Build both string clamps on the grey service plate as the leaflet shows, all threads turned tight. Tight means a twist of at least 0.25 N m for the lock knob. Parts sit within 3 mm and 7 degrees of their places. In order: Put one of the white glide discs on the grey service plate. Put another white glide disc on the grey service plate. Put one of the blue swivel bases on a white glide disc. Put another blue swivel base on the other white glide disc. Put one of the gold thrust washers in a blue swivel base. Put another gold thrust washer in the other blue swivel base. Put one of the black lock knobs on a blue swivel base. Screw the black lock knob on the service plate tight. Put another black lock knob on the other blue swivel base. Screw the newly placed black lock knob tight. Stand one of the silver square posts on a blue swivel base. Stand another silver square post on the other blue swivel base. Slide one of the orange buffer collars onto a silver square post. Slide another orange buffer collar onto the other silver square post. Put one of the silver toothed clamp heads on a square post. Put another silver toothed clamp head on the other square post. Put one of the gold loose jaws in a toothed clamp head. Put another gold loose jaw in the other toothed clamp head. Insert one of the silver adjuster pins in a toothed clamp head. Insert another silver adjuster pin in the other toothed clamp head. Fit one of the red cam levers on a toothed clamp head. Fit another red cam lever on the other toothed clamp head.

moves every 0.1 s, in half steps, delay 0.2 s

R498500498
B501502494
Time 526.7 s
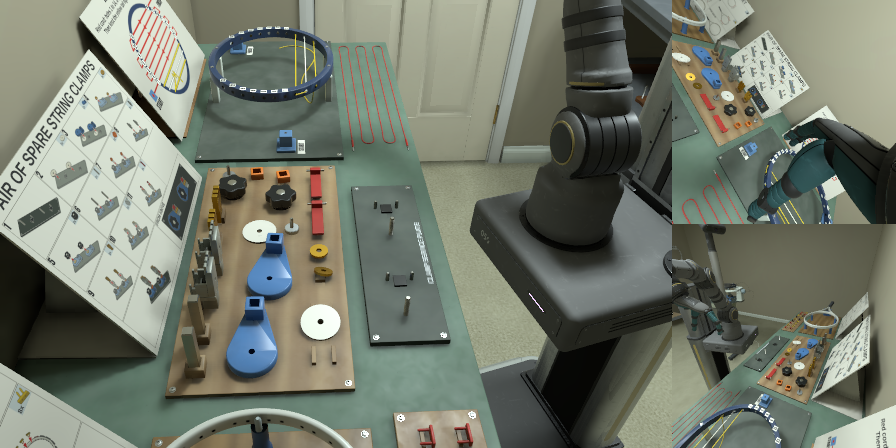C541 R519587515500600500405500468081t513490603i518589604m503590605e586558463

B502506480
B505512463
B507517448
R498498496 B509519439
B509519437
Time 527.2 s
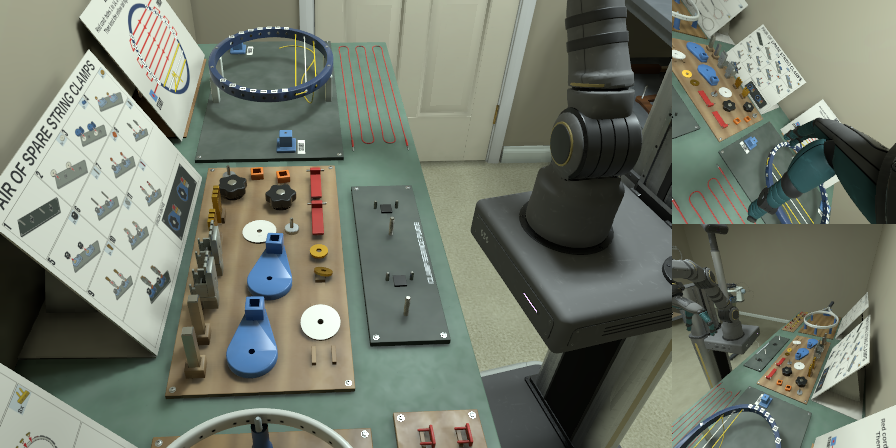C541 R526587519500600500403500477081t513490603i518589604m503590605e588558461

B507518443
B505514456
B503508475
hold
hold
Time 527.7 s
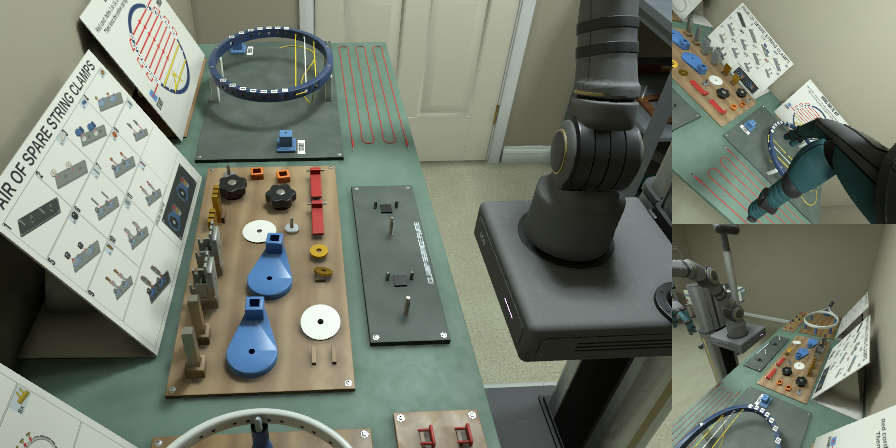C541 R541587523500600500400500494081t513490603i518589604m503590605e592558456

hold
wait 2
Rm500499500
Ri498500500m500487500
Ri497500500m500460488
Ri496500500m501453471
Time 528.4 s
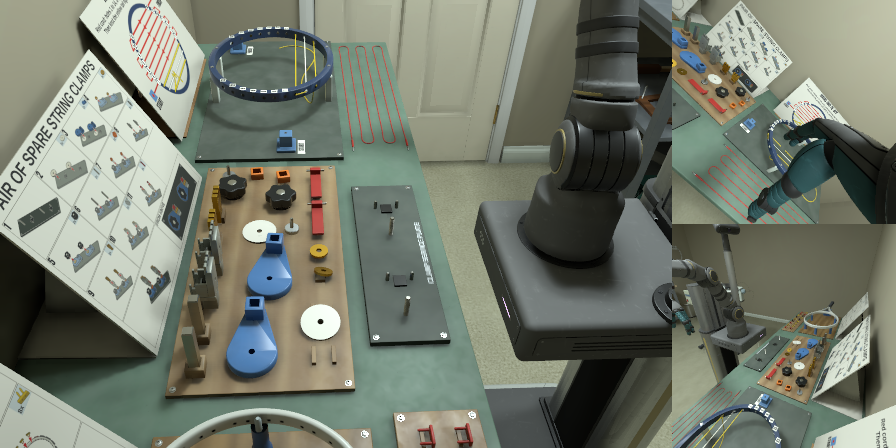C541 R541587523500600500400500494081t513490603i518589604m503589605e592558456

Rm502463460
Ri498500500m502483468
hold
hold
Rm500499498
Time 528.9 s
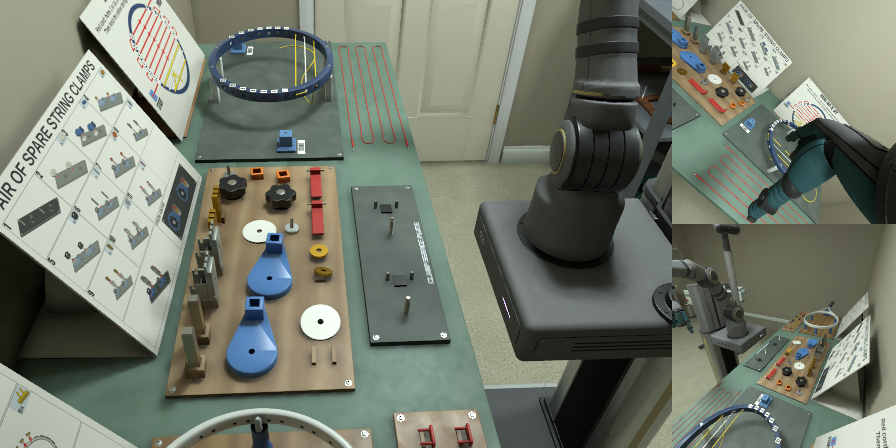C541 R541587523500600500400500494061t513490603i513589604m505538566e592558456

R496500499
R488502495499502498500m500500499
R473504487498502494500
R453508475497506490500
R432512462496508487500
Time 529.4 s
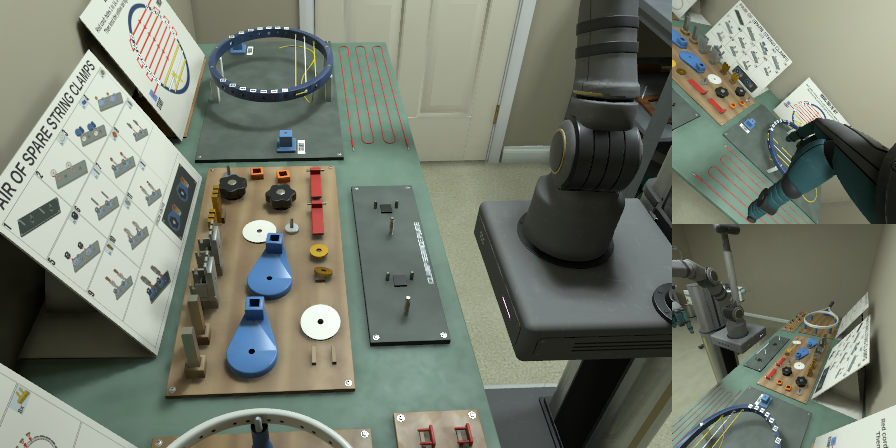C541 R539588523501600500400501495061t513489603i513589604m505537562e591558456

R411514448495510485500
R396516434497514482500e456492472
R383516419499516482500e451490463
R376516404501518483500e451488454
R372512391504518486500e456488451
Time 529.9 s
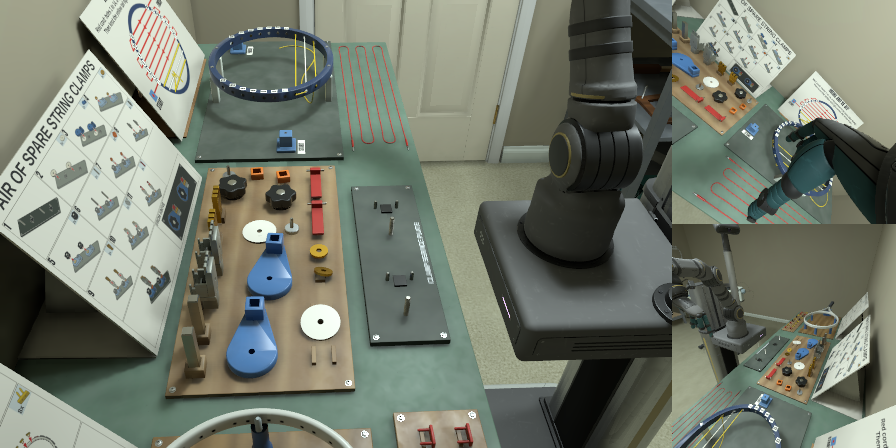C541 R522591512512599496401512503061t513489603i513589604m505537562e584556451

R375510377507520489500e462488445
R377504364509520495500e469488440
R385500355510518499500e479488437
R395496348510516505500e488488439
R408494348507514510500e495488443
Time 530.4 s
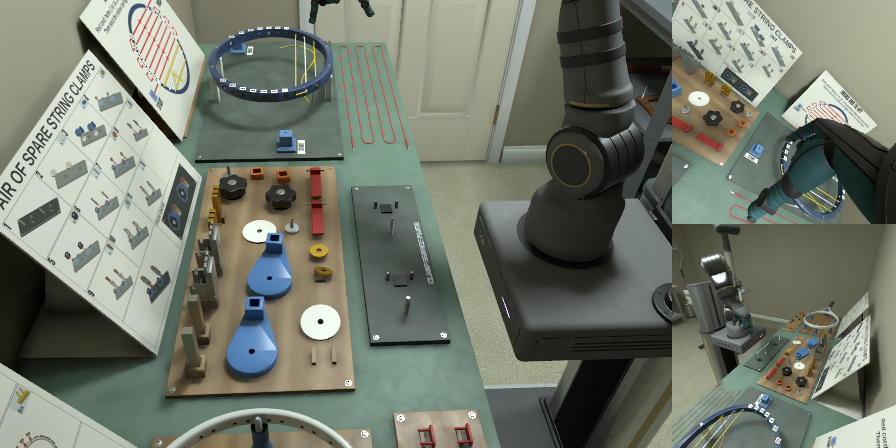C541 R497593487519598498403519517061t513489603i513589604m505537562e576554440

R421492351507514515500e503490447
R433488357503510518500e509492453
R444486366502508520500e512492459
R457486379500506519500
R468486397499504517500
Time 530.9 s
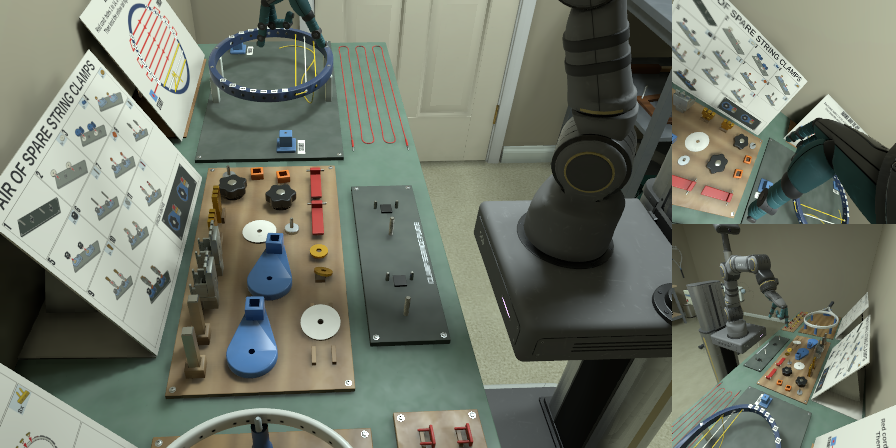C541 R480591457510600502404509526061t513489603i513589604m505537562e576552430

R477490419498502513500
R484492442497500511500
R492496467
R495498485
hold
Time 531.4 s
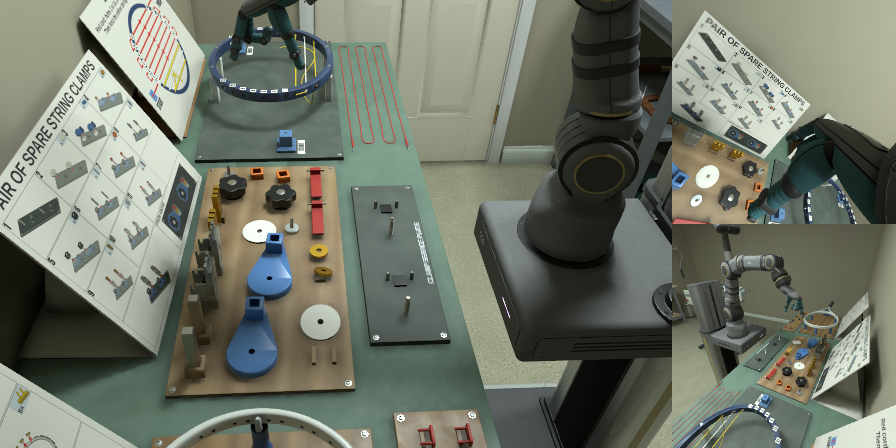C541 R475589440500600500404500528061t513489603i513589604m505537562e578551426

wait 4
R499498502
hold
hold
R499500502
hold
hold
R500502500
R500508500e499508496
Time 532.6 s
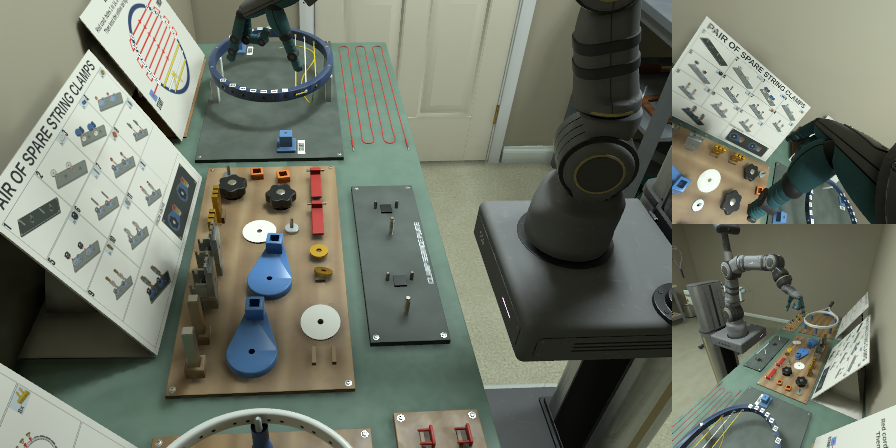C541 R475589440500600500404500528061t513489603i513589604m505537562e578551426

R500518500e499520496
R498532501e499534498
R499544502e500544500
R499556502e500550500
R501564502e502554499
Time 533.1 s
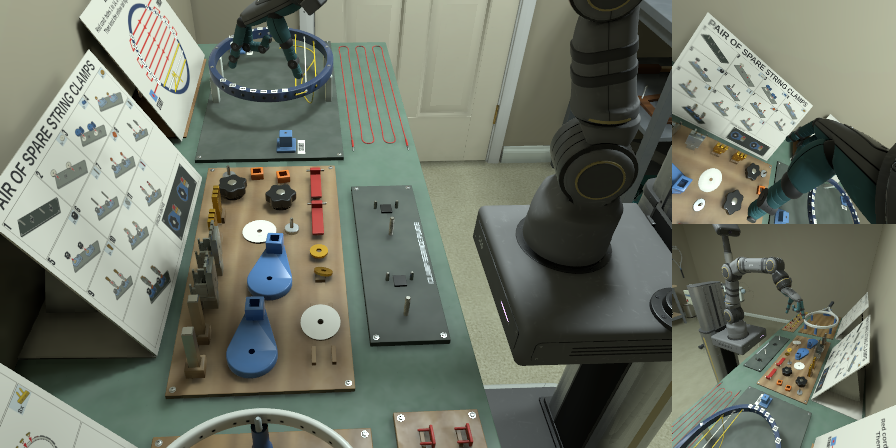C541 R475593440500600500404500528061t513489603i513589604m505537562e578555426

R500564500e500556500
R500560500e500556500
R498556501e500556500
R498556501e500556500
R498556501e500556500
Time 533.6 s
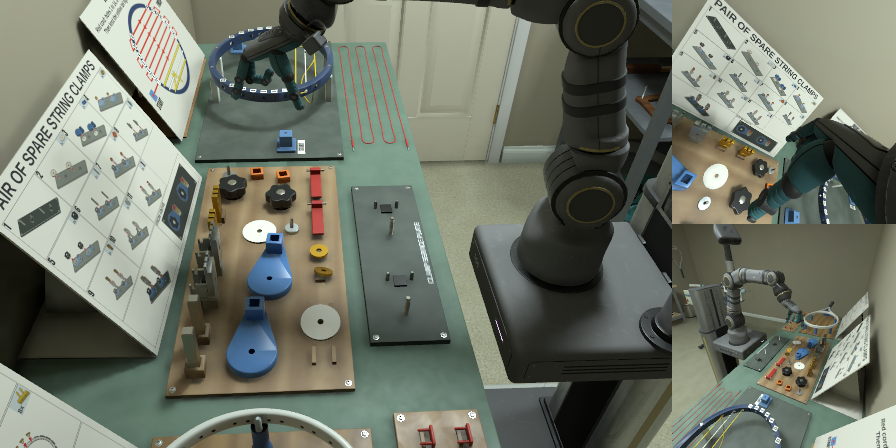C541 R475606440500600500404500528061t513489603i513589604m505537562e578567426

R500554500e500556500
R500554500e500556500
R500554500e500556500
R499556502e500556500
R499556502e500556500
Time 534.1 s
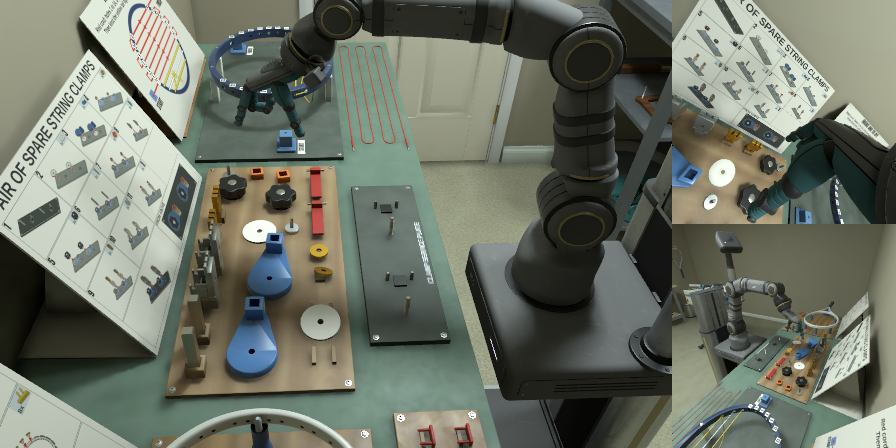C541 R475619440500600500404500528061t513489603i513589604m505537562e578578426

R499558502e500556500
R500554500e500556500
R500554500e500556500
R500552500e500556500
R498556501e500556500
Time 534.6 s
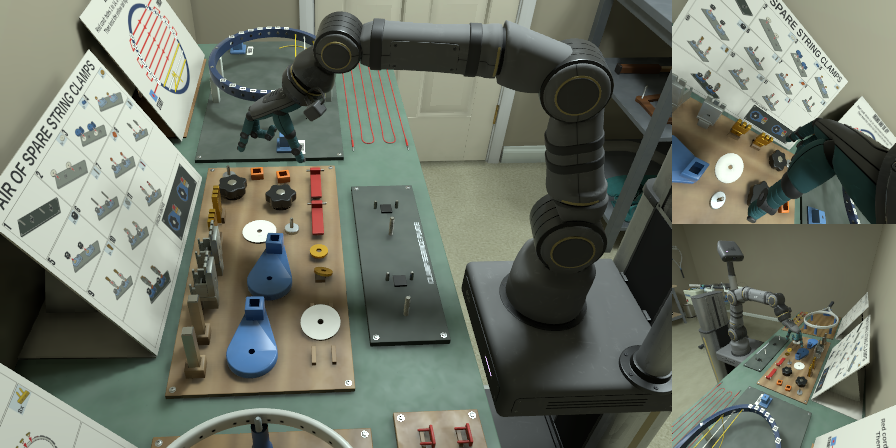C541 R475629440500600500404500528061t513489603i513589604m505537562e578590426

R498554501e500556500
R498548501e498556501
R501536502e498548501
R501522502e498532501
hold
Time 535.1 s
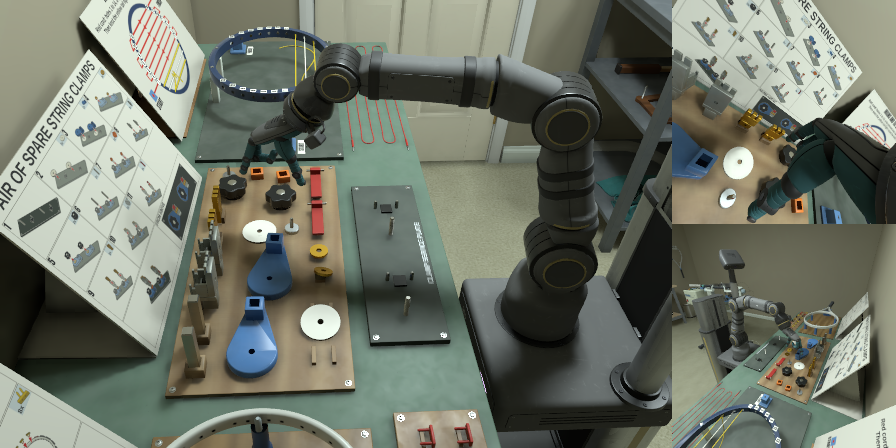C541 R475640440500600500404500528061t513489603i513589604m505537562e578601426

hold
hold
R498504501
R494520500t500506501i500494501
R485542500t500509500i499489498
R477568499500502500500t500511495i500489495
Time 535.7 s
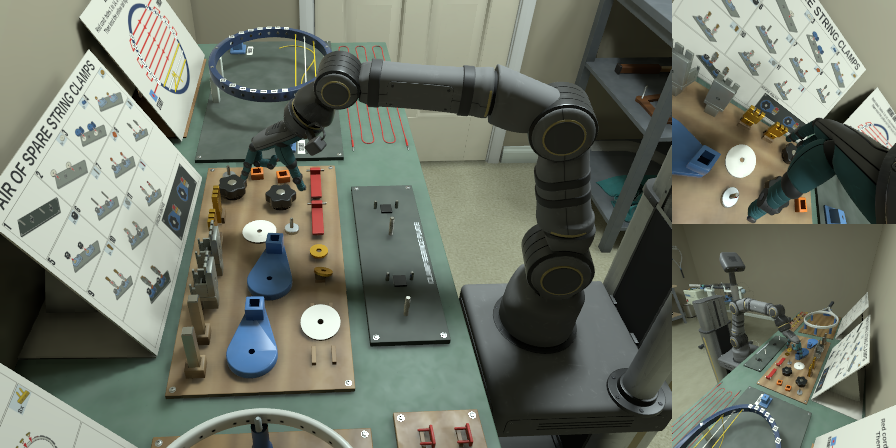C541 R475641440500600500404500528059t513490604i513588604m505537562e578603426

R472584498t500512490i500494494
R474580497t500505494i500496494
R479566498t500504494i500496495
R487540500t500505500i500494499
Rt500501498i500499498
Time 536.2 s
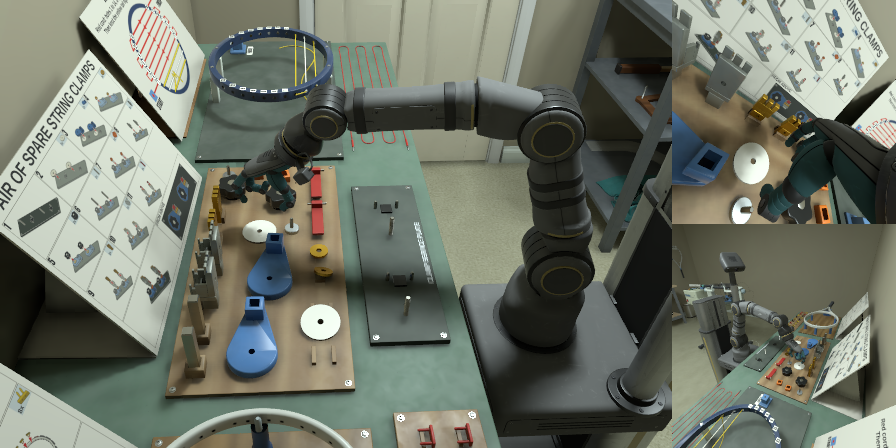C541 R470656439500600500404500529038t513505597i513574597m505537562e574604426

R498506501t500504499i500497500
Rt500506499i500494499m500500497
Rt500499500i500502500m500500501
Rt500497499i500503499m500500501
R499508496
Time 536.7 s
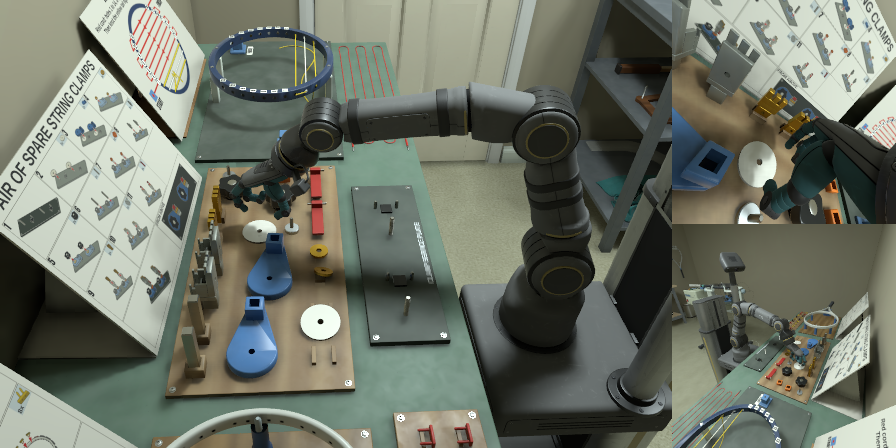C541 R469658439500600500404500529029t513510595i513568596m505537561e573605426

R497522490
R495536485
R495540483
R496536487
hold
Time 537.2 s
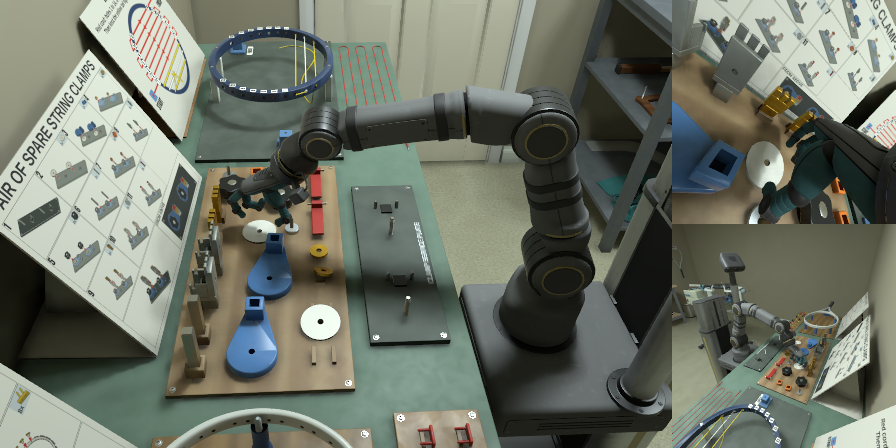C541 R469663437500600500404500529036t513506594i513572595m505537563e572605426

R499510496
hold
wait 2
Rt500504496i500495496
hold
Rt500505497
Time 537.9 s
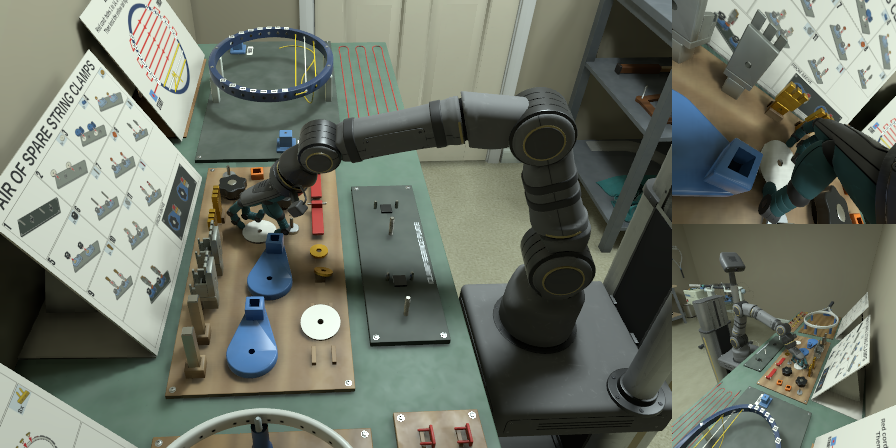C541 R469666436500600500404500529036t513506594i513572595m505537563e572605425

Rt500503499i500500499
Rt499501500i500498500m500500499
Rt500504499i501495499m500500497
hold
Rt500504499i500496499m500500497
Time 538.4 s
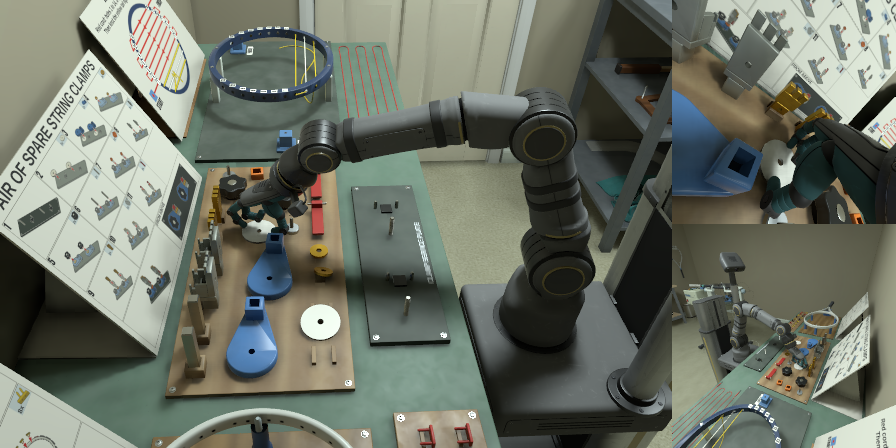C541 R469666436500600500404500529028t513512591i513568591m505537562e572605425

Rt500504500i500497500m500500497
Ri500496501m500500503
Rt501502501i501496501
Rt501502501i500496501
Rt501502500i501495500
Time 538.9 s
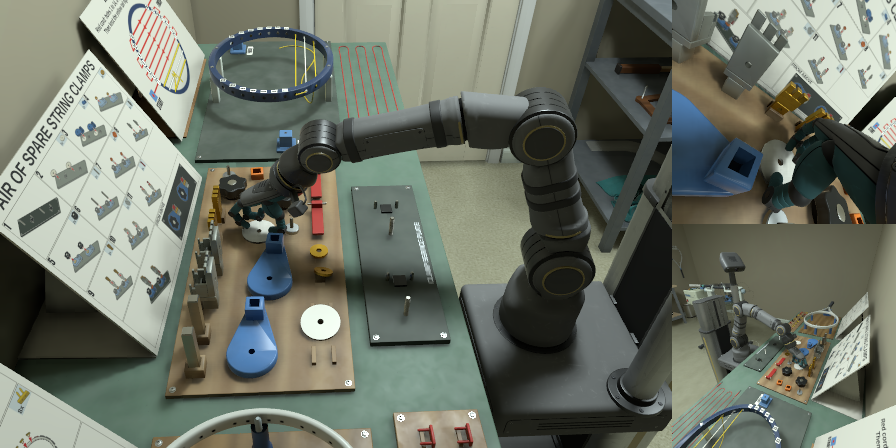C541 R469666436500600500404500529019t513517590i514561591m505536560e571605425

Rt500503500i500495500
Rt501504500i501495500
Ri500495500
Rt501503500i501495500
Rt500503500i500495500
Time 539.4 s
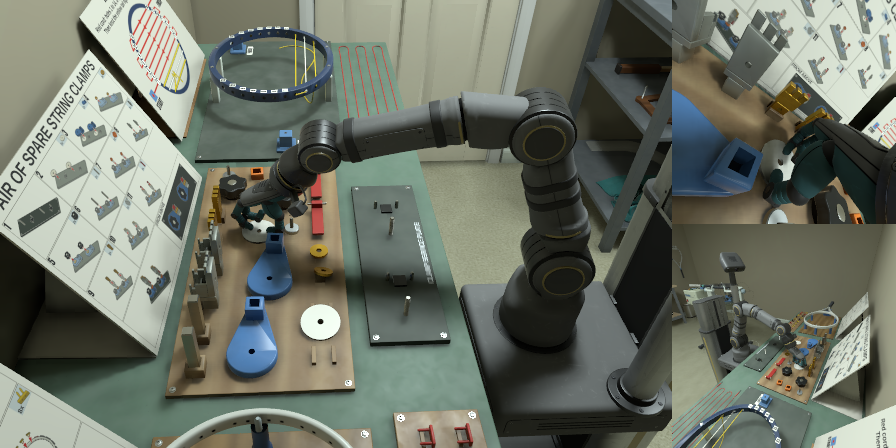C541 R469666436500600500404500529012t514521591i515554592m505537563e571605425

Rt500503500i501495500
Rt500504500i501495500
Rt500504500i501495500
Rt500504500i500495500
Rt500503500i500496500
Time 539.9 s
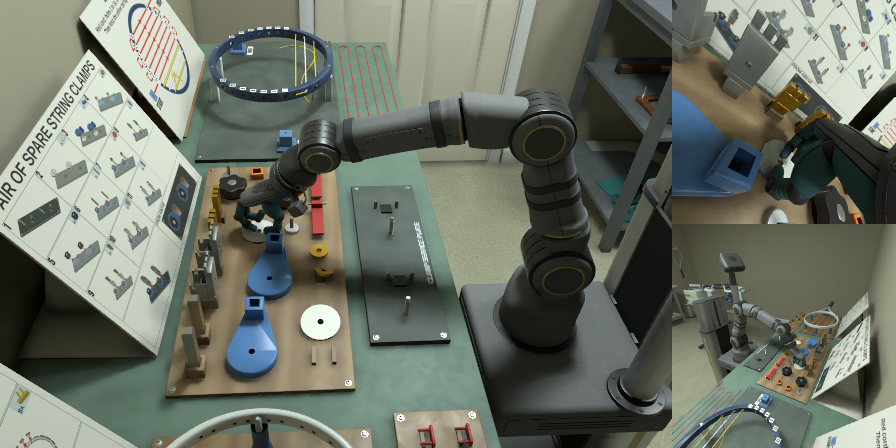C541 R469666436500600500404500529004t515526591i516547592m505537563e571605425

Rt500504500
Rt500504500
Rt500505500
Rt500505500
Rt500505499
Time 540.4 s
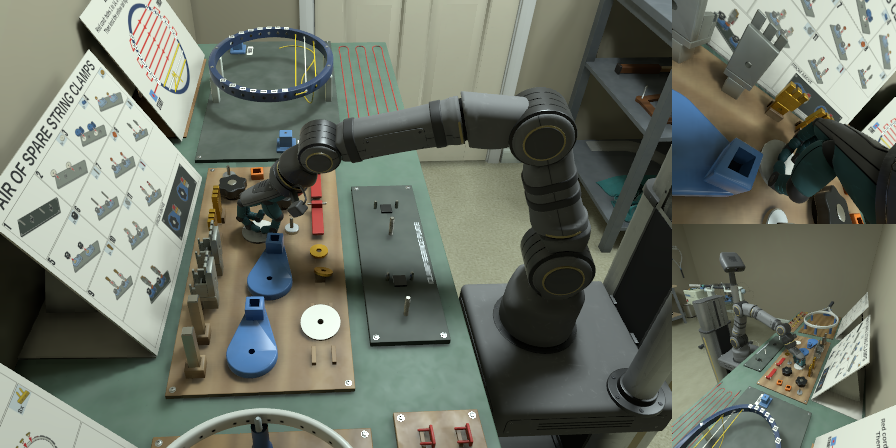C541 R469666436500600500404500529000t515531591i516543592m505537563e571605425

Rt500501499i500498499
Rt501502498i501497498m500500498
Rm500500497
Rt500502498
Rt500502499m500500498
Rt499495502i499505502m500500499
Rt499483505i498519504m500500502
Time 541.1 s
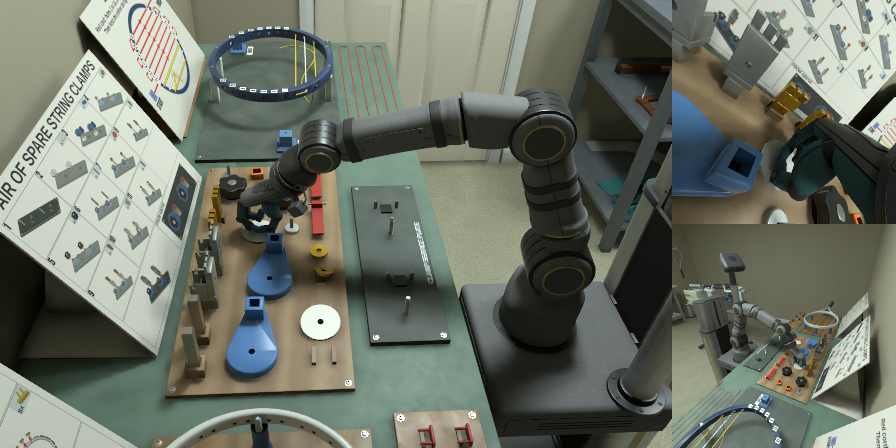C541 R469666436500600500404500529000t515533590i517542591m505537560e571605425

Rt498477504i496527504m500500503
Rt499477502i497525502
Rt499481500i497523499
Rt500484498i498517498
Rt500491499i499513498
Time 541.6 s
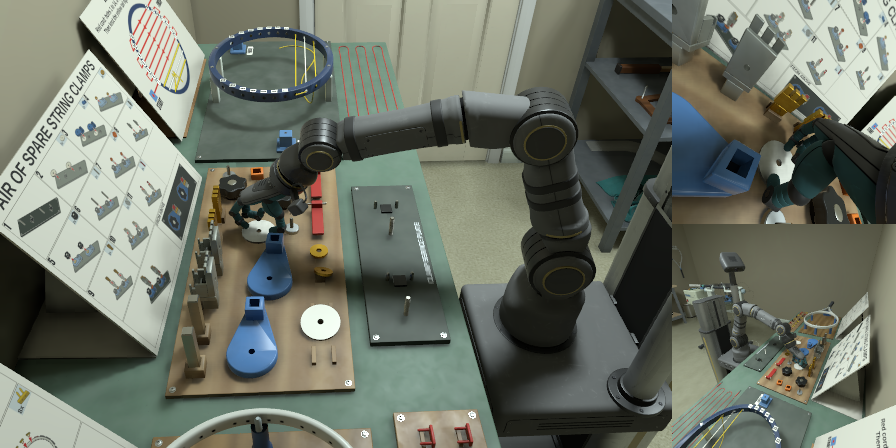C541 R469665436499600500404499529031t513510594i513570594m505537562e572605425

Rt500499500
Rt500504501i500503501
Ri500499502
Ri501493502
Ri501491502
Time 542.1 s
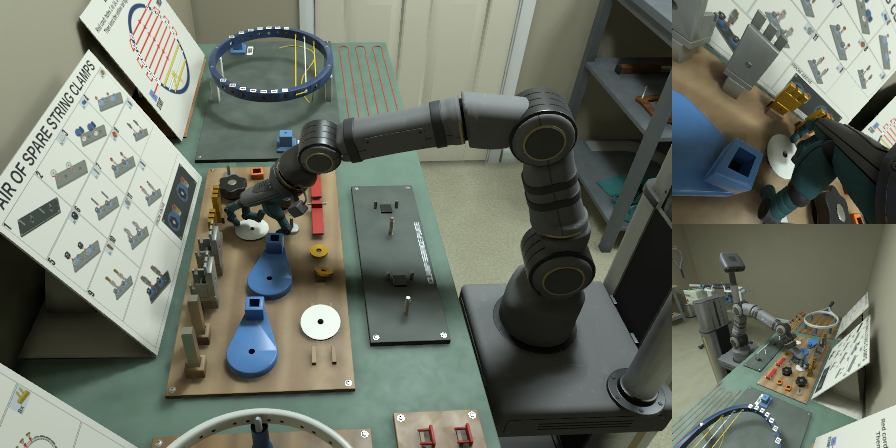C541 R469666436500600500404499529042t513505594i512582593m505537562e572605425

Ri501491501
Ri501492501
R500504500499498498500i500494501
hold
hold
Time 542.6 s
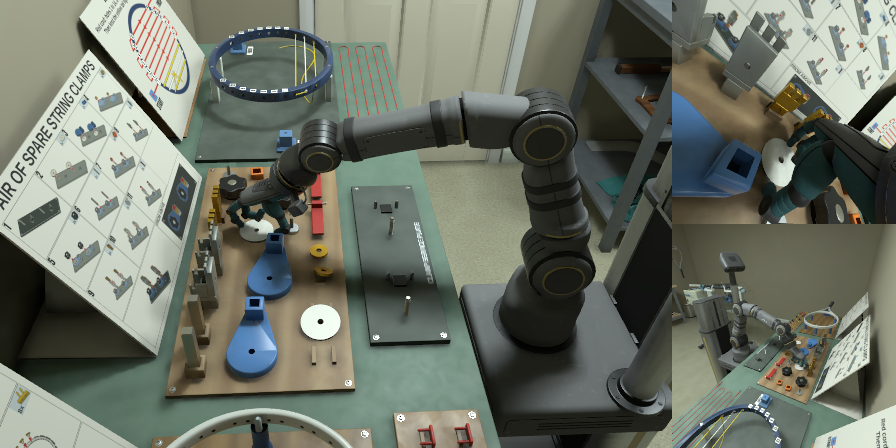C541 R468665436499600500404499529036t513506594i513572595m505537562e572605425

hold
R501486502
R501470504i500500501
R504458513
R506458521i500502499
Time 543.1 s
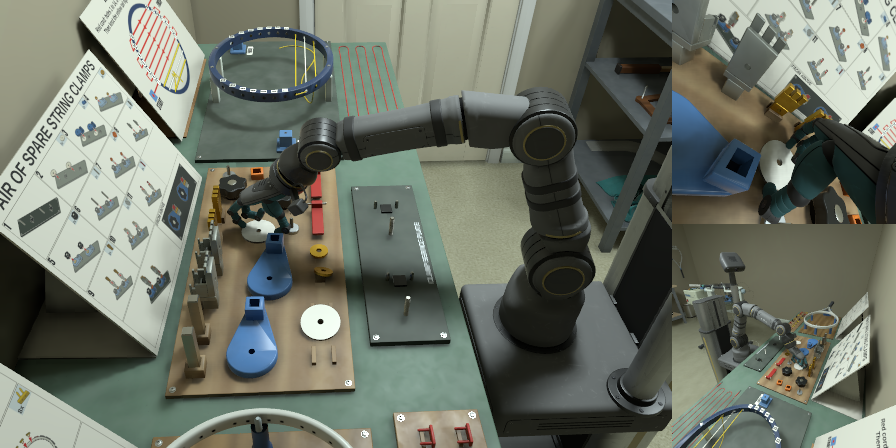C541 R469664436500600500404500528035t513506594i513570596m505537562e572605426

R505472522i500502499
Ri500502499
hold
hold
hold
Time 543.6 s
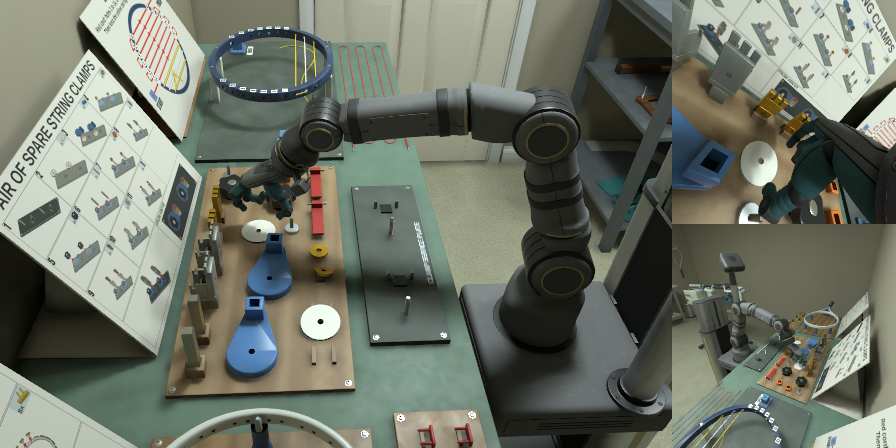C541 R469658439500600500404500528036t513506594i512572595m505537562e573605426

R497516497
R493532492500502500500
R491544486
R491542486
R495530489
hold
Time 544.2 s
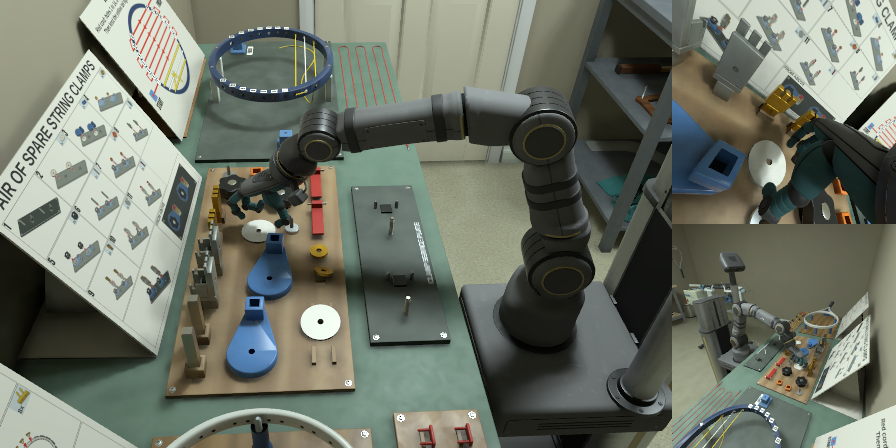C541 R468664437500600500404500529036t513506594i512572595m505537562e571605426

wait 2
Rt500502498i500497497
Rt500505497i501495497
hold
Rt500505498i500496499
Rt500499500i500501500
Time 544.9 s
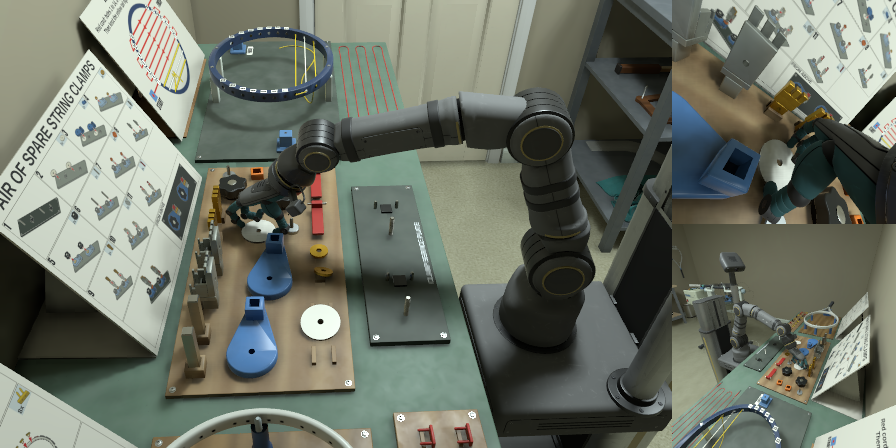C541 R468666437500600500404500529032t513509592i513569592m505537562e571605426

Rt500502500i500497499m500500499
Rt500503500i501496499m500500497
hold
Rt500504499m500500497
Ri500496499m500500497
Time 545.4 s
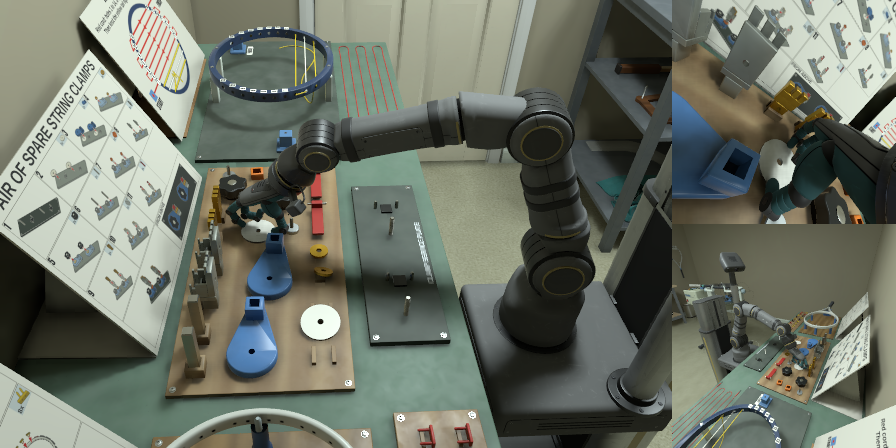C541 R468666437500600500404500529031t513509592i513569592m505537560e571605426

hold
Rm500500497
hold
hold
Rm500501498e498500488
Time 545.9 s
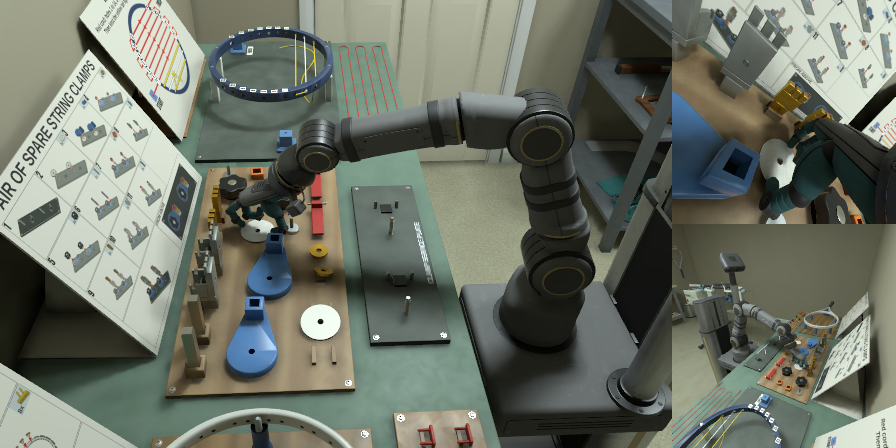C541 R468666437500600500404500529030t514510591i513569591m505537556e571605426

Re497500478
hold
Re496502472
Re495504470
Re493506464
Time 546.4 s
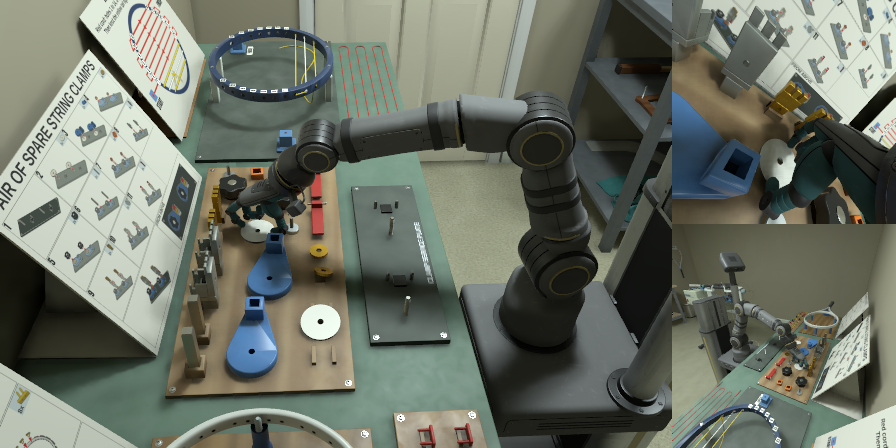C541 R468666437500600500404500529031t514510591i513569591m505538554e570605422

Re493506464
Re493506464
Re492508461
Re492510459
Re488514455
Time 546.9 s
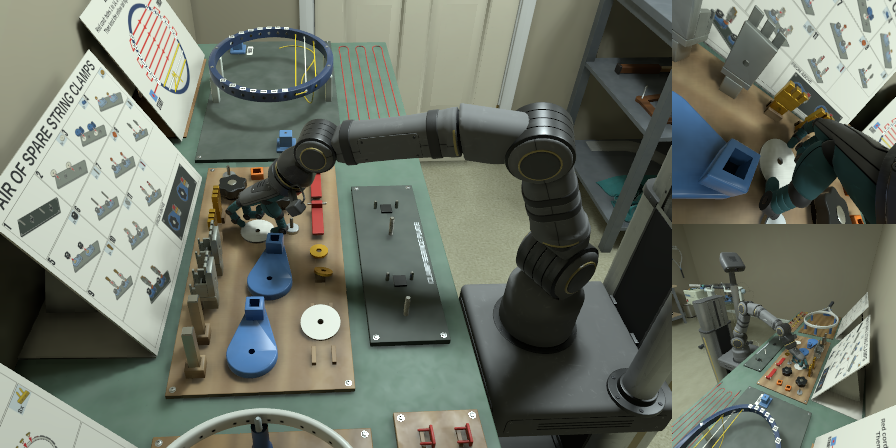C541 R468666437500600500404500529031t514510591i513569591m505538554e569607415

R506484500e500508465
R517460501
R532444501
R544446501
R554456500
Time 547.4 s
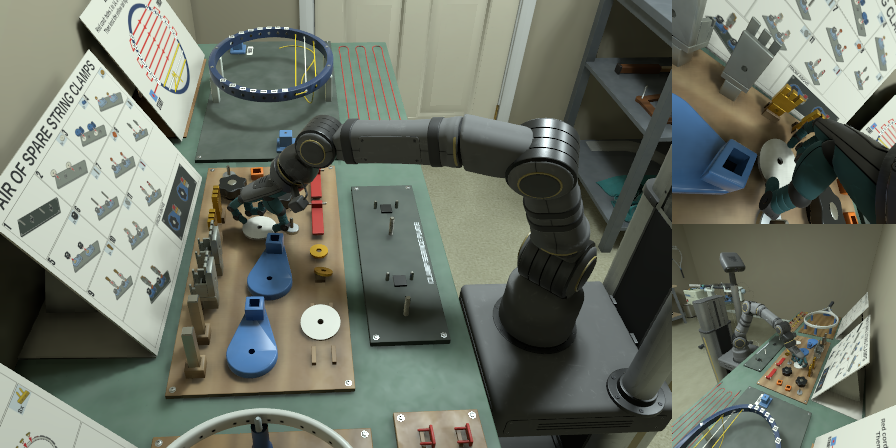C541 R470661437500600500404500529031t514510591i513569591m505538554e571607410

R558462499e574472571
R560470498499500496500e577478627
R565470501e577492663
R576462502499500498500e578510660
R587446503e585520629
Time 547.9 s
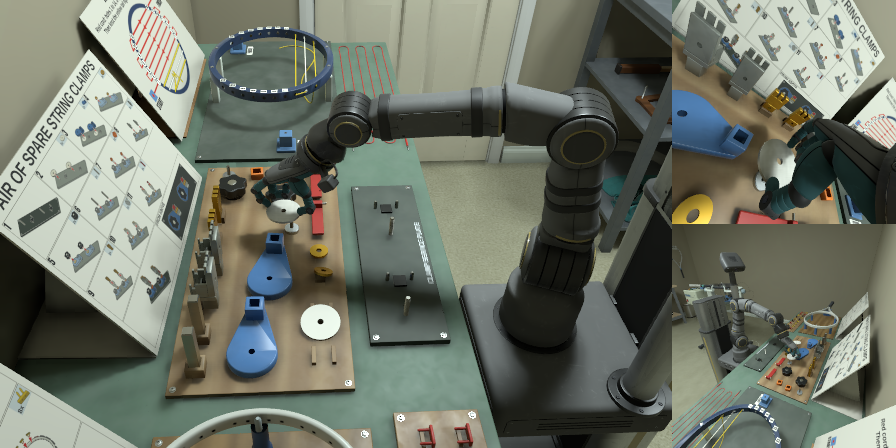C541 R482654436501600499404501529031t514510591i513569591m505538554e586602428

R609442502e599532604
R634450501502500501500t498503499i501495499e613542589
R649482501t500504499i501496500e625556579
R652520499t500502500i500498501m500499508e625570568
R623542500t501503500i500496501e599570557
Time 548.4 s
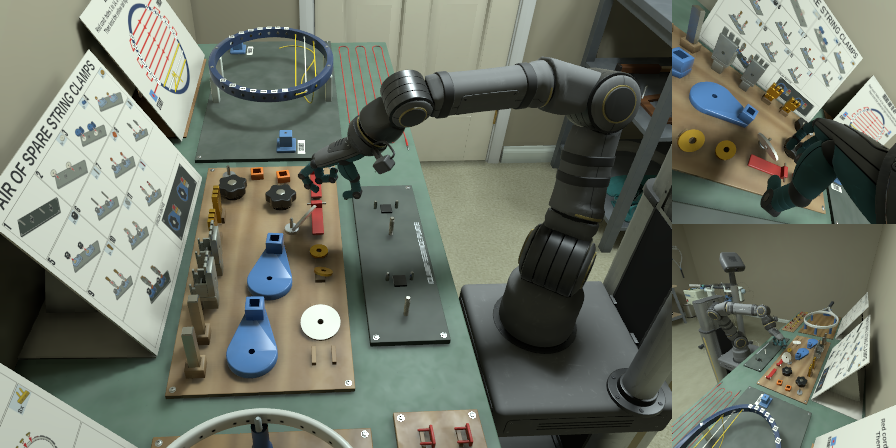C541 R505645436499600500404500529025t513514590i514564591m505538554e607609451

R575534500i500496501
Rt501503500i501495500
R508506500i501495500
R502502499499500498500t501503500i501495500
Rt500504500i500495500
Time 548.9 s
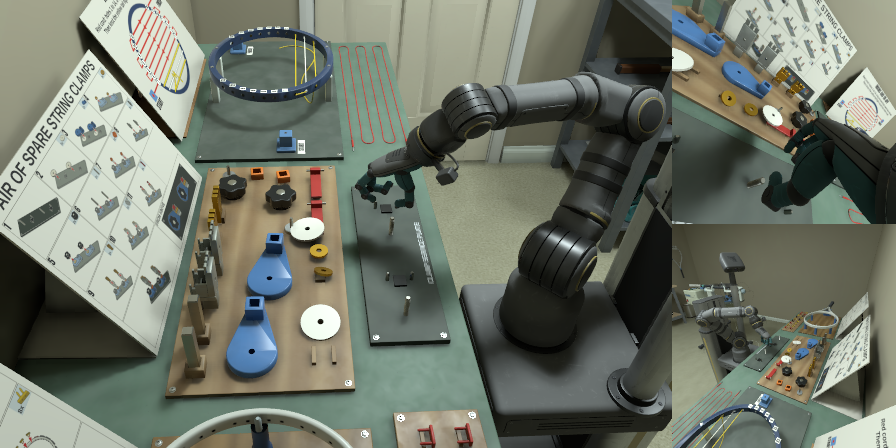C541 R521650436500600500404500529018t514517590i514558592m505537562e619618459

Ri500495500
Rt500504500i500495500
Ri501495500
Rt501504500i501495500
Rt501504500i501495500
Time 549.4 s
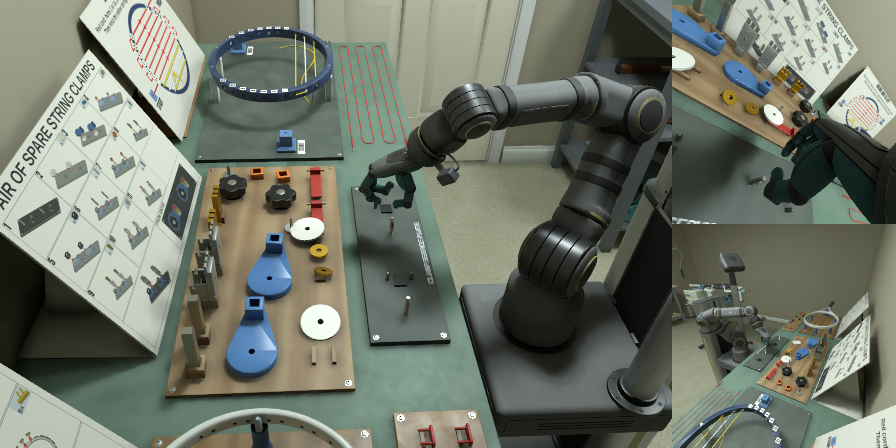C541 R522650436500600500404500529009t514523591i515551592m505537562e619618459

Rt500504500i500495500
Rt500504500i500495500
Rt500503500i501496500
Rt500504500
Ri500499500
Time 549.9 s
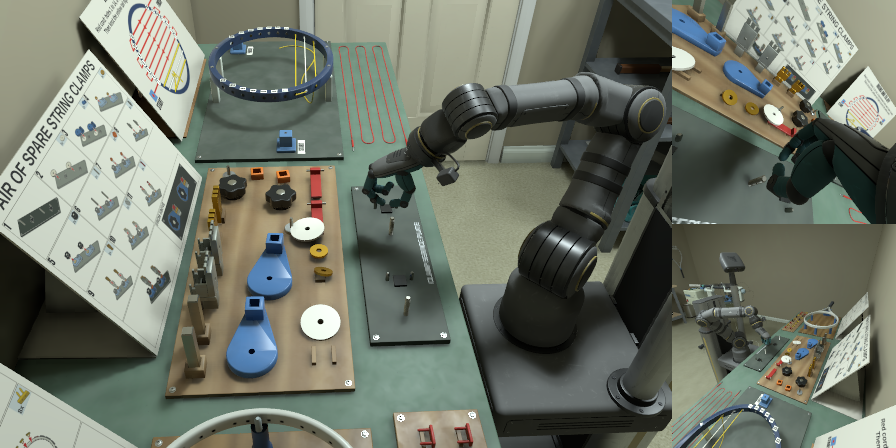C541 R522650436500600500404500529000t515528591i516544592m505537562e619618459

Rt500497505i498507507
Rt499483513i496524514
Rt500468513i496537512
Rt498466508i498538504
Rt499476502
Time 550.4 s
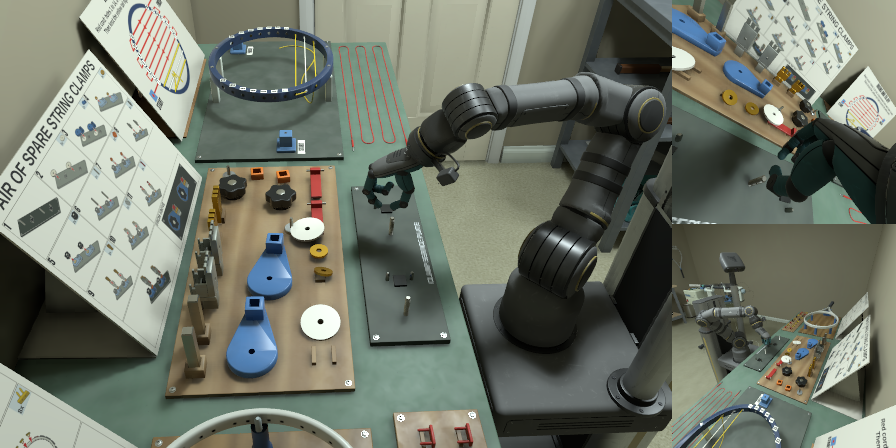C541 R522650436500600500404500529022t514515602i513564605m505537562e619618459

Rt499486498
Ri501504499
hold
hold
hold
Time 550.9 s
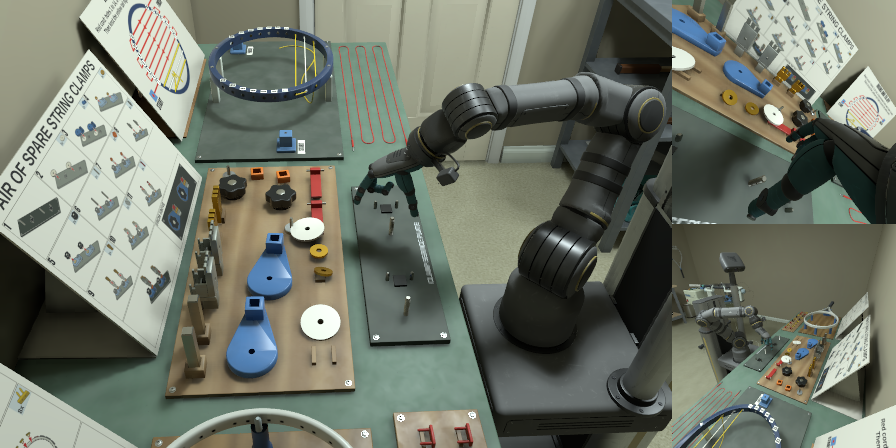C541 R522650436500600500404500529061t513489603i513589604m505537562e619618459

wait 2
R485502500502514499500t500508502i500492502
R471504501501530498500t500510502i500489502
R451508498503554497500
R437510498505570494500i500495500
R428512497505580494500t500503500
R424512498505586494500i500497500
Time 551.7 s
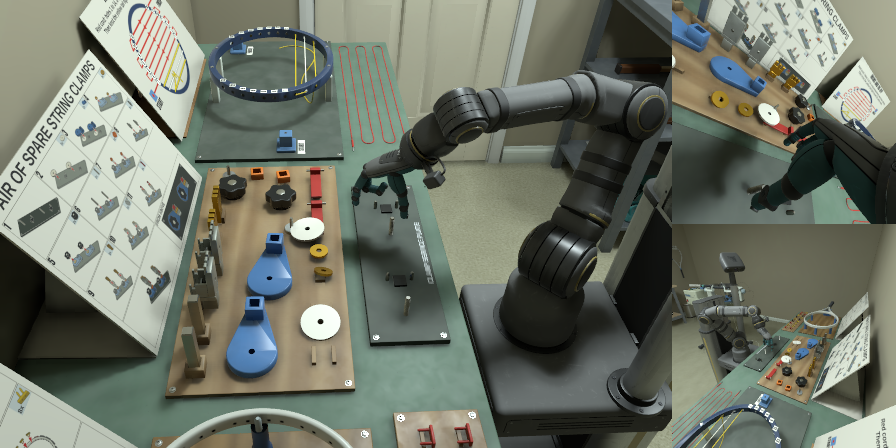C541 R517651436502600501411501546047t513498605i513579606m505537562e613610449

R422514499507588496500t500506501i500493501m500500498
R422514499507588496500t499499500i499500500m500500501
R422514499507586496500t499500500m500500501
R427514499505580496500
R439512500505566496500t500500499i500502500
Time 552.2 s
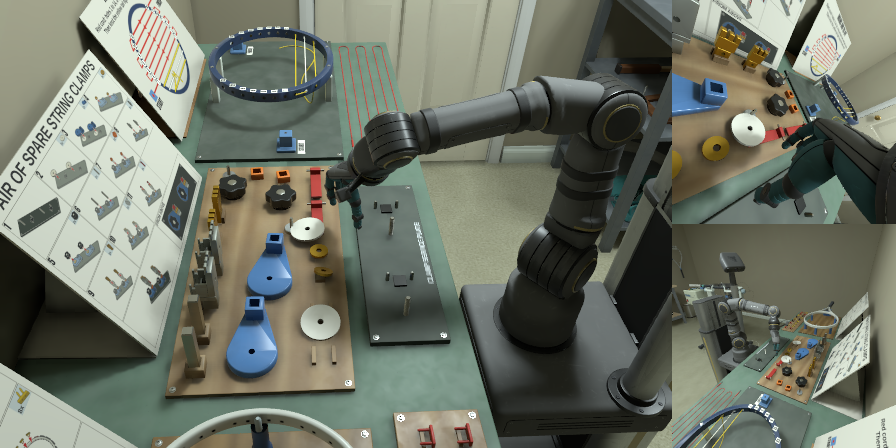C541 R502653436507600502455502589041t513502605i513575606m505537562e587602424

R456510499503550497500
R475506499
R488502502502514499500
hold
hold
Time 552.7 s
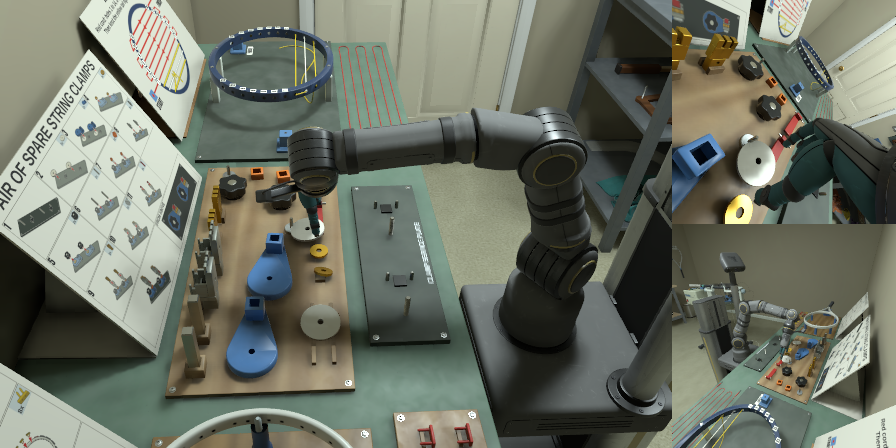C541 R492655435510599501493500600043t513501604i512578606m505537563e570607413

hold
R500500500
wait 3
R494514502499500498500
R490528501501500496500e483510484
R485538500500500494500
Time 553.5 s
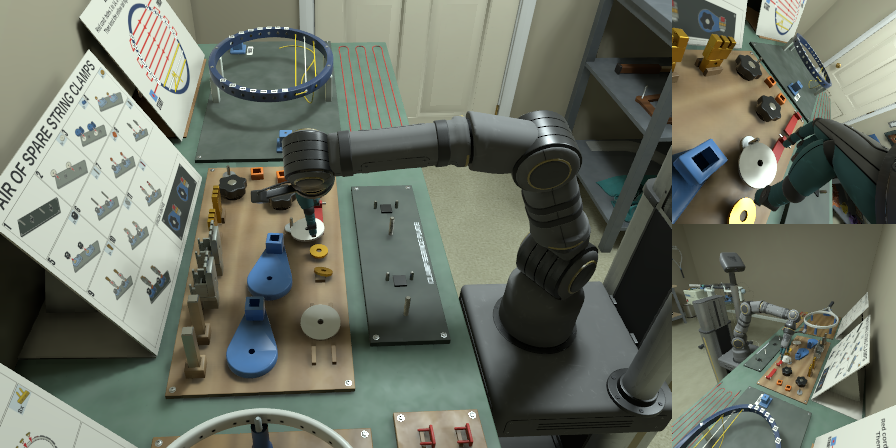C541 R491656435510599501494499600044t513501604i512578606m505537563e569607413

R487538500500500494500
R490526501
hold
hold
hold
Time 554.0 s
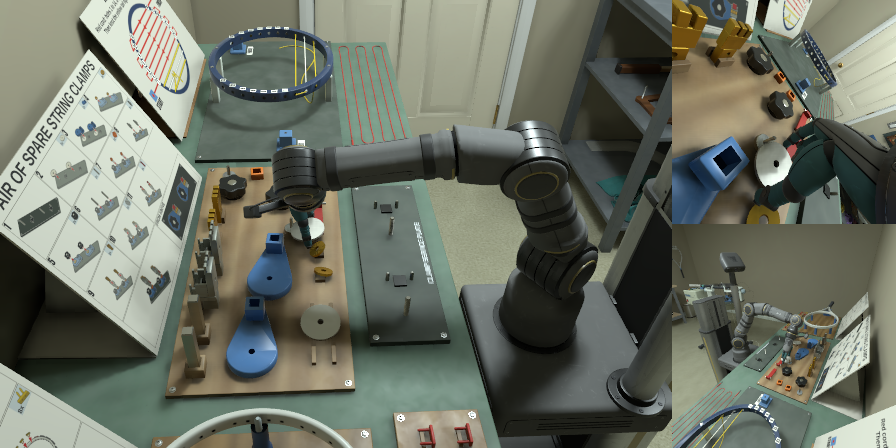C541 R489662435514599501494499600044t513501604i512578606m505537563e565609410

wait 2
Rt500505500i500496500
hold
Rt500505500
Rt500504500i500496500
Rt500504500i500496500
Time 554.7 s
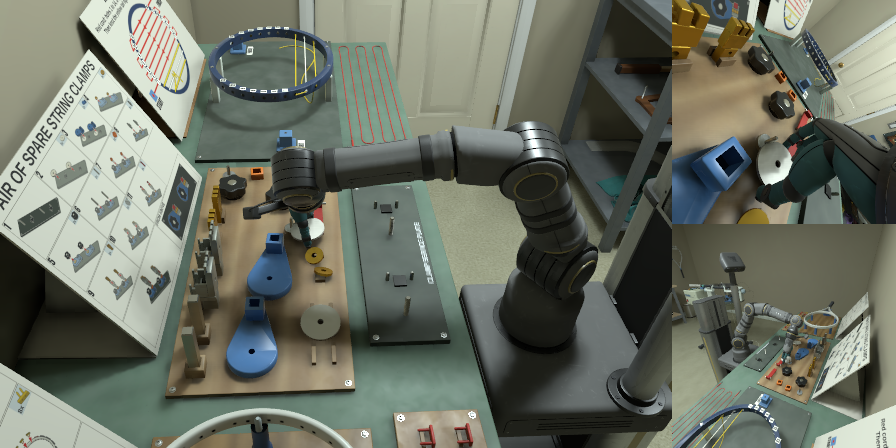C541 R489662435514599501494499600038t513505604i512574606m505537563e565609410

Rt500504500i500496500
Rt500501500i500499500
Rt500505500i501495500m500500498
Rt500507500i501492500m500500497
hold
Rt500509500i500491500m500500497
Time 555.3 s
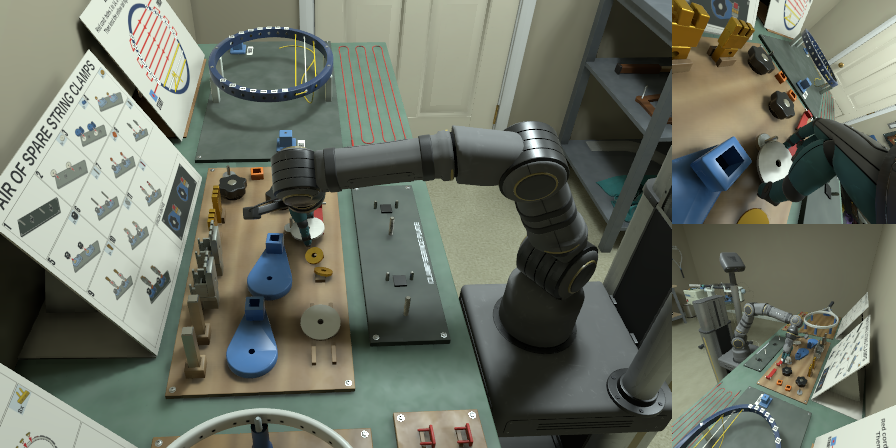C541 R489662435514599501494499600034t513508604i513572605m505537561e565609410

Rm500500497
hold
Rm500500497
hold
hold
R506480500500494500500m500500498
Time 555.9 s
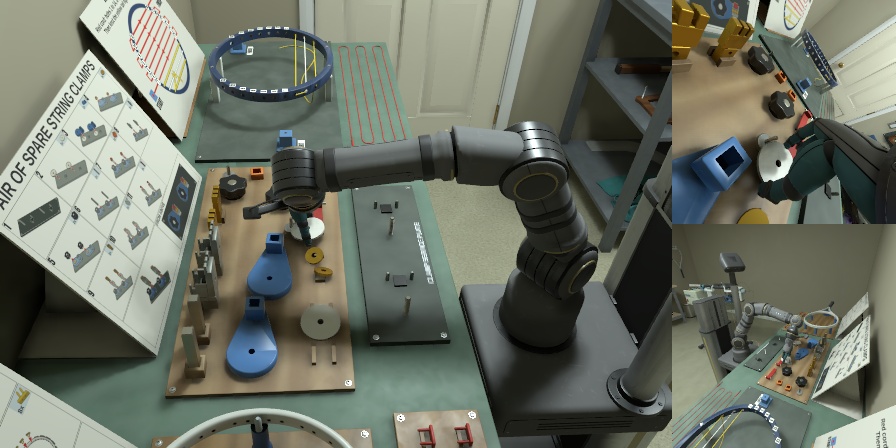C541 R489662435514599501494499600033t513508605i512571606m505537556e565609410

R515460502498486501500
R542450502497466503500
R568456504495444506500t501508499m500501498
R589464502494428508500
R597468502495420510500
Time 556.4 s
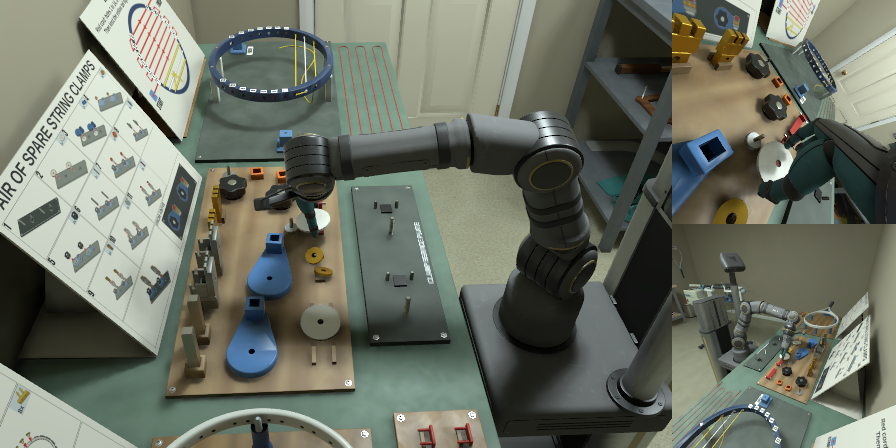C541 R496655435511599502473501596033t513508605i512571606m506538553e575604416

R599468501495418510500
R601470501493416511500
R597480502492418509500
R591494504492424507500e617580623
R572510503495440504500e584576598
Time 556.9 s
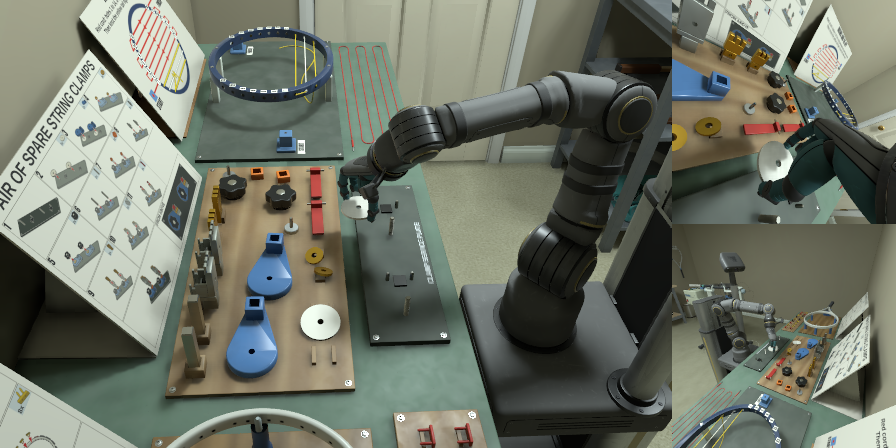C541 R515649435503600502428500569034t513508604i512571606m505538553e608606444

R551522501494458502500e551566577
R525522501e525540547
R511514501498490499500
hold
hold
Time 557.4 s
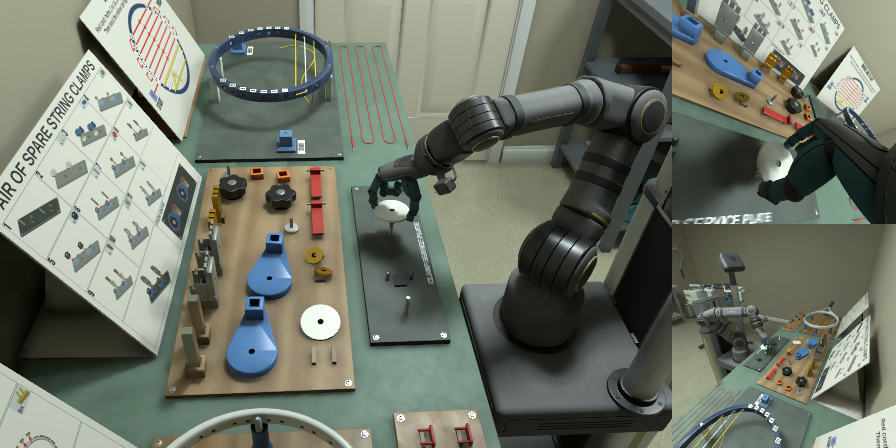C541 R525652436500600500411500545034t513508604i512571606m505538553e620618459

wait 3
R498500499
Rt499508500
hold
hold
R498498501
hold
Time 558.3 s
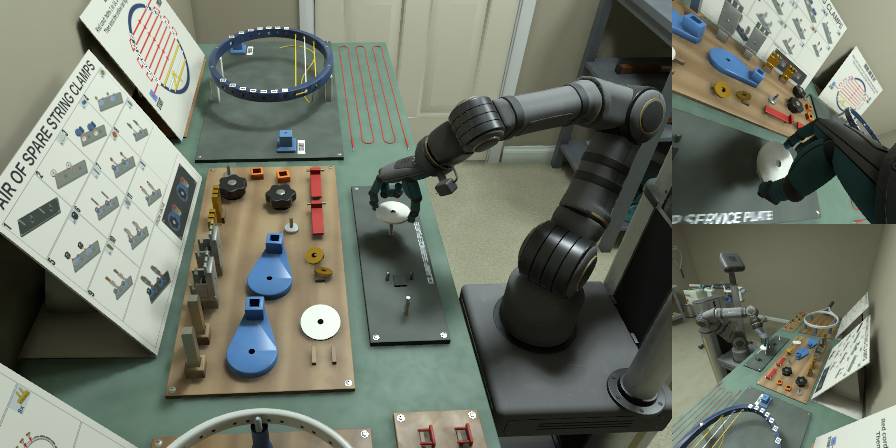C541 R525652435500600500411500545034t513508604i512571606m505538553e620618459

hold
R498500501
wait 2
R499506498502500499500
R501510498
R499512498
R499510502
R497510503
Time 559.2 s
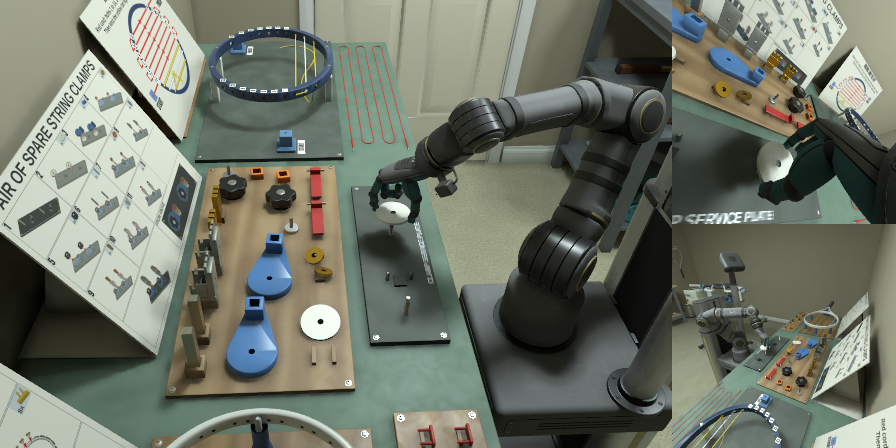C541 R525653435500600500411500545034t512508605i512571606m505538553e620618459

R497508505
R497508503
R498508501
hold
hold
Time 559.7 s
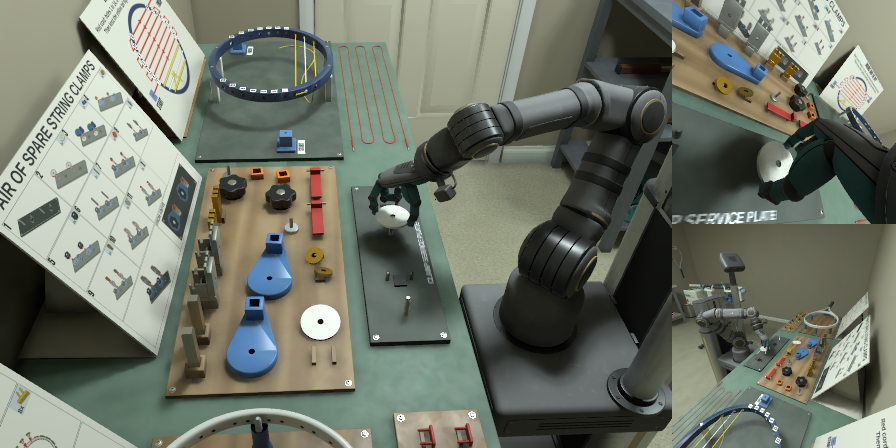C541 R525655436500600500411500545034t512508605i512571606m505538553e620618459

hold
hold
R498514501e495508512
R498528501e496510514
R500538500
R500536500
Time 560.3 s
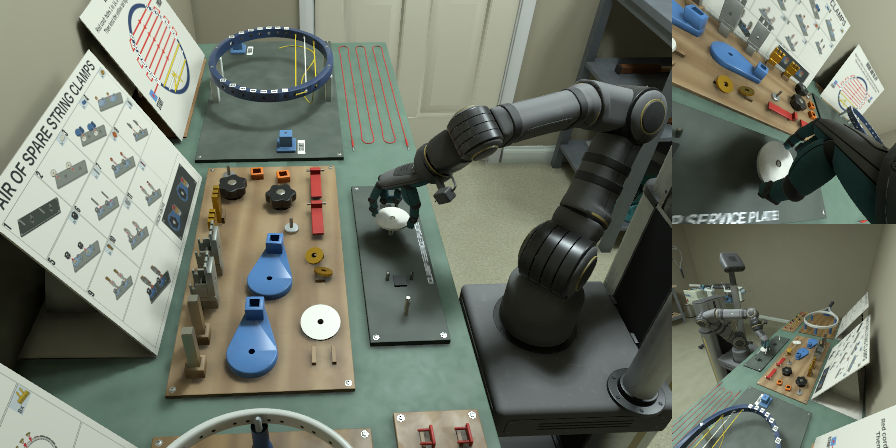C541 R525657436500600500411500545034t512508605i512571606m505538553e620619460

R500526500t501509499
hold
hold
hold
hold
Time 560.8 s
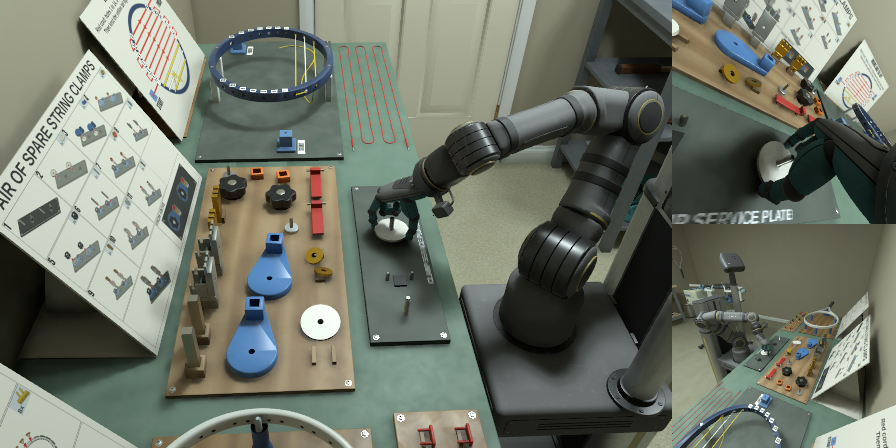C541 R525662436500600500411500545033t513509604i512571606m505538553e620620460

Rt500504500i500496500
Rt499500500i500499500
Rt500499500i500501500
Rt500498500i500502500
Rt500498500i500502500
Rt500497500i500503500
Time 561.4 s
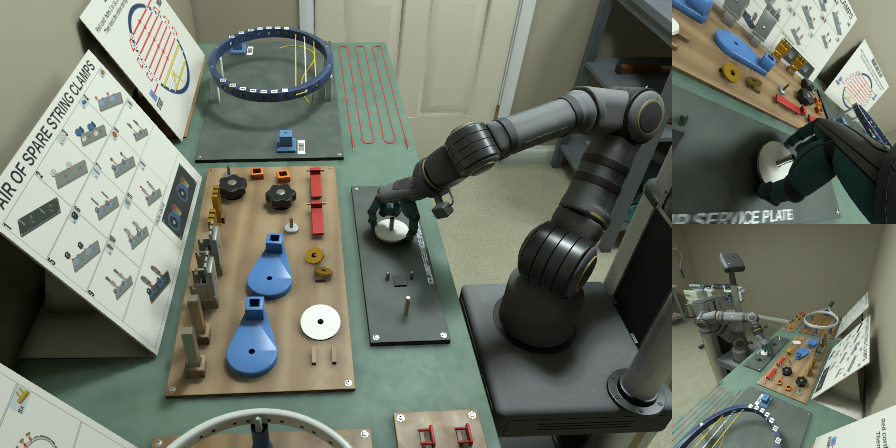C541 R525663436500600500411500545036t513507604i512573606m505538553e620620460

Rt500493500i500505500m500499504
Rt500494500m500498506
Rm500498506
Rm500500506
hold
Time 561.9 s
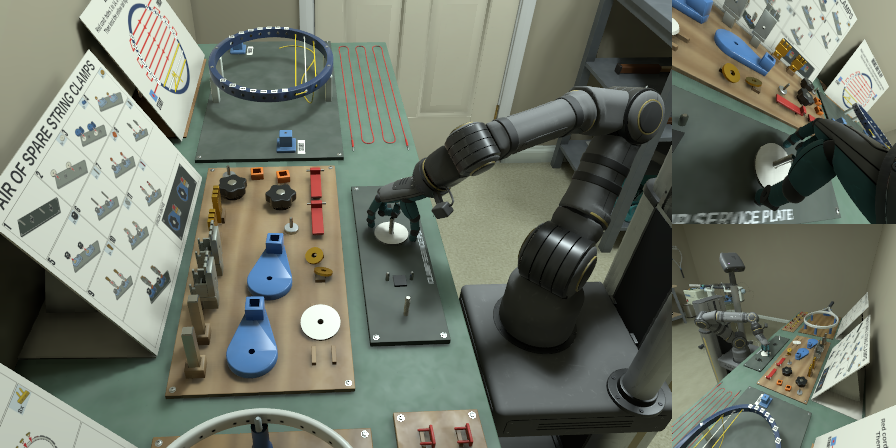C541 R525662436500600500411500545044t512500604i512578606m506536557e620620460

Rm500501505
hold
Rm499501504
Rm499501505
hold
R498500499m500501505
R495480497
R498456499
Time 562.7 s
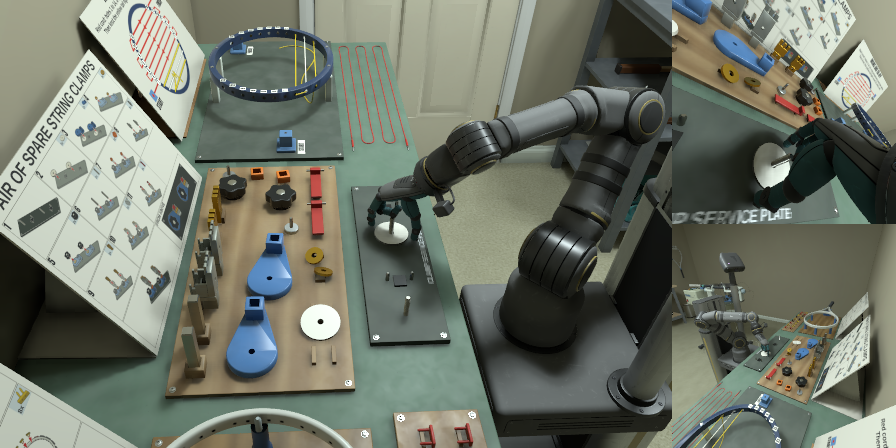C541 R525662436500600500411500545045t513500604i512578606m505537564e620620460

R498440499
R498440501m500500498e490494501
R498458501m500499497
R498476501
hold
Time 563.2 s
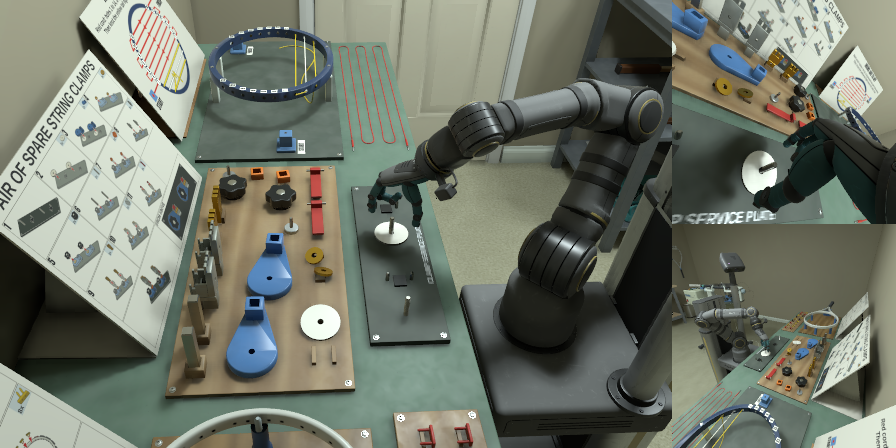C541 R525652436500600500411500545046t513500604i512578606m505537564e619619460

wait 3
Ri501501500
Rt500498500i502503500m500501509
Rt500494500i504507499m499508526
Rt500491500i504509499m499532540
Rt500492499i504508499m499550533
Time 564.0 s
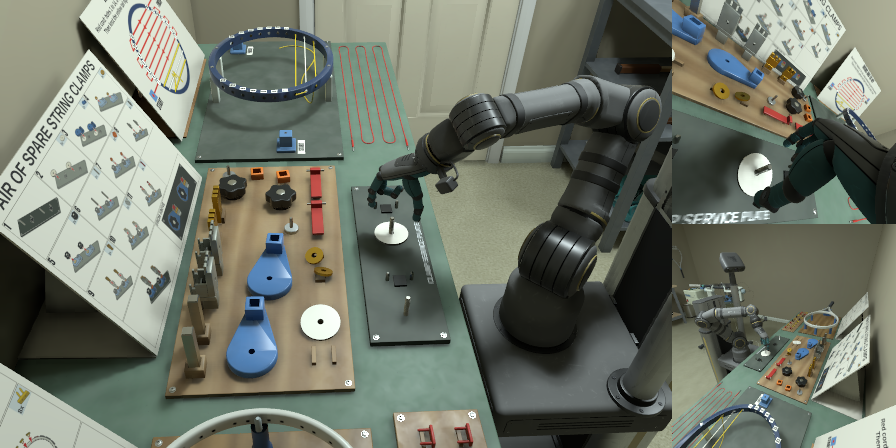C541 R525651435500600500411500545047t512499604i513580606m505536567e619619460

Rm499546517
Rm500524503
Rm500511499
hold
R490502486502496499500t500504501i500495501m500496500
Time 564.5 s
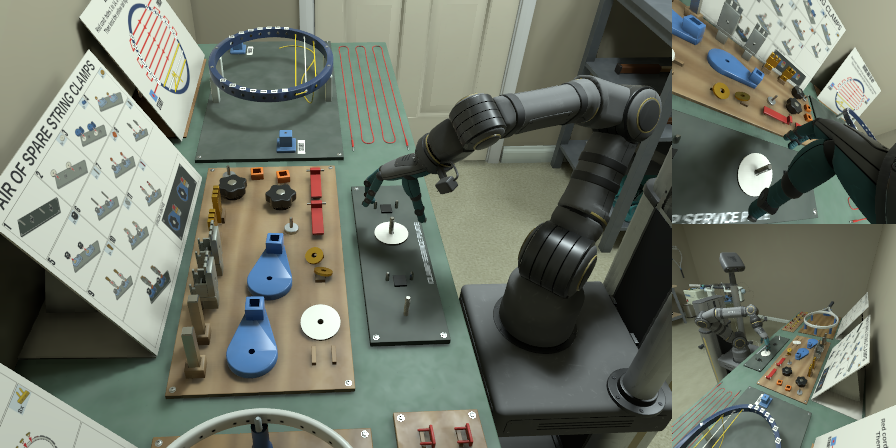C541 R525651436500600500411500545081t512490603i518588605m503586606e619619460

R476504461504490499500i500495501m500495500
R454508426508480500500t500506501i500496500
R434512393510472499500t500506501i500500499m500496500e421444455
R419512366512466498500t500504500i500502498e404436433
R413514353514462498500i500504498e397438410
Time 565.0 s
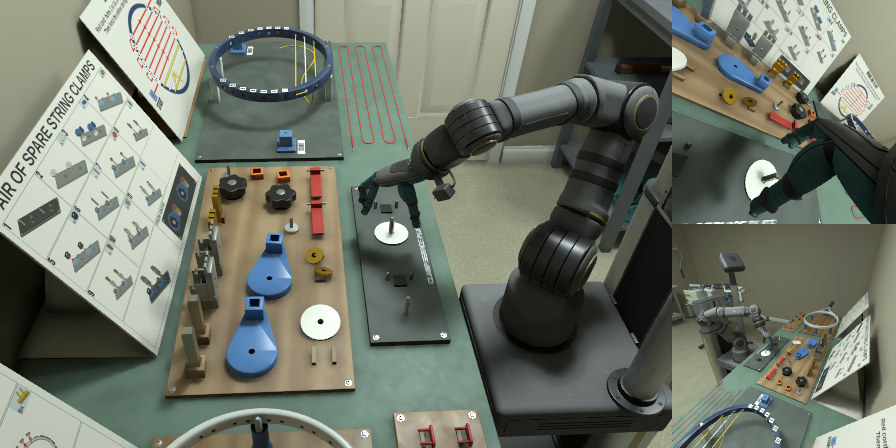C541 R521652428501600503408499539074t513495604i518580607m503584605e612613456

R412514349515462500500t500503501e403446389
R413514351515462500500t500501500i500506498
R421514365511466501500t501500500i500503498
R436512392508472500500t500499500
R454508426504480501500t500499500i500502499
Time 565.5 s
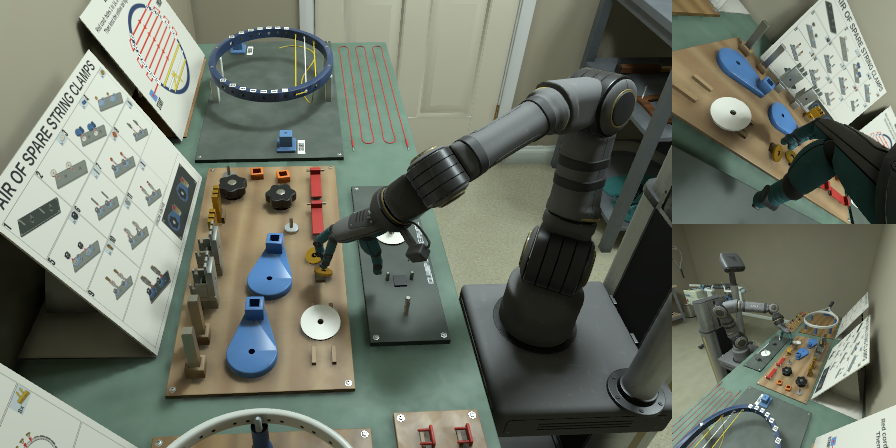C541 R503655399501599514401499514069t513499605i517580607m503581605e592602434

R474502462502488501500
R489500485
Ri500507498
Rt500504501i500505499m500498500
Rt500508501i500502500m500497500
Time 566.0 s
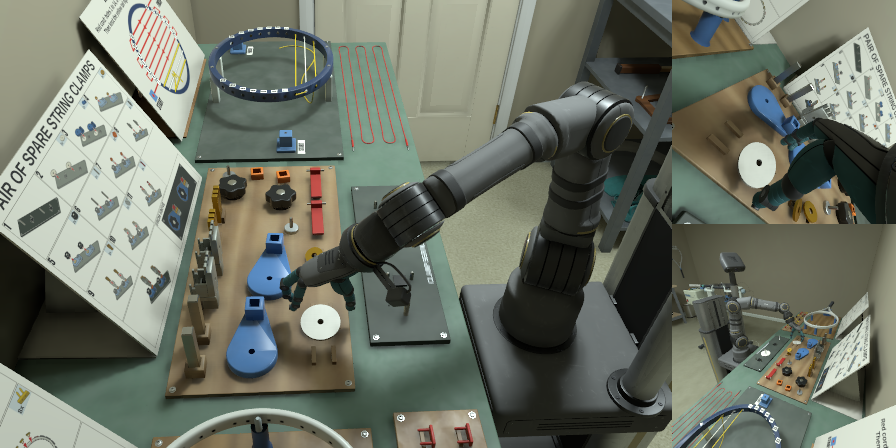C541 R496656387499598518400498502069t513498605i517579607m503581605e588602424

R498500501500502500500
R499502502498510501500
R498506501498520499500t500503500i500499500m500499500
R498512501496526499500t500493499i501501499m500502500
R497520497496528499500i501501499
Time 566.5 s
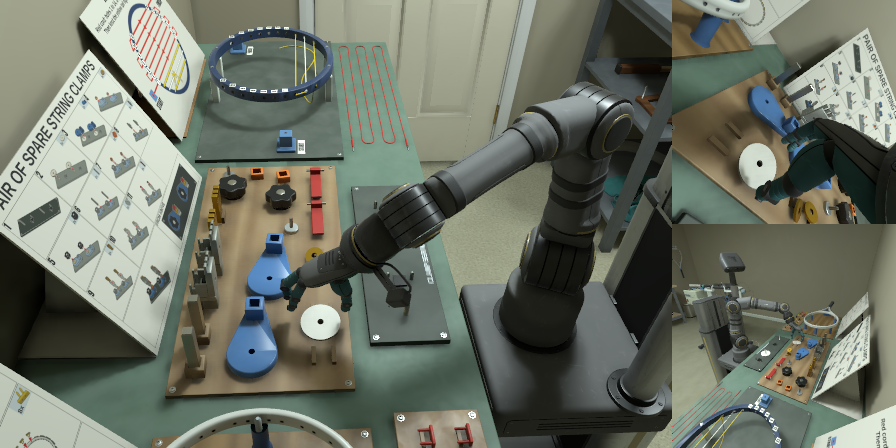C541 R496656387499599517400498505062t513505606i517581607m503578605e588602423

R498530492i500500499
R497538490
R498530492500504500500
hold
hold
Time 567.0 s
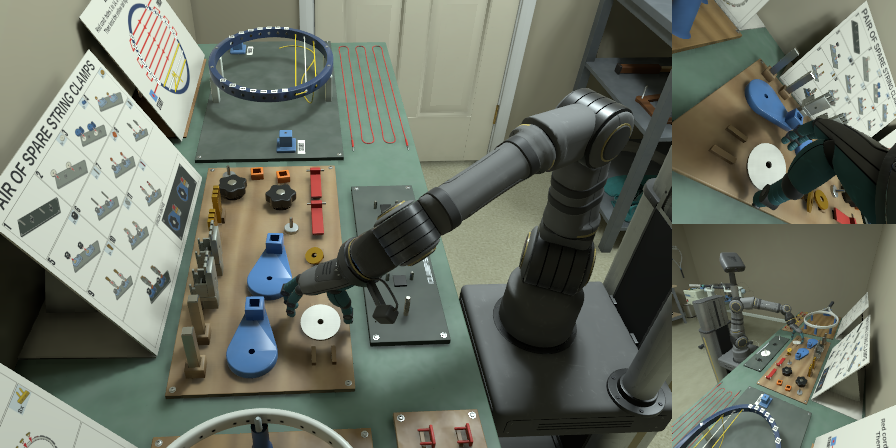C541 R496662385502599515402499519069t513499605i517580606m503580605e586602419

hold
hold
Rt500503500i500496500m500495500
hold
Rm500495500
Rt500503500i500496500m500495500
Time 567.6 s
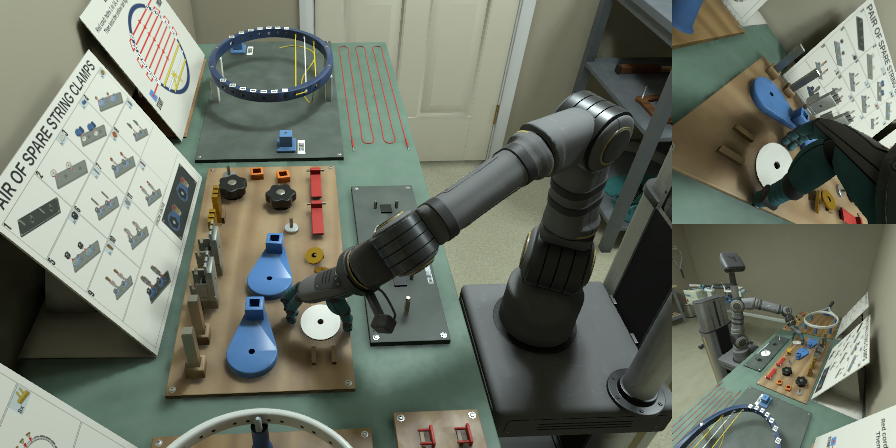C541 R496663385501599515402498520064t513500605i517578606m503577605e586602418

Rm500495500
Rt500502500i500496500m500495500
Rt500502500i500496500m500495500
Rt500502500i500496500m500495500
Ri500496500m500495500
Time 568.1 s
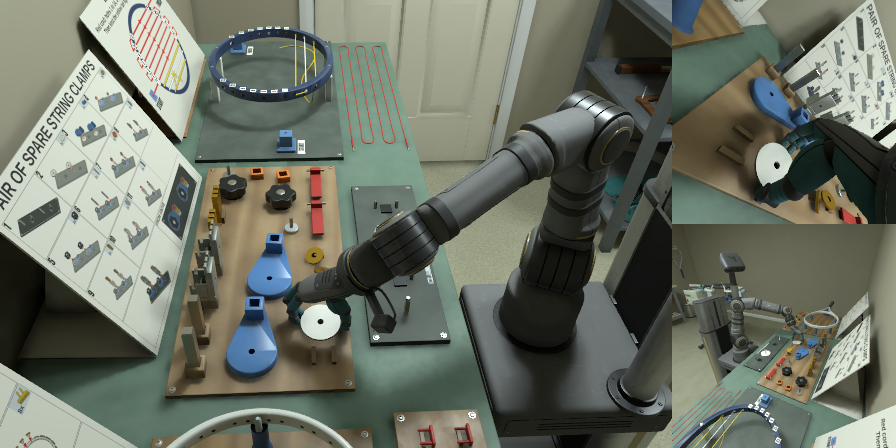C541 R496663385501599515402498520055t513503605i517572606m504570605e586602418

Rt500503500i500496500m500495500
Rt500498500i500496500m500500499
Ri500499500m500501500
Rt500503500i500499500m500498500
Rt500508500i500498500m500497500
Rt500507500i500497499
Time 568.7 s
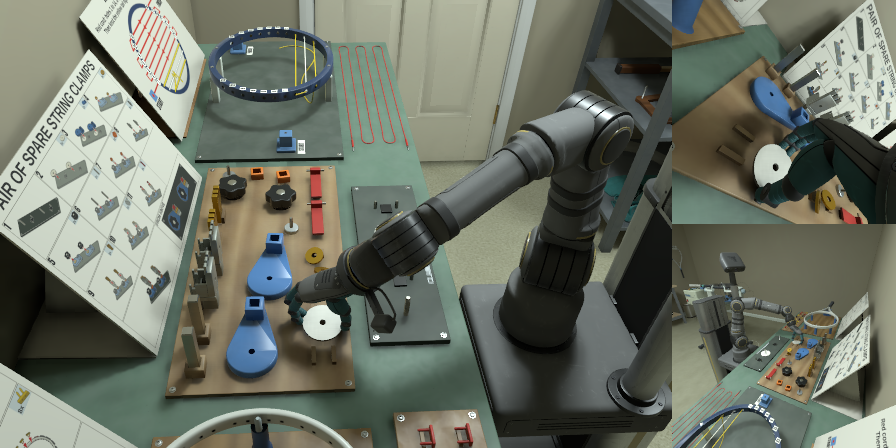C541 R496663385501599515402498520053t513502605i517568606m504567605e586602418

Rt500506500i500496499m500497499
Rm500496499
Rt500506500i500496500
hold
hold
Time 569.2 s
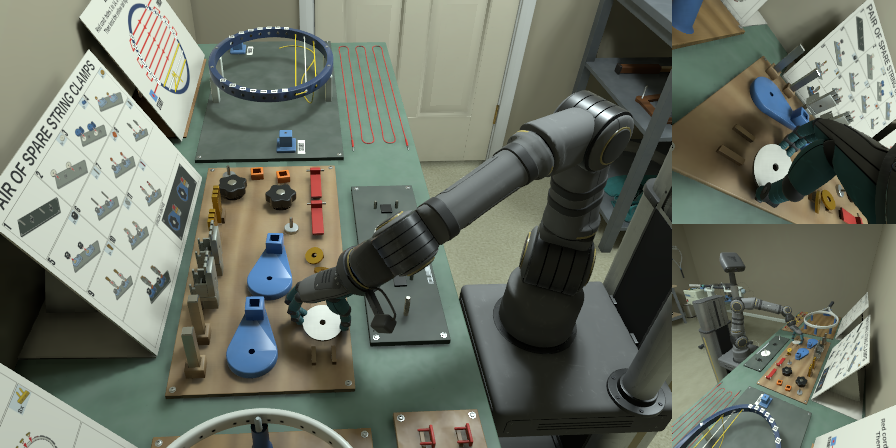C541 R496663385501599515402498520050t513504605i517567605m503566605e586602418

R503480503
R514458504498500499500
R543440510494500500500
R576434516488500502500
R601434523486500502500
R615438526484500501500e546518628
R615460526484500501500e543528619
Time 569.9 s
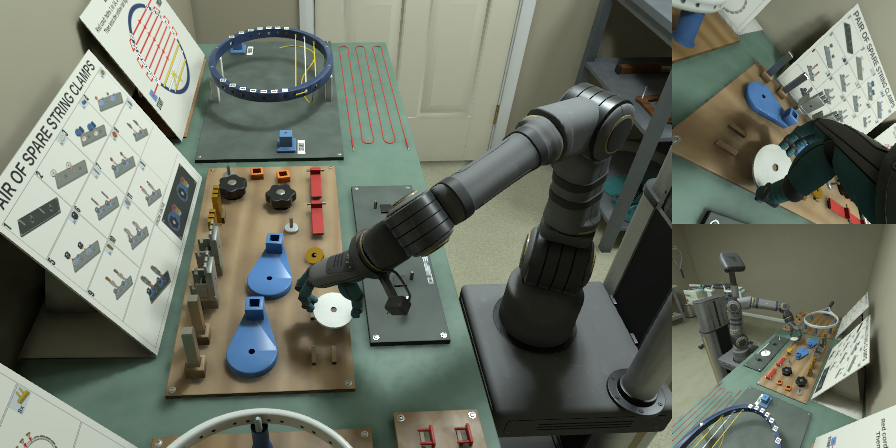C541 R504654386501599511402499520050t513504605i517567605m503565605e591602431

R608488524485500500500e539534605
R581516517489500499500e531530574
R550532512e520520544
R523530506
hold
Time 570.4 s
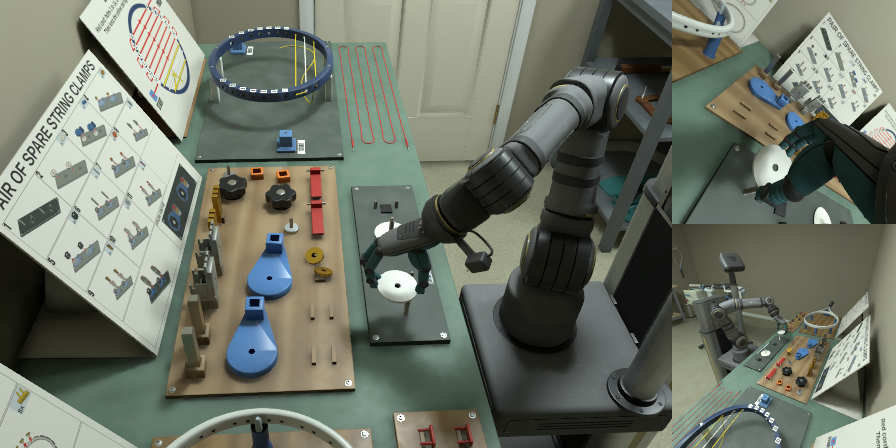C541 R525649390499600500402499519050t513504605i517567605m503565605e599608451

hold
hold
hold
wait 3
R499504502495500497500
R499508502492500494500
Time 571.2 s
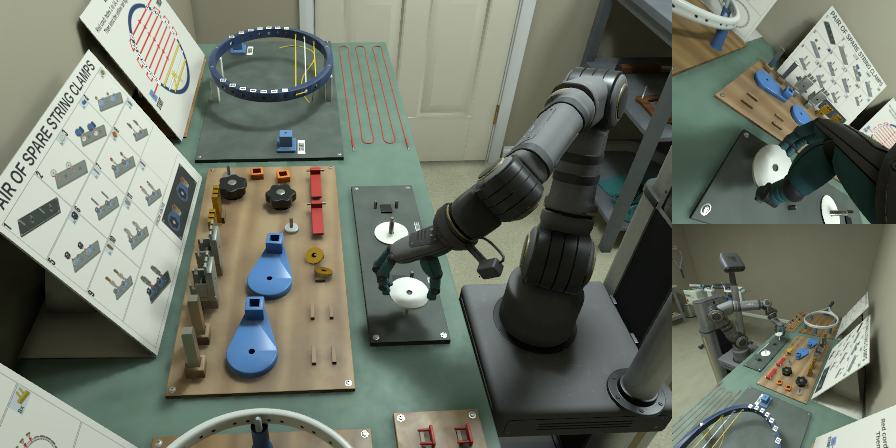C541 R527652391500600500402500520050t513504605i517567605m503565605e599608452

R497512503
R497510503496500495500
R497510503
R497508503
R497508503
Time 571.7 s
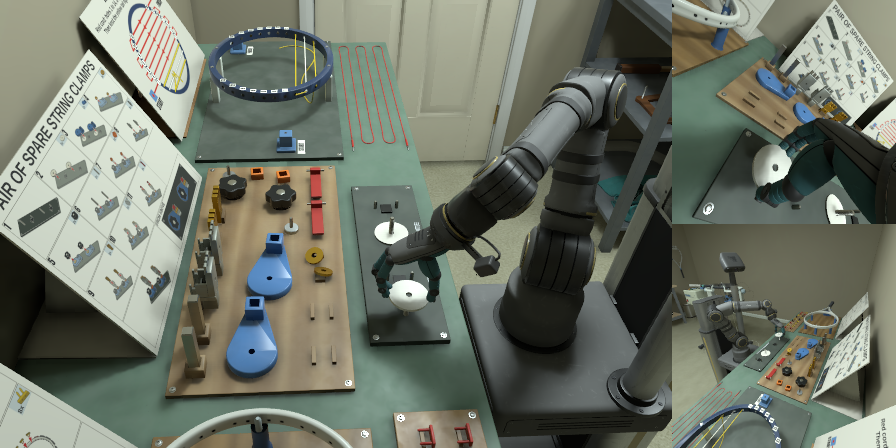C541 R527654391503600497402504519050t513504605i517567605m503565605e599608452

R499508502
hold
hold
R498500501
hold
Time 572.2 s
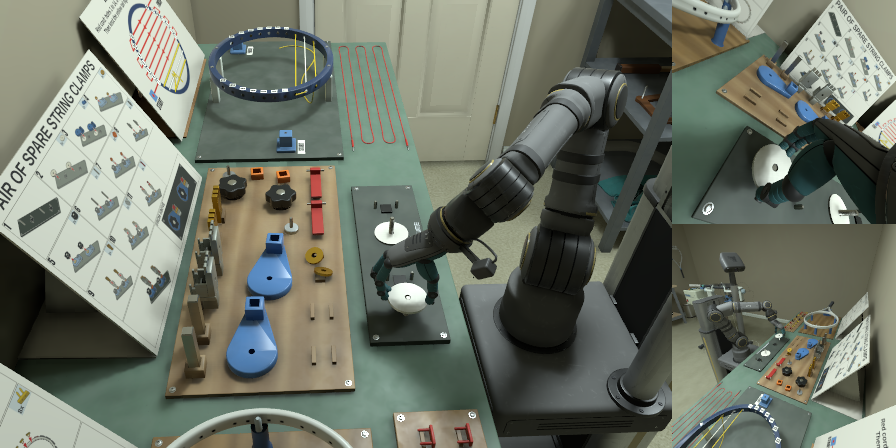C541 R527655391503600497402504519050t513504605i517567605m503565605e600608452

hold
R498514501
R498528501
R500538500
R500536500
R500524500
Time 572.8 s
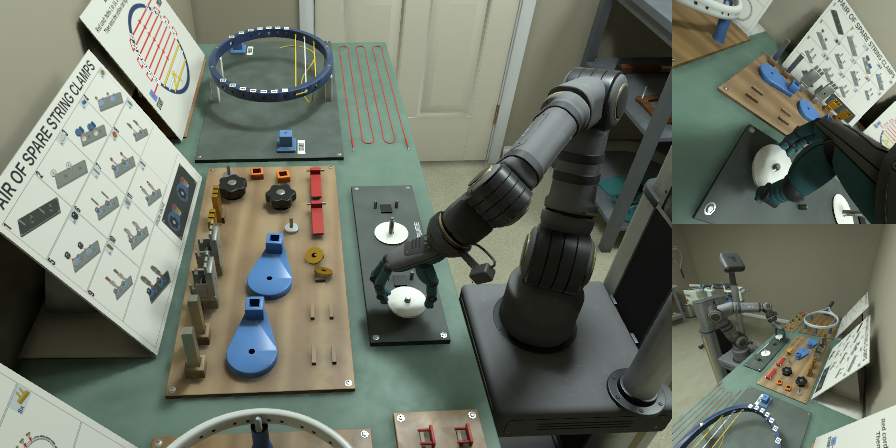C541 R526659391503600497402504519050t513504605i517567605m503565605e600608452

Rt500507500i500496500m500496500
Rt500505500i500495500m500495500
Rt500505500
Rt500504499i500494499m500495499
Rm500495499
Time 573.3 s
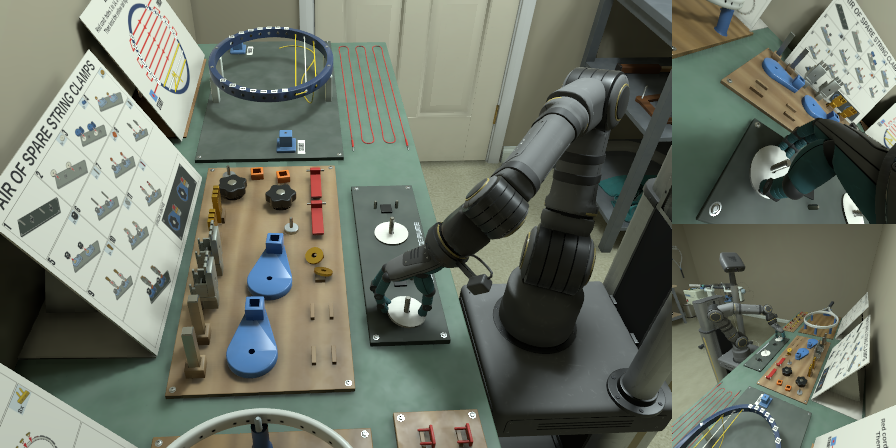C541 R526662391503600497402504520040t513512605i517565605m503563606e600608452

Rt500501500i500497500m500497500
Rt499494500i500504500m500505500
Rt499488500i500512500m500512500
Rt499487500i500513500m500512500
Ri500511500m500512500
hold
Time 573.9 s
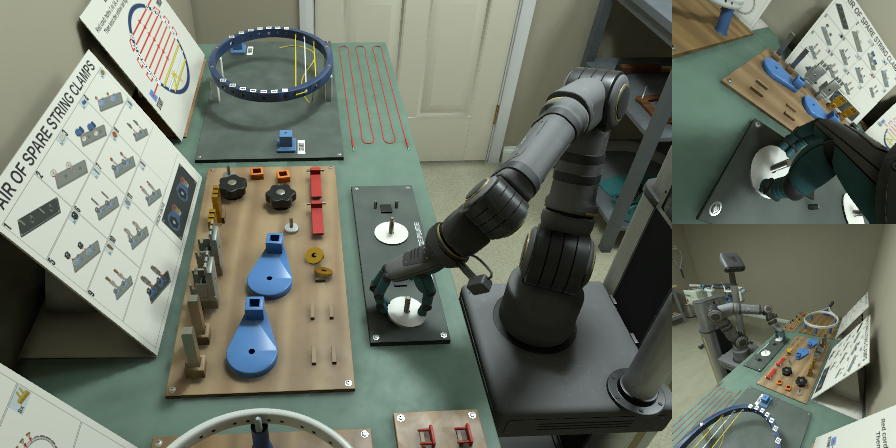C541 R527662391503600497402504519051t512507604i517571605m503570606e600608452

Ri500502500
hold
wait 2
R498472501t501495500i500504500m500504500e495502506
R492446500e493502504
R462432493500496500500e482492482
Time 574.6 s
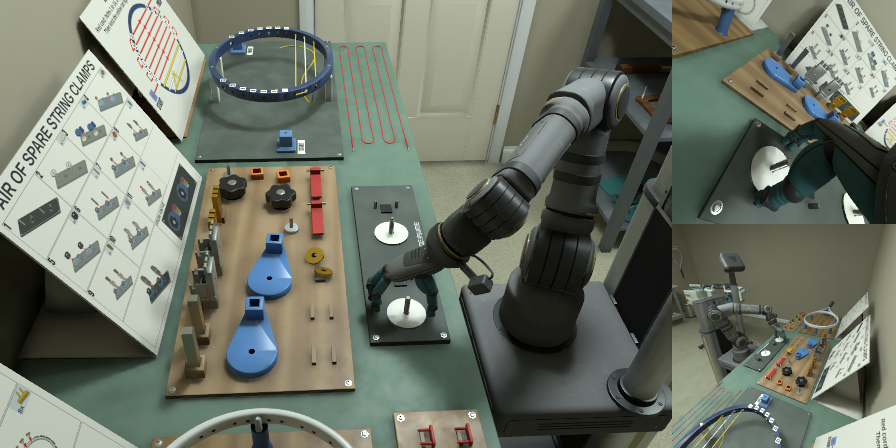C541 R527662391503600497402504519066t512500604i517579606m503579606e600608452

R424436485501492502500t500499500e469478455
R384452475502488501500e455468422
R357468471503484503500
R343482466503482503500
R337488466502482506500
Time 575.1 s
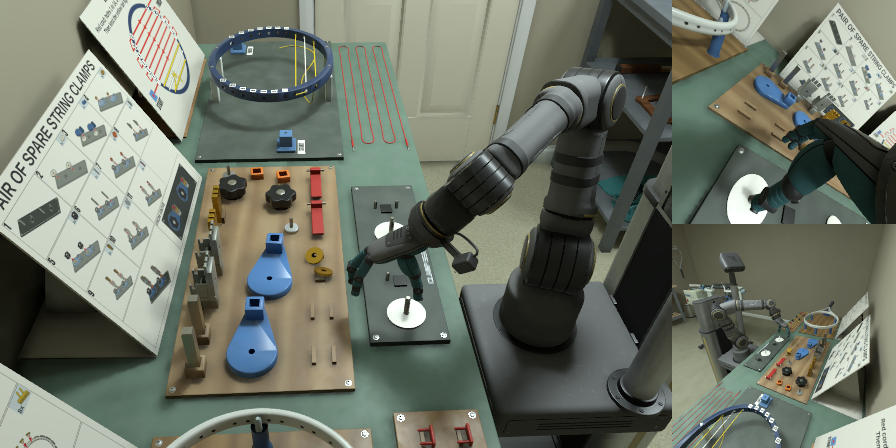C541 R514650388504600497401504515075t513495604i517583605m503583606e593604441

R339494468502482508500
R346504470502484508500
R371516475502486508500
R400526482500490506500
R441522491
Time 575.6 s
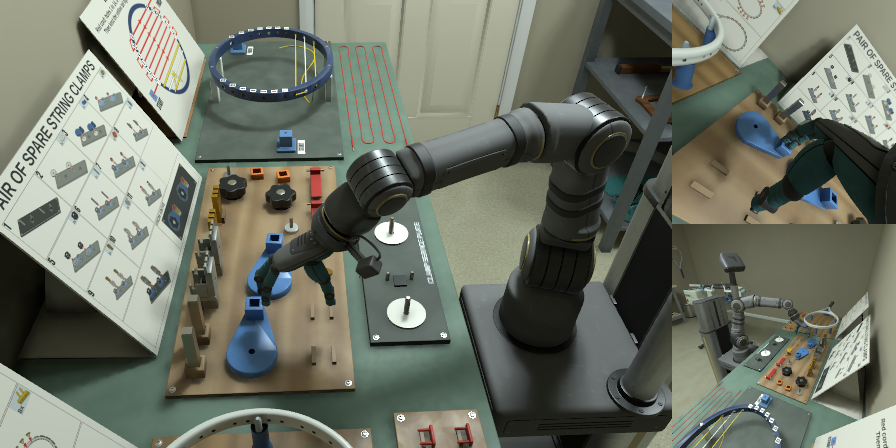C541 R483649381502600500400502503075t513495604i517583605m503583606e580605408

hold
R490506501499498502500
hold
hold
hold
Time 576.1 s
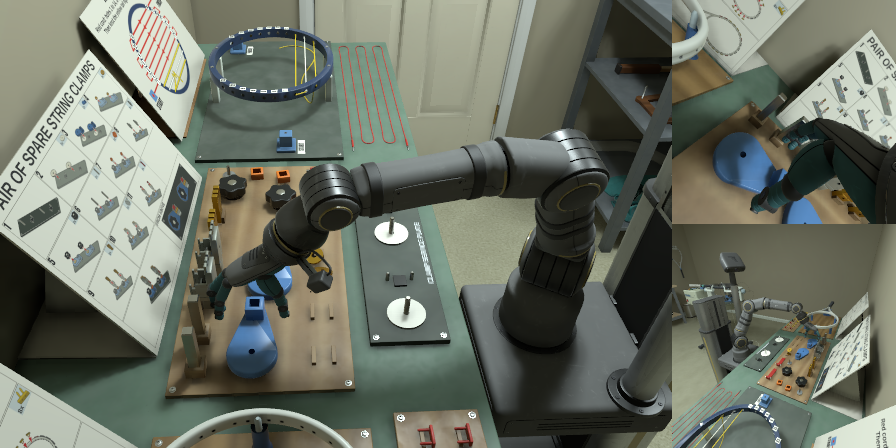C541 R473652379500600500400500499075t513495604i517583605m503583606e575608403

R501514498
R500528494500498500500
R501540489
R500544487498496501500
R501542489
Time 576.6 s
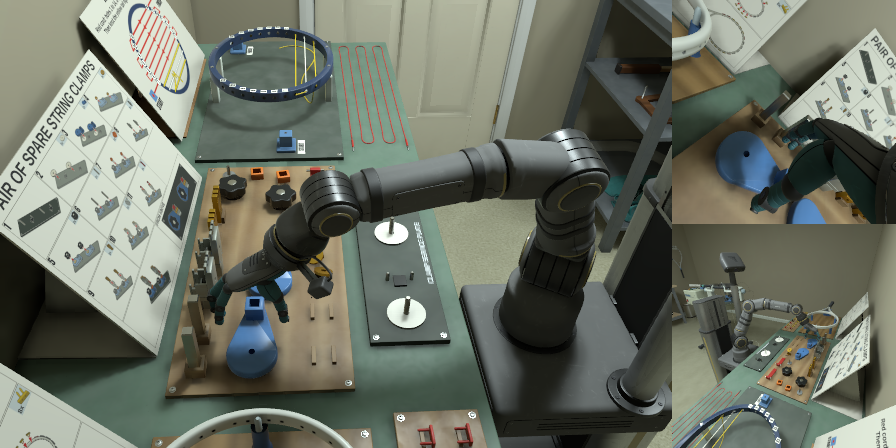C541 R473656378500600500400500498075t513495604i517583605m503583606e575608402

R501538489498496501500
R500526494
hold
hold
hold
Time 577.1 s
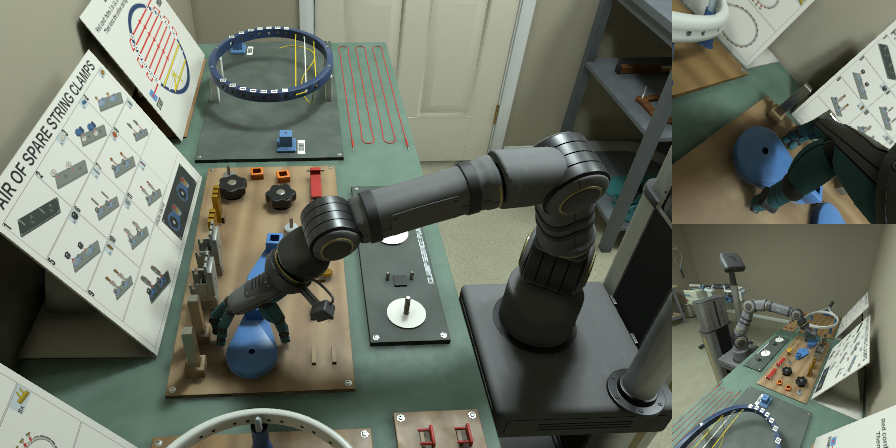C541 R473663376500600499400500496075t513495604i517583605m503583606e574608402

hold
Rt500506500i500496500m500496500
hold
Ri500496500
Rt500505500i500496500m500496500
Rt500505500i500496500m500496500
Rt500505500i500496500m500496500
Rt500505500i500496500m500495500
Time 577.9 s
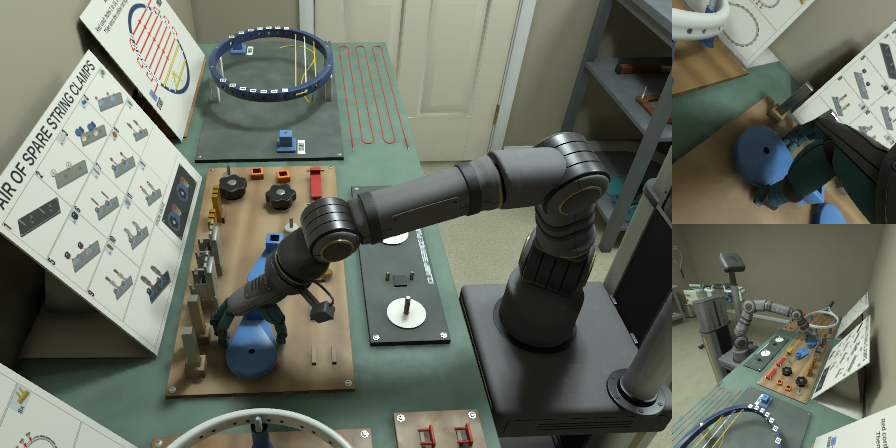C541 R473663376499600499400499496062t513502604i517577606m503578606e574608402

Rt499500500i500501500m500495500
Rt500499500m500495500
Rm500495500
Rt500504500i500498500m500499499
Rt500512500i500493500m500497499
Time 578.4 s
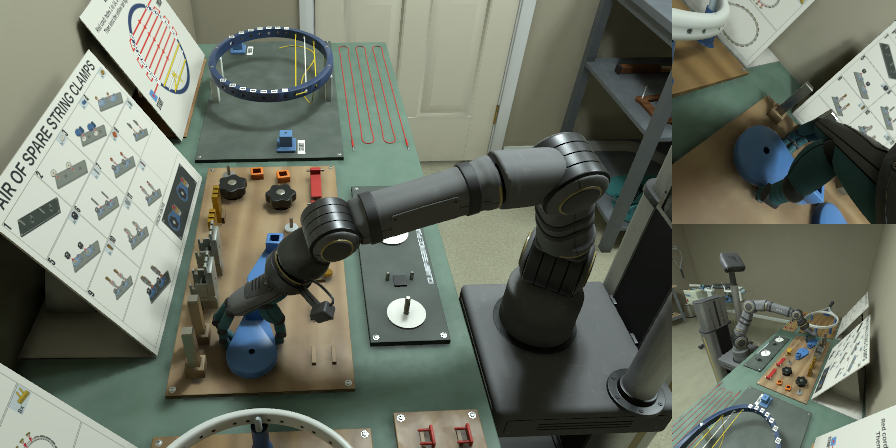C541 R473663376499600499400499496057t513504604i517576605m503571605e574608402

Rt501520499i500488500m500495499
Rt501522498i500487500m500493499
Rt502522498i500486500m500491499
hold
Rt502521497
Ri500487499
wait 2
R501478502
R507454504
R531428513
R564416524
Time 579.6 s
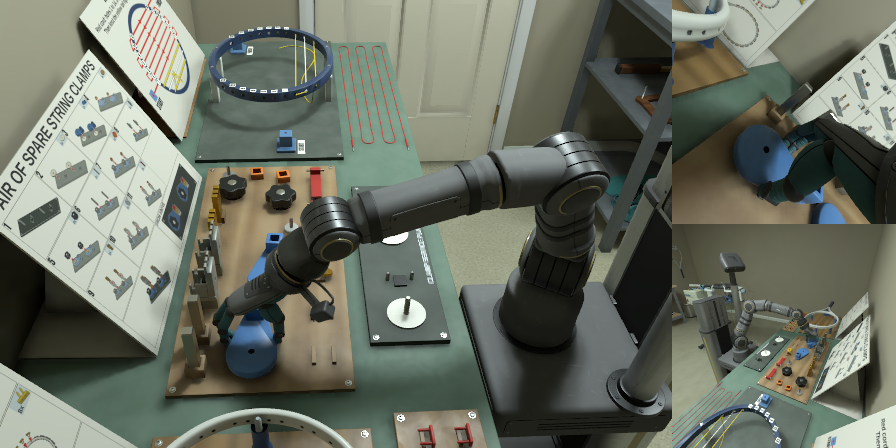C541 R473660376499600499400499496053t513507604i517574605m503570605e575608402

R595422538
R617440546501498498500
R631466552
R635482553
R638490554
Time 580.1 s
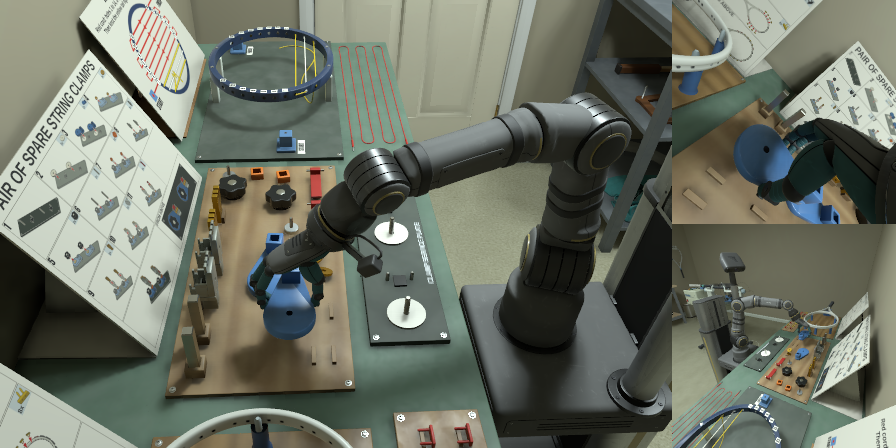C541 R494647384500600499400500495053t513507604i517574605m503570606e587602425

R640492553
R637498552502498499500e562550627
R628506549e558556608
R595522538
R560534524t500521497
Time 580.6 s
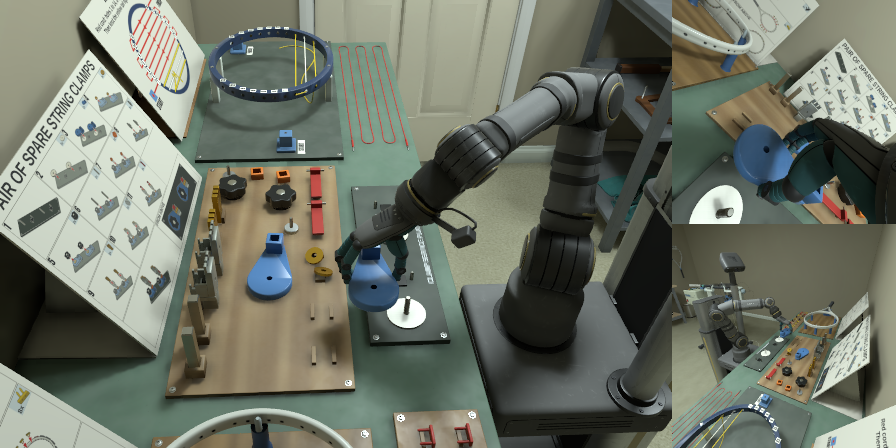C541 R520646394499600499400499494053t513507604i517574605m503570606e599610455

R526530511
hold
R502504501
hold
hold
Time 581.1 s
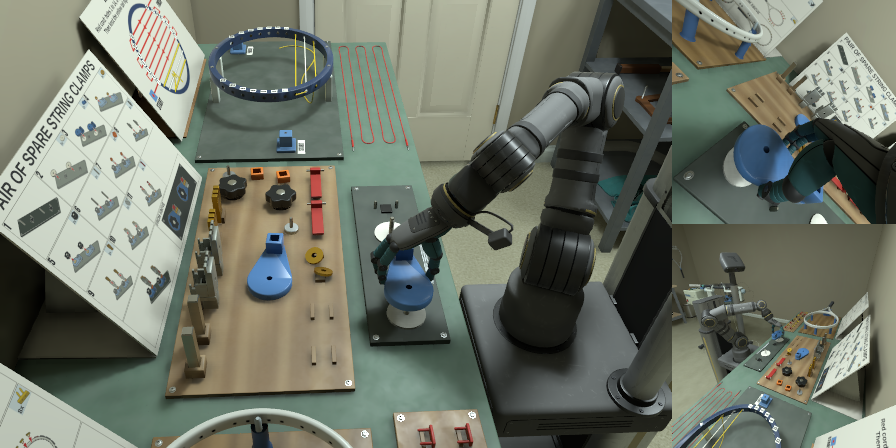C541 R527651397500600500400500494053t513507604i517574605m503570606e603614461

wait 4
R501502502502498499500
R501508502502496501500
R501510502
R499508502
R497508503
R495506504
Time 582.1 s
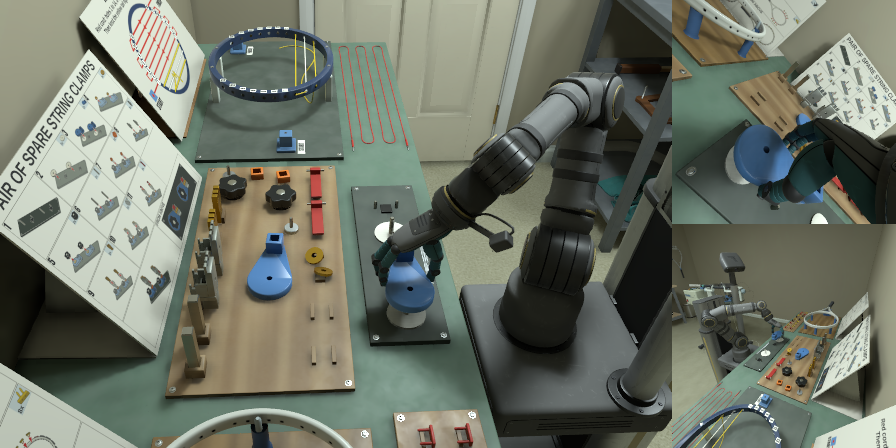C541 R528652397499600501400500492053t513507604i517574605m503570606e604614461

R497506503
R498506501
hold
hold
hold
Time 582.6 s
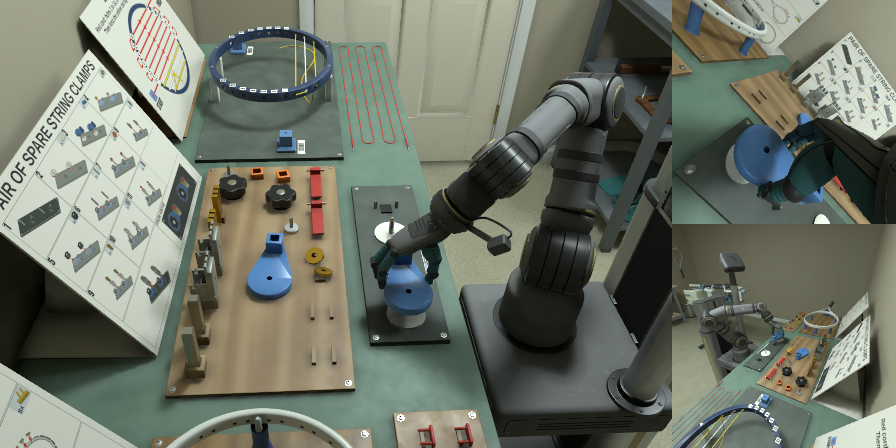C541 R527654397499600501400500492053t513507604i517574605m503570606e604614461

hold
R498514501
R498528501
R501538502
R501536502
R501526502
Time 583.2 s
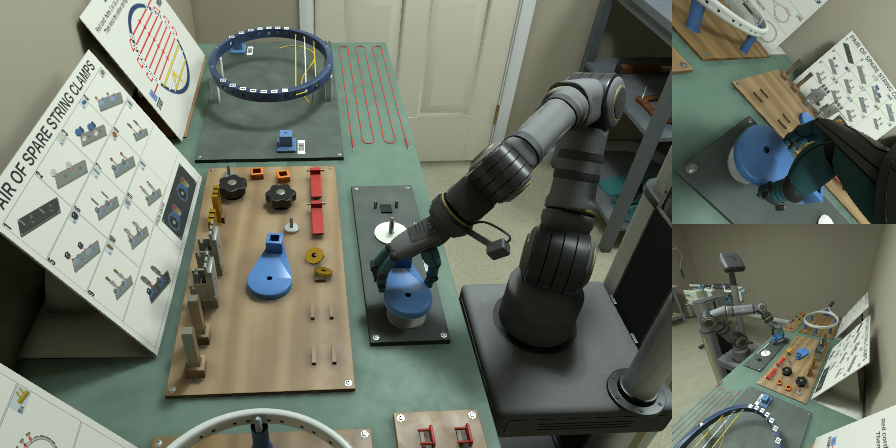C541 R527657397499600501400500492053t513507604i517574605m503570606e604614461

hold
hold
hold
hold
R498500501t500511499i500493500m500496499
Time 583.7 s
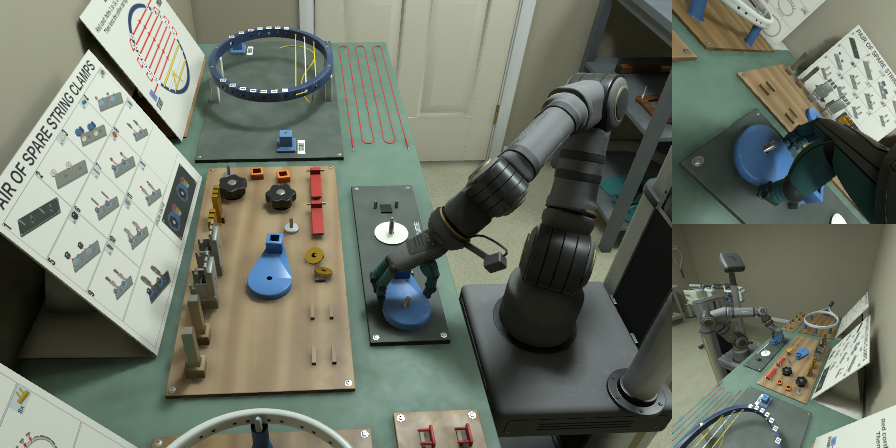C541 R527661397499600501400499492054t513506604i517574605m503570605e605614461

Rt500499500i500499500m500499500
Ri500501500m500501500
Rt500499500i500502500m500502500
Rt500499500i500502500m500503500
Rt500498500i500503500m500503500
Rt500492500i500507500m500509500
Rt500493500i500506500
Rt500496500i500502500
Rm500502500
Ri500498500
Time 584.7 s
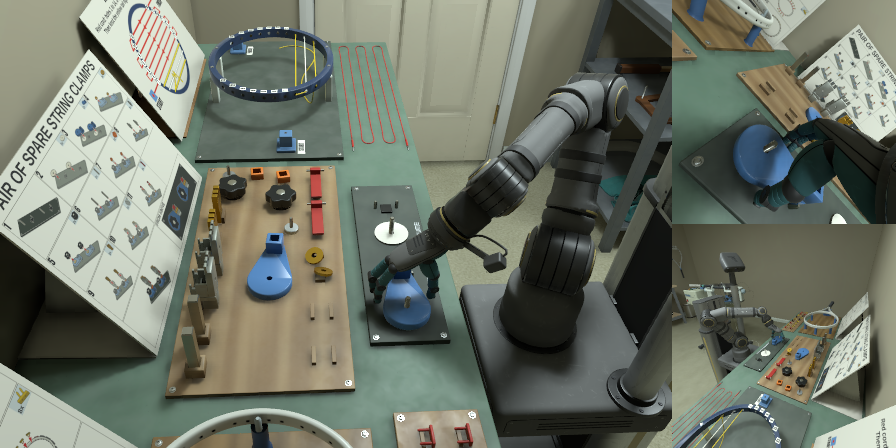C541 R527661397499600501400499492071t513497604i518583605m503580606e605614461

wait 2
R498482501t500498500i500503500m500502500e493500504
R498462501e491500505
R498440501i500502500e490500503
R500430500e491498499
R500432500e493496496
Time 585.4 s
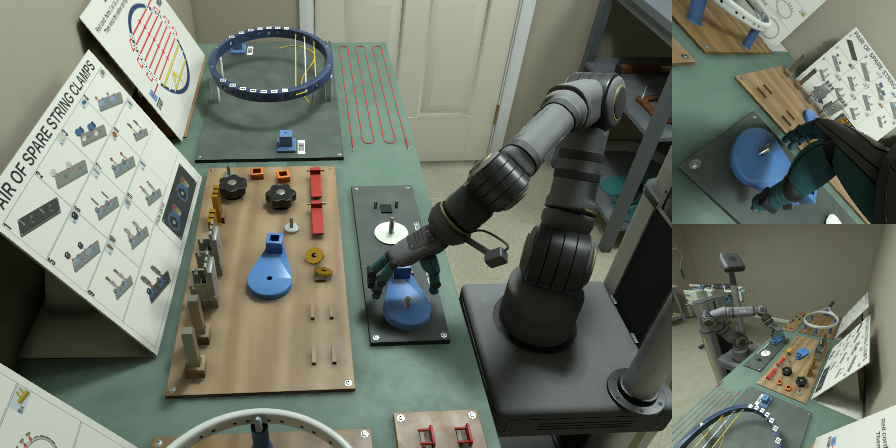C541 R527656397499600501400499492075t512496604i518583605m503583606e604614461

R498446501e494496494
R498466501e496496495
Re497498497
hold
hold
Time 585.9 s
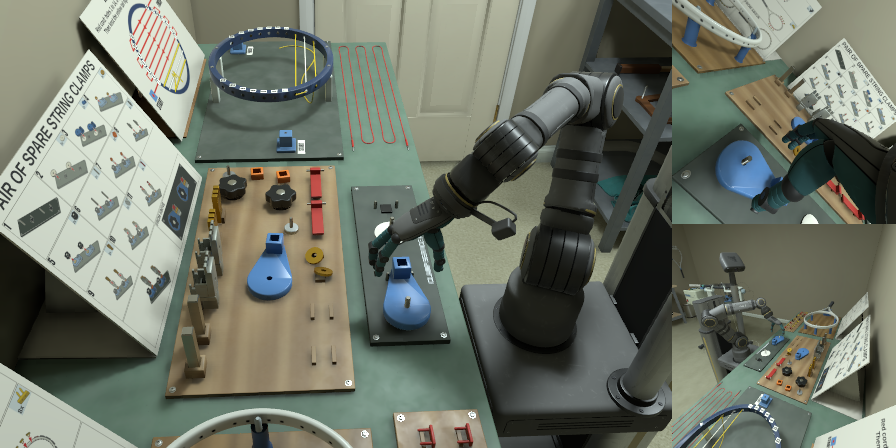C541 R527646397499600501400500492075t512496604i518583605m503583606e603614461

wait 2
R494496500502500499500
R487492500502502501500e511488476
R477486501504504501500e520478456
R465482500504504501500e525470438
R449480499504504501500e520464421
R433484500506506500500e509460405
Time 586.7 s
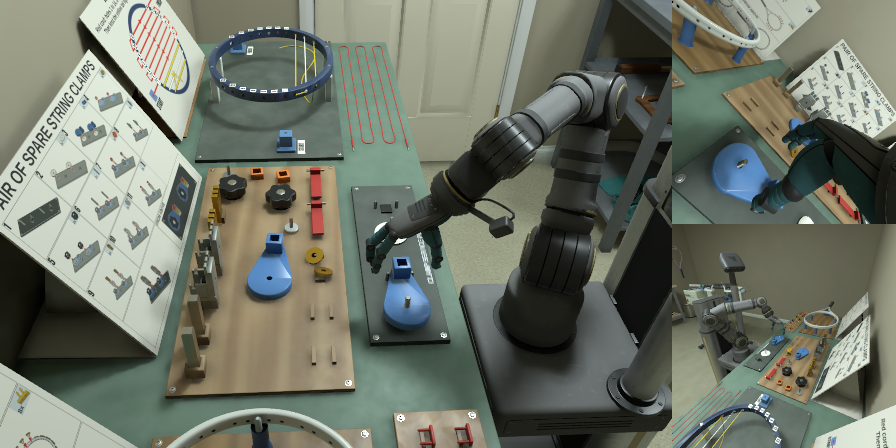C541 R525645397499600503400499494075t512496604i518583605m503583606e605611455

R417490502506506500500e495462395
R400498508504506499500e475466391
R386508518e454472397
R377520529499506498500e436480409
R373528543496506499500e423488427
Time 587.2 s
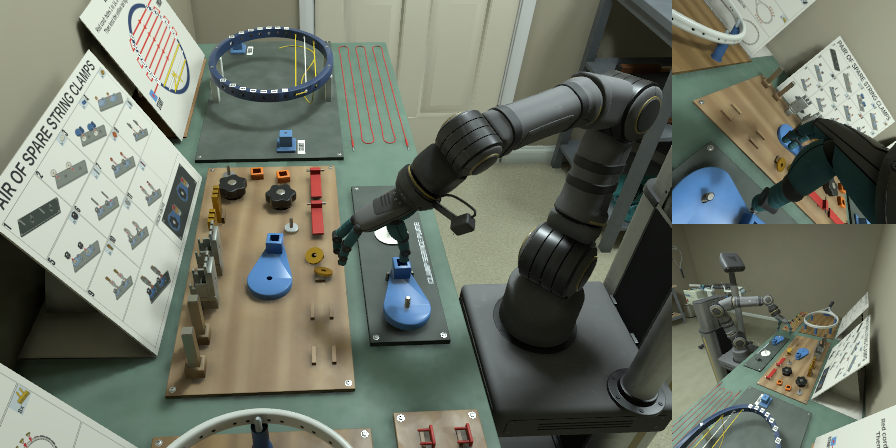C541 R510642397500600507400500497075t512496604i518583605m503583606e603603434

R377534555494506500500e417496446
R386536564492506502500
R401536566492506502500
R420532560493506504500
R441524547493506504500
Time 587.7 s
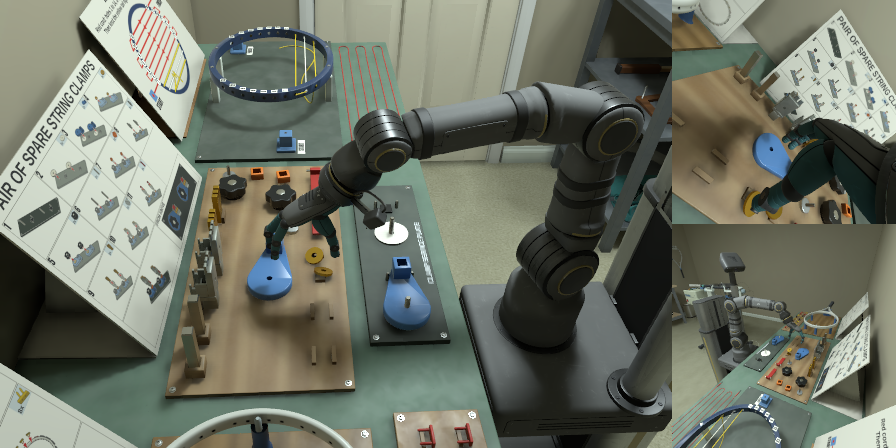C541 R486648407502600504400502501075t512496604i518583605m503583606e586602423

R466514531
hold
hold
R499500502
hold
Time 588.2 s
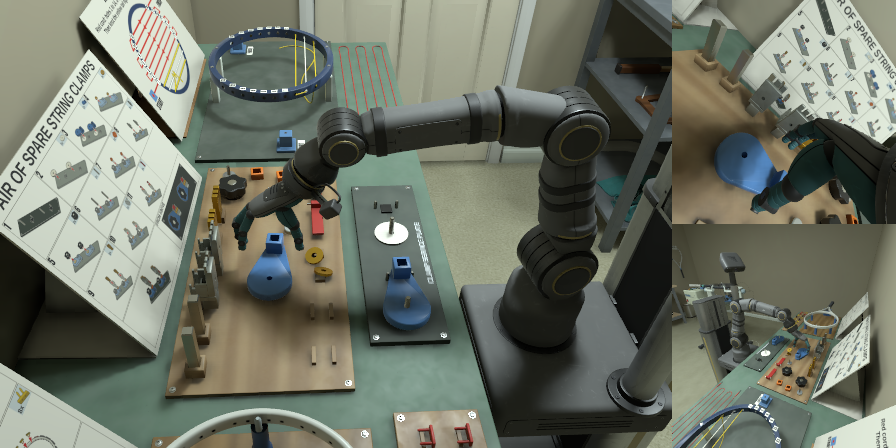C541 R476652414500600500400500504075t512496604i518583605m503583606e580603422

hold
R499514496
R500528494
R499540490
R500544487
R500544487
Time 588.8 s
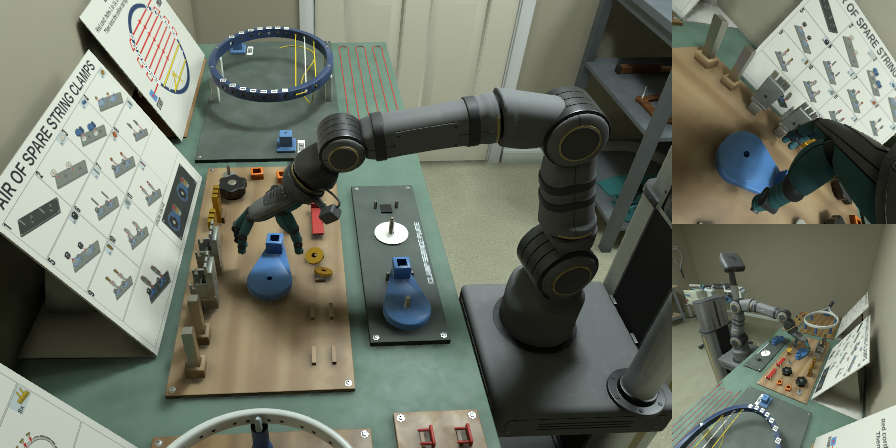C541 R476656413500600500400500504075t512496604i518583605m503583606e580603422

R499540490
R498526494
hold
hold
hold
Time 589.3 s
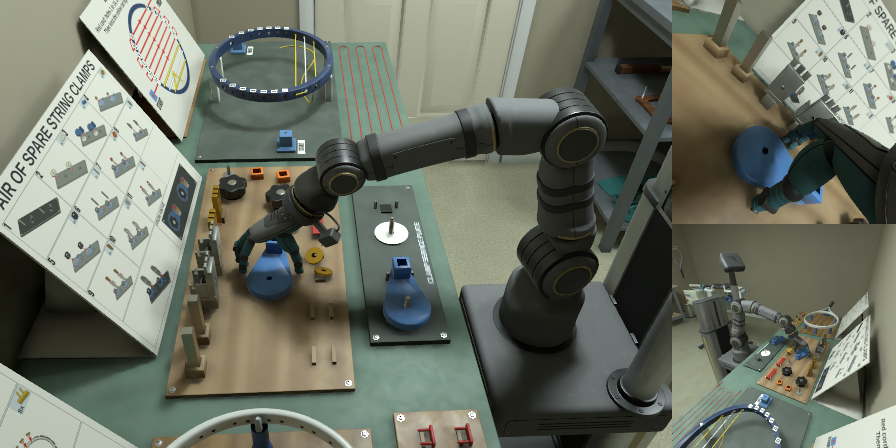C541 R476663411500600500400500504075t512496604i518583605m503583606e579603422

Rt500504500i500497500m500498500
Rt500506500i500495500m500496500
hold
Rt500505500i500496500m500496500
Rt500506500i500496500m500496500
Rt500506500i500495500m500495500
Rt500502500i500496500m500495500
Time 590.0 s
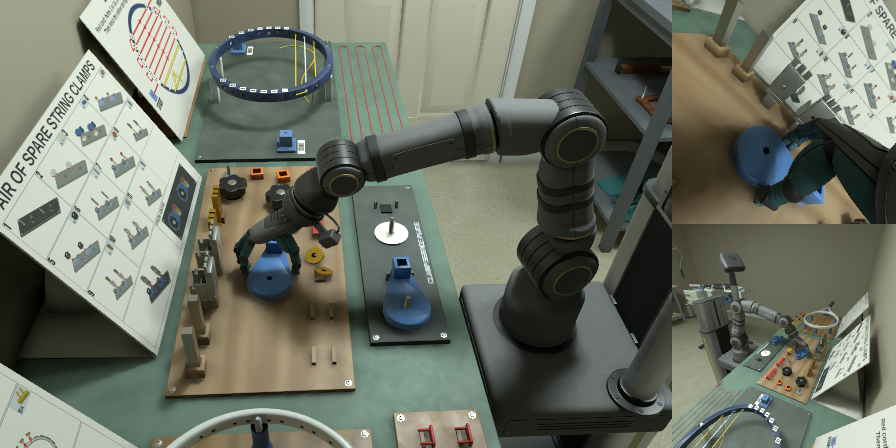C541 R476663411500600500400500504063t513502604i517577605m503578606e579603422

Rt500499500i500501500m500495500
Ri500501500m500495500
Rm500495500
Rm500495500
Rt500504500i500498500m500499499
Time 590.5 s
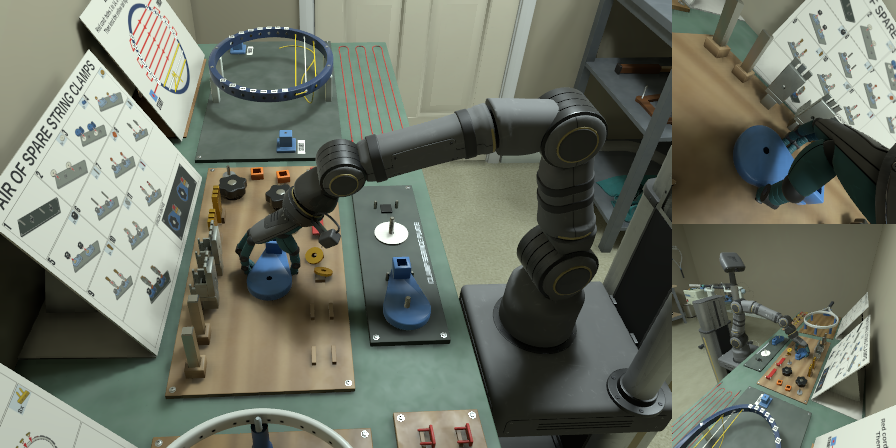C541 R476663411500600500400500504058t513503604i517576605m503571606e579603422

Rt501513500i500493500m500497499
Rt501521499i500488500m501495499
Rt501522498i500487500m501493499
Rt501522497i500486499m500491498
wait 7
Re499500511
hold
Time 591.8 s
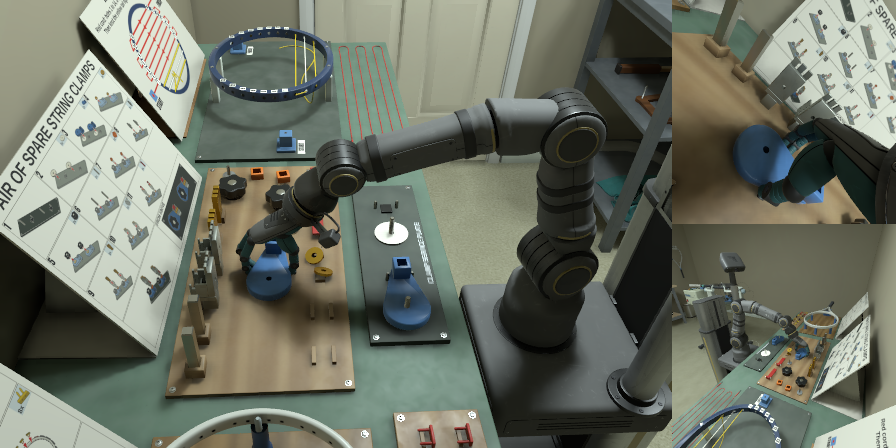C541 R476663411500600500400500504053t512506604i518573605m503570605e579603422

hold
R500478500e504500511
R505454503
R527428519
R555418536500496500500
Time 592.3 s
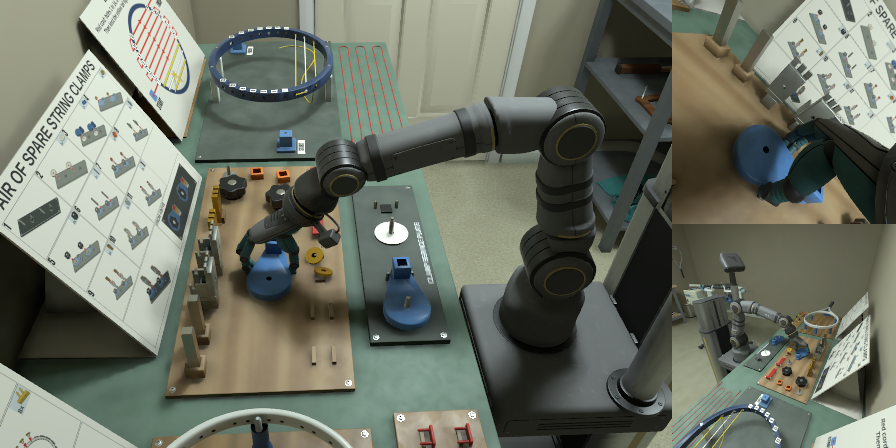C541 R476662411500600500400500504053t512506604i518573605m503570605e579603424

R585424553500494500500
R604438566500492500500
R618460573499492498500
R624478577499492498500
R627490580499492498500
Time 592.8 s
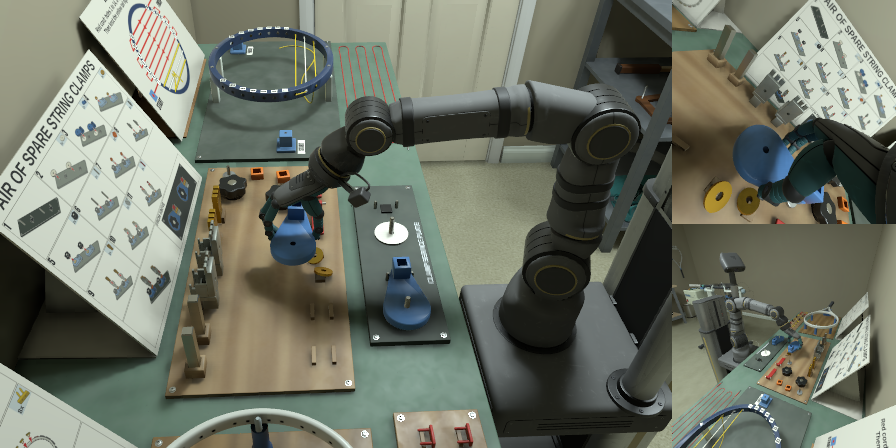C541 R490647420499600500400499501052t512506604i518573605m503570605e597602420

R627496580499492498500
R624502577499492498500
R614508572501492498500e578530480
R583522554e553524475
R552534534e526514475
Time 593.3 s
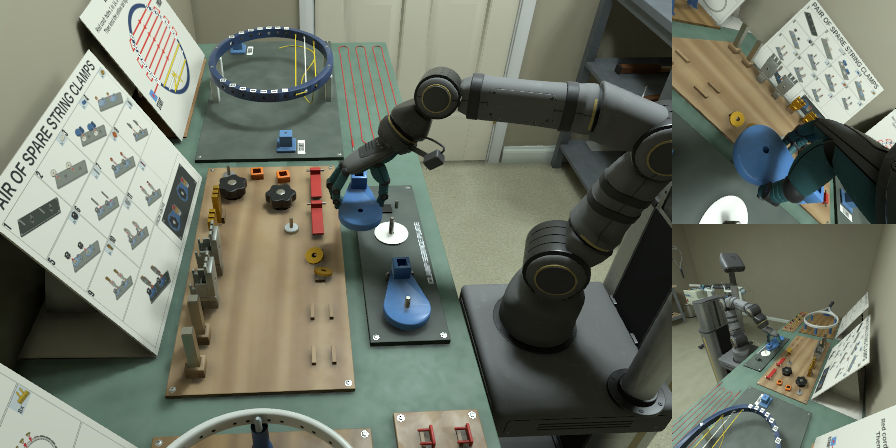C541 R516646436499600500400499496052t512506604i518573605m503570605e618607416

R524530516499498498500e509506483
hold
hold
hold
hold
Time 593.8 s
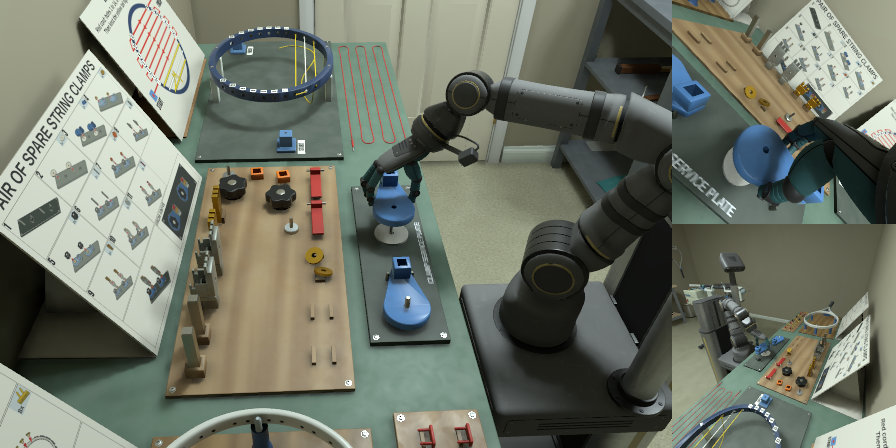C541 R525651442500600501400500493052t512506604i518573605m503570605e621609413

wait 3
R499504502
R499510502498500501500e498502492
R499512502e498500492
R497510503
R497508503
R495508504
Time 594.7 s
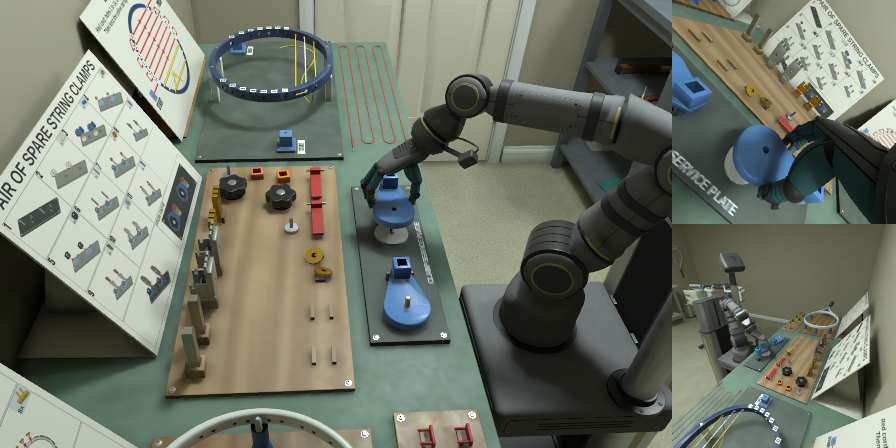C541 R525652442500600500400500493052t512506604i518573605m503570605e621609412

R496506501
R498506501
hold
hold
hold
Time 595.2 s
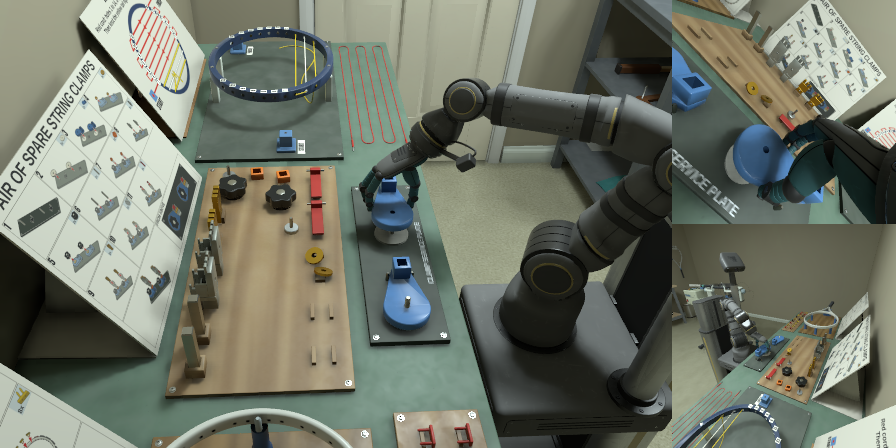C541 R524654442500600500400500493052t512506604i518573605m503570605e620608412

hold
R498514501
R498528501t502521497m501492499
R498538501
R498536501
R500526500
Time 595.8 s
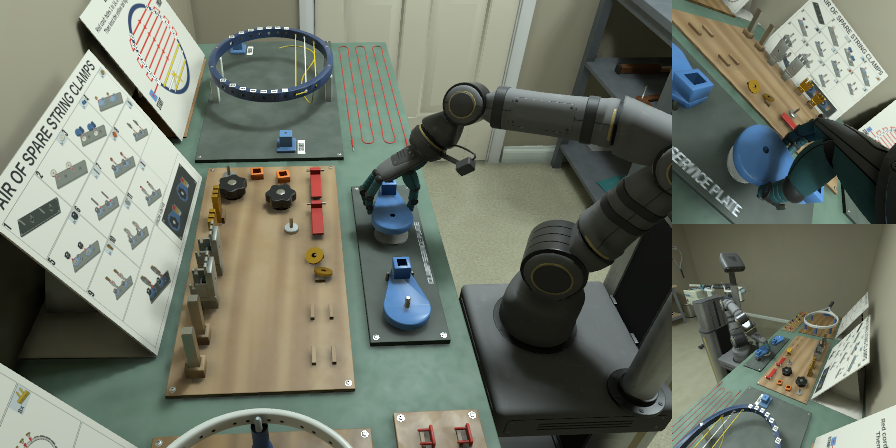C541 R524657442500600500400500493052t513506604i518573605m503570605e620608413

hold
hold
hold
R499500502t501516499i499490500m500494500
Rt500505500i500497500m500498500
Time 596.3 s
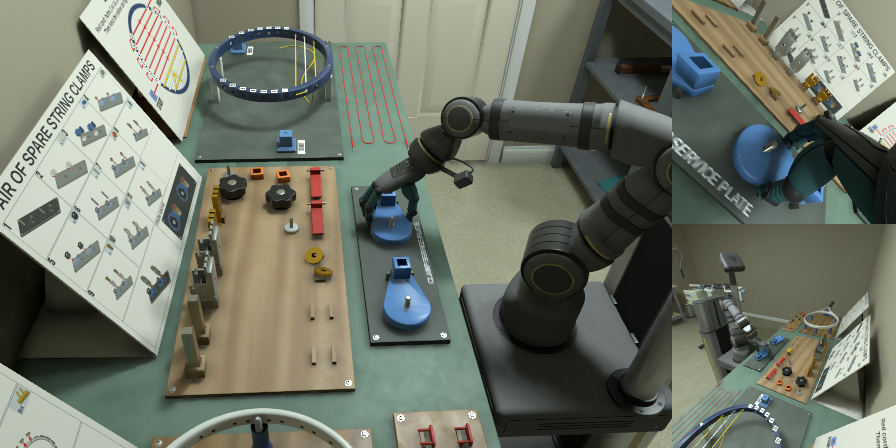C541 R525661442500600500400500493055t513505604i518575605m504571605e621608413

Rt500499500i500501500m500501500
Rt500499500i500501500m500501500
Rt500499500i500502500m500502500
Rt500498500i500502500m500502500
Rt500494500i500505500m500506500
Rt500493500i500507500m500509500
Rt500495500i500504500
Ri500501500
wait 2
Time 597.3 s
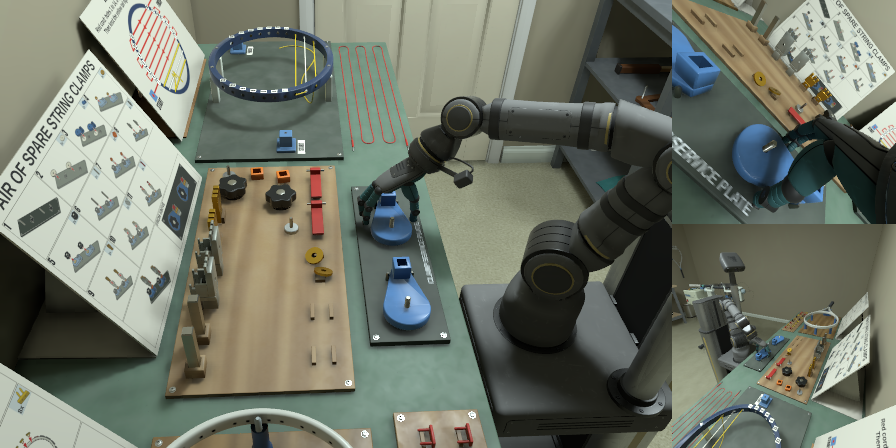C541 R525661442500600500400500493071t513498604i518582605m503580606e621608413

R498478501
R498458501t500501500
R498444501
R498446501
R498462501
hold
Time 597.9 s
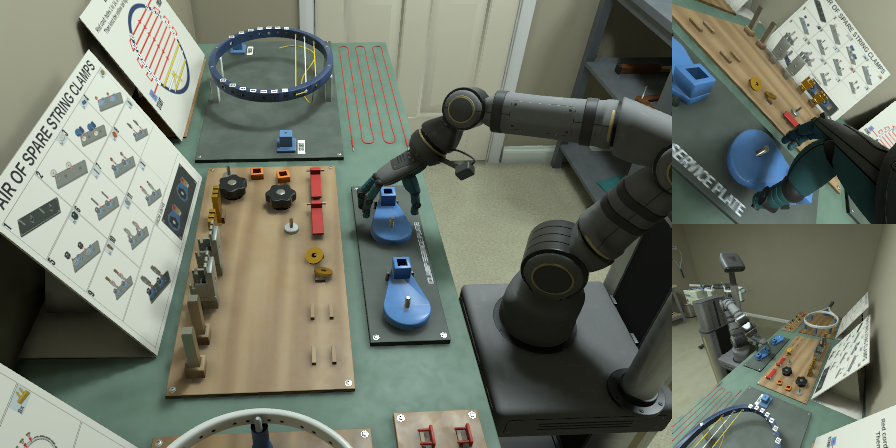C541 R525655442500600500400500493070t513498604i518581605m503581606e621608413

hold
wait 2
Rt500499500m500499500
Rt500498500i499502500m500488498
Rt500495500i497505500m500466484
Rt500493499i496507499m501460469
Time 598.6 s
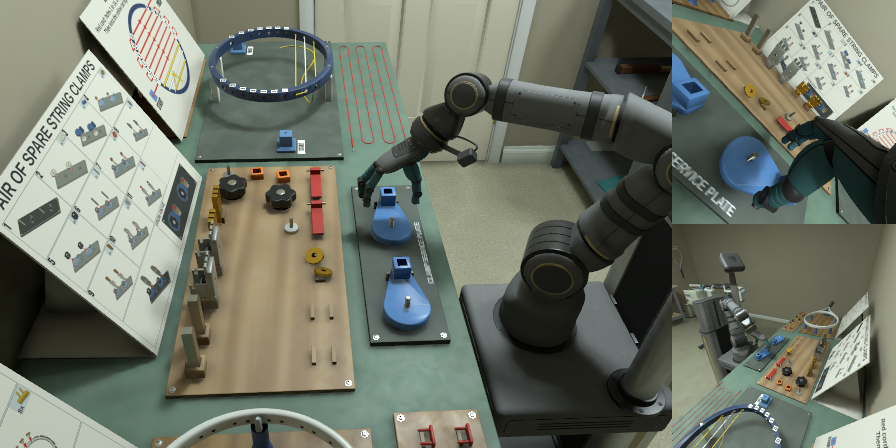C541 R524651442500600500400500493070t513498604i518581605m503580605e620608413

Rt500493499i496506498m502471463
Rm502487474
hold
Rm500498494
Rm500499496
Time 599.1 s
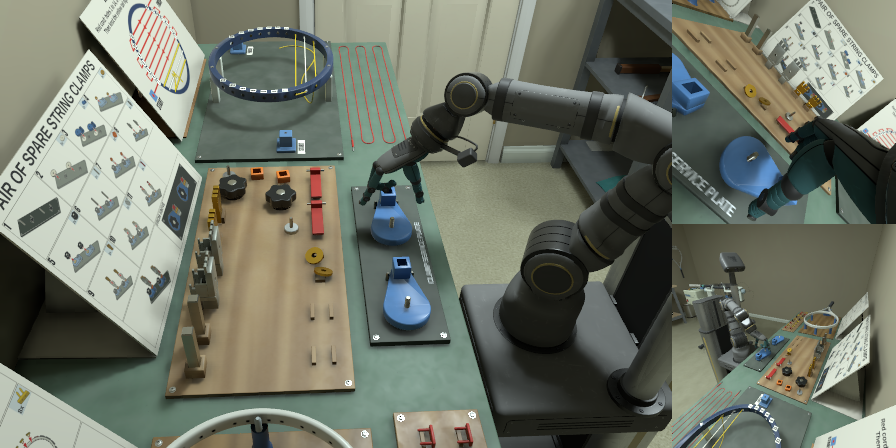C541 R524651442500600500400500493060t513489603i513587605m505538567e620608413

Ri500503499
R497502497500502494500
R491506490500504485500e486492515
R485510484501510475500e474484531
R477514478505516467500e462478545
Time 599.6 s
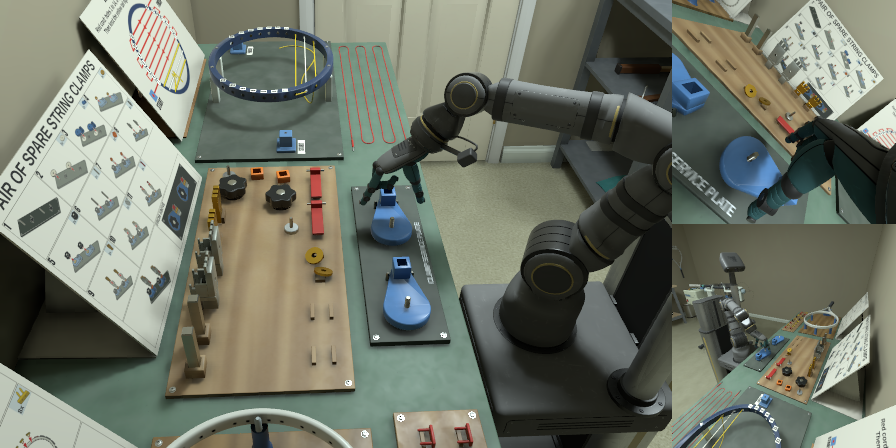C541 R524652441503600500400503494061t513489603i513588604m505536563e619608413

R467514473512522463500e444476550
R453510468522530464500e429476549
R441504464531536472500e417478542
R428496457539540484500e409482530
R420490451544540499500e409486515
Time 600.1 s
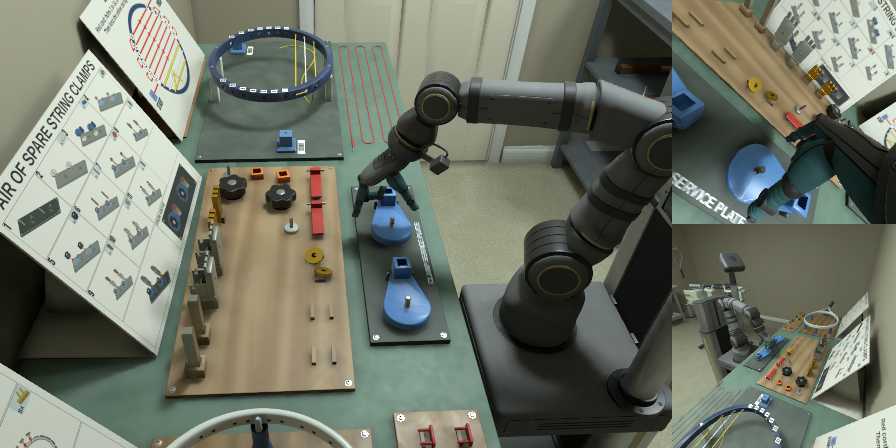C541 R519654437525597505404525509061t513489603i513589604m505536563e608603423

R418484444543536512500e415492501
R424480442540530521500e426498491
R436480447531524526500
R454484458522516523500
R473490473
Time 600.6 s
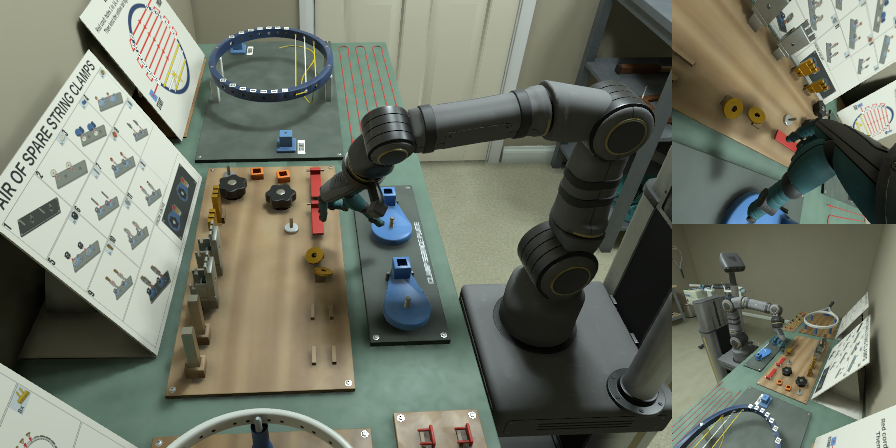C541 R504651427528593525410516540061t513489603i513589604m505536563e591602423

hold
R495498497501500504500
R498498501501500502500
hold
hold
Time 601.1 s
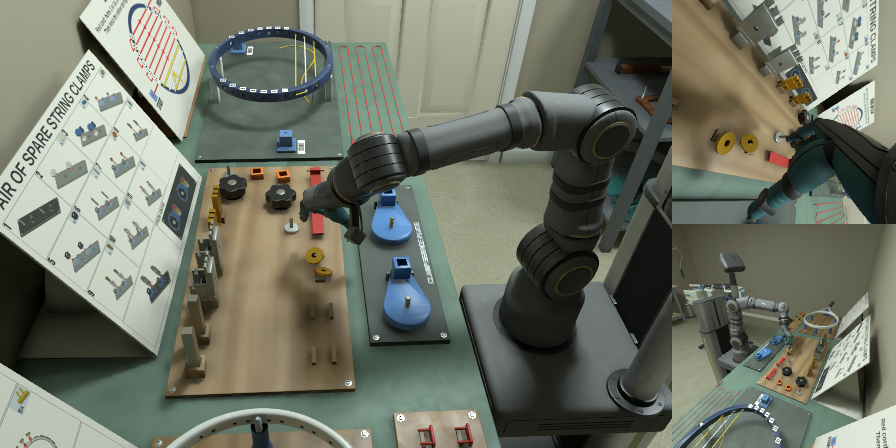C541 R499650422521593531411505545061t513489603i513589604m505536563e588602422

R488522502t500503501i500497501
R475544501t500508501i500492500
R467558502t500511498i500488495
R468556499t500511493i500488490
R479538500t500512488i500489487
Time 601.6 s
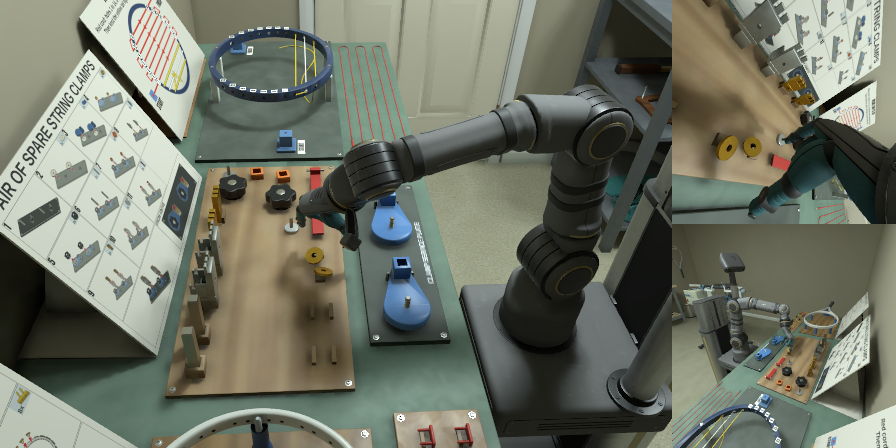C541 R496655422521593531411505545049t513496604i513580605m505536563e585602421

R487520500500500500500t500510488i500491491
R496506501i500497495
Rt500504496i500497498
Rt500504499
Rt500502500i501495500m500500499
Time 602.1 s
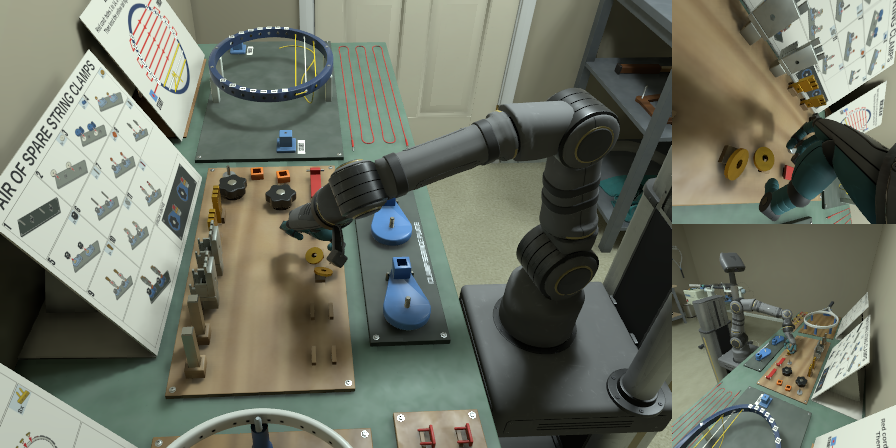C541 R493660422521593531411505545029t513510591i513568591m505536563e582603421

R498506501i500499500m500500499
R499520498498500501500t500504499i500497499m500500499
R499532496t500501499i500501500m500500501
R498536494496500499500m500500501
R499532496t500499500
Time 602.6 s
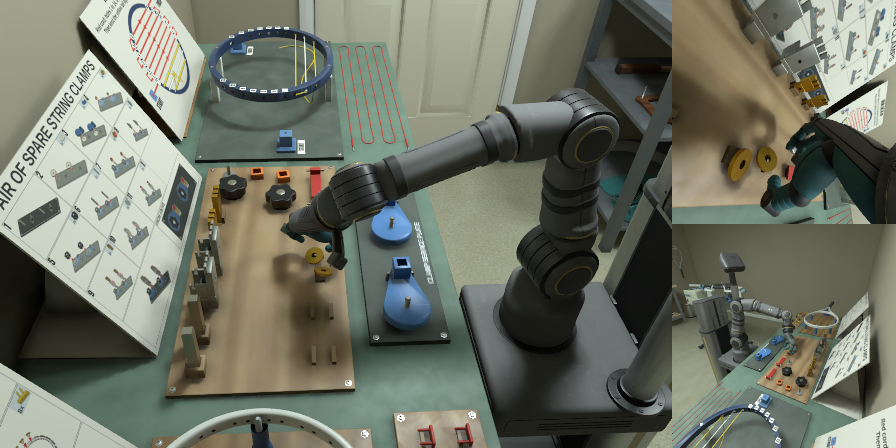C541 R493663422521593530411505545023t513514590i514564591m505536562e582603421

hold
hold
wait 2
Rt500504500i500495500
hold
hold
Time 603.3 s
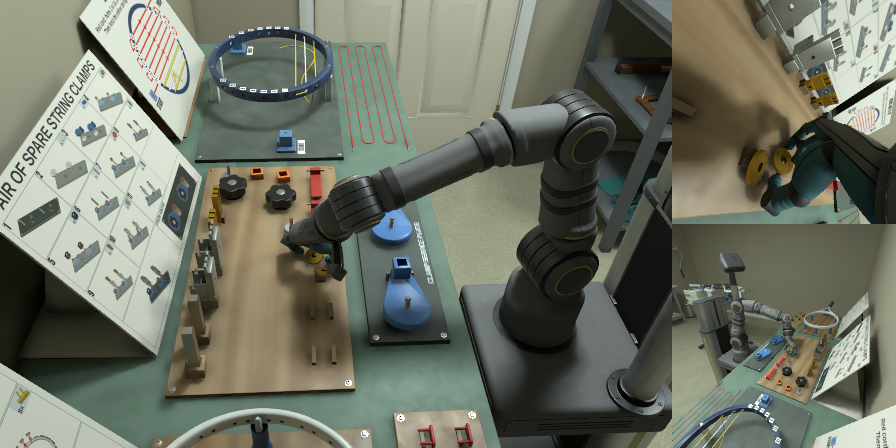C541 R493666421521593529411506545024t513514590i514564591m505536563e581603420

Rt501502500i501495500
Rt501502500
Ri501496500
Rt500503500i500496500
Rt499500500i500499500
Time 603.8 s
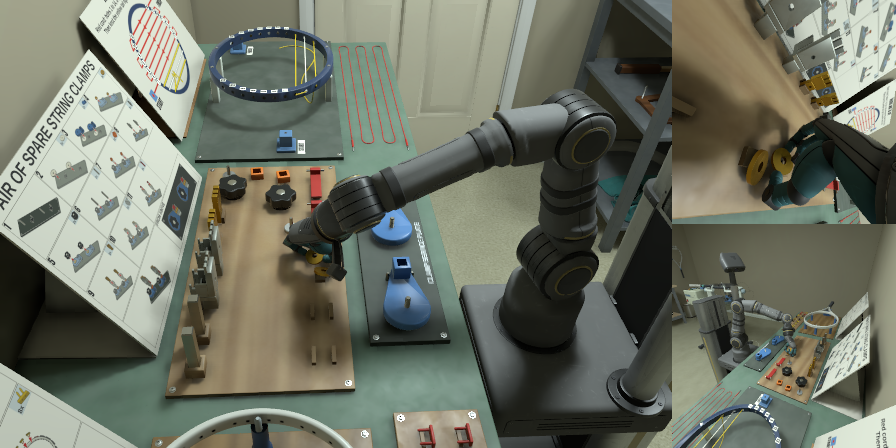C541 R493666421521593529411506545016t514518590i514558591m505536563e581603420

Rt500502499i500498499m500500498
Rt500503499i500497499m500500497
Rt501504499i501496499
Rm500500497
Rt500503499i501495499m500500497
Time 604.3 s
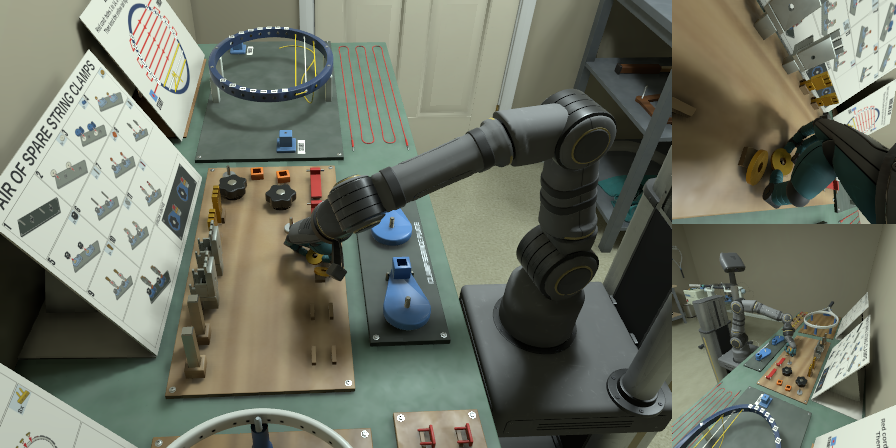C541 R493666421521593529411506545014t514520590i514557591m505536561e581603420

hold
Rm500500497
hold
R500496500
R501476498m500501498
R510454493497500503500
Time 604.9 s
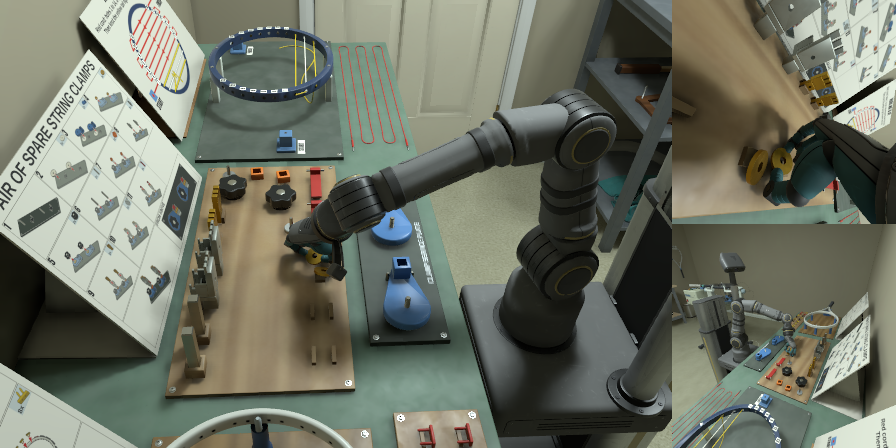C541 R493666421521593529411506545013t514521590i515557592m505537556e581603420

R537436470492500507500
R565430447483500514500
R590432426477500515500
R603434418476500516500
R608438415474500516500
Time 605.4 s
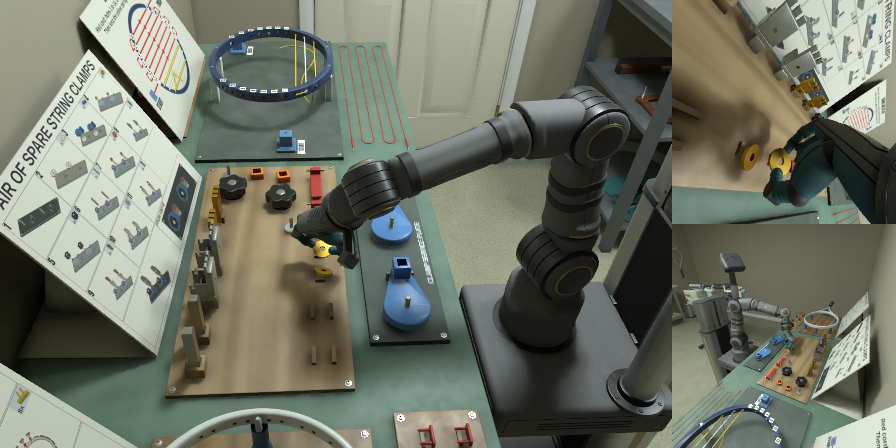C541 R500656415517596524411504545014t514521591i515556592m505538554e592602423

R609450412474502516500e587512538
R603488418476502516500
R589528429479500513500
R564554449484500509500
R539558469489500505500
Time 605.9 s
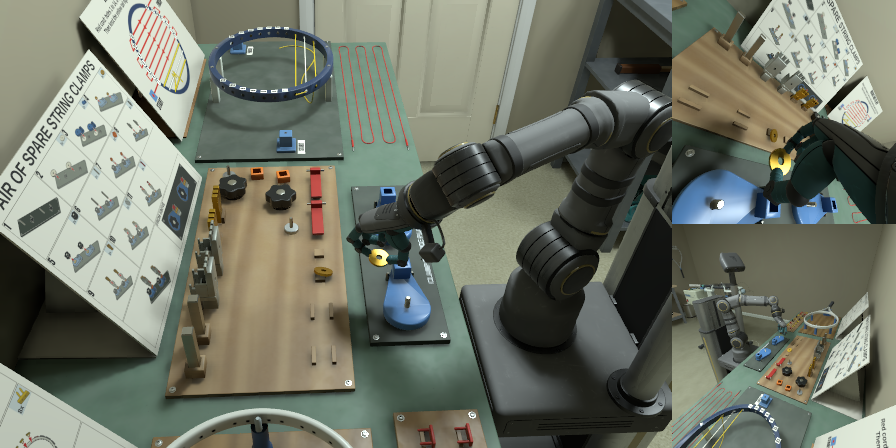C541 R521647397504600506410501544014t514521591i515556592m505538554e610604430

R519540486
hold
hold
R498502501
hold
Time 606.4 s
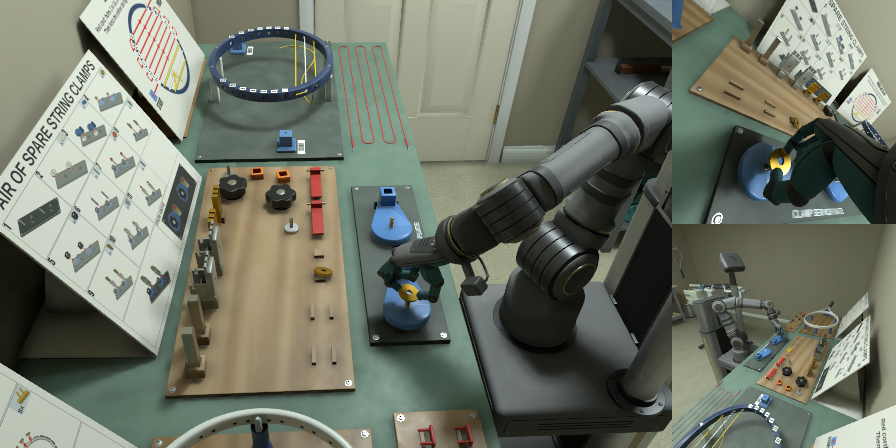C541 R528656391500600500410500544014t514521591i515556592m505538554e613605432

hold
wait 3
R500500500492500494500
R500502500484500488500
R499504502484500488500
R497506503
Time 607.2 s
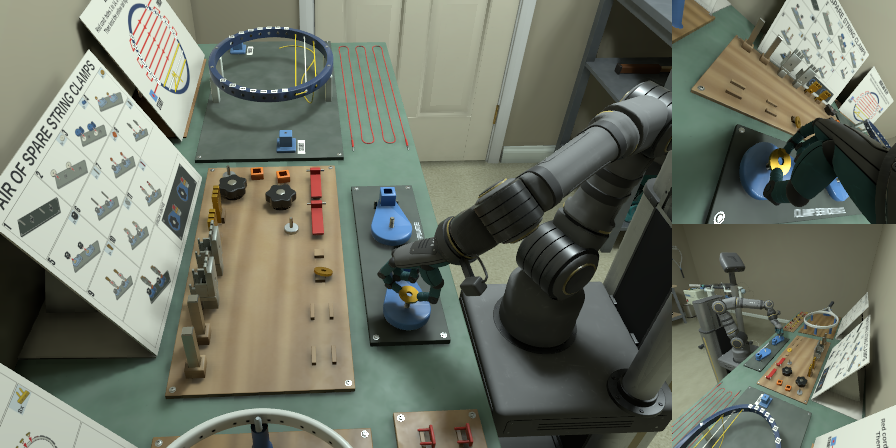C541 R528656391504600496411506544014t514521591i515556592m505538554e613605432

R495508506495500497500
R495508506
R497508505
R499508502
hold
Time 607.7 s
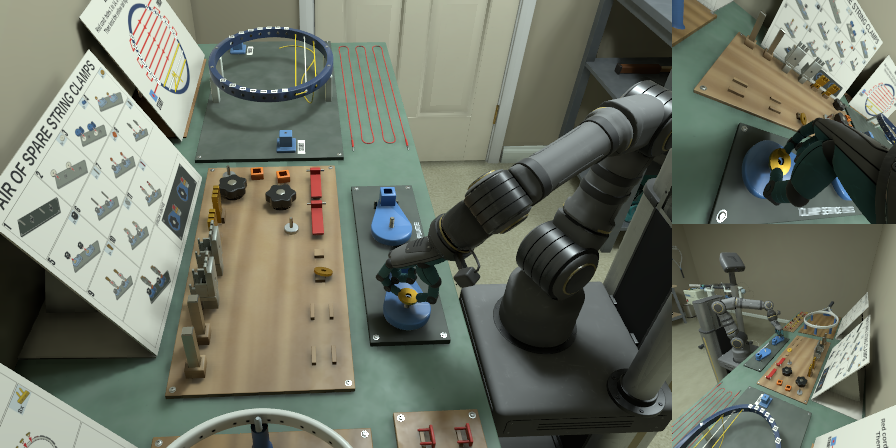C541 R528658392506599492411509544014t514521591i515556592m505538554e613605432

hold
hold
hold
R498510501
R500518500
R500518500
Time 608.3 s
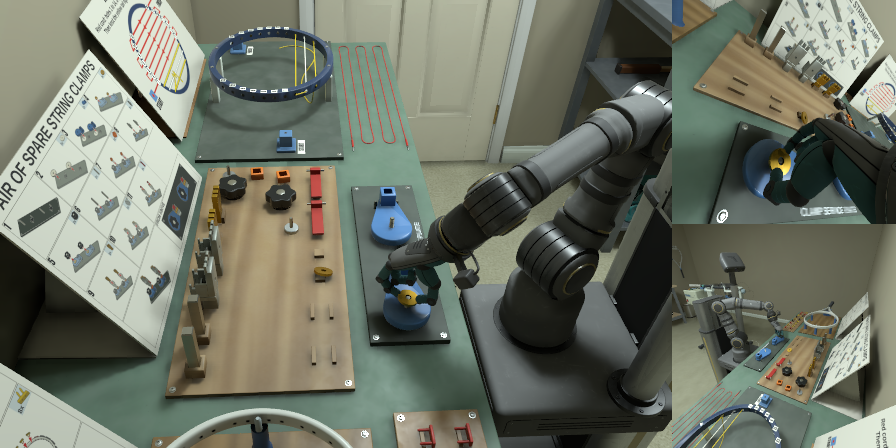C541 R528659392506599492411509544014t514521591i515556592m505538554e613605432

hold
hold
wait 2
Rt500501499i500498499
Rt500499500i500499500
Ri500501500
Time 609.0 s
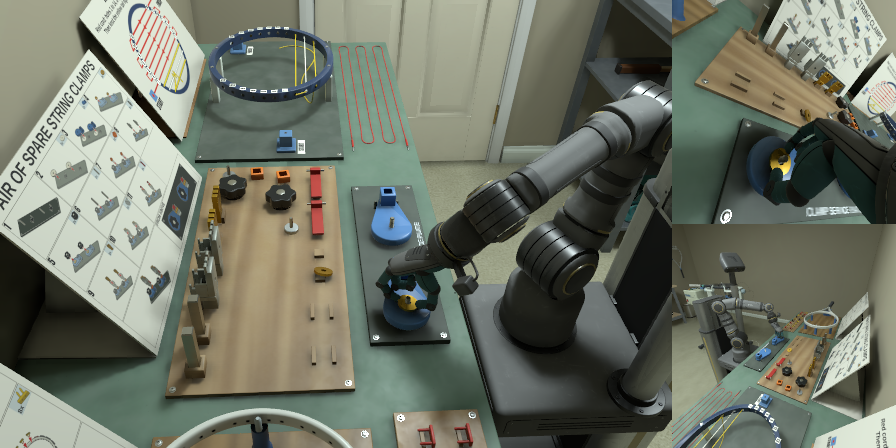C541 R528661392506599492411509544013t514521591i515556592m505538554e613605432

Rt500498500i500502500
R498500501t500497500i500503500
Rt500497500i500503500
Rt499496500i499506500m500499503
Rm500500505
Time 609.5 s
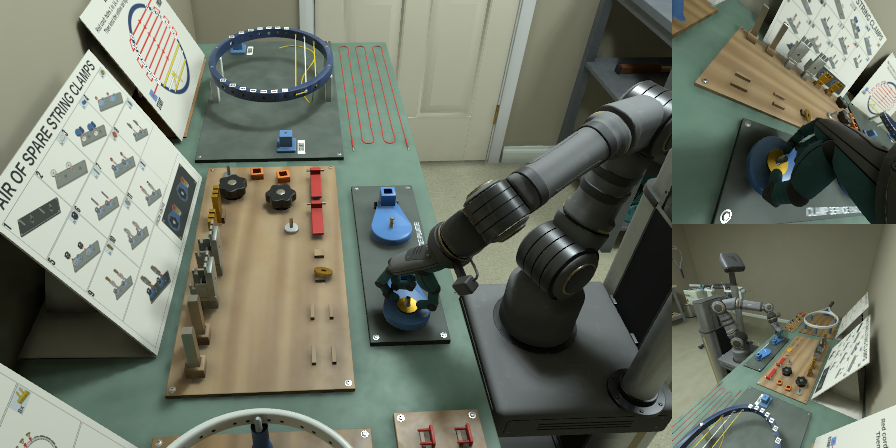C541 R528661392506599492411509544017t514518591i514559592m505538554e613605432

Rm500499506
Rm500500505
hold
Rm500500502
hold
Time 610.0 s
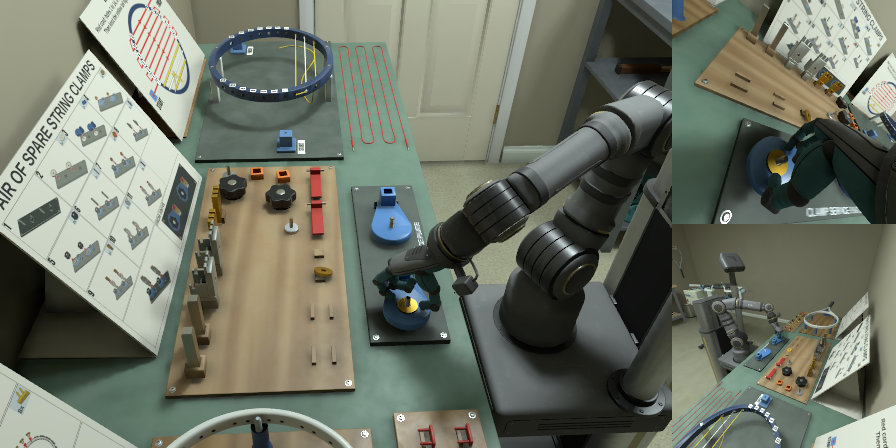C541 R528661392506599492411509544023t513515591i514564592m505537561e613605432

hold
R495476504t500498500i500502500
R488452510497500503500
R462436533488498510500
R434440558480496517500
R408470581471494521500
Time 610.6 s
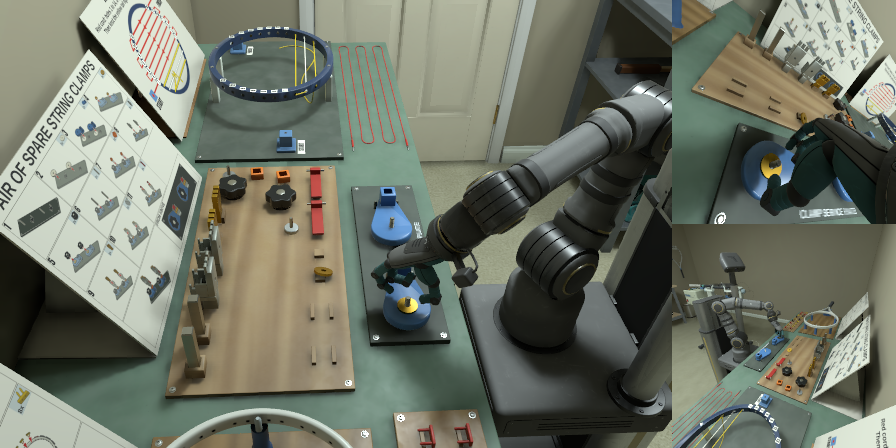C541 R526655393505599490410509544025t514513591i514566592m505536562e614605433

R396504592468494525500
R396538592466494525500
R403554586468494525500
R422554572475496520500
R441544554482498516500
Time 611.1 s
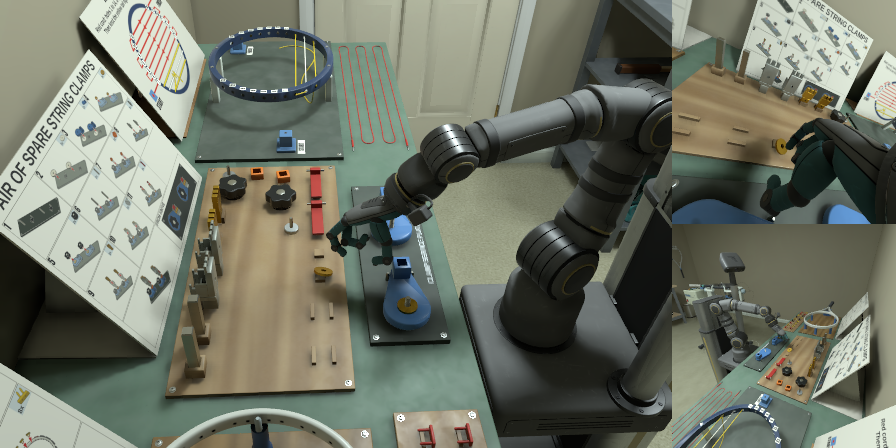C541 R504657411490594466407503537026t513513591i514566592m505537562e611605435

R466526531
R484514515495500506500
hold
hold
hold
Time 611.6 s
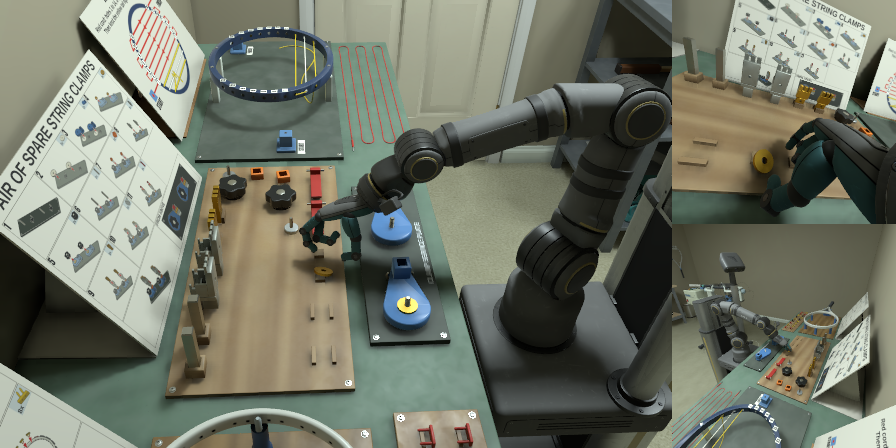C541 R498661416485591461407500537026t513513591i514566592m505537562e607604436

R493512490
R490522480498498501500
R485532473
R485530473499498502500
R490522482499500502500
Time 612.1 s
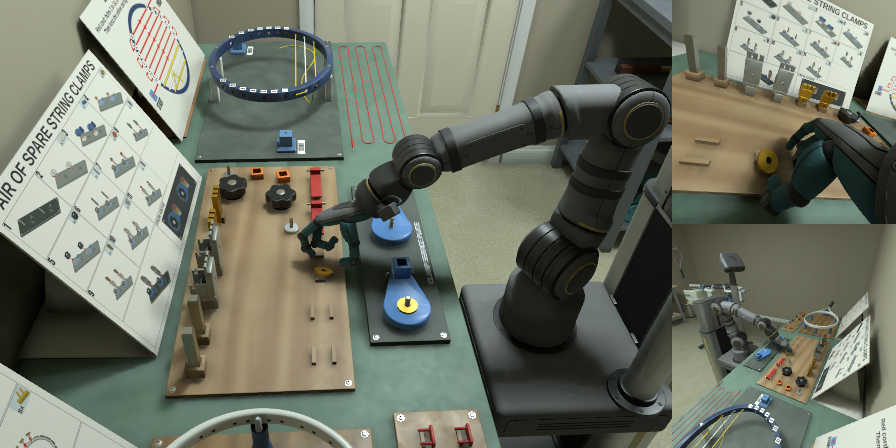C541 R497664413485590460407500536026t513513591i514566592m505537562e605604435

hold
hold
hold
Rt500503500i500497500
Rt500505500i500495500
Ri500495500
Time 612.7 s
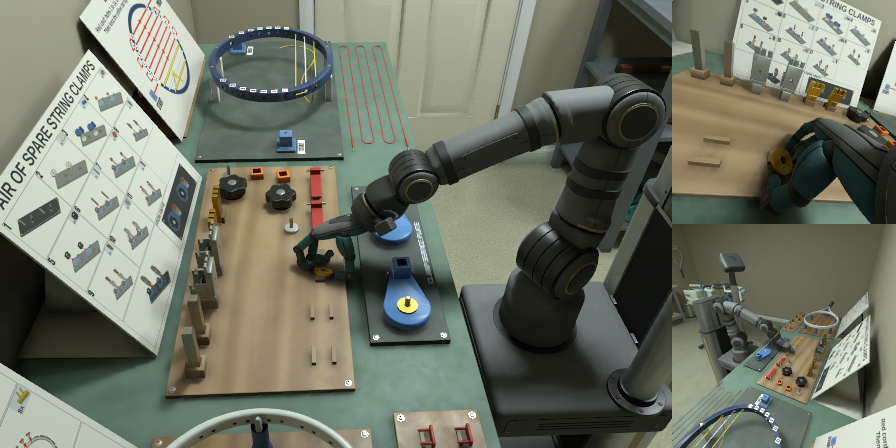C541 R496667411484590460407499536025t514513591i514566592m505537562e603603434

Ri500495500
Ri501495500
Ri501495500
Rt501502500i501495500
Rt501504500i501495500
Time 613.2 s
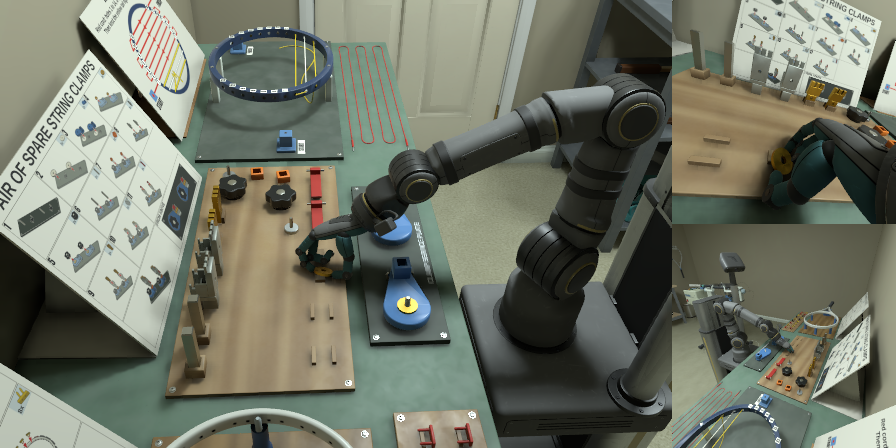C541 R496667411484590460407499536017t514518591i514558592m505537562e603603434

Rt500500499i500499499
Rt500502499i500497498m500500499
Rt500503499i500496498m500500497
Rt500504499
Rt500504499i501495499m500500497
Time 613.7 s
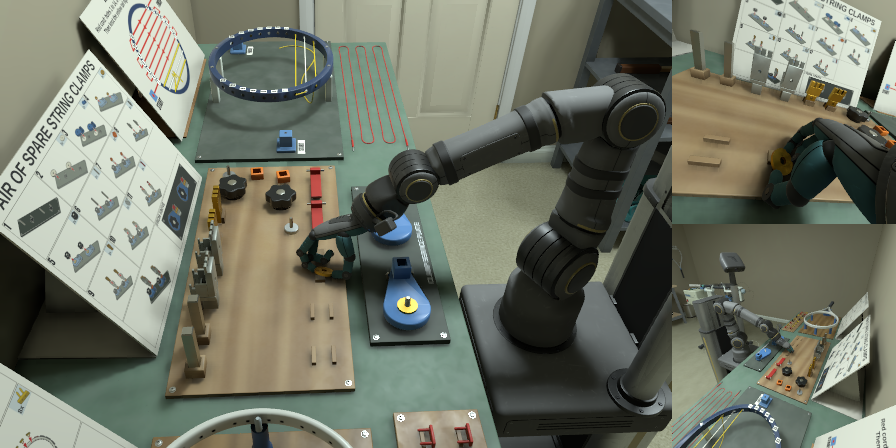C541 R496667411484590460407499536014t514519590i514556591m505537561e603603434

Rt500503499m500500497
hold
Rm500500497
hold
Re498502513
Rm500501498e496504526
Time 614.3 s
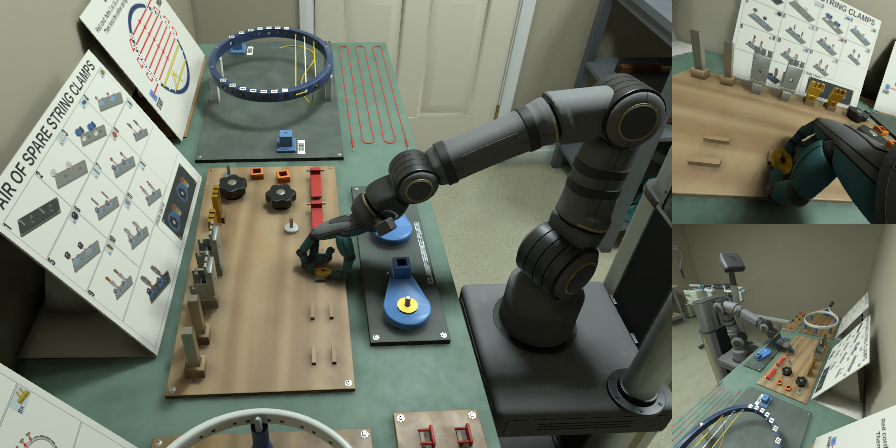C541 R496667411484590460407499536013t514520591i515556592m505537556e603603434

Re493506540
Re493510544
Re491512547
Re491514551
R498496501e489516554
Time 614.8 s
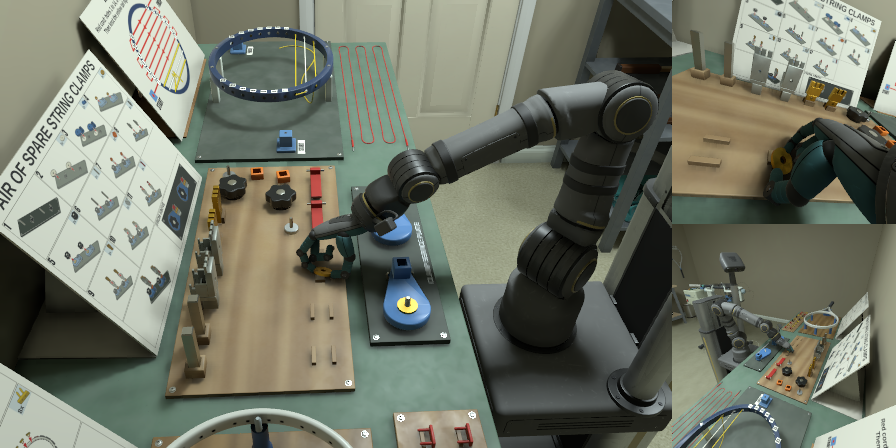C541 R496667411484590460407499536014t514520591i515556592m505538554e602604441

R501478502502500499500e496518549
R507454508504500499500
R534440529515500493500
R564434558528500489500
R591436579539500484500
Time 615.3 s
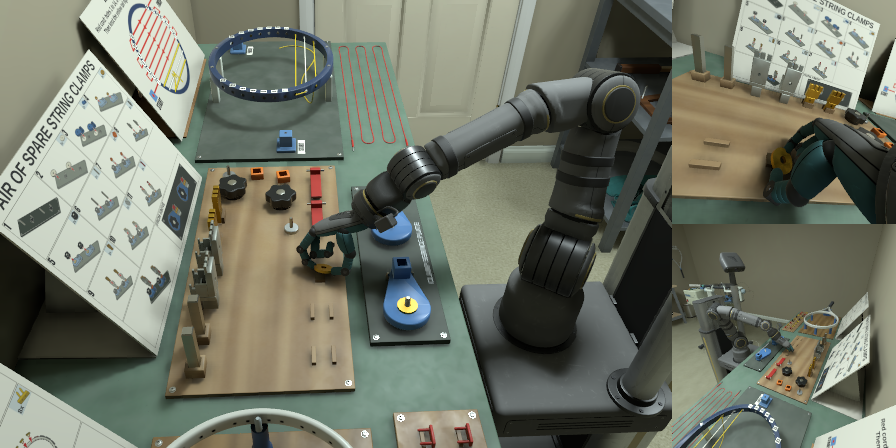C541 R497662412484591461407499536014t514520591i515556592m505538554e603608451

R602438588545500482500e571540535
R605460589544502480500e567540528
R600484587544502480500e559544530
R577514568535500483500e543542531
R551534545524500489500e527534525
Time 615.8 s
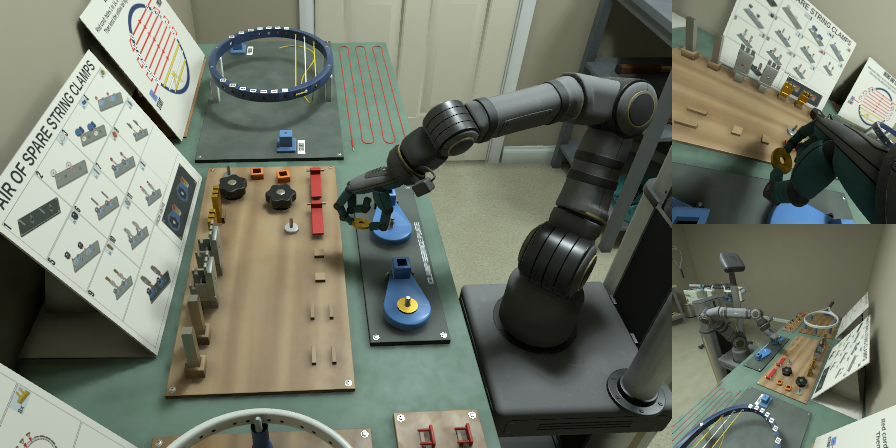C541 R516651428493599486407499536014t514521591i515556592m505538554e617616458

R526534523512500492500
R511522509
hold
hold
hold
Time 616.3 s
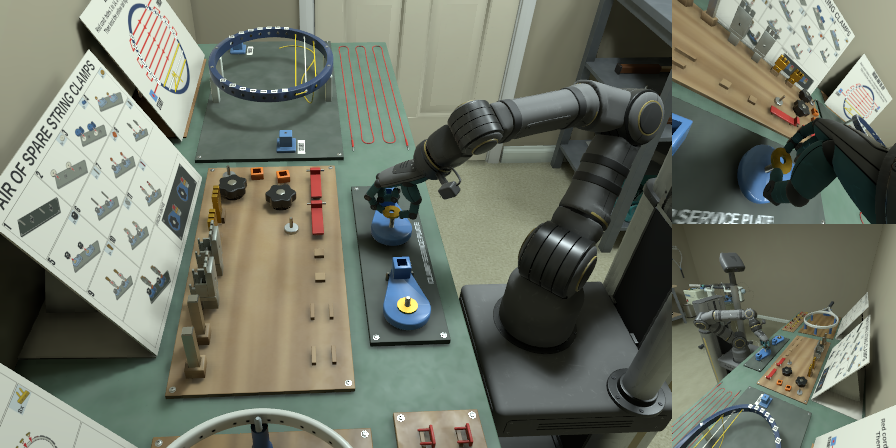C541 R525656436500600500407500537014t514521591i515556592m505538554e621621461

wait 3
R499504498
R503508497502500499500
R502510499
R501510502
R497510503
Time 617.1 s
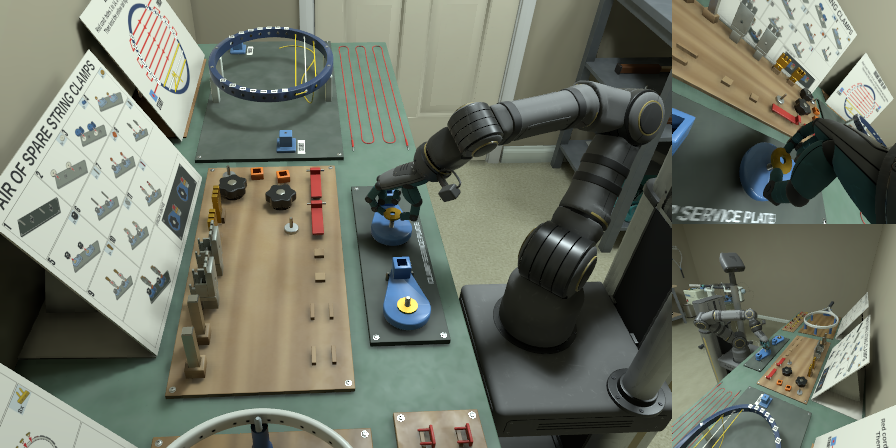C541 R525657436500600500407500537014t514521591i515556592m505538554e621621461

R495510504
R497508503
R498508501
Rt499502499
hold
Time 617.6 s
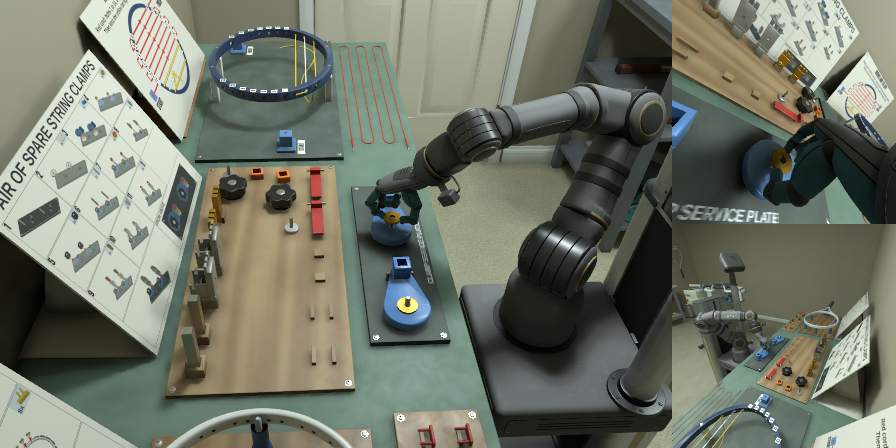C541 R525659436500600501407500537014t514521591i515556592m505538554e621621461

R498500501
hold
hold
R498508501e497504509
R498516501e496508514
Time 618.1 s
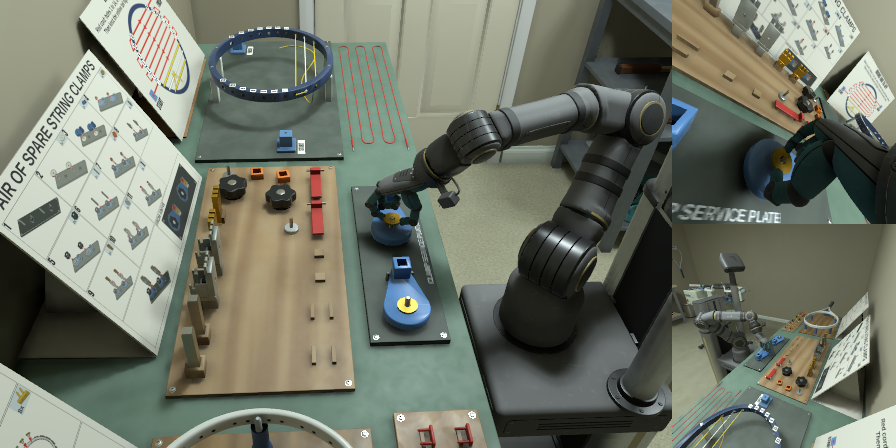C541 R525659436500600501407500537014t514521591i515556592m505538554e621621461

R500516500
hold
R498504501
hold
hold
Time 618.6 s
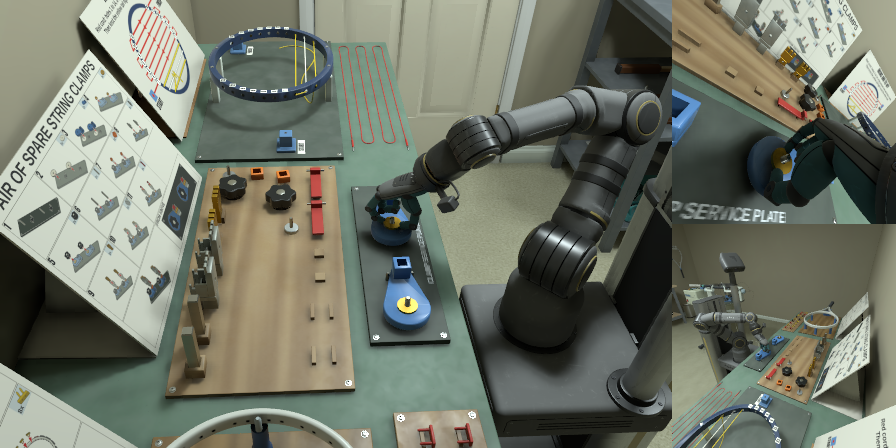C541 R525662436500600501407500537014t514521591i515556592m505538554e621622463

hold
Rt499501499i500497499
Rt500500499i500499500
Rt500499500i500501500
Rt500498500i500502500
Rt500497500i500503500
Rt500497500i500503500
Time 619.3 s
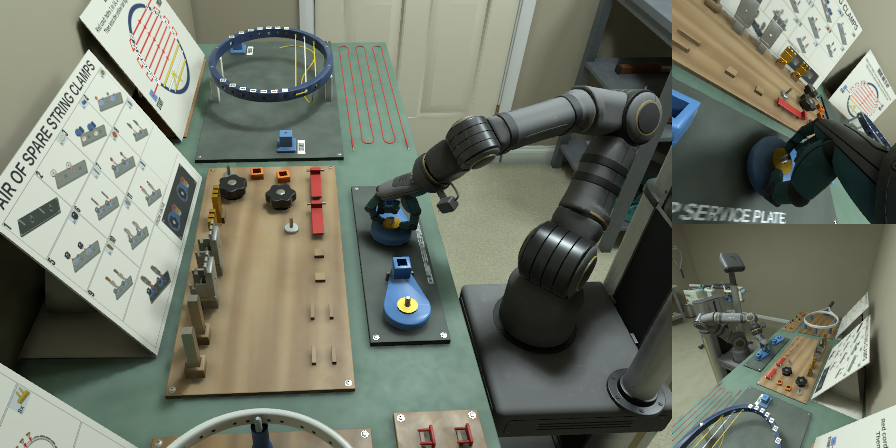C541 R525662436500600501407500537015t514520591i514557592m505538554e621622463

Rt499495500i499507500m500499503
Rt500497500i499507499m500499506
Rt500499500i499507499m500499506
Ri499503499m500500505
Ri500499500m500500503
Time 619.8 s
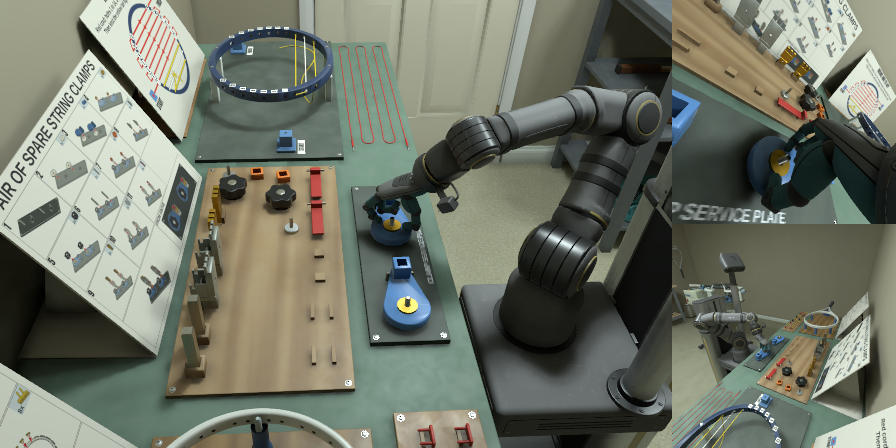C541 R525662436500600501407500537023t513514591i514564592m505536558e621622463

Rm500500502
hold
Ri500499500m500500501
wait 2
R498476501
R498452501
R498436499
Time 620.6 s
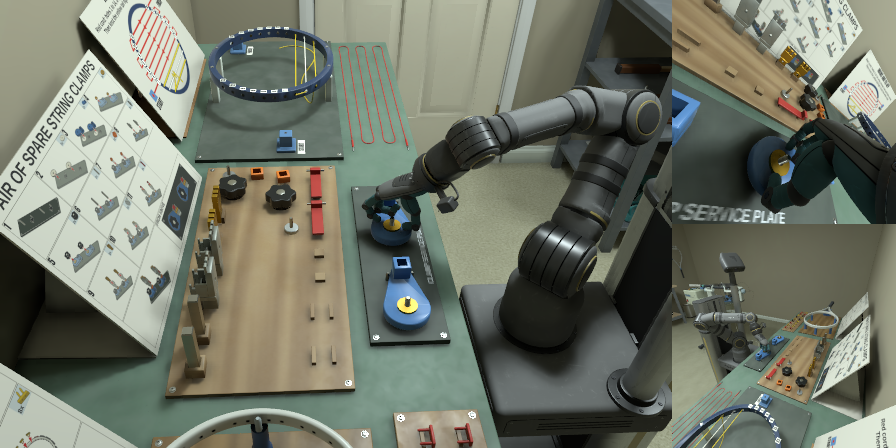C541 R525662436500600501407500537022t513515591i513564591m505536562e621622462

R499438498e488494502
R500458500
R500478500
R498492501
hold
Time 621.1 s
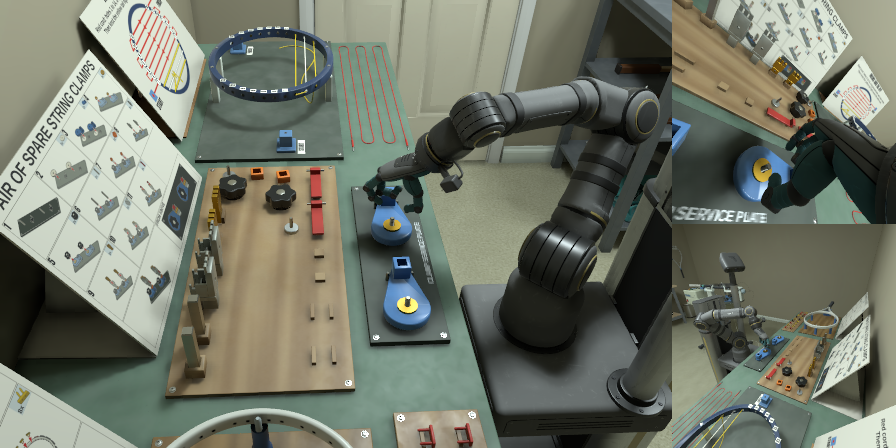C541 R525651436500600501407500537022t513515591i513564591m505536562e619621463

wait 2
Ri500500502
Rt501496506i500506508m499501510
Rt502487512i501515513m499508527
Rt502479512i502519511m498532540
Rt500480507i504516505m499551532
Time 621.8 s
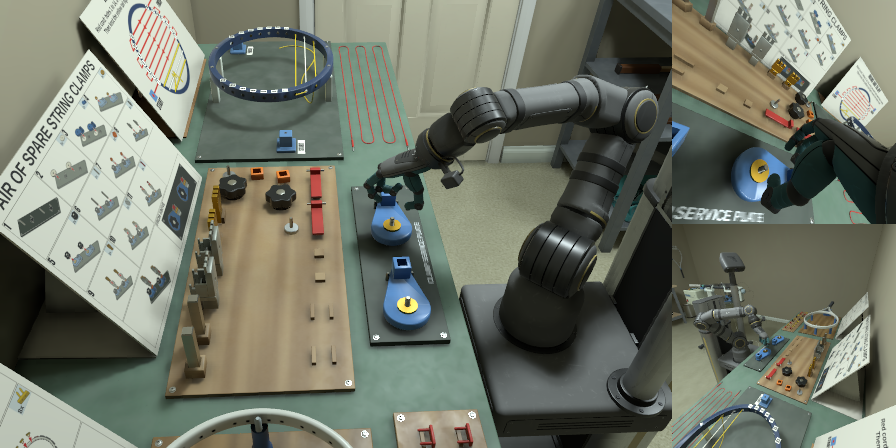C541 R525650436500600501407500537030t514511597i513571600m504537573e619621462

Rt499485502i503510501m499546517
Rt498493499i503505499
hold
hold
hold
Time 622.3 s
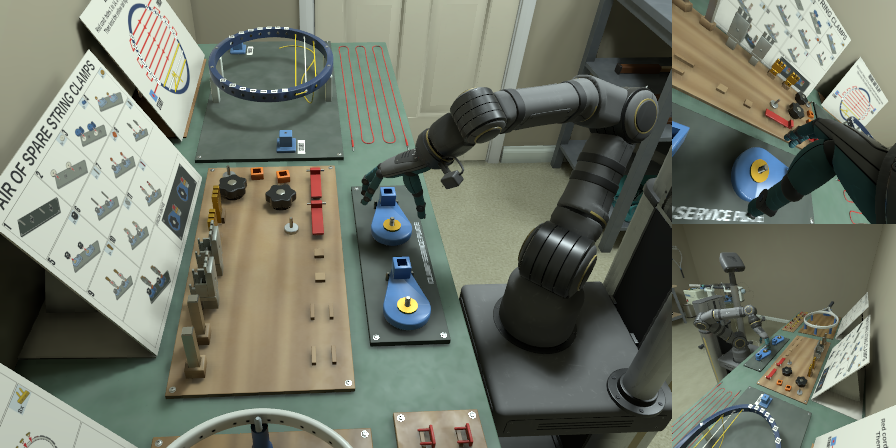C541 R525650436500600501407500537081t514490603i518587605m503588606e619621462

Rm500501500
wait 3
R501500502499498496500
R501498504499498490500e500488485
R502496508501494483500e497476470
R503494510501490475500e496462451
R501490510498486467500e487452437
R497486509495482462500e477444424
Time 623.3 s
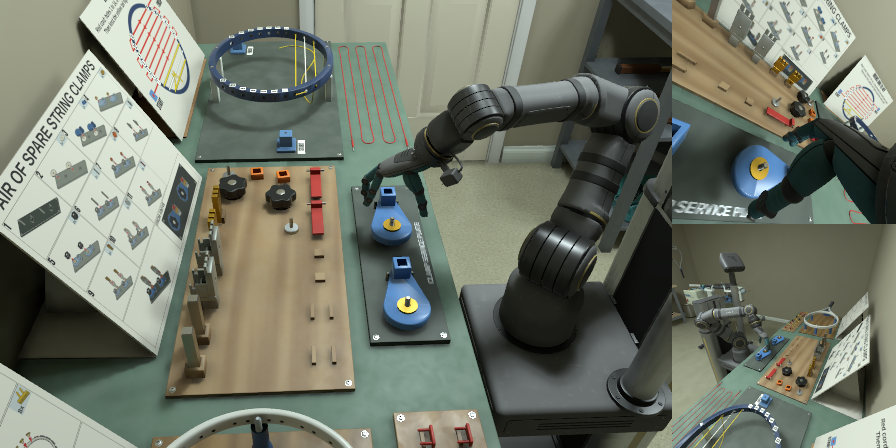C541 R526650437506600501406506535081t513490603i518586605m503590606e619618459

R489480505491476463500e462442411
R476474503483468465500e446444406
R459470504479462473500e428448403
R442468507476458482500e409456407
R422470513475452493500e393466418
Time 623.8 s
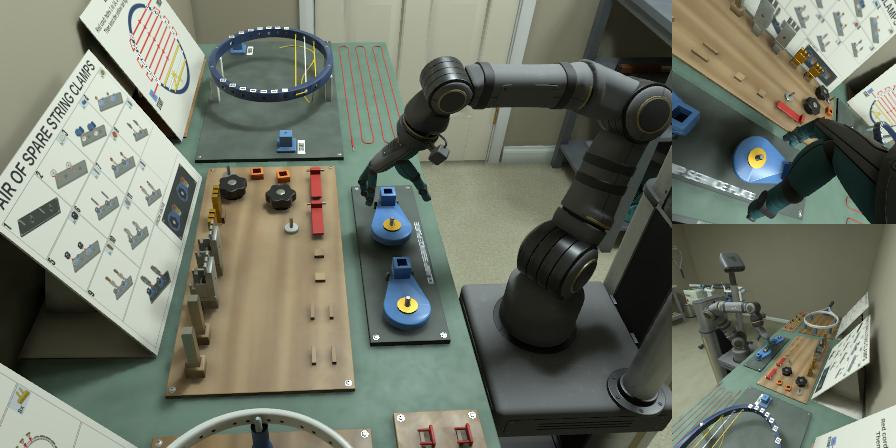C541 R525646438531595498407531518081t513490603i518586605m503590606e610606441

R406474522475448506500e379480432
R393480533478446517500
R386488545483446528500
R385496554488448535500
R391502561493450538500e385526502
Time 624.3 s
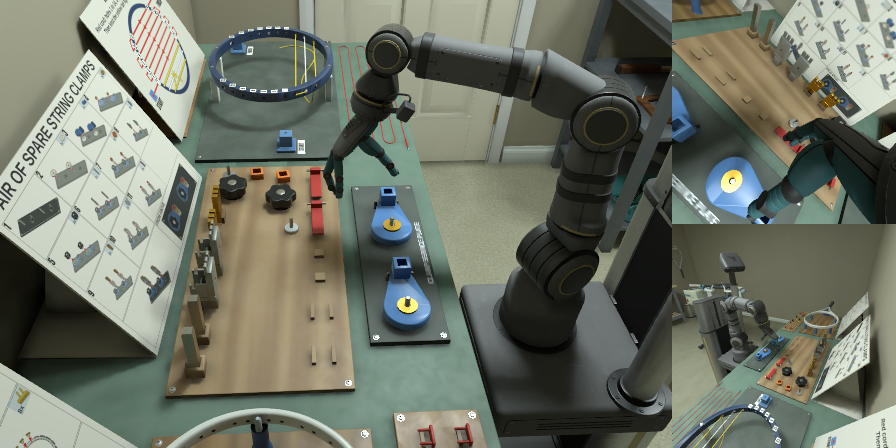C541 R508641442534594494407532480081t513490603i518587605m503590606e586602427

R400508562497454539500
R414514560501460537500
R428516553502466533500
R446514544502474527500
R464510532501482518500e466522512
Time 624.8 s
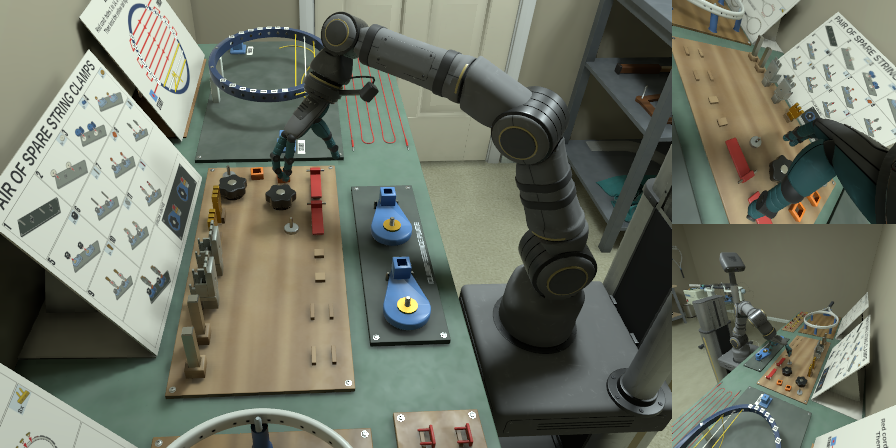C541 R486642454511599498415508449081t513490603i518587605m503590606e565608430

R481504518502492512500
hold
hold
R500500500
hold
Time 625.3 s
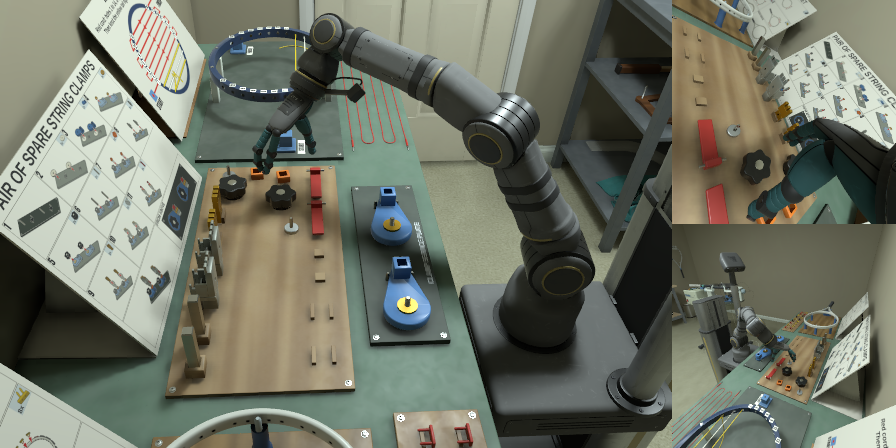C541 R480643459500600500420500441081t513490603i518587605m503590606e561611431

hold
hold
hold
hold
R502500499
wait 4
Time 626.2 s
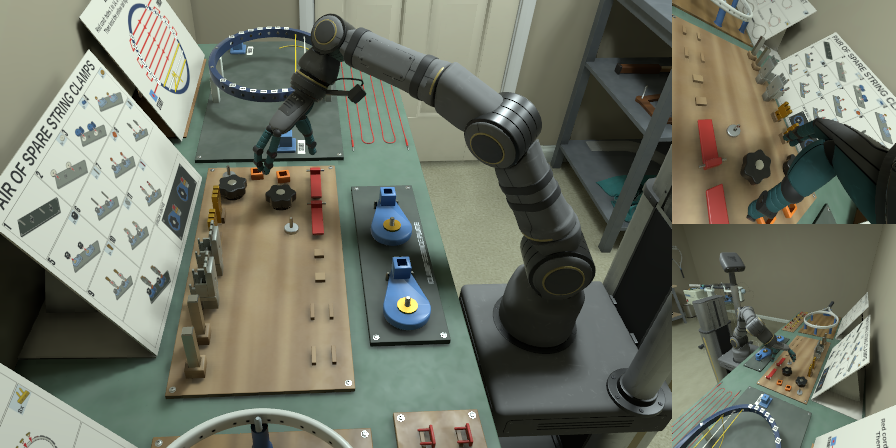C541 R480643459500600500419500441081t513490603i518588605m503590606e561610431

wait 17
R487520500t499510502i500494501m500494500
R475542499502498499500i500489501m500489500
R466556500t500509501m500489500
R467554502t500505500i500495499m500496500
R479538500t500503500i500500499m500497500
Rt500503501i500501500
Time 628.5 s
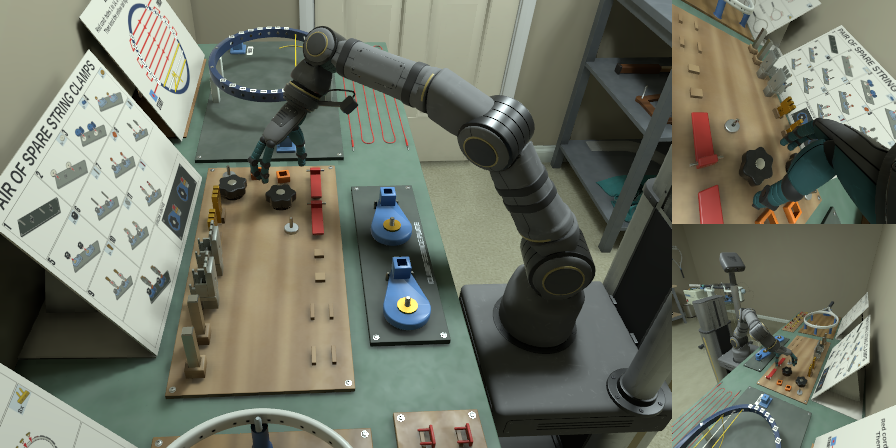C541 R476651459500600500420501440065t513500605i518576606m503579606e558612431

R496506499t500507500i500497500m500496499
Rt500501500i500500499m500500499
Rt500504500i500497500m500499500
Rt500496500i500502500m500501501
R501508498
R506520492
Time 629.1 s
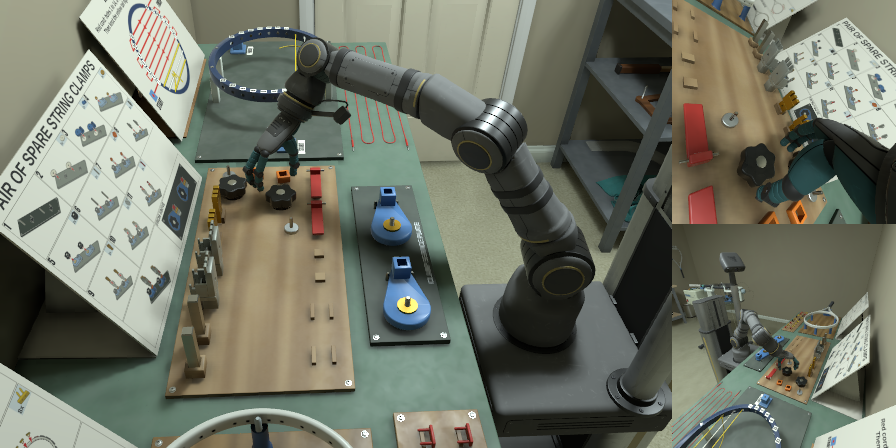C541 R474653459500600501420500440059t513505605i518575605m503577605e557613432

R509532487498500501500
R510536486
R507530488
R504518493
R501508498499500498500
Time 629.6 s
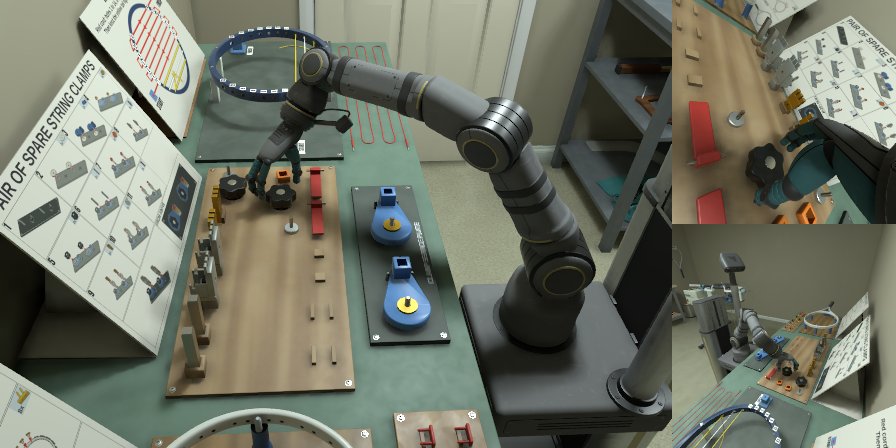C541 R476659457500600500420500440063t513501605i518577606m503577606e559612430

hold
hold
R500500500
Rt500501500i500498500m500498500
Rt500503500i500496500m500496500
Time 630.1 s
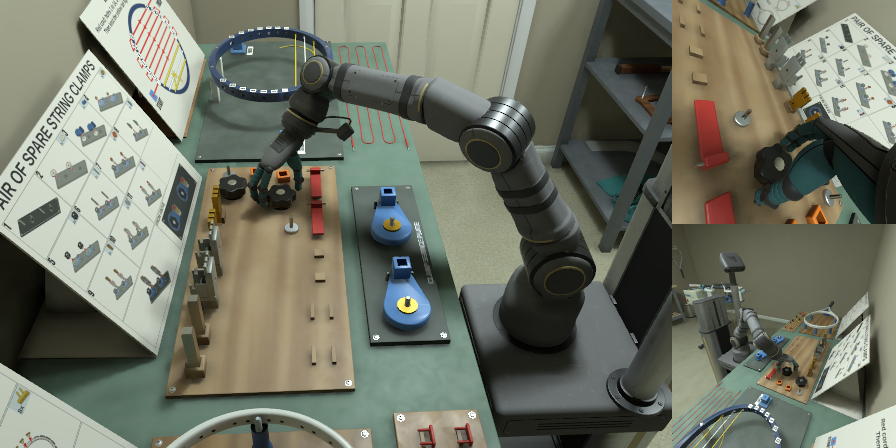C541 R476660456501600499420500440063t513501605i518577606m503577606e559612430

hold
Ri500496500m500495500
Rt500503500i500496500m500495500
Ri500496500m500495500
Rt500503500i500496500m500494500
Ri500496500m500494500
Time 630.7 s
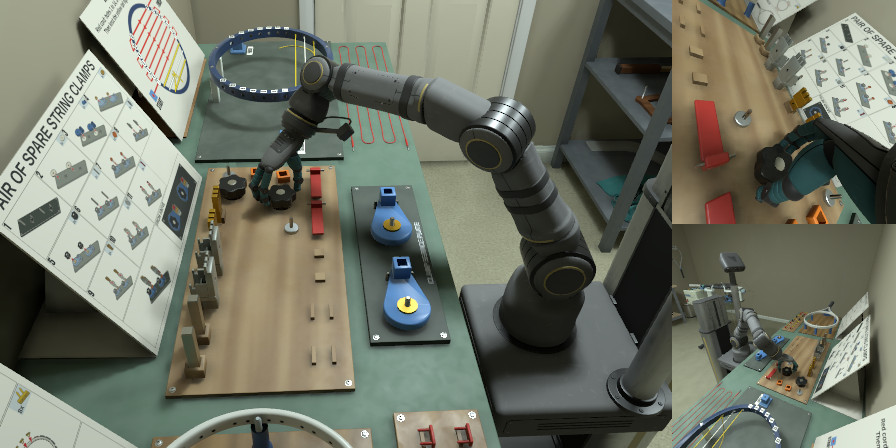C541 R476660456501600499420500440053t513505605i518571606m503570606e559611430

Rt500498500i500496500m500494500
Rt500499500i500499500m500499499
Rt500509500i500496500m500498499
Rt501519499i500491499m500496499
Rt501523498i500488498m500494499
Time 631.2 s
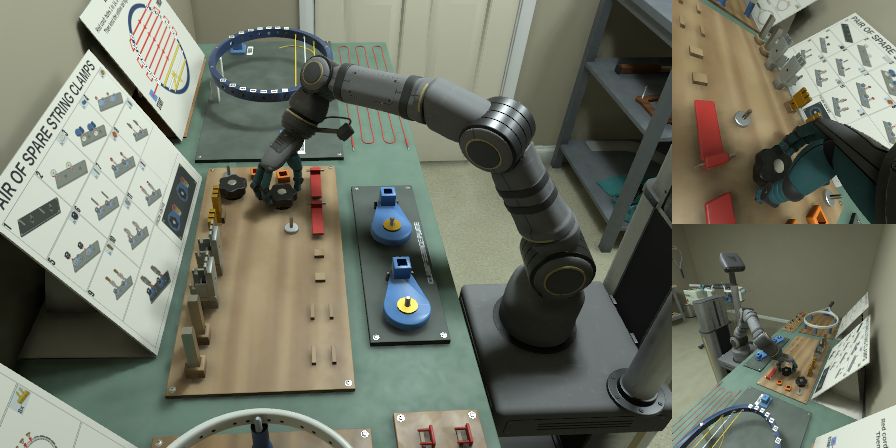C541 R476660456501600499420500440050t513504605i518567606m503566605e559611430

Rm500493498
Rt501521497i499486497m500491498
hold
hold
R502474499
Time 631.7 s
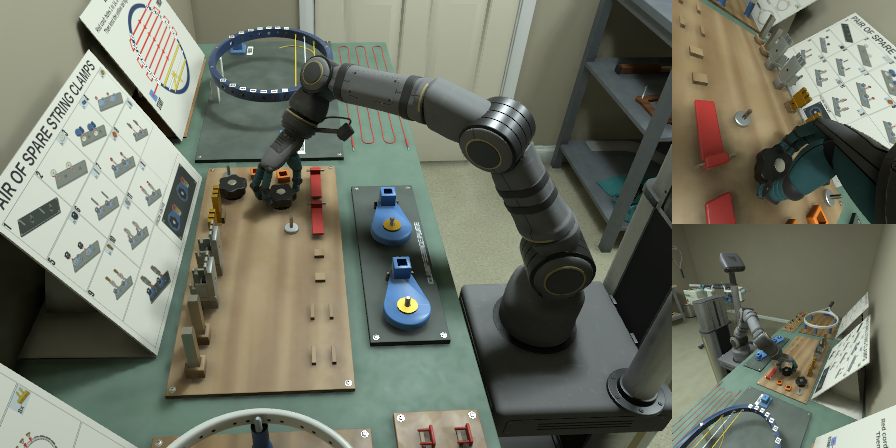C541 R476660456501600499420500440046t513507605i518566605m503566605e559611430

R510448497
R543424483
R580416467
R613416451
R630420446
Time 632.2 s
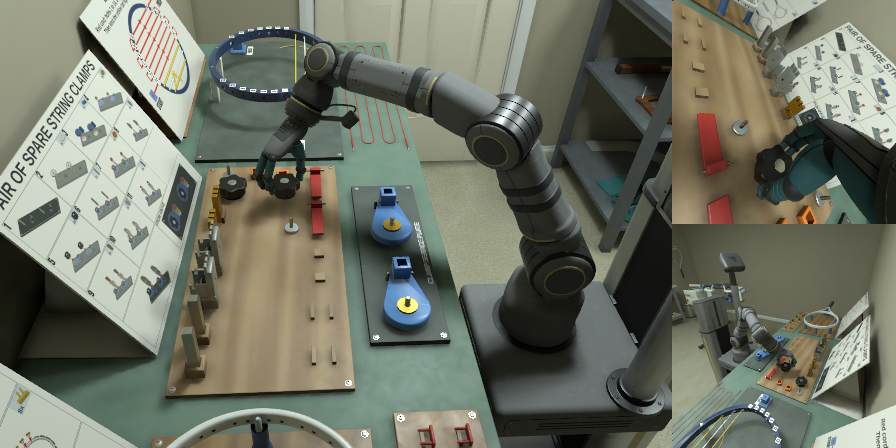C541 R482650454500600500420500440046t513507605i518566605m503566605e565608429

R639436441
R643460440
R641500440
R632536445
R604556456
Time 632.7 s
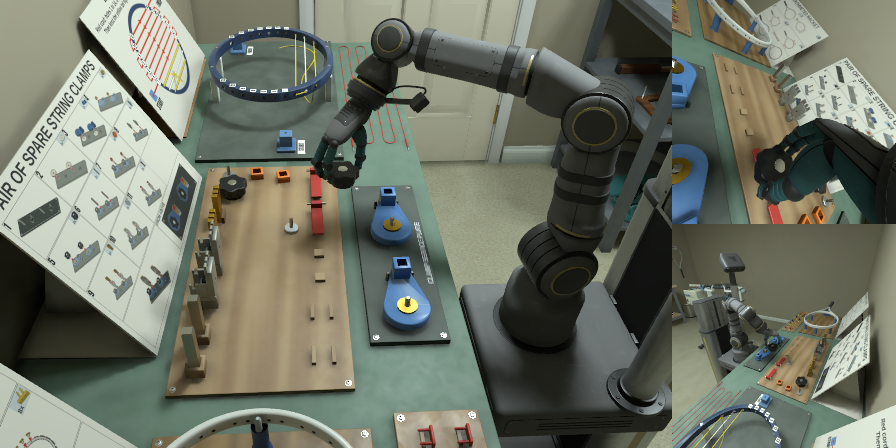C541 R509639442500600500420499441046t513507605i518566605m503566605e600602430

R572556468
R538538482
hold
R506506498
hold
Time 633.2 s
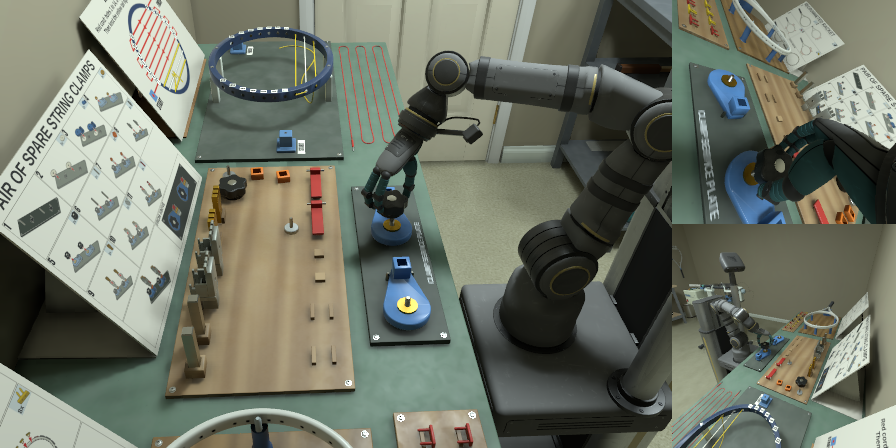C541 R524648436500600500420500440046t513507605i518566605m503566605e618607431

hold
R498500501
hold
hold
R496500501
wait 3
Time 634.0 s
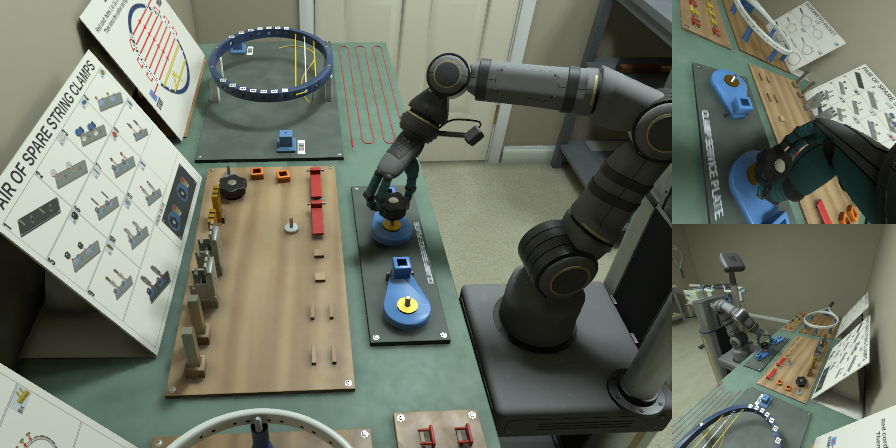C541 R524648436500600500420500440046t513507605i518566605m503566605e618607431

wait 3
R501504498502500501500
R505508496505500503500
R503510497505500503500t500522497m501492498
R501510498
R496508499
R496508499
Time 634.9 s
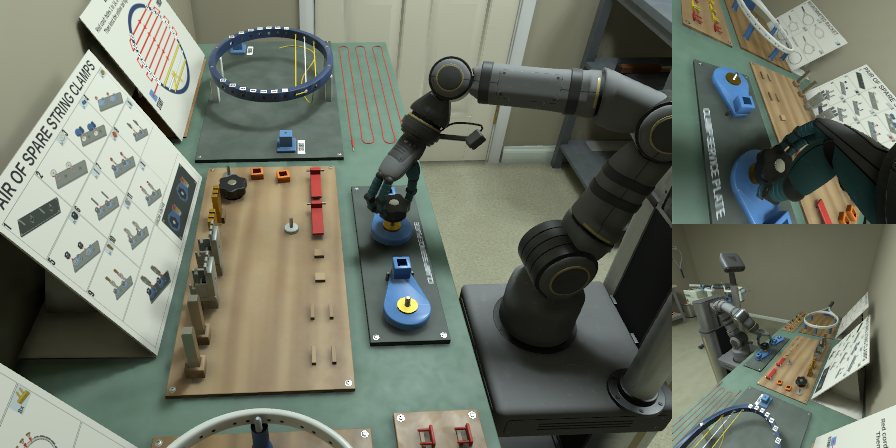C541 R525650435499600502420500440046t512507605i518566605m503566605e619607431

R496508499
R498508501
hold
hold
hold
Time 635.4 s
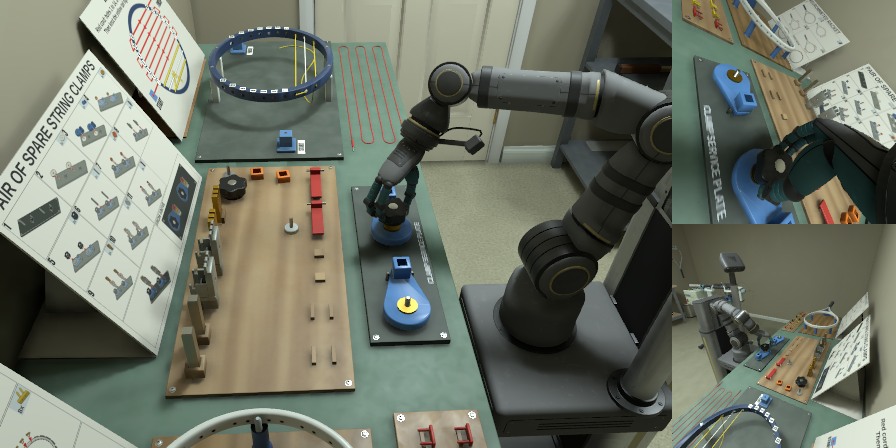C541 R525651435499600502420500440046t512507605i518566605m503566605e619607431

hold
Re497498482
Re488494462
Re482490447
Re478490442
Re476492442
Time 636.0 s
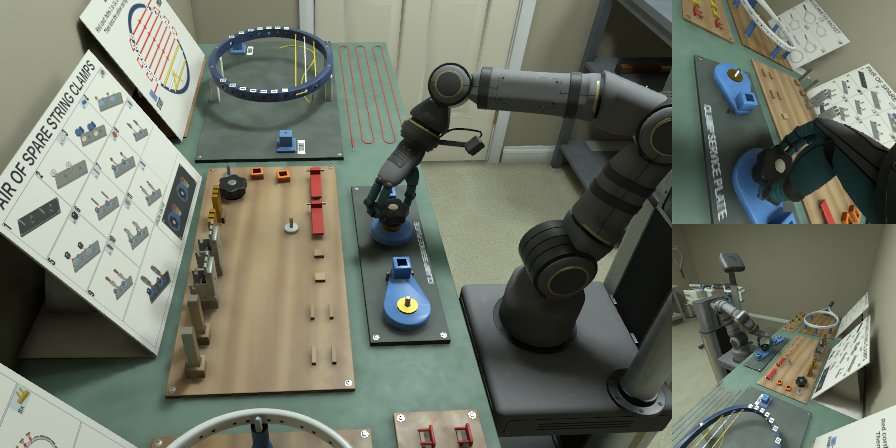C541 R525651435499600502420500440046t512507605i518566605m503566605e618606426

Re474494443
Re472496444
Re471498446
R498500501e469500447
Re468502449
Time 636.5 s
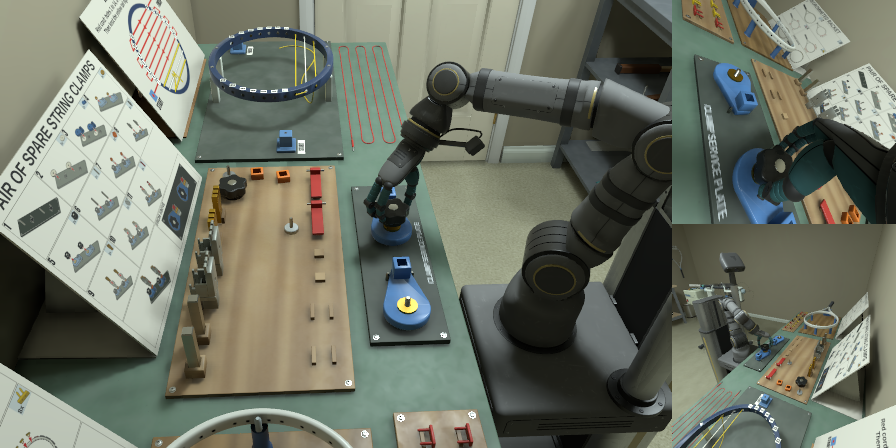C541 R525651435499600502420500440046t512507605i518566605m503566605e612605414

Rt502522497e465502448
Re463504448
Re461506449
Re457510448
R498502501e461512455
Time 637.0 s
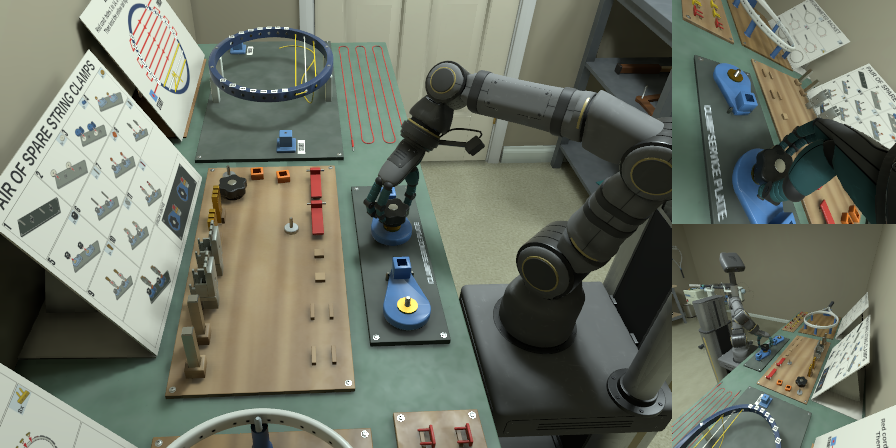C541 R525651435499600502420500440046t512507605i518566605m503566605e605606404

R498506501e472508471
R499508502
R499510502
R499508502500514500500
R498506501500540500500
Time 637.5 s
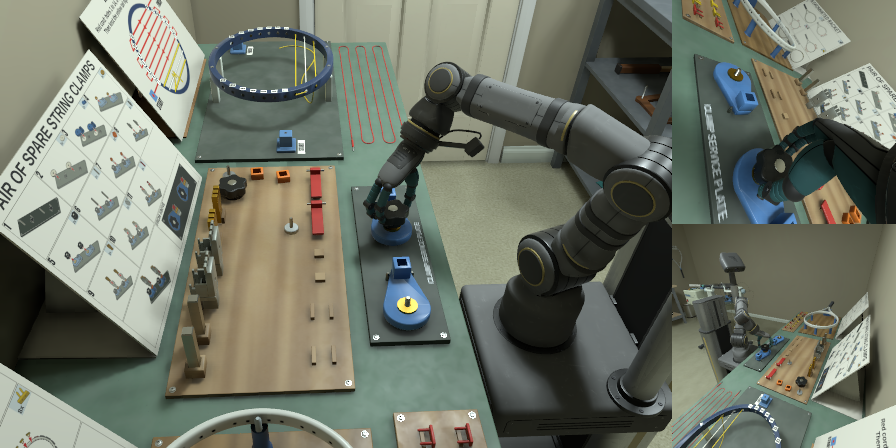C541 R525652435499600502420500440046t512507605i518566605m503566605e600607398

R498502501500574500500e512544423
R497500503500606500500
R497500503500624500500e493594375
R497500503501634502500
R497502505501616502500e462606397
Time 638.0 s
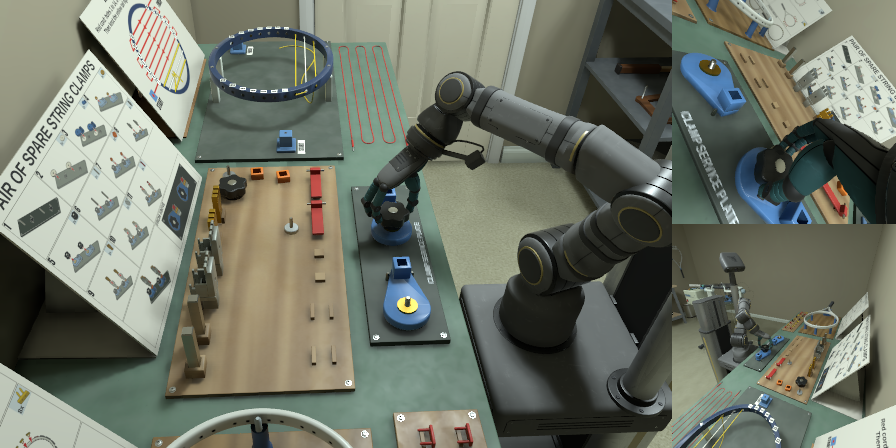C541 R524653435500600502402501479046t512507605i518566605m503566605e601616383

R497502505501576502500
Rt504521497i499487498
hold
hold
R498500501
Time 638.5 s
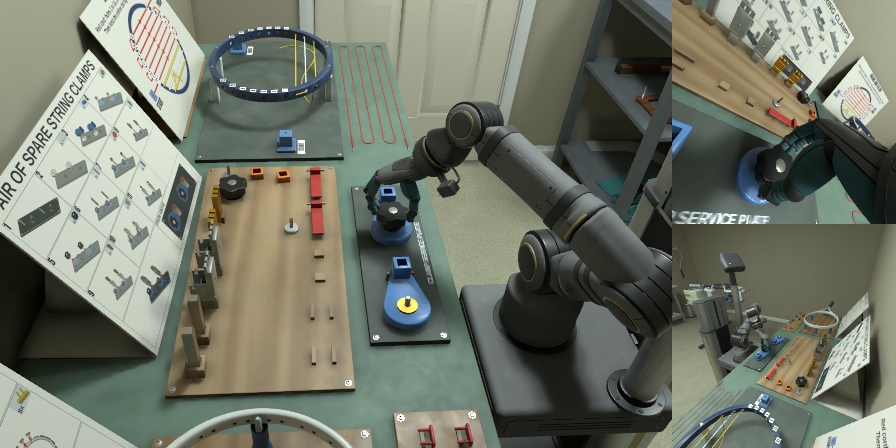C541 R524653436501600502408500539046t513507605i518566605m503566605e596630370

Rt501517498i499490499m501494499
Rt500507500i500496500m500498500
Rt500499500i500501500m500501500
Rt500499500i500501500m500501500
Rt500498500i500502500m500502500
Rt500498500i500502500m500502500
Rt500495500i500506500m500506500
Rt500493500i500510500m500511500
Rt500496500m500509500
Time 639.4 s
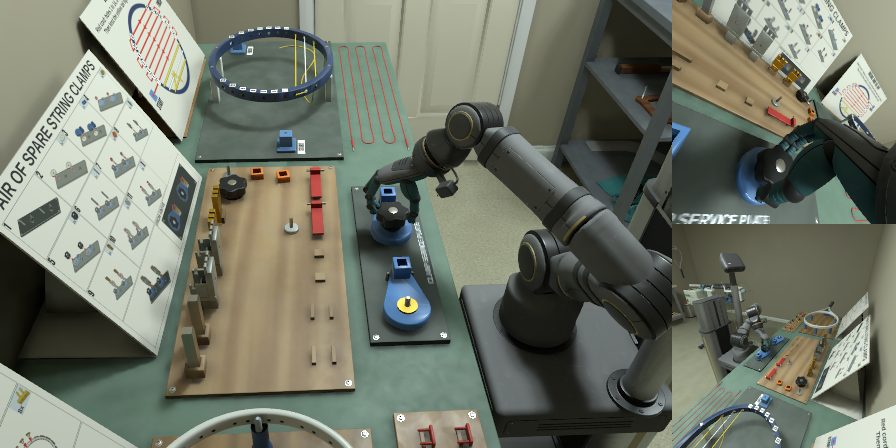C541 R524653436501600502408500539057t513502605i518571605m503571606e596630370

Rt500499500
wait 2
R492508507498500501500t500501500
R483512512496500501500
R470512503496496501500
R459508489498492501500
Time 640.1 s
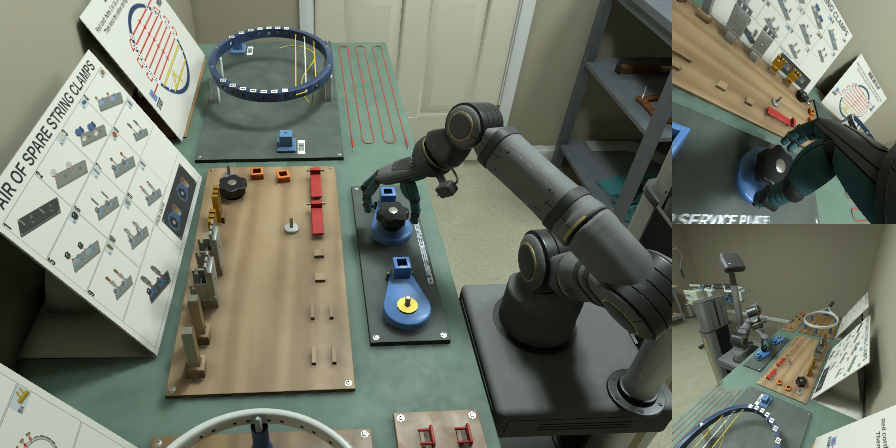C541 R524654436500600502408500539066t513499604i518578605m503578606e596629370

R451504484500488500500
R448502489500488500500t500507501e481480514
R449502505501488502500t498510501
R454502520501486502500t494512501
R466502533501486502500t492512501
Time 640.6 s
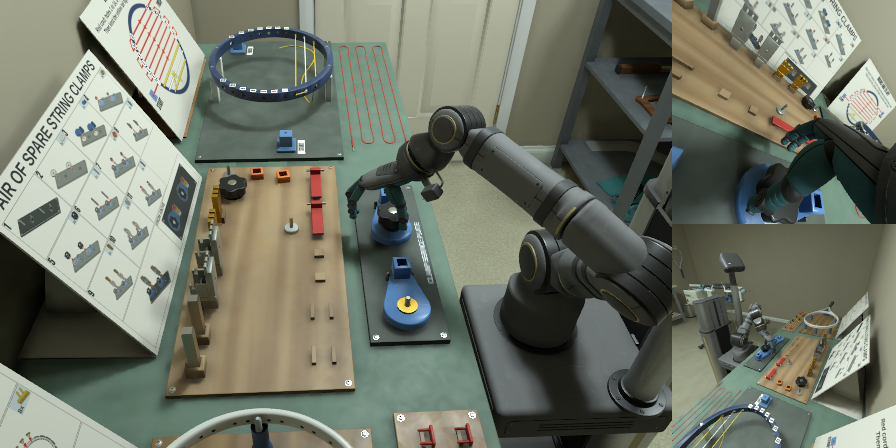C541 R516655433501600501406501534073t519493603i518578605m503578606e593625373

R480502544500486500500t490510501
R499502546500484500500t488505501
R517504543500484500500t486499500
R533504532501484502500t484493499e509486516
R541504517501484502500t487487498
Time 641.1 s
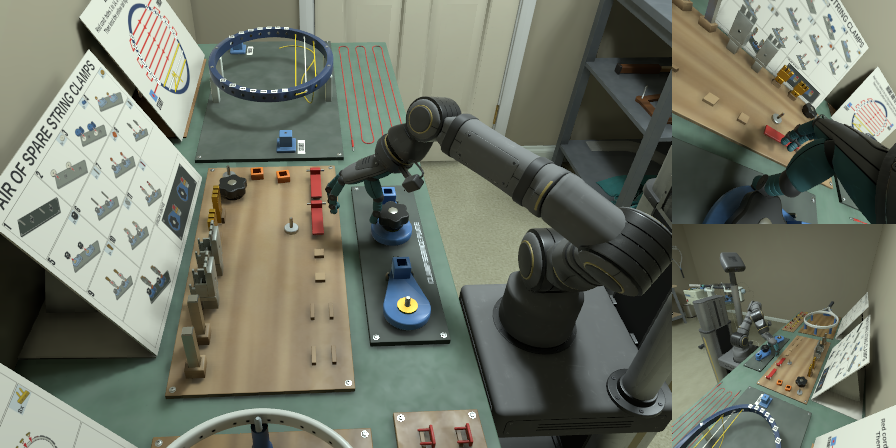C541 R510654440501600501403501526053t519513605i518578605m503578606e590618381

R546504499499486502500t492483498
R543502483498486501500t498483498
R534502469500486500500t504485499
R521500458500486500500t509489500
R504500453500488500500e521520481
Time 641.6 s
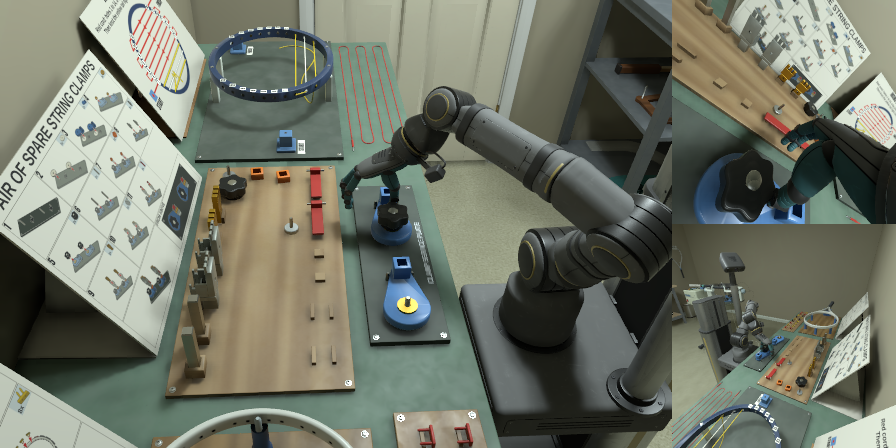C541 R518655441500600500401500515065t499501602i518578605m503578606e595618380

R490500453499488498500t512498502e512514486
R473502458499488498500t514502502
R461502468500488500500t513507503
R452502487500488500500t508512502
R453502504500486500500t501513502
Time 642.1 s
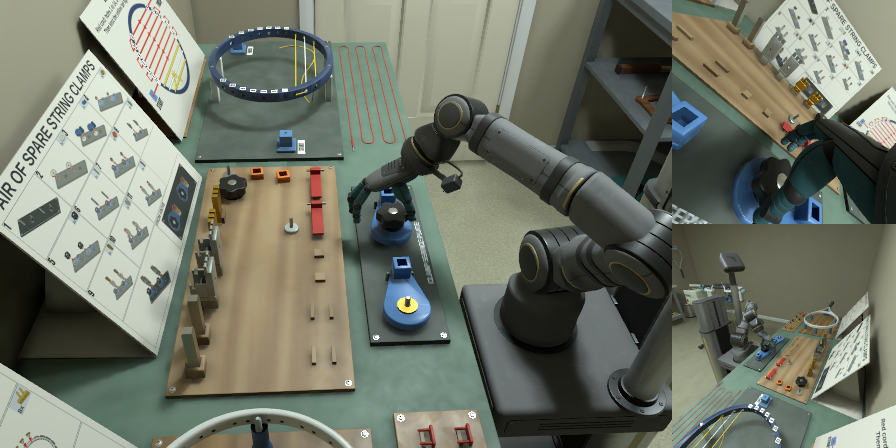C541 R519655432500600500400500506078t514488602i518578605m503578606e597620378

R460502521500486500500t498513501
R471502534500486500500t492511501
R486502544501486502500e481470539
R502502547501484502500t484502501e486476536
R521504542501484502500t484495501
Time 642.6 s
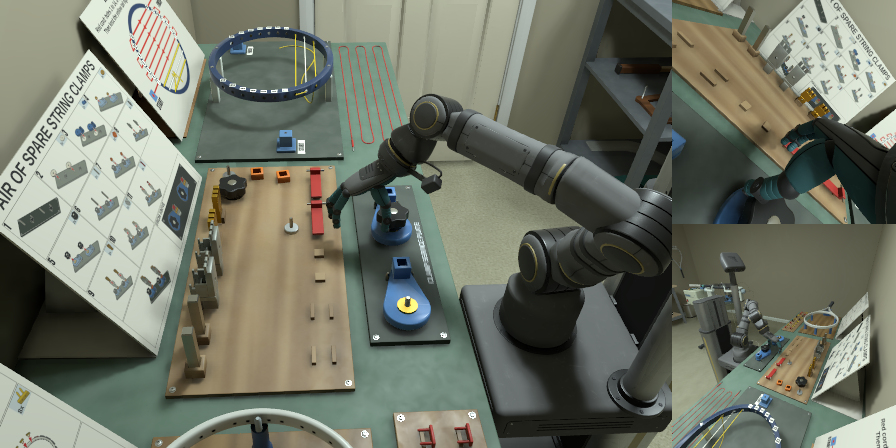C541 R510655433501600501400501498059t528506604i518578605m503578606e593614385

R537506533500484500500t483487500
R546506515498484501500t487481499
R549506497498486501500t494478498
R544504478501486502500t500479498
R535502464500486500500t505485499
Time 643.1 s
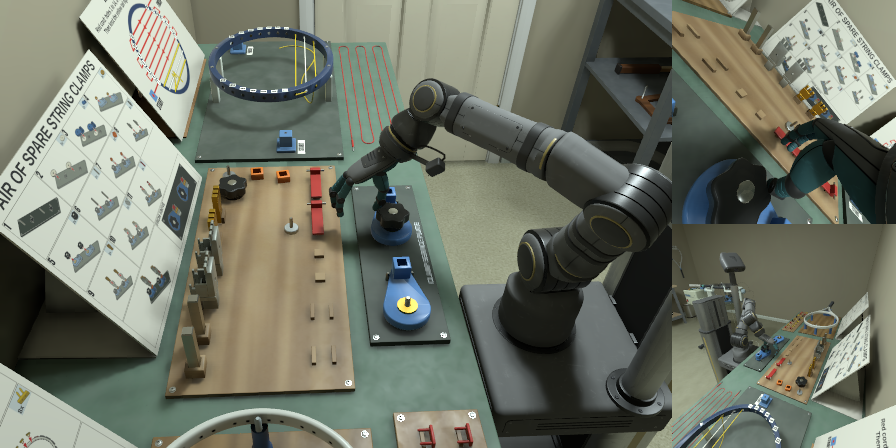C541 R515655440501600501401501487057t503509604i518578605m503578606e594612389

R519502454500486500500t508492500e521520473
R504500453500488500500t511497501
R486502454500488500500t513502502
R471502459500488500500t512506502
R458502473500486500500t507510502
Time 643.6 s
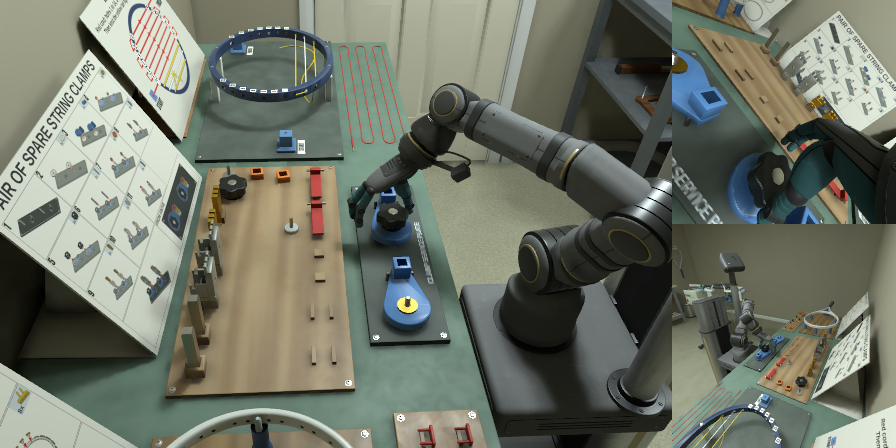C541 R520655433500600501402500478078t507488602i518578605m503578606e599615384

R455502489500486500500t501512502
R457502509500486500500t497512501
R461502524500486500500t491510501
R474502539498486501500t489508501e472472546
R489502547498486501500t484503501
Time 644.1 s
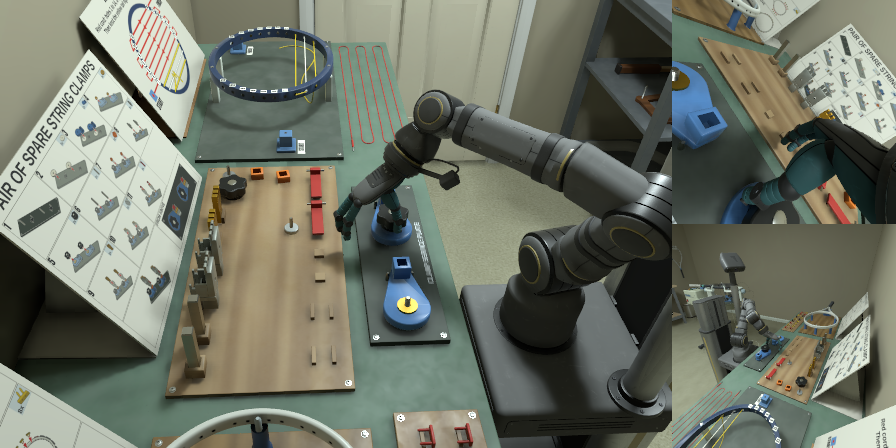C541 R513655428500600501405501470067t527499603i518578605m503578606e596611390

R510504547499484502500t484496501
R527506542501484502500t484488500
R540506528501484502500t488482499
R547506511500486500500t495478498
R548504492498486501500t500480498
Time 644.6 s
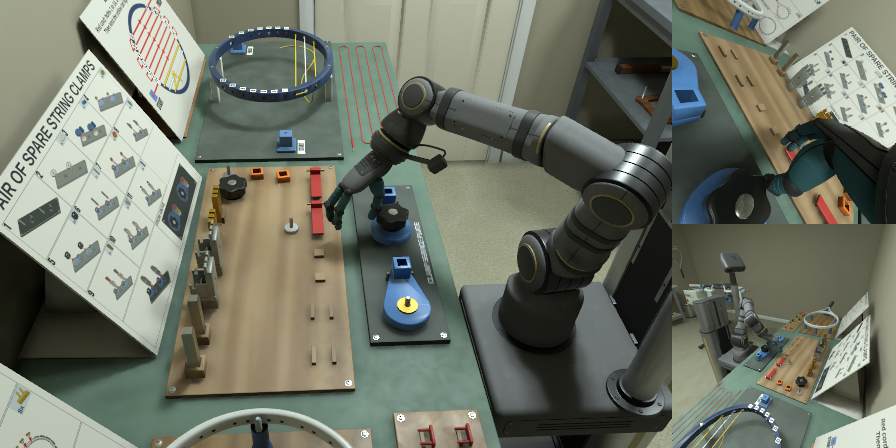C541 R512655436500600501408501461050t507515604i518578605m503578606e593608396

R543502476498486501500t507485499
R531502463500488500500
R518500457500488500500t511498501e516516470
R502502453500488500500t512503502
R486502454500486500500t512507502
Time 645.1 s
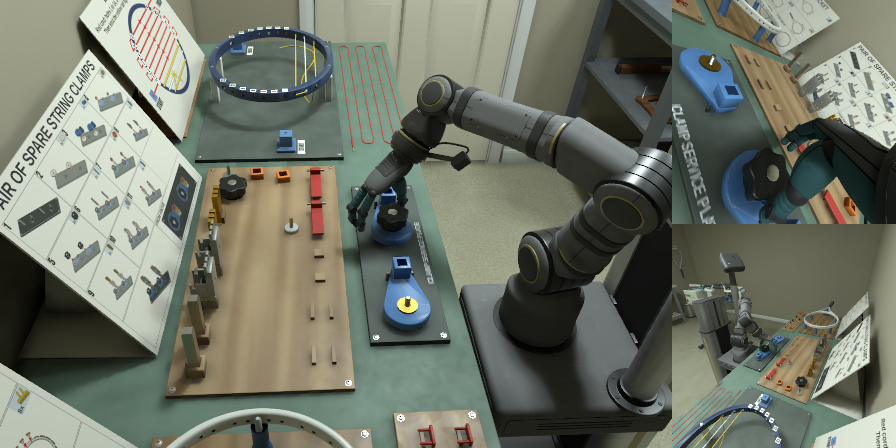C541 R521656433500600501412500452076t503490601i518578605m503578606e597610392

R467502462499486498500t507510502
R457502476499486498500t501511501
R455502495500486500500t497510501
R458502513500486500500t493508501
R467502529499486502500t490505501
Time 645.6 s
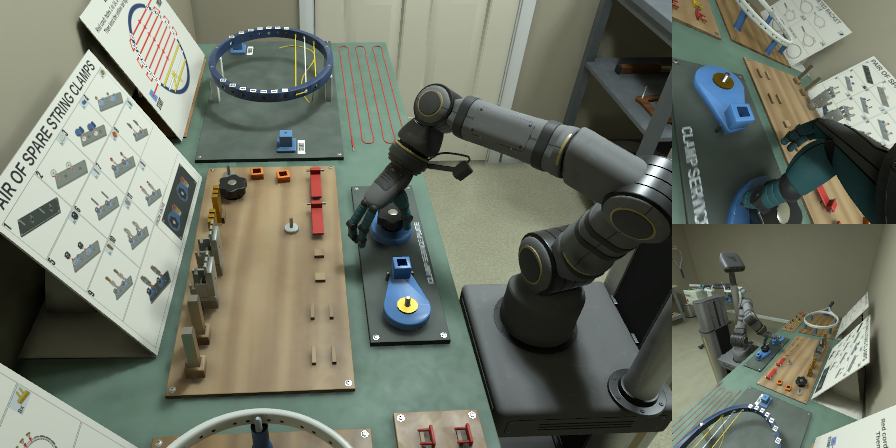C541 R517656425501600501417501444068t527497603i518578605m503578606e597609394

R477502542499486502500t487501501
R496504549499484502500t484496501e479484542
R513506548500484500500t484489500
R531508541500484500500t483482499
R544508528498486501500t488477498
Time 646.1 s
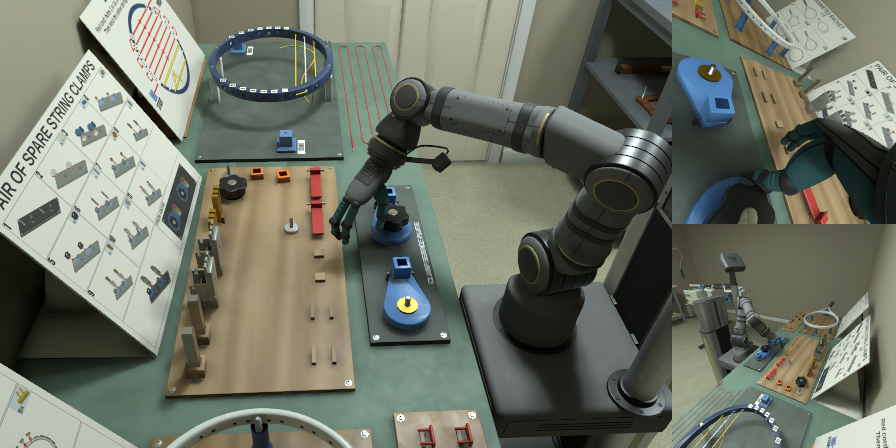C541 R512655430500600501422501437047t519518604i518578605m503578606e593605402

R550506508498486501500t497477498
R548502494498488501500t504483499
R541500496500490500500t506491499
R529498506500492500500t509497501
R524492516500476500500t511502501
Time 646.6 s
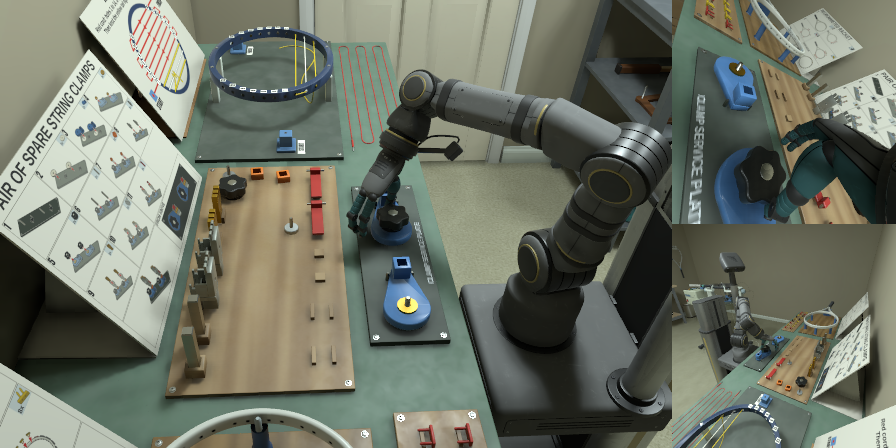C541 R520656433500600501429500430073t501493601i518578605m503578606e595606401

R519486519500456500500t508507503
R513486515499440498500t505508502
R505492509499436498500
R501498504499454498500
R499500502500474500500
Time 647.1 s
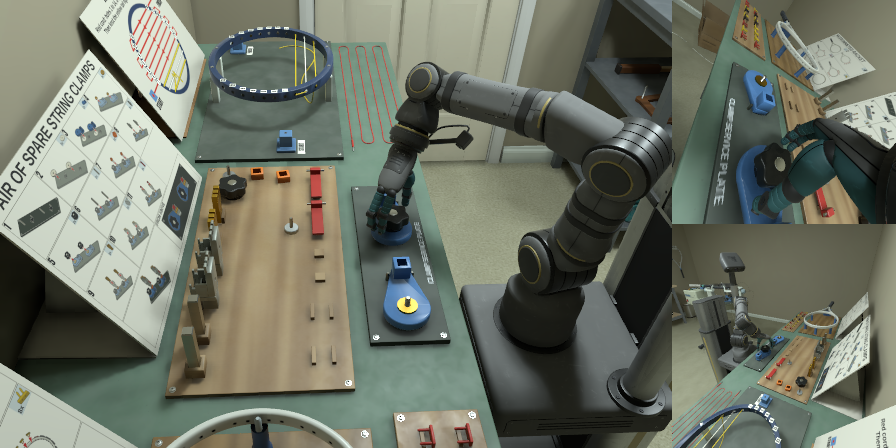C541 R525654436500600501453501412067t513499604i518578605m503578606e593603409

hold
hold
hold
Rt500504500i500497500m500498500
Rt500506500i500495500m500495500
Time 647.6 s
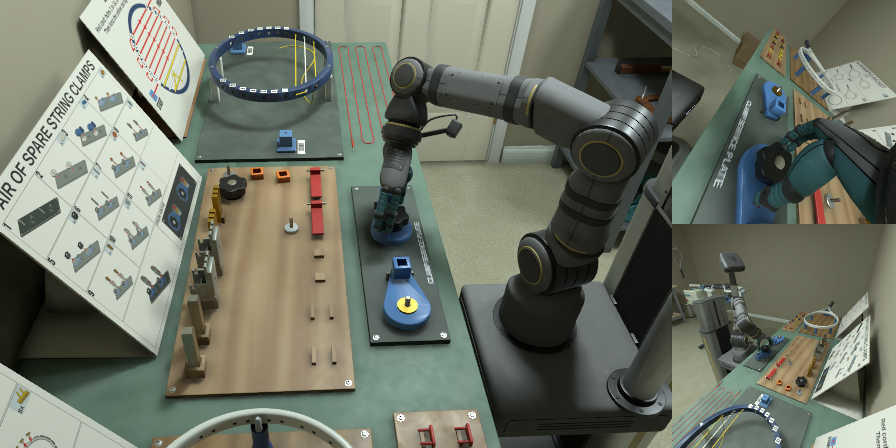C541 R525654436500600501463501407065t513500604i518578605m503578606e592602413

Rt500507500
Rt500506500i500495500m500495500
Rt500506500i500495500m500495500
Rt500506500i500495500m500495500
Rt500501500i500499500m500495500
Rm500498500
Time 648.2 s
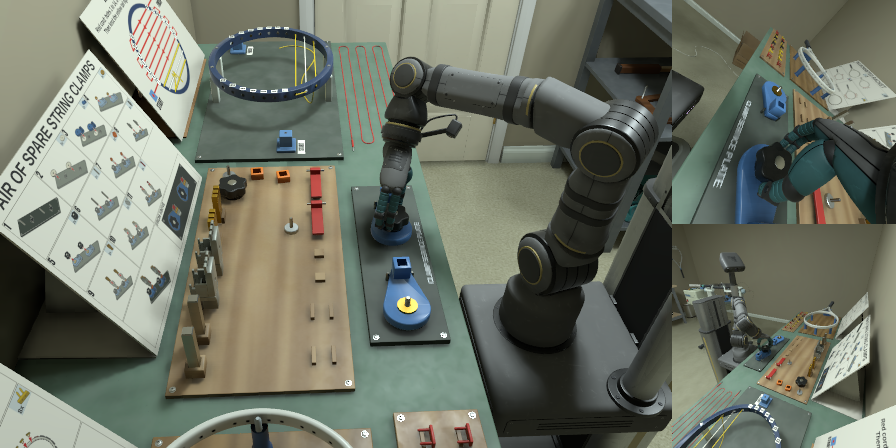C541 R525654436500600501463501407050t513508604i518571605m503570606e592602413

Rt500512499i500492499m500496499
Rt501525496i499484498m500493498
Rt502535491i499478496m500489497
hold
Rt502534491i499477496m501487497
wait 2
Ri499478496
hold
R498500501500522500500e502506472
R498500501500564500500
R500500500500602500500e520534387
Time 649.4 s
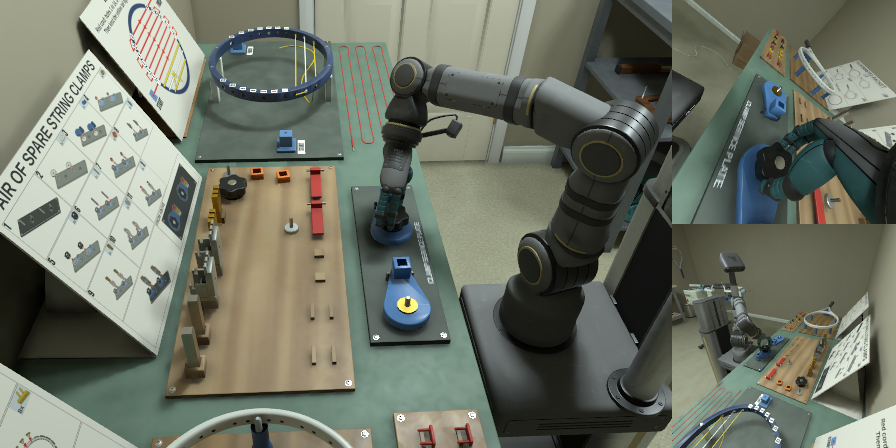C541 R525654436500600501461501408046t513511605i518569605m503569605e592603412

R498500501500624500500
R498500501500632500500e517572357
R498500501501634502500
R497500503501622502500t507534491e494598372
R497500503501598502500
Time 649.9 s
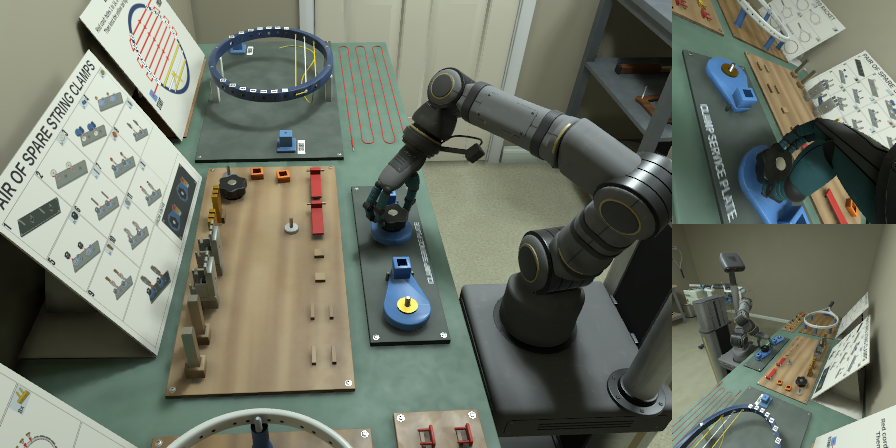C541 R525654435501600501406501465046t508511604i519568605m504569605e596613386

R497500505501566502500t512534491
R497500505500536500500
Rt515534490
hold
R498500507500504500500t516535490m498486497
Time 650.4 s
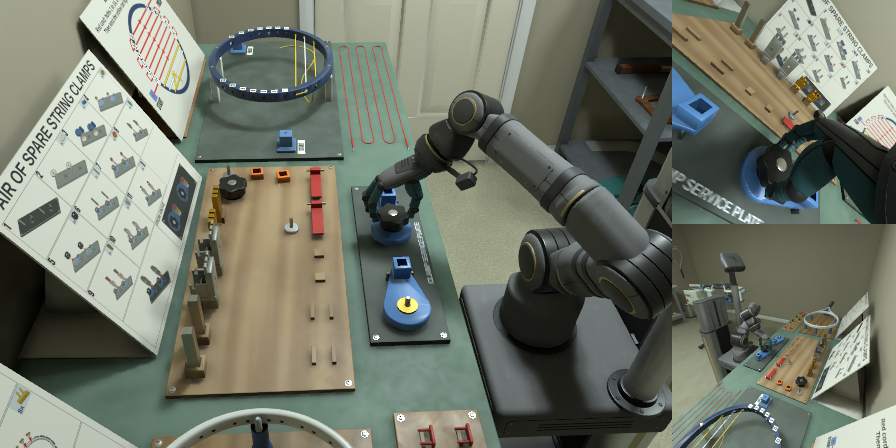C541 R525654435500600500400500509045t506511604i521567605m505570605e595625374

hold
Rt512527494i497485497m499489498
Rt503509499i498495499m500496499
R499500504t498500500i500501500m501501500
Rt498499500m501502500
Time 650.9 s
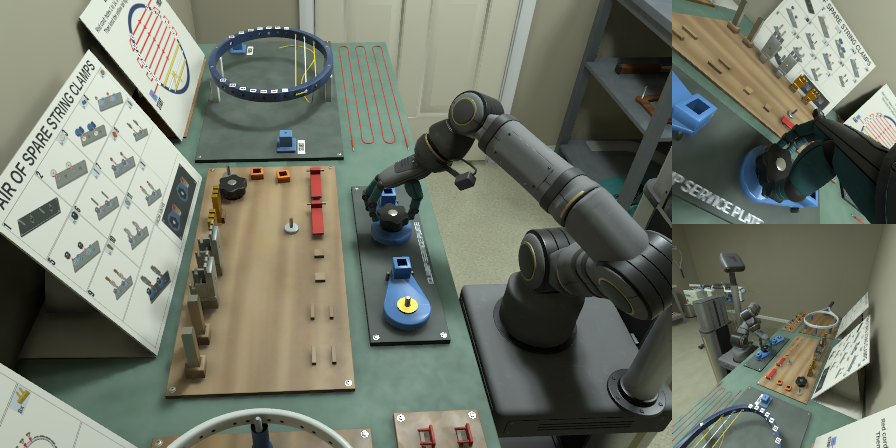C541 R525654435500600500401499510046t509510604i521568605m504570605e595625374

Rt499499500i500501500m501503500
Rt499499500i500502500m501503500
Rt500494499i499505500m500506500
Rt503491500i498510500m499508500
Rt504494500i497506500m499505500
Ri498502500m499501500
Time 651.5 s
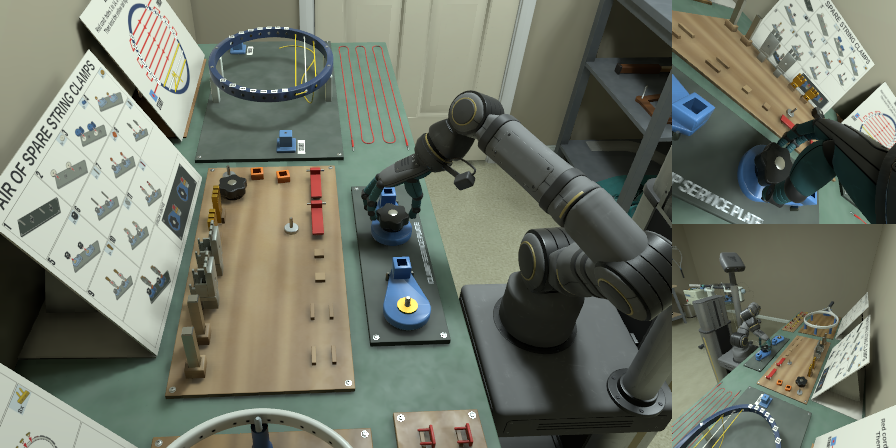C541 R525654436500600501401500511056t507505604i521573605m505575605e595625373

Rt503500500m499498500
Rt502501500i499499500
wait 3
R498488501
R499476502
R499468502e490496503
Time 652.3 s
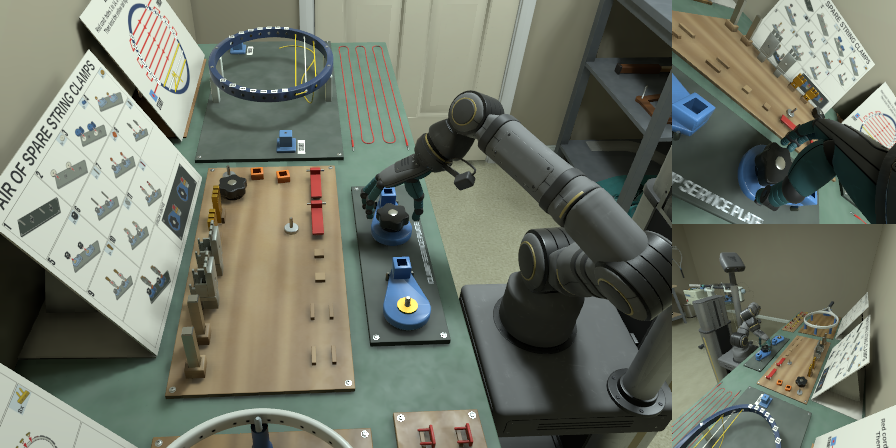C541 R525654436500600501401500511063t512502604i518577605m504577605e595625373

R501470502
R498480501
hold
R498496501
hold
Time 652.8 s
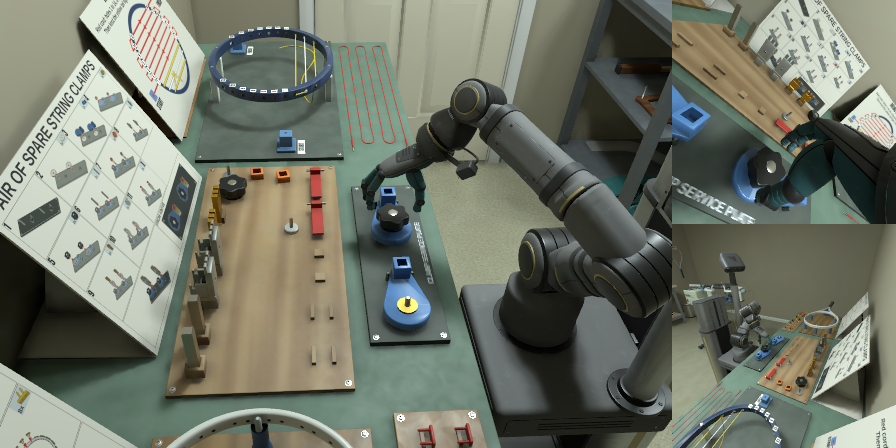C541 R525649436500600501401500511063t512502604i518577605m504577605e594624374

hold
R499498502
R496490501499498502500
R492476500497496505500e510486514
R489456499495492512500e522474525
R486436502491490517500e531462541
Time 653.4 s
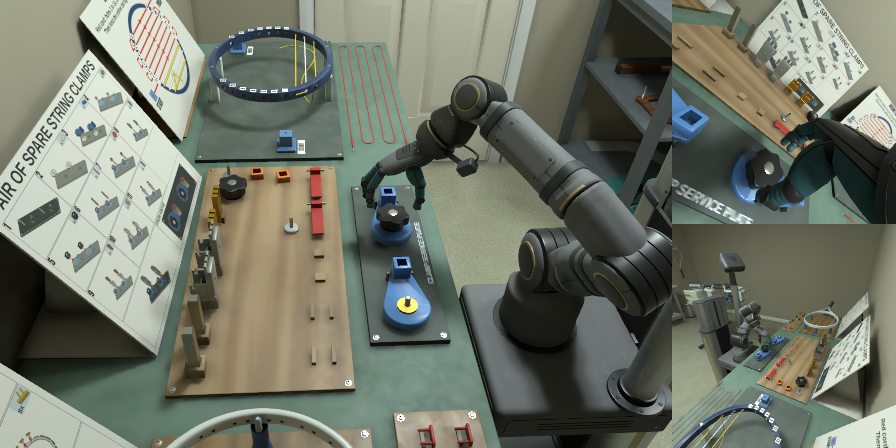C541 R525647435499600500401499510063t512502604i518577605m504577605e594624375

R483420507488488522500e536450556
R480406517485486526500e537442572
R476398530481486527500e536438589
R473396548477488528500e528438606
R467402569475492527500e517440623
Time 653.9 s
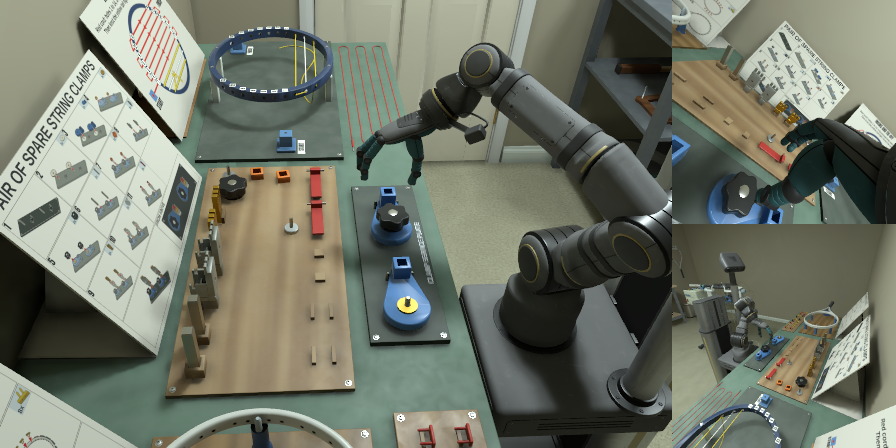C541 R521630437484598491401484502063t512502604i518577605m504577605e601614386

R457416591473496523500e499446634
R443438607474498518500e478454641
R426466619476502511500e455466641
R408496622480506504500e433478636
R391528617486508496500
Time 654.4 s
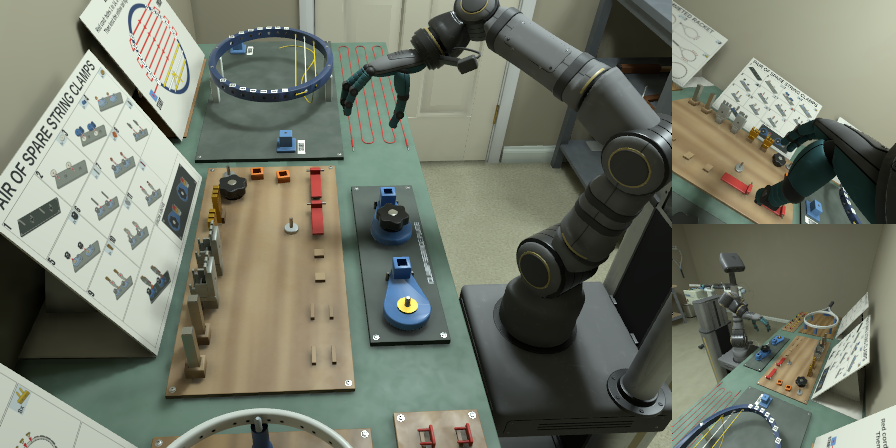C541 R511614454470592473405470503063t512502604i518577605m504577605e600603414

R377556603492508488500
R368578582499508484500e378522586
R364592561508506479500e373536562
R362602534516504476500e369546536
R366604507524502476500e375552515
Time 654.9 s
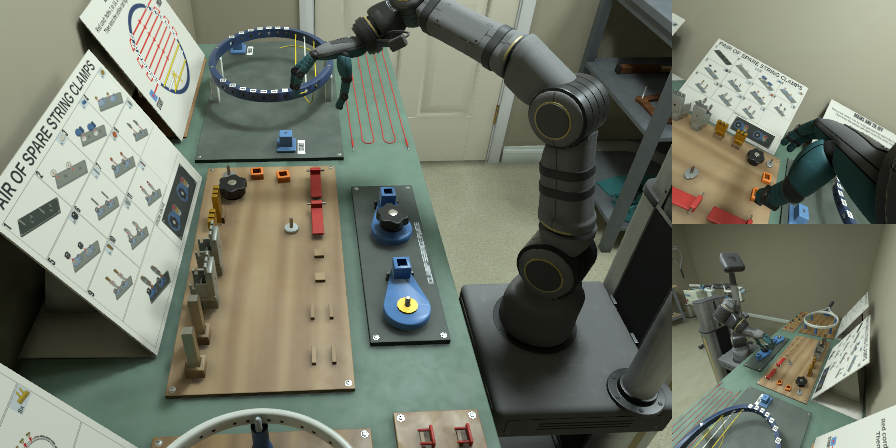C541 R488624474477592469403479509063t512502604i518577605m504577605e578604436

R375600488528498477500e386556497
R386592470531494480500e399556485
R400582460530492482500e413554476
R416570452529492485500e429548472
R432556454526492488500e446542473
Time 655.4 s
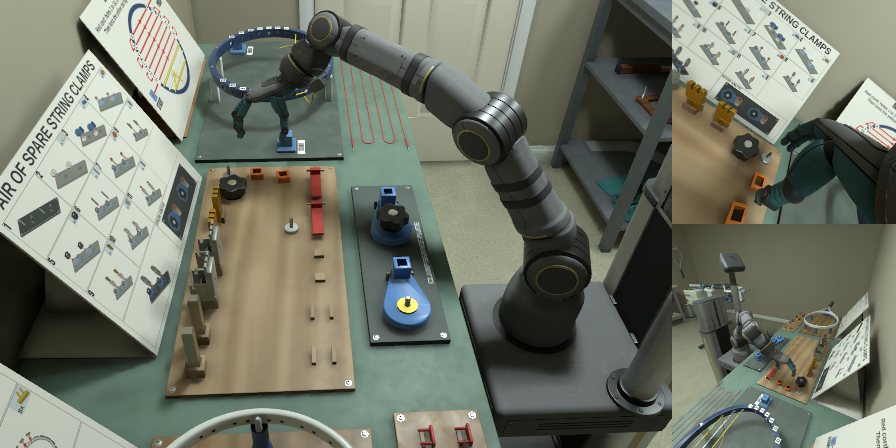C541 R463644473493599486400494504063t512502604i518577605m504577605e554616436

R450542459520492492500e459532477
R467528473513494496500
R483516484508496498500
hold
hold
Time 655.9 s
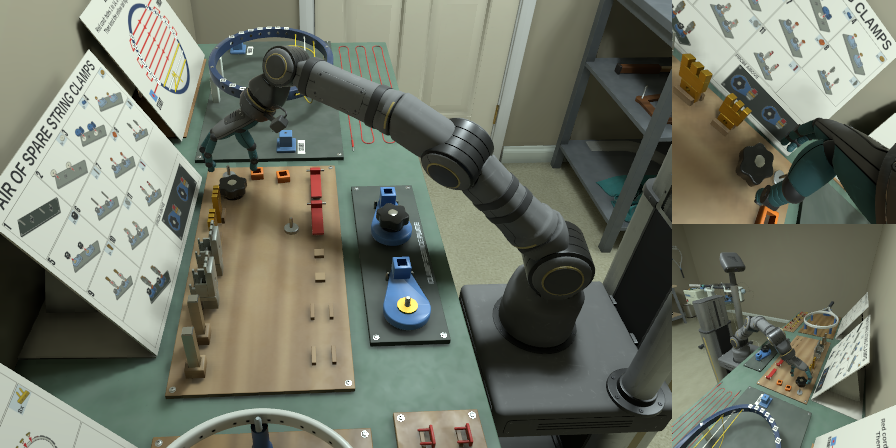C541 R453653466500600499400500499063t512502604i518577605m504577605e546622432

hold
hold
R500498500
hold
R502498499
R504498499
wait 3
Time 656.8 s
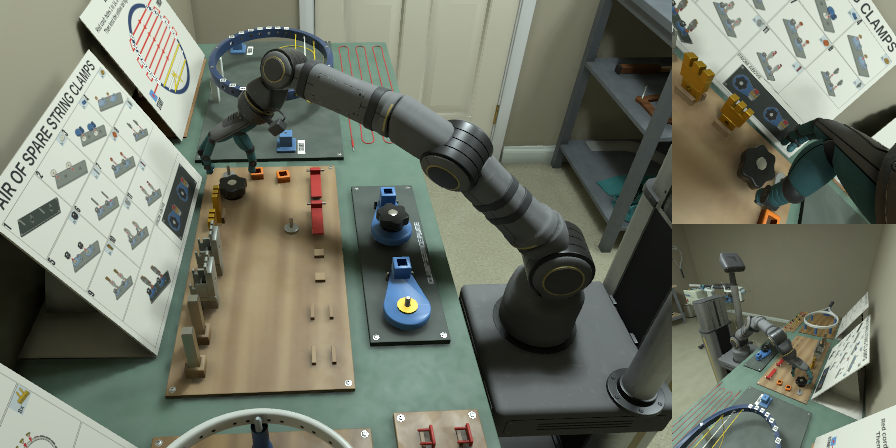C541 R453653466500600500400500499063t512502604i518577605m504577605e546622432

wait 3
R502498501
hold
hold
R500500500
hold
hold
R500514494500502500500
R498528488
R499538484
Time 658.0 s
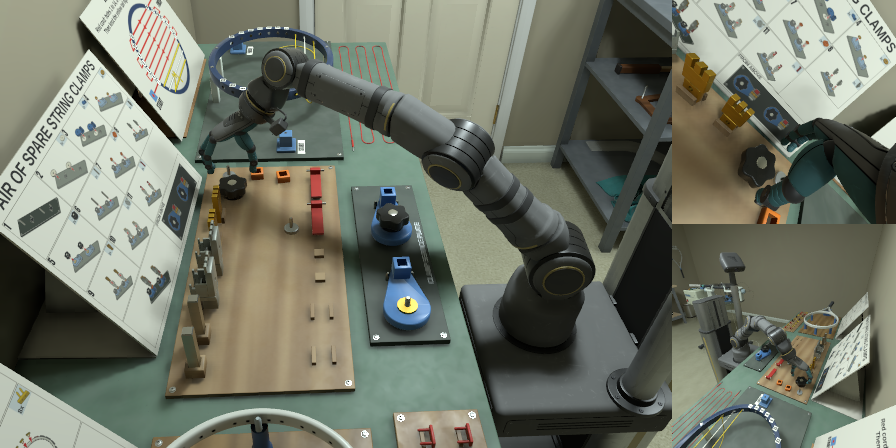C541 R454653466500600500400500499063t512502604i518577605m504577605e547622431

R500538485
R499528490
hold
hold
hold
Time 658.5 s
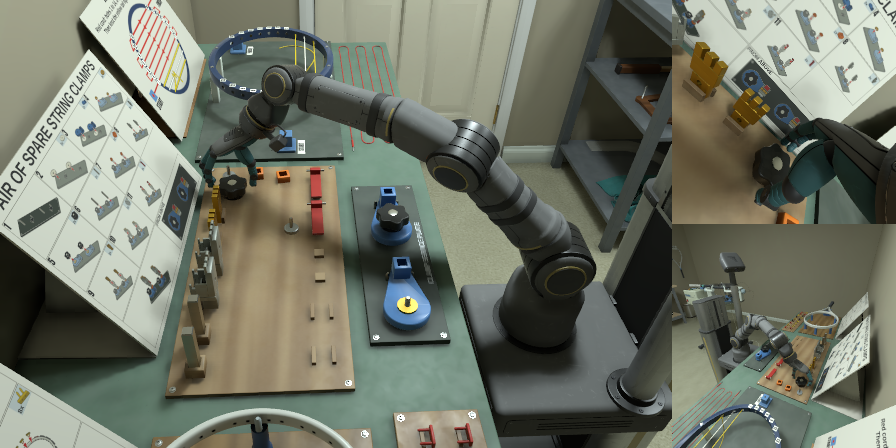C541 R453660463500600500400500500063t512502604i518577605m504577605e548620428

hold
Rt500506500i500495500m500495500
hold
Rt500506500i500495500m500495500
Rt500505500i500495500m500495500
Rt500505500i500495500m500495500
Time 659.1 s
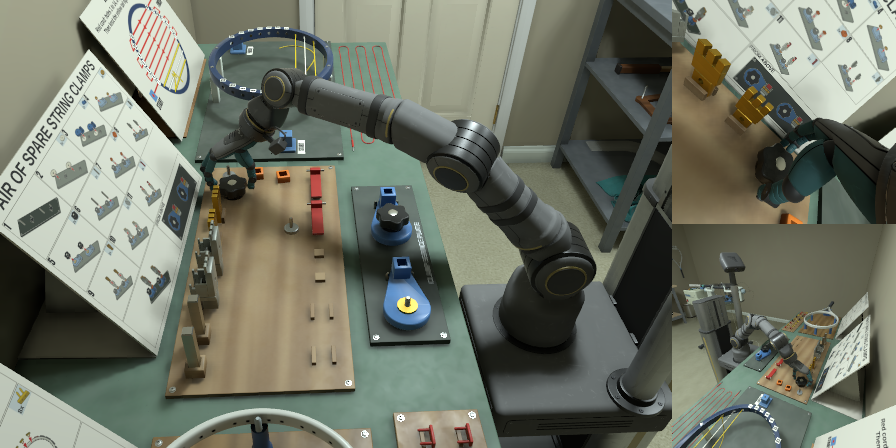C541 R453660463500600500400500500053t513507604i518572605m504572605e548620428

Rt500501500i500495500m500495500
Rt500504500i500498500m500499500
Rt501513499i500494499m500498499
Rt501522497i500490499m500496499
Rt501523497i500488499m500494499
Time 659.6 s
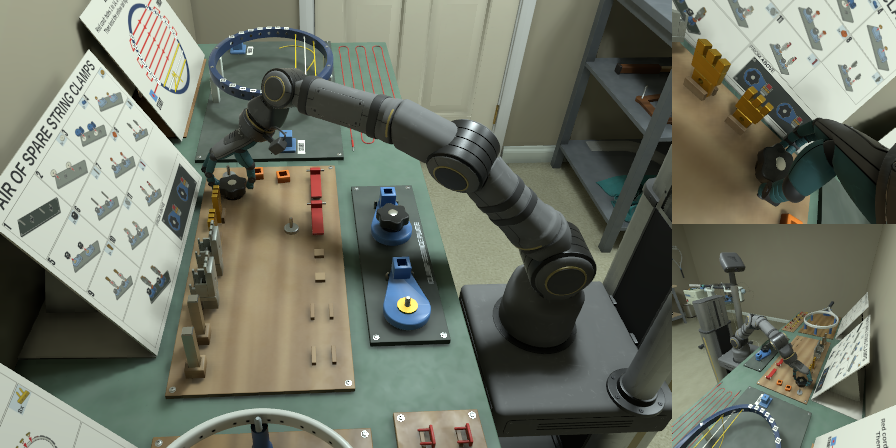C541 R453660463500600500400500500049t513508604i518570605m504570605e548620428

Ri499486498m500491498
Ri499485498
hold
Rt502521496
hold
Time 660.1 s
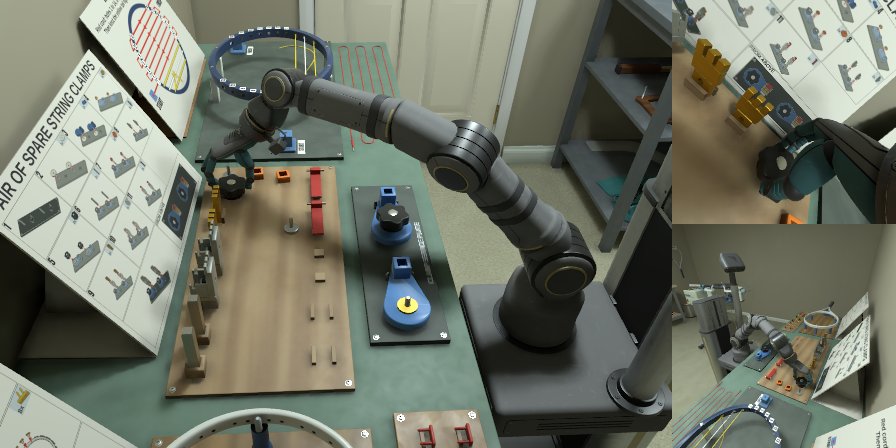C541 R453660463500600500400500500046t512510604i518569605m503569605e548620428

hold
R502474499
R508452493
R534438467500492500500
R564444436500484500500
R591454409500476500500
R607462398499472498500
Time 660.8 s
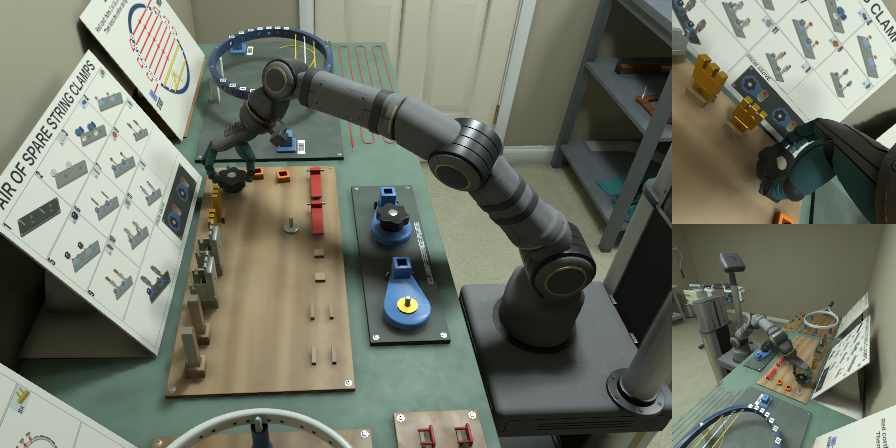C541 R456653460500600500400500498046t513510604i518569605m503569605e553616426

R613466392499470498500
R615466392499470498500
R615466392499470498500
R615468392499470498500
R615468390499470498500
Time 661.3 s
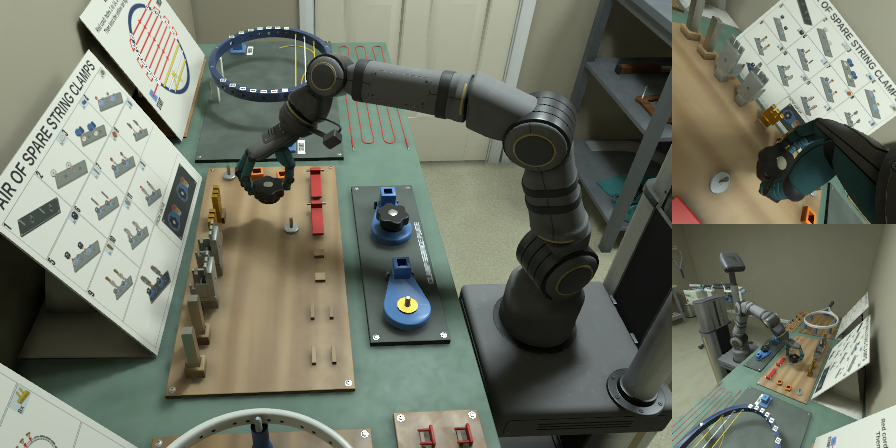C541 R478645439499600500402499479046t513510604i518569605m503569605e580603424

R615468390499470498500
R615466390499470498500
R615468392499470498500
R615478390499470498500e578520543
R613496392499470498500
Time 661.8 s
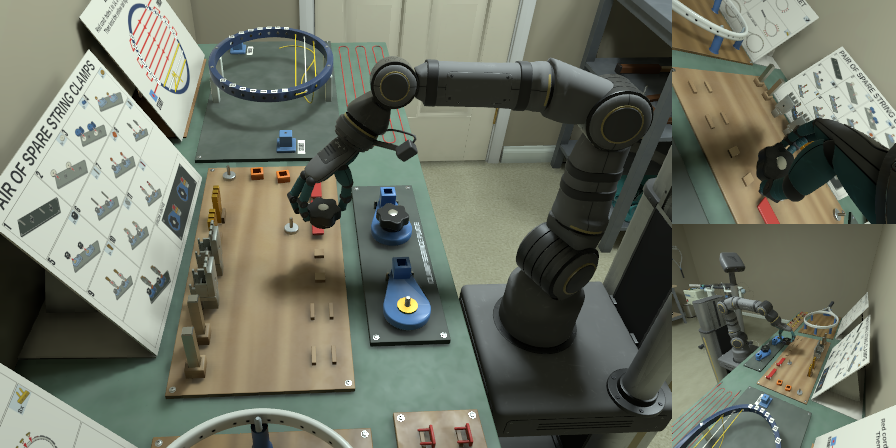C541 R501639416499600500409499459046t513510604i518569605m503569605e603603434

R606526396499472498500
R595552408499474498500
R573562430499480498500
R551556453498486499500
R526538475
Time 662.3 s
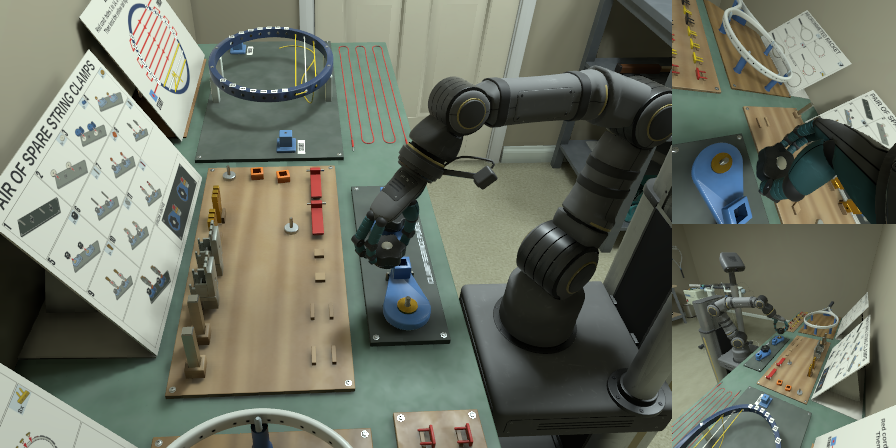C541 R523642395499600500419500442046t513510604i518569605m503569605e616608441

hold
hold
hold
hold
hold
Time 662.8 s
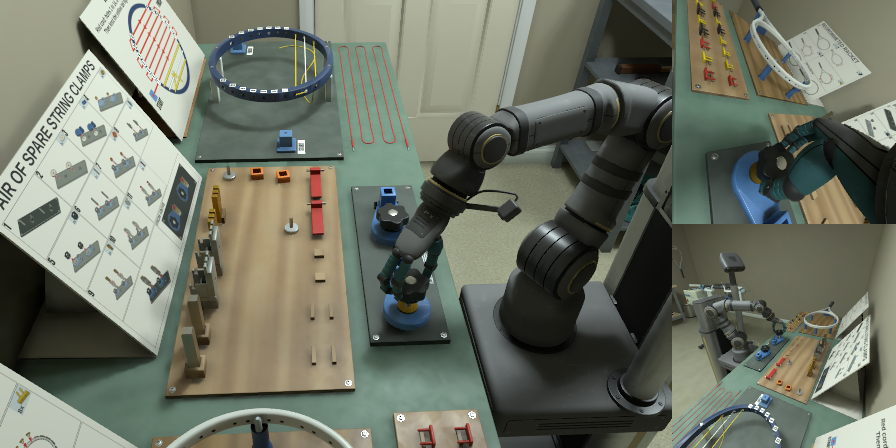C541 R528648391500600499422499438046t513510604i518569605m503569605e618609442

Rt500521496m501492499
R496498501
hold
hold
hold
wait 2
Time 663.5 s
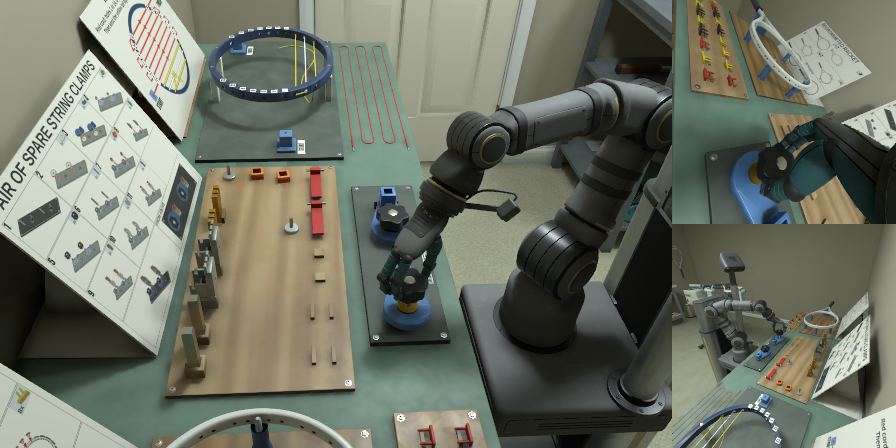C541 R528648391500600499422499438046t512510604i518569605m504570605e618609442

hold
R502504501502500499500
R504510501502500501500t503521496
R504512501
R500512500
R496510501
R494508502
R496508501
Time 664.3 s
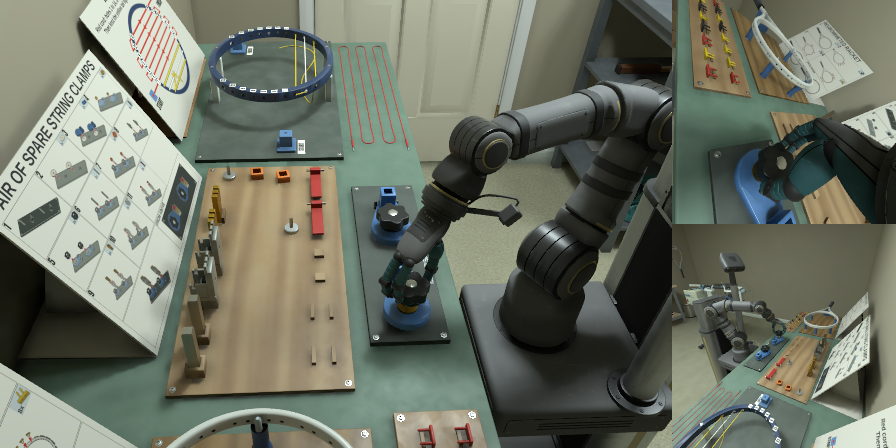C541 R529650391499600500422500438046t513510604i518569605m504570605e618609442

R498506501
hold
hold
hold
hold
R498500501e490502516
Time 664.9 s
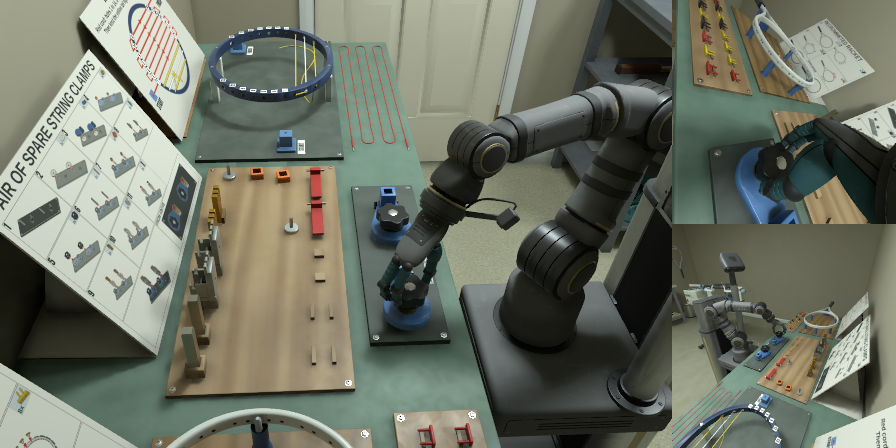C541 R528651391499600500422500438046t513510604i518569605m504570605e618609442

Re484504530
Re477506541
Re477508541
R498502501
R500506500
R500510500
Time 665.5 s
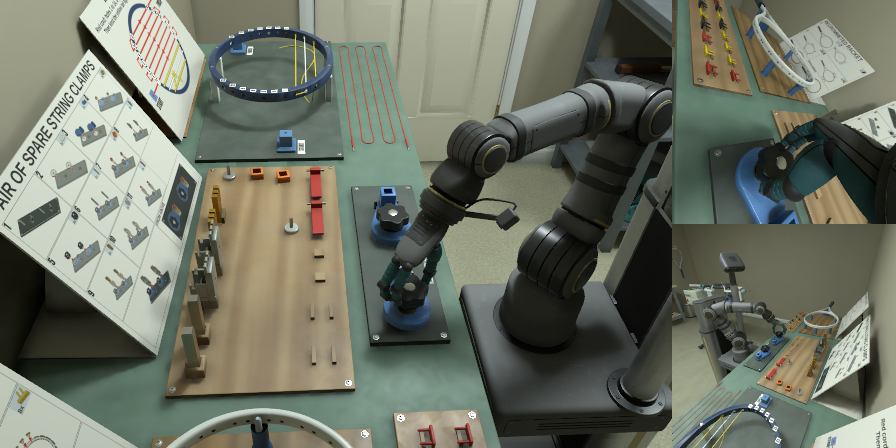C541 R528652391499600500422500438046t513510604i518569605m504569605e615610449

R500510500502502499500
R498508501502522499500
R498504501500552500500
R498502501500588500500e535494443
R498502499500614500500e526488429
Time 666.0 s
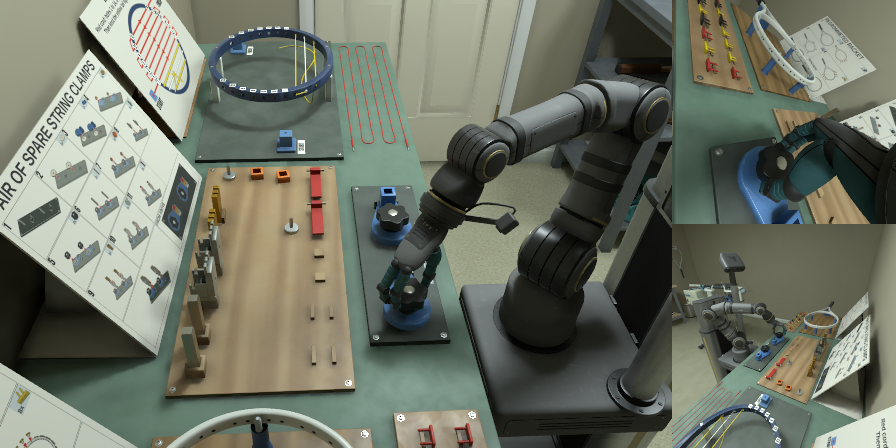C541 R528653391499600501418500443046t512511604i518569605m504570605e616610447

R498502499500630500500
R498502499501632502500
R498502501501602502500
R498502501501560502500
hold
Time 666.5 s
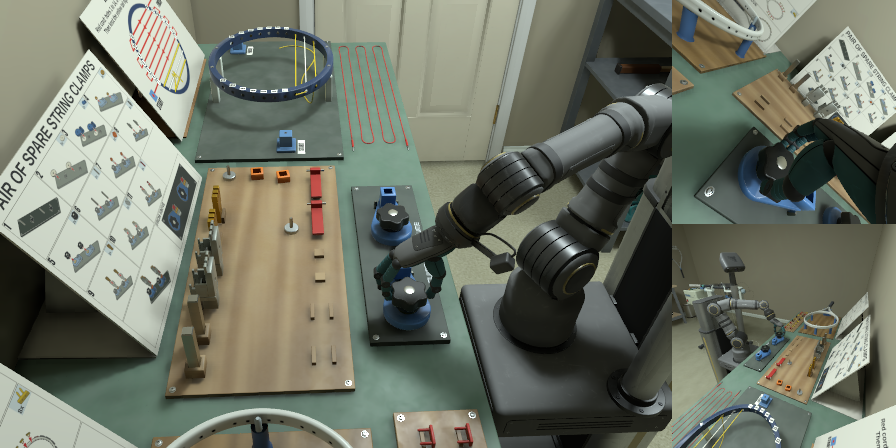C541 R528653390500600501402500520046t512511604i518569605m504570605e618607431

hold
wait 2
Rt502513498i499491499m500495499
Rt500502500i500498500m500499500
Rt500499500i500501500m500501500
Rt500499500i500502500m500502500
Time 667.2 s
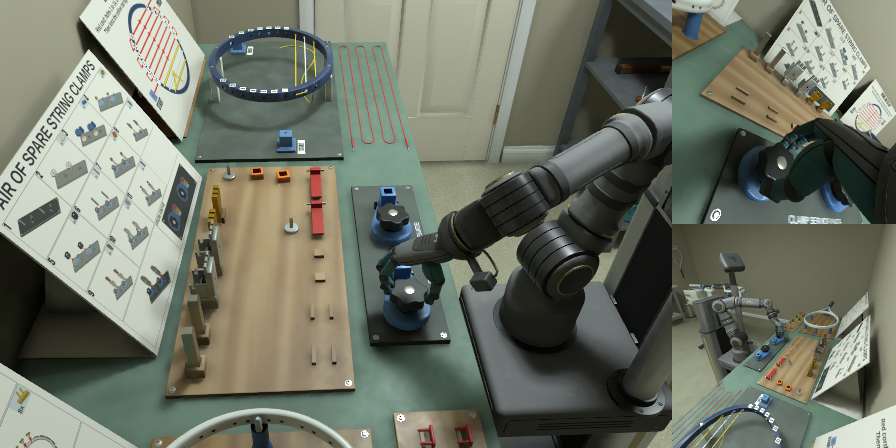C541 R528653390500600501407499537050t512509604i518571605m504571605e617606429

Rt500498500i500502500m500502500
Rt500498500i500502500m500503500
Rt500492500i500507500m500507500
Rt500491500i500508500m500507500
Rt501493500i499505500m500504500
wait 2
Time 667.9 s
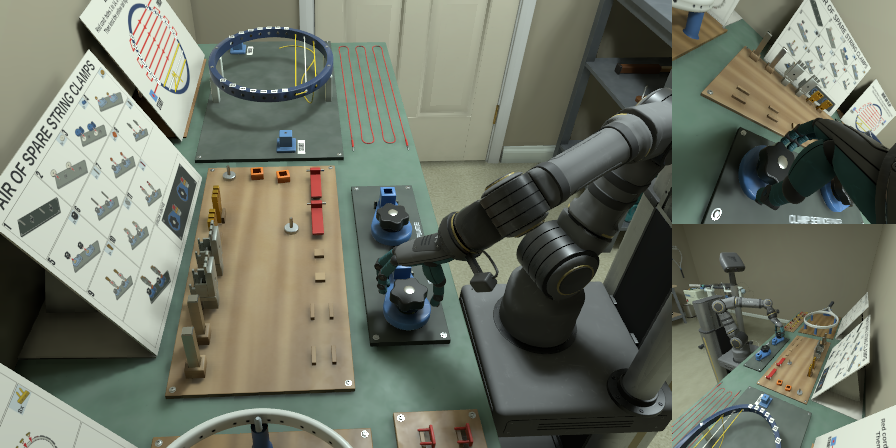C541 R528653390500600501407499537066t512500604i518579605m504579605e617606429

hold
R488506508
R477510513498500499500t500501500
R464510505498496499500
R455506491498490499500
R450504482500486500500
R446502487500486500500
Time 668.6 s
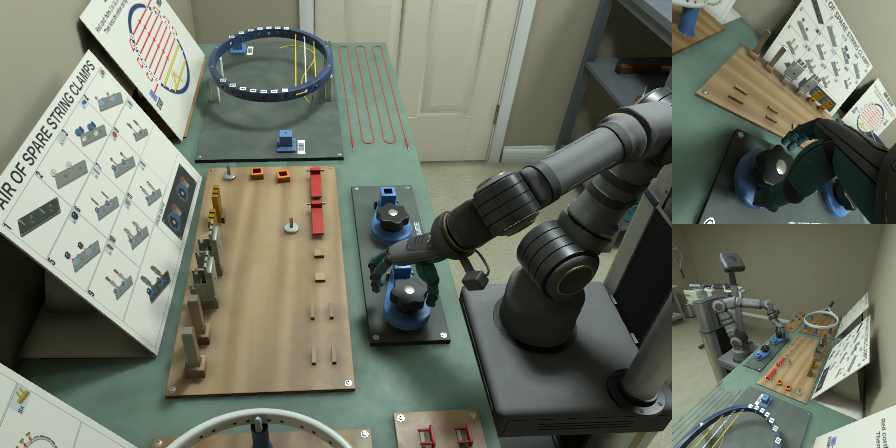C541 R525655391500600500407500536069t512497604i517579605m504579605e614605428

R446502502500486500500t498508501
R453502517500486500500t494509501
R466500531501484502500t491509501
R477502542501484502500t487509501
R498502547500484500500t485505500
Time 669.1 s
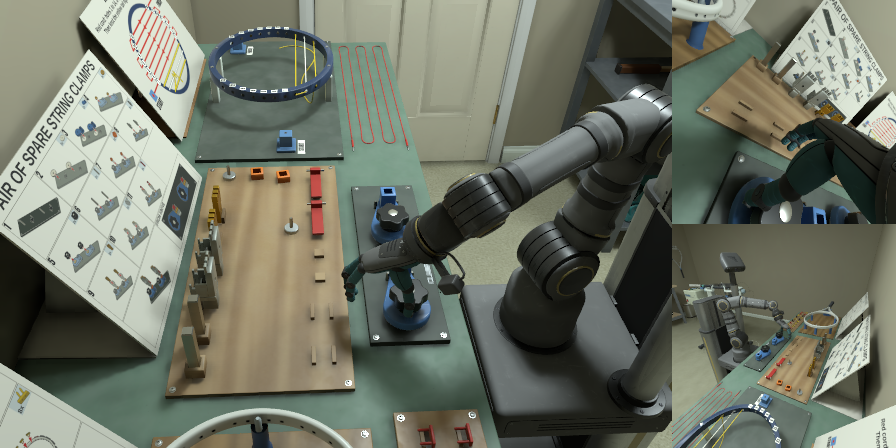C541 R515655389501600500404500527068t523498604i517579605m504579605e608603426

R513504544500482500500t483499500
R531506532500482500500t484492499
R541506517500482500500t489487498
R544504501501484502500t495484498
R543502485501484502500t499485498
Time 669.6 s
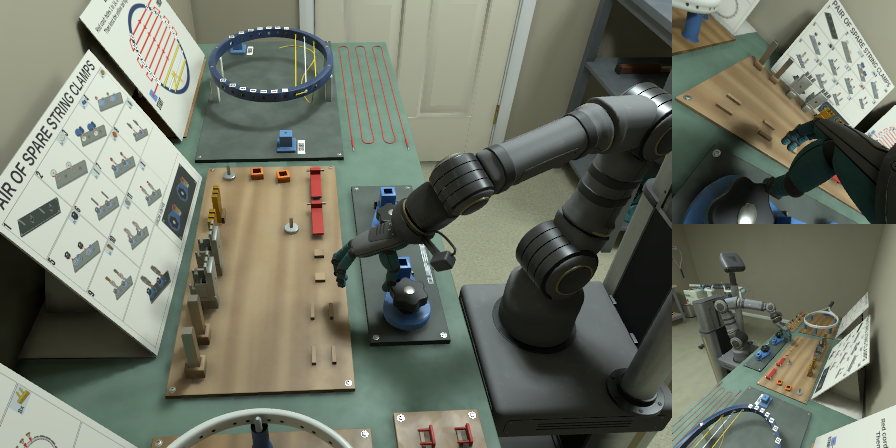C541 R515655397501600500401501516054t506513605i517579605m504579605e613605429

R535500470500486500500t503487499
R525500459500486500500t506491500
R508500451499486498500t509495501
R495500449500484500500t512499501
R476500457500486500500t514502502
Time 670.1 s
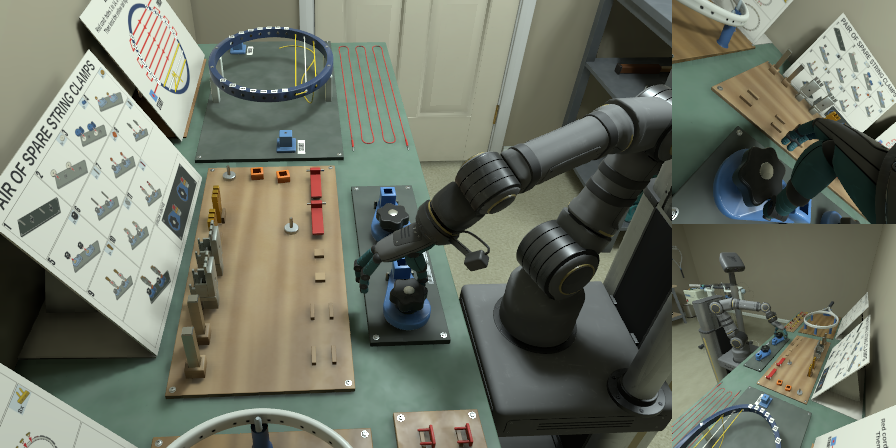C541 R523655393500600501400500505072t500494602i517579605m504579605e617607432

R462500466500486500500t514506502
R453500483500486500500t508509502
R451500498500484500500t502511502
R459502517500484500500t498510501
R468502531498484501500t496510501
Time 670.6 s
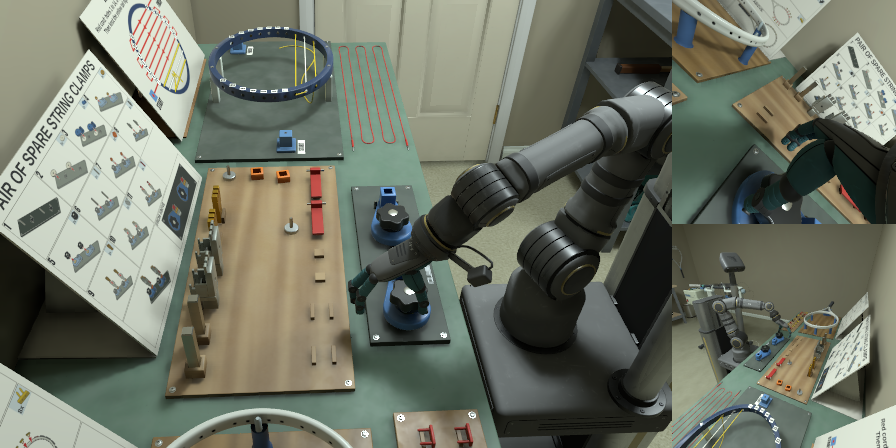C541 R518655385500600501400500495073t523493603i517579605m504579605e610604430

R481502541498484501500t491508501
R497504545500484500500t487503501
R517506543500482500500t485496501
R533506534500482500500t484488501e532514536
R546508519500482500500t484481500e536518537
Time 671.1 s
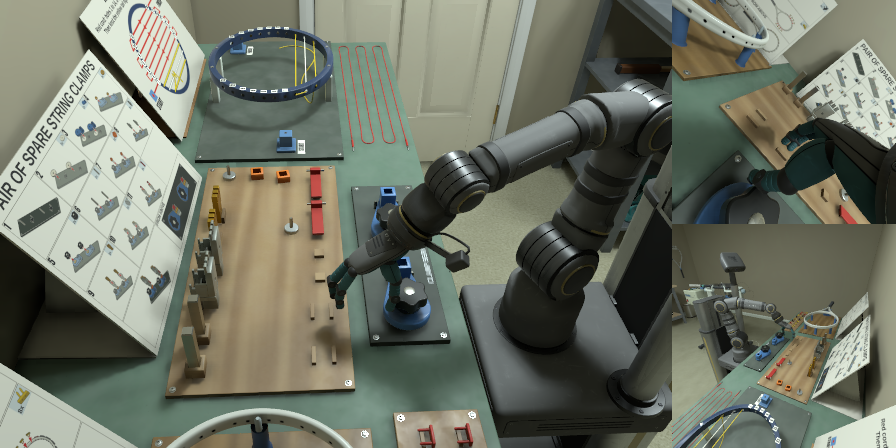C541 R513655390500600500401500485051t526516604i517579605m504579605e610604432

R551508501500484500500t487476498e536518535
R549508481500484500500t496476497
R540504467500486500500t501482497
R524502457500486500500t506490499
R511500453500486500500t509495500
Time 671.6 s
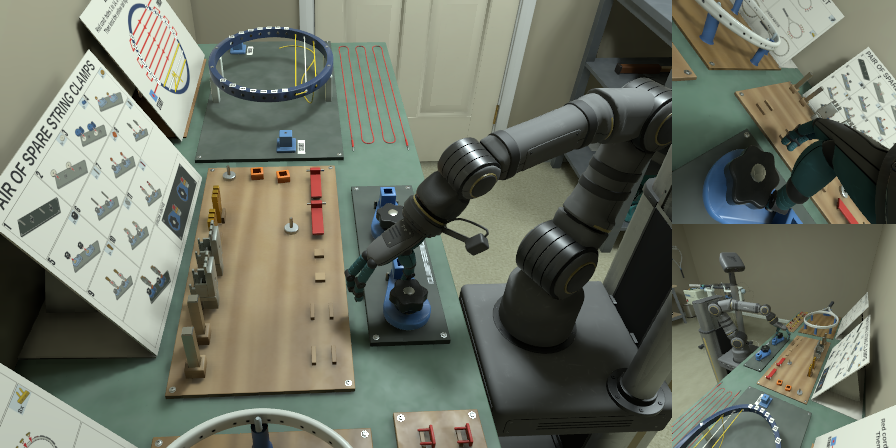C541 R521655393500600500404500474069t500497602i517579605m504579605e616607438

R492500454500486500500t511501502
R479500458500484500500t511505502
R463500469500486500500t509508503
R455500482500484500500t503512502
R453502502500484500500t497513502
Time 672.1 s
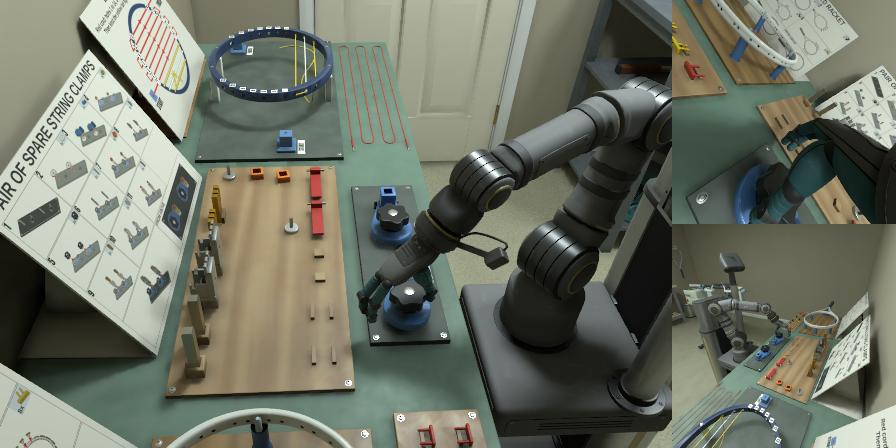C541 R522655384500600500407500464079t516488602i517579605m504579605e611605436

R458502519500484500500t493512502
R469502535500484500500t487508501
R482504545500484500500t485504501
R503506549498482501500t481497500
R520508546498482501500t483489500
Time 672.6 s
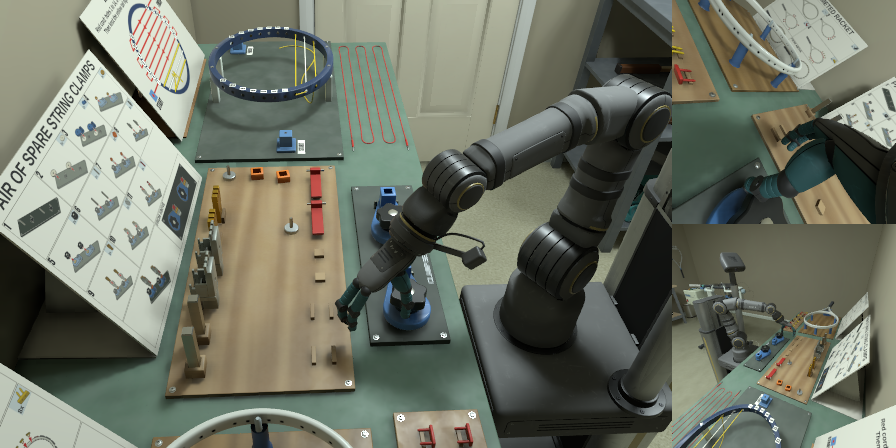C541 R515655383501600501411501455057t527509604i517579605m504579605e605604435

R537510533500482500500t486483499
R547508517500484500500t494480499
R549504497500484500500t500483498
R547502482500486500500t507487499
R536500468500486500500t508493500
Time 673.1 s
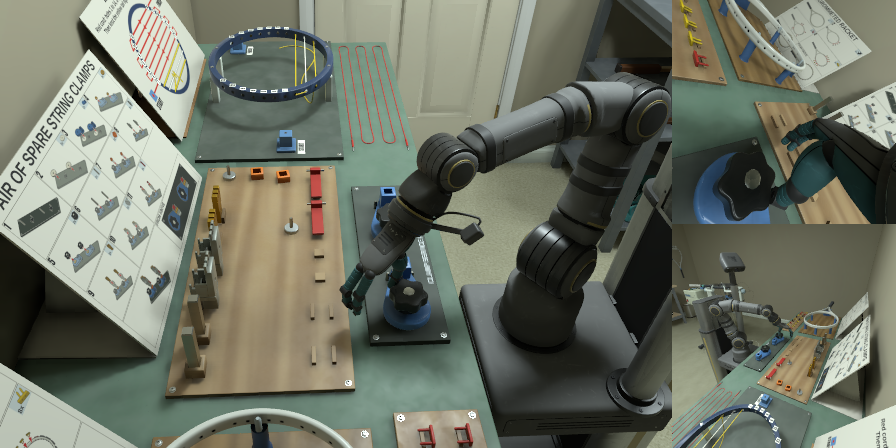C541 R519656391501600501416501445064t500502603i517579605m504579605e610606441

R525500459500486500500t511498501
R509500453500486500500t512503502
R492500452500484500500t512508502
R473500460500484500500t508511502
R462502470498484501500t501510501
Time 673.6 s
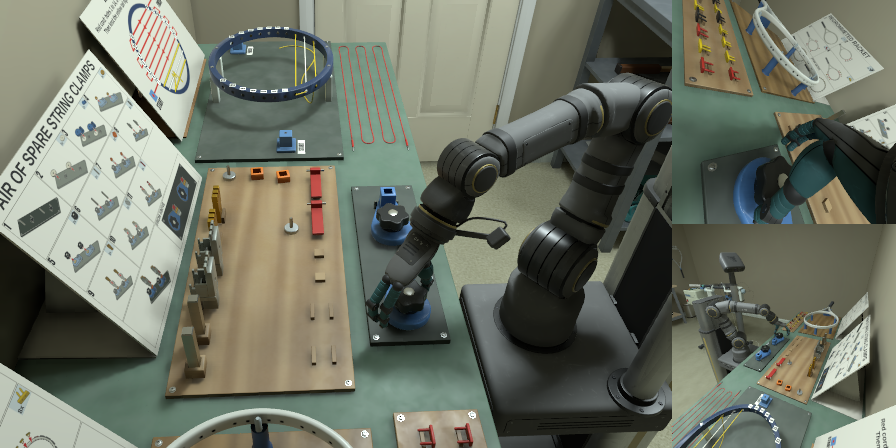C541 R526656383500600501423501436076t516490602i517579605m504579605e610606442

R457502488498486501500t497508501
R456502505498484501500t494505501
R461502524500484500500t491504501
R470504538500482500500t487501501
R487504548500482500500t484496501
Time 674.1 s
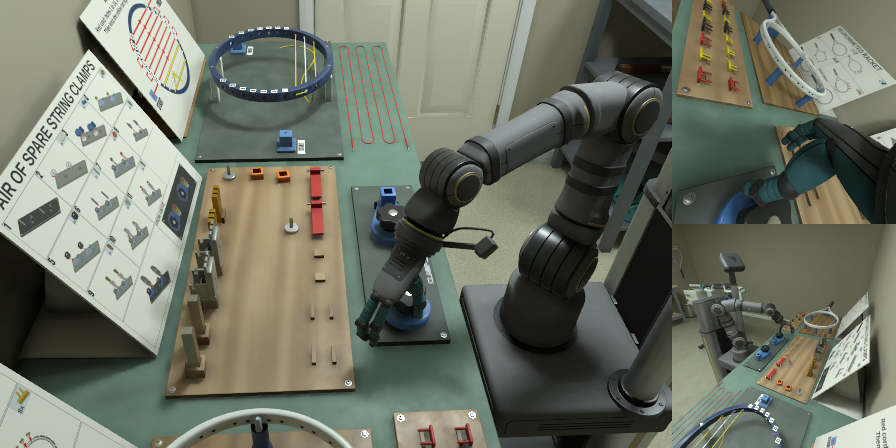C541 R519656379500600500429501429063t529503603i517579605m504579605e602604438

R505506551498482501500t483488500
R524508545498482501500t483481499
R540508534498482501500t487476498
R550506514500484500500t496477498
R551502501500486500500t501485498
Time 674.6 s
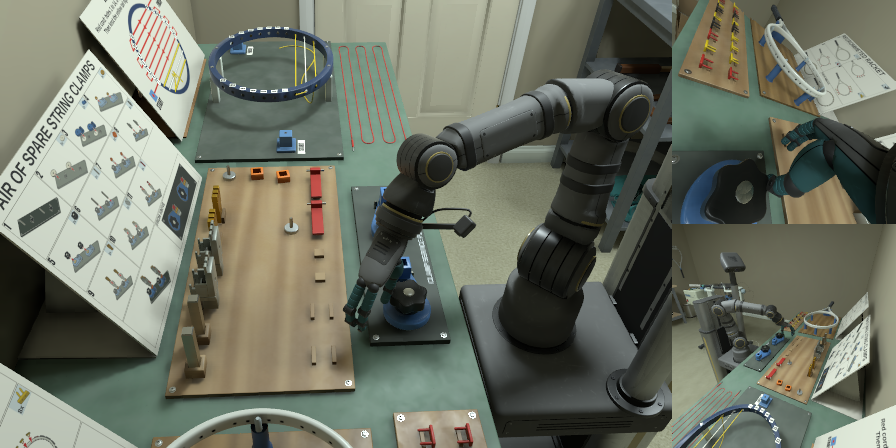C541 R517656387500600501437501422055t504511603i517579605m504579605e603605442

R540500502t505492500
R528498510500494500500t508498501
R519492519500486500500t510503502e508512527
R515486523500474500500t508507502
R510486518500466500500t506507502
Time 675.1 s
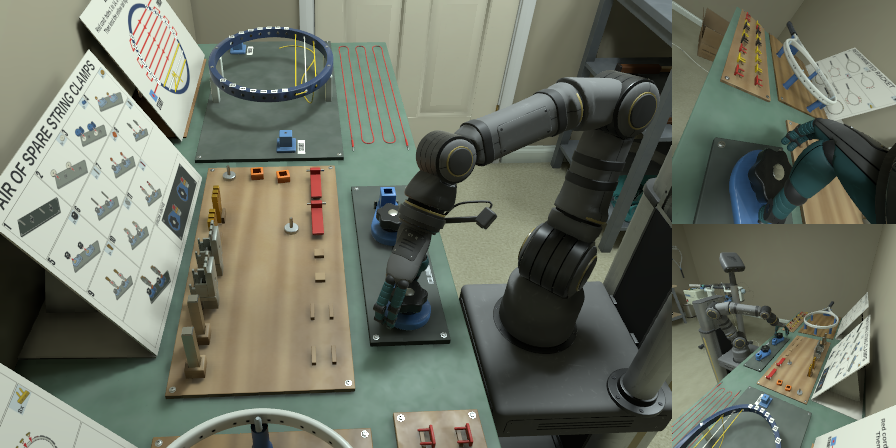C541 R526656389500600501444500417074t505492602i517579605m504579605e608608448

R505490509500464500500
R501496504499474498500
R498500501
hold
R498500501500498500500
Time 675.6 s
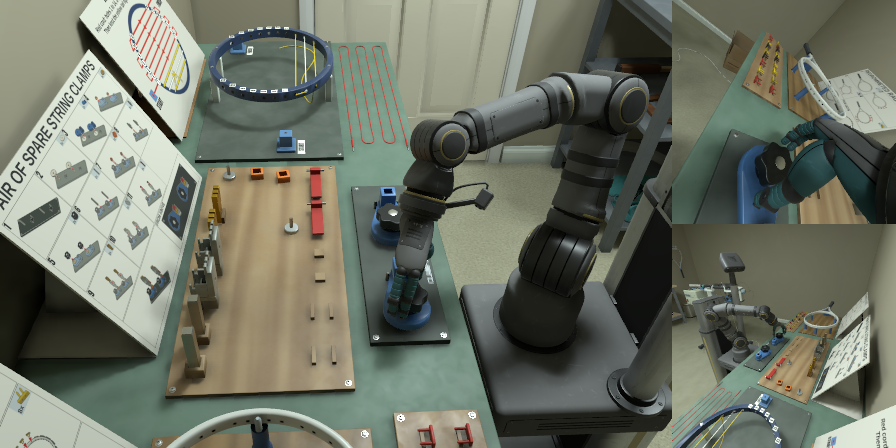C541 R528654391500600500463500407067t512500604i517579605m504579605e605608451

hold
hold
hold
R498500501500488500500
R498500501500474500500
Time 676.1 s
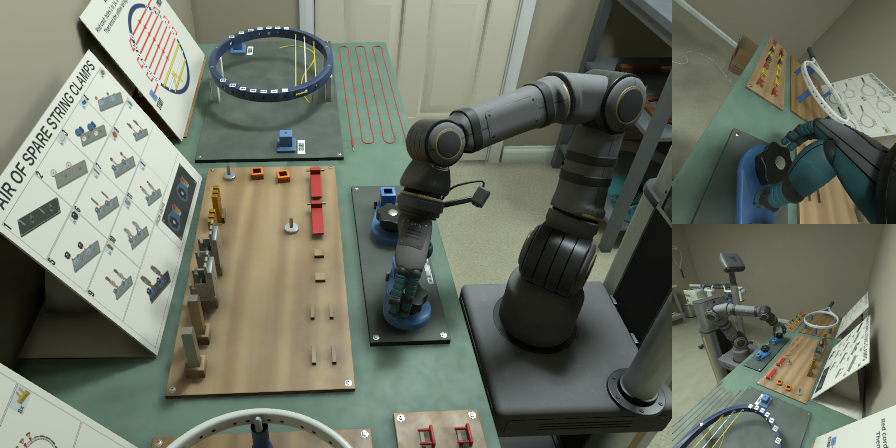C541 R528654391500600500464500407067t513500604i517579605m504579605e605608451

R498500501500456500500
R498500501500446500500
R498500501500450500500
R498500501500460500500
R500500500500474500500
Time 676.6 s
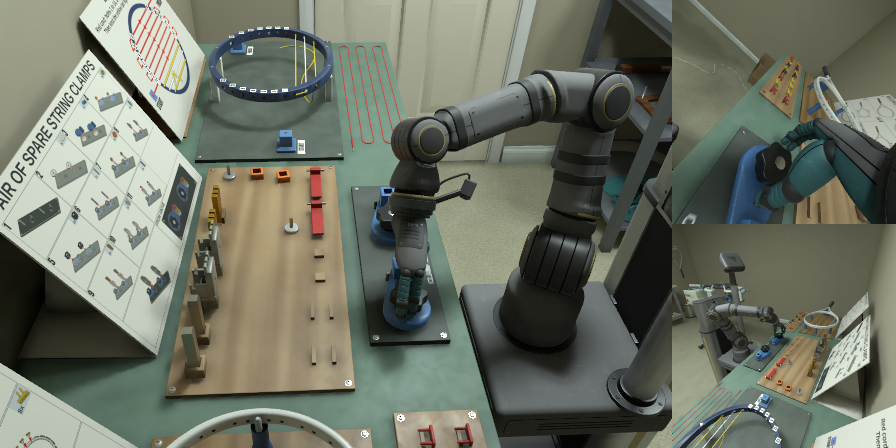C541 R528654391500600500491500400067t513500604i517579605m504579605e598607450

hold
hold
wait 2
Rt500506500i500494500m500495500
hold
Rt500506500m500495500
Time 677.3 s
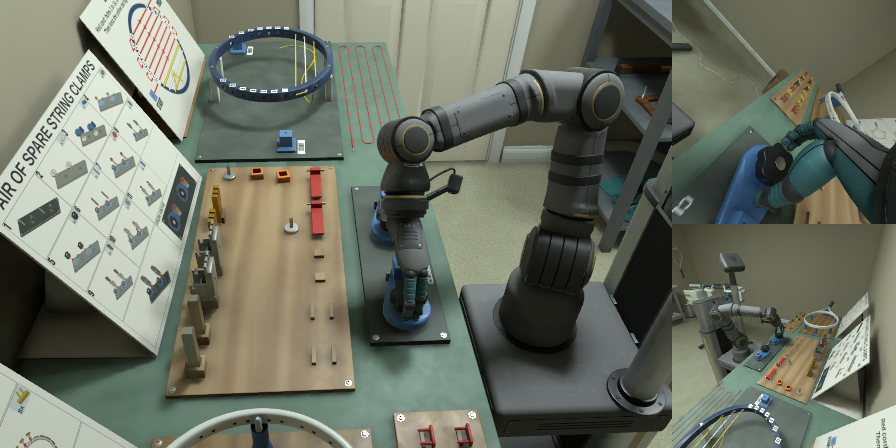C541 R528654391500600500502500400066t513500604i517579605m504578605e596607449

Rt500506500i500495500m500495500
Rt500506500i500495500m500495500
Rt500505500i500495500m500495500
Rt500500501i500499500m500495500
Rt500506500i500496500m500498500
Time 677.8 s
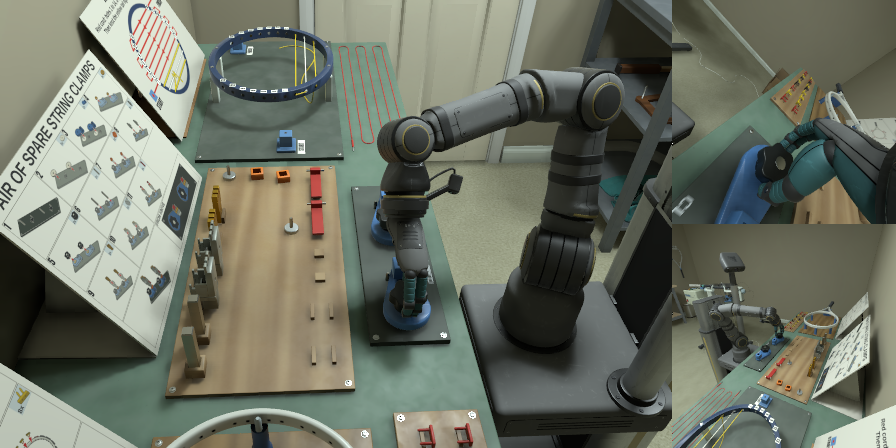C541 R528654391500600500502500400050t513508604i517571605m504571605e596607449

Rt501519498i500488499m500495499
R499500502t502531493i500481497m500491498
Rt502534491i500479496m500489497
Rt502534490i499477495m500488497
Rt502533491m500487497
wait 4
Re491506513
Re487512525
R498500501499508498500e489516533
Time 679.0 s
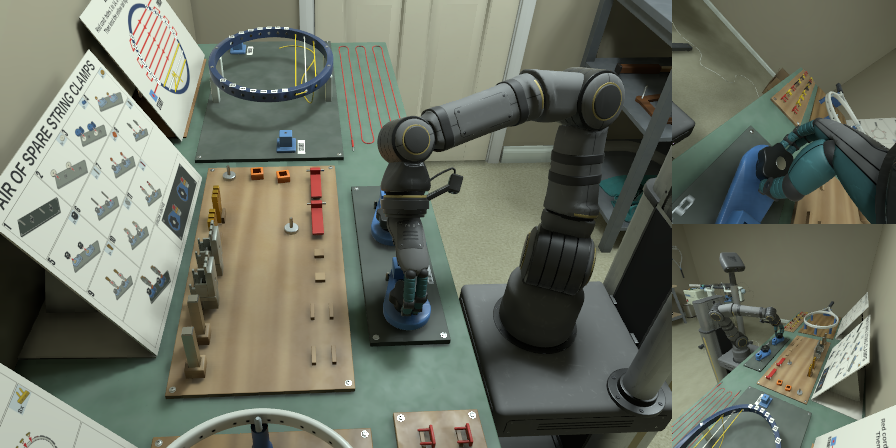C541 R528654391500600500502500400046t514511605i518569605m503569605e595607450

R498500501499544498500e525514526
R498500501500584500500t501533490
R498498501501616502500
R498498501501630502500
R498498501500634500500
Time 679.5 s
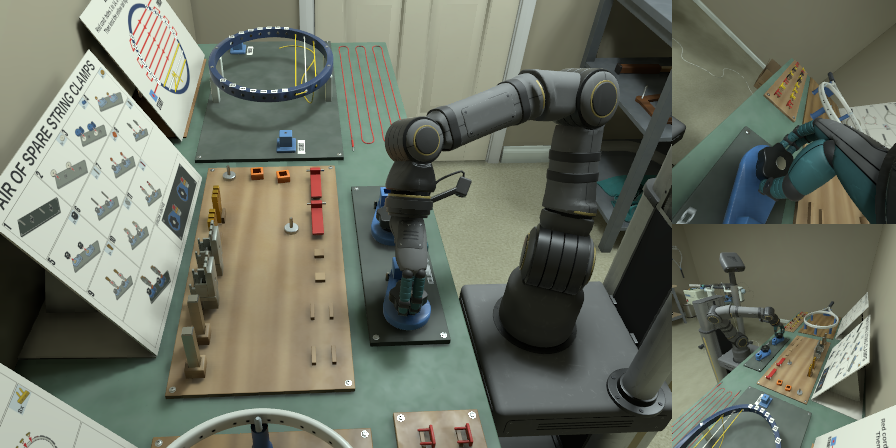C541 R528654391500600501475501403045t513511605i518569605m503569605e603609454

R496500501498630501500
R496500501499610502500e564500435
R497500503501584502500e533500457
R495498506500550500500t507533491m500486497
R495498506
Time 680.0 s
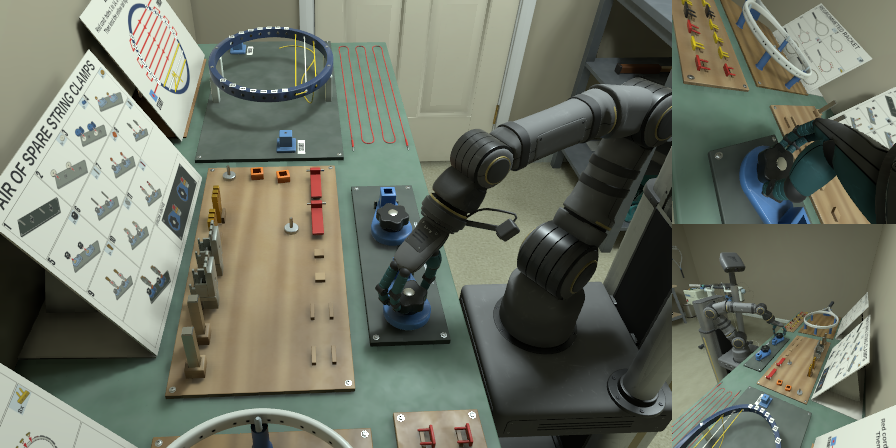C541 R528654390500600500410500457045t508511604i519568605m504570605e619610442

R496498507500510500500t511533491
hold
hold
Rt511534491
R497500505502520499500e498498494
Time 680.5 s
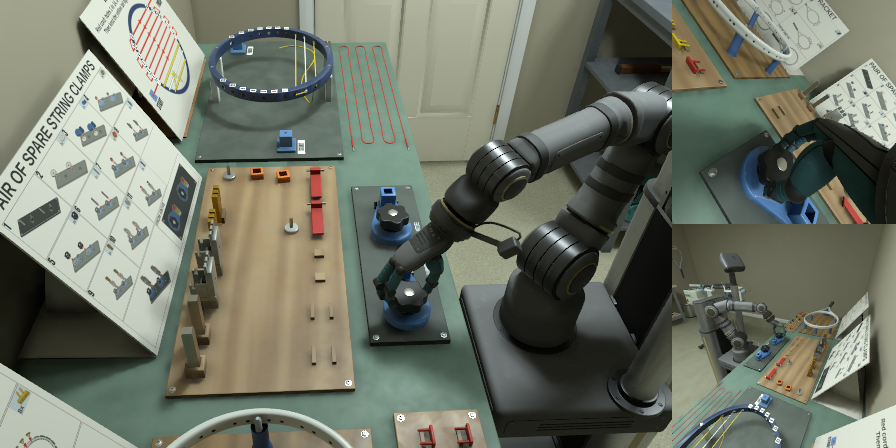C541 R528654390500600500404500471045t508511604i519568605m505570605e620610441

R497500505501554498500e497492478
R497498505500576500500
R498498507500578500500t510533490
R499498509500560500500
R499500509500538500500
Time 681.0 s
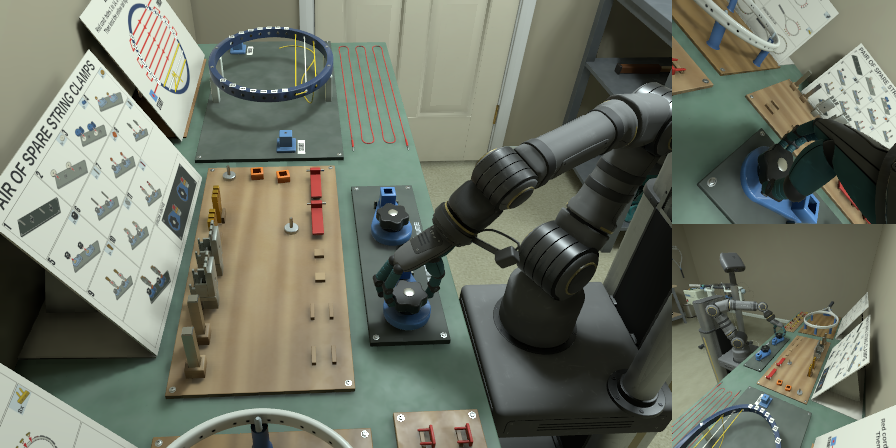C541 R528654390500600500400500497045t510511604i520567605m505570605e620608436

hold
Rt512534490
hold
hold
Rt510526494i497484497m499489497
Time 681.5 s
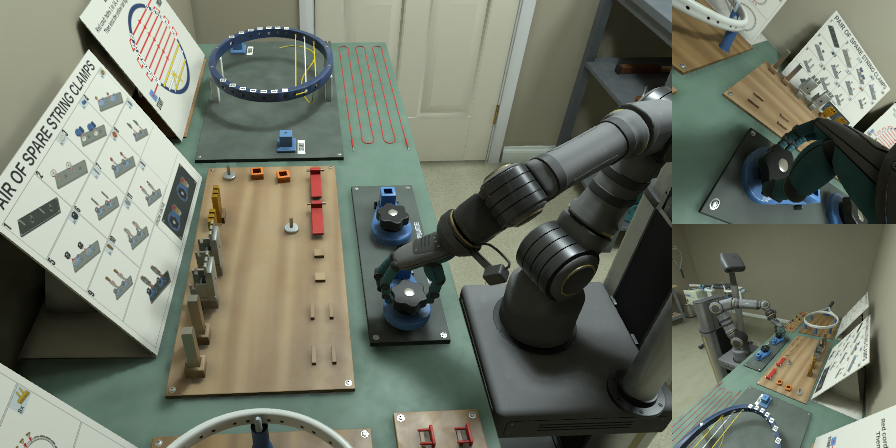C541 R528654390499600500401499516045t510511604i520567605m506570606e619608433

Rt504509499i498495499m499496499
Rt500499500i500501500m500501500
Rt500499500i500501500m500501500
Rt500499500i499501500m500502500
Rt500499500i499501500m500502500
Rt500494500i499504500m500505500
Rt501490500i498509500m499508500
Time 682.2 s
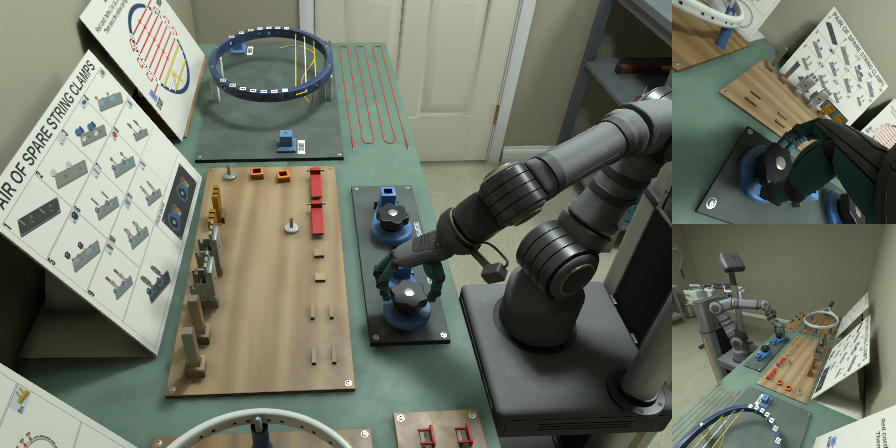C541 R528654391500600500402499518051t510508604i521570605m506573605e619608433

Rt502493500i498509500m498506500
Rt502498500i498503500m498502500
Rm499498500
Rm499497500
hold
hold
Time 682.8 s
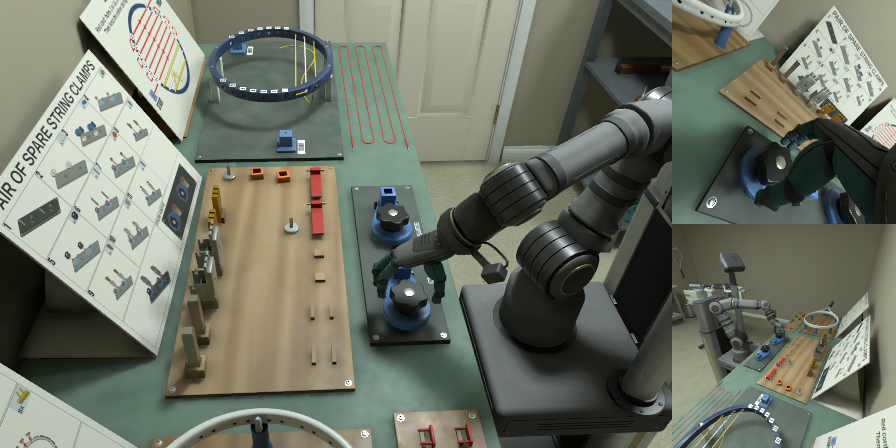C541 R528654391500600500402500519063t512501604i518577605m504577605e619608433

hold
R499482502
R499464502
R498454501
R498456501
R498470501
hold
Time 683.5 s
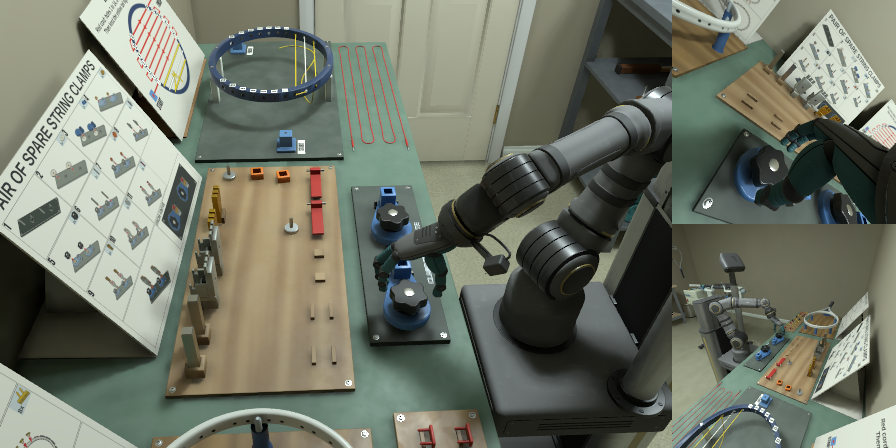C541 R528649391500600500402500519063t512501604i518577605m503577605e619607433

hold
hold
hold
R498496501e495494506
R498484501e495482506
R498468501e495466506
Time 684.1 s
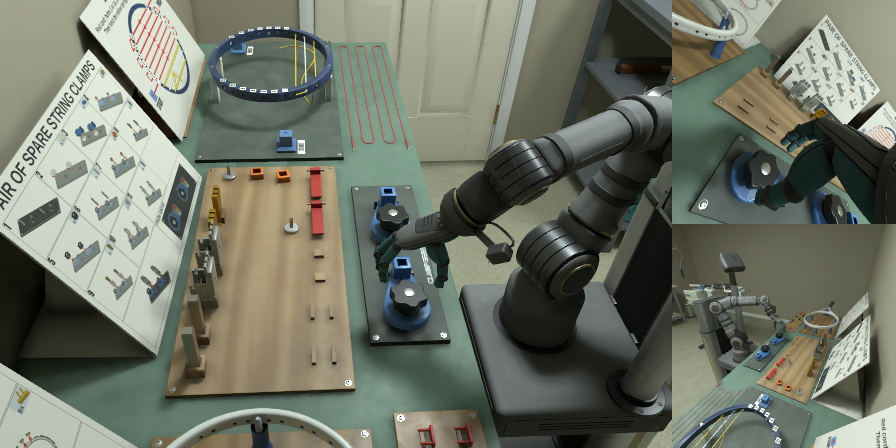C541 R528646391500600500402500519063t512501604i518577605m503577605e619607433

R499450502e498454501
R499436502e498446501
R498434501e498444499
R498438501e498444499
R498442501e499444498
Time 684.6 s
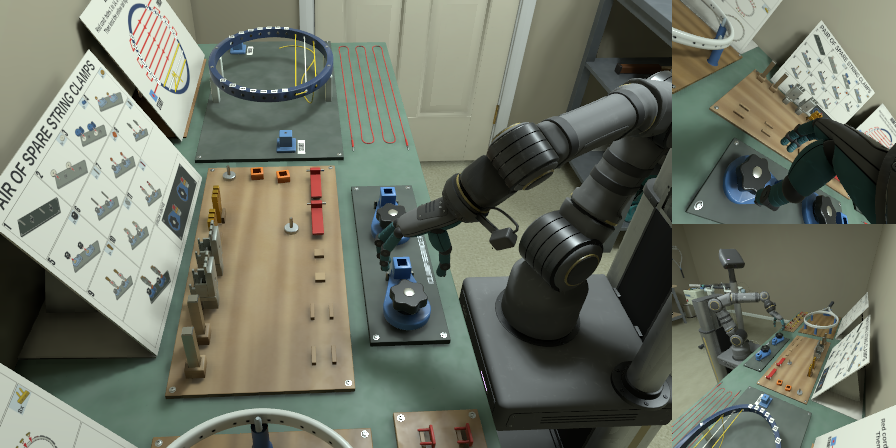C541 R528637391500600500402500519063t512501604i518577605m503577605e618598433

R498444501e500444500
R498446501e500444500
R498452501e500444500
R498462501e500450500
hold
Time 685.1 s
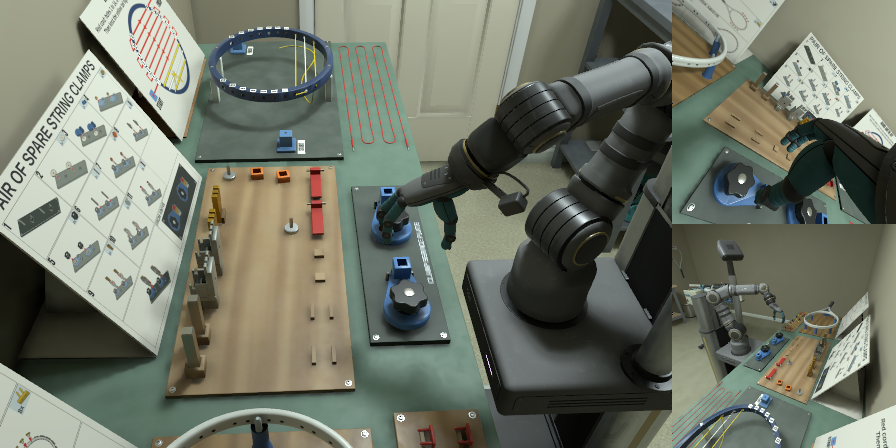C541 R528625391500600500402500519063t512501604i518577605m503577605e618587433

hold
R499498502
hold
hold
hold
hold
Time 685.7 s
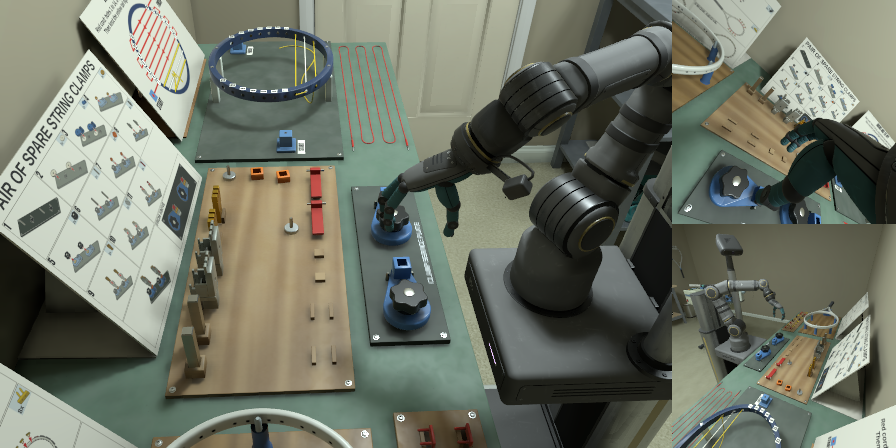C541 R528622391500600500402500519063t512501604i518577605m503577605e618583433

Rt501499500i499502500m500493499
Rt500494500i497506500m500474489
Rt501490499i496510499m501464473
Rt500490499i496509499m502469462
Rt500493499i497506499
hold
Rm500498494
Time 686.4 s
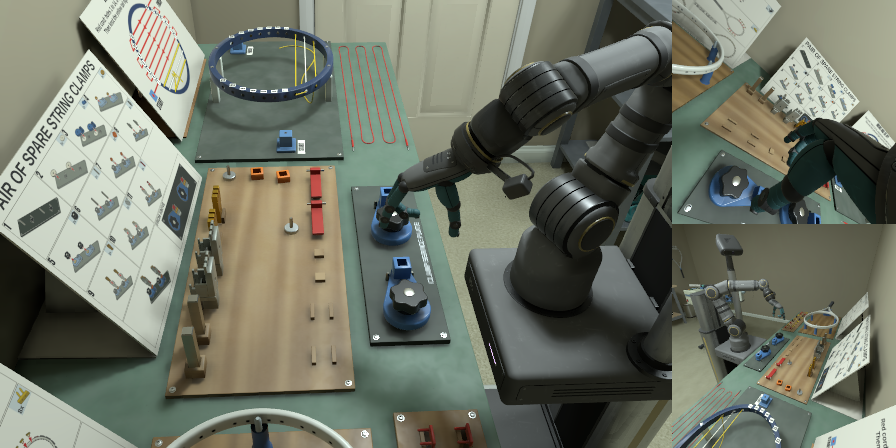C541 R528622391500600500402500519059t513492604i514588604m505539574e618583433

Rm500500496
R491502499t500504501i500492501m500500497
R468508491500496500500t500509501i500486501
R436514482500494500500t500512501i500484501
R399522472500490500500t500513500i500487500
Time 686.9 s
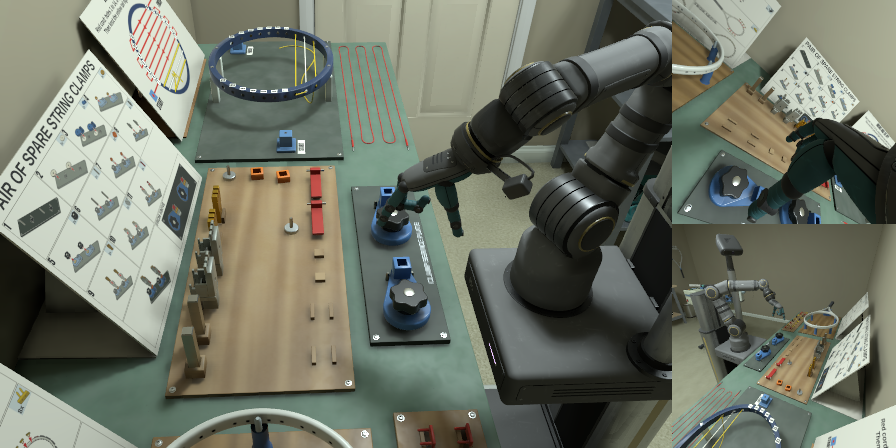C541 R528622391500600500402500519057t513491604i513584605m505537563e617583433

R374530463499488498500t500512500i500487500
R356536458500486500500t500512500i500487500
R349538456498486501500t500513500i500495500
R346538455499484502500t500511500i500495500
R346536455499484502500t500503500i500495500
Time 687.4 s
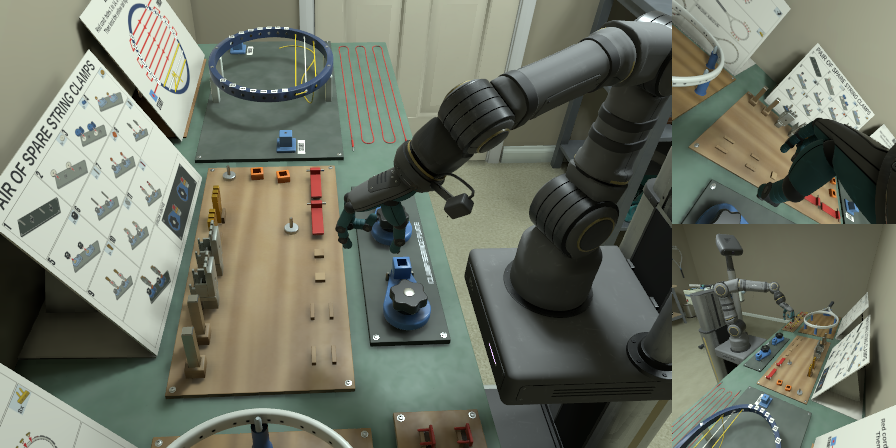C541 R506627384501600501401501511027t513510605i513563605m505537563e595577423

R346536455499484502500t500498500i500500501
R346536455499484502500t500502500i500499500
R351536456499486502500t501509498i501492498m500500499
R360534459499486502500t500501500i500499500
R386528468499490502500t500501500m501500500
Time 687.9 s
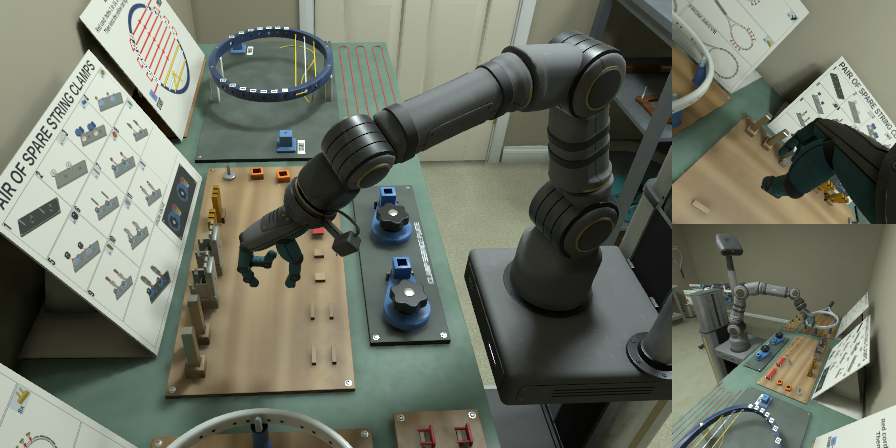C541 R474635374501600501400501500020t513516605i513560606m505537563e566584413

R416520478499492502500i499504501m500500501
R452510487
R477504494
hold
hold
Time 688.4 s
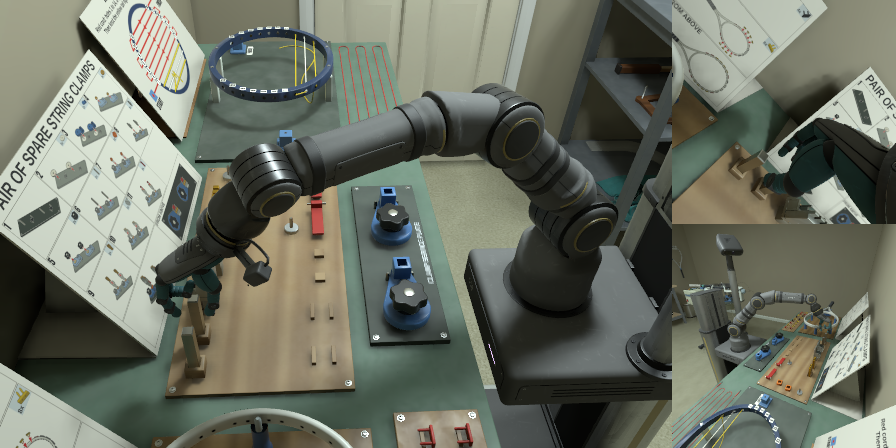C541 R455640368501600501400501494017t513519604i513560606m505537563e551596408

hold
hold
hold
R502498501
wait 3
R501512496
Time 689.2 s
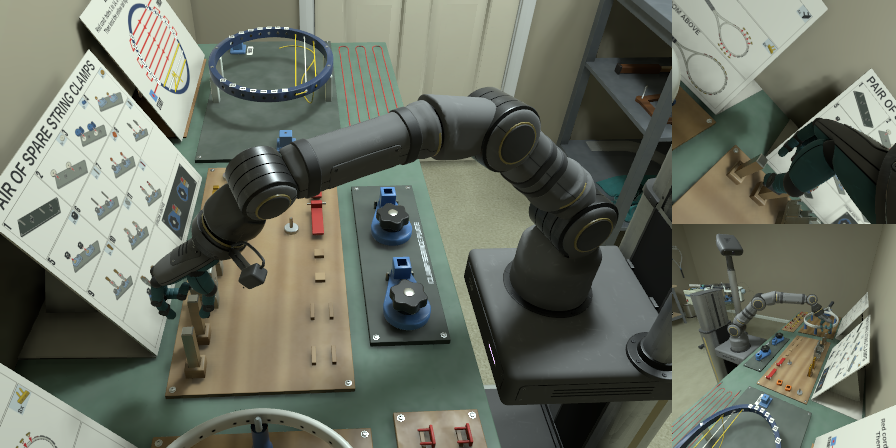C541 R455640368500600500400500494017t513519604i513560606m505537563e551595408

R501526489498498499500
R499536484
R500536485
R499526490
hold
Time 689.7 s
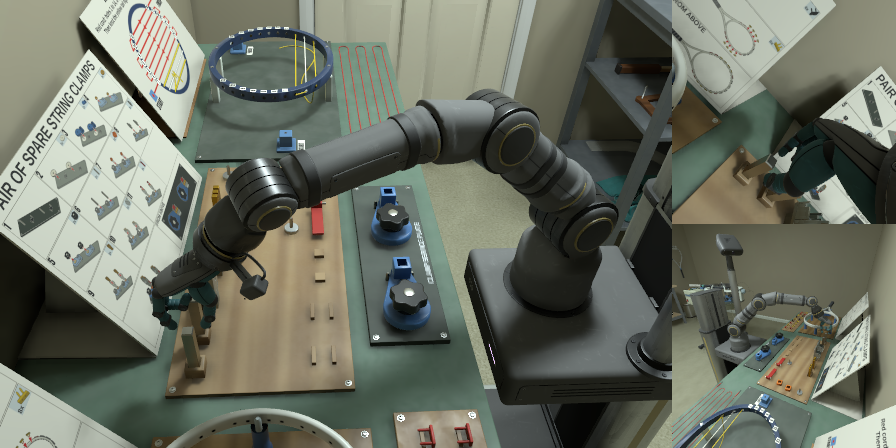C541 R455645365501600500400501493017t513519604i513560606m505537563e550596407

hold
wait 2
Rt500505500i500494500
hold
Rt500505500i500493500
Rt500504500i501493500
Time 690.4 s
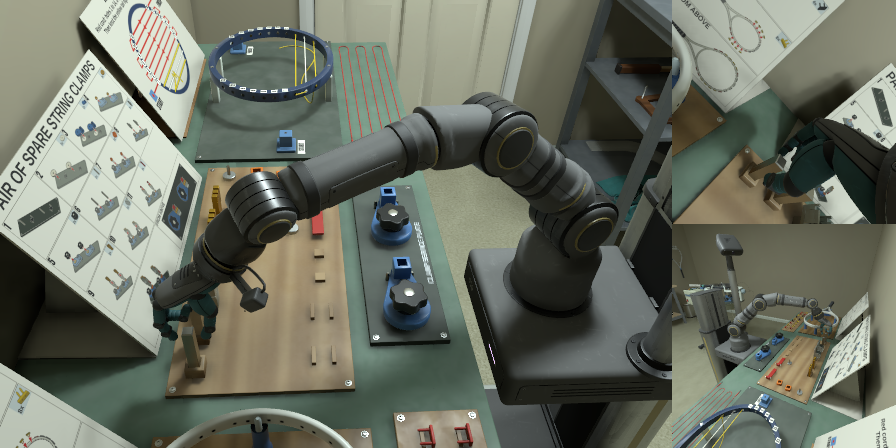C541 R455646365501600500400501493014t513520604i513557606m505537563e550597406

Rt500504500i501493500
Ri501493499
Rt500504500i501494500
Rt500503499i501495498m500500499
Rt500507498i501492497m500500498
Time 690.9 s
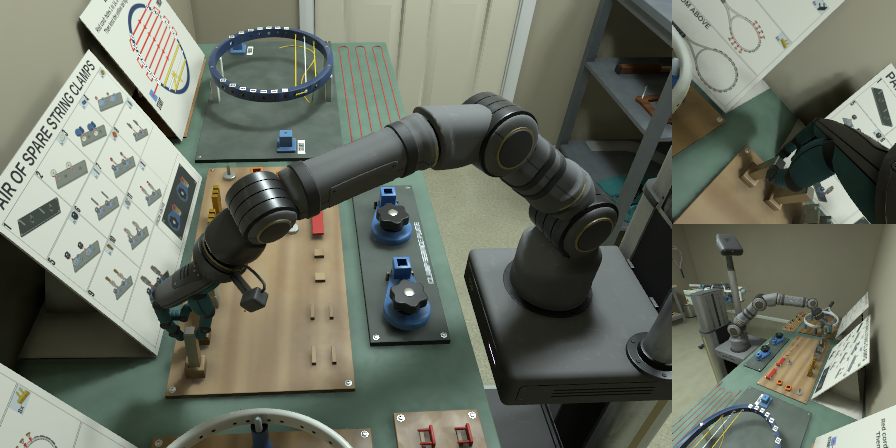C541 R455646365501600499400501493005t513525605i513549606m505537563e550597406

Rt501511496i502488495m500500497
hold
Rt501512497m500500497
hold
Rm500500497
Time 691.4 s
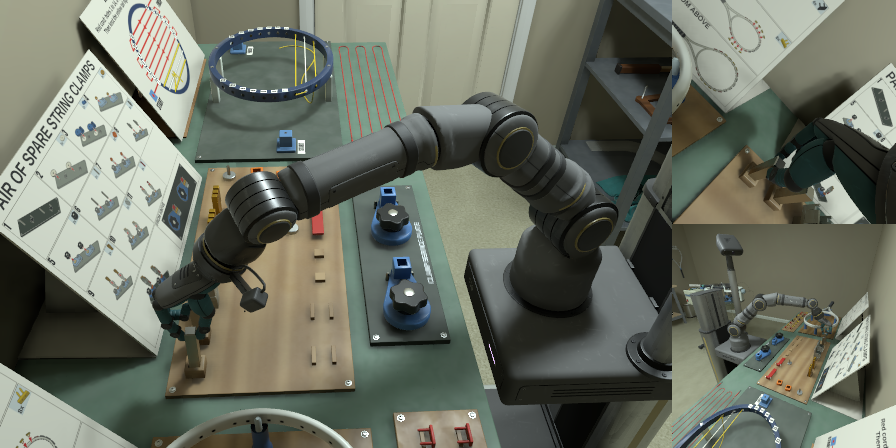C541 R455646365501600499400501493004t513526604i514548606m505537560e550597406

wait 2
Rm500500497
Re507498483
Re513500473
Rm500501498e517500466
Re517502466
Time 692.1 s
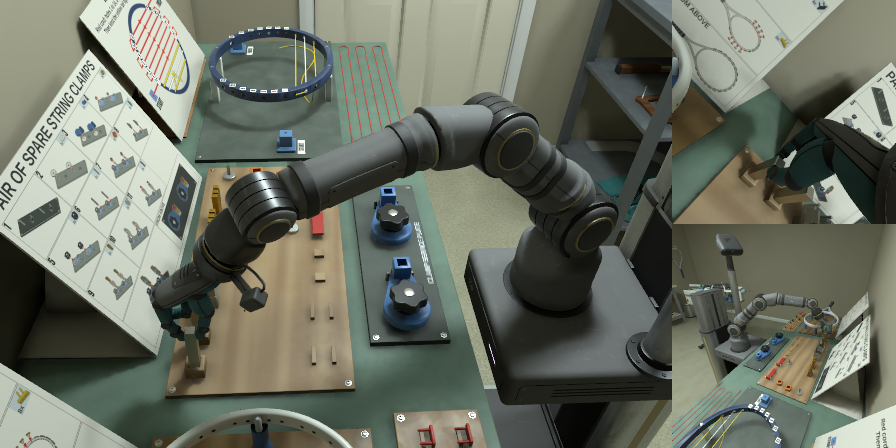C541 R455646365501600499400501493004t513526605i514548606m505537554e551597405

Re514504464
Re514506464
R500494500
R500482500
R501466502
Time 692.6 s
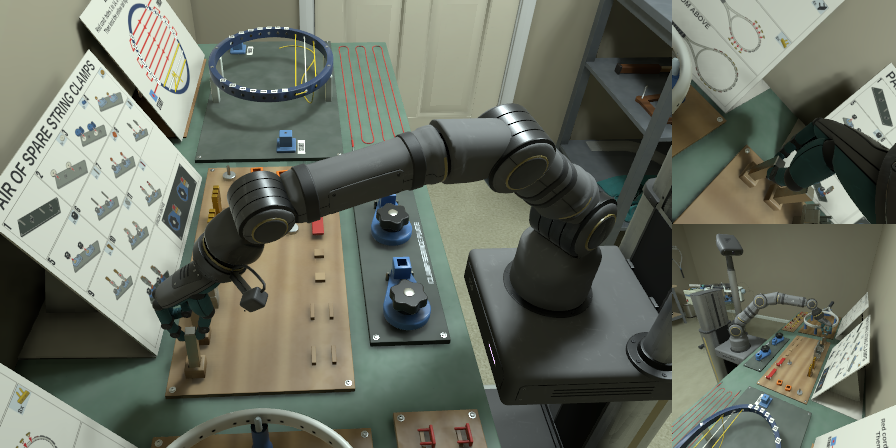C541 R455646365501600499400501493004t513526605i514548606m505538553e554597398

R501446504
R499430504
R501422502t502511497
R511426509
R544442528
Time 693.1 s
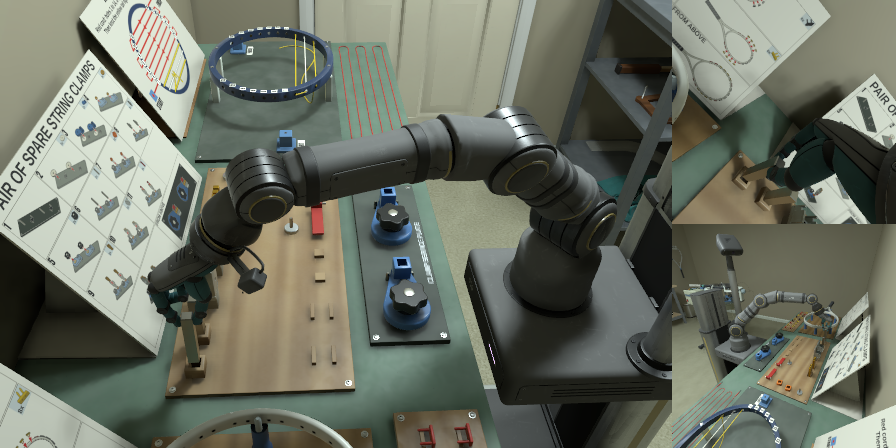C541 R455636365501600499400501493004t513526605i514548606m505538553e553598398

R581460553
R614472572
R631482581
R640490587
R643500586
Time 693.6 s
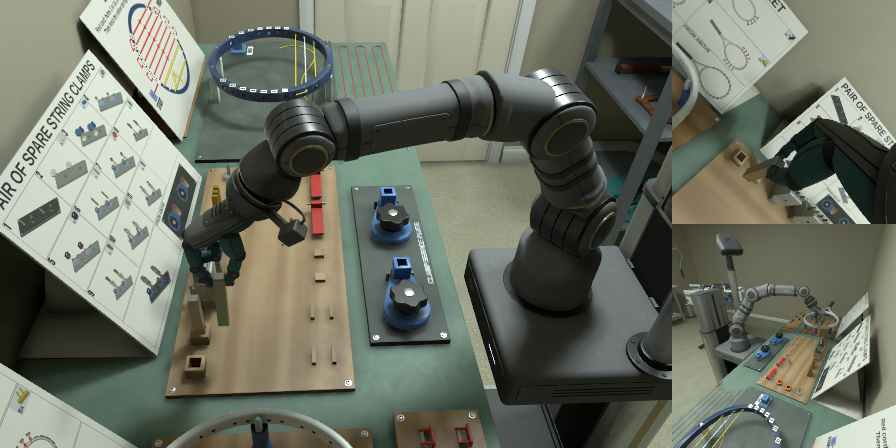C541 R471627375500600499400500493004t513526605i514548606m505538553e570584407

R644508588
R643512586
R641516586e616512632
R641516584e614532628
R636516584e615550617
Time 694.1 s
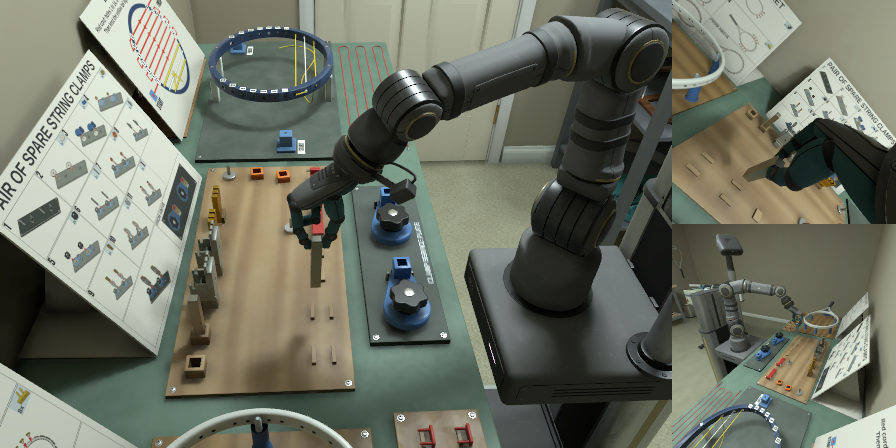C541 R500628392500600499400500493004t513526605i514548606m505538553e596578432

R626516578t503512496i501489496e610562598
R601518563502502499500e589558573
R570520543e562546546
R536514522
Rt500511497
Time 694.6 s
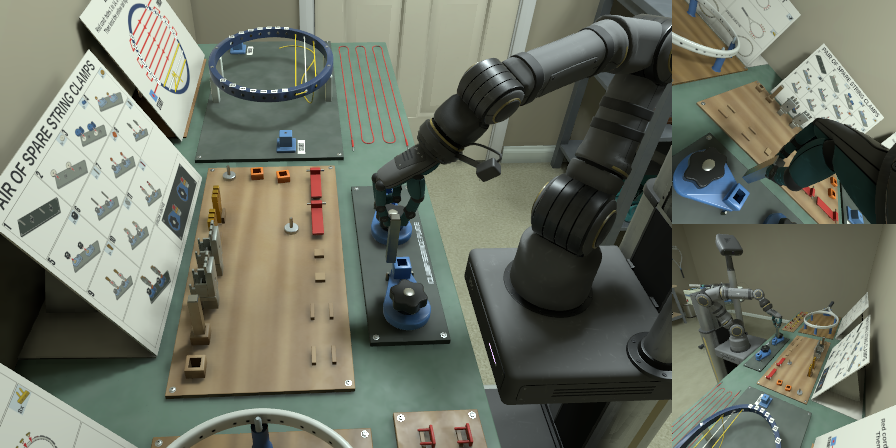C541 R524632407499600499400499493004t515527604i514548606m505538553e617589452

hold
R499500502501500498500
hold
hold
R498498501
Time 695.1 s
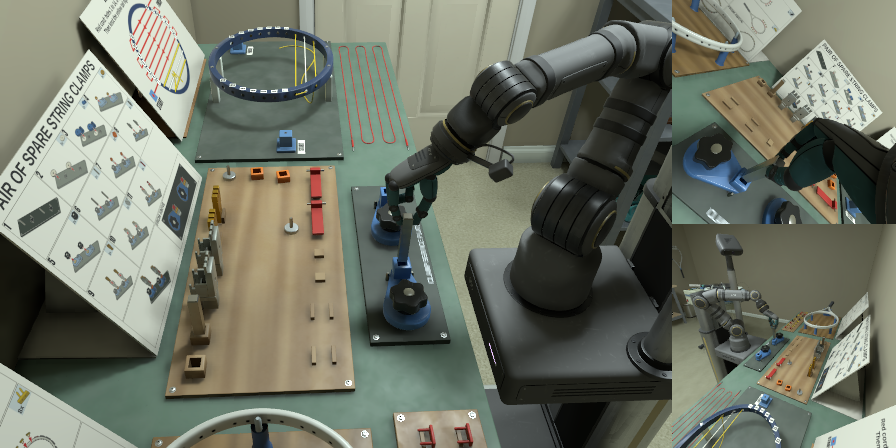C541 R526633408500600500400500493004t515526604i514548606m505538553e619590453

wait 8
R498500501
hold
hold
R498504501499496498500
R500508500499492498500
R498510501499492498500
R498508501
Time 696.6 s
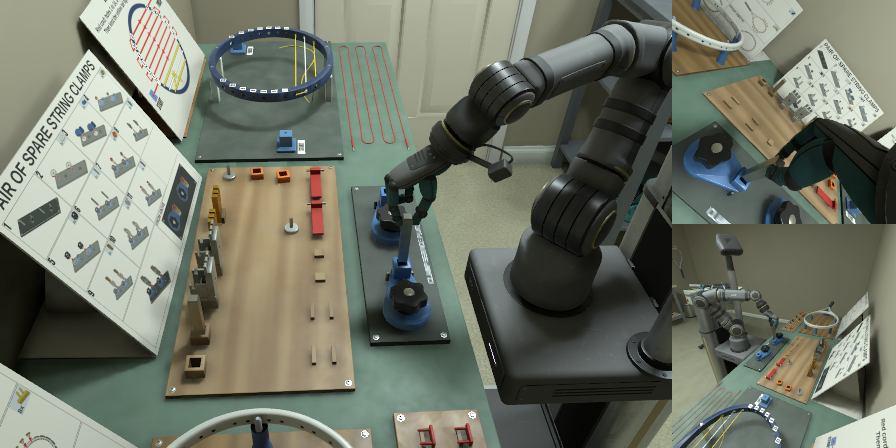C541 R526634408501600500400501492004t514526604i514548606m505538553e619590453

R496508501t499511497
R496508501
R496508501
R498506501
R498504501
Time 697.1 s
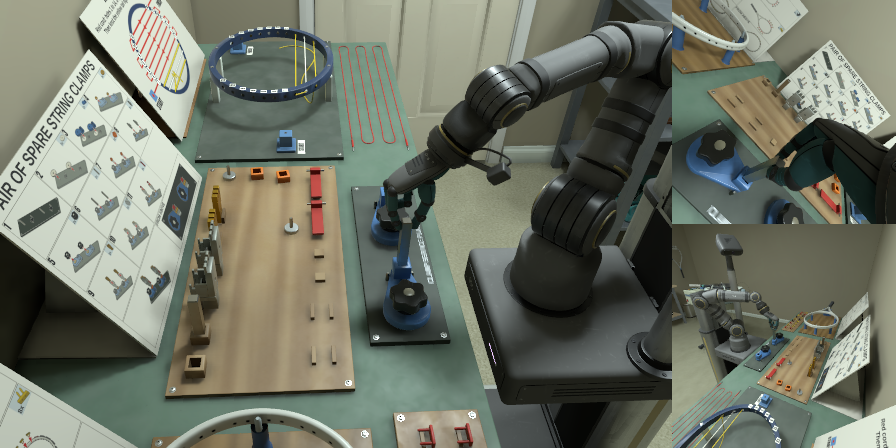C541 R526636408501600500401501489004t513526604i514548606m505538553e618590454

hold
hold
hold
R498510501
R498520501
R498526501
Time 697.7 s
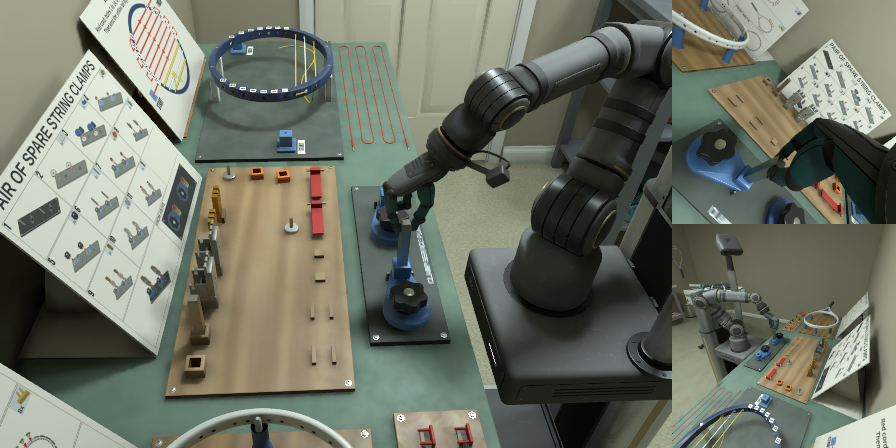C541 R526637408501600500401501489004t513526604i514548606m505538553e618590454

R500524500
R500518500
hold
R498502501t502511496
hold
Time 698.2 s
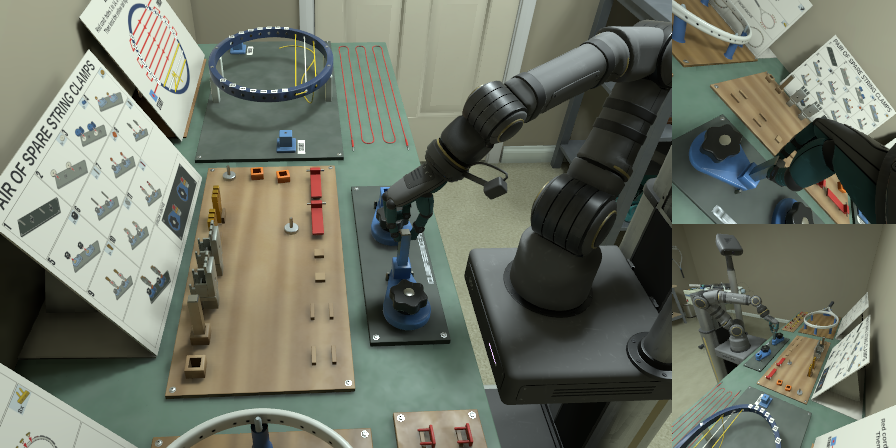C541 R526641408501600500401501490004t513526604i514548606m505538553e619590453

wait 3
Rt501506498i501494498
Rt500500501i500499500
Rt500499500i500501500
Rt500499500i500502500
Rt500498499i500502499
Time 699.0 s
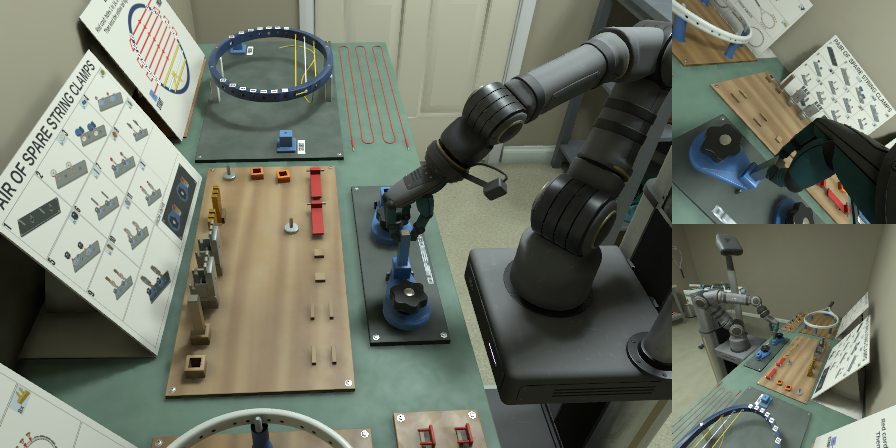C541 R526641408501600500401501490006t513525605i514549606m505538553e619590453

Rt500498500i499503500
Rt500494500i499509500m500499503
Ri499508500
Rt500497500m500499506
Rt500501500
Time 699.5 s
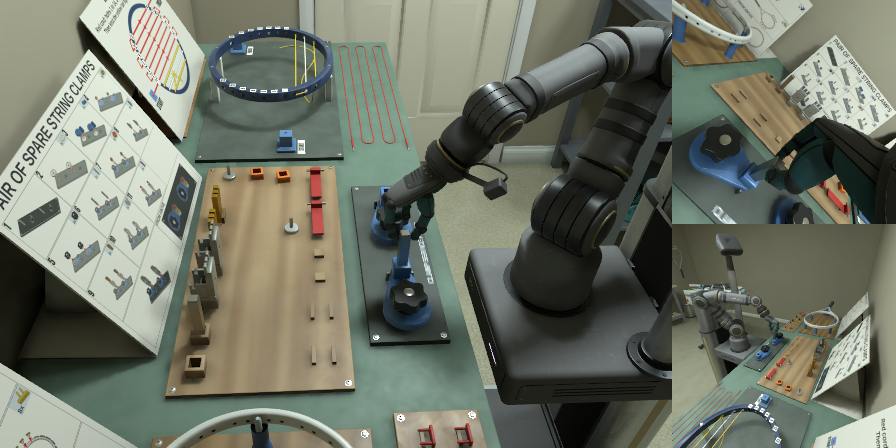C541 R526641408501600500401501490012t513521604i513555606m505537554e619590453

Rt500501500
Ri500499500m500501503
Ri500499500m500500502
Rm500500502
Rm500500502
hold
R498496501t500499500i500501500
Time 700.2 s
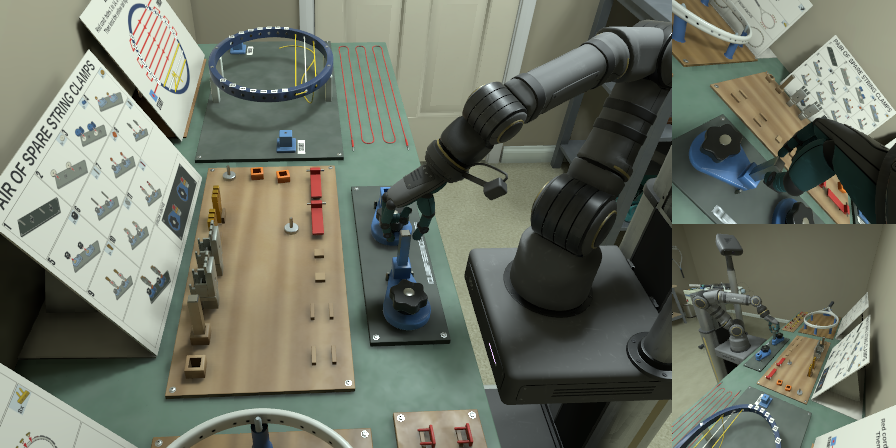C541 R526641408501600500401501490015t513520604i513558606m505537562e619590453

R494476500
R484450496
R459426488
R428416476
R395434463e408446440
R371462456500502500500e394446420
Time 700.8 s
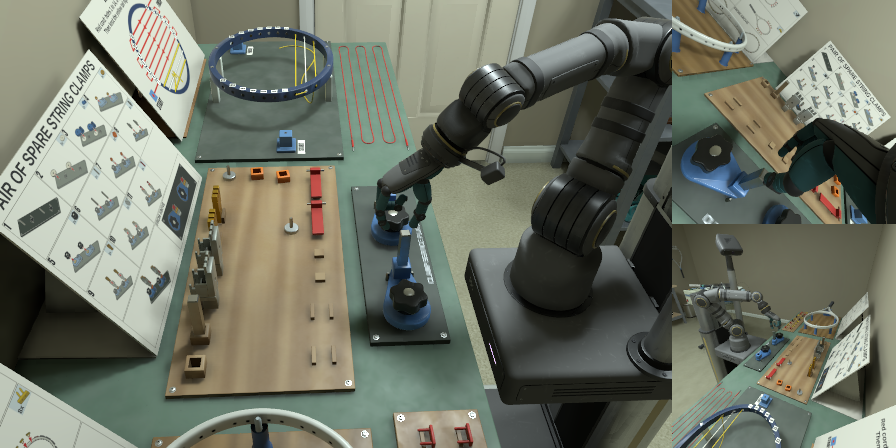C541 R521631406501600500401501490016t513519604i513559606m505537562e614587450

R360496451
R357520450501504502500
R357532450
R357538450501504504500
R355538450
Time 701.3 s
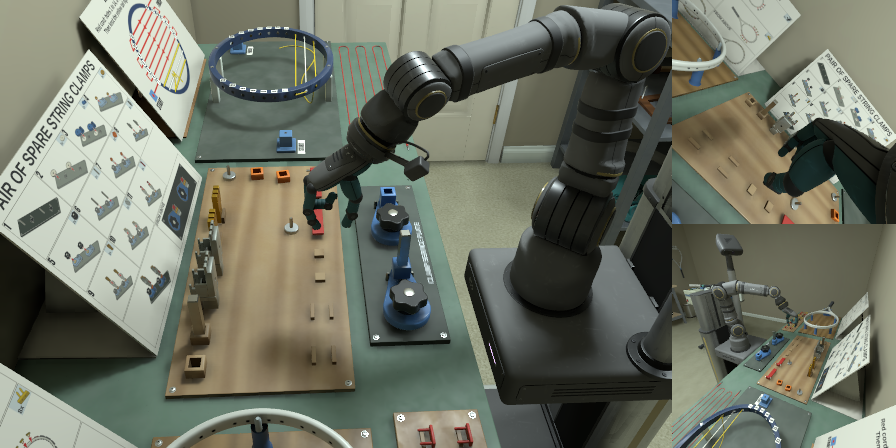C541 R494629396503600500400503491016t513519604i513559606m505537562e591578430

R355538450499502504500
R358538453499502504500
R365538456497502505500
R389532465
R417526473
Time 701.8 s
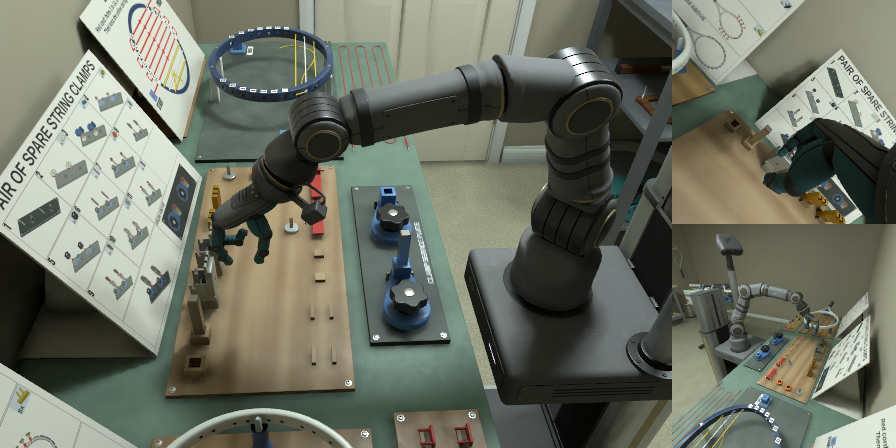C541 R465636386501600501400502493016t513519604i513559606m505537562e567586405

R452516486
R475508495
hold
hold
hold
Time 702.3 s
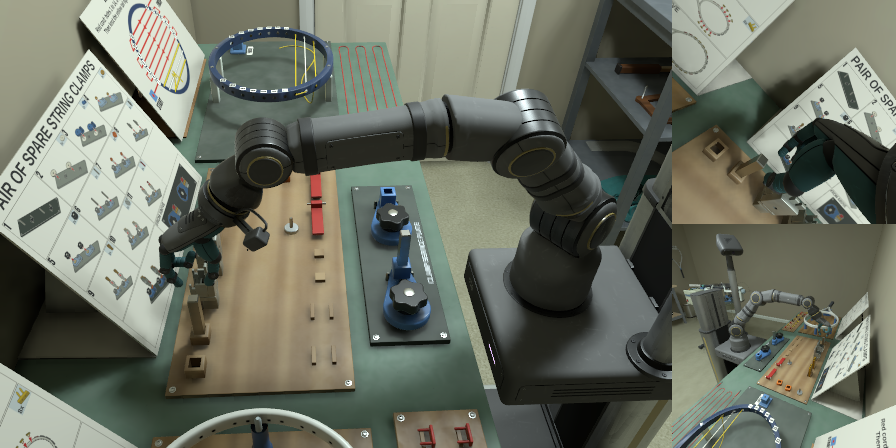C541 R454639382500600500400500493016t513519604i513559606m505537562e557593401

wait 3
R501498502
hold
hold
R501512496
R501526489
R502536485499498498500
R502538485
R501526489
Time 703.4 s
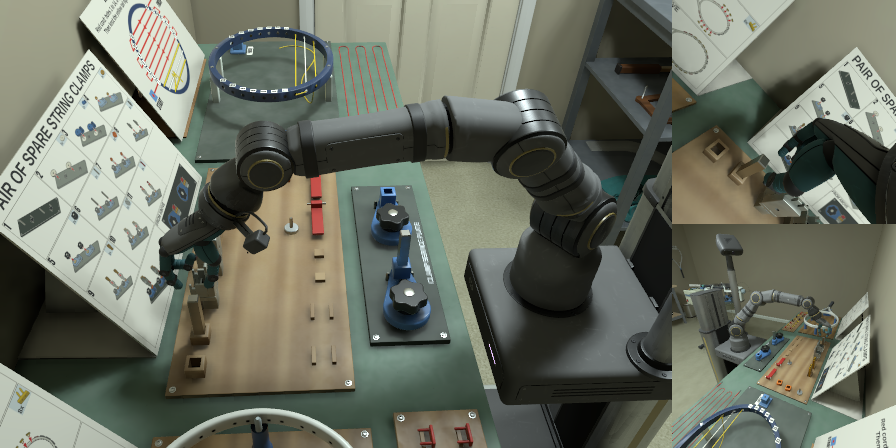C541 R454642381500600500400500493016t513519604i513559606m505537562e557594400

hold
R499504498
hold
hold
hold
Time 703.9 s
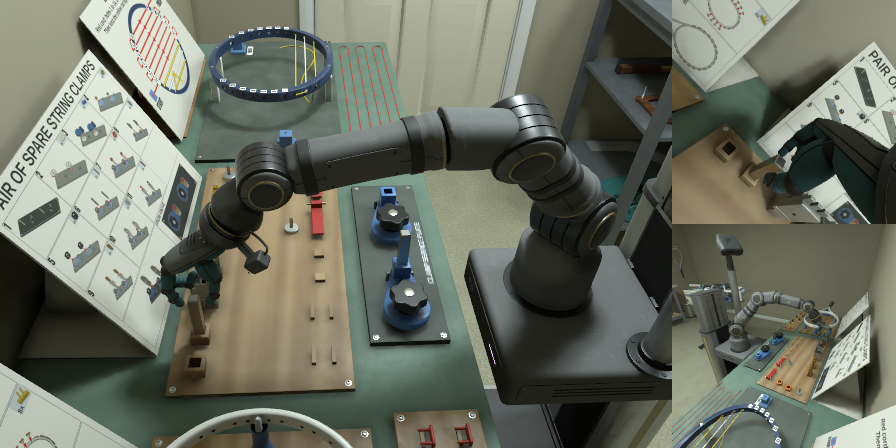C541 R454646379501600500400501492016t513519604i513559606m505537562e556594399

Rt500505500i500494500
hold
Ri500494500
Rt499504500i500494500
Rt500503500i501494500
Rt500503500i501493500
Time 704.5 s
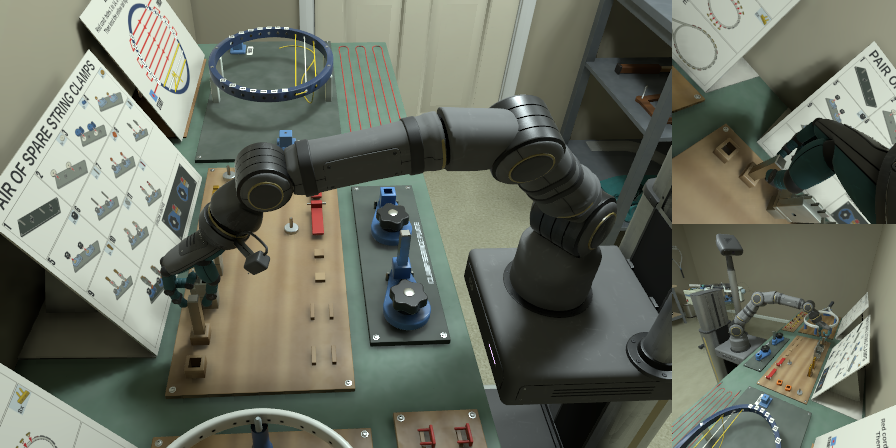C541 R454646379501600500400501492008t513524604i513553606m505537562e556594400

Rt500504500i501493499
Rt500503499i500495498
Rt501507498i501493497m500500498
Rt501512496i502490496m500500497
hold
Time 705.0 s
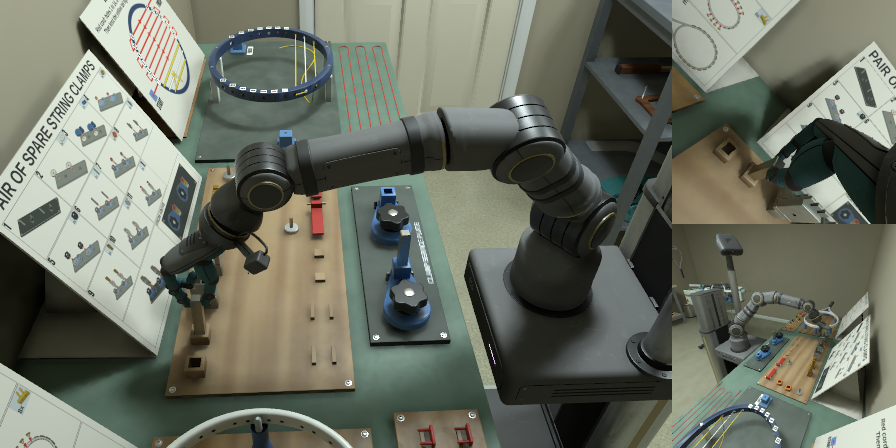C541 R454646379501600500400501492005t513525605i513548606m505537562e556594400

Ri502489496m500500497
Rm500500497
hold
hold
Rm500500497
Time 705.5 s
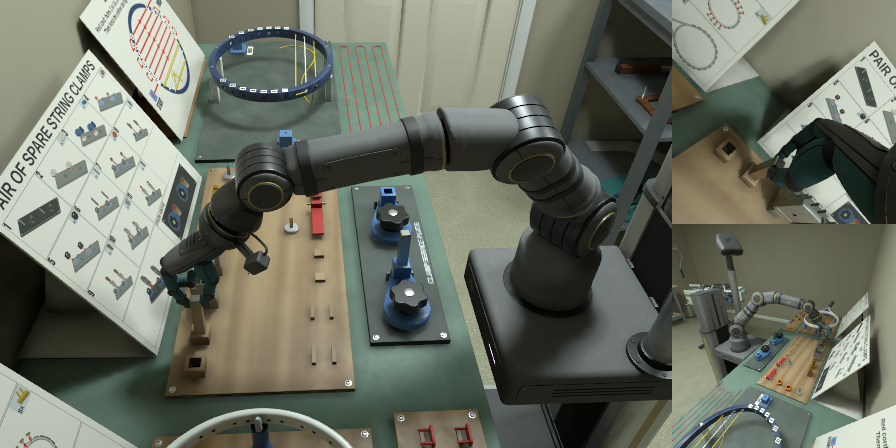C541 R454646379501600500400501492004t513526604i514548606m505537557e556594399

Re497496518
Re492492530
Rm500500498e491490538
Re489492539
Re489494539
Re489496539
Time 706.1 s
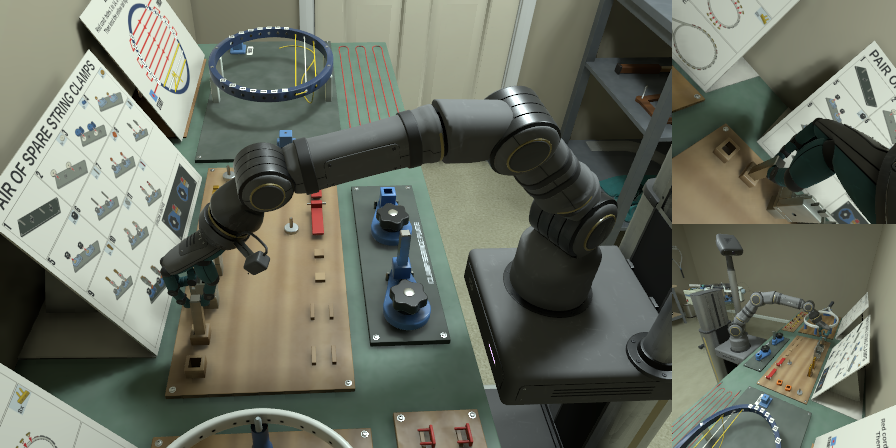C541 R454646379501600500400501492004t513526604i514548606m505537554e555593405

Re486498538
R501494502e490500535
R501482502e493500525
R501466502
R501446502
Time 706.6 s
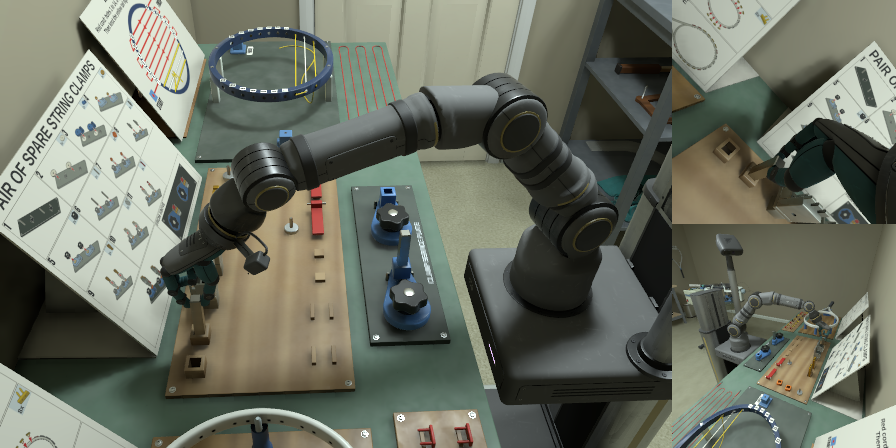C541 R454646379501600500400501492004t513526604i514548606m506537553e553593412

R501430502
R499422502
R508424512
R538444541
R569462575t502511497m500501499
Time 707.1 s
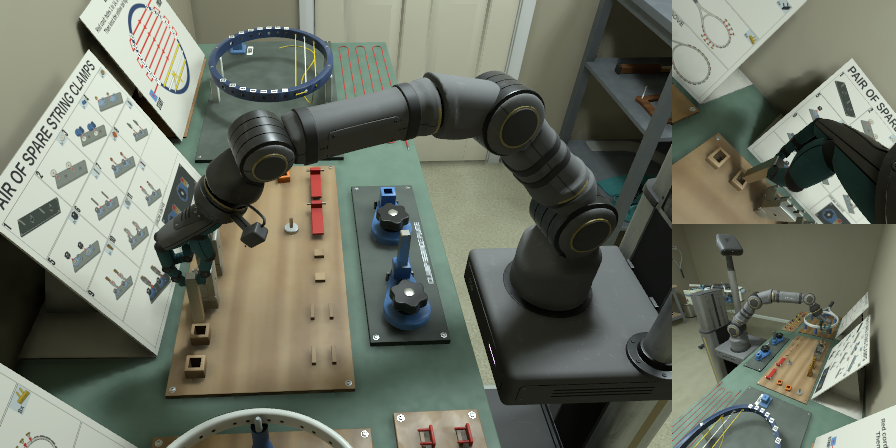C541 R454633379501600499400501492004t513527604i514548606m506537553e553593413

R596476602
R611482617
R617486623
R618492627502502499500
R618500627
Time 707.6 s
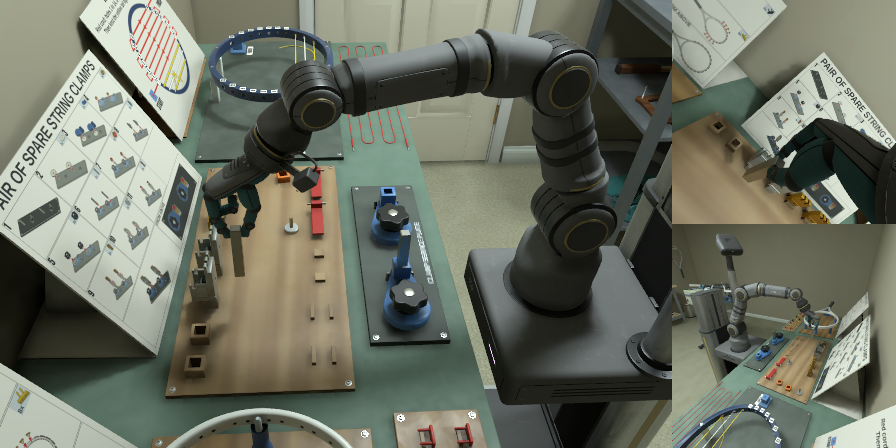C541 R472627398500600499400500492004t513527604i514548606m506538553e575580421

R618508627
R618512627499502498500
R618514627
R616514628
R616514626
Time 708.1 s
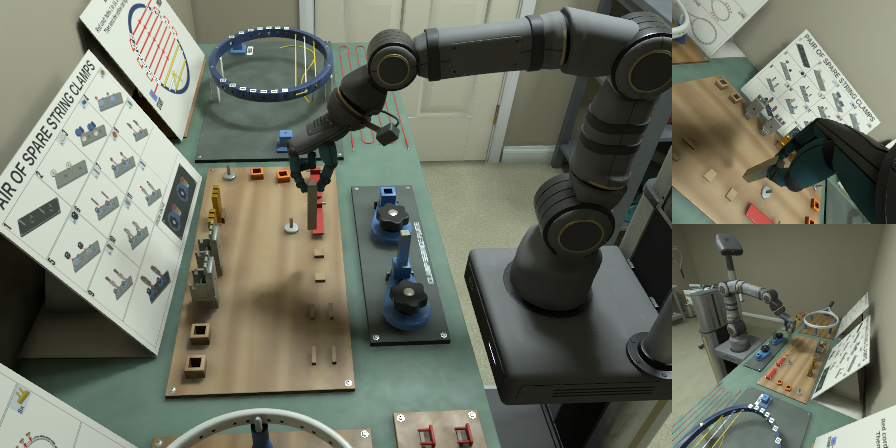C541 R497628424499600500400499494004t513527604i514548606m506538553e601578423

R615514624
R606514614
R585518593
R560518565501502498500
R533514538
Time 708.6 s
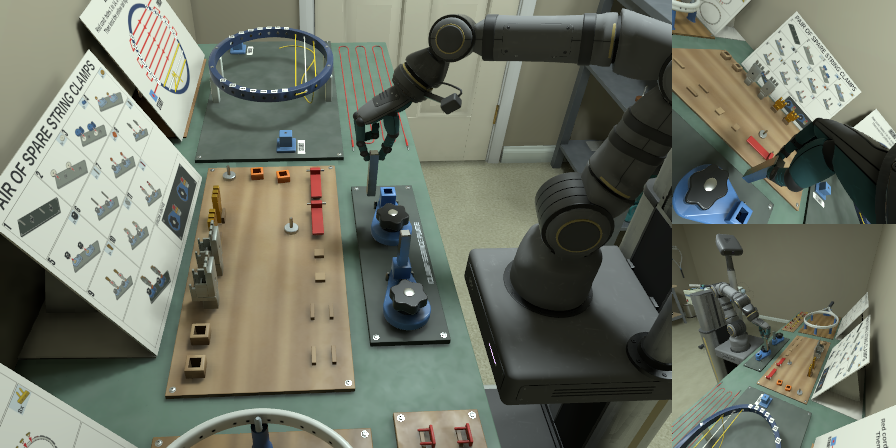C541 R519631448499600499400499494004t513527604i514548606m506538553e618582423

hold
hold
hold
hold
hold
hold
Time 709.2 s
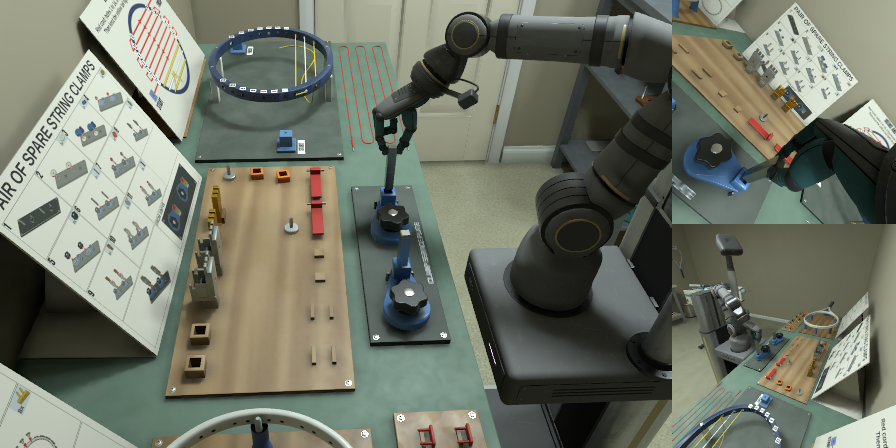C541 R524633453500600500400500495004t513527604i514548606m506538553e620583423

hold
R496500499
hold
Rt503511497
R498498501
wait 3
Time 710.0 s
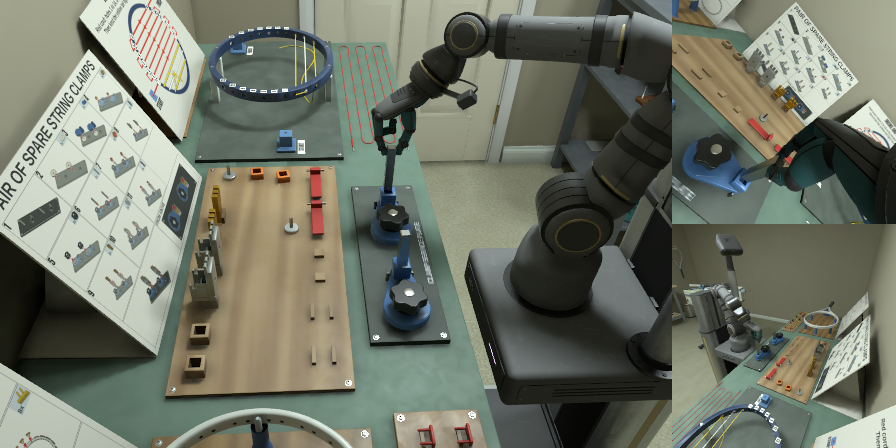C541 R523633452500600500400500495004t515527604i514548606m506538553e620583423

hold
hold
R500502500501494498500
R502506501501490496500
R501508502501490496500
R499508502
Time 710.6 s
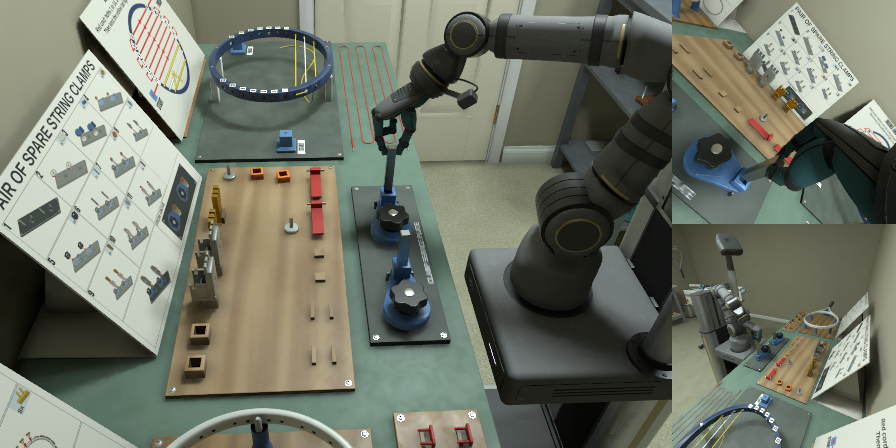C541 R524633453502600500400502491004t515527604i514548606m506538553e619583423

R497508503
R496508501t500511496
R496508501
R498508501
hold
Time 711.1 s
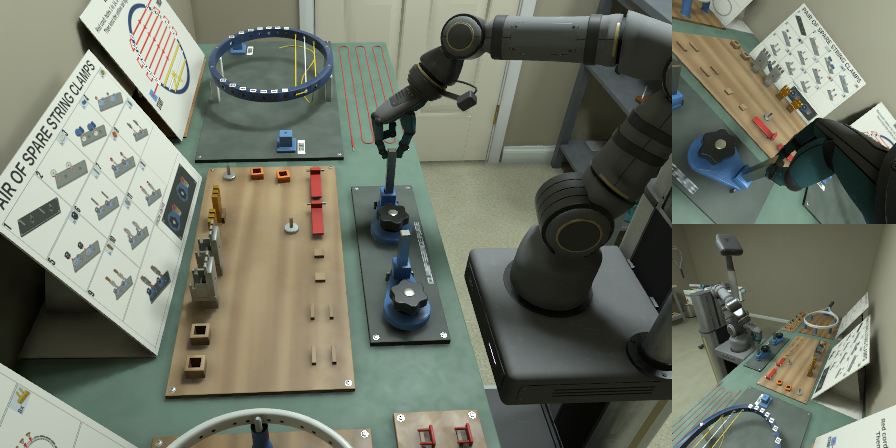C541 R524635453502600500401502490004t514527604i514548606m506538553e618582424

hold
hold
hold
R498510501500498500500
R498520501
R498526501
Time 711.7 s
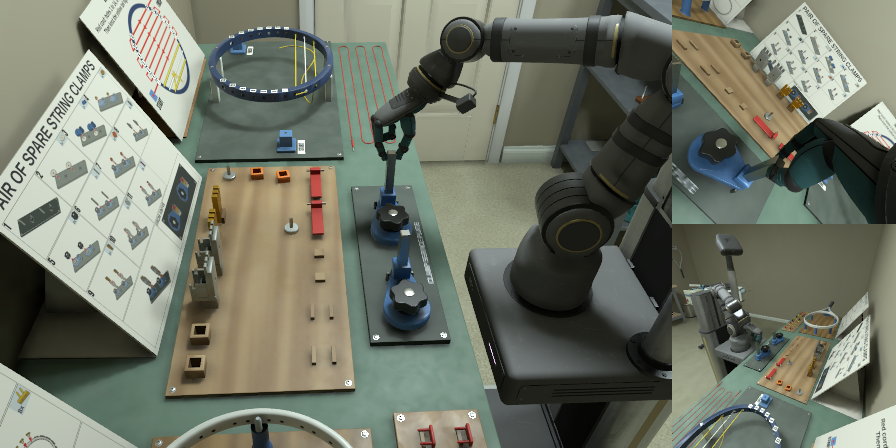C541 R524636453502600501401502489004t514527604i514548606m506538553e618582424

R498524501
R500518500
hold
R498502501
hold
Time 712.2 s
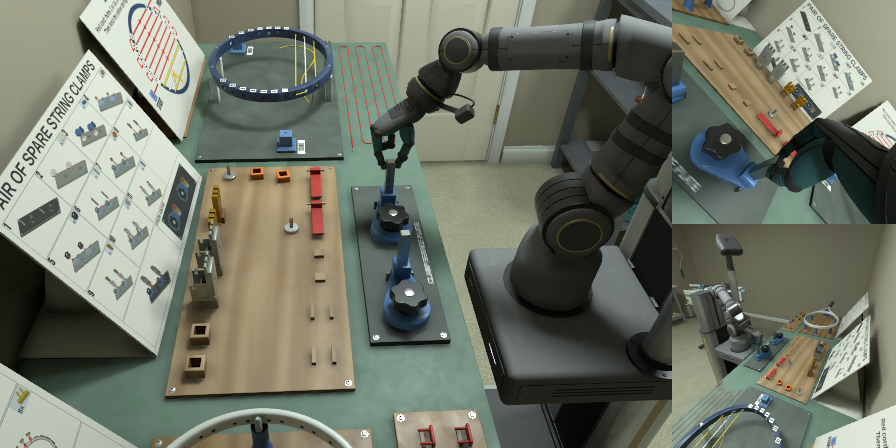C541 R524641453502600501401502489004t514527604i514548606m506538553e618582425

hold
R498500501t500506499i500495499
Rt501500500i500499500
Rt500499500i500501500
Rt500498500i500501500
Rt500498500i500502500
Rt500497500i500503500
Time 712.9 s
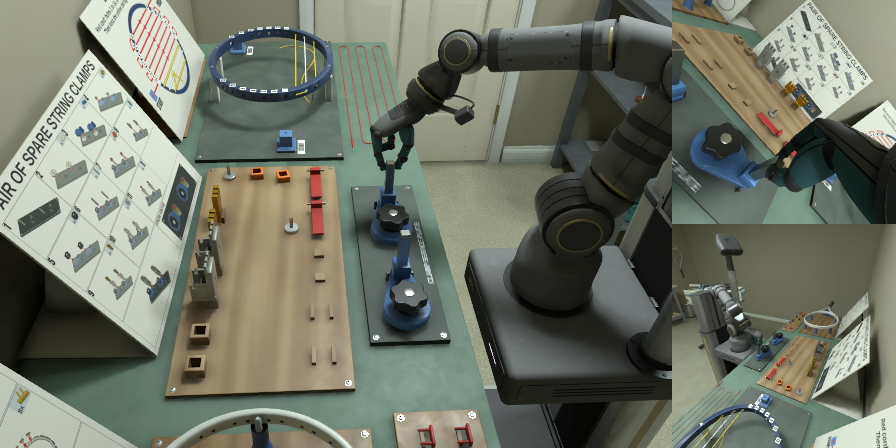C541 R524641453502600501401502489006t514525604i514550606m506538553e618582425

Rt500494500i500508499m500499504
Rt499496500i499507499m500499503
Rt499498500m500499506
Rt499501500m500500505
Rt499501500m500500505
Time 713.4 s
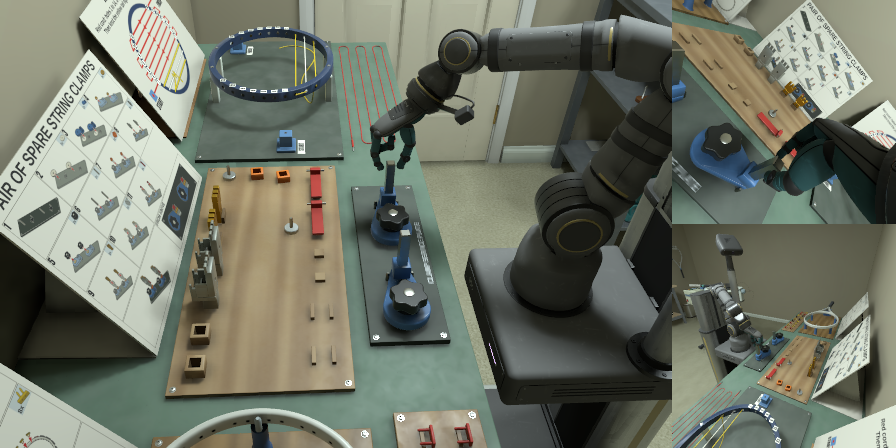C541 R524641453502600501401502489015t514520604i513557605m506537556e618582425

Rm500500502
Rm500500502
hold
Rm500500502
hold
R498496501t500496500i500503500
R494474502t500494500i500505500
R487448506498498501500t500495500
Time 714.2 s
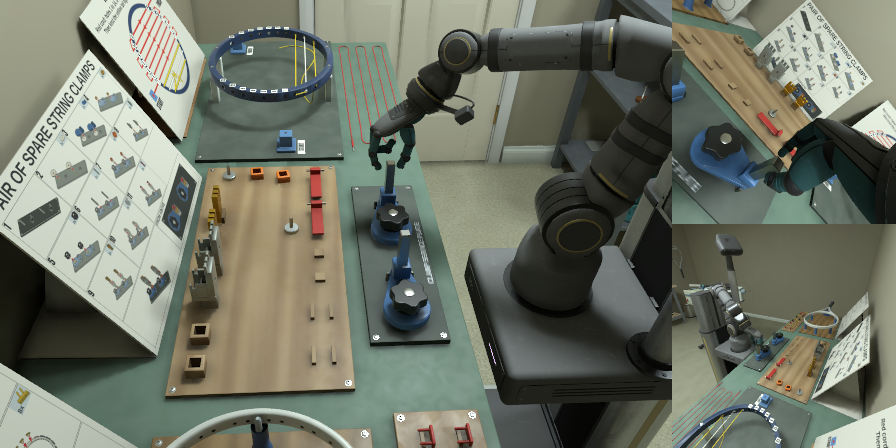C541 R524641453502600501401502489014t513521604i513558605m506537562e618582425

R463424522494498500500i500503500
R436422536487496500500
R406462554483496499500
R390514563480496498500
R383560567480496498500
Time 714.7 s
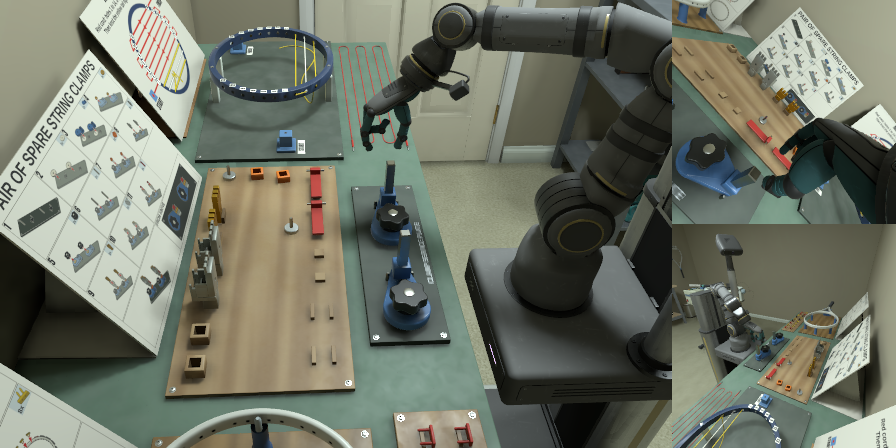C541 R517629456502600496401502487022t513516604i513563605m506537562e607579428

R383582567480496498500
R384592567481496500500
R386596566480498502500
R390596565480498502500
R395594561482498501500
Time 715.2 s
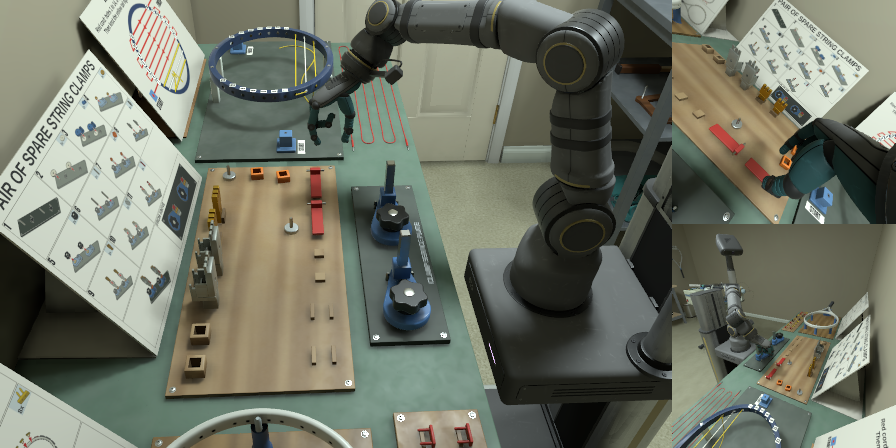C541 R494641469505598482401502484022t513515604i513563605m506537562e568583432

R415580551484498501500
R436560538487498500500
R463536524
R483518512496500501500
hold
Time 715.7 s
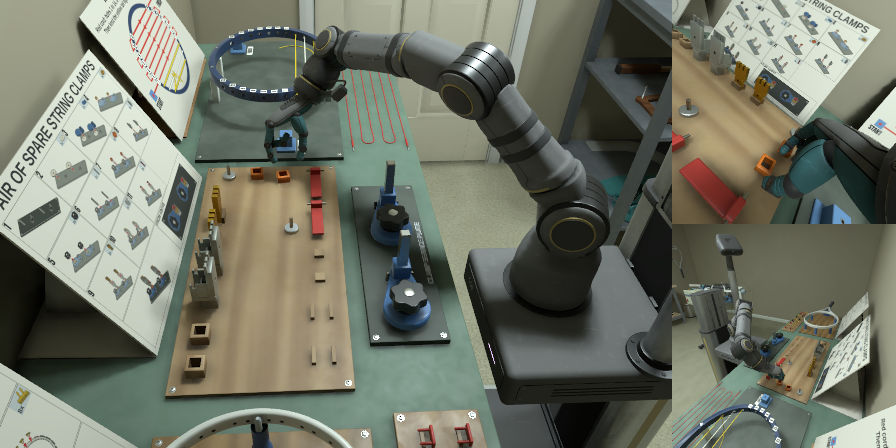C541 R476657479507595470402501481022t513515604i513563605m506537562e548600444

hold
hold
hold
R503508491501498502500
R505518482501494502500
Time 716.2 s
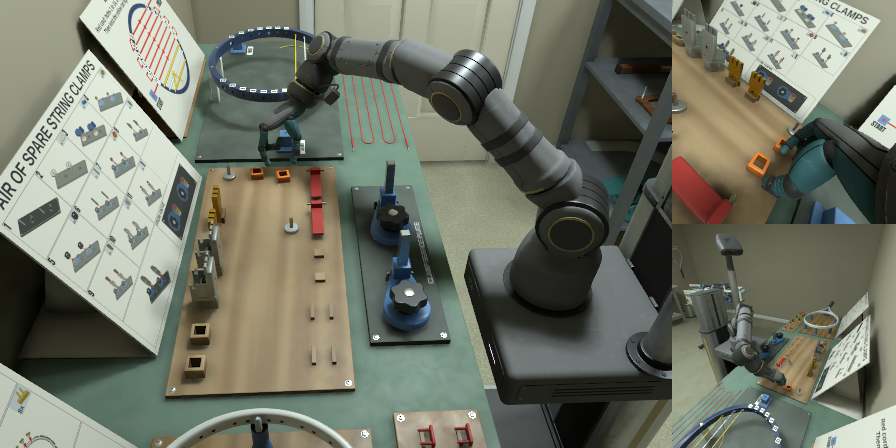C541 R474658480506595469402500481022t513515604i513563605m506537562e548601444

R506524473501492502500
R509524474500492500500
R507518481
hold
hold
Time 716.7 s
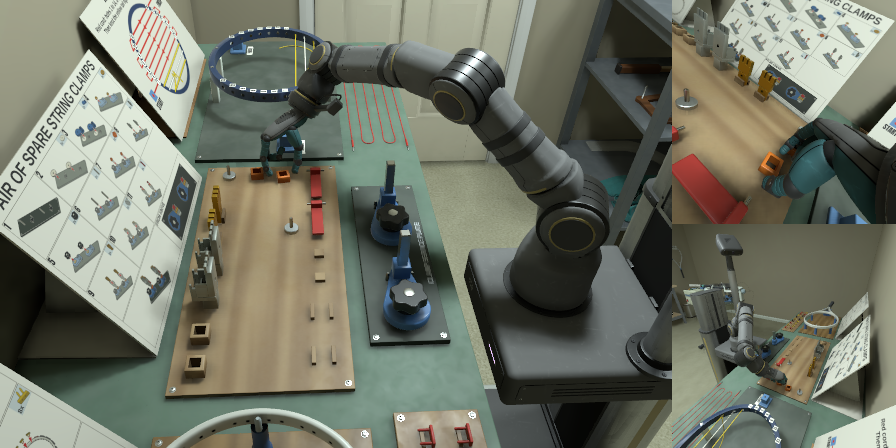C541 R476662476506595470403499477022t513515604i513563605m506537562e548599443

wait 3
Rt500503500i500498500
Rt500505500i500496500
Rt500505500i500496500
Rt500504500i500496500
Rt500504500i500496500
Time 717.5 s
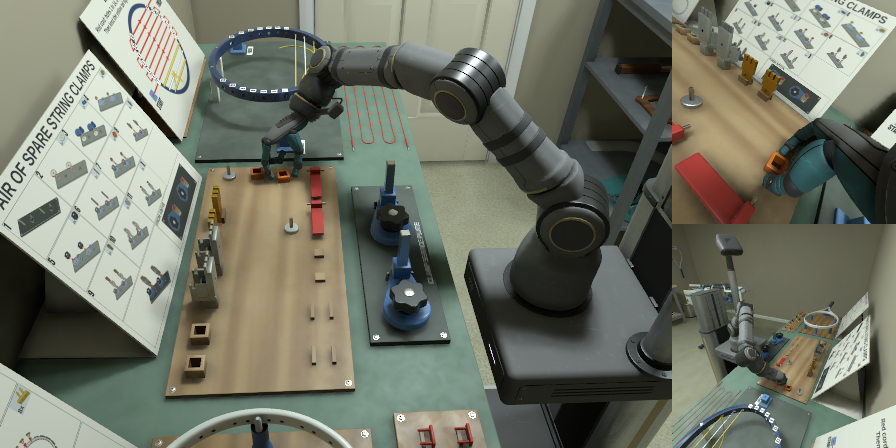C541 R476663475507595470403500477017t513519604i513560605m506537562e548599442

Ri500496500
Rt500504500i500496500
Rt500504500i500496500
Rt500503499i500497499
Rt501506498i501493498m500500498
Rt501510497i502490497m500500497
hold
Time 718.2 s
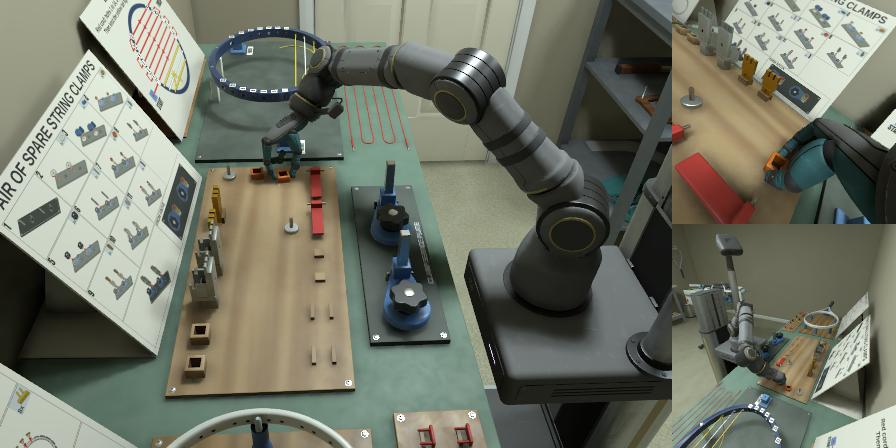C541 R476663475507595470403500477011t513523604i513556605m506537562e548599442

Rm500500497
Rm500500497
hold
Rm500500497
hold
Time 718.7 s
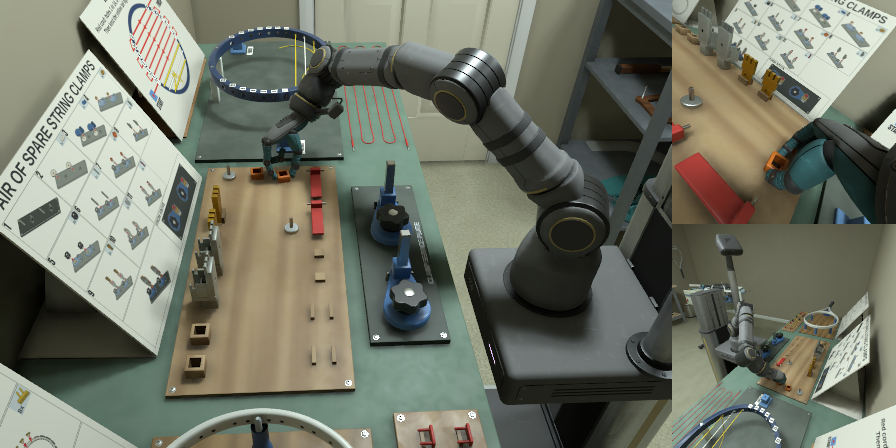C541 R476663475507595470403500477010t513524604i514556605m506537556e548599442

hold
Rm500500498
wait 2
R502476499m500501498
R510452497
R537430484500504500500
R568420469500506500500
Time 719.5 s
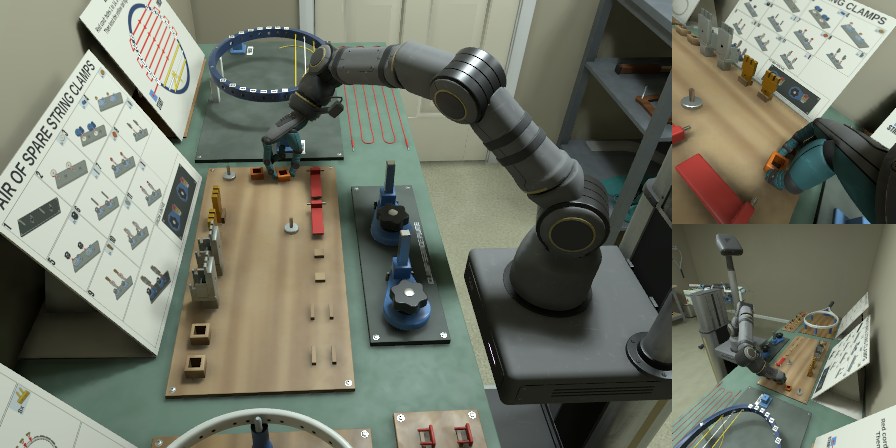C541 R476660475507595470403500477010t513524604i514556605m506538553e549598442

R593416457500510500500
R606416451500510500500
R610416450499510498500
R612416449499510498500
R612418449499512498500
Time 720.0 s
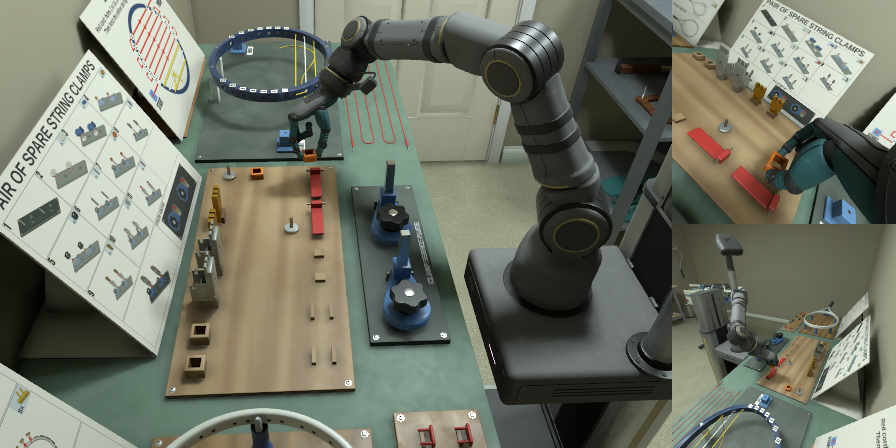C541 R493643467504595470401499483011t513524604i514556605m506538552e569583433

R614424448499512498500
R614450448498512499500
R608482450499510498500
R584514462499508498500
R557530474
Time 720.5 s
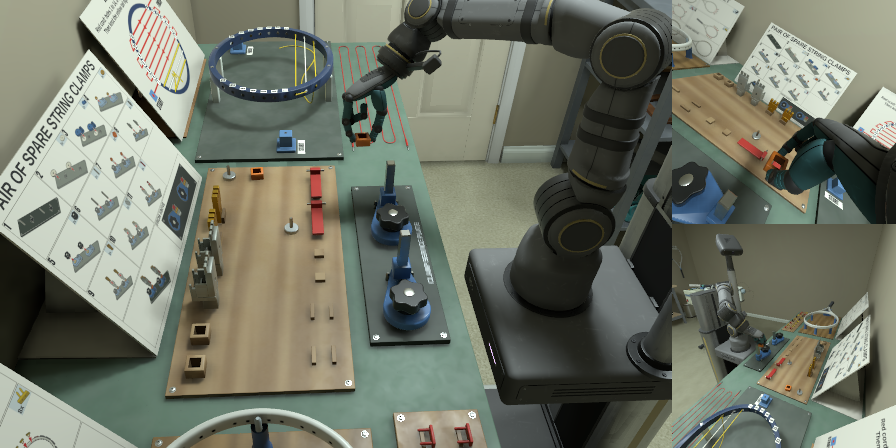C541 R517630456501595469400499492011t513524604i514556605m506538552e603578428

R528528487
R511516495
hold
hold
hold
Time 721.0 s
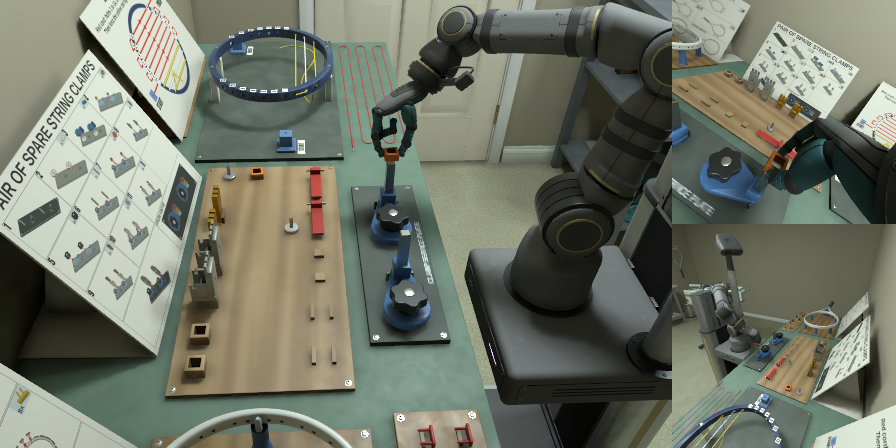C541 R524634453501595469400500494011t513524604i514556605m506538552e612580427

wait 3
R500504500499504498500
R502508501499508498500
R501510502
R498510501t502510498
R496510501
R496510501
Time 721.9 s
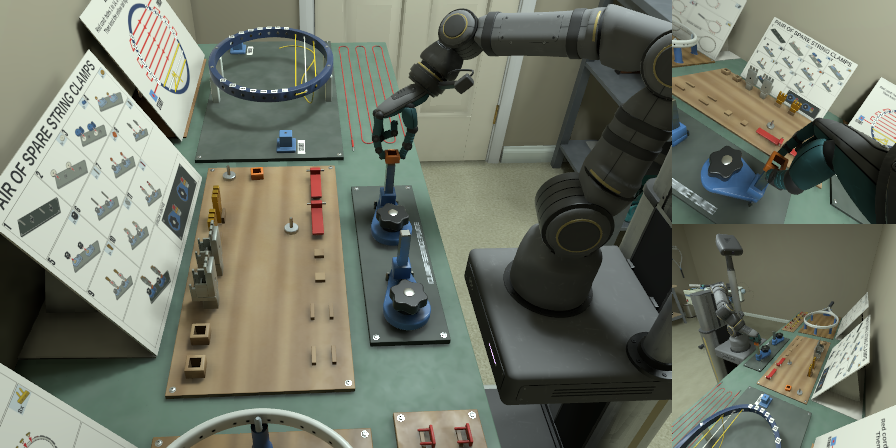C541 R524636453501595469400500497010t513524604i514556605m506538552e613580426

R496508501
R498508501
hold
hold
hold
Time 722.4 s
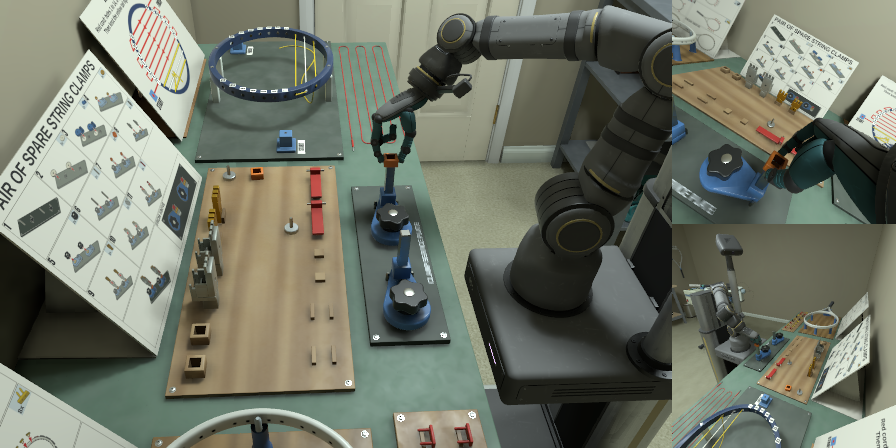C541 R524638453501595469400500497010t514524604i514556605m506538552e612580426

hold
R498518501
R498536501
R498554501
R498560501
R500558500
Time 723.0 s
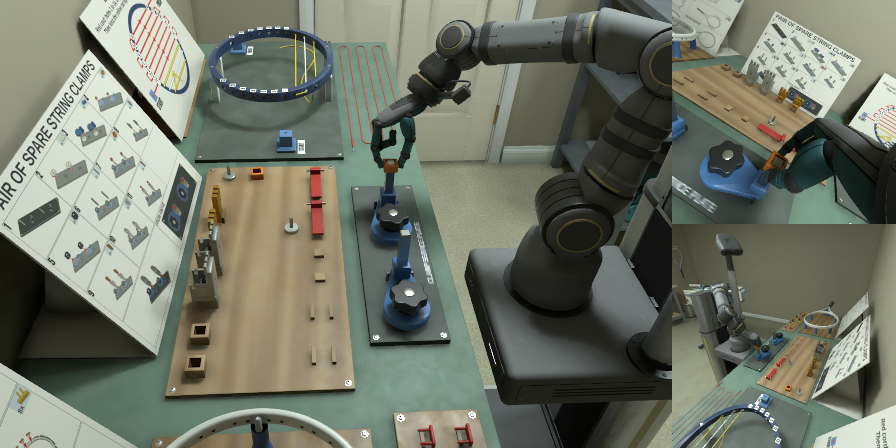C541 R524642453501595469400500497010t514524604i514556605m506538552e611580427

R500550500
R500534500502500499500
hold
hold
hold
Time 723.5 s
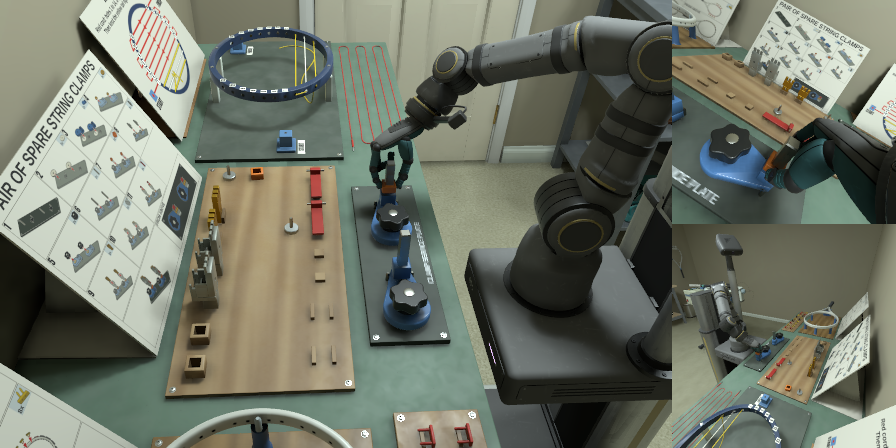C541 R524651453501595469400500497010t514524604i514556605m506538552e609579428

hold
Rt500507498i500493498
Rt500502499i500497499
Rt500499500i500501500
R498500501t500499500
Rt500498500i500502500
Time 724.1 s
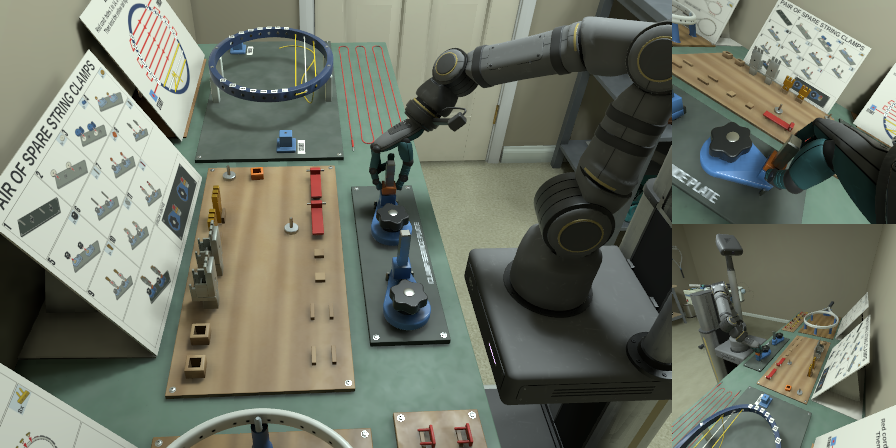C541 R524652453501595470400501497012t514523604i513556605m506538552e609579428

Rt500498500i500502500
Rt500496500i500504500
Rt500496500m500499502
Rm500499505
Rt499498500m500500506
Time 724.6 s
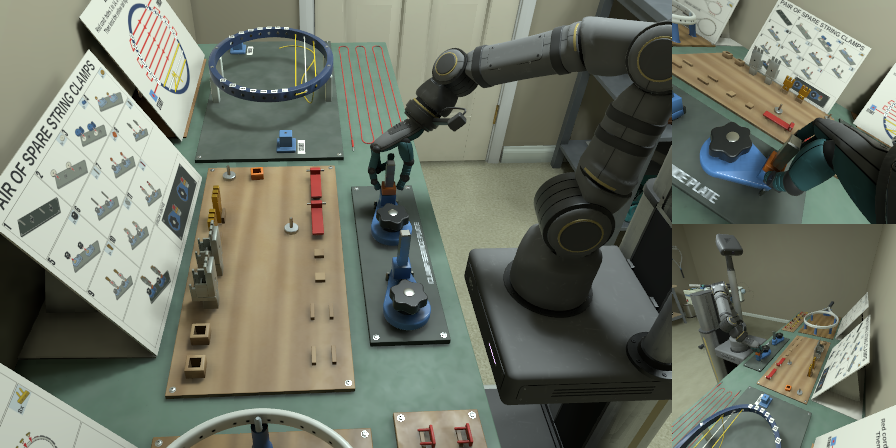C541 R524652453501595470400501497017t514519604i513561605m506538553e608579428

Rm500500505
Rt499499500i499501500m500500505
hold
Rm500500503
hold
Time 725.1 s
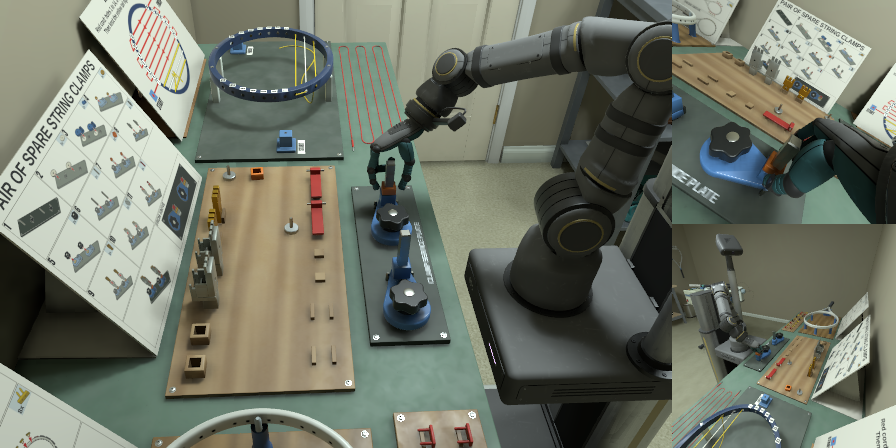C541 R524652453501595470400501497020t513517604i513562605m506537561e608579428

hold
R498470501
R498438501
R498402501
R498382501
R498360501
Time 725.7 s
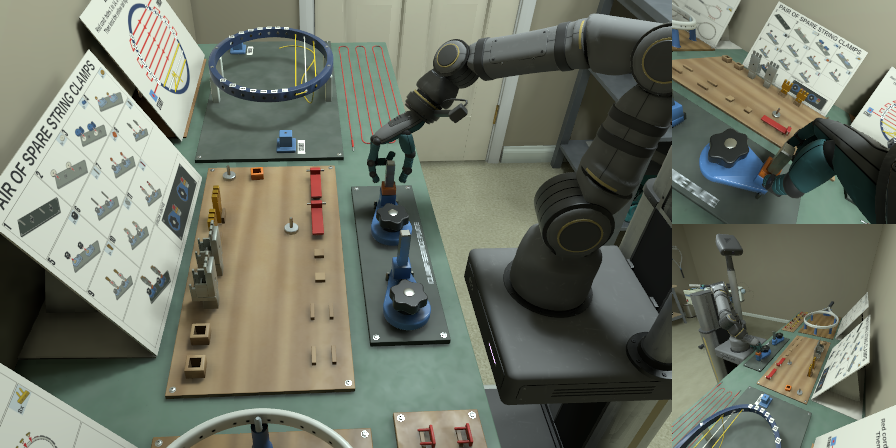C541 R524644453501595470400500497020t513517604i512562605m506537562e611580427

R498352501
R500366500
R500396500
R498436499
hold
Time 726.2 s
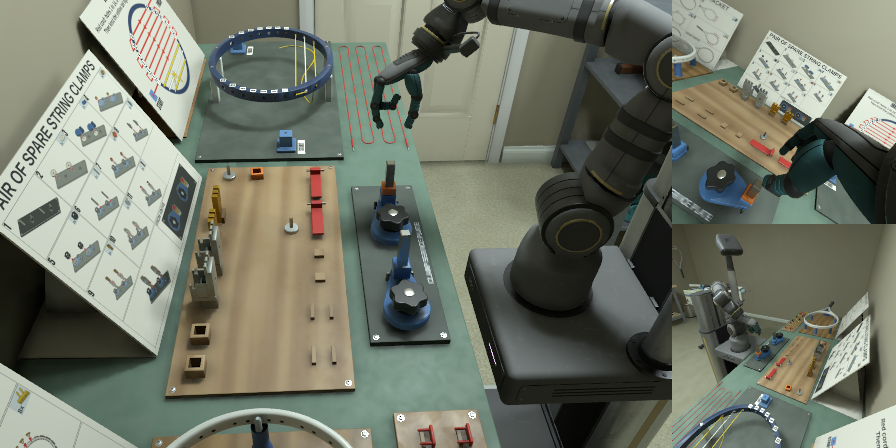C541 R524616453501595470400500497020t513517604i512562605m506537562e613580426

R498490501
hold
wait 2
R498504501
R498516501e501516502
R498534501e501534502
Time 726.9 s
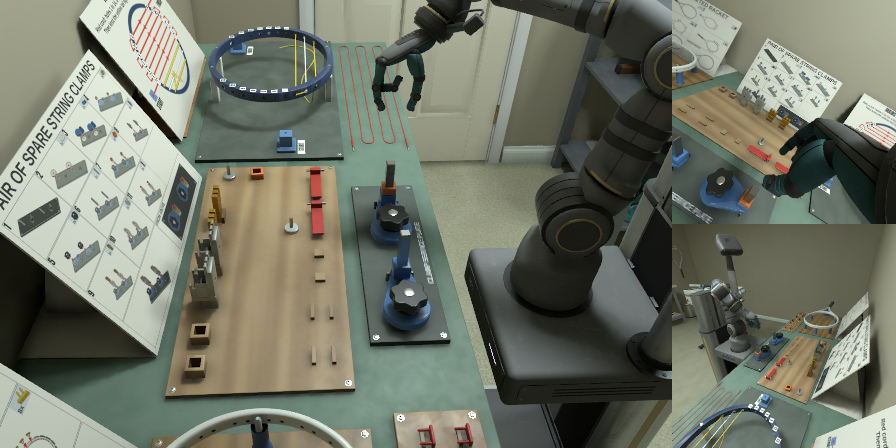C541 R524613453501595470400501497020t513517604i512562605m506537562e612580426

R498552501e501550502
R498566501e502556499
R498564501e500556500
R498560501e500556500
R498556501e500556500
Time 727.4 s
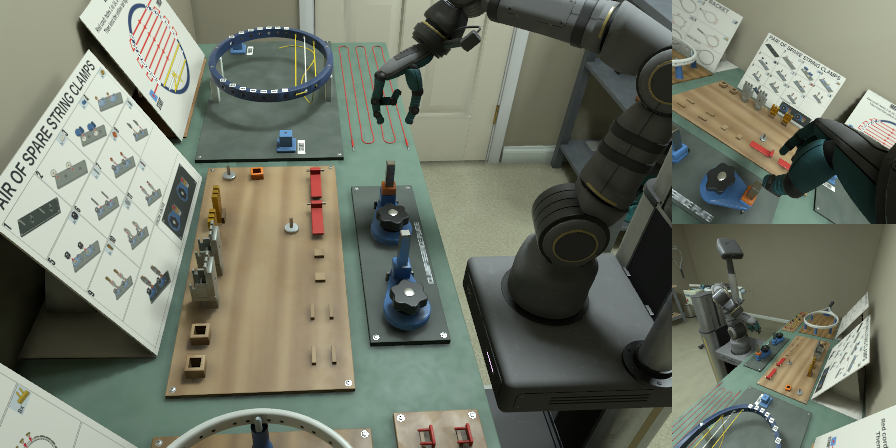C541 R524622453501595469400501497020t513517604i512562605m506537562e613589426

R498550501e500556500
R498538501e498552501
hold
hold
hold
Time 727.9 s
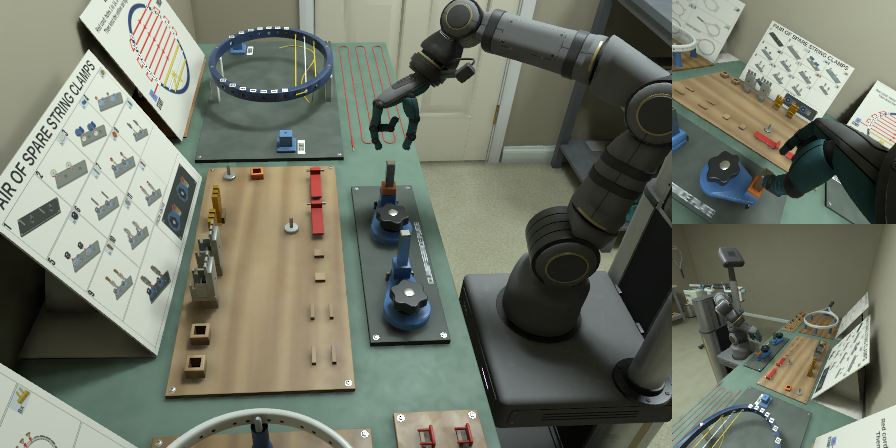C541 R524632453501595470400500497020t513517604i512562605m506537562e612600426

R498502501
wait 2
R480502508500514500500t500498500i500501500
R459506517500530500500
R430514530500552500500
R409526538500568500500
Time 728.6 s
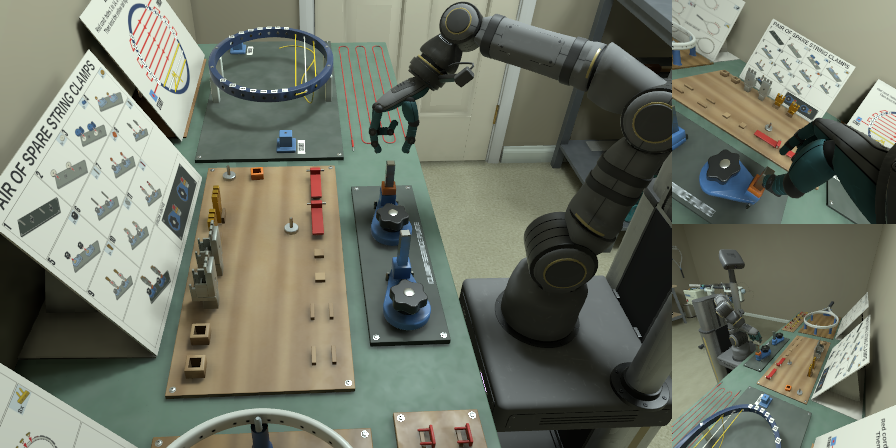C541 R522633454499595470400501503022t513516604i512563605m506537562e611600426

R393538545501580502500
R387550549501586502500
R384558550501588502500
R383562548501590502500
R382562546501590504500
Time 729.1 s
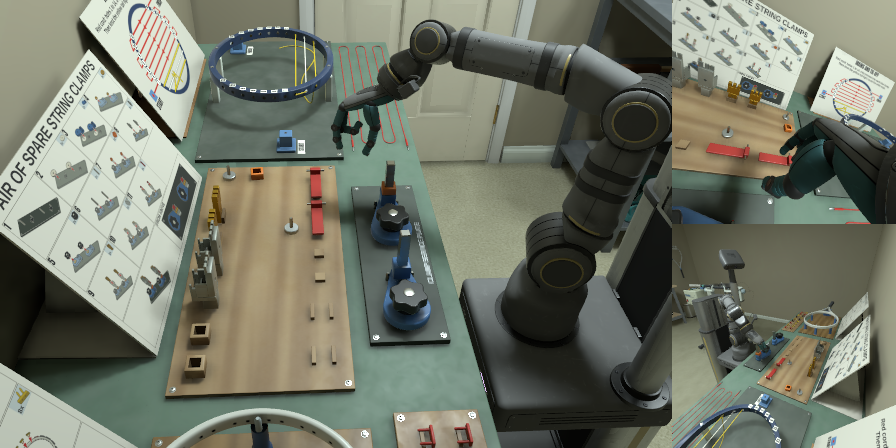C541 R503639462486595473413502549022t513515604i512563605m506537562e599598425

R382562546501588504500
R382560546503586503500
R388558543503582503500
R406548535503570503500
R431536527503552503500
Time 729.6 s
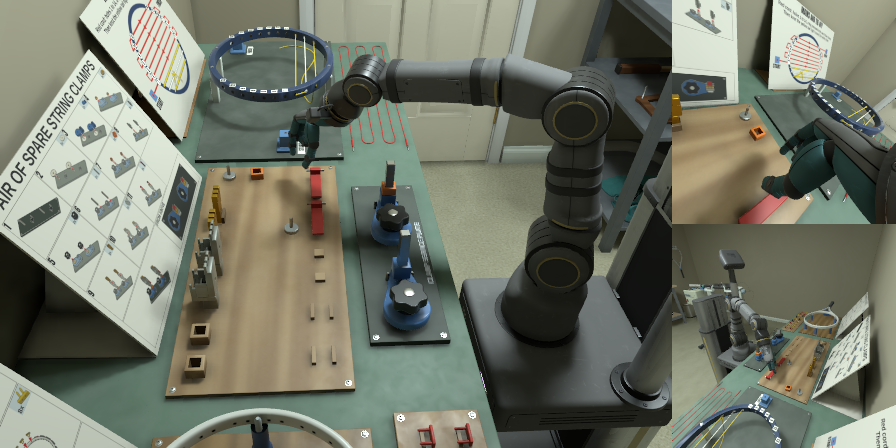C541 R479652472473595485458502591022t513515604i512563605m506537562e576600430

R459522517503532503500
hold
hold
hold
hold
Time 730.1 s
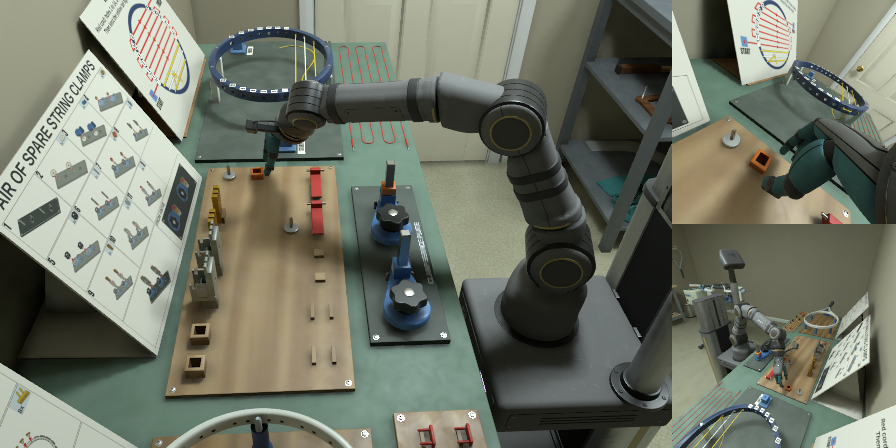C541 R468658477469595495486500599022t513515604i512563605m506537562e563605431

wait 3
R501500502
hold
hold
R492510502499498498500
R485520505499494498500
R476528503
R475526501
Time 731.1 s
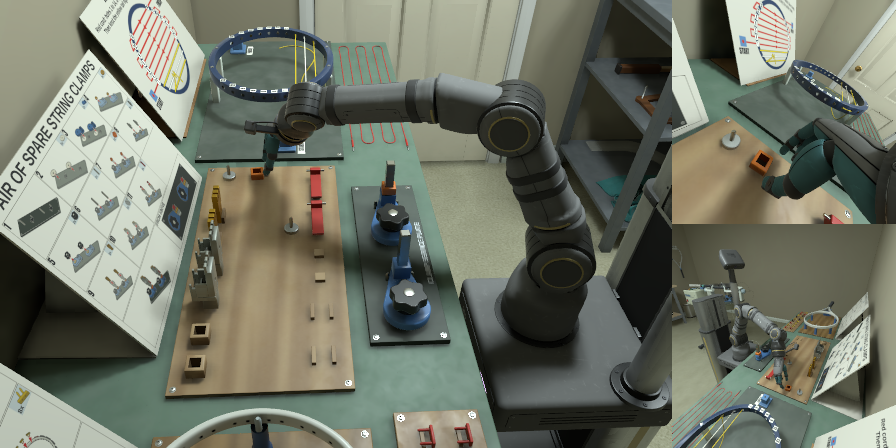C541 R467659477470595495485500599022t513515604i512563605m506537562e562606431

R480518498
hold
hold
hold
hold
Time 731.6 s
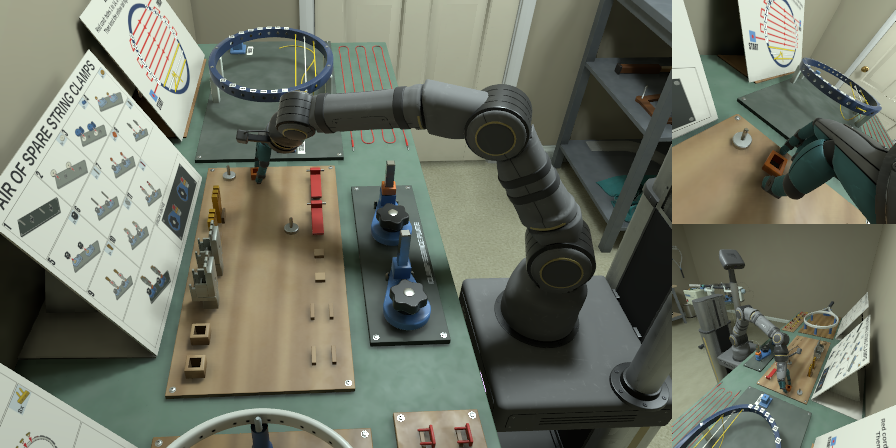C541 R464663477470595495483500599022t513515604i512563605m506537562e559607432

Rt500505500i500495500
hold
Rt500505500
Rt500504500i500495500
Rt500504500
Rt500504500i500495500
Rt500504500i500495500
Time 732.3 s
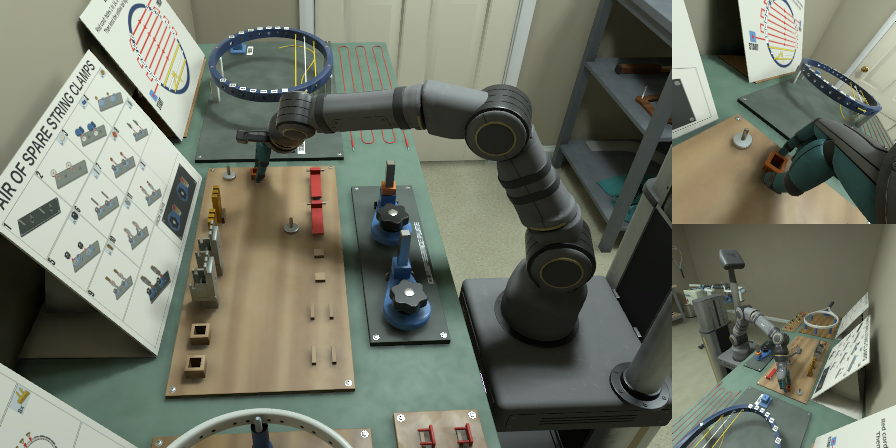C541 R464663477470595495483500599014t513521604i513557605m506537562e559607432

Rt500502499i501497499
Rt500506498i501493498m500500498
Rt501510497i502490497m500500497
hold
Rt501511497i502490497m500500497
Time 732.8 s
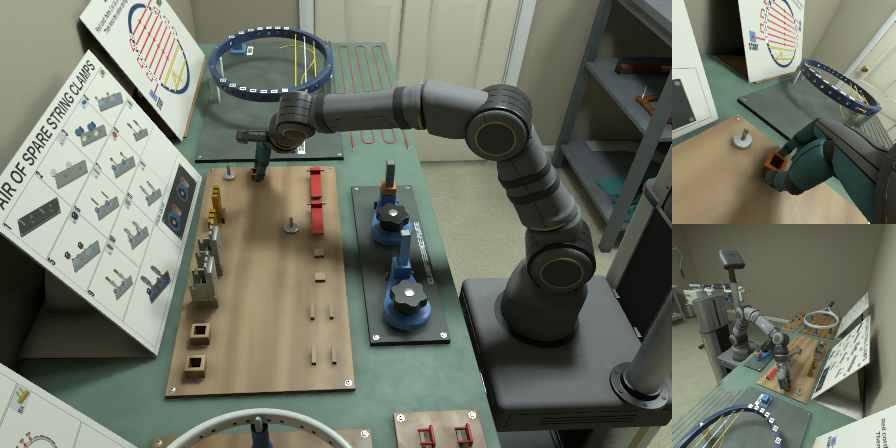C541 R464663477470595495483500599011t513522604i513555605m506537561e559607432

Rt501510498i501490497
Rm500500497
hold
hold
Rm500500498
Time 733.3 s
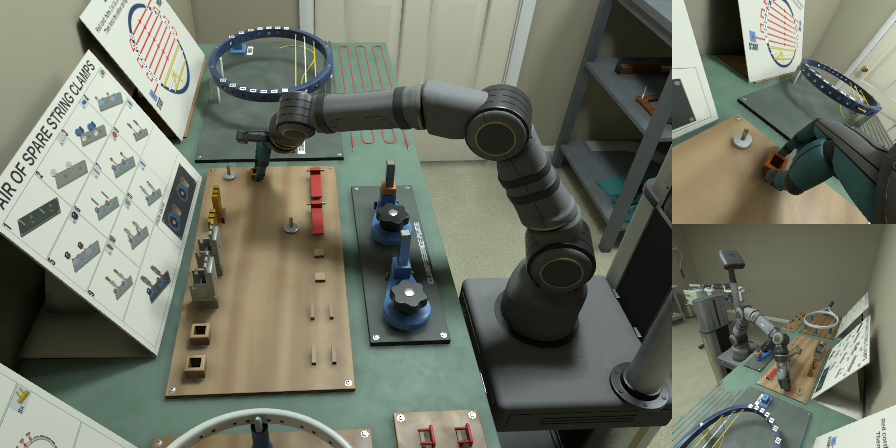C541 R464663477470595495483500599011t513523604i513554605m506537556e559607432

Re496500487
Re492502475
R500500500m500500498e488504466
Re487506464
Re486508462
Re484510463
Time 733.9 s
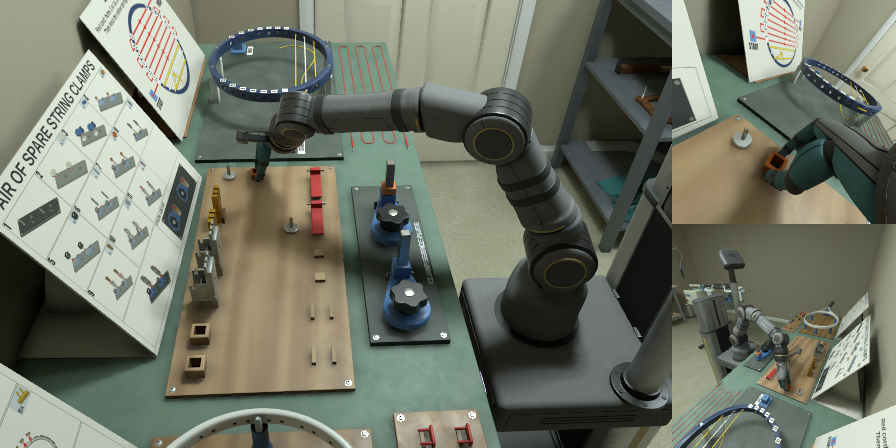C541 R464663477470595494483500599011t513523604i513554605m506537554e558608427

Re484510461
Re484512461
R500488500502498499500e489510466
R505464494502496499500e502500480
R521444479500486500500e537476491
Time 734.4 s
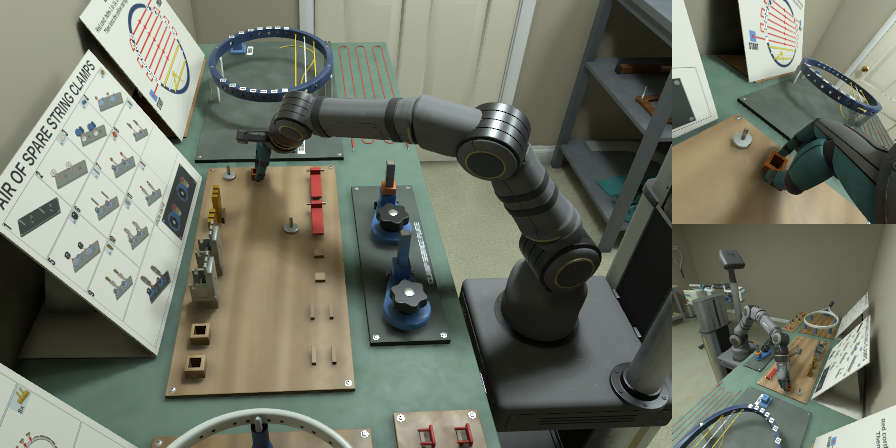C541 R464663477470595494483501599011t513523604i513554605m506537553e555610419

R549436447500468500500
R576440420500450500500
R595446400500438500500
R601450394499432498500
R602452389498430499500
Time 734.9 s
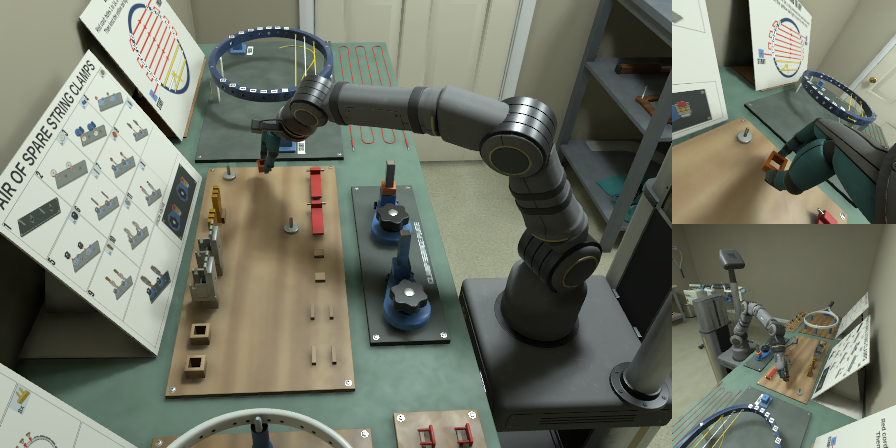C541 R472652468471595490465499594011t513523604i513554605m506537553e573600420

R601450387499430498500
R602448389499430498500
R602446389499430498500
R602446389499430498500
R602446389499430498500
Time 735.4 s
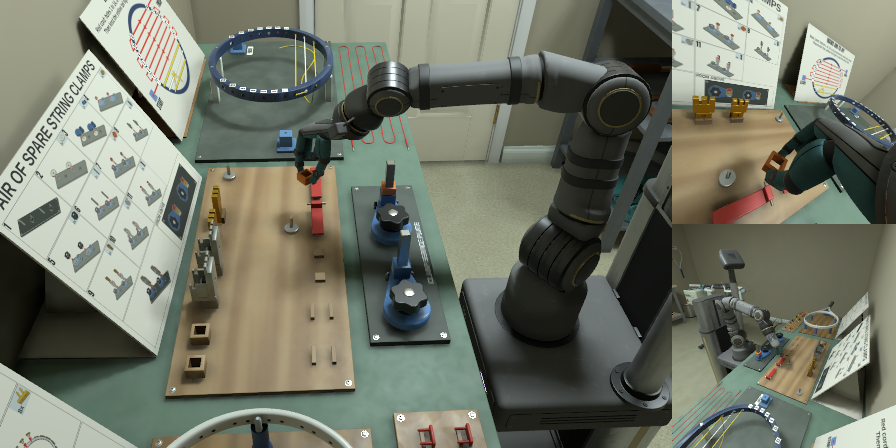C541 R493642445479595477425499566011t513523604i513554605m506537553e605600440

R604450389499428498500
R601460387499428498500
R602480389499430498500
R590498399499438498500
R570514422499452498500
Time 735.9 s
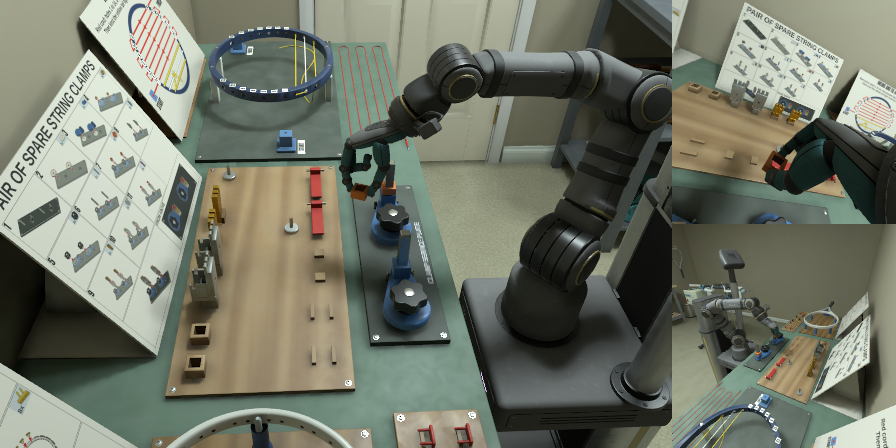C541 R515632421493595470403500522011t513523604i513554605m506537553e618610453

R545520449499468498500
R523516474499482498500
hold
hold
hold
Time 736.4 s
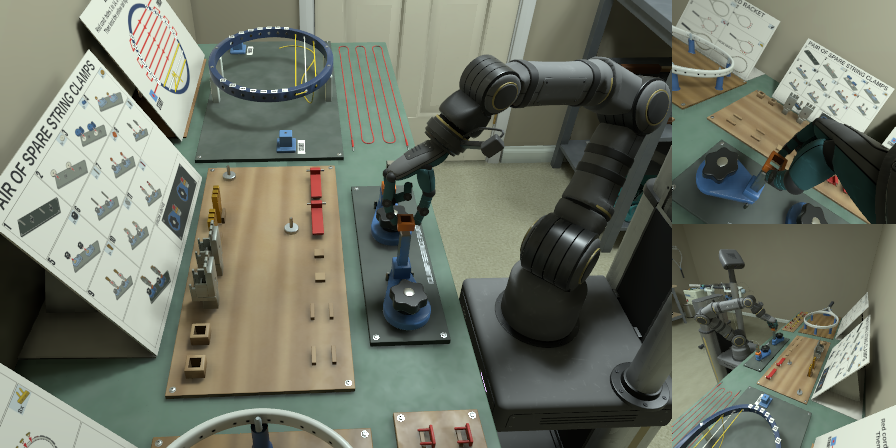C541 R527635408502595470400500495011t513523604i513554605m506537553e620614459

hold
hold
hold
Re495502506
R496500499
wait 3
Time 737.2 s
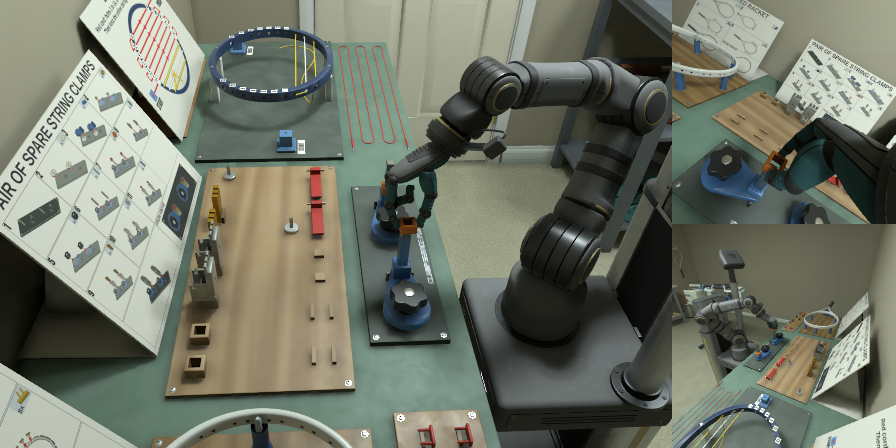C541 R527635408502595470400500494011t513523604i513554605m506537553e619614460

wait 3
R499502502499496498500
R499506502501492498500
R499508502
R496510501
R496510501
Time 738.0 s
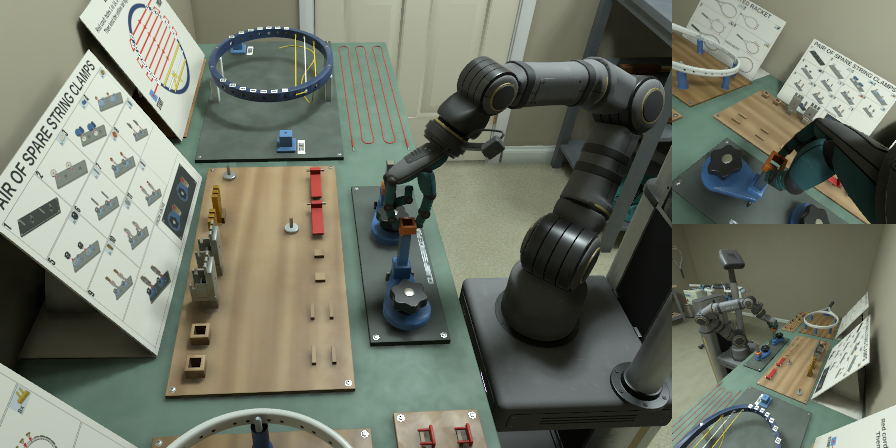C541 R527636408504595470400501491011t513523604i513554605m506537553e618614460

R494510502
R496508501
R498508501
hold
hold
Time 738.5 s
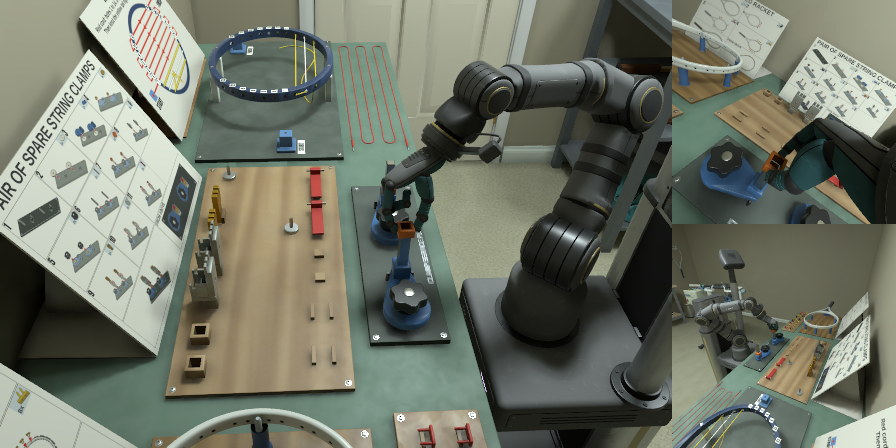C541 R526637409504595470400501491011t513523604i513554605m506537553e618614461

hold
R498518501
R498536501499502498500
R498554501
R500560500498504501500
R500558500
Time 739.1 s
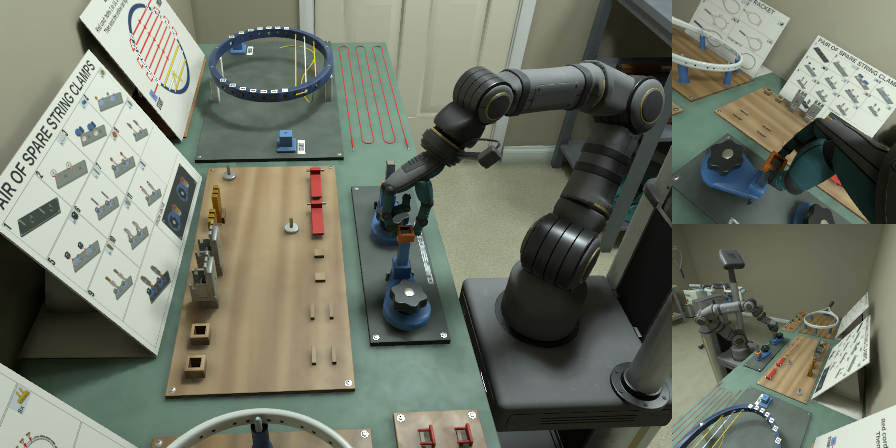C541 R526641409504595470400502491011t513523604i513554605m506537553e619615461

R500550500
R498534501
Re499504504
hold
hold
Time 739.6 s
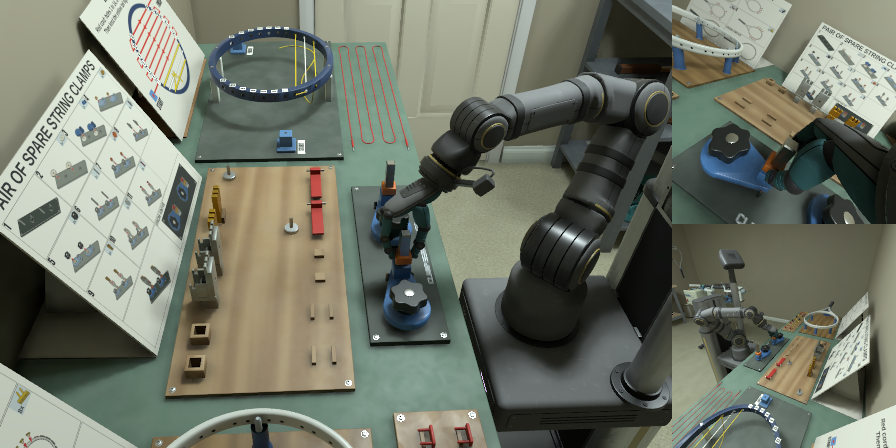C541 R527651408503595469400501493011t513523604i513554605m506537553e621616461

hold
Rt500508498i501493498
Rt500503499i500498499
Rt500499500i500501500
Rt500498500i500501500
Rt500498500i500502500
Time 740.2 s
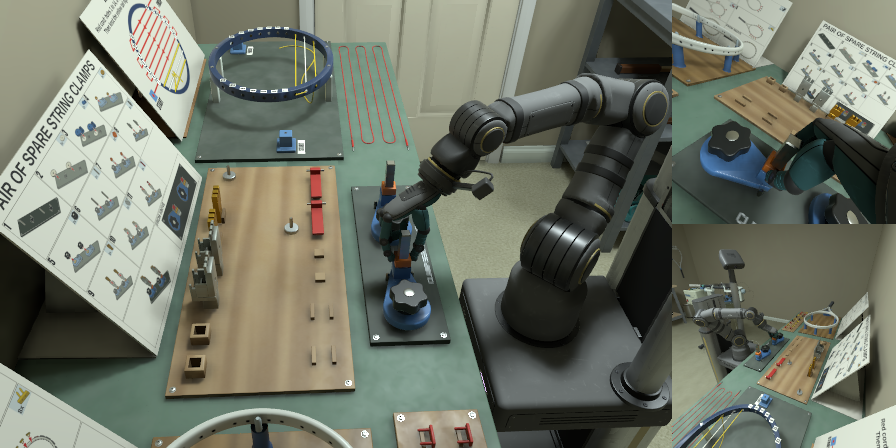C541 R526652408503595469400501493012t513522604i512556605m506537553e621617461

Rt500498500i500502500
Rt500496500i500505500m500500501
Rm500499505
Rm500499506
Rm499499506
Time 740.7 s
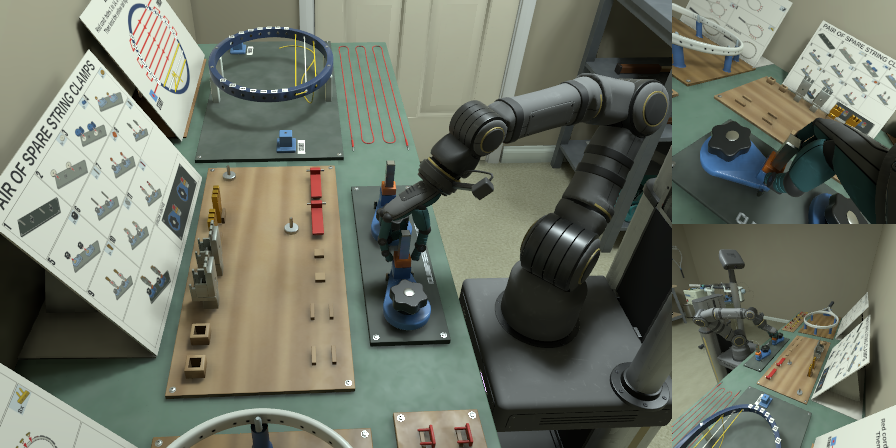C541 R526652408503595469400501493018t512518604i512560605m506537555e621617461

Ri500501500m499500505
hold
hold
R498480501
R498458501
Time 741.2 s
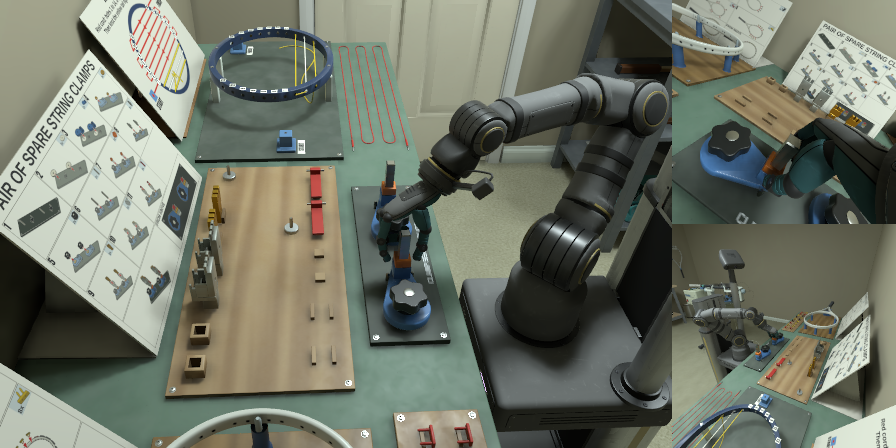C541 R526652408503595469400501493020t512517604i512562605m505536562e621617461

R498434501
R500424500
R499428502
R498440501
R498464501e488494502
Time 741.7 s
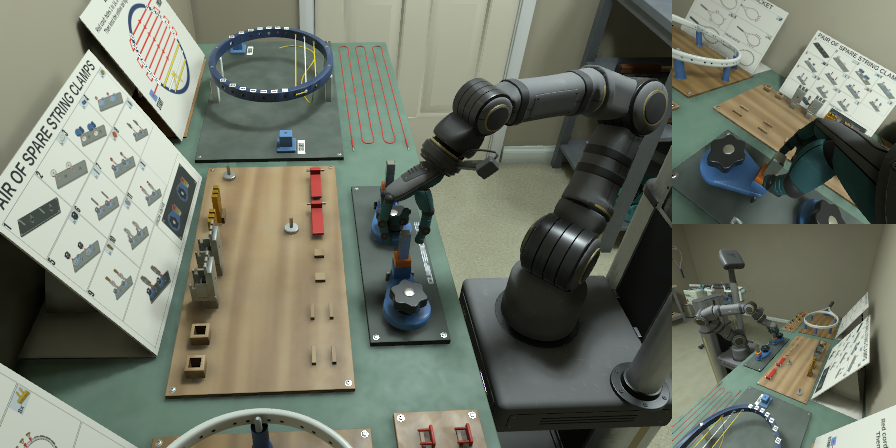C541 R527640408503595469400501493020t512517604i512562605m505536562e620615460

R498482501
hold
hold
hold
hold
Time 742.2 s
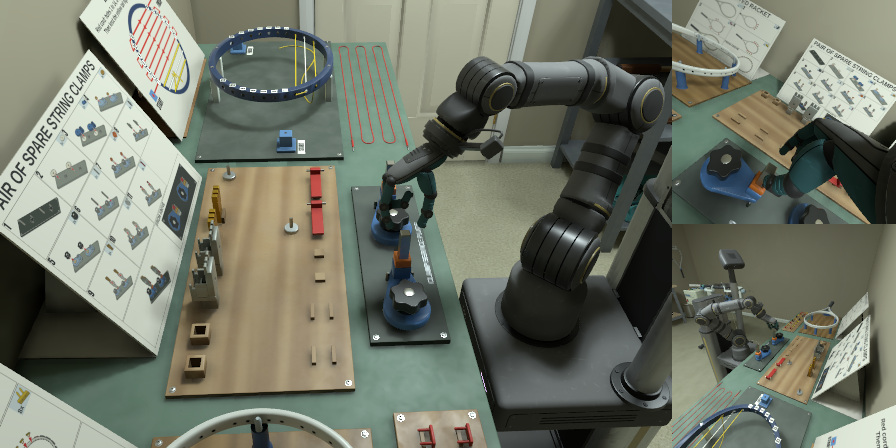C541 R526635409503595469400501493020t512517604i512562605m505536562e618614460

R496496501
R490488501502502501500
R479478500507504502500e494478473
R466466500512508505500e490466453
R453456496515508508500e483456436
R441446491517510509500e471450425
R426442485520508511500e457448415
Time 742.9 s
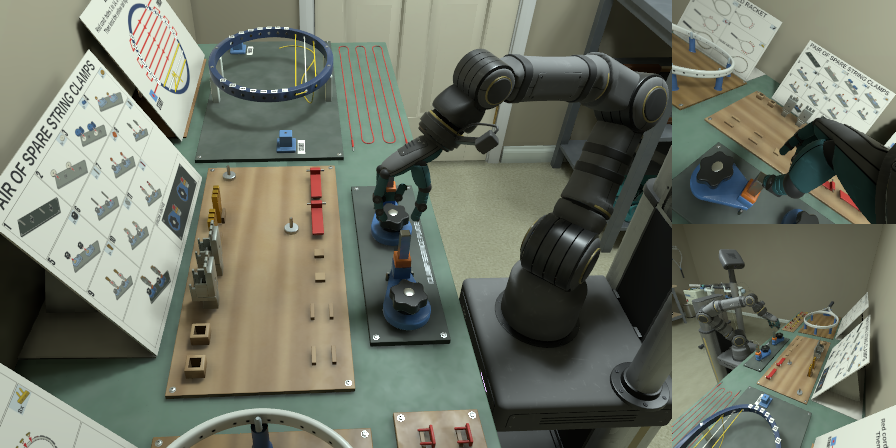C541 R521629409499597476400499497020t512517604i512562605m505536562e616610454

R413444476524508509500e442448405
R400452468523506508500e425452399
R388464461525504505500e410460398
R378480458522500504500e395472402
R370498458520498502500e385488412
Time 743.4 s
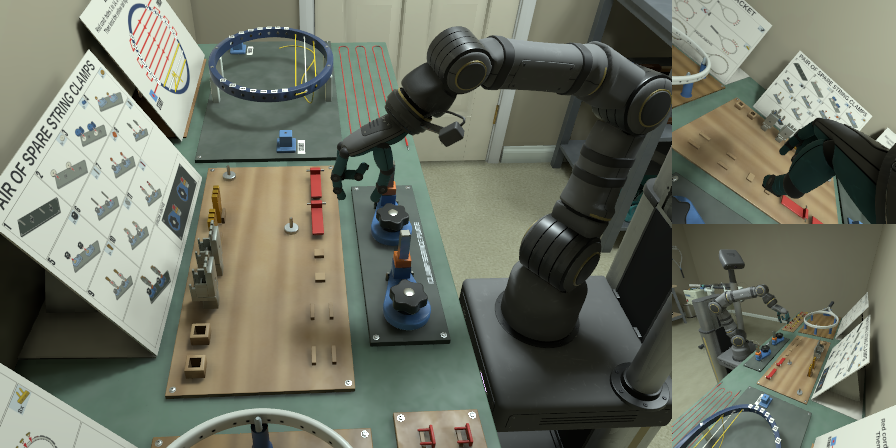C541 R502619403494599492400494500020t512517604i512562605m505536562e604599435

R367516463516496499500
R365534470512494498500
R370548479507494496500
R377556487503494495500e382534469
R390560496501494496500e392540483
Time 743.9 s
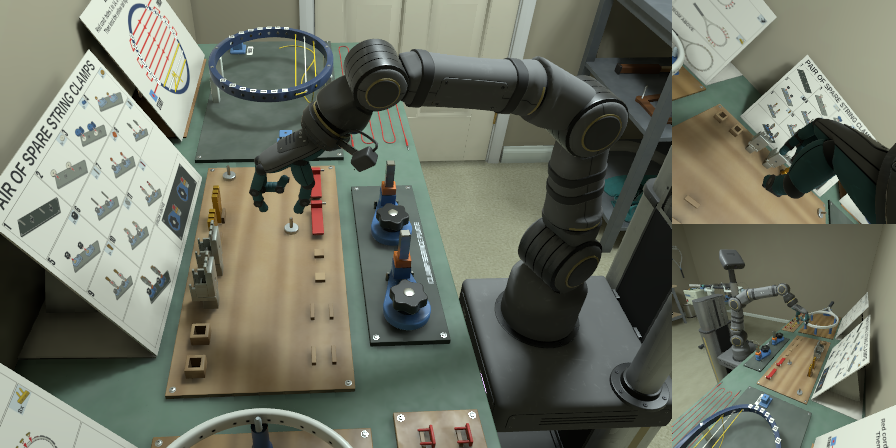C541 R478623397496600502400496497020t512517604i512562605m505536562e578599419

R406560506499496496500e406540495
R422556511497496497500e425538500
R439546512495498497500e442532503
R457534511e459524504
R475518508
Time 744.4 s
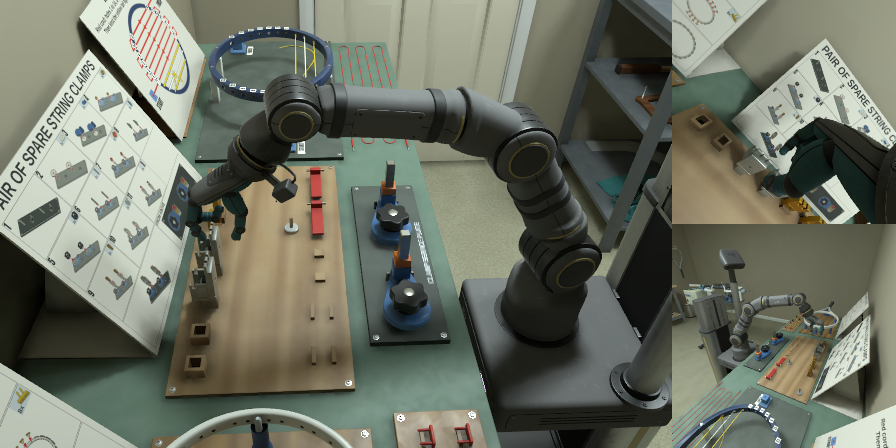C541 R459634397500600501400500494020t512517604i512562605m505536562e559607417

R490508503
R497502503500500500500
hold
hold
hold
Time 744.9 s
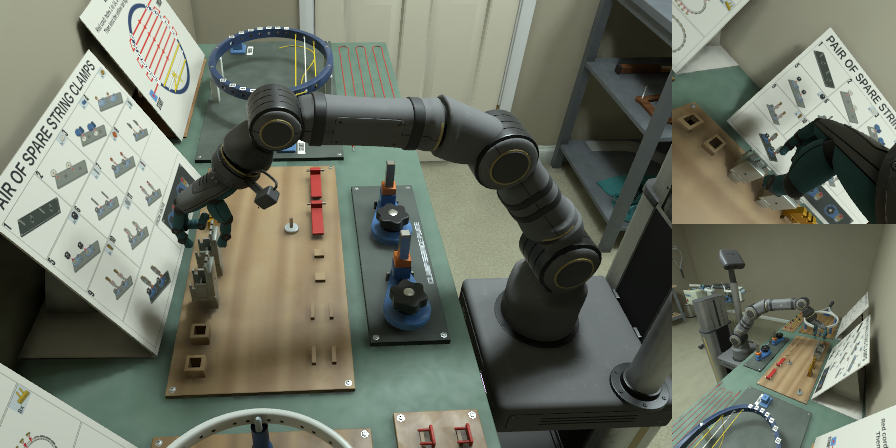C541 R455637398500600500400500494020t512517604i512562605m505536562e556609417

hold
hold
R501498502
R502498501
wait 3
R502512499t500502500i500498500
R505524494498500501500
R503536491t501506499i501494499m500501499
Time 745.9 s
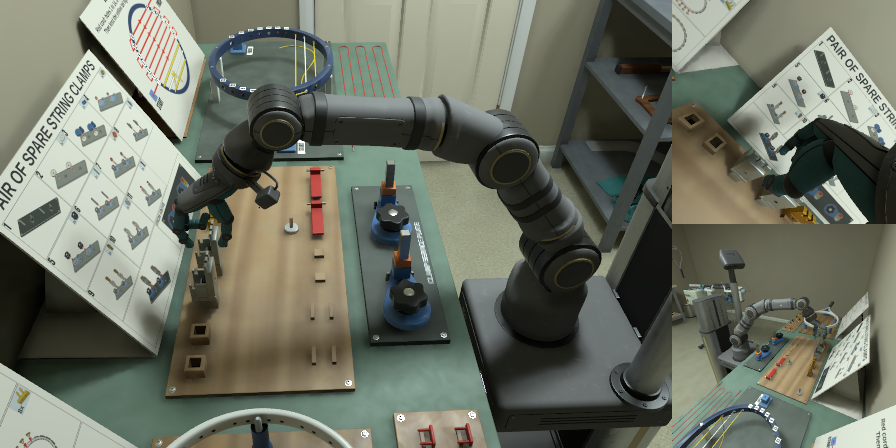C541 R456637398500600500400500494020t512517604i512562605m505536562e557609417

R503540489t500502500i500497500m500501501
R501542489t500503500i500497500m500501500
R501536489t500499501i500501501m500500501
R502524493t500502500i500498500
Rt500499500i499500500
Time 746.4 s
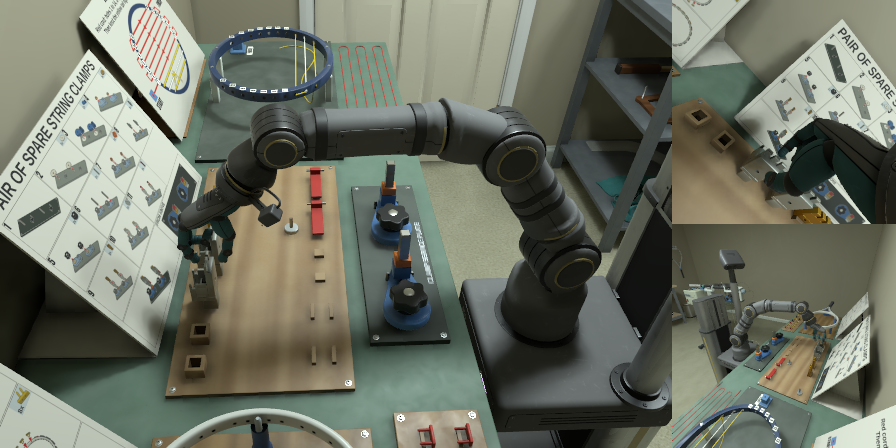C541 R456645396500600500400500494014t513521604i513558605m505537562e559608417

Ri499500500
hold
hold
Rt500504500i501495500
hold
Rt500504500i500494500
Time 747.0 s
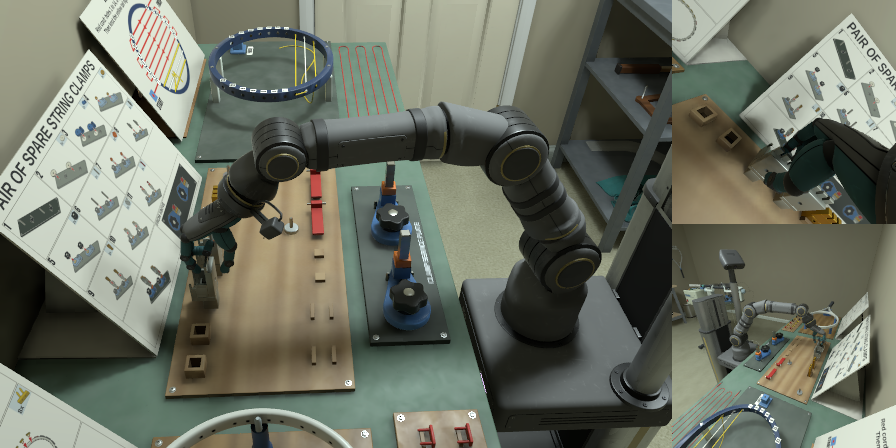C541 R457647395500600499400500494014t513520604i512558605m505537562e559607417

Rt500504500i500495500
Ri500495500
Rt500503500i501494500
Rt500504500i501494500
Rt500504500i501494500
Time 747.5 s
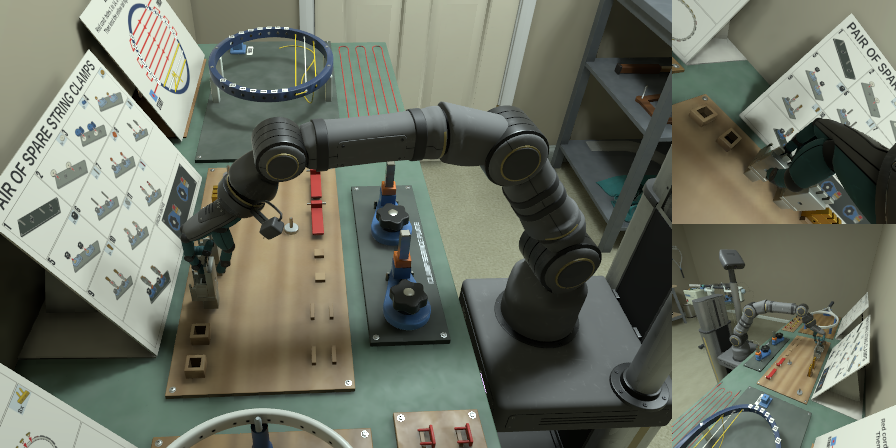C541 R457647395500600499400500494005t513526604i513550606m505537562e559608417

Rt499504500i500495500
Rt500502499i500496498
Rt500506498i501492497m500500498
Rt501511496i502488495m500500497
Ri502490496
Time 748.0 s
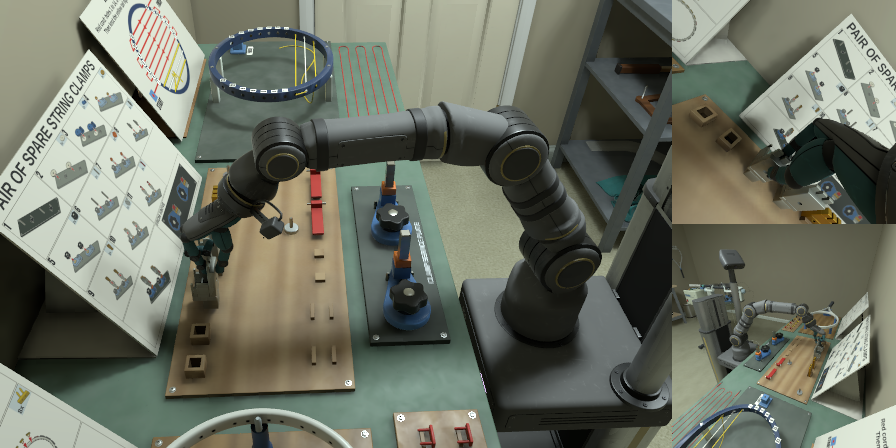C541 R457647395500600499400500494001t513528604i514546606m505537561e559608417

Rt501512497i502489496m500500497
Rt501511497m500500497
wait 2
Rm500500497
hold
Re499500490
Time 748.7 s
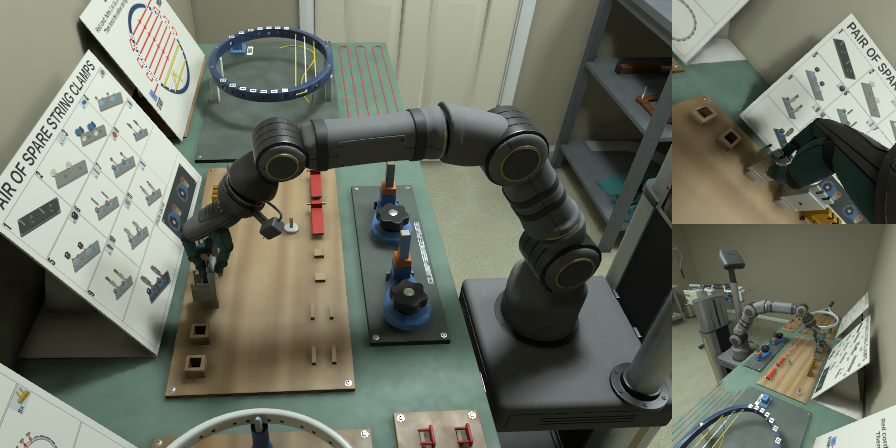C541 R457647395500600499400500494000t513529604i514546606m505537557e559608417

R498498501m500500498
R500486500
R500472500
R501452502m500501499
R501436502
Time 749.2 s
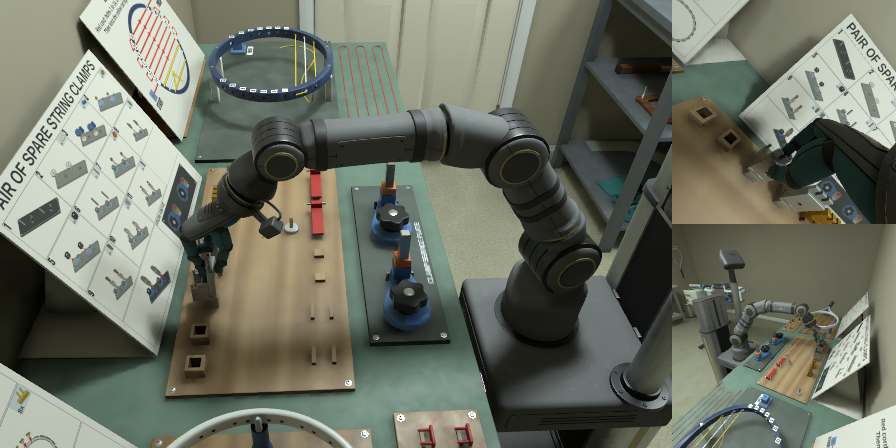C541 R457645395500600499400500494000t513529604i514546606m505537554e559608415

R501424502
R503422503
R533434507
R569448514
R608458519
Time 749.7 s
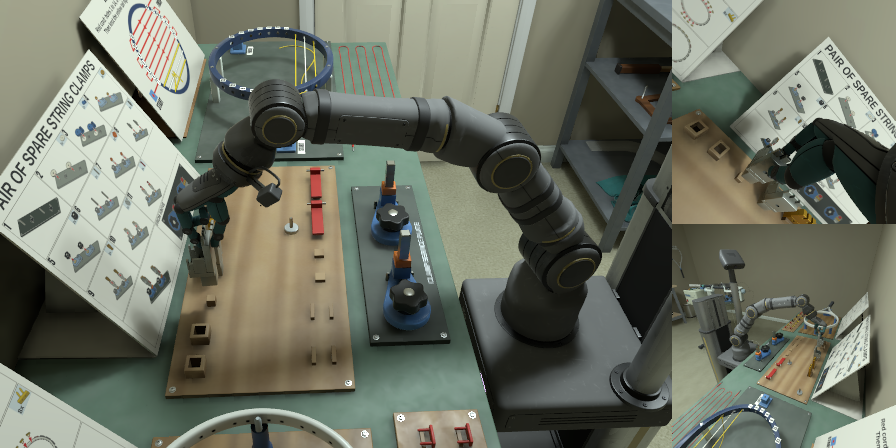C541 R458631395500600499400500494001t513529604i514546606m505538553e557609415

R629460525
R640460526
R642460528
R644460527
R644460525
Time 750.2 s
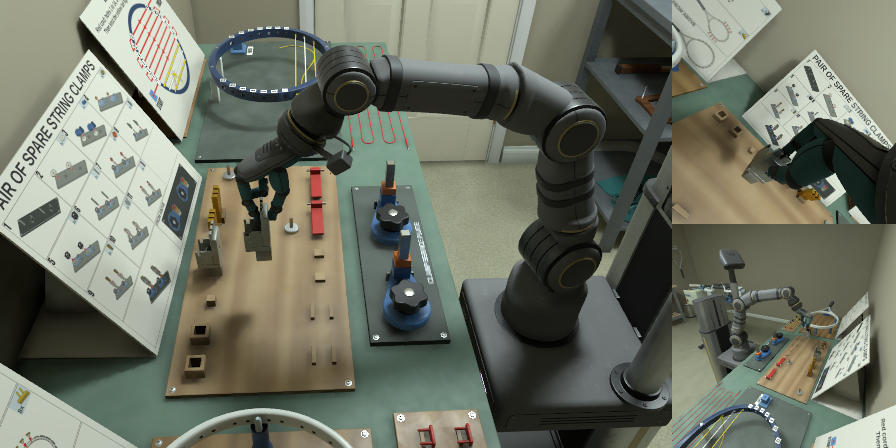C541 R483623400499600499400499494001t513529604i514546606m505538553e582598421

R644460525
R642464528e614514545
R640476526
R633492526
R607510522501502498500
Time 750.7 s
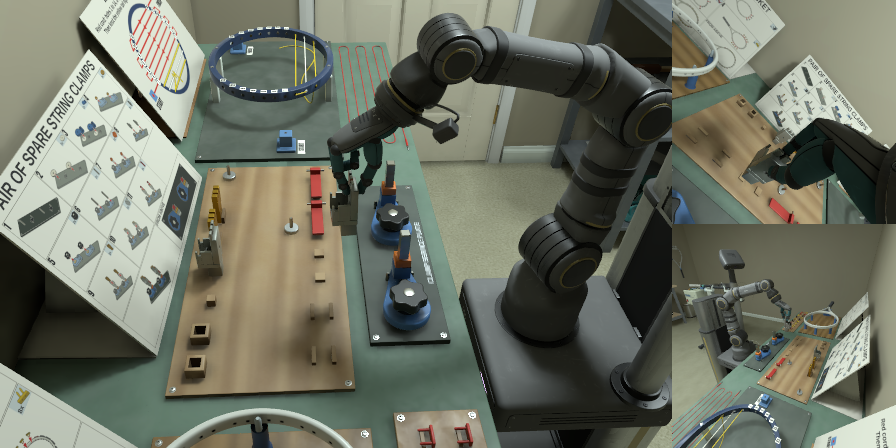C541 R512616405499600499400499494001t513529604i514546606m505538553e608599430

R576522515e561530529
R540520509e532518522
Rt503511497
R503502503499500498500
hold
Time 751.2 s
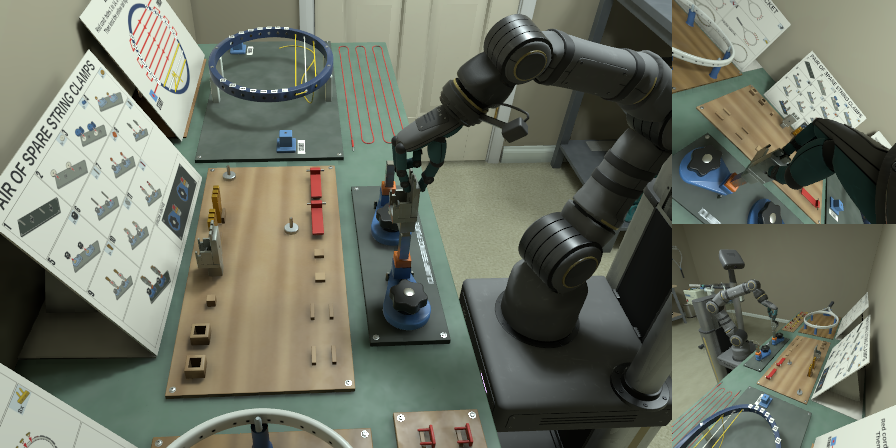C541 R528618408499600500400499494001t513529604i514546606m505538553e621605436

R498500501
hold
hold
hold
hold
Rt501510496
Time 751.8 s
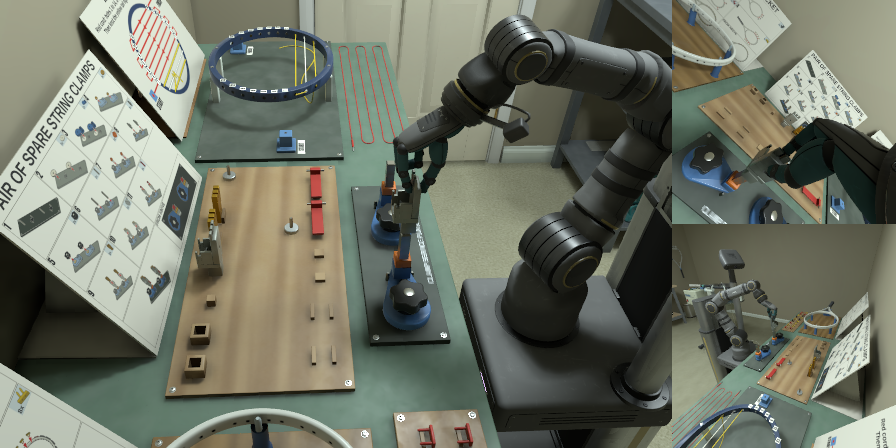C541 R528619408500600500400500494001t514529605i514547606m505538553e621605436

hold
hold
hold
hold
hold
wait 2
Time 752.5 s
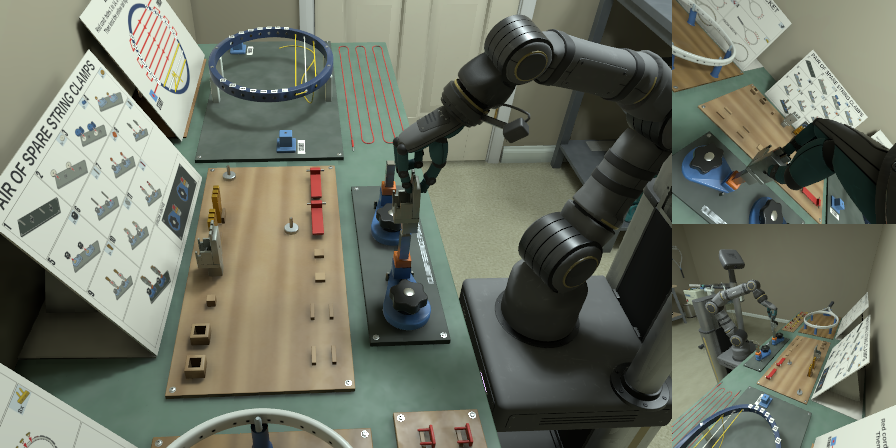C541 R528619408500600500400500494001t514529604i514546606m505538553e621605436

Re491500519
Re485502534
Re481502546
Re478504544
R498502501501494504500
R500506500503490510500t500510497i502488495
R500508500503490510500
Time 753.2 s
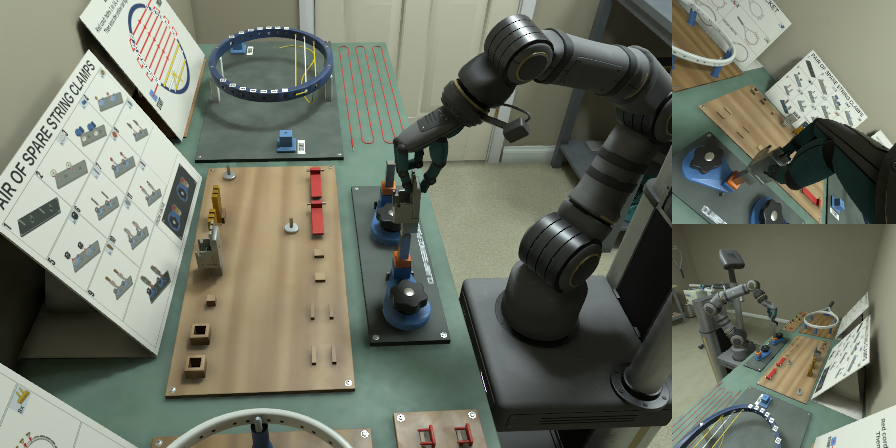C541 R528619408500600500400500494001t514529604i514546606m505538553e618605444

R498510501
R496508501
R496508501
R496508501
R498508501
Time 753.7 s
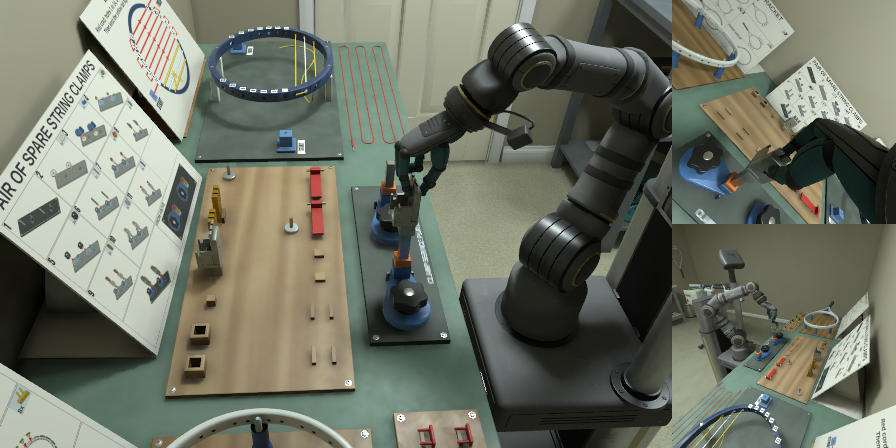C541 R528620408495600501401495489001t513529604i514546605m505538553e619607446

hold
hold
hold
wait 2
Re492502515
Re485504526
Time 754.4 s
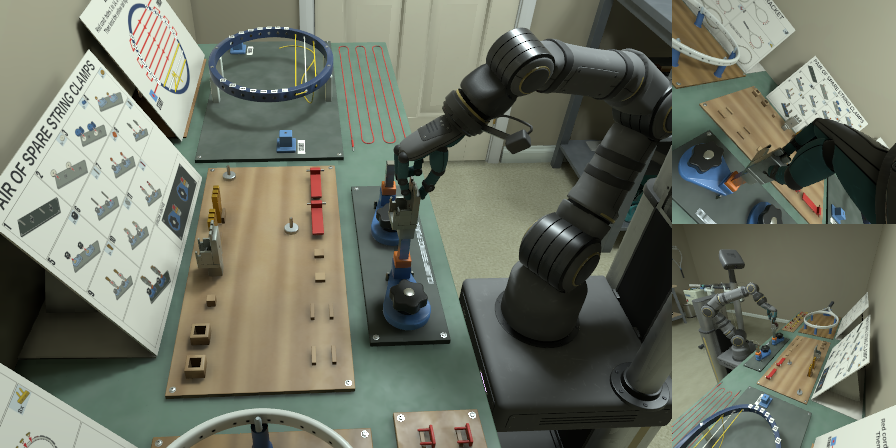C541 R528622408495600501401495489001t513529604i514546605m505538553e620607446

R498500501e480506531
R498508501
R498518501500504500500
R498526501499506498500
R498526501499508498500
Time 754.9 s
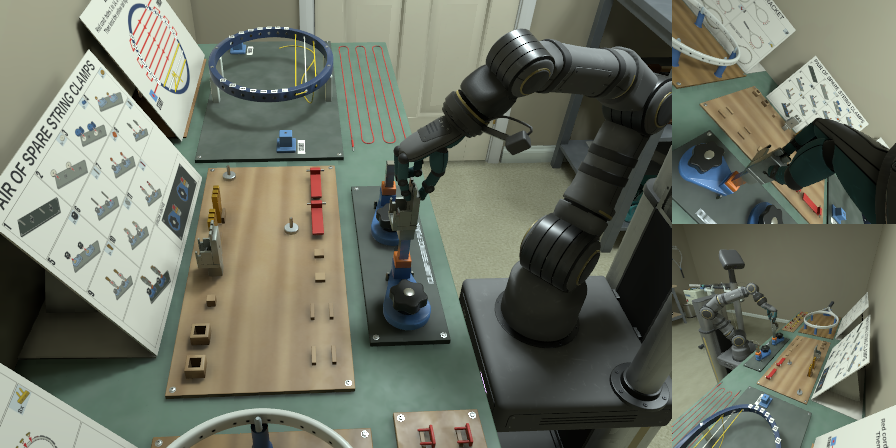C541 R528623408495600501401495490001t513529604i514546605m505538553e617608450

R498520501
hold
hold
hold
hold
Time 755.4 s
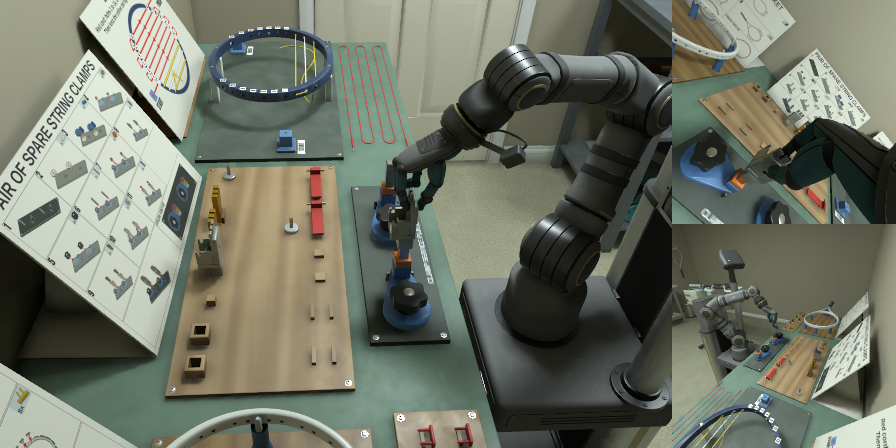C541 R528627408496600501400496493001t513529604i514546605m505538553e618608450

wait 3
Rt500507498i501493498
Rt500502500i500498500
Rt500499500i500501500
Rt500498500i500501499
R498500501t500498500i500501499
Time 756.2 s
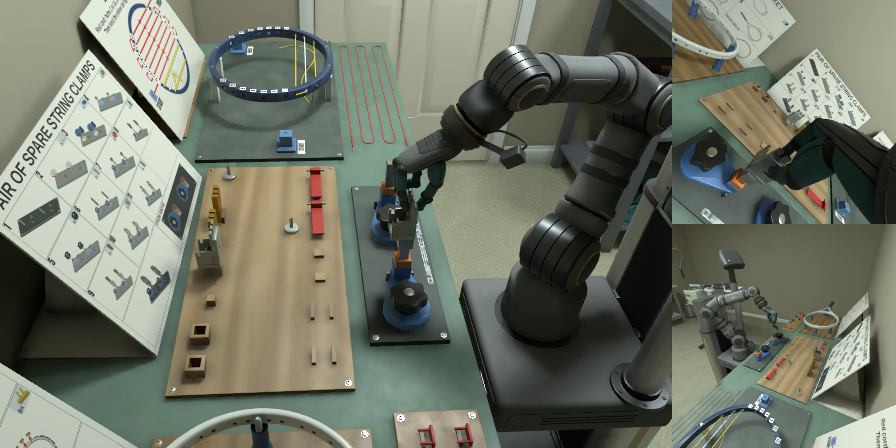C541 R528627408496600501400496493002t513528604i514547606m505538553e618608450

Rt501498500i500502500
Rt500494500i499509500m500500502
Rm500501503
Rt499497500m500499504
Rm500499506
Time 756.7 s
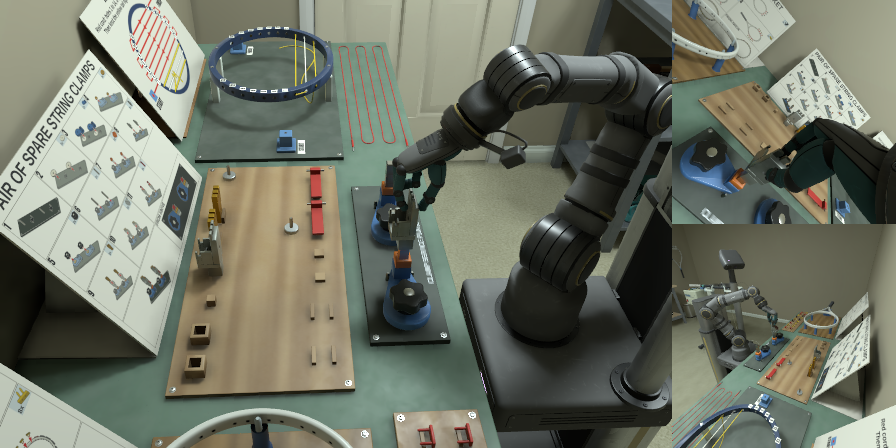C541 R528627408496600501400496493011t513522604i513554605m505538554e618608450

Rt500501500
Rm500501503
Rm500500502
Rm500500502
Rm500499502
hold
Rt500499500i500501500m500500501
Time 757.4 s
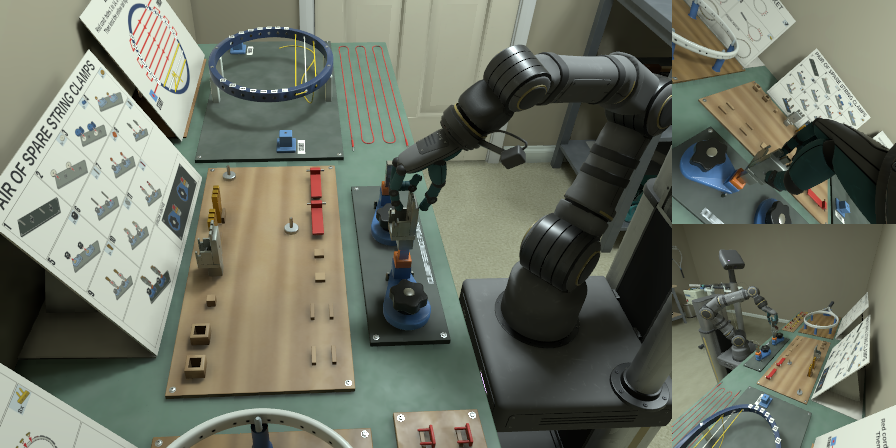C541 R528627408496600501400496493012t513522604i513557605m505536562e618608450

R498480501t500498500
R496454501i500501500
R476422503i500501500
R445400506
R407416510499500498500
R374454511
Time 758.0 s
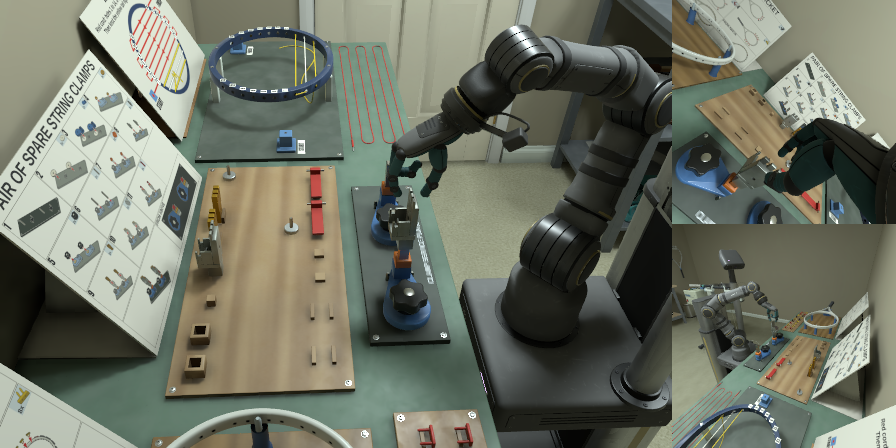C541 R525616408496600501400496493015t512520604i513559605m505537562e614605446

R355502513
R348538515500502500500
R350560517500502500500
R351572518
R353574518500500500500
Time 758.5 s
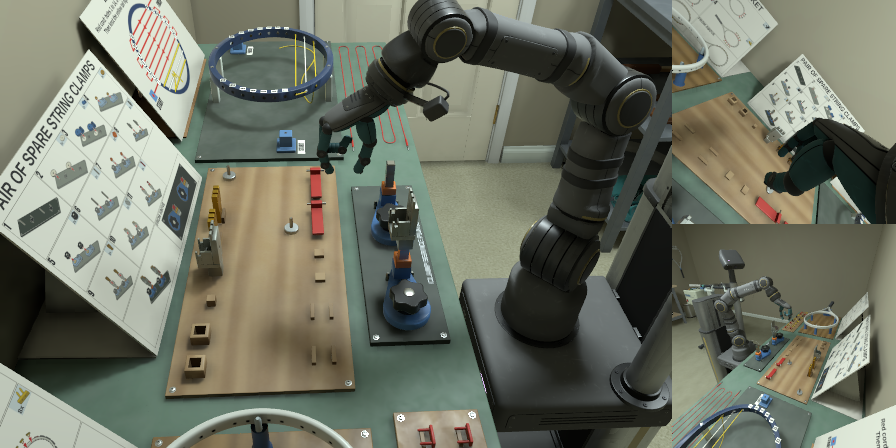C541 R498615410499600500400499493015t512520604i513559605m505537562e595598432

R353574518
R353574518500500500500
R355572519
R374564518
R400552514498502501500
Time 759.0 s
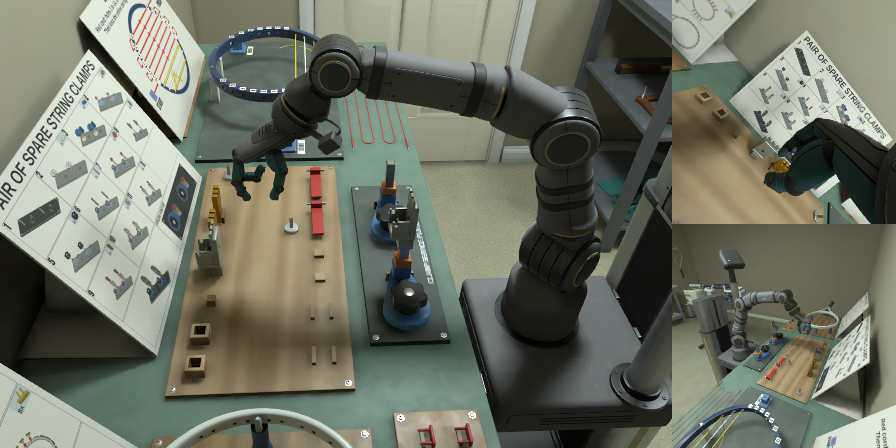C541 R468630413500600501400500493015t512520604i513559605m505537562e569603414

R436534509
hold
hold
hold
R499500502
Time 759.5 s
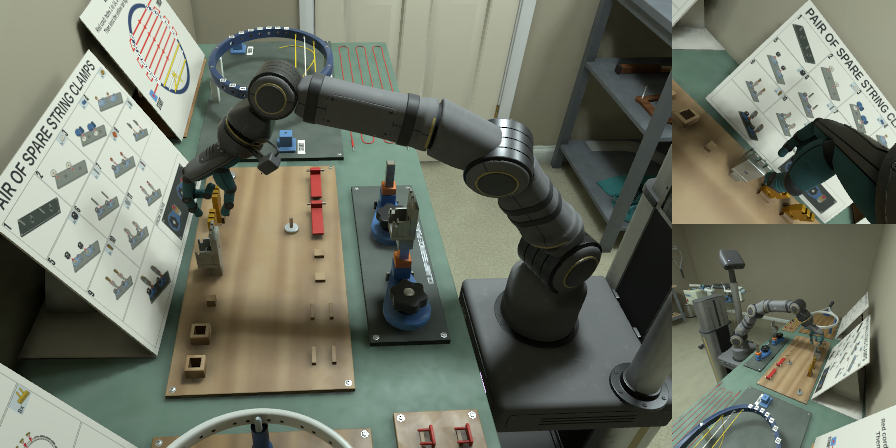C541 R455637415500600500400500494015t512520604i513559605m505537562e556610413

hold
R500506500
R501524496500498500500
R503544489
R502556487
R502554487500498500500
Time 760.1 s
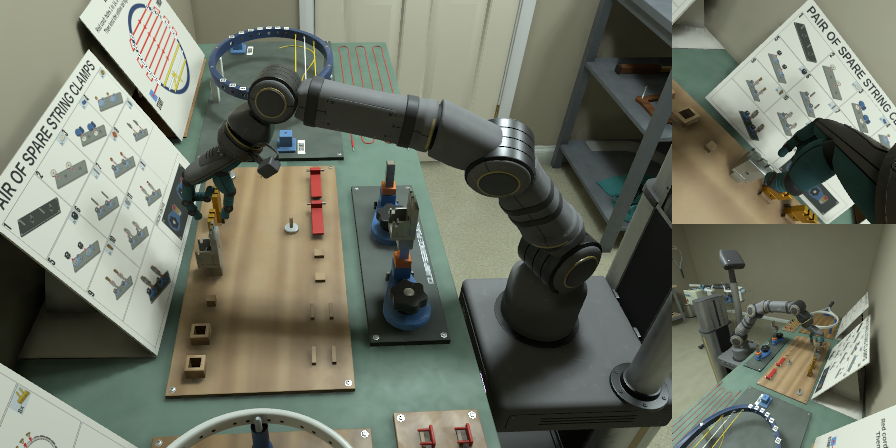C541 R455640414500600500400500493015t512520604i513559605m505537562e557610412

hold
R501516498
R500504500
hold
hold
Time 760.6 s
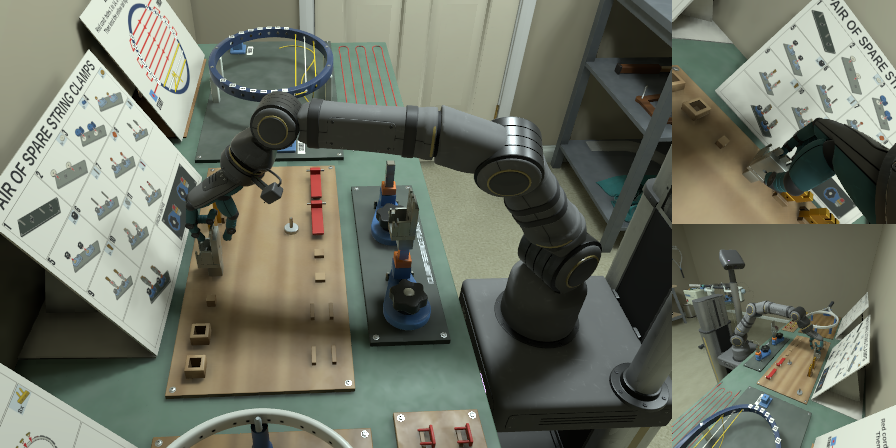C541 R455647412500600500400500493015t512520604i513559605m505537562e559609411

Rt500504500i500496500
Rt500505500i500495500
Rt500505500i500495500
Rt500504500i500495500
Rt500504500i500495500
Rt500504500i500494500
Rt500504500i501494500
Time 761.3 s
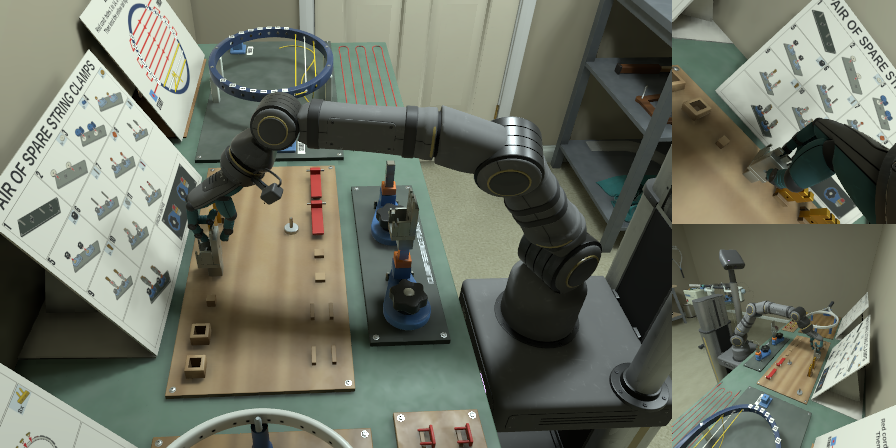C541 R455647412500600500400500493007t513526604i513553606m505537562e559609411

Rt500504500i501494500
Rt500501500
Rt501504499i501495498
Rt501509497i501491496m500500497
Rt501512496i502489495
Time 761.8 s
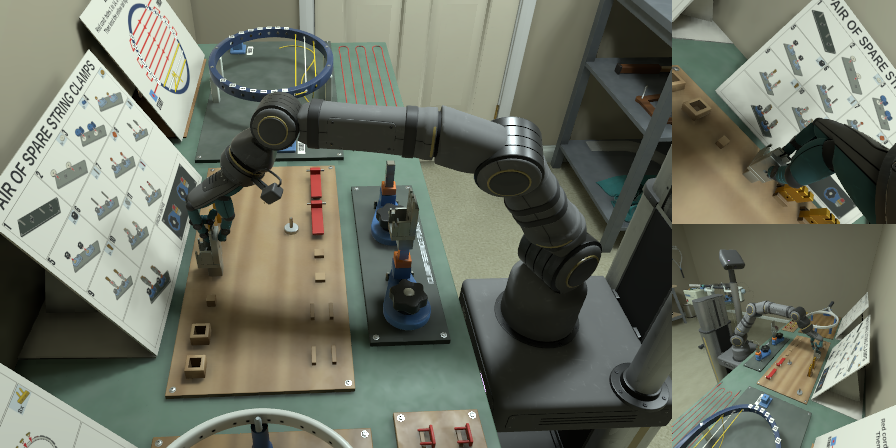C541 R455647412500600500400500493002t513528605i514548606m505537562e559609411

hold
Rt501512496i502489496m500500497
hold
Rm500500497
hold
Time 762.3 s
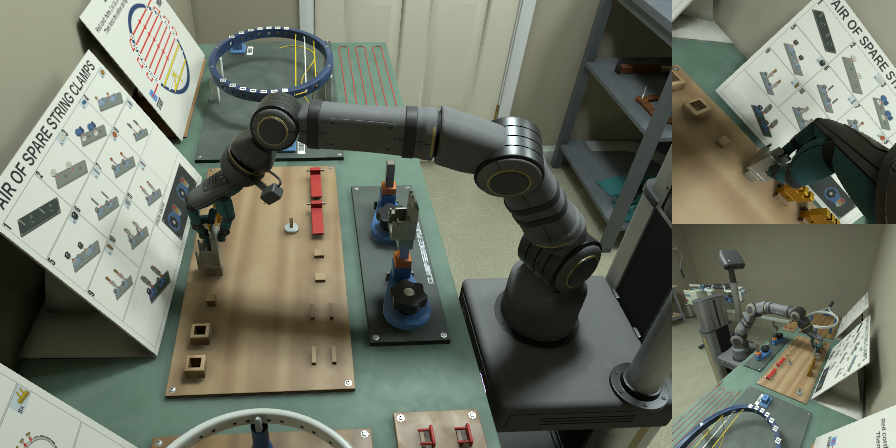C541 R455647412500600500400500493000t513529604i514547605m505537558e559609411

hold
R499486502i502488496m500500498
R499470502
R501450502
R500434500m500500498
R500424500
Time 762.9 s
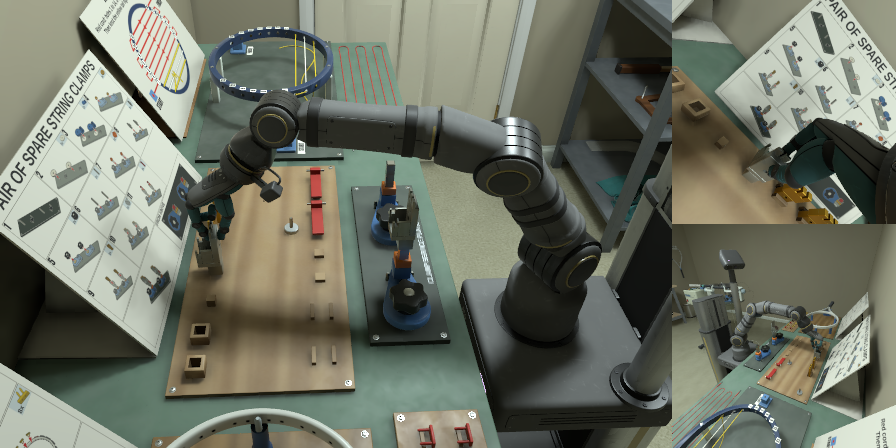C541 R455644412500600500400500493000t513530604i514547606m505537555e558609412

R506422505
R536434522
R574448544
R610458565
R628462576
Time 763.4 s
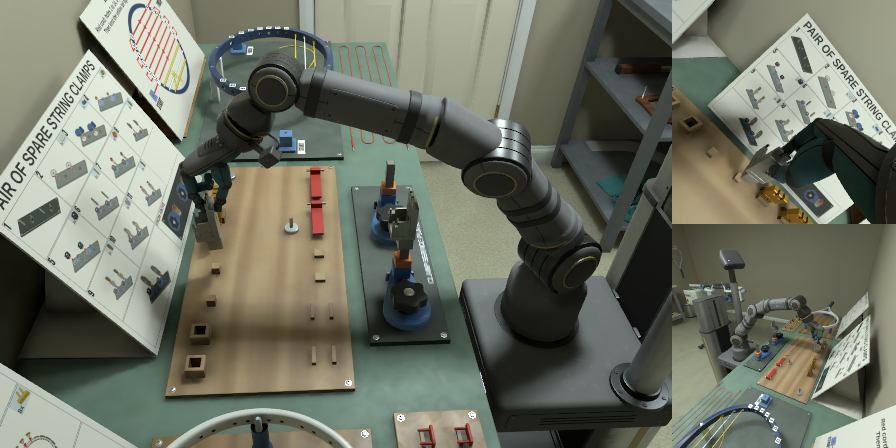C541 R458630414500600500400500493000t512530604i514547606m505537553e559608414

R635462580
R640462581
R640460581
R640460581t503511496m500501499e624496583
R638460581e618510579
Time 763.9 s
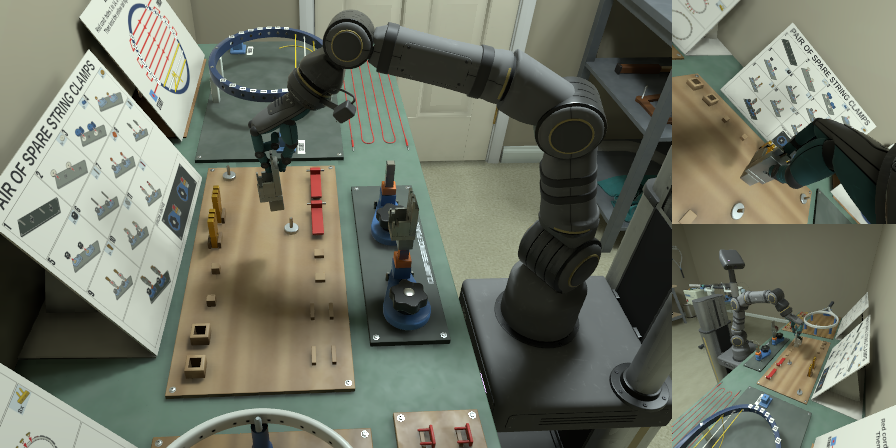C541 R484622429499600500400499493000t512530604i514547606m505537553e587598426

R638464581e611520570
R636478582501502498500e607530557
R630494577
R607512561
R576520544
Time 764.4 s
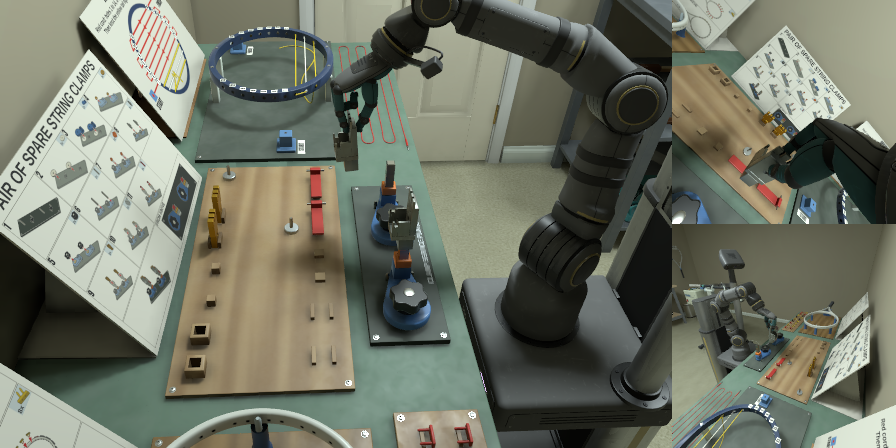C541 R512616446499600500400499493000t513530604i514547606m505538552e611602441

R541518523
hold
hold
hold
hold
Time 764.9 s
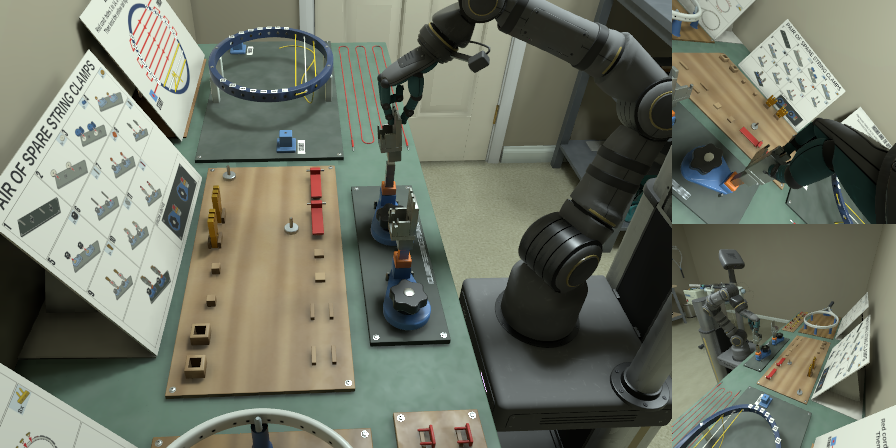C541 R525619453500600500400500493000t514530604i514547606m505538552e620606443

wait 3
Re499498490
Re497490470
Re496484451
Re493482442
Re488484441
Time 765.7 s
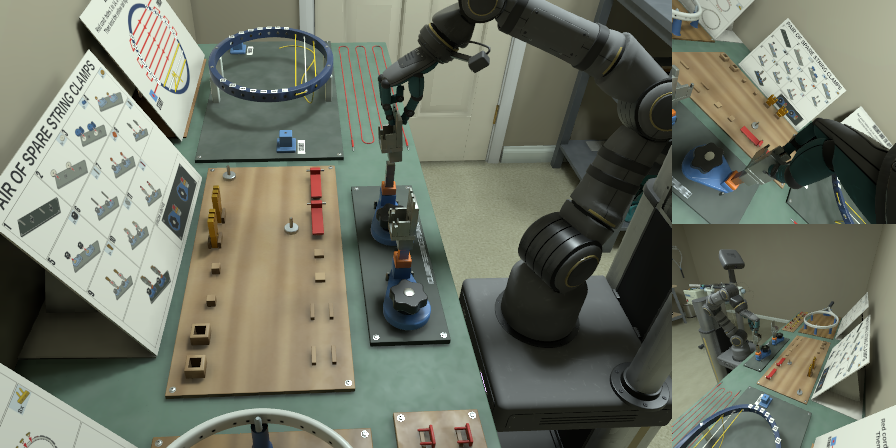C541 R525619453500600500400500493000t514530604i514547606m505538552e619605439

R499500502e484486442
Re482488443
Re481488445
R500500500499502502500e487492452
R504504499500506513500e512504459
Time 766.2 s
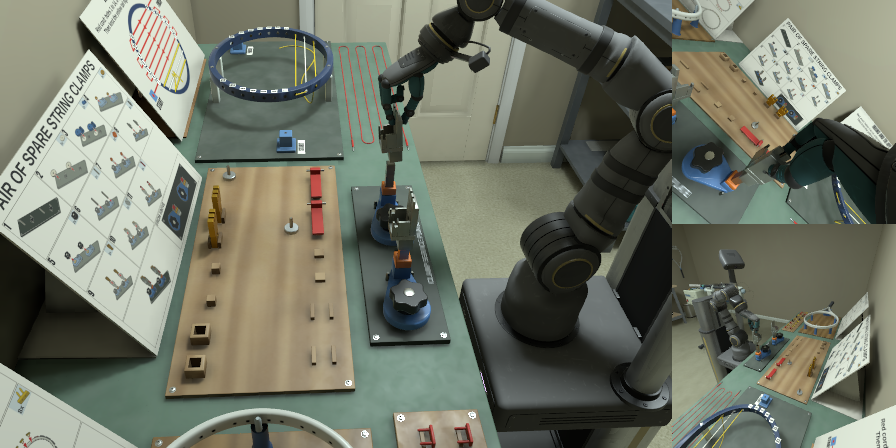C541 R525619453500600500400500493000t514530604i514547606m505538552e616602427

R508508500500510521500
R507508502500510519500
R502508501
R499508502
R496508501e500500492
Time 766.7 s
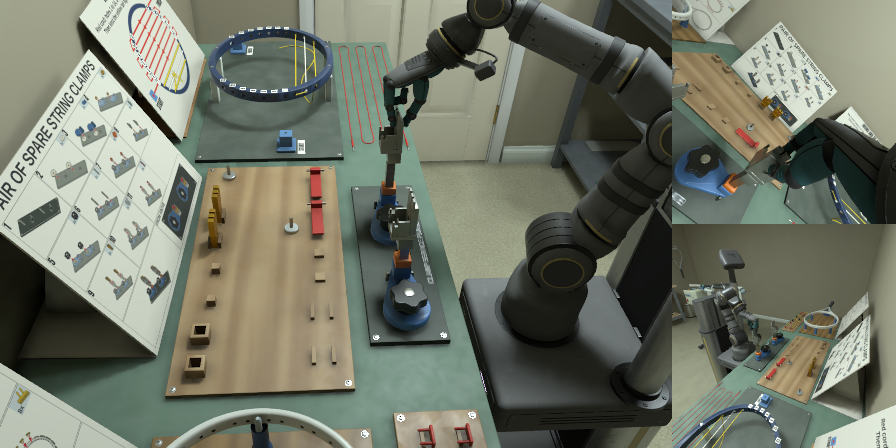C541 R526620453491600500400491498000t514530604i514547606m505538552e621603421

R496508501t502510497e498500488
R498508501e496500487
hold
hold
hold
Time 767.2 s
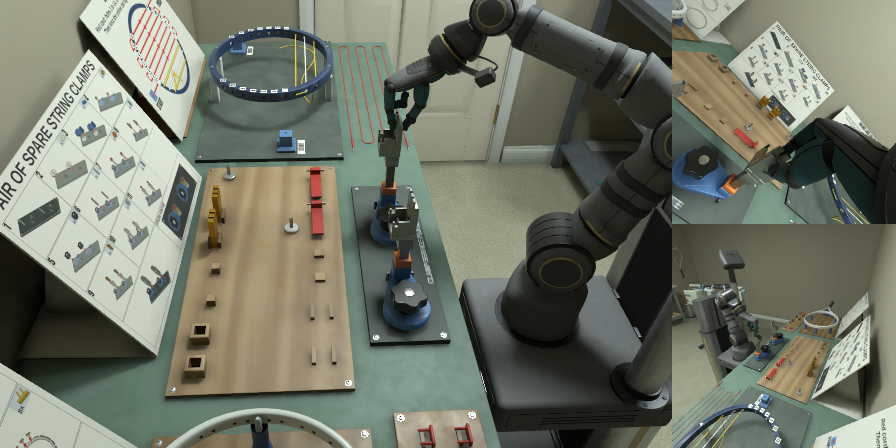C541 R526622453490599500401490499000t514529604i514547606m505538552e620603419

hold
R498502501
R496510501502498499500
R496520501502494499500
R496526501500492500500
R498526501499492498500e499498496
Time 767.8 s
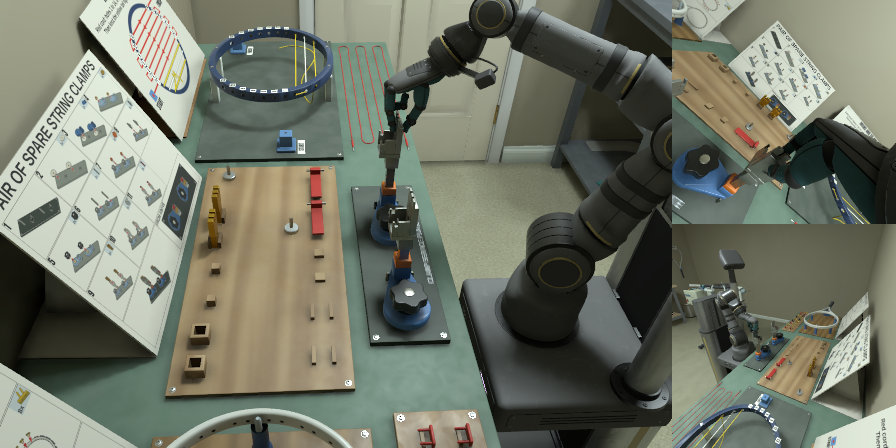C541 R526623453490599500401490498000t514529604i514547606m505538552e621604419

hold
hold
R498502501
hold
hold
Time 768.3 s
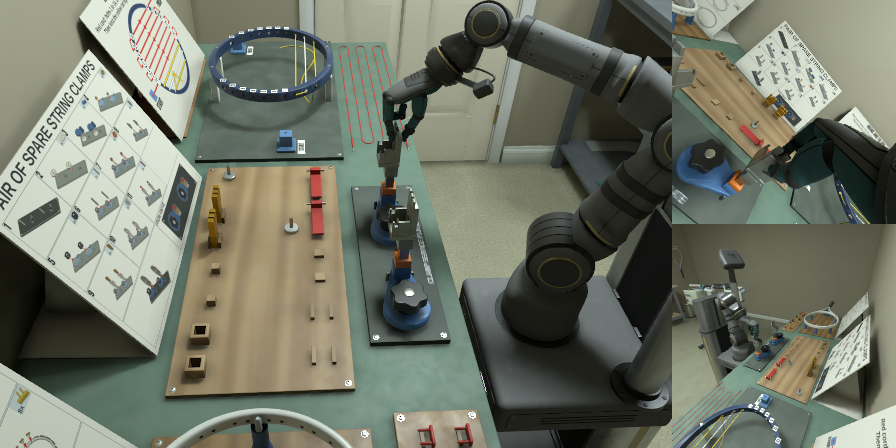C541 R526627453491600500401491494000t514529604i514547606m505538552e620603419

hold
R498500501t501505499i500494498
Rt499500500i500499500
Rt500499500i500501500
Rt500499500i500502500
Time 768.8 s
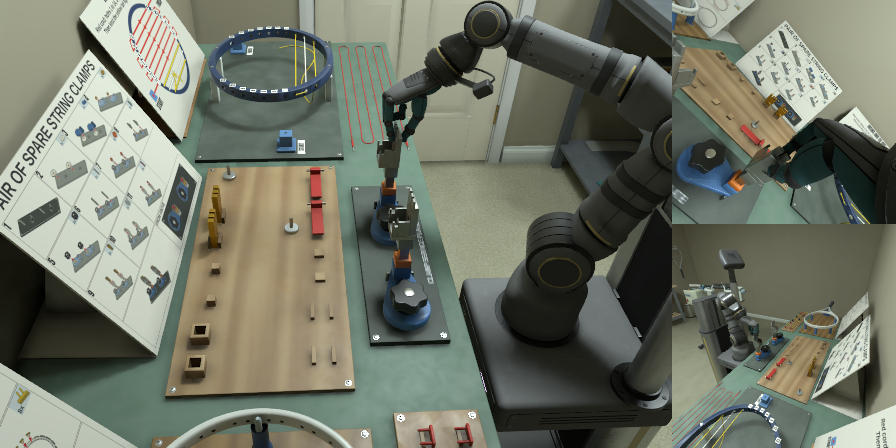C541 R526627453491600500401491494002t514528605i514547606m505538552e620603419

Rt500498500i500502500
Rt500497500i500503500
Rt500493500i499508500m500499504
Rt500495500i499507499m500499503
Rt500497500m500499507
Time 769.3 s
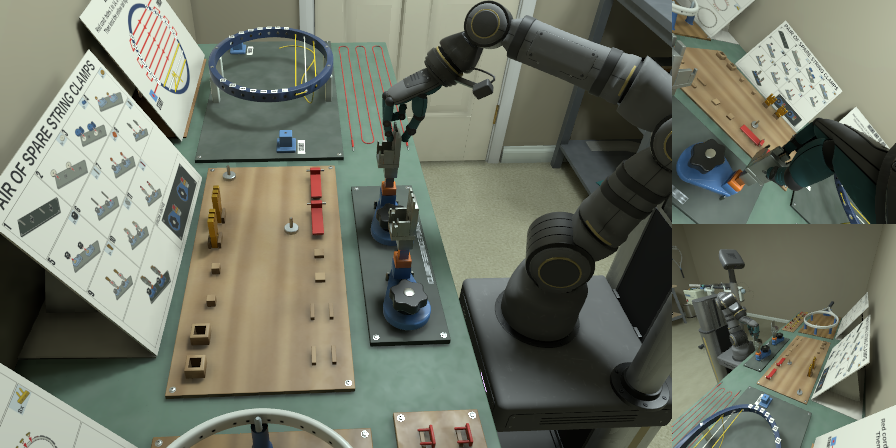C541 R526627453491600500401491494007t513525605i514552606m505538553e620603419

Rm500500504
Rm500500503
Rm500500502
hold
Rm500500502
Rm500500502
hold
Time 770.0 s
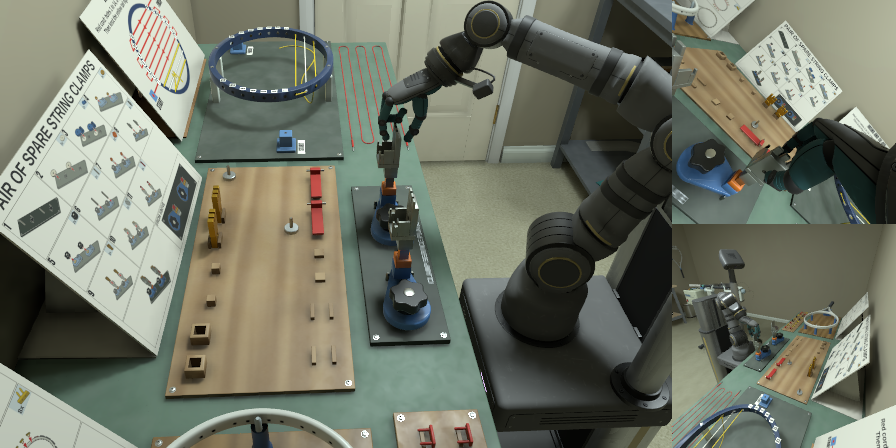C541 R526627453491600500401491494013t513522605i513557605m505536561e620603419

hold
R496472501t500494500i500505500m500500501
R492442500498504501500t500489500i500511500
R464410498494520500500
R433402493487542500500
R396434490482564503500i500503500
R373484487478578509500t500498500
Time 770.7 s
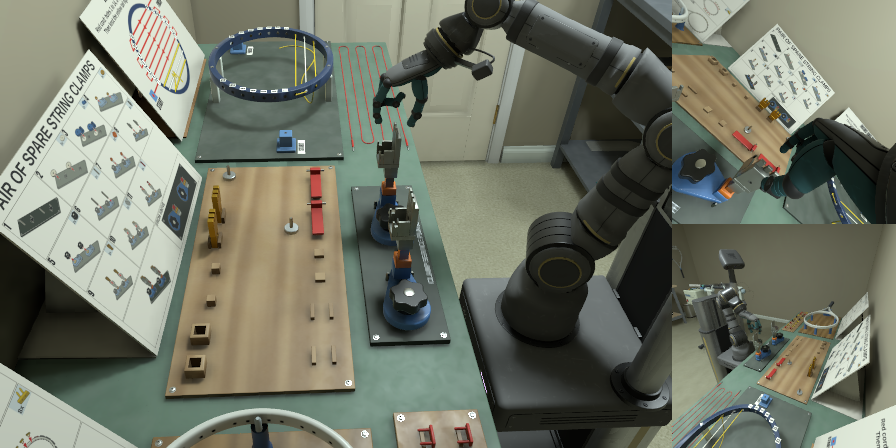C541 R522615453491600498400491504027t513512605i513567605m505536562e614601420

R362536486477586513500
R360570486476588518500
R362588486477588520500
R363596483477586520500
R363598483479586519500
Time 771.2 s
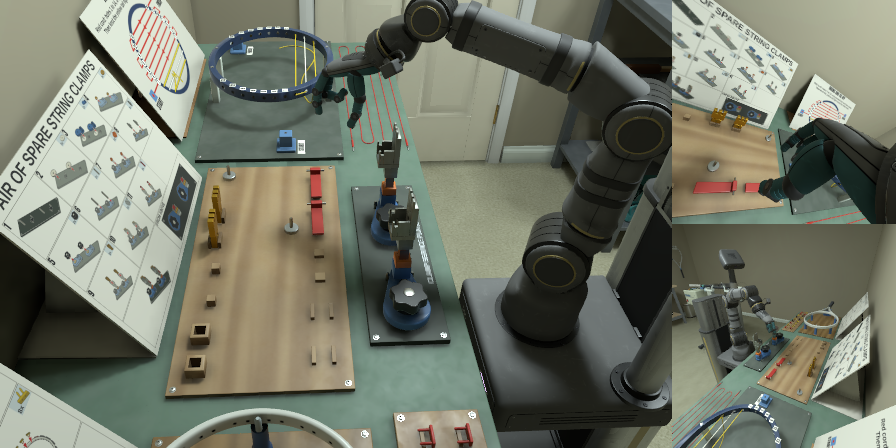C541 R495620450480598490420490560030t513510605i513568605m505536562e599598420

R363598481479586521500
R365596483479586521500
R369590482479582521500
R391578485484570517500
R417560488490554514500
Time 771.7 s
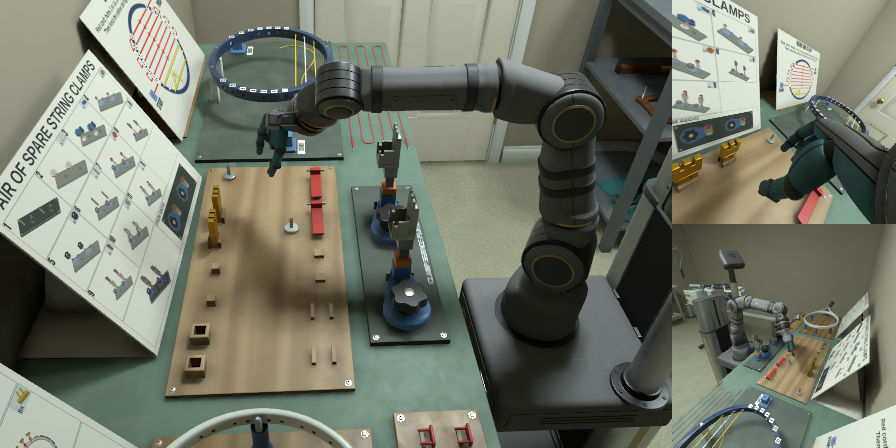C541 R467639446463593492470496595030t513510605i513568605m505536562e573601429

R452536494494532508500
R476518497
hold
hold
R500500500
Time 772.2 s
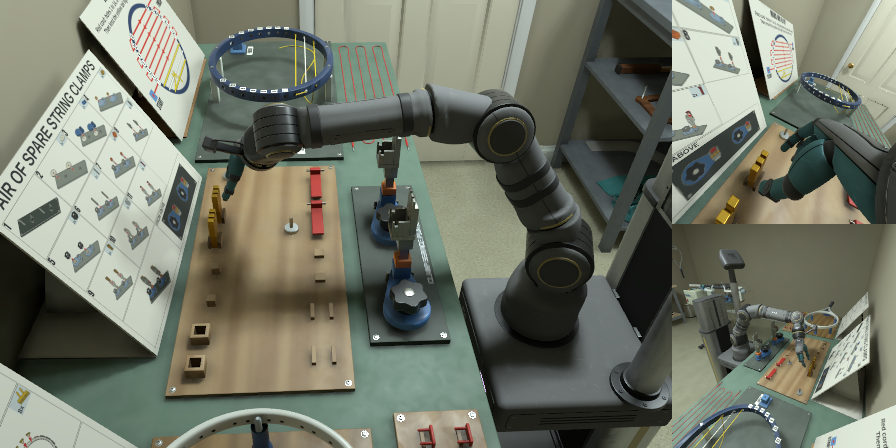C541 R456647445457590497494500600030t513510605i513568605m505536562e558608430

hold
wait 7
R490512501
R480526502
R471534502
R471534501
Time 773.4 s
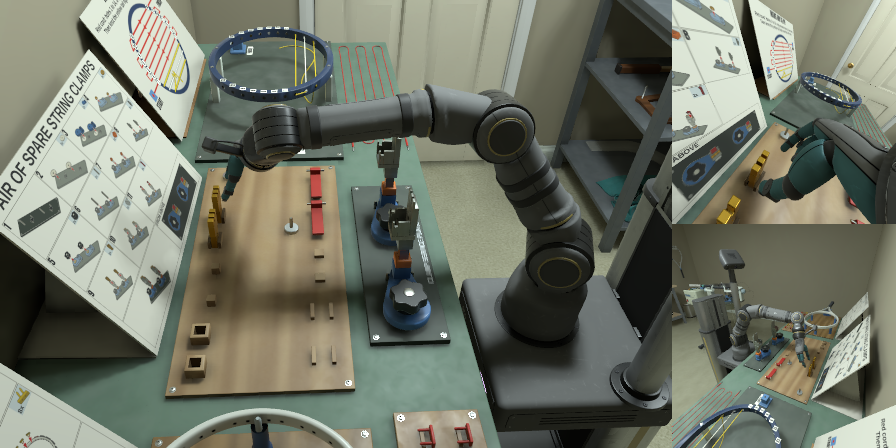C541 R455648445457590497494500600030t513510605i513568605m505536562e557609430

R479522500
R487512500
hold
hold
hold
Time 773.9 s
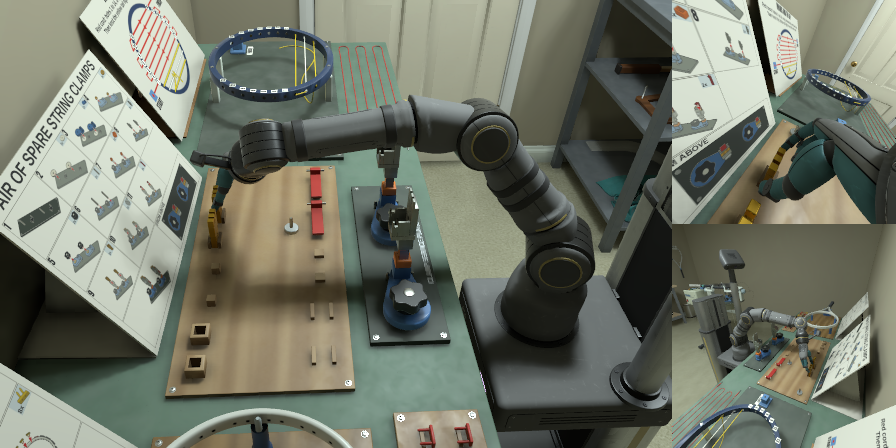C541 R450653445457590497494500600030t513510605i513568605m505536562e553612430

Rt500503500i500497500
Rt500505500i500495500
hold
Rt500505500i500495500
Rt500504500i500495500
Rt500504500i500495500
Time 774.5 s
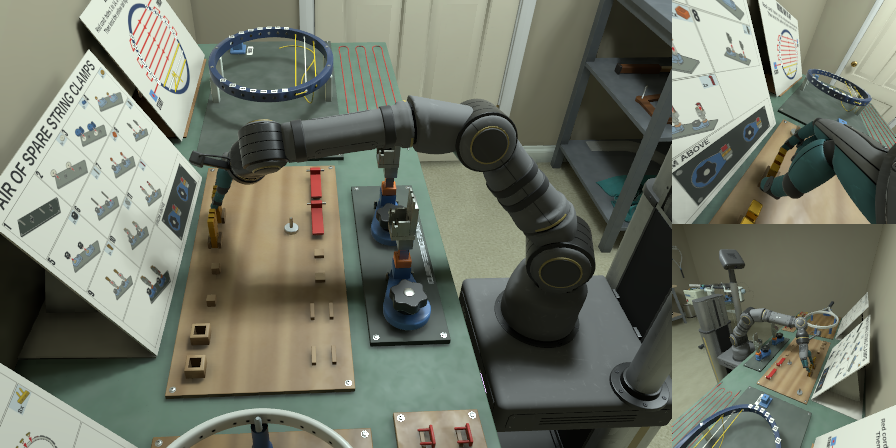C541 R450653445457590497494500600023t513514605i513564605m505536562e553612430

Rt500505500i500495500
Rt500502500i500498500
Rt500506499i500495499m500500499
Rt500508498i501491498m500500497
hold
Rt500509498i501490498m500500497
Rm500500497
hold
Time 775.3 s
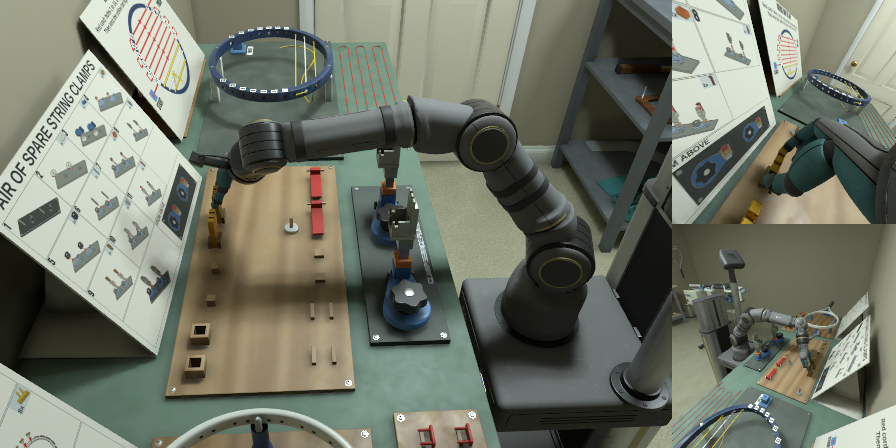C541 R450653445457590497494500600018t513518605i513560605m506536560e553612430

Rm500500497
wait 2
R501486502m500500498
R501470502
R500450500
R500436500m500501498
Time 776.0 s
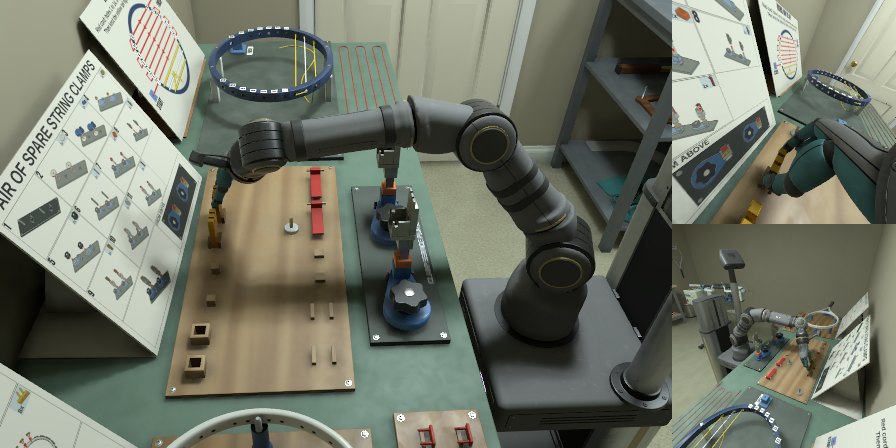C541 R450651445457590497494500600018t513518604i513560605m506537555e553612430

R500426500
R507424502
R539430503502500499500
R577442506504500501500
R614448509509500501500
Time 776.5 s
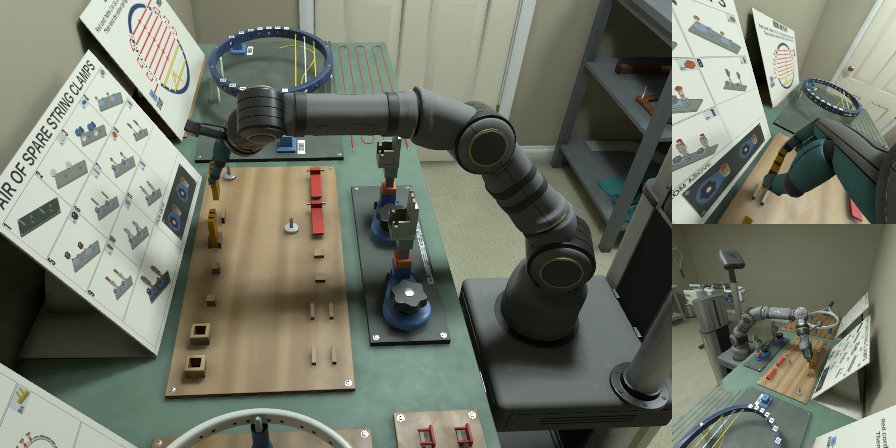C541 R453636445457590497493500600018t513518604i513560605m506538553e553611429

R633448512511500501500
R644448512511500501500
R646448512510502499500
R648448513512502498500
R646448512512502498500
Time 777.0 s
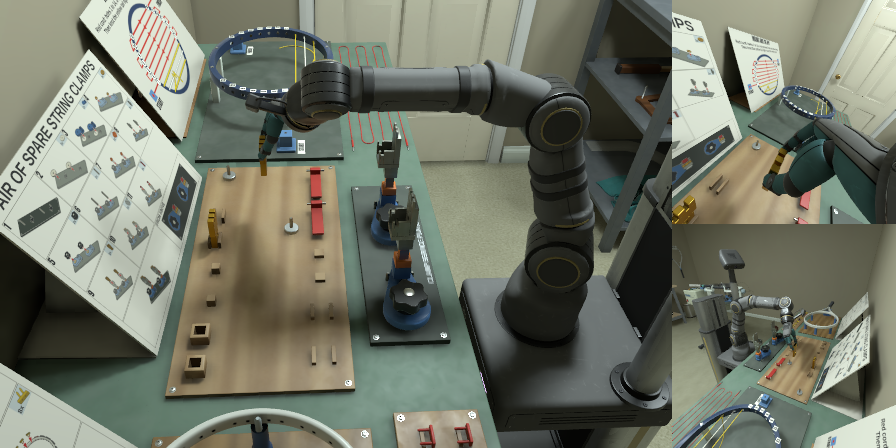C541 R478626447455589503493493600018t513518604i513560605m506538553e581599425

R646448514512502498500
R644450512510502499500e630520448
R640458512508502500500e621530452
R629472511508500500500
R601494509
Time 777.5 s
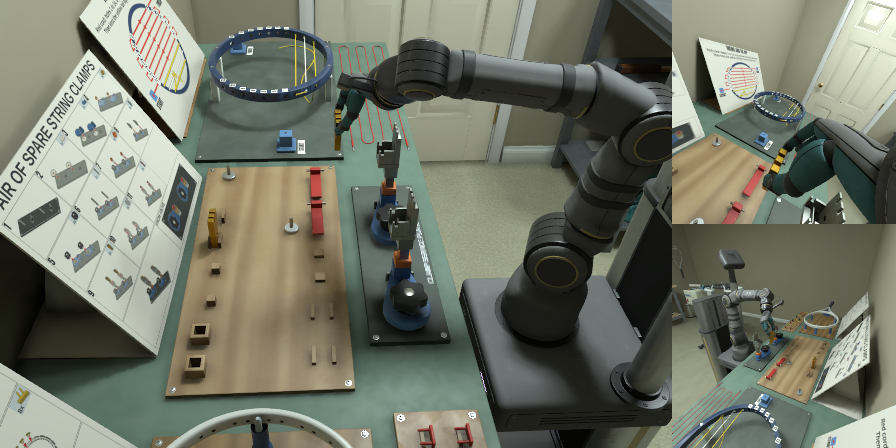C541 R508616450454588511494485599018t513518604i513560605m506538553e609600415

R571510506
R539514505
hold
hold
hold
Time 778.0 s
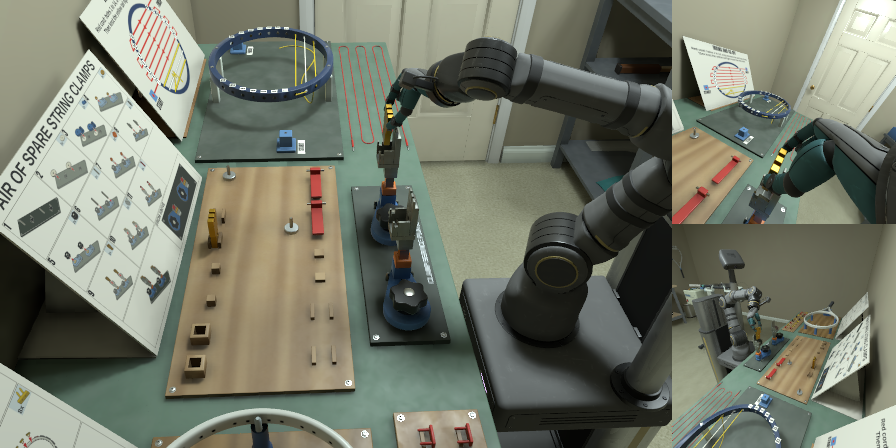C541 R523616451455588513494482598018t513518604i513560605m506538553e622605411

hold
hold
hold
R496500501
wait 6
R499504502499502498500
R501510504498504499500
R501512504
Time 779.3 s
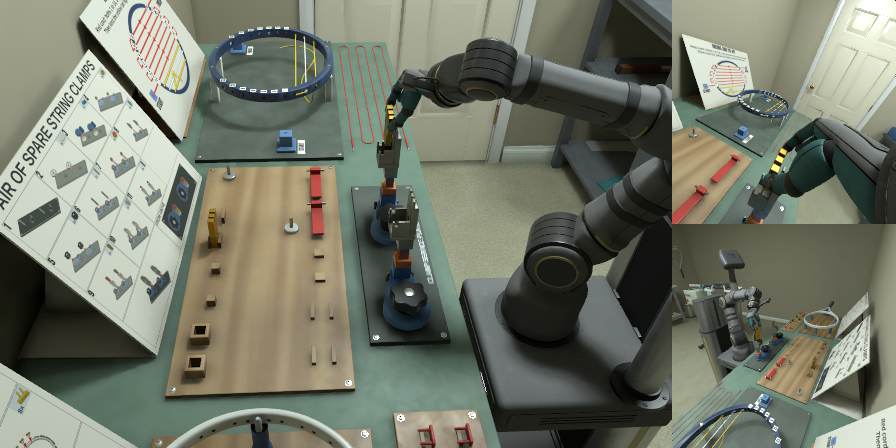C541 R523617451455588513494483598018t513518604i513560605m506538553e622605411

R501512502
R499508498
R498506494
R499506498493500498500
R500508506485500498500
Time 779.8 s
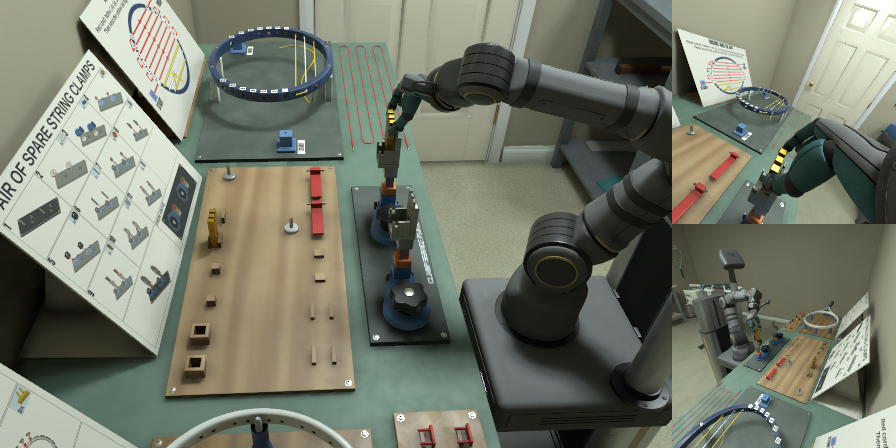C541 R523619450456589513496484599018t513518604i513560605m506538553e622605410

R500512515477500499500t502509498
R501514518474500497500
R503516516479500498500
R502514512485500498500
R500514506
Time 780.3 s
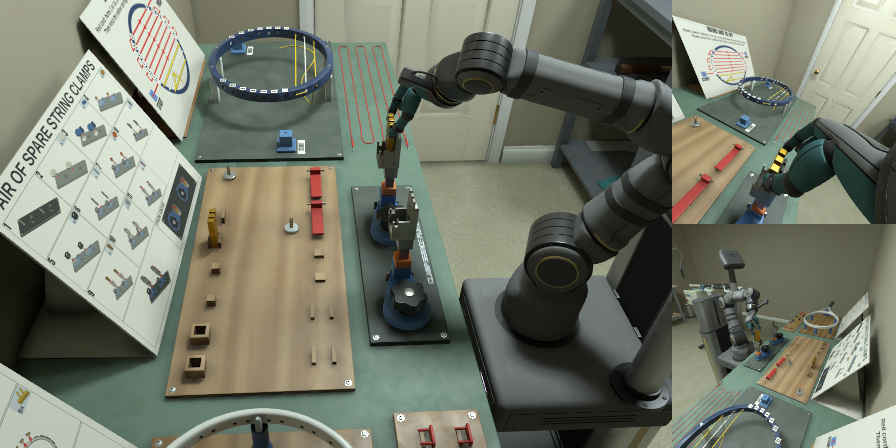C541 R523621452457590501496497600018t514518604i513560605m506538553e621604412

R499512502
R498514501
R496512499502500499500
hold
Rt499509499
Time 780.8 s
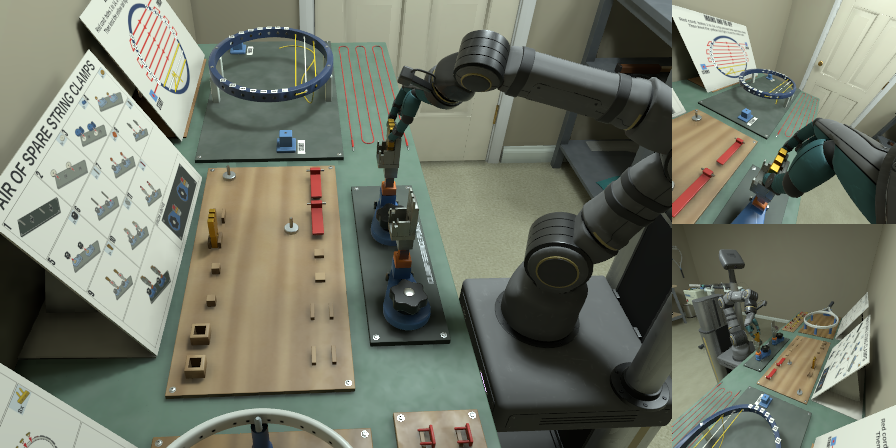C541 R524624453457590498496500600018t514518604i513560605m506538553e621605413

R498502501502500499500
hold
hold
hold
Rt500505499i500495499
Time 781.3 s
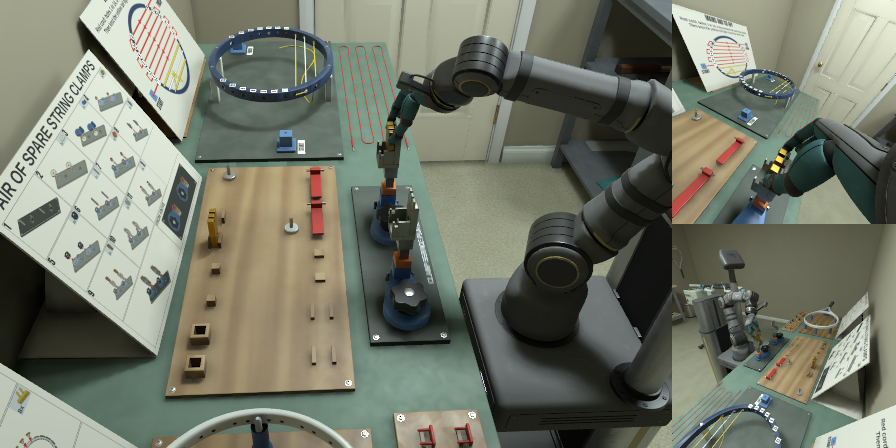C541 R523625453457590499496499600019t513517605i513560605m506538553e621605412

Rt500500499i500499500
Rt500499500i500501500
Rt500498500i500502500
Rt500498500i500502500
Rt500497500i500503500
Rt500495500i500506500m500499504
Rt500496500m500499506
Rm500498506
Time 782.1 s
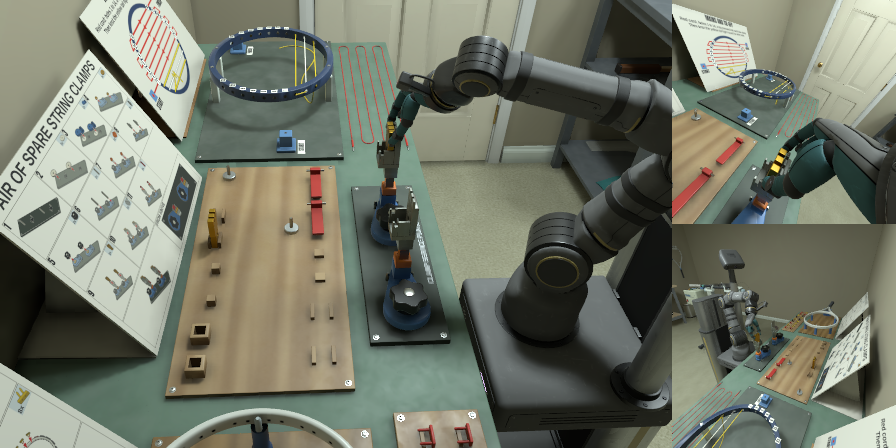C541 R523625453457590499496499600025t512513605i512564605m506537553e621605412

Rt500499500m500500505
Rm500500504
hold
hold
R496474501t500499500i500501500
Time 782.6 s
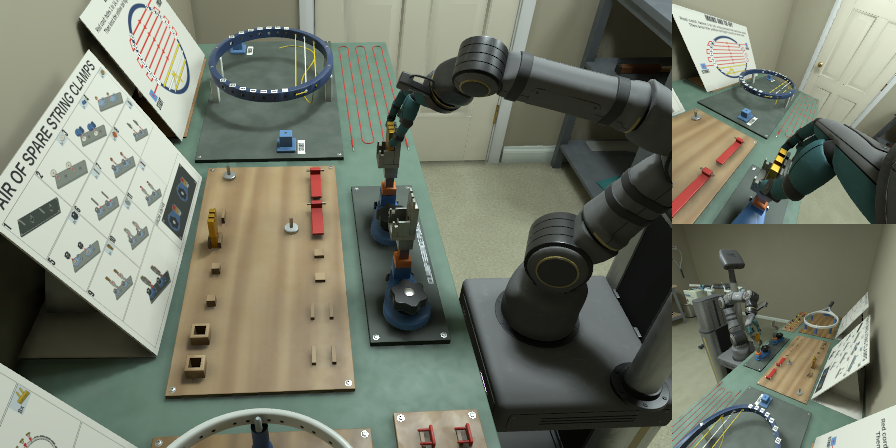C541 R523625453457590499496499600029t512511605i512567605m506536562e621605412

R487450498
R454432487
R418438473
R386474462500498500500
R371516456
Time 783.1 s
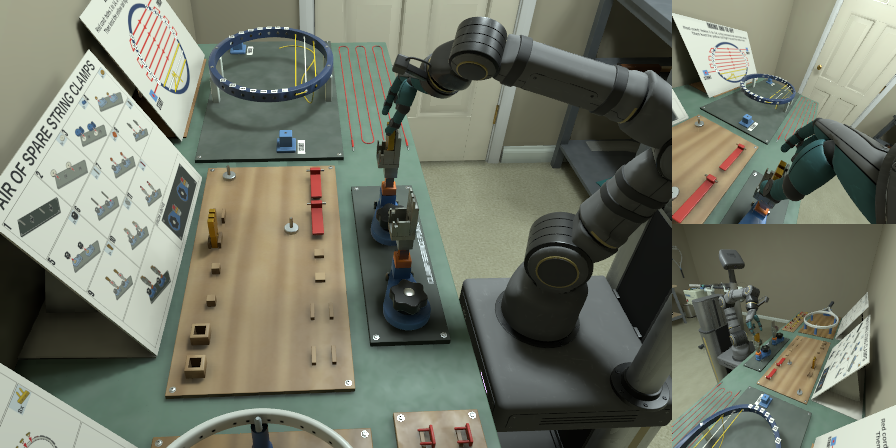C541 R518616451457590499496499600030t512510605i512568605m506536562e614601414

R369554454
R369572454499498502500
R371580456
R373582453
R373582453499498502500
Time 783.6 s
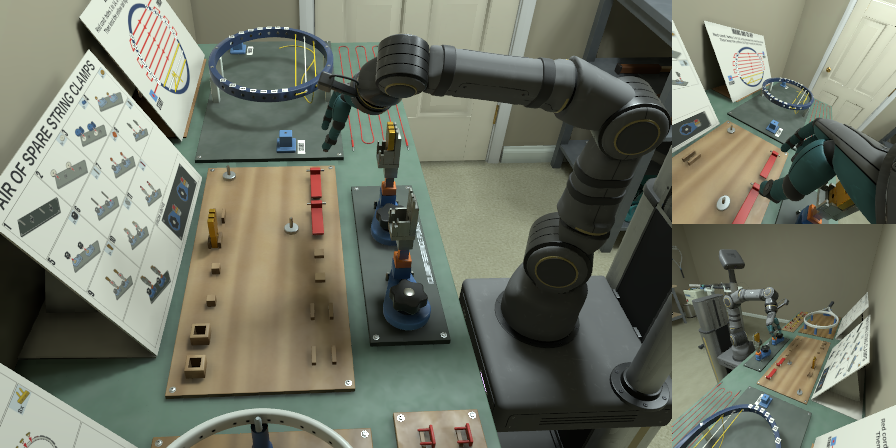C541 R492624442457590498495499600030t512510605i512568605m506536562e592597421

R373582455
R376580456
R382578457
R403564463
R427548472
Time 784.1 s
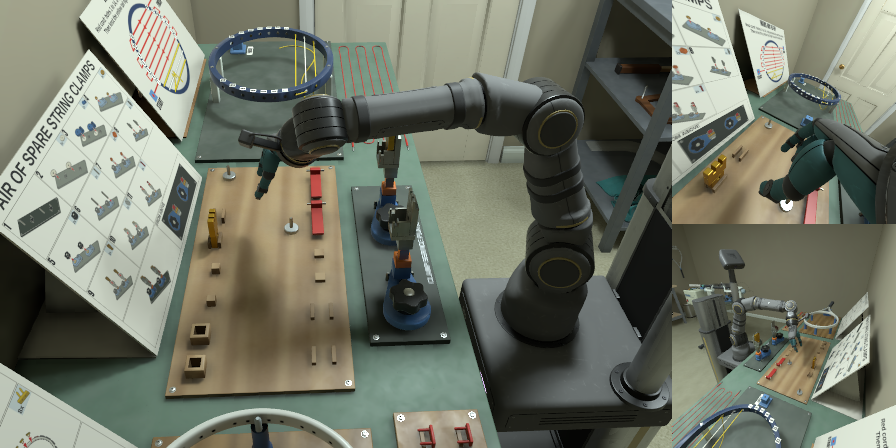C541 R466640432457590498494500600030t512510605i512568605m506536562e566603426

R457528484
R479514494
hold
hold
hold
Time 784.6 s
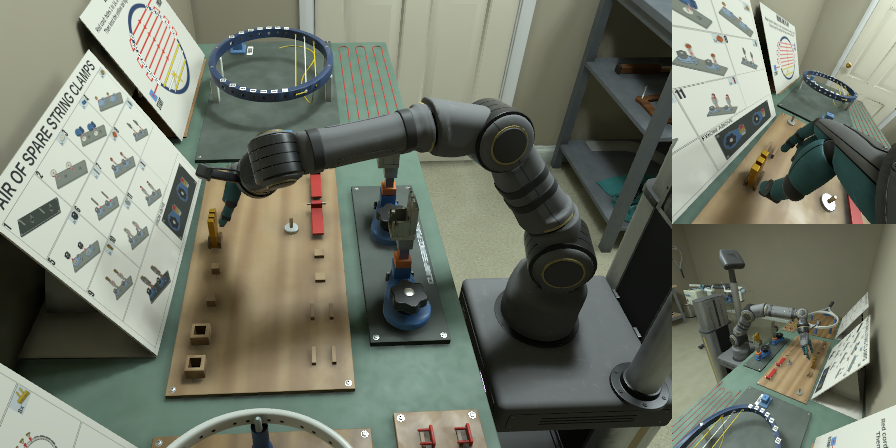C541 R457647429457590498494500600030t512510605i512568605m506536562e556609425

hold
hold
R500498500
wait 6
R490512503498498501500
R480526504
R472536504
R470536503
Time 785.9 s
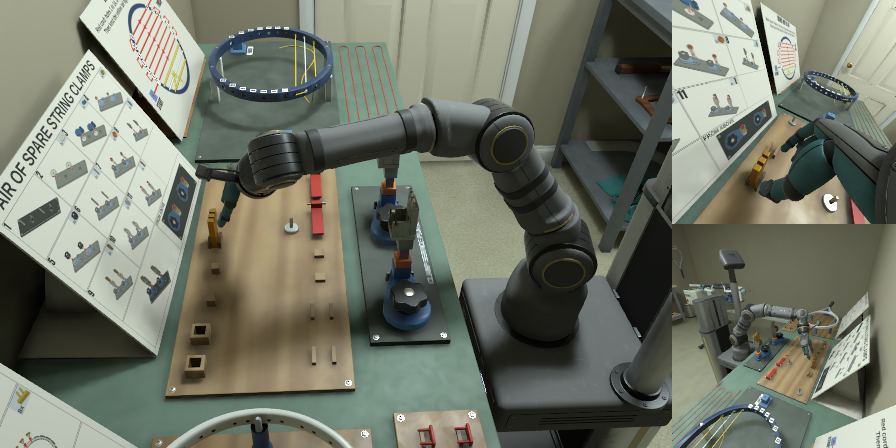C541 R455648429456590497493500600030t512510605i512568605m506536562e556609425

R477524501
hold
hold
hold
hold
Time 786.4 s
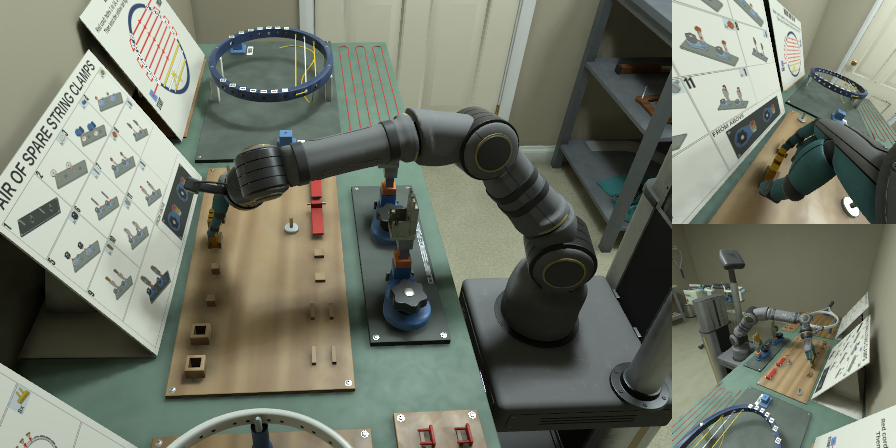C541 R451653429456590497493500600030t512510605i512568605m506536562e552612425

Rt500505500i500495500
hold
Rt500505500i500495500
Rt500505500i500495500
Rt500504500i500494500
Rt500504500i500494500
Rt501500500i500499500
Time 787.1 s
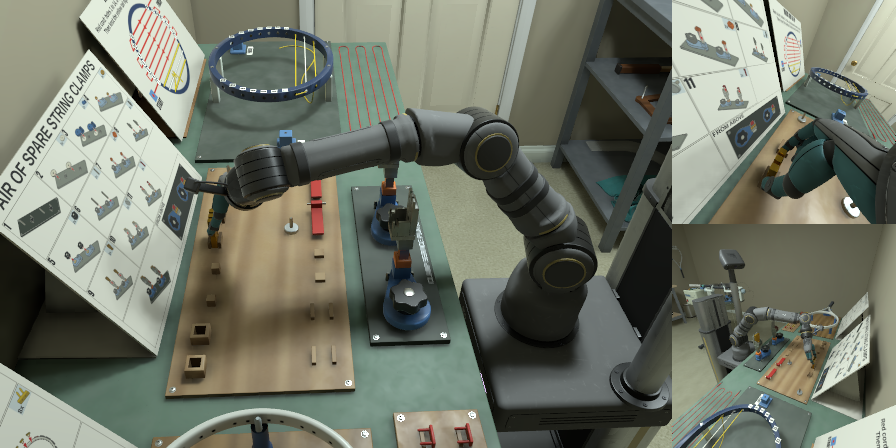C541 R451653429456590497493500600021t512516605i512562605m506536562e552612425

Rt501504499i501496499
Rt501509498i502492498m500500498
Rm500500497
Ri501491498
Rt500508499m500500497
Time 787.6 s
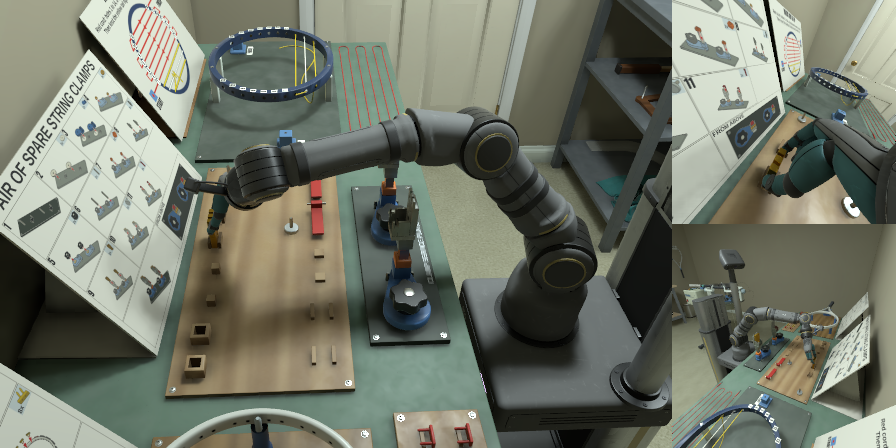C541 R451653429456590497493500600018t513517604i513560605m506536561e552612425

Rm500500497
hold
hold
R500486500m500500497
R500470500
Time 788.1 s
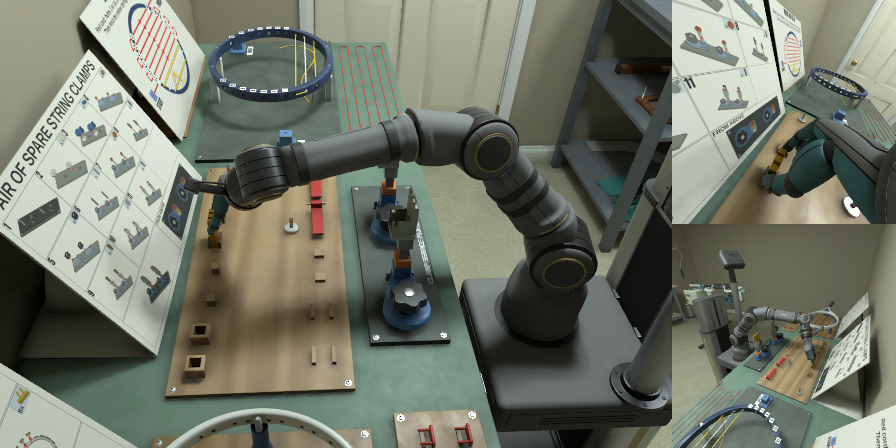C541 R451653429456590497493500600018t513517604i513559605m506536557e552612425

R500450500
R499434502
R499426502m500501499
R506424498
R540432486502500499500
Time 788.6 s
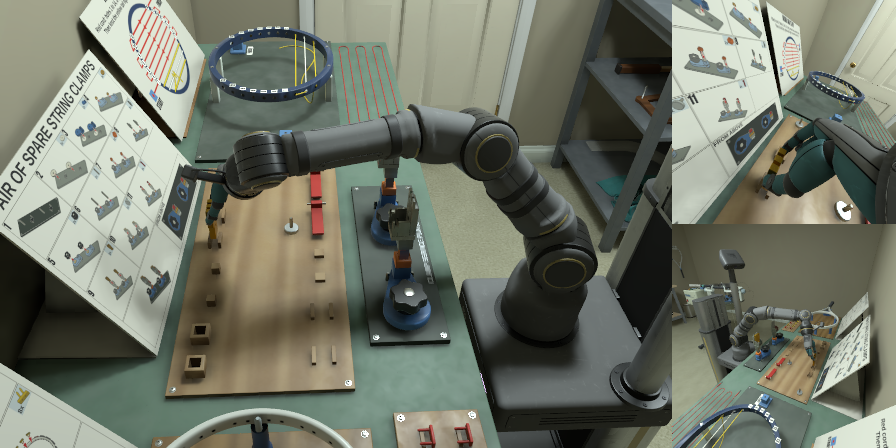C541 R451645429456590497493500600018t513517604i513559605m506536554e551612424

R580442474506500500500
R616448462509500501500
R637450456511500501500
R644450452511500501500
R648448451510502499500
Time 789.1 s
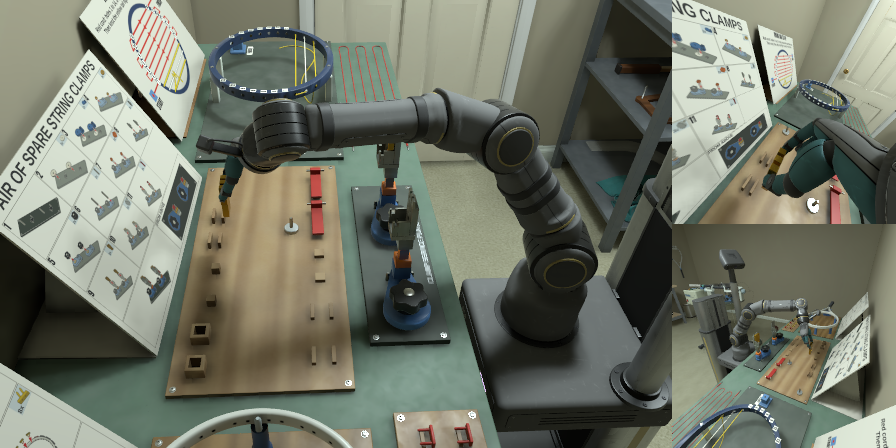C541 R464632425456590499493497600019t513517604i513559605m506537553e566603423

R650448450510502499500
R650448450510502499500
R649448448510500499500
R648450451510500499500
R643458454510500499500
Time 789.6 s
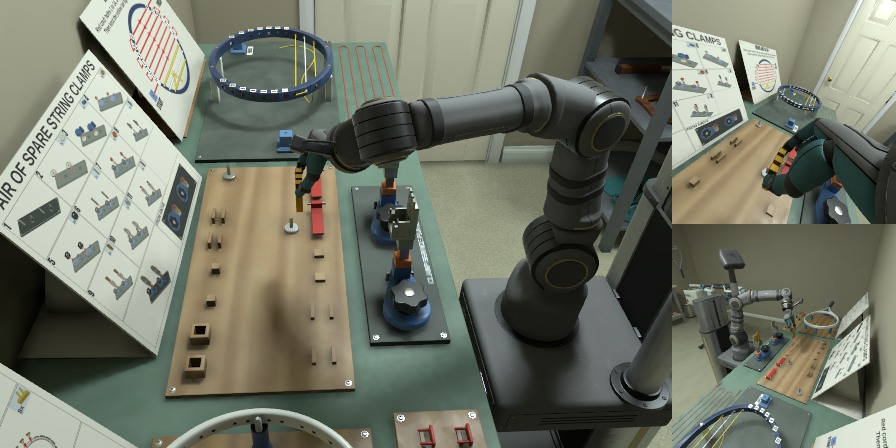C541 R494621414454589506493489599019t513517604i513559605m506537553e591597420

R633470462510502499500e592512495
R605490474
R576510487
R543516497
R520510502499500498500
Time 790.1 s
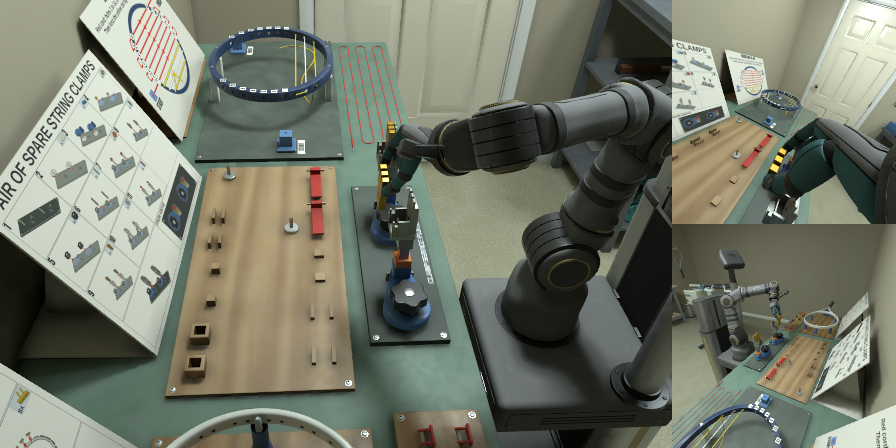C541 R521615406454588512494483598019t513517604i513559605m506537553e610600419

hold
hold
R498500501
Rt502509499i501492499
hold
hold
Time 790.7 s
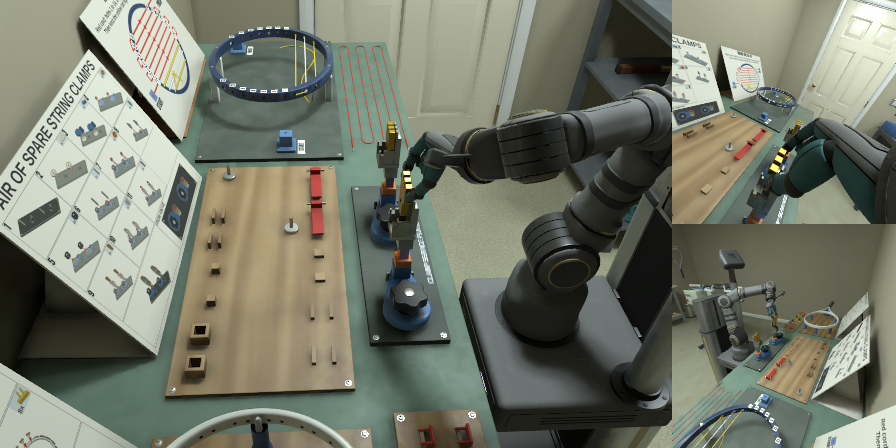C541 R526617406454588512493483598019t513517604i513559605m506537553e612600419

hold
hold
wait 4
R499504502501496498500
R499510504501494496500t500508498
R499512504501494496500
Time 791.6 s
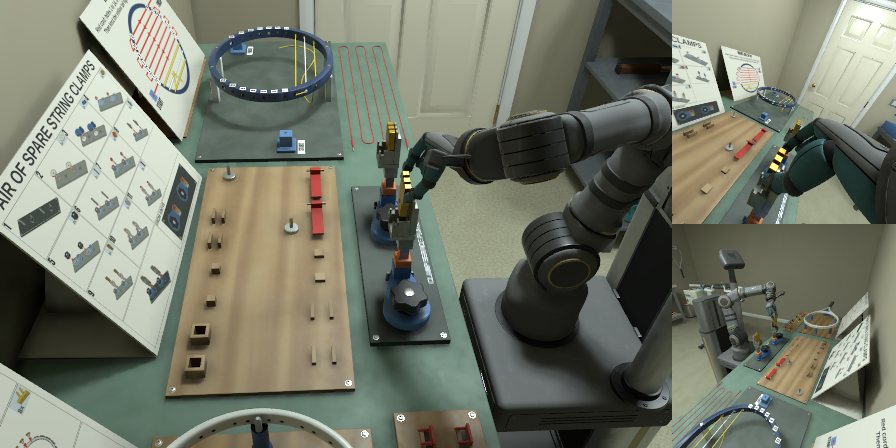C541 R526617406455588512493483598018t514518605i513560606m506537553e613600419

R499512502
R499508498
R498506494
R499506498491500499500
R500508506485500498500
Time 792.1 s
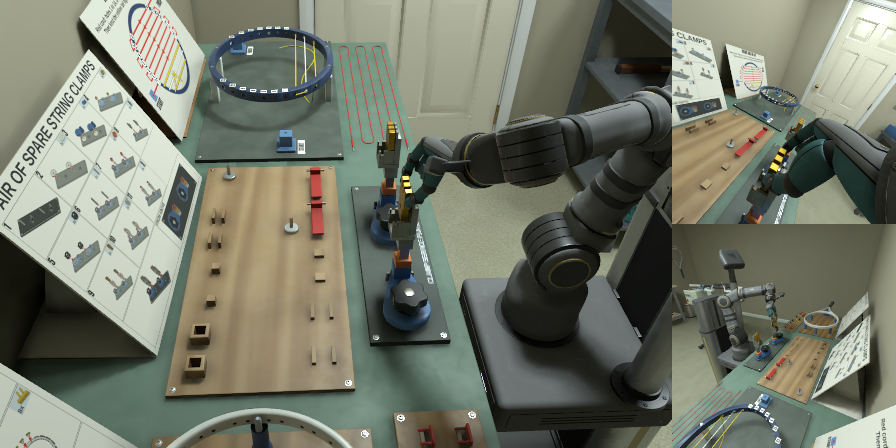C541 R526619406456589511490483598018t513518604i513560606m506537553e613601420

R500510515477500499500
R501512518475500499500
R503514516479500498500
R502514512485500498500
R500514506
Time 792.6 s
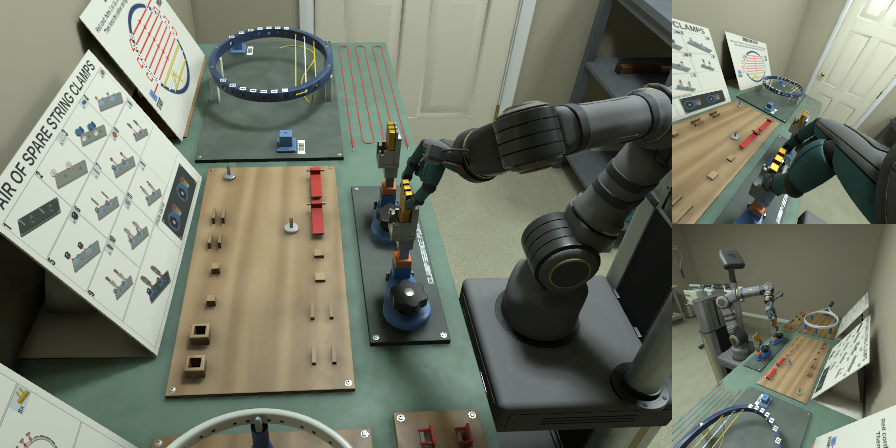C541 R526621407457590499490496599018t513518604i513560606m506537553e616601421

R499512502
R498512501
R496512501502502499500
hold
hold
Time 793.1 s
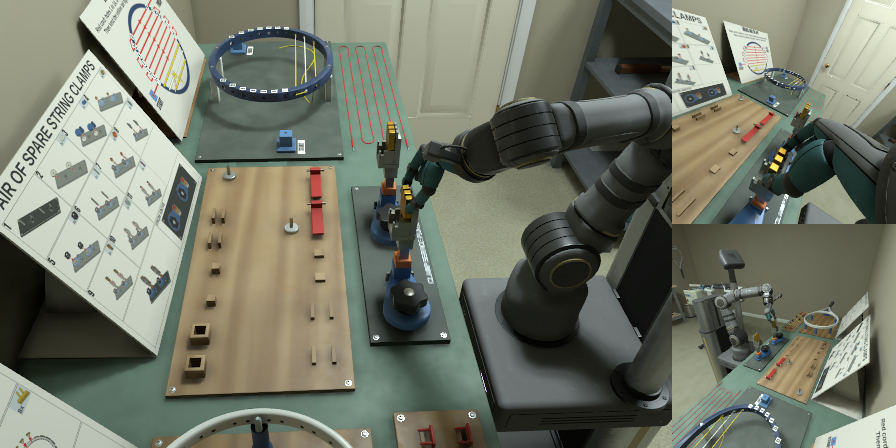C541 R526624408457590496490500600018t513518604i513560606m506537553e618602421

R498502501
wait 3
Rt500504499i500496499
Rt501500500i500499500
Rt500499500i500501500
Rt500498500i500502500
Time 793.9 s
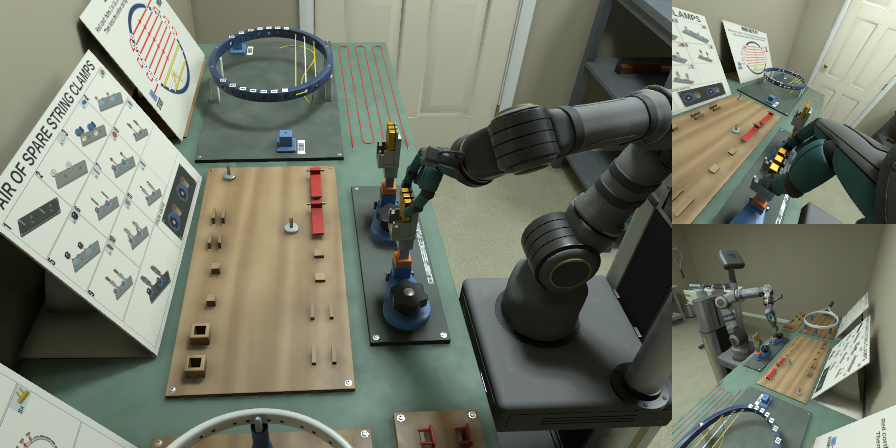C541 R526625408457590497491499600020t514516604i513560606m506537553e617602421

Rt500498500i500502500
Rt500497500i500503500
Rt499495500i500507500m500499503
Rt499496500i500506500m500499506
Ri500504500m500499506
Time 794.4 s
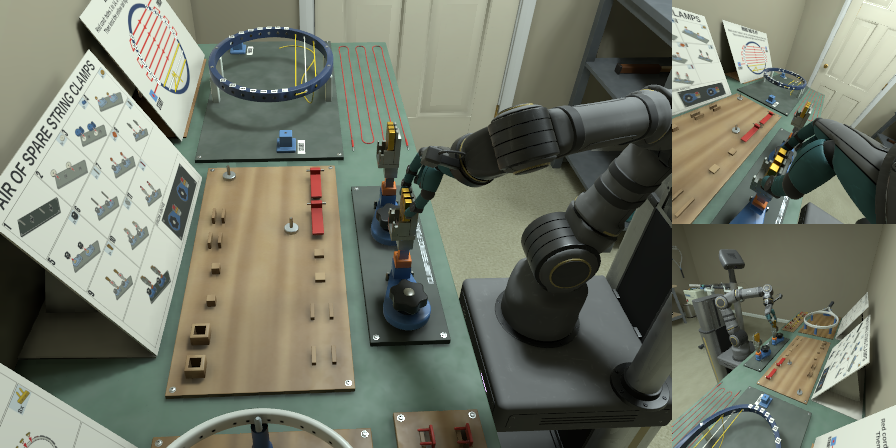C541 R526625408457590497491499600025t513513604i513564606m506537554e617602421

Rm500500505
Rm500501504
hold
hold
R498480501
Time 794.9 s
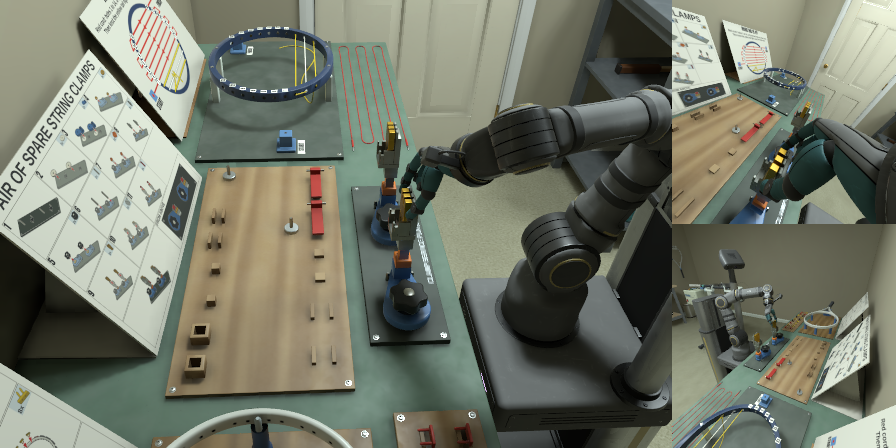C541 R526625408457590497491499600029t513511604i513568606m506537561e617602421

R498460501
R499446502
R499448502
R499464502
hold
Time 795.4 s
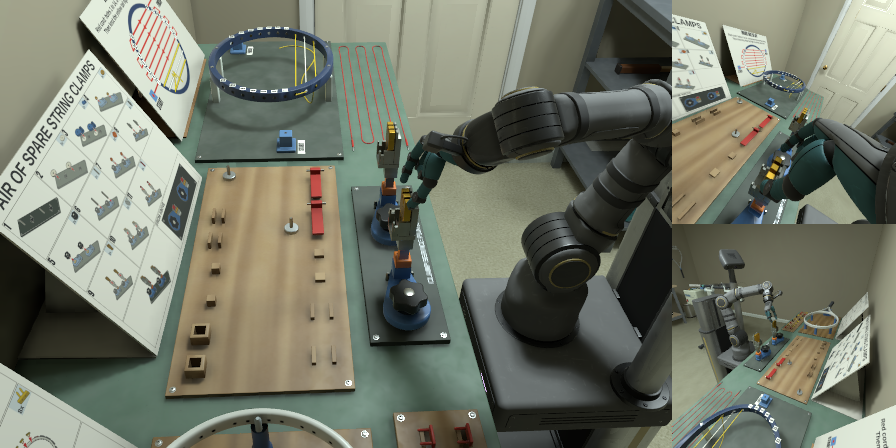C541 R526618408457590497491499600029t513511604i513568606m506537562e615601421

hold
R498498501
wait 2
R496496501
R496484501e498484501
R499466502e499466502
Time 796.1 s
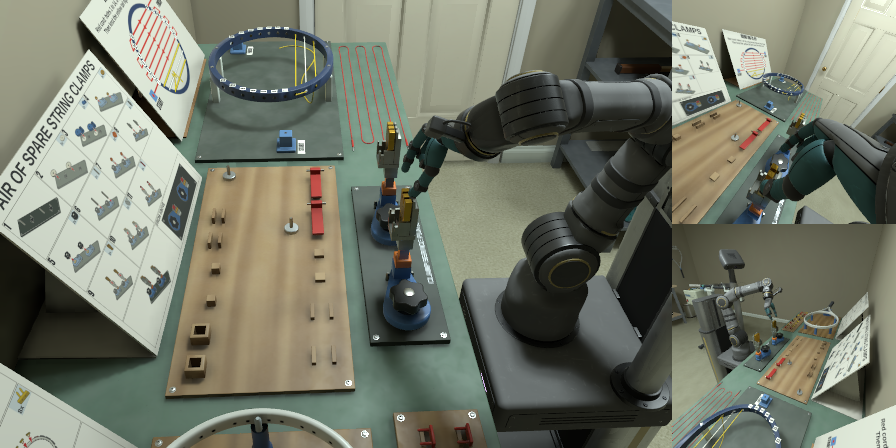C541 R526615408457590497491499600029t513511604i513568606m506537562e615601421

R499446502e498450501
R499434502e496444499
R498434501e496444499
R498442501e498446501
R498446501e500446500
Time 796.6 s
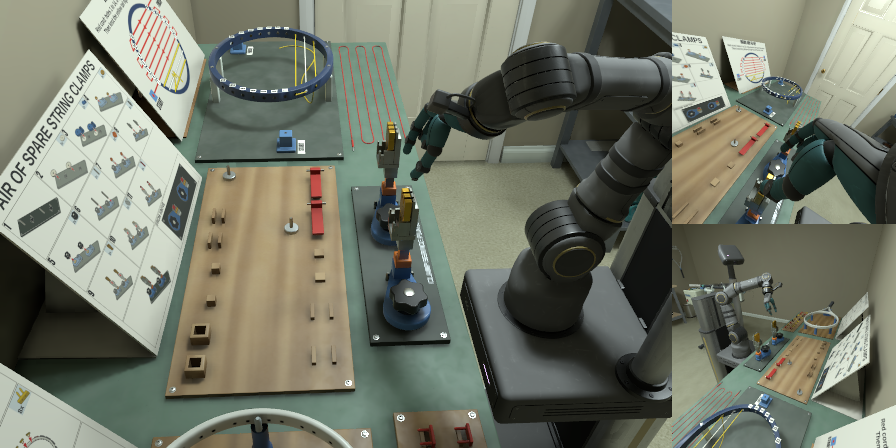C541 R526604408457590497491499600029t513511604i513568606m506537562e614592421

R499452502e502446499
R499462502e504448501
R499478502
hold
hold
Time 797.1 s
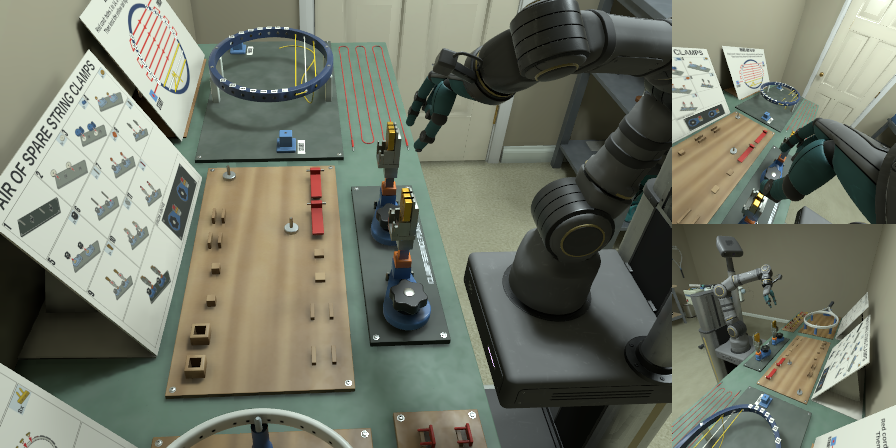C541 R526596408457590497491499600029t513511604i513568606m506537562e614581421

hold
R496480501
R498464501
R498464501
hold
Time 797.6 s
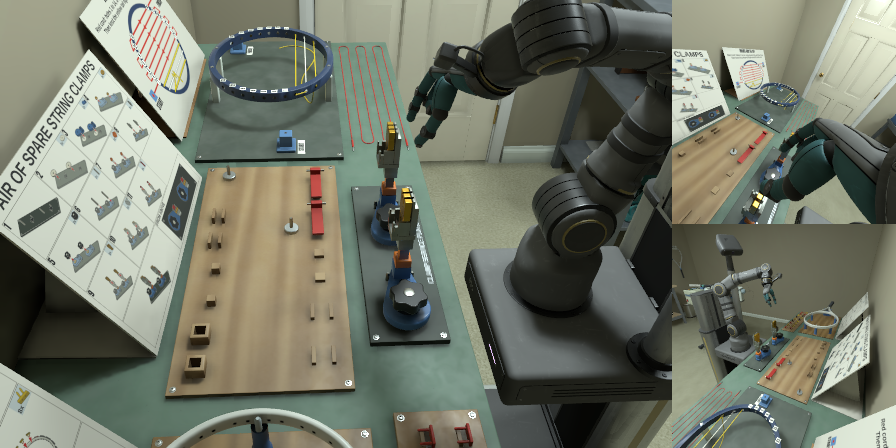C541 R526592408457590497491499600029t513511604i513568606m506537562e614581421

hold
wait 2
R497500503
R494506502500496494500
R488516502498490486500
R479530500497482476500
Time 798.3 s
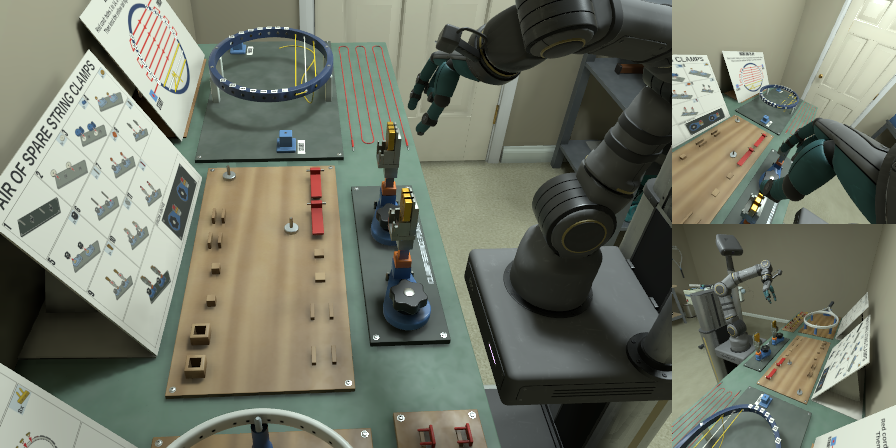C541 R526591408458591497491499600029t513511604i513568606m506537562e612580421

R471544501493474464500e474494496
R464558498490464455500e464492492
R458568500484454448500e456492493
R456576499479444444500e448490499
R453580502470436444500e439492504
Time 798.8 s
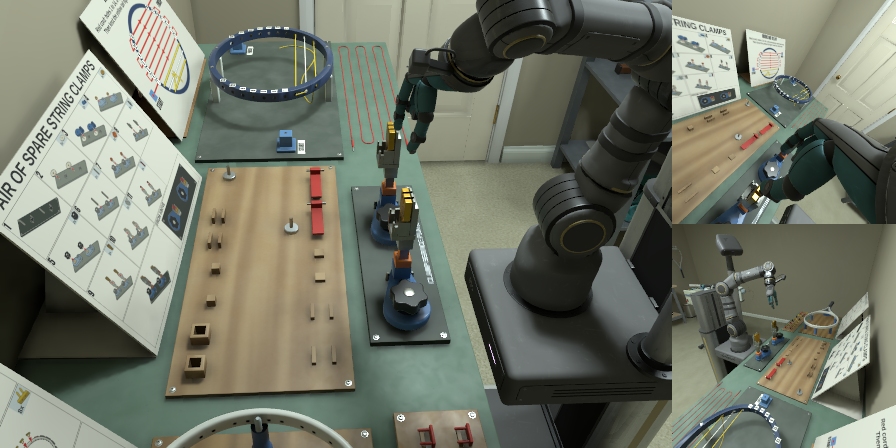C541 R522600407484598487472508596029t513511604i513568606m506537562e606579420

R449582503465428448500e431492507
R446582508457422455500
R443580513451418463500
R439578521444418475500
R436576530440420489500
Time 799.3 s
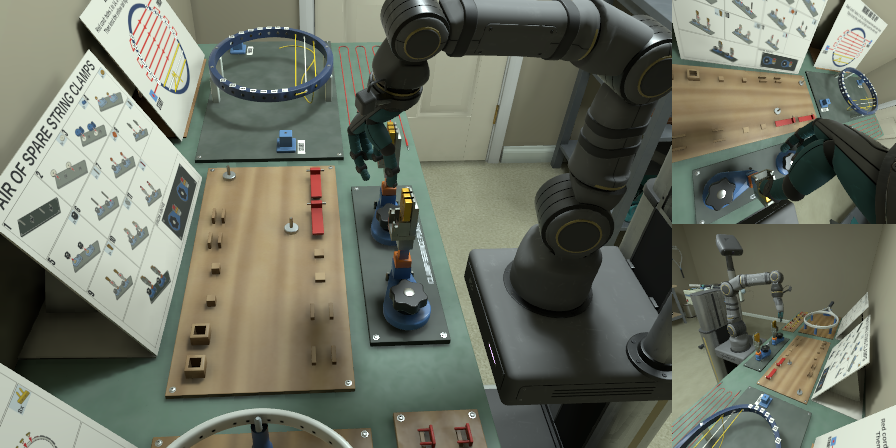C541 R513617407531589467439546565029t513511604i513568606m506537562e592578421

R433572539440426504500
R430570551441432518500
R427570562444440530500
R428570572450448541500
R430568580458458548500
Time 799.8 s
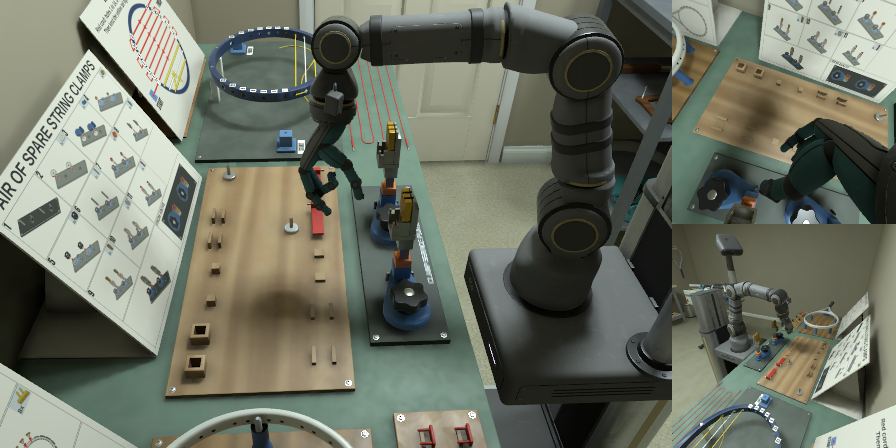C541 R500632414552574456419559503029t513511604i513568606m506537562e575580427

R433566583468468554500
R439564588477476553500
R447562587484482551500e460528541
R456558582489488547500e467526535
R464550574496494543500e473524529
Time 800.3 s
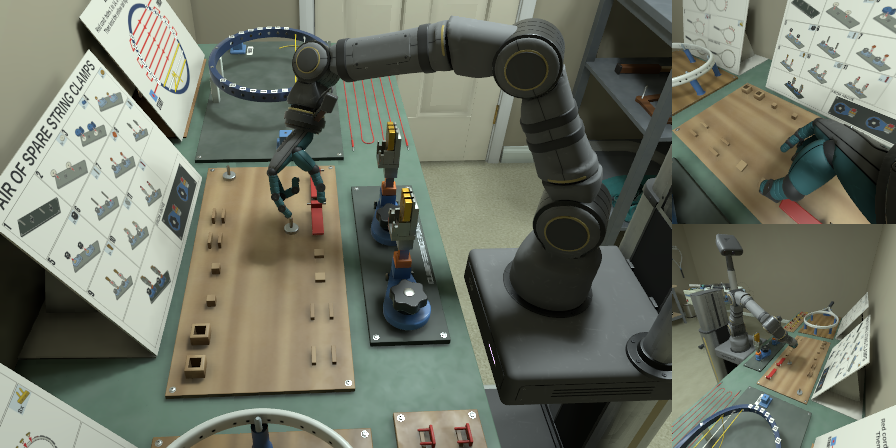C541 R486646431537578450407525472029t513511604i513568606m506537562e564586438

R471542563500496535500e480520525
R480534552502498527500
R486524538501500518500
R492514521501500510500
hold
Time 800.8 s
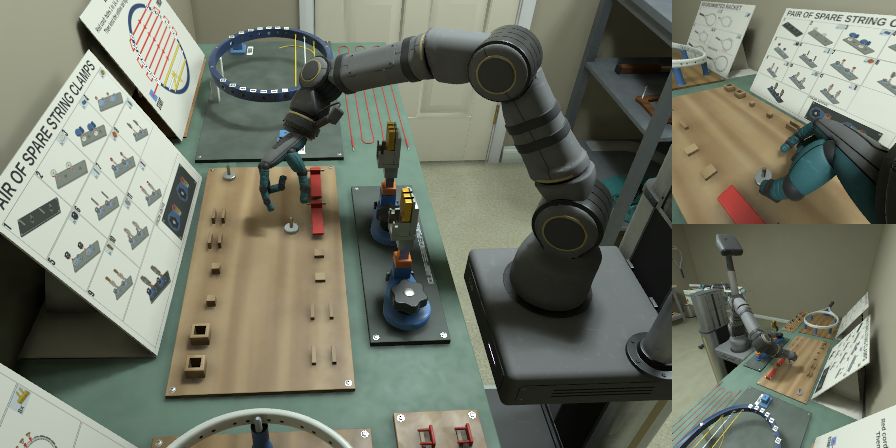C541 R480654444519584450405502468029t513511604i513568606m506537562e560590443

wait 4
R502498499
hold
hold
R500500500
hold
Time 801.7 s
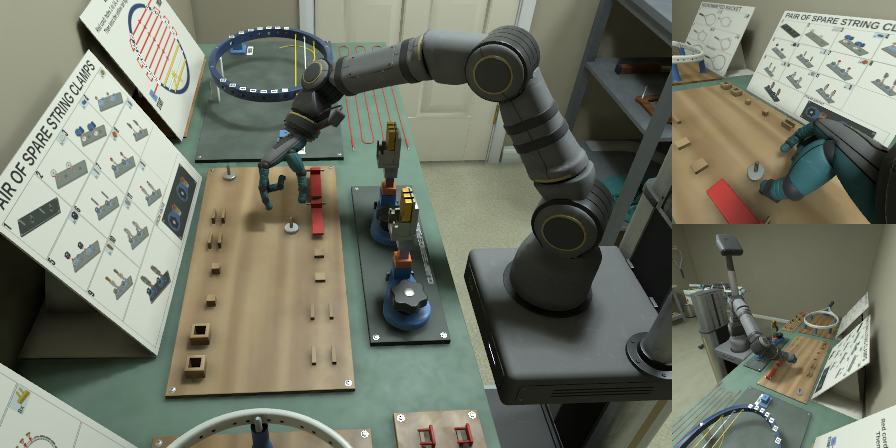C541 R479655444517585450405500468029t513511604i513568606m506537562e560590443

hold
R505510488t500504500i500497499
R509520474t500509500i500491499
R512526465t500512500i500488500
R512526465t500503500i500496500
R508518477t500504499i500496499m500500499
Rt500501500i500498500m500500501
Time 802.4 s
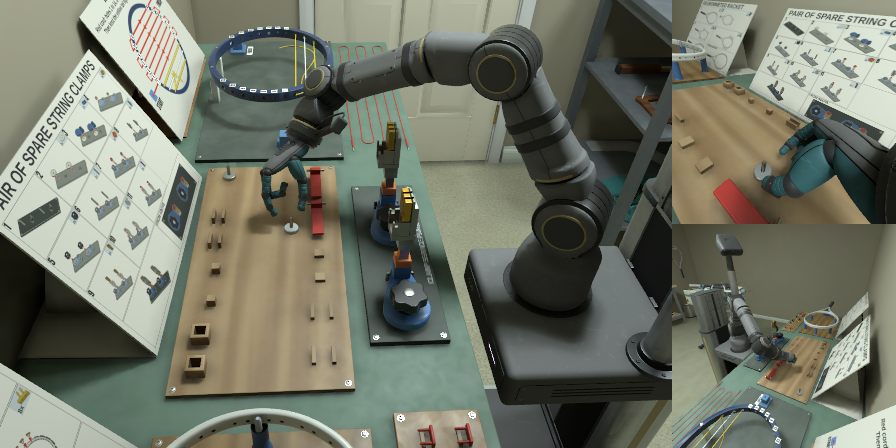C541 R481658441517585450405500468016t513519604i513559605m506537562e561589442

R501502496t500503500i500496500
Rt500503501
Rt500501500i500499500
Rt500505499i500495499m500500498
Rt500502500i500499500m499500500
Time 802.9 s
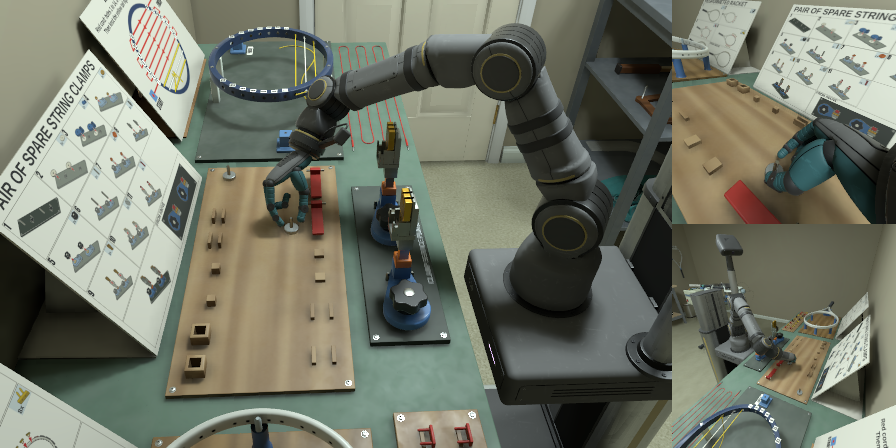C541 R482660438517585450405500468012t513522605i513555605m506537563e561589441

Rt500505499i500496499m500500499
Rt500499500i500501500m500500501
Rt500499500
Ri500502501
hold
hold
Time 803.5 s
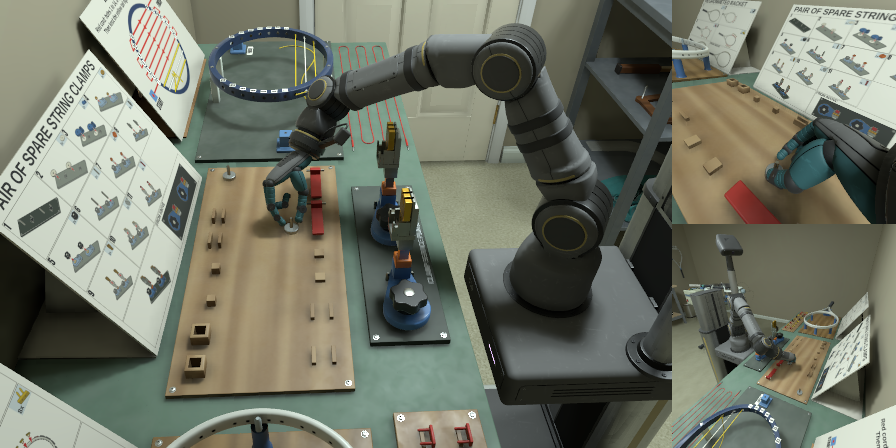C541 R482660438517585450405500468009t513524604i513555605m506537563e561589441

hold
hold
R501500502
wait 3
Rt500502500i500497500
Rt500504500i500495500
Ri500495500
Rt500504500i501494500
Rt500503500i501494500
Rt500503500i501494500
Rt500504500i501494499
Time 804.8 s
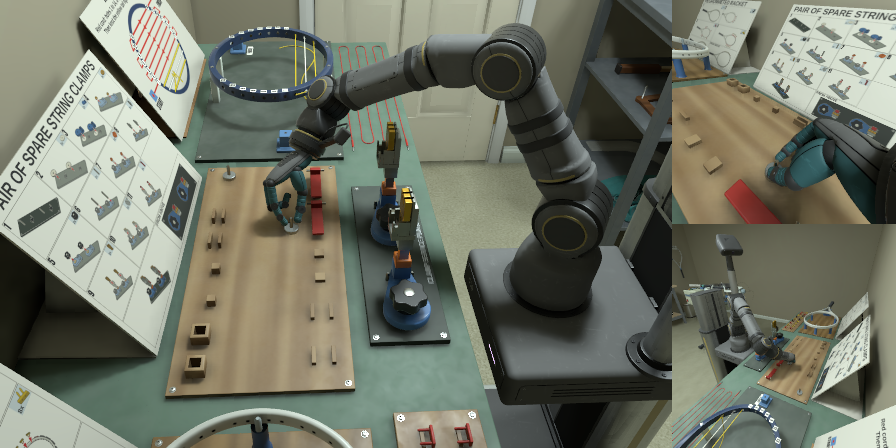C541 R482660439517585450405500468002t513528604i513549606m506537563e561589442

Rt500502500i500498499
Rt500503499i500495498m500500499
Rt501506497i501492497m500500497
hold
Rt500507498m500500497
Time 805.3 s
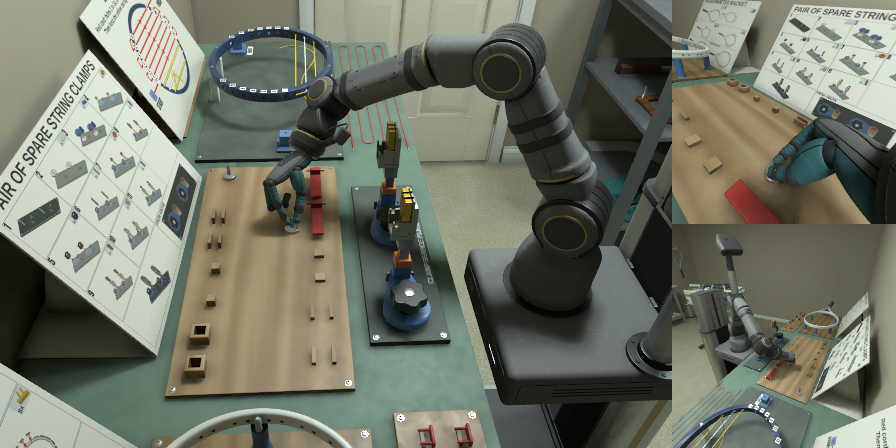C541 R482660439517585450405500468000t513530604i514545606m506537562e561589442

Rm500500497
hold
Rt501505499i501496499m500500497
Rt501504499
Rm500500499
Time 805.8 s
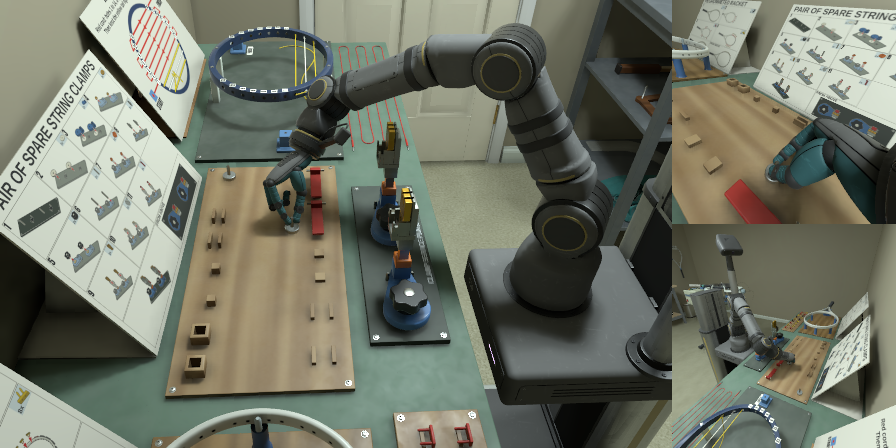C541 R482660438517585450405500468000t512530604i514544605m506537558e561589442

R498492501504504501500
R496480499513508500500m500500501
R492476494529516498500
R486482490547526496500
R483492486563536495500
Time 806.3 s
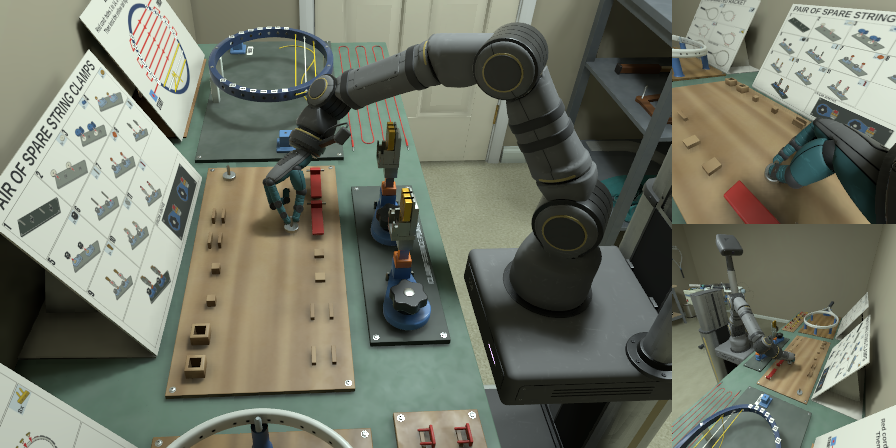C541 R481658439516587453404501470000t513530604i514545606m506537556e563587439

R479496486574542494500
R476496484576544496500
R474496483579542497500t501505499i500494498
R472498483579542497500m500500499
R470498484579542499500t501507498i501493497
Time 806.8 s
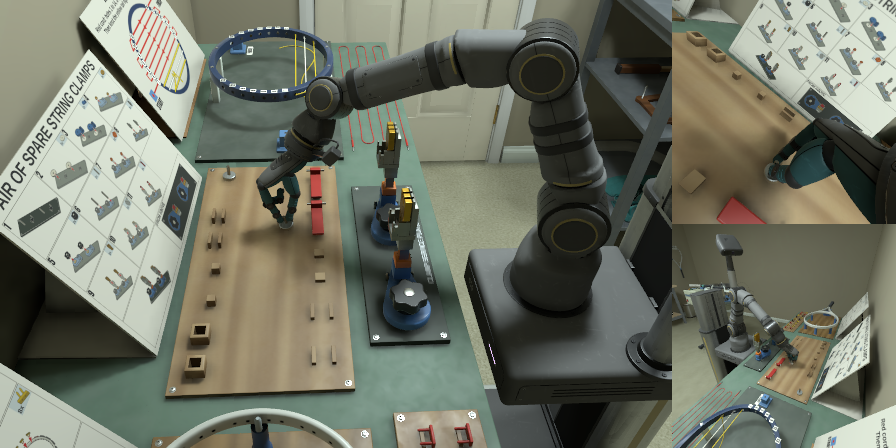C541 R478658437514599492401514500000t513530604i514545606m506537557e569582426

R471500486579542499500i501492498m500500498
R471500486579542499500
R473504485568536498500
R476510484552528499500m500500499
R483514484534518500500
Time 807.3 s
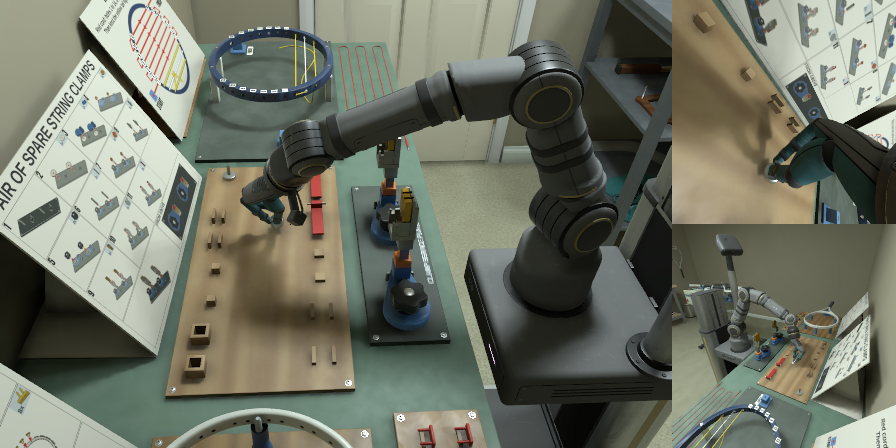C541 R473658435521590539406507534000t513530604i514544606m506537555e561588412

R489516485
R491514486
R494512487
R495512491
R496512493
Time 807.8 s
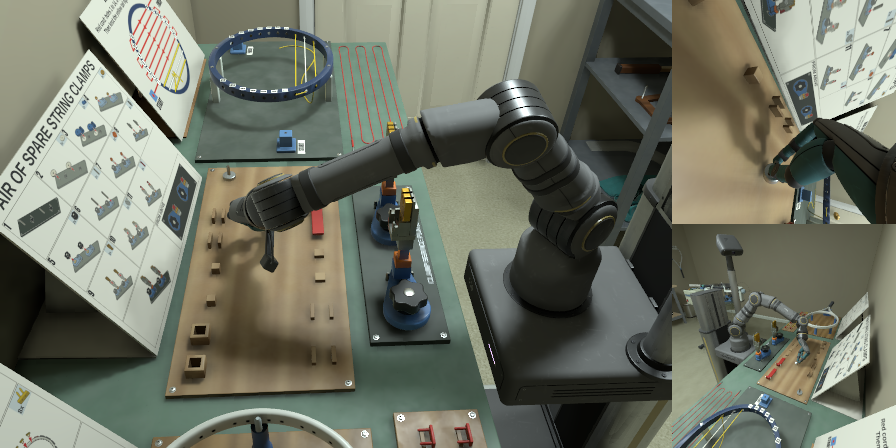C541 R470660432526581553410500545000t513530604i514544606m506537554e555593405

R496510495
R497510497
R497508497
hold
hold
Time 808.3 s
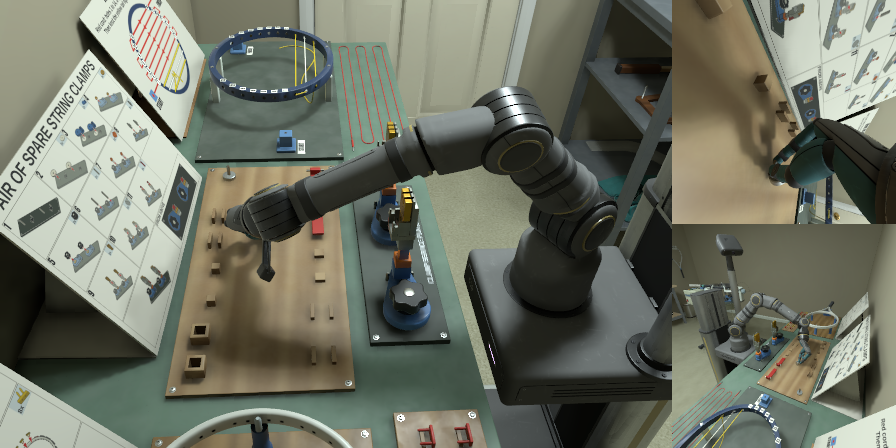C541 R469662431526581553410500545000t513530604i514544606m506537554e554595404

R501500502
hold
hold
hold
hold
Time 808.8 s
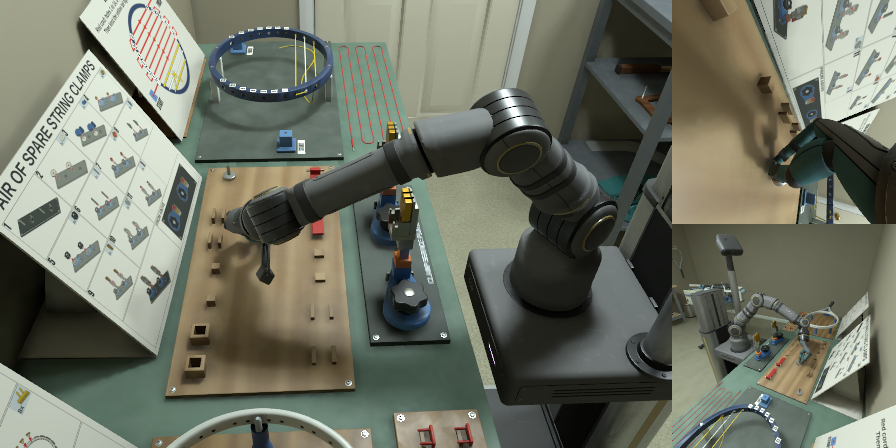C541 R469663430526581553410500545000t513530604i514544606m506537554e554595404

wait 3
Rt501503499i501496499
Rt500499500i500499500
Ri500501500
R499500502t500499500i500502500
Rt500498500i499503500
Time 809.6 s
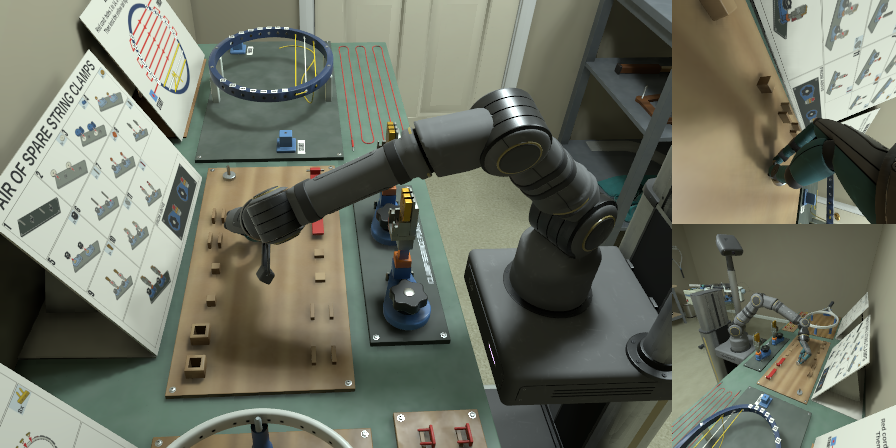C541 R469663430526581553410500545000t513529604i514545606m506537554e554595404

Rt500498500i499505501
R501500502t500493500i498516500m500500503
Rm500500505
Rt500496500i499509499m500499506
Rt500501500i500500499
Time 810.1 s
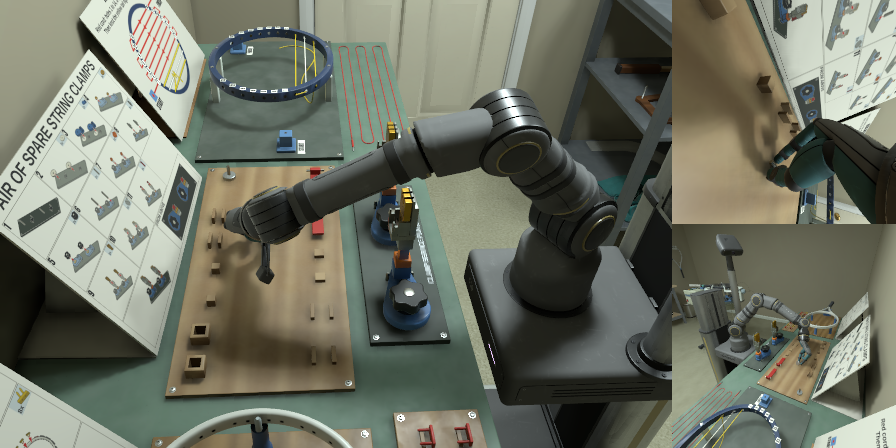C541 R469663431526581553410500545010t512523605i513554606m506537557e554595404

Rt500503500m500499503
Rm500500502
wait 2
R498486501493500504500t500495500i500505500
R500472500482500510500t500491500i500509500
R507464515464500517500
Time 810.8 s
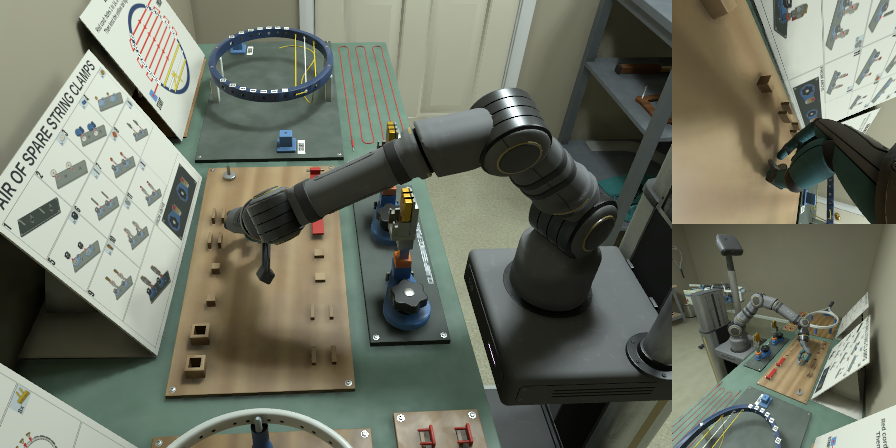C541 R469663431526581553410500545008t512524605i513554605m506536562e554594404

R516464531446500527500
R522468544435500533500
R523470547433500533500
R519474540442500528500
R514480531456500522500
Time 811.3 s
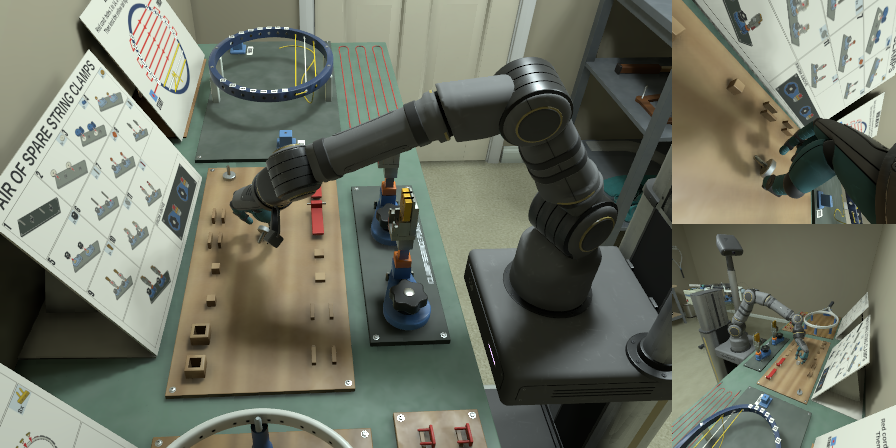C541 R471657434512596525411500545021t512516605i513563605m506536562e565584416

R508488519473500515500
hold
hold
hold
hold
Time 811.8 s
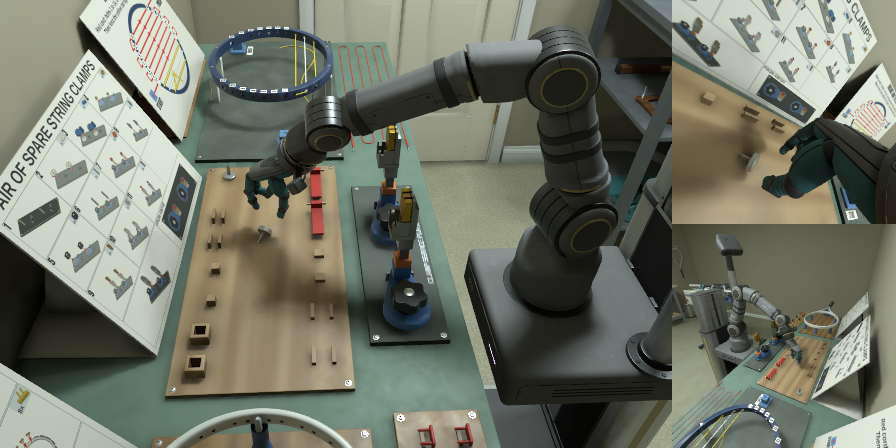C541 R473654438500600500411500545022t512516605i513563605m506536562e571582421

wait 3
R497512490501496498500
R495526478501494498500
R492540473501494498500
R493542477
R494532487
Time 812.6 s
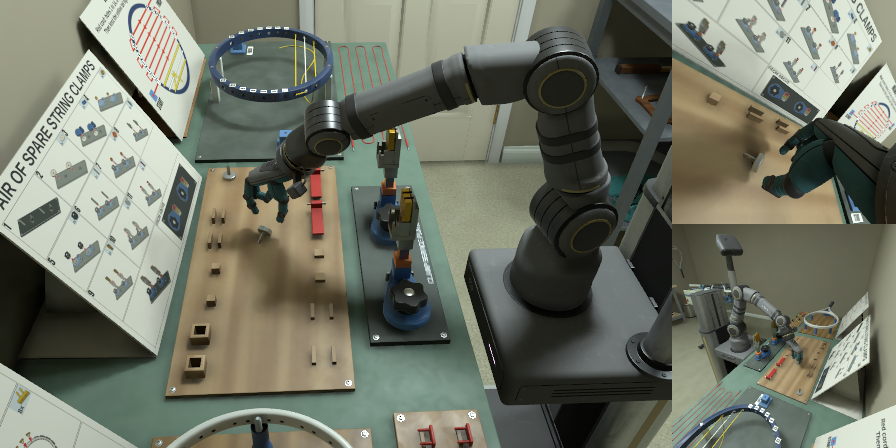C541 R472658436501600501409500542022t512516605i513563605m506536562e569582420

hold
hold
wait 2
Rt500506500i500494500
hold
Rt500506500i500494500
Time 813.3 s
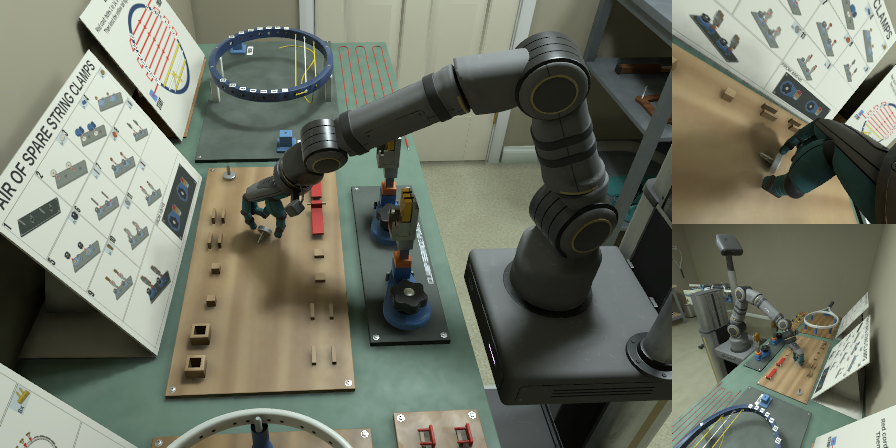C541 R471662434501600501409500542022t512516605i513563605m506536562e568583420

Rt500505500i500494500
Rt500505500i500494500
Rt500501500i500498500
Rt501504498i501495498
Rt501508497i502491497m500500497
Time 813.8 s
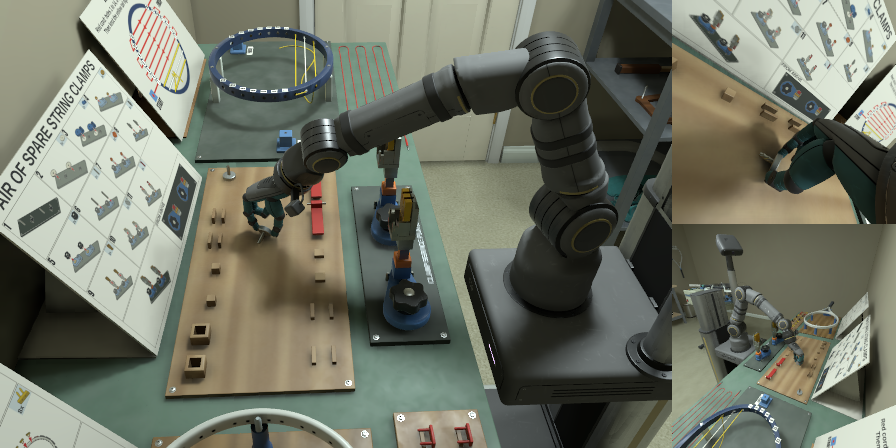C541 R471662434501600501409500542012t512522605i512556606m506536562e568583420

hold
Rt501509498i501492498
Rm500500497
hold
Rm500500497
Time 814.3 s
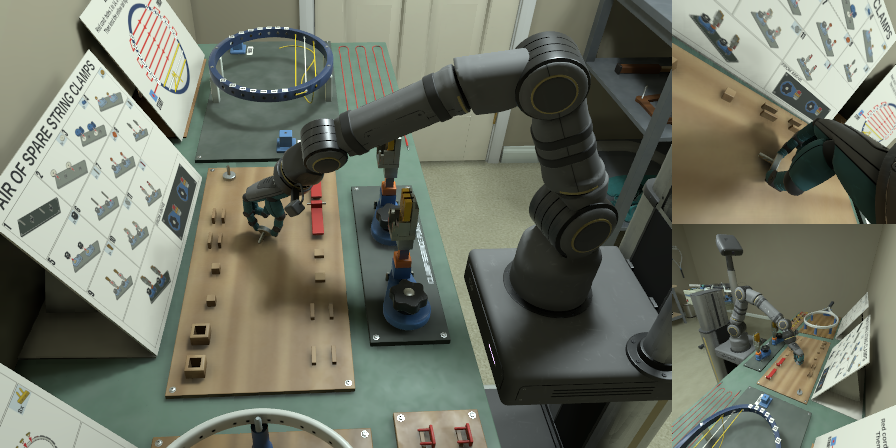C541 R471662434501600501409500542011t513522604i513555605m506536559e568583420

hold
Rm500500497
Re498502488
Re497502478
Rm500501498e497504470
Re498506467
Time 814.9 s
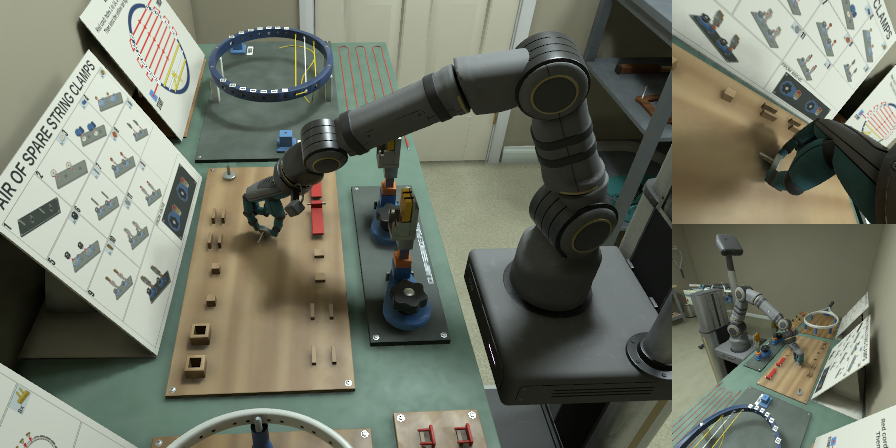C541 R471662434501600501409500542011t513523604i513555605m506536554e567583418

Re498506467
R500494500e499506469
R502474499e509500481
R506446498498504499500
R519408494493510498500
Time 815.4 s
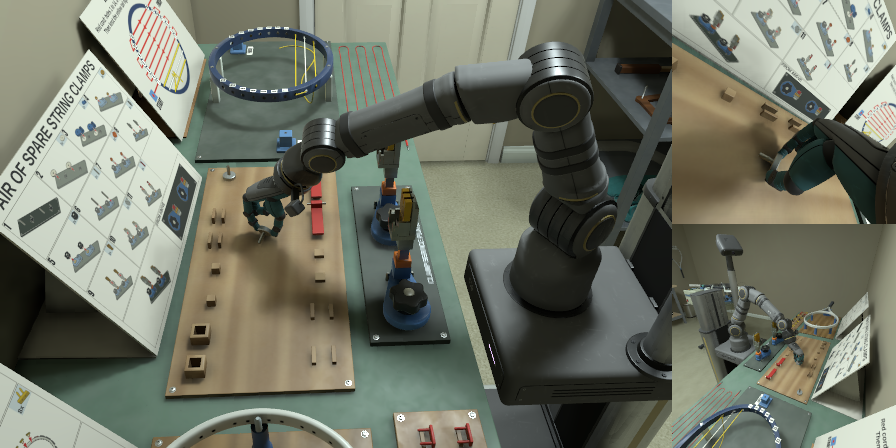C541 R471661434501600501409500542011t513523604i513555605m506537553e567584412

R534380489491518497500
R548362485488524495500
R554356484486528496500
R556354485486528494500
R560356484484530495500
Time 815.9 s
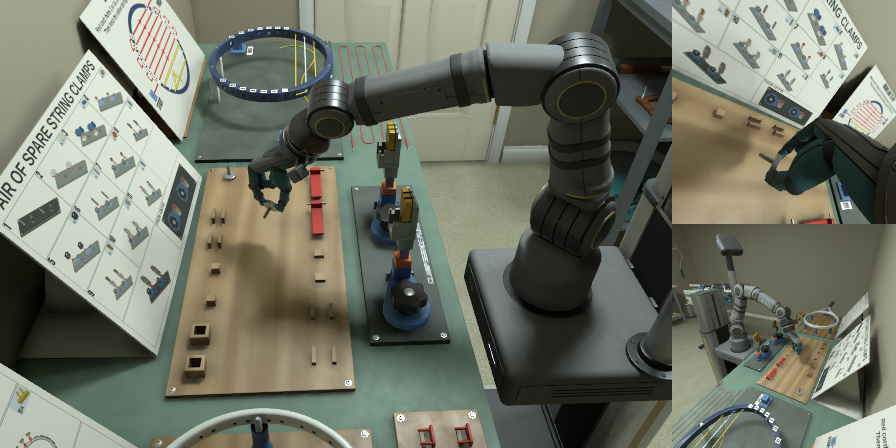C541 R477641431502600495414504550011t513523604i513555605m506537553e579580417

R577370479480538496500
R598392470475546499500
R622428463467558502500
R638458460462566505500
R650482456460570506500
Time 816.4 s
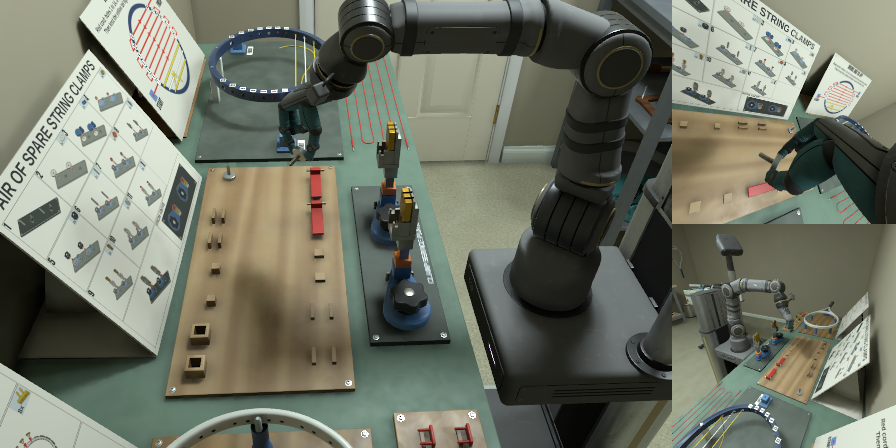C541 R492614426500598480429514569011t513523604i513555605m506537553e591578432

R654494455461572508500
R657500452461572508500e598542568
R654508451461570508500e593548559
R641532455462564507500e579556561
R620562461468556506500e562558560
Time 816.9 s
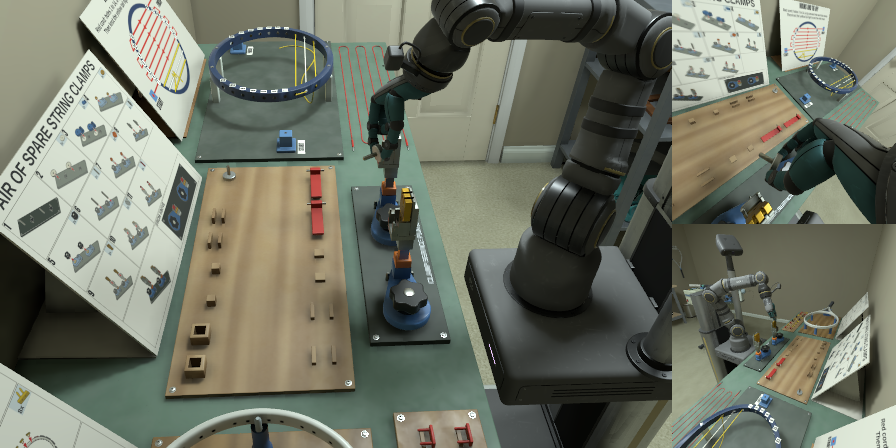C541 R522611416479588458468535588011t513523604i513555605m506537553e612585449

R576588475478540503500e541548550
R533600486e522532531
R500592494e510514514
R489572497e502504501
R489544499
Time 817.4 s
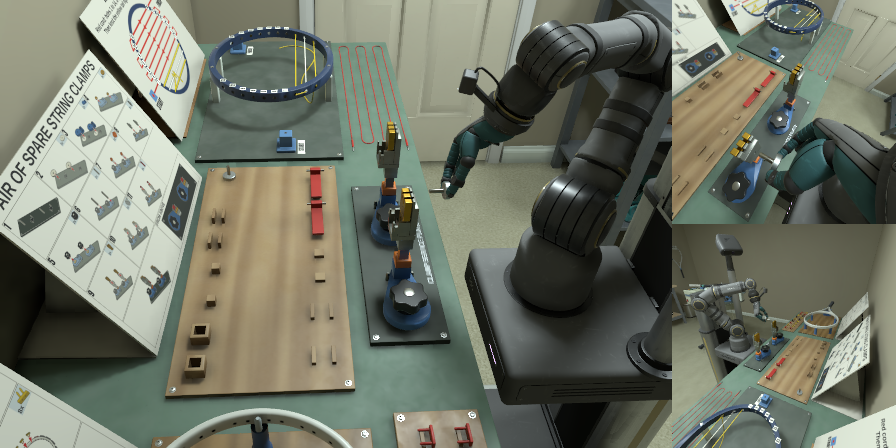C541 R540625409461579452493549587011t513523604i513555605m506537553e621594458

hold
hold
R496500501
hold
hold
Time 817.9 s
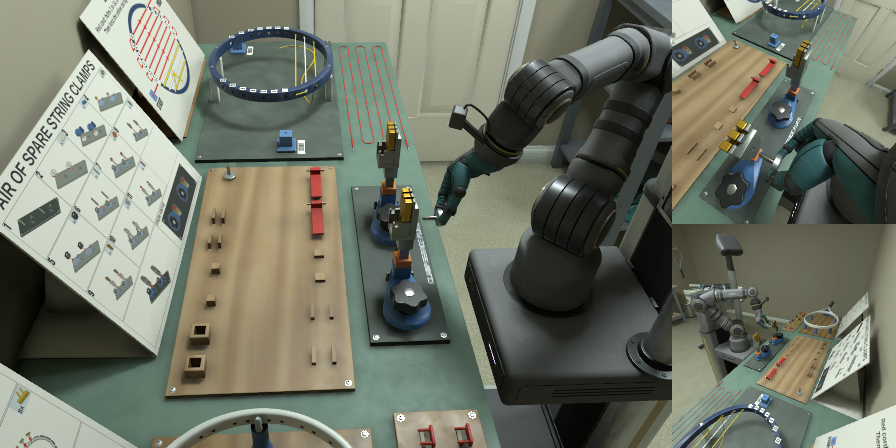C541 R539632409461579452494550587011t513523604i513555605m506537553e621594457

hold
hold
R496500501
hold
hold
R498498499
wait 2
R498500501
hold
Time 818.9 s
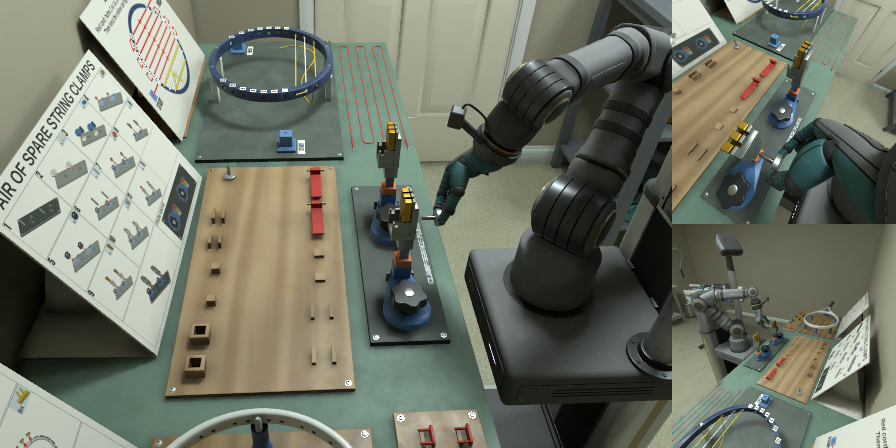C541 R539632409461579452494550587011t513523604i513555605m506537553e621594457

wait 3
R494498506499494498500
R488498510499490496500
R486498509501490496500
R485498505
R488498502
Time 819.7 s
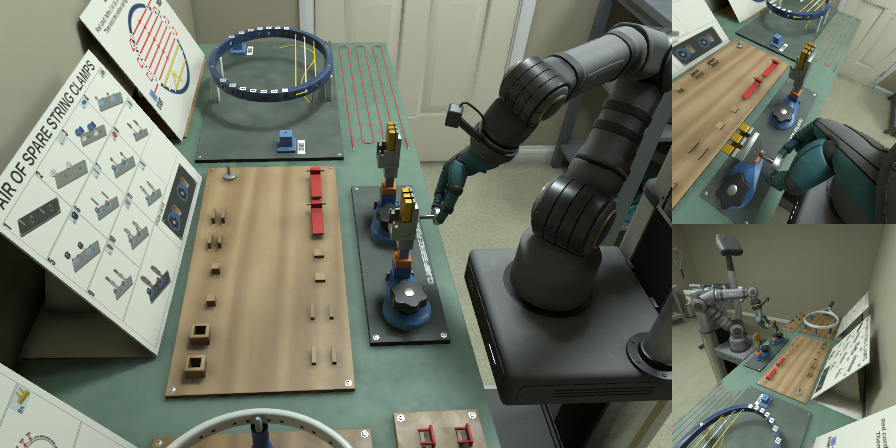C541 R538632410464579450491550586011t513523604i513555605m506537553e620594458

R489498499
hold
R493502498
R494502502
hold
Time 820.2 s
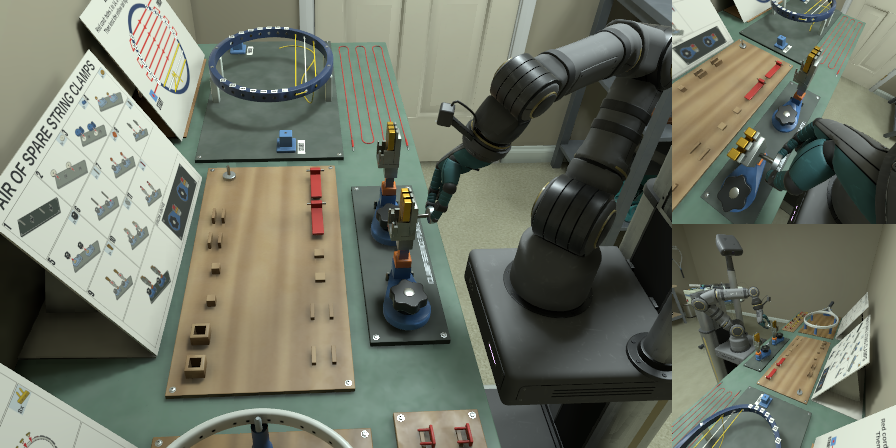C541 R536632409465580450491550586011t513523604i513555605m506537553e619592457

R495500504
R496498501
R496498499
hold
hold
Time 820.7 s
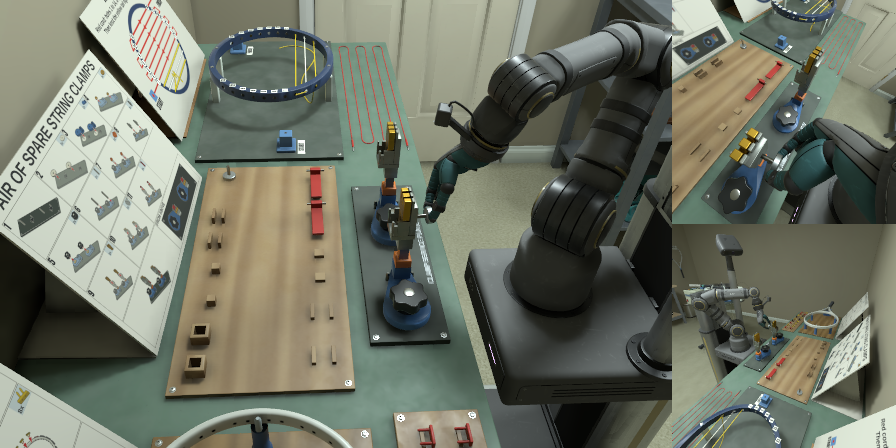C541 R535632410465580450491550586011t513523604i513555605m506537553e619592456

hold
R494500500
R490500501
R485500500
R485500500
R487500500
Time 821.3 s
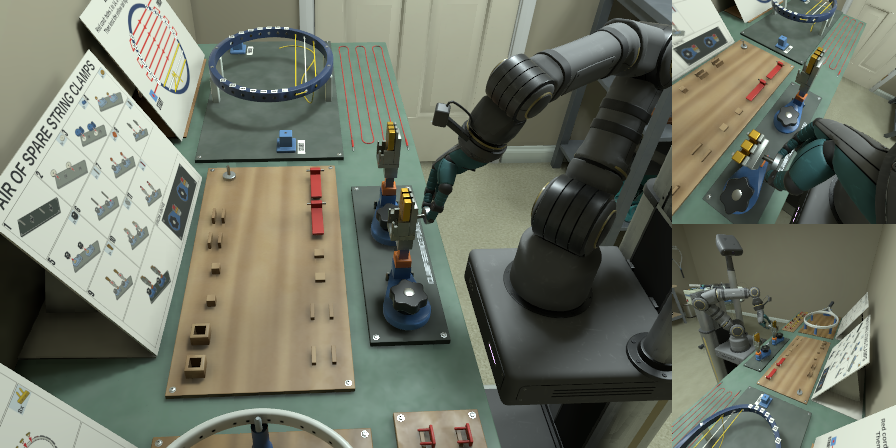C541 R534632410465580451491550586011t513523604i513555605m506537553e618591456

R491500499
R494500500
hold
hold
hold
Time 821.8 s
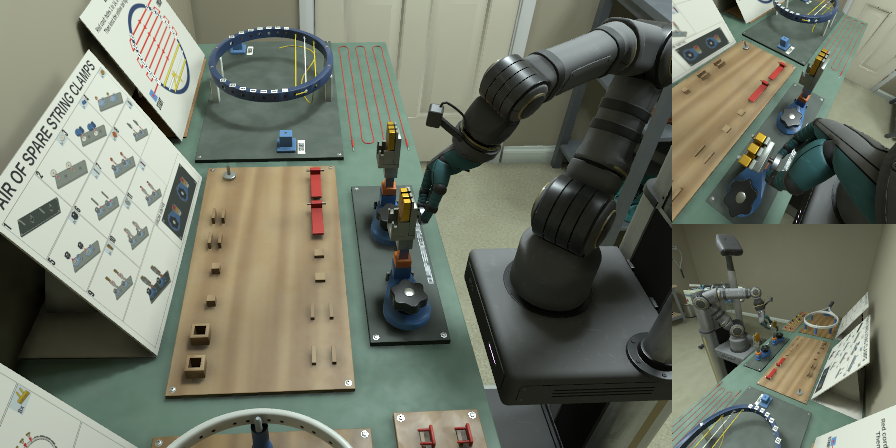C541 R533632409465580451491550586011t513523604i513555605m506537553e617590455

Rt500504499i501496499
Rt501500500i500499500
Rt500499500i500501500
Rt500498500i500502500
Rt500498500i500502500
Rt500497500i500503500
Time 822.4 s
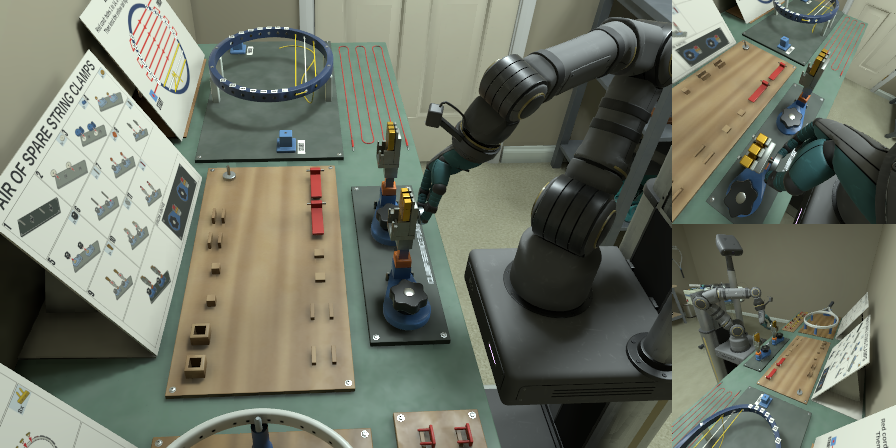C541 R532632409465580451491550586014t513521604i513557605m506537553e617590455

Ri500503500m500500501
Rm500499505
Rm500500505
Rm500500505
Rm499500505
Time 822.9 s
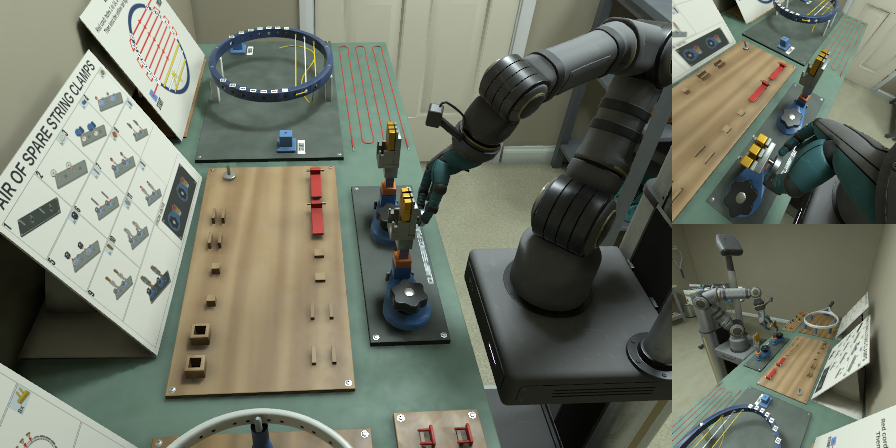C541 R532632409465580451491550586018t513518604i513561605m506537557e617590455

hold
Rt500499500m500500503
Rm500500502
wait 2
R513500502e507512515
R527498500e513518521
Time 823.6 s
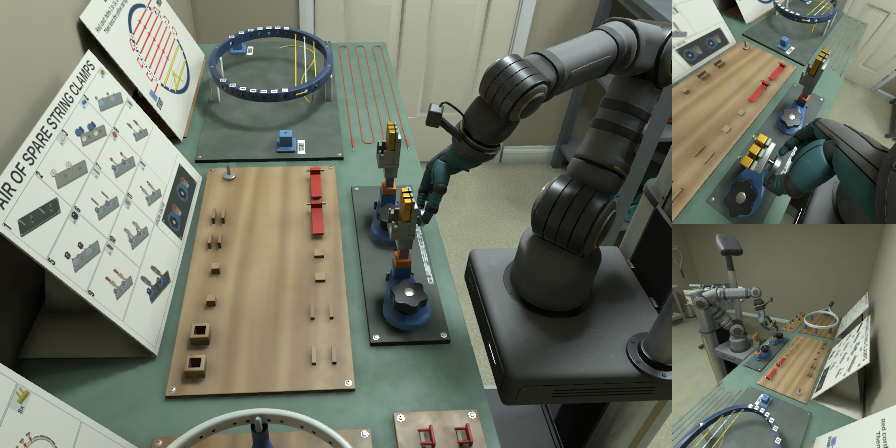C541 R532632409465580451491550586019t513518604i513561605m505536562e617590455

R529492487
R518486471
R497486470
R481492479
R476496489
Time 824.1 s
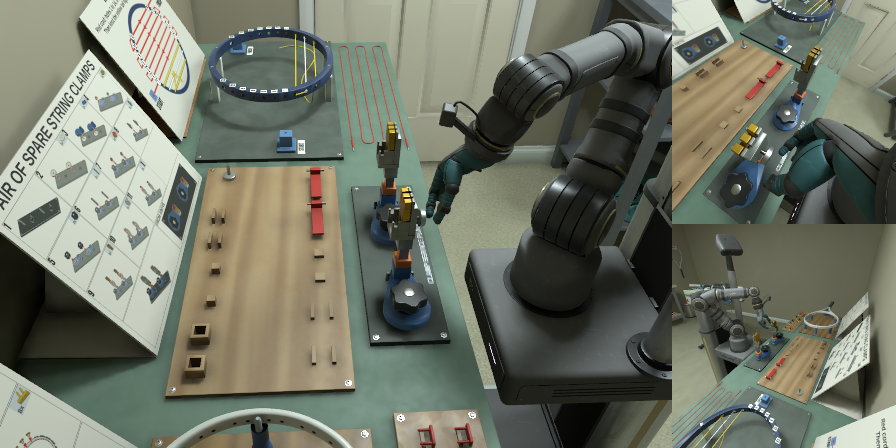C541 R537630407465580451491550586019t513517604i513561605m505536562e617591456

R478498496
hold
hold
R504500501
R511500501
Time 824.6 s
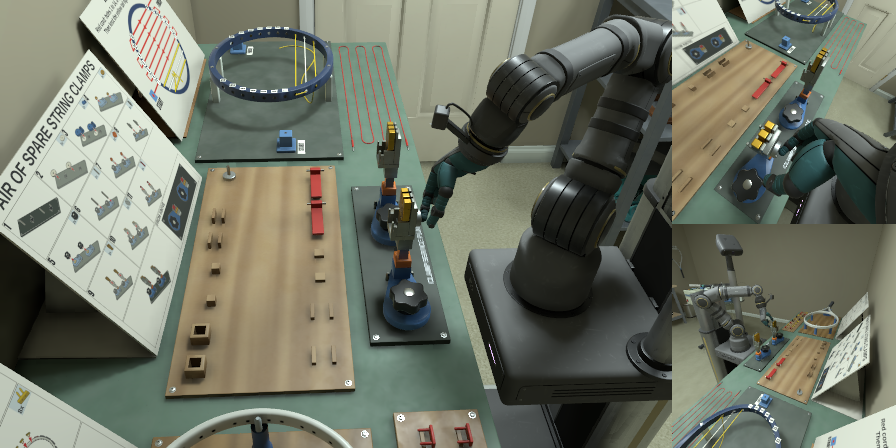C541 R533630405465580451491550586019t513517604i513561605m505536562e615589453

R513500502
R507500502
hold
hold
R506474500
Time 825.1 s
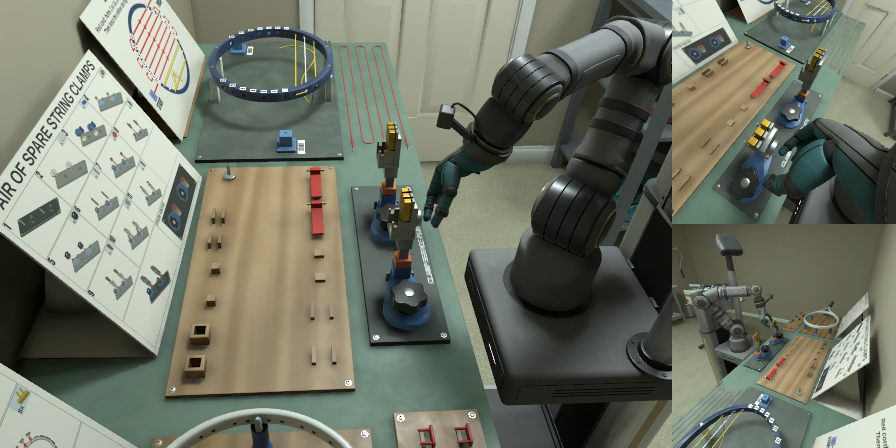C541 R535630405465580451491550586019t513517604i513561605m505536562e616590454

R513444502e500504506
R515410502e495498504
R513390502e488492495
R507394502e486486488
R502412501
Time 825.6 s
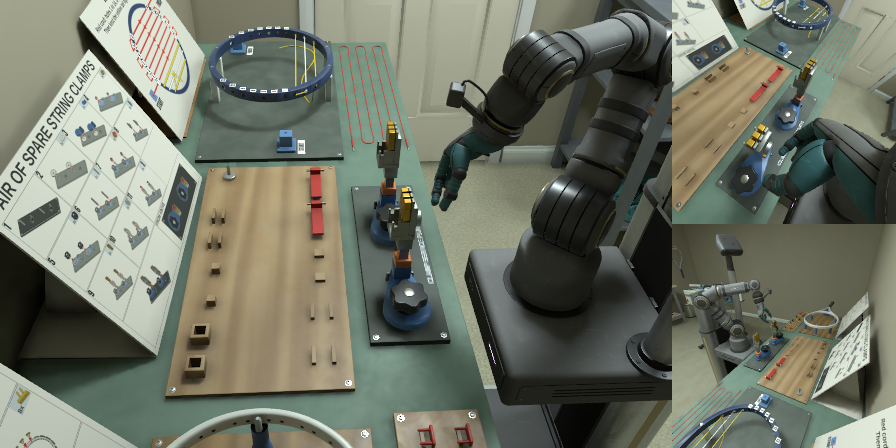C541 R538618405465580450491550586019t513517604i513561605m505536562e616590455

R498444501
hold
hold
R498498501
hold
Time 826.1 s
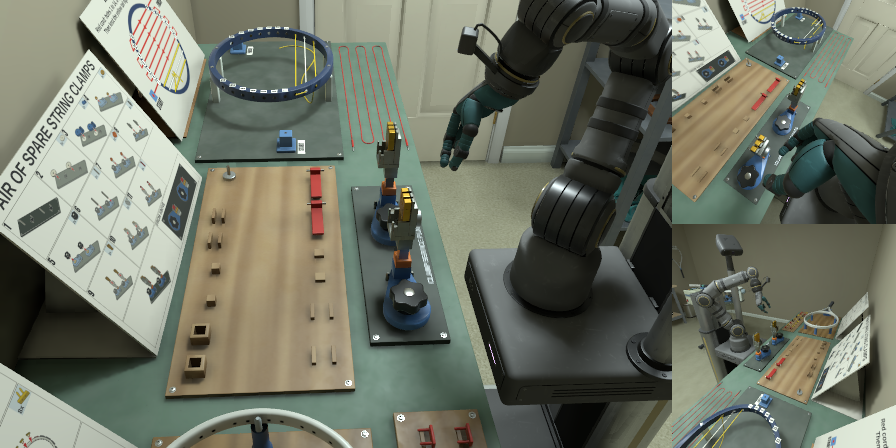C541 R538606405465580451491550586019t513517604i513561605m505536562e614588452

hold
R498500499498498501500
R489504493498494499500
R476508482497488497500e496488480
R455514470496478495500e492478459
R429520461494468495500e485470438
R404528458491462497500e472466423
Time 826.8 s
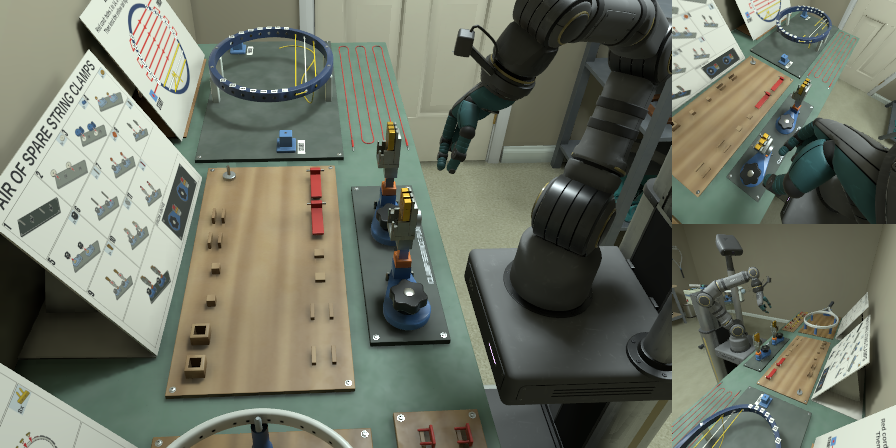C541 R535607402469579447486551585019t513517604i513561605m505536562e613586450

R374536465488458502500e455464413
R345544485486456509500e437466411
R316554514487458521500e417470413
R296562556490464530500e397480425
R287572605498472540500e382492442
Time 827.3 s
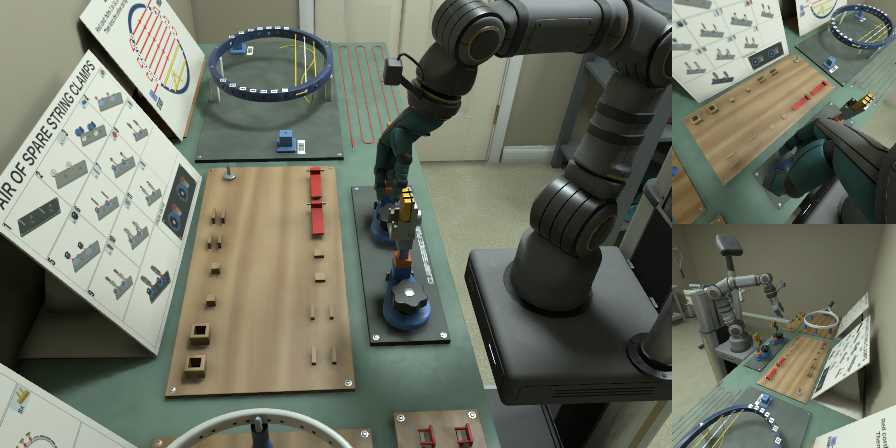C541 R510614396486575435462556573019t513517604i513561605m505536562e603579432

R291580658510482547500e372506464
R310588705523492549500
R340594741535502546500
R377598761543510539500
R417594762547516532500
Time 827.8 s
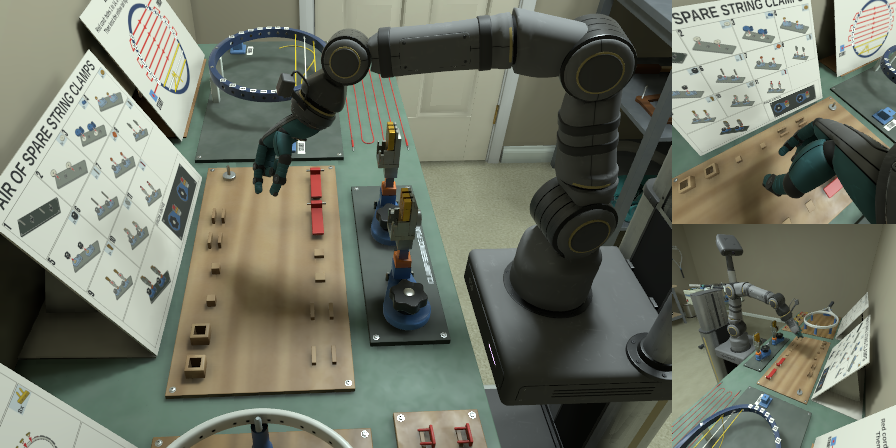C541 R469631426474574438438537569019t513517604i513561605m505536562e576580424

R454586740547518523500
R481574705542518514500
R497556654532516509500e459526529
R503536597522510504500
R503516549
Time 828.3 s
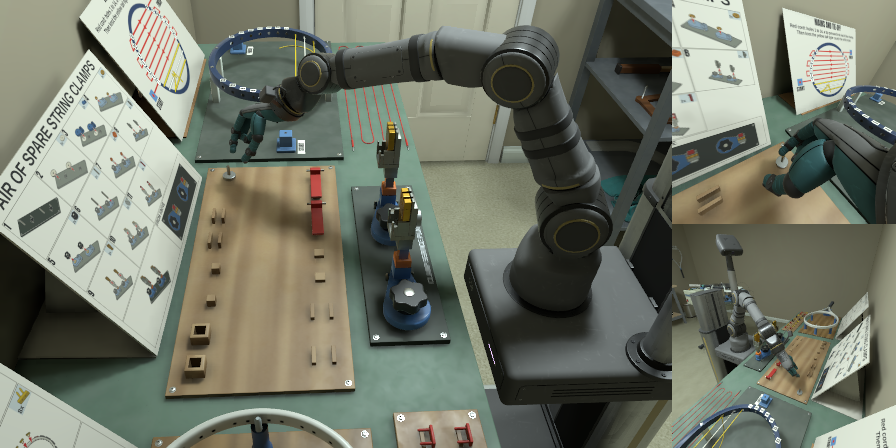C541 R458649475457584467443503582019t513517604i513561605m505536562e561587433

hold
hold
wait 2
R500500500
hold
R502500499
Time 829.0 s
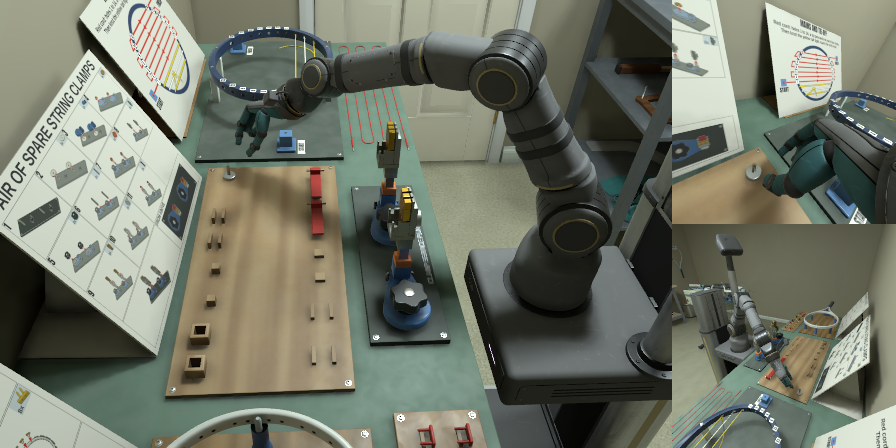C541 R458650479456585471444500583019t513517604i513561605m505536562e559588434

hold
R502500499
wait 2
R494512500500502500500t500503500i500496500
R487522500t500505500i500495500
R484528501i500495500
R485526500t500504500i500496500
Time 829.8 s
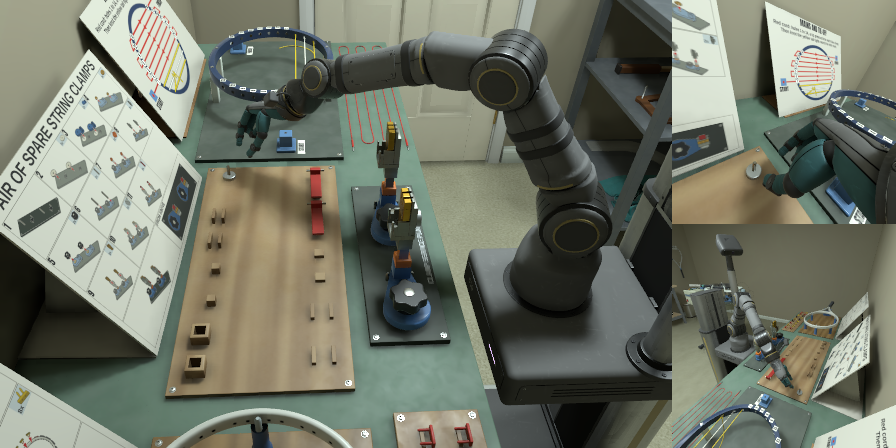C541 R458652479456585471445500583015t513519604i513558605m505536562e558589434

R490518501t500501500
Rt500505499i500494498m500500498
Rt500499500i500499500m500501500
R500500500t500503499i500496499m500500499
Rt500499501i500502501m500500501
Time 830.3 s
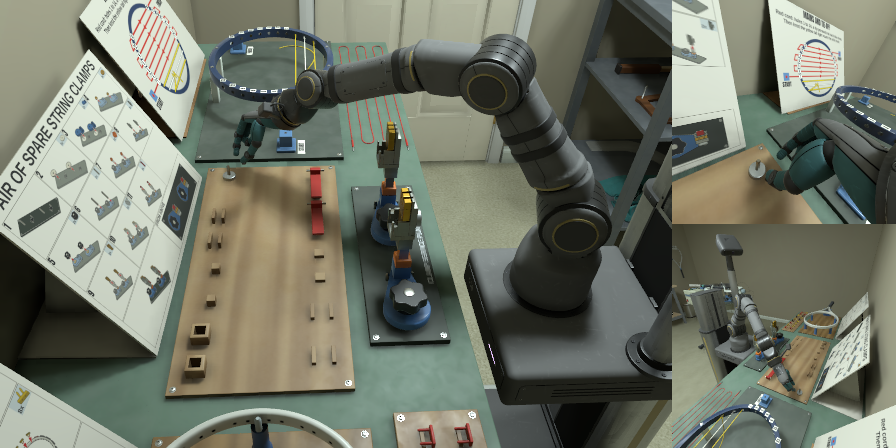C541 R456655479456585471445500583008t513524604i513552605m505537562e556590434

Rt500501500i500499500
R493504496t500500501i500503501
R483514491
R473522485501500502500
R469526482
R473520485
hold
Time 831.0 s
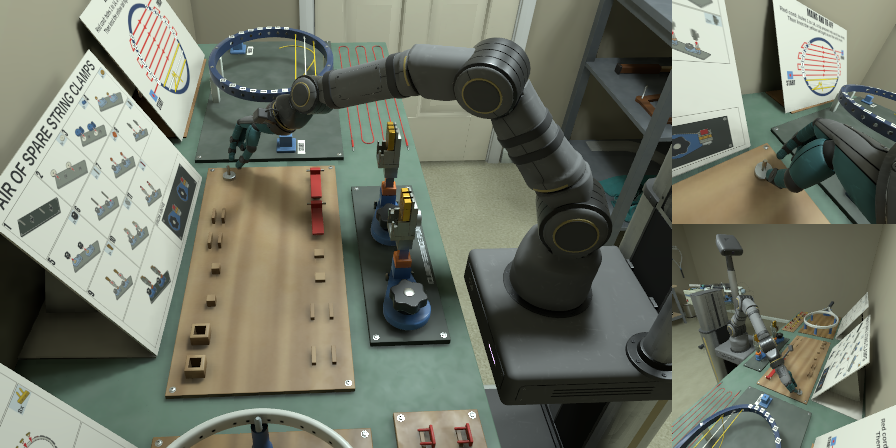C541 R452658477455585471445500583009t513524605i513555606m505537562e553592434

hold
hold
R500500500
hold
R500500500
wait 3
Rt500506500i500494500
hold
Rt500506500i500493500
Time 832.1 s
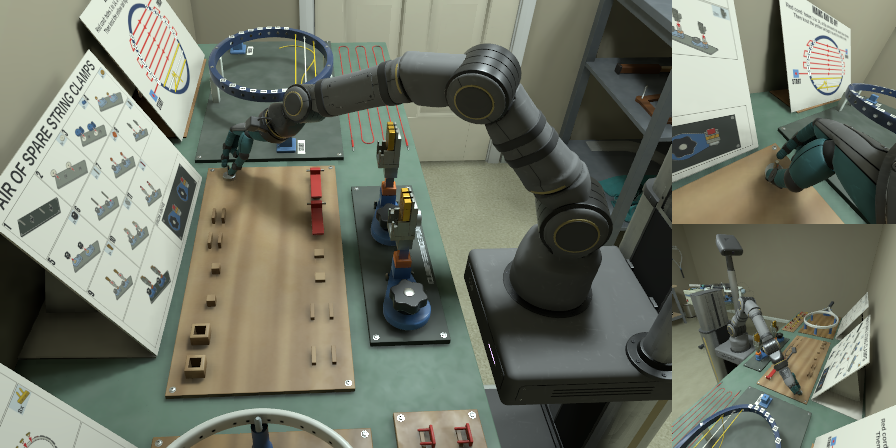C541 R450660476455585471445499584009t513524605i513555606m505537562e552594434

Rt500505500i501493500
Rt500505500i501493500
Rt500505500i501494499
Rt500504498i501494498
Rt500508497i501491497m500500498
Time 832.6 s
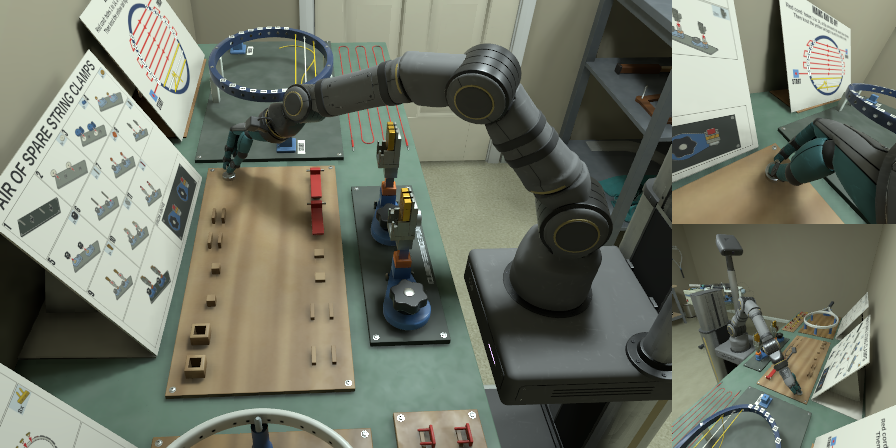C541 R450660476455585471445499584000t513531605i514547606m505537562e552594434

Rm500500497
Rt501510497i501491497
Rt501509497m500500497
hold
hold
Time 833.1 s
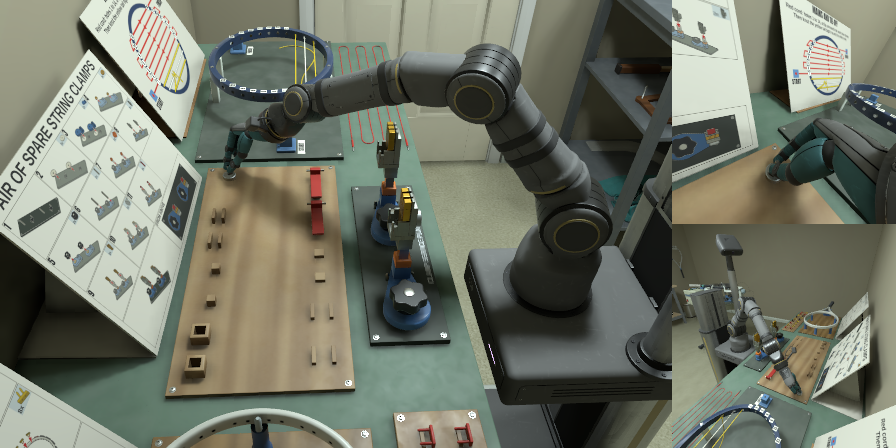C541 R450660476455585471445499584000t513532605i514545606m505537559e552594434

R504486499508494491500m500500497
R511472495515488481500
R520466490531478463500
R529470485545472449500
R536476483555466439500t501507498m500501499
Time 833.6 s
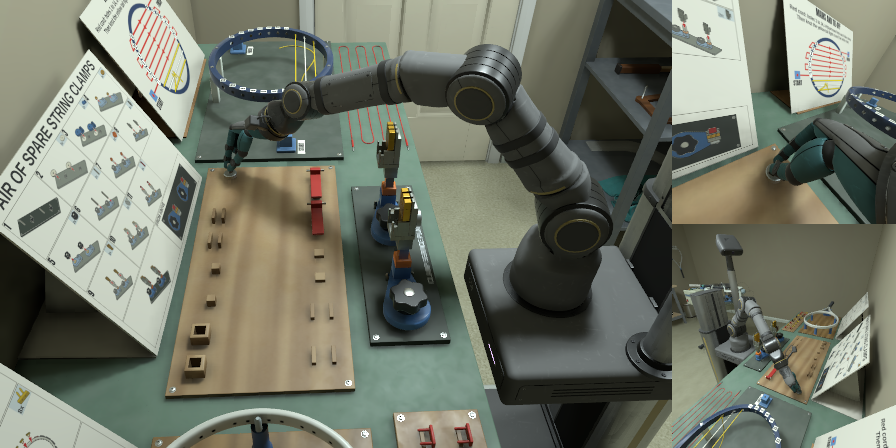C541 R451657476461588474442499581000t513532605i514546606m505537556e551593431

R540482481562464437500t502508498
R542494481567464438500
R542506481570464441500
R542516479573464444500
R540522479571466451500
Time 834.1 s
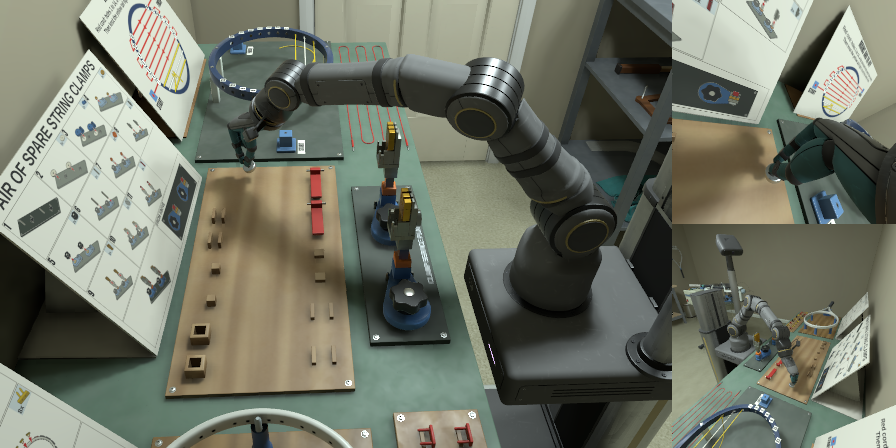C541 R460654473504600509423497564000t513532605i514545606m505538555e550594419

R531526478557472462500
R518528478540480473500
R506524479522490483500t501508498i501492498
R499520482t501506498i501494498
R496516487m500499501
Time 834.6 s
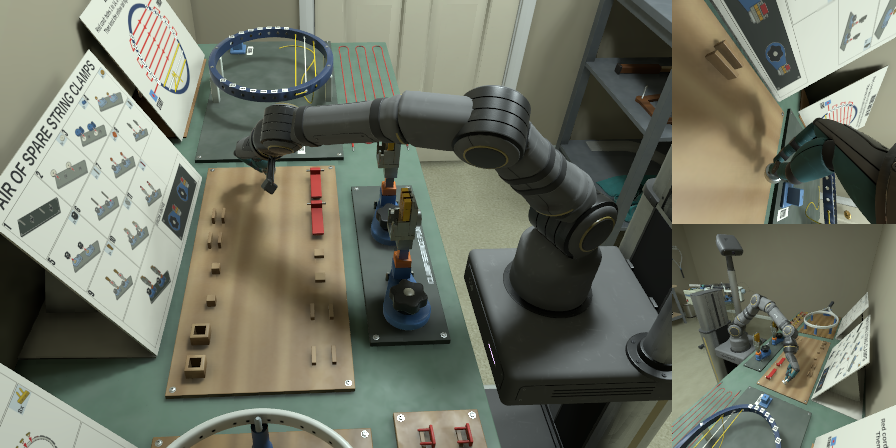C541 R468659470525583550411499546000t513532605i514545606m505538555e550597407

R495514489m500499502
R495512491
R496512493
R496510495
R497508497
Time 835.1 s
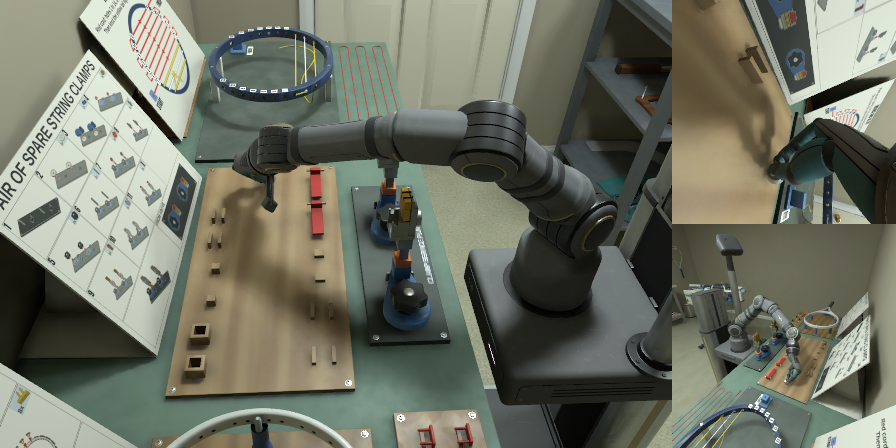C541 R467662467526581553411500545000t513532605i514546606m505537556e548599405

hold
R499502498
hold
hold
hold
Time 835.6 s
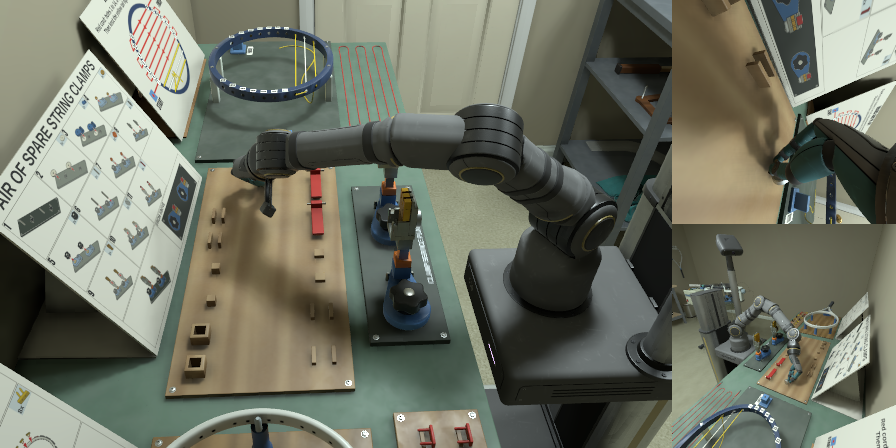C541 R466663466526581552411500545000t513532605i514545606m505537556e548600405

Rt501504499i501495499
Rt500501500i500498500
Rt500499500i500501500
Rt500499500
Rt500499500i500503500
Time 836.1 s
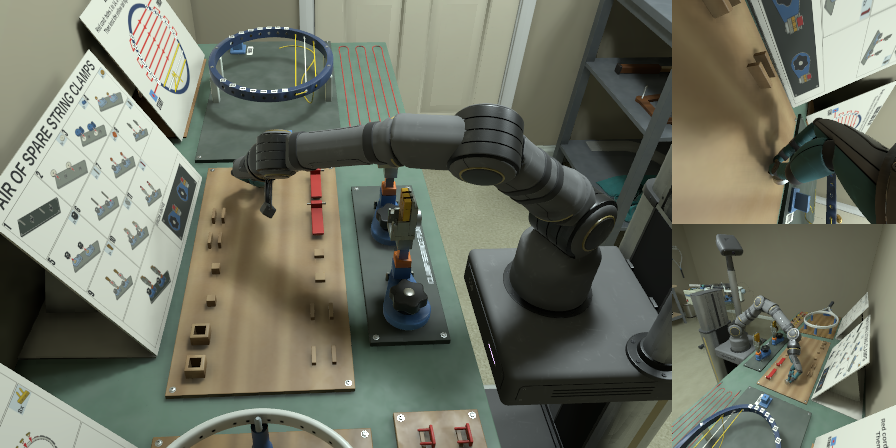C541 R466663466526581552411500545000t513531605i514546606m505537556e548600405

Rt500498500i499504500
Rt500495499i499510499m500500501
Rt500493499i498516499m500500503
Rt500495499i499511499m500500504
Rt500498500i500504500m500500504
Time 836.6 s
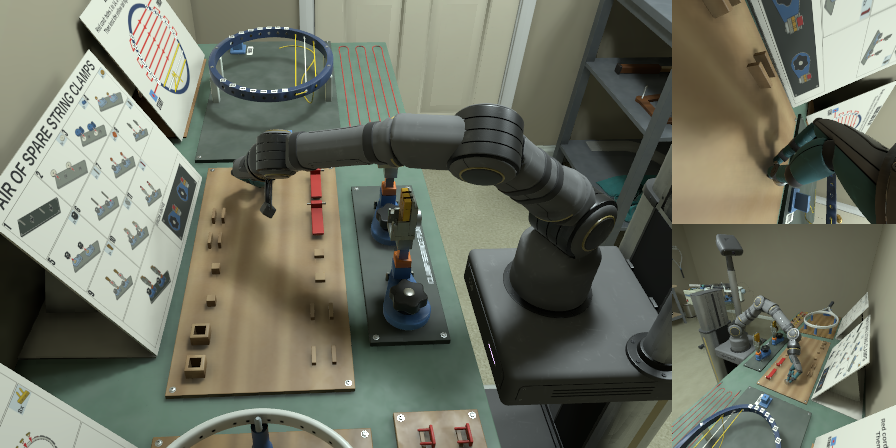C541 R466663466526581552411500545003t513527605i513549606m505537557e548600405

Rt500501500i500498500
Rm500500502
Ri500498500
hold
Ri500499500
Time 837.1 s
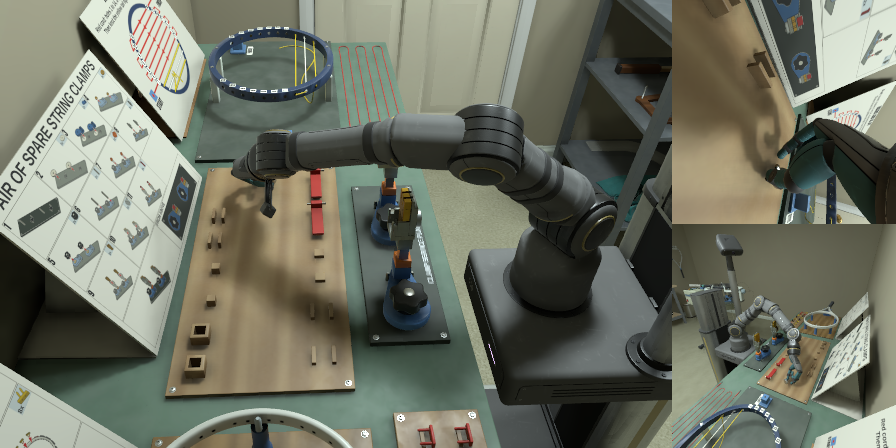C541 R466663466526581552411500545009t513524604i513555605m505536562e548600405

hold
hold
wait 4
R500486500493500504500t500494500i500505500
R500472500484500509500t500490500i500509500
R507464515464500519500t500491500
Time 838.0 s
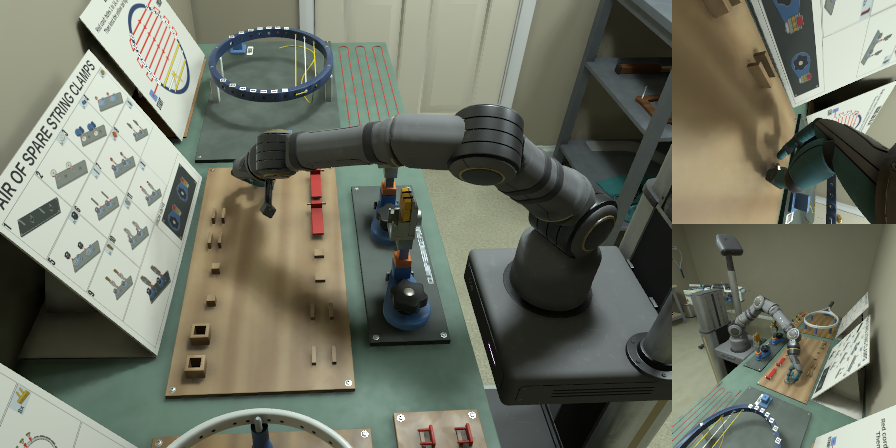C541 R466663466526581552411500545008t513524604i513554606m505536562e548599405

R516466531446500527500
R522468545433500533500
R523470547431500534500
R519472540442498530500
R514478531457498524500
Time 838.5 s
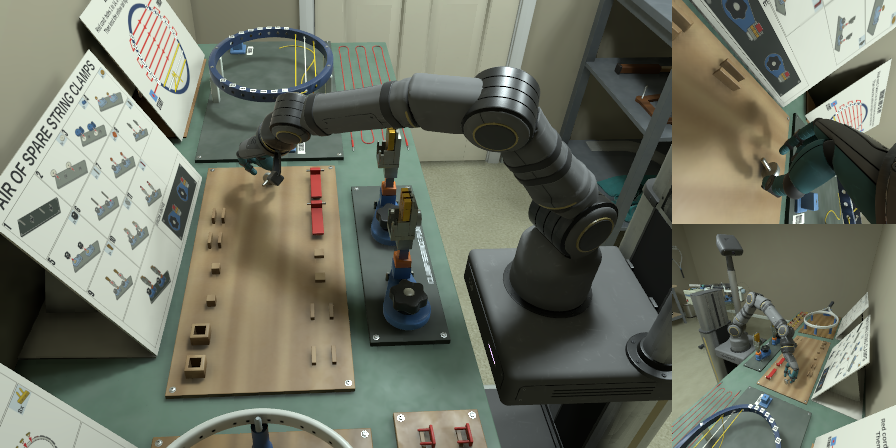C541 R468658470513596524411500545022t513515604i513563606m505537562e557589421

R508486519475500514500
R503494510487500506500
hold
hold
R500500500
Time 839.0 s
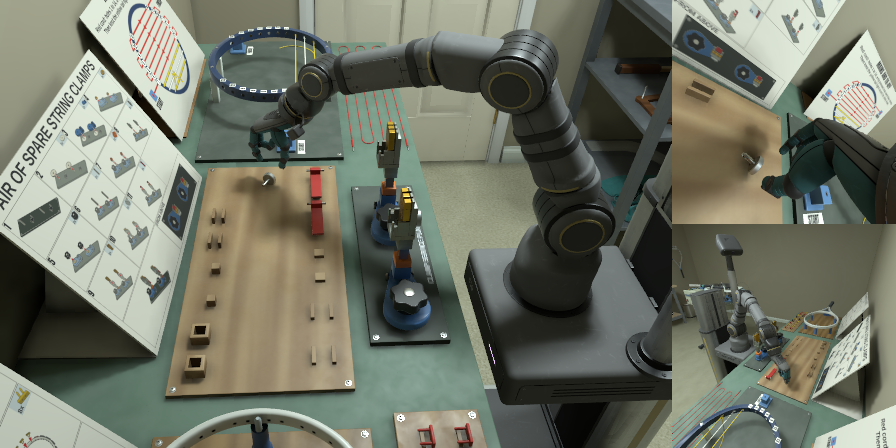C541 R470654474500600501411500545022t513515604i513563606m505537562e561586429

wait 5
R501502504491498505500
R504504505482498510500
R505506509474496512500
R505508509471496513500
R505508509471496513500
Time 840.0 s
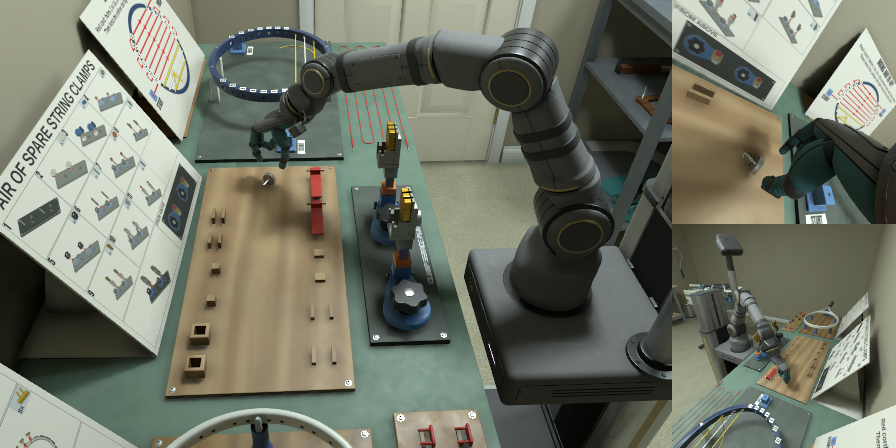C541 R470655474497600495410500544022t513515604i513563606m505537562e562586432

R505508509471496515500
R505508509471496515500
R504510507471496515500
R501514502472496513500
R498520492476498511500
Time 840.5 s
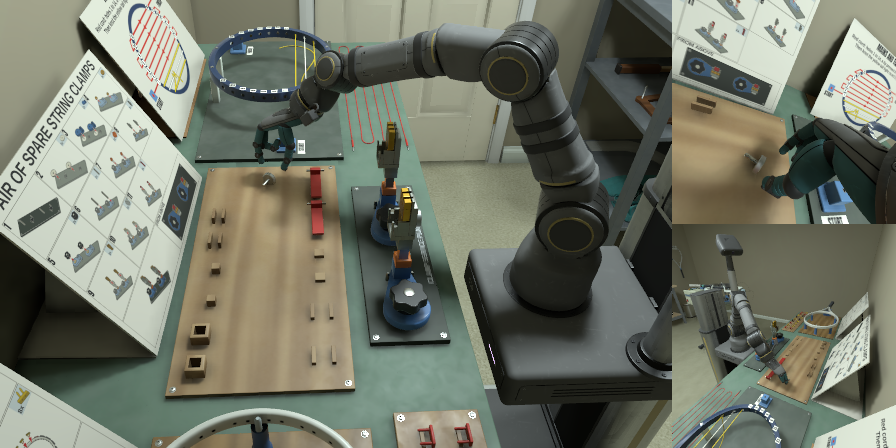C541 R471657475488596474409500541022t513515604i513563606m505537562e563587439

R493526483483498507500
R490530476
R492522480
R494512487
hold
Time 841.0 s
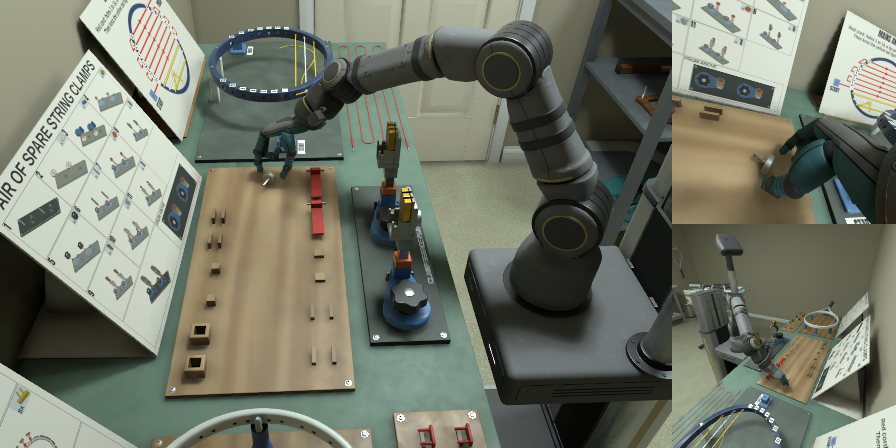C541 R470661473483591462408500540022t513515604i513563606m505537562e562588442

hold
hold
Rt500503500i500497500
Rt500506500i500494500
hold
R500500500t500505500i500494500
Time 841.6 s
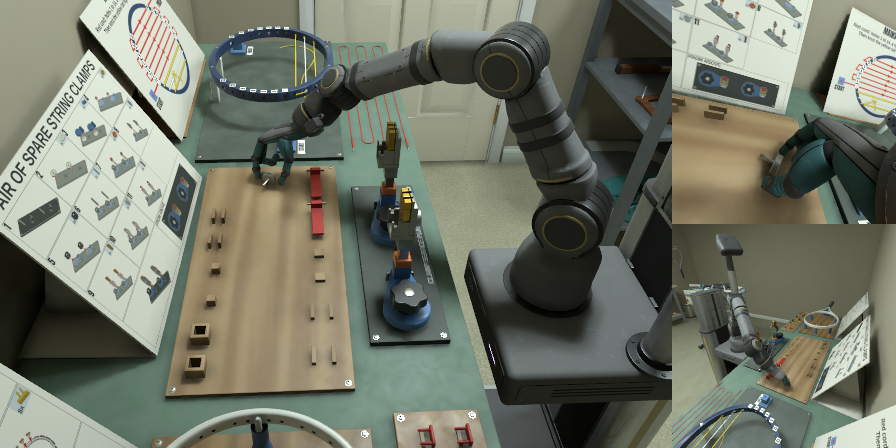C541 R470662472483591461408500540019t513517604i513561606m505537562e562588442

Rt500504500i500494500
Rt500504500i500494500
Rt500501500i500497499
Rt500505499i501494498m500500499
Rt500508498i501492497m500500497
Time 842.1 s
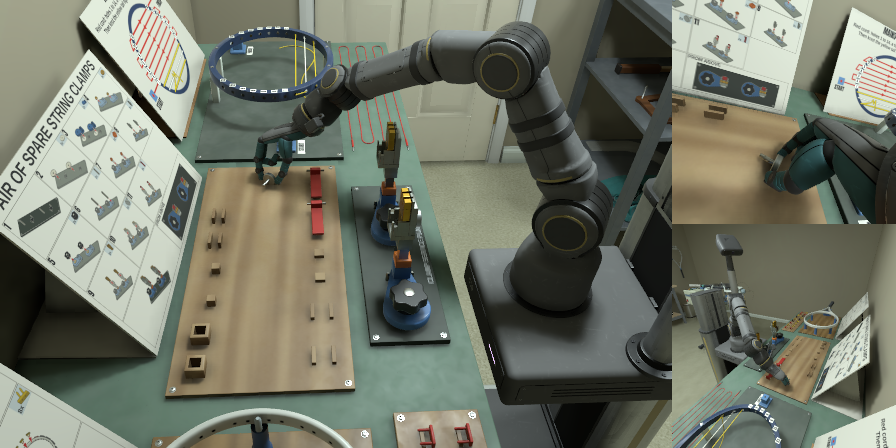C541 R470662472483591462408500540012t513521605i513556606m505537562e562588442

hold
Rt501510498i501492498m500500497
Rt501509498m500500497
hold
Rm500500497
hold
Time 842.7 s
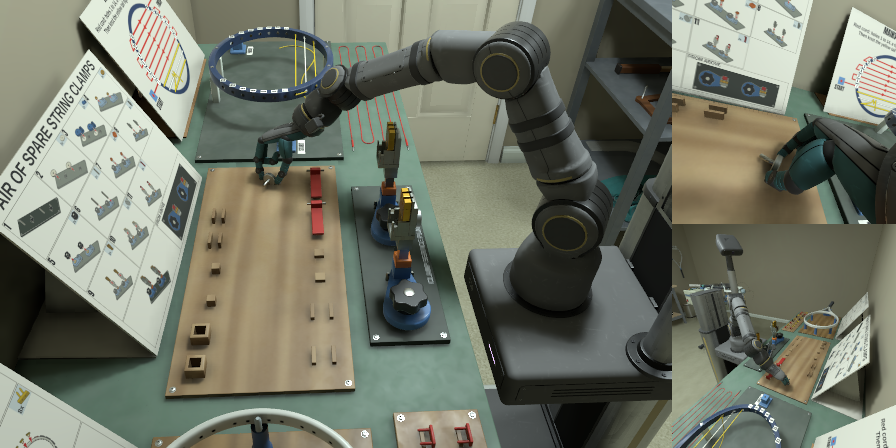C541 R470662472483591461408500540011t513522605i513555605m505537557e562588442

hold
Rm500500498e509500514
Re516500526
Re521502535
Rm500501498e522504537
Re522504537
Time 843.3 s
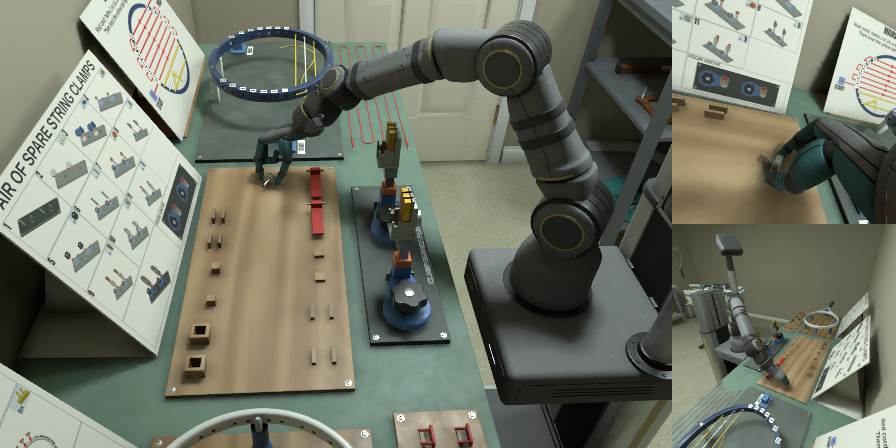C541 R470662472483591462408500540011t513522604i513555605m506537554e564588445

Re522506537
Re522508537
R500492500e522506531
R506470498498504501500e523494508
R520442496495510497500
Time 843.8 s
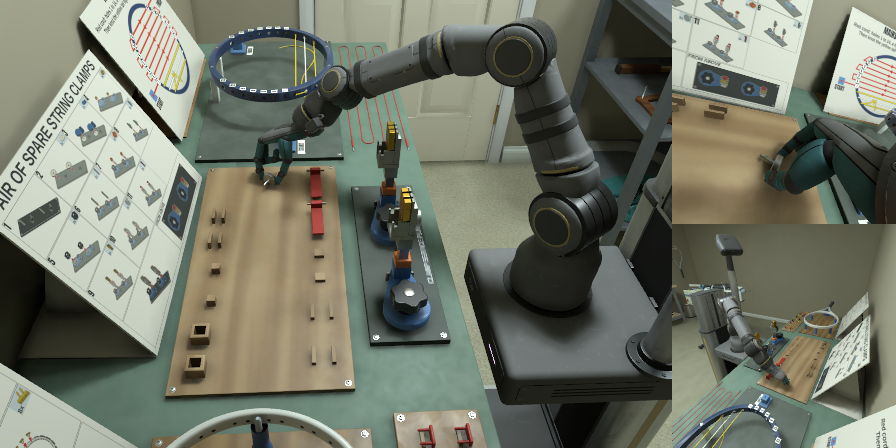C541 R470662472483591461408500540012t513522604i513555605m506538553e569590453

R548416487491522492500
R576400481486534490500
R595390475483542486500
R605386474481546485500
R607384474480546483500
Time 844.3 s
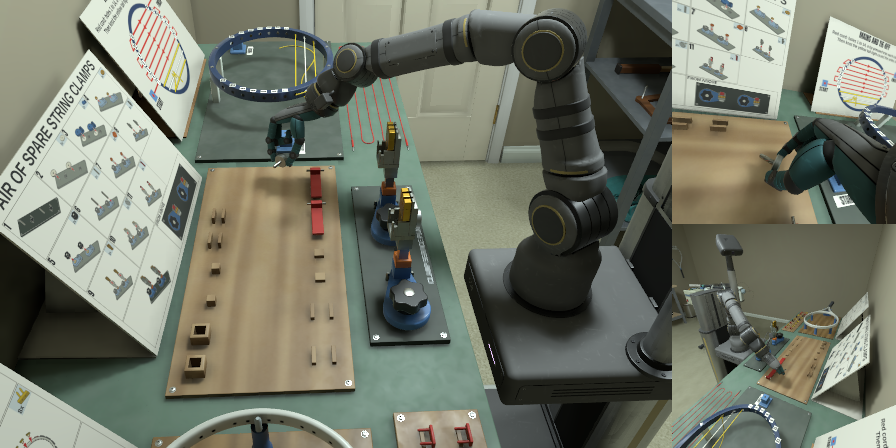C541 R480646469480589459416506554012t513522604i513555605m506538553e579581440

R608384475480548483500
R608384475480548483500
R609384473480548483500
R608384471480548483500e541510410
R609386473480548483500
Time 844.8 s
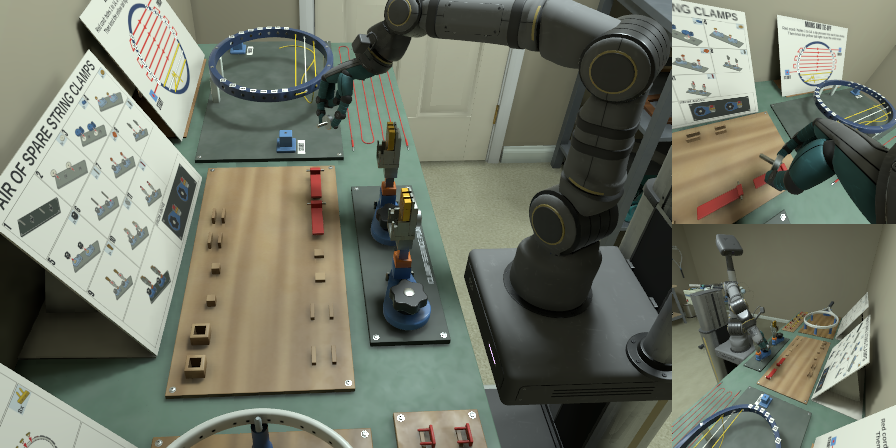C541 R502622464475585455440523577012t513522604i513555605m506538553e593578417

R608388471480548483500
R611408472478548484500
R611462472478548484500
R603528473477546486500
R585588478481538491500e525538423
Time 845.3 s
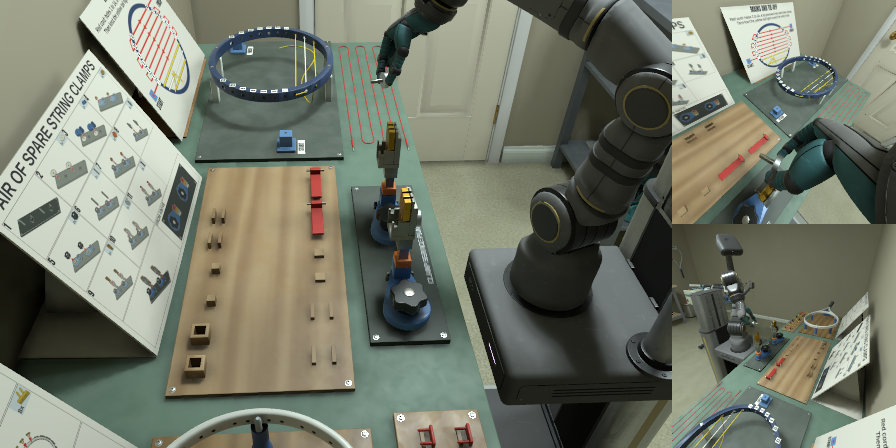C541 R524602458467582453473539588012t513522604i513555605m506538553e599581403

R564620483484530495500e513540425
R538628488489520497500e505534440
R517618493493514496500
R499594496
R491568499
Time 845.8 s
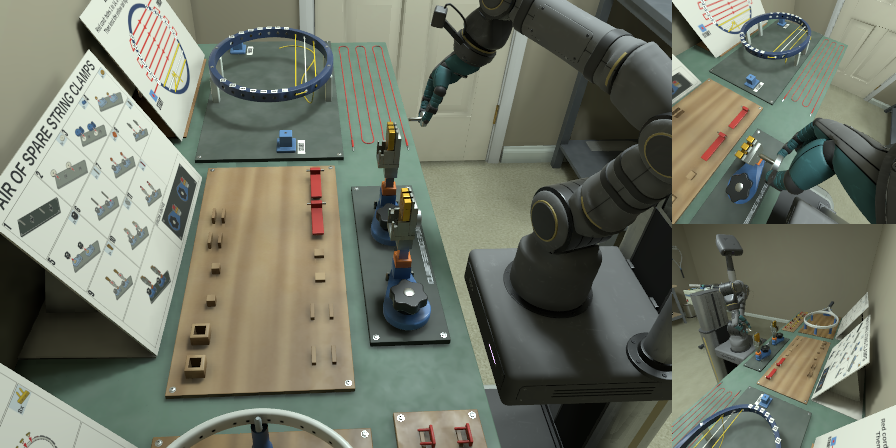C541 R537623454460578452493550587012t513522604i513555605m506538553e602588389

R490538501
R494518500
hold
hold
hold
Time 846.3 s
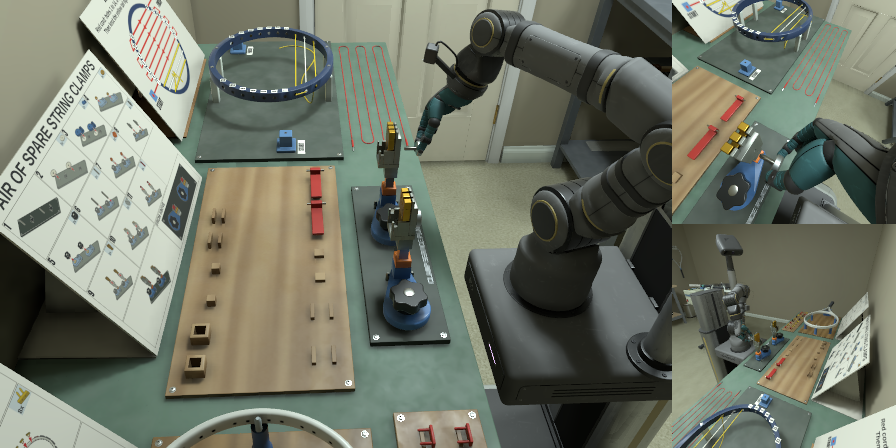C541 R536632454460578452495550586012t513522604i513555605m506538553e602589388

hold
hold
R499500502
R497500503
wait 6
R495498504501494502500
R491498505500488506500
R489498505
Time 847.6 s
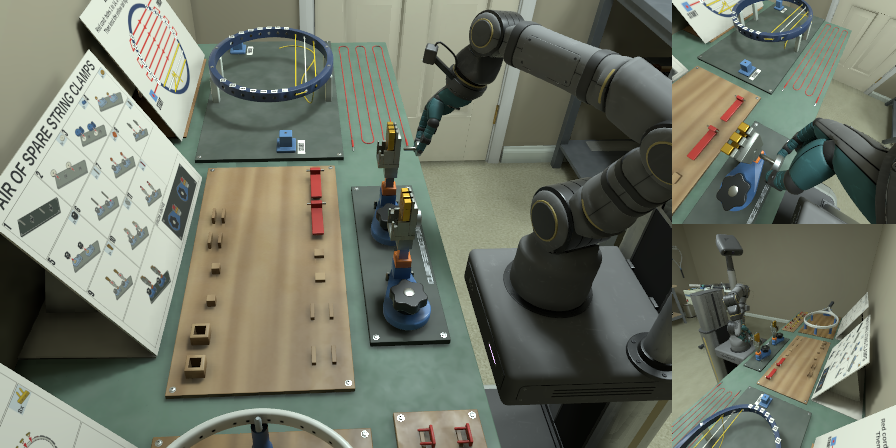C541 R536632454460578452495550586012t513522604i513555605m506538553e602588389

R489498504
R488498502
R490498501
R491500499
hold
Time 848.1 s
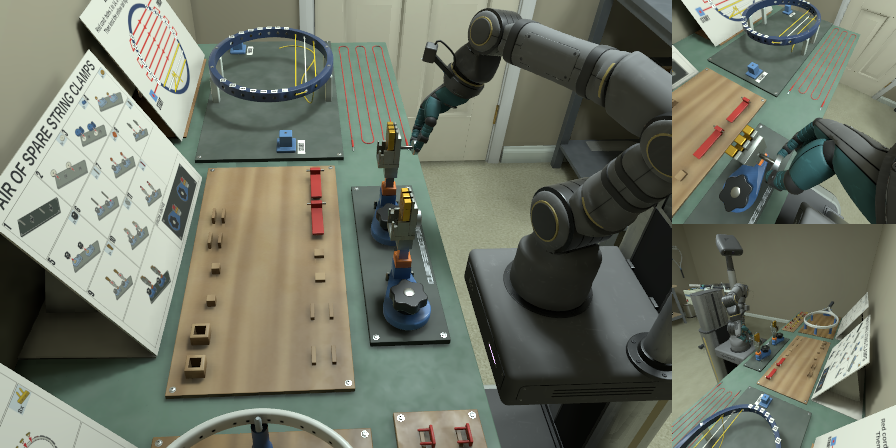C541 R534632454461577450489550586012t513522604i513555605m506538553e602587391

R494502502
R495500504
R495500504
R494498502
R496500499
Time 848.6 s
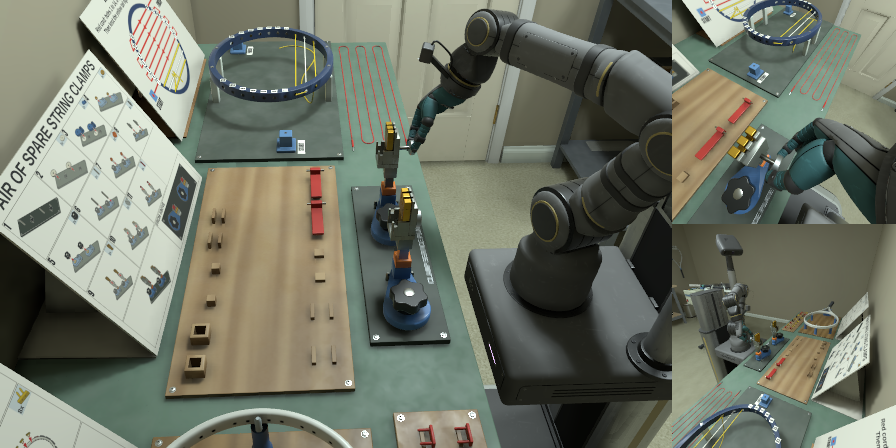C541 R533632454461577450489550586012t513522604i513555605m506538553e602587391

hold
hold
hold
R494498502
R490498501
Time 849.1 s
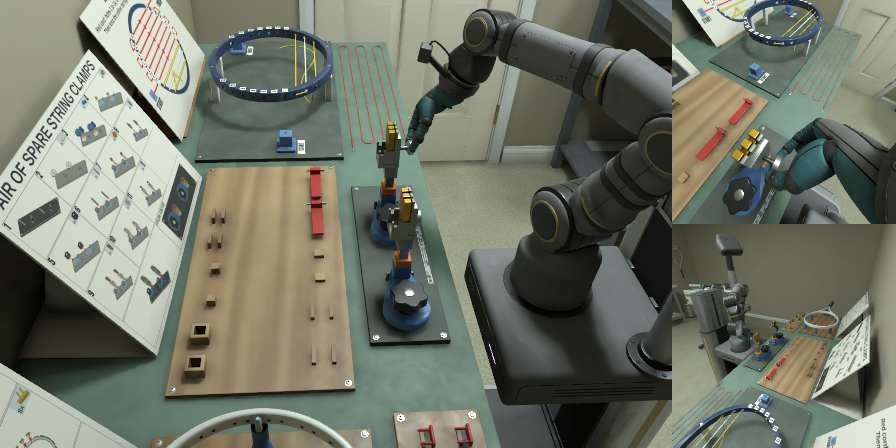C541 R532632454461577450489550586012t513522604i513555605m506538553e602587391

R485500500
R485500500
hold
R492500500
R494500502
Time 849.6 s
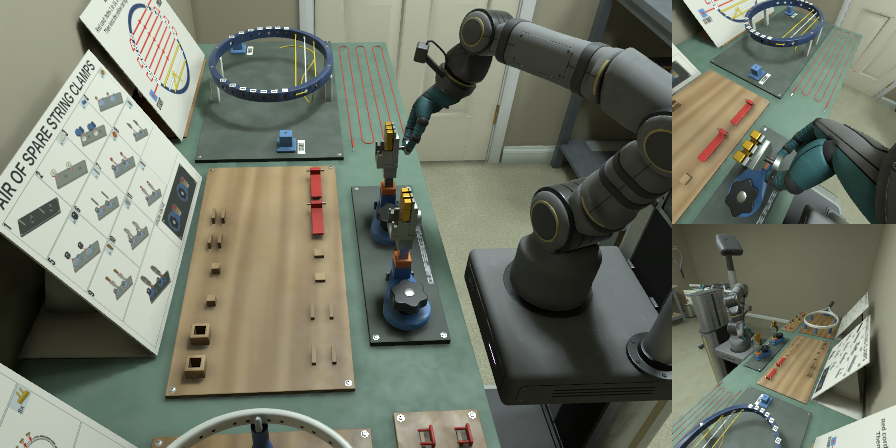C541 R530632454461577450489550586012t513522604i513555605m506538553e602586392

hold
hold
hold
hold
Rt500505499i500496499
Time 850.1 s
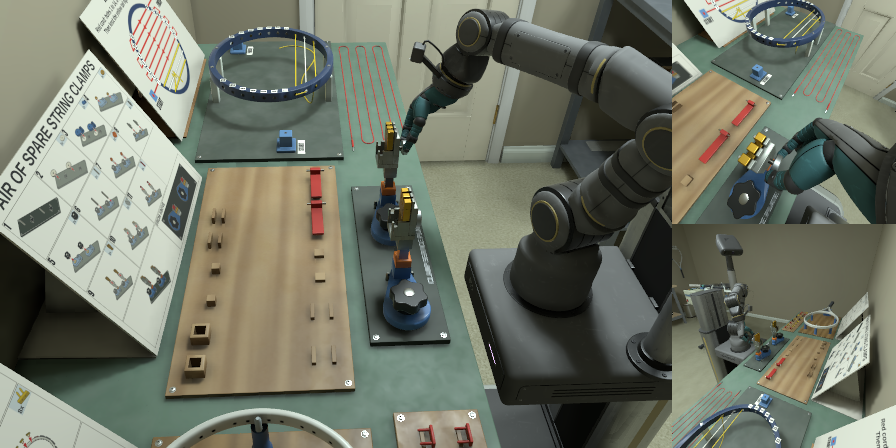C541 R530632454461577450489550586012t513522604i513555605m506538553e601586393

Rt501500500i500499500
Rt500499500i500501500
Rt500498500i500502500
Rt500498500i500502500
R498500501t500497500i500503500
Rt500497500i500504500m500500501
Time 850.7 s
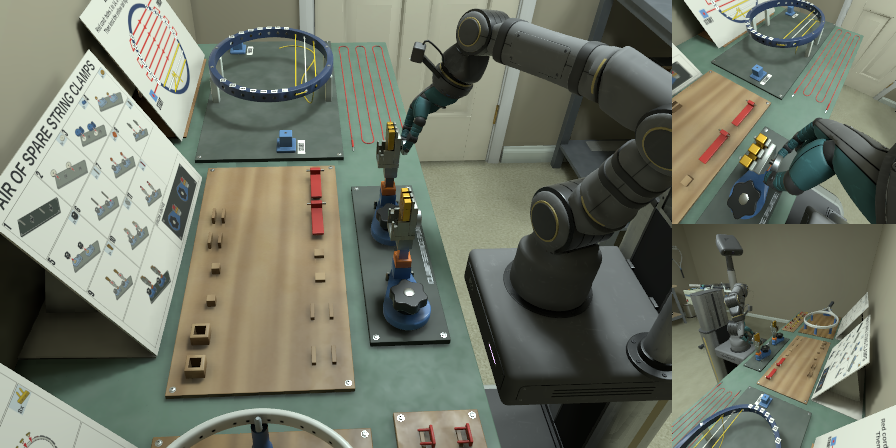C541 R530632454461577450489550586015t513520605i512557605m506538553e601586393

Rt500498500m500499505
Rm500498506
Rm500499506
Rm500500505
hold
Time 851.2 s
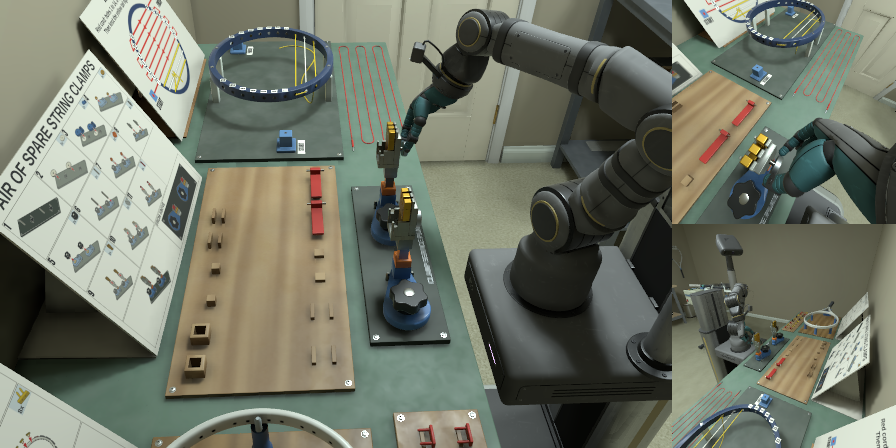C541 R530632454461577450489550586018t513518605i512561605m506536558e601586393

Rm500500503
hold
hold
R515500502
R529498498
R531490484e504522465
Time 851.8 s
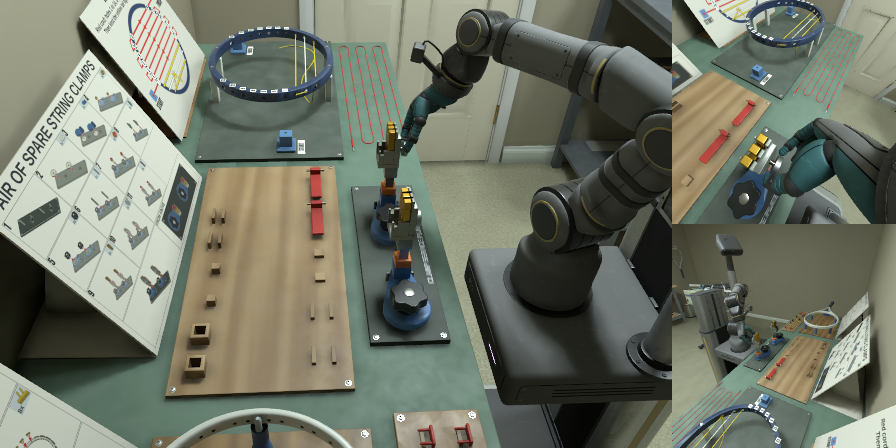C541 R530632454461577450489550586019t513517605i512561605m506536562e602586392

R520484471e503524461
R501484470e500518473
R485490477499498498500e499506490
R478496490
R478498496
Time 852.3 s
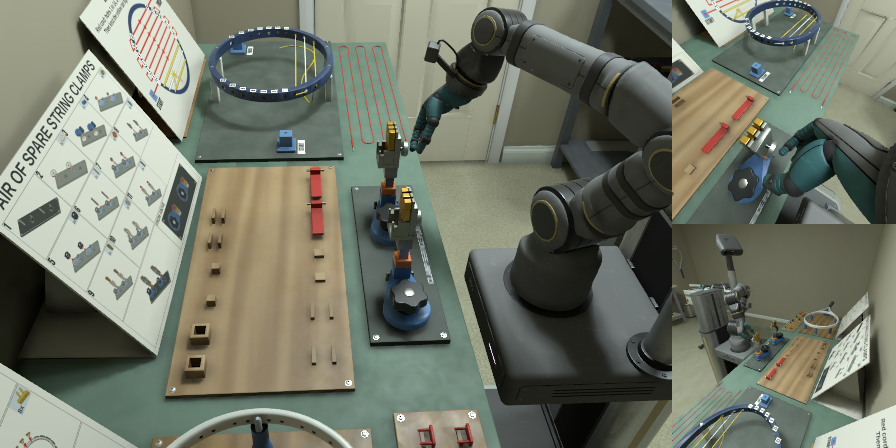C541 R534630450461577450489550586019t513517605i512561605m506536562e603590387

hold
hold
R502500501
R511500501
R511500501
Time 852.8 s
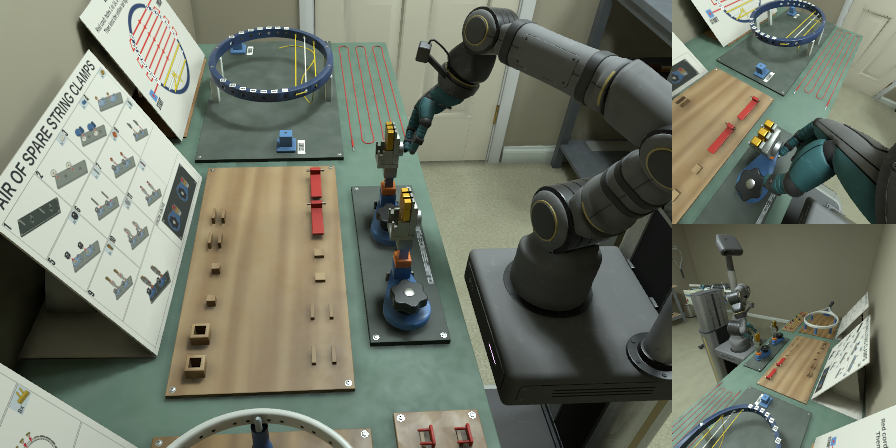C541 R531629449461577450488550586019t513517605i512561605m506536562e602589388

R507500502
hold
hold
hold
R507476502t500498500i500502500
R511450503500498500500t500494500i500506500
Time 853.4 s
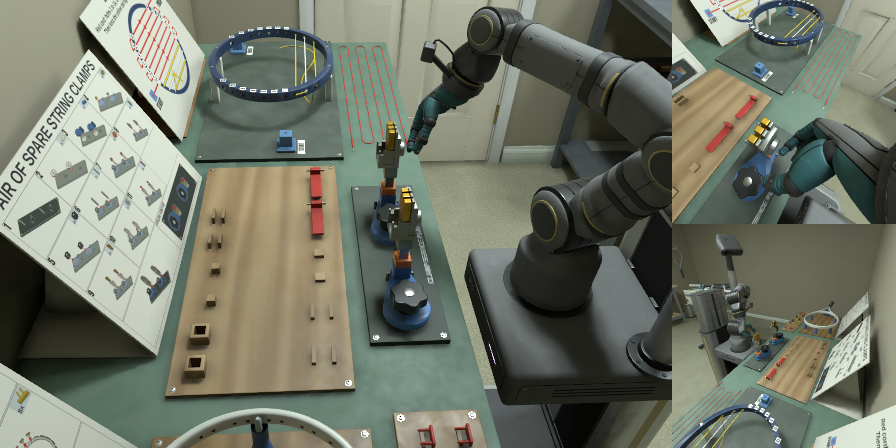C541 R533629449461577450488550586019t513517605i512561605m506536562e602590387

R507422508504490499500
R490410516510478497500
R461418531519458494500
R436438543527438494500
R420464552532424494500
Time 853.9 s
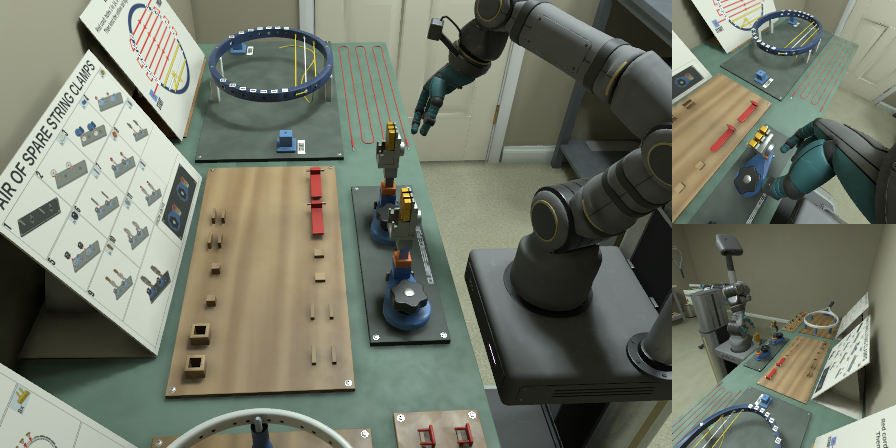C541 R533617450466579450483547586027t513512605i512567605m506536562e602586392

R413490556535418498500
R412526554534418502500
R412558554536418508500
R413590552533418513500
R416610553534418517500
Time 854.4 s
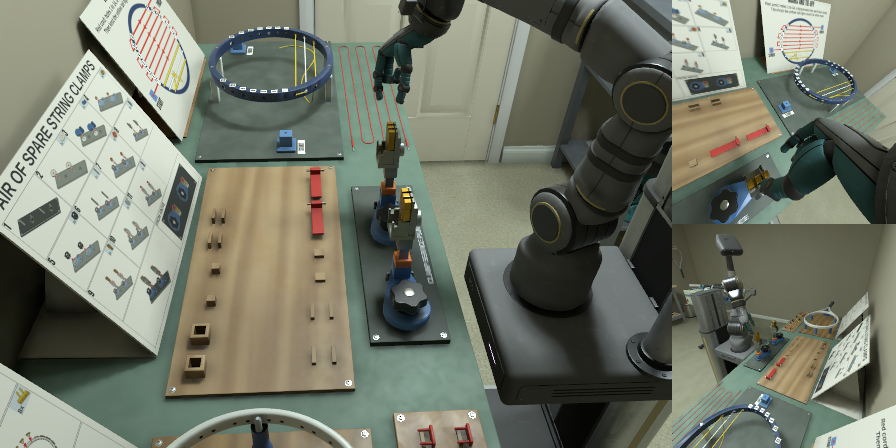C541 R519614461494591458439530574027t513512605i512567605m506536562e595579412

R418622552533418519500
R420626552533420519500
R422624551533422519500
R427618548532426517500
R439598540528438517500e452524588
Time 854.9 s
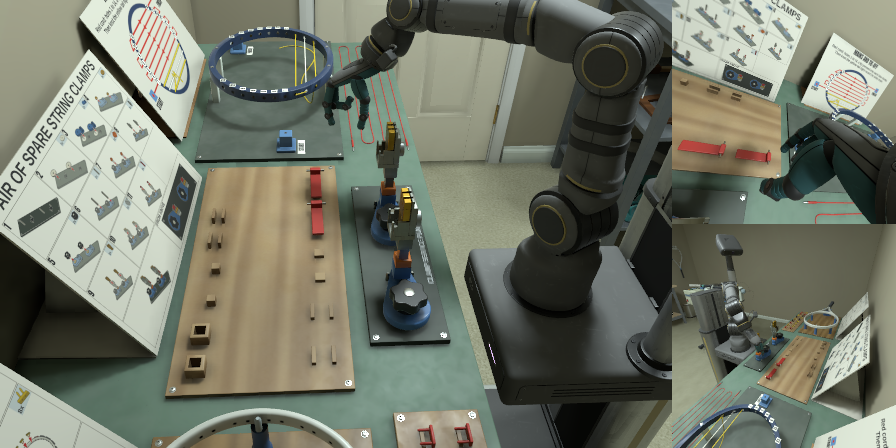C541 R502636473502598480405508531028t513512605i512567605m506536562e586578430

R454574529521452513500
R474544518511472509500
R486522509
hold
hold
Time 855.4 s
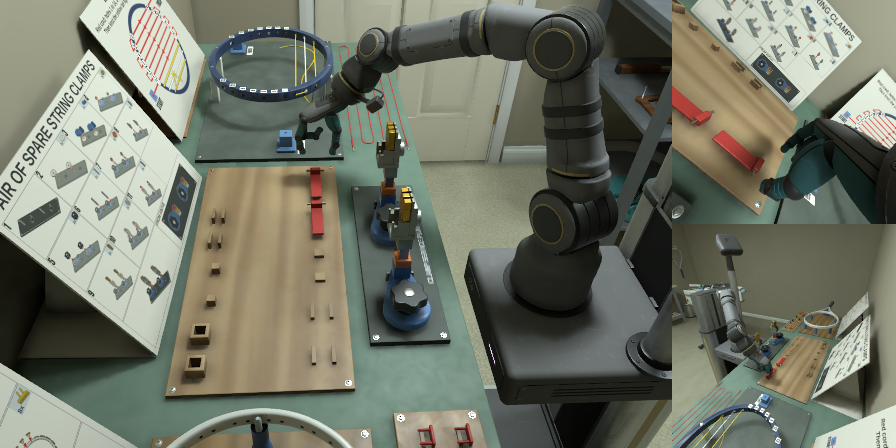C541 R491653480498600495400497495028t513512605i512567605m506536562e579582444

hold
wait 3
R501500498
hold
hold
hold
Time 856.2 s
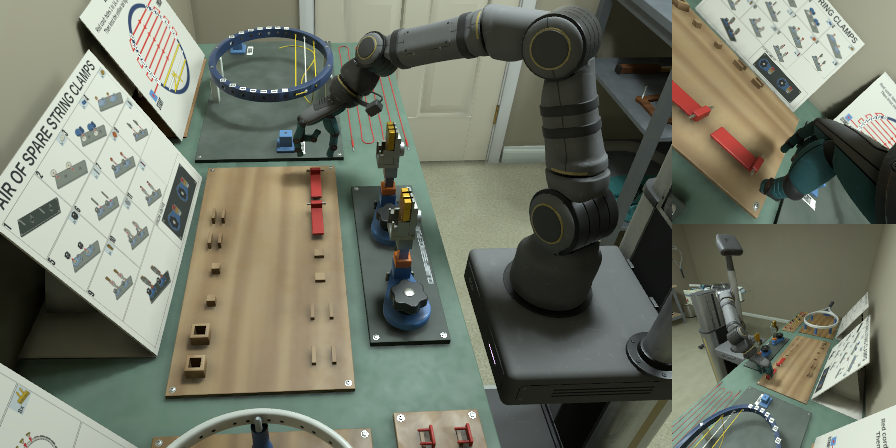C541 R491653480497600495400497494028t513512605i512567605m506536562e579582444

hold
R500514494
R500528487502498499500
R499540482
R499540482501498498500
R498528486
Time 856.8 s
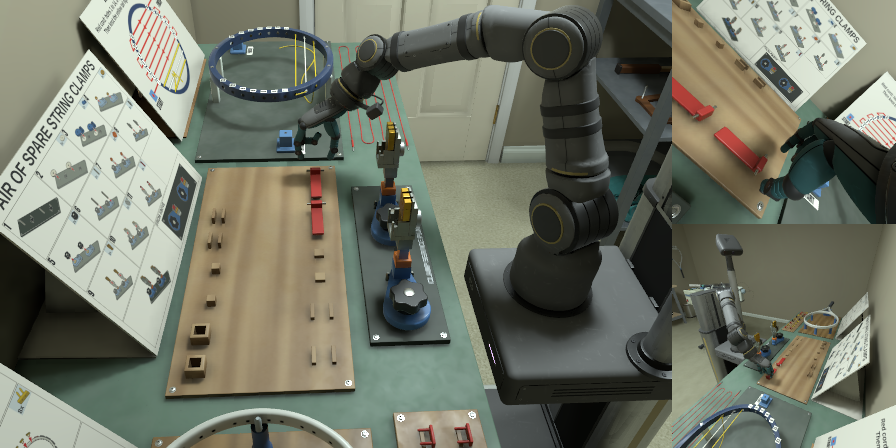C541 R491656479497600496400497494028t513512605i512567605m506536562e579582444

R500516492
hold
hold
hold
hold
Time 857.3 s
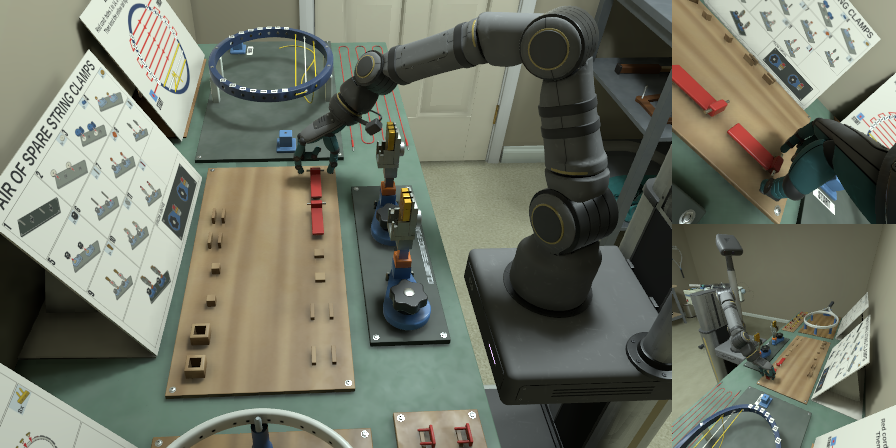C541 R491661476498600496400498493028t513512605i512567605m506536562e578583444

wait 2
Rt500506500i500495500
hold
Rt500506500i500495500
Rt500505500i500494500
Rt500504500i500494500
Rt500501500i500498500
Rt500505499i501494499m500500498
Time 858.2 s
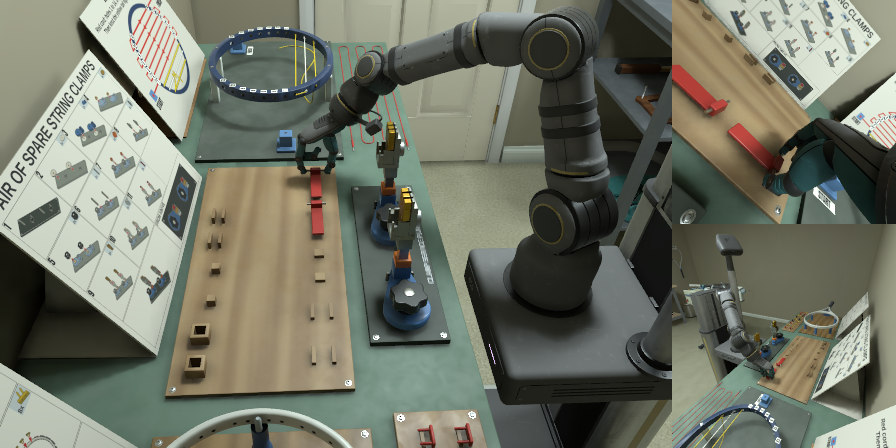C541 R491661476498600496400498493019t513518605i512561606m506536562e578583444

Rm500500497
Rt500508499i501493499
Rm500500497
Rm500500497
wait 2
R499480496m500501498
R499458490
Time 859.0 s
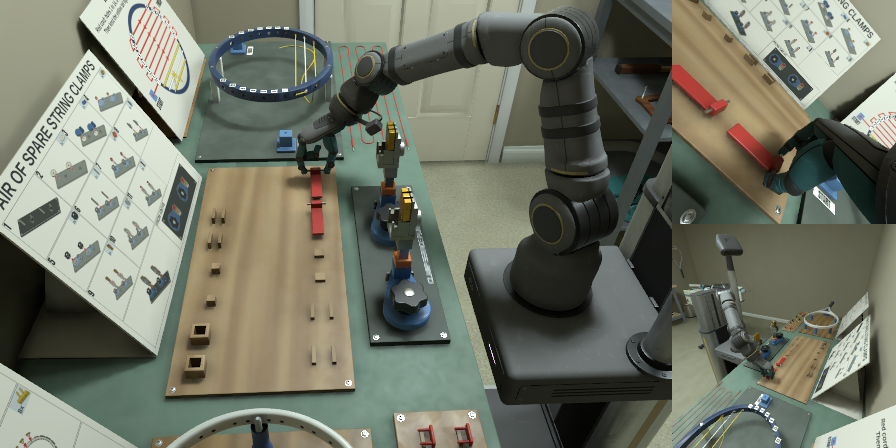C541 R491661476498600496400498493018t512518605i513561606m506536557e578583444

R500436479
R502426472
R503418461
R503408455
R502390458
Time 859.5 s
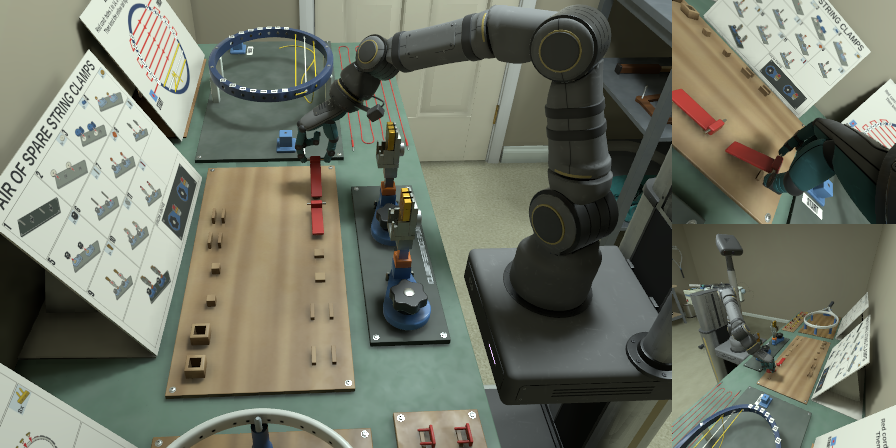C541 R492649472498600496400498493018t512519605i513561606m506537556e581580438

R501370470500498500500
R501352483500496500500
R503346491500490500500
R511356488500472500500t502506499
R518378484502450501500
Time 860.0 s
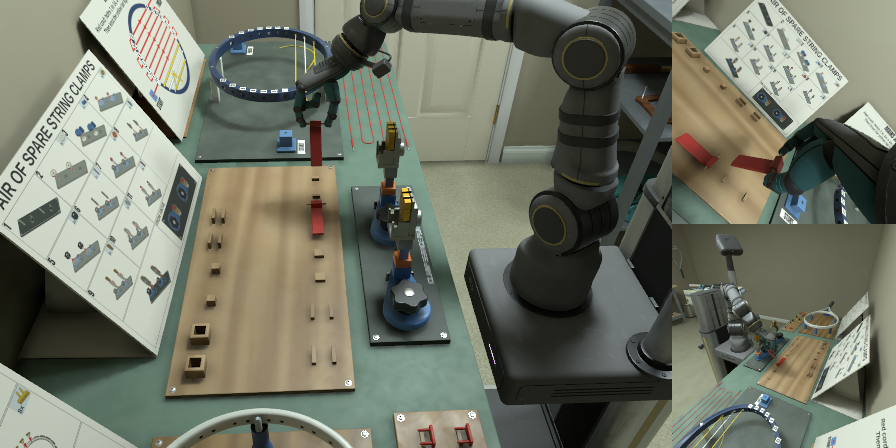C541 R492619466498600496401497490018t512519605i513561606m506537555e585578431

R527420477505428503500
R532458474505414503500
R535486470506408505500
R535498470506404505500
R535506470507404504500
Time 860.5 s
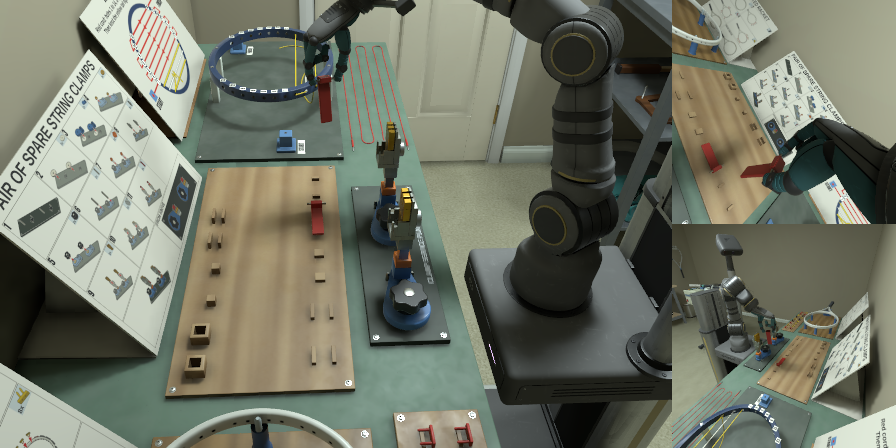C541 R498606461497600499419497441018t514518605i513561606m506537555e581580436

R535512470507404504500
R534536469506404505500t499507498
R534564469504404505500e489508520
R537596472504410505500e499504511
R543614476501420504500
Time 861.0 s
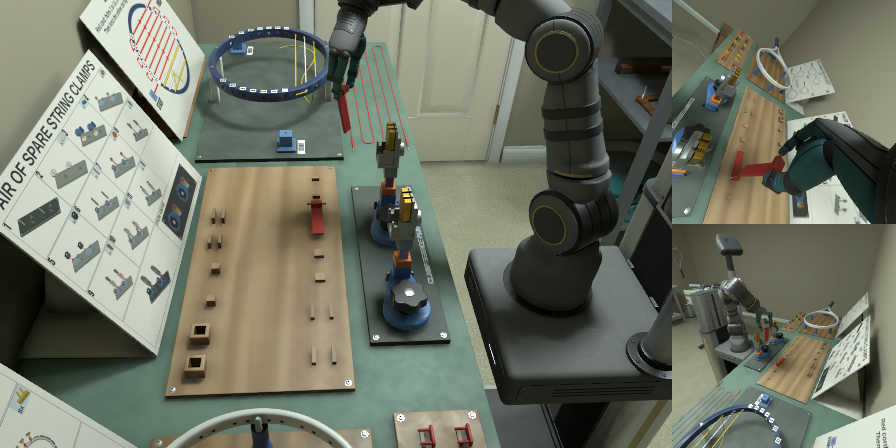C541 R505610455494600501468499405018t513519605i513561606m506537555e578582441

R550596485501444504500
R552566492501468502500
R539532498
hold
R506504500
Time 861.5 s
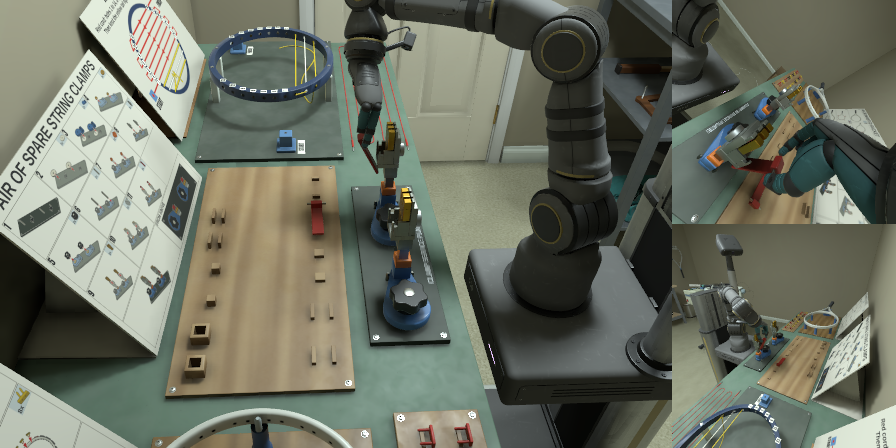C541 R514627452491600500505500400018t513519604i513561606m506537555e581581439

hold
hold
hold
hold
hold
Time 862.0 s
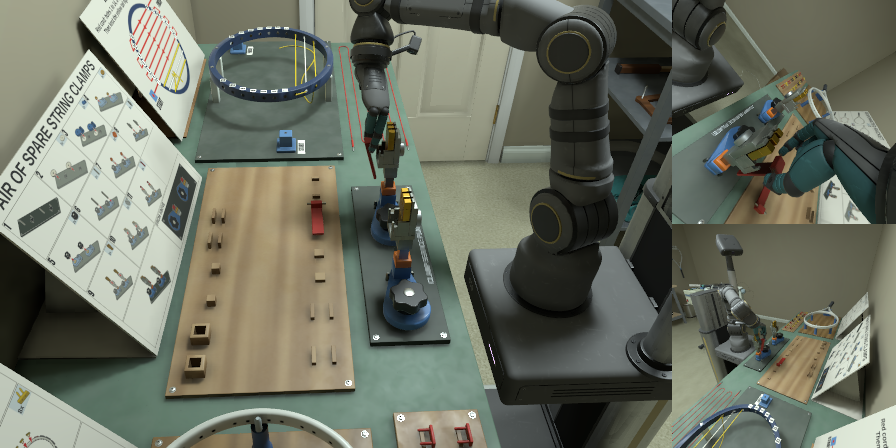C541 R515628452491600500506500400018t513519604i513561606m506537555e581580438

hold
R504498501496496499500
R509498501491494499500
R514500504
R516504504
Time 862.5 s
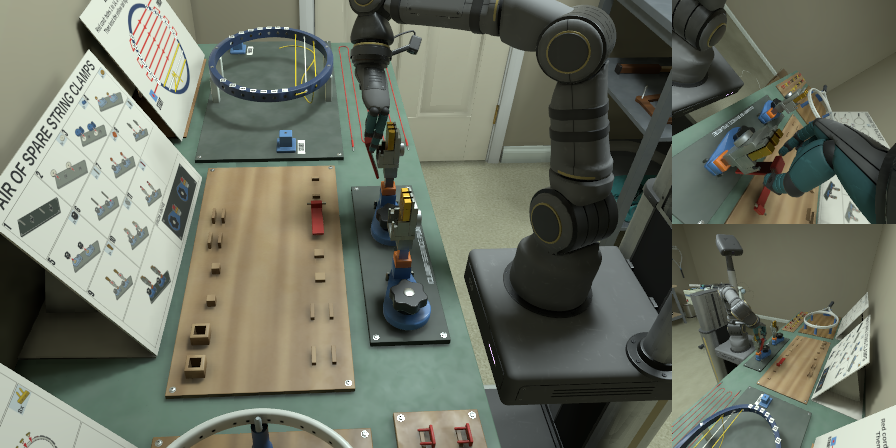C541 R516628452491600498507498400018t513519604i513561606m506537555e581580438

R517504501t501506499
R515504500
R511504501
R507504502
R502508501
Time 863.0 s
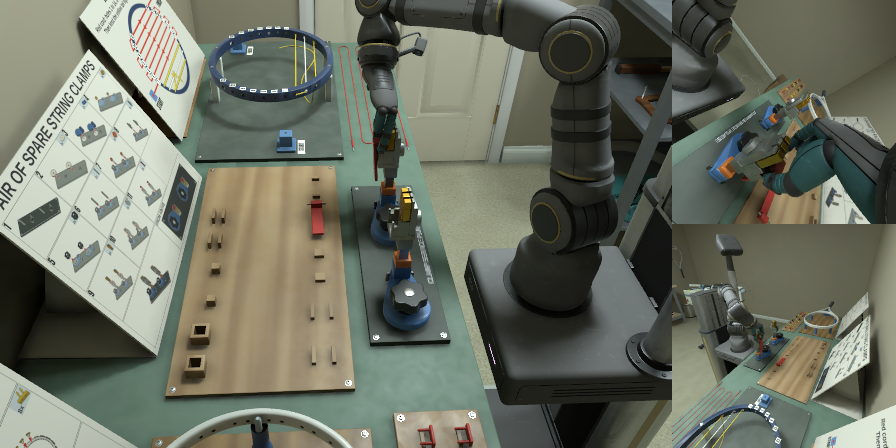C541 R519629452492600496508496400018t513518604i513561606m506537555e582580437

R500510500
R500512500
R500510500
R500508500
R498506501
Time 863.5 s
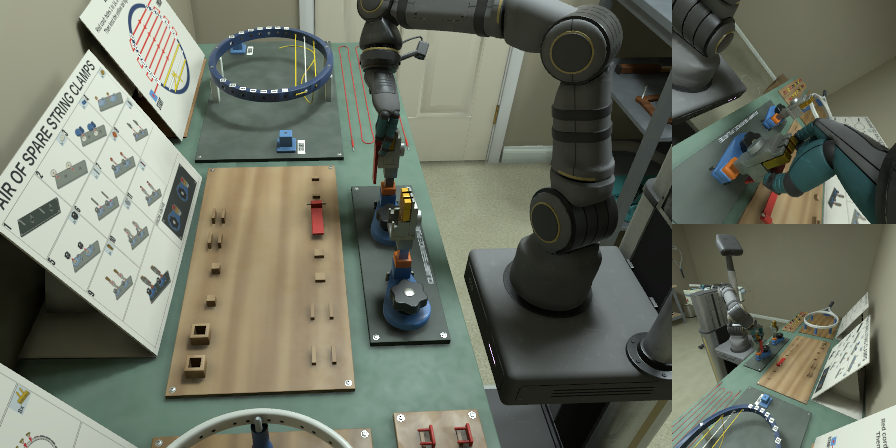C541 R520631452492600496508496400018t513518604i513561606m506537555e583580437

R498504501
hold
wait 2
Rt500503499i500496499
Rt500499500i500499500
Ri500501500
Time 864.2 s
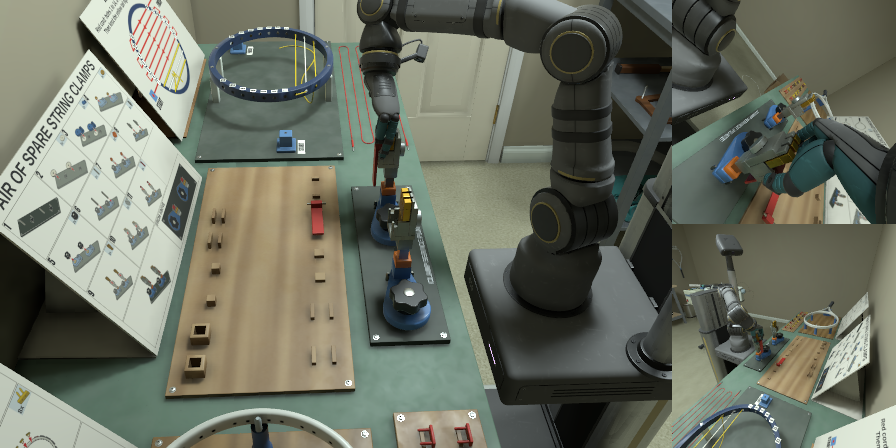C541 R520632452492600496508496400018t513518604i513561606m506537555e583580437

Rt500499500i500502500
Rt500498500i500503500
Rt500497500i500503500
Rt500494500i500506500m500500503
Rt500496500i500504500m500499504
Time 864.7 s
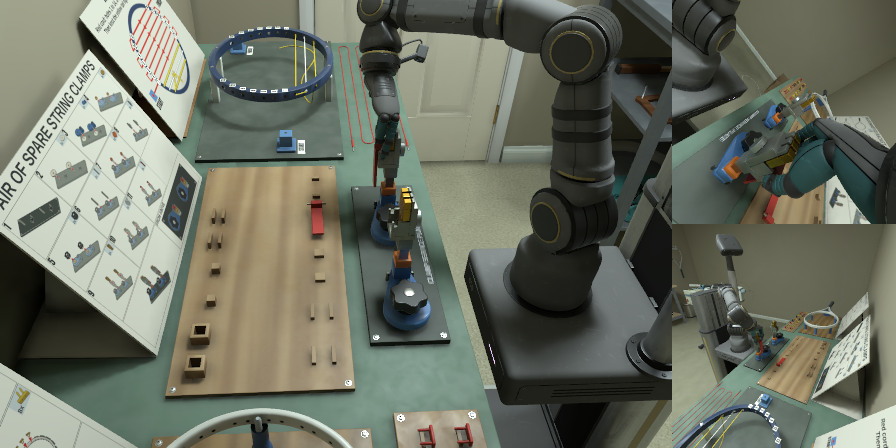C541 R520632452492600496508496400022t513516604i512564606m506537555e583580437

Rm500500505
Rm500500504
hold
Ri500499499
Rm500500501
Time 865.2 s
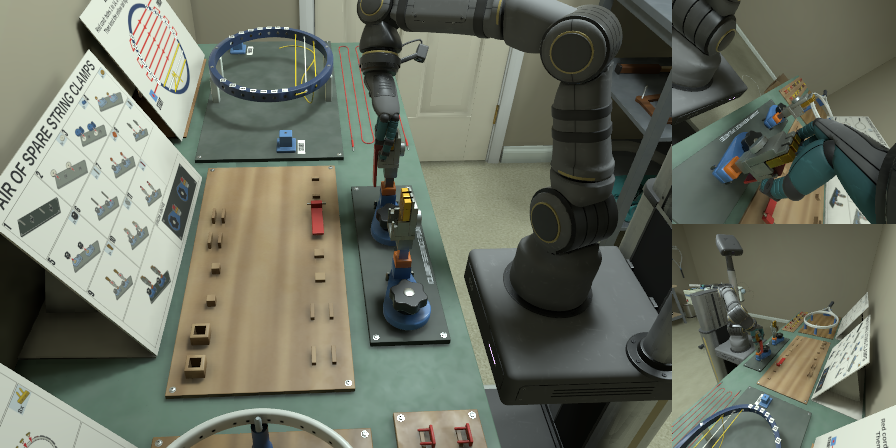C541 R520632452492600496508496400028t513512604i512567605m506537562e583580437

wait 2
R487486500
R477470499
R466446498
R464432498
R468430497
R477442499
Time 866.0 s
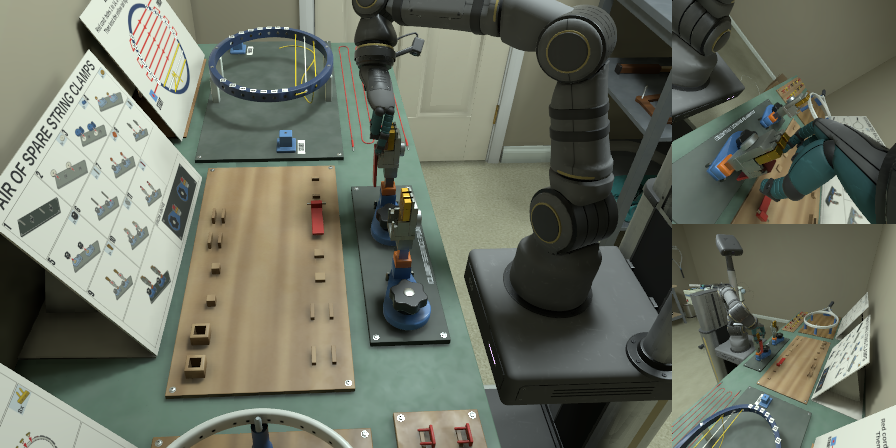C541 R516626452492600496508496400028t513512604i512567605m506537562e580581440

R485462498
hold
hold
hold
hold
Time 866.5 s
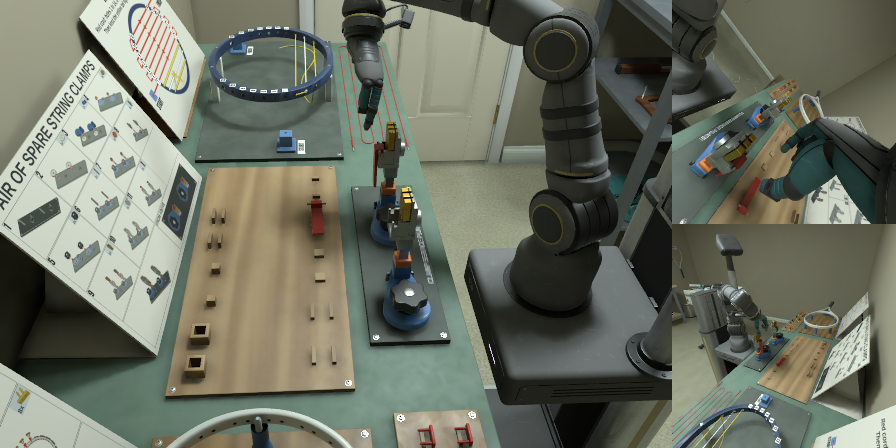C541 R512617452492600496508496400028t513512604i512567605m506537562e578582442

R500504500
R500518500e501518502
R500536500e501536502
R498550501e499552502
R498550501e499554502
R498540501e499544502
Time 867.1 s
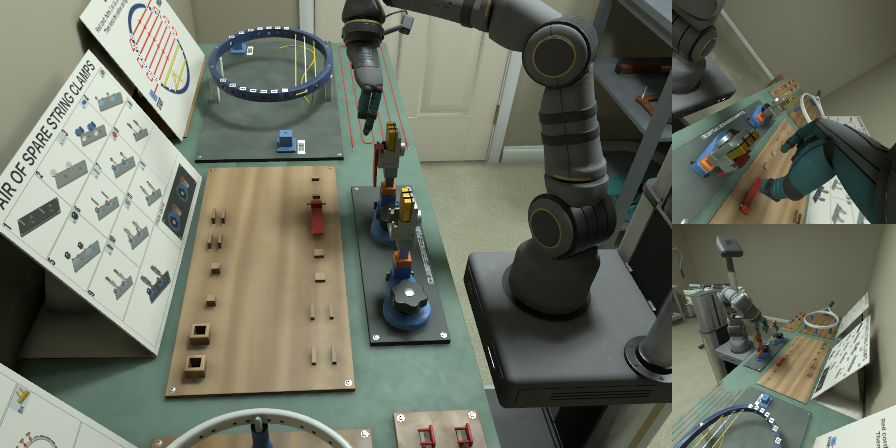C541 R512623452492600496508496400028t513512604i512567605m506537562e578587442

hold
hold
hold
hold
R496504499503514503500
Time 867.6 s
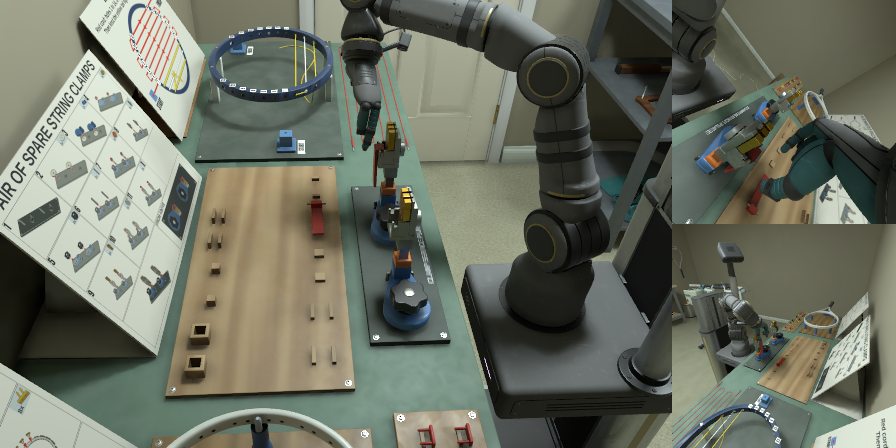C541 R512626452492600496508496400028t513512604i512567605m506537562e578592443

R489506497504530507500
R482510495508550512500
R475512493511564515500
R469514493514576519500
R467516493515582521500
R467516493515584521500
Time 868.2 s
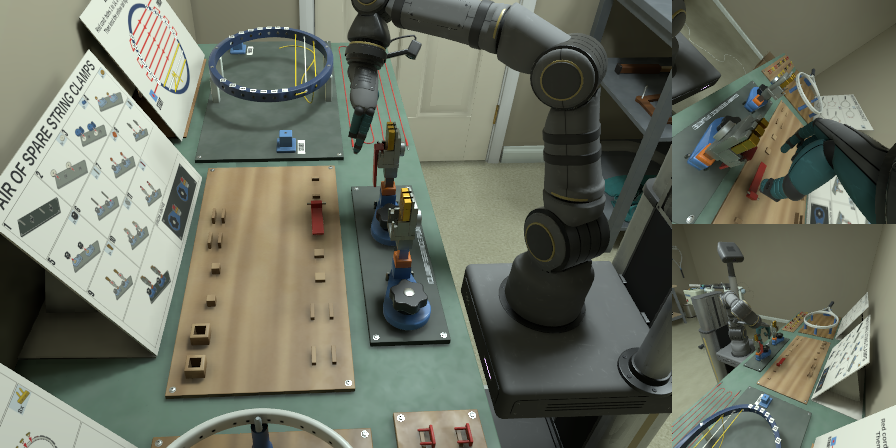C541 R509628451485599504480501402028t513512604i512567605m506537562e584589433

R467516493515584521500
R465516494515584523500
R464518492515584523500
R462528491517584520500e526518406
R462544491517584520500e512524409
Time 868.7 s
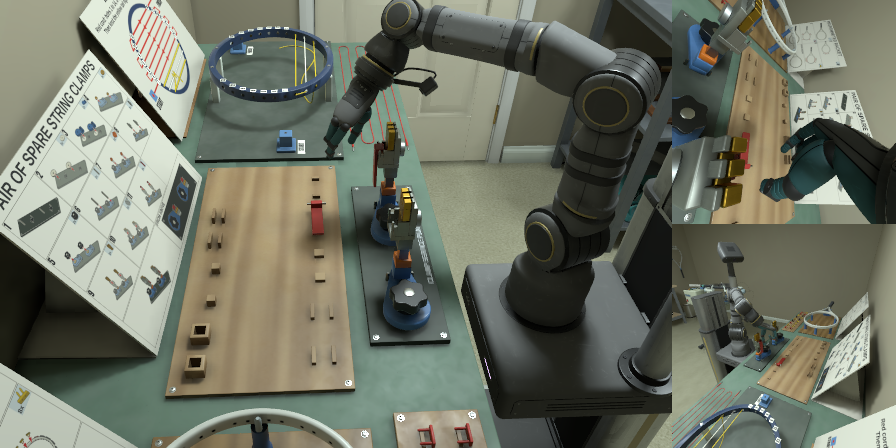C541 R501632451480594527424503435028t513512604i512567605m506537562e593588414

R464574492517578516500e495526414
R467598493518570511500
R475600495515554508500
R482582495512538505500
R489552497
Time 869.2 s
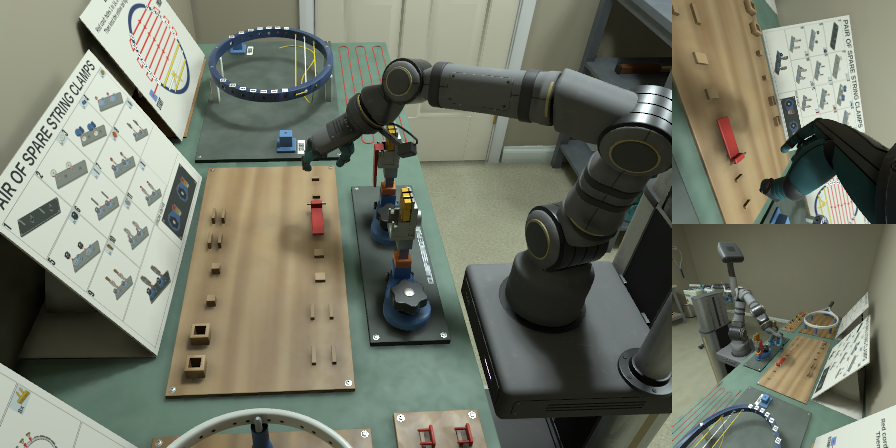C541 R495644450490589545402499480028t513512604i512567605m506537562e592593397

hold
R498510501500502500500
R498502501
hold
hold
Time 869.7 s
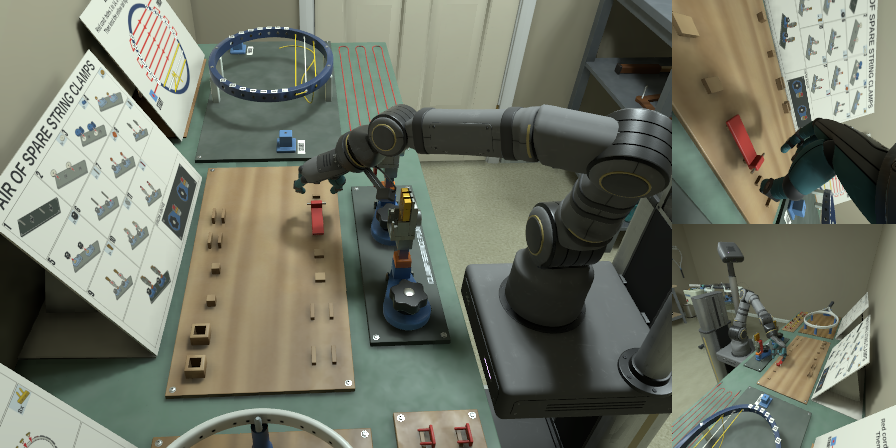C541 R493653449494587550400498492028t513512604i512567605m506537562e589595394

R499516502
R497534505
R496546507
R495546506
R495530504501498502500
R499516502
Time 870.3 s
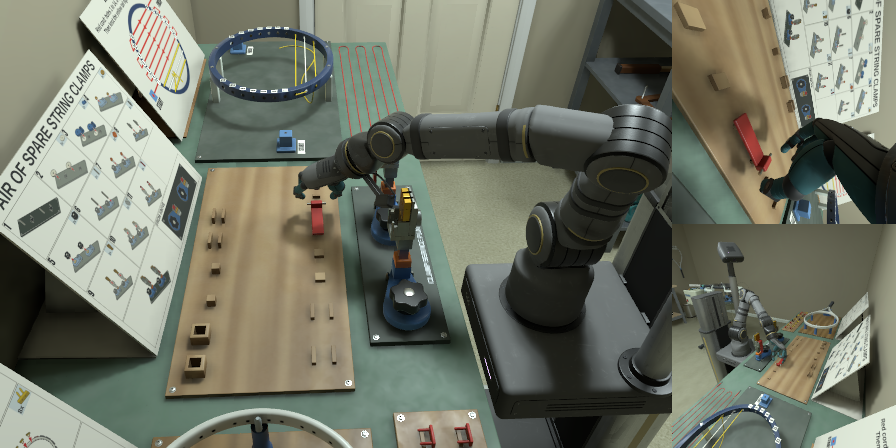C541 R493658450494587550400498492028t513512604i512567605m506537562e587594396

hold
hold
hold
hold
hold
hold
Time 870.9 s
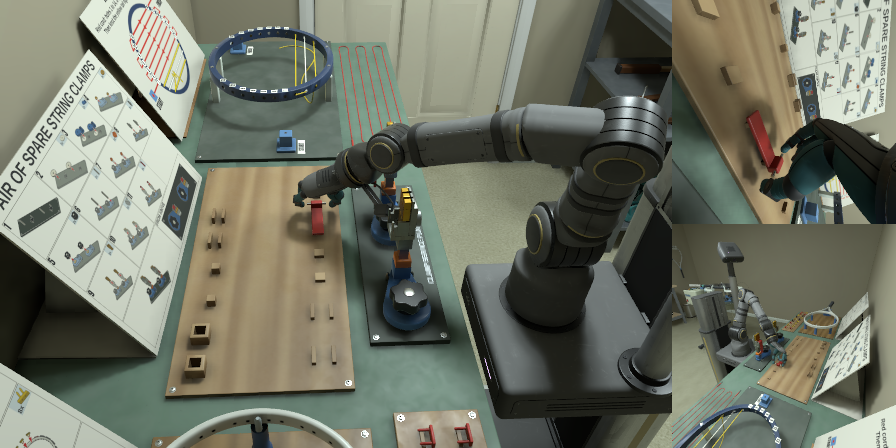C541 R493661450493587550400497491028t513512604i512567605m506537562e587593398

R498498501499500498500
R498498501501500498500
hold
R499500502
R499502502
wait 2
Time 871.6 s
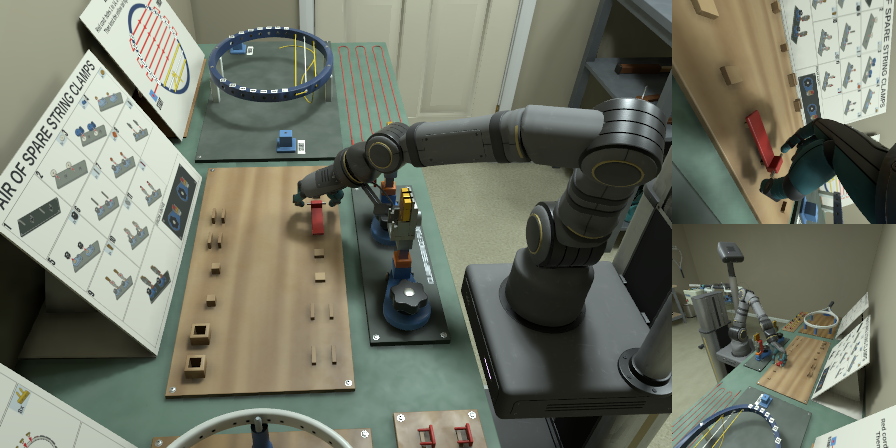C541 R493661450494586550400498491028t513512604i512567605m506537562e586593397

R498500501
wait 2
Rt500505500i500495500
hold
Rt500505500
Rt500504500i500496500
Rt500504500i500496500
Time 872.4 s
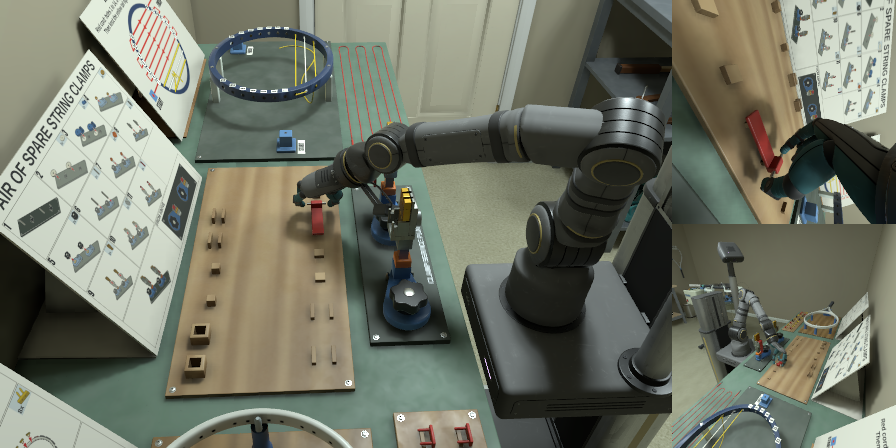C541 R492661450494586550400498491022t513515604i512563605m506537562e586593397

Rt500501500
Rt500503500i501498500
Rt500505499i501496499m500500497
hold
Rt500506499i500495499
Rm500500497
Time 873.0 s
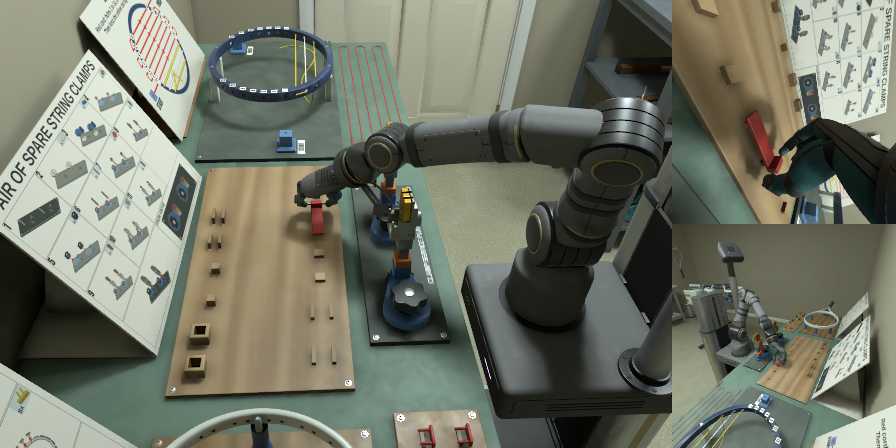C541 R492661450494586550400498491019t513518604i513561605m506537560e586593397

hold
Rm500500497
hold
R500496500
R499480496
R499458490
R500438481e514518462
R502426472
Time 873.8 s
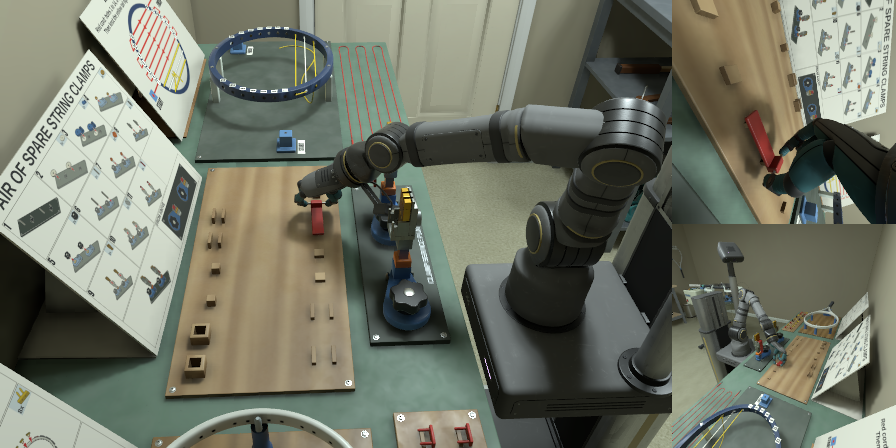C541 R492658450494586550400498491018t513518604i512561605m506537556e587594396

R503418461
R504414451498496499500
R513412441493474496500
R524416436486450494500e556480539
R535432437482428489500e556468567
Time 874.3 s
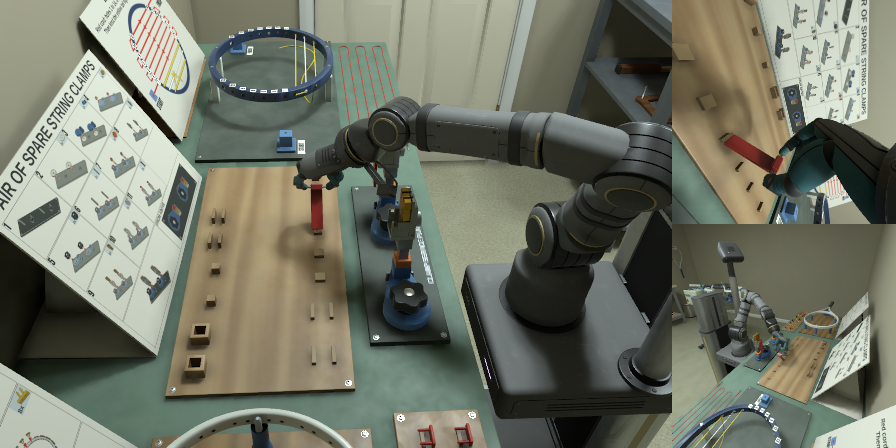C541 R493644443493587550401498490018t513518604i512561605m506537556e592597389

R538450438482416482500e540468576
R538466438483410478500e519470576
R538476438482408476500
R537482436482408476500
R537482436484408476500
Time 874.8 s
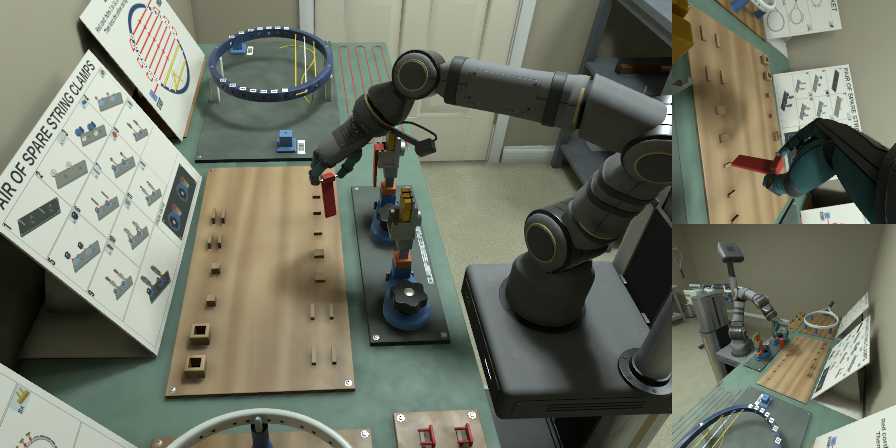C541 R500632428481593533419504442018t513518604i512561605m506537556e600592403

R535482437484408476500
R535482437484408474500
R538486440484410476500
R543490443485416477500
R550498459488438483500
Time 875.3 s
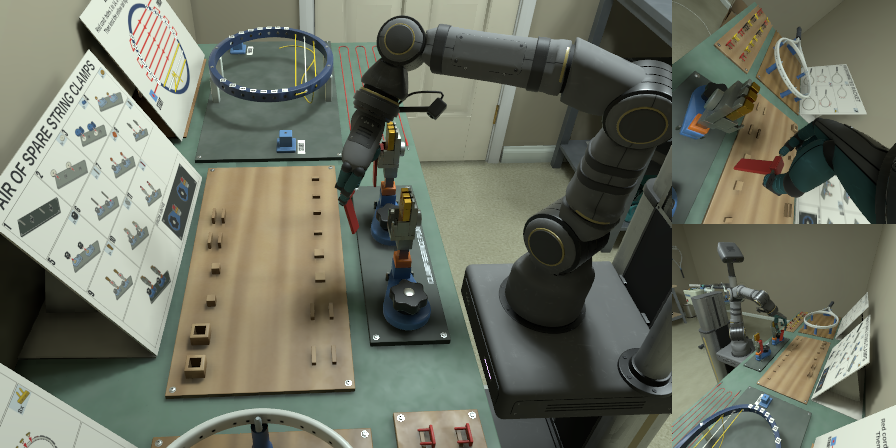C541 R508628414483598510472505404018t513518604i512561605m506537556e594588416

R554506477493462490500
R539508492
R522506497
hold
R501500502499500498500
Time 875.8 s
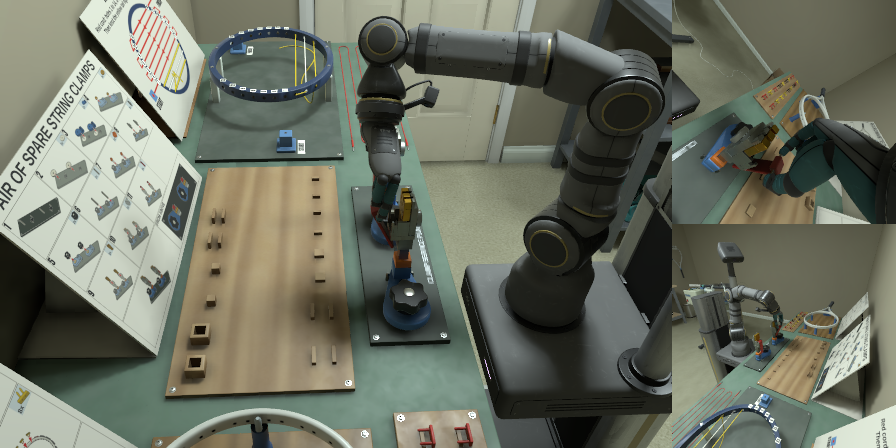C541 R518628407490600499506500400018t513518604i512561605m506537556e593588417

hold
R498500501
hold
hold
hold
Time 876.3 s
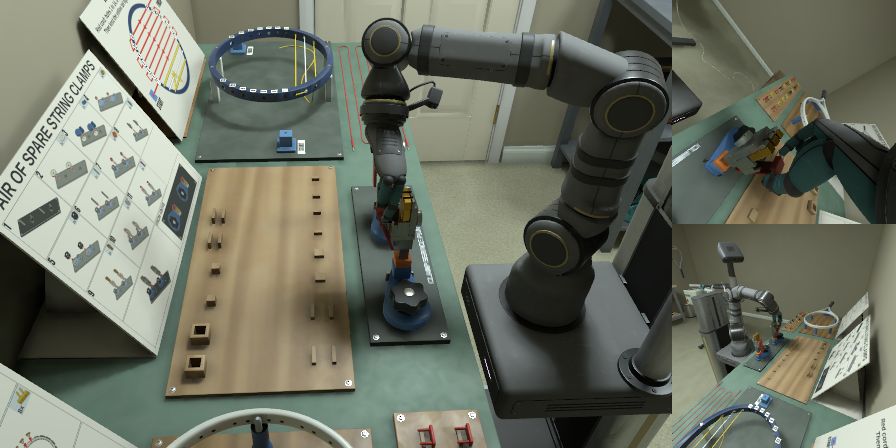C541 R518628407491600499506500400018t513518604i512561605m506537556e593588417

hold
R502500501499496498500
R507500502498494499500
R513500502
R515502502
R517502501
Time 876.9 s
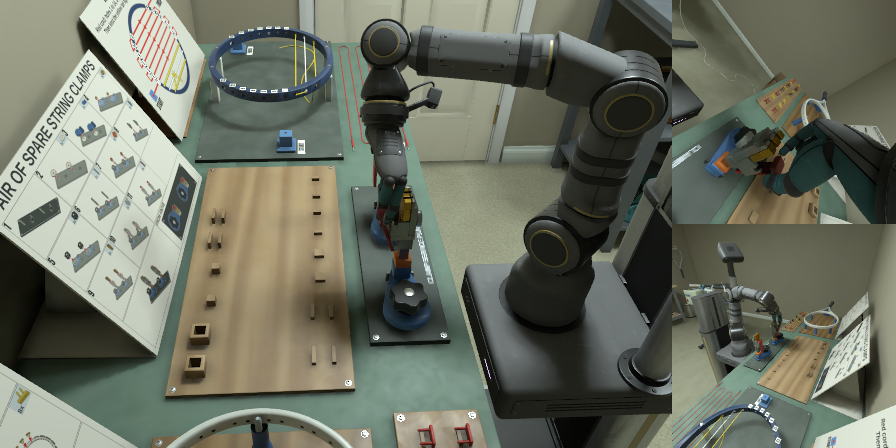C541 R519628407492600498509499400018t513518604i512561605m506537556e593588417

R515504502
R511504503e507502483
R507506502
R502508501
R500510500
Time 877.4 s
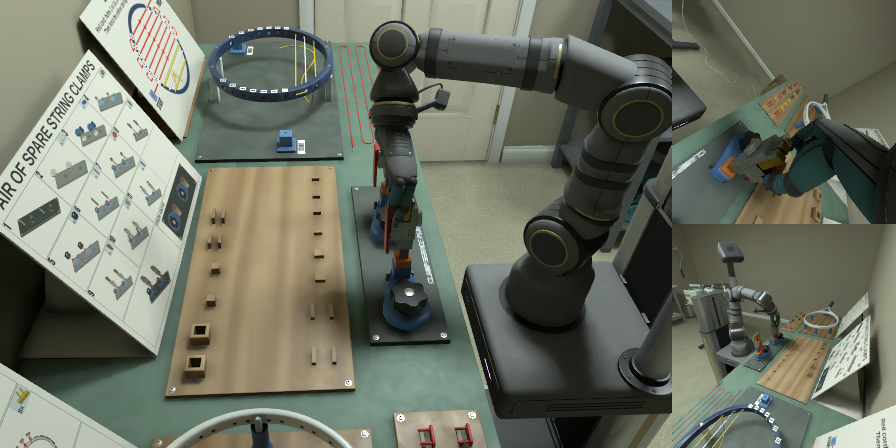C541 R522629407492600498509499400018t513518604i512561605m506537556e596588414

R498512501
R499510502
R499508502
R499506502
hold
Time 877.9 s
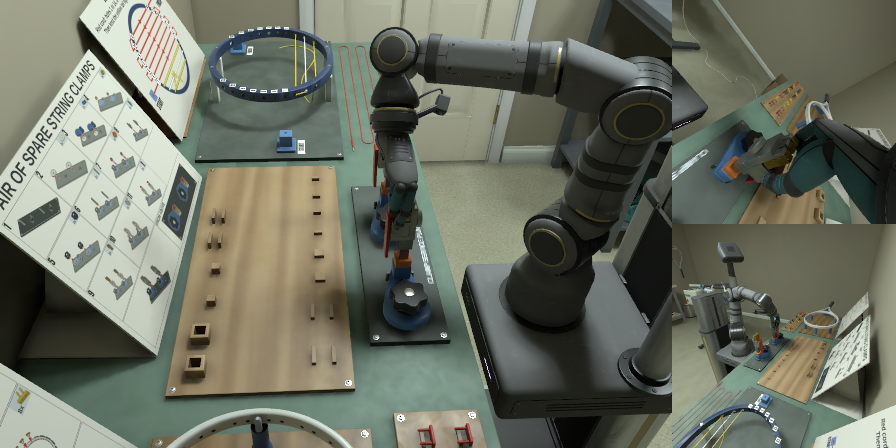C541 R522631407492600498509499400018t513518604i512561605m506537556e596588414

R500502500
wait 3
Rt501503500i501497500
Rt501500500i500499500
Rt500499500i500501500
Rt500498500i500502500
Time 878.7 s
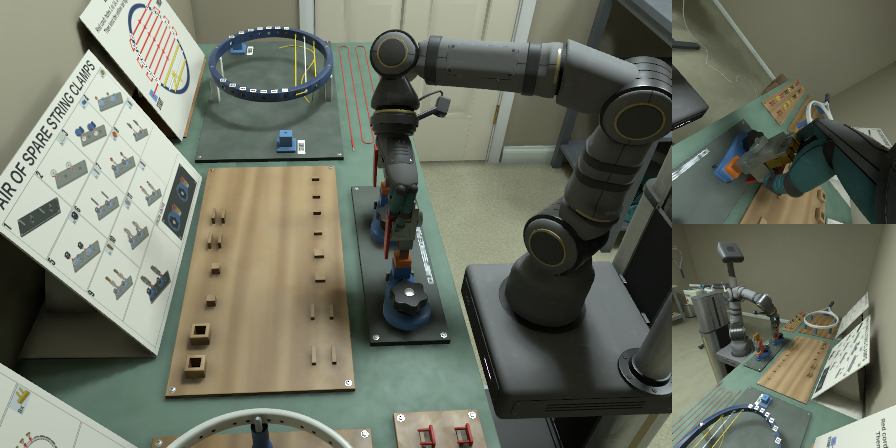C541 R522632407492600498509499400019t513518605i512561605m506537556e596588414

Rt500498500i500503500
Rt500497500i500503500
Rt500496500i500503500m500500501
Ri500503500m500500503
Rm500500505
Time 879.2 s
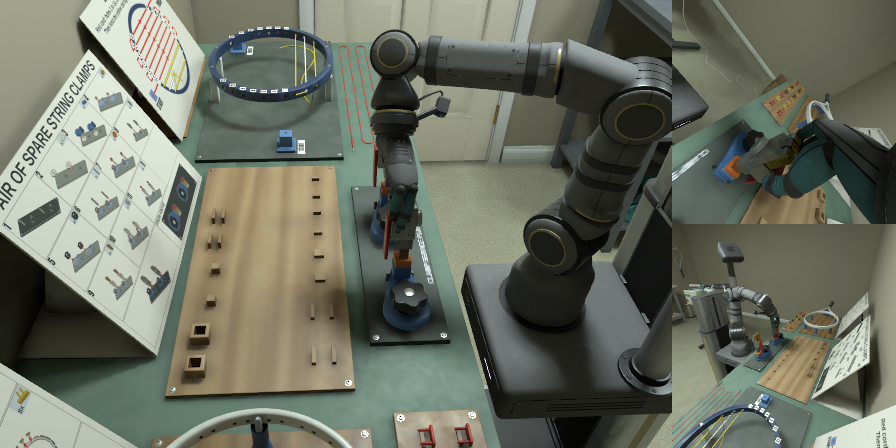C541 R522632407492600498509499400024t513514605i512565605m506537556e596588414

hold
Rt500499500m500500503
hold
Rm500500501
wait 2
R485486500
R475468499
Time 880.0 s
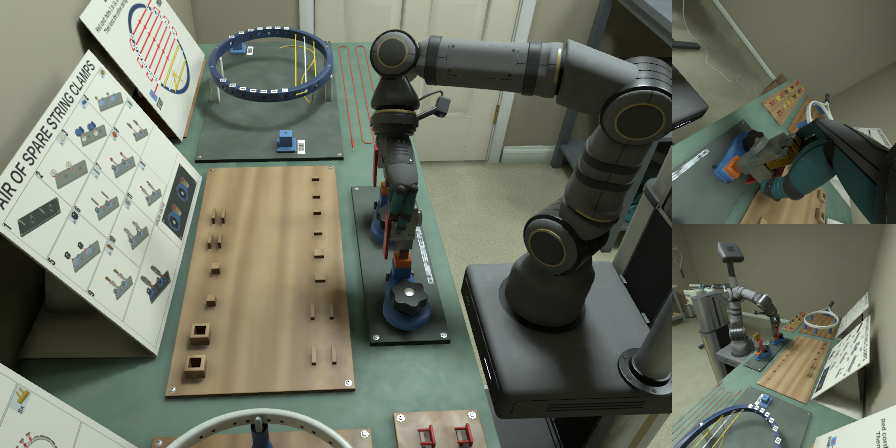C541 R522632407492600498509499400027t512512605i512567605m506537562e596588414

R464444498
R460428500
R447426497
R434434497
R430454496
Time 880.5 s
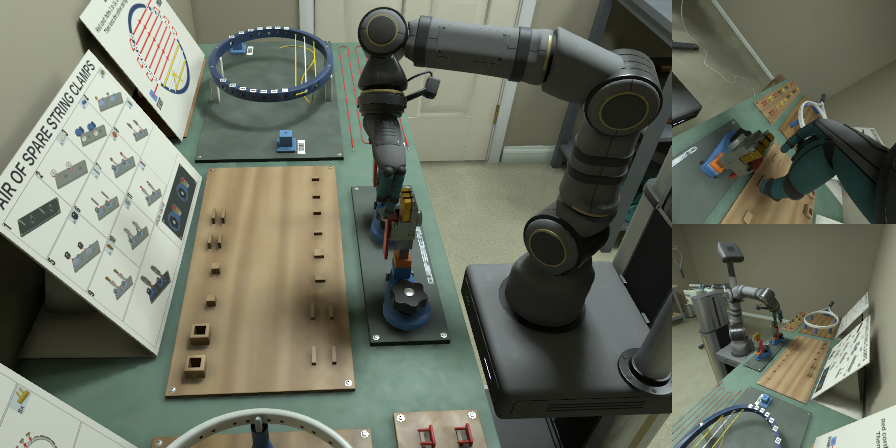C541 R516621407492600498509499400027t512512605i512567605m506537562e590588420

R437472498
R458488498
hold
hold
hold
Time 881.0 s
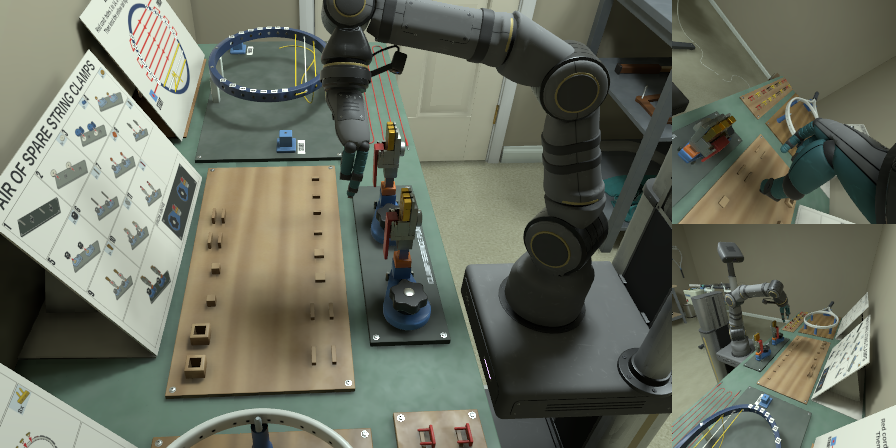C541 R505615406492600498509499400028t512512605i512567605m506537562e578590430

hold
hold
hold
hold
hold
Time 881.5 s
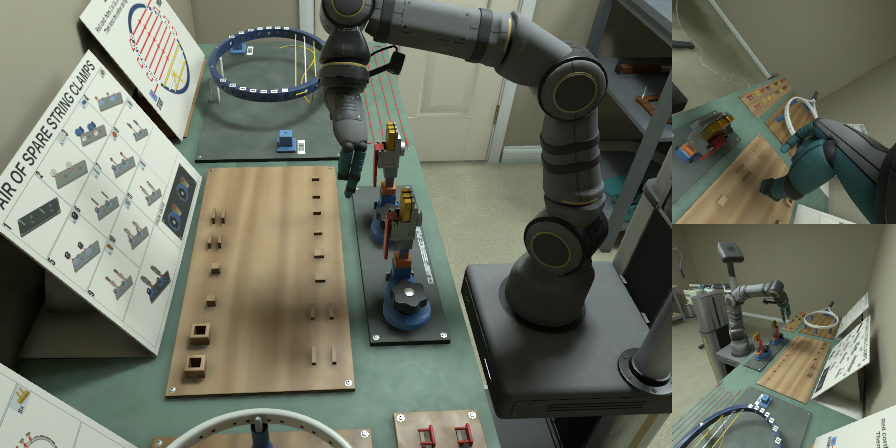C541 R505615406492600498509499400028t512512605i512567605m506537562e578590430

hold
hold
hold
hold
hold
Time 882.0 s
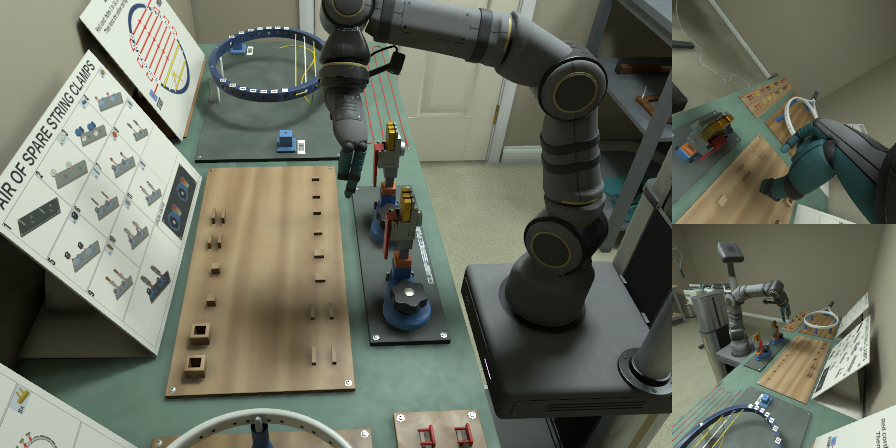C541 R505615406492600498509499400028t512512605i512567605m506537562e578590430

done
